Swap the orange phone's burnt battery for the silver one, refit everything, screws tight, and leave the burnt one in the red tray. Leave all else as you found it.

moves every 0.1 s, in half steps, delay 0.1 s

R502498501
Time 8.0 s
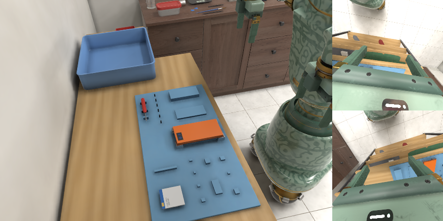C544 R563609457499600500512500401110e566563529 L591626372500600500512500401110e646589327

R502494501 L502494501
R504482502e511478500 L504482500e502490501
R504468502499500502500e517462501 L504468500499500502500e502480501
R504454500e522452500 L504456500e501468503
R504452500e520452498 L504452502e501464503
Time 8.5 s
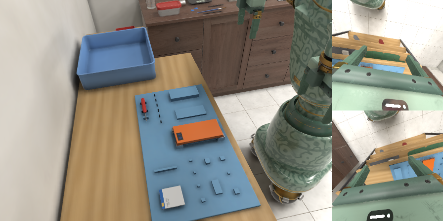C544 R563604457499600500512500401110e568558530 L591621372500600500512500401110e646587327

R502458501e518456499 L500456500e501462503
R499462502e516458498 L500462500e503462503
R502462501e516458498 L502462501e503462503
R502462501e516458498 L502460501e503462503
R500464500e514460497 L500462500e503462503
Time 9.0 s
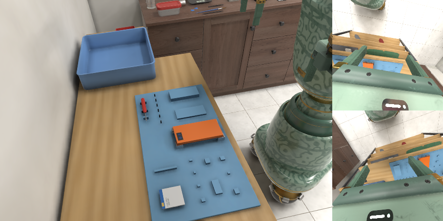C544 R563591457499600499512500401110e574543529 L592609372500600500512500401110e646574328

R500464500e514460497 L500462500e505462504
R500462500e514460497 L500462500e503462503
R500464500e512462496 L502464501e503464503
R500464500e512462496 L500462500e503464503
R499464502e512462496 L500464500e501464503
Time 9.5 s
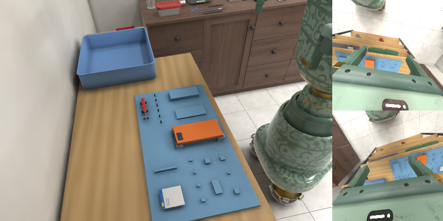C544 R563581457499600499512500401110e578533528 L591599372500600500512500401110e647564329

R499466502e510464498 L500466500e501466503
R500474500501500498500e508466497 L500474500e503466503
R500488500e504478495 L500486500
hold
L498500499
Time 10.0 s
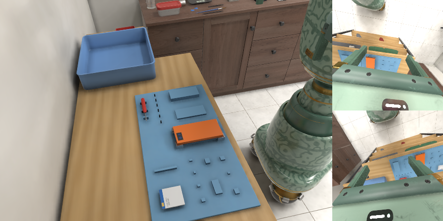C544 R563576457499600500512500401110e580526528 L591593372500600500512500401110e648557330

hold
L502498501500500500500
R502496501
L502498501
B502501500
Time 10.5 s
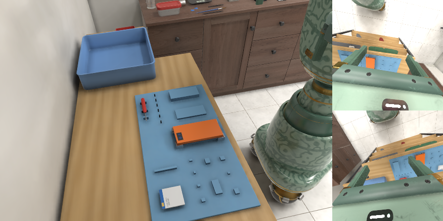C544 R563576457499600500512500401110e580526528 L591594372500600500512500401110e648557330

B505503501
B508504501
B510505501
B512506502
B515508502
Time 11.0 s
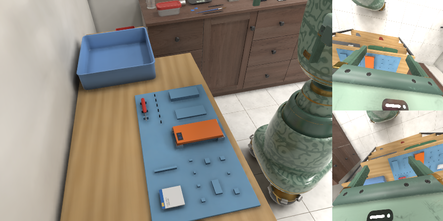C544 R559576454499600500512500401110e577526526 L588594370500600500512500401110e645557327

B517509502
B519510503
B520511503
B522511503
B523512503
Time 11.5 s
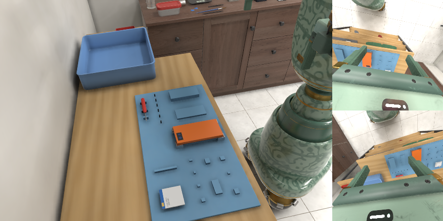C544 R550576447499600500513500401110e567526518 L580593362500600500513500401110e638557321

B525513503
B526514503
B527514504
B527514504
B528515504
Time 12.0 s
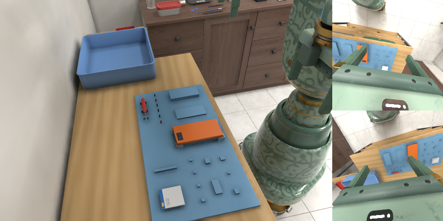C544 R536576435499600500515500401110e551526506 L567594351500600500515500401110e625557310

B528515504
B528515504
B529515504
B528515504
B527514503
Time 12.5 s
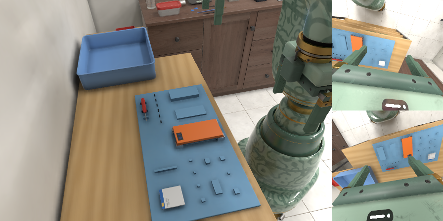C544 R524576424499600500516500401110e539526496 L555593340500600500516500401110e615557301

B526514503
B525513504
B524512504
B523512503
B521511502
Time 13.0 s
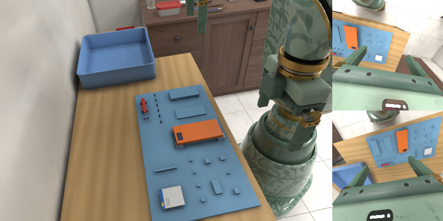C544 R511576413499600500517500402110e526526486 L544594330500600500517500401110e604557291

B519510502
B517509503
B515508502
B513507502
B511505501
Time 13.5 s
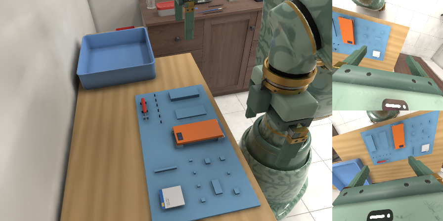C544 R503576405499600500518500402110e516526478 L537594322500600500518501402110e597557284

B508504501
B506503501
hold
hold
hold
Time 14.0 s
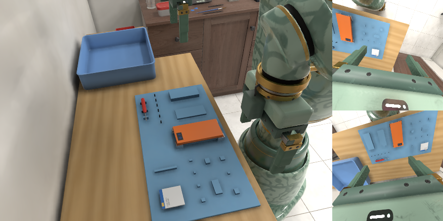C544 R500576403500600500519500402110e513526475 L534594320500600501518501402110e593557281

E499500
E486498
E459494
E426490
E401486
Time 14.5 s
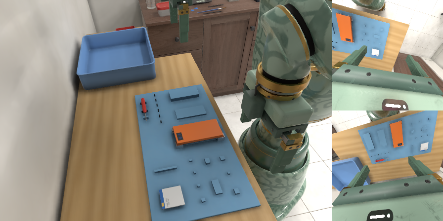C544 R500576403499600500519500402110e513526475 L534594320500600500518500402110e594557281

E393486
E406487
E437491
hold
hold
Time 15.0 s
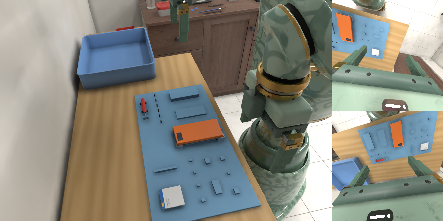C544 R500576403499600500518500402110e513526475 L534593320500600500518500402110e594557281

hold
hold
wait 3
L500500502500502500500
L501506506504506499500
L500512512508512499500
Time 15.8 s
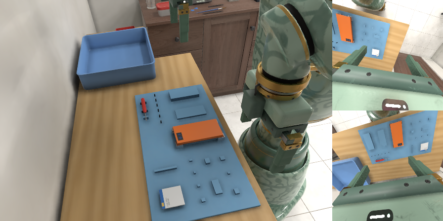C544 R500576403499600500518500402110e513526475 L534594320500600501517501401110e593557281

L501520520510520499500
L500526528514528498500
L499532534518536500500
L499536538523542503500
L500540542525546505500e498530500
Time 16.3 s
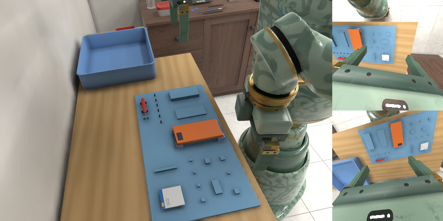C544 R500576403499600500518500402110e513526475 L534601327503599514492514401110e593560281

L498542547527550508500
L497542549530550514500
L497540551531552520500
L497540551530552524500e508532499
L497538549528550528500e506534501
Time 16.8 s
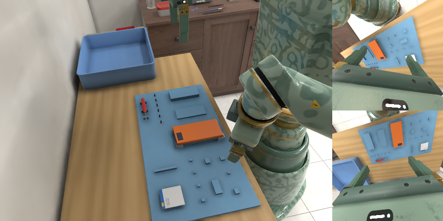C544 R500576403499600500518500402110e513526475 L533613342503591541441534427110e593569281

L494536545526546531500e508530501
L493532539525542533500e512526500
L495530535523540535500e516526500
L494526531519534538500e516522502
L496522527515530536500e514518502
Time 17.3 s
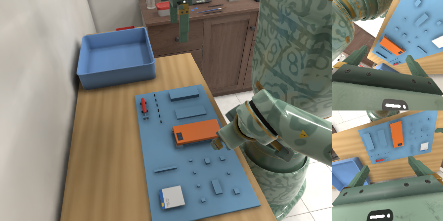C544 R500576403499600500518500402110e513526475 L531622351497581559412525460110e595576281

L497518523513526533500e516514500
L496516517510520527500e512512500
L496512513507514523500
L497508508504510518500
L499504506501506510500
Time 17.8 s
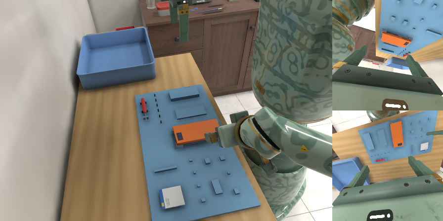C544 R500576403499600500518500402110e513526475 L530626356488573568402503479110e598579281

L500502502501502504500
hold
hold
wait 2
R504502497498502498500
R505504493495504497500
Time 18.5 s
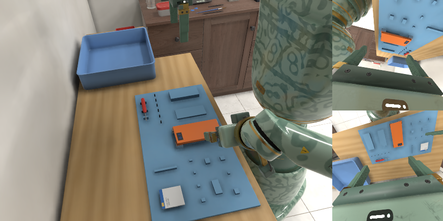C544 R500576403500600500518500402110e512526475 L530627357487572568402500481110e599580281

R509508489495508497500
R512510484493510495500e498504498
R515512478491514491500e496508499
R519514473488518487500e494512499
R522516469486520486500e490518499
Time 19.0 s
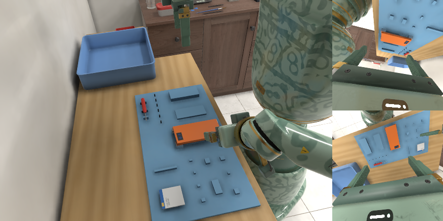C544 R503579398505600493508492401110e511529474 L530627357487572568402500481110e599580281

R526516466484524484500e490518501
R531514461483528480500e490520501
R536514457482530474500e488524500
R540510452482534470500e488524502
R541506448483540464500e488528498
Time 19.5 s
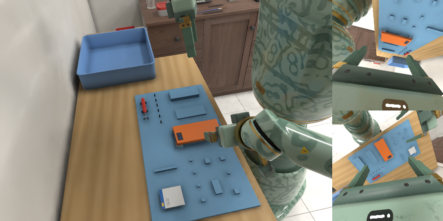C544 R511583388520595475480479404110e508534474 L530627357487572568402500481110e599580281

R545502445482544458500e486534498
R547498445484546454500e486534502
R547490445487550447500e486536502
R547482443490552439500e486542502
R543476442491554431500e486544502
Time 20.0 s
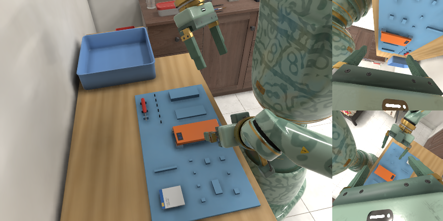C544 R522583374539579452438484423110e505541473 L530627357487572568402500481110e599580281

R535470443494556424500e488542502
R527462446499556417500
R519456449502554411500
R510456452503554405500
R496458456506552398500
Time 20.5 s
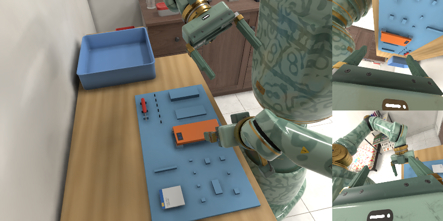C544 R531573358551538423418547469110e502555473 L530627357487572568402500481110e599580281

R483460462510550394500
R471466466511548387500
R460476471512546383500
R450488474514542377500
R444502477514540369500
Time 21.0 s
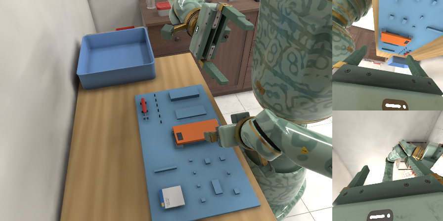C544 R524565348531502405497600501110e501567473 L530627357487572568402500481110e599580281

R444524477515538361500e505560489
R451548480519536356500e506556485
R463570483523534360500
R476592487528534367500
R487600496530536377500
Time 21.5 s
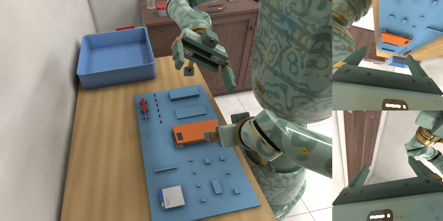C544 R511575343497502400592540498110e502579470 L530627357487572568402500481110e599580281

R493604507534538390500e510528483
R493604519540540406500e506510483
R488598532546542421500e502500484
R490590544548542435500e500494486
R495576553550538449500e500488486
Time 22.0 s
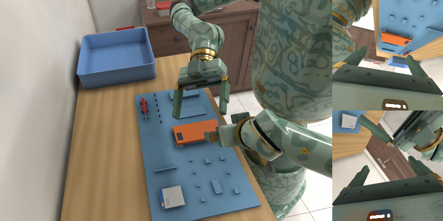C544 R508603346482546413579454459110e504586465 L530627357487572568402500481110e599580281

R502564560549534457500e500488486
R509554565547530463500e500490486
R513544567546526469500e500488488
R517532564543522474500e500488486
R519522562541520478500e500488488
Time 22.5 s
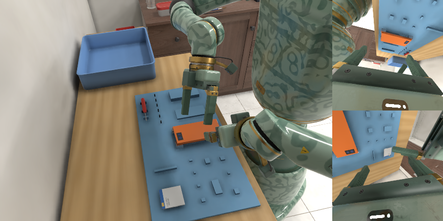C544 R509620363485584448540457419110e504584462 L530627357487572568402500481110e599580281

R518516558538516481500e500490488
R517510554534512485500e501490490
R517504548531508488500e501492490
R514500543527506490500e501492490
R511498537523504493500e499492494
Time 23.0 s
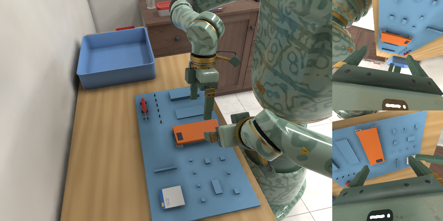C544 R514624378495598480523482404110e505582460 L530627357487572568402500481110e599580281

R508496531520504495500e499494494
R505494525516504496500e501496494
R505494520512502496500e501498496
R504496516510500499500e501498496
R503498510508500499500
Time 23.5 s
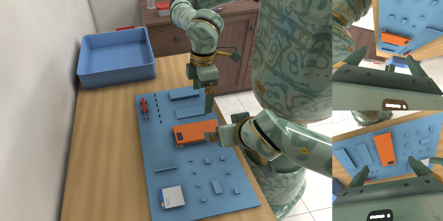C544 R516623386500600498519498402110e505581458 L530627357487572568402500481110e599580281

R503498504
R502500502
hold
hold
R498524500500500500486 L498518512502500502460
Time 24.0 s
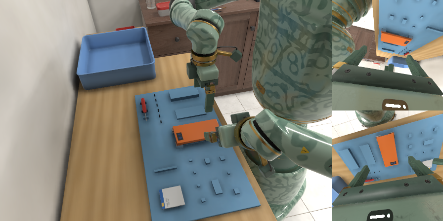C544 R516623387500600500519500402110e505580458 L530627357487572568402500481110e599580281

R496550499 L493538521502500502460
R494560499e512554502 L491548525502500500460
R494558499e515556504 L489546526504500501460
R496558499498500502500 L491546525504500501460
R496558499 L493546523502500502462
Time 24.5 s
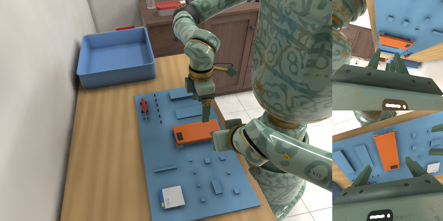C544 R515636387500600500519500402096e507591458 L527638363487570570402500481028e595586283

R496558501 L491546525502500502500
R496558501 L491546525502500502500
R496556499 L491546525502500500500
R496552499e520542501 L491546523504500499500
R496544499498498502500 L491546523504500501500
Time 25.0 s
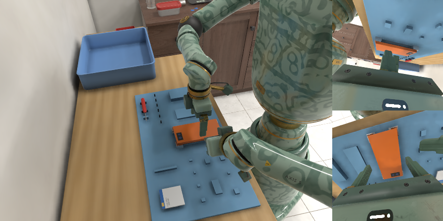C544 R513652386500600500519500402096e512602459 L525651369486568572402500482000e590596287

R498538500 L493542521
R500530500 L496524513
R502522502
R502512500500500500500 L500500500
hold
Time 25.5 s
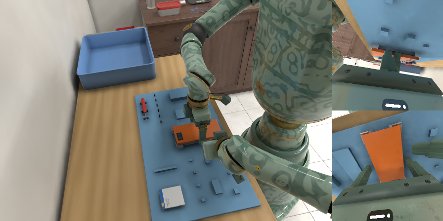C544 R513661386499600499520499402096e515609459 L523658373486567573402500482000e588602290

R500498500
hold
hold
hold
L500514512
L497526521502498500500
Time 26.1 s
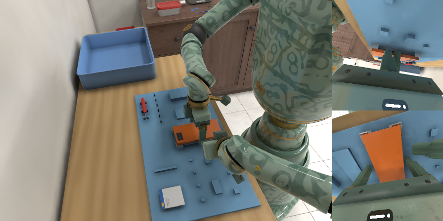C544 R513661386499600499519499402096e515609459 L523658373486567573402500481000e587602290

L496526519
L500520512
L500512512
L498504514
L500504512
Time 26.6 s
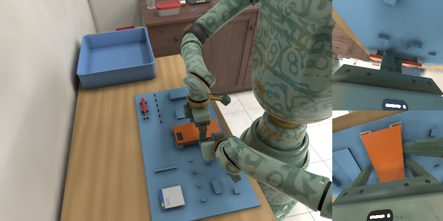C544 R513661386499600499519499402096e515609459 L522663377485566574402500480000e586607293

hold
hold
R500500502500500500460
R500500502500500500460
R500500502500500500460
R499500504500500500490
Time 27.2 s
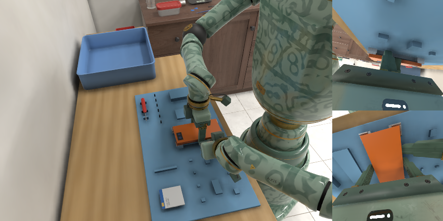C544 R513661385499600499519499402077e515609459 L522663377485566573402500480000e586607293

R499500504500500500490
R499500504500500500490
hold
hold
L500504514
L500506516
L500506518
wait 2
R498496502
R500494502498500500500
R500492500
R500492500
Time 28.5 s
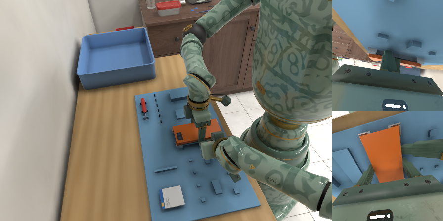C544 R513661385499600499519499402076e515609459 L522663377485566573402500480000e585607293

hold
R500490500
L500506518
hold
hold
R500488500 L501508520
R500486500498500498500 L501508522
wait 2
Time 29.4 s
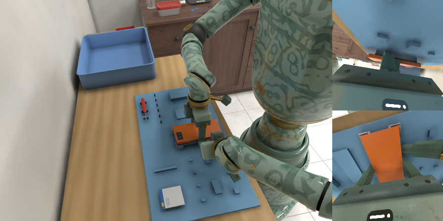C544 R513660385499600498519498402076e515609460 L522663377485566573402500480000e585607293

hold
hold
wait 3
R499498506
hold
hold
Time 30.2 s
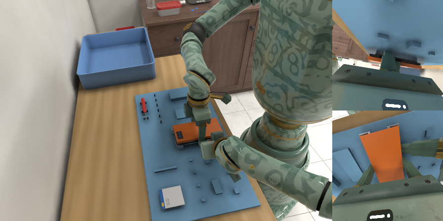C544 R513659385500600498519498402076e515608460 L522663377485566573402500480000e585607293

hold
R499494504502500500500
R499488504
R499484504502500502500
R501480504 L501508520
R500476502 L502508516
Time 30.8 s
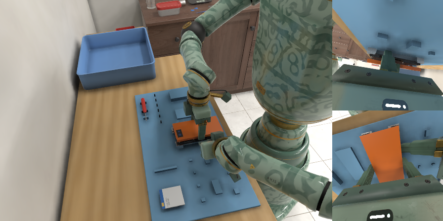C544 R513657386499600499519499402076e514607459 L522663377485566573402500480000e585607293

R498476502 L503506510
R498484502 L503506504
R500494502 L502504500
L503504495
L505502491
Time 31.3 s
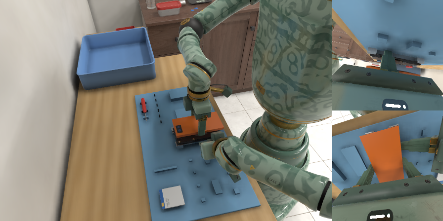C544 R513652386499600499519500402076e512604459 L522663377485566574402500481000e586607293

L505502491
hold
hold
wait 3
R500500498
R499500496
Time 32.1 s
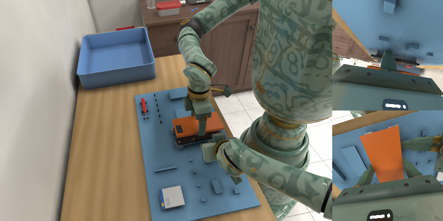C544 R513652386499600499519500402076e512604459 L523663376485566574402500481000e587606292

hold
hold
hold
R492500547 L494468489496500501500
R482500593e488508592 L485434476492500499500
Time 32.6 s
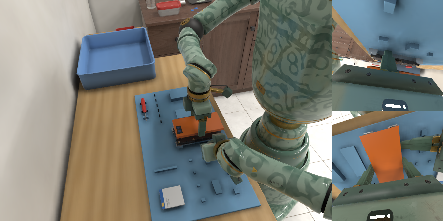C544 R513652386499600499519499402076e512603458 L523663375485566574402500481000e587606292

R477500614e493508610 L461430479488500498500
R479502614e499502609 L440446486481500496500
R479502612e505498610 L420458491477500495500
R477502614e515496609 L408464492473500496500
R477504614e522494606 L406466495473500496500
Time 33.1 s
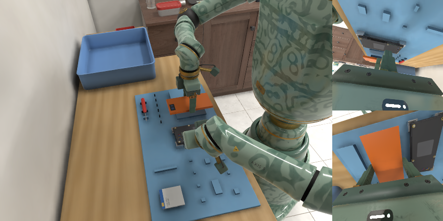C544 R507653416499600499519499402076e511605486 L508647371488577562402500481000e576599292

R479504610e528492599 L415466495475500495500
R484512591e531498581 L449478497483500496500
R487520570 L482492498
R494530543502500502500
R496536519
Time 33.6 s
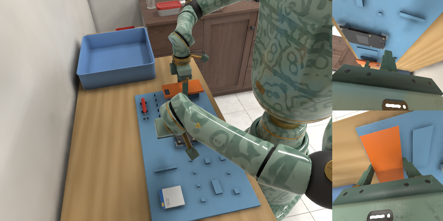C544 R502656440499600499519499402076e519604511 L493642370491586550402500481000e558594300

R499534506
R500526502
R502514500
L502498500
hold
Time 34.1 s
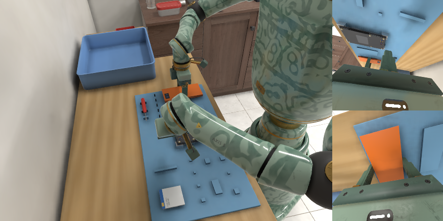C544 R502663441499600499519500402076e522607512 L493642370490586550402500481000e558594300

hold
R502502500500500500520 L500500500500500500540
hold
R500500500
R500498500
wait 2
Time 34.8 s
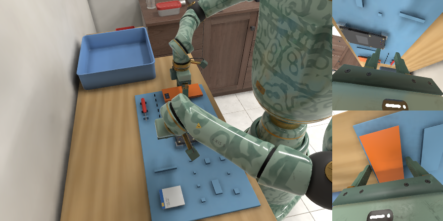C544 R502663441499600499519500402096e522607512 L493642370490586550402500481040e558595300

R500494502 L497500506
R501472504500496500500 L477506539
R499448508500488500500 L455514573
R494438517500470500500 L446518590
R494440527500452500500 L444516592
R493444539500436500500 L444516592
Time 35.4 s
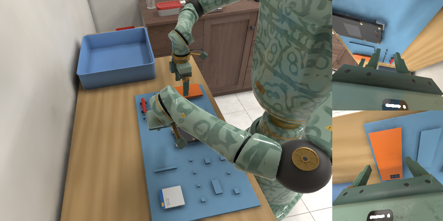C544 R501652444499600499535500406096e520600516 L484645385491586550402501482040e545598315

R492448544500426500500e513476537 L444516590
R487452540497422505500e521486537 L442518591
R484456532489422508500e525490539 L444518592
R482462519479424509500e534498540 L449518588
R481468507471426510500e539508537 L457518583
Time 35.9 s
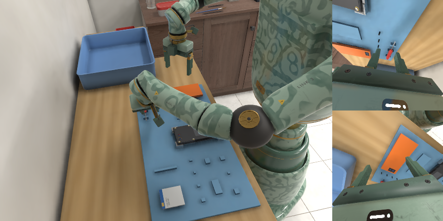C544 R498640453498600494583499445096e524596525 L470650408492586550402501482040e534599337

R480472501465428513500 L468518575
R482474498465434513500 L479520565
R488484498477460509500 L489512538
R496494499 L496502513
R502498498498498502500
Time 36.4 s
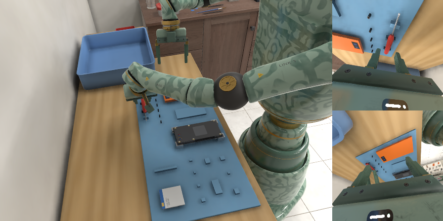C544 R494633454500594466600500501096e533598532 L463655425491586550402501481040e530597361

hold
hold
hold
hold
hold
hold
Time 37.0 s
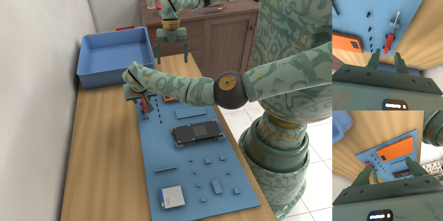C544 R494633454500594465600501501096e533598532 L463655425490586550402500481040e530596362

L502520500
L504540501
L504540501
L502530502
L500516500
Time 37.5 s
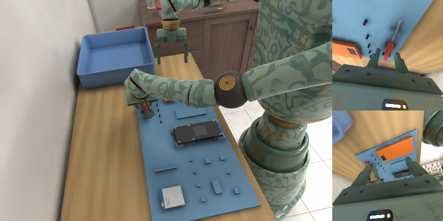C544 R494633454500594465600501501096e533598532 L463663426491586550402500481040e531599366

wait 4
L502500500500500500460
hold
hold
L500498500
hold
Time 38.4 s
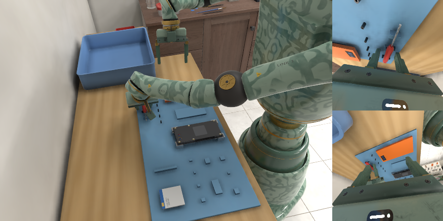C544 R494633454500594465600501501096e533598532 L463663426490586550402500481040e532599366

hold
hold
hold
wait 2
R500498500500500500460 L504476497
R499496494496498499460 L509454493504500501500
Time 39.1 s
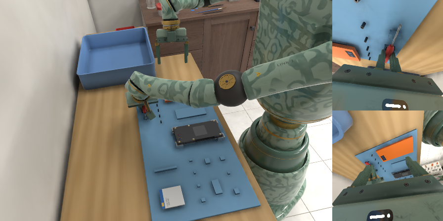C544 R494633454500594465600501501096e533598532 L463663426491586550402500481014e532599367

R493482463477494497460 L524444483512500502500
R487468431455490494480 L539444473521500503500e515518387
R481460420445486493500 L555442460529502504500
R481456420443486496500 L568442454535502505500
R483458420445488495500e496554452 L574440450537502507500
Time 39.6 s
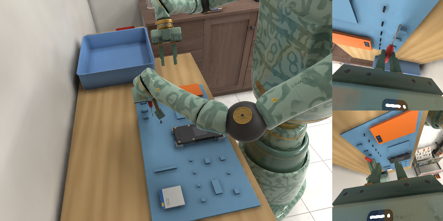C544 R490626440509577437599498511036e532603528 L472648419487576563402499481014e535603341

R486466425451490495500 L576440449537502507500
R493482432463492497500 L574440448539502505500
R500498437475496497500 L568442452537502505500
R507514445488498500500 L542464470523500503500
R510522452 L515488490508500501500
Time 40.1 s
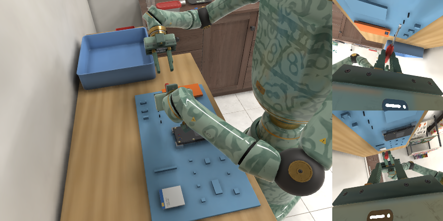C544 R488621420517550415598499519036e531615515 L491632405483551584402500481014e555611314

R504518473
R501506492 L500500502
hold
hold
hold
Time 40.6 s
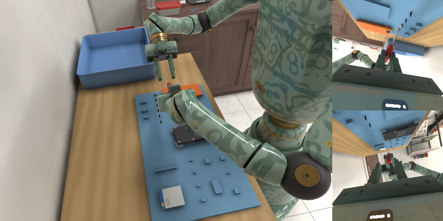C544 R489624415517550415598500520036e530619510 L492632405483550585402500481014e557611312

hold
hold
R508504483498500500500
R512508466496500499500
R511512464
R510514468
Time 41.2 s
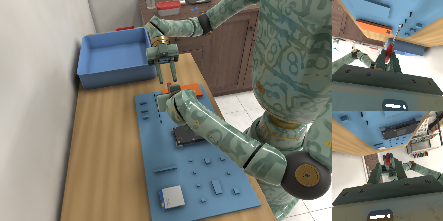C544 R491625411518548414598499520036e531620508 L492632405483550585402500481014e557611312

R508514471
R507512475
R504508485
hold
hold
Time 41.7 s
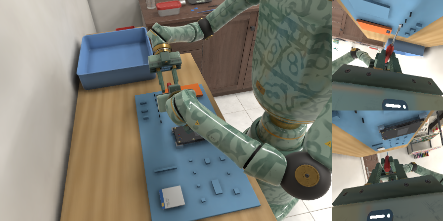C544 R492629405518548414598499520036e531623503 L491632405483550585402500481014e557611312

R500498500
R500498500500500500464
hold
hold
hold
hold
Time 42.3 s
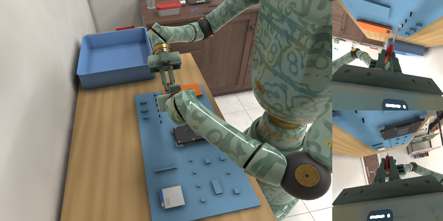C544 R492628405517548414598499520013e531623503 L492632405483550585402500481014e557611312

hold
L500498500500500500540
L500498500500500500540
L500500500500500500540
L502500500500500500540
L502500500500500500540
L502498500500500500518
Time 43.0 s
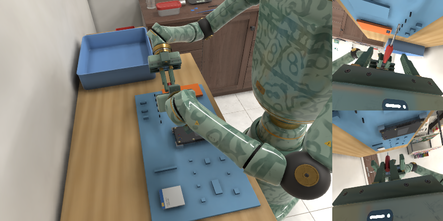C544 R492628405518548414598499520013e531623503 L491632405484550585402500481092e557611312

hold
hold
hold
hold
L503492490
L508480469
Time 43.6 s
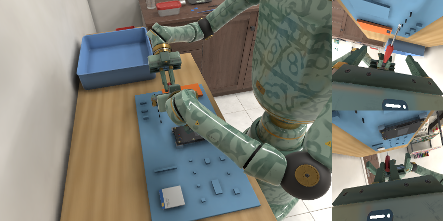C544 R492628405517548414598499520013e531623503 L492632404484550585402500481110e557611312

L513478450498500500500
L522484440496500499500
R502494498504500501500 L532496437490500499500
R503488495515502504500 L543512430486500498500
R505480489527500506500 L550522425481500496500
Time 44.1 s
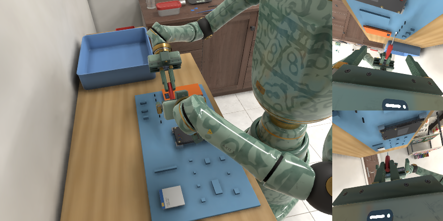C544 R492628404517551415598500519013e530622503 L497629390483554582402499481110e564606303

R506474481540498509500e440446474 L554526422481500494500
R509470475551510507500e428432459 L554528420479502495500
R520472467561528506500 L556530420479502495500
R525480462565548501500 L556530420479502495500
R520488457566562495500 L556528420479500495500
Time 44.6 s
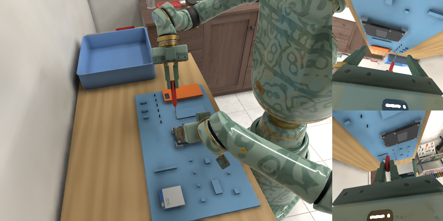C544 R496621397500587451600500499013e510601490 L513637366486571569402500481110e582596289

R510498456561574486500 L542522438483500496500
R499506462554582481500 L520510471
R492514473541588478500
R490518485526592480500
R492522497512592486500
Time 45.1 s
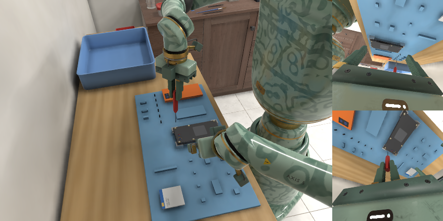C544 R495623389496600496576500435013e503578465 L518640357487576564402500481110e588592286

R495524505503592494500e501492494 L500498502498500500500
R497524506500586498500e499500506
R499524508500580498500
R499520506500572500500
R501518504498560500500
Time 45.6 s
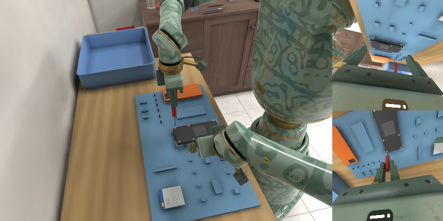C544 R494630390499600500505500400013e503574462 L518640358487576563402500481110e588592286

R501512504498542500500
hold
R500500502500504500500
hold
L502500500
hold
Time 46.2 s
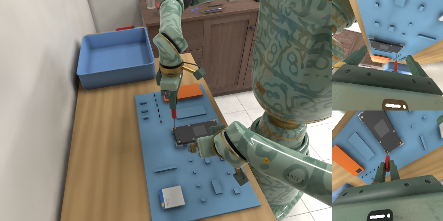C544 R494633390499600500480499402013e502573463 L519640358487576563402500481110e588592286

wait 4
Re500488498
Re499462494
R502498498e501442490
Re504436485
R502498500e508434483
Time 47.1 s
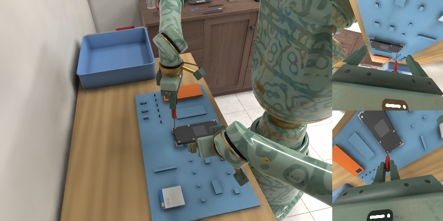C544 R494633390499600500480499402013e503563461 L519640358487576563402500481110e588592286

R502498500500498500500e511436480
R502498500e510454486
Re505480493
R500498502
hold
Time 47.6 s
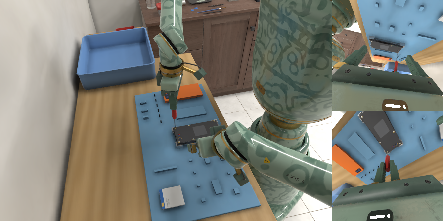C544 R494632390499600500481500402013e505553458 L519640358487576563402500481110e588592286

hold
hold
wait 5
R502500502500500498500
R502504502
R500508502
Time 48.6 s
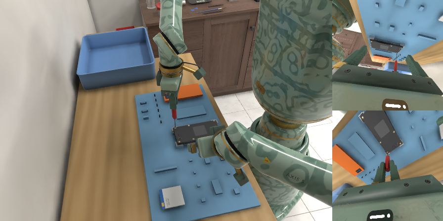C544 R494633391500600500481500402013e505554458 L519640358487576563402500481110e588592286

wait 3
R500504500
R500502500
hold
R498502502
R498502500
R500502500
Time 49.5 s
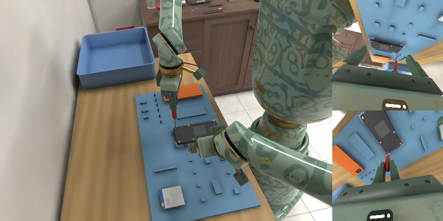C544 R494633391500600500481500402013e504554458 L519640358487576563402500481110e588592286

R502502500
hold
R502502502
R503502504
R500502502
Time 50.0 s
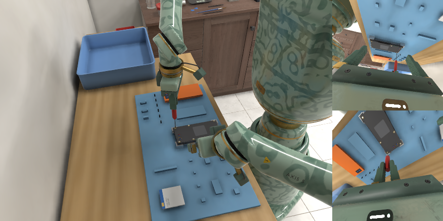C544 R494633391500600500481500402013e504554458 L519640358487576563402500481110e588592286

hold
R500504500
hold
R500506500
hold
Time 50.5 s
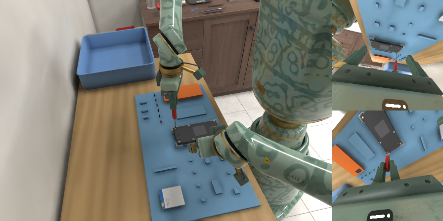C544 R494633391500600500481500402013e504554458 L519640358487576563402499481110e588592286

hold
R500504502
R500502502
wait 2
R500502502
R502502502
hold
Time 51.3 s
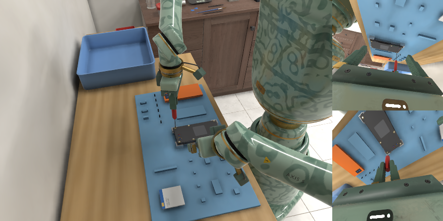C544 R494633391500600499481499402013e504554458 L519640358487576563402500481110e588592286

R502502500
hold
R500502498
R500502500
R500502502
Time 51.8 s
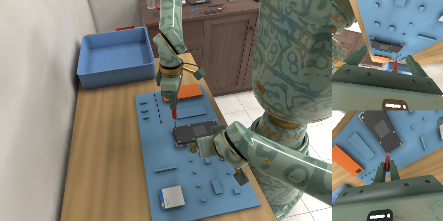C544 R494633390500600500481500402013e505554458 L519640358487576563402500481110e588592286

R500504502
R500506502
hold
hold
R502508502500450500500
R502508502500402502500
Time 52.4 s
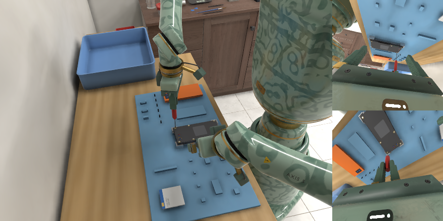C544 R494633391500600500485499401013e504554458 L519640358487576563402499481110e588592286

R503508504500382502500
R501508504500380500500
R501508504500380500500
R499508504500380500500
R499508504500380500500
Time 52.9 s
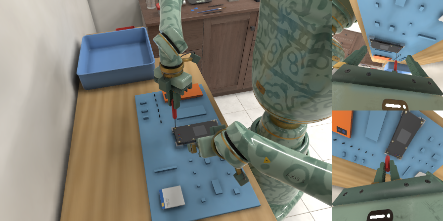C544 R494633391499600499581500441013e503563462 L519640358487576563402500481110e588592286

R499508504500388502500
R501508504500430502500
R500508502502474500500
R500508502502494500500
hold
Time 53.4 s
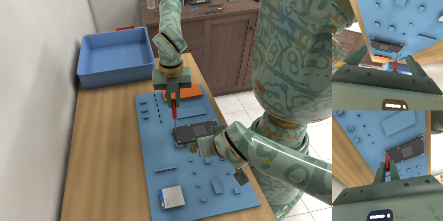C544 R494633391500600499600500503013e502570463 L519640358487576563402499481110e588592286

hold
R498508502502450500500
R498508502502400502500
R498508502500382502500
R498510502500382502500
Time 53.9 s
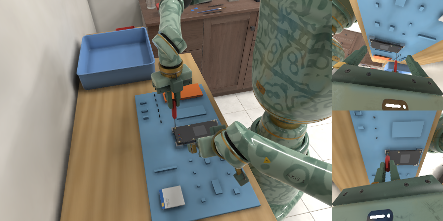C544 R494633391500600500588500548013e502572463 L519640358487576563402500481110e588592286

R498510502500380502500
R498510502500380502500
R498510502500380502500
R498510502500386502500
R498510502500428502500
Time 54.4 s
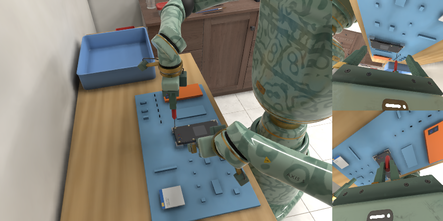C544 R493633390500600499496501600013e503581463 L519640358487576563402499481110e588592286

hold
hold
R500510502502498502500
R500510502502490502500
R500510502502450502500
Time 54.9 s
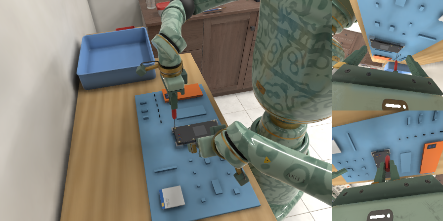C544 R493633390500600499474501597013e504583463 L519640358487576563402499481110e588592286

R500510502500406502500
R500510502500384502500
R500510500500380502500
R500510500502380502500
R502510502500380502500
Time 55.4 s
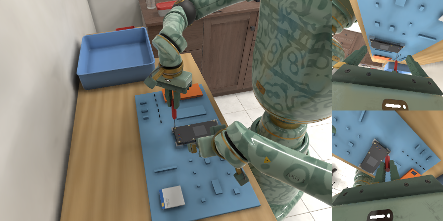C544 R494633390499600499408500538013e505588462 L519640358487576563402499481110e588592286

R503510504500380500500e516540496
R503510504500384500500e515540492
R503510504502404500500e515536490
R503510504502430500500e533562477
R503510504502460500500e535560477
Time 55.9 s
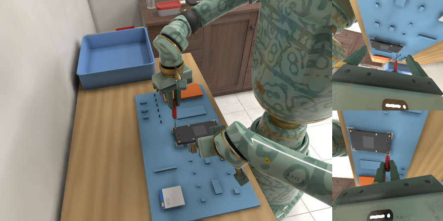C544 R494633390499600499417499444013e508596460 L519640358487576563402500481110e588592286

R502508502e520530487
hold
hold
R500498500500498498500
R500492500500506498500
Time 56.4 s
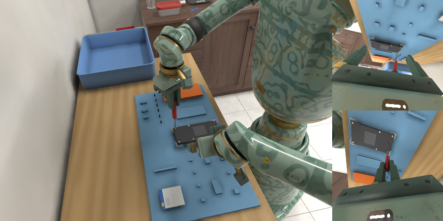C544 R494633390499600499424499435013e513603457 L519640358487576563402499481110e588592286

R502490498502548500500
R501494496504592501500
R500496498502610500500
R498498500500616498500
R498500500500616498500e487474508
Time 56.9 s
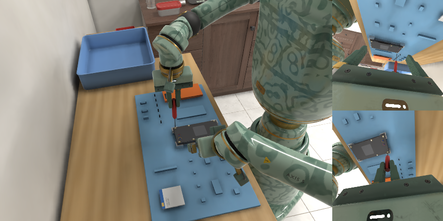C544 R494632389499600501400499496013e509596458 L519640358487576563402500481110e588592286

R498500500500616500500
R498498502500614500500
R498498502500614498500
R498498502500616498500
R501498504500616498500
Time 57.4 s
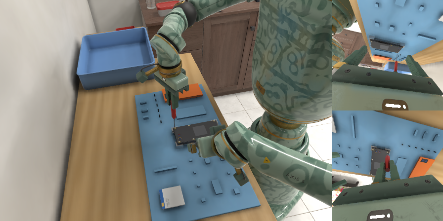C544 R493632390501600500451500587013e506589460 L519640358487576563402500481110e588592286

R501498504500614498500e493478509
R501500504502614498500
R503500504502616498500
R502498502500616500500
R502498502500616500500
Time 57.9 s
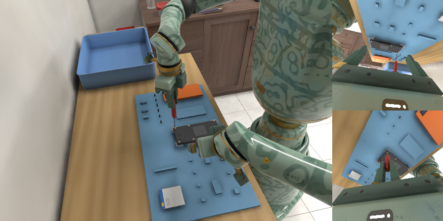C544 R493632391501600499555500584013e504582463 L518640358487576563402500481110e588592286

R502498502500614498500
R502498502500614498500
R504498501500616498500
R504498501500616498500
R504500499500616498500
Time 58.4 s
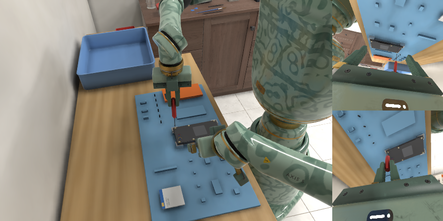C544 R494632391499600498598501479013e502571464 L519640358487576563402500481110e588592286

R504500499500614498500
R504498499500614498500
R502498498500616498500
R502498498500616498500
R502498498500616498500
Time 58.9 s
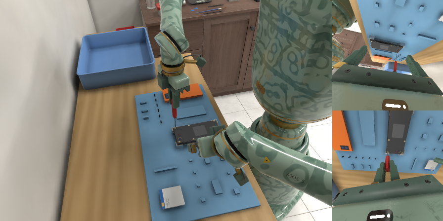C544 R494632391498600499537500407013e503564462 L519640358487576563402500481110e588592286

R502498498500616498500
R500498498500614498500
R500498498500612500500
R500500498500592500500
R500502498500566500500
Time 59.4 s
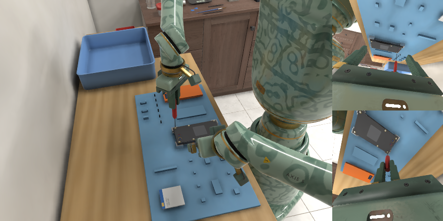C544 R494632390498600501437499422013e504554458 L519640358487576563402500481110e588592286

R500502500500536500500
hold
hold
hold
hold
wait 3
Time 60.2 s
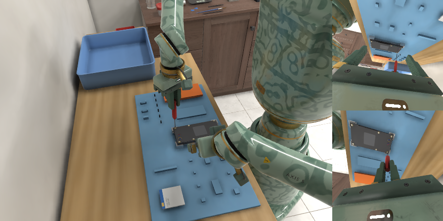C544 R494632390498600501421499438013e505552456 L519640358487576563402500481110e588592286

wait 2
R502500502500500498500
R502504502
R500506502
hold
R500506500
hold
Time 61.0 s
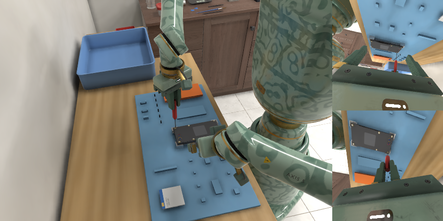C544 R494633390499600501421500439013e505553457 L519640358487576563402499481110e588592286

hold
R500502502
R500500502
hold
R498500502
R498500500
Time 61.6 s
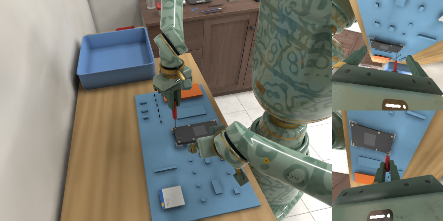C544 R494633390499600501421500438013e505553457 L519640358487576563402500481110e588592286

R500500498
hold
R504498499
hold
R504500501
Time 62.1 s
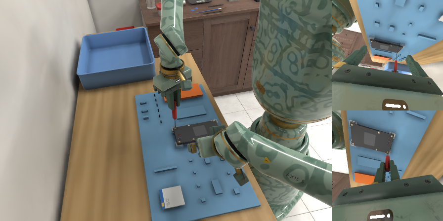C544 R494633390499600501421500438013e505553456 L518640358487576563402500481110e588592286

R502500502
hold
R500502500
R500504500
hold
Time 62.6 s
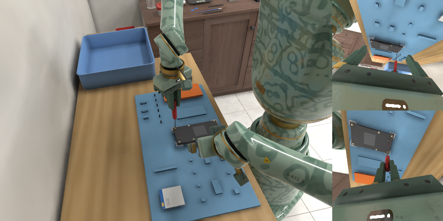C544 R494633390499600501421500438013e505553457 L519640358487576563402500481110e588592286

hold
R504504499500452500500
R504504499500402500500
R504504501498384500500
R505504503498382500500
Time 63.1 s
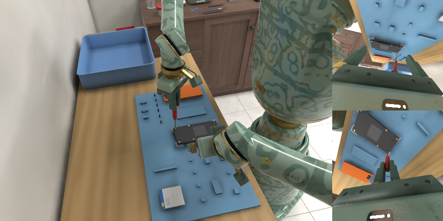C544 R494633390497600501467500406013e504557459 L519640358487576563402500481110e588592286

R503504504498382500500
R503504504500380498500
R501504504500380498500
R501504506500382500500
R501504504500382500500
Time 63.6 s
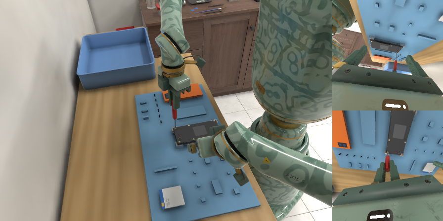C544 R494633391498600498561500421013e502565463 L519640358487576563402500481110e588592286

R499504504502382500500
R499504504502382500500
R498504502500382500500
R498504502500380502500
R498504500500380502500
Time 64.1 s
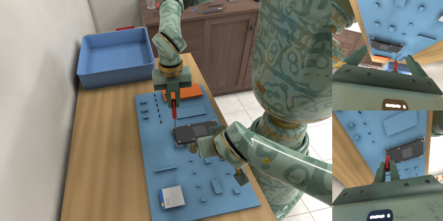C544 R494633391501600497598500520013e502574465 L519640358487576563402500481110e588592286

R496504501500382502500
R496504501500382502500
R498506498500382502500e509536489
R498506498501382504500
R500506498499380504500
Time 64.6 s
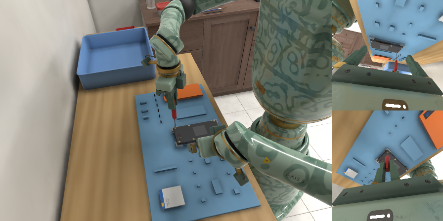C544 R493633390503600500516500599013e504584462 L519640358487576563402500481110e588592286

R498506498498380502500
R500506498498382502500
R500506498498382502500
R502506498498382502500e515536490
R502506498498382500500
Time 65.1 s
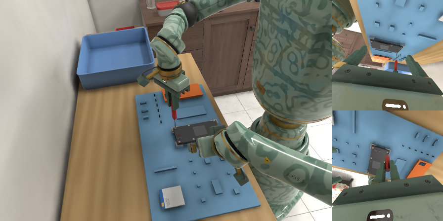C544 R493633390501600502425500566013e506589460 L519640358487576563402499481110e588592286

R502506500496382501500
R504506499496382501500
R504506499498380500500e517540494
R504506501498386500500
R504506501498406500500e519538493
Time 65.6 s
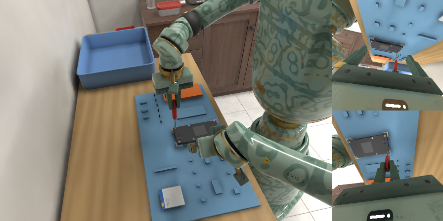C544 R494633389498600502411500454013e510598457 L519640358487576564402500481110e588592286

R504506501498432498500
R504506501498462498500
hold
hold
R502506500500500498500
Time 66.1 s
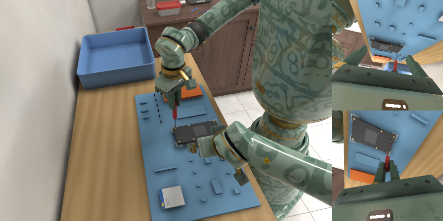C544 R494633390497600501430499428013e515605454 L519640358487576563402499481110e588592286

hold
R502504500
R500498502
R500490502500508498500
R500488500500548498500
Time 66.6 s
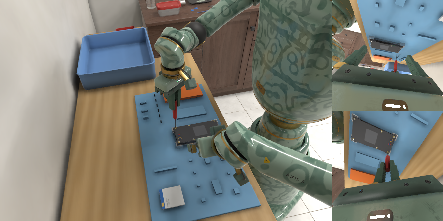C544 R494633389498600501430499429013e515605454 L518640358487576563402500481110e588592286

R500492500500592498500e483472508
R498498500500612500500e483474510
R498500500500614500500
R498500500500616498500
R498498500500616498500
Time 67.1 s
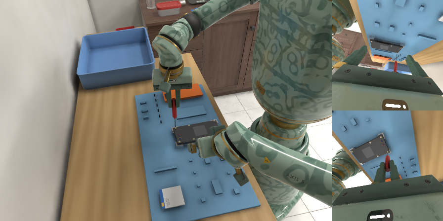C544 R494632389500600501402500521013e509596458 L519640358487576563402500481110e588592286

R498498502502614498500
R498498502502616498500e489476510
R498498502500616500500
R498498502500614500500
R501498504502616500500
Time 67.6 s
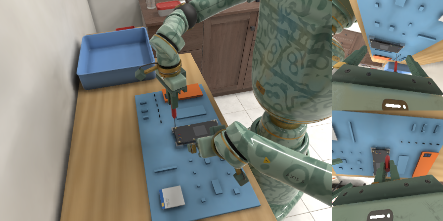C544 R493632390502600500463500593013e506590460 L519640358487576563402500481110e588592286

R503500504502616498500
R500500502500616498500
R500498502500614498500
R502498502500616498500
R505498503502616498500
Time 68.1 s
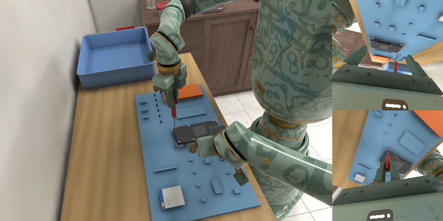C544 R493632391501600498574501568013e503581464 L519640358487576563402500481110e588592286

R504498501502614498500e497476505
R504498501500614498500
R504498501500616498500
R504500499502616498500
R502498498502616498500
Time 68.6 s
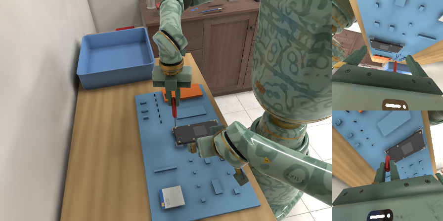C544 R494632391499600498597500476013e502575465 L519640358487576563402500481110e588592286

R502498498502616498500
R504498499500614498500
R502498500500614500500
R502498498502616500500
R502498498502616498500
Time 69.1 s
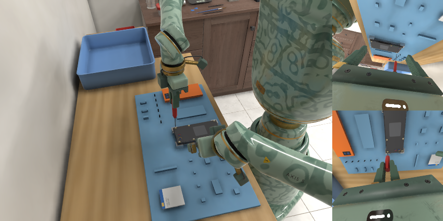C544 R494632391498600500524500403013e502565463 L519640358487576563402500481110e588592286

R500500498500616498500
R500500498500612500500
R500500498500592500500
R500500500500566500500
R502500500500534500500
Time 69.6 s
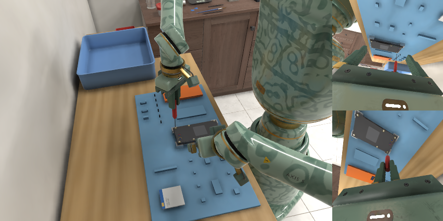C544 R494632390498600502433500426013e504556458 L519640358487576563402500481110e588592286

hold
hold
R500500500500500500500
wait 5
R502504502
R502508502
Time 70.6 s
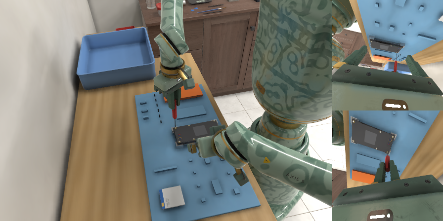C544 R494633390498600502426500432013e505555457 L519640358487576563402500481110e588592286

hold
hold
R502504502500452500500
R504504501498402500500
R505504503498384500500
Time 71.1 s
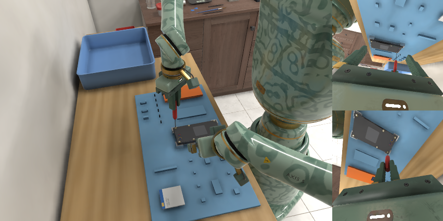C544 R494633390497600502444500417013e504556458 L519640358487576563402500481110e588592286

R503504504500382498500
R503504504500382498500
R503504504500382500500
R501504504500382500500
R501504504500382500500
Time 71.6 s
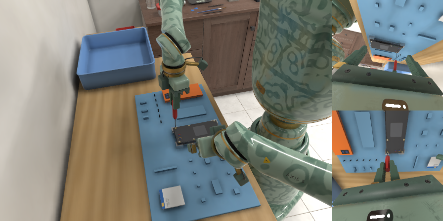C544 R495633391497600499549500413013e502566463 L519640358487576563402500481110e588592286

R499504504500382500500
R499504504502382500500
R498504502502382500500
R498504502500382500500e504542499
R498504502500382502500
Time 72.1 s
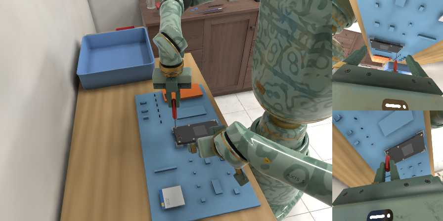C544 R494633391500600497600500504013e502575465 L519640357487576563402500481110e588592286

R498504500500382502500
R496504501500382502500
R498504498500382502500
R498504498500382502500
R498504498500382502500
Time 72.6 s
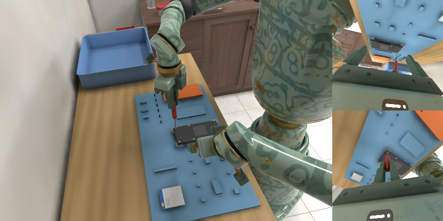C544 R493633390502600499542500591013e504583463 L519640358487576563402500481110e588592286

R500504498498382502500e513536488
R500504498498382502500
R500504498498382502500
R502504498498382502500
R502504498498382502500
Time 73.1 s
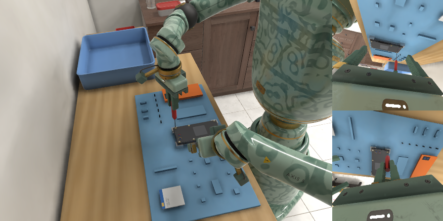C544 R493633390502600502437500578013e507590459 L519640358487576563402499481110e588592286

R502504500498382500500e515536490
R502504500498384500500
R504504499498382500500
R504504501498382500500
R504504501498386500500e521538493
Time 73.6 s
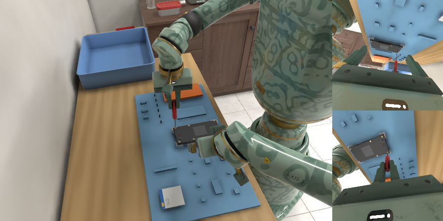C544 R494633389499600502402500480013e510597457 L519640358487576563402500481110e588592286

R504504501498406500500
R504504501500432498500
R502506502500462498500
hold
hold
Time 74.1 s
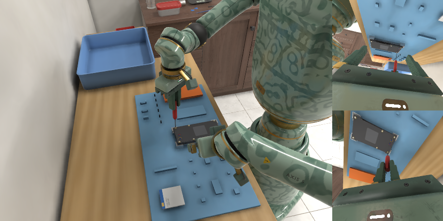C544 R494633389498600501434499425013e515606453 L519640357487576563402500481110e588592286

hold
R502496502
R502490502500508498500
R500488500500548498500
R498494500500592498500
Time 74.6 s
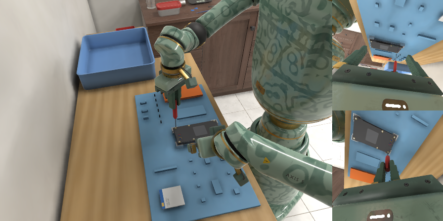C544 R495632389498600501428500430013e515605454 L518640358487576564402500481110e588592286

R496498501500612500500
R496498501500614500500
R498498500500614498500
R500498500500616498500
R500498500500616500500
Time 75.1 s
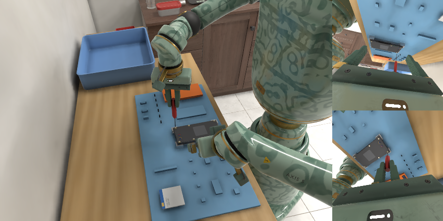C544 R494631390501600501404500527013e509596457 L519640358487576563402500481110e588592286

R498498502500616500500
R498498502500616498500
R500498502502614498500
R500498502502614498500
R501498504500616500500e493486511
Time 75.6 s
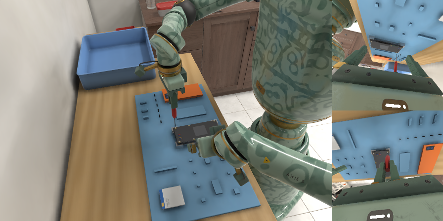C544 R493631390502600500480500598013e506588461 L519640358487576563402500481110e588592286

R501498504500616500500
R503500504502616498500
R502498502502616498500
R502498502500614498500
R502498502500616498500
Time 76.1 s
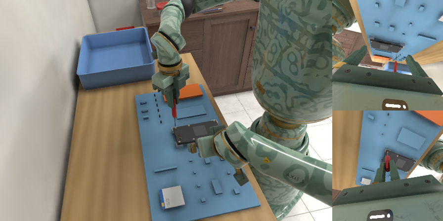C544 R494631391501600499584500554013e503580464 L519640358487576564402500481110e588592286

R502498502500616498500e496476503
R504500501502616498500
R504500499502614498500
R504498499502614500500
R502498500500616500500
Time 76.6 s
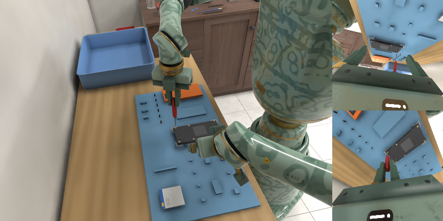C544 R494632391499600499592500460013e502574464 L519640358487576563402500481110e588592286

R502498500500616498500
R502498500500616498500
R502498498502616498500
R502498498502616498500
R502498498500616500500
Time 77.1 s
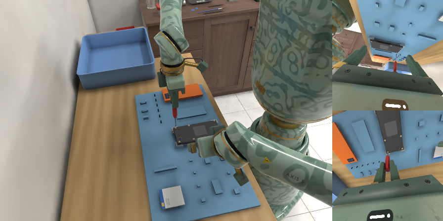C544 R494632391499600500506500400013e503564462 L519640358487576563402500481110e588592286

R500498498500610500500e508456485
R500500498500590498500
R500502498500566500500
R500502500500536500500
R502500502
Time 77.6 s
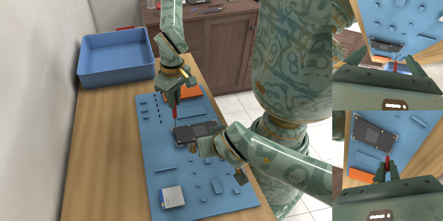C544 R494632390499600501431500428013e504555458 L519640358487576563402500481110e588592286

hold
hold
R500498500500500500500
hold
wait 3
R502506500
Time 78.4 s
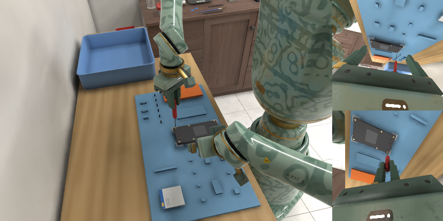C544 R494632390499600501429500429013e504555458 L519640358487576563402500481110e588592286

R500510500500500502500
hold
R500506502
hold
hold
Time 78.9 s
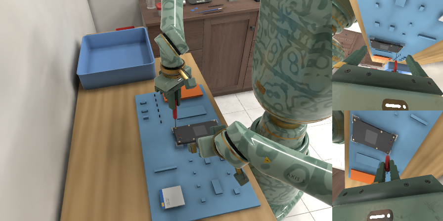C544 R494633390499600501429500429013e504555458 L519640358487576563402499481110e588592286

R500502500
R500500500
R498500502
hold
hold
R500500498
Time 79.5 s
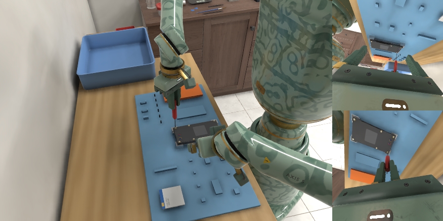C544 R494633390498600501429500429013e504555458 L519640358487576563402500481110e588592286

R502500498
hold
R502498502
R503498504
hold
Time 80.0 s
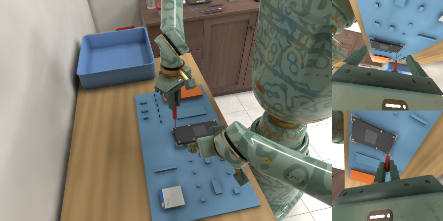C544 R494633390498600501429500429013e504555457 L519640358487576563402500481110e588592286

R500500500
R500502500
R500504500
hold
hold
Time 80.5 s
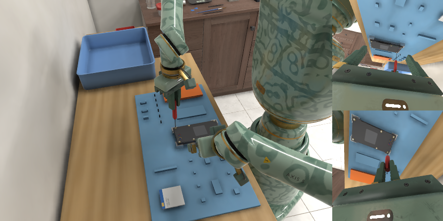C544 R494633390498600501429500429013e504555458 L519640358487576563402499481110e588592286

R502504500500452500500
R504506501500404500500
R504506501500384500500
R503506504500384500500
R501506504500384498500
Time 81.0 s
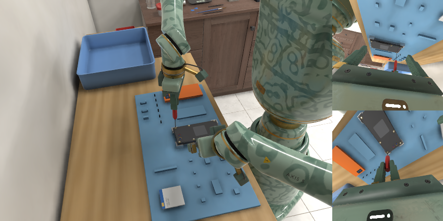C544 R494633390497600501489500401013e503560459 L519640358487576563402500481110e588592286

R501506504500384498500
R501506504500382500500
R501506504500382500500
R499506504500382500500
R499506504502384500500
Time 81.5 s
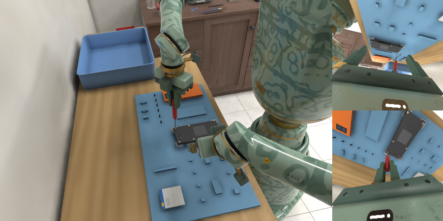C544 R494633391498600498583501444013e502569463 L519640358487576563402500481110e588592286

R498506502502384500500
R498506502500384502500
R498506502500382502500
R496506503500382500500
R496506501502384502500e507538493
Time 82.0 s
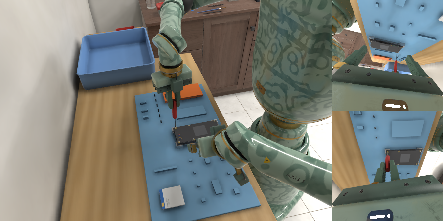C544 R494633391501600498588500548013e503577464 L519640358487576563402499481110e588592286

R498506500500384502500
R498506500500384502500
R498506498500384502500
R500506498500382502500
R500506498498382502500
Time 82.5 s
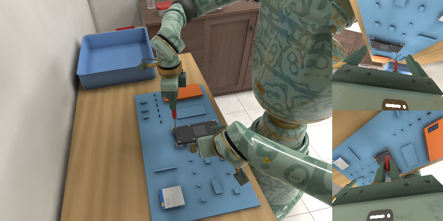C544 R493633390502600501487499599013e505586461 L519640358487576563402499481110e588592286

R500506500498384502500
R500506500498384500500e515538492
R502506498498384500500
R502506500498382502500
R504506499498382502500
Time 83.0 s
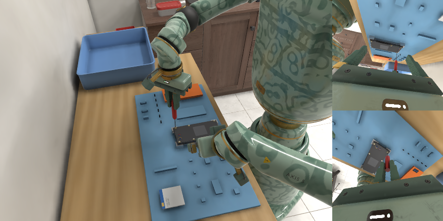C544 R494633389500600502411499545013e508592459 L519640358487576563402499481110e588592286

R502506500498384500500
R502506502498384500500e519538491
R504506501498386500500
R504506501500406500500e521538489
R502506502500434498500
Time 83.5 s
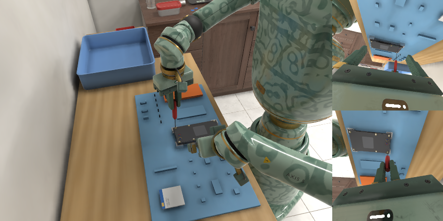C544 R494633389498600501417499444013e511600457 L519640358487576563402500481110e588592286

R502506502500464498500
hold
hold
hold
R500498500e504504497
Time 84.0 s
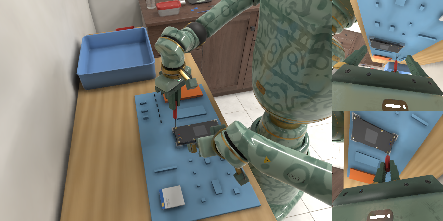C544 R494633389497600501432499427013e515605454 L519640358487576563402500481110e588592286

R500490502500506498500
R500490502500546500500
R500494500500590500500
R500498498500608500500e474458518
R498498498500612500500
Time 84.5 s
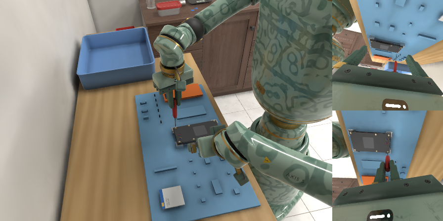C544 R494631389499600502404499473013e511599456 L519640358487576563402500481110e588592286

R498498500500614498500
R498498502500612498500
R498498502500612500500
R500498502500612500500
R500498502500612500500e491480509
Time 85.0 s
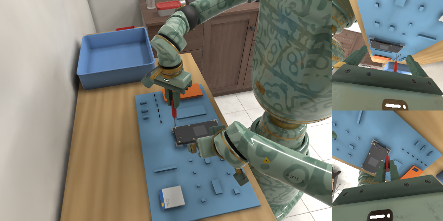C544 R494631390501600502423499564013e507591459 L519640358487576563402500481110e588592286

R498498502500612500500
R500500502500612500500
R500498502500612498500
R500498502500612498500
R500500502500608498500
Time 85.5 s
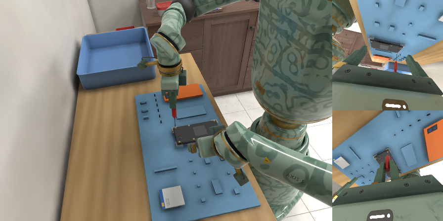C544 R493631390501600500519500598013e505585462 L519640358487576563402500481110e588592286

R502500502500588500500
R502500502500564500500
R502502502500536500500
hold
hold
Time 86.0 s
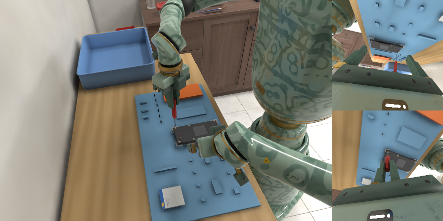C544 R494632391500600499572501569013e503580464 L519640358487576563402500481110e588592286

hold
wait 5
R502498500500500498500
R502500500
R500504500
R500508500
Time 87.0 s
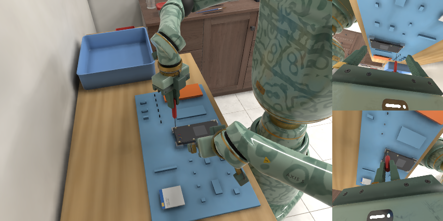C544 R494632391501600499572500570013e503580463 L519640358487576563402500481110e588592286

hold
hold
R500504500500476500500
R500504500500450500500
R500504500500440500500
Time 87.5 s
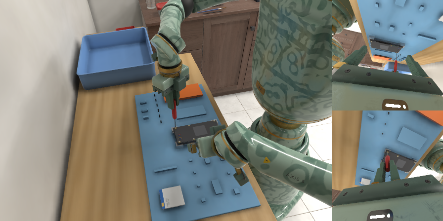C544 R494633390502600499567500574013e503581463 L519640358487576563402500481110e588592286

R500504500500440500500
R500504500500440500500
R500504500500440500500
R500504500500440500500e507524495
R500504500498440500500
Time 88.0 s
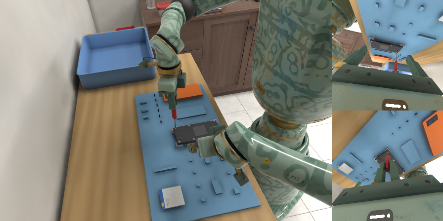C544 R493633390503600500517500599013e504584462 L519640358487576563402500481110e588592286

R500504500498440500500
R502504500498440502500
R502504500500440502500
R500504498500440500500
R500504498500440500500
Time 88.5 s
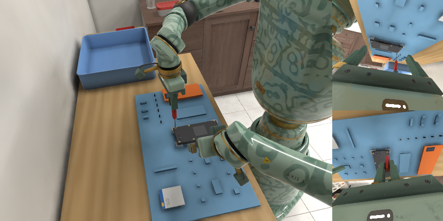C544 R493633390502600501457500590013e506589460 L519640358487576563402500481110e588592286

R502504500498440500500
R502504500498440500500
R502504500498440500500
R502504500498440500500
R502504500500440500500e511524494
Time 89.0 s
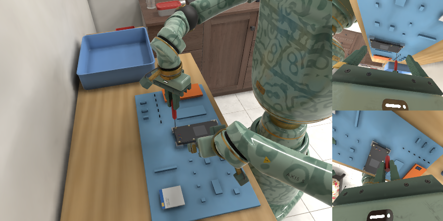C544 R494633390501600502419500558013e507592459 L519640358487576563402500481110e588592286

R502504500500438500500
R502504500498436500500
R504504501498424500500
R504504501498418500500
R502496502500444500500
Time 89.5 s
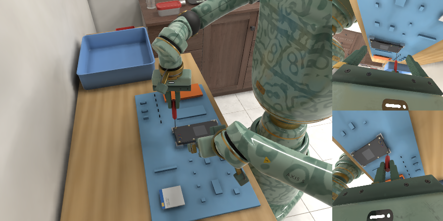C544 R494633389500600502400500500013e509596457 L519640358487576563402500481110e588592286

R502490502500486498500
R500488500500546498500
R500492500502594500500
R502494502502614500500e487470510
R505496503500618500500
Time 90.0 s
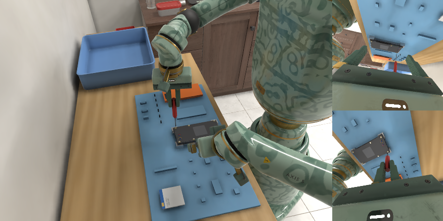C544 R494631390500600503403500523013e507592458 L519640358487576563402500481110e588592286

R508496503500618500500
R508496503502620498500
R510498503502620498500
R511498505500618500500
R513498506500618500500
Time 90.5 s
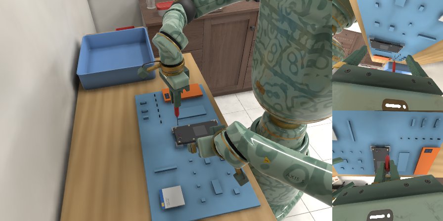C544 R496631390502600501468500595013e505585461 L519640358487576563402500481110e588592286

R513498504502618498500
R515498504502618498500e493472511
R515498504502618498500e495474511
R515500506502620500500
R517500504502620500500
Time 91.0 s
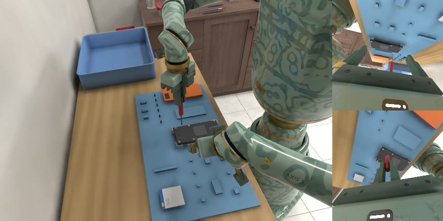C544 R499631392502600499571500570013e503577465 L519640358487576564402500481110e588592286

R517500504500618498500
R515500504500618498500
R515500504502618498500
R514500502502620498500
R514502500502620500500
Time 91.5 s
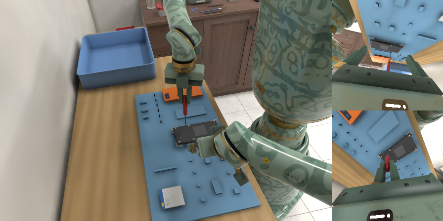C544 R503631393500600499594500466013e502566466 L518640358487576563402500481110e588592286

R512502500502618500500
R510500501500618500500
R508500501500616500500
R506502499500594498500
R504502499500568498500
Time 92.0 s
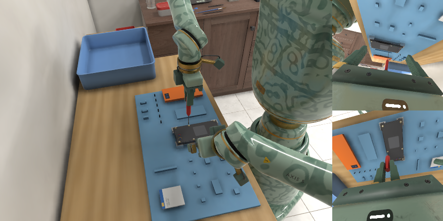C544 R506632393498600501511501401013e504555462 L519640358487576563402500481110e588592286

R502500500500536500500
hold
hold
R500498500500500500500
hold
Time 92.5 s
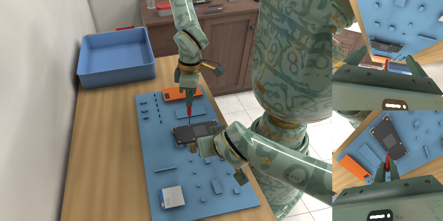C544 R506632393498600501479501402013e504552460 L519640358487576563402500481110e588592286

hold
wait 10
R500506502
R500510500
R500506500
hold
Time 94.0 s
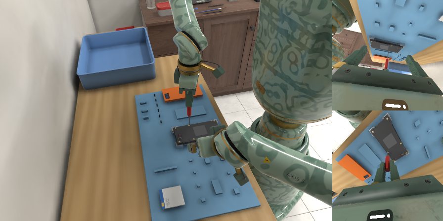C544 R506633393498600501479501402013e504552460 L519640358487576563402499481110e588592286

hold
R500502500
R500500500
hold
R500498498
hold
R504500499
R505500503
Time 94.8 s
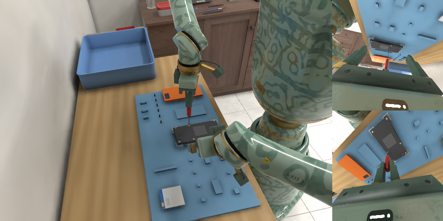C544 R506633393498600501479501402013e504552460 L519640358487576563402500481110e588592286

hold
R499498504
hold
R500500500
R500500498
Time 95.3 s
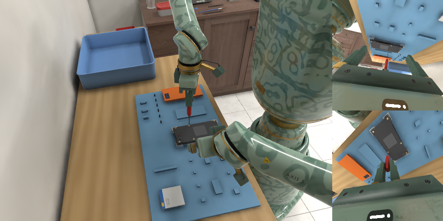C544 R506633393498600501479501402013e504552460 L518640358487576563402500481110e588592286

R500502498
R502504500
hold
hold
hold
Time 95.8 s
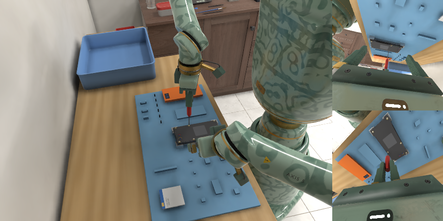C544 R506633393498600501479501402013e504552460 L519640358487576563402500481110e588592286

R500502500
R500500500
hold
R502498498
R500498500
hold
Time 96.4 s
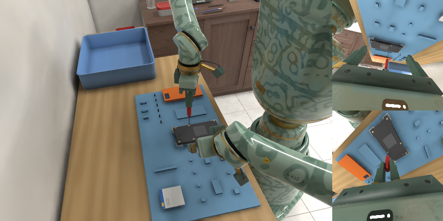C544 R506633393498600501479501402013e504552460 L519640358487576563402500481110e588592286

R501500504
R503500504
R504498501
R504498497
R502500498
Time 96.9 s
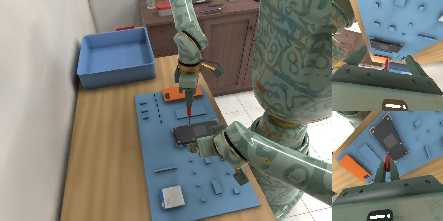C544 R506633393498600501479501402013e504552460 L519640358487576563402500481110e588592286

R500500500
R498502500
R498504500
hold
hold
R502506502498452500500
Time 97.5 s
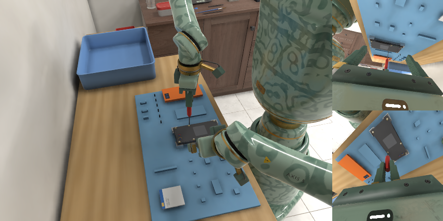C544 R506633393498600501479501402013e504552460 L519640358487576563402499481110e588592286

R503506504498402500500
R503508504498384500500
R501508504500382500500
R500508502500382500500
R498508502500382498500e494552517
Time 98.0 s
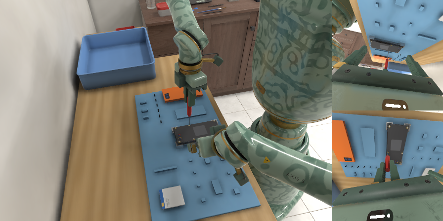C544 R506633393498600499555501417013e503560464 L519640358487576563402500481110e588592286

R498508502498382498500e496554515
R498508502498382500500e498548514
R500508502498382500500e501546508
R500508500500382500500e503544504
R500508500500382500500
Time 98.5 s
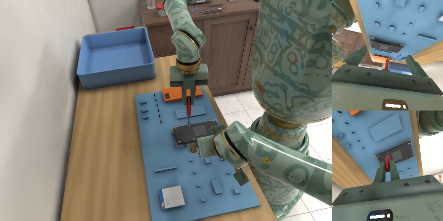C544 R506633394500600498599500511013e502571467 L519640358487576563402499481110e588592286

R500508500500382498500
R500508500498382498500
R500508498498382500500
R502508498500382500500e509542493
R502508498500380500500e511544490
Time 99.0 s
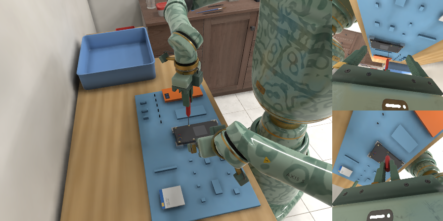C544 R505633393502600500535500594013e503580466 L519640358487576563402500481110e588592286

R502508500498382498500e511542492
R504508499498382498500e511540492
R504508499500382500500e511538490
R504508499500382500500e513538490
R504508501500380498500e515540492
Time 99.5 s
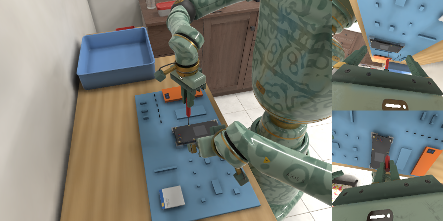C544 R505633392501600502432499573013e505589463 L519640358487576563402500481110e588592286

R504508501500382498500e517540494
R504508501500382498500e517540494
R504508501500382498500e519542493
R505508503500382498500e521542493
R505508503500386498500e522542495
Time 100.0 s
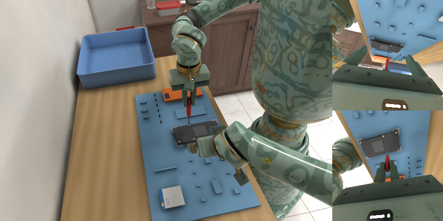C544 R506633392498600502408499462013e510600460 L519640358487576563402500481110e588592286

R505508503500406498500e520536495
R505508503500432498500e523538493
R503508504500462498500e521532493
hold
hold
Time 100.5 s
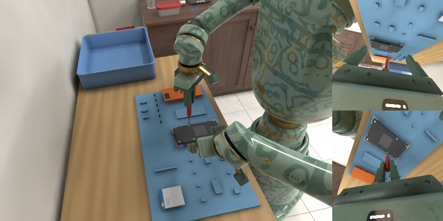C544 R506633392497600501448499414013e514606459 L519640358487576563402500481110e588592286

hold
R502496502
R500490502502508500500
R500488502502548498500
R500494500500592498500
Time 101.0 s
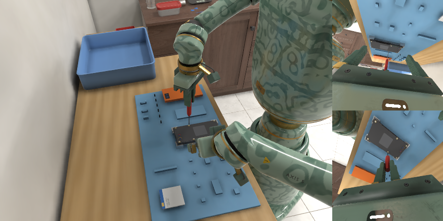C544 R506632392498600501443500418013e513605459 L518640358487576563402500481110e588592286

R498498498500612500500e483470508
R498500498500614500500
R500500500500616500500
R500498502502616500500
R500498502502614500500e485468508
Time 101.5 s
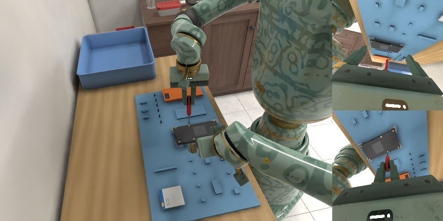C544 R506632392500600502400500509013e508596462 L519640358487576563402500481110e588592286

R498498500500616500500
R498498500500616498500
R500498502500614498500
R500498502502614500500
R500498502502616500500e493470507
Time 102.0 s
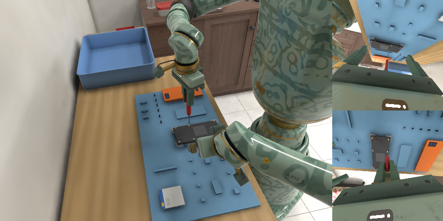C544 R506632393502600501472500596013e504584465 L519640358487576563402500481110e588592286

R500498502502616500500
R502500502500616500500
R502500502500616498500
R502498502502614498500
R500498502502616500500
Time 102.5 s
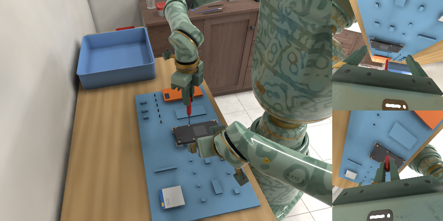C544 R506632393502600499565500576013e503578466 L519640358487576563402500481110e588592286

R502498502502616500500
R502498502500616498500
R504498501500614498500
R502500502502616500500e501468494
R502500500502616500500
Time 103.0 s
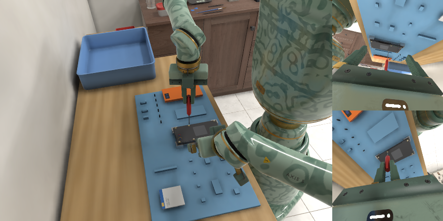C544 R506632394499600499594500467013e502565466 L518640358487576563402500481110e588592286

R502498500500616498500
R502498500500616498500
R502498498502616500500
R502498498502616500500
R502498498500616500500
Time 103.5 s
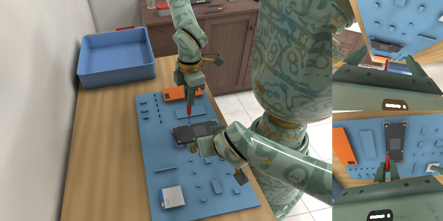C544 R506632393498600500524501403013e503557463 L519640358487576563402500481110e588592286

R502498500500612498500
R500500500500590498500
R500502500500564500500
R500502500500536500500
R502500500
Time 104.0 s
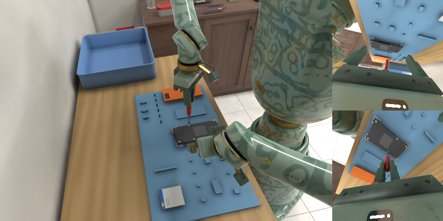C544 R506632393498600501445500416013e506548458 L519640358487576563402500481110e588592286

hold
hold
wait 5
R500504500502500502500
R500510500
hold
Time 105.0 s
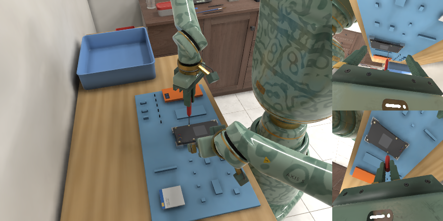C544 R506633393498600502444501417013e506548457 L519640358487576563402500481110e588592286

R500502502
hold
hold
R502504502500452500500
R503506504500404500500
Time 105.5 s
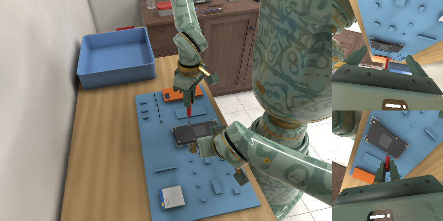C544 R506633393498600502443501417013e506548457 L519640358487576563402500481110e588592286

R503506504498386500500
R501506504500384500500
R501506504500382500500
R501506504500384500500
R499506504500384500500
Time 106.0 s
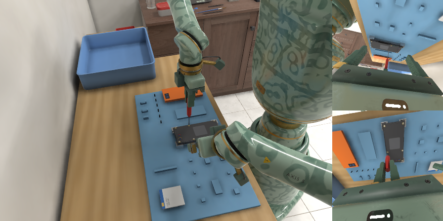C544 R506633393497600500539501408013e503558463 L519640358487576563402500481110e588592286

R499506504502382500500
R498506502502382500500
R498506502502382500500e499548508
R498506502500384500500
R498506502500384500500
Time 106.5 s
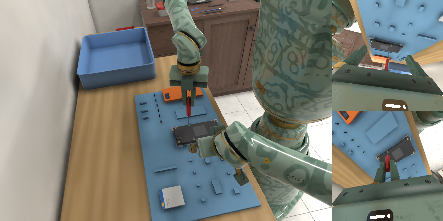C544 R506633393500600499600500504013e502571466 L519640357487576563402500481110e588592286

R498506500500384500500
R498506500500382502500
R498506500500382502500
R498506500500382500500e505542495
R500506500500384500500
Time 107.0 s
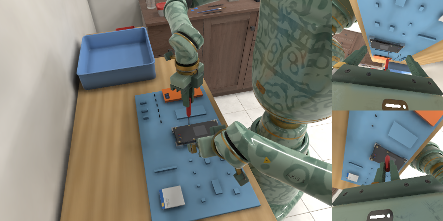C544 R506633393502600500552500585013e503577466 L519640358487576563402500481110e588592286

R500506500498384502500
R502506500498382502500
R502506498500382502500
R502506498500382500500e513540490
R500506500500382500500
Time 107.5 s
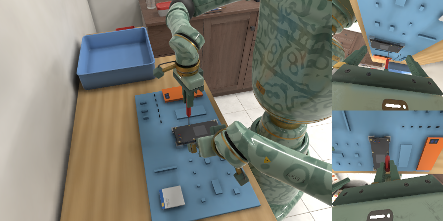C544 R506633392501600502449499586013e504586464 L519640358487576563402500481110e588592286

R502506502498384500500
R502506502498384500500e515542494
R502506502500382500500
R502506502500382500500
R504506501500382500500e521544493
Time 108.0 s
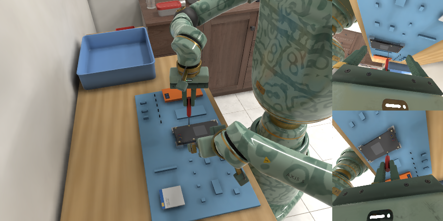C544 R506633392499600503400499494013e508595462 L519640358487576563402500481110e588592286

R503506504500388500500
R503506504500408498500
R503506504500432498500
R502506502500462500500
hold
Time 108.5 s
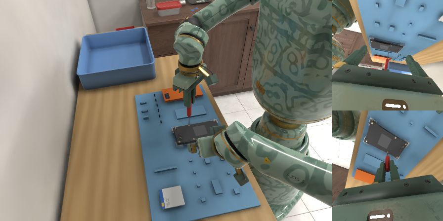C544 R506633392497600501443499418013e512604460 L519640358487576563402500481110e588592286

R500506502500498498500
hold
hold
R502498502
R500490502502508500500
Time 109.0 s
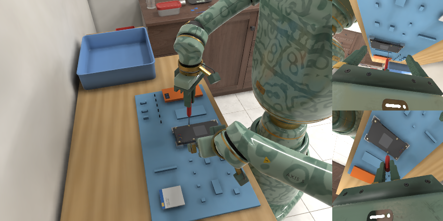C544 R506633392497600501448499414013e514606459 L519640358487576563402500481110e588592286

R500490500502548500500
R500494500500592500500e485470506
R500498500500612500500
R498498500500616500500
R498498500500616500500
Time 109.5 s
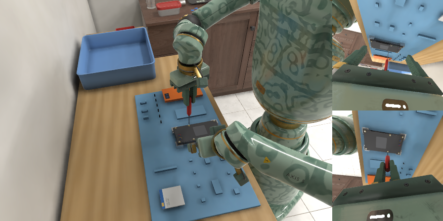C544 R506632392498600503410500456013e510599460 L519640358487576563402499481110e588592286

R498498500500614500500e485470508
R500498500500614500500
R500498500500616500500
R498498500500616500500
R500500502500616500500
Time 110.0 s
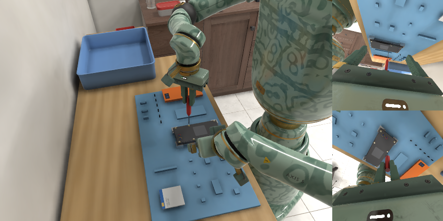C544 R506632392501600503420499560013e506589463 L519640358487576563402500481110e588592286

R500498502500616500500e491474511
R500498502500614500500
R500498502500614500500
R502498502500616498500
R502498502500616498500
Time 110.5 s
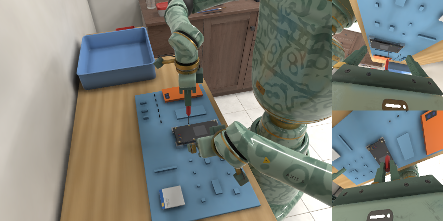C544 R505632393501600501516499599013e503581465 L519640358487576563402500481110e588592286

R502500502502616500500
R502500502502616500500
R502498502500616500500
R502498502500616500500e498470502
R502498502500616498500
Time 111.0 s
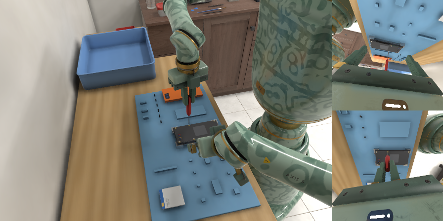C544 R506632393500600499595500530013e502571466 L519640358487576563402500481110e588592286

R502498500500614498500
R502498500500614500500
R502500500500616500500
R502500500500616500500
R502498500502616498500
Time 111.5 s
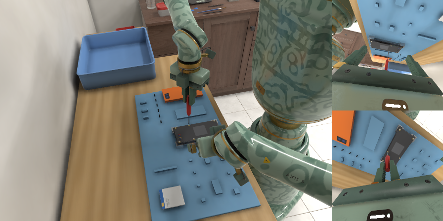C544 R506632393498600499571501430013e502561464 L519640358487576563402500481110e588592286

R502498500500616498500
R502498498500616500500
R502498498500612500500
R502500500500592500500
R500502500500564500500
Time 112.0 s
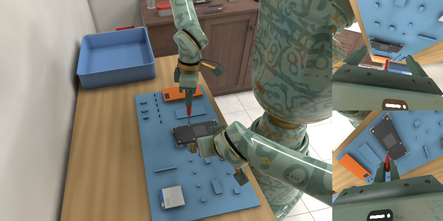C544 R506632393498600501470501404013e505550459 L519640358487576563402500481110e588592286

R500502500500534500500
R500500500500512500500
hold
hold
hold
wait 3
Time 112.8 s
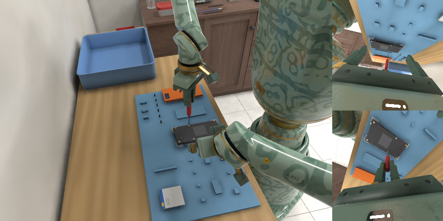C544 R506633393498600502443500418013e506547457 L519640358487576563402500481110e588592286

hold
R502504502
R502508502
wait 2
R502504502500452500500
R504504501500404500500
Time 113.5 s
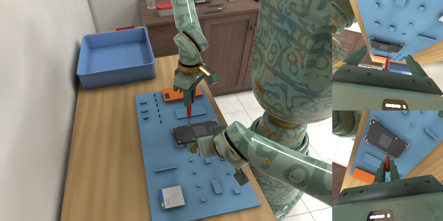C544 R506633393498600502443500418013e506548457 L519640358487576563402500481110e588592286

R502504502500384500500
R503504504500382498500
R501504504500382498500
R501504504500382498500
R500504502500382500500
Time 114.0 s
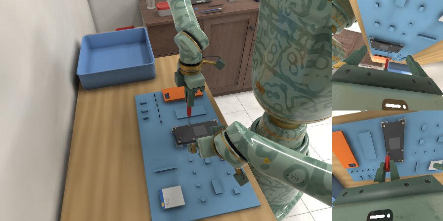C544 R506633393497600500539501408013e503557463 L519640358487576563402500481110e588592286

R500504502500382500500
R500504502500382500500
R500504502500382500500
R498504502500382500500e501548506
R498504502500382500500
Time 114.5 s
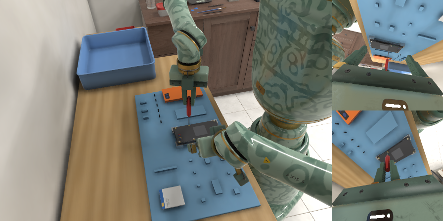C544 R506633393499600498600501503013e502570467 L519640358487576563402500481110e588592286

R498504500500382500500
R500504500500382502500
R500504500500382502500
R500504500500382502500
R500504498500382500500e509544491
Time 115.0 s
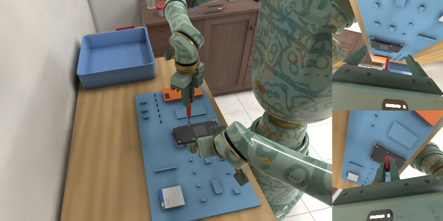C544 R506633393502600499543500590013e503579466 L519640358487576563402500481110e588592286

R500504498500382500500
R502504498500382500500
R502504500498382500500
R502504500498382500500
R502504500498382500500
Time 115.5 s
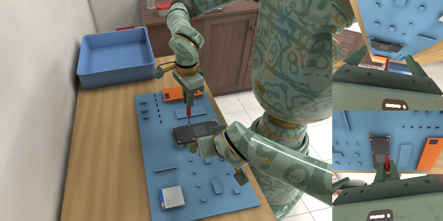C544 R506633392501600502448499585013e505586464 L519640358487576563402500481110e588592286

R504504499500382500500e515542492
R504504499500382500500
R504504499498382500500
R504504501498382498500
R504504501500382498500e521544493
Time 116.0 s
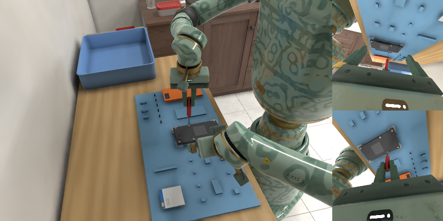C544 R506633392499600503400499492013e508595462 L519640358487576563402500481110e588592286

R504504501500386498500
R504504501500406498500
R505504503500432498500
R502506502500464498500
R502506502500486498500
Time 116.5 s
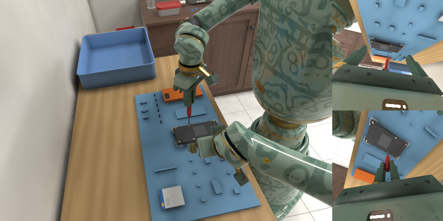C544 R506633392497600501445499416013e513604460 L519640358487576563402500481110e588592286

hold
hold
R502496502
R500490502500508498500
R500488500500550498500
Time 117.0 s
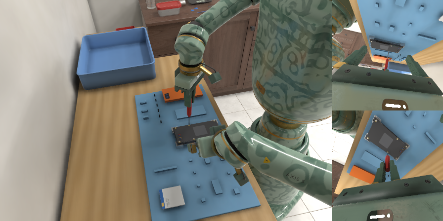C544 R506633392497600501450499413013e514607459 L519640358487576563402500481110e588592286

R500494500502592500500
R500498498502612500500e481466507
R498498498500614500500
R500498500500614500500
R500498502500616500500
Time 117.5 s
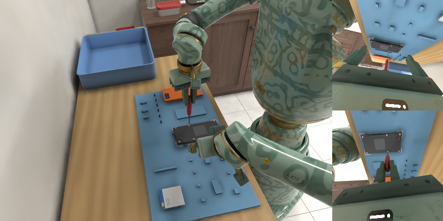C544 R506632392499600503403499475013e509598460 L519640358487576564402500481110e588592286

R500498500500616500500e487470510
R498498500500616500500
R498500502500614500500
R500498502500616500500
R500498502500616498500
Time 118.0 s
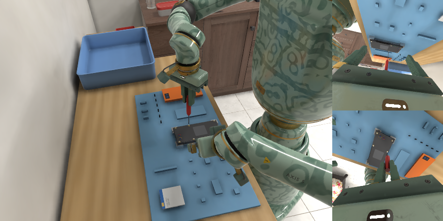C544 R506632392501600502441499581013e505586464 L519640358487576563402500481110e588592286

R500498502500616498500e491472509
R500498502500616500500
R502500502502614500500
R502498502502614498500
R502498502500616498500
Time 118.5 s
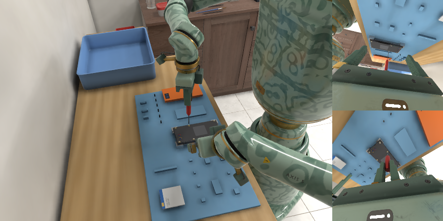C544 R506632393502600500535499594013e503579466 L519640358487576563402500481110e588592286

R500498502500616500500
R502498502500616500500e498470502
R502498502502616500500
R502500502502616498500
R502500500500616498500
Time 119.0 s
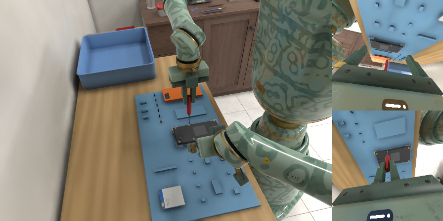C544 R506632393500600499599500511013e502570466 L518640358487576563402499481110e588592286

R502498500500616500500
R502498500500616500500
R504498499500616500500
R504498499500616498500
R502498500500614498500
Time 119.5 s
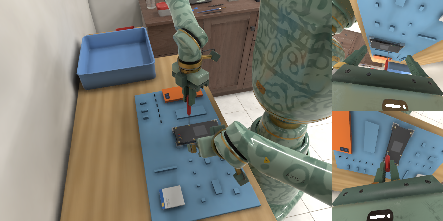C544 R506632393498600499555501417013e503559464 L519640358487576563402500481110e588592286

R500498498502616500500
R500498498502612500500
R502500498500592500500
R502502500500566500500
R500502500500534500500
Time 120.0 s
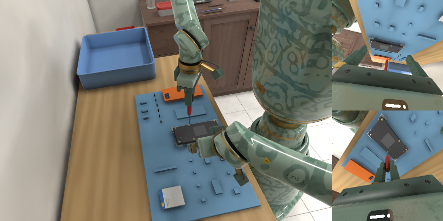C544 R506632393498600502458501409013e506549458 L519640357487576563402500481110e588592286

hold
hold
R500498502498500500500
hold
R502498500500500500500
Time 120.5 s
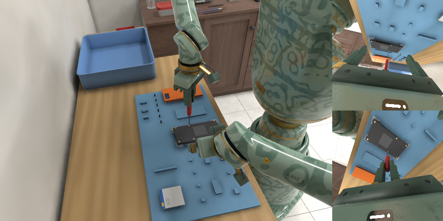C544 R506632393498600502445500417013e506547458 L519640358487576563402500481110e588592286

R502498500
hold
hold
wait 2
R500506500
R498510500
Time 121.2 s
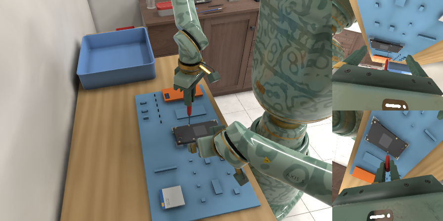C544 R506632393498600502445500417013e506547458 L519640358487576563402500481110e588592286

R498508502
hold
hold
hold
R502504502500452500500
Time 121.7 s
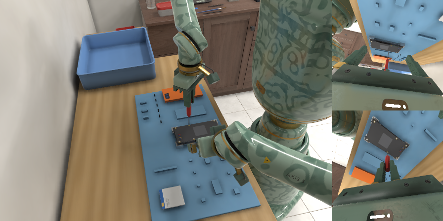C544 R506633393498600502445500417013e506548458 L519640358487576563402499481110e588592286

R504506501500402502500
R504506501500384500500
R503506504500384498500
R501506504500384498500
R501506504500384500500
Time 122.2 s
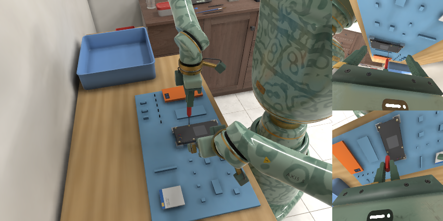C544 R506633393497600500520501402013e503556462 L519640358487576563402500481110e588592286

R501506504500384500500
R500506502500382500500
R498506502502382500500e497550510
R498506502502382500500
R498506502500384500500
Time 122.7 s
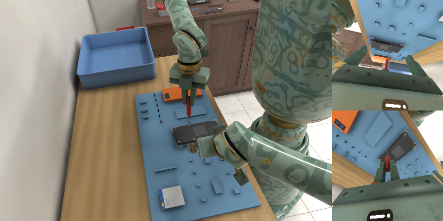C544 R506633393499600498599501483013e502569466 L519640358487576563402500481110e588592286

R498506502500384500500
R498506502500382500500
R498506500500382502500
R498506500500384502500
R498506500500384502500e507540493
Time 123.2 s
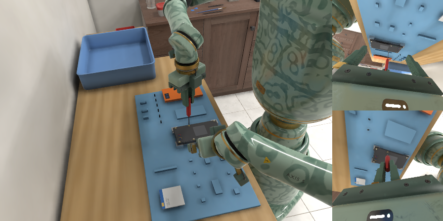C544 R506633393502600499568500573013e502576467 L519640358487576563402500481110e588592286

R500506500500384502500
R500506498500384502500
R500506498500382500500
R500506500498382500500e511542492
R502506500498382500500
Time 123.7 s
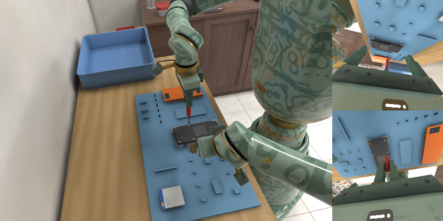C544 R505633392502600502457499590013e505586464 L519640358487576563402500481110e588592286

R502506500498384500500
R502506500498384500500
R504506499498384500500e515544494
R504506501498382500500
R504506501498382500500
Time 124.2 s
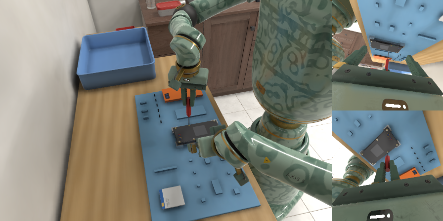C544 R506633392500600503401499514013e507593462 L519640358487576563402500481110e588592286

R504506501498382500500e521544493
R502506502500388500500
R502506502500408498500e521538493
R502506502500432498500
R502506502500464500500
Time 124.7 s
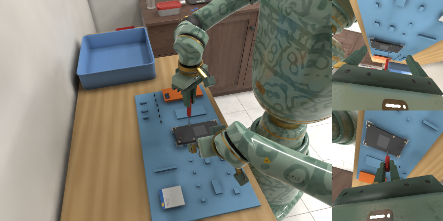C544 R506633392497600502440500420013e513604459 L519640358487576563402500481110e588592286

hold
R500506502500498498500
hold
hold
R502498502
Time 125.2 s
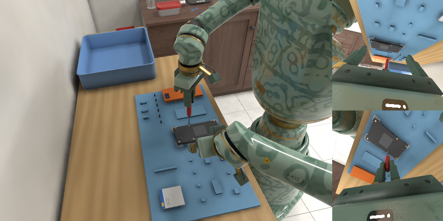C544 R506633392497600501449500414013e514606459 L519640358487576563402500481110e588592286

R500490502500508500500
R500490502500546500500
R500494500500588500500e485472506
R500498498500608498500
R500498500500612498500
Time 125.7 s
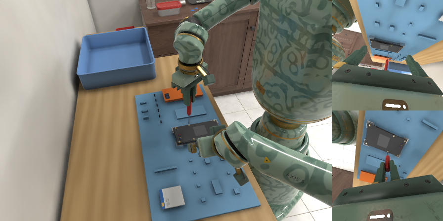C544 R506632392498600502423499436013e511602460 L519640358487576563402500481110e588592286

R498498500500614500500e483466510
R498498500500614500500
R500498500500612500500
R500498500500612500500
R500500502500612498500e489472510
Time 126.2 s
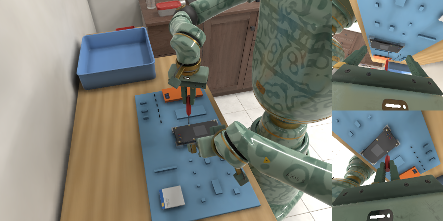C544 R506632392500600502407499537013e507592462 L519640358487576563402500481110e588592286

R500500502500612498500
R500498502502612500500
R498498502502614500500
R500498502500612498500
R502498502500608498500e493476509
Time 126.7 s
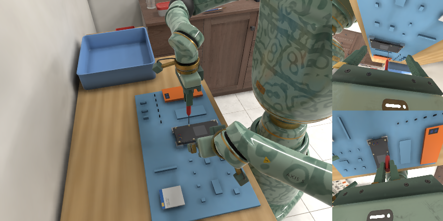C544 R505632393502600501487499599013e504583465 L519640358487576563402500481110e588592286

R502500502502588500500
R500502502502564500500
R500502500500534500500
hold
R500498502500502500500
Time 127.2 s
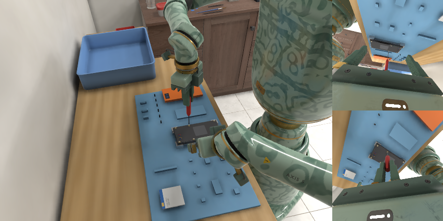C544 R506632393502600499556499583013e503578466 L519640358487576563402500481110e588592286

hold
hold
R502500500
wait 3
R500500500
R500502500
R502504500
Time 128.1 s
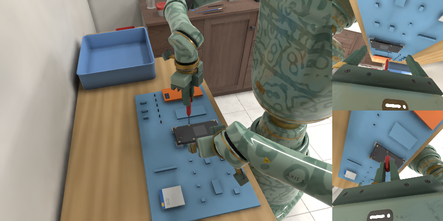C544 R506632393502600500556499583013e503578466 L519640358487576563402500481110e588592286

R502508500
hold
hold
hold
R500504500498452500500
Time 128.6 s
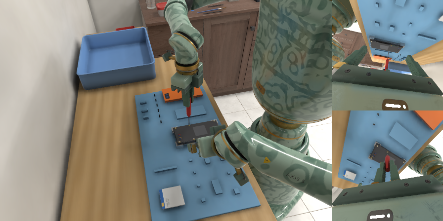C544 R506633393502600500556499583013e503578466 L519640358487576563402500481110e588592286

R498506500498404500500
R498506498498386500500
R500506498498384502500e511540490
R502506498498382502500
R502506498498384502500
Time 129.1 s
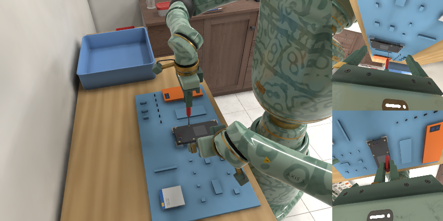C544 R506633392502600501470499595013e504584464 L519640358487576563402499481110e588592286

R502506498498384500500e513540492
R502506500498384500500
R502506500498382500500
R502506500498386500500e517542494
R502506500498408500500
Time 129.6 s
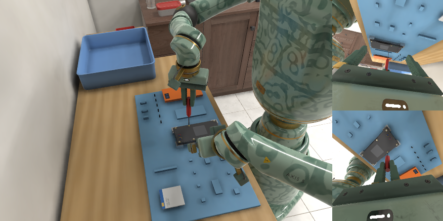C544 R506633392500600503402499518013e507593462 L519640358487576563402500481110e588592286

R502504500498434500500
R502498502500464500500
R502490502500494500500
R502488502500546500500
R504492501500594498500
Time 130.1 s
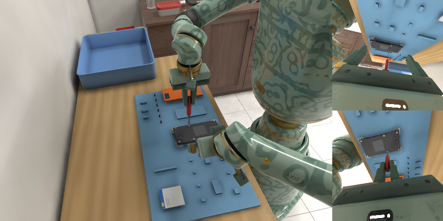C544 R506632392499600502401499483013e508596461 L518640358487576563402500481110e588592286

R506496501500614498500e485468510
R508496503500618500500
R513496504502618500500
R517496504500618498500
R519498506500618498500
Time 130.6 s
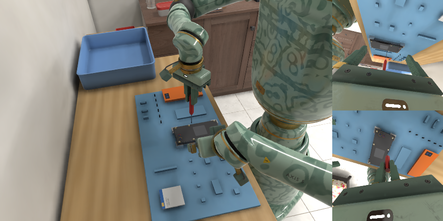C544 R509631393501600502439499579013e504586464 L519640358487576563402500481110e588592286

R521498505502618498500e493468509
R523498505502618498500e495468507
R525498507502618500500e493464509
R525498509500618500500
R527498506500620498500
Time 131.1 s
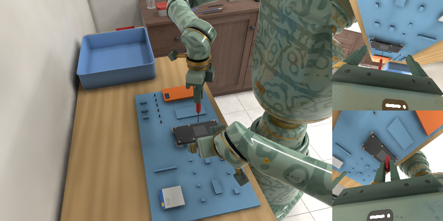C544 R515631395501600499544500590013e502577466 L519640358487576564402500481110e588592286

R527498506502620498500
R529500506502618498500
R529500504500618498500
R527500504500618498500
R525502507502620498500e504462487
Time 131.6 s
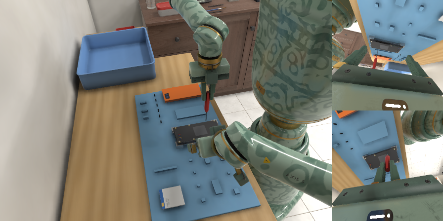C544 R522632396499600498600501499013e502564466 L519640358487576563402500481110e588592286

R523502505502618498500
R523500503500618498500
R521500503500620500500
R517502504502620500500
R512502502502614498500
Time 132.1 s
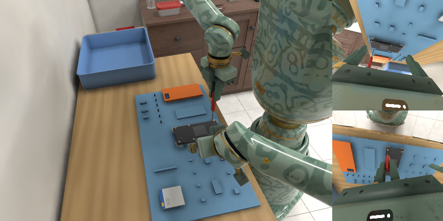C544 R527632397497600500542501409013e504552461 L519640358487576563402500481110e588592286

R510502501500592498500
R506502501500568500500
R504500501500538500500
hold
hold
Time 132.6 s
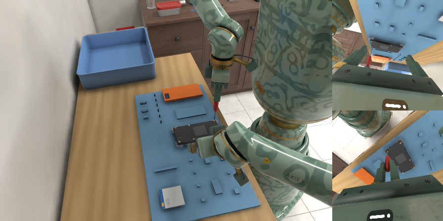C544 R529633398497600501479501402013e508543456 L519640358487576563402500481110e588592286

R500500500
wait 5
R500504500
R500508500
hold
hold
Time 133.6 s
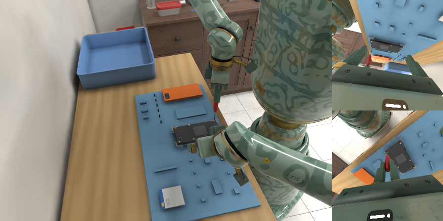C544 R529634398497600501479501402013e507544456 L519640358487576563402500481110e588592286

R502504502498452500500e488524516
R503504504498404500500
R503504504498386500500
R500504502500384500500e483550524
R500504502500384500500
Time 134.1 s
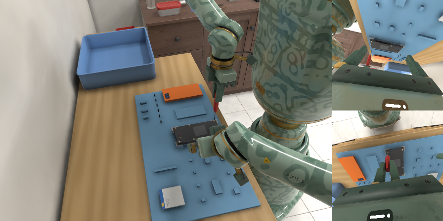C544 R529634398496600499544501410013e504553460 L519640358487576563402500481110e588592286

R500504502500382500500
R498504502500382500500
R498504502500382500500e492552517
R498504502500384500500
R498504500500384500500
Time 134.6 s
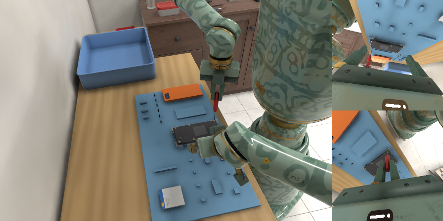C544 R529634398499600498600501499013e502564465 L519640358487576563402500481110e588592286

R498504500500384500500
R498504500500382502500e501546506
R500504500498382502500
R498504500498384500500
R498504498500384500500
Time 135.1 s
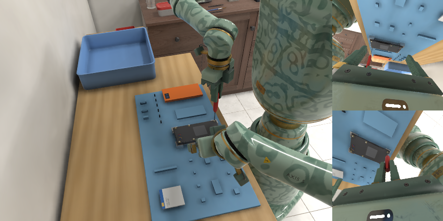C544 R528634398501600499556500583013e502573466 L519640358487576563402499481110e588592286

R500504498500382502500e505544495
R502504498498384502500
R500504500498384500500
R500504500498382500500
R502504500498384500500e512546496
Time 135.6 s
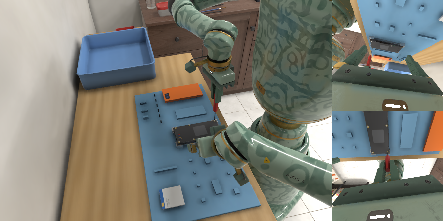C544 R528634397501600502443499582013e504584464 L519640358487576563402500481110e588592286

R502504500498384500500
R502506500498384500500
R504506499498384500500e516546496
R504504499498382500500
R502506502498382500500
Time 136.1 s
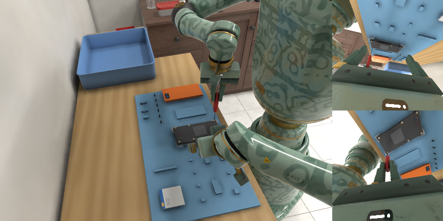C544 R529634397499600503400499499013e506592463 L519640358487576563402500481110e588592286

R502506502498384500500e522552501
R502506502498384500500
R502506502500388498500
R502506502500408498500e524544499
R502506502498432498500
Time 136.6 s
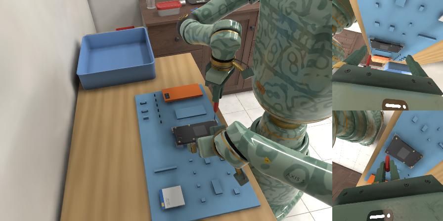C544 R529634397496600501453499411013e511602462 L519640358487576563402499481110e588592286

R502506502498462498500
hold
hold
hold
R500496500
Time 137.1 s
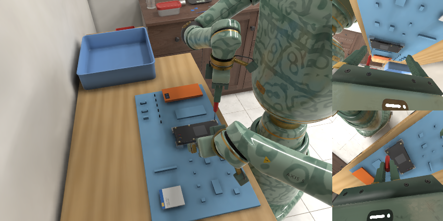C544 R529634397496600500484499401013e514608462 L519640358487576563402500481110e588592286

R500490500500508498500
R500490500500548500500
R500494500502592500500e480466501
R500498500502612500500
R500498500500614500500
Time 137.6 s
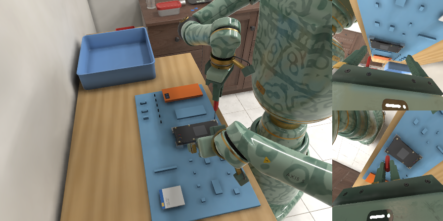C544 R529632397497600502441500419013e511603462 L519640358487576563402500481110e588592286

R500498500500616500500e483462506
R500498500500616498500
R500500500500616498500
R498500500500616500500
R498498500500616500500e487464508
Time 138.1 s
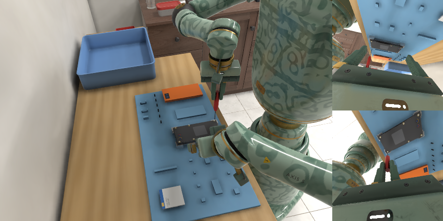C544 R529632397500600503401499515013e506592463 L519640358487576563402500481110e588592286

R500498502500616498500
R500498502500614498500
R500498502502614498500
R500500502502616498500e493466505
R500500502502616500500
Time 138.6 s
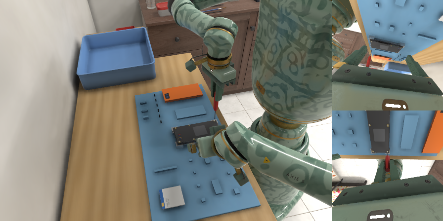C544 R529632397502600501468499595013e503581465 L519640358487576563402500481110e588592286

R500498502500614500500
R500498502500614500500e497466505
R502498502500616498500
R502498502502616498500
R502500500502616498500
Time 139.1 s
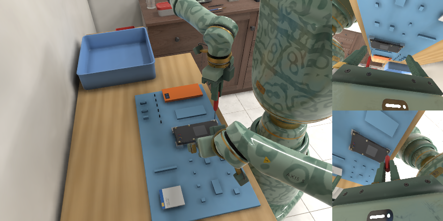C544 R529632398501600498570500572013e502571466 L519640358487576563402500481110e588592286

R502500500500616498500
R502498502500616500500e501464494
R502498502502616498500
R502498500502616498500
R502498500500616498500
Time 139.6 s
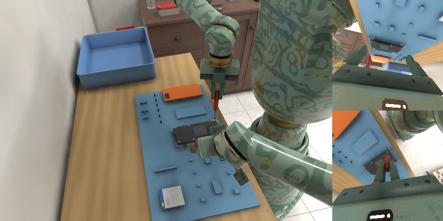C544 R529633398499600498596500471013e502561464 L519640358487576563402500481110e588592286

R502498500500616500500
R502498500502614500500
R502498500500614498500
R500500500500612498500e514462484
R500502500500592498500
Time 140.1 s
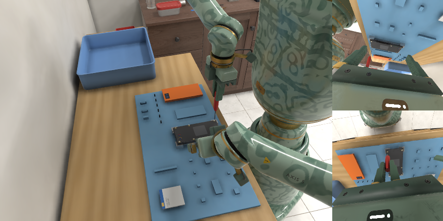C544 R529632398497600500519500402013e506548459 L519640357487576564402500481110e588592286

R502502500500566500500
R502500500500536500500
hold
hold
hold
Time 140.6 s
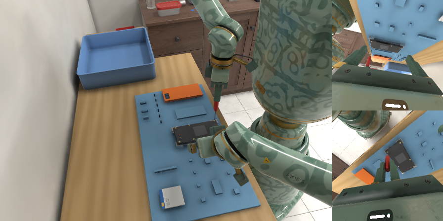C544 R529633398497600501477500403013e508543456 L519640358487576563402500481110e588592286

hold
R500500500
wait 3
R500504502
R500510502
R500508500
hold
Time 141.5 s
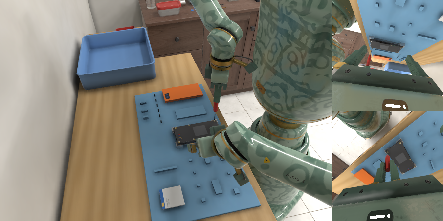C544 R529634398497600501477500403013e508543456 L519640358487576563402500481110e588592286

hold
R502504502500452502500
R502506502500404502500e482542519
R501506504500386500500
R501506504500384500500
R501506504500384500500
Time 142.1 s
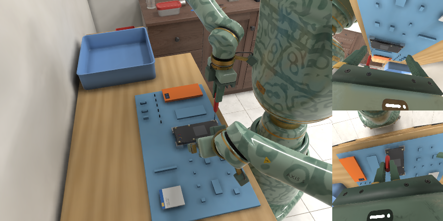C544 R529634398496600499543501410013e504551460 L519640358487576563402500481110e588592286

R498506502500382500500e487554522
R498506502502382500500
R498506502500384500500
R498506502500384500500
R498506502500384500500e497548508
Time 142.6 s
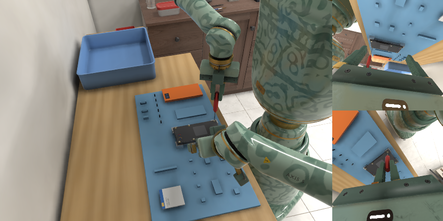C544 R529634398499600498599501486013e502561464 L519640358487576563402500481110e588592286

R498506500500384502500
R498506500500384502500
R498506500500382502500e502546502
R498506500500382502500
R498506500500384500500
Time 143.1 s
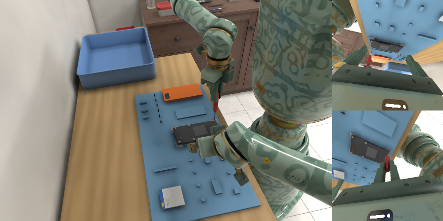C544 R528634398501600499559500581013e502572466 L519640358487576563402499481110e588592286

R500506500500384500500
R500506500500382502500e507544495
R500506500498382502500
R500506500498382500500
R502506500500384500500e509542493
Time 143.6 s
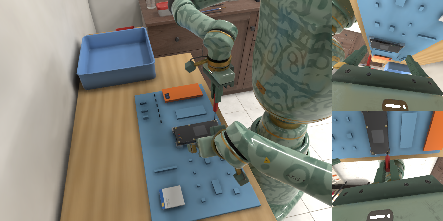C544 R528634397501600502455499589013e503581465 L519640358487576563402499481110e588592286

R502506500500384502500
R502506500500382500500
R502506502500384500500e516548498
R502506502498384500500
R502506502500382500500
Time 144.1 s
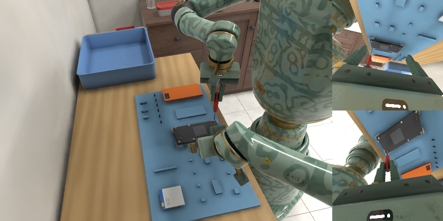C544 R529634397499600503400499502013e506591463 L519640358487576563402499481110e588592286

R502506502500382500500e520548499
R503506504500384500500
R503506504500388500500
R501506504500408498500e522544501
R500506502500434498500
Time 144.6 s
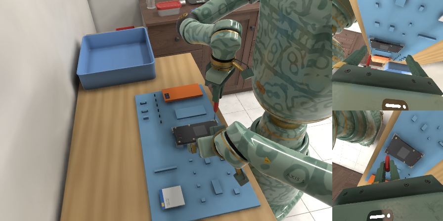C544 R529634397496600501452499412013e510601462 L519640358487576563402500481110e588592286

R500506502500464500500
R502506500500486500500
hold
hold
R500498502
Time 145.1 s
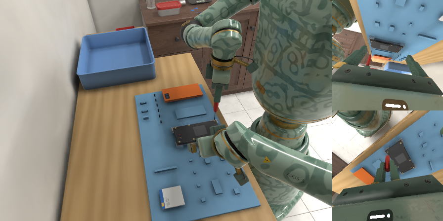C544 R529633397496600500482499402013e514606462 L519640358487576563402500481110e588592286

R498490502500508498500
R498490502500548498500
R500494500500592500500e482468502
R500498500500612500500
R500498500500616498500
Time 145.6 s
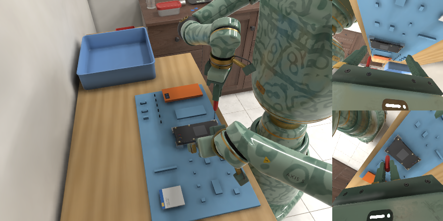C544 R529632397497600501440499420013e510600462 L519640358487576563402500481110e588592286

R500498500500616498500e482460504
R500498500500614498500
R500500500500614500500
R500500500500616500500e486462504
R498498500500616500500
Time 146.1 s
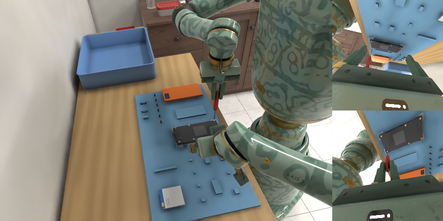C544 R529632397499600503400499506013e506591463 L519640358487576563402500481110e588592286

R500498500500616498500
R500498502500614498500e491464505
R500498502500614500500
R500498502502616500500
R500498502502616498500e495462505
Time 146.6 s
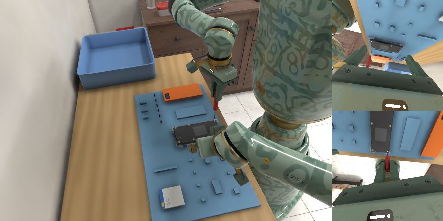C544 R529632397501600501470499595013e503578465 L519640358487576563402500481110e588592286

R500498502500616498500
R500500502500616500500
R502500500500616500500
R502498500500614498500e500466498
R502498502502616498500
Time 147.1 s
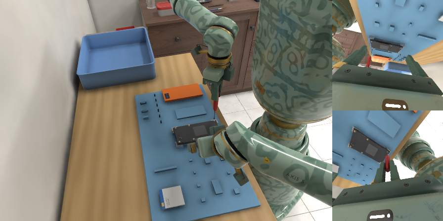C544 R528633398501600499563500577013e502569465 L519640358487576563402500481110e588592286

R502498502502616498500
R502498502500614500500
R502500500500614500500e505462489
R502500500500616498500
R500498500500616498500
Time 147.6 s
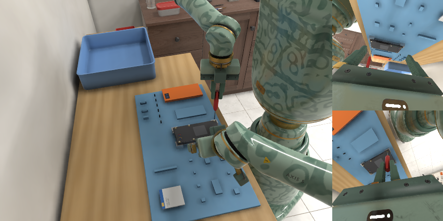C544 R529632398498600498598501480013e503558463 L519640358487576563402500481110e588592286

R502498500502616500500 L500498500
R502498500502616500500
R502498500500616498500e514460484
R500498500498612498500
R500502500500592500500
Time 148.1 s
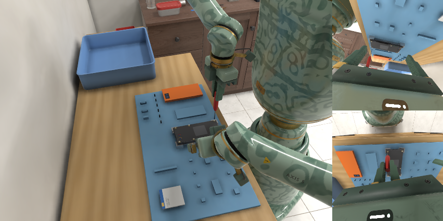C544 R529632398497600500516501401013e507544458 L518640357487576563402499481110e588592286

R502502500500566500500
R502500500500534500500
R500500502500510500500
hold
hold
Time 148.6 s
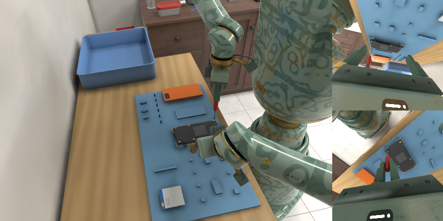C544 R529633398497600501475500403013e509541455 L518640358487576563402500481110e588592286

hold
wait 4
R502504500
R502508500
R500506500
hold
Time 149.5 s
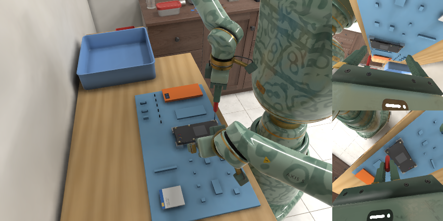C544 R529634398497600501475500403013e508542455 L518640358487576563402500481110e588592286

hold
R502504502500452500500
R502504502500404500500e481542521
R502506502500386500500
R500506502500384498500
R500506502500384498500
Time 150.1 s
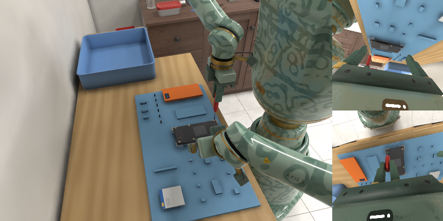C544 R529634398497600500541501409013e505550459 L518640358487576563402500481110e588593286

R500506502500382500500
R500506502500382500500e489552520
R500506502500384498500
R498506502500384498500
R500506502500382500500
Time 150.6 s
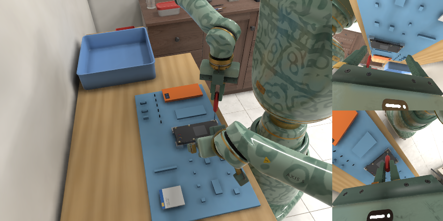C544 R529634398499600498599501483013e503560463 L518640357487576563402499481110e588592286

R500506502500384500500e497550508
R500506500500384500500
R498506500500382500500
R500506500498382500500
R500506500498384500500e503546504
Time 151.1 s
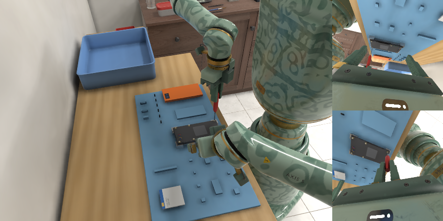C544 R528634398502600500551499586013e502572465 L519640358487576563402500481110e588592286

R500506500498384500500
R500506500500384500500
R502506500498384502500e507544495
R502506500498384502500
R502506500498382500500
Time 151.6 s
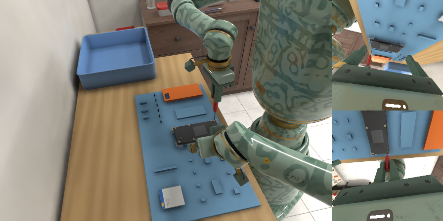C544 R529634397501600502458499591013e503580465 L519640358487576563402500481110e588592286

R502506500500382500500e512546496
R502506500500382500500
R502506500498384500500
R502506502498384498500e516550500
R502506502498384498500
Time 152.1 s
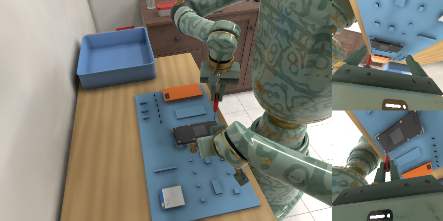C544 R529634397499600503400499504013e506590463 L519640358487576563402499481110e588592286

R502506502500384500500
R504506501500382500500e522550499
R502506502500386498500
R502506502498406498500
R502506502498434498500
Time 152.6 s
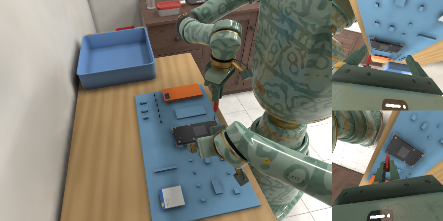C544 R529633397496600502450500414013e510601462 L519640357487576563402499481110e588592286

R502506502500464498500
hold
hold
hold
R502498502
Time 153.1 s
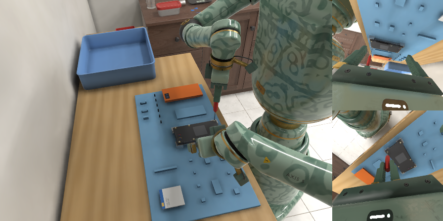C544 R529633397496600500478499402013e513606462 L519640358487576563402500481110e588592286

R500490502500506498500
R500490500500548498500
R502494500502592500500e482466500
R500498500502612500500
R500498498500614500500
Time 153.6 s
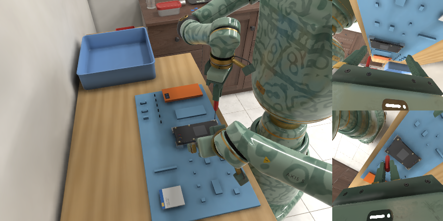C544 R529632397497600502446500416013e510601462 L519640358487576563402500481110e588592286

R500498500500616500500e482460504
R500498500500616500500
R500500500500616498500
R500500500500614498500
R498498500502616500500e491464505
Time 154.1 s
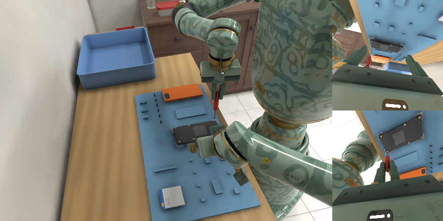C544 R529632397500600503400499509013e506590463 L518640358487576563402500481110e588592286

R498498502502616500500
R500498502500616500500
R500500502500614500500
R500498500500614498500
R502498500502616498500e494468503
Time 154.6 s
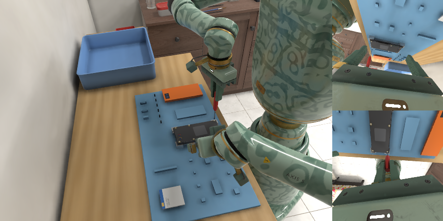C544 R528632397501600502462499593013e503579465 L518640358487576563402500481110e588592286

R502498502502616498500
R500498502502616500500
R500498502502614500500
R502500502500614500500
R502500502500616500500
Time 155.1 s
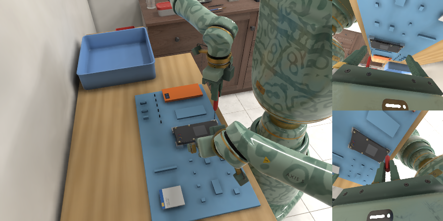C544 R529632398502600500565499576013e502568465 L518640358487576563402500481110e588592286

R502498502500616498500e502464498
R502498500502616498500
R502498500502616498500
R500498500502616500500
R500498500500614500500
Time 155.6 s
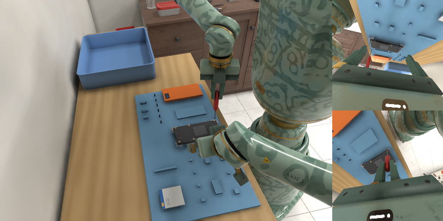C544 R529632398499600499597500477013e503557463 L518640358487576563402500481110e588592286

R502500500500616500500e512460482
R502500502500616500500
R502498500500616498500
R502498500500612498500
R502500500502592500500
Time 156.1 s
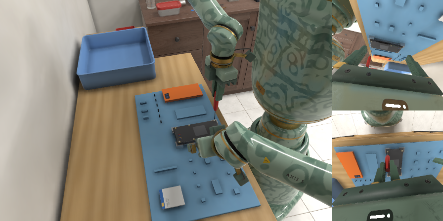C544 R529632398497600500524501403013e507545458 L518640358487576564402500481110e588592286

R500502500502566500500
R500502500500536500500
hold
hold
hold
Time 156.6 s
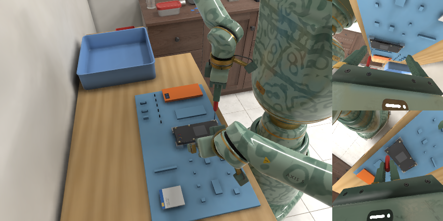C544 R529633398497600502472501404013e510540455 L518640358487576563402500481110e588592286

hold
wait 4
R502504500
R502508500
R502506500
hold
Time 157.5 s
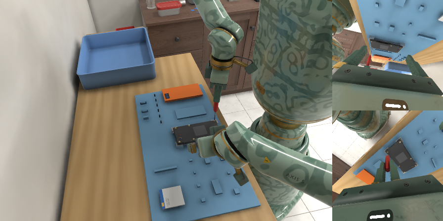C544 R529634398497600502472501404013e509540454 L518640358487576563402500481110e588592286

hold
R502504502500452498500
R502504502498404498500e477546525 Le500498500
R503504504498386498500
R502504502500384498500
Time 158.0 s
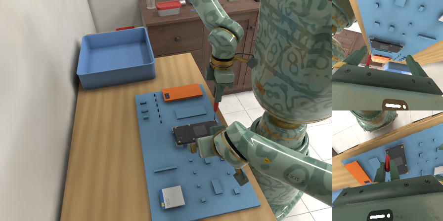C544 R529634398496600500517501402013e507544456 L518640358487576563402500481110e588592286

R502504502500382500500
R502504502500382500500
R500504502500382498500e485556524
R498504502500382498500
R498504502500384498500
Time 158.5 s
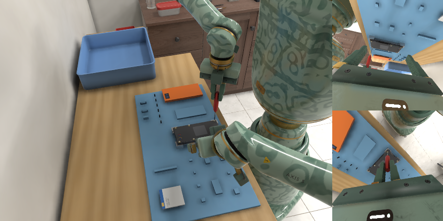C544 R529634398498600498596501471013e503556462 L518640358487576563402499481110e588592286

R500504502500384500500
R500504500500382500500
R500506500500382500500e497550508
R500506500500382500500
R500506500498382500500
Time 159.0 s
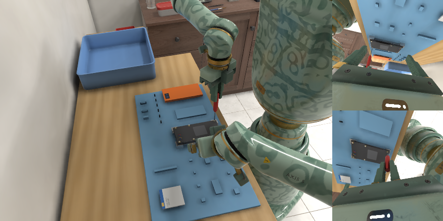C544 R528634398501600499561500579013e502569465 L519640358487576563402500481110e588592286

R500504500498384500500
R500504500498384500500e504546499
R500504498500382500500
R502504498498382500500
R502504500498382500500e508544497
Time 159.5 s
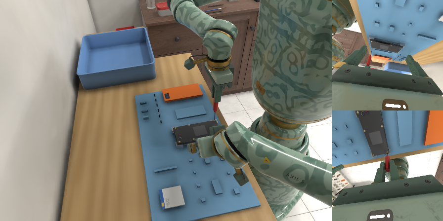C544 R528634397502600502468499595013e503577465 L518640358487576563402500481110e588592286

R502504500498384500500
R502506500498382500500
R502506500498382500500e512548498
R502506500498382500500
R502506500498384498500
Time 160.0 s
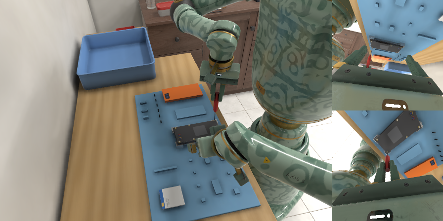C544 R529633397499600503400499504013e505589463 L519640358487576563402500481110e588592286

R504506499498384498500e518550500
R504506501498382500500
R504506501498382498500e522554501
R502506502500388498500
R502506502500406498500e522546501
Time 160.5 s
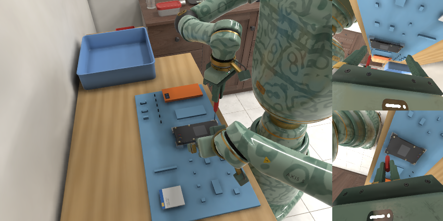C544 R529633397496600502441499420013e509597462 L519640358487576563402500481110e588592286

R502506502498432498500
R502506502498464498500
hold
R502506500500496498500
hold
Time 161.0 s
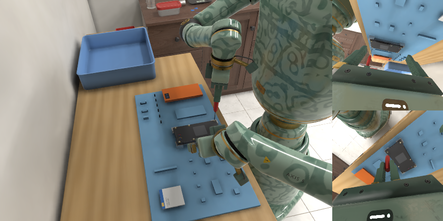C544 R529633397496600500479499402013e513605462 L519640358487576563402500481110e588592286

hold
R500498502
R500490502500504498500
R500488500500526498500
R500494500500548500500
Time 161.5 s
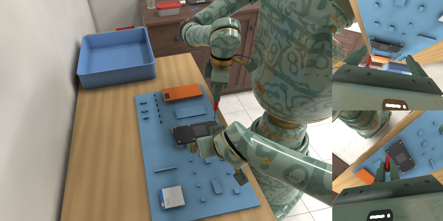C544 R529632397497600500471500404013e512604462 L518640358487576563402500481110e588592286

R500498500500558500500
R500500500500558500500e492484501
R500498500500558500500
R500498500500558500500
R500500500500558498500
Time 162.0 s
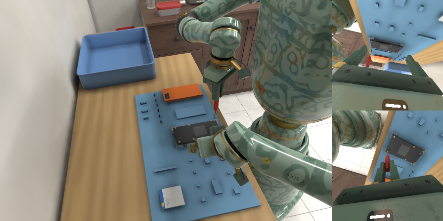C544 R529632397497600502429499430013e509599462 L518640358487576563402500481110e588592286

R500500502500560498500
R500498502502560500500e492480501
R500498500502558500500
R502500500500558500500
R500498500500560500500
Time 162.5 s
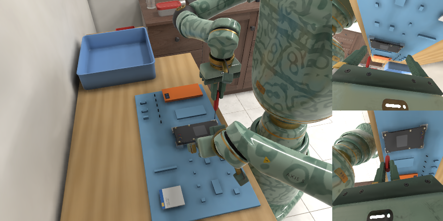C544 R529632397499600503402500479013e507593463 L518640358487576563402500481110e588592286

R500500500500564500500
R500502500500564500500
R500502500500540500500
R500500500500514500500
hold
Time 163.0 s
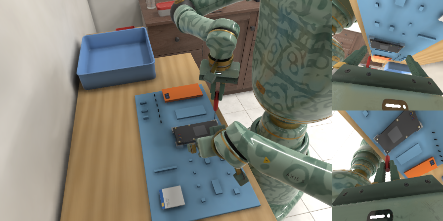C544 R529633397500600503403499526013e505588463 L518640358487576563402500481110e588592286

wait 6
R502504502
R502508502
hold
R500506500
hold
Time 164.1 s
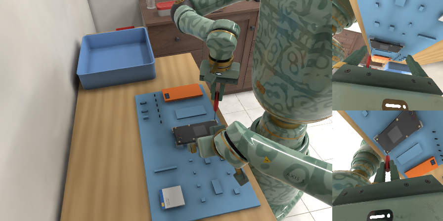C544 R529633397500600503404499526013e505588464 L519640358487576563402499481110e588592286

hold
R500502502
R500500502
hold
R500500500
hold
R502500498
R502500500
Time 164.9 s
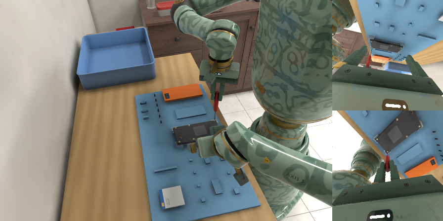C544 R529633397500600503403499526013e505588464 L519640358487576563402500481110e588592286

R502500502
R503500504
R501500504
hold
R500500498
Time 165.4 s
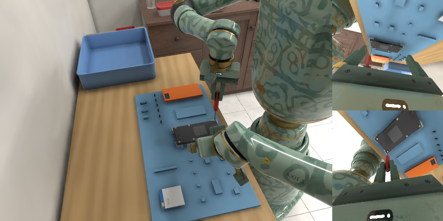C544 R529633397500600503403499526013e505588464 L518640358487576563402500481110e588592286

R500502498
R500504500e502514502
R500506500e502514502
hold
hold
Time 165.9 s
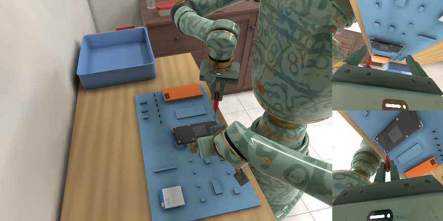C544 R529633397500600503403499526013e505589463 L519640358487576563402500481110e588592286

hold
R500500500
R500496500
R500494500
hold
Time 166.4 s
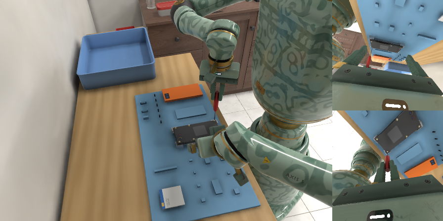C544 R529633397500600503403499526013e505589463 L518640358487576563402500481110e588592286

hold
hold
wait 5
R500506500
R500510500
hold
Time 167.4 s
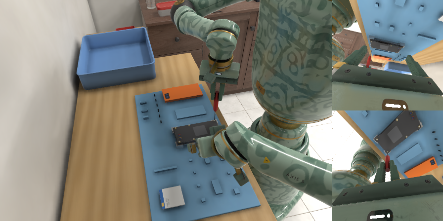C544 R529633397500600503403499526013e505589463 L519640358487576563402500481110e588592286

hold
hold
R502502502
R502500502
R502500502
hold
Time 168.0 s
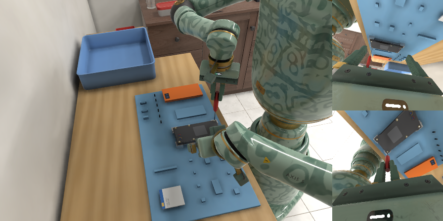C544 R529633397500600503403499526013e505589463 L518640358487576563402500481110e588592286

R502500500
R502500498
R500500498
R498500500
R498500502
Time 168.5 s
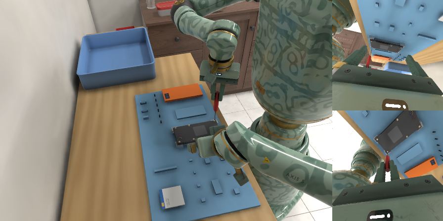C544 R529633397500600503403499526013e505589463 L518640358487576563402500481110e588592286

hold
R502502502
hold
R502506500
hold
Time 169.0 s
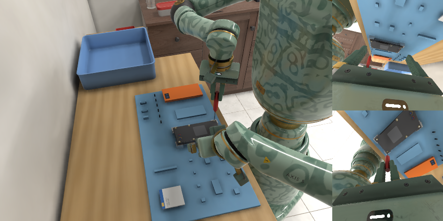C544 R529633397500600503404499526013e505589464 L519640358487576563402500481110e588592286

hold
R502500502
R502496502
hold
R500496500
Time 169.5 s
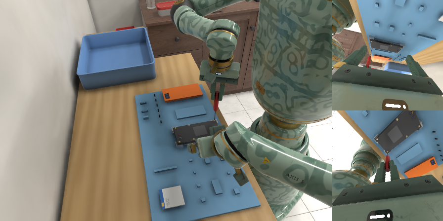C544 R529633397500600503403499526013e505588463 L518640358487576563402500481110e588592286

hold
hold
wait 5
R500504500
R500510502
hold
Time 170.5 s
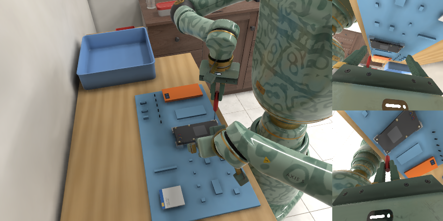C544 R529633397500600503403499526013e505588463 L518640358487576563402500481110e588592286

hold
R502504500500500500500
hold
hold
R500504502500464498500
R500506502498430500500e512534500
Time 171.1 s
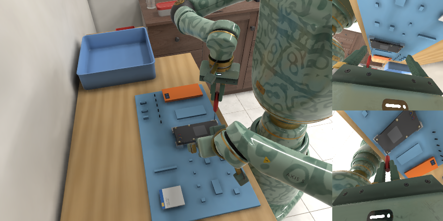C544 R529633397499600503403499526013e505589464 L519640358487576563402500481110e588592286

R500506502498430500500
R500504500500448500500
R500498500500472500500
R500490500500498500500
R502488498502548500500
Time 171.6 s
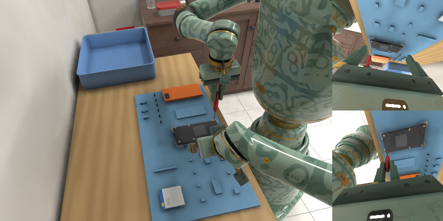C544 R529633397499600502403499478013e507594463 L518640358487576563402500481110e588592286

R501492496504594499500e489460493
R501494494502614498500e489460495
R501496492502618498500
R499496492502618498500
R501496490500618498500e494464499
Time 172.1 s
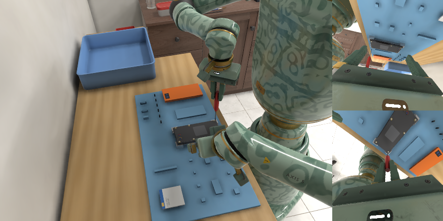C544 R529632396502600504416499555013e504584462 L518640358487576563402500481110e588592286

R503498490500618500500e496468499
R502498488502618498500e497466494
R504498485502618498500e497462492
R504498485500618500500e499462490
R504498485500618500500
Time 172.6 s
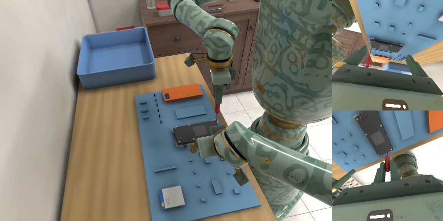C544 R529631393504600500513500599013e503573461 L518640358487576563402500481110e588592286

R506498485502620498500
R506500485502618498500
R506500483500618498500
R506500483500618498500
R506500485500618498500
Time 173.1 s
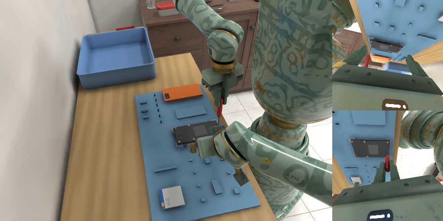C544 R530632388501600496595500531013e504562456 L518640358487576563402500481110e588592286

R506500485500620498500
R504500485502620498500
R504502487502618498500e520462469
R504502487500618498500
R505502489500618498500
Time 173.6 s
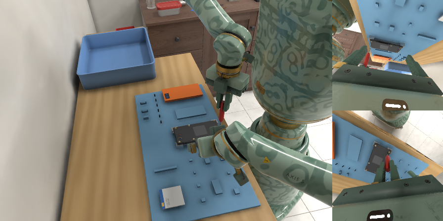C544 R532632384496600498561500421013e510548446 L518640357487576563402500481110e588592286

R505502491502614498500
R503500494502594500500
R501500496500568500500
R500500498498536500500
hold
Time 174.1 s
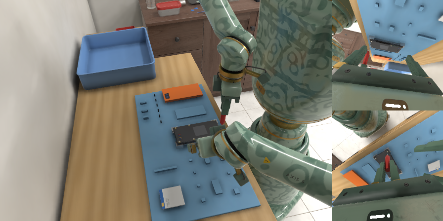C544 R532633382495600501484500401013e516540440 L519640357487576564402500481110e588592286

R500500502500500500500
hold
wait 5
R502498500
R504500501502500500500
R504504501
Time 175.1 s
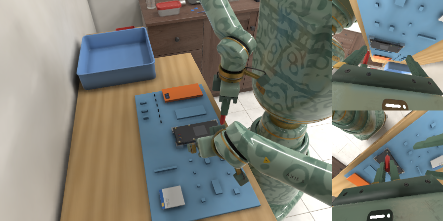C544 R532633382495600501479500402013e516540440 L518640358487576563402500481110e588592286

R502508500
R500506500
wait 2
R500502500
R500500500
hold
R498500502
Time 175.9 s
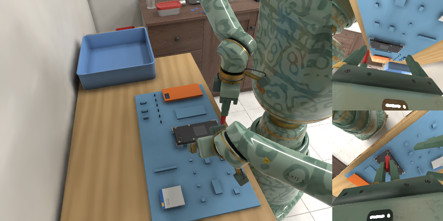C544 R532634382496600502479501402013e516540439 L518640358487576563402500481110e588592286

R498500500
R502500498
hold
R504498501
hold
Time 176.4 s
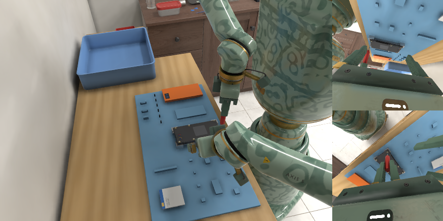C544 R532634382495600502479501402013e516540439 L518640358487576563402500481110e588592286

R503500504
R500500502
hold
R500502500
R500504500
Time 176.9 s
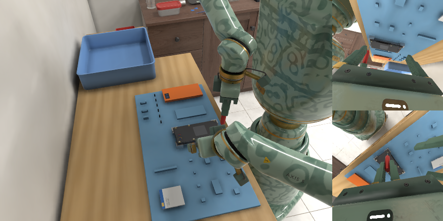C544 R532634382496600501479500402013e516540439 L518640358487576563402500481110e588592286

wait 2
R500502500
R500500500
hold
R498500502
hold
R503500504
R504500501
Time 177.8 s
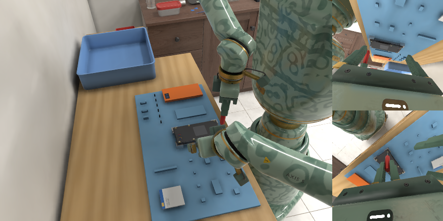C544 R532634382496600501479500402013e516540440 L518640358487576563402500481110e588592286

R504498499
R502498498
hold
R500500500
R500500502
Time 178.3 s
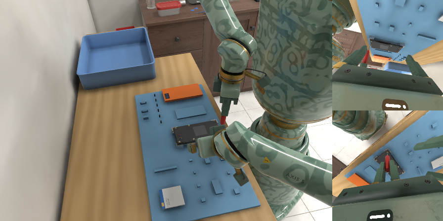C544 R532634382495600502479501402013e516540439 L518640358487576563402500481110e588592286

R500502502
R500504502
hold
hold
R500504502500476500500
R500506502500452500500
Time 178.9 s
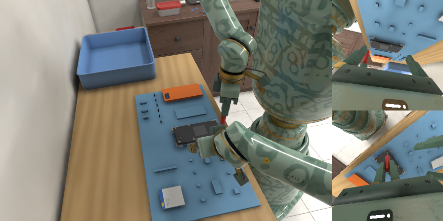C544 R532634382495600501479500402013e516540439 L519640358487576563402500481110e588592286

R501506504500442500500
R503506504500440500500
R500506502500438500500
R500506502500438500500
R500506502500440500500
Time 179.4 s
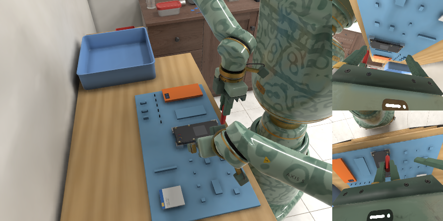C544 R532634382495600499530501404013e512546443 L519640358487576563402500481110e588592286

R500506502500440500500
R498506502500440500500
R498506502500440500500
R498506502500440500500
R498506502498440500500
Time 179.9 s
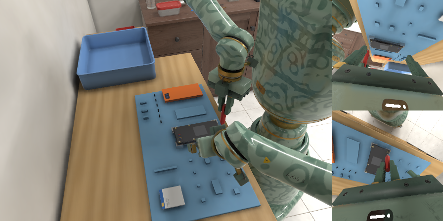C544 R532634383497600498576501435013e509552446 L519640358487576563402500481110e588592286

R498506502500440500500
R498506500500440500500
R498506500500438500500
R498506500500440500500
R498506500498440500500e493536509
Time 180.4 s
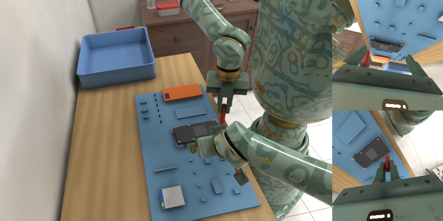C544 R532634383499600497599500486013e507558449 L519640358487576563402500481110e588592286

R498506500498440500500
R498506500498440500500
R498506500498438502500
R498506498500440502500
R498506498500440500500
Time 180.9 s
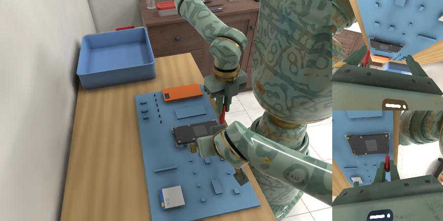C544 R531634383502600497589500546013e505566451 L519640358487576563402499481110e588592286

R498506498498440500500
R500506498498440502500
R500506498498440502500
R500506498498438500500
R500506498498440500500
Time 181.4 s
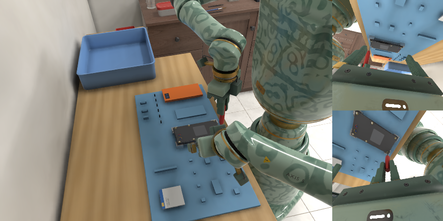C544 R531634382503600499551499586013e506571451 L519640358487576563402499481110e588592286

R500506498498440500500e504532499
R500506498498440500500
R500506498498440500500
R501506496498440500500
R501506496498440500500
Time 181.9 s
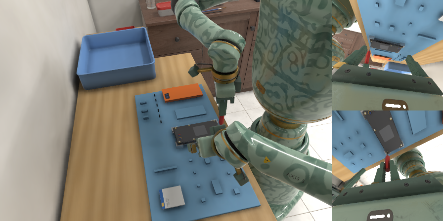C544 R531634382504600501497499600013e507577450 L519640358487576563402499481110e588592286

R502506498498440500500
R502506498498440500500
R502506498498440500500e505530495
R502506498498440500500
R504506497498440498500
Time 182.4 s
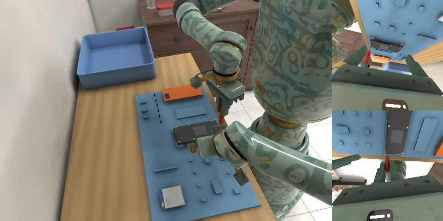C544 R531633381502600503449499586013e508580449 L519640358487576563402500481110e588592286

R504506497498440498500
R504506497498440500500
R504506499500438500500
R504506499500438498500
R504506499498440498500e510532499
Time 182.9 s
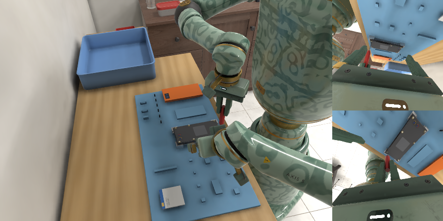C544 R531633381500600505408498540013e509585447 L519640358487576563402500481110e588592286

R504506499498440498500
R504506499500440498500
R504506499500440498500
R504506501500440500500
R504506501498440500500e512532500
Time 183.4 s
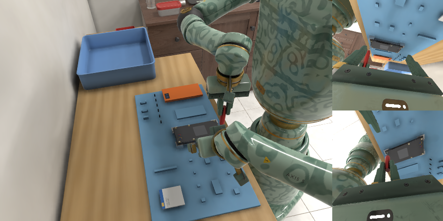C544 R532633380498600505401499485013e511591446 L519640358487576563402500481110e588592286

R504506501500444498500
R502506502500464498500
hold
hold
hold
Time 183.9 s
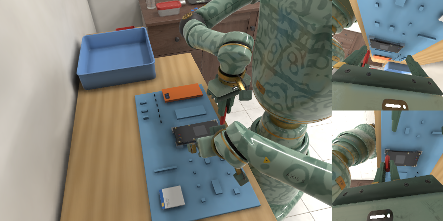C544 R532633380497600503411499454013e513594447 L519640358487576563402500481110e588592286

R502506502500476500500
R502506502500450500500
R502506502500440500500
R502506502500444500500e514530500
R502506502500466500500
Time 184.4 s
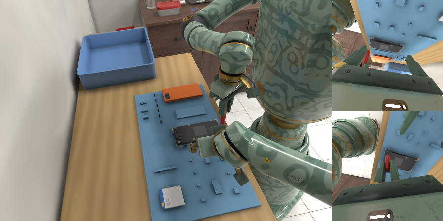C544 R532633381496600502428499430013e514597447 L519640358487576563402500481110e588592286

R502506502502486498500
hold
hold
R502506502500464500500
R503506504500428500500e520540501
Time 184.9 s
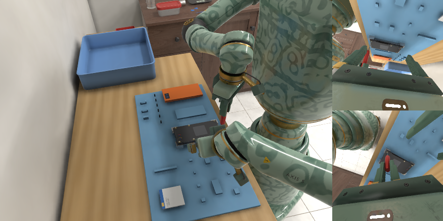C544 R533633381496600502440499420013e515599447 L518640358487576563402500481110e588592286

R503506504500426500500
R502506502500458498500
hold
hold
R500498502
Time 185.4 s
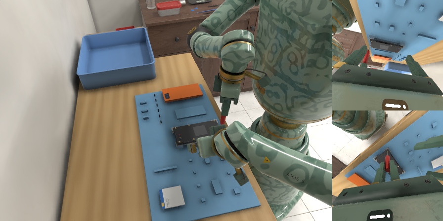C544 R533633381495600501481499402013e519606446 L519640358487576563402500481110e588592286

R500490502500508498500
R498490500500548498500
R496494501499592496500e482472504
R498498500499612496500
R500500500500616498500
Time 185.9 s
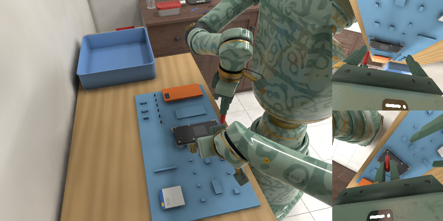C544 R532632381497600501448499415013e516602447 L519640358487576563402499481110e588592286

R500498498500616500500e480462505
R500498500500616500500
R500498500500614498500
R498498500500614498500e485464506
R498500500502616498500
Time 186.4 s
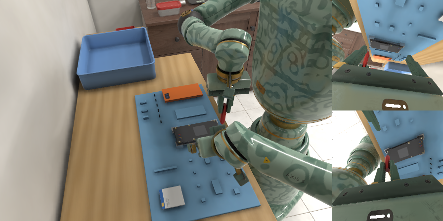C544 R532632381499600502400499507013e511591448 L518640358487576563402500481110e588592286

R500500502502616500500
R500498502502614500500e489464506
R500498502500614498500
R500498502500616498500
R500498502502616500500
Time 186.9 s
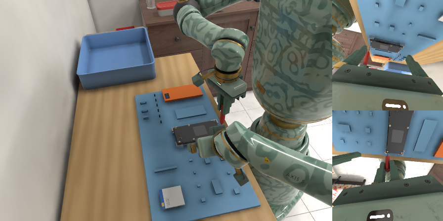C544 R532632382502600501471500596013e507579450 L518640358487576563402500481110e588592286

R502498502502616500500
R502498500502614498500e496470501
R500498502500614498500
R500500502500616498500
R502500502502616498500
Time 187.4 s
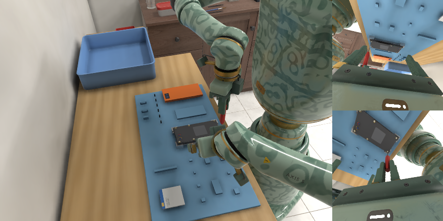C544 R531632382501600498572500569013e506569451 L518640358487576563402500481110e588592286

R502498500502614498500
R502498500502614500500
R502498502502616500500
R502498502500616498500
R502498500500616498500
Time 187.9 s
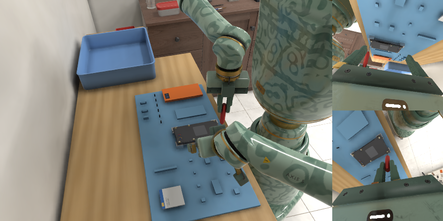C544 R532632382499600499598501479013e507558448 L518640358487576563402500481110e588592286

R502498500502616498500
R502498500502616500500
R502500500502616500500
R500500500500610500500
R500500500500590500500
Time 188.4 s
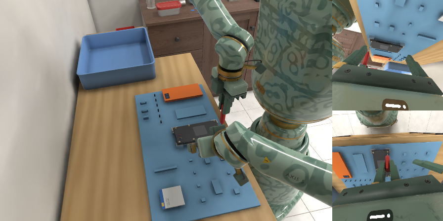C544 R532632382497600501515501401013e513543442 L519640358487576563402500481110e588592286

R502502500500566498500e513484488
R500500500500536500500
hold
hold
hold
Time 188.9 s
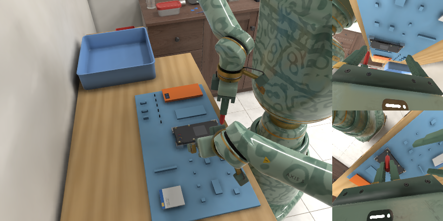C544 R532633382497600501474500403013e515540441 L518640358487576563402500481110e588592286

R502500500
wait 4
R500506502
R500510502500502498500
R502508502
hold
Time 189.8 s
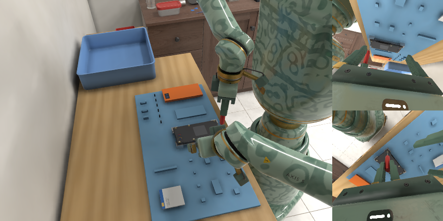C544 R532634382497600501474500403013e515541440 L518640358487576563402500481110e588592286

hold
hold
R502502500
R502500502
hold
hold
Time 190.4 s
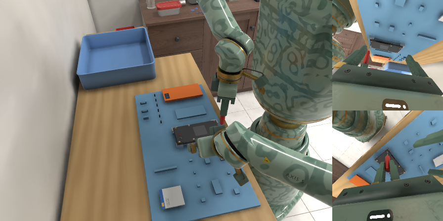C544 R532634382497600501474500404013e515541441 L518640358487576563402500481110e588592286

R500500502
hold
R500500500500500500500
R500500498
R502500498
hold
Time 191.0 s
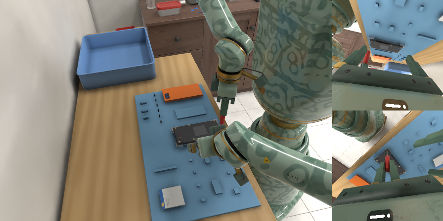C544 R532634382497600501474500404013e515541441 L518640358487576563402500481110e588592286

R502500500
R500500502
R500502502
R500504502
hold
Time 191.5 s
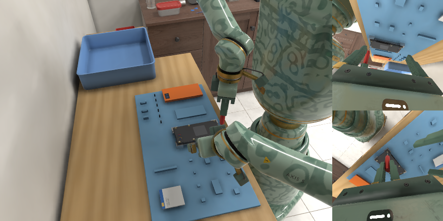C544 R532634382497600501474500404013e515541441 L519640358487576563402500481110e588592286

hold
R502500500
R502494500
hold
R500496502
hold
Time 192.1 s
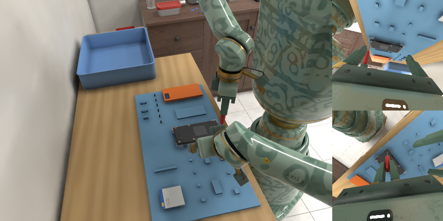C544 R532633382497600501474500404013e515541441 L518640358487576563402500481110e588592286

hold
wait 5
R502504500
R502510500500498500500
hold
hold
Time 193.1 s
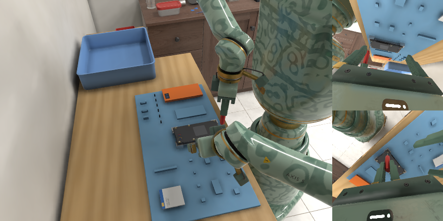C544 R532634382497600501474500403013e515541441 L519640358487576563402500481110e588592286

R502506502500452500500
R502506502500404500500
R502506502498386500500
R501506504498384500500
R500506502498382500500
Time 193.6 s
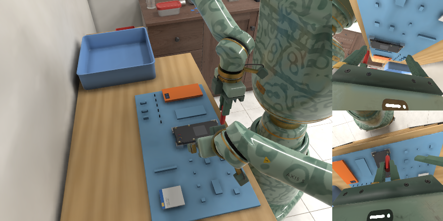C544 R532634382497600500530501405013e512547443 L519640358487576563402500481110e588592286

R500506502500384500500
R498506500500384500500e482558519
R498506500500382498500
R498506500498382498500
R500506500498384500500
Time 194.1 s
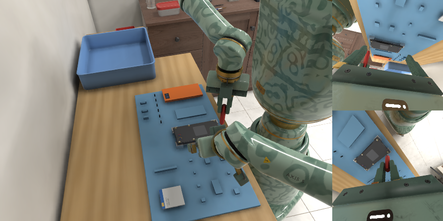C544 R532634382499600499599501483013e507560448 L519640358487576563402500481110e588592286

R500506500498384500500
R500506500498384500500
R500506500498382500500e501552504
R500506498500382500500
R500506498500384500500
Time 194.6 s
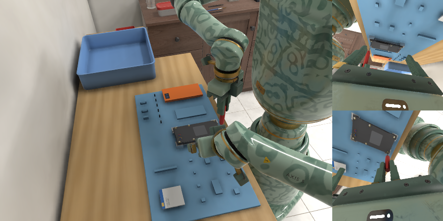C544 R531633382501600499551500586013e506573450 L518640358487576563402499481110e588592286

R502506498498384500500
R502506498498384500500e508548499
R502506498498382500500
R502506500498382498500
R502506500498384498500
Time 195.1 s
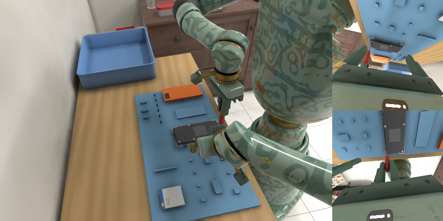C544 R531633381501600502457499590013e508581449 L518640358487576563402499481110e588592286

R504506499498384500500e514548496
R504506499500384500500
R504506499500384500500
R504506501498382498500e518548500
R505506503498382498500
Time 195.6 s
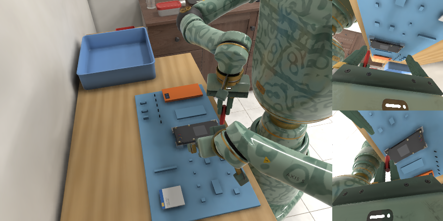C544 R532633381498600503400498493013e511593448 L519640358487576563402500481110e588592286

R505506503500384498500
R505506503500384498500e522550499
R503506504500388498500
R502506502500408498500e524546501
R502508502500432500500
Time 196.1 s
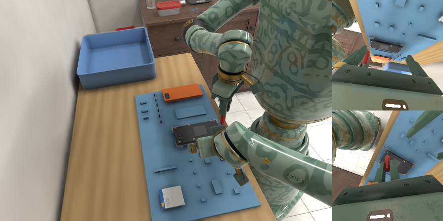C544 R532633381497600501449499414013e515601447 L519640358487576563402500481110e588592286

R502508502498462500500
hold
hold
hold
R500498500
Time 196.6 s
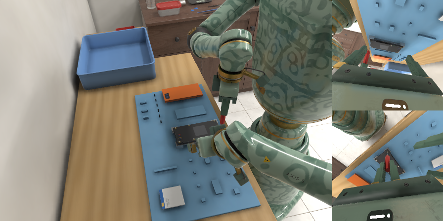C544 R532633381496600499479499402013e519607447 L519640358487576563402500481110e588592286

R500492500502508498500
R500490502502548498500
R500494500500592500500e482468502
R500498500500612500500
R500500500500614498500
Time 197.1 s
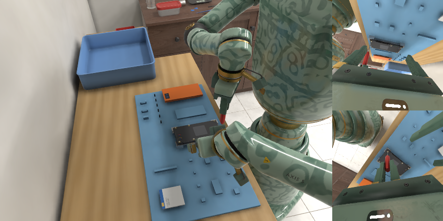C544 R532632381497600501446499416013e516602447 L518640358487576563402500481110e588592286

R498498500500614498500e480464505
R500498500502616498500
R500498500502616498500
R500498500500614500500e485464506
R500500502500614500500
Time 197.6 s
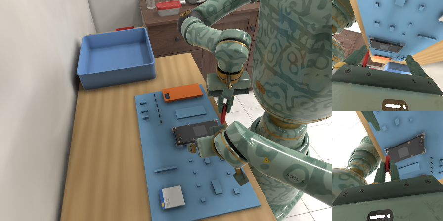C544 R532632381500600503400500509013e511591448 L518640358487576563402500481110e588592286

R500500502502616498500
R500498500502614498500
R500498500500614500500e491468505
R500498502500616500500
R501498504502616498500
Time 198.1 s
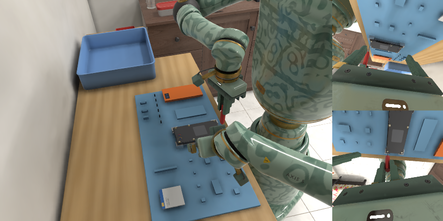C544 R532632381502600501472500596013e507579450 L518640358487576563402500481110e588592286

R500498502502614498500
R500498500502614498500
R500498502500616498500e496466503
R502500502500616498500
R502500502502614498500
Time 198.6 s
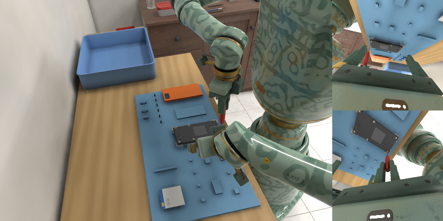C544 R532632382502600499565500576013e506571451 L518640357487576564402500481110e588592286

R502498500502614498500
R502498500502616500500
R502498502502616500500
R502498502500616498500
R502498500500616498500
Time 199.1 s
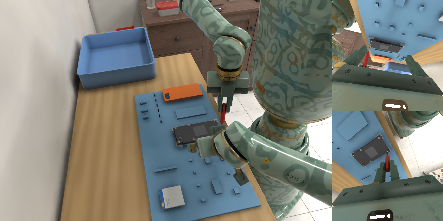C544 R532632382499600498597501477013e507558449 L518640358487576563402500481110e588592286

R502498500502616498500
R502498500502616498500e518460481
R502498500500616500500
R500500500500612500500
R502502500500590498500
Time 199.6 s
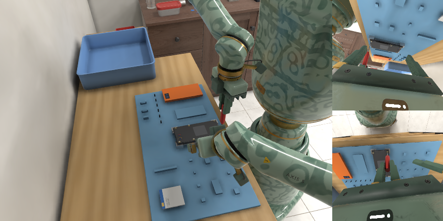C544 R532632382497600500524500403013e512546444 L518640358487576563402500481110e588592286

R500502500500564498500
R500500500500536500500
hold
hold
hold
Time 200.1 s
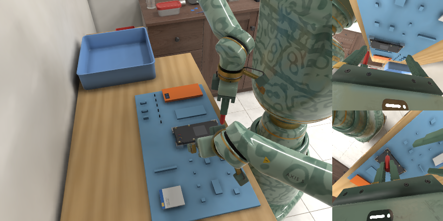C544 R532633382497600501472500404013e515541441 L518640358487576563402500481110e588592286

hold
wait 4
R500504500
R502510500502502500500
hold
R502504502500500500500
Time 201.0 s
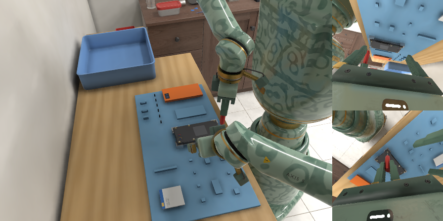C544 R532634382497600502472501404013e515541440 L518640358487576563402500481110e588592286

hold
hold
R502506502500452500500
R502506502500402500500
R503506504500384500500
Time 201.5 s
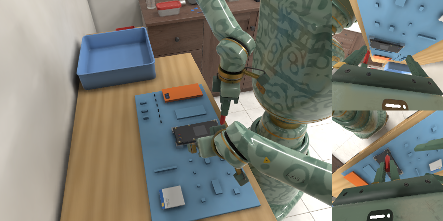C544 R532634382496600500507501400013e513545442 L519640358487576563402500481110e588592286

R501506504500384498500
R501506504500382498500
R501506504500382500500
R501506504500382500500
R498506502500382500500e486558516
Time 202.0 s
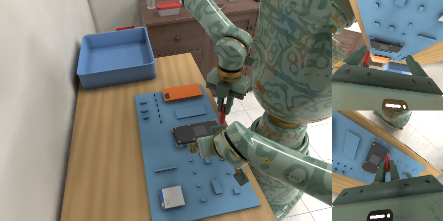C544 R532634382498600497592501461013e507557448 L519640358487576563402500481110e588592286

R498506502502382500500
R498506502500384500500
R498506502500382500500
R498506500500382500500
R498506500500384502500e502550500
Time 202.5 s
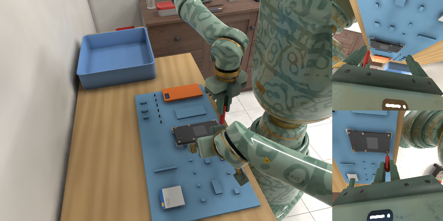C544 R531633382501600498583500555013e506567451 L519640358487576563402500481110e588592286

R500506500500384502500
R500506500500382502500
R500506500500382500500
R500506500500382500500e508546497
R500504498498382500500
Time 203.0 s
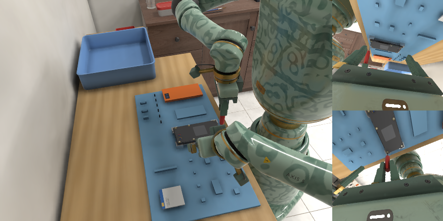C544 R531634382502600501489499599013e507577450 L519640358487576563402500481110e588592286

R502504500498382500500
R502504500498382500500
R502504500498384500500e514544496
R502504500498384500500
R502504500498384500500
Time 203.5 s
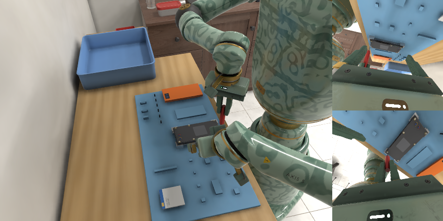C544 R532634381500600503403499525013e510589448 L518640358487576563402500481110e588592286

R504504499498384500500e518544498
R504504501498382500500
R502504502498382500500e522550499
R502504502500382500500
R502504502500388500500
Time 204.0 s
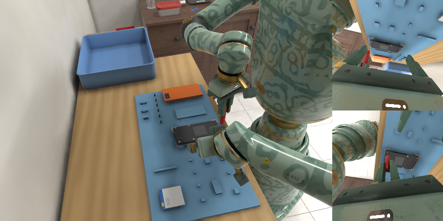C544 R532634381497600502426499433013e514598447 L519640358487576563402500481110e588592286

R503504504498408498500e524542501
R502504502498432498500
R502504502500464498500
R502504500500488498500
hold
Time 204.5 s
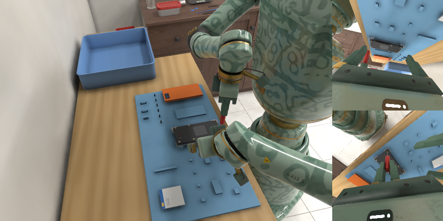C544 R532633381496600500480499402013e519607447 L519640358487576563402500481110e588592286

hold
R500496502
R500488502500508500500
R500488500502548500500
R500494500502592500500e478466501
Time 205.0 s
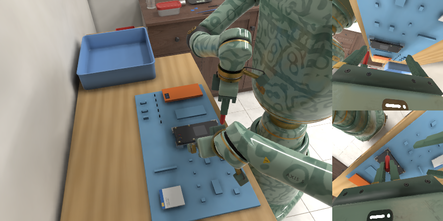C544 R532632381497600501466500406013e517604447 L518640358487576563402500481110e588592286

R498498500500612498500
R498500500500616498500
R500498500500616500500e480460505
R502498500500614500500
R500498500500614500500
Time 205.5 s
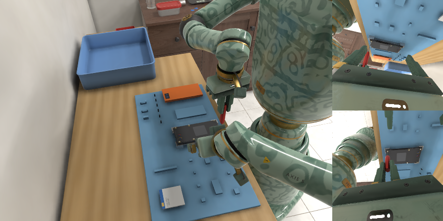C544 R532632381499600503403499475013e513596447 L518640358487576563402500481110e588592286

R498498500502616498500e484464504
R498498500502616498500
R500500502500616500500
R500498502500614500500
R500498502500616500500e491466505
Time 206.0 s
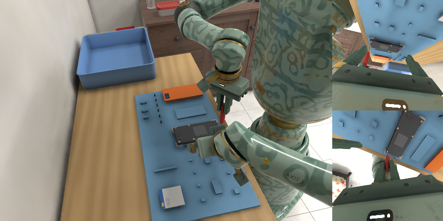C544 R532632382501600502442499581013e508583449 L518640358487576563402500481110e588592286

R500498500502616498500
R502500502502614498500
R502498502502614500500
R500498502500616500500
R500498502500616498500
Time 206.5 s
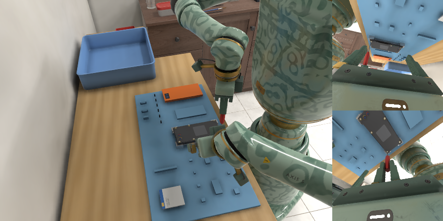C544 R532632382501600499546500589013e506572450 L518640358487576563402500481110e588592286

R502500502502616498500e498466502
R502500502502616498500
R502498500502616500500
R502498500500616500500
R502498500500616500500
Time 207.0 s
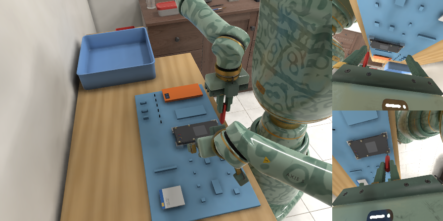C544 R532632382500600498599500511013e506563450 L518640358487576563402500481110e588592286

R502498502500616498500
R502498502502616498500
R502498500502614498500
R502498498500616500500
R502498500500616500500
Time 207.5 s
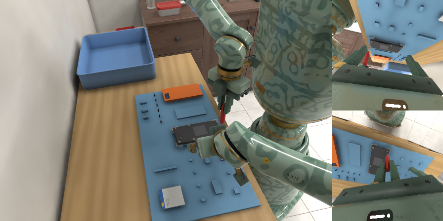C544 R532632382498600499555501417013e510550446 L518640358487576563402500481110e588592286

R502500500500612498500
R500500500500590498500
R500502500502566500500
R500502500502534500500
R502500500500510500500
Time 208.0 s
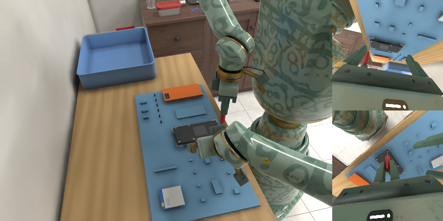C544 R532633382497600502476501403013e515540441 L518640358487576563402500481110e588592286

hold
hold
R500498502500500500500
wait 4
R502506500
R502510500
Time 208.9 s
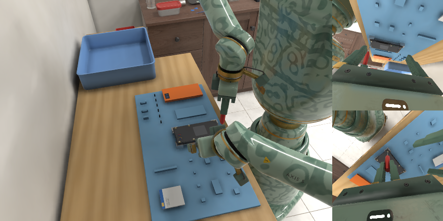C544 R532632382497600501474501403013e516540440 L518640358487576563402500481110e588592286

R500508500498500502500
hold
hold
R498504500500500500500
hold
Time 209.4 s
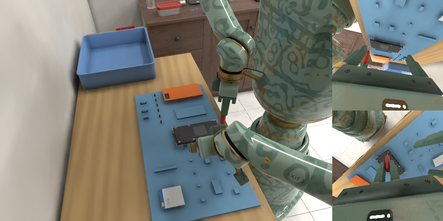C544 R532633382497600501474500403013e516540440 L519640358487576563402499481110e588592286

hold
R500506502498452502500
R502506502498404502500e470544520
R502506502498386500500
R500506502500384498500
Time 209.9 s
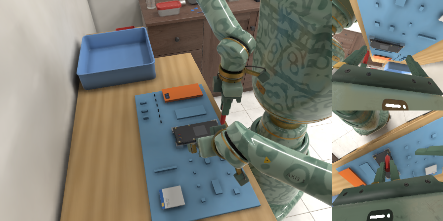C544 R532633382495600500508501400013e513544442 L519640358487576563402499481110e588592286

R500506502500382500500
R500506502500382500500
R498506502500384498500
R498506502500384498500
R498506502500384500500
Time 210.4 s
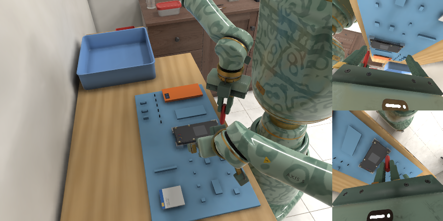C544 R532633382498600498596501471013e507559449 L518640358487576563402500481110e588592286

R500506500500382500500
R500506500500384500500
R500506500500382500500e497554508
R500506500500382500500
R500506500500384500500
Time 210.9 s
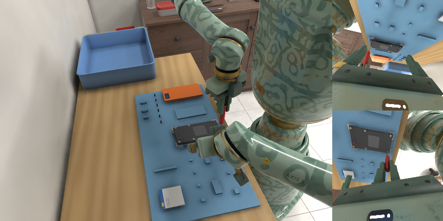C544 R531633382501600499569501572013e506571450 L518640358487576563402499481110e588592286

R500506500500384500500
R502506498500382500500
R502506498500382500500e509546495
R502506500500384500500
R502506500498384500500
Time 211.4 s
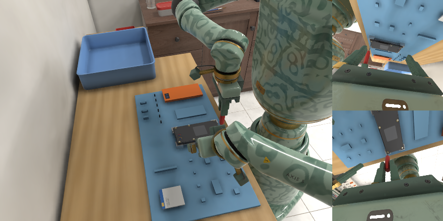C544 R531633381501600501468499595013e507580449 L518640358487576563402499481110e588592286

R502506500498384500500e512544496
R502506500500384500500
R502506500500384500500
R502506502498382500500e516548498
R502506502498384500500
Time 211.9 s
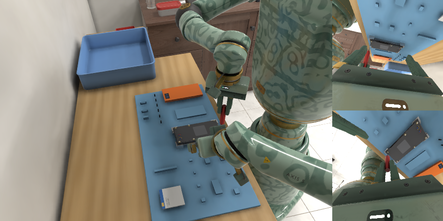C544 R532633381500600503403499526013e510588448 L519640358487576563402499481110e588592286

R502506502498384500500
R504506501500384500500e520548499
R502506502500384502500
R502504502498388500500
R502504502498408498500e522544501
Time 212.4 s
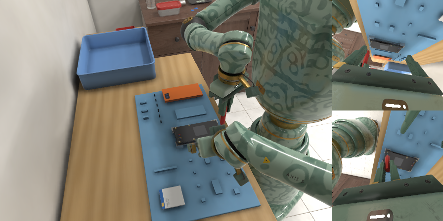C544 R532633381496600502432499427013e514598447 L518640358487576563402500481110e588592286

R502504502500432500500
R502504500500462500500
hold
hold
hold
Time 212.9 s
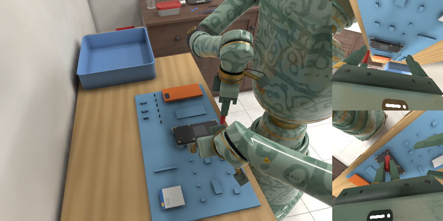C544 R533633381495600500478499402013e518606447 L519640358487576563402500481110e588592286

R500496502
R500488502500508498500
R498488500500548498500
R498494500500590498500e482470502
R500498500500608498500
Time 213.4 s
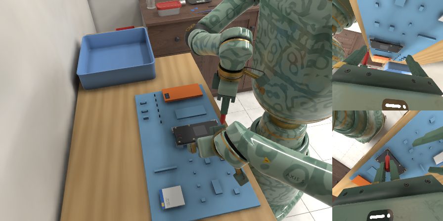C544 R532632381496600500463499407013e516603447 L518640358487576563402500481110e588592286

R500500500500612498500
R500500500500612500500e482462502
R500498500500612500500
R500498500500612498500
R500498500500612498500e486466504
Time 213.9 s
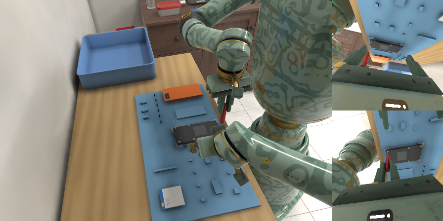C544 R532632381498600502401498485013e511593448 L518640358487576563402500481110e588592286

R500498500500612498500
R500500502500612498500
R500498502502612498500
R500498502502612498500
R500498500500612500500e493468505
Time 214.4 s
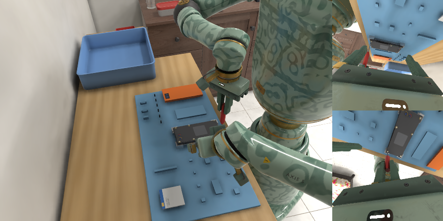C544 R532632382501600502448499585013e507580450 L518640358487576563402500481110e588592286

R500500500500608500500
R500502502502588498500
R500502502500564498500
R500500502500536500500
hold
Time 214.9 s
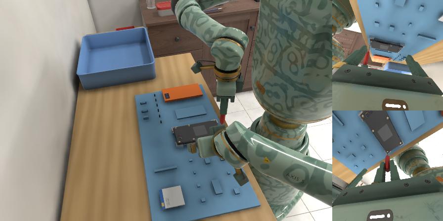C544 R532632382502600500526500597013e506574450 L518640358487576563402500481110e588592286

hold
hold
hold
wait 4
R500506500
R500510498
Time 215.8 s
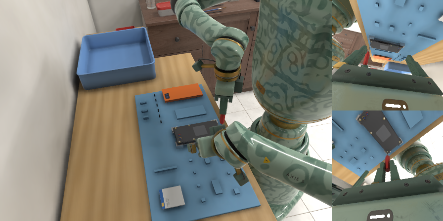C544 R532632382502600500527500596013e506574450 L518640358487576563402500481110e588592286

R500508498
hold
hold
R500502500498476500500
R500504500498452500500
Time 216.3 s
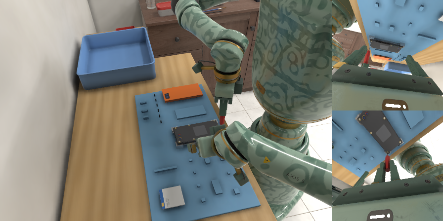C544 R532634382502600500520500598013e506576450 L518640358487576563402500481110e588592286

R498504500500442500500
R498504498500440500500e504530499
R500506500498440500500
R500506500498440502500
R500506500498438502500
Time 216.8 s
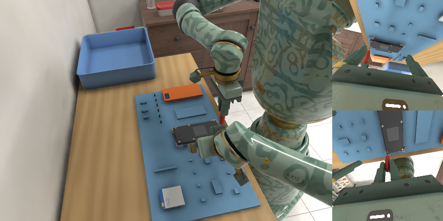C544 R531634381502600501471499596013e507580450 L519640358487576563402500481110e588592286

R500506498498440500500
R500506498498440500500
R500506500498440500500
R500504500498440500500e508530499
R502504500498440500500
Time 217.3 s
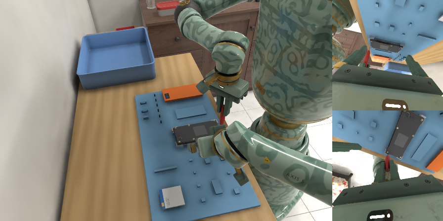C544 R532633381501600503425499566013e508584449 L519640358487576563402500481110e588592286

R502506500498440500500
R502504500498440500500
R502504500498440500500
R502504500498438500500
R502504500498432500500e512532498
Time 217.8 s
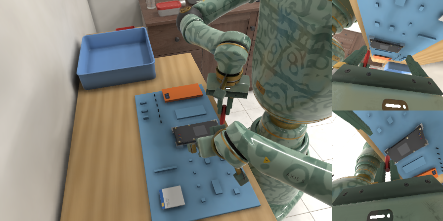C544 R532633381499600503401499515013e510590448 L519640358487576563402500481110e588592286

R502504500498432500500
R500496502500456500500
R500490502500492498500
R498488502500548498500
R496492501500594500500
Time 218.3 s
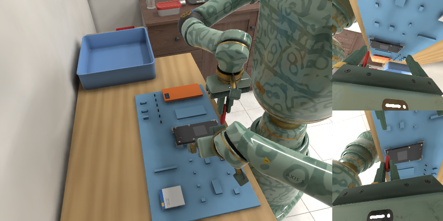C544 R532632381499600503401499484013e511593448 L518640358487576563402500481110e588592286

R492496499502614500500e488462504
R488496498502618498500e489466506
R486496498500618498500e489464508
R484498498500618500500e489462508
R480498499500618500500e489462508
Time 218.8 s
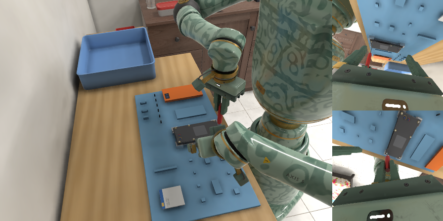C544 R529631381502600502439500579013e508583449 L518640357487576563402500481110e588592286

R477498497500618498500e491464507
R477498497502618498500e493464507
R477498497502618498500e495464505
R477498497500618500500e497464505
R475498497500618500500
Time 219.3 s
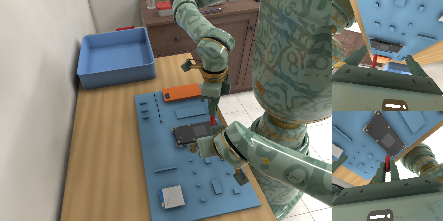C544 R523631380502600499545500589013e506573451 L518640358487576563402500481110e588592286

R475500497500618498500
R475500497502618498500
R475500495502618498500
R477502495502618500500
R479502497500618500500
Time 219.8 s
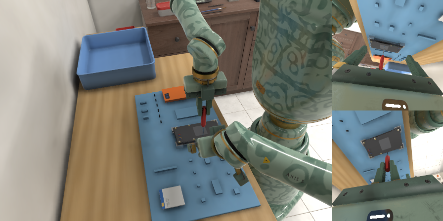C544 R516632379500600498600500498013e506563451 L518640358487576563402500481110e588592286

R481500496500618500500
R483500496500618498500
R485502496500618498500
R488502498502618500500
R490502497502614500500
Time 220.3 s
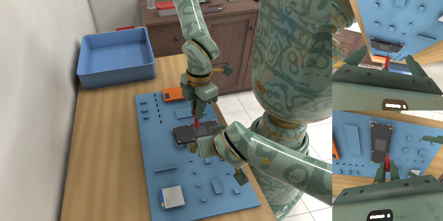C544 R511632378497600499542500409013e508553447 L518640358487576563402500481110e588592286

R494502497500594500500
R496500499500568500500
R498500500500536500500
hold
hold
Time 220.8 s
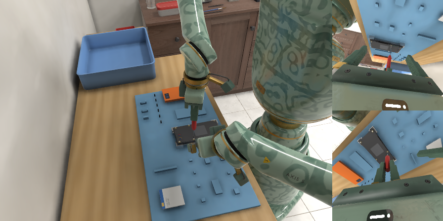C544 R509633377497600501479500402013e512547442 L518640358487576563402500481110e588592286

hold
R500498502
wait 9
R502500500
hold
R502504500
R502508502
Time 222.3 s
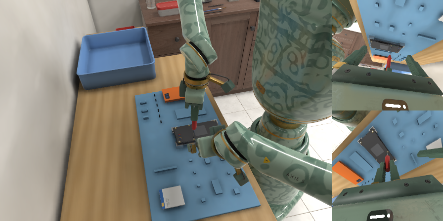C544 R509633377497600501479500402013e512548442 L518640358487576563402500481110e588592286

hold
hold
R500502500
hold
R500502500500496500500
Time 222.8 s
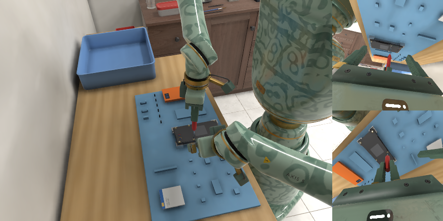C544 R509634377497600501479501402013e512548442 L518640358487576563402500481110e588592286

R502502502498476500500
R500504502498454500500
R500504502500442500500
R500504502500440500500
R500506502500440500500
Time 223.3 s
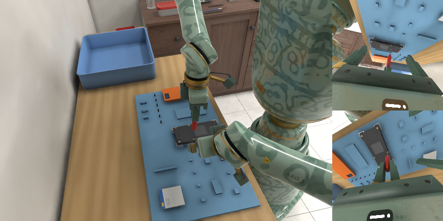C544 R509634377496600500508500400013e510551444 L519640358487576563402500481110e588592286

R500506502500440500500e491518511
R500504502500440500500
R500504502500440500500
R500506502500438500500
R500506502500440500500
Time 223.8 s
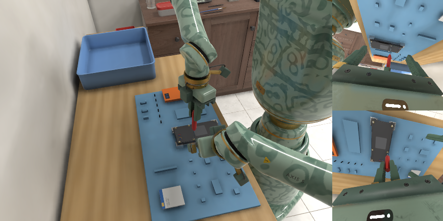C544 R509634378497600499560501420013e508555447 L518640358487576563402500481110e588592286

R498506502500440500500
R498506502500440498500
R498506502500440500500
R500506502500440500500
R498506502500440500500
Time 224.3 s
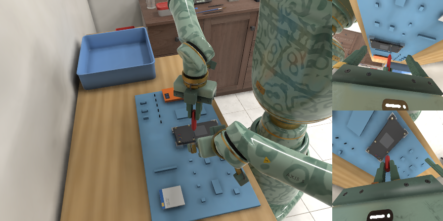C544 R509634378499600497593500464013e506561449 L519640358487576563402500481110e588592286

R498506502500440500500
R498506502500438500500
R498506500500438502500
R498506500500440502500
R498506500500440502500
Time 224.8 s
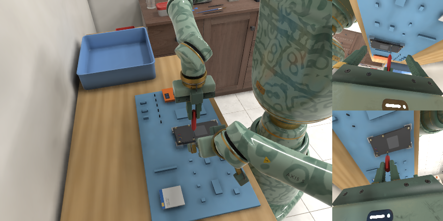C544 R509634378501600497598500520013e505567451 L519640358487576563402500481110e588592286

R498506500500440500500
R498506500500440500500
R498506500500440502500
R498506500500440502500
R498506500498440502500
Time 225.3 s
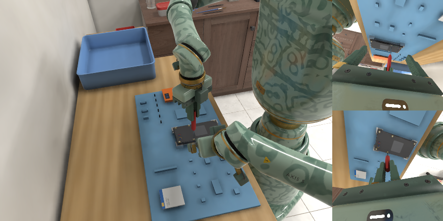C544 R509634377502600498572499569013e506572451 L519640358487576563402500481110e588592286

R498504500498440502500
R498504500500440502500
R498504498500440502500
R500504498498440502500
R500504500498440502500
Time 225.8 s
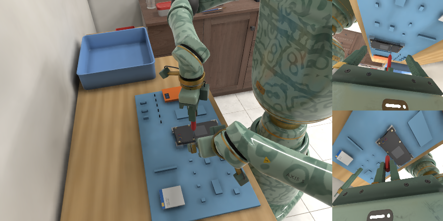C544 R508634377503600500525499597013e506576450 L519640358487576563402500481110e588592286

R498504500498440500500
R498504498498440500500
R500504498498440502500
R500504498498440502500
R500504498498438502500
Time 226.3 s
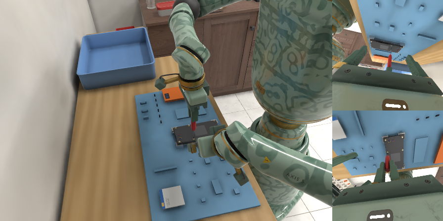C544 R509634377503600502464499593013e508581448 L519640358487576563402499481110e588592286

R500504498498440502500
R500504498498440500500
R500504500498440500500
R500504500498440500500
R502504500498440500500
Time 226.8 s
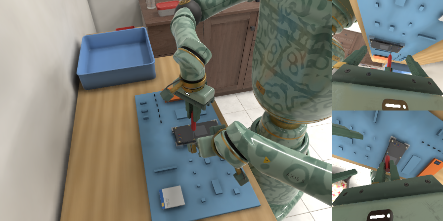C544 R509633376502600503423499564013e509584447 L519640358487576563402500481110e588592286

R502504500498440502500
R502504500498440500500
R500504500498440500500
R500504500498440500500
R502504500498438500500
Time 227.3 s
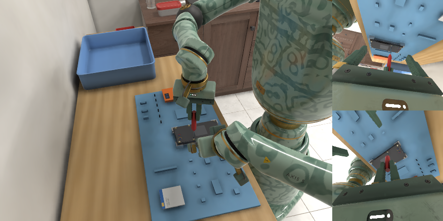C544 R509633376500600503401499513013e510587447 L519640358487576563402500481110e588592286

R502504500498438500500
R502504500498440500500
R502504500498444500500
R502504500498466500500
R500504500500488500500
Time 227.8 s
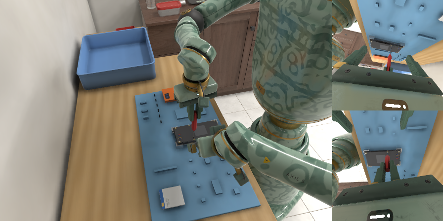C544 R509633376498600503409499459013e511591446 L519640358487576563402500481110e588592286

hold
hold
R502504500498474500500e508520501
R502504500498450500500
R502504500498440500500e520542497
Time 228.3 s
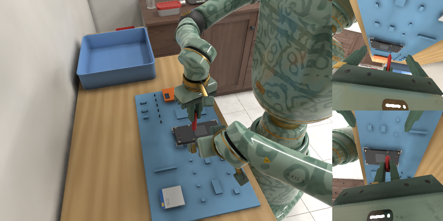C544 R509633376497600503418499443013e513594446 L518640358487576563402499481110e588592286

R502504502498448500500
R502504502498470498500
hold
hold
hold
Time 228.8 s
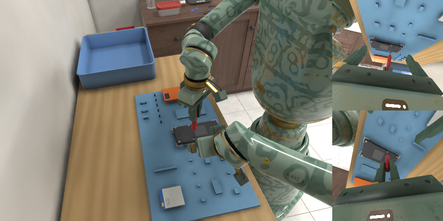C544 R509633376497600502438499421013e517602444 L519640358487576563402500481110e588592286

R500496500
R500490500500508500500
R498490502500548498500e490484503
R498494502498592498500e485478508
R498498500498612498500
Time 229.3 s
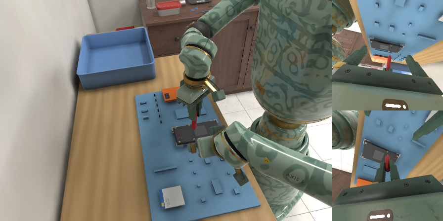C544 R509632376498600502421499439013e515599445 L519640357487576563402499481110e588592286

R500498500500616498500
R500498500500614498500
R500498500500616500500
R500498502500616500500e489476506
R500498502500616498500
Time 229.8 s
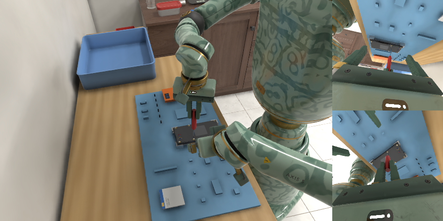C544 R509632376500600502405499532013e511591447 L518640358487576563402500481110e588592286

R500500502502616498500
R498500502502614498500
R500498500500614500500
R500498500500614500500
R500498502500616498500
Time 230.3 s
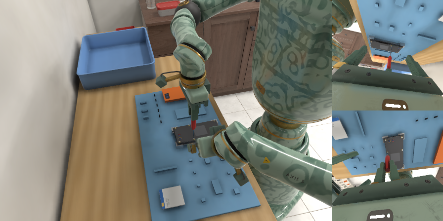C544 R509632377501600500485500599013e508584449 L518640358487576563402500481110e588592286

R500498502500616498500
R502498502502616498500
R502498502502616498500
R502498502500616500500
R500498502500616500500
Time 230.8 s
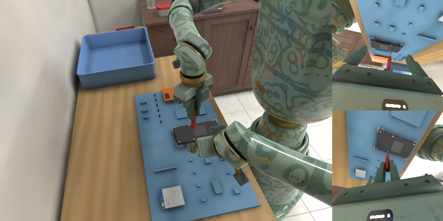C544 R509632377501600499587500550013e506573451 L518640358487576563402500481110e588592286

R502500502500614498500
R502500500502614498500
R502498500502616498500
R502498500500616498500
R502498500500616498500
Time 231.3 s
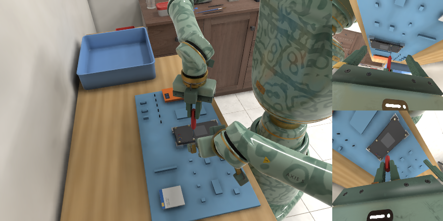C544 R509632377499600499589501455013e506565449 L518640358487576563402500481110e588592286

R502498500500616498500
R502498500500616500500
R502498500502616500500
R500498500502616498500
R502498500500612498500
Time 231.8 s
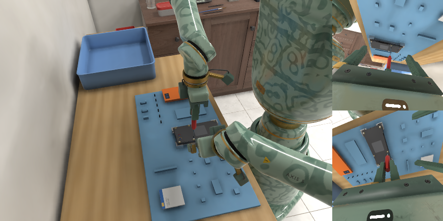C544 R509632377498600501501501400013e509555446 L518640358487576563402500481110e588592286

R500500500500590500500
R500502500500566500500
R500502500500536500500
hold
hold
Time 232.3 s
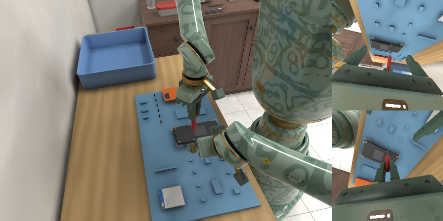C544 R509633377498600501433500425013e511549443 L518640358487576563402500481110e588592286

hold
hold
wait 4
R502504502
R504508501
hold
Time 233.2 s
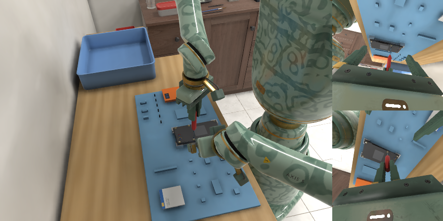C544 R509634377498600501433500425013e511549443 L518640358487576563402500481110e588592286

R502502500
hold
hold
R502504500500452500500
R504504501500402500500
R502504502500384500500
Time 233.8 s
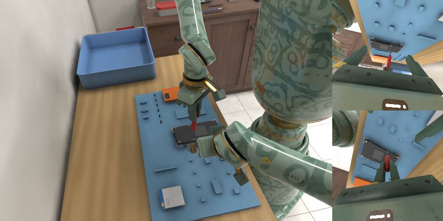C544 R509634377498600502444500417013e511550443 L519640358487576563402500481110e588592286

R500504502500384498500
R500504502500382498500
R501504504500382498500
R501504504500382500500
R500504502500382500500
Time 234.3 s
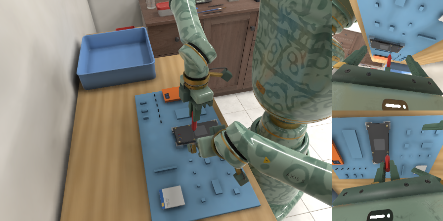C544 R509634377497600500548501412013e507561448 L518640358487576563402500481110e588592286

R500504502500382500500
R498504502500380500500
R498504502500382500500
R498504500500384500500
R498504500500382500500
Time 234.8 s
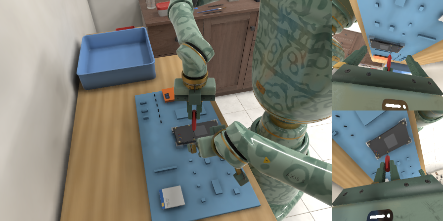C544 R509634377500600498599500515013e506573451 L519640358487576563402500481110e588592286

R500504500500382502500
R500504500500382502500
R500504500500382500500
R498504500500382500500
R500504500498380500500e509540495
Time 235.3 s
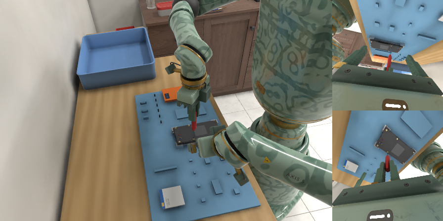C544 R509633377501600500542499591013e507579450 L519640358487576563402500481110e588592286

R500504500498382500500
R500504500498382500500
R500504500498382500500
R502504498498382502500
R502504500498382502500e515538492
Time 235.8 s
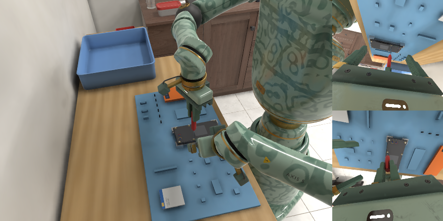C544 R509633377501600502429499571013e510589447 L519640358487576563402500481110e588592286

R502504500498382500500
R502506500498382500500
R502506500498382500500
R502506500498382500500e520538495
R502506502498386498500
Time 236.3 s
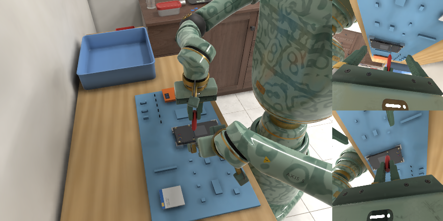C544 R509633376498600502405499469013e514597446 L519640358487576563402499481110e588592286

R502504502498408498500e522540495
R502504502500432498500
R502506500500462498500
hold
hold
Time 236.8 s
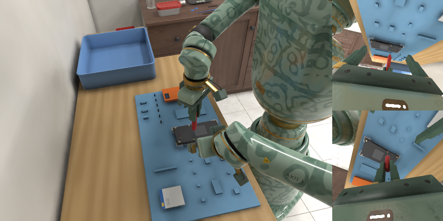C544 R509633376497600501442500418013e520605443 L519640358487576563402500481110e588592286

hold
R500496502
R500490502500508498500
R500490502500548500500
R500494500500592502500e473460510
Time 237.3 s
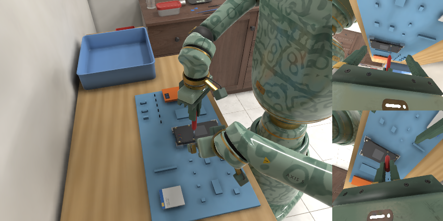C544 R509632376498600501437500423013e518603444 L518640358487576564402500481110e588592286

R500496498500612500500
R498498500500614498500
R500498500500616498500
R500498500500616500500
R500498502500616500500
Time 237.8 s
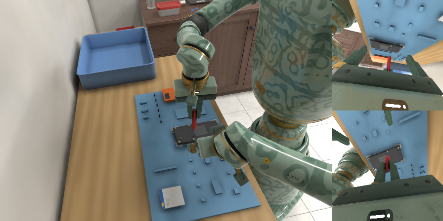C544 R509632376500600502401499516013e512592447 L518640358487576563402500481110e588592286

R500498502500616498500e487476508
R500500500500614498500
R498500502502614498500
R498498502502616500500
R500498502500616500500e491478507
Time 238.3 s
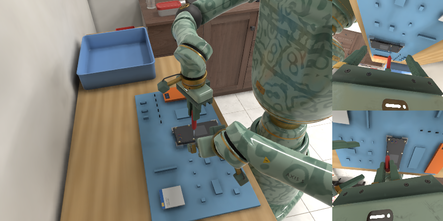C544 R509632377502600501459500591013e509586448 L518640358487576564402500481110e588592286

R502498502500614500500
R502498502500614498500e493480507
R500498502500616498500
R502500502502616498500
R502498502502616498500
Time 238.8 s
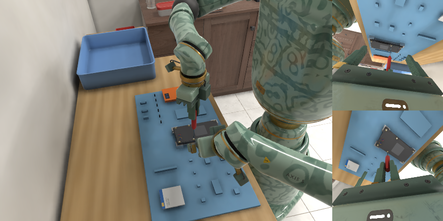C544 R509632377501600499562500578013e507580451 L518640358487576563402500481110e588592286

R502498500500616500500
R502498500500616500500
R502500502500616498500
R502500502500616498500
R502498502502616498500
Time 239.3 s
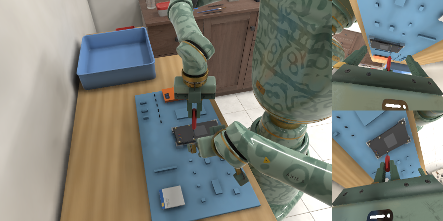C544 R509632377499600498598501481013e506570451 L518640358487576563402500481110e588592286

R502498500502616498500
R502498500500616500500
R500498500500614500500
R502498500500614498500
R502498498500616498500
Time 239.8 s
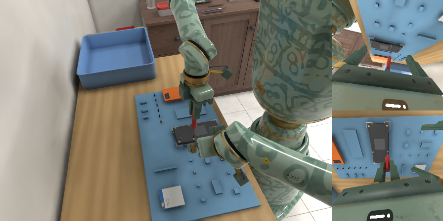C544 R509632377497600500518501402013e508557447 L518640358487576563402500481110e588592286

R500498498500612500500
R500500500502592500500
R502502500500566500500
R502500500500536500500e509482491
hold
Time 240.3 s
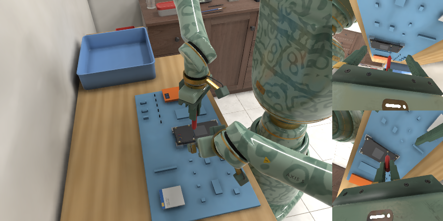C544 R509632377498600502441500419013e510551444 L518640358487576563402500481110e588592286

hold
hold
hold
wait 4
R500506500
R500510500
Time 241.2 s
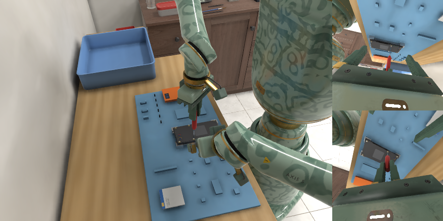C544 R509633377498600502437500422013e511550443 L518640358487576563402500481110e588592286

R500508500
hold
hold
hold
R502504502498452500500
R503506504498402500500
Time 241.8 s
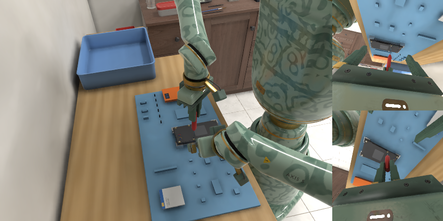C544 R509634377498600502441500419013e511551443 L519640358487576563402500481110e588592286

R503506504498384500500
R503506504500384500500
R500506502500382500500
R500506502500382500500
R501506504500382500500
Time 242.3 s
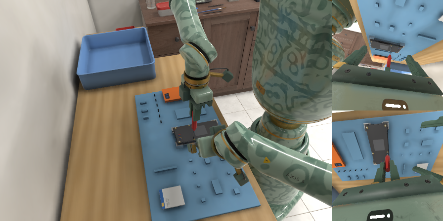C544 R509634377497600499543500410013e507560448 L519640358487576563402500481110e588592286

R500506502500382500500
R498506502500382500500
R498506502500382500500
R498506502500384502500
R498506502500384502500
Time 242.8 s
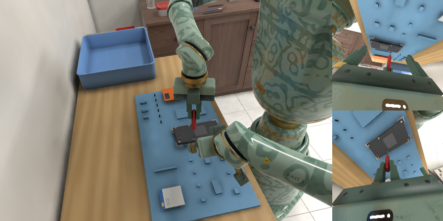C544 R509633378500600497600500508013e505572451 L519640358487576563402500481110e588592286

R498506500500382502500
R498506500500382502500
R498506500500382502500
R498506500500382502500
R498506498500382502500
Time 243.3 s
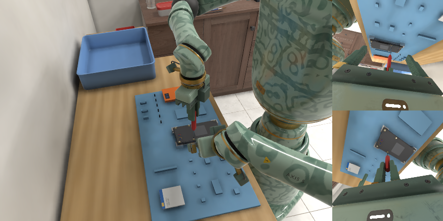C544 R509633377502600499548500588013e506579451 L519640358487576563402500481110e588592286

R498506498500384502500e513538490
R500506498498382502500
R500506500498382502500
R500506500498382502500
R500506500498382502500
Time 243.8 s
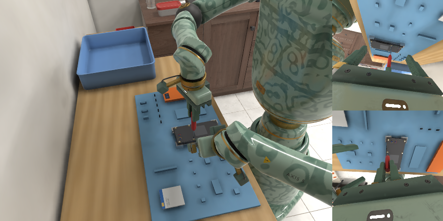C544 R509633377501600502435499576013e510588448 L519640358487576563402499481110e588592286

R502506500498384502500
R502506500498384500500e517538494
R502506500498382500500
R502506500498382500500
R502506502498382500500
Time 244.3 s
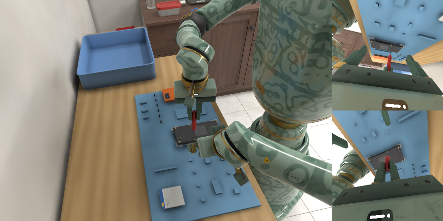C544 R509633376499600503403499478013e513595446 L519640358487576563402499481110e588592286

R502506502498386500500e520540495
R502506502498406500500e525544493
R502506502500432500500
R502506502500462500500
hold
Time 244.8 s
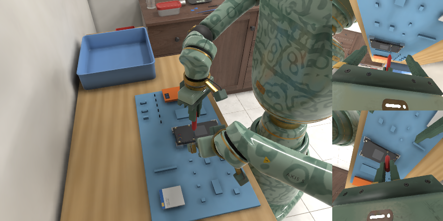C544 R509633376496600502443499418013e520605443 L519640357487576563402500481110e588592286

hold
hold
R500498500
R500490502500508498500
R498490502498548498500e475472511
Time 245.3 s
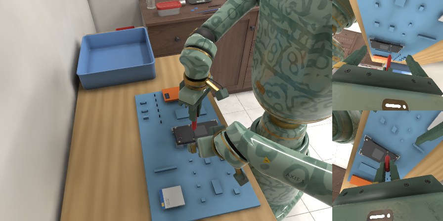C544 R509633376497600501444499417013e520606443 L518640358487576564402500481110e588592286

R498494500500592500500e471464512
R500498498500612498500e469454512
R500498498500614498500
R498496500500614500500
R500498502500616500500
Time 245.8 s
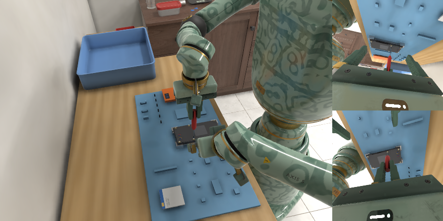C544 R509632376499600502400499503013e512594446 L518640358487576563402500481110e588592286

R500500502500616498500
R500498500500614498500
R498498500500616500500
R500498502500616500500
R500498502500616498500
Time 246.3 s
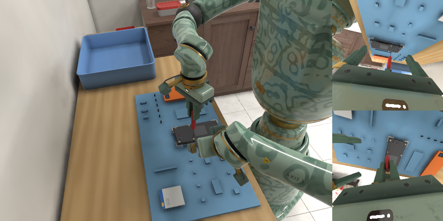C544 R509632377501600501448499585013e509587448 L518640358487576563402500481110e588592286

R500498502502614498500e495484505
R500500502502614498500
R502500502500616498500
R502498502500616500500
R502498502502616498500
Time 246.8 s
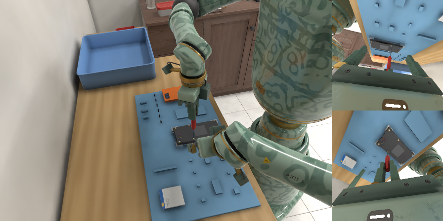C544 R509632377501600499551500586013e507580450 L518640358487576563402500481110e588592286

R502498502502616498500
R500498502500616498500
R502498500500616500500
R502498500500616498500
R502498500500616498500
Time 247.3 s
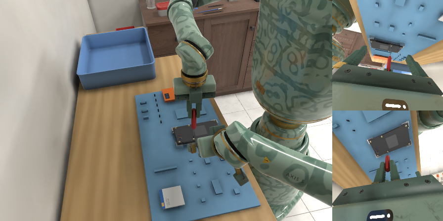C544 R509632377499600498600501494013e506571451 L518640358487576563402500481110e588592286

R502498502502616498500
R502498500502616498500
R502498500500616500500
R500498500500616500500
R502500500500614498500
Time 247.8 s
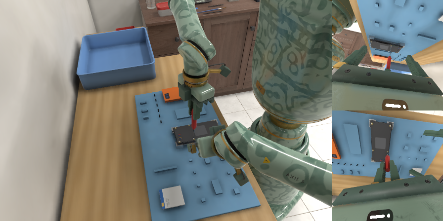C544 R509632377498600499540500408013e507560448 L518640358487576563402500481110e588592286

R502500500500616498500
R500498500502612500500
R500500500502590500500
R500502500500564500500
R500500500500536500500
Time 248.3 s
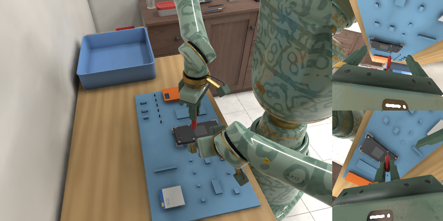C544 R509632377498600502447500415013e510551444 L519640357487576563402500481110e588592286

hold
hold
hold
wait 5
R502506502
R504510501
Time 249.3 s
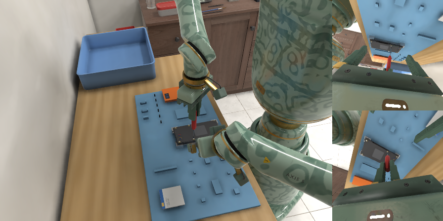C544 R509632377498600502439500421013e511550443 L518640358487576563402500481110e588592286

hold
hold
R502504500500500498500
hold
R502504502498492498500
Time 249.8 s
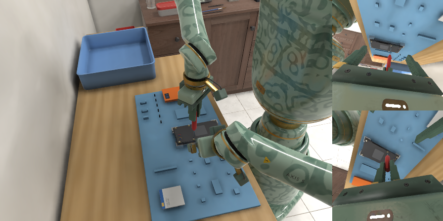C544 R509633377498600502439500421013e511550443 L518640358487576563402500481110e588592286

R504504501498452500500
R504506499500408500500
R502506500500388500500
R502506502500384498500
R500506502500382498500
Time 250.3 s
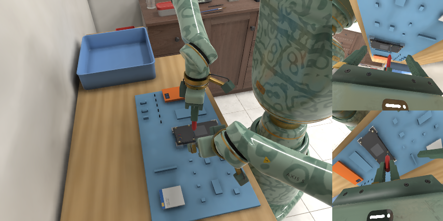C544 R509633377496600501491500400013e509555445 L519640358487576563402500481110e588592286

R500506502500382498500
R501506504500382498500
R501506504498384500500
R500506502500384500500
R500506502500384500500
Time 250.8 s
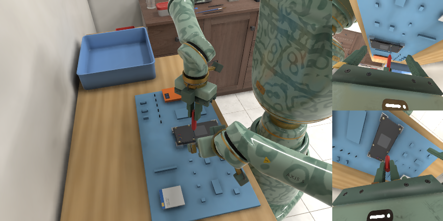C544 R509633378498600497590500455013e506568451 L519640358487576563402500481110e588592286

R500506500500382500500
R500506500500382502500
R500506500500382502500
R498506500500382500500
R498506500500382500500
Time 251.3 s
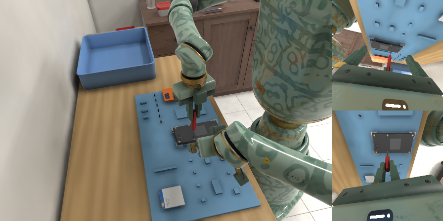C544 R509633377501600498586500550013e506575451 L519640358487576563402500481110e588592286

R500506500498384502500
R500506500498382502500
R500506500498382502500e511540492
R500506498498384502500
R500506498498384502500
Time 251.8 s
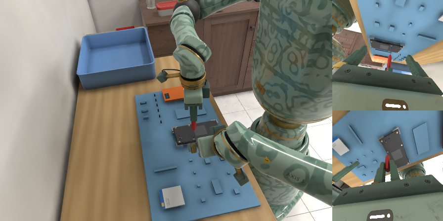C544 R509633377502600500495500600013e508584449 L519640358487576563402500481110e588592286

R500506498498382502500
R502506500498382502500
R502506500498384500500e516538496
R502506500498382500500
R502506500498382500500
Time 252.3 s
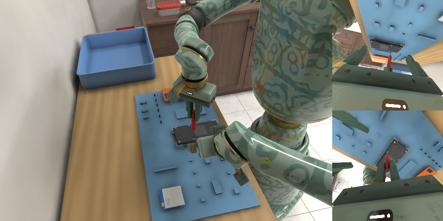C544 R509633376500600503409499542013e511591447 L519640358487576563402500481110e588592286

R502506500498382500500
R502506500498384500500e520542497
R502506502498386500500
R502506502498406500500e524542495
R502506502498434498500
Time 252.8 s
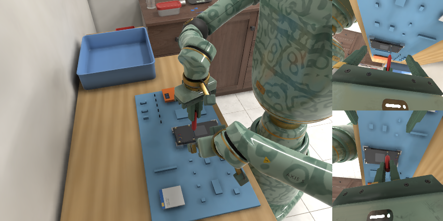C544 R509633376498600502421499439013e515599445 L519640358487576563402500481110e588592286

R502506502500464498500
hold
hold
hold
R500498500
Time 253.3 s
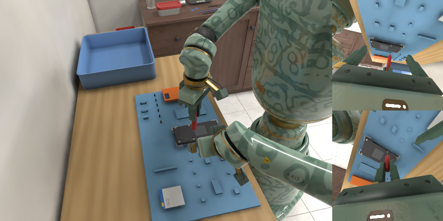C544 R509633376497600501444499417013e520605443 L519640358487576563402499481110e588592286

R500492502500504498500
R500490502500524500500
R500494500500546500500
R500498500500556500500
R502498500500558500500
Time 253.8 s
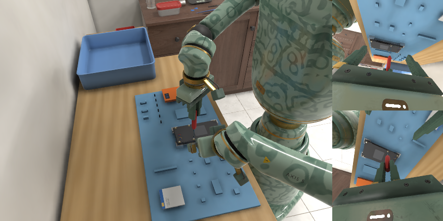C544 R509632377498600501430499429013e518603444 L519640358487576563402500481110e588592286

R502498500500560500500
R500500500500560498500e479466511
R498498500500558500500
R500498500500558500500
R502500500500558498500
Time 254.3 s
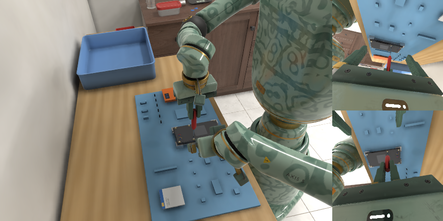C544 R509632376499600502403499478013e513595446 L518640358487576563402499481110e588592286

R500498500500558498500
R498498500500558500500
R500500500500560500500
R502500502500564500500
R502502502500564500500
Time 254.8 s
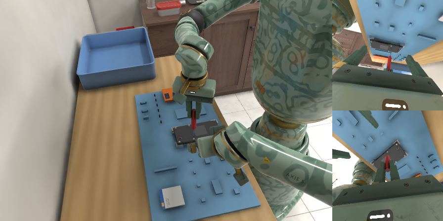C544 R509632376500600502408500539013e511590447 L518640358487576563402500481110e588592286

R500502500500542500500
R500500500
hold
hold
hold
hold
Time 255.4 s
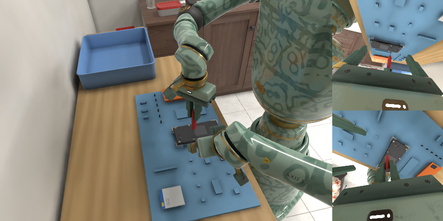C544 R509632377501600502420500560013e510589448 L518640358487576563402500481110e588592286

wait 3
R500504502
R500508502502502498500
hold
R502502502500500500500
hold
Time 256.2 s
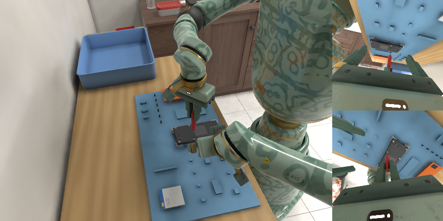C544 R509633377501600502421500561013e510589448 L518640358487576563402500481110e588592286

hold
R502504500502474500500
R502504500500450500500
R502504502500442500500
R500506502500436500500
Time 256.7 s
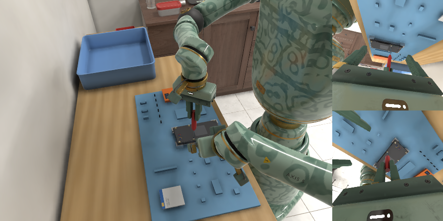C544 R509633377500600502409499541013e511590447 L519640358487576563402500481110e588592286

R500506500500416500500e513530494
R502504502500404500500
R502496502500434500500
R500490500500478500500
R502488500500520500500
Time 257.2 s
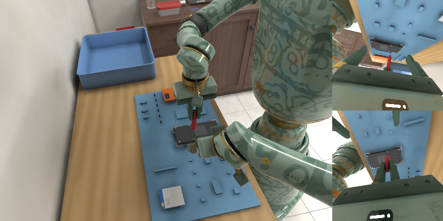C544 R509633377499600502402500478013e513595446 L518640358487576563402500481110e588592286

R502492500502548500500
R502496502502556500500
R504498499500558500500
R504498501500560500500
R506496501500560498500
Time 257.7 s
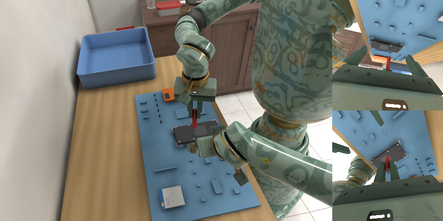C544 R510631377500600503404499529013e511589447 L518640358487576563402500481110e588592286

R506498501500558498500
R506498503500558500500
R508498503500558500500e495490505
R510498503502558500500e497490505
R510498503502560500500
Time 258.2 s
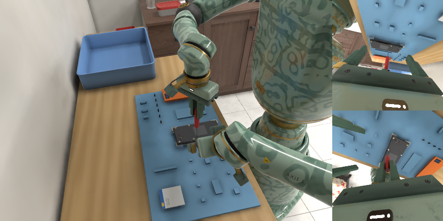C544 R512631377502600502434499575013e509586448 L518640358487576563402500481110e588592286

R510496503500560500500
R512498502500558498500
R513498504500558498500
R513498504502558500500
R513498504502558500500
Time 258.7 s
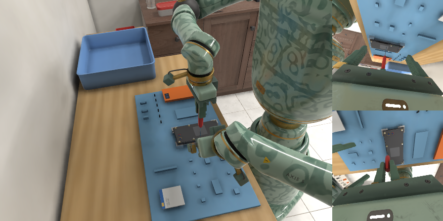C544 R515631378503600501484499599013e507581450 L518640358487576563402500481110e588592286

R514498502500560500500
R514498502500560500500
R515498504500558498500
R515498504500558498500
R515498504502560500500
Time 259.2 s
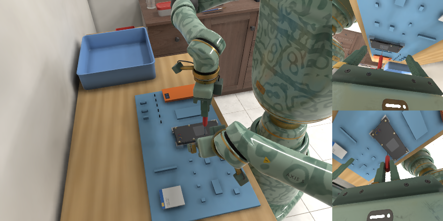C544 R518631379503600499539500592013e506575451 L518640358487576563402500481110e588592286

R515500504502560500500
R515500504500558500500
R515498504500558500500
R515498504500560498500
R517500504500560498500
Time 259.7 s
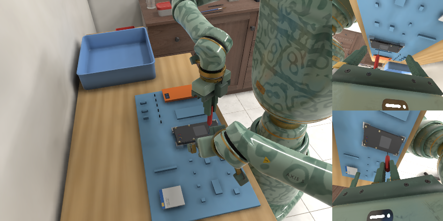C544 R522631380502600498582500557013e505569452 L518640358487576563402500481110e588592286

R515500504502558500500
R515498504502558500500
R514500502500560498500e501484496
R514500502500560498500e501488496
R515500504500558500500e503478494
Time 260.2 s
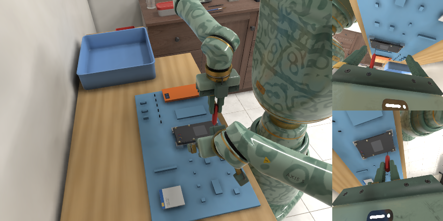C544 R526631381500600498600500504013e506564451 L518640358487576563402500481110e588592286

R515500504500558500500e505474491
R512500502502558500500
R512500502502558498500
R510500503500560498500
R510500503500560500500
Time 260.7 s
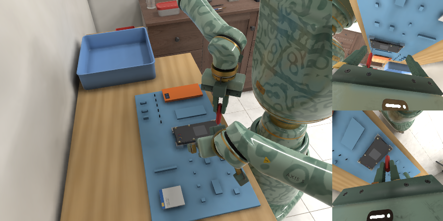C544 R529632382499600498587500450013e507557449 L518640357487576563402500481110e588592286

R510500503500560500500
R510500501500558500500
R508500501500558500500
R506500501500556498500
R504498501500534498500
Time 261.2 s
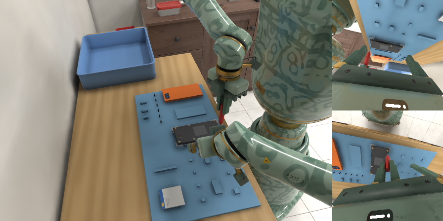C544 R531632382497600499552501414013e509551446 L518640358487576563402500481110e588592286

R502498502500512500500
hold
R500500500
R500500500500504500500
R502500500502534500500
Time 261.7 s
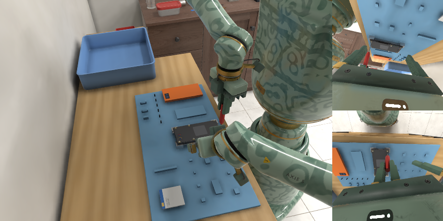C544 R531632382497600499542500409013e510549445 L518640358487576563402500481110e588592286

R506500501502558500500
R506500501500544500500
hold
hold
R500500500500500500500
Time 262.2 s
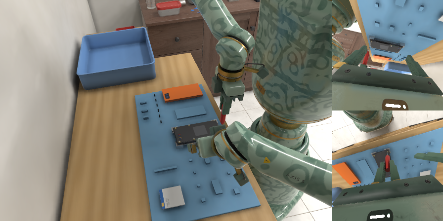C544 R532633382497600500514501401013e512546443 L518640358487576563402500481110e588592286

hold
hold
R500498500
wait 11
R502504502
R502510502
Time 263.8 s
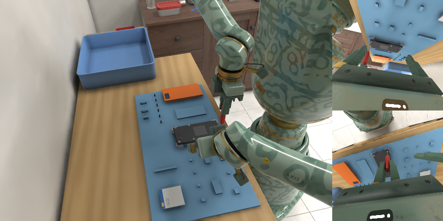C544 R532633382497600500513501401013e512546443 L518640358487576563402500481110e588592286

hold
hold
R502502500
R502500500
hold
R500500498
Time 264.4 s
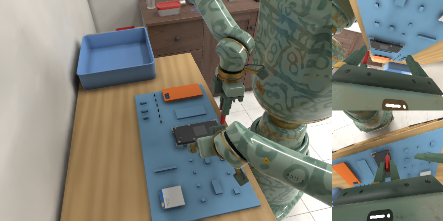C544 R532633382496600500513501401013e512546443 L518640358487576563402500481110e588592286

R502500500
hold
R502500502
R503500504
R501500504
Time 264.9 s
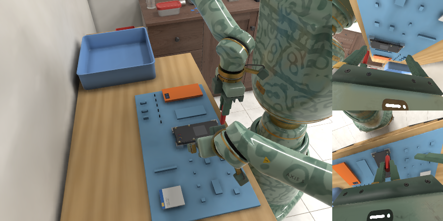C544 R532633382496600500513501401013e512546443 L518640358487576563402500481110e588592286

R498500502
R500500500
hold
R502502500
R502504500
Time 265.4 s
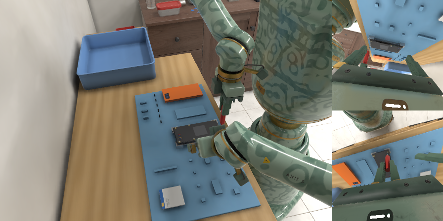C544 R532634382497600500513501401013e512546443 L518640358487576563402500481110e588592286

hold
hold
R502504502500452498500
R503504504500402500500
R501504504498384500500
R501504504500382498500
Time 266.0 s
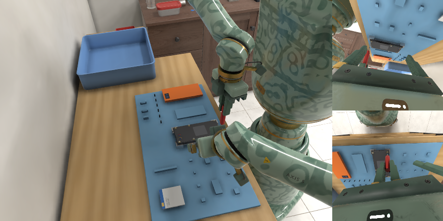C544 R532634382496600499547501412013e510550445 L518640358487576563402500481110e588592286

R498504502500382500500e483558521
R500504502500382500500
R498504502500382500500
R498504500500382500500
R498504500500382500500
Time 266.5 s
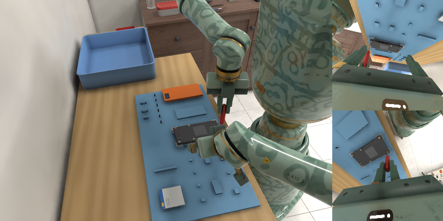C544 R532634382499600497600501502013e506563450 L518640358487576563402499481110e588592286

R500504500500382500500e499552506
R500504500498380500500
R500504498498380500500
R500504498498382500500
R500504498498384500500
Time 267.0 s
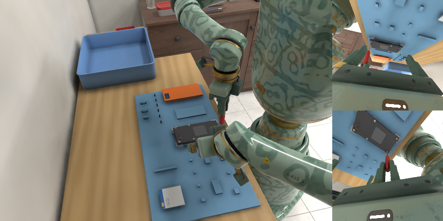C544 R531634382503600499543499590013e506574451 L518640358487576563402500481110e588592286

R502504498498382500500e509544495
R502504498498380502500
R502504498498382500500
R502504498498384500500e511544494
R504504499498382500500
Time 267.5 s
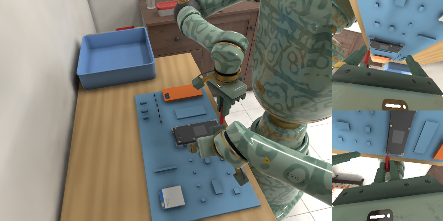C544 R531634381502600503439499579013e508584449 L519640358487576563402500481110e588592286

R504504499498382500500
R504504499498382500500e518544498
R504504501498382500500
R504504501498382498500
R502504502500380498500e522548499
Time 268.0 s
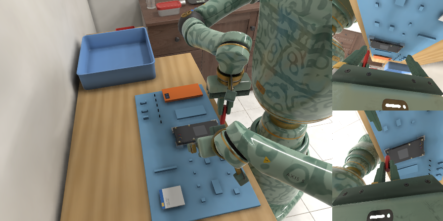C544 R532633381498600503402499482013e512594447 L518640358487576563402499481110e588592286

R504504501500380498500
R504504501498386500500
R502504502498406498500e522542501
R502506502500432498500
R502506502500462498500
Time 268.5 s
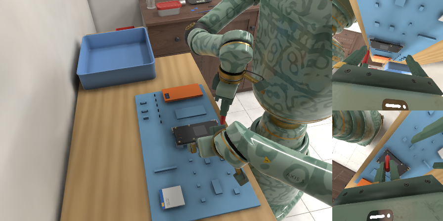C544 R532633381496600501465499406013e517604447 L519640358487576563402500481110e588592286

hold
hold
hold
R502496500
R500490502500504498500
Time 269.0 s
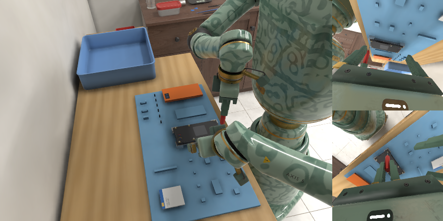C544 R532633381496600500481499402013e519607446 L518640358487576563402500481110e588592286

R500490502500524498500
R500494500500548498500
R500498500500558500500
R500500500500558500500e490486503
R500498500500558498500
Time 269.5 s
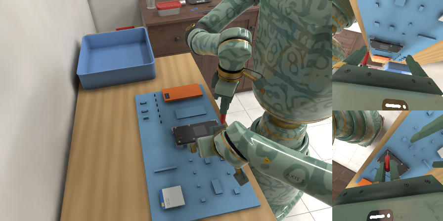C544 R532632381497600501453499412013e517603447 L518640358487576563402500481110e588592286

R500498500500558498500
R500498500500558500500e482466504
R500500500500558500500
R500498500500560500500
R500500500500558498500
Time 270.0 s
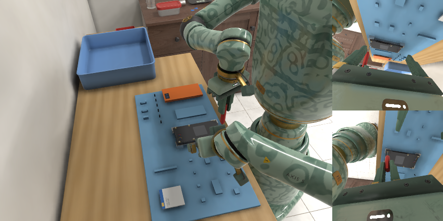C544 R532632381498600502413499450013e513596448 L518640358487576563402499481110e588592286

R500500500500558500500
R500500500502560500500
R500500500502564500500
R500500500500564498500
R500500502500542500500
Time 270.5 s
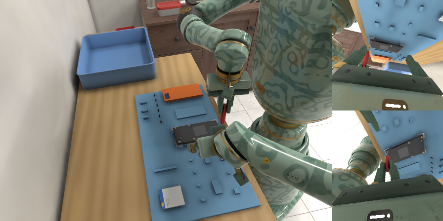C544 R532632381499600503400499506013e510590448 L518640358487576563402500481110e588592286

R500500502500514500500
hold
hold
R502498500
hold
hold
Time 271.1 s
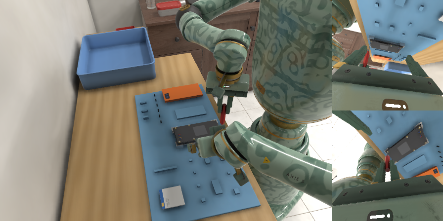C544 R532632381500600502403500524013e510588449 L518640358487576563402500481110e588592286

hold
hold
R500500502
R498502502500500502500
R500506502
R502508500
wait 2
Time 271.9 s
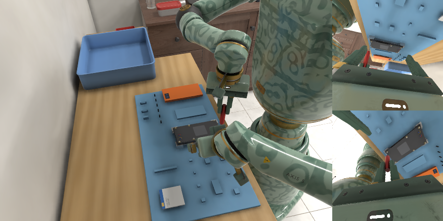C544 R532633381499600503403498524013e510588448 L519640358487576563402499481110e588592286

R500504502
R500502502
R502500500
hold
R502500502
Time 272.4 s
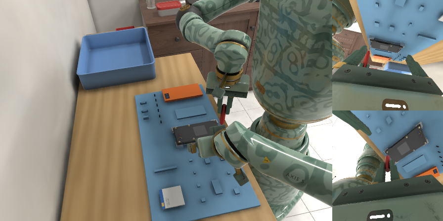C544 R532633381499600503403499524013e510588449 L518640358487576563402500481110e588592286

hold
R498500502
hold
R498500500
R500498498
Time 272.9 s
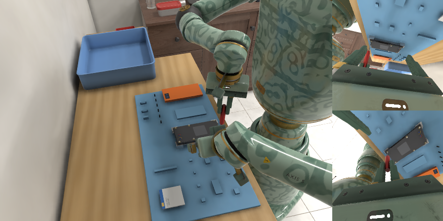C544 R532633381500600502403499524013e510589449 L518640358487576563402500481110e588592286

hold
hold
R502502502
R502504502
hold
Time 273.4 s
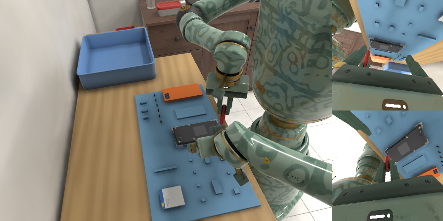C544 R532633381499600502403499524013e510588449 L518640358487576563402500481110e588592286

hold
R500504500500460500500e508526501
R500506502500420500500
R500506502500404500500
R500506502500404500500
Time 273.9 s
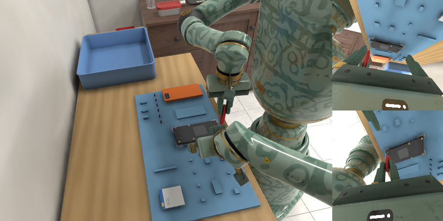C544 R532633381498600502401499486013e511592448 L519640358487576563402500481110e588592286

R500506500500422500500e514536500
R500504500500444500500
R500498502500470500500
R498490502500498500500
R496488499500546500500
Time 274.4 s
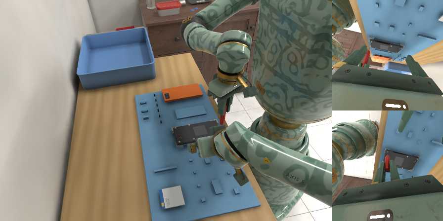C544 R532633381498600502420499440013e513597448 L518640358487576563402500481110e588592286

R495492497502594500500
R492496497502614500500e484458500
R486496498500616500500e487464506
R482496498500618500500e487464508
R477496497500618500500
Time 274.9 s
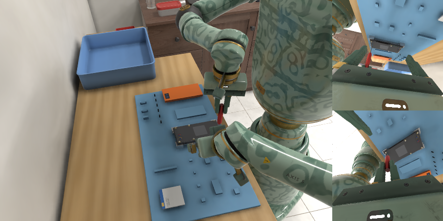C544 R529632381499600503403499525013e510588448 L518640357487576563402500481110e588592286

R475498495500618498500
R471498494500618498500
R469498496500616500500
R467498496500616500500
R467498494500618500500
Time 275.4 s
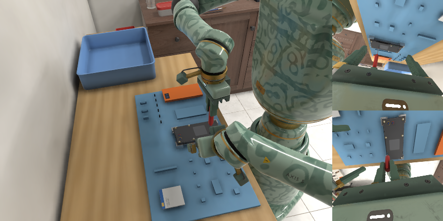C544 R521631380502600501480499598013e507578450 L518640358487576563402500481110e588592286

R465498495500618500500
R465500495500618498500
R465500495500618498500
R465500495502618500500
R467500494502618500500
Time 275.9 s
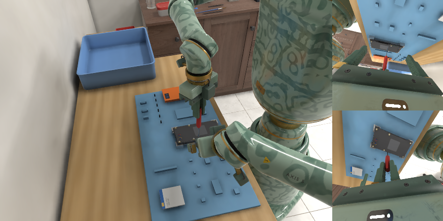C544 R512631378502600498580500560013e505569451 L518640358487576563402500481110e588592286

R467500492500618500500
R469500494500618500500
R471500496500618500500
R473500496500618500500
R475502495500618500500
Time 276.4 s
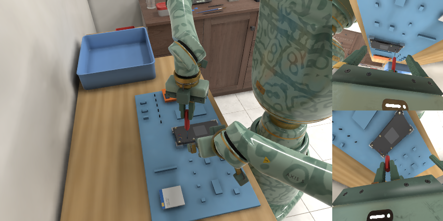C544 R503632376498600498589501455013e507560448 L518640358487576563402500481110e588592286

R477502495500618500500
R483502494500616500500
R485500496500614500500
R490502497500594500500e509492489
R494502501500566500500e503500494
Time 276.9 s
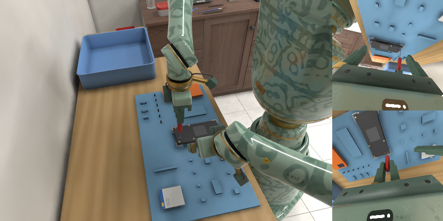C544 R497632375496600501502501400013e510554442 L518640358487576563402500481110e588592286

R498500500498536500500
R500498500
hold
hold
hold
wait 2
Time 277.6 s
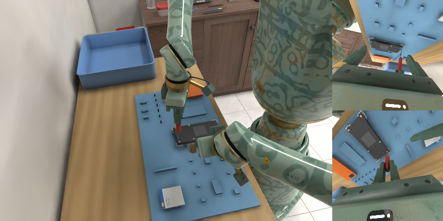C544 R497633375496600501479500402013e511554442 L518640358487576563402500481110e588592286

hold
hold
R502500502
R504500501502500498500
R504504501
R502508500500500500500
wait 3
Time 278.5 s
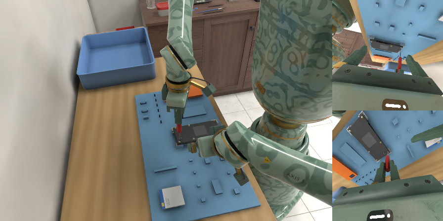C544 R497633375497600501479501402013e511554441 L519640358487576563402499481110e588592286

R500504500
R500502500
hold
R498500500
R500500498
hold
R504500501
hold
R503498504
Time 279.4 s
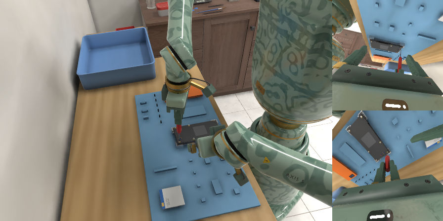C544 R497633375497600501479500402013e511554441 L518640358487576563402500481110e588592286

R501498504
R500500502
R502500500
R502502500
R502504500
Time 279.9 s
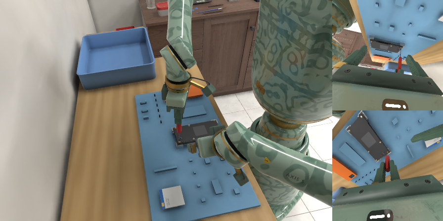C544 R497633375497600501479500402013e511554442 L518640358487576563402500481110e588592286

hold
R502504502
hold
hold
R502504502500452498500
R502506502500402500500
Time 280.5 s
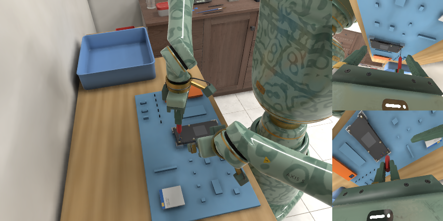C544 R497634375496600501483500401013e511554441 L519640358487576563402500481110e588592286

R503506504500382500500
R501506504500380498500
R501506504500380498500
R501506504500380498500
R500506502500380500500
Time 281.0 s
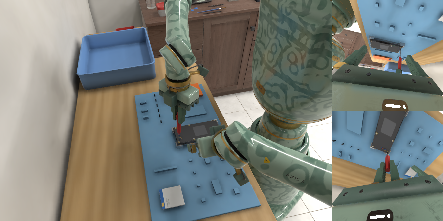C544 R497634375498600498580500440013e507563447 L518640358487576563402500481110e588592286

R498506502502380500500
R498506502502380500500e502532498
R498506502500380500500
R498506500500380500500
R498506500500382500500
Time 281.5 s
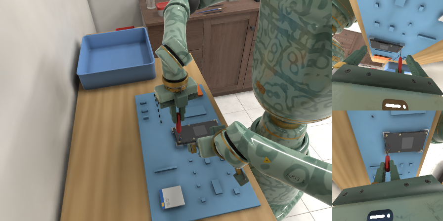C544 R497633375501600497589500546013e507572448 L519640358487576563402499481110e588592286

R498506500500380500500
R500506498500380500500
R500506498498380502500
R500506498498380502500
R500506498498380500500
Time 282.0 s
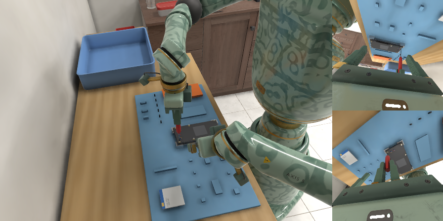C544 R497633374503600501487499599013e509580445 L519640358487576563402499481110e588592286

R500506498498382500500
R502506498498380500500
R502506500498382500500
R502506500498382500500
R502506500498380500500
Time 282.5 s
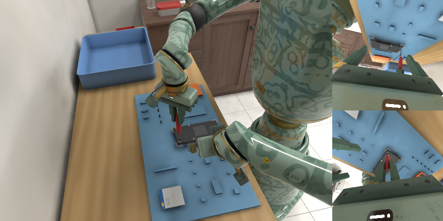C544 R497633374501600504410499543013e511585443 L519640358487576563402499481110e588592286

R504506499498380500500
R504506501498386500500
R502506500498414498500
R502506500498442498500e515538494
R504506499500458498500e547576475
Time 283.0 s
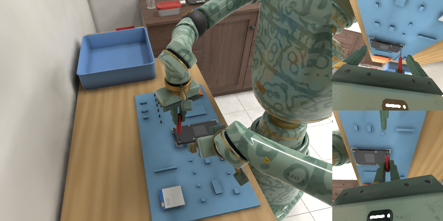C544 R497633374498600503413500452013e513590443 L519640358487576563402500481110e588592286

R502506502500476498500
hold
hold
hold
R500498500
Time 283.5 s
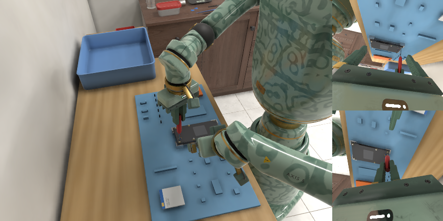C544 R497633374498600502421499439013e519600439 L518640358487576563402499481110e588592286

R500490502500508500500
R500490502498548500500e483480510
R498494502498592498500e480476513
R498498502498612498500
R500500500500616498500
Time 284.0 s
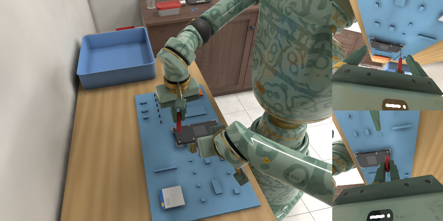C544 R497632374499600502400500492013e516596441 L518640358487576563402500481110e588592286

R500498500500616500500
R498498502502614500500
R500498502500616500500
R500498500500616500500
R500498500500616498500
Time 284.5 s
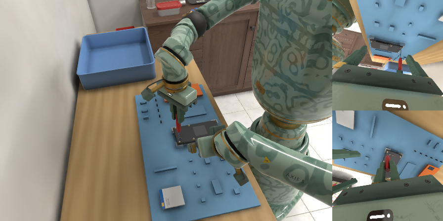C544 R497632374501600501438499578013e513591443 L518640358487576563402500481110e588592286

R500500502502616498500
R500498502502614500500
R500498502502616500500
R502498502500616500500
R502498502500616500500
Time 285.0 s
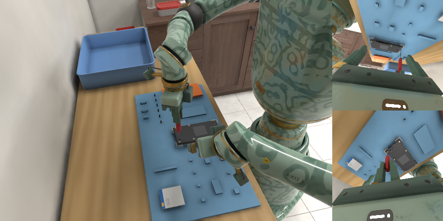C544 R497632374501600500551500586013e509584446 L518640358487576563402500481110e588592286

R502498502500616498500e495490507
R500500502500614498500
R500500502502616498500
R502498502502616500500
R502498500502616500500
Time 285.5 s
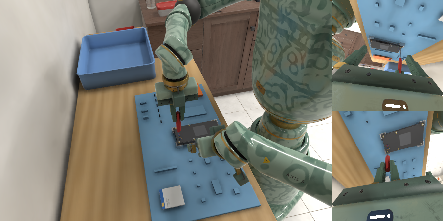C544 R497632375500600499600500505013e508581447 L518640358487576563402500481110e588592286

R502498500500616500500
R502498500500616500500
R502498500500614498500
R502498500500616498500
R502498500500616500500
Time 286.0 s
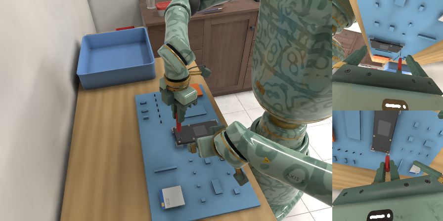C544 R497632375499600500541500409013e507571447 L518640358487576563402500481110e588592286

R502500500502616500500
R502500500500616498500
R502498500500616500500
R500498500500612500500
R500500500500592500500
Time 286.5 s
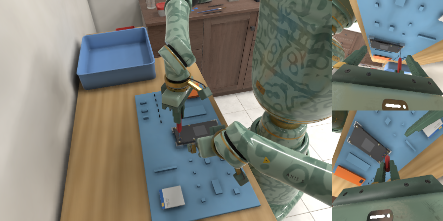C544 R497632375498600502447500415013e508565445 L518640358487576563402500481110e588592286

R500502500500566500500
R500500500500534500500
hold
R502498500500502500500
hold
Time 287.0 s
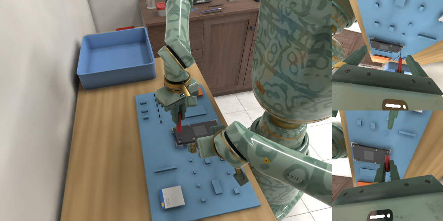C544 R497633374499600502417500444013e509561443 L518640358487576563402500481110e588592286

hold
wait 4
R500504502
R498508502
hold
R500506500
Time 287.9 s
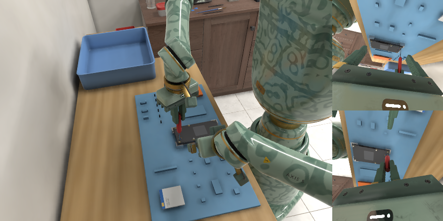C544 R497633375499600502417500444013e509562443 L519640358487576563402499481110e588592286

hold
hold
R500502502
R500500502
R498500500
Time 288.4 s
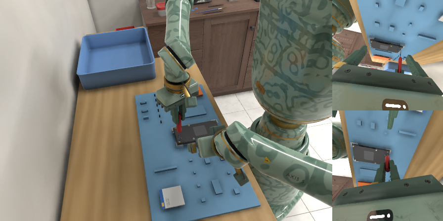C544 R497633375499600502417500444013e509562443 L519640358487576563402500481110e588592286

hold
R502500500
R504500499
hold
R502498502
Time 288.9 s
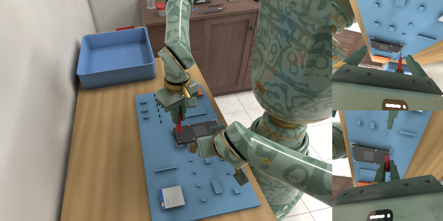C544 R497633374498600502417500444013e509562443 L518640358487576563402500481110e588592286

R501498504
hold
hold
R502500500
R502502500
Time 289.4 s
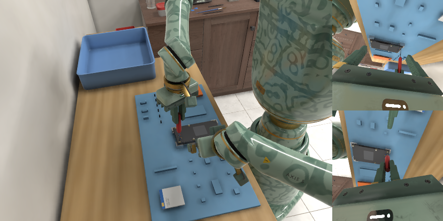C544 R497633375499600502417500444013e509562444 L518640358487576563402500481110e588592286

R502504500
hold
hold
R502504502500450500500
R502506502500402500500
R502506502500384498500
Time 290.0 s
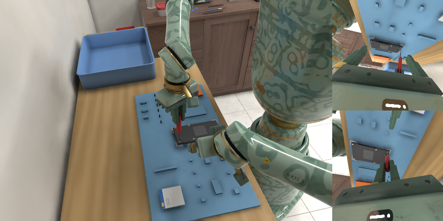C544 R497633375498600502426500432013e509563444 L519640358487576563402500481110e588592286

R500506502500382498500
R501506504500382498500
R501506504500382498500
R501506504500382500500
R501506504500382500500
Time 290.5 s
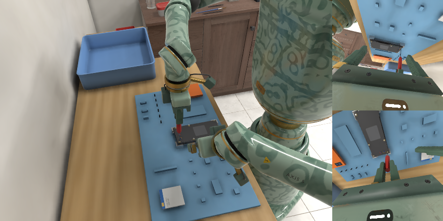C544 R497633375498600499537500407013e507573447 L519640358487576563402500481110e588592286

R500506502500382500500
R498506502502382500500
R498506502502382500500
R498506502500382500500
R498506502500382500500
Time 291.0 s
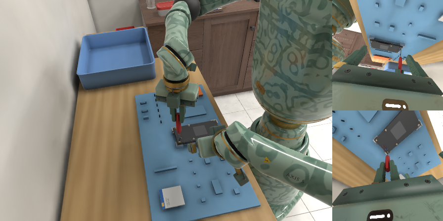C544 R497633375500600498598500480013e508579448 L519640357487576563402500481110e588592286

R500506502500382502500
R500506502500382502500
R498506500500382500500
R498506500500382500500
R500506500500380502500
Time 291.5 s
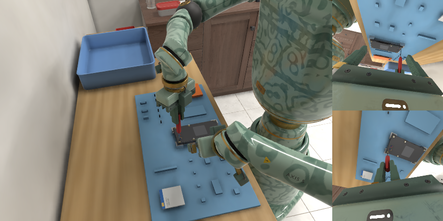C544 R497633374502600499554500584013e510586446 L519640358487576563402500481110e588592286

R500506500500382502500
R500506500500382500500
R500506500498382500500
R500506500498382500500
R500506500498382500500
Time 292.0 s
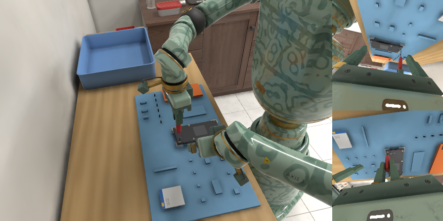C544 R497633374502600502448499586013e513590443 L519640358487576563402500481110e588592286

R502506500498382500500
R502506502498382500500
R502506502498382500500
R502506502498382500500e516530496
R502506502500388500500
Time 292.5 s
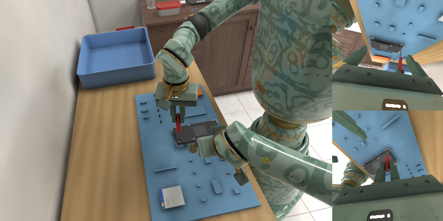C544 R497633374500600502400499504013e515594442 L519640358487576563402500481110e588592286

R502506500500414500500
R502504500500440500500e534542481
R502506502500460498500
R502506502500480498500
hold
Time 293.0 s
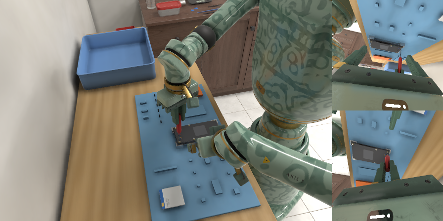C544 R497633374498600502423499437013e522603437 L518640358487576563402500481110e588592286

hold
hold
R500498502
R500490502500508498500
R500488502500548500500e465468523
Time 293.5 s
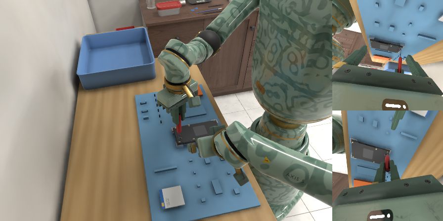C544 R497633374498600501424499435013e524605436 L518640357487576563402500481110e588592286

R500494500500590500500e444444536
R498498500500612500500
R498498500500616498500
R500498500500616498500
R500498500500616500500
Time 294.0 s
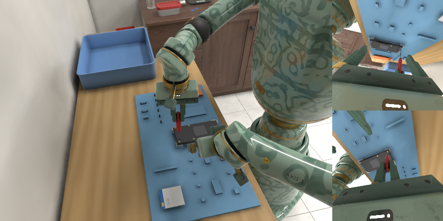C544 R497632374500600502400500508013e515595441 L518640358487576563402500481110e588592286

R500500502500616500500
R498498502500616500500
R500498500500616500500
R500498502502614498500
R500498502502616498500
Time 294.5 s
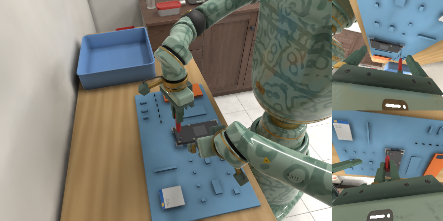C544 R497632374501600501472500596013e511588444 L518640358487576563402500481110e588592286

R500500502500616500500
R500500502500616500500
R500498502500614498500
R502498502502614498500e495484505
R502498502502616498500
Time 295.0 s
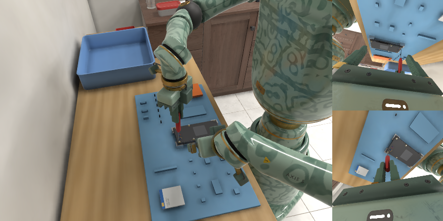C544 R497632375501600499564500577013e509584447 L518640358487576563402500481110e588592286

R502500502502616500500
R502500502500616500500
R502498500500616500500
R502498500500616498500
R502498500502616498500
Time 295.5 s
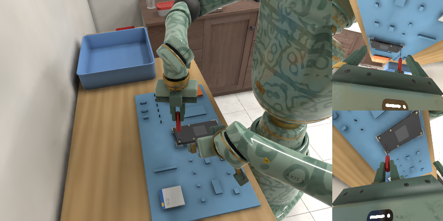C544 R497632375499600498598501478013e507578448 L518640358487576563402500481110e588592286

R502498502502614498500
R502498500500614500500
R502498500500616500500
R502498500500616500500
R500498500500616498500
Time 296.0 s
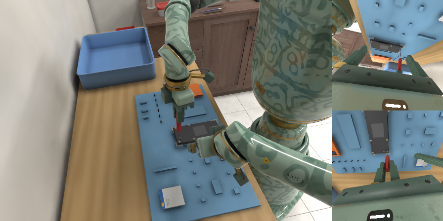C544 R497632375498600500515500401013e507568446 L518640358487576563402500481110e588592286

R500500500502616498500
R502500500502612500500
R502500500500592500500
R500500500500566500500
R500500500500534500500
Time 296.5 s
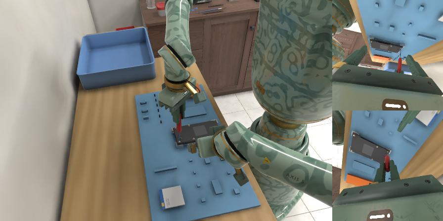C544 R497632375499600502427500432013e509562444 L518640357487576563402500481110e588592286

R502500500500510500500
hold
R500498502
hold
hold
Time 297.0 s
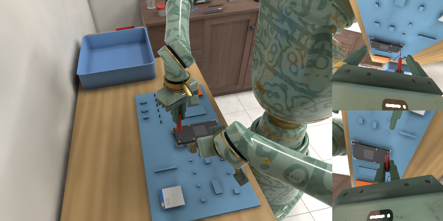C544 R497632375499600502421500439013e509562444 L518640358487576563402500481110e588592286

hold
hold
hold
R502506500500502502500
R502510498
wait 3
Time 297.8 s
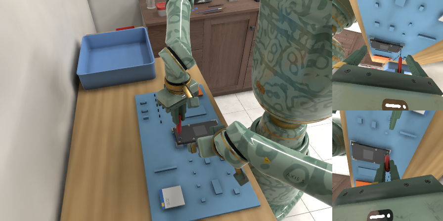C544 R497633374498600503420500440013e509562443 L519640358487576563402500481110e588592286

R502504502498452500500
R502506502498404500500
R502506502500386500500
R500506502500382498500
R500506502500382498500
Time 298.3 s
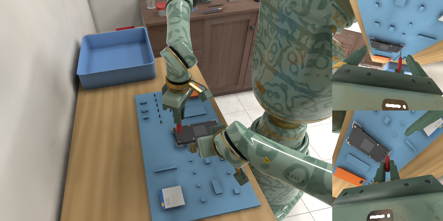C544 R497633375496600501465500406013e508566445 L519640358487576563402500481110e588592286

R500506502500382500500
R500506502500382500500
R500506502500382500500
R498506502500382500500
R498506502500382500500
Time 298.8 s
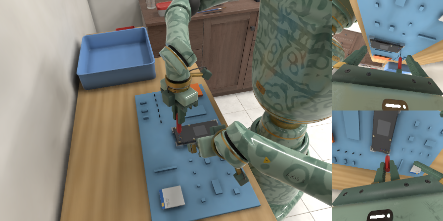C544 R497633375497600499575501434013e507576448 L519640358487576563402500481110e588592286

R498506502500382500500
R498506502500382500500
R498506502500382500500
R498506500500382502500
R498506500500382502500
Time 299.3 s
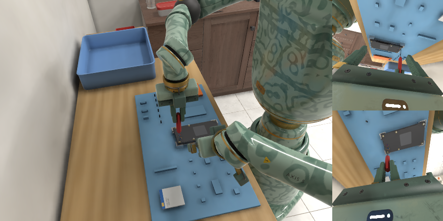C544 R497633375500600498596500527013e508581448 L519640358487576563402500481110e588592286

R498506500500382502500
R498506500500384502500
R498506500500384502500
R498506498498382502500
R500506498498382500500
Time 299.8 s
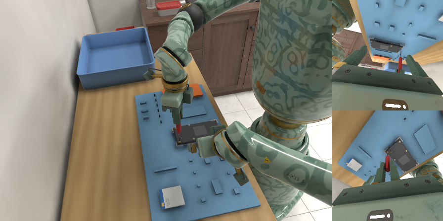C544 R497633374501600500520500598013e510586445 L519640358487576563402499481110e588592286

R500506498498382502500
R500506498498382502500
R500506500498382500500
R500506500498382500500
R502506500498382502500
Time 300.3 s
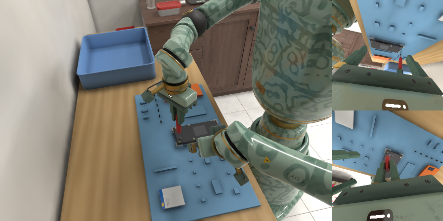C544 R497633374501600502422499562013e513590443 L519640358487576563402499481110e588592286

R502506500498382502500e516530496
R502506500498382500500
R502506500498388500500
R502504500498414500500e512524498
R502504498498444500500e539550478
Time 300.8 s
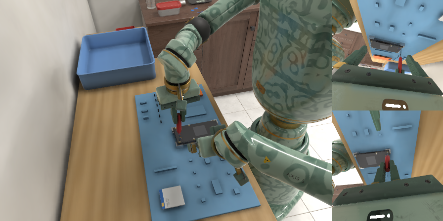C544 R497633374498600502408499460013e516596441 L519640358487576563402499481110e588592286

R502504500500460500500
R502506502500478500500
hold
R501506504500498498500
hold
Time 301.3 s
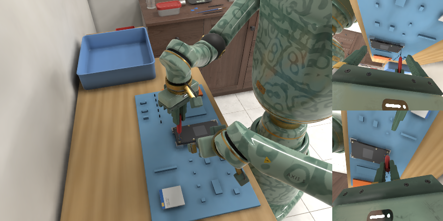C544 R497633373496600501425498433013e528607433 L519640357487576563402499481110e588592286

hold
R500498502500500500500
R500490502500508500500e480488513
R500488500500548498500e451464529
R500492500498592498500e435442541
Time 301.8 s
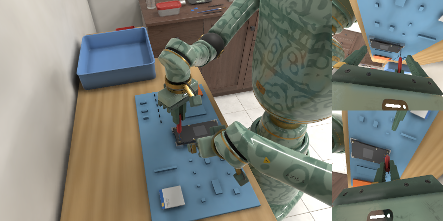C544 R497632373497600501424498435013e526606435 L518640358487576564402500481110e588592286

R498498500498612498500e443438538
R498498502498616498500
R498498502500616498500
R498498500500616498500
R498500500500616498500
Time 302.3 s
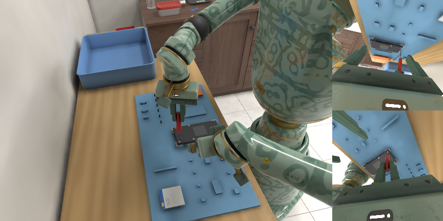C544 R497631374499600501404499527013e514593442 L518640358487576563402500481110e588592286

R500498502500616500500
R500498502500616500500
R500498502500616498500
R500498502500614498500
R500500502500614500500
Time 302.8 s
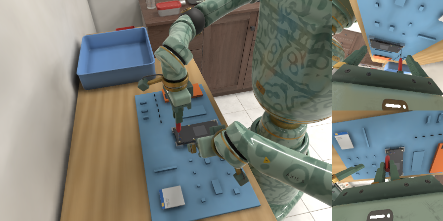C544 R497632374501600500480500598013e511588445 L518640358487576563402500481110e588592286

R502500502500616498500
R502498502500616498500
R502498502500616498500
R502498502500616498500e494488503
R502498502502616498500
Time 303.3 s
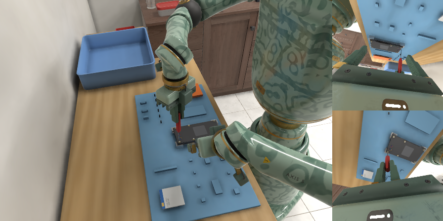C544 R497632374500600498578501563013e509582447 L518640358487576563402500481110e588592286

R500498500502614498500
R500498500500614500500
R502500500500616500500
R502500502500616498500
R502498500500616498500
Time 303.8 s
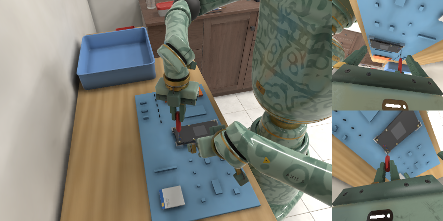C544 R497632375498600499587501450013e507575447 L518640358487576563402500481110e588592286

R502498500500616498500
R502498500500616500500
R502498500500616500500
R502498500500616498500
R502498500500614498500
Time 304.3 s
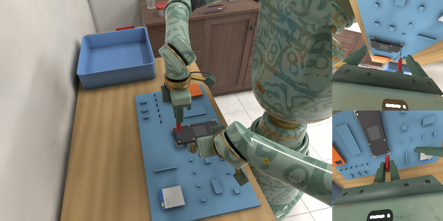C544 R497632375498600500506500400013e507569446 L518640358487576563402500481110e588592286

R502498500500612500500
R500500500500592500500
R500502500500566500500e505480493
R500502500500536500500
hold
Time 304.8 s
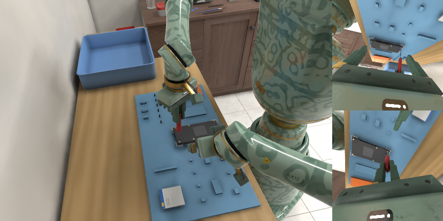C544 R497632374498600502423500436013e509561443 L518640358487576563402500481110e588592286

hold
hold
hold
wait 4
R500504500
R500508500
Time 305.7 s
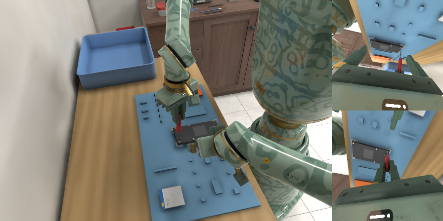C544 R497633374498600502422500437013e509562443 L518640358487576563402500481110e588592286

R502506500
hold
hold
hold
R502504502500452500500
R502504502500404500500
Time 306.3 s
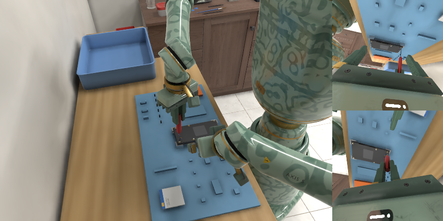C544 R497633374498600502422500437013e509562443 L518640358487576563402500481110e588592286

R502504502500386500500
R502504502500384498500
R500504502500384498500
R500504502500384500500
R500504502500382500500
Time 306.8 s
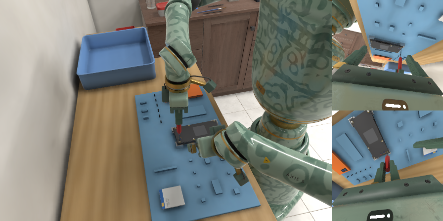C544 R497633374498600500510500401013e508569446 L518640358487576563402500481110e588592286

R500504502500384500500
R500504502500384500500
R500504502500382500500
R498504502500384500500
R498504502500384500500
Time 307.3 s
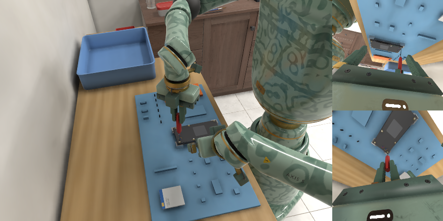C544 R497633374499600499593501464013e508577447 L519640358487576563402500481110e588592286

R498504502500384500500
R498504502500384500500
R498504500500382502500
R500504500498382502500
R500504500498384502500
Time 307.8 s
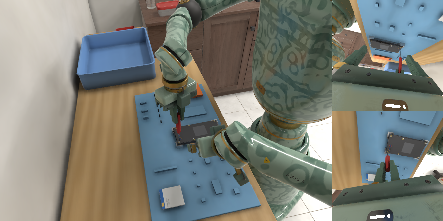C544 R497633374501600499575500566013e509583446 L519640358487576563402500481110e588592286

R498504500500384502500
R500504498500384502500
R500504498498384502500
R500504500498384502500
R500504500498384500500
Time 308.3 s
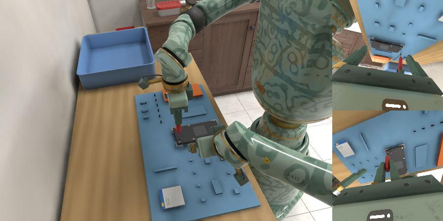C544 R497633374501600501477500597013e511588444 L519640358487576563402499481110e588592286

R500504498498382500500
R502504498498382502500e515528492
R502504500498384502500
R502504500498384500500
R502504500498384500500
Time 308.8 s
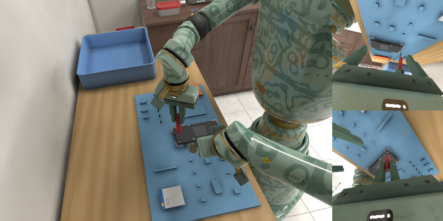C544 R497633374500600502403499525013e514593442 L519640358487576563402499481110e588592286

R502504500498388500500
R502504500498414500500
R504504497498442500500e535546479
R504504499500460500500e574574454
R502506502
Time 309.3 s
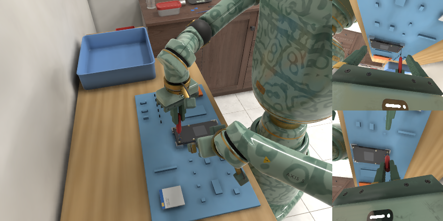C544 R497633373498600501419499442013e519599439 L518640358487576563402500481110e588592286

R500506502498494500500
R501506504498498498500
R500506502
hold
hold
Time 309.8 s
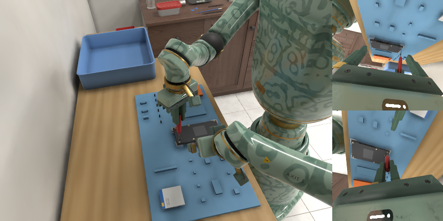C544 R497633373498600500425499434013e527606434 L519640358487576563402500481110e588592286

R500496502e491496507
R500490500500508500500e480484513
R500488500500550500500e457462526
R500492500498594498500e439440539
R498498500498616498500e444438536
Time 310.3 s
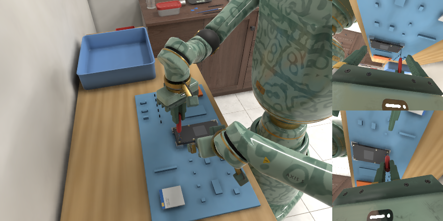C544 R497631373498600501415499447013e522602437 L518640357487576563402500481110e588592286

R496500501500620498500
R498498500500620498500
R500498502500616498500
R500500502500600498500
R500502502500578500500
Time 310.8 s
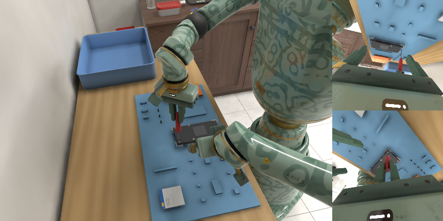C544 R497632374500600501419500559013e513591443 L519640358487576563402500481110e588592286

R500502500500544500500
hold
hold
R502498502
hold
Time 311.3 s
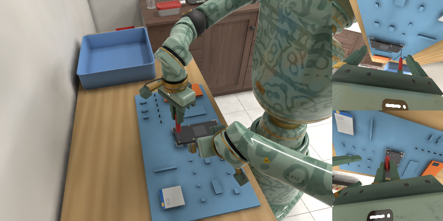C544 R497632374501600500439500579013e512590443 L518640358487576563402500481110e588592286

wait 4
R500500502
hold
R500504502
R500508502
hold
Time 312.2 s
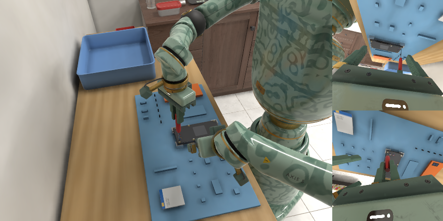C544 R497632374501600500438500579013e512590444 L518640358487576563402500481110e588592286

hold
R502504500500452500500 L500500500500500500476
R502504500500402502500
R502504500500382502500
R502504500500384500500
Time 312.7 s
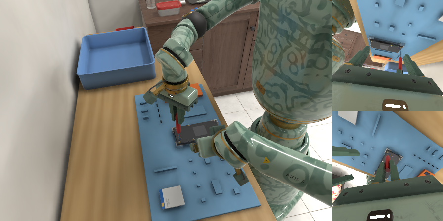C544 R497633374500600501415499553013e513592443 L518640358487576563402500481086e588592286

R502504500500402500500
R502504500500426500500
R502496500500458500500
R500488502500490500500
R503486506500522500500
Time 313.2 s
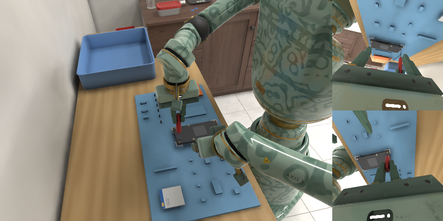C544 R497633374499600501403499478013e515595442 L518640358487576564402500481086e588592286

R505488509500548500500
R506490511500568500500
R506492515500582498500 L500500502500496498500
R509494519500592498500 L499502510492476489500
R509494521502598498500 L497506521487454482500
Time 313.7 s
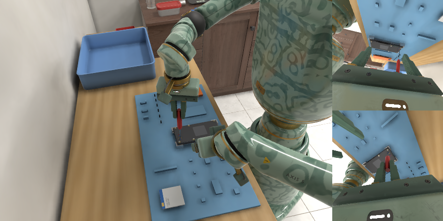C544 R498630376500600501403499526013e512591446 L518640358487576563402500480086e588592286

R509494523502604498500 L495508525485444478500
R507496523503608495500 L497508525483442476500
R502498526507610489500 L499506524482442474500
R496500529505608481500e488484528 L499506524485442476500
R490502534502604473500 L499508524485442476500
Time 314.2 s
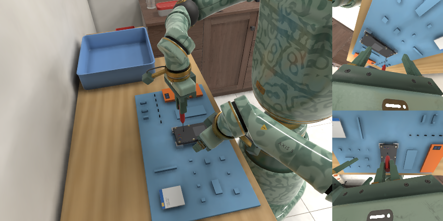C544 R500629383505600502468500595013e507584453 L518642364479588543424513436086e580594288

R490506542498598468500 L501508524484442474500
R491510550491590467500 L501506524482442474500
R493514553486578468500 L503506524483442476500
R495516553482560470500 L503506524483442476500
R499518549482542472500 L505506525485442476500
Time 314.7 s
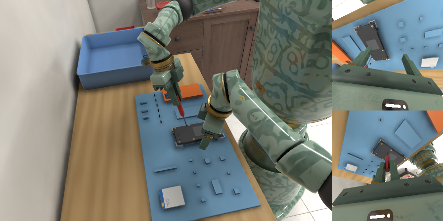C544 R497632394528594482553500585013e504587473 L518645370485597517472513405086e563595297

R497520541483522476500 L504508528487448478500
R496520531483508480500 L502512532487458482500
R497516523486500486500 L497520541492472489500
R500512516491498491500 L494526547497484494500
R501508510 L495530549
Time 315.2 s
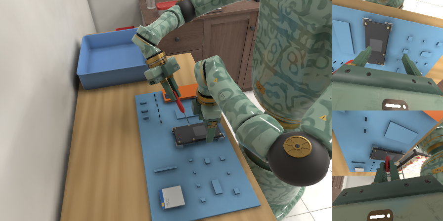C544 R496637404541582461569499572013e508597489 L518648379499600501515501401086e546592310

L492530547500498500500
L496520531
L500506512
hold
hold
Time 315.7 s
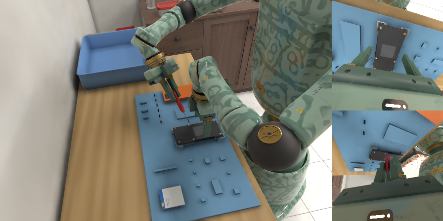C544 R496638405543581460569499572013e509598491 L517654388501600501518501402086e542596319

hold
hold
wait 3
R505506495 L502516498
R509512491 L501532496
R509512491 L502534498
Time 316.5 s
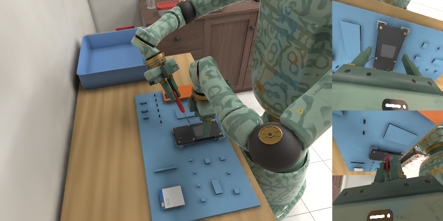C544 R497638405543581460569499572013e509598490 L517656388500600501518501402086e542597319

R505508495 L500526500
R504508497 L500512500
R504508497
L500500500
hold
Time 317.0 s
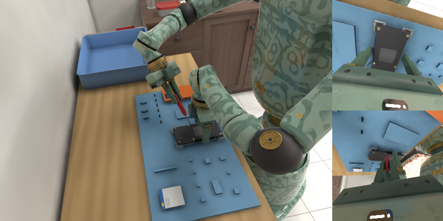C544 R498640403543580459569499572013e509600489 L517661388500600501518501402086e544600319

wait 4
L500498498
hold
hold
hold
L502498500500500500460
L502498500500500500460
L500500500500500500460
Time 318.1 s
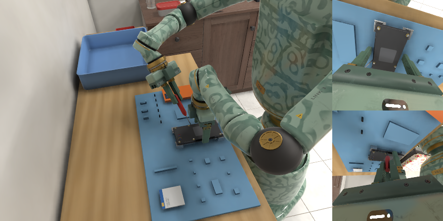C544 R498640403543581460569499572013e509600489 L517661388500600501518501402074e544600319

L500500500500500500490
L500500500500500500490
L500500500500500500490
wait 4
L500496500
L500494500
L500492500
L500490500502498500500
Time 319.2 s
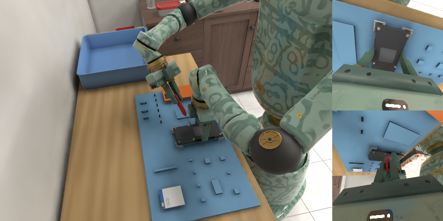C544 R498640403544580460569499572013e509600489 L517661387500600500518500402070e543600319

hold
L500490500
hold
hold
hold
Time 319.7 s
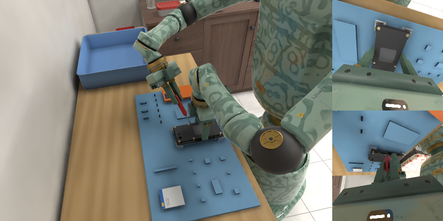C544 R498640403543580459569499572013e509600489 L517660387500600501519501402070e543599319

hold
L502502500
hold
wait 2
R499500504 L502496500
R495492507 L502492500
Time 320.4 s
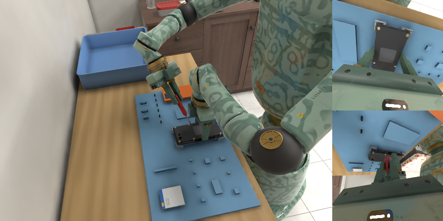C544 R498640403544580459569499572013e509600489 L517660388501600501519501402070e543600319

R491482509 L500490500498502500500
R487474512 L500488500
R486468516
R486468516
R491478509
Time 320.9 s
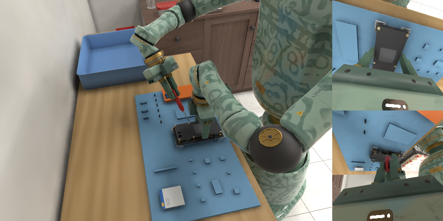C544 R495636406543581460569499572013e508597491 L517658387500600500518500402070e543598319

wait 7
L500498500
hold
hold
L502498500
hold
hold
R484494516 L500490500
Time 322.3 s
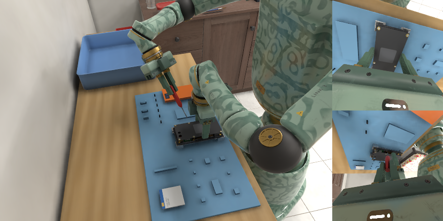C544 R494633407543581460569499572013e508595492 L517658387501600501518500402070e543598319

R468488533498500500500 L501482506
R454484545 L496488529
R446484552 L489496554
R437486559 L487500564
R434488562 L487502564500498500500e474510560
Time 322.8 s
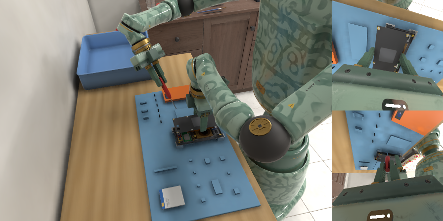C544 R481629419543581459569500572013e507591495 L515656397501600500518500402070e537596327

R437490559 L489502564e478510562
R443490554 L489502564e482506561
R454494545 L490504560e485506556
R464498533 L493510549e491510550
R480500517 L494520533
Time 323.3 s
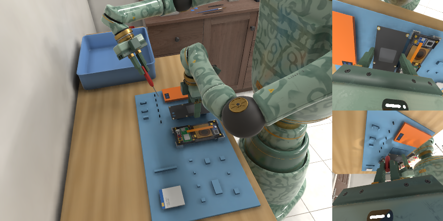C544 R466627433543580459569500573013e505586493 L512657413501600500519500402070e532599343

L496526519
L501528508
L502526502
L500520500
L500514500
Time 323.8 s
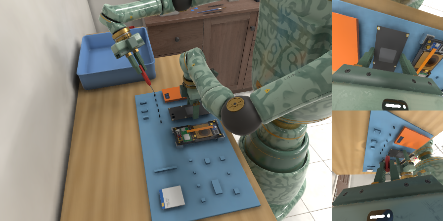C544 R466627433543581459569500572013e505586493 L512664416501600500519500402070e534602346

L502508500
hold
hold
L502506500500500500514
hold
hold
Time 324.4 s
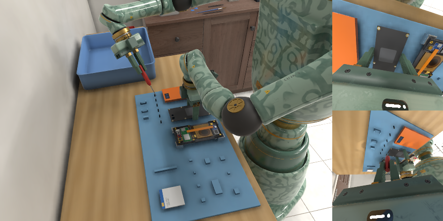C544 R466627433543581459569500572013e505586493 L512665416501600501519500402084e534604346

L500500500
hold
hold
L499488496498500500500
L499470490498500502500
L495458475497500508500
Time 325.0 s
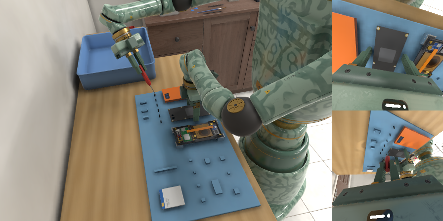C544 R466627433543581459569500572013e505586493 L511663415501600500519500402084e534603346

L492456455496500515500
L487460435497500521500
L483466420495500525500
L482472416493500525500e524488426
L486480423493500523500
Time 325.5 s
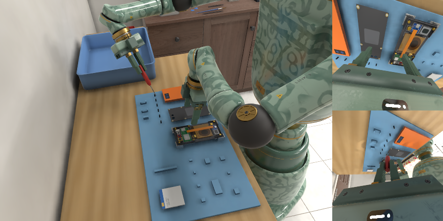C544 R466627433543581459569500572013e505586493 L507653397480598496519500402084e536596328

L490496441496500519500
L493516461498500512500
L497522480
L499512494498500502500
hold
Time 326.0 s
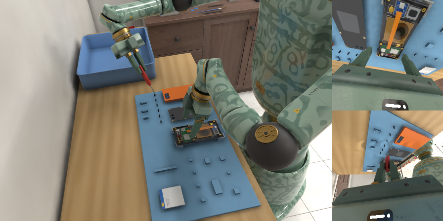C544 R466627433543581459569500572013e505586493 L505655387471596495519500402084e541597320

hold
hold
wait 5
L502500500500500500460
L502500500500500500460
L500500500500500500460
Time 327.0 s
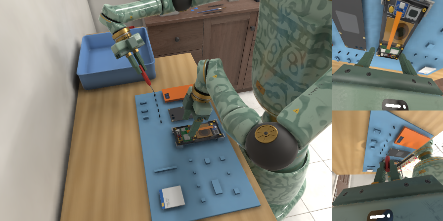C544 R466627433543581459569500572013e505586493 L505655388471595494519500402054e541598320

L500498500500500500474
hold
hold
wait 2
R509500493 L500506500
R525502478 L500518498
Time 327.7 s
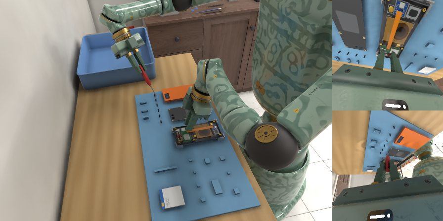C544 R466627433543581459569500572013e505586493 L505655388471595494519500402018e541598320

R541508462 L502520500
R556512450 L502510500
R567516440500500498500
R572520436
R574524433
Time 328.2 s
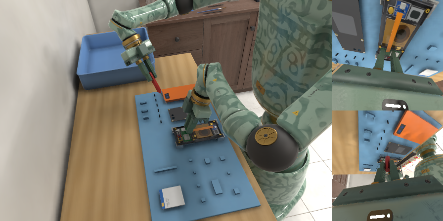C544 R477630422543581459569500572013e507591495 L505658387471595494519500402018e542599321

R570524438500500500500
R559522448
R549520457
R532514471
R515504488
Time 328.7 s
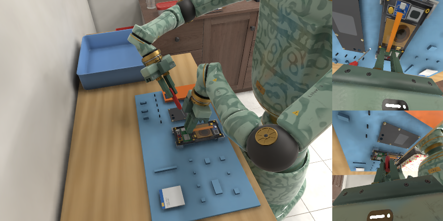C544 R495637407543581460569499572013e509598491 L505658387471595494519500402018e542599321

R504500497
hold
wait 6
R505506495 L502504500
R509512491 L502510500
R507512491 L500510500
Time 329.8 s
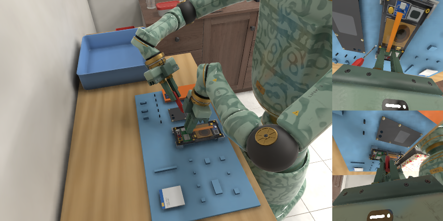C544 R497639404543581460569499572013e509600490 L505659387471595494519500402018e542600321

R503510495 L500508500502500502500
R504508497
R504508497 L502502500
hold
L500500500
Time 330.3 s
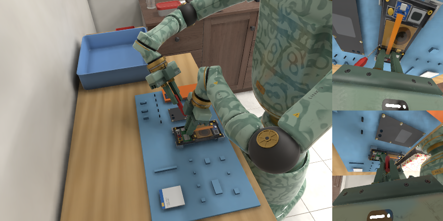C544 R498640403544580459569499572013e510601489 L505660387470595495519501402018e543601320

hold
hold
L500498500500500500496
hold
L500500500500500500496
hold
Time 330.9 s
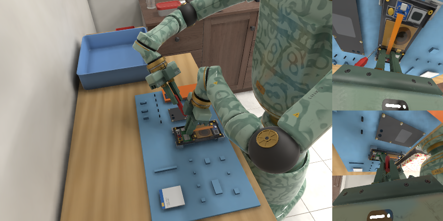C544 R498640403544580459569499572013e510601489 L505660387470595495519501402010e543601320

L500500500500502500497
hold
L502500500500500500500
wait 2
L500496500
L500494500
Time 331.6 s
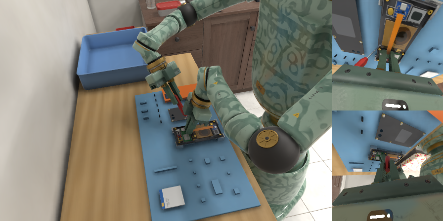C544 R498641403544580459569499572013e510601489 L505660387470595495518501402009e543601320

hold
hold
hold
hold
L502490498
L502482500
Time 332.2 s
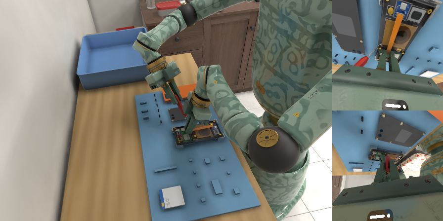C544 R498640403544580459569499572013e510601489 L505660387470595495518501402009e543601320

R501500504 L500476500
R497492506 L495474495
R491480511 L474484469
R487472512 L448494444
R484468514 L436498432
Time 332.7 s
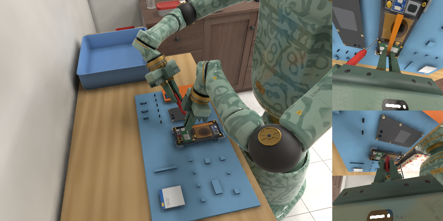C544 R497639404543581460569499572013e509599490 L503655385470595495518501402009e543597318

R484470516 L438500432
R477476523 L443504435
R468482531 L445506439
R455484542 L448510444
R446484550 L453514450
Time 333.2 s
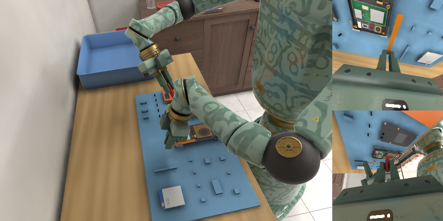C544 R491632410543581460569499572013e508594493 L486655367470595496518501402009e547595311

R439486557 L457516451
R434486562 L460514455
R437488559 L476510473
R443492554
R454496545
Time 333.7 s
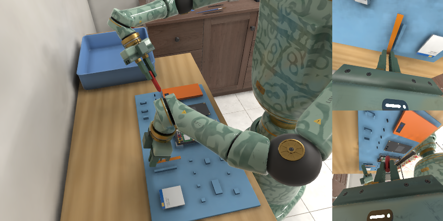C544 R474628425543580459569500572013e506589494 L475659355470595496518501402009e547596311

R464498533
R480500519
hold
hold
hold
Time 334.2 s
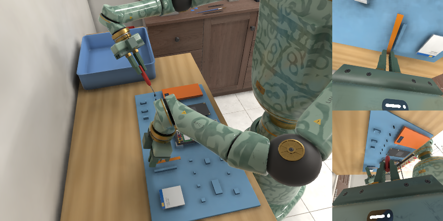C544 R466627433543581459569500572013e505586492 L475659355470595496518501402009e547596311

hold
L496504486498500500500
L495510476
L495512476500500502500
L496512482
L499510490
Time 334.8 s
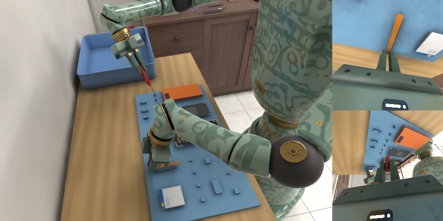C544 R466627433543581459569500572013e505586492 L474661352469595495518501402009e548597311

L499510496
hold
hold
L502500500500500500540
L502500500500500500540
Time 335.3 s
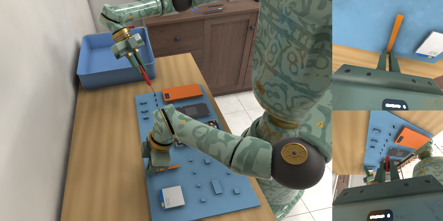C544 R466627433543581459569500572013e505586492 L473663350469595495518501402009e549598311

L502500502500500500538
hold
hold
L500498500
L502496500
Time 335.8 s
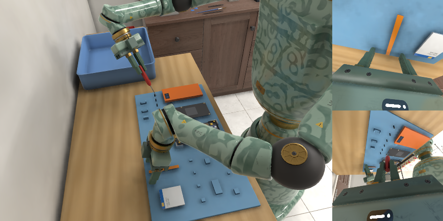C544 R466627433543581459569500572013e505586492 L473663350469595495518501402068e549598311

L509482507
L521470517
L537472533
L553478547
L564482558498500502500
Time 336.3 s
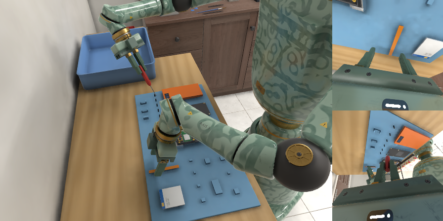C544 R466627433543581459569500572013e505586492 L479658356469595495518501402068e549596309

L571486563
L576488566
L576488568
L574488567500500500500
L573488565e479500525
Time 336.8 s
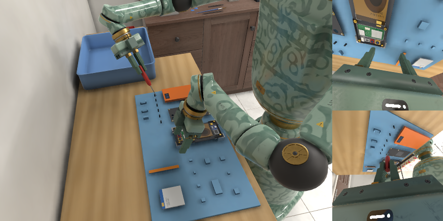C544 R466627433543581459569500572013e505586492 L499654373468594494518500402068e549597310

L569492561500500500500
L562498556
L546514542500500500500
L530524526
L516518512
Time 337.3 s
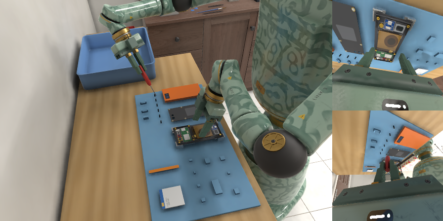C544 R466627433543581459569500572013e505586492 L515655386467594494518500402068e545599317

hold
hold
hold
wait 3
L500504500
L500510500
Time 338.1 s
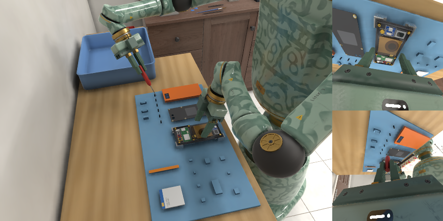C544 R466627433543581459569500572013e505586492 L516657387467594494518500402068e545601318

L502512500
L502510500
L500510500
L500510500
L502506500
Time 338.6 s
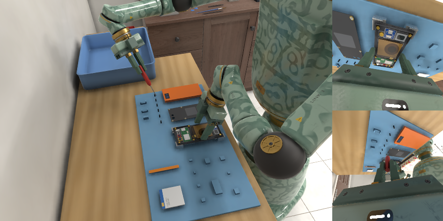C544 R466627433543581459569500572013e505586492 L516660387467594494518500402068e546603318

L502502500
hold
hold
L500498500500500500497
hold
L500498500500500500497
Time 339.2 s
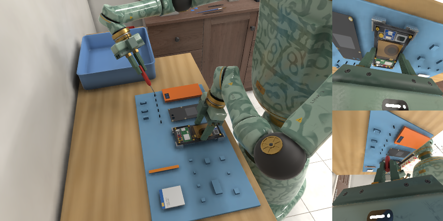C544 R466627433543581459569500572013e505586492 L516661387467594494518500402065e546603318

hold
L502500500500500502497
hold
L502500502500500500497
hold
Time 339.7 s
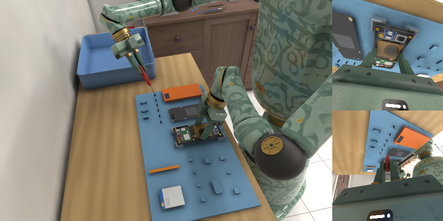C544 R466627433543581459569500572013e505586492 L516661387467594494518500402058e546604318

hold
hold
L494484497
L483470494
L460470491
L439476484
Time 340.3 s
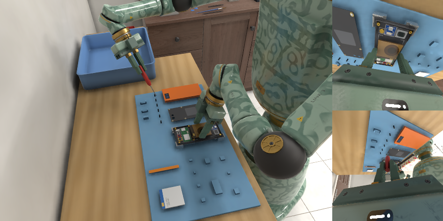C544 R466627433543581459569500572013e505586492 L514658387467594494518500402058e545602318

L416486479
L402498475
L399502473
L404506475
L423514480
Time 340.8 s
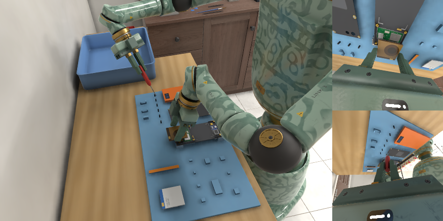C544 R466627433543581459569500572013e505586492 L491655381467594494518500402058e542598319

L444524485
L469530492
L489534495
L500530498
L502522502
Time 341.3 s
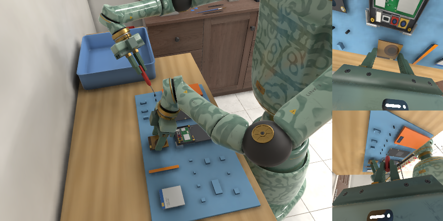C544 R466627433543581459569500572013e505586492 L478662378467594494518501402058e541600324

L502510502
hold
hold
L502502502500500500509
hold
hold
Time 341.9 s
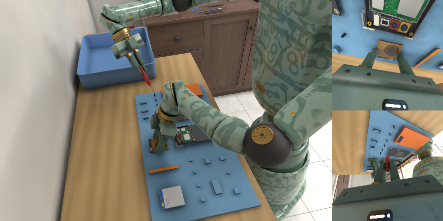C544 R466627433543581459569500572013e505586492 L478664378466594494518501402063e541602324

L500502500
hold
hold
L500492498
L501472496
L505460481501500496500
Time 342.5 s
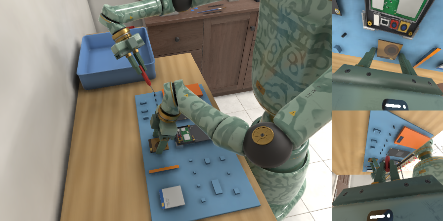C544 R466627433543581459569500572013e505586492 L478663378467594495518501402067e541602324

L511462460501500492500
L516470439502500488500
L521476418504500483500
L524482408504500481500
L525482404503498479500
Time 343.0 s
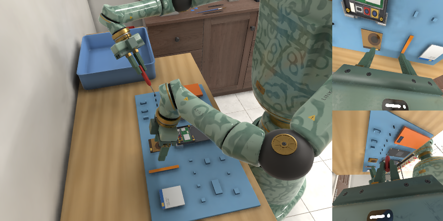C544 R466627433543581459569500572013e505586492 L481655362476597497518501402067e545596314

L525484404503500479500
L525484404503500479500
L524488408502500482500
L521494418502500484500
L516510439502498486500
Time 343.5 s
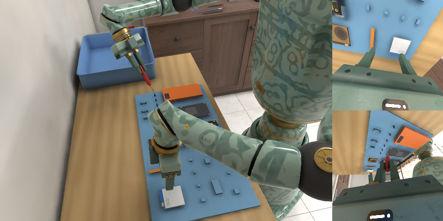C544 R466627433543581459569500572013e505586492 L488651337494600500518501402067e554590302

L509530462501498492500
L506532481499500496500
L503516494
hold
hold
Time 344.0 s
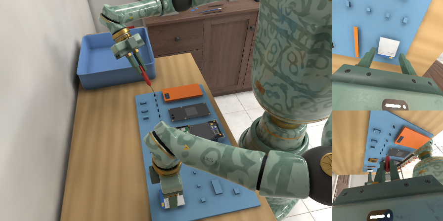C544 R466627433543581459569500572013e505586492 L489657329500600501518501402067e556591300

hold
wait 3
L502516502500500500508
L502532502
L502534500
L502524498
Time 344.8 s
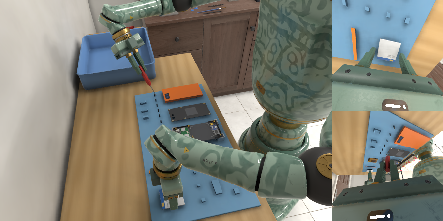C544 R466627433543581459569500572013e505586492 L489661330500600501518501402067e556593301

L502512500
hold
hold
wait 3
L502498500500500500497
hold
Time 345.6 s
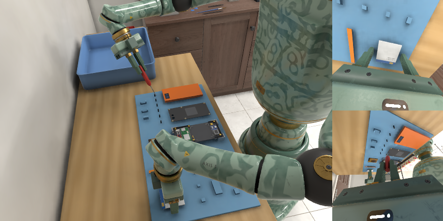C544 R466627433543581459569500572013e505586492 L489664329500600501519501402075e556594302

L500498500500500500497
hold
L502500502500500500497
L502500502
L502500500500500500497
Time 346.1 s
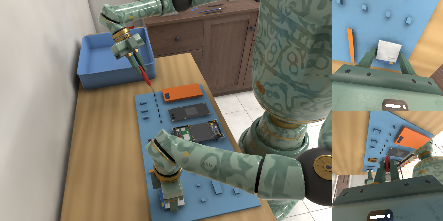C544 R466627433543581459569500572013e505586492 L490664329500600501518501402066e556594302

L500498500
L500498500500500500497
hold
L502500500500500500497
hold
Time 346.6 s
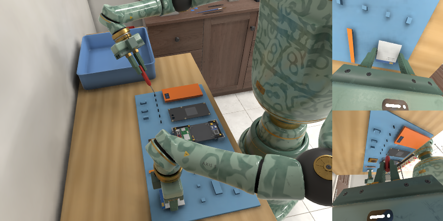C544 R466627433543581459569500572013e505586492 L489664329500600501518501402060e556594302

L502500500500500500497
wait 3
L503480506
L508462515
L517460534
L526466555
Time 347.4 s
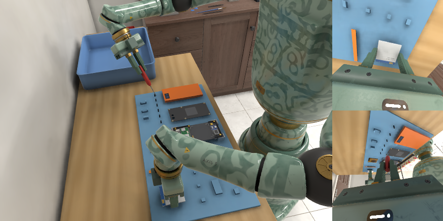C544 R466627433543581459569500572013e505586492 L490660331500600501518501402057e556593301

L535480576
L542492589
L545498595
L545498597502500498500
L545498597
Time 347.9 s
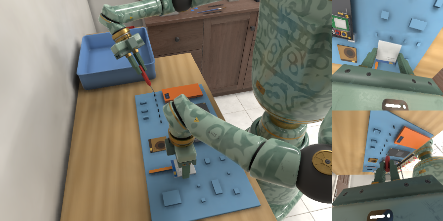C544 R466627433543581459569500572013e505586492 L500655351500600500518500402057e554592302

L545498597500502498500
L545498595
L543498593
L537502582
L531508566
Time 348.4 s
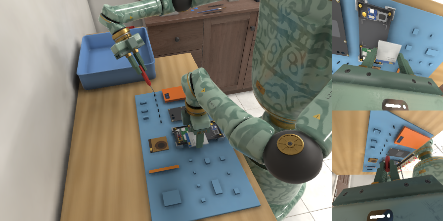C544 R466627433543581459569500572013e505586492 L512655377501600500518500402057e545593312

L522516543
L511522523
L505516509
hold
hold
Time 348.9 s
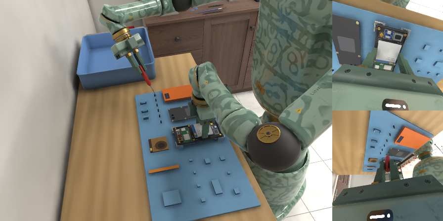C544 R466627433543581459569500572013e505586492 L517659387501600500518500402057e542597319

hold
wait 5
L500506500500498498500
L498512500497498496500
L500512500498498498500
L500508500
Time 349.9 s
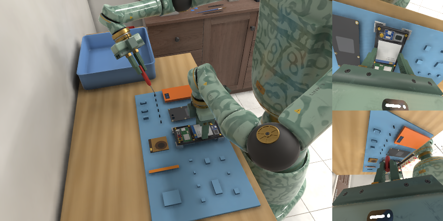C544 R466627433543581459569500572013e505586492 L517661388503600500518499402057e541597320

hold
hold
hold
L502504500500500500511
hold
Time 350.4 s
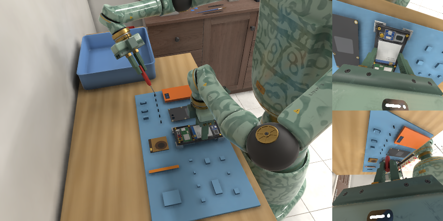C544 R466627433543581459569500572013e505586492 L517661387502600499519499402060e542598320

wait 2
L500502500
hold
L495494497
L488476489498500502500
L472466472499500506500
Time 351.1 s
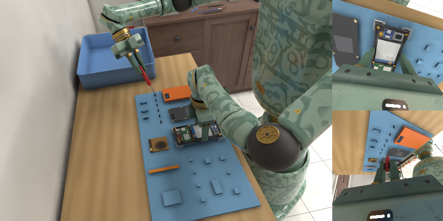C544 R466627433543581459569500572013e505586492 L516660387502600499519499402068e542597320

L451472452498500512500
L433482436496500517500
L422488428496500519500
L417490423497500521500
L417490421497502521500
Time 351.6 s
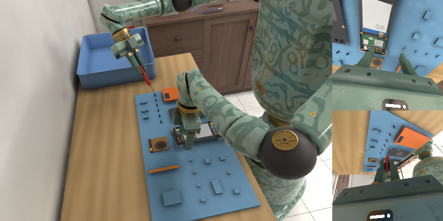C544 R466627433543581459569500572013e505586492 L499655372489599497519500402068e544593313

L419492422497502521500
L422496428497500521500
L433506438498500516500
L454520456498500512500
L474524473497500508500
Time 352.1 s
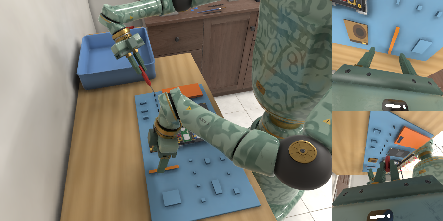C544 R466627433543581459569500572013e505586492 L479655353473596496518501402068e549593308

L491512491
L498502498500500502500
hold
hold
L502500502
hold
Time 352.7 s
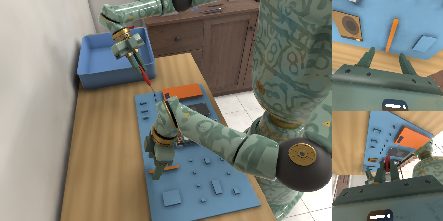C544 R466627433543581459569500572013e505586492 L477658351470595495518500402068e550595308

hold
hold
L494506499500500500460
L486514500500500502460
L486518500500500502460
L490516499500500500485
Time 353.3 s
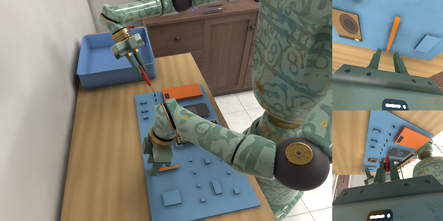C544 R466627433543581459569500572013e505586492 L475660351470595495518501402027e549596309

L494514499
L498512500
L502508500
hold
hold
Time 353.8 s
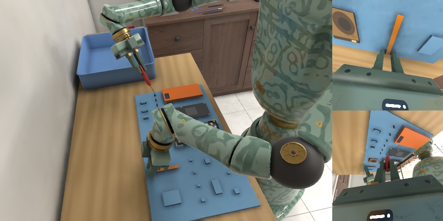C544 R466627433543581459569500572013e505586492 L474663350470595495518501402020e548598311

hold
L500498500500500500497
L500498500500500500497
hold
L502500502500500500497
hold
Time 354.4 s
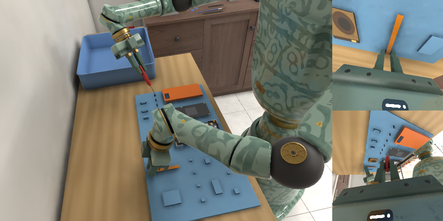C544 R466627433543581459569500572013e505586492 L473663350470595495518501402014e548598311

L500498500500500500497
L500498500
L500498500500500500497
hold
hold
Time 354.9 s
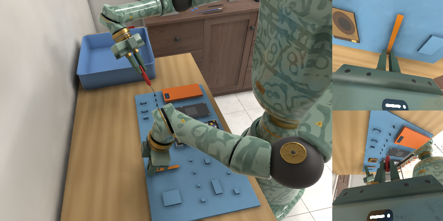C544 R466627433543581459569500572013e505586492 L473663350470595495518501402009e548598311

hold
L502500500500500502497
hold
L502500500500500500500
hold
L505490503
L510472511
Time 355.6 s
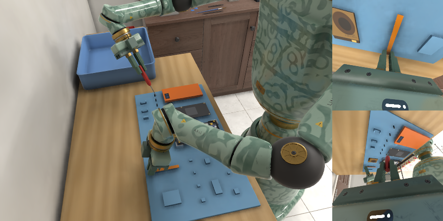C544 R466627433543581459569500572013e505586492 L474662351469595495518501402009e549597310

L522460525
L538464545
L555476565
L565488580
L572494585
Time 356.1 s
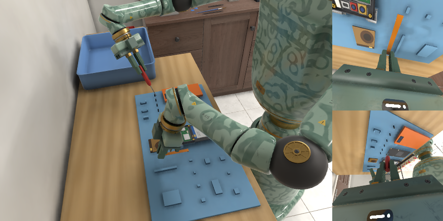C544 R466627433543581459569500572013e505586492 L485655364469595495518501402009e548596310

L574498587
L570500585
L563502576
L551510560
L534520540
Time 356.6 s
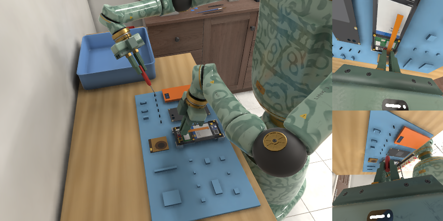C544 R466627433543581459569500572013e505586492 L503656385470595495518500402009e543599319

L517518520
L507510507
hold
hold
hold
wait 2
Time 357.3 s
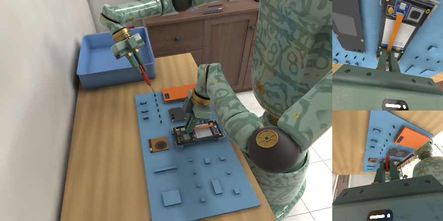C544 R466627433543581459569500572013e505586492 L505658388470595495518500402009e543601321

L502498500
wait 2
L502504500
L502508500502498500500
L502508500
L500504500
L500502502
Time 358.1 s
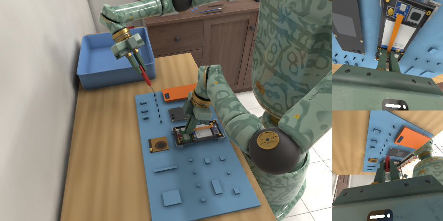C544 R466627433543581459569500572013e505586492 L505660387470595495519501402009e544602320

hold
L502500500
hold
L502500500500500500508
hold
hold
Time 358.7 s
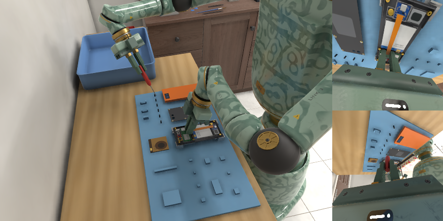C544 R466627433543581459569500572013e505586492 L505660388470595495519501402017e544602320

L500498500
L500496500
L500490500
L506484503
L531486520
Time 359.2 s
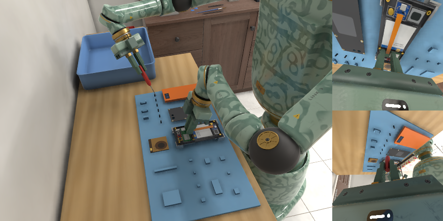C544 R466627433543581459569500572013e505586492 L506658388470595495519501402017e543601320

L551492535500502500500
L540500527
L515508510
L502510500
L500508498
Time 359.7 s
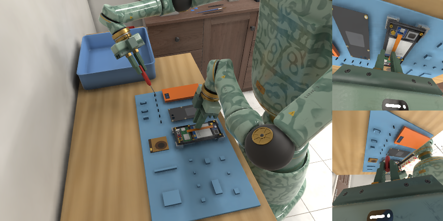C544 R466627433543581459569500572013e505586492 L513659393470595496519501402017e542602323

L500504500
hold
hold
L502504500
L502506500
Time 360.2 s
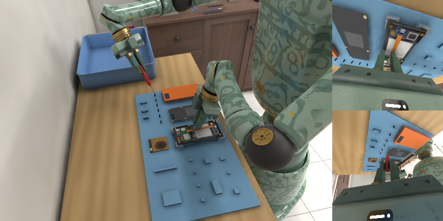C544 R466627433543581459569500572013e505586492 L513659393470595496519501402017e543603323

hold
hold
L500508500
L500510500
L502510500
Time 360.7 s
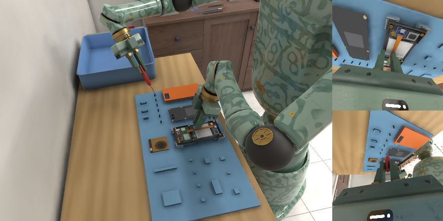C544 R466627433543581459569500572013e505586492 L513659393470595495518501402017e543603323

L502510500
hold
L502510500500500498500
hold
hold
L501496506502500498500
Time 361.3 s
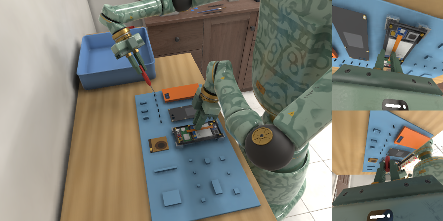C544 R466627433543581459569500572013e505586492 L513660393470595495518500402017e542603324

L498486516503500494500
L493478539504500485500
L488478560505500477500
L486486575506500471500
L484494579506500469500
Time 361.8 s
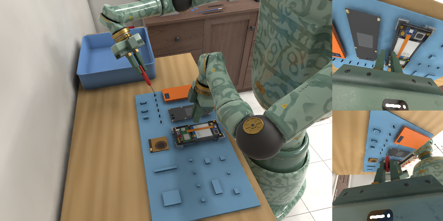C544 R466627433543581459569500572013e505586492 L511656402484599497518501402017e535600335

L489508564505500475500
L494518545504500483500
L499516522503500492500
hold
L500500500
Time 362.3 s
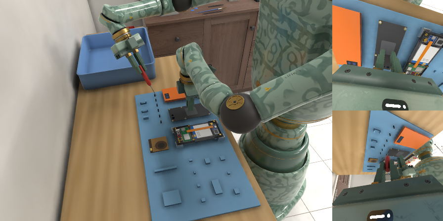C544 R466627433543581459569500572013e505586492 L509658415501600500519500402017e533601346

hold
hold
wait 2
L502498500500500500540
L502498500500500500540
L500500500500500500540
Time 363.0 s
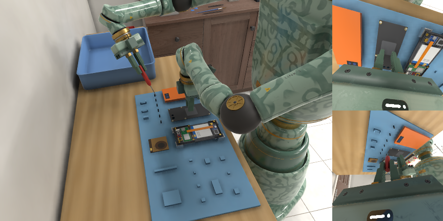C544 R466627433543581459569500572013e505586492 L509658415501600501519501402035e533601346

L500500500500500500529
hold
hold
L500504500
L500514500
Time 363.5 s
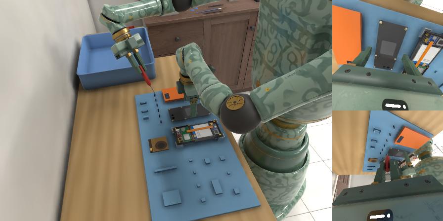C544 R466627433543581459569500572013e505586492 L509658415501600501519501402086e533601346

L500520500
L500520500
L500518500
L502516500500498502500
L502512502
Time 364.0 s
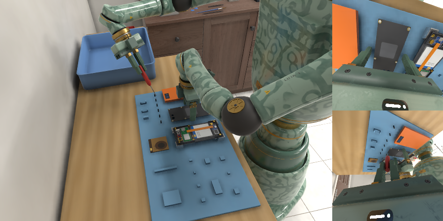C544 R466627433543581459569500572013e505586492 L509664415501600501519501402086e534604347

L500504500500500500500
hold
hold
hold
L502500500500500500460
L502500500500500500460
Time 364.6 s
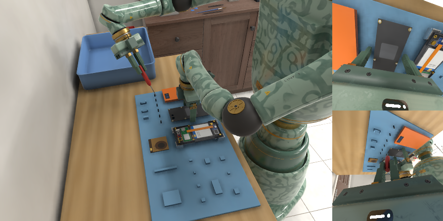C544 R466627433543581459569500572013e505586492 L508665415501600501519501402086e535604347

L502500500500500500460
L502498500500500500490
L502498500500500500490
L500500500500500500490
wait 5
L502482500
L501464496
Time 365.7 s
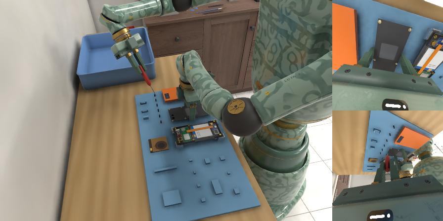C544 R466627433543581459569500572013e505586492 L508665415501600501519501402070e535604347

L502458482
L505462463
L506474439
L507488420
L508496412e530500423
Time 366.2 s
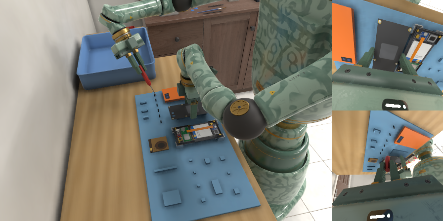C544 R466627433543581459569500572013e505586492 L509656407500600501519501402070e534599338

L508500414498502500500e535504429
L507508430
L505516449
L502512473
hold
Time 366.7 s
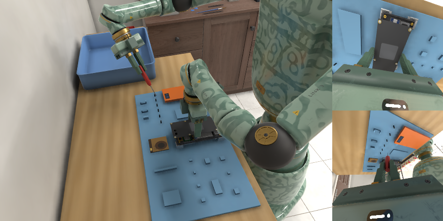C544 R466627433543581459569500572013e505586492 L511657387500600501518500402070e542599321

hold
hold
hold
hold
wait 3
L512500502
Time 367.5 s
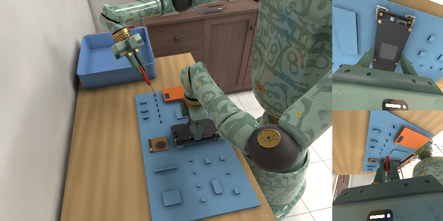C544 R466627433543581459569500572013e505586492 L511658386500600500518500402070e542600320

L521502505
L517502504
L508502503
L504500501
hold
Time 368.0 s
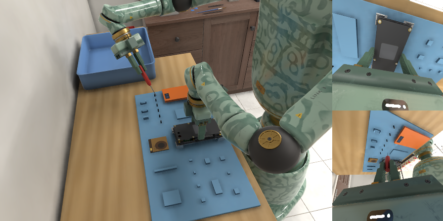C544 R466627433543581459569500572013e505586492 L514658387500600500518500402070e543600320

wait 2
L502502500502500500500
L502504500
hold
L500500500
hold
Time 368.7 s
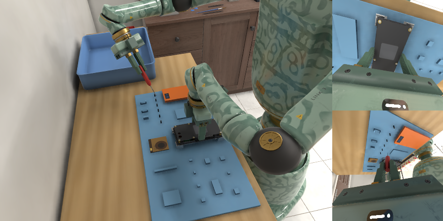C544 R466627433543581459569500572013e505586492 L514659387501600501518501402070e543601320

hold
L500512502
L500522502
L502516500
L502510500
hold
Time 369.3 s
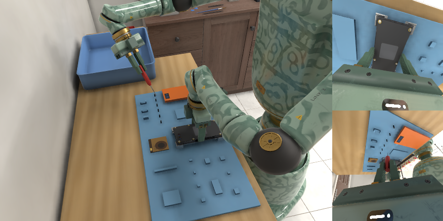C544 R466627433543581459569500572013e505586492 L514661387500600501518501402070e544602320

hold
L502512500
L502516500
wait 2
L502518500
L502520500
hold
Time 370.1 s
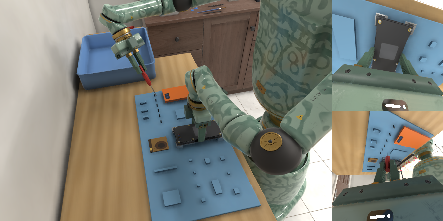C544 R466627433543581459569500572013e505586492 L514661387500600501518501402070e544602320

hold
L502522500
hold
L502524500
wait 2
L502512500
L502502500
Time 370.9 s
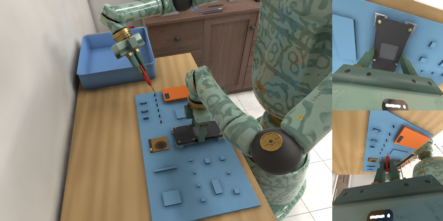C544 R466627433543581459569500572013e505586492 L514661387500600501518501402070e544602320

hold
L502500500
hold
hold
L502500500500502498540
hold
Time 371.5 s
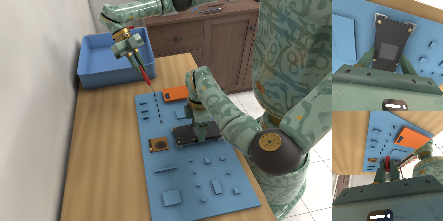C544 R466627433543581459569500572013e505586492 L514661387500600501518501402070e544602320

L500500500500500500500
hold
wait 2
L502496500
L503478494
L504458483
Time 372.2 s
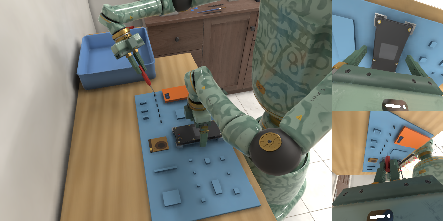C544 R466627433543581459569500572013e505586492 L514661387501600501518501402110e544602320

L506450469500504502500
R502498498 L508454455503510504500
R507494489503500504500 L507462451505522509500
R513490478507500507500 L506472455510536515500e553504444
R521488465512500513500 L505482463513546518500
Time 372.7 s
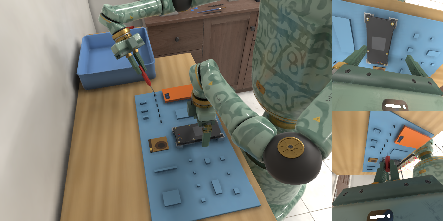C544 R466627431541582461569500572013e505585492 L515649377495600505505505400110e551595306

R528486452514498516500 L504488469515554522500
R532488439517484522500 L502488473517558524500
R534490427520468526500 L502488473517558524500
R537490418520448528500 L502490473516558526500
R541494416516432530500 L504490473516558526500
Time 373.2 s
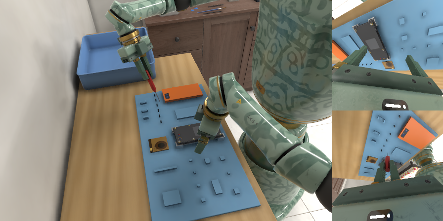C544 R473624418530592477560500580013e503583486 L516646369483595524459515410110e567598296

R546498419511418533500 L507488475517558524500
R548500423505408534500 L507486477517558524500
R547504431500404528500 L507486477517558524500
R546508435495400521500 L509488475518558526500
R538510440494396513500 L508488473516558526500
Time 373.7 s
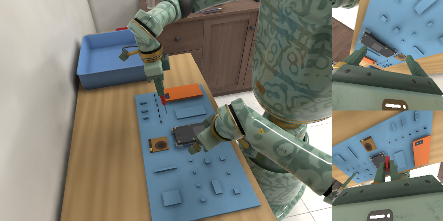C544 R486624395506600502476500597013e505584461 L517642362481583552413511452110e586594287

R531512445495396507500 L509488475515554524500
R526514450497398505500 L506490485510534515500
R524514452498402502500
R520512457498408500500
R517512463498416500500
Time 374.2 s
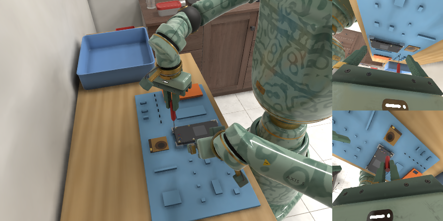C544 R494628381500600502410499544013e510590449 L518640357488576564402500481110e588593286

R514514470498428500500
R513512476500442500500
R508506487500466502500
hold
hold
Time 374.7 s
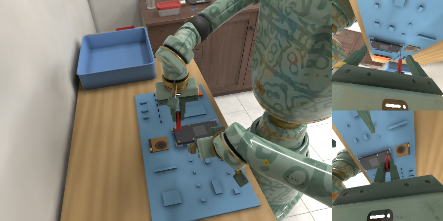C544 R497631373499600502401500486013e515594441 L518640357488576564402500481110e588593286

hold
hold
hold
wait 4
Re491486505
R500498500e483472510
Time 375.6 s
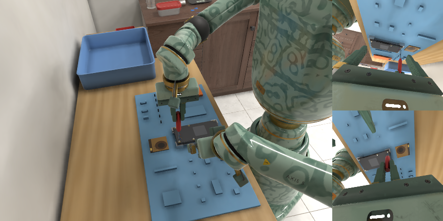C544 R497631374499600502401499486013e515593442 L518640357488576564402500481110e588593286

Re483470510
hold
hold
hold
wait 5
R502504500
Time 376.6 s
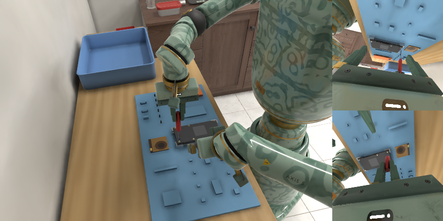C544 R497631374499600502401499486013e512590443 L518640357488576564402500481110e588593286

R502510500
R502512500498498498500
R500510502
R500506502500500500500
hold
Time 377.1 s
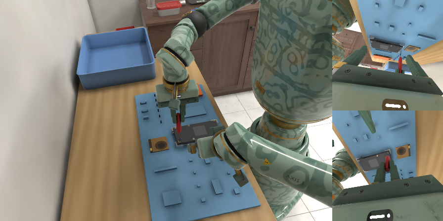C544 R497633373500600500401500485013e513591443 L518640357488576564402500481110e588593286

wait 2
R500502502
R500500502
hold
R501500504
R498500502
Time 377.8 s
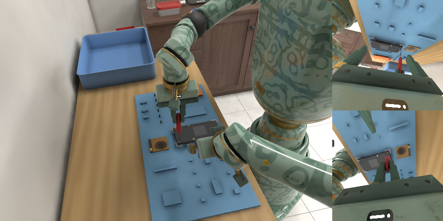C544 R497633373500600501401500485013e513591443 L518640357488576564402500481110e588593286

hold
R502498498
R504498497
hold
R504498501
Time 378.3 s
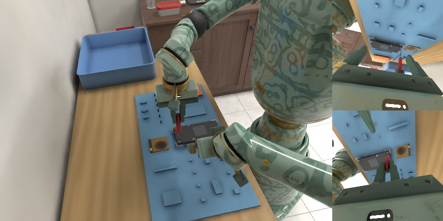C544 R497633373500600501401500485013e513591443 L518640357488576564402500481110e588593286

R502498502
R498500502
R498502500
R500504500
R502504500
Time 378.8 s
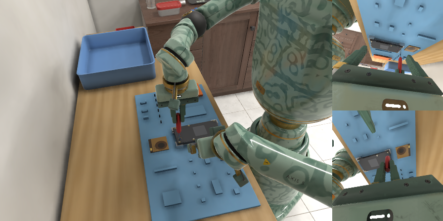C544 R497633374500600501401500485013e513591443 L518640357488576564402500481110e588593286

hold
hold
R500504500500526500500
R500504500500550500500
R500504500500558498500
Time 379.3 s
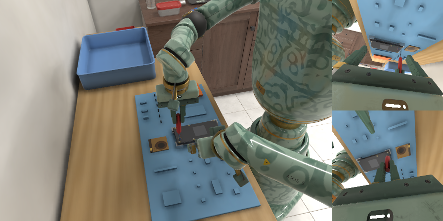C544 R497633373500600501400500498013e513590443 L518640357488576564402500481110e588593286

R498504500500560498500
R500504500500560500500
R500504502500560500500
R500504502500560500500
R500506500500560498500
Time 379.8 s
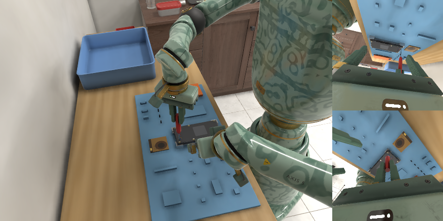C544 R497633374500600501411500546013e512588444 L518640357488576564402500481110e588593286

R500506500500562498500
R500506500500562500500 L500500500
R500506500500560500500
R500506500500560498500
R500506502500560498500
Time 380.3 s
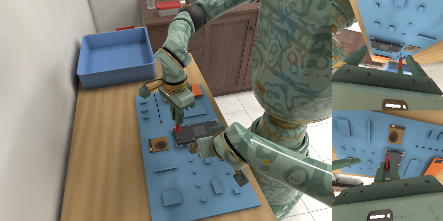C544 R496633374501600501450500586013e510585444 L518640357488576564402500481110e588593286

R500506502500560500500
R500506502500560500500
R500506502500562500500
R500506500500560500500
R500506500500560500500
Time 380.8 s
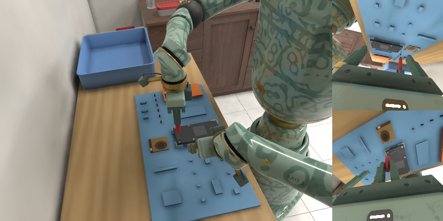C544 R496633374501600500504500600013e509583446 L518640357488576564402500481110e588593286

R500506500500560500500
R500506502500560500500
R500506502500560500500
R500506502500562500500
R500506500500560500500
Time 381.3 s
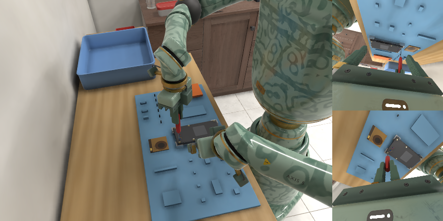C544 R496633375501600499561500580013e508579447 L518640357488576564402500481110e588593286

R500506500500560500500e496484503
R502506500500560500500
R502506502500560500500
R502506500500560500500
R500506500500562498500
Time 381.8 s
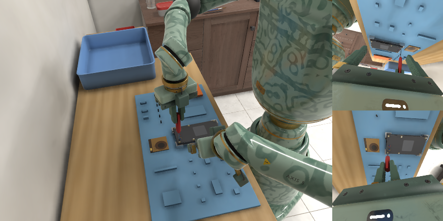C544 R497633375500600499592500540013e507575447 L518640357488576564402500481110e588593286

R500506500500562498500
R502506500500560500500
R502506500500560500500
R502506500500560500500
R502506500500560500500
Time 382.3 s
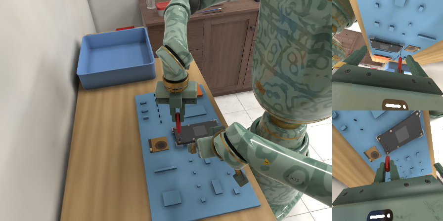C544 R497633375500600499599500485013e507572447 L518640357488576564402500481110e588593286

R502506500500560500500
R502506500500560500500
R500506500500560500500
R500506500500560500500
R500506500500560500500
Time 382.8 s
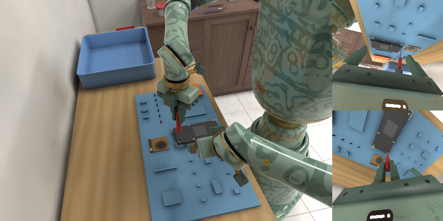C544 R497633375499600499572500430013e507567446 L518640357488576564402500481110e588593286

R502506500500560500500
R502506500500560500500e503480494
R502506500500560500500
R500506500500560500500
R500506500502560500500
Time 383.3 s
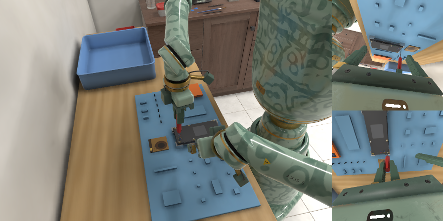C544 R497633375499600499524500403013e508562445 L518640357488576564402500481110e588593286

R500506498502562500500
R500506500500560500500
R500506500500560500500
R500506500500560500500
R500506498502556500500
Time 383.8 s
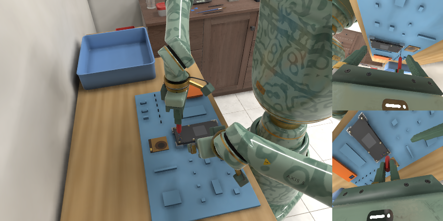C544 R497633375499600500473500404013e509559443 L518640357488576564402500481110e588593286

R500506500502536500500
hold
hold
R500506500500526500500
R500506500500550500500
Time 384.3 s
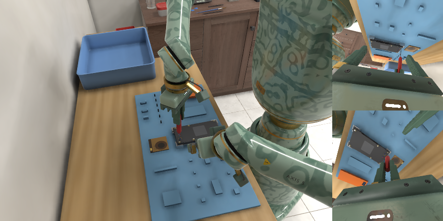C544 R497633374499600501449500414013e510557442 L518640357488576564402500481110e588593286

R502506500500558500500
R502506500500556500500
R500506500500536500500
hold
hold
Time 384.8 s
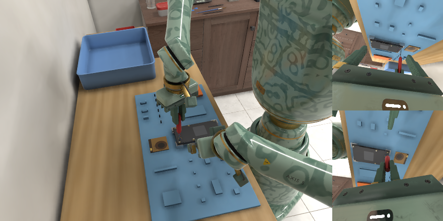C544 R497633374499600501417500445013e511554441 L518640357488576564402500481110e588593286

R500506500500526500500e507490491
R502506500502548500500e516476484
R502506500502536500500
hold
R500506500500502500500
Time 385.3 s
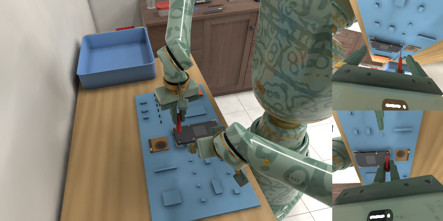C544 R497633374499600501406500465013e513551438 L518640357488576564402500481110e588593286

hold
R502504500
R502498500
R502490500500492500500
R500488502498452498500e493502511
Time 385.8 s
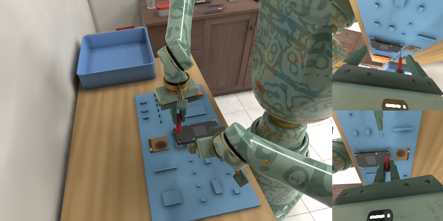C544 R497632374499600501407500464013e513551438 L518640357488576564402500481110e588593286

R501494504496408499500e487512520
R501500504498388500500
R502500502498386502500
R500498502498386502500
R500500502500386500500
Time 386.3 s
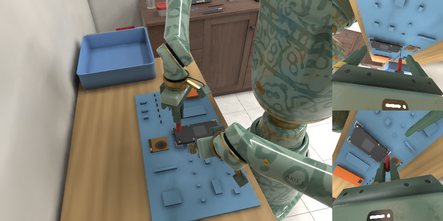C544 R497632374500600500468500405013e510555442 L518640357488576564402500481110e588593286

R500500502500384500500
R500500502498384502500
R500500502498384502500
R500500502500384502500
R500500500500386502500
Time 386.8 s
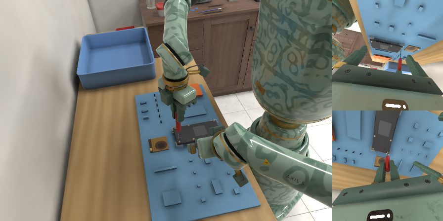C544 R497632375500600500570500428013e508564446 L518640357488576564402500481110e588593286

R500500500498386502500
R500498500498384500500
R500498500500384500500
R498500500500384502500
R500500500498384502500
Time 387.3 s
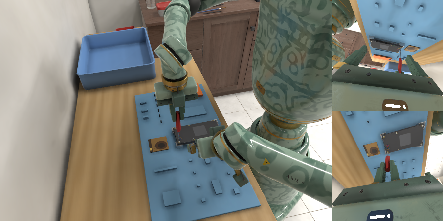C544 R497632375501600500596499529013e507573446 L518640357488576564402500481110e588593286

R500500500498384502500
R500500500498384502500
R502500498498384502500
R502498498498386502500
R502498500498386502500
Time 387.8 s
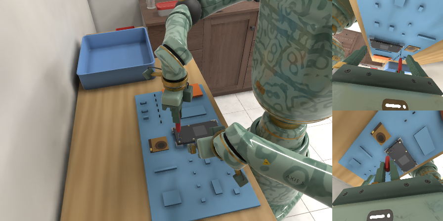C544 R496632374500600500518500598013e509580446 L518640357488576564402500481110e588593286

R502500500498384502500
R502500500500384502500
R502498500500384502500
R502500500498384502500
R502500500498384500500
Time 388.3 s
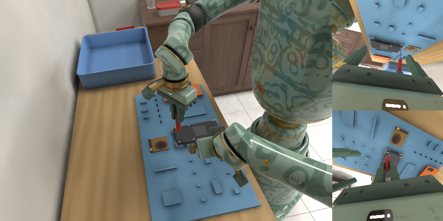C544 R497632374500600500421500562013e510586445 L518640357488576564402500481110e588593286

R502500500500384502500
R502498500500388502500
R502500502498408500500
R502502502498434500500
R500502502500464500500
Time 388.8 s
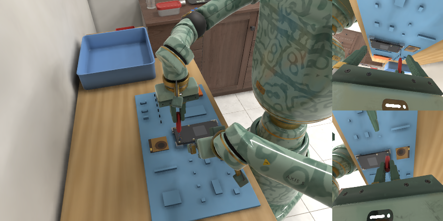C544 R497632374500600499405500470013e513592444 L518640357488576564402500481110e588593286

hold
hold
hold
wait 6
R502504500500500502500
R502510500
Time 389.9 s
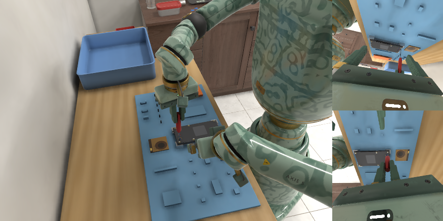C544 R497632374500600500408500461013e513592444 L518640357488576564402500481110e588593286

hold
hold
hold
R500504500500548500500
R500504500500596500500
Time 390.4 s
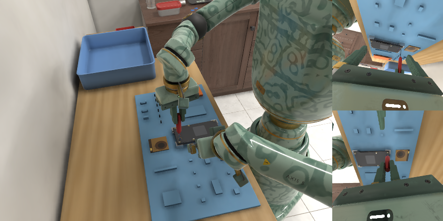C544 R497633374499600500406499465013e513593444 L518640357488576564402500481110e588593286

R500506500500616498500
R498506500500616498500
R500504500500616498500
R500504500500618500500
R500504500500618500500
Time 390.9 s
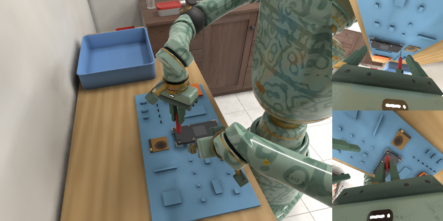C544 R497633374499600500431499573013e511587445 L518640357488576564402500481110e588593286

R500504500500618498500
R500504500500618498500
R500504500500618498500
R500504502500618500500
R500504502500618500500
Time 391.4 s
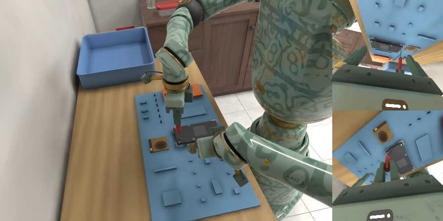C544 R497633374500600500533500594013e509581446 L518640357488576564402500481110e588593286

R500504500500616500500
R502504500500616500500
R502504500500618500500
R500504500500618498500
R500504500500616498500
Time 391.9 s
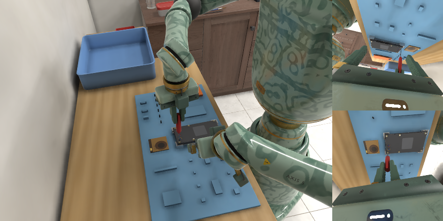C544 R497633375500600500599500514013e508575446 L518640357488576564402500481110e588593286

R502504500500618500500
R502504500500618500500
R502504500500618500500e500468498
R502504500500616500500
R502506500500618500500
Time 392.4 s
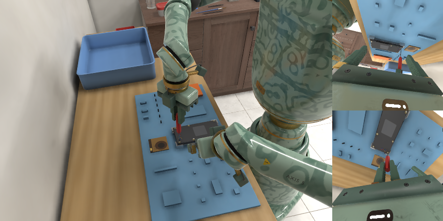C544 R497633375500600500566500425013e508569446 L518640357488576564402500481110e588593286

R502506500500618500500
R500506500500616498500
R500506498500616498500
R500506498500618500500e512464482
R502506498502618500500
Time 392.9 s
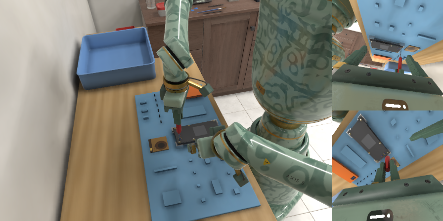C544 R497633374500600500464500407013e509561444 L518640357488576564402500481110e588593286

R500506500500614500500
R500504500500594500500
R500506500500566500500e516470484
R500506500500536500500
hold
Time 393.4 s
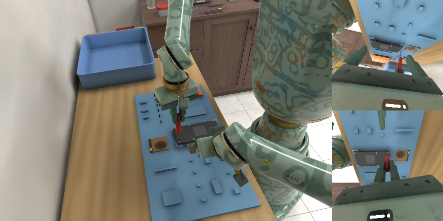C544 R497633374500600500406500465013e513551439 L518640357488576564402500481110e588593286

hold
hold
R500496500
R502490500500494500500
R502488500500452500500
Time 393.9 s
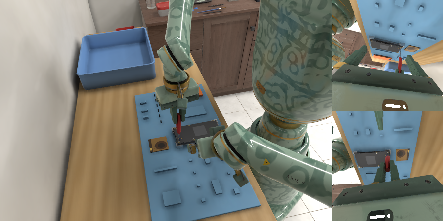C544 R497633374499600500406500465013e513551439 L518640357488576564402500481110e588593286

R502494502500408500500
R500500502500388502500e488526514
R500500502498386502500
R502498502500386500500
R500498502500386500500
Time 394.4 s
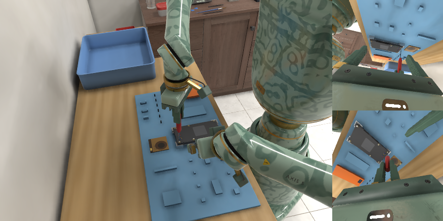C544 R497632374499600500469500405013e510556442 L518640357488576564402500481110e588593286

R498500502500384502500
R500500502498384502500
R500500502500384500500
R500500502500384500500e497526505
R500500500500384502500
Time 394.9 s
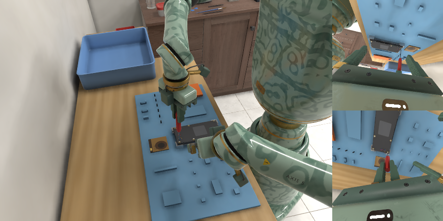C544 R497632375500600500570500428013e508565446 L518640357488576564402500481110e588593286

R500500500498384502500
R500500500498386502500
R500500500500386502500
R498498500500384502500
R500498500500384502500
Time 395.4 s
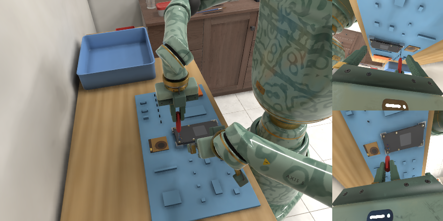C544 R497632374500600500592500539013e508574446 L518640357488576564402500481110e588593286

R500500500500384502500
R500500500500384500500
R500500498500384500500
R502500498498384502500
R502500500498384502500
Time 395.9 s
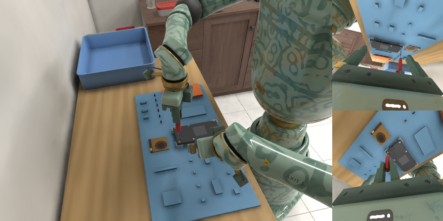C544 R496632374500600500518500598013e509580446 L518640357488576564402500481110e588593286

R502500500500384502500
R502498500500384502500
R502498500500386500500
R502500500500384500500
R502500500498384502500
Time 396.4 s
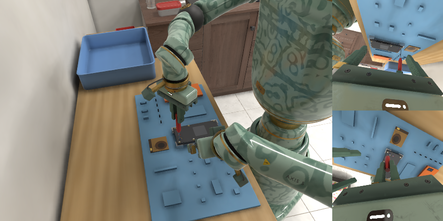C544 R497632374500600501421499561013e510586445 L518640357488576564402500481110e588593286

R502500500498384502500
R502498502500388500500
R502500502500410500500
R502502500500434500500
R502502500500464500500
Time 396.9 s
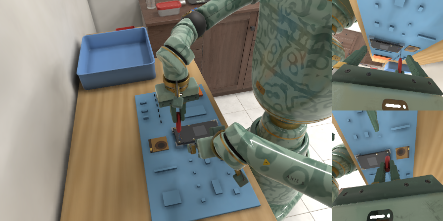C544 R497632374499600500405499470013e513591444 L518640357488576564402500481110e588593286

hold
hold
R500500502500500500500
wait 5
R500504500
R502508502
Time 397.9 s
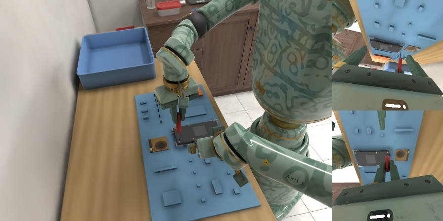C544 R497632374500600500408500460013e513592443 L518640357488576564402500481110e588593286

R502506502
hold
hold
R500504500500548500500
R500504500500598500500
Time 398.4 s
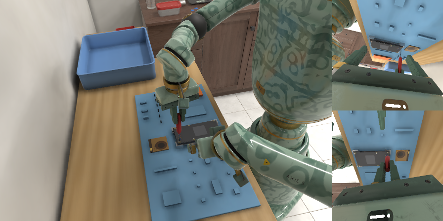C544 R497633374499600500408499460013e513593444 L518640357488576564402500481110e588593286

R498504500500616498500
R498504500500616498500
R500504500502618500500
R500504500502618500500
R500504502500616500500
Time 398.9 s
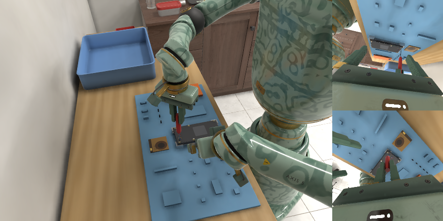C544 R497633374500600500424499565013e511587445 L518640357488576564402500481110e588593286

R500504502500618498500
R498504502500618498500
R500504502500618498500
R500504502502616500500
R502504500502618500500
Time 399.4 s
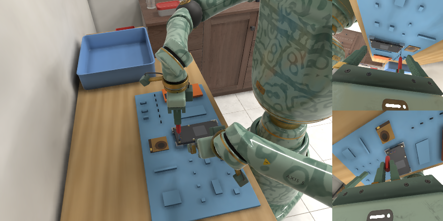C544 R497633374500600500512500599013e509582446 L518640357488576564402500481110e588593286

R500504502500618500500
R500504502500618500500
R500504502500618498500
R502504500500616498500
R502504500502616500500
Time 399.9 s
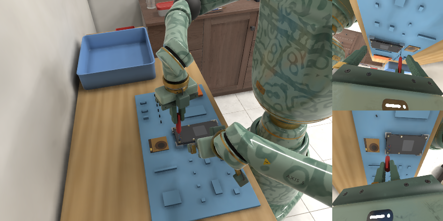C544 R497633375500600500594500534013e508576447 L518640357488576564402500481110e588593286

R502504500502618500500
R502504500500618498500
R502504500500618498500
R502504500500618500500
R502504500500618500500
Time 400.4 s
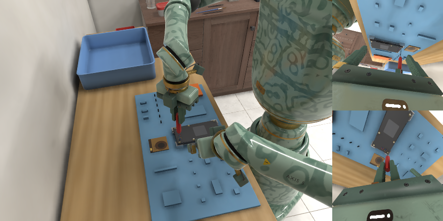C544 R497633375500600500566500425013e508567446 L518640357488576564402500481110e588593286

R500504500500616500500e505466491
R500504498500616498500
R500504498500618498500
R500504498502618500500
R500504500502618500500
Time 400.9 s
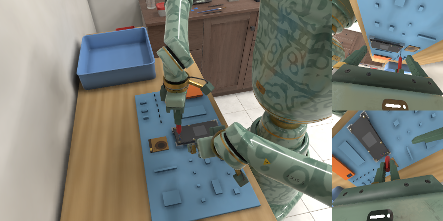C544 R497633375500600500474500404013e509561444 L518640357488576564402500481110e588593286

R500504500500612500500
R500504500500592500500e512472484
R502504500500568500500e519462475
R502504500500538500500
hold
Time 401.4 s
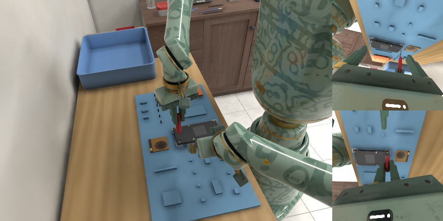C544 R497633374500600500408500462013e512552440 L518640357488576564402500481110e588593286

hold
R500504500500500500500
hold
R500502500
R500496500e506488497
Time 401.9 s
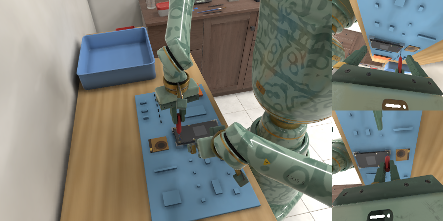C544 R497633374500600500406500467013e513551439 L518640357488576564402500481110e588593286

R502488500500492500500e504488499
R502488500500452502500
R502494502500408502500
R501500504500388500500
R500500502498384500500
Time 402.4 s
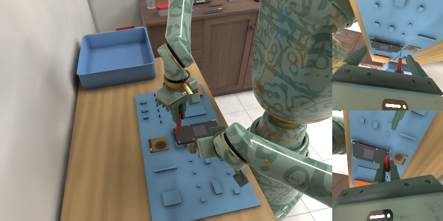C544 R497632374499600501439500421013e511554441 L518640357488576564402500481110e588593286

R500500502498386500500
R502498502500386502500
R500498502500384502500e493526509
R500500502500384502500
R500500502500384500500
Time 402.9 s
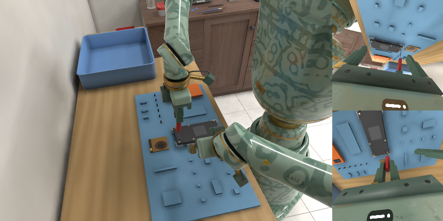C544 R497632375499600500532500405013e508560444 L518640357488576564402500481110e588593286

R500500502500384500500
R498500500498386502500
R498500500498384502500
R500500500500384502500
R500500500500384502500
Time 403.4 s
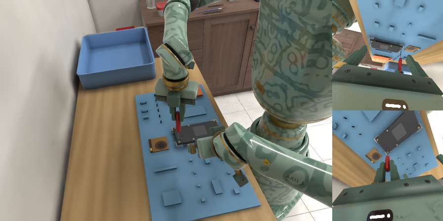C544 R497632375500600500599500486013e507569447 L518640357488576564402500481110e588593286

R500500500500386502500
R500498500500386502500
R500498500498384500500
R500500500498384500500
R500500500500384502500
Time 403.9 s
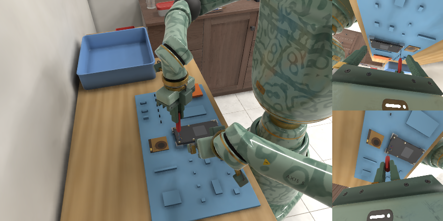C544 R496632375500600500550500587013e508579447 L518640357488576564402500481110e588593286

R502500498500384502500
R502500498498386502500
R502500498498384502500
R500498500500384502500
R502498500500384502500
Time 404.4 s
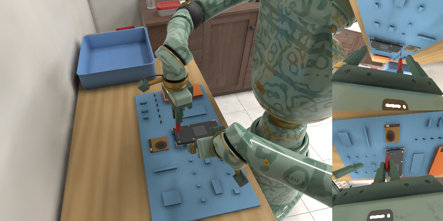C544 R497632374500600500455500589013e510584445 L518640357488576564402500481110e588593286

R502500500498384502500
R502500500498384500500
R504500499500384500500
R504498499500388502500
R502500502500410502500
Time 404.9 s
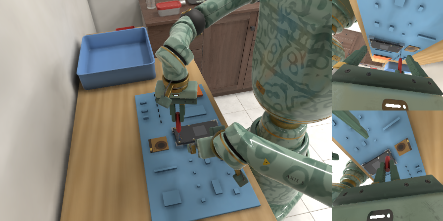C544 R497632374499600500400499491013e512590444 L518640357488576564402500481110e588593286

R502502502500436500500
R502502500500464500500
R500500500
hold
hold
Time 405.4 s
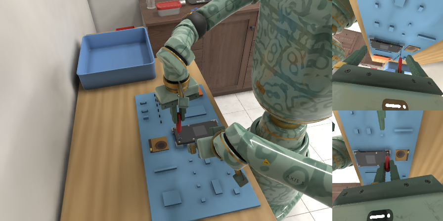C544 R497632374499600500408499461013e513592443 L518640357488576564402500481110e588593286

R502498502500500500500
hold
R500500500
R500500500
hold
hold
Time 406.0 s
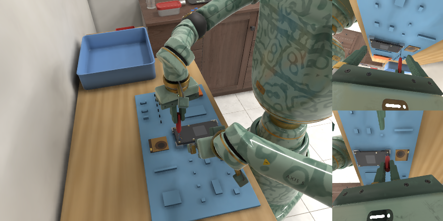C544 R497632374499600500408499461013e513592443 L518640357488576564402500481110e588593286

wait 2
R500504500
R500508500
R500506500
hold
R500502502
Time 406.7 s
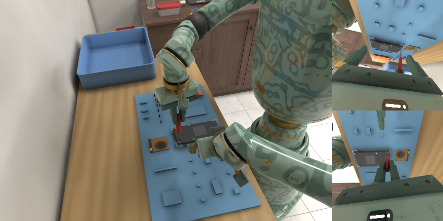C544 R497633374499600500408500461013e513593443 L518640357488576564402500481110e588593286

hold
R500502500500504500500
R500502500500524500500
R500504500500548500500
R500504500500558500500
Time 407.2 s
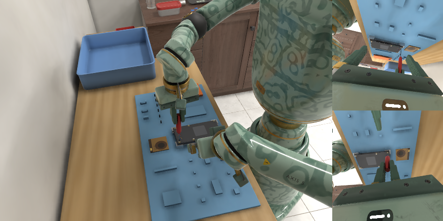C544 R497633374499600500404499473013e513592443 L518640357488576564402500481110e588593286

R500504500500560500500
R498504500500560498500
R498504502500560498500
R500504502500560500500
R500504500500560500500
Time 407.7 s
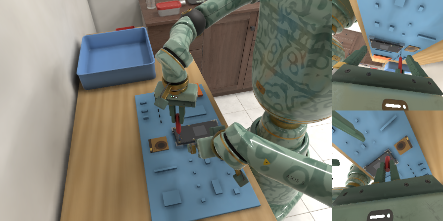C544 R497633374500600500406500533013e512589444 L518640357488576564402500481110e588593286

R500504500502562500500
R500504500500562500500
R500504502500560500500
R500504500500560500500
R500504500500560500500
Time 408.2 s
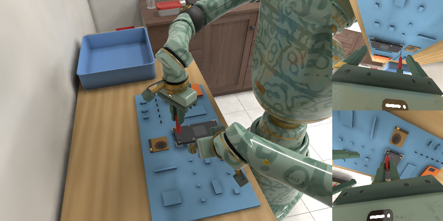C544 R497633374500600500434500575013e511587445 L518640357488576564402500481110e588593286

R500504500500560500500
R500504502500560500500
R500504502500560500500
R500504502500562500500
R500504500500562498500
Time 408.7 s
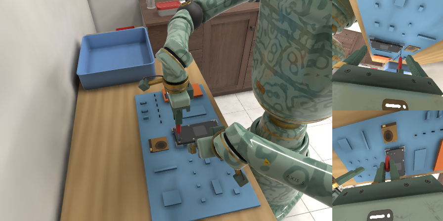C544 R497633374500600500483500599013e510584445 L518640357488576564402500481110e588593286

R500506500500560498500
R500506500500560500500
R500506502500560500500
R500506502500560500500
R500506500500560500500
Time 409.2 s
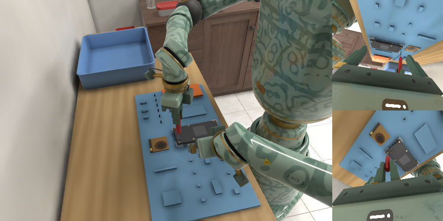C544 R497633374500600500539500592013e509581446 L518640357488576564402500481110e588593286

R500506500500562500500
R500506500500560500500
R500506500500560500500
R500506500500560500500
R500506500500560500500
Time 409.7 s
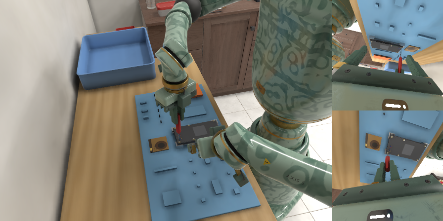C544 R497633375500600500585500553013e508577446 L518640357488576564402500481110e588593286

R500506500500560500500
R502506500500560500500
R502506502500562500500
R500506502500562500500
R500506500500560500500
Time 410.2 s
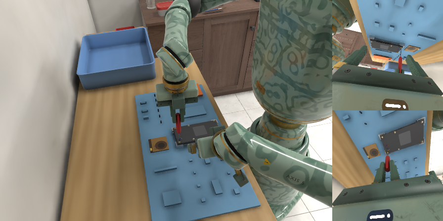C544 R497633375500600500600500499013e508574447 L518640357488576564402500481110e588593286

R500506500500560500500
R500506500500560500500
R500506500500560500500e500482498
R502506500500560500500
R502506500500560500500
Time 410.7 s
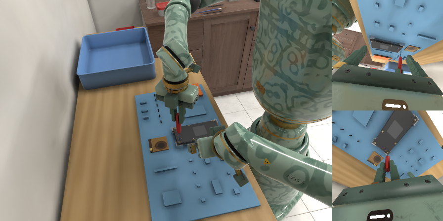C544 R497633375500600500587500450013e507570446 L518640357488576564402500481110e588593286

R502506500500560500500
R500506500502560500500
R500506500502560500500
R500506500500560500500
R502506500500560500500
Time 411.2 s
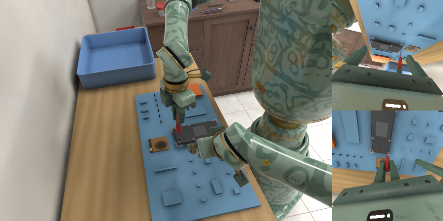C544 R497634375500600500547500412013e508566445 L518640357488576564402500481110e588593286

R500506500500560500500
R500506500500562500500
R500506500500560500500
R500506500500560500500
R500506500502556500500
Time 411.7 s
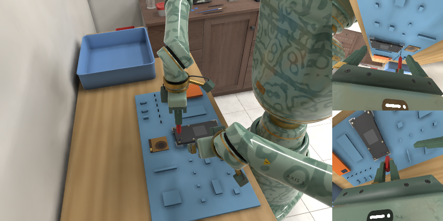C544 R497634375500600500487500401013e508562444 L518640357488576564402500481110e588593286

R502506500502536500500
hold
hold
R500506500500550500500e505484493
R500506500500592500500
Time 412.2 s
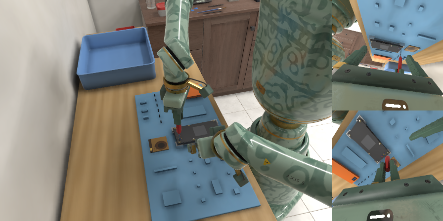C544 R497634374500600500467500405013e509561443 L518640357488576564402500481110e588593286

R500506500500568500500
R500506500500526500500
hold
hold
R502506500502534500500
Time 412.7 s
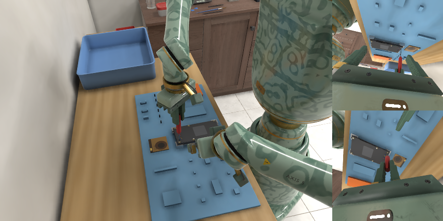C544 R497634374500600500433500426013e510557442 L518640357488576564402500481110e588593286

R502506500502564500500
R502506500500548500500
hold
hold
hold
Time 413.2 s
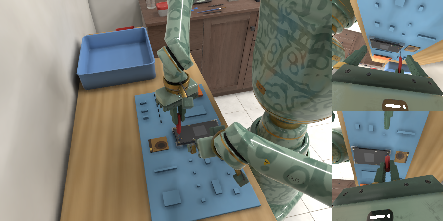C544 R497634374500600500413500450013e511555441 L518640357488576564402500481110e588593286

R500496500
R500490500500496500500
R502490500500476500500
R502494502500454500500
R502498502500442500500
R500500502500440502500
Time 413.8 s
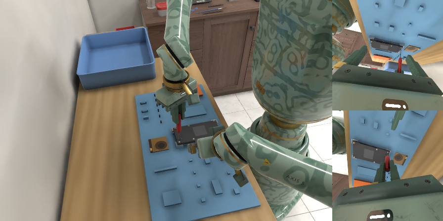C544 R497632374500600500427500431013e510555442 L518640357488576564402500481110e588593286

R502500502500440502500
R502498502500442500500
R500498502500442500500
R500500500498442500500e497510505
R500500500498440500500
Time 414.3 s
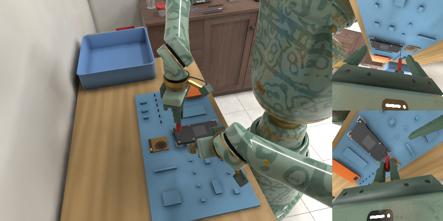C544 R497632375500600501475500403013e509560444 L518640357488576564402500481110e588593286

R502500502500440500500
R500500502500442500500
R500498502500442502500
R500502502500436502500
R500502502500436500500
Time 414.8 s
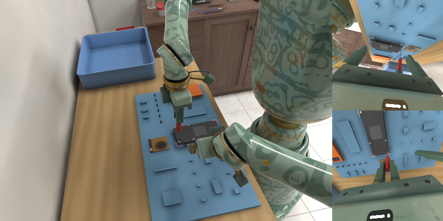C544 R497632375499600500538501407013e508564445 L518640357488576564402500481110e588593286

R500502500500458500500
R500500500
R502500500500498500500
hold
hold
hold
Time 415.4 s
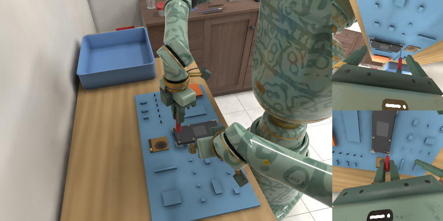C544 R497633375500600500554500416013e508566445 L518640357488576564402500481110e588593286

hold
hold
hold
R502504500
R504508501
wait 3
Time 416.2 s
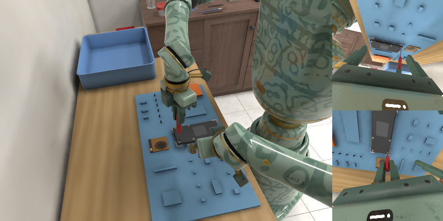C544 R497634375499600500554500416013e508566446 L518640357488576564402500481110e588593286

R502504500500524498500
R500504500500546498500
R500504500500534498500
hold
R502504500500504500500
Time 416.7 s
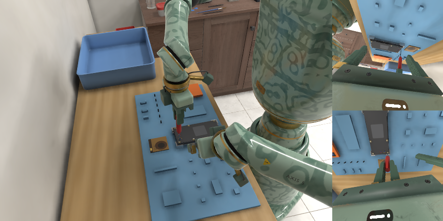C544 R497634375500600500535500406013e508565445 L518640357488576564402500481110e588593286

hold
hold
R500504500500512498500
R500504500500520498500
R502504500500516500500
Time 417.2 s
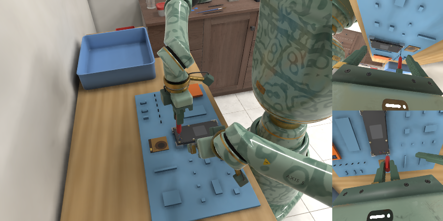C544 R497634375500600500527500404013e508565445 L518640357488576564402500481110e588593286

hold
hold
hold
R500504500500512498500
R500504500500522498500
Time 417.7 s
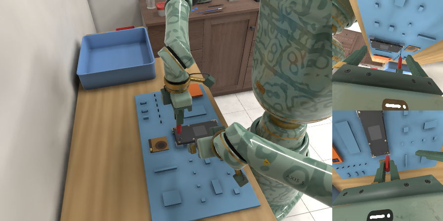C544 R497634374499600500523500403013e508564445 L518640357488576564402500481110e588593286

R502504500500516500500
hold
hold
hold
R500504500500512498500
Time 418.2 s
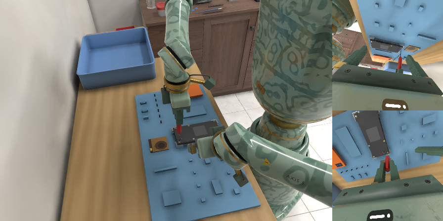C544 R497634374499600500514501401013e508564444 L518640357488576564402500481110e588593286

R500504500500522498500
R502504500500516500500
hold
hold
hold
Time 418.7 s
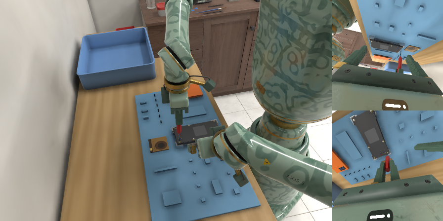C544 R497634374499600501505501400013e508563444 L518640357488576564402500481110e588593286

R500502502498498498500
R500500502498492498500
R500494500
R502488500500494500500
R502488500500474500500
R500494502500452500500
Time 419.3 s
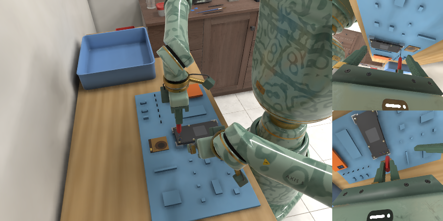C544 R497632374500600500512500401013e508563445 L518640357488576564402500481110e588593286

R498498502500444500500
R500498502500442500500
R504498501500440502500
R504498501500440502500
R504498501500442500500
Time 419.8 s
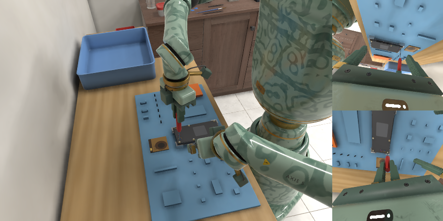C544 R497632375500600500557500418013e508566446 L518640357488576564402500481110e588593286

R504498501500442500500
R504498501500442500500
R506498501500442500500
R506498501498440500500
R506498503498440502500
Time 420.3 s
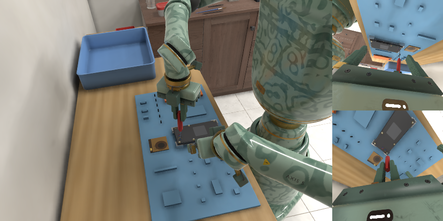C544 R498631375500600501592500461013e507570446 L518640357488576564402500481110e588593286

R505498503500442502500
R506498501500442500500
R508498501500440500500
R506498501500442500500
R506500501500442500500
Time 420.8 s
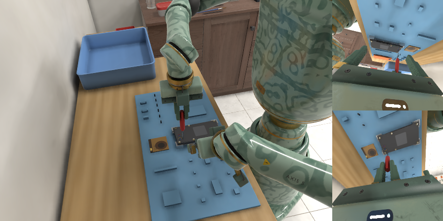C544 R500631375500600500598500522013e507575447 L518640357488576564402500481110e588593286

R508500503500442502500
R508498501498440502500
R506498501498440500500
R508498501500442500500
R508500503500442500500
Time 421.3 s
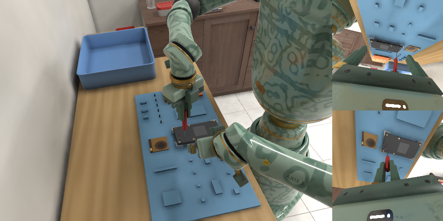C544 R502631375500600500575500567013e507578448 L518640357488576564402500481110e588593286

R508500501500442500500
R508500501500442500500
R508498501498440502500
R508500501498440502500
R508500503500442500500
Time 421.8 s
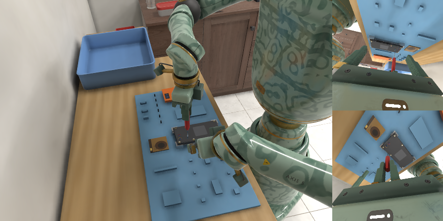C544 R504631376500600500528500596013e508582448 L518640357488576564402500481110e588593286

R510500501500442500500
R508500501500442500500
R508498501500442500500
R508500501500440500500
R506502501498440500500
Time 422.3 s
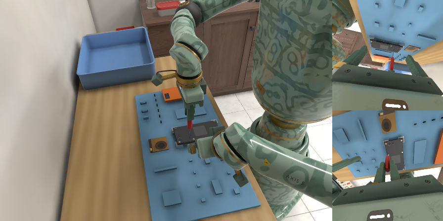C544 R506631376500600500467500594013e509586448 L518640357488576564402500481110e588593286

R506500501498442500500
R506500503500442502500
R506500501500440502500
R506500501500440500500e508522497
R506500501500442500500
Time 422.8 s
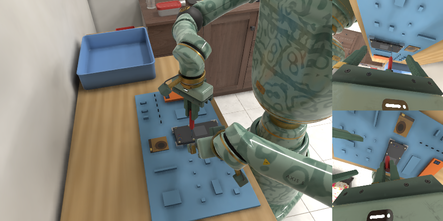C544 R507631376500600500425500566013e510589448 L518640357488576564402500481110e588593286

R504500501498442500500
R506500501498442500500
R506500501500440502500
R504502501500434502500
R504502499500436500500e513522494
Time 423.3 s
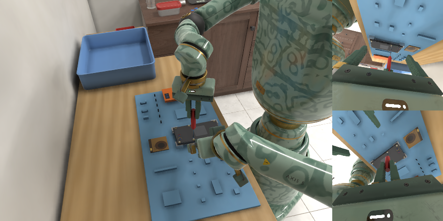C544 R509632376499600500400499510013e513595447 L518640357488576564402500481110e588593286

R502502500500460500500
R502500500500486500500
hold
hold
hold
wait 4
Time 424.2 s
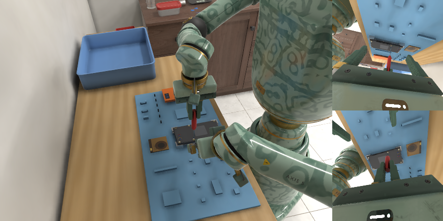C544 R509632376500600500401500485013e514597446 L518640357488576564402500481110e588593286

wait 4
R500504502
R500510500
hold
hold
R500504502500548500500
R500504502500596500500
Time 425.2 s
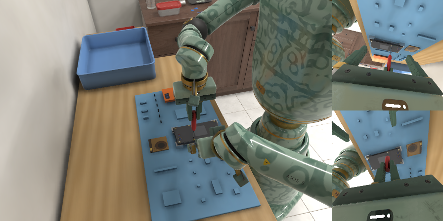C544 R509633376500600500401500489013e514597447 L518640357488576564402500481110e588593286

R500504502500614500500
R500504500502616498500
R500504500502618498500e490478503
R500504502502618498500
R500504502500616500500
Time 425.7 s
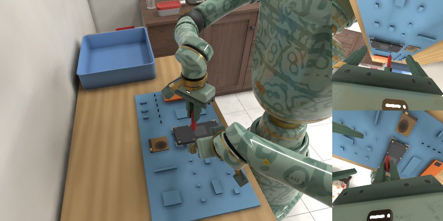C544 R509633376500600500434500575013e511591448 L518640357488576564402500481110e588593286

R500504502502616498500
R500504502502616498500
R502504502502618500500
R502504502502618500500
R500504502502618498500
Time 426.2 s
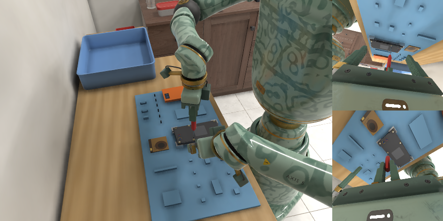C544 R509633377499600500546500589013e507581450 L518640357488576564402500481110e588593286

R500504502502618498500
R502504502502618498500
R502504500502618500500
R502504500502616500500e499476496
R502504500500616500500
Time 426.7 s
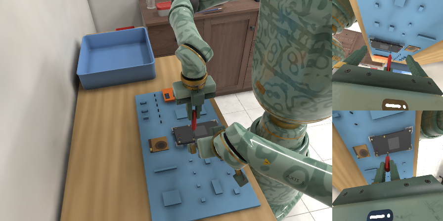C544 R509633377500600500599500511013e506574449 L518640357488576564402500481110e588593286

R502504500500616500500
R502504500500618498500
R502504500500618498500
R502504500502618500500
R502504498502616500500
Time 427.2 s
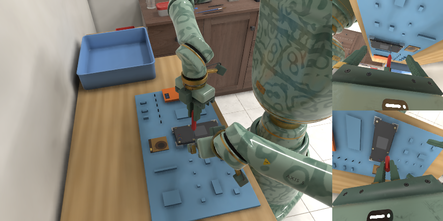C544 R509633377500600500555500417013e506565448 L518640357488576564402500481110e588593286

R502504500502616500500
R500504500500618498500
R500504500500618498500
R500504498502612500500
R502504498502594500500
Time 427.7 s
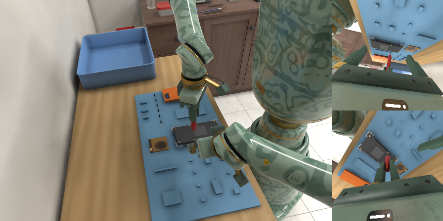C544 R509633377500600500452500413013e509556446 L518640357488576564402500481110e588593286

R502504500500568500500e516464484
R502504500500538500500
hold
hold
R500504502
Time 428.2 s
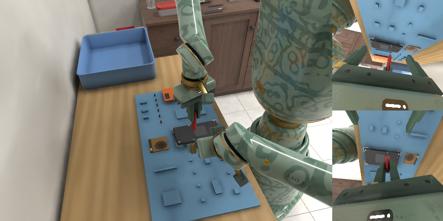C544 R509633377500600500414500449013e512549442 L518640357488576564402500481110e588593286

R500502502
R502496500
R502488500500492500500
R502488500500452502500
R502494502500408502500
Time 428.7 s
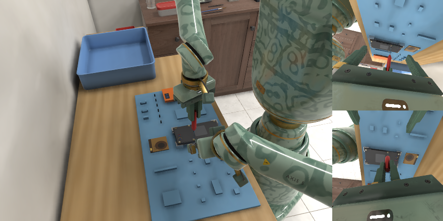C544 R509632377500600500418500443013e511549443 L518640357488576564402500481110e588593286

R503500504500388500500
R500500502498384500500
R500500502498386500500
R500500502498384502500
R500500502500384502500
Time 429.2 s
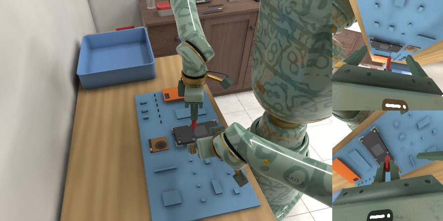C544 R509632377500600500498500400013e508558447 L518640357488576564402500481110e588593286

R498500502500386502500
R500500502500386500500
R500498502498384500500
R498498500498384502500
R498500500498384502500
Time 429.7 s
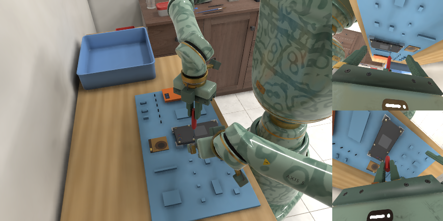C544 R509632377500600500593500462013e506569450 L518640357488576564402500481110e588593286

R500500500500384502500
R500500500500384502500
R500500500498384500500
R500500500498386500500
R500500498498384502500
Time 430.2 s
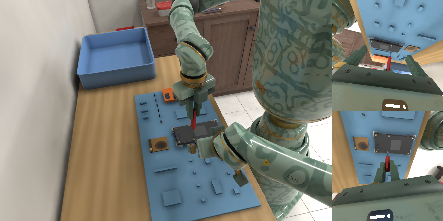C544 R509632377500600500582500557013e507577450 L518640357488576564402500481110e588593286

R500498498498384502500
R500498498500384502500e509538495
R502500500500384502500
R502500500498384502500
R502500498498384500500
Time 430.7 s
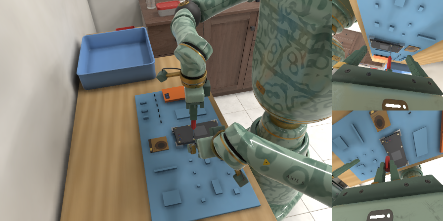C544 R508632377500600500477500597013e509587449 L518640357488576564402500481110e588593286

R504500497498384500500
R502500500498384502500
R502500500498384502500e515532492
R502498500500384502500
R504498501500384502500
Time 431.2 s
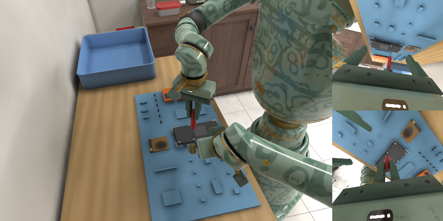C544 R509632376500600500403500524013e513595447 L518640357488576564402500481110e588593286

R504500501498390500500e517530492
R502502502498410500500
R500504502500434502500
R500502500500464502500
hold
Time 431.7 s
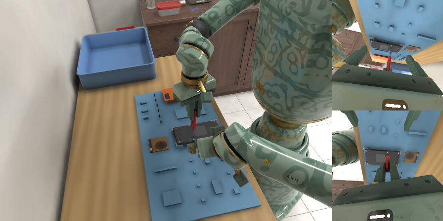C544 R509632376499600500415499448013e516600445 L518640357488576564402500481110e588593286

hold
hold
hold
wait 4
R504500499502500498500
hold
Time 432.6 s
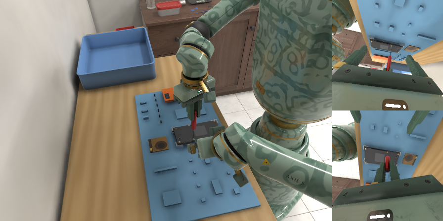C544 R509632376500600500418500443013e516600445 L518640357488576564402500481110e588593286

R502504500
R502508502
hold
hold
R500504500
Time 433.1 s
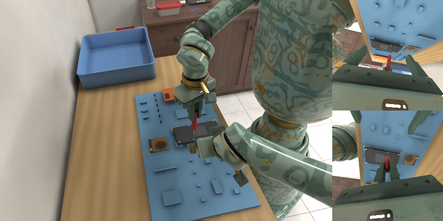C544 R509633376500600500418500443013e516601445 L518640357488576564402500481110e588593286

hold
hold
R500502502
R500500502
R500500500
hold
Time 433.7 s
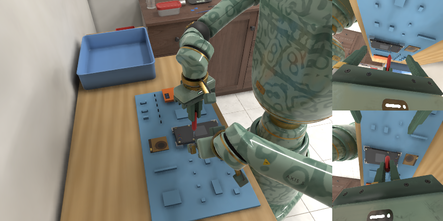C544 R509633376500600500418500443013e516601445 L518640357488576564402500481110e588593286

hold
R502500500
hold
R502500502
hold
R498500502
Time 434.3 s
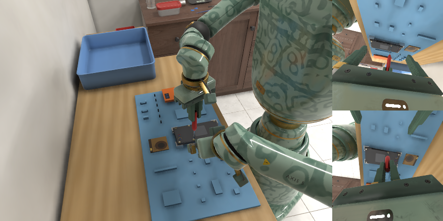C544 R509633376500600500418500443013e516601445 L518640357488576564402500481110e588593286

hold
R500500500
R502502500
R502504500
hold
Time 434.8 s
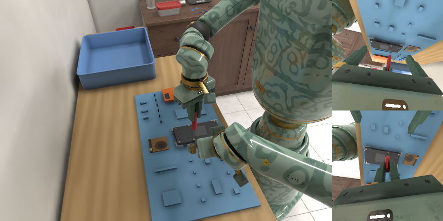C544 R509633376500600500418500443013e516601445 L518640357488576564402500481110e588593286

hold
R502500502
R502494502
R502494502
hold
hold
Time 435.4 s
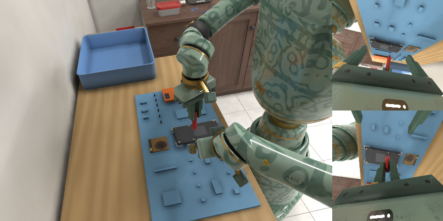C544 R510632376500600500418500443013e516600445 L518640357488576564402500481110e588593286

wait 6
R500500500
R498500500500498502500
R498504500
R500508500
hold
hold
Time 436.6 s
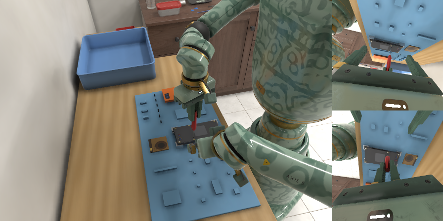C544 R509633376499600500418500443013e516601445 L518640357488576564402500481110e588593286

hold
hold
R502500502
R502500500
hold
R500500498
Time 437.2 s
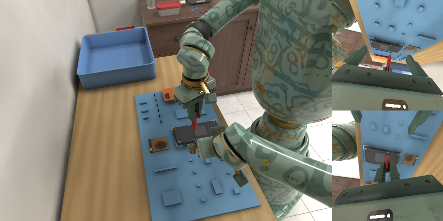C544 R509633376499600501418500443013e516600445 L518640357488576564402500481110e588593286

R498500500
R498500502
R501500504498502500500
R503500504
hold
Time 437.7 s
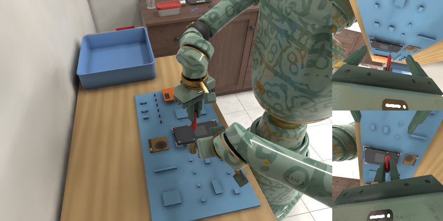C544 R509633376500600499418499443013e516601445 L518640357488576564402500481110e588593286

R502500500
hold
R502500500
R500502500e505508495
hold
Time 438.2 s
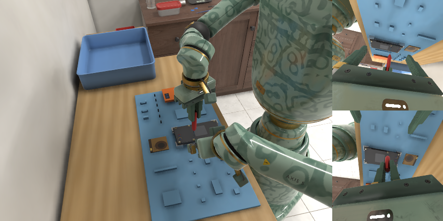C544 R509633376499600500418499443013e516601445 L518640357488576564402500481110e588593286

hold
hold
R500504502500548500500
R500504502502596500500
R498504500502614498500
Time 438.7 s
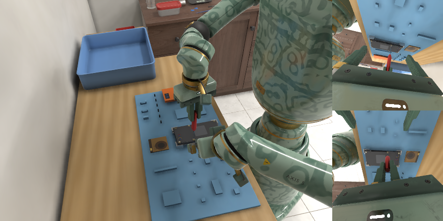C544 R509633376499600500406499465013e516601445 L518640357488576564402500481110e588593286

R498504500502616498500e487478508
R500504502502616500500
R500504502502618500500
R500504502502618500500
R500504502502618498500
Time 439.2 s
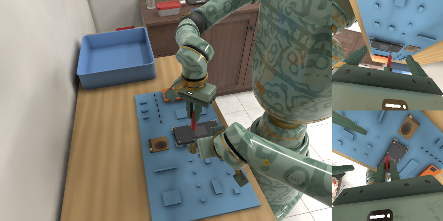C544 R509633376499600500425499566013e512593447 L518640357488576564402500481110e588593286

R500504502500616498500
R501504504500616500500e491480507
R500504502502618500500
R500504502502618498500
R500504502502616498500
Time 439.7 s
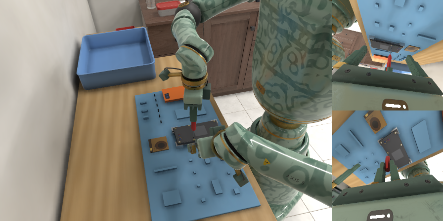C544 R509633377499600500525500597013e509586449 L518640357488576564402500481110e588593286

R502504502502616500500
R502504502502618500500
R502504502500618500500
R502504502500616498500
R502504502500616498500
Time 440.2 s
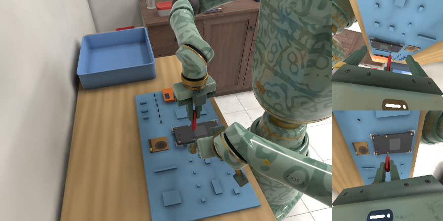C544 R509633377499600501597501523013e507577449 L518640357488576564402500481110e588593286

R502504500500618498500
R502504500502618500500
R502504500502618500500
R502504500500616500500
R502504500500616500500
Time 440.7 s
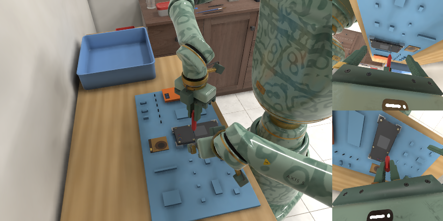C544 R509634377500600501565501424013e506567448 L518640357488576564402500481110e588593286

R502504500500618500500
R500504500500618500500
R500504500502618498500
R500504500502618498500
R500504500502614500500
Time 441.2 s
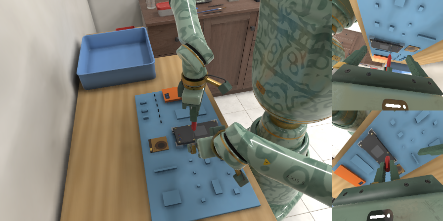C544 R509634377500600501462501407013e508558446 L518640357488576564402500481110e588593286

R500504500502592500500
R502504500502566500500e516468484
R502504500500536502500
R502504502500514502500
hold
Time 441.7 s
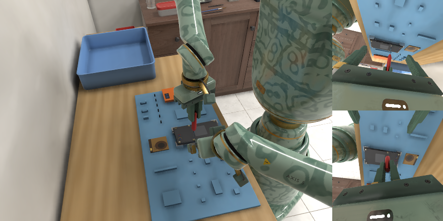C544 R509634377499600501415500447013e511549442 L518640357488576564402500481110e588593286

hold
R500496500
R500488500500492500500
R502488502500450500500
R502494502500408500500
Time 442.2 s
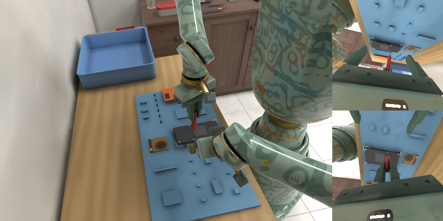C544 R509632377499600501419500442013e512549442 L518640357488576564402500481110e588593286

R500500502500390500500
R500500502498386500500
R502500502498384500500
R501500504500384500500
R500500502500384502500
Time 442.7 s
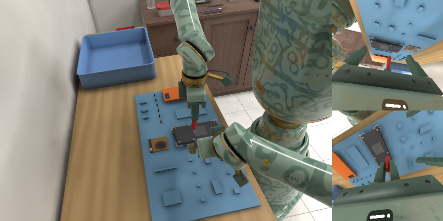C544 R509632377500600500511500401013e508558447 L518640357488576564402500481110e588593286

R500500502500386500500
R500500502500384500500
R498500502498384500500
R500500500498384500500
R500500500498386502500
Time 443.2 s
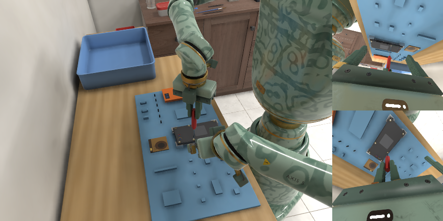C544 R509632377500600500593500464013e506568449 L518640357488576564402500481110e588593286

R498498500498386502500
R498498500500384502500
R500500500500384502500
R502500498498384500500
R500500498498384500500
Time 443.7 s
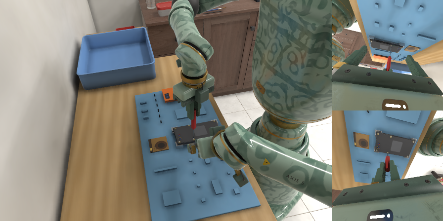C544 R509632377500600501575500566013e507577449 L518640357488576564402500481110e588593286

R500500500500386502500e508536497
R502500500500384502500
R502500498498384502500
R500498498498384500500
R502498500500384500500
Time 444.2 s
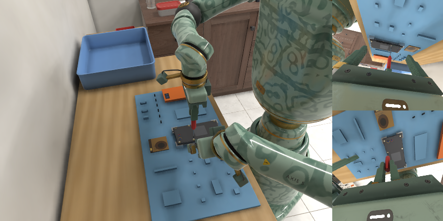C544 R509632376500600500475500597013e509586449 L518640357488576564402500481110e588593286

R504500499498384502500e513534494
R504500499498386502500
R502500500500386500500
R502500500500384500500e517532490
R502500500498384500500
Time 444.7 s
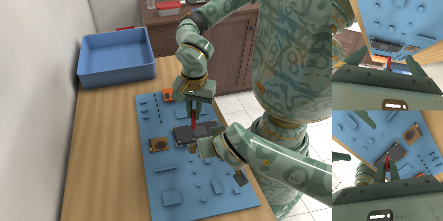C544 R509632376500600500403500523013e512593447 L518640357488576564402500481110e588593286

R502500502498388502500
R502500502500410502500
R502502502500434500500e515520492
R502502500500464500500
hold
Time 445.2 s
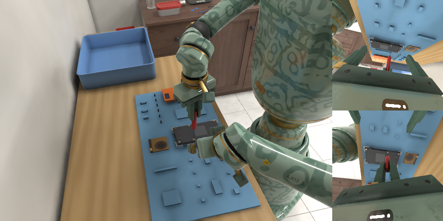C544 R509632376500600500418500442013e517601445 L518640357488576564402500481110e588593286

hold
hold
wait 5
R500504502
R500510502
R500508500
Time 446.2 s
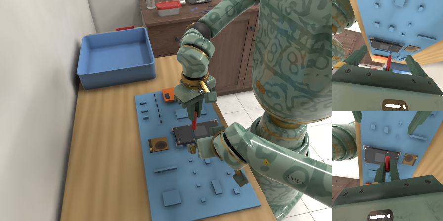C544 R509633376499600500418499442013e517602445 L518640357488576564402500481110e588593286

hold
hold
R500502500
hold
R502500500
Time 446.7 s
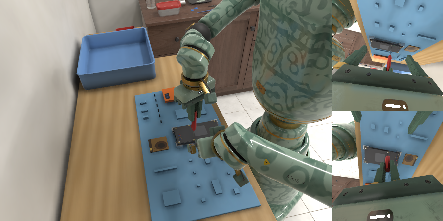C544 R509633376500600500418500442013e517602445 L518640357488576564402500481110e588593286

hold
hold
R502498502
hold
R498500502
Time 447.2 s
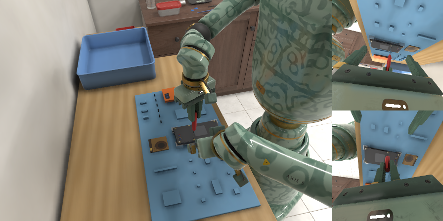C544 R509633376499600500418499442013e517602445 L518640357488576564402500481110e588593286

hold
R498500500
hold
R502498500
R502500502
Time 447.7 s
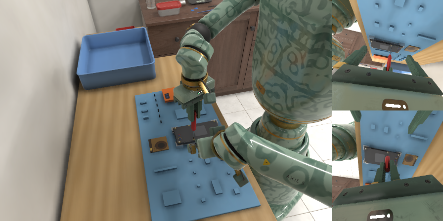C544 R509633376500600500418500442013e517602445 L518640357488576564402500481110e588593286

R502502502
hold
R500502500
hold
hold
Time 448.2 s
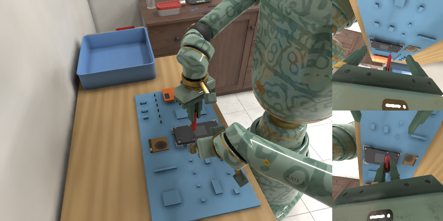C544 R509633376499600500418499442013e517602445 L518640357488576564402500481110e588593286

R500504500500548500500
R500504502500596500500
R498506502500614500500e485480510
R498506500502616498500
R498506500502618498500
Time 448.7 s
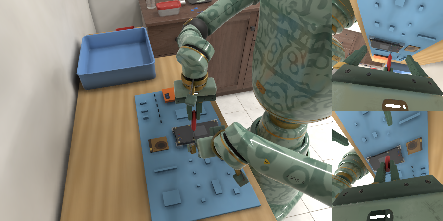C544 R509633376499600499400500505013e515599447 L518640357488576564402500481110e588593286

R500506502502618500500
R500506502502616500500
R500506502502616500500e489480506
R500506502502618500500
R500506502502618500500
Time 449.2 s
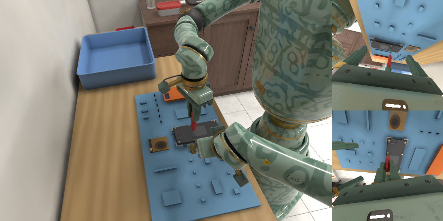C544 R509633376499600500459500591013e511591448 L518640357488576564402500481110e588593286

R500506502500616498500
R500506502500616500500
R500506502502618500500
R500506502502618498500
R500504502502618498500
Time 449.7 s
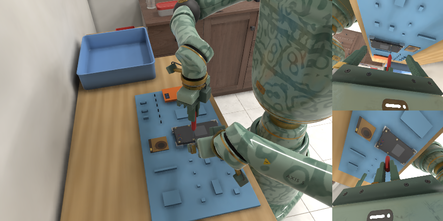C544 R509634377500600500562500578013e508583449 L518640357488576564402500481110e588593286

R502504502502616500500e496478501
R502504502502618500500
R502504502500618500500
R502504500500616500500
R502504500502618500500
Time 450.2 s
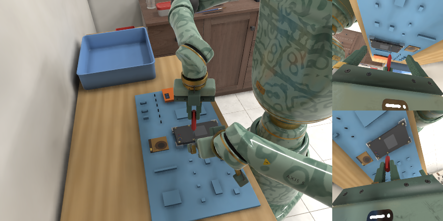C544 R509634377500600500598500480013e506575450 L518640357488576564402500481110e588593286

R502504500502618498500
R500504500500618498500
R500504500500616500500
R502504500502616500500
R500504498502618500500
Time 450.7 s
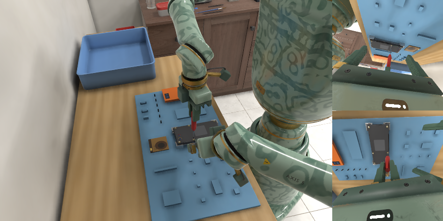C544 R509634377500600500528500404013e506565448 L518640357488576564402500481110e588593286

R500504500502618500500
R500504500500618500500
R500504500500612500500
R500504500502592500500
R502504500502568500500e517462479
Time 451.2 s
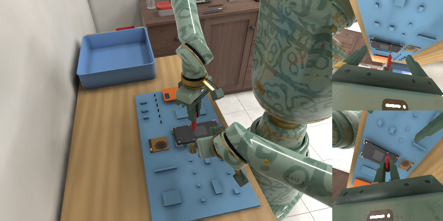C544 R509634377500600500430500429013e509555445 L518640357488576564402500481110e588593286

R500504500502538502500e517466479
hold
R500504502500502500500
hold
hold
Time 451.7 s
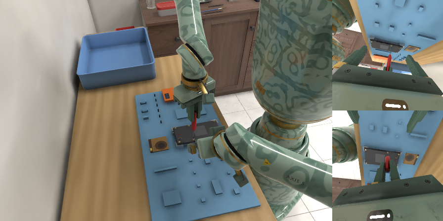C544 R509634377500600500415500447013e511550443 L518640357488576564402500481110e588593286

R500496500
R500490500500492500500
R502490500500452502500
R502494502500408502500
R502498502500388500500
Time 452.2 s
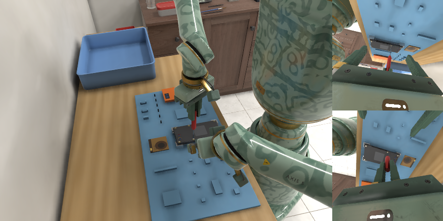C544 R509632377499600501439500421013e510552444 L518640357488576564402500481110e588593286

R500500502500386500500
R500500502498386500500
R500500502498384500500
R500500502500384502500
R500500502500384502500
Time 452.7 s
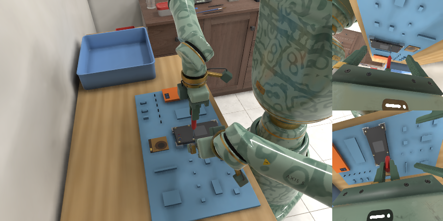C544 R509632377500600500542501409013e507562448 L518640357488576564402500481110e588593286

R500500502500384500500
R500500502498384500500
R500498500498384502500
R498498500498384502500
R500500500500384502500
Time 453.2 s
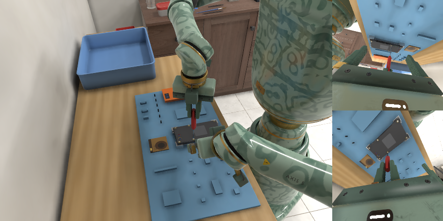C544 R509632377500600500599500485013e506570450 L518640357488576564402500481110e588593286

R498500500500386502500
R500500500500384500500
R500500500500384500500
R500500498498384502500
R500498498498384502500
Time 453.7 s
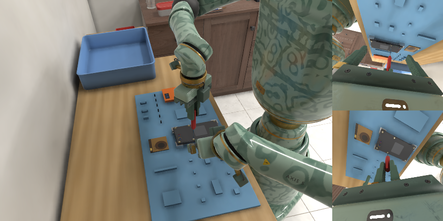C544 R508632377500600500549500587013e507581450 L518640357488576564402500481110e588593286

R502498500498384500500e510536497
R502500500500386500500
R502500500500386502500
R502500498498384502500
R502500498498384500500e513534494
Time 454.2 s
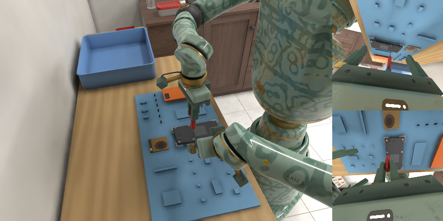C544 R508632377500600501455499589013e509587449 L518640357488576564402500481110e588593286

R502500500498384500500
R502500500500384502500
R504498499500384502500e517530492
R504498501498384500500
R502500502498388500500
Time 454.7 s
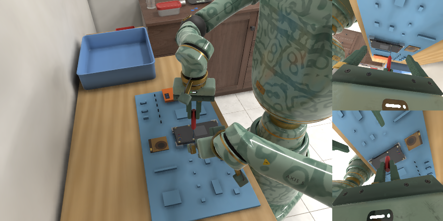C544 R509632376500600500400500501013e513596446 L518640357488576564402500481110e588593286

R500502502500408502500
R502502500500436502500
R502502500500466500500
R500500500500488500500
hold
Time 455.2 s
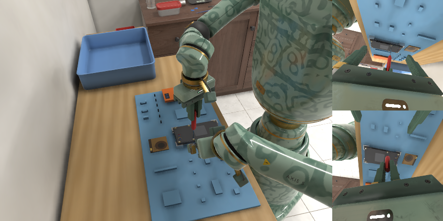C544 R509632376499600500419499442013e516601445 L518640357488576564402500481110e588593286

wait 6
R502500502
R504500501
R504504499e508510497
R502508500
hold
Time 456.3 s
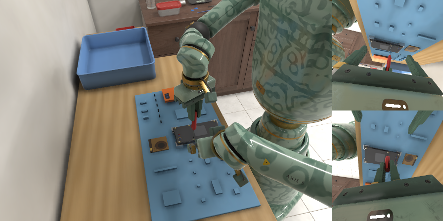C544 R509633376499600500419499442013e517602445 L518640357488576564402500481110e588593286

hold
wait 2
R500500502
R498500502
hold
R498500500
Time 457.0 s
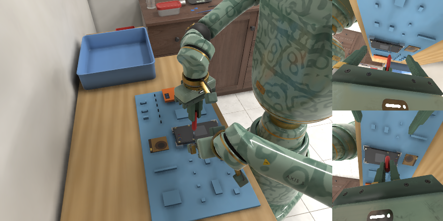C544 R509633376499600500419499442013e517602445 L518640357488576564402500481110e588593286

R500500498
hold
R504498501
hold
R503498504
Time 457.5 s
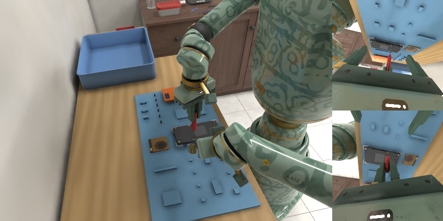C544 R509633376499600500419499442013e517602445 L518640357488576564402500481110e588593286

R500500502
R498500500
R500502500
R500504500
R500506500
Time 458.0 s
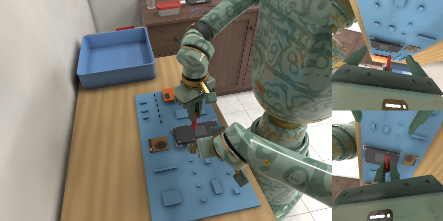C544 R509633376499600500419499442013e517602445 L518640357488576564402500481110e588593286

hold
hold
R500500500
R500496500
R500494500
hold
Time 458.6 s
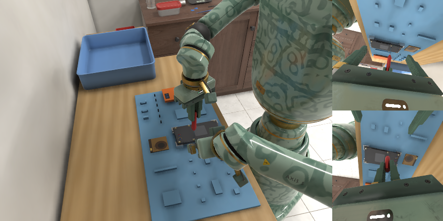C544 R509633376499600500419499442013e517602445 L518640357488576564402500481110e588593286

hold
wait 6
R502504502
R502510502
R500508500500502500500
R500506500
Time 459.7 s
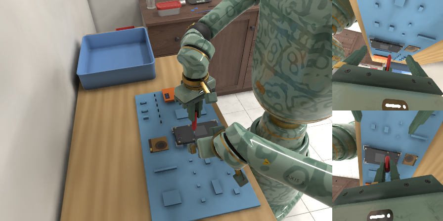C544 R509633376499600500418499442013e517602445 L518640357488576564402500481110e588593286

hold
hold
R500502502
R500500500
hold
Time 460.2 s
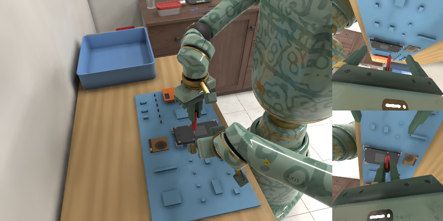C544 R509633376499600500418499443013e517602445 L518640357488576564402500481110e588593286

R500500498
R500500500
R500498502
hold
R503498504
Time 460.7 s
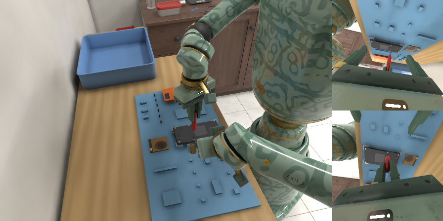C544 R509633376499600500418499443013e517602445 L518640357488576564402500481110e588593286

R504500501
R504500499
R502500500
R500500500
R500502500
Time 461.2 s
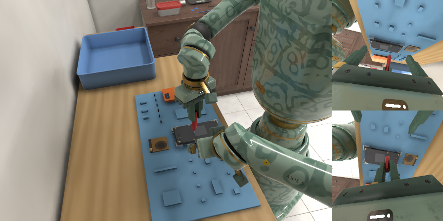C544 R509633376499600500418499443013e517602445 L518640357488576564402500481110e588593286

R500504500
hold
hold
R500504502500548498500
R498506502500596498500
R498506502502614500500e485482508
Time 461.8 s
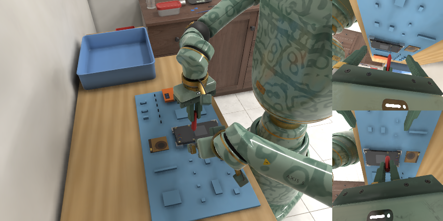C544 R509633376500600499407500464013e516601445 L518640357488576564402500481110e588593286

R500506500502616500500
R500506502502618498500
R498506502502618498500
R500506502502618498500
R500506502502618500500e491478505
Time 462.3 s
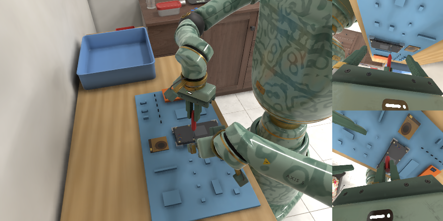C544 R509634376500600500425500566013e512594448 L518640357488576564402500481110e588593286

R500506502502618500500
R500506502502618498500
R500506502502616498500
R502506502502616498500
R502506502502616498500
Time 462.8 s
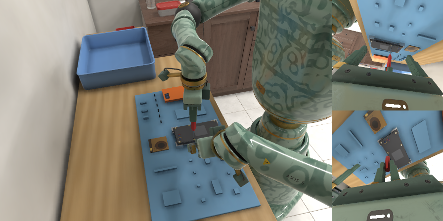C544 R508634377500600500534500594013e508584449 L518640357488576564402500481110e588593286

R502506502502616500500
R502506502502618500500
R502506502500618498500
R502506502500618498500
R502506500500618498500e498478498
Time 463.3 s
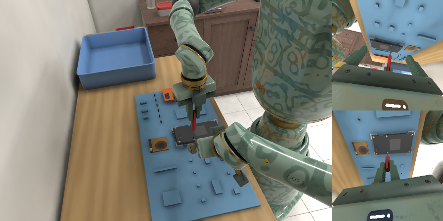C544 R509634377500600500597500524013e507577450 L518640357488576564402500481110e588593286

R502506500502616500500
R502506500502616500500
R502506500500616500500
R502506500500618500500
R502506500500618500500
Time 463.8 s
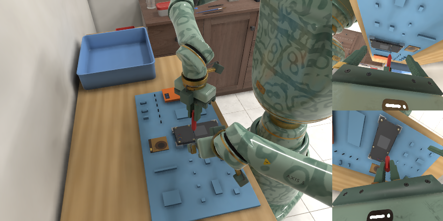C544 R509634377500600501557501418013e506567448 L518640357488576564402500481110e588593286

R502506500500618500500
R500506500502618500500
R500506498502618500500
R500506500502616500500
R500506500500612500500
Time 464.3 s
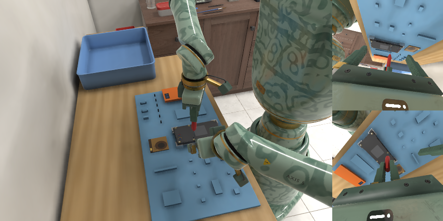C544 R509634377500600501463501407013e508559446 L518640357488576564402500481110e588593286

R500506500500594500500
R500506500502568500500e516464484
R500506500502536500500
hold
hold
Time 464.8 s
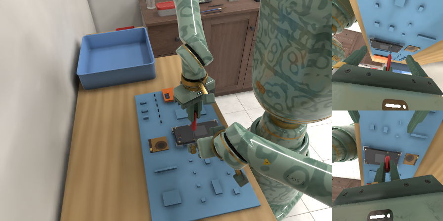C544 R509634377500600501415501447013e511551443 L518640357488576564402500481110e588593286

hold
R502496502
R502490502500496500500
R502490502500476500500
R502494502500454500500
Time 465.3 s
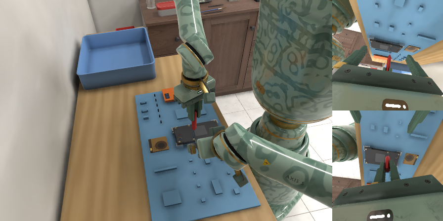C544 R509633377500600501417501444013e511550443 L518640357488576564402500481110e588593286

R500498500498442500500
R500500500498440500500
R502500502500442500500
R500498502500442500500
R500498502498442500500
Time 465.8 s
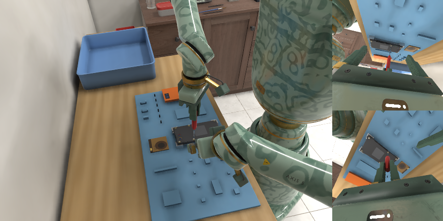C544 R509632377500600501458501409013e509554445 L518640357488576564402500481110e588593286

R500500502498442500500
R502500500500442502500
R502500500500442502500
R500500500500440500500
R500500502500440500500
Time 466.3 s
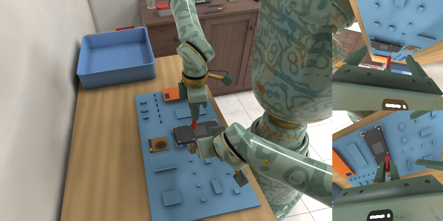C544 R509632377500600501518501402013e507561447 L518640357488576564402500481110e588593286

R500500502498436500500
R500502502498436500500
R500502502500458500500
hold
R502500500500498502500
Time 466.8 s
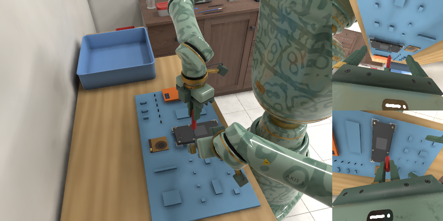C544 R509633377501600501557500418013e506565448 L518640357488576564402500481110e588593286

hold
R500498500500500500500
hold
hold
hold
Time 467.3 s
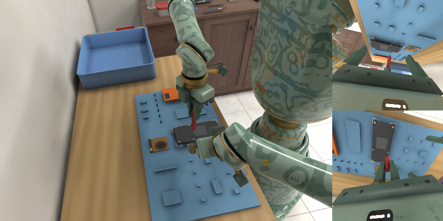C544 R509633377500600501558501418013e507565448 L518640357488576564402500481110e588593286

hold
R502504502
R504510501
hold
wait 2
R502504500500528498500
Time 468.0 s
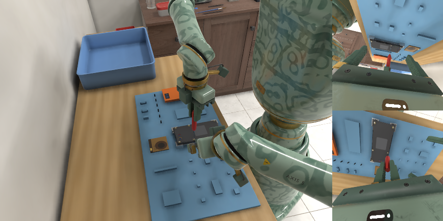C544 R509634377499600501557501418013e507565448 L518640357488576564402500481110e588593286

R502504500500552498500
R502506500500540500500
R502506500500516500500
hold
hold
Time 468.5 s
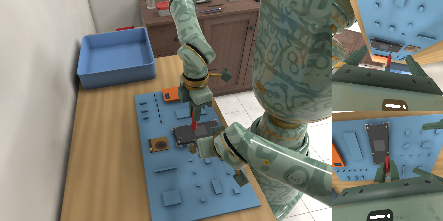C544 R509634377499600501534501406013e507563448 L518640357488576564402500481110e588593286

R500506500500512498500
R500506500500522498500
R502506500500516500500
hold
hold
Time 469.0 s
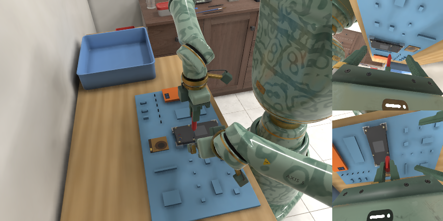C544 R509634377500600501525501403013e507562447 L518640357488576564402500481110e588593286

hold
R500506500500512498500
R500506500500522498500
R502506500500516500500
hold
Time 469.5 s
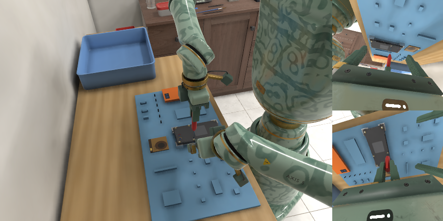C544 R509634377500600501517501401013e507561447 L518640357488576564402500481110e588593286

hold
hold
R500506502500514498500
R500506502500524498500
hold
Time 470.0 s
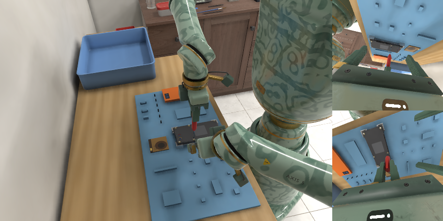C544 R509634377500600501509501400013e507561447 L518640357488576564402500481110e588593286

R500506500500508500500
hold
hold
R500502502500500500500
R500500502500494500500
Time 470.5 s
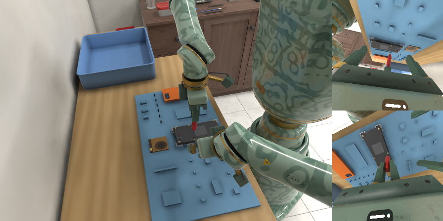C544 R509634377500600501506501400013e508560447 L518640357488576564402500481110e588593286

R500494500
R500490502500490500500
R502490502500450500500
R505494503498408500500
R506496503498388500500
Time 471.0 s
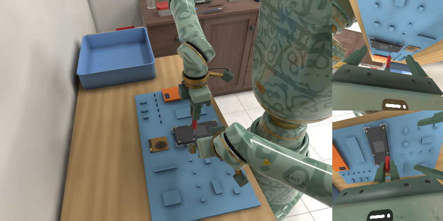C544 R510632377500600501534501406013e507561447 L518640357488576564402500481110e588593286

R510496503500382500500
R513496504500382502500
R517498504500382502500
R519498505500382500500
R521498505498384500500
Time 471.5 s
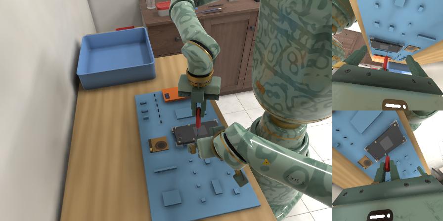C544 R513632378500600501599500488013e506570450 L518640357488576564402500481110e588593286

R521498503498384500500
R523498503500382502500
R527498504500382502500e506538499
R527498504498382500500
R527500504498384500500
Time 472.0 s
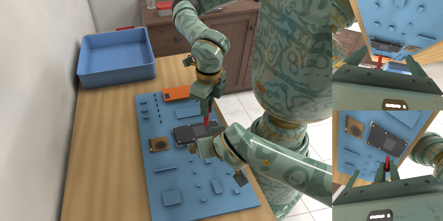C544 R519631379499600501554500584013e507579450 L518640357488576564402500481110e588593286

R525500505500384502500
R527500502500382502500e511540494
R527500502500384500500e513544494
R525502505500384500500e514540496
R523502505498384500500e516538496
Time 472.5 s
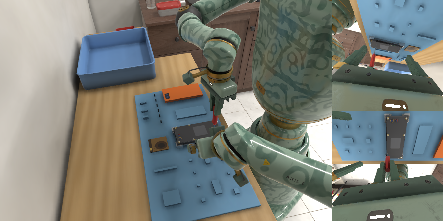C544 R526631380499600500450499586013e509589450 L518640357488576564402500481110e588593286

R523502503498384500500e518540496
R521502503498382500500
R517502504500382502500e511522494
R514500502500386502500e504506497
R512502500500408500500e504504499
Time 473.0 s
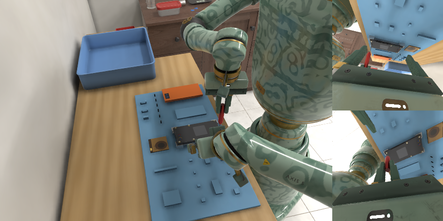C544 R531632381499600500400499493013e513598448 L518640357488576564402500481110e588593286

R506502501498434500500e502504502
R502502502498464500500
hold
hold
hold
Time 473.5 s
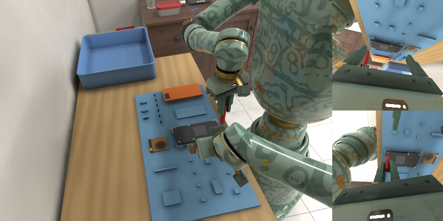C544 R532632381500600499411499453013e514599448 L518640357488576564402500481110e588593286

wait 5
R502504500502500500500
R500508500
R500506500
hold
R500504500
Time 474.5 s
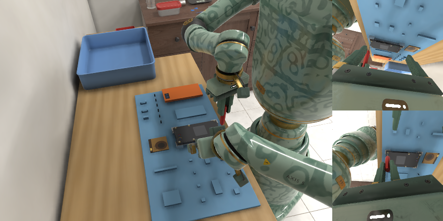C544 R532633381500600500411500454013e514599448 L518640357488576564402500481110e588593286

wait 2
R500502502
R500500502
R500500500
R498500498
R500500498
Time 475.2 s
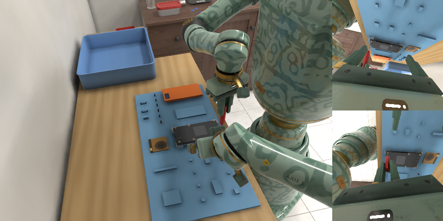C544 R532633381500600500411500454013e514599448 L518640357488576564402500481110e588593286

R502500500
R504500501
hold
R503500504
R501500504
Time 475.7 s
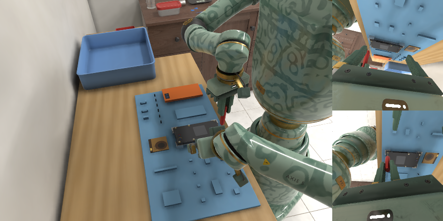C544 R532633381499600500411499454013e514599448 L518640357488576564402500481110e588593286

R500500502
R500500500
R500502500
R500504500
hold
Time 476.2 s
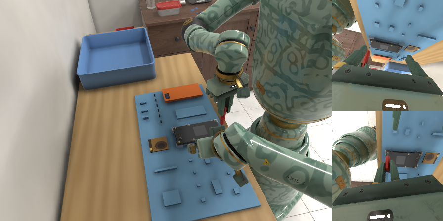C544 R532634381500600500411500454013e514600448 L518640357488576564402500481110e588593286

hold
R500502502500548500500
R500504502502598500500
R498504502502616500500e484468504
R500504502502618500500
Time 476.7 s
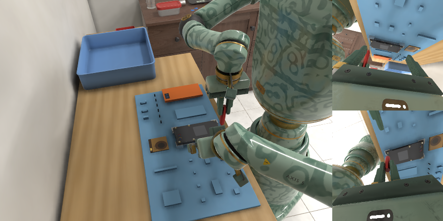C544 R532634381500600500400500509013e512594449 L518640357488576564402500481110e588593286

R500504502502618500500
R500504502502618500500
R500504502502618498500e490464499
R500504502502618498500
R500504502502618498500
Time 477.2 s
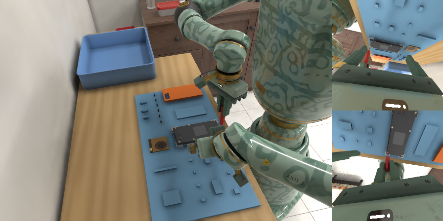C544 R531634381499600500454500589013e508586450 L518640357488576564402500481110e588593286

R500504502502618498500
R502504502502618500500e495466497
R502504502502618500500
R502504502502618500500
R502504502502618498500
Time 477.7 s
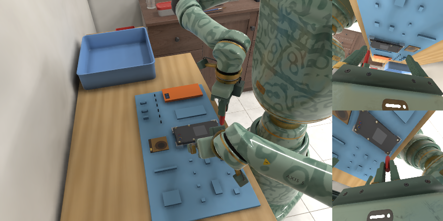C544 R531634382499600501559500581013e507575449 L518640357488576564402500481110e588593286

R502504502502618500500
R502504502502618500500
R502504502502618500500
R502504502502618500500e505466491
R502504500502618500500
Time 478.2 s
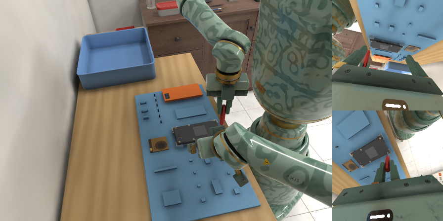C544 R532634382500600501598500482013e507563448 L518640357488576564402500481110e588593286

R502504500502618500500
R502504500502618500500
R504504499500618500500
R502504500500616500500
R502504500502618500500
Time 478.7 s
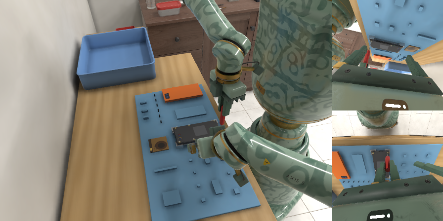C544 R532634382500600501518501402013e511549444 L518640357488576564402500481110e588593286

R502504500502618500500
R502504500502614500500
R502504500502592500500
R502504500502568500500
R502504500500536502500
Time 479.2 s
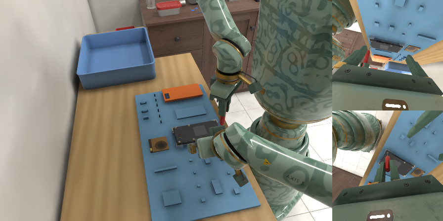C544 R532634382500600501436501423013e516540440 L518640357488576564402500481110e588593286

R502504502500512500500
R500504502500502500500
hold
R500502500
R502496500
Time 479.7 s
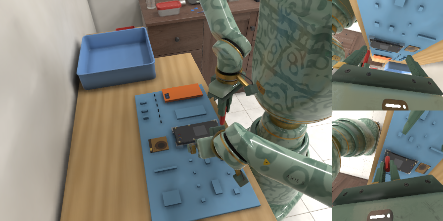C544 R532634382500600501428500431013e517538439 L518640357488576564402500481110e588593286

R502488500500490500500
R502488502500450500500
R503494504500408500500
R500500502498388500500
R500500502498384500500
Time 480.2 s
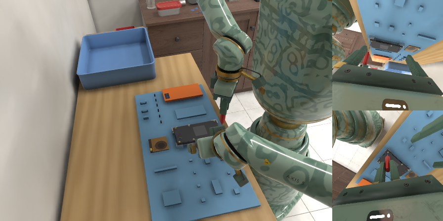C544 R532632382500600501467501406013e515541441 L518640357488576564402500481110e588593286

R500500502500384500500
R502500502500384500500
R500500502498386500500
R500500502498386500500
R500500500498384502500
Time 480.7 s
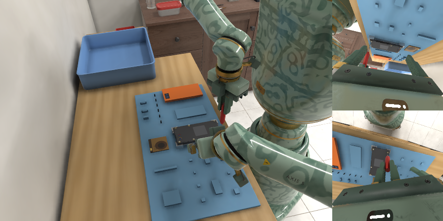C544 R532632382500600501576501435013e508556447 L518640357488576564402500481110e588593286

R500500500500384502500
R498500500500384500500
R498500502500384500500e493548511
R500498502498384500500
R500498500498386500500
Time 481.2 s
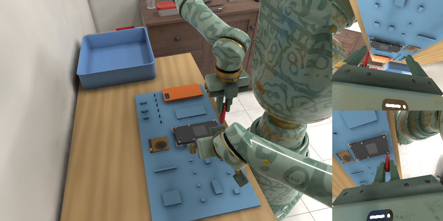C544 R532632382500600501592500539013e506568449 L518640357488576564402500481110e588593286

R500500498498386502500
R500500498498384502500e502544502
R500500500500384500500
R500500500500384500500
R502500498498384500500e508544501
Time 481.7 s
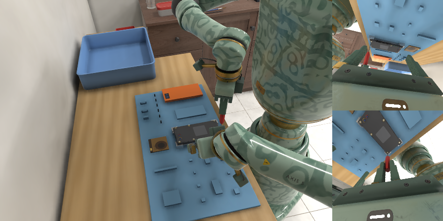C544 R531632382500600501519499598013e507577449 L518640357488576564402500481110e588593286

R502500498498384500500
R502500500498386502500
R502500500498384502500e512542498
R502498500498384500500
R502500500500386500500e516542496
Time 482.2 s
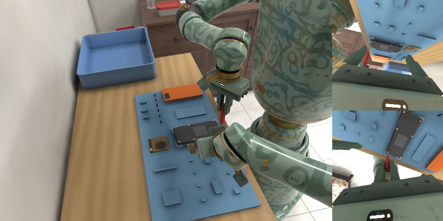C544 R532632381499600500421499562013e509588449 L518640357488576564402500481110e588593286

R502500500500384500500
R504500499500384500500
R504498499498384500500
R502500500498388500500
R500502502498408500500
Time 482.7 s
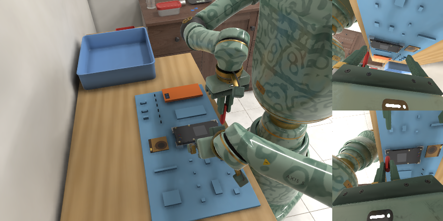C544 R532632381500600500409500459013e513598448 L518640357488576564402500481110e588593286

R502502502500434500500
R502502502500466502500
R500500500500490502500
hold
hold
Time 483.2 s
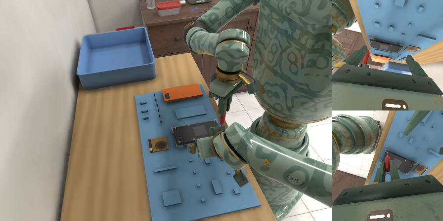C544 R532633381499600500433500426013e516602447 L518640357488576564402500481110e588593286

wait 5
R502504502
R502510502
R502508502498500498500
hold
hold
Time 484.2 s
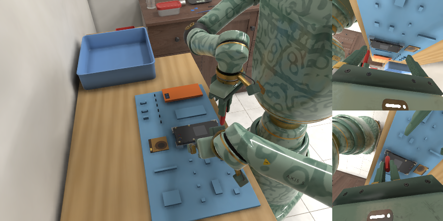C544 R532634381499600500433499426013e516603448 L518640357488576564402500481110e588593286

hold
R500504500502548500500
R500506500502596500500
R500506500502616498500
R500506500502618498500e483468506
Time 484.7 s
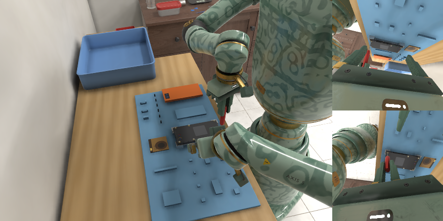C544 R532634381499600500412499453013e514600449 L518640357488576564402500481110e588593286

R500506502502618498500
R500506502502618500500
R500506502502618498500e486466502
R500506502502616498500
R500506502502618498500
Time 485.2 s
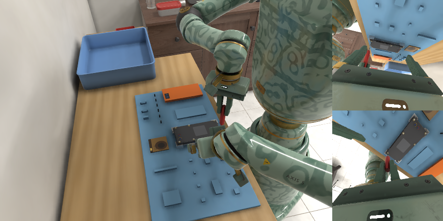C544 R532634381499600500425500566013e509587450 L518640357488576564402500481110e588593286

R502506502502618498500e492466499
R502506502502618498500
R502504502502618498500
R502504502502618498500
R502504502502618498500e497468496
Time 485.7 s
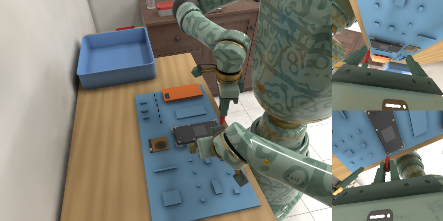C544 R531634382499600500513500599013e507578450 L518640357488576564402500481110e588593286

R502504502502618498500
R502504502500618498500
R504504501500618498500
R504504499502616498500
R502504500502618498500
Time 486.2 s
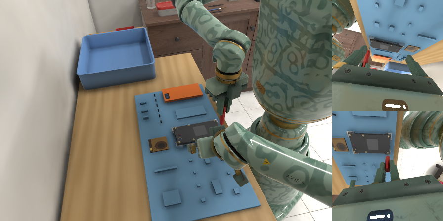C544 R532634382499600501594501533013e506568449 L518640357488576564402500481110e588593286

R502504500500618498500
R502504500500618500500e505470493
R502504500500618500500
R502504500500618498500
R502504500500618498500
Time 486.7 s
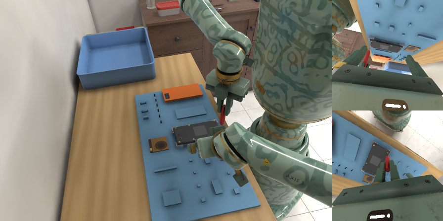C544 R532634382500600501565501424013e509555446 L518640357488576564402500481110e588593286

R502504500502618500500
R502504498502618500500
R502504500502618500500
R500504500500614500500
R500504500500594500500
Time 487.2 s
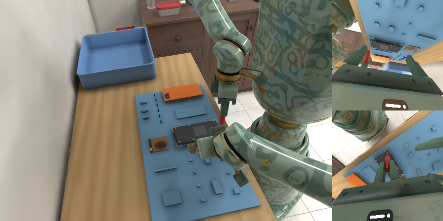C544 R532634382500600501472501404013e513545442 L518640357488576564402500481110e588593286

R500504500500568500500e526466480
R500504500500538500500
hold
hold
R502496500
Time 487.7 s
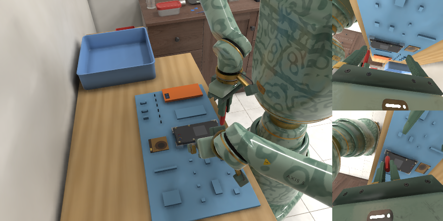C544 R532634382500600500427500431013e517538439 L518640357488576564402500481110e588593286

R502490500500492500500
R502490500500452500500
R502494502500408500500
R500498502500388500500
R500500502498386500500
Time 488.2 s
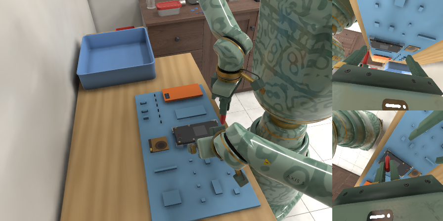C544 R532632382500600501466501406013e513543442 L518640357488576564402500481110e588593286

R500500502498384500500
R501500504498384502500
R500500502498386502500
R500500502500386502500
R500500502500384502500
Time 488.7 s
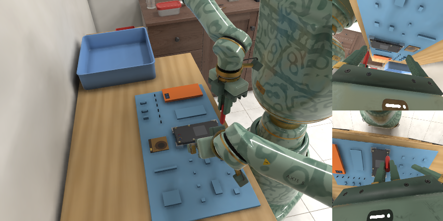C544 R532633382500600501568501427013e508555446 L518640357488576564402500481110e588593286

R500500500498384500500
R498500500498384500500
R498500502500384502500
R500500500500384502500
R500500498498384500500e497548508
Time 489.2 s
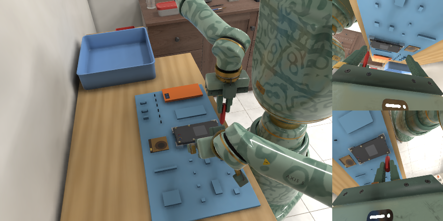C544 R532633382500600501596500527013e506566449 L518640357488576564402500481110e588593286

R500500500498386500500
R500500500498384502500
R500498500498384502500e504542501
R500498498498384502500
R500500498498384502500
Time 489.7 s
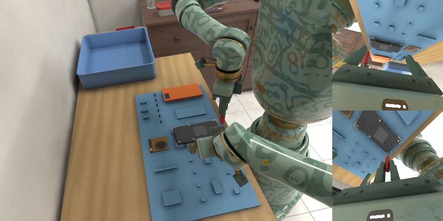C544 R531632382500600501530500595013e507576450 L518640357488576564402500481110e588593286

R502500498500386500500e508542497
R502500500500384500500
R502500500498384502500
R502500500498384502500e514540498
R504500499498384500500
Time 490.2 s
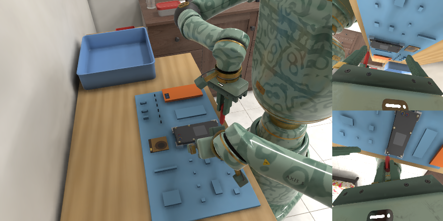C544 R531632381500600500429499571013e509587449 L518640357488576564402500481110e588593286

R504500499498384500500
R502500502498386502500e518540496
R502500502500384502500
R504500499500388500500e511524494
R502500500498408500500
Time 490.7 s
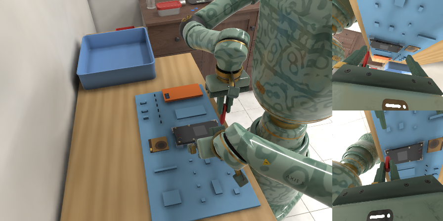C544 R532632381500600500405500470013e513598448 L518640357488576564402500481110e588593286

R500502502498436500500
R500502502500466502500
hold
R502498500500498500500
hold
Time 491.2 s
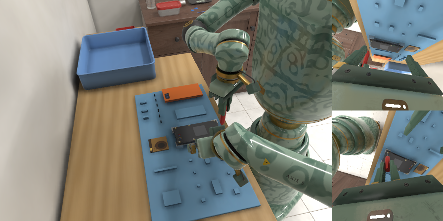C544 R532633381499600500432499427013e515601448 L518640357488576564402500481110e588593286

hold
hold
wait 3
R500506500
R500510500
R500506500
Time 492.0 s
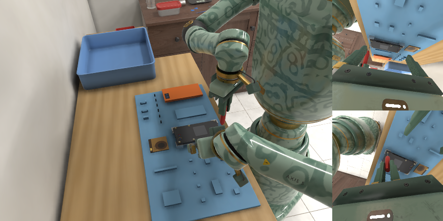C544 R532633381500600500432500426013e515601448 L518640357488576564402500481110e588593286

R500506500
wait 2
R500504500
R500502500
hold
R498502502
R498502500
R500502498
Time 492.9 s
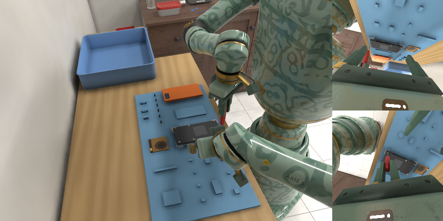C544 R532633381500600499432500426013e515602448 L518640357488576564402500481110e588593286

R502502498
R504502499500500502500
R502502502
R501502504
hold
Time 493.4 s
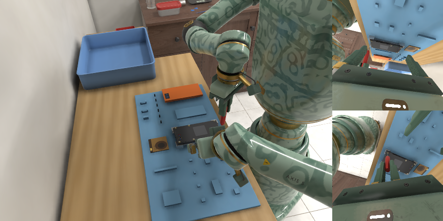C544 R532633381499600500432499426013e515601448 L518640357488576564402500481110e588593286

R500502500
R500504500
R500504500
hold
hold
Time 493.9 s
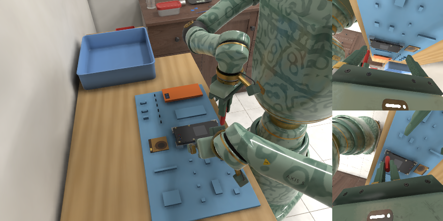C544 R532634381499600500432499426013e515601448 L518640357488576564402500481110e588593286

R500504500500550500500
R498506500500598500500
R498506502502616500500e485470506
R498506502502618500500
R498506502502618500500
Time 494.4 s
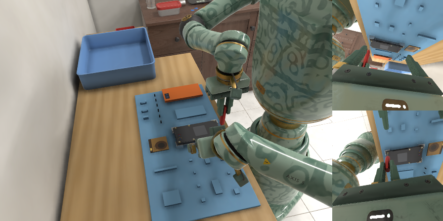C544 R532634381499600500400499496013e512594449 L518640357488576564402500481110e588593286

R500506502502618500500
R500506502502618500500e488466502
R500506502502618498500
R500506502502618498500
R500506502502618498500
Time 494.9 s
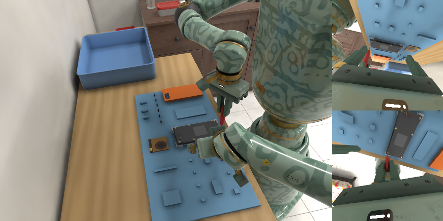C544 R532634381499600500442499581013e509586450 L518640357488576564402500481110e588593286

R500506502502618498500
R500506502502618498500e494468499
R502506502502618498500
R502506502502618500500
R502506502500618500500
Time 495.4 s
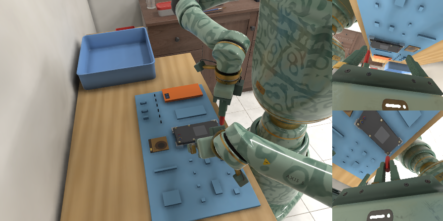C544 R531634382499600501546499589013e506575449 L518640357488576564402500481110e588593286

R502506502500618500500
R502506502500618498500e501468496
R502506500500618498500
R502506500500618500500
R502506500500618500500
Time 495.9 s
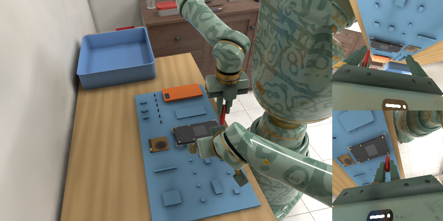C544 R532634382499600501600501499013e507564448 L518640357488576564402500481110e588593286

R502506500500618500500
R502506500500618500500
R502506500500618500500
R502506500500618500500
R500506498502618500500
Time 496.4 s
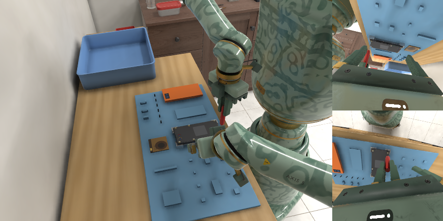C544 R532634382499600501534501406013e511549444 L518640357488576564402500481110e588593286

R500506498502616500500
R500506500500616500500
R500506500500614500500
R500506500500594500500
R500506500502568502500
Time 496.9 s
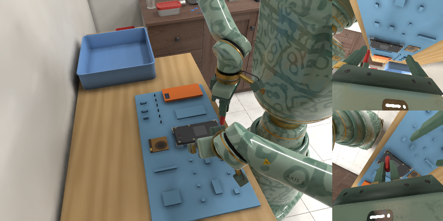C544 R532634382500600501443501418013e516540440 L518640357488576564402500481110e588593286

R500506500500538502500e520480483
hold
R500506502500502500500
hold
hold
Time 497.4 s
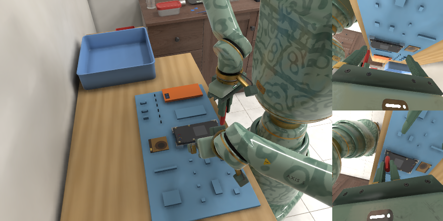C544 R532634382500600501425500434013e519536438 L518640357488576564402500481110e588593286

R500496502
R502490500500492500500
R502490500500452500500
R502496502500408500500
R501498504498388500500
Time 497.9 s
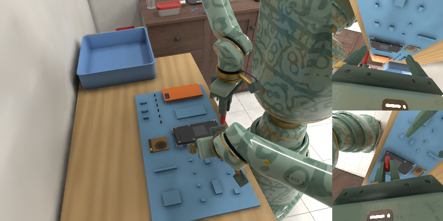C544 R532633382500600501453501412013e516539440 L518640357488576564402500481110e588593286

R500500502498384500500
R500500502500384502500
R500500502500386502500
R500500502498386500500
R500500502498384500500
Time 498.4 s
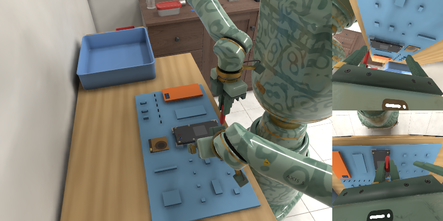C544 R532633382500600501548501412013e511549444 L518640357488576564402500481110e588593286

R500500502500384500500
R500500502500384502500
R498500500498384502500
R498500500500386500500
R500498500500384500500e495548507
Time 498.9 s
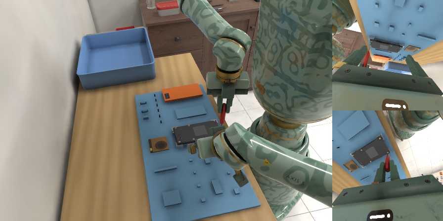C544 R532633382500600501599500513013e507562448 L518640357488576564402500481110e588593286

R500498500498384502500
R500500500498384502500
R500500500500386500500
R500500498500384500500
R500500498498384500500e503544504
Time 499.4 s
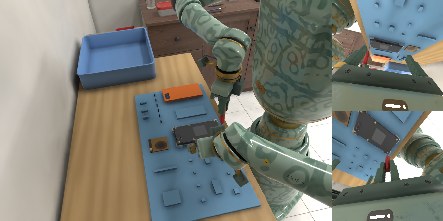C544 R531633382500600501544499590013e506572449 L518640357488576564402500481110e588593286

R500500498498384502500
R500500500498386502500e506544501
R502498500498386500500
R502500500500384500500
R502500500500384502500e514542496
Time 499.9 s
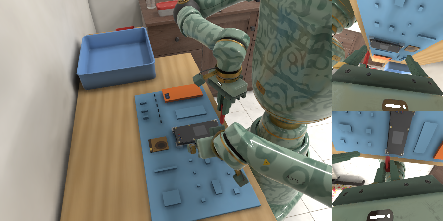C544 R531633381500600500440499580013e508583450 L518640357488576564402500481110e588593286

R504500499498384502500
R504500499498384500500
R502500500500384500500e516538496
R502500500500386500500
R504500499498390500500
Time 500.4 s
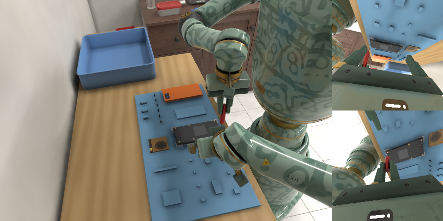C544 R532633381500600500404500472013e512596449 L518640357488576564402500481110e588593286

R502500502498408500500e518534496
R500502502500434502500
R500502502500466502500
R502500500500488500500
hold
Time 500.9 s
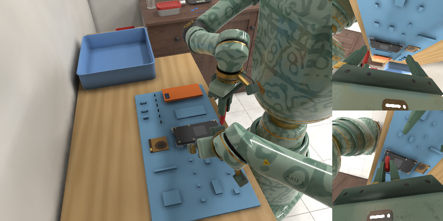C544 R532633381499600500430500428013e515602448 L518640357488576564402500481110e588593286

hold
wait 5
R500504502
R500508502
R502506500
hold
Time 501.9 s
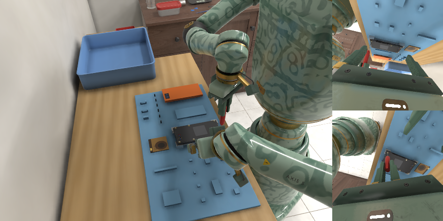C544 R532634381499600500430499428013e516602448 L518640357488576564402500481110e588593286

hold
hold
R500504500500526500500
R500504500500550500500
R500504502500560500500
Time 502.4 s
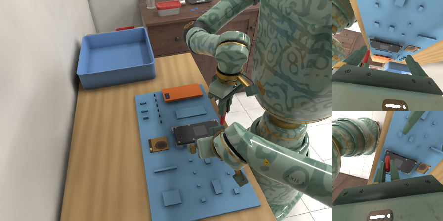C544 R532634381499600500425499434013e515601448 L518640357488576564402500481110e588593286

R500506502500560500500e493490505
R500506502502560500500
R500506500502560500500
R500506500502560500500
R500506502500562500500
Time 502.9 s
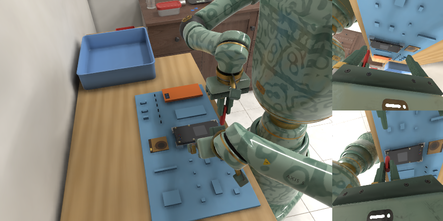C544 R532634381499600500401499483013e512596449 L518640357488576564402500481110e588593286

R500506502500562500500e495490505
R500506502502560500500
R500506500502560498500
R498506502500560498500
R500506502500560500500
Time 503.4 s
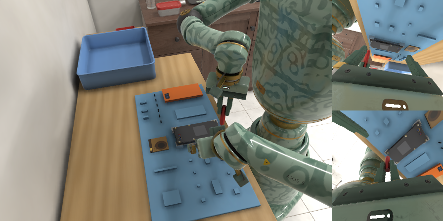C544 R532634381499600500408499538013e510591449 L518640357488576564402500481110e588593286

R500506502502560500500
R500506500502560500500
R500506502502562500500e496490501
R500506502500562500500
R500506502500560500500
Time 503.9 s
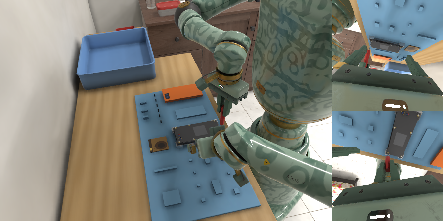C544 R532634381499600501442499582013e509586449 L518640357488576564402500481110e588593286

R500506502500560498500
R500506502502560500500
R500506502502560500500
R500506502500562500500
R500506502500562500500
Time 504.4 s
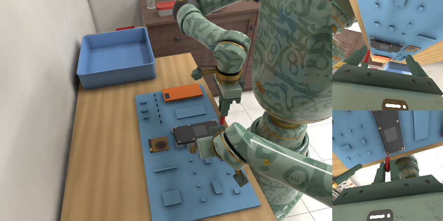C544 R532634381499600501494499600013e507580449 L518640357488576564402500481110e588593286

R500506502500560500500
R500506500502560500500
R500506500502560498500e500490500
R500506502500562500500
R502506502500562500500
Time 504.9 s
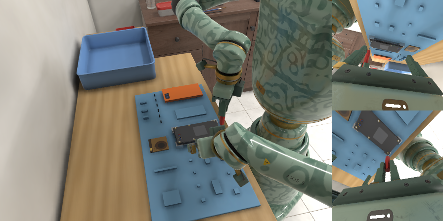C544 R531634382499600501549499587013e507575449 L518640357488576564402500481110e588593286

R500506502500560500500
R500506502500560500500
R500506502500560500500
R500506500500560500500
R500506500500562500500
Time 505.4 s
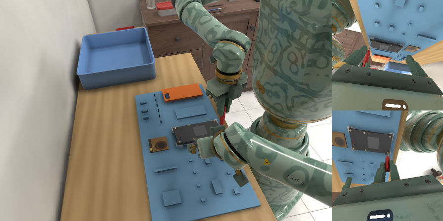C544 R532634382499600501588500548013e506569449 L518640357488576564402500481110e588593286

R500506500500562500500
R500506500500560500500
R502506500500560500500
R502506500500560500500
R502506500500560500500e503488494
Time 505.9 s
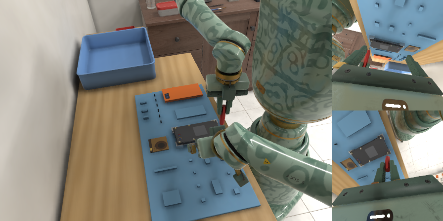C544 R532634382500600501600501493013e507563448 L518640357488576564402500481110e588593286

R500506500500560500500
R500506502500560500500
R500506500500562500500
R500506500500562500500
R500506500500560500500
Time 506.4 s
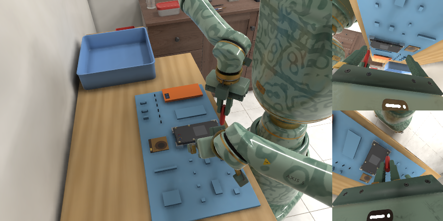C544 R532634382500600501581501441013e508558446 L518640357488576564402500481110e588593286

R500506500500560500500
R500506500500560500500
R500506500500560500500
R500506500500560502500
R500506500500556502500
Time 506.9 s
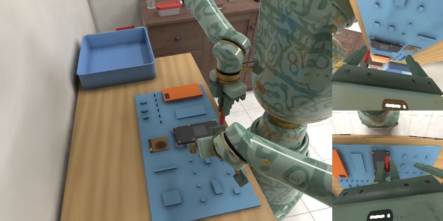C544 R532634382500600501537501407013e510552445 L518640357488576564402500481110e588593286

R500506500500536500500
R500506500500514500500
hold
hold
R500506500500524500500
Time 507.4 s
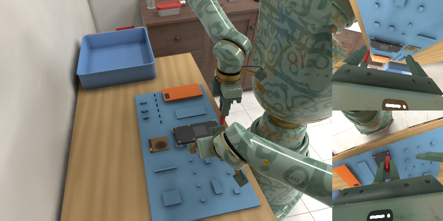C544 R532634382500600501510501401013e511549443 L518640357488576564402500481110e588593286

R500506500500550500500
R500506500500560500500
R500506500500556500500
R500506500500536500500
hold
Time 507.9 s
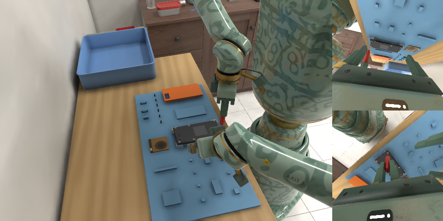C544 R532634382500600501472501404013e513544442 L518640357488576564402500481110e588593286

hold
R500506500500542500500
R500506500500576500500
R500506500500556500500
R500506500500522502500
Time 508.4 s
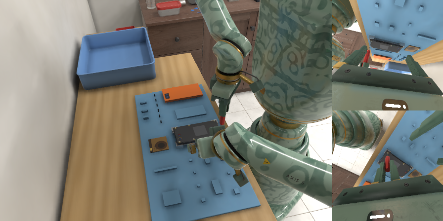C544 R532634382500600501441500419013e515541440 L518640357488576564402500481110e588593286

hold
hold
R500496502500500500500
R500490502500496500500
R500490500500476500500
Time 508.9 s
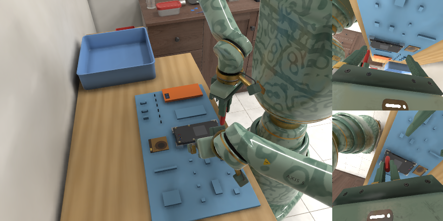C544 R532634382499600501434500425013e516539440 L518640357488576564402500481110e588593286

R502496502500454500500
R500498502500442500500e482528513
R500500502500440500500
R500500500500442502500
R502500500500442502500
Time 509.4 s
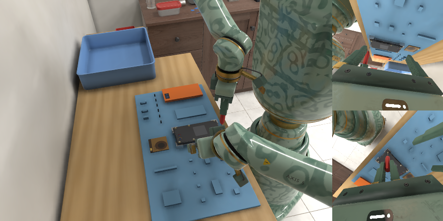C544 R532633382499600501470501405013e513544442 L518640357488576564402500481110e588592286

R502500502500442500500
R502500502500442500500
R500498502500440500500
R500498502500440500500
R500500502500442500500
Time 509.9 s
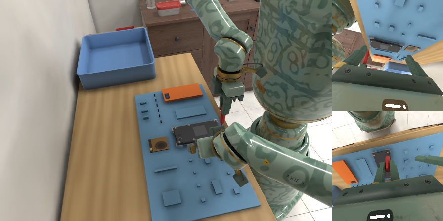C544 R532633382499600501525501403013e510550444 L518640357488576564402500481110e588593286

R500500502500442500500
R500502500498436500500
R500504500498436500500
R500502502500458500500e494526503
hold
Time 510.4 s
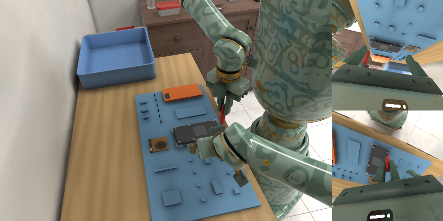C544 R532633382499600501577501436013e508558447 L518640357488576564402500481110e588593286

hold
hold
hold
hold
hold
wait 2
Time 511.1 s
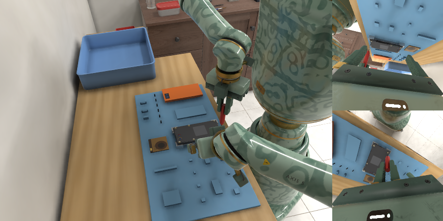C544 R532633382499600501578501438013e508558447 L518640357488576564402500481110e588593286

hold
hold
hold
R502498502
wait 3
R500506500500498500500
R502510500
hold
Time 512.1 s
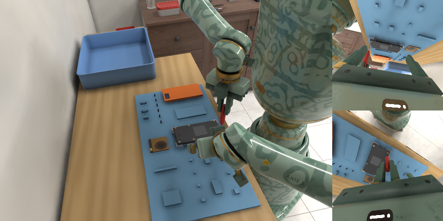C544 R532634382500600501579501439013e508558447 L518640357488576564402500481110e588593286

R502506502
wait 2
R500504500500500500500
R500502500
R502500500
hold
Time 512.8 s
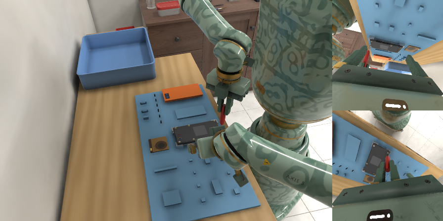C544 R532634382499600501579501439013e508558447 L518640357488576564402500481110e588593286

R502500502
R501500504
R498500502
hold
R498500498
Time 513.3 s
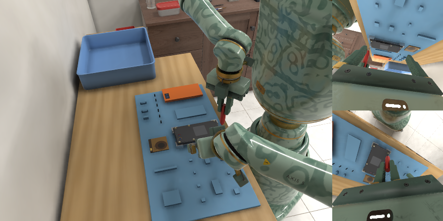C544 R532634383499600501579501439013e507558447 L518640357488576564402500481110e588593286

R499500496
R500500498
R502500502
R503502504
R500504502
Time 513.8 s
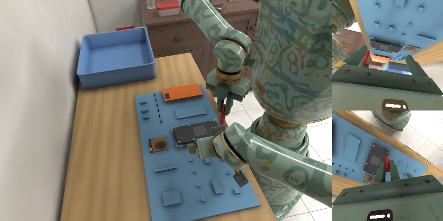C544 R532634382499600500579501439013e508558447 L518640357488576564402500481110e588593286

hold
hold
hold
R502504502500524500500
R500506500500546500500
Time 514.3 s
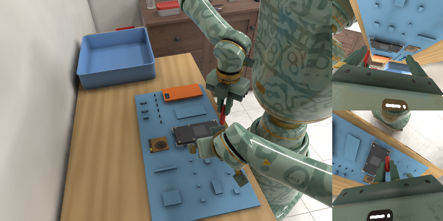C544 R532634382499600500574501433013e508558447 L518640357488576564402500481110e588593286

R500506500502534500500
hold
R500506500500504500500
hold
hold
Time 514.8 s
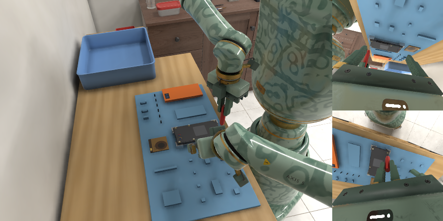C544 R532634382499600500564501423013e508556446 L518640357488576564402500481110e588593286

R500504502500498502500
R500500502500492500500
R500496500
R500490500502490500500
R500488502500452502500
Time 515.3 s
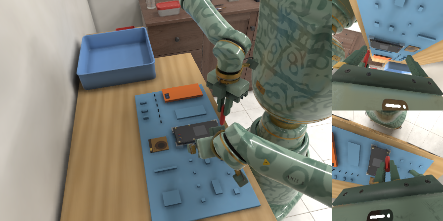C544 R532633382499600501569501427013e508556446 L518640357488576564402500481110e588593286

R499492506500408502500
R497496508500388500500
R495498511500386500500
R498498512500386502500e491544519
R496496515500386502500e493546519
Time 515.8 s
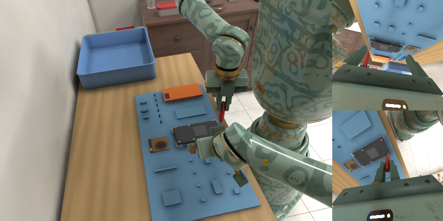C544 R531632384499600501600501506013e506563450 L518640357488576564402500481110e588593286

R496498517500384502500
R496498519500384500500
R496498519500386500500
R495498521500386502500e497542523
R497500521500386502500
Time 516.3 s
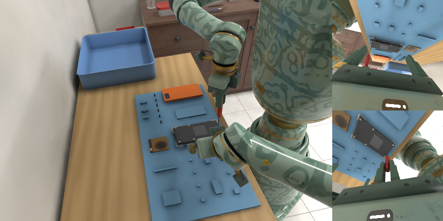C544 R530632389499600501541500591013e504574456 L518640357488576564402500481110e588593286

R497502521500384500500
R498502518500384500500
R498502518500384500500e507546519
R498500518500386502500e508546517
R498502516498386502500e510546515
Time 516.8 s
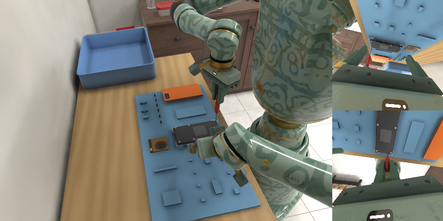C544 R529632394499600501438499578013e505586461 L518640357488576564402500481110e588593286

R500504512500384500500e512544511
R499504510500390500500e513542506
R501502508500410502500e513534504
R501502506500436502500
R503500504500464500500
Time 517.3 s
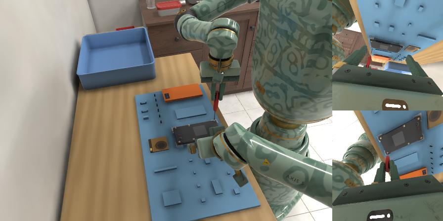C544 R529633397499600500400499494013e508597464 L518640357488576564402500481110e588593286

R502500502
R500500500
hold
hold
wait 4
R502504500
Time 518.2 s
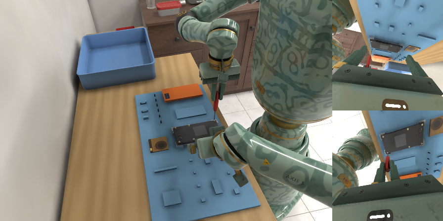C544 R529633397499600500401499484013e509599464 L518640357488576564402500481110e588593286

R502508500
R502506500
hold
R500504500
hold
R500504500500508500500
R500504502500548500500
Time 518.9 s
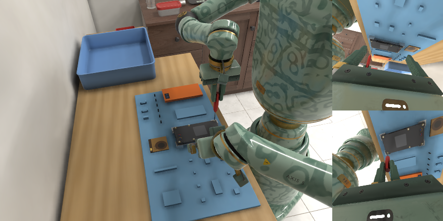C544 R529634397499600500401499484013e509599463 L518640357488576564402500481110e588593286

R498506502500592500500e489476508
R498506502500614498500
R498506502502620498500
R500506502502620500500e486464502
R500506502502618500500
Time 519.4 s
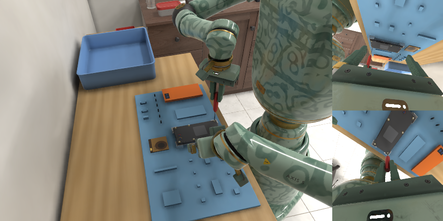C544 R529634397499600499420500560013e506591465 L518640357488576564402500481110e588593286

R500506502502618498500
R500506502502620498500e492464499
R500506502502620500500
R502506502502620500500
R502506502502618498500e495466497
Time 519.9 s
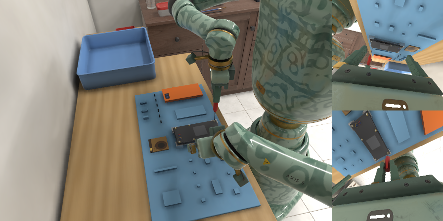C544 R528634397499600501529500596013e503578465 L518640357488576564402500481110e588593286

R500506500500618498500
R502506500500618498500
R502506500500620500500
R502506500500620500500e499468496
R500506500500620498500
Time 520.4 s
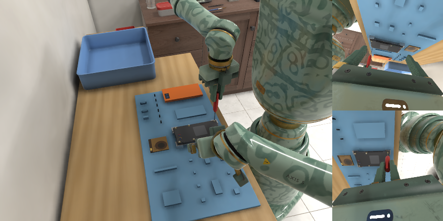C544 R529634398499600501599501517013e502568463 L518640357488576564402500481110e588593286

R500506500500620498500
R500506500500618500500
R502506500500620500500
R502506500500620500500e505468491
R500506500500620500500
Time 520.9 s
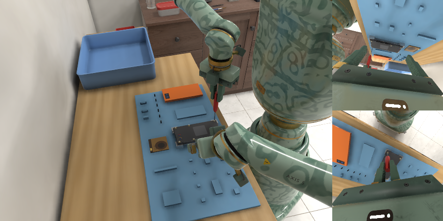C544 R529634398500600501568501426013e503559462 L518640357488576564402500481110e588593286

R500506500500618500500
R500506500502618500500
R500506500502614500500
R500506500500596500500
R500506500500568500500e521454477
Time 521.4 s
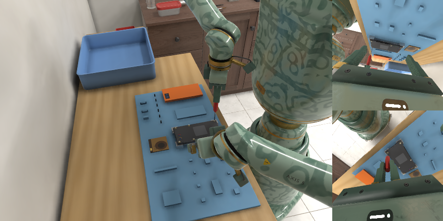C544 R529634397500600501465501406013e506548458 L518640357488576564402500481110e588593286

R500506500500538500500e521458477
hold
hold
hold
R500496502
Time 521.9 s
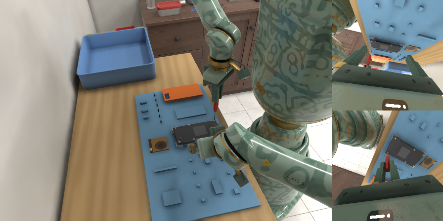C544 R529634397500600501437500422013e509540455 L518640357488576564402500481110e588593286

R502490500500492500500
R502490500500452500500
R500494502500408500500
R499498504500388500500
R500500502498386502500
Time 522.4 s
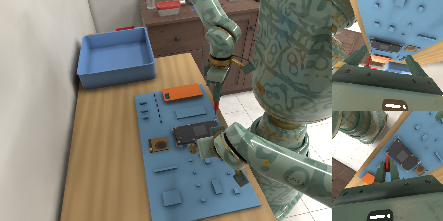C544 R529632398500600501468501405013e508543457 L518640357488576564402500481110e588593286

R500500502498386502500
R500500502500384500500
R500500502500384500500e488550514
R500500500500384500500
R500500500498384502500
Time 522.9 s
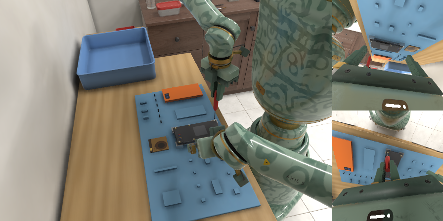C544 R529632398500600501570501428013e504555461 L518640357488576564402500481110e588593286

R500500500498384502500
R500500500500386502500e495542509
R500500500500386500500
R500500500500384500500
R498500500498384502500
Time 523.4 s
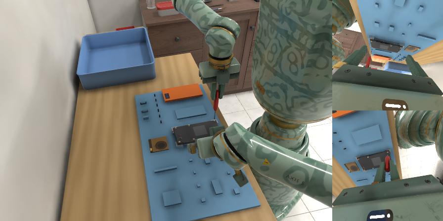C544 R529632398500600501596500529013e502566464 L518640357488576564402500481110e588593286

R500500500498384502500e501544506
R500500500500384500500
R500500498500384500500
R502498498498384502500e506542501
R502498500498384502500
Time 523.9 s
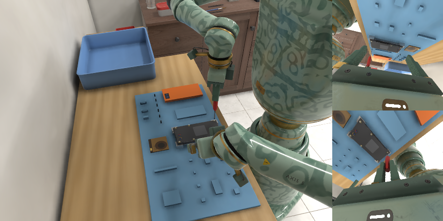C544 R528632397500600501508499600013e503579465 L518640357488576564402500481110e588593286

R502500500498384502500
R502500500500386500500e510542499
R502500500500386500500
R502500500498384500500
R502500500498384502500e514542496
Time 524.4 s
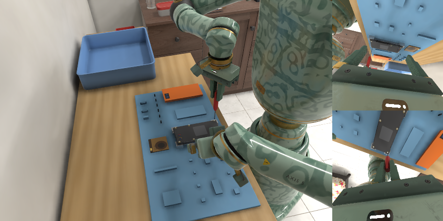C544 R529632397500600500415499553013e506590465 L518640357488576564402500481110e588593286

R502500500500384502500
R502500500500384500500e517542494
R502498502500384500500
R502500502498388500500
R502502502498408500500e517534494
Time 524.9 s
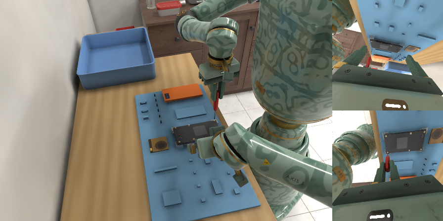C544 R529632397500600500409500458013e509599464 L518640357488576564402500481110e588593286

R502502502500436502500
R500502500500466502500
R500500500
hold
R500498500500500500500
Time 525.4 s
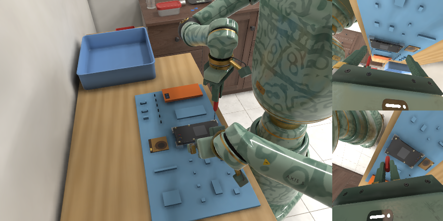C544 R529633397499600500442499418013e512604463 L518640357488576564402500481110e588593286

hold
hold
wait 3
R502506502
R502512502
hold
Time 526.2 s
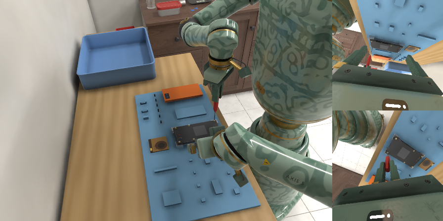C544 R529634397499600499442499418013e512605463 L518640357488576564402500481110e588593286

hold
hold
R500506500502550500500e496492503
R500506500502598500500
R500506502502616500500
R500506502502618498500e483468508
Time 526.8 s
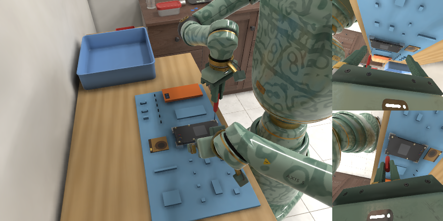C544 R529634397499600500418499443013e511602463 L518640357488576564402500481110e588593286

R500506502502618498500
R500506502502618500500
R500506502502618500500e486464502
R500506502504618497500
R500506502502618498500
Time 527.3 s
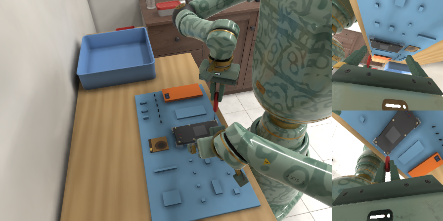C544 R529634397499600499412499547013e506592465 L518640357488576564402500481110e588593286

R502506502502618498500
R502506502502618500500e492466497
R502506502502618498500
R502506502502618498500
R502506502502618498500
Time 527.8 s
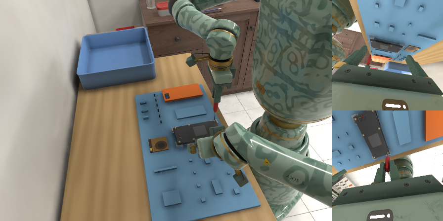C544 R528634397499600500502500600013e503581465 L518640357488576564402500481110e588593286

R502506502502618498500e497468494
R502506500502618498500
R502506500502618498500
R502506502500620498500
R502506502500618500500e501468494
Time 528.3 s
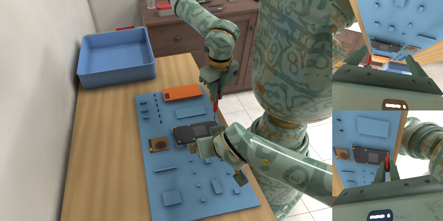C544 R528634398499600501595500533013e502568464 L518640357488576564402500481110e588593286

R502506500502618500500
R502506500502618498500
R502506500500618498500
R502506500500618500500
R502506500500618500500e507468489
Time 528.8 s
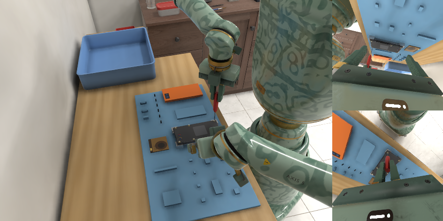C544 R529634398500600501579501439013e503559462 L518640357488576564402500481110e588593286

R502506500502618500500
R500506500502618500500
R500506500500618500500
R500506502500614500500
R500506500500594500500
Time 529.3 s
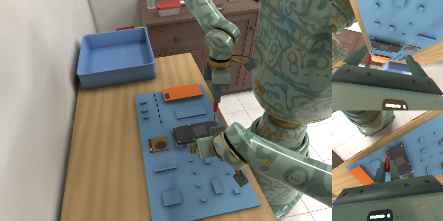C544 R529634398500600501471501404013e507546457 L518640357488576564402500481110e588593286

R502506500502568500500e528448468
R500506500502538500500e526450472
hold
R500506502
hold
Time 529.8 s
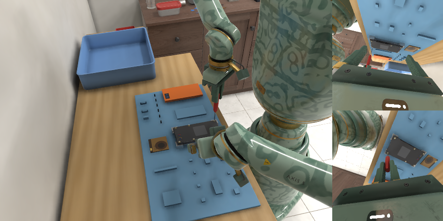C544 R529634397500600501434500425013e511538453 L518640357488576564402500481110e588593286

R500504502
R502498502
R502490502500492500500
R502490502500452500500
R502494502500408500500
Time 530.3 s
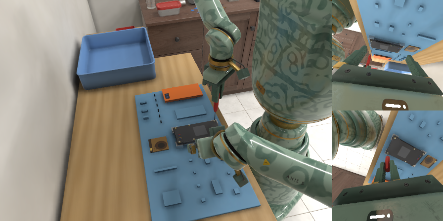C544 R529633397500600501440500420013e510538455 L518640357488576564402500481110e588593286

R500498502500388500500
R498500502498386500500
R500500502498384500500
R500500502498384502500
R500500500498386502500
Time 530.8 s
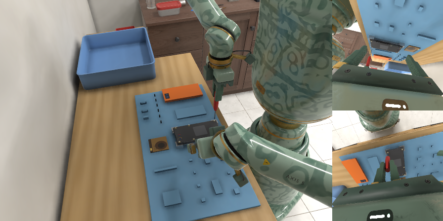C544 R529633398500600501529501404013e506547459 L518640357488576564402500481110e588593286

R500500500500386500500e488544514
R500500500500384500500
R498500502500384502500
R498500500498384502500
R500500500498384500500e495546509
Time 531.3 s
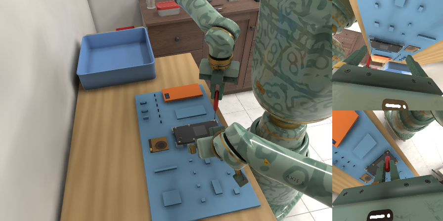C544 R528633398500600501600500493013e503561463 L518640357488576564402500481110e588593286

R500500500500386500500
R500500500498384502500
R500498498498384502500e501544504
R500498500500384500500
R500500500500384500500
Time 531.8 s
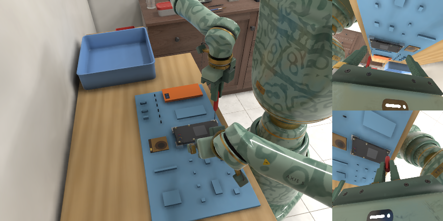C544 R528633398499600501561500579013e502570464 L518640357488576564402500481110e588593286

R502500498498386500500
R502500498498384502500e506544501
R502500500498384502500
R502500500498384500500
R502500500500384500500e508542499
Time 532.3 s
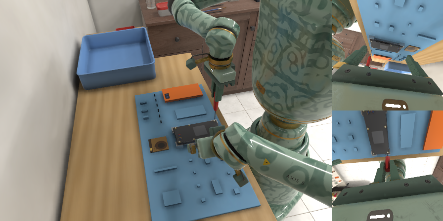C544 R529633397499600501458499591013e503581465 L518640357488576564402500481110e588593286

R502500500500384500500
R502500500498384500500
R502498500498386500500e514542498
R502500502498384502500
R502500502500384502500
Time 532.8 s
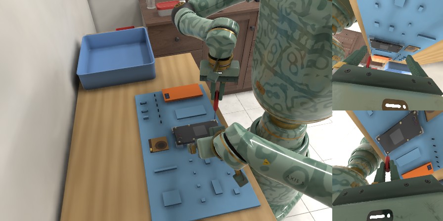C544 R529632397500600500400500504013e506592464 L518640357488576564402500481110e588593286

R502500502500390500500e517538494
R502500502500408500500
R502502502498434500500
R500502500500466500500
R500502500500488500500
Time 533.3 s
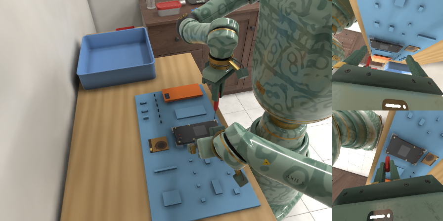C544 R529633397500600500435500424013e510602463 L518640357488576564402500481110e588593286

hold
hold
hold
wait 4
R502504500
R502508498
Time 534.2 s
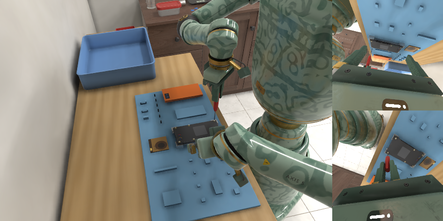C544 R529633397500600500439500420013e511602463 L518640357488576564402500481110e588593286

hold
R500506500
hold
hold
R500502500
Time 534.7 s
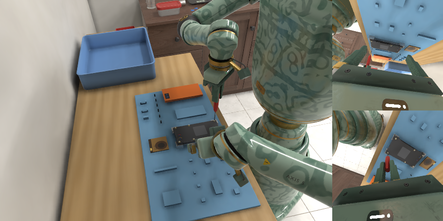C544 R529634397500600500439500420013e511602463 L518640357488576564402500481110e588593286

R502500500500502502500
R500500500
R500500498
hold
R502498502
hold
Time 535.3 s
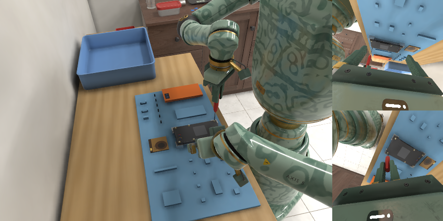C544 R529634396499600501439500421013e511602462 L518640357488576564402500481110e588593286

R503500504
R501500504
R498500502
hold
R500500498
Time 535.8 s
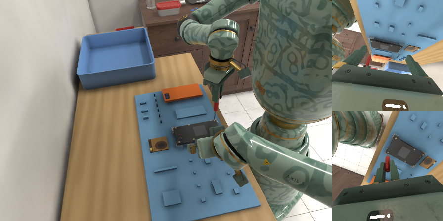C544 R529633397499600500439500421013e511602463 L518640357488576564402500481110e588593286

R500502498
R500506500
hold
hold
R500500500
R500496500
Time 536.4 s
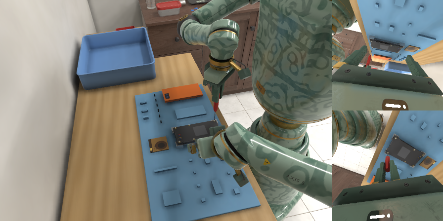C544 R529634397499600500439500421013e511602463 L518640357488576564402500481110e588593286

hold
R502496502
hold
hold
hold
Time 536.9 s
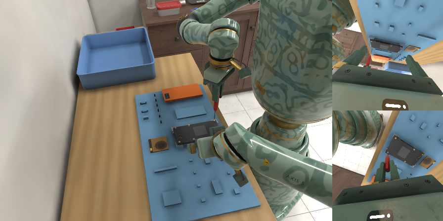C544 R529633397499600500439500421013e510601463 L518640357488576564402500481110e588593286

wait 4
R500500500500498498500
R500502498
R500506498
R502508500
hold
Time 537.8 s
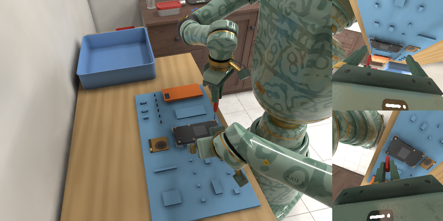C544 R529634396500600500439500420013e511602463 L518640357488576564402500481110e588593286

hold
hold
R500504500500548500500e499496504
R498506500500598500500
R498506500500616500500
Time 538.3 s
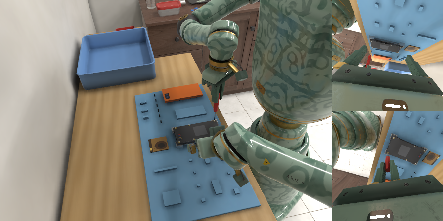C544 R529634397499600500416499446013e510600464 L518640357488576564402500481110e588593286

R500506500502616500500e482466504
R500506500502618500500
R500506502502618500500
R500506502502618498500e488466504
R500506502502618498500
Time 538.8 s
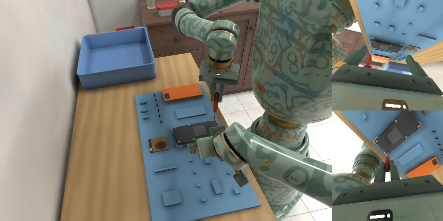C544 R529634397499600500409499541013e506591464 L518640357488576564402500481110e588593286

R502506502502618498500
R502506502502618500500e492466499
R502506502502616498500
R502506502502618498500
R502506502500618498500
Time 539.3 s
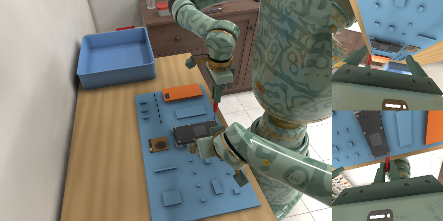C544 R528634397499600501494499600013e503581465 L518640357488576564402500481110e588593286

R504506501500618498500e497470496
R504506499500618498500
R502506500502618498500
R502506500500616498500
R502506500500618500500
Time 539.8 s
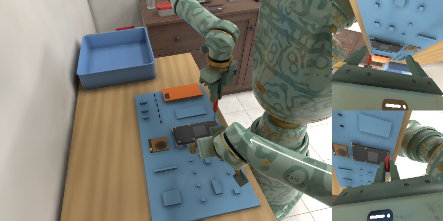C544 R528634398500600502586499550013e502570463 L518640357488576564402500481110e588593286

R502506500500618500500e501470494
R502506500500618500500
R502506500500618500500
R502506500500618500500
R502506500500618500500
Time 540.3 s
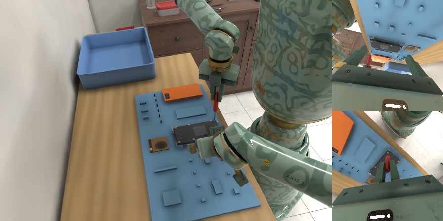C544 R529634398500600502584501446013e503559461 L518640357488576564402500481110e588593286

R502506500500618500500
R502506500500618500500e510466486
R500506500500618500500
R500506500500618500500
R500506500500614500500
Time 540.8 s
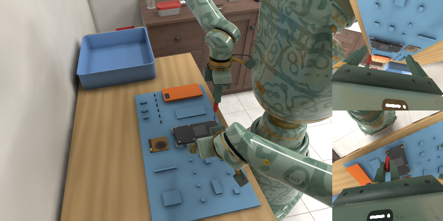C544 R529634398500600501490501400013e506548458 L518640357488576564402500481110e588593286

R500506500502592500500
R502506500502568500500e526456470
R500506500500538500500e526458472
hold
hold
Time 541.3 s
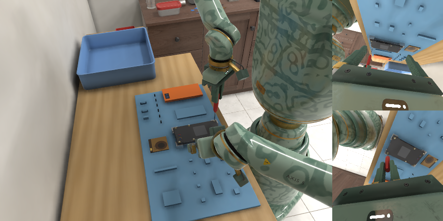C544 R529634397500600501433500426013e511537453 L518640357488576564402500481110e588593286

hold
R502496500
R502490500500492502500
R502490502500452500500
R502496502500408500500
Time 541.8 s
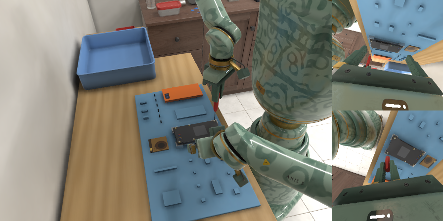C544 R529633397500600501445501417013e511537453 L518640357488576564402500481110e588593286

R500498502498388500500
R498500502498386500500
R498500502500386500500e479550521
R500500502500384500500
R500500502498384500500
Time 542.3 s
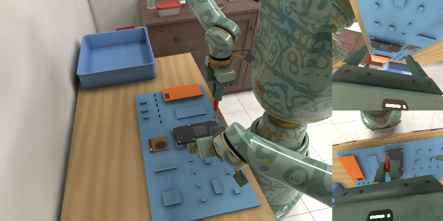C544 R529633398501600501548501412013e505549459 L518640357488576564402500481110e588593286

R500500502498384502500
R500500500500384502500
R500500500500384502500e491544509
R498500500498384500500
R498500500498384500500
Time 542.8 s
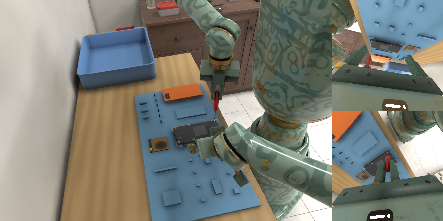C544 R529633398500600502600500491013e503558462 L518640357488576564402500481110e588593286

R500498500500384502500
R502498500500386502500e499542504
R500500498498386500500
R500502498498384500500
R500500500500384502500
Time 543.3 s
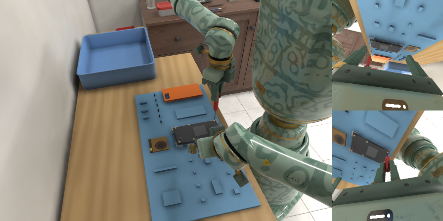C544 R528633397500600501554499584013e502570464 L518640357488576564402500481110e588593286

R502498500500384502500e502542502
R502500500498384500500
R502500500498384500500
R502498498498384500500
R502500498500384500500e510542499
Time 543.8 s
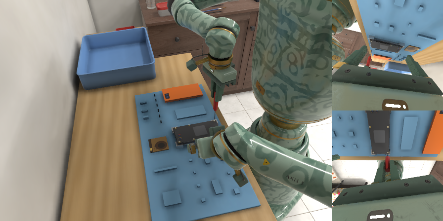C544 R528633397499600500449499586013e503581465 L518640357488576564402500481110e588593286

R502500500500386502500
R502500502498384502500
R502500502498384500500e514546500
R502500502500384500500
R502500500500386500500
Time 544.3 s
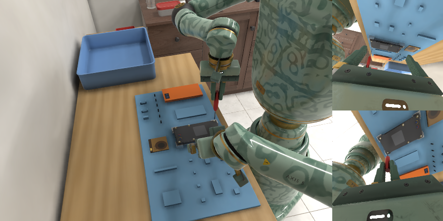C544 R529633397500600500400500494013e506592465 L518640357488576564402500481110e588593286

R502500500498390500500e518540496
R502502502498410500500
R502502502500434502500
R500502500500464502500
hold
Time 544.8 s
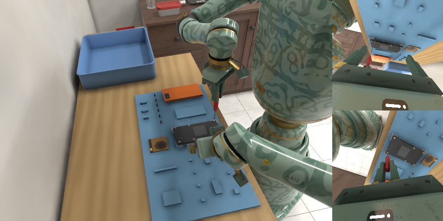C544 R529633397500600500437500423013e510601463 L518640357488576564402500481110e588593286

hold
hold
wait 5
R502504502
R504510501500498500500
hold
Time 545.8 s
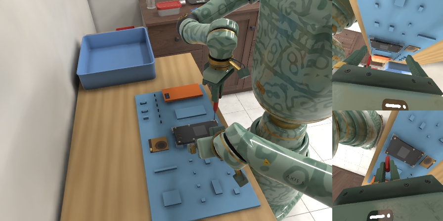C544 R529634397500600500438500422013e511602464 L518640357488576564402500481110e588593286

hold
hold
R500504502502550498500e496494503
R500504502502598498500
R500506502502616498500
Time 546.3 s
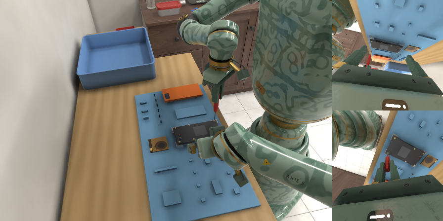C544 R529634397500600500428499431013e510601464 L518640357488576564402500481110e588593286

R500506500502618500500e482462504
R500504500504618499500
R500504502504618497500
R500504502502618498500e488466502
R502504502502618500500
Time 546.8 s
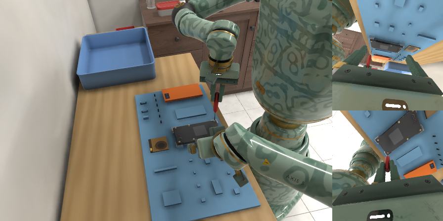C544 R529634397499600500405499532013e506590465 L518640357488576564402500481110e588593286

R502504502502618500500
R502504502502618498500e494464499
R502504502502618498500
R502504502502618498500
R502504502502618498500
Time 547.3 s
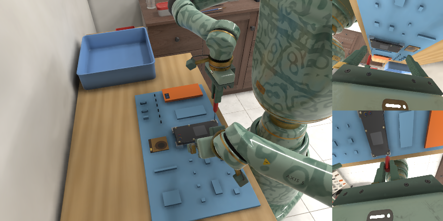C544 R528634397498600500486499599013e503580465 L518640357488576564402500481110e588593286

R502504502502618498500e497468494
R504504499502618498500
R504504499500618498500
R502504500500618498500
R502504500500618498500
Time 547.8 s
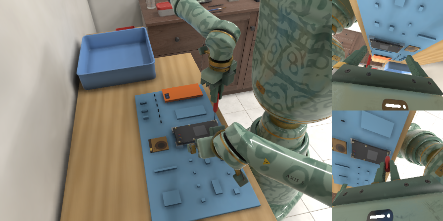C544 R528634397499600502581500558013e502569463 L518640357488576564402500481110e588593286

R502504500500618498500
R502504500500618500500e503470494
R502504500500618500500
R502504500500618500500
R502504500500618500500
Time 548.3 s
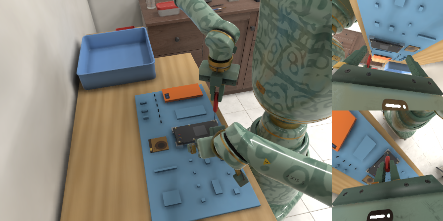C544 R529634398500600502589501454013e503559461 L518640357488576564402500481110e588593286

R502504500500618500500
R502504500500618500500
R502504500502618500500
R500504500502618500500
R500504500502614500500
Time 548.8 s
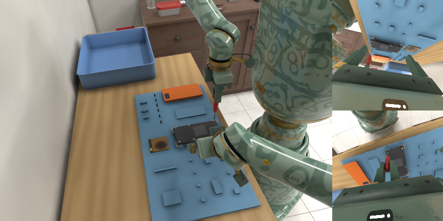C544 R529634398500600501499501400013e506547458 L518640357488576564402500481110e588593286

R500504500500594500500
R502504502500568500500e525456476
R502504502500538500500e525460476
hold
hold
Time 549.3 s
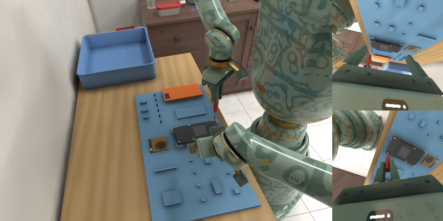C544 R529634398500600500431500427013e512535452 L518640357488576564402500481110e588593286

hold
R502496500
R502490500500496500500
R502490500500476500500
R500494502500454500500
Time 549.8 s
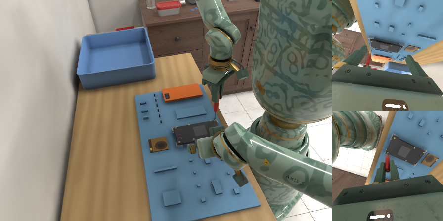C544 R529633397500600500432500427013e512535452 L518640357488576564402500481110e588593286

R500498502500442500500
R500500500500440500500
R502500500500442500500
R502498502500442500500
R500498502498442500500
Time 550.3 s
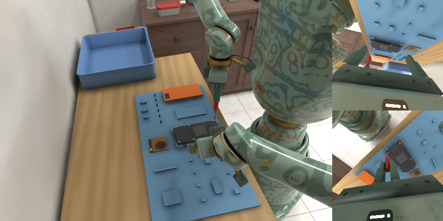C544 R529633397500600501476501403013e509540455 L518640357488576564402500481110e588593286

R500500502498440500500
R500500502500440500500
R500500500500442502500
R500500500500442502500
R500500502500440500500
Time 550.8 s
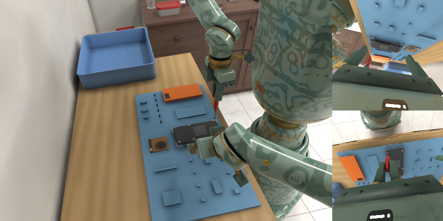C544 R529633398500600501532501405013e506546458 L518640357488576564402500481110e588593286

R500500500498436500500
R500502500498436500500e491530509
R500502502500458500500
hold
hold
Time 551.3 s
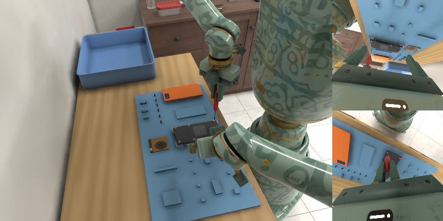C544 R529633398500600501576501435013e504552460 L518640357488576564402500481110e588593286

hold
hold
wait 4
R502506500
R502510500
R502508500
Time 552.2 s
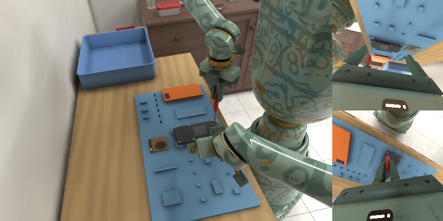C544 R529634398500600501576501435013e504552460 L518640357488576564402500481110e588593286

hold
hold
R500504502
R500500502
hold
R498500500
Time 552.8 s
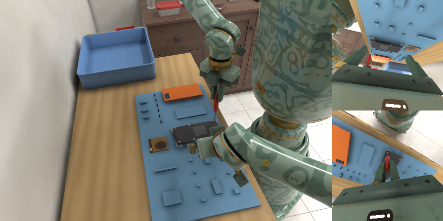C544 R529634398500600501576501435013e504552460 L518640357488576564402500481110e588593286

hold
R502500498
R504500499
R504498501
hold
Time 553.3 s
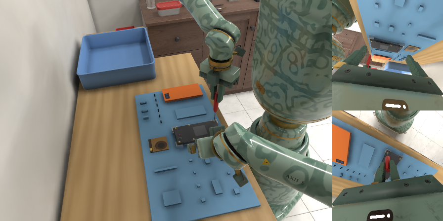C544 R529634398500600502576501435013e504552459 L518640357488576564402500481110e588593286

R503498504
R500500502
hold
R500502498
R500506500
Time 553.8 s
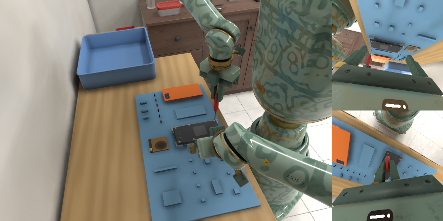C544 R529634398500600501576501435013e504552460 L518640357488576564402500481110e588593286

R500506500
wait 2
R502500500
R502496502
hold
R502496502
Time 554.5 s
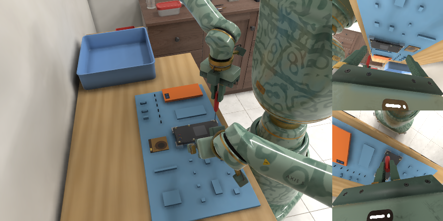C544 R529634398500600501576501435013e504552460 L518640357488576564402500481110e588593286

hold
hold
hold
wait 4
R498500498
R496502499500500502500
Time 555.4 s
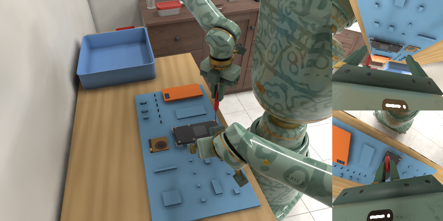C544 R529633398500600501576501435013e504552460 L518640357488576564402500481110e588593286

R498506498
R500508500
hold
hold
hold
R500504500
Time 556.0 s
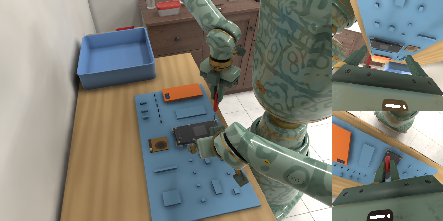C544 R529634398499600502576502435013e505552459 L518640357488576564402500481110e588593286

R500500502
R502500502
hold
R502500500
R500500498
hold
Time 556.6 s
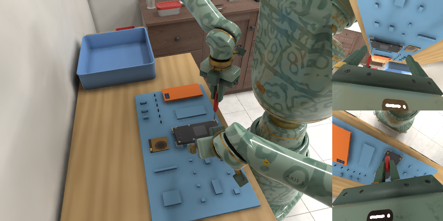C544 R529634398499600501576502435013e505552459 L518640357488576564402500481110e588593286

R498500502
hold
R501498504
hold
R502500500
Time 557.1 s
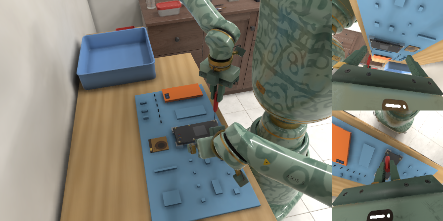C544 R529634398500600501576501435013e504552460 L518640357488576564402500481110e588593286

R502504498
R502506500
R500506500
hold
hold
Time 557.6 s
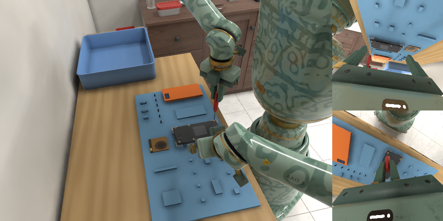C544 R529634398499600502576502435013e505552459 L518640357488576564402500481110e588593286

hold
R500500500
R500496500
hold
R502496500
hold
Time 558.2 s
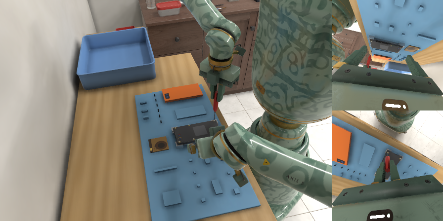C544 R529634398499600501576501435013e505552460 L518640357488576564402500481110e588593286

hold
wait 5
R500504502
R500510502
hold
hold
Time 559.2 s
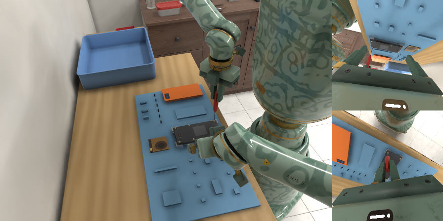C544 R529634398499600501576501435013e504552460 L518640357488576564402500481110e588593286

hold
R500504502
R500502502
R502500500
hold
hold
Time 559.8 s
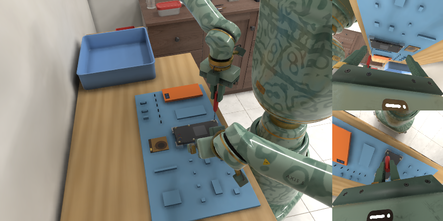C544 R529634398499600501576501435013e504552460 L518640357488576564402500481110e588593286

R502500502
R501500504
R498500502
hold
R498500500
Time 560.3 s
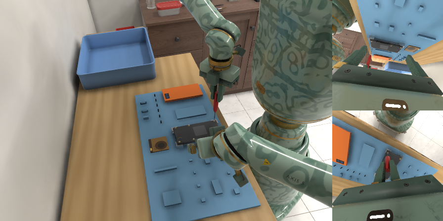C544 R529634398500600501576501435013e504552460 L518640357488576564402500481110e588593286

R500500500
R502500500500500500500
R502502502
R500504502
hold
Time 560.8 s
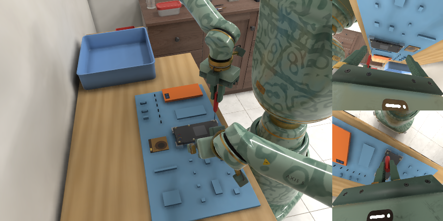C544 R529634398500600501576501435013e504552460 L518640357488576564402500481110e588593286

hold
R502504500502538500500
R502506500502572500500
R502506500500570500500e505482493
R500506502500552500500
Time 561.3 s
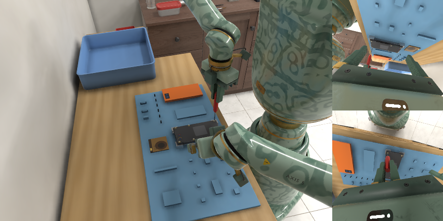C544 R529634398500600501547501411013e505549459 L518640357488576564402500481110e588593286

R500506500500528500500
R500506500502510500500
hold
hold
R500506502500512500500
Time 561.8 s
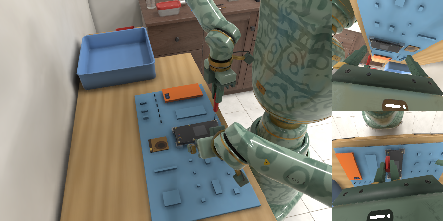C544 R529634398500600501535501406013e506548458 L518640357488576564402500481110e588593286

R500506502500522500500
R500506502500516500500
hold
hold
R500506502500512500500
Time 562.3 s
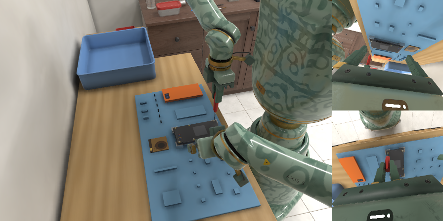C544 R529634398500600501525501403013e506547458 L518640357488576564402500481110e588593286

R502506500500522500500
R502506500502516500500
hold
R500506502500502500500
hold
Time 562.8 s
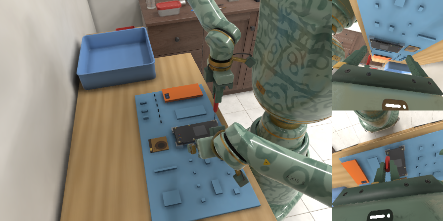C544 R529634398500600501515501401013e507545457 L518640357488576564402500481110e588593286

hold
R500506500500512500500
R500506500500522500500
R500506500500516500500
hold
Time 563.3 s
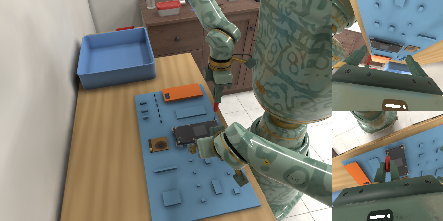C544 R529634398499600501506501400013e507544457 L518640357488576564402500481110e588593286

hold
R502504502500498500500
R502500502500494500500
R500496502500494498500
R500490502502490498500
R500490500500450500500
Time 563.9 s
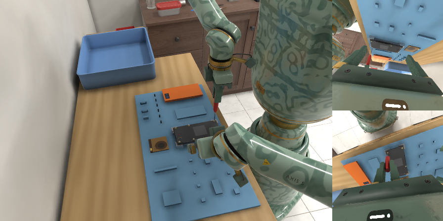C544 R529634398500600501510501401013e507544457 L518640357488576564402500481110e588593286

R496492499498406502500
R490496499500386500500e483548521
R486496500500384500500
R484498498498384500500
R481498496498384502500
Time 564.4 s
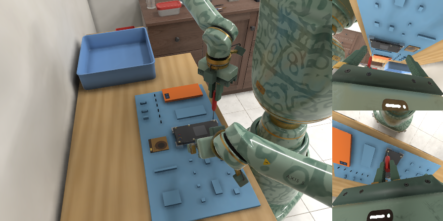C544 R527632398500600501578501438013e504553461 L518640357488576564402500481110e588593286

R477498495500382502500
R475498495500382502500
R473498496498382500500e496550513
R473498494498382500500e497552510
R473500494498382502500e499548506
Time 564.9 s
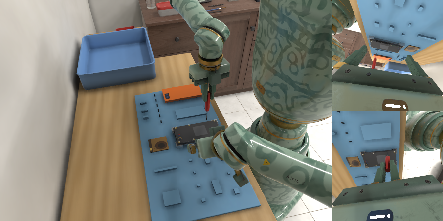C544 R520632396500600501585499552013e502568465 L518640357488576564402500481110e588593286

R473500494498382502500e501544504
R473500492500384502500e502542502
R473500494500384502500
R475500493498382502500
R477500493498382500500
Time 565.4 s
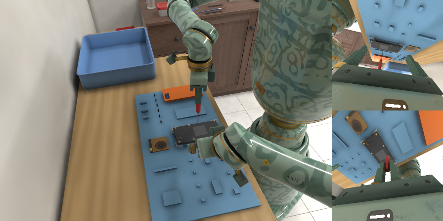C544 R513632394499600501502499600013e502577465 L518640357488576564402500481110e588593286

R479502495498382500500
R481502494498382502500e511546494
R485502496498382502500e513546492
R488502498500386502500e513538492
R492504499500408502500
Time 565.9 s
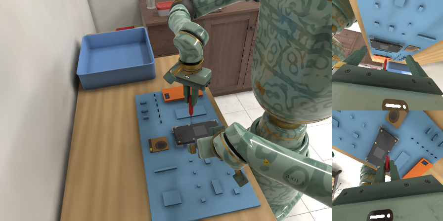C544 R507632392500600500411500546013e505588464 L518640357488576564402500481110e588593286

R496504499500434500500
R500500500500464500500
hold
hold
R500500500
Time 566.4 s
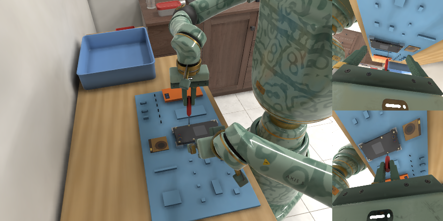C544 R506633392499600500400499495013e507593463 L518640357488576564402500481110e588593286

hold
hold
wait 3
R502504502
R502508502498500500500
R502506502
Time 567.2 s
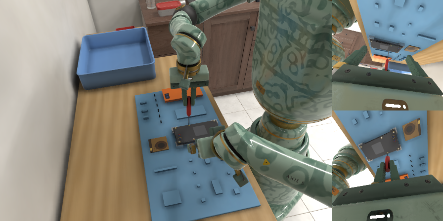C544 R506633392499600500400499496013e507594464 L518640357488576564402500481110e588593286

hold
hold
R500504500500548498500
R500504500500596498500
R500506500500614498500
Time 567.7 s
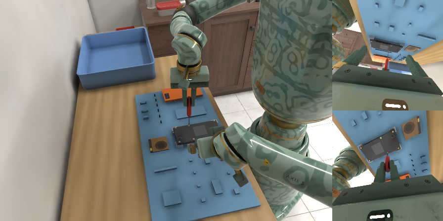C544 R506633392499600500400499509013e506593464 L518640357488576564402500481110e588593286

R500506500500616498500e492476503
R500504500500618498500
R502506500500618498500
R502506500500616498500
R502504500500616498500
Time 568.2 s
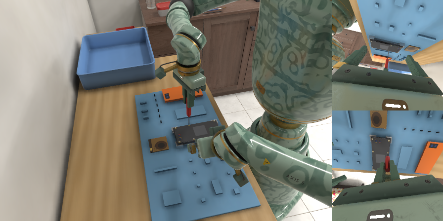C544 R506634392499600500461500592013e504584465 L518640357488576564402500481110e588593286

R502504500500618498500
R502504500500618498500
R502504500500618498500
R502504500500616498500
R502504500500616498500
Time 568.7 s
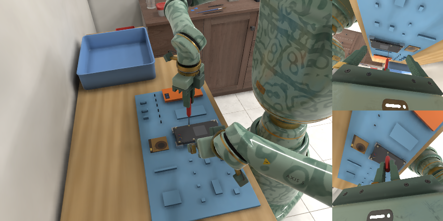C544 R506634393499600501572500570013e502572464 L518640357488576564402500481110e588593286

R502506500500618498500
R502506500500618498500
R502506500500616498500
R502506500500616498500
R502506500500616498500
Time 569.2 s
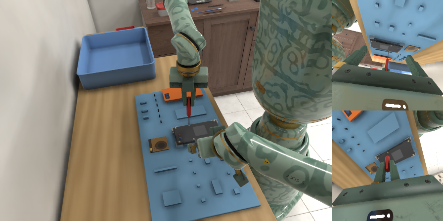C544 R506634393500600501598501479013e502564463 L518640357488576564402500481110e588593286

R502506500500616498500
R502506500500618498500
R502506500500618500500
R502506500500618500500
R502506500500616498500
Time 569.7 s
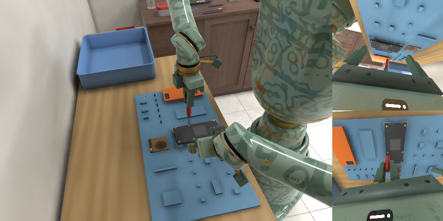C544 R506634393500600501516501401013e505552460 L518640357488576564402500481110e588593286

R502506500500616498500
R502506500500618498500
R502506500500614498500
R502506500500592498500
R502506500500566500500e519468477
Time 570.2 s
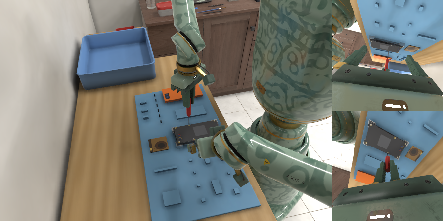C544 R506634393500600500427500432013e508544456 L518640357488576564402500481110e588593286

R502506500500536500500e519472475
R502506500500514500500
hold
hold
R500496500
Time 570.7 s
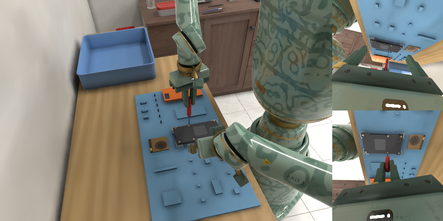C544 R506634393499600500409499458013e511538452 L518640357488576564402500481110e588593286

R502490500500492498500
R502490500500452500500
R502496502500408502500
R500498502500388502500
R500500502500386502500
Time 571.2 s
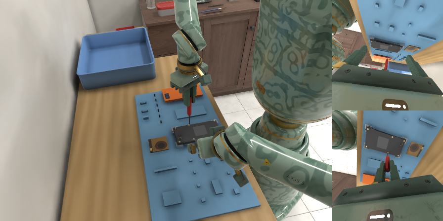C544 R506632393499600500430500428013e509541455 L518640357488576564402500481110e588593286

R500500502500384502500
R502500502500384500500
R500500502498384500500
R500500502498386502500
R500500502500384502500
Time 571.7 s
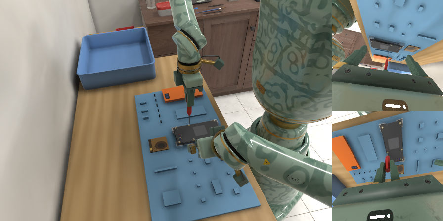C544 R506632393500600500531500405013e504552461 L518640357488576564402500481110e588593286

R500498500500384502500
R500498500498386500500
R498500500498384500500
R498500500500384502500
R500500500500384502500
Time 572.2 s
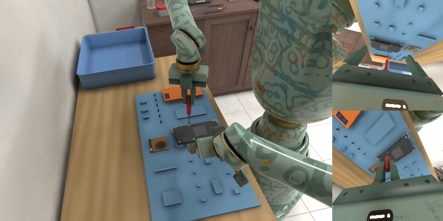C544 R506632393500600500600500495013e502565465 L518640357488576564402500481110e588593286

R500500500498384502500
R500500500498384502500
R500500500500386502500
R500500498500384500500
R502500498500384500500
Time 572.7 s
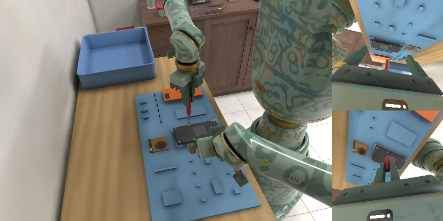C544 R506632393500600500559500581013e502572465 L518640357488576564402500481110e588593286

R502498500498384502500e504540499
R502498500498384502500
R502500500498386500500
R502500498498386502500
R502500500498384502500
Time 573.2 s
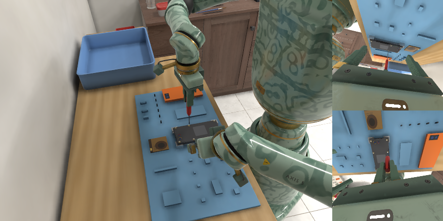C544 R506632392501600501446500584013e504584465 L518640357488576564402500481110e588593286

R502500500500384502500e511538492
R502500500500384500500
R502500500500384500500
R502498502498388502500
R502500502498408502500e514532496
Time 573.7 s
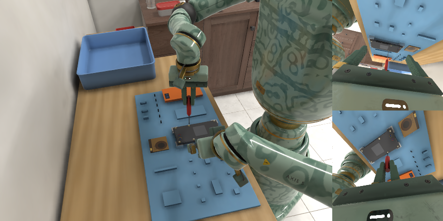C544 R506632392500600501400500501013e506592463 L518640357488576564402500481110e588593286

R502502502500434500500
R502502500500466500500
R500502500500490500500
hold
hold
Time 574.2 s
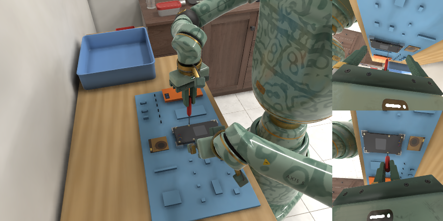C544 R506633392499600500412500452013e508597462 L518640357488576564402500481110e588593286

hold
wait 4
R502504500
R502508500502500502500
R502506500
hold
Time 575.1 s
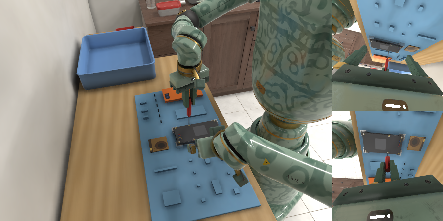C544 R506634392499600501412499452013e509597462 L518640357488576564402500481110e588593286

hold
R500504500500548500500
R498504500500596500500
R498504500500614500500
R498504500500616500500e489476506
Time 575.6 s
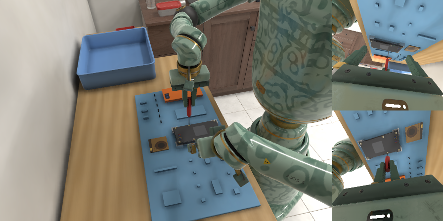C544 R506634392499600501400499506013e506592463 L518640357488576564402500481110e588593286

R500504502500616500500
R500504502500616500500
R500504502500616500500
R500504500502618500500
R500504500502618500500
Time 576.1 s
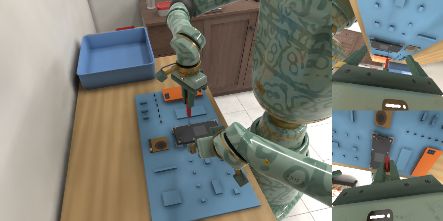C544 R506634392500600501459499591013e504583464 L518640357488576564402500481110e588593286

R500504502500616500500
R500504502500616500500
R500504502500616500500e496476503
R502504502500616500500
R502504502500618500500
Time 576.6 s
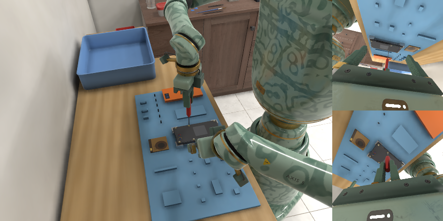C544 R506634393500600501552499585013e502576465 L518640357488576564402500481110e588593286

R502504502500618500500
R502504500500616500500
R502504500500616498500
R502504500500616498500
R502504500500618500500
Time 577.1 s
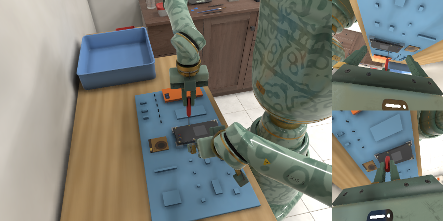C544 R506634393500600500600500493013e502567464 L518640357488576564402500481110e588593286

R504504499500616500500
R502504500500616500500
R502504500500616500500
R502504498500616500500
R502504498500616500500
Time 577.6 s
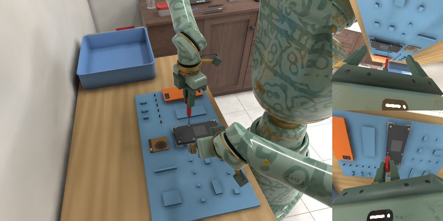C544 R506634393499600501541501409013e503557462 L518640357488576564402500481110e588593286

R502504498500618500500
R502504498500618500500
R500504498500616500500
R500504500500612500500
R500504500500594500500
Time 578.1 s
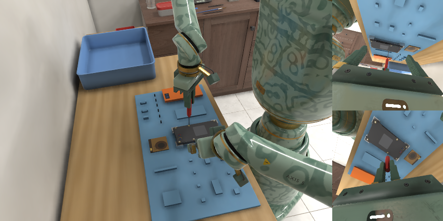C544 R506634393499600502438501421013e507546456 L518640357488576564402500481110e588593286

R500504500500568500500e517470479
R500504500500536502500
hold
hold
R500504500500502500500
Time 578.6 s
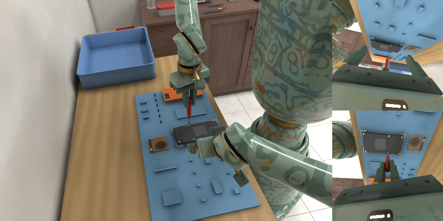C544 R506634393499600502412500453013e510540452 L518640357488576564402500481110e588593286

hold
hold
R500496500
R500488500500490500500
R502488502500450500500
R505496503500408500500
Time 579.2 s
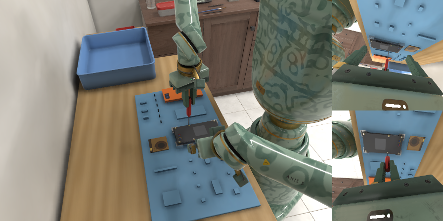C544 R506633392499600502412500452013e510540453 L518640357488576564402500481110e588593286

R503500504500388500500
R500500502500386500500
R500500500500386500500
R500500502500386500500
R500500502500384500500
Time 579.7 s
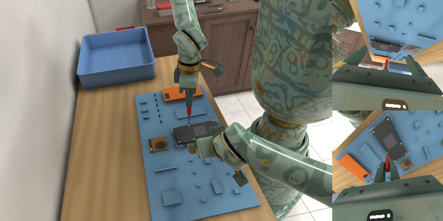C544 R506632393499600501503501400013e505551460 L518640357488576564402500481110e588593286

R500500502500384500500
R500500502500384500500
R500500502500384500500
R500500500500384500500
R498500500498384500500
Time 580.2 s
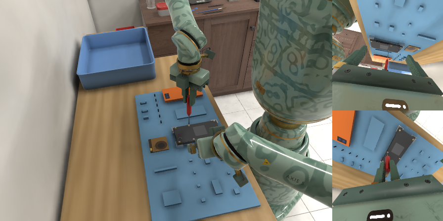C544 R506632393499600501585501447013e503560463 L518640357488576564402500481110e588593286

R498498500498384500500
R500498500500384500500
R500500500500384502500
R500500498500384502500
R500500498500386500500
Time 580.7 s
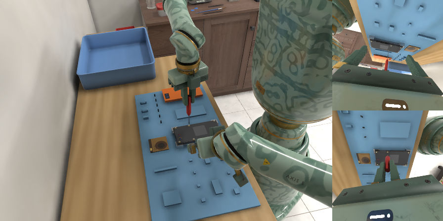C544 R506632393500600500585500552013e502570465 L518640357488576564402500481110e588593286

R502500498500386500500
R502500500498384500500
R502498500498384500500e506540499
R502498500498384502500
R502500498500384502500
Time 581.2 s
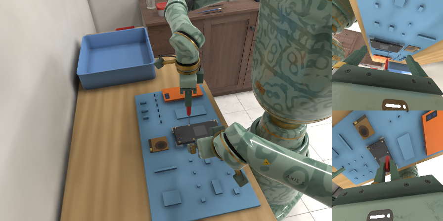C544 R506632392501600501493499600013e503580465 L518640357488576564402500481110e588593286

R502500500500384500500
R502500500500386500500e511538494
R502500500498386500500
R502500500500384500500
R502498500500384502500
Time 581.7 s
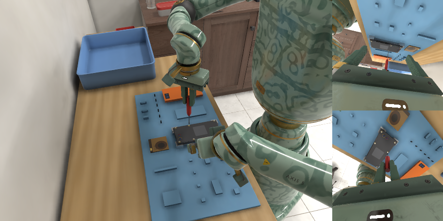C544 R506632392500600501408499540013e506590463 L518640357488576564402500481110e588593286

R502498500498388502500e513536494
R502502502500408500500
R502504502500434500500
R502502502500464500500
hold
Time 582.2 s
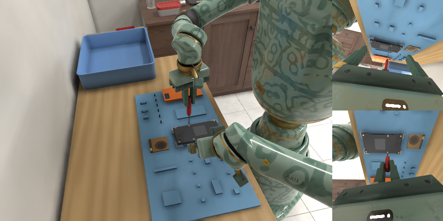C544 R506632392499600501412499452013e509597462 L518640357488576564402500481110e588593286

hold
hold
R500498500
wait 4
R500506500
R500512500
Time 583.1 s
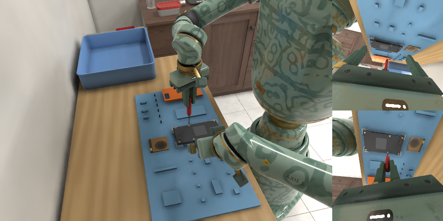C544 R506633392499600501415499448013e509598462 L518640357488576564402500481110e588593286

hold
hold
R500504500500548500500e498494502
R500506500500598500500
R500506500500616500500
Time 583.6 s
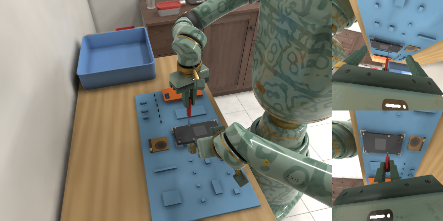C544 R506634392499600501408499460013e509598462 L518640357488576564402500481110e588593286

R498506500500616500500
R498506500500616498500
R500506500500618500500e491476505
R500506500500618500500
R500506500500616500500
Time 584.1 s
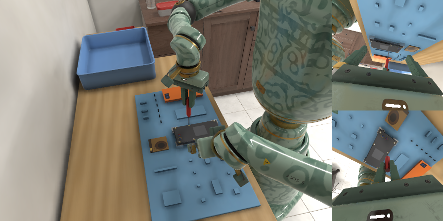C544 R506634392500600501422499563013e505589463 L518640357488576564402500481110e588593286

R500506502500618500500
R500506502500618500500
R500506502500616500500
R500506502500618500500
R500506502500618500500
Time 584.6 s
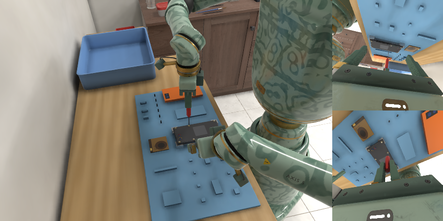C544 R506634392500600501520499598013e503579465 L518640357488576564402500481110e588593286

R500506502500618500500
R502506502500618500500e498476498
R502506500500616500500
R502506500500616500500
R502506500500618500500
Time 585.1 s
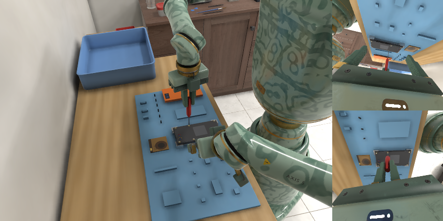C544 R506634393500600501599500517013e502569464 L518640357488576564402500481110e588593286

R502506500500618500500
R502506500500616500500
R502506500500616500500
R502506500500618500500
R502506500500618500500
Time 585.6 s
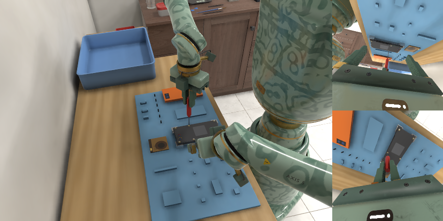C544 R506634393499600501560501420013e503559462 L518640357488576564402500481110e588593286

R502506500500616500500
R500506500500618500500
R500506500500618500500
R500506498500618500500
R500506498500612500500
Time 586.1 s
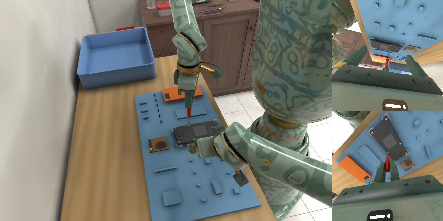C544 R506634393499600501467501406013e505550459 L518640357488576564402500481110e588593286

R500506500500594500500
R502506500500568500500e520464471
R502506500500536502500
R502506500500512502500e510486486
hold
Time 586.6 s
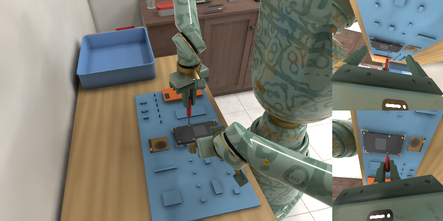C544 R506634392499600501412500452013e509541453 L518640357488576564402500481110e588593286

hold
R500498500
R500490500500492500500
R500488500500452500500
R502494502500410500500
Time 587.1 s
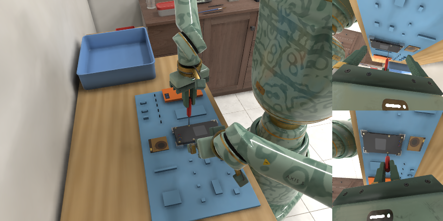C544 R506633392499600501415500447013e509541454 L518640357488576564402500481110e588593286

R503500504500388500500
R500500502500384500500
R500500502500384500500
R500500502500386500500
R500500502500386500500
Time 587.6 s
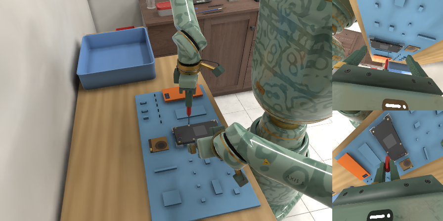C544 R506632393499600501493501400013e505550459 L518640357488576564402500481110e588593286

R500500502500384500500
R500500502500384500500
R500500502500384500500
R500500500500384500500
R500500500500384500500
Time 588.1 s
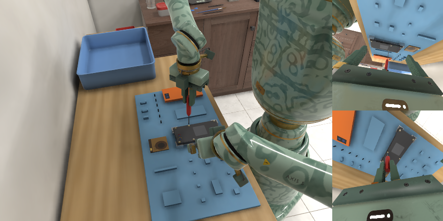C544 R506632393500600501585501448013e502561463 L518640357488576564402500481110e588593286

R500500500498384500500
R500500500498386500500
R500500500500386502500
R498498498500384502500
R500498498500384500500
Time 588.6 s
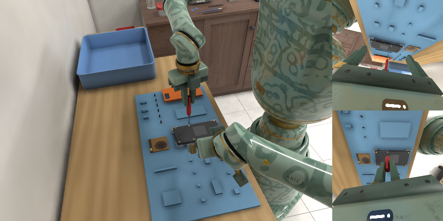C544 R506632393500600501579500561013e502573465 L518640357488576564402500481110e588593286

R502500500500384500500
R502500500498384502500
R502500498498384500500
R502500498500384500500e510540497
R502500498500384500500
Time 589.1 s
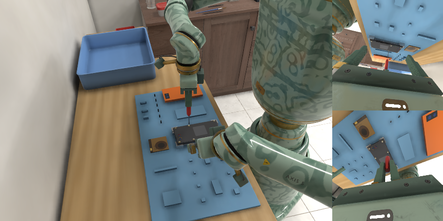C544 R506632392500600501493499600013e503580465 L518640357488576564402500481110e588593286

R502500500498384502500
R502500502498386502500
R502498502500384500500e511536494
R502498500500384500500
R502500500500386500500
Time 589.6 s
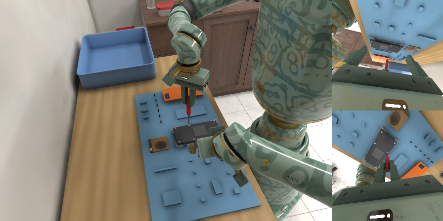C544 R506632392499600501408499539013e506590463 L518640357488576564402500481110e588593286

R502500500500388502500
R502500502500408502500e513532492
R502502502500434500500
R500502500500466500500
R500500500500490500500
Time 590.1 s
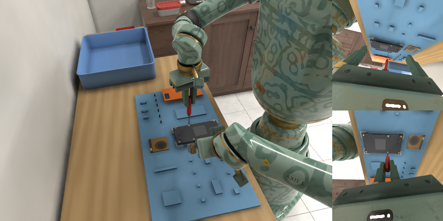C544 R506633392499600501413499451013e509598462 L518640357488576564402500481110e588593286

hold
hold
hold
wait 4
R502506500
R502510500
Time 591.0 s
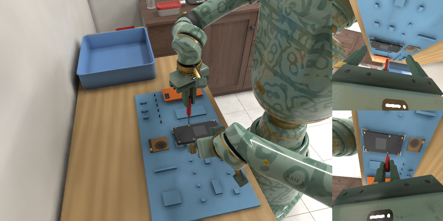C544 R506633392499600501415499448013e509599462 L518640357488576564402500481110e588593286

R502508502
hold
hold
hold
R500504500502548498500
R498506500502596498500
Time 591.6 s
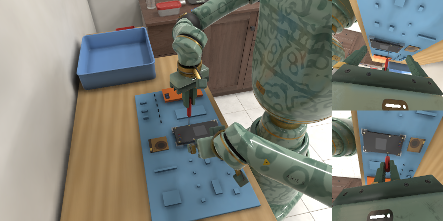C544 R506634392499600500415499448013e510600462 L518640357488576564402500481110e588593286

R498506500500614500500
R500506500500616500500e489476508
R500506500502616500500
R500506502502618500500
R500506502500618500500
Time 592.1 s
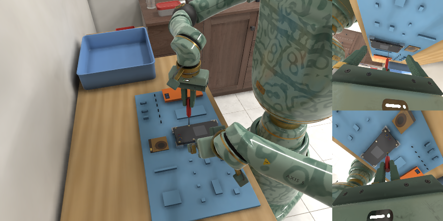C544 R506634392499600501415499553013e505589463 L518640357488576564402500481110e588593286

R500506502500616500500
R500506502500616500500e495476505
R500506502500616498500
R500506502500618498500
R500506502500618500500
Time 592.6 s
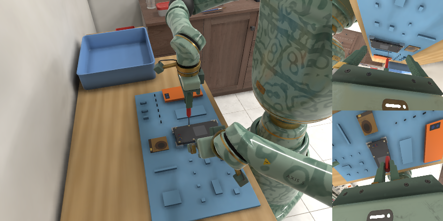C544 R506634392500600501497499600013e504582465 L518640357488576564402500481110e588593286

R502506502502618500500
R502506500500616500500
R502506502500616500500
R502506502500618500500
R502506500500616498500
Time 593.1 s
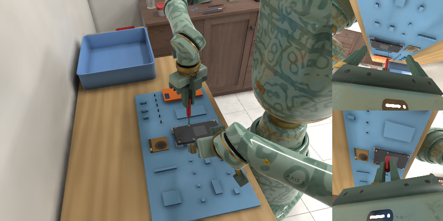C544 R506634393499600501587500549013e502572465 L518640357488576564402500481110e588593286

R502506500500616498500
R502506500500618500500
R502506500500618500500
R502506500500618500500
R502506500500618500500
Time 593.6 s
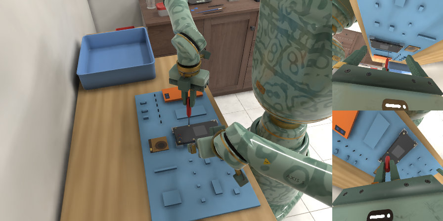C544 R506634393499600501583501445013e502563463 L518640357488576564402500481110e588593286

R502506500500616500500
R500506500500616500500
R500506498500618500500
R500506498500618500500
R500506500500618500500
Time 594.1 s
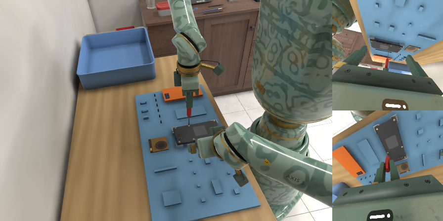C544 R506634393499600501489501401013e505552459 L518640357488576564402500481110e588593286

R500506500500612500500
R500506500500592500500
R500506500500568500500e517470476
R500506500500538500500
hold
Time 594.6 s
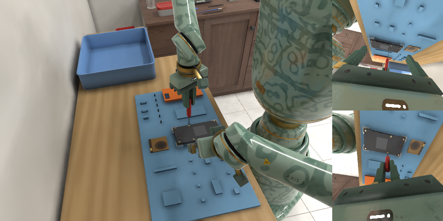C544 R506634393500600501413500450013e509542454 L518640357488576564402500481110e588593286

hold
hold
R502498500
R502490500500496500500
R500488502500476500500
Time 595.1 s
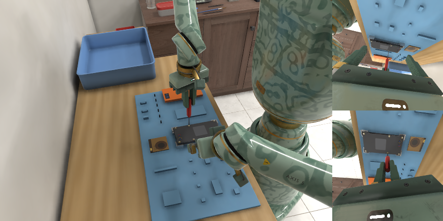C544 R506633392500600501413500451013e509541454 L518640357488576564402500481110e588593286

R500494502500452500500
R502498502500442500500
R500500502500442500500
R500500502500442500500
R502500500498442500500
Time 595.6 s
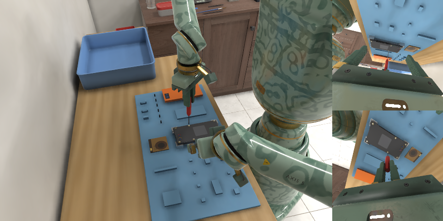C544 R506633393500600501443501418013e507545456 L518640357488576564402500481110e588593286

R502500500498442500500
R500500502500440500500
R500500502500440500500
R500498502500442500500
R500498502500442500500
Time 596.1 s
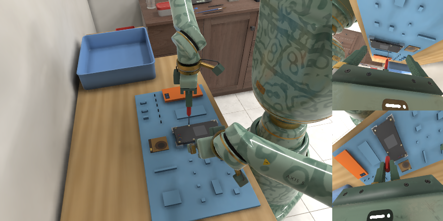C544 R506633393500600501502501400013e504552460 L518640357488576564402500481110e588593286

R500500502500440502500
R502502500500436502500
R502502500500436500500
R500502502500460500500
R500500502500486500500
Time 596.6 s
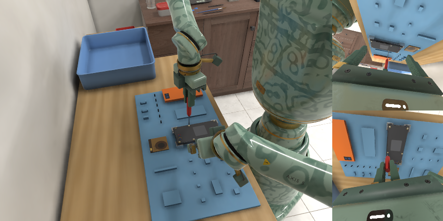C544 R506633393499600501550501414013e503556461 L518640357488576564402500481110e588593286

hold
hold
R500500500
hold
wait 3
R502504500498500500500
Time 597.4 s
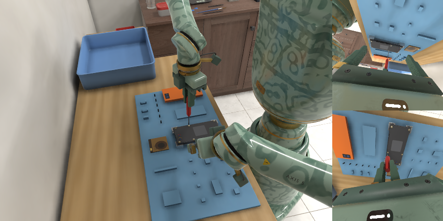C544 R506633393499600501553501415013e503557462 L518640357488576564402500481110e588593286

R504508499
R502506502
R502504500
hold
hold
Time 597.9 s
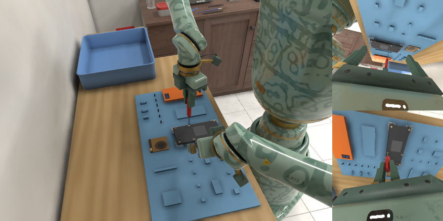C544 R506634393499600501553501415013e503558462 L518640357488576564402500481110e588593286

R500504500500534498500
R500504500500562498500
R502506500500546500500
R502506500500518500500
hold
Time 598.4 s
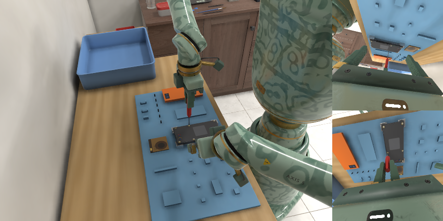C544 R506634393499600501525501403013e504555461 L518640357488576564402500481110e588593286

hold
R500506500500512500500
R502506500500522500500
R502506500500516500500
hold
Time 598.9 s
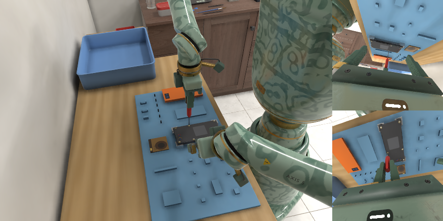C544 R506634393499600501515501401013e504554460 L518640357488576564402500481110e588593286

R500506502
hold
R500506502500502500500
R500506500500512500500
R500506500500520500500
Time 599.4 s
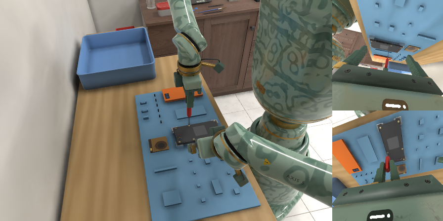C544 R506634393499600500513501401013e504554460 L518640357488576564402500481110e588593286

R500506500500516500500
hold
hold
R502506500500510500500
R502506500500518500500
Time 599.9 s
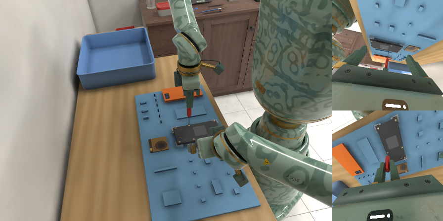C544 R506634393499600501504501400013e504553460 L518640357488576564402500481110e588593286

hold
R500506502500508498500
hold
hold
R502504500500498500500
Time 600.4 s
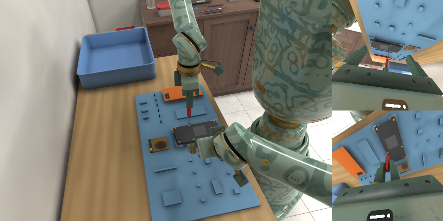C544 R506634393499600501499501400013e504552460 L518640357488576564402500481110e588593286

R502500500500494500500
R500494502
R500490502500494498500
R500490500500474500500
R500494500500452500500
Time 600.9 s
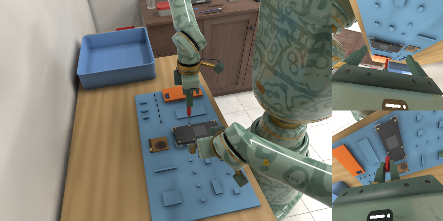C544 R506633393499600501505501400013e504552460 L518640357488576564402500481110e588593286

R500498500500442500500
R498498502500442500500
R498498502500442502500
R498498500498442502500
R498498500500440500500
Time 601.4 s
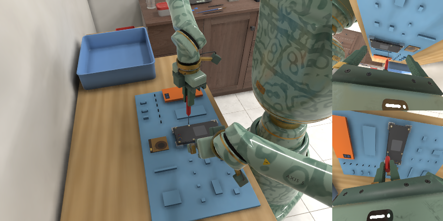C544 R506632393499600500556501417013e503557462 L518640357488576564402500481110e588593286

R496498501500440500500
R494498499500442500500
R494498499500442500500
R494498501500440502500
R496498501500440502500
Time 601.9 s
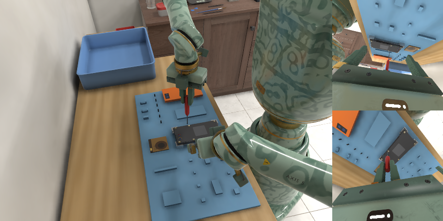C544 R504632393499600500594501465013e502563464 L518640357488576564402500481110e588593286

R496498499500442500500
R494498499500442500500
R492498499498442500500
R494500499498440500500
R494498499500440502500
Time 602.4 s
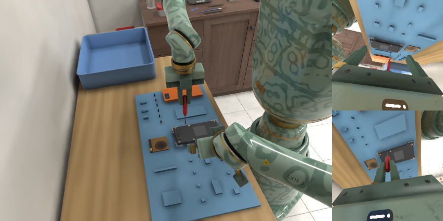C544 R502631392500600500599500515013e502567464 L518640357488576564402500481110e588593286

R494498499500442502500
R494498497500442500500
R492500499500440500500
R492500499500440502500
R494500499500442502500
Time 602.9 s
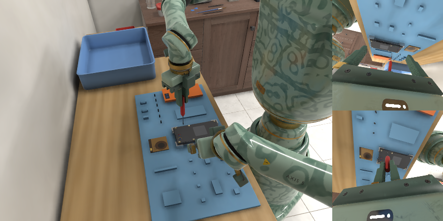C544 R500631392500600500575500566013e502572464 L518640357488576564402500481110e588593286

R494498497500442500500
R494498497498442500500
R494500499498440500500e502526500
R494500499500440502500
R494500499500442502500
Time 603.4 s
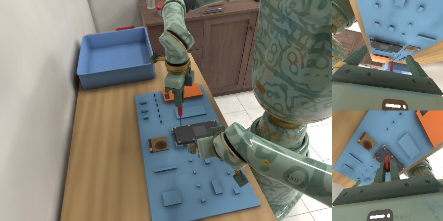C544 R498631391500600500523500597013e503579463 L518640357488576564402500481110e588593286

R494498497500442500500
R494500499500442500500
R494500499500440502500
R494500499498440502500
R496500499500440500500
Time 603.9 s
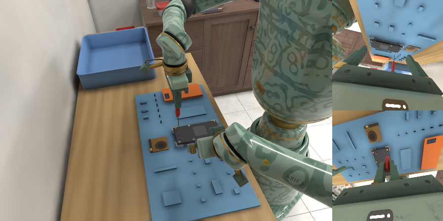C544 R496631390499600501473499596013e504582462 L518640357488576564402500481110e588593286

R496500499500442500500
R496502499500442500500
R496500499500442500500e507524495
R496500499500440502500
R498500498498440502500
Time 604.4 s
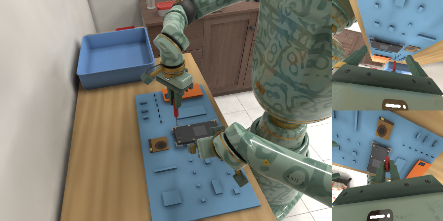C544 R495632390500600501426500567013e505587461 L518640357488576564402500481110e588593286

R500500500500442500500
R498500500500442500500
R498502498500440500500
R498502498500438500500
R498502500500442502500
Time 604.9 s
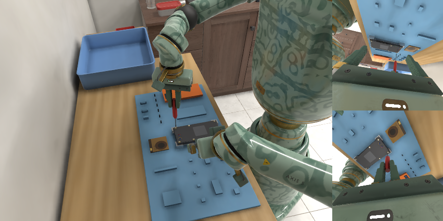C544 R494632389500600500401500517013e507591460 L518640357488576564402500481110e588593286

R500502502500464500500
R502500502500486500500
R502498500
hold
hold
hold
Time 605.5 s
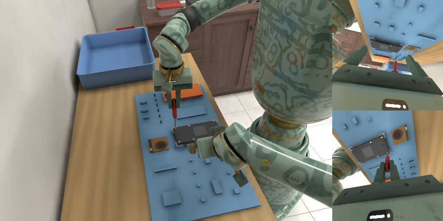C544 R494632389499600501400499494013e508593459 L518640357488576564402500481110e588593286

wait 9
R500506502
R500510502
hold
hold
R500504500500550500500
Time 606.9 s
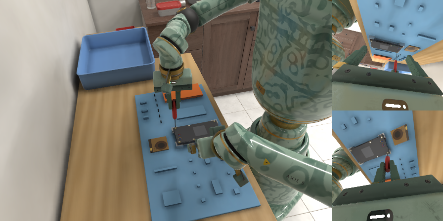C544 R494633389499600500400499494013e508594459 L518640357488576564402500481110e588593286

R500506500500598500500
R500506500500616498500e493482507
R500506500500618498500
R500506500500618498500
R500506502500620500500
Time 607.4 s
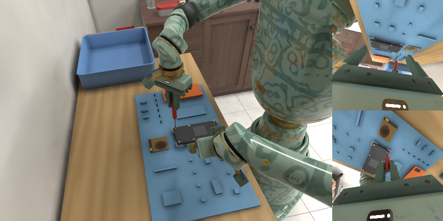C544 R494633390500600501426499567013e506589460 L518640357488576564402500481110e588593286

R500506502500620500500
R500506502500618498500
R500506500500620498500
R502506500500620498500
R502506500500618500500
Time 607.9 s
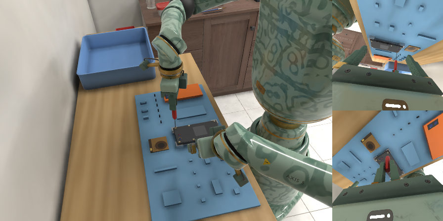C544 R494633390500600500528500596013e504581462 L518640357488576564402500481110e588593286

R502506502500618500500
R502504502500620498500
R502504500500620498500
R502506500500618498500
R502506500500618500500
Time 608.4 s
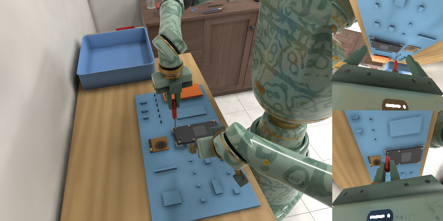C544 R494633390500600500598500518013e503573462 L518640357488576564402500481110e588593286

R502506500500620500500
R502506500500620498500
R502506500500618498500
R504506499500618500500
R504506499500618500500
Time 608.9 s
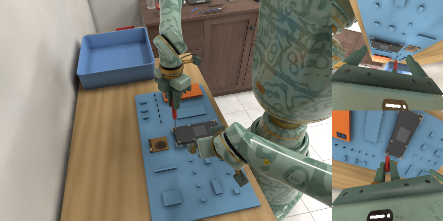C544 R494634390500600500550500413013e503562460 L518640357488576564402500481110e588593286

R502506498500618498500
R502506498500620498500
R502506498500620498500
R502506500500618500500
R502506500500616500500
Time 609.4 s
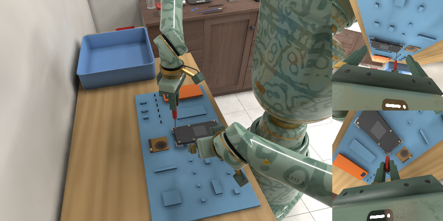C544 R494634390499600501444500417013e505553456 L518640357488576564402500481110e588593286

R502506500500594498500
R502506498500568498500e519460473
R502506500500536500500
R502506500500514500500
hold
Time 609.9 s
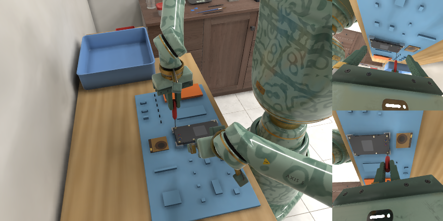C544 R494634390499600501406500466013e508546452 L518640357488576564402500481110e588593286

hold
R502496500
R502490500500492500500
R502490500500450500500
R502494502500408502500
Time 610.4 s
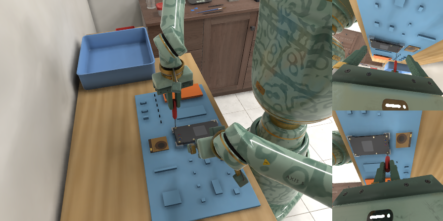C544 R494633390500600501406500465013e508545453 L518640357488576564402500481110e588593286

R502498502500390502500
R502500502500384502500
R500500502500384500500
R500500502500384500500e490534517
R500500502500386500500
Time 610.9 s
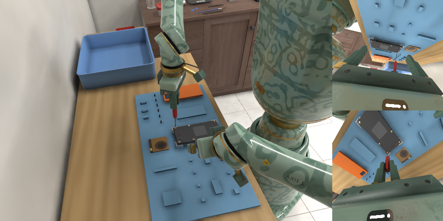C544 R494632390499600501479500402013e505554458 L518640357488576564402500481110e588593286

R500500502500386502500
R498500502498386502500
R500500500498384500500
R500500500500384500500
R500498502500384502500
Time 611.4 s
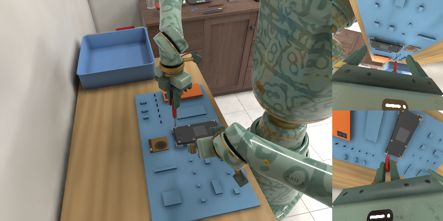C544 R494632390499600499577500436013e503564462 L518640357488576564402500481110e588593286

R500498500500384502500
R500500500500384502500
R500500500500384500500
R500500500500384500500
R500500498498384502500
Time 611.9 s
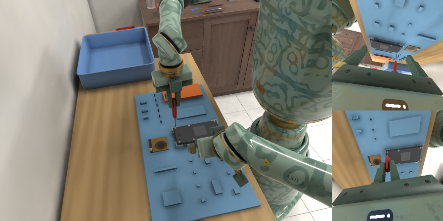C544 R494632390501600500587499549013e503574462 L518640357488576564402500481110e588593286

R500500498498384502500
R500500500500384502500
R500500500500384502500
R502498498500384500500
R502498498500384500500
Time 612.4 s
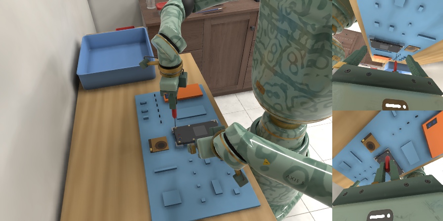C544 R494632390500600501508499600013e504581462 L518640357488576564402500481110e588593286

R502500500498384500500
R502500500498384500500
R502500500498386502500
R502500500500386502500e511532492
R504500499500384502500
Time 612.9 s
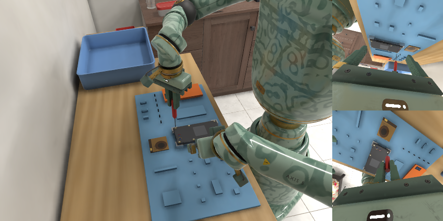C544 R494632389500600501415500553013e506588460 L518640357488576564402500481110e588593286

R502500502500388500500
R500500502500408500500
R502502502500434500500
R502502500500464502500
hold
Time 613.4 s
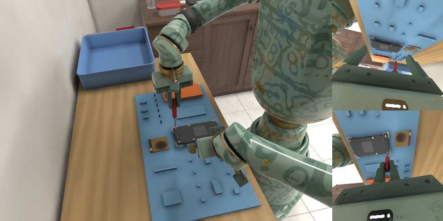C544 R494632389499600501406500466013e508595459 L518640357488576564402500481110e588593286

hold
hold
hold
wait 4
R502504502500500498500
R502510502
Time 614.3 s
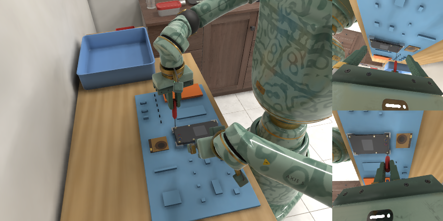C544 R494633389499600501408499461013e509595458 L518640357488576564402500481110e588593286

hold
hold
hold
R500502500
R500500500
hold
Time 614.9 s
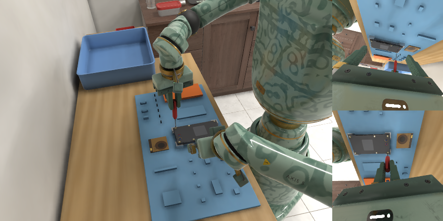C544 R494633389500600501408500461013e509595458 L518640357488576564402500481110e588593286

R500500500
hold
R502500500
hold
R502500502
hold
R501500504
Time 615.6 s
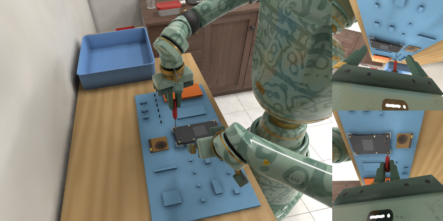C544 R494633389499600501408500461013e509595459 L518640357488576564402500481110e588593286

R500500502
R500500500
R500502498
R500506498
hold
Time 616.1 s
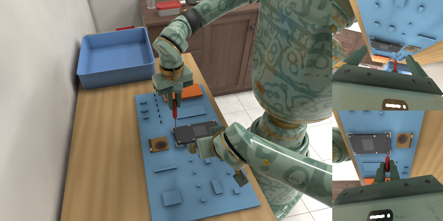C544 R494633389500600501408500461013e509595458 L518640357488576564402500481110e588593286

hold
hold
R500500500
R500496500
R500494500
hold
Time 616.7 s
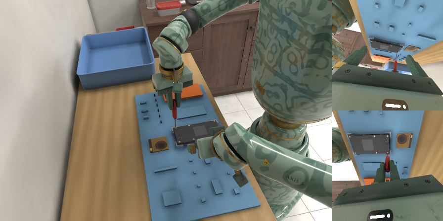C544 R494633389500600501408500461013e509595458 L518640357488576564402500481110e588593286

hold
hold
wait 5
R502506500
R502510500
hold
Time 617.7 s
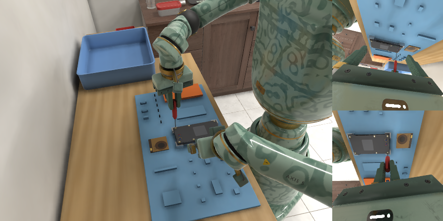C544 R494633389499600501408500461013e509595458 L518640357488576564402500481110e588593286

R500504500
hold
hold
R500504502500548500500e499500504
R500506500500598500500
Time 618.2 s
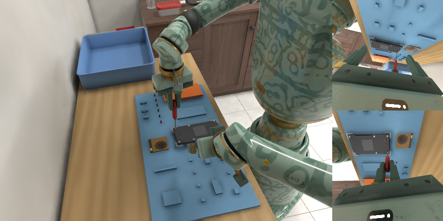C544 R494633389500600501406500465013e509596458 L518640357488576564402500481110e588593286

R500506500500616500500
R500506500500618500500
R500506502500616500500
R500506502500616498500
R500506502500618498500
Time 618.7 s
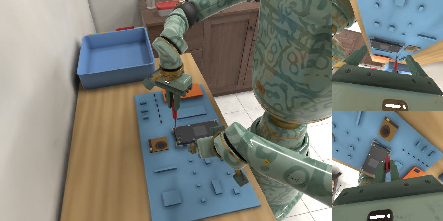C544 R494633389500600501424499565013e506589460 L518640357488576564402500481110e588593286

R500506502502618498500
R500506502502618498500
R500506502500618498500
R502506502500618498500
R502506502500618498500
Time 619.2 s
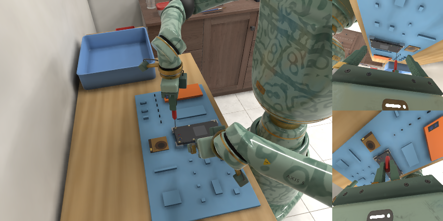C544 R493634390500600500524500597013e504582462 L518640357488576564402500481110e588593286

R502506502502618498500
R502506502502616498500
R504506501500616500500
R504506501500618500500
R502506500500618498500
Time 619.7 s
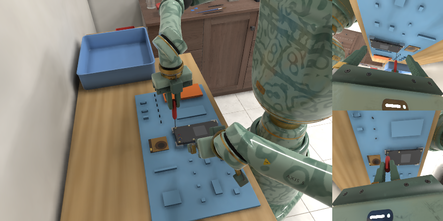C544 R494634391499600500599501513013e502572463 L518640357488576564402500481110e588593286

R502506500500618498500
R504506499500618498500
R504506499500616500500
R502506498500616500500
R502506498500618498500
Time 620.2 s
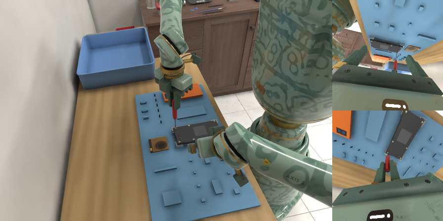C544 R494634391499600500566501425013e503565461 L518640357488576564402500481110e588593286

R502506498500618498500
R502506498500618500500
R502506500500618500500
R500506500500618500500
R500506498500616500500
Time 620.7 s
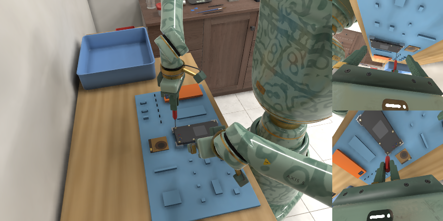C544 R494634390499600501463500407013e504556458 L518640357488576564402500481110e588593286

R500506498500614500500
R500506500500594500500
R500506500500568500500e517464477
R500506500500536500500e517466476
hold
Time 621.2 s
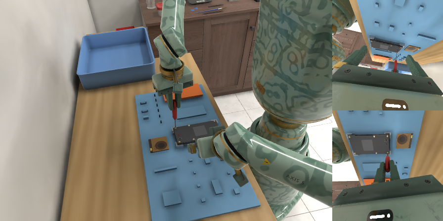C544 R494634390500600501406500465013e508547453 L518640357488576564402500481110e588593286

R502506500500502500500
hold
R500504502
R500498500
R500490500500492500500
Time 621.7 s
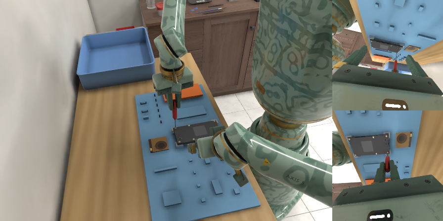C544 R494634390499600501405500467013e509545451 L518640357488576564402500481110e588593286

R502488502500452500500
R502494502500408500500
R502500502498388500500
R500500502498386500500
R500500502500386500500
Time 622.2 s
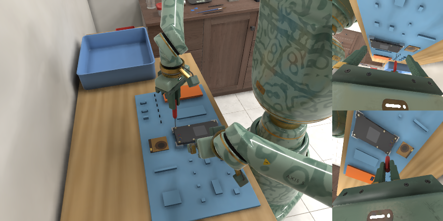C544 R494632390499600500447500415013e506549455 L518640357488576564402500481110e588593286

R502500502500384500500
R500500502498384500500
R500500502498384502500
R500500502500386502500
R500498502500384502500
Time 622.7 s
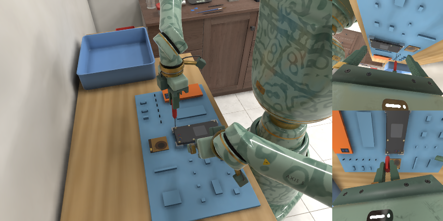C544 R494632390499600500551500414013e503560460 L518640357488576564402500481110e588593286

R498498502500384500500
R498500500500384500500
R500500500498384500500
R500500500498384502500
R500500500500384502500
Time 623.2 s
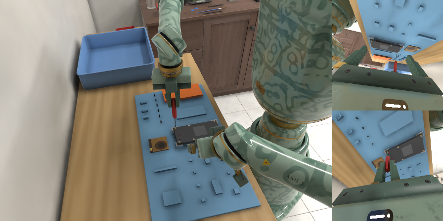C544 R494632391501600500600500507013e502569462 L518640357488576564402500481110e588593286

R500500500500386502500
R500500498498386500500
R500500498498384500500
R502500500500384502500
R502498500500384502500
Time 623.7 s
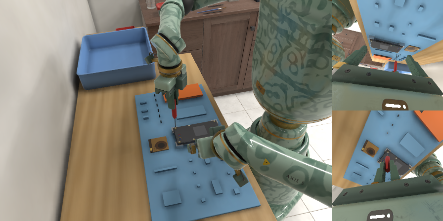C544 R494632390501600500530499595013e503579462 L518640357488576564402500481110e588593286

R502498498498384500500
R500500498498386500500
R502500500498386502500
R502500500500384502500
R502500500500384502500
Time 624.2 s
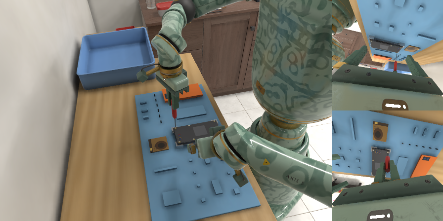C544 R494632390500600501437500578013e505585461 L518640357488576564402500481110e588593286

R502500500500384500500
R504498499498384500500e513534492
R502498500498388500500
R502502502500408502500
R502504502500436502500
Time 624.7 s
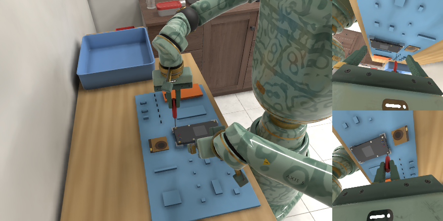C544 R494632389500600500401500483013e508593459 L518640357488576564402500481110e588593286

R502502500500466500500
R500500500500488500500
hold
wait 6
R502504502
R504508501
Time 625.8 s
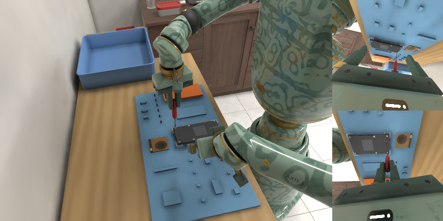C544 R494633389499600501408499461013e509595459 L518640357488576564402500481110e588593286

hold
R502502500
hold
R502502500500500498500
R502502500500508498500
R500504500500548498500
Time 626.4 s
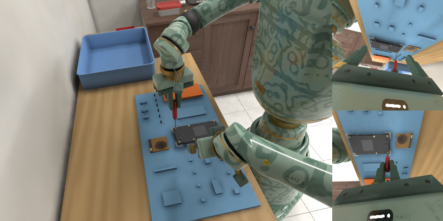C544 R494633389499600501407499462013e509596459 L518640357488576564402500481110e588593286

R500504500500592498500
R500504500502612498500
R500504500502616498500
R500504500500618500500e493482505
R500504502500618500500
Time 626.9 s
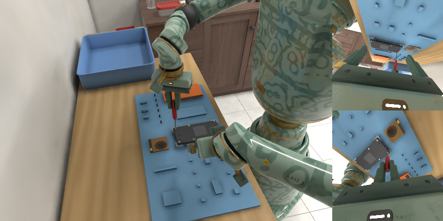C544 R494634389500600501407500538013e507590460 L518640357488576564402500481110e588593286

R500504502500616498500
R500504502502618498500
R500504500502618498500
R500504502502618498500
R502504502500616500500
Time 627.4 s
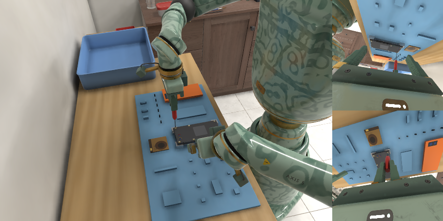C544 R493634390501600501491499600013e505583461 L518640357488576564402500481110e588593286

R502504502500616500500
R502504502500618498500
R502504502502618498500
R502504500502618498500
R502504500502616500500
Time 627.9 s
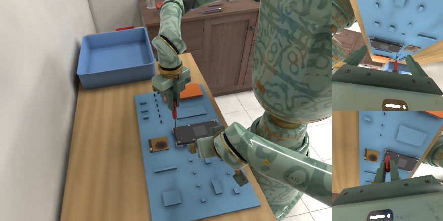C544 R494634390500600500584500554013e503576462 L518640357488576564402500481110e588593286

R504504501500616500500
R504504501500616500500
R502504500500618498500
R502504500502616498500
R502504500502616500500
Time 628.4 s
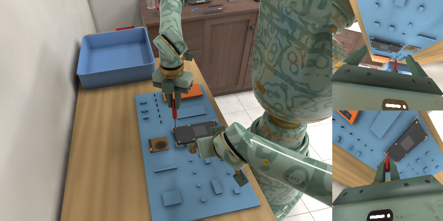C544 R494634391500600500586500450013e503567462 L518640357488576564402500481110e588593286

R504504499500618500500
R502504500500618500500
R502504498500616498500
R502504498502616498500
R502504498502616500500
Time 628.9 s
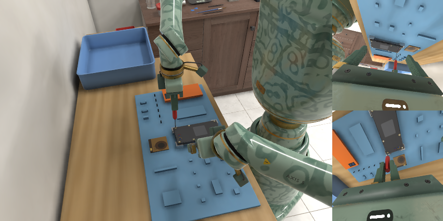C544 R494634390500600500495500400013e504558459 L518640357488576564402500481110e588593286

R502504500500618500500
R500504500500614500500e513462480
R500504500500592500500
R502504500502568500500e515468480
R500504500502538500500
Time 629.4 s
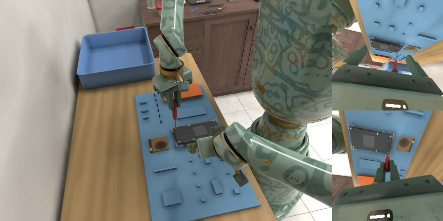C544 R494634390500600501413500451013e507549454 L518640357488576564402500481110e588593286

hold
hold
hold
R502496502
R502490502500492500500
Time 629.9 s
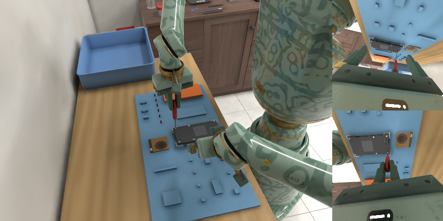C544 R494634390500600501406500466013e508546452 L518640357488576564402500481110e588593286

R502488502500452500500
R502494502500408500500
R500498502498388500500
R500500500498386500500
R500500502500386500500e490532515
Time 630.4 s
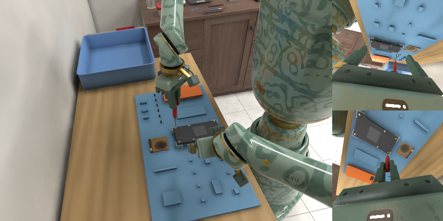C544 R494632390500600501458500409013e505553457 L518640357488576564402500481110e588593286

R500500502500384500500
R500500502498384500500
R500500502498386500500
R500500502500386502500
R500500500500384502500
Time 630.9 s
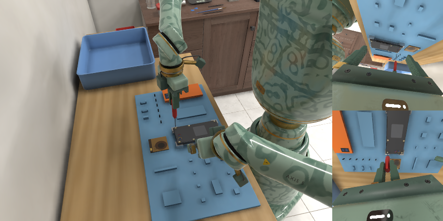C544 R494632391500600500552500415013e503560460 L518640357488576564402500481110e588593286

R500500500498384500500
R498500502498384500500
R500500502500384502500
R500498500500384502500
R500498498498384500500
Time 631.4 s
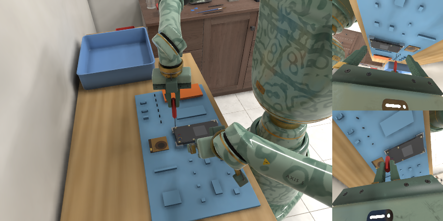C544 R494632390500600500598500519013e503571462 L518640357488576564402500481110e588593286

R500500498498384500500
R500500500500386500500
R500500500500386502500
R502500498498384502500
R502498498498382500500
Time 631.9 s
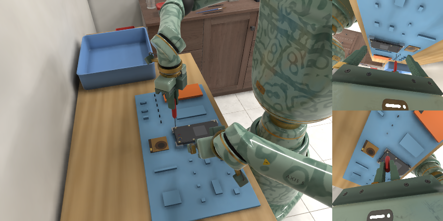C544 R494632390501600501539499592013e503578462 L518640357488576564402500481110e588593286

R502498498498384500500
R502500498498386500500
R502500500500384502500
R502500500500384502500
R502500500498384500500e511534492
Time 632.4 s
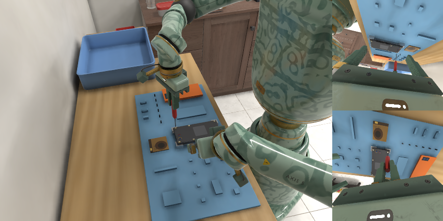C544 R494632389500600501428499569013e506587460 L518640357488576564402500481110e588593286

R502498500498386500500
R502498502498384500500
R502500502500388500500
R502502500500408500500
R502502500500436502500e511524492
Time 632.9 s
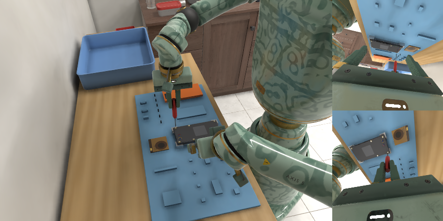C544 R494632389500600501403500475013e508594458 L518640357488576564402500481110e588593286

R502502500500466502500
R502500502500488500500
hold
hold
R500500500
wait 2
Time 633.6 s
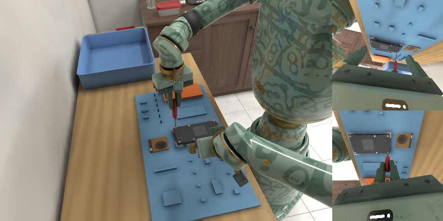C544 R494633389499600501408500460013e509597458 L518640357488576564402500481110e588593286

hold
hold
R502504500
R502508500
R500506500
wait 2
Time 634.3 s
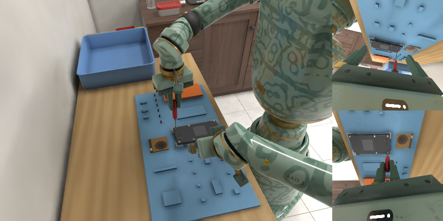C544 R494633389499600501408500460013e510597458 L518640357488576564402500481110e588593286

R500502500
R500500502
R500500500
hold
hold
R502498500
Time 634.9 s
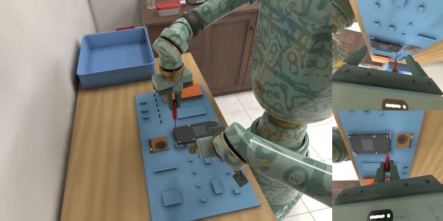C544 R494633389499600501408500460013e510597458 L518640357488576564402500481110e588593286

R504498499498500500500
R504498501
R501498504
hold
hold
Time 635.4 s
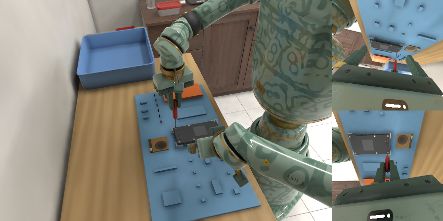C544 R494633389499600500408499460013e510597458 L518640357488576564402500481110e588593286

R500500498
R502502498
R502504500
hold
R500502500
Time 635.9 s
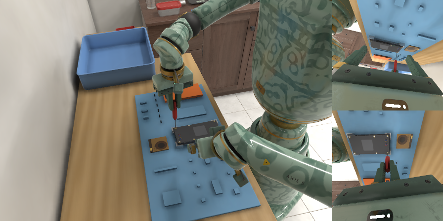C544 R494634389499600501408499460013e510598458 L518640357488576564402500481110e588593286

hold
hold
R500504500500524500500
R500504500500550500500
R500504500500560500500
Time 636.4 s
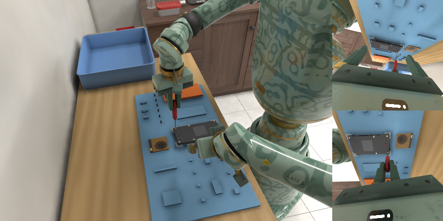C544 R494634389499600501406500467013e510597458 L518640357488576564402500481110e588593286

R500504500500560500500
R500504500500560500500
R500504500500560500500
R500504500500560500500
R500504500500560500500
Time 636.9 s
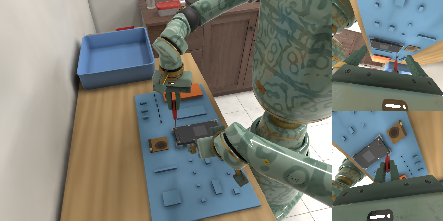C544 R494634389499600501404499527013e507592459 L518640357488576564402500481110e588593286

R500504500500560500500
R500504502500560498500
R500506502500560498500
R500506502500562500500
R500506500500560500500
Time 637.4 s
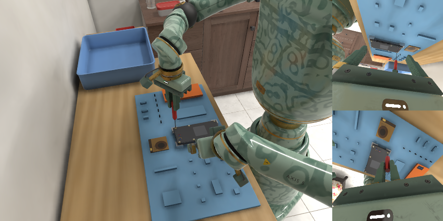C544 R494634389500600501429500570013e506589460 L518640357488576564402500481110e588593286

R500506500500560500500
R500506500500560500500
R500506500500560500500
R500506502500560498500
R500506502500560498500
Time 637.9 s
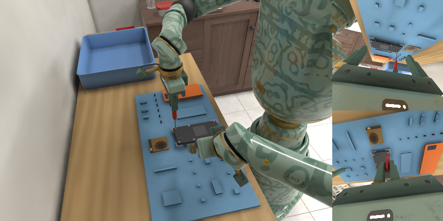C544 R494634390500600501483499599013e505584461 L518640357488576564402500481110e588593286

R500506502500560500500
R502506500500562500500
R502506500500560500500
R500506500500560500500
R500506500500560498500
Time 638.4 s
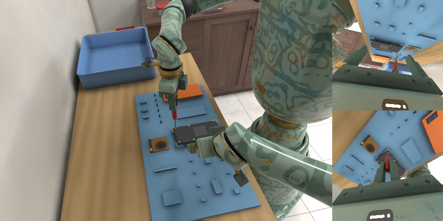C544 R494634390500600500533500594013e504581462 L518640357488576564402500481110e588593286

R500506502500560498500
R502506502500562500500
R502506500500560500500
R502506500500560500500
R502506500500560500500
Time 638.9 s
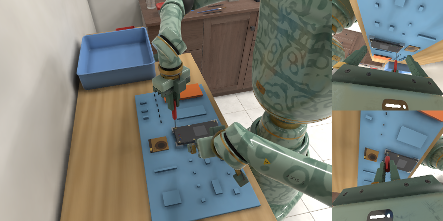C544 R494634390500600500578500562013e503577462 L518640357488576564402500481110e588593286

R502506500500560500500
R500506500500562498500
R502506500500560500500
R502506500500560500500
R502506500500560500500
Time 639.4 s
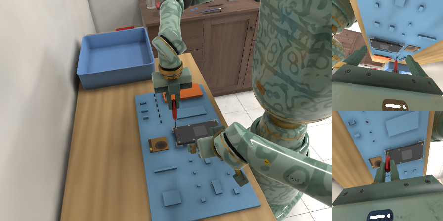C544 R494634390500600500599500511013e503573462 L518640357488576564402500481110e588593286

R502506500500560500500
R502506500500560500500
R502506500500560500500
R502506500500560500500
R502506500500560500500
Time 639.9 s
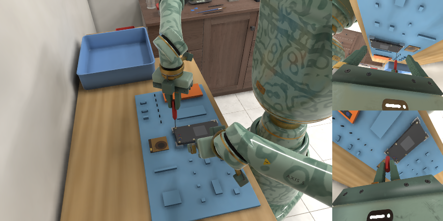C544 R494634390500600500590500456013e503568462 L518640357488576564402500481110e588593286

R502506500500560500500
R500506500498560500500
R500506500500560500500
R500506500500560500500
R500506500500560500500
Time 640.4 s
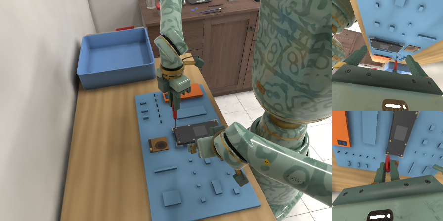C544 R494634390499600500553501415013e503564461 L518640357488576564402500481110e588593286

R502506500500560500500
R502506500500560500500
R502506500500560500500
R500506500500560500500
R500506500500556500500
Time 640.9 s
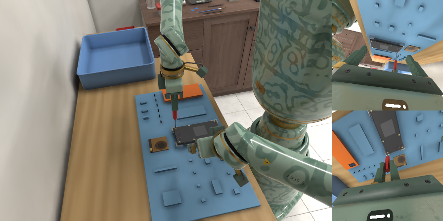C544 R494634390499600500499500400013e504559459 L518640357488576564402500481110e588593286

R500506500500536500500
R500506500500514500500
hold
hold
R500506500500524500500
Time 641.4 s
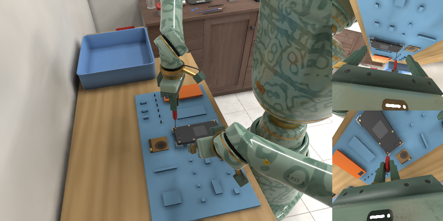C544 R494634390499600501472500404013e504557458 L518640357488576564402500481110e588593286

R500506500500550500500
R500506500500560500500
R502506500500556500500
R500506500500536500500
hold
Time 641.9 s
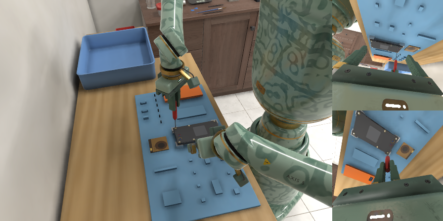C544 R494634390499600501437500422013e505554457 L518640357488576564402500481110e588593286

hold
hold
R502506500500546500500
R500506500502584500500
R500506500502562500500
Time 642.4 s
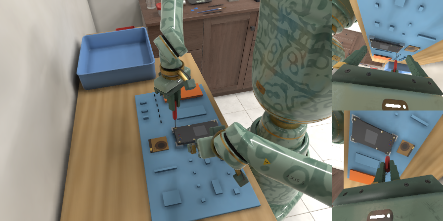C544 R494634390500600501424500435013e505552456 L518640357488576564402500481110e588593286

hold
hold
hold
R502498500
R502490500500496500500
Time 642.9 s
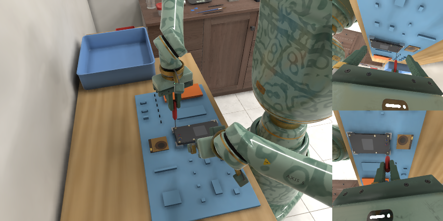C544 R494634390500600501409500458013e506550454 L518640357488576564402500481110e588593286

R502488500500476500500
R502494502500454500500
R500500502500442500500
R498500502498440500500
R500500502498442500500
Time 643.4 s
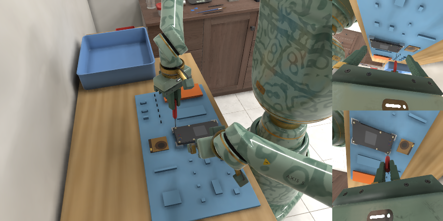C544 R494633390500600501429500429013e506552456 L518640357488576564402500481110e588593286

R502498502500442500500
R502498502500442500500
R500500500500442502500
R502500502500440500500
R500498502500440500500
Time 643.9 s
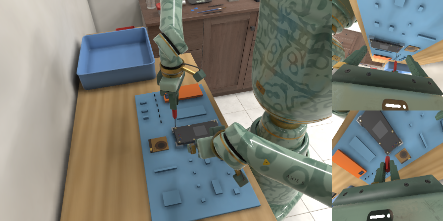C544 R494633390499600501477501403013e504557459 L518640357488576564402500481110e588593286

R500500502500442500500
R500500500500442500500
R502502500500436500500
R500502502498436502500
R500502502498458500500
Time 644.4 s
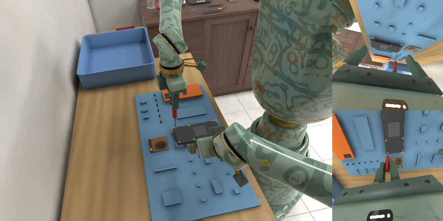C544 R494633390500600500540500409013e503563461 L518640357488576564402500481110e588593286

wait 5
R502498500
hold
hold
hold
R502506500500498502500
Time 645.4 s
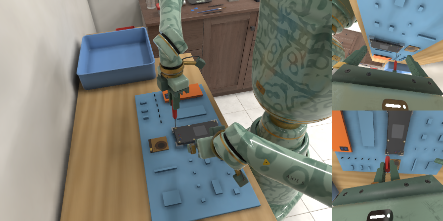C544 R494633390500600500546500411013e503564461 L518640357488576564402500481110e588593286

R502510500
hold
R502504500500500500500
hold
hold
R500504500500524500500
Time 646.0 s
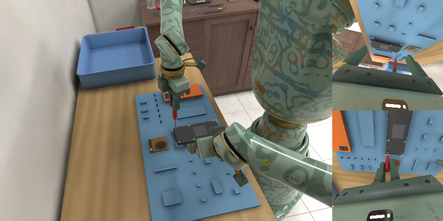C544 R494634390499600501547501412013e503564460 L518640357488576564402500481110e588593286

R500506500500546498500
R500506500500536500500
hold
R500506500500502500500
hold
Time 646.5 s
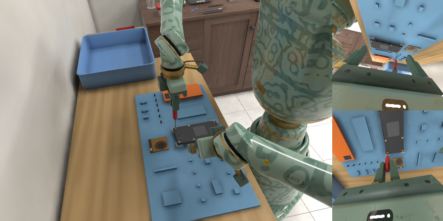C544 R494634390499600501526501403013e503562460 L518640357488576564402500481110e588593286

R500506502500502500500
R500506502500512500500
R500506500500520500500
R500506500500514500500
R500506500500506500500
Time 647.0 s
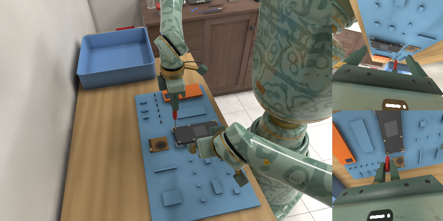C544 R494634390499600501517501401013e503562460 L518640357488576564402500481110e588593286

hold
hold
R500506500500512500500
R500506500500522500500
R502506500500516500500
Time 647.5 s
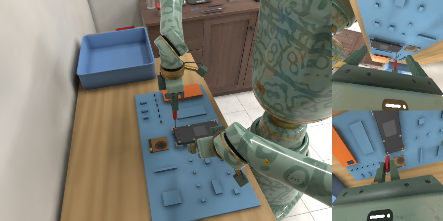C544 R494634390499600501510501401013e503561459 L518640357488576564402500481110e588593286

hold
hold
R500504502500498500500 L500500500500500500460
R500500502500492500500 L500500500500500500460
R500496502 L500500500500500500460
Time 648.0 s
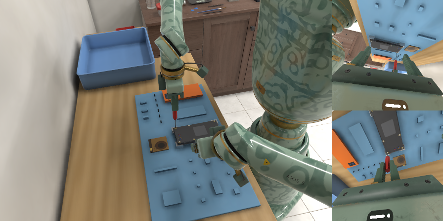C544 R494634390499600501508501400013e503561459 L518640357488576564402500481074e588593286

R500490502500494500500 L500498502500500500470
R500486500500480500500
R500486498500464500500
R502488498500450500500 L502500500
R502486498500440500500
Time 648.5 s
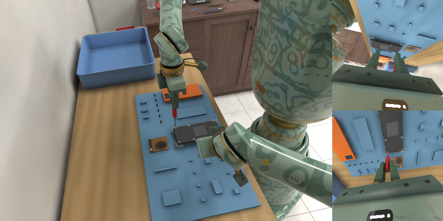C544 R494631390499600501534501406013e503561460 L518640357488576564402500481040e588593286

R501484496500432500500
R501482496498428500500
R506480501493424505500
R509480509485424512500
R507482521472424516500
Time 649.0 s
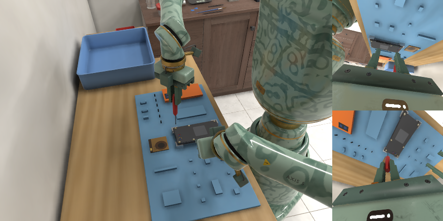C544 R495626390496600494586501449013e502565465 L518640357488576564402500481040e588593286

R504486532456426516500
R497492541443432510500
R488500546436438505500 L495496509502500500500
R480508543434448501500 L473486540510500503500
R477514537433460497500 L450474575519500504500
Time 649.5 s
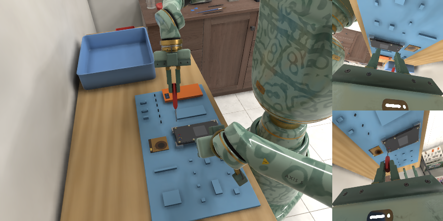C544 R495625399504586450600498505013e504582494 L517639359488575565402500481040e588593286

R482518531438478492500 L440468591523500505500
R489520526446494491500 L438466595523500505500
R496514517461500493500 L440466595525500505500
R499508508475500495500 L442466593525500507500
R500504502487500496500 L447476584521498505500
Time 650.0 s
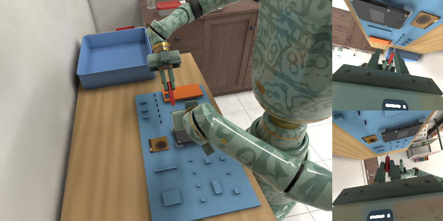C544 R491629405518553417598499521013e520603513 L501631384486559580402501482040e571604297

L456486577517498504500
L470500565
L483512551505500503500
L489518540
L494518531
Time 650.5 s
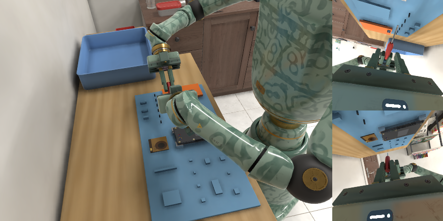C544 R491629405518550415598499521013e521605513 L492631403484549586402500482040e559612312

L498510516500498500500
hold
hold
hold
hold
hold
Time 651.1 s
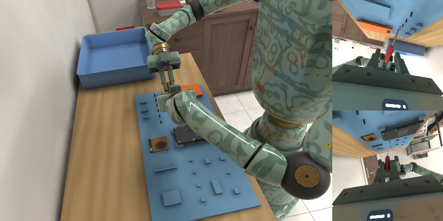C544 R491629405519550415598499521013e521605513 L492632405484549585402500481040e558613313

hold
hold
L500500500500500500460
hold
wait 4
R500500500500500502540
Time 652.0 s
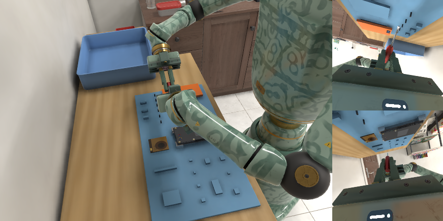C544 R492629405519550415598499521013e521605513 L492632405484549585402500481014e558613313

R500500500500502502540
R500500500500502500540
R500500500500500500510
hold
R502498500
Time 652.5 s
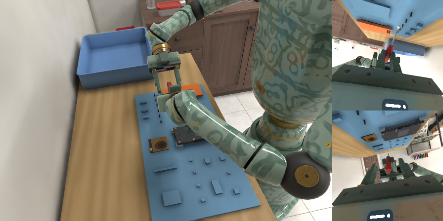C544 R491629405518550415598499520059e521605513 L492632405484549585402500481014e558613313

R500492514
R495480539502500500500
R494476561510500503500
R494482577523500505500
R498492591539500507500 L502498500
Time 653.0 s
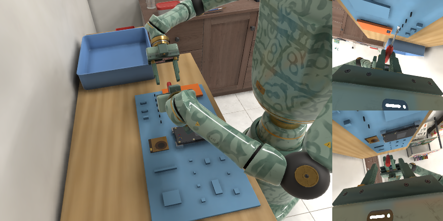C544 R490625415517555418598499520059e523602518 L492632405484549586402500481014e558613313

R502500603554500509500
R505506610562502510500 L484508512492500499500
R507510610564506509500 L452528535475500495500
R509514598561518504500 L428540552463500493500
R512518575552534499500 L423544557459500494500
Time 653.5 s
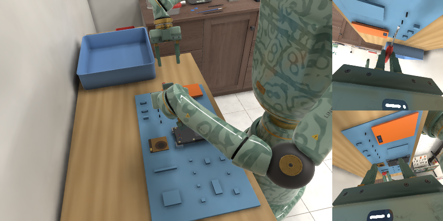C544 R491627443508589455599499515059e524585529 L485636410486559579402500482014e552611318

R519520552546550496500 L424542553459498494500
R527522535539564493500 L426542550461498495500
R528524525533570493500 L434544545465498497500
R527524521529572492500 L448548535473498498500
R526522515523576493500 L466552521482498498500
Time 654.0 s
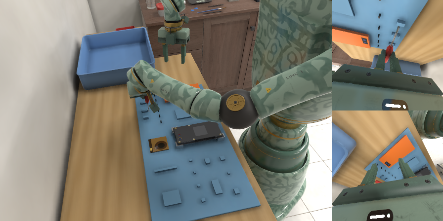C544 R496633455499599490592497460059e522578529 L466649424490583555402500482014e532599348

R521518509514578496500 L485558508
R517516506508578497500 L496548503
R515516504502578498500 L500524502498500500500
R510512501500562500500
R504506501500530500500
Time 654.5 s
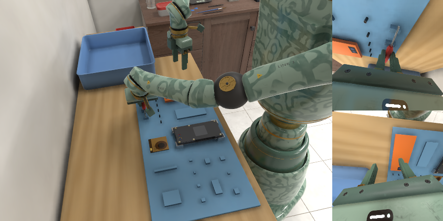C544 R501638457499600500543500410059e520576527 L463660426491586550402500482014e531598364

R502500500
hold
R500498500500500500500
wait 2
R502500500 L502508498
L502516498
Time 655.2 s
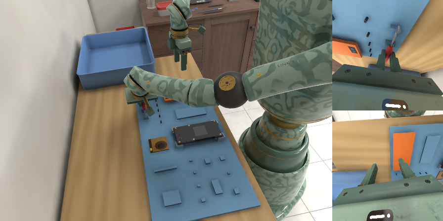C544 R501638457499600500536501407059e520576527 L463660426491586549402500482014e531598365

L500516500500498500500
L500512500
hold
hold
R500498500500500500536 L502500500498500500527
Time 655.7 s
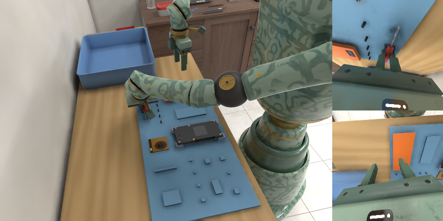C544 R501638457499600500536501407059e520576527 L463663426490586550402500481014e532599366

hold
hold
hold
L500494498
L503468490
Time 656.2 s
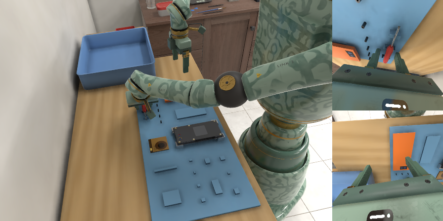C544 R501638457499600500536501407095e520576527 L463663426490587549402500481041e531599366

L505440479
L510426472
L516424468500498498500
L530440452497492496500e502482413
L543458434495488497500
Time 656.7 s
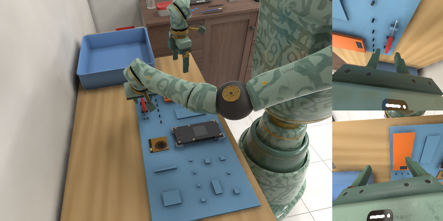C544 R501638457499600500536501407095e520576527 L465648420490587548402500480041e530597352

L555474418494486497500
R503502492500502500500 L560484407493484495500
R503516461500512500500 L562488405493484495500
R504532429500522500500 L562488405493484495500
R504542425500522500500 L561490403493484493500
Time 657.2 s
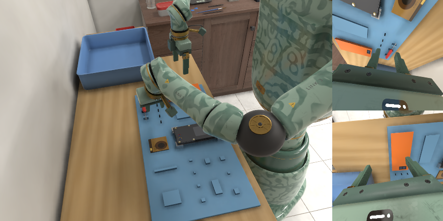C544 R501640454499600500532500405095e517577524 L479641398486590542406501467041e538595323

R504548441500518500500 L563490401493482493500
R504554467498510500500 L564488405491482495500
R504556487498504500500 L564488405491484495500
R502536498 L562490405493484495500
L561490403493482495500
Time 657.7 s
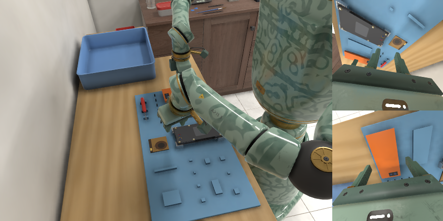C544 R502654441500600500519500402095e511586511 L495638372483593533412501452041e555590301

L563488403491482493500
L563488403491484493500
L562488405493484495500
L559490411493484495500
L537494443495490497500
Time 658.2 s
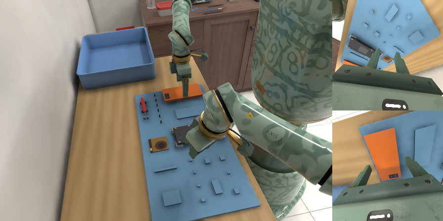C544 R502655441500600500519500402095e512587511 L512636346483596524421501439041e577582286

L513498480498496498500
hold
hold
R499516504
R497532506
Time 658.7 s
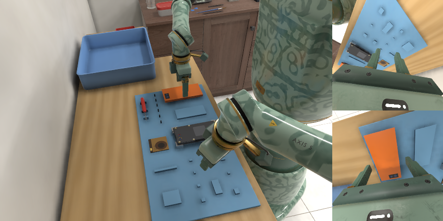C544 R502655441500600500519500402095e512587511 L516635339483596521424501435041e584579283

R497536506
R499530504
R500516502
R502504500
hold
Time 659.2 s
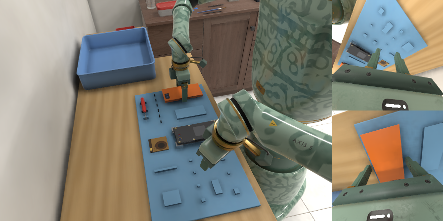C544 R501663442500600500519500402095e513591511 L516635339483596521424501435041e584579283

hold
R500498500500500500460
R500498500500500500460
R500500500500500500460
R500500500500500500490
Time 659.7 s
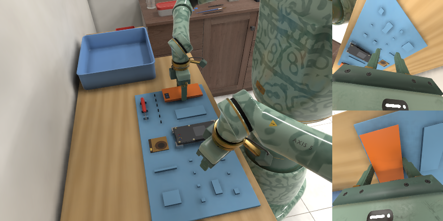C544 R501663442500600500519500402076e513591511 L516635339483596521424501435041e584579283

R502500500500500500490
R502500500500500500490
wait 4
R500482500
R501466496
R506462481
R509468462
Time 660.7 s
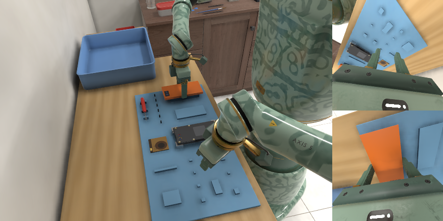C544 R501658441500600500519500402076e512589512 L516635339483596521424501435041e584579283

R514478442
R518490427
R519498419
R523500416
R523500416
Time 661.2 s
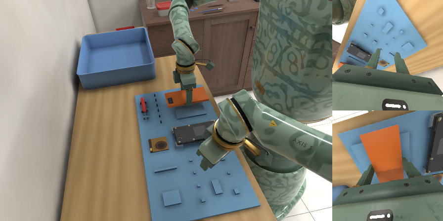C544 R506655421500600501519501402076e505588492 L516635339483596521424501435041e584579283

R521500418 L500498500
R518500425
R517500435
R513500448
R509498460
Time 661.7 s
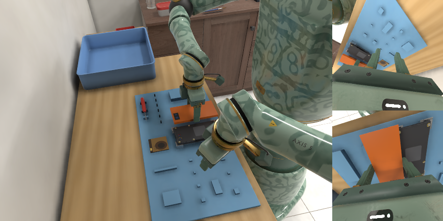C544 R511655402499600501519501402076e504589473 L516635338483596521424501435041e584579283

R505498479
hold
hold
hold
hold
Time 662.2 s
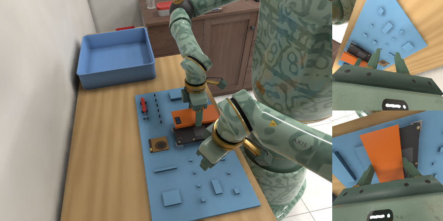C544 R511655399499600500519501402076e504589470 L516635338483596521424501435041e584579283

hold
R502500500500502500500
hold
hold
R500498500
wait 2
R502502484
R503506465
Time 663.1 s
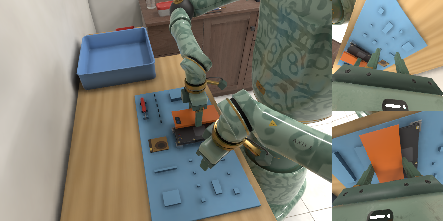C544 R511655398499600500518501402076e504589470 L516635338483596521424501435041e584579283

R504508457
R505506459500498500500
R503506461
R503506465
R503504479
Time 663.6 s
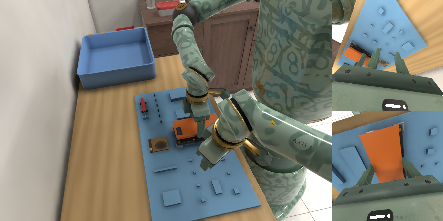C544 R512657387500600501519501402076e507590459 L516635338483596521424501435041e584579283

R501502494
hold
R500500500
hold
hold
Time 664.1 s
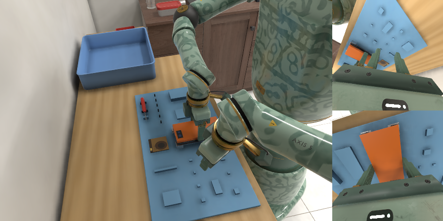C544 R512658385499600501519501402076e508591457 L516635338483596521424501435041e584579283

hold
R502502502
R502506502
R500508502
R500508500
R500508500
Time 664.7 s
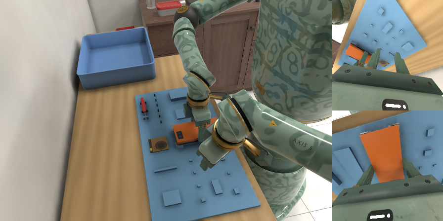C544 R512659386499600501519501402076e508592457 L516635338483596521424501435041e584579283

R500510502
hold
hold
hold
R500504502
R500502500
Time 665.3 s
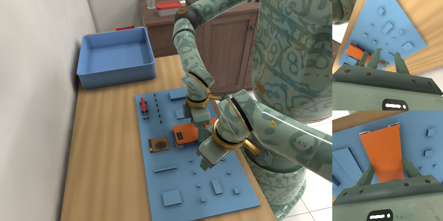C544 R513660385501600500519500402076e508592457 L516635338483596521424501435041e584579283

hold
hold
R502502500
R504502501
R502502502
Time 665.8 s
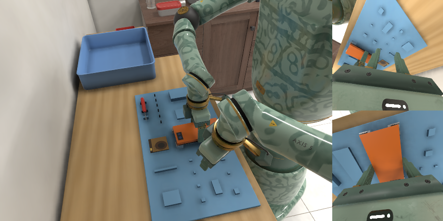C544 R513660385500600501519501402076e508592456 L516635338483596521424501435041e584579283

R501498504
hold
R498498500
R500500500
hold
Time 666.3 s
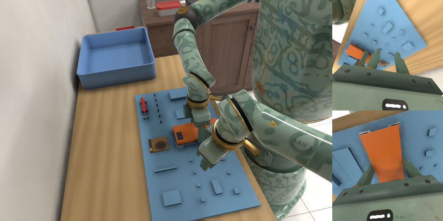C544 R512660386500600501519501402076e508592457 L516635338483596521424501435041e584579283

R502502500
R502504500
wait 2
R500504500
R500506500
R500510502e504514501
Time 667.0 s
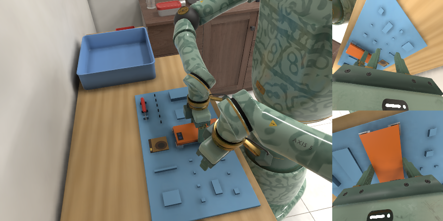C544 R513660386499600501519501402076e508592457 L516635338483596521424501435041e584579283

R500512502
hold
hold
R500516502
R502520502
hold
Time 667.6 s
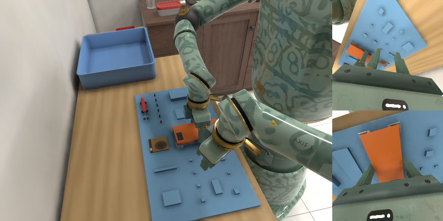C544 R513661386499600500519500402076e508594457 L516635339483596521424501435041e584579283

hold
R500510502
R500502502
hold
hold
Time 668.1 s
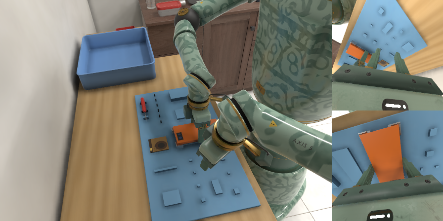C544 R513661386499600500519500402076e508594457 L516635338483596521424501435041e584579283

hold
hold
R502500500502500498514
hold
hold
R500500502500500500500
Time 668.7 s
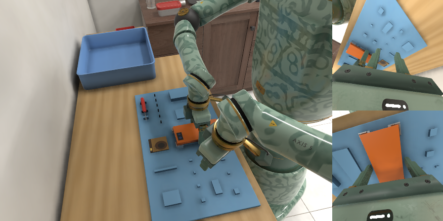C544 R513661386499600501519501402090e508593457 L516635338483596521424501435041e584579283

hold
hold
R502496500
R500476500
R498454498
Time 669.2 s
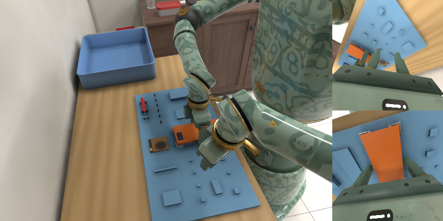C544 R513659386499600501519501402090e508592457 L516635338483596521424501435041e584579283

R483450496499500506500
R464458491498500514500
R441474484495500525500
R418488479493500535500
R404500475491500540500
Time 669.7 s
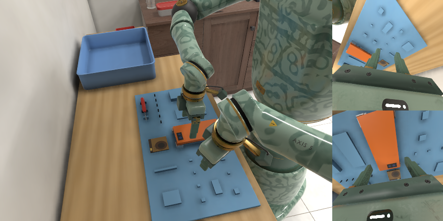C544 R500650382482598497519501402090e506586456 L516635338483596521424501435041e584579283

R401506473492500542500
R410512476491500540500
R425518482493500535500
R450530487495500523500
R475536493498498512500
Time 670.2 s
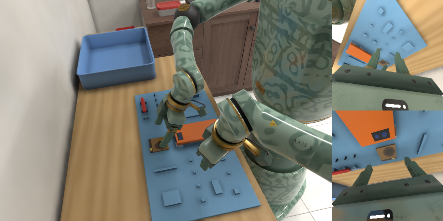C544 R478654376453588492518500402090e509590452 L516635338483596521424501435041e584579283

R490526497
R500510498498500502500
R502500500498500502500
hold
R500500502
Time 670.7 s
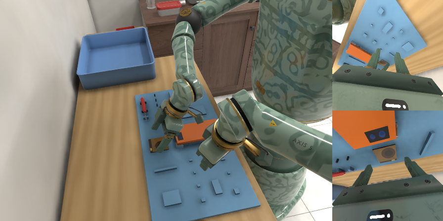C544 R477657376450586491519500402090e510592451 L516635338483596521424501435041e584579283

hold
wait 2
R498514498500500500482
R498528498
R498528500
R500520500
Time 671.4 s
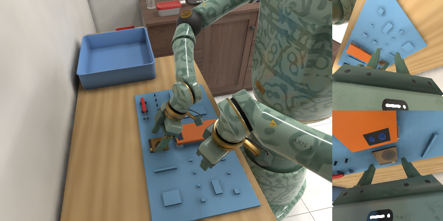C544 R477661376450586491519500402072e511594451 L516635338483596521424501435041e584579283

R500510500
hold
hold
R500502502500500500497
hold
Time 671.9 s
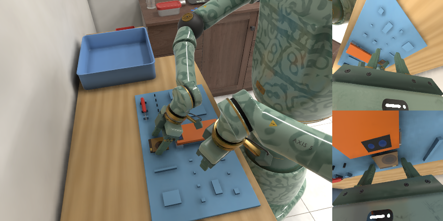C544 R476663376450586491519500402072e511595450 L516635338483596521424501435041e584579283

R500502500500500500497
hold
R500502500500502498497
hold
R500502500498500500497
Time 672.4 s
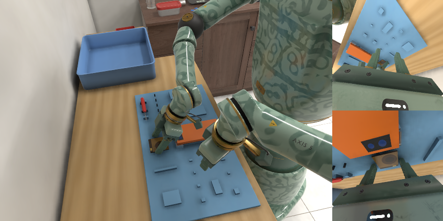C544 R476663376450586491518500402064e512595450 L516635338483596521424501435041e584579283

hold
R500502500500500500497
hold
R500502500500500500497
hold
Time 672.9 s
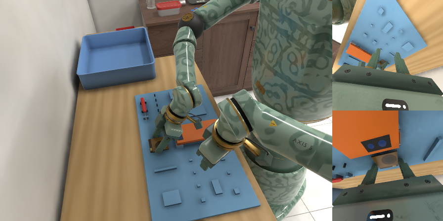C544 R476663376450586491518500402057e511595450 L516635338483596521424501435041e584579283

hold
R500502502500500500497
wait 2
R501482504
R497462510
R494448527498502500500
R490444548500504500500e473464550
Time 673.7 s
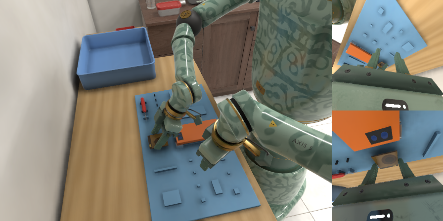C544 R476658377450586491518500402057e510593452 L516635338483596521424501435041e584579283

R484450573500506500500e471462569
R480458592500508500500
R480462602500510498500
R480462602500510498500
R480464602502510500500
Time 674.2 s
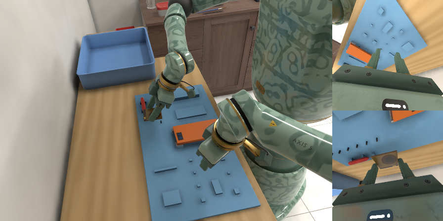C544 R471645402450586494511499401057e503584477 L516635339483596521424501435041e584579283

R478462604502510500500
R480464604502510500500
R478464604500510500500e512468589
R478470604500510500500
R478476606502510500500
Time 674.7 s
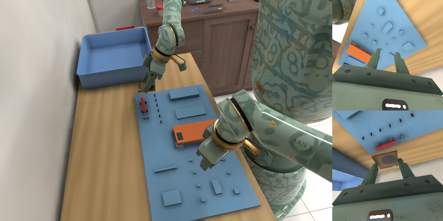C544 R466636427449586498503499400057e504578497 L516635339483596521424501435041e584579283

R480484606502510500500
R480492606500508500500
R478498608500508500500
R478498608500510500500
R478498606502510500500
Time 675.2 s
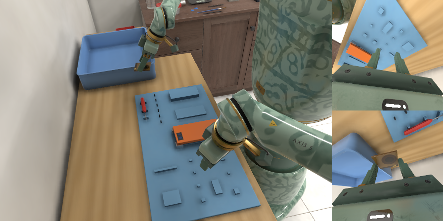C544 R460634456450587502495499400057e514575519 L516635339483596521424501435041e584579283

R480500608502510500500e546490556
R480500608500510500500e547488552
R478498608500510500500
R478500608500510500500
R480500606500510502500
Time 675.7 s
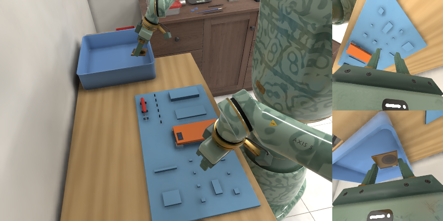C544 R454634485451587506485499401057e527573535 L516635339483596521424501435041e584579283

R480498606502510502500
R480498608502510500500
R480498606500510500500
R478498606500510500500
R478498608500510500500
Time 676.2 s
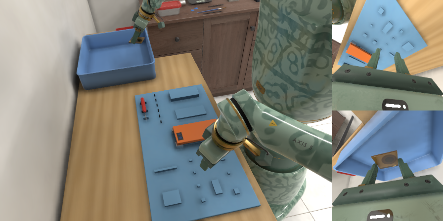C544 R448634514451587511476499403057e537572543 L516635339483596521424501435041e584579283

R480498606500510502500
R480498608502510502500
R481498599502508500500
R488498560
hold
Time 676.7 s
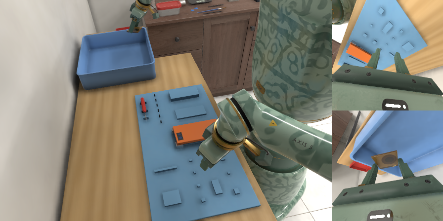C544 R443634542453587514469499405057e539573544 L516635339483596521424501435041e584579283

hold
R502498498
hold
hold
B500498500
B500490500
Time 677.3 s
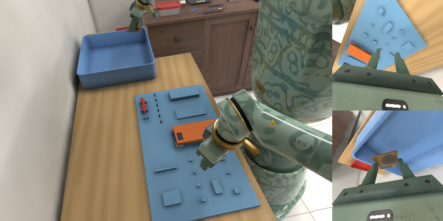C544 R442634542452587515469499405057e539573544 L516635339483596521424501435041e584579283

B500479500
B500469500
B500461500
B500455500
B500451500
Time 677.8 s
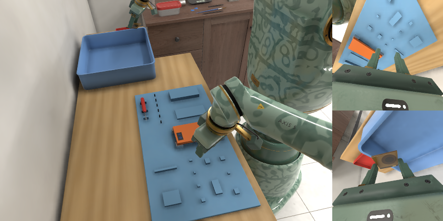C544 R440634554452587515469499405057e537573557 L514635351483596521424501435041e582579296

B500449500
B500450500
B500454500
B500460500
B500468500
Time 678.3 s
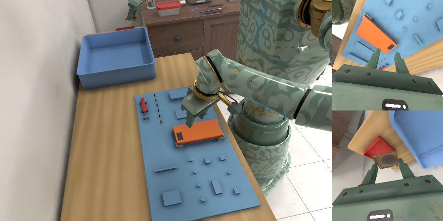C544 R435634581453587515469499405057e532573583 L508635377483596521424501435041e576579322

B500477500
B500487500
hold
hold
hold
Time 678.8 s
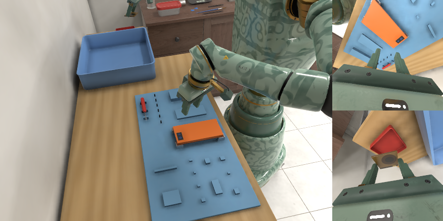C544 R433634592452587515469499405057e530573593 L506635388483596520424501435041e574579333

hold
hold
R478514503
R456528504
R448536507
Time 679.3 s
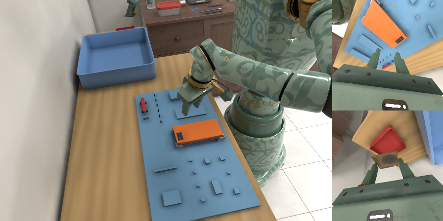C544 R431635591452587515469499405057e528573592 L507635388483596521424501435041e574579332

R452538506
R466542505
R478544503
R490550503
R498554502
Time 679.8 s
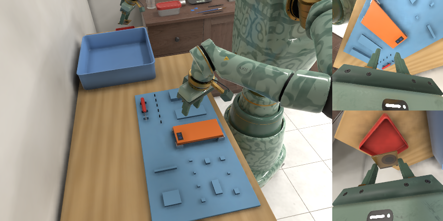C544 R420646592453587514469499405057e517580582 L506635388483596521424501435041e574579332

R500554500
R502552500
R502544500
R502536500
R500526500
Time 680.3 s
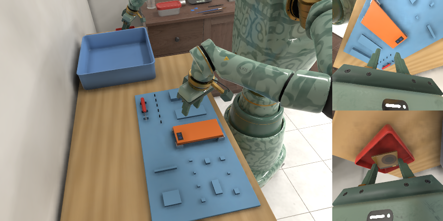C544 R420661593452587515469499405057e513588577 L506635388483596521424501435041e574579332

R502518502
R500508500
hold
R502506500
hold
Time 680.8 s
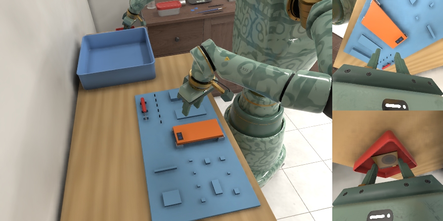C544 R419664592452586515469499405057e512590574 L507635387483596521424501435041e574579332

hold
R502506502500500500509
hold
R502506500
hold
hold
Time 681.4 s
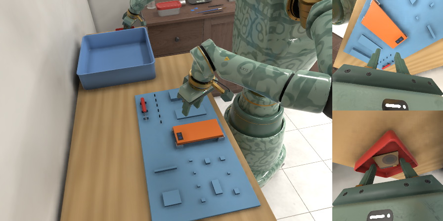C544 R419664593451586515469498405066e513590575 L507635387483596521424501435041e574579332

hold
R502502500
R502486500
R500464500
R500440500
R502426500e512456529
R500416500
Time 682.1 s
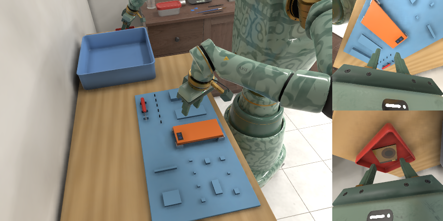C544 R419657593452586515469499405066e514586578 L506635388483596521424501435041e574579332

R500410500
R500408500
R500412500
R500444500
hold
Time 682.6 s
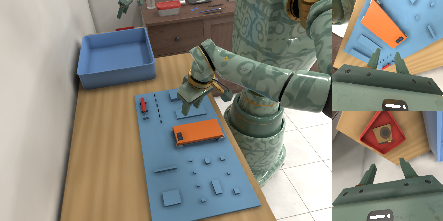C544 R420632593452586515469499405066e518575585 L507635388483596521424501435041e574579332

hold
hold
hold
hold
hold
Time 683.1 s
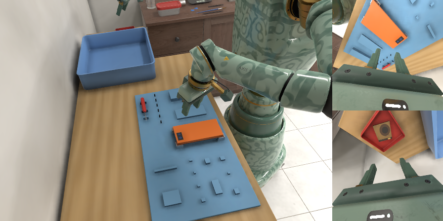C544 R420631593452586515469499405066e518575585 L506635388483596521424501435041e574579332

hold
hold
hold
hold
hold
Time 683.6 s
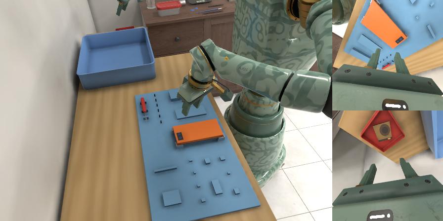C544 R420632593452586515469499405066e518575585 L506635388483596521424501435041e574579332

done
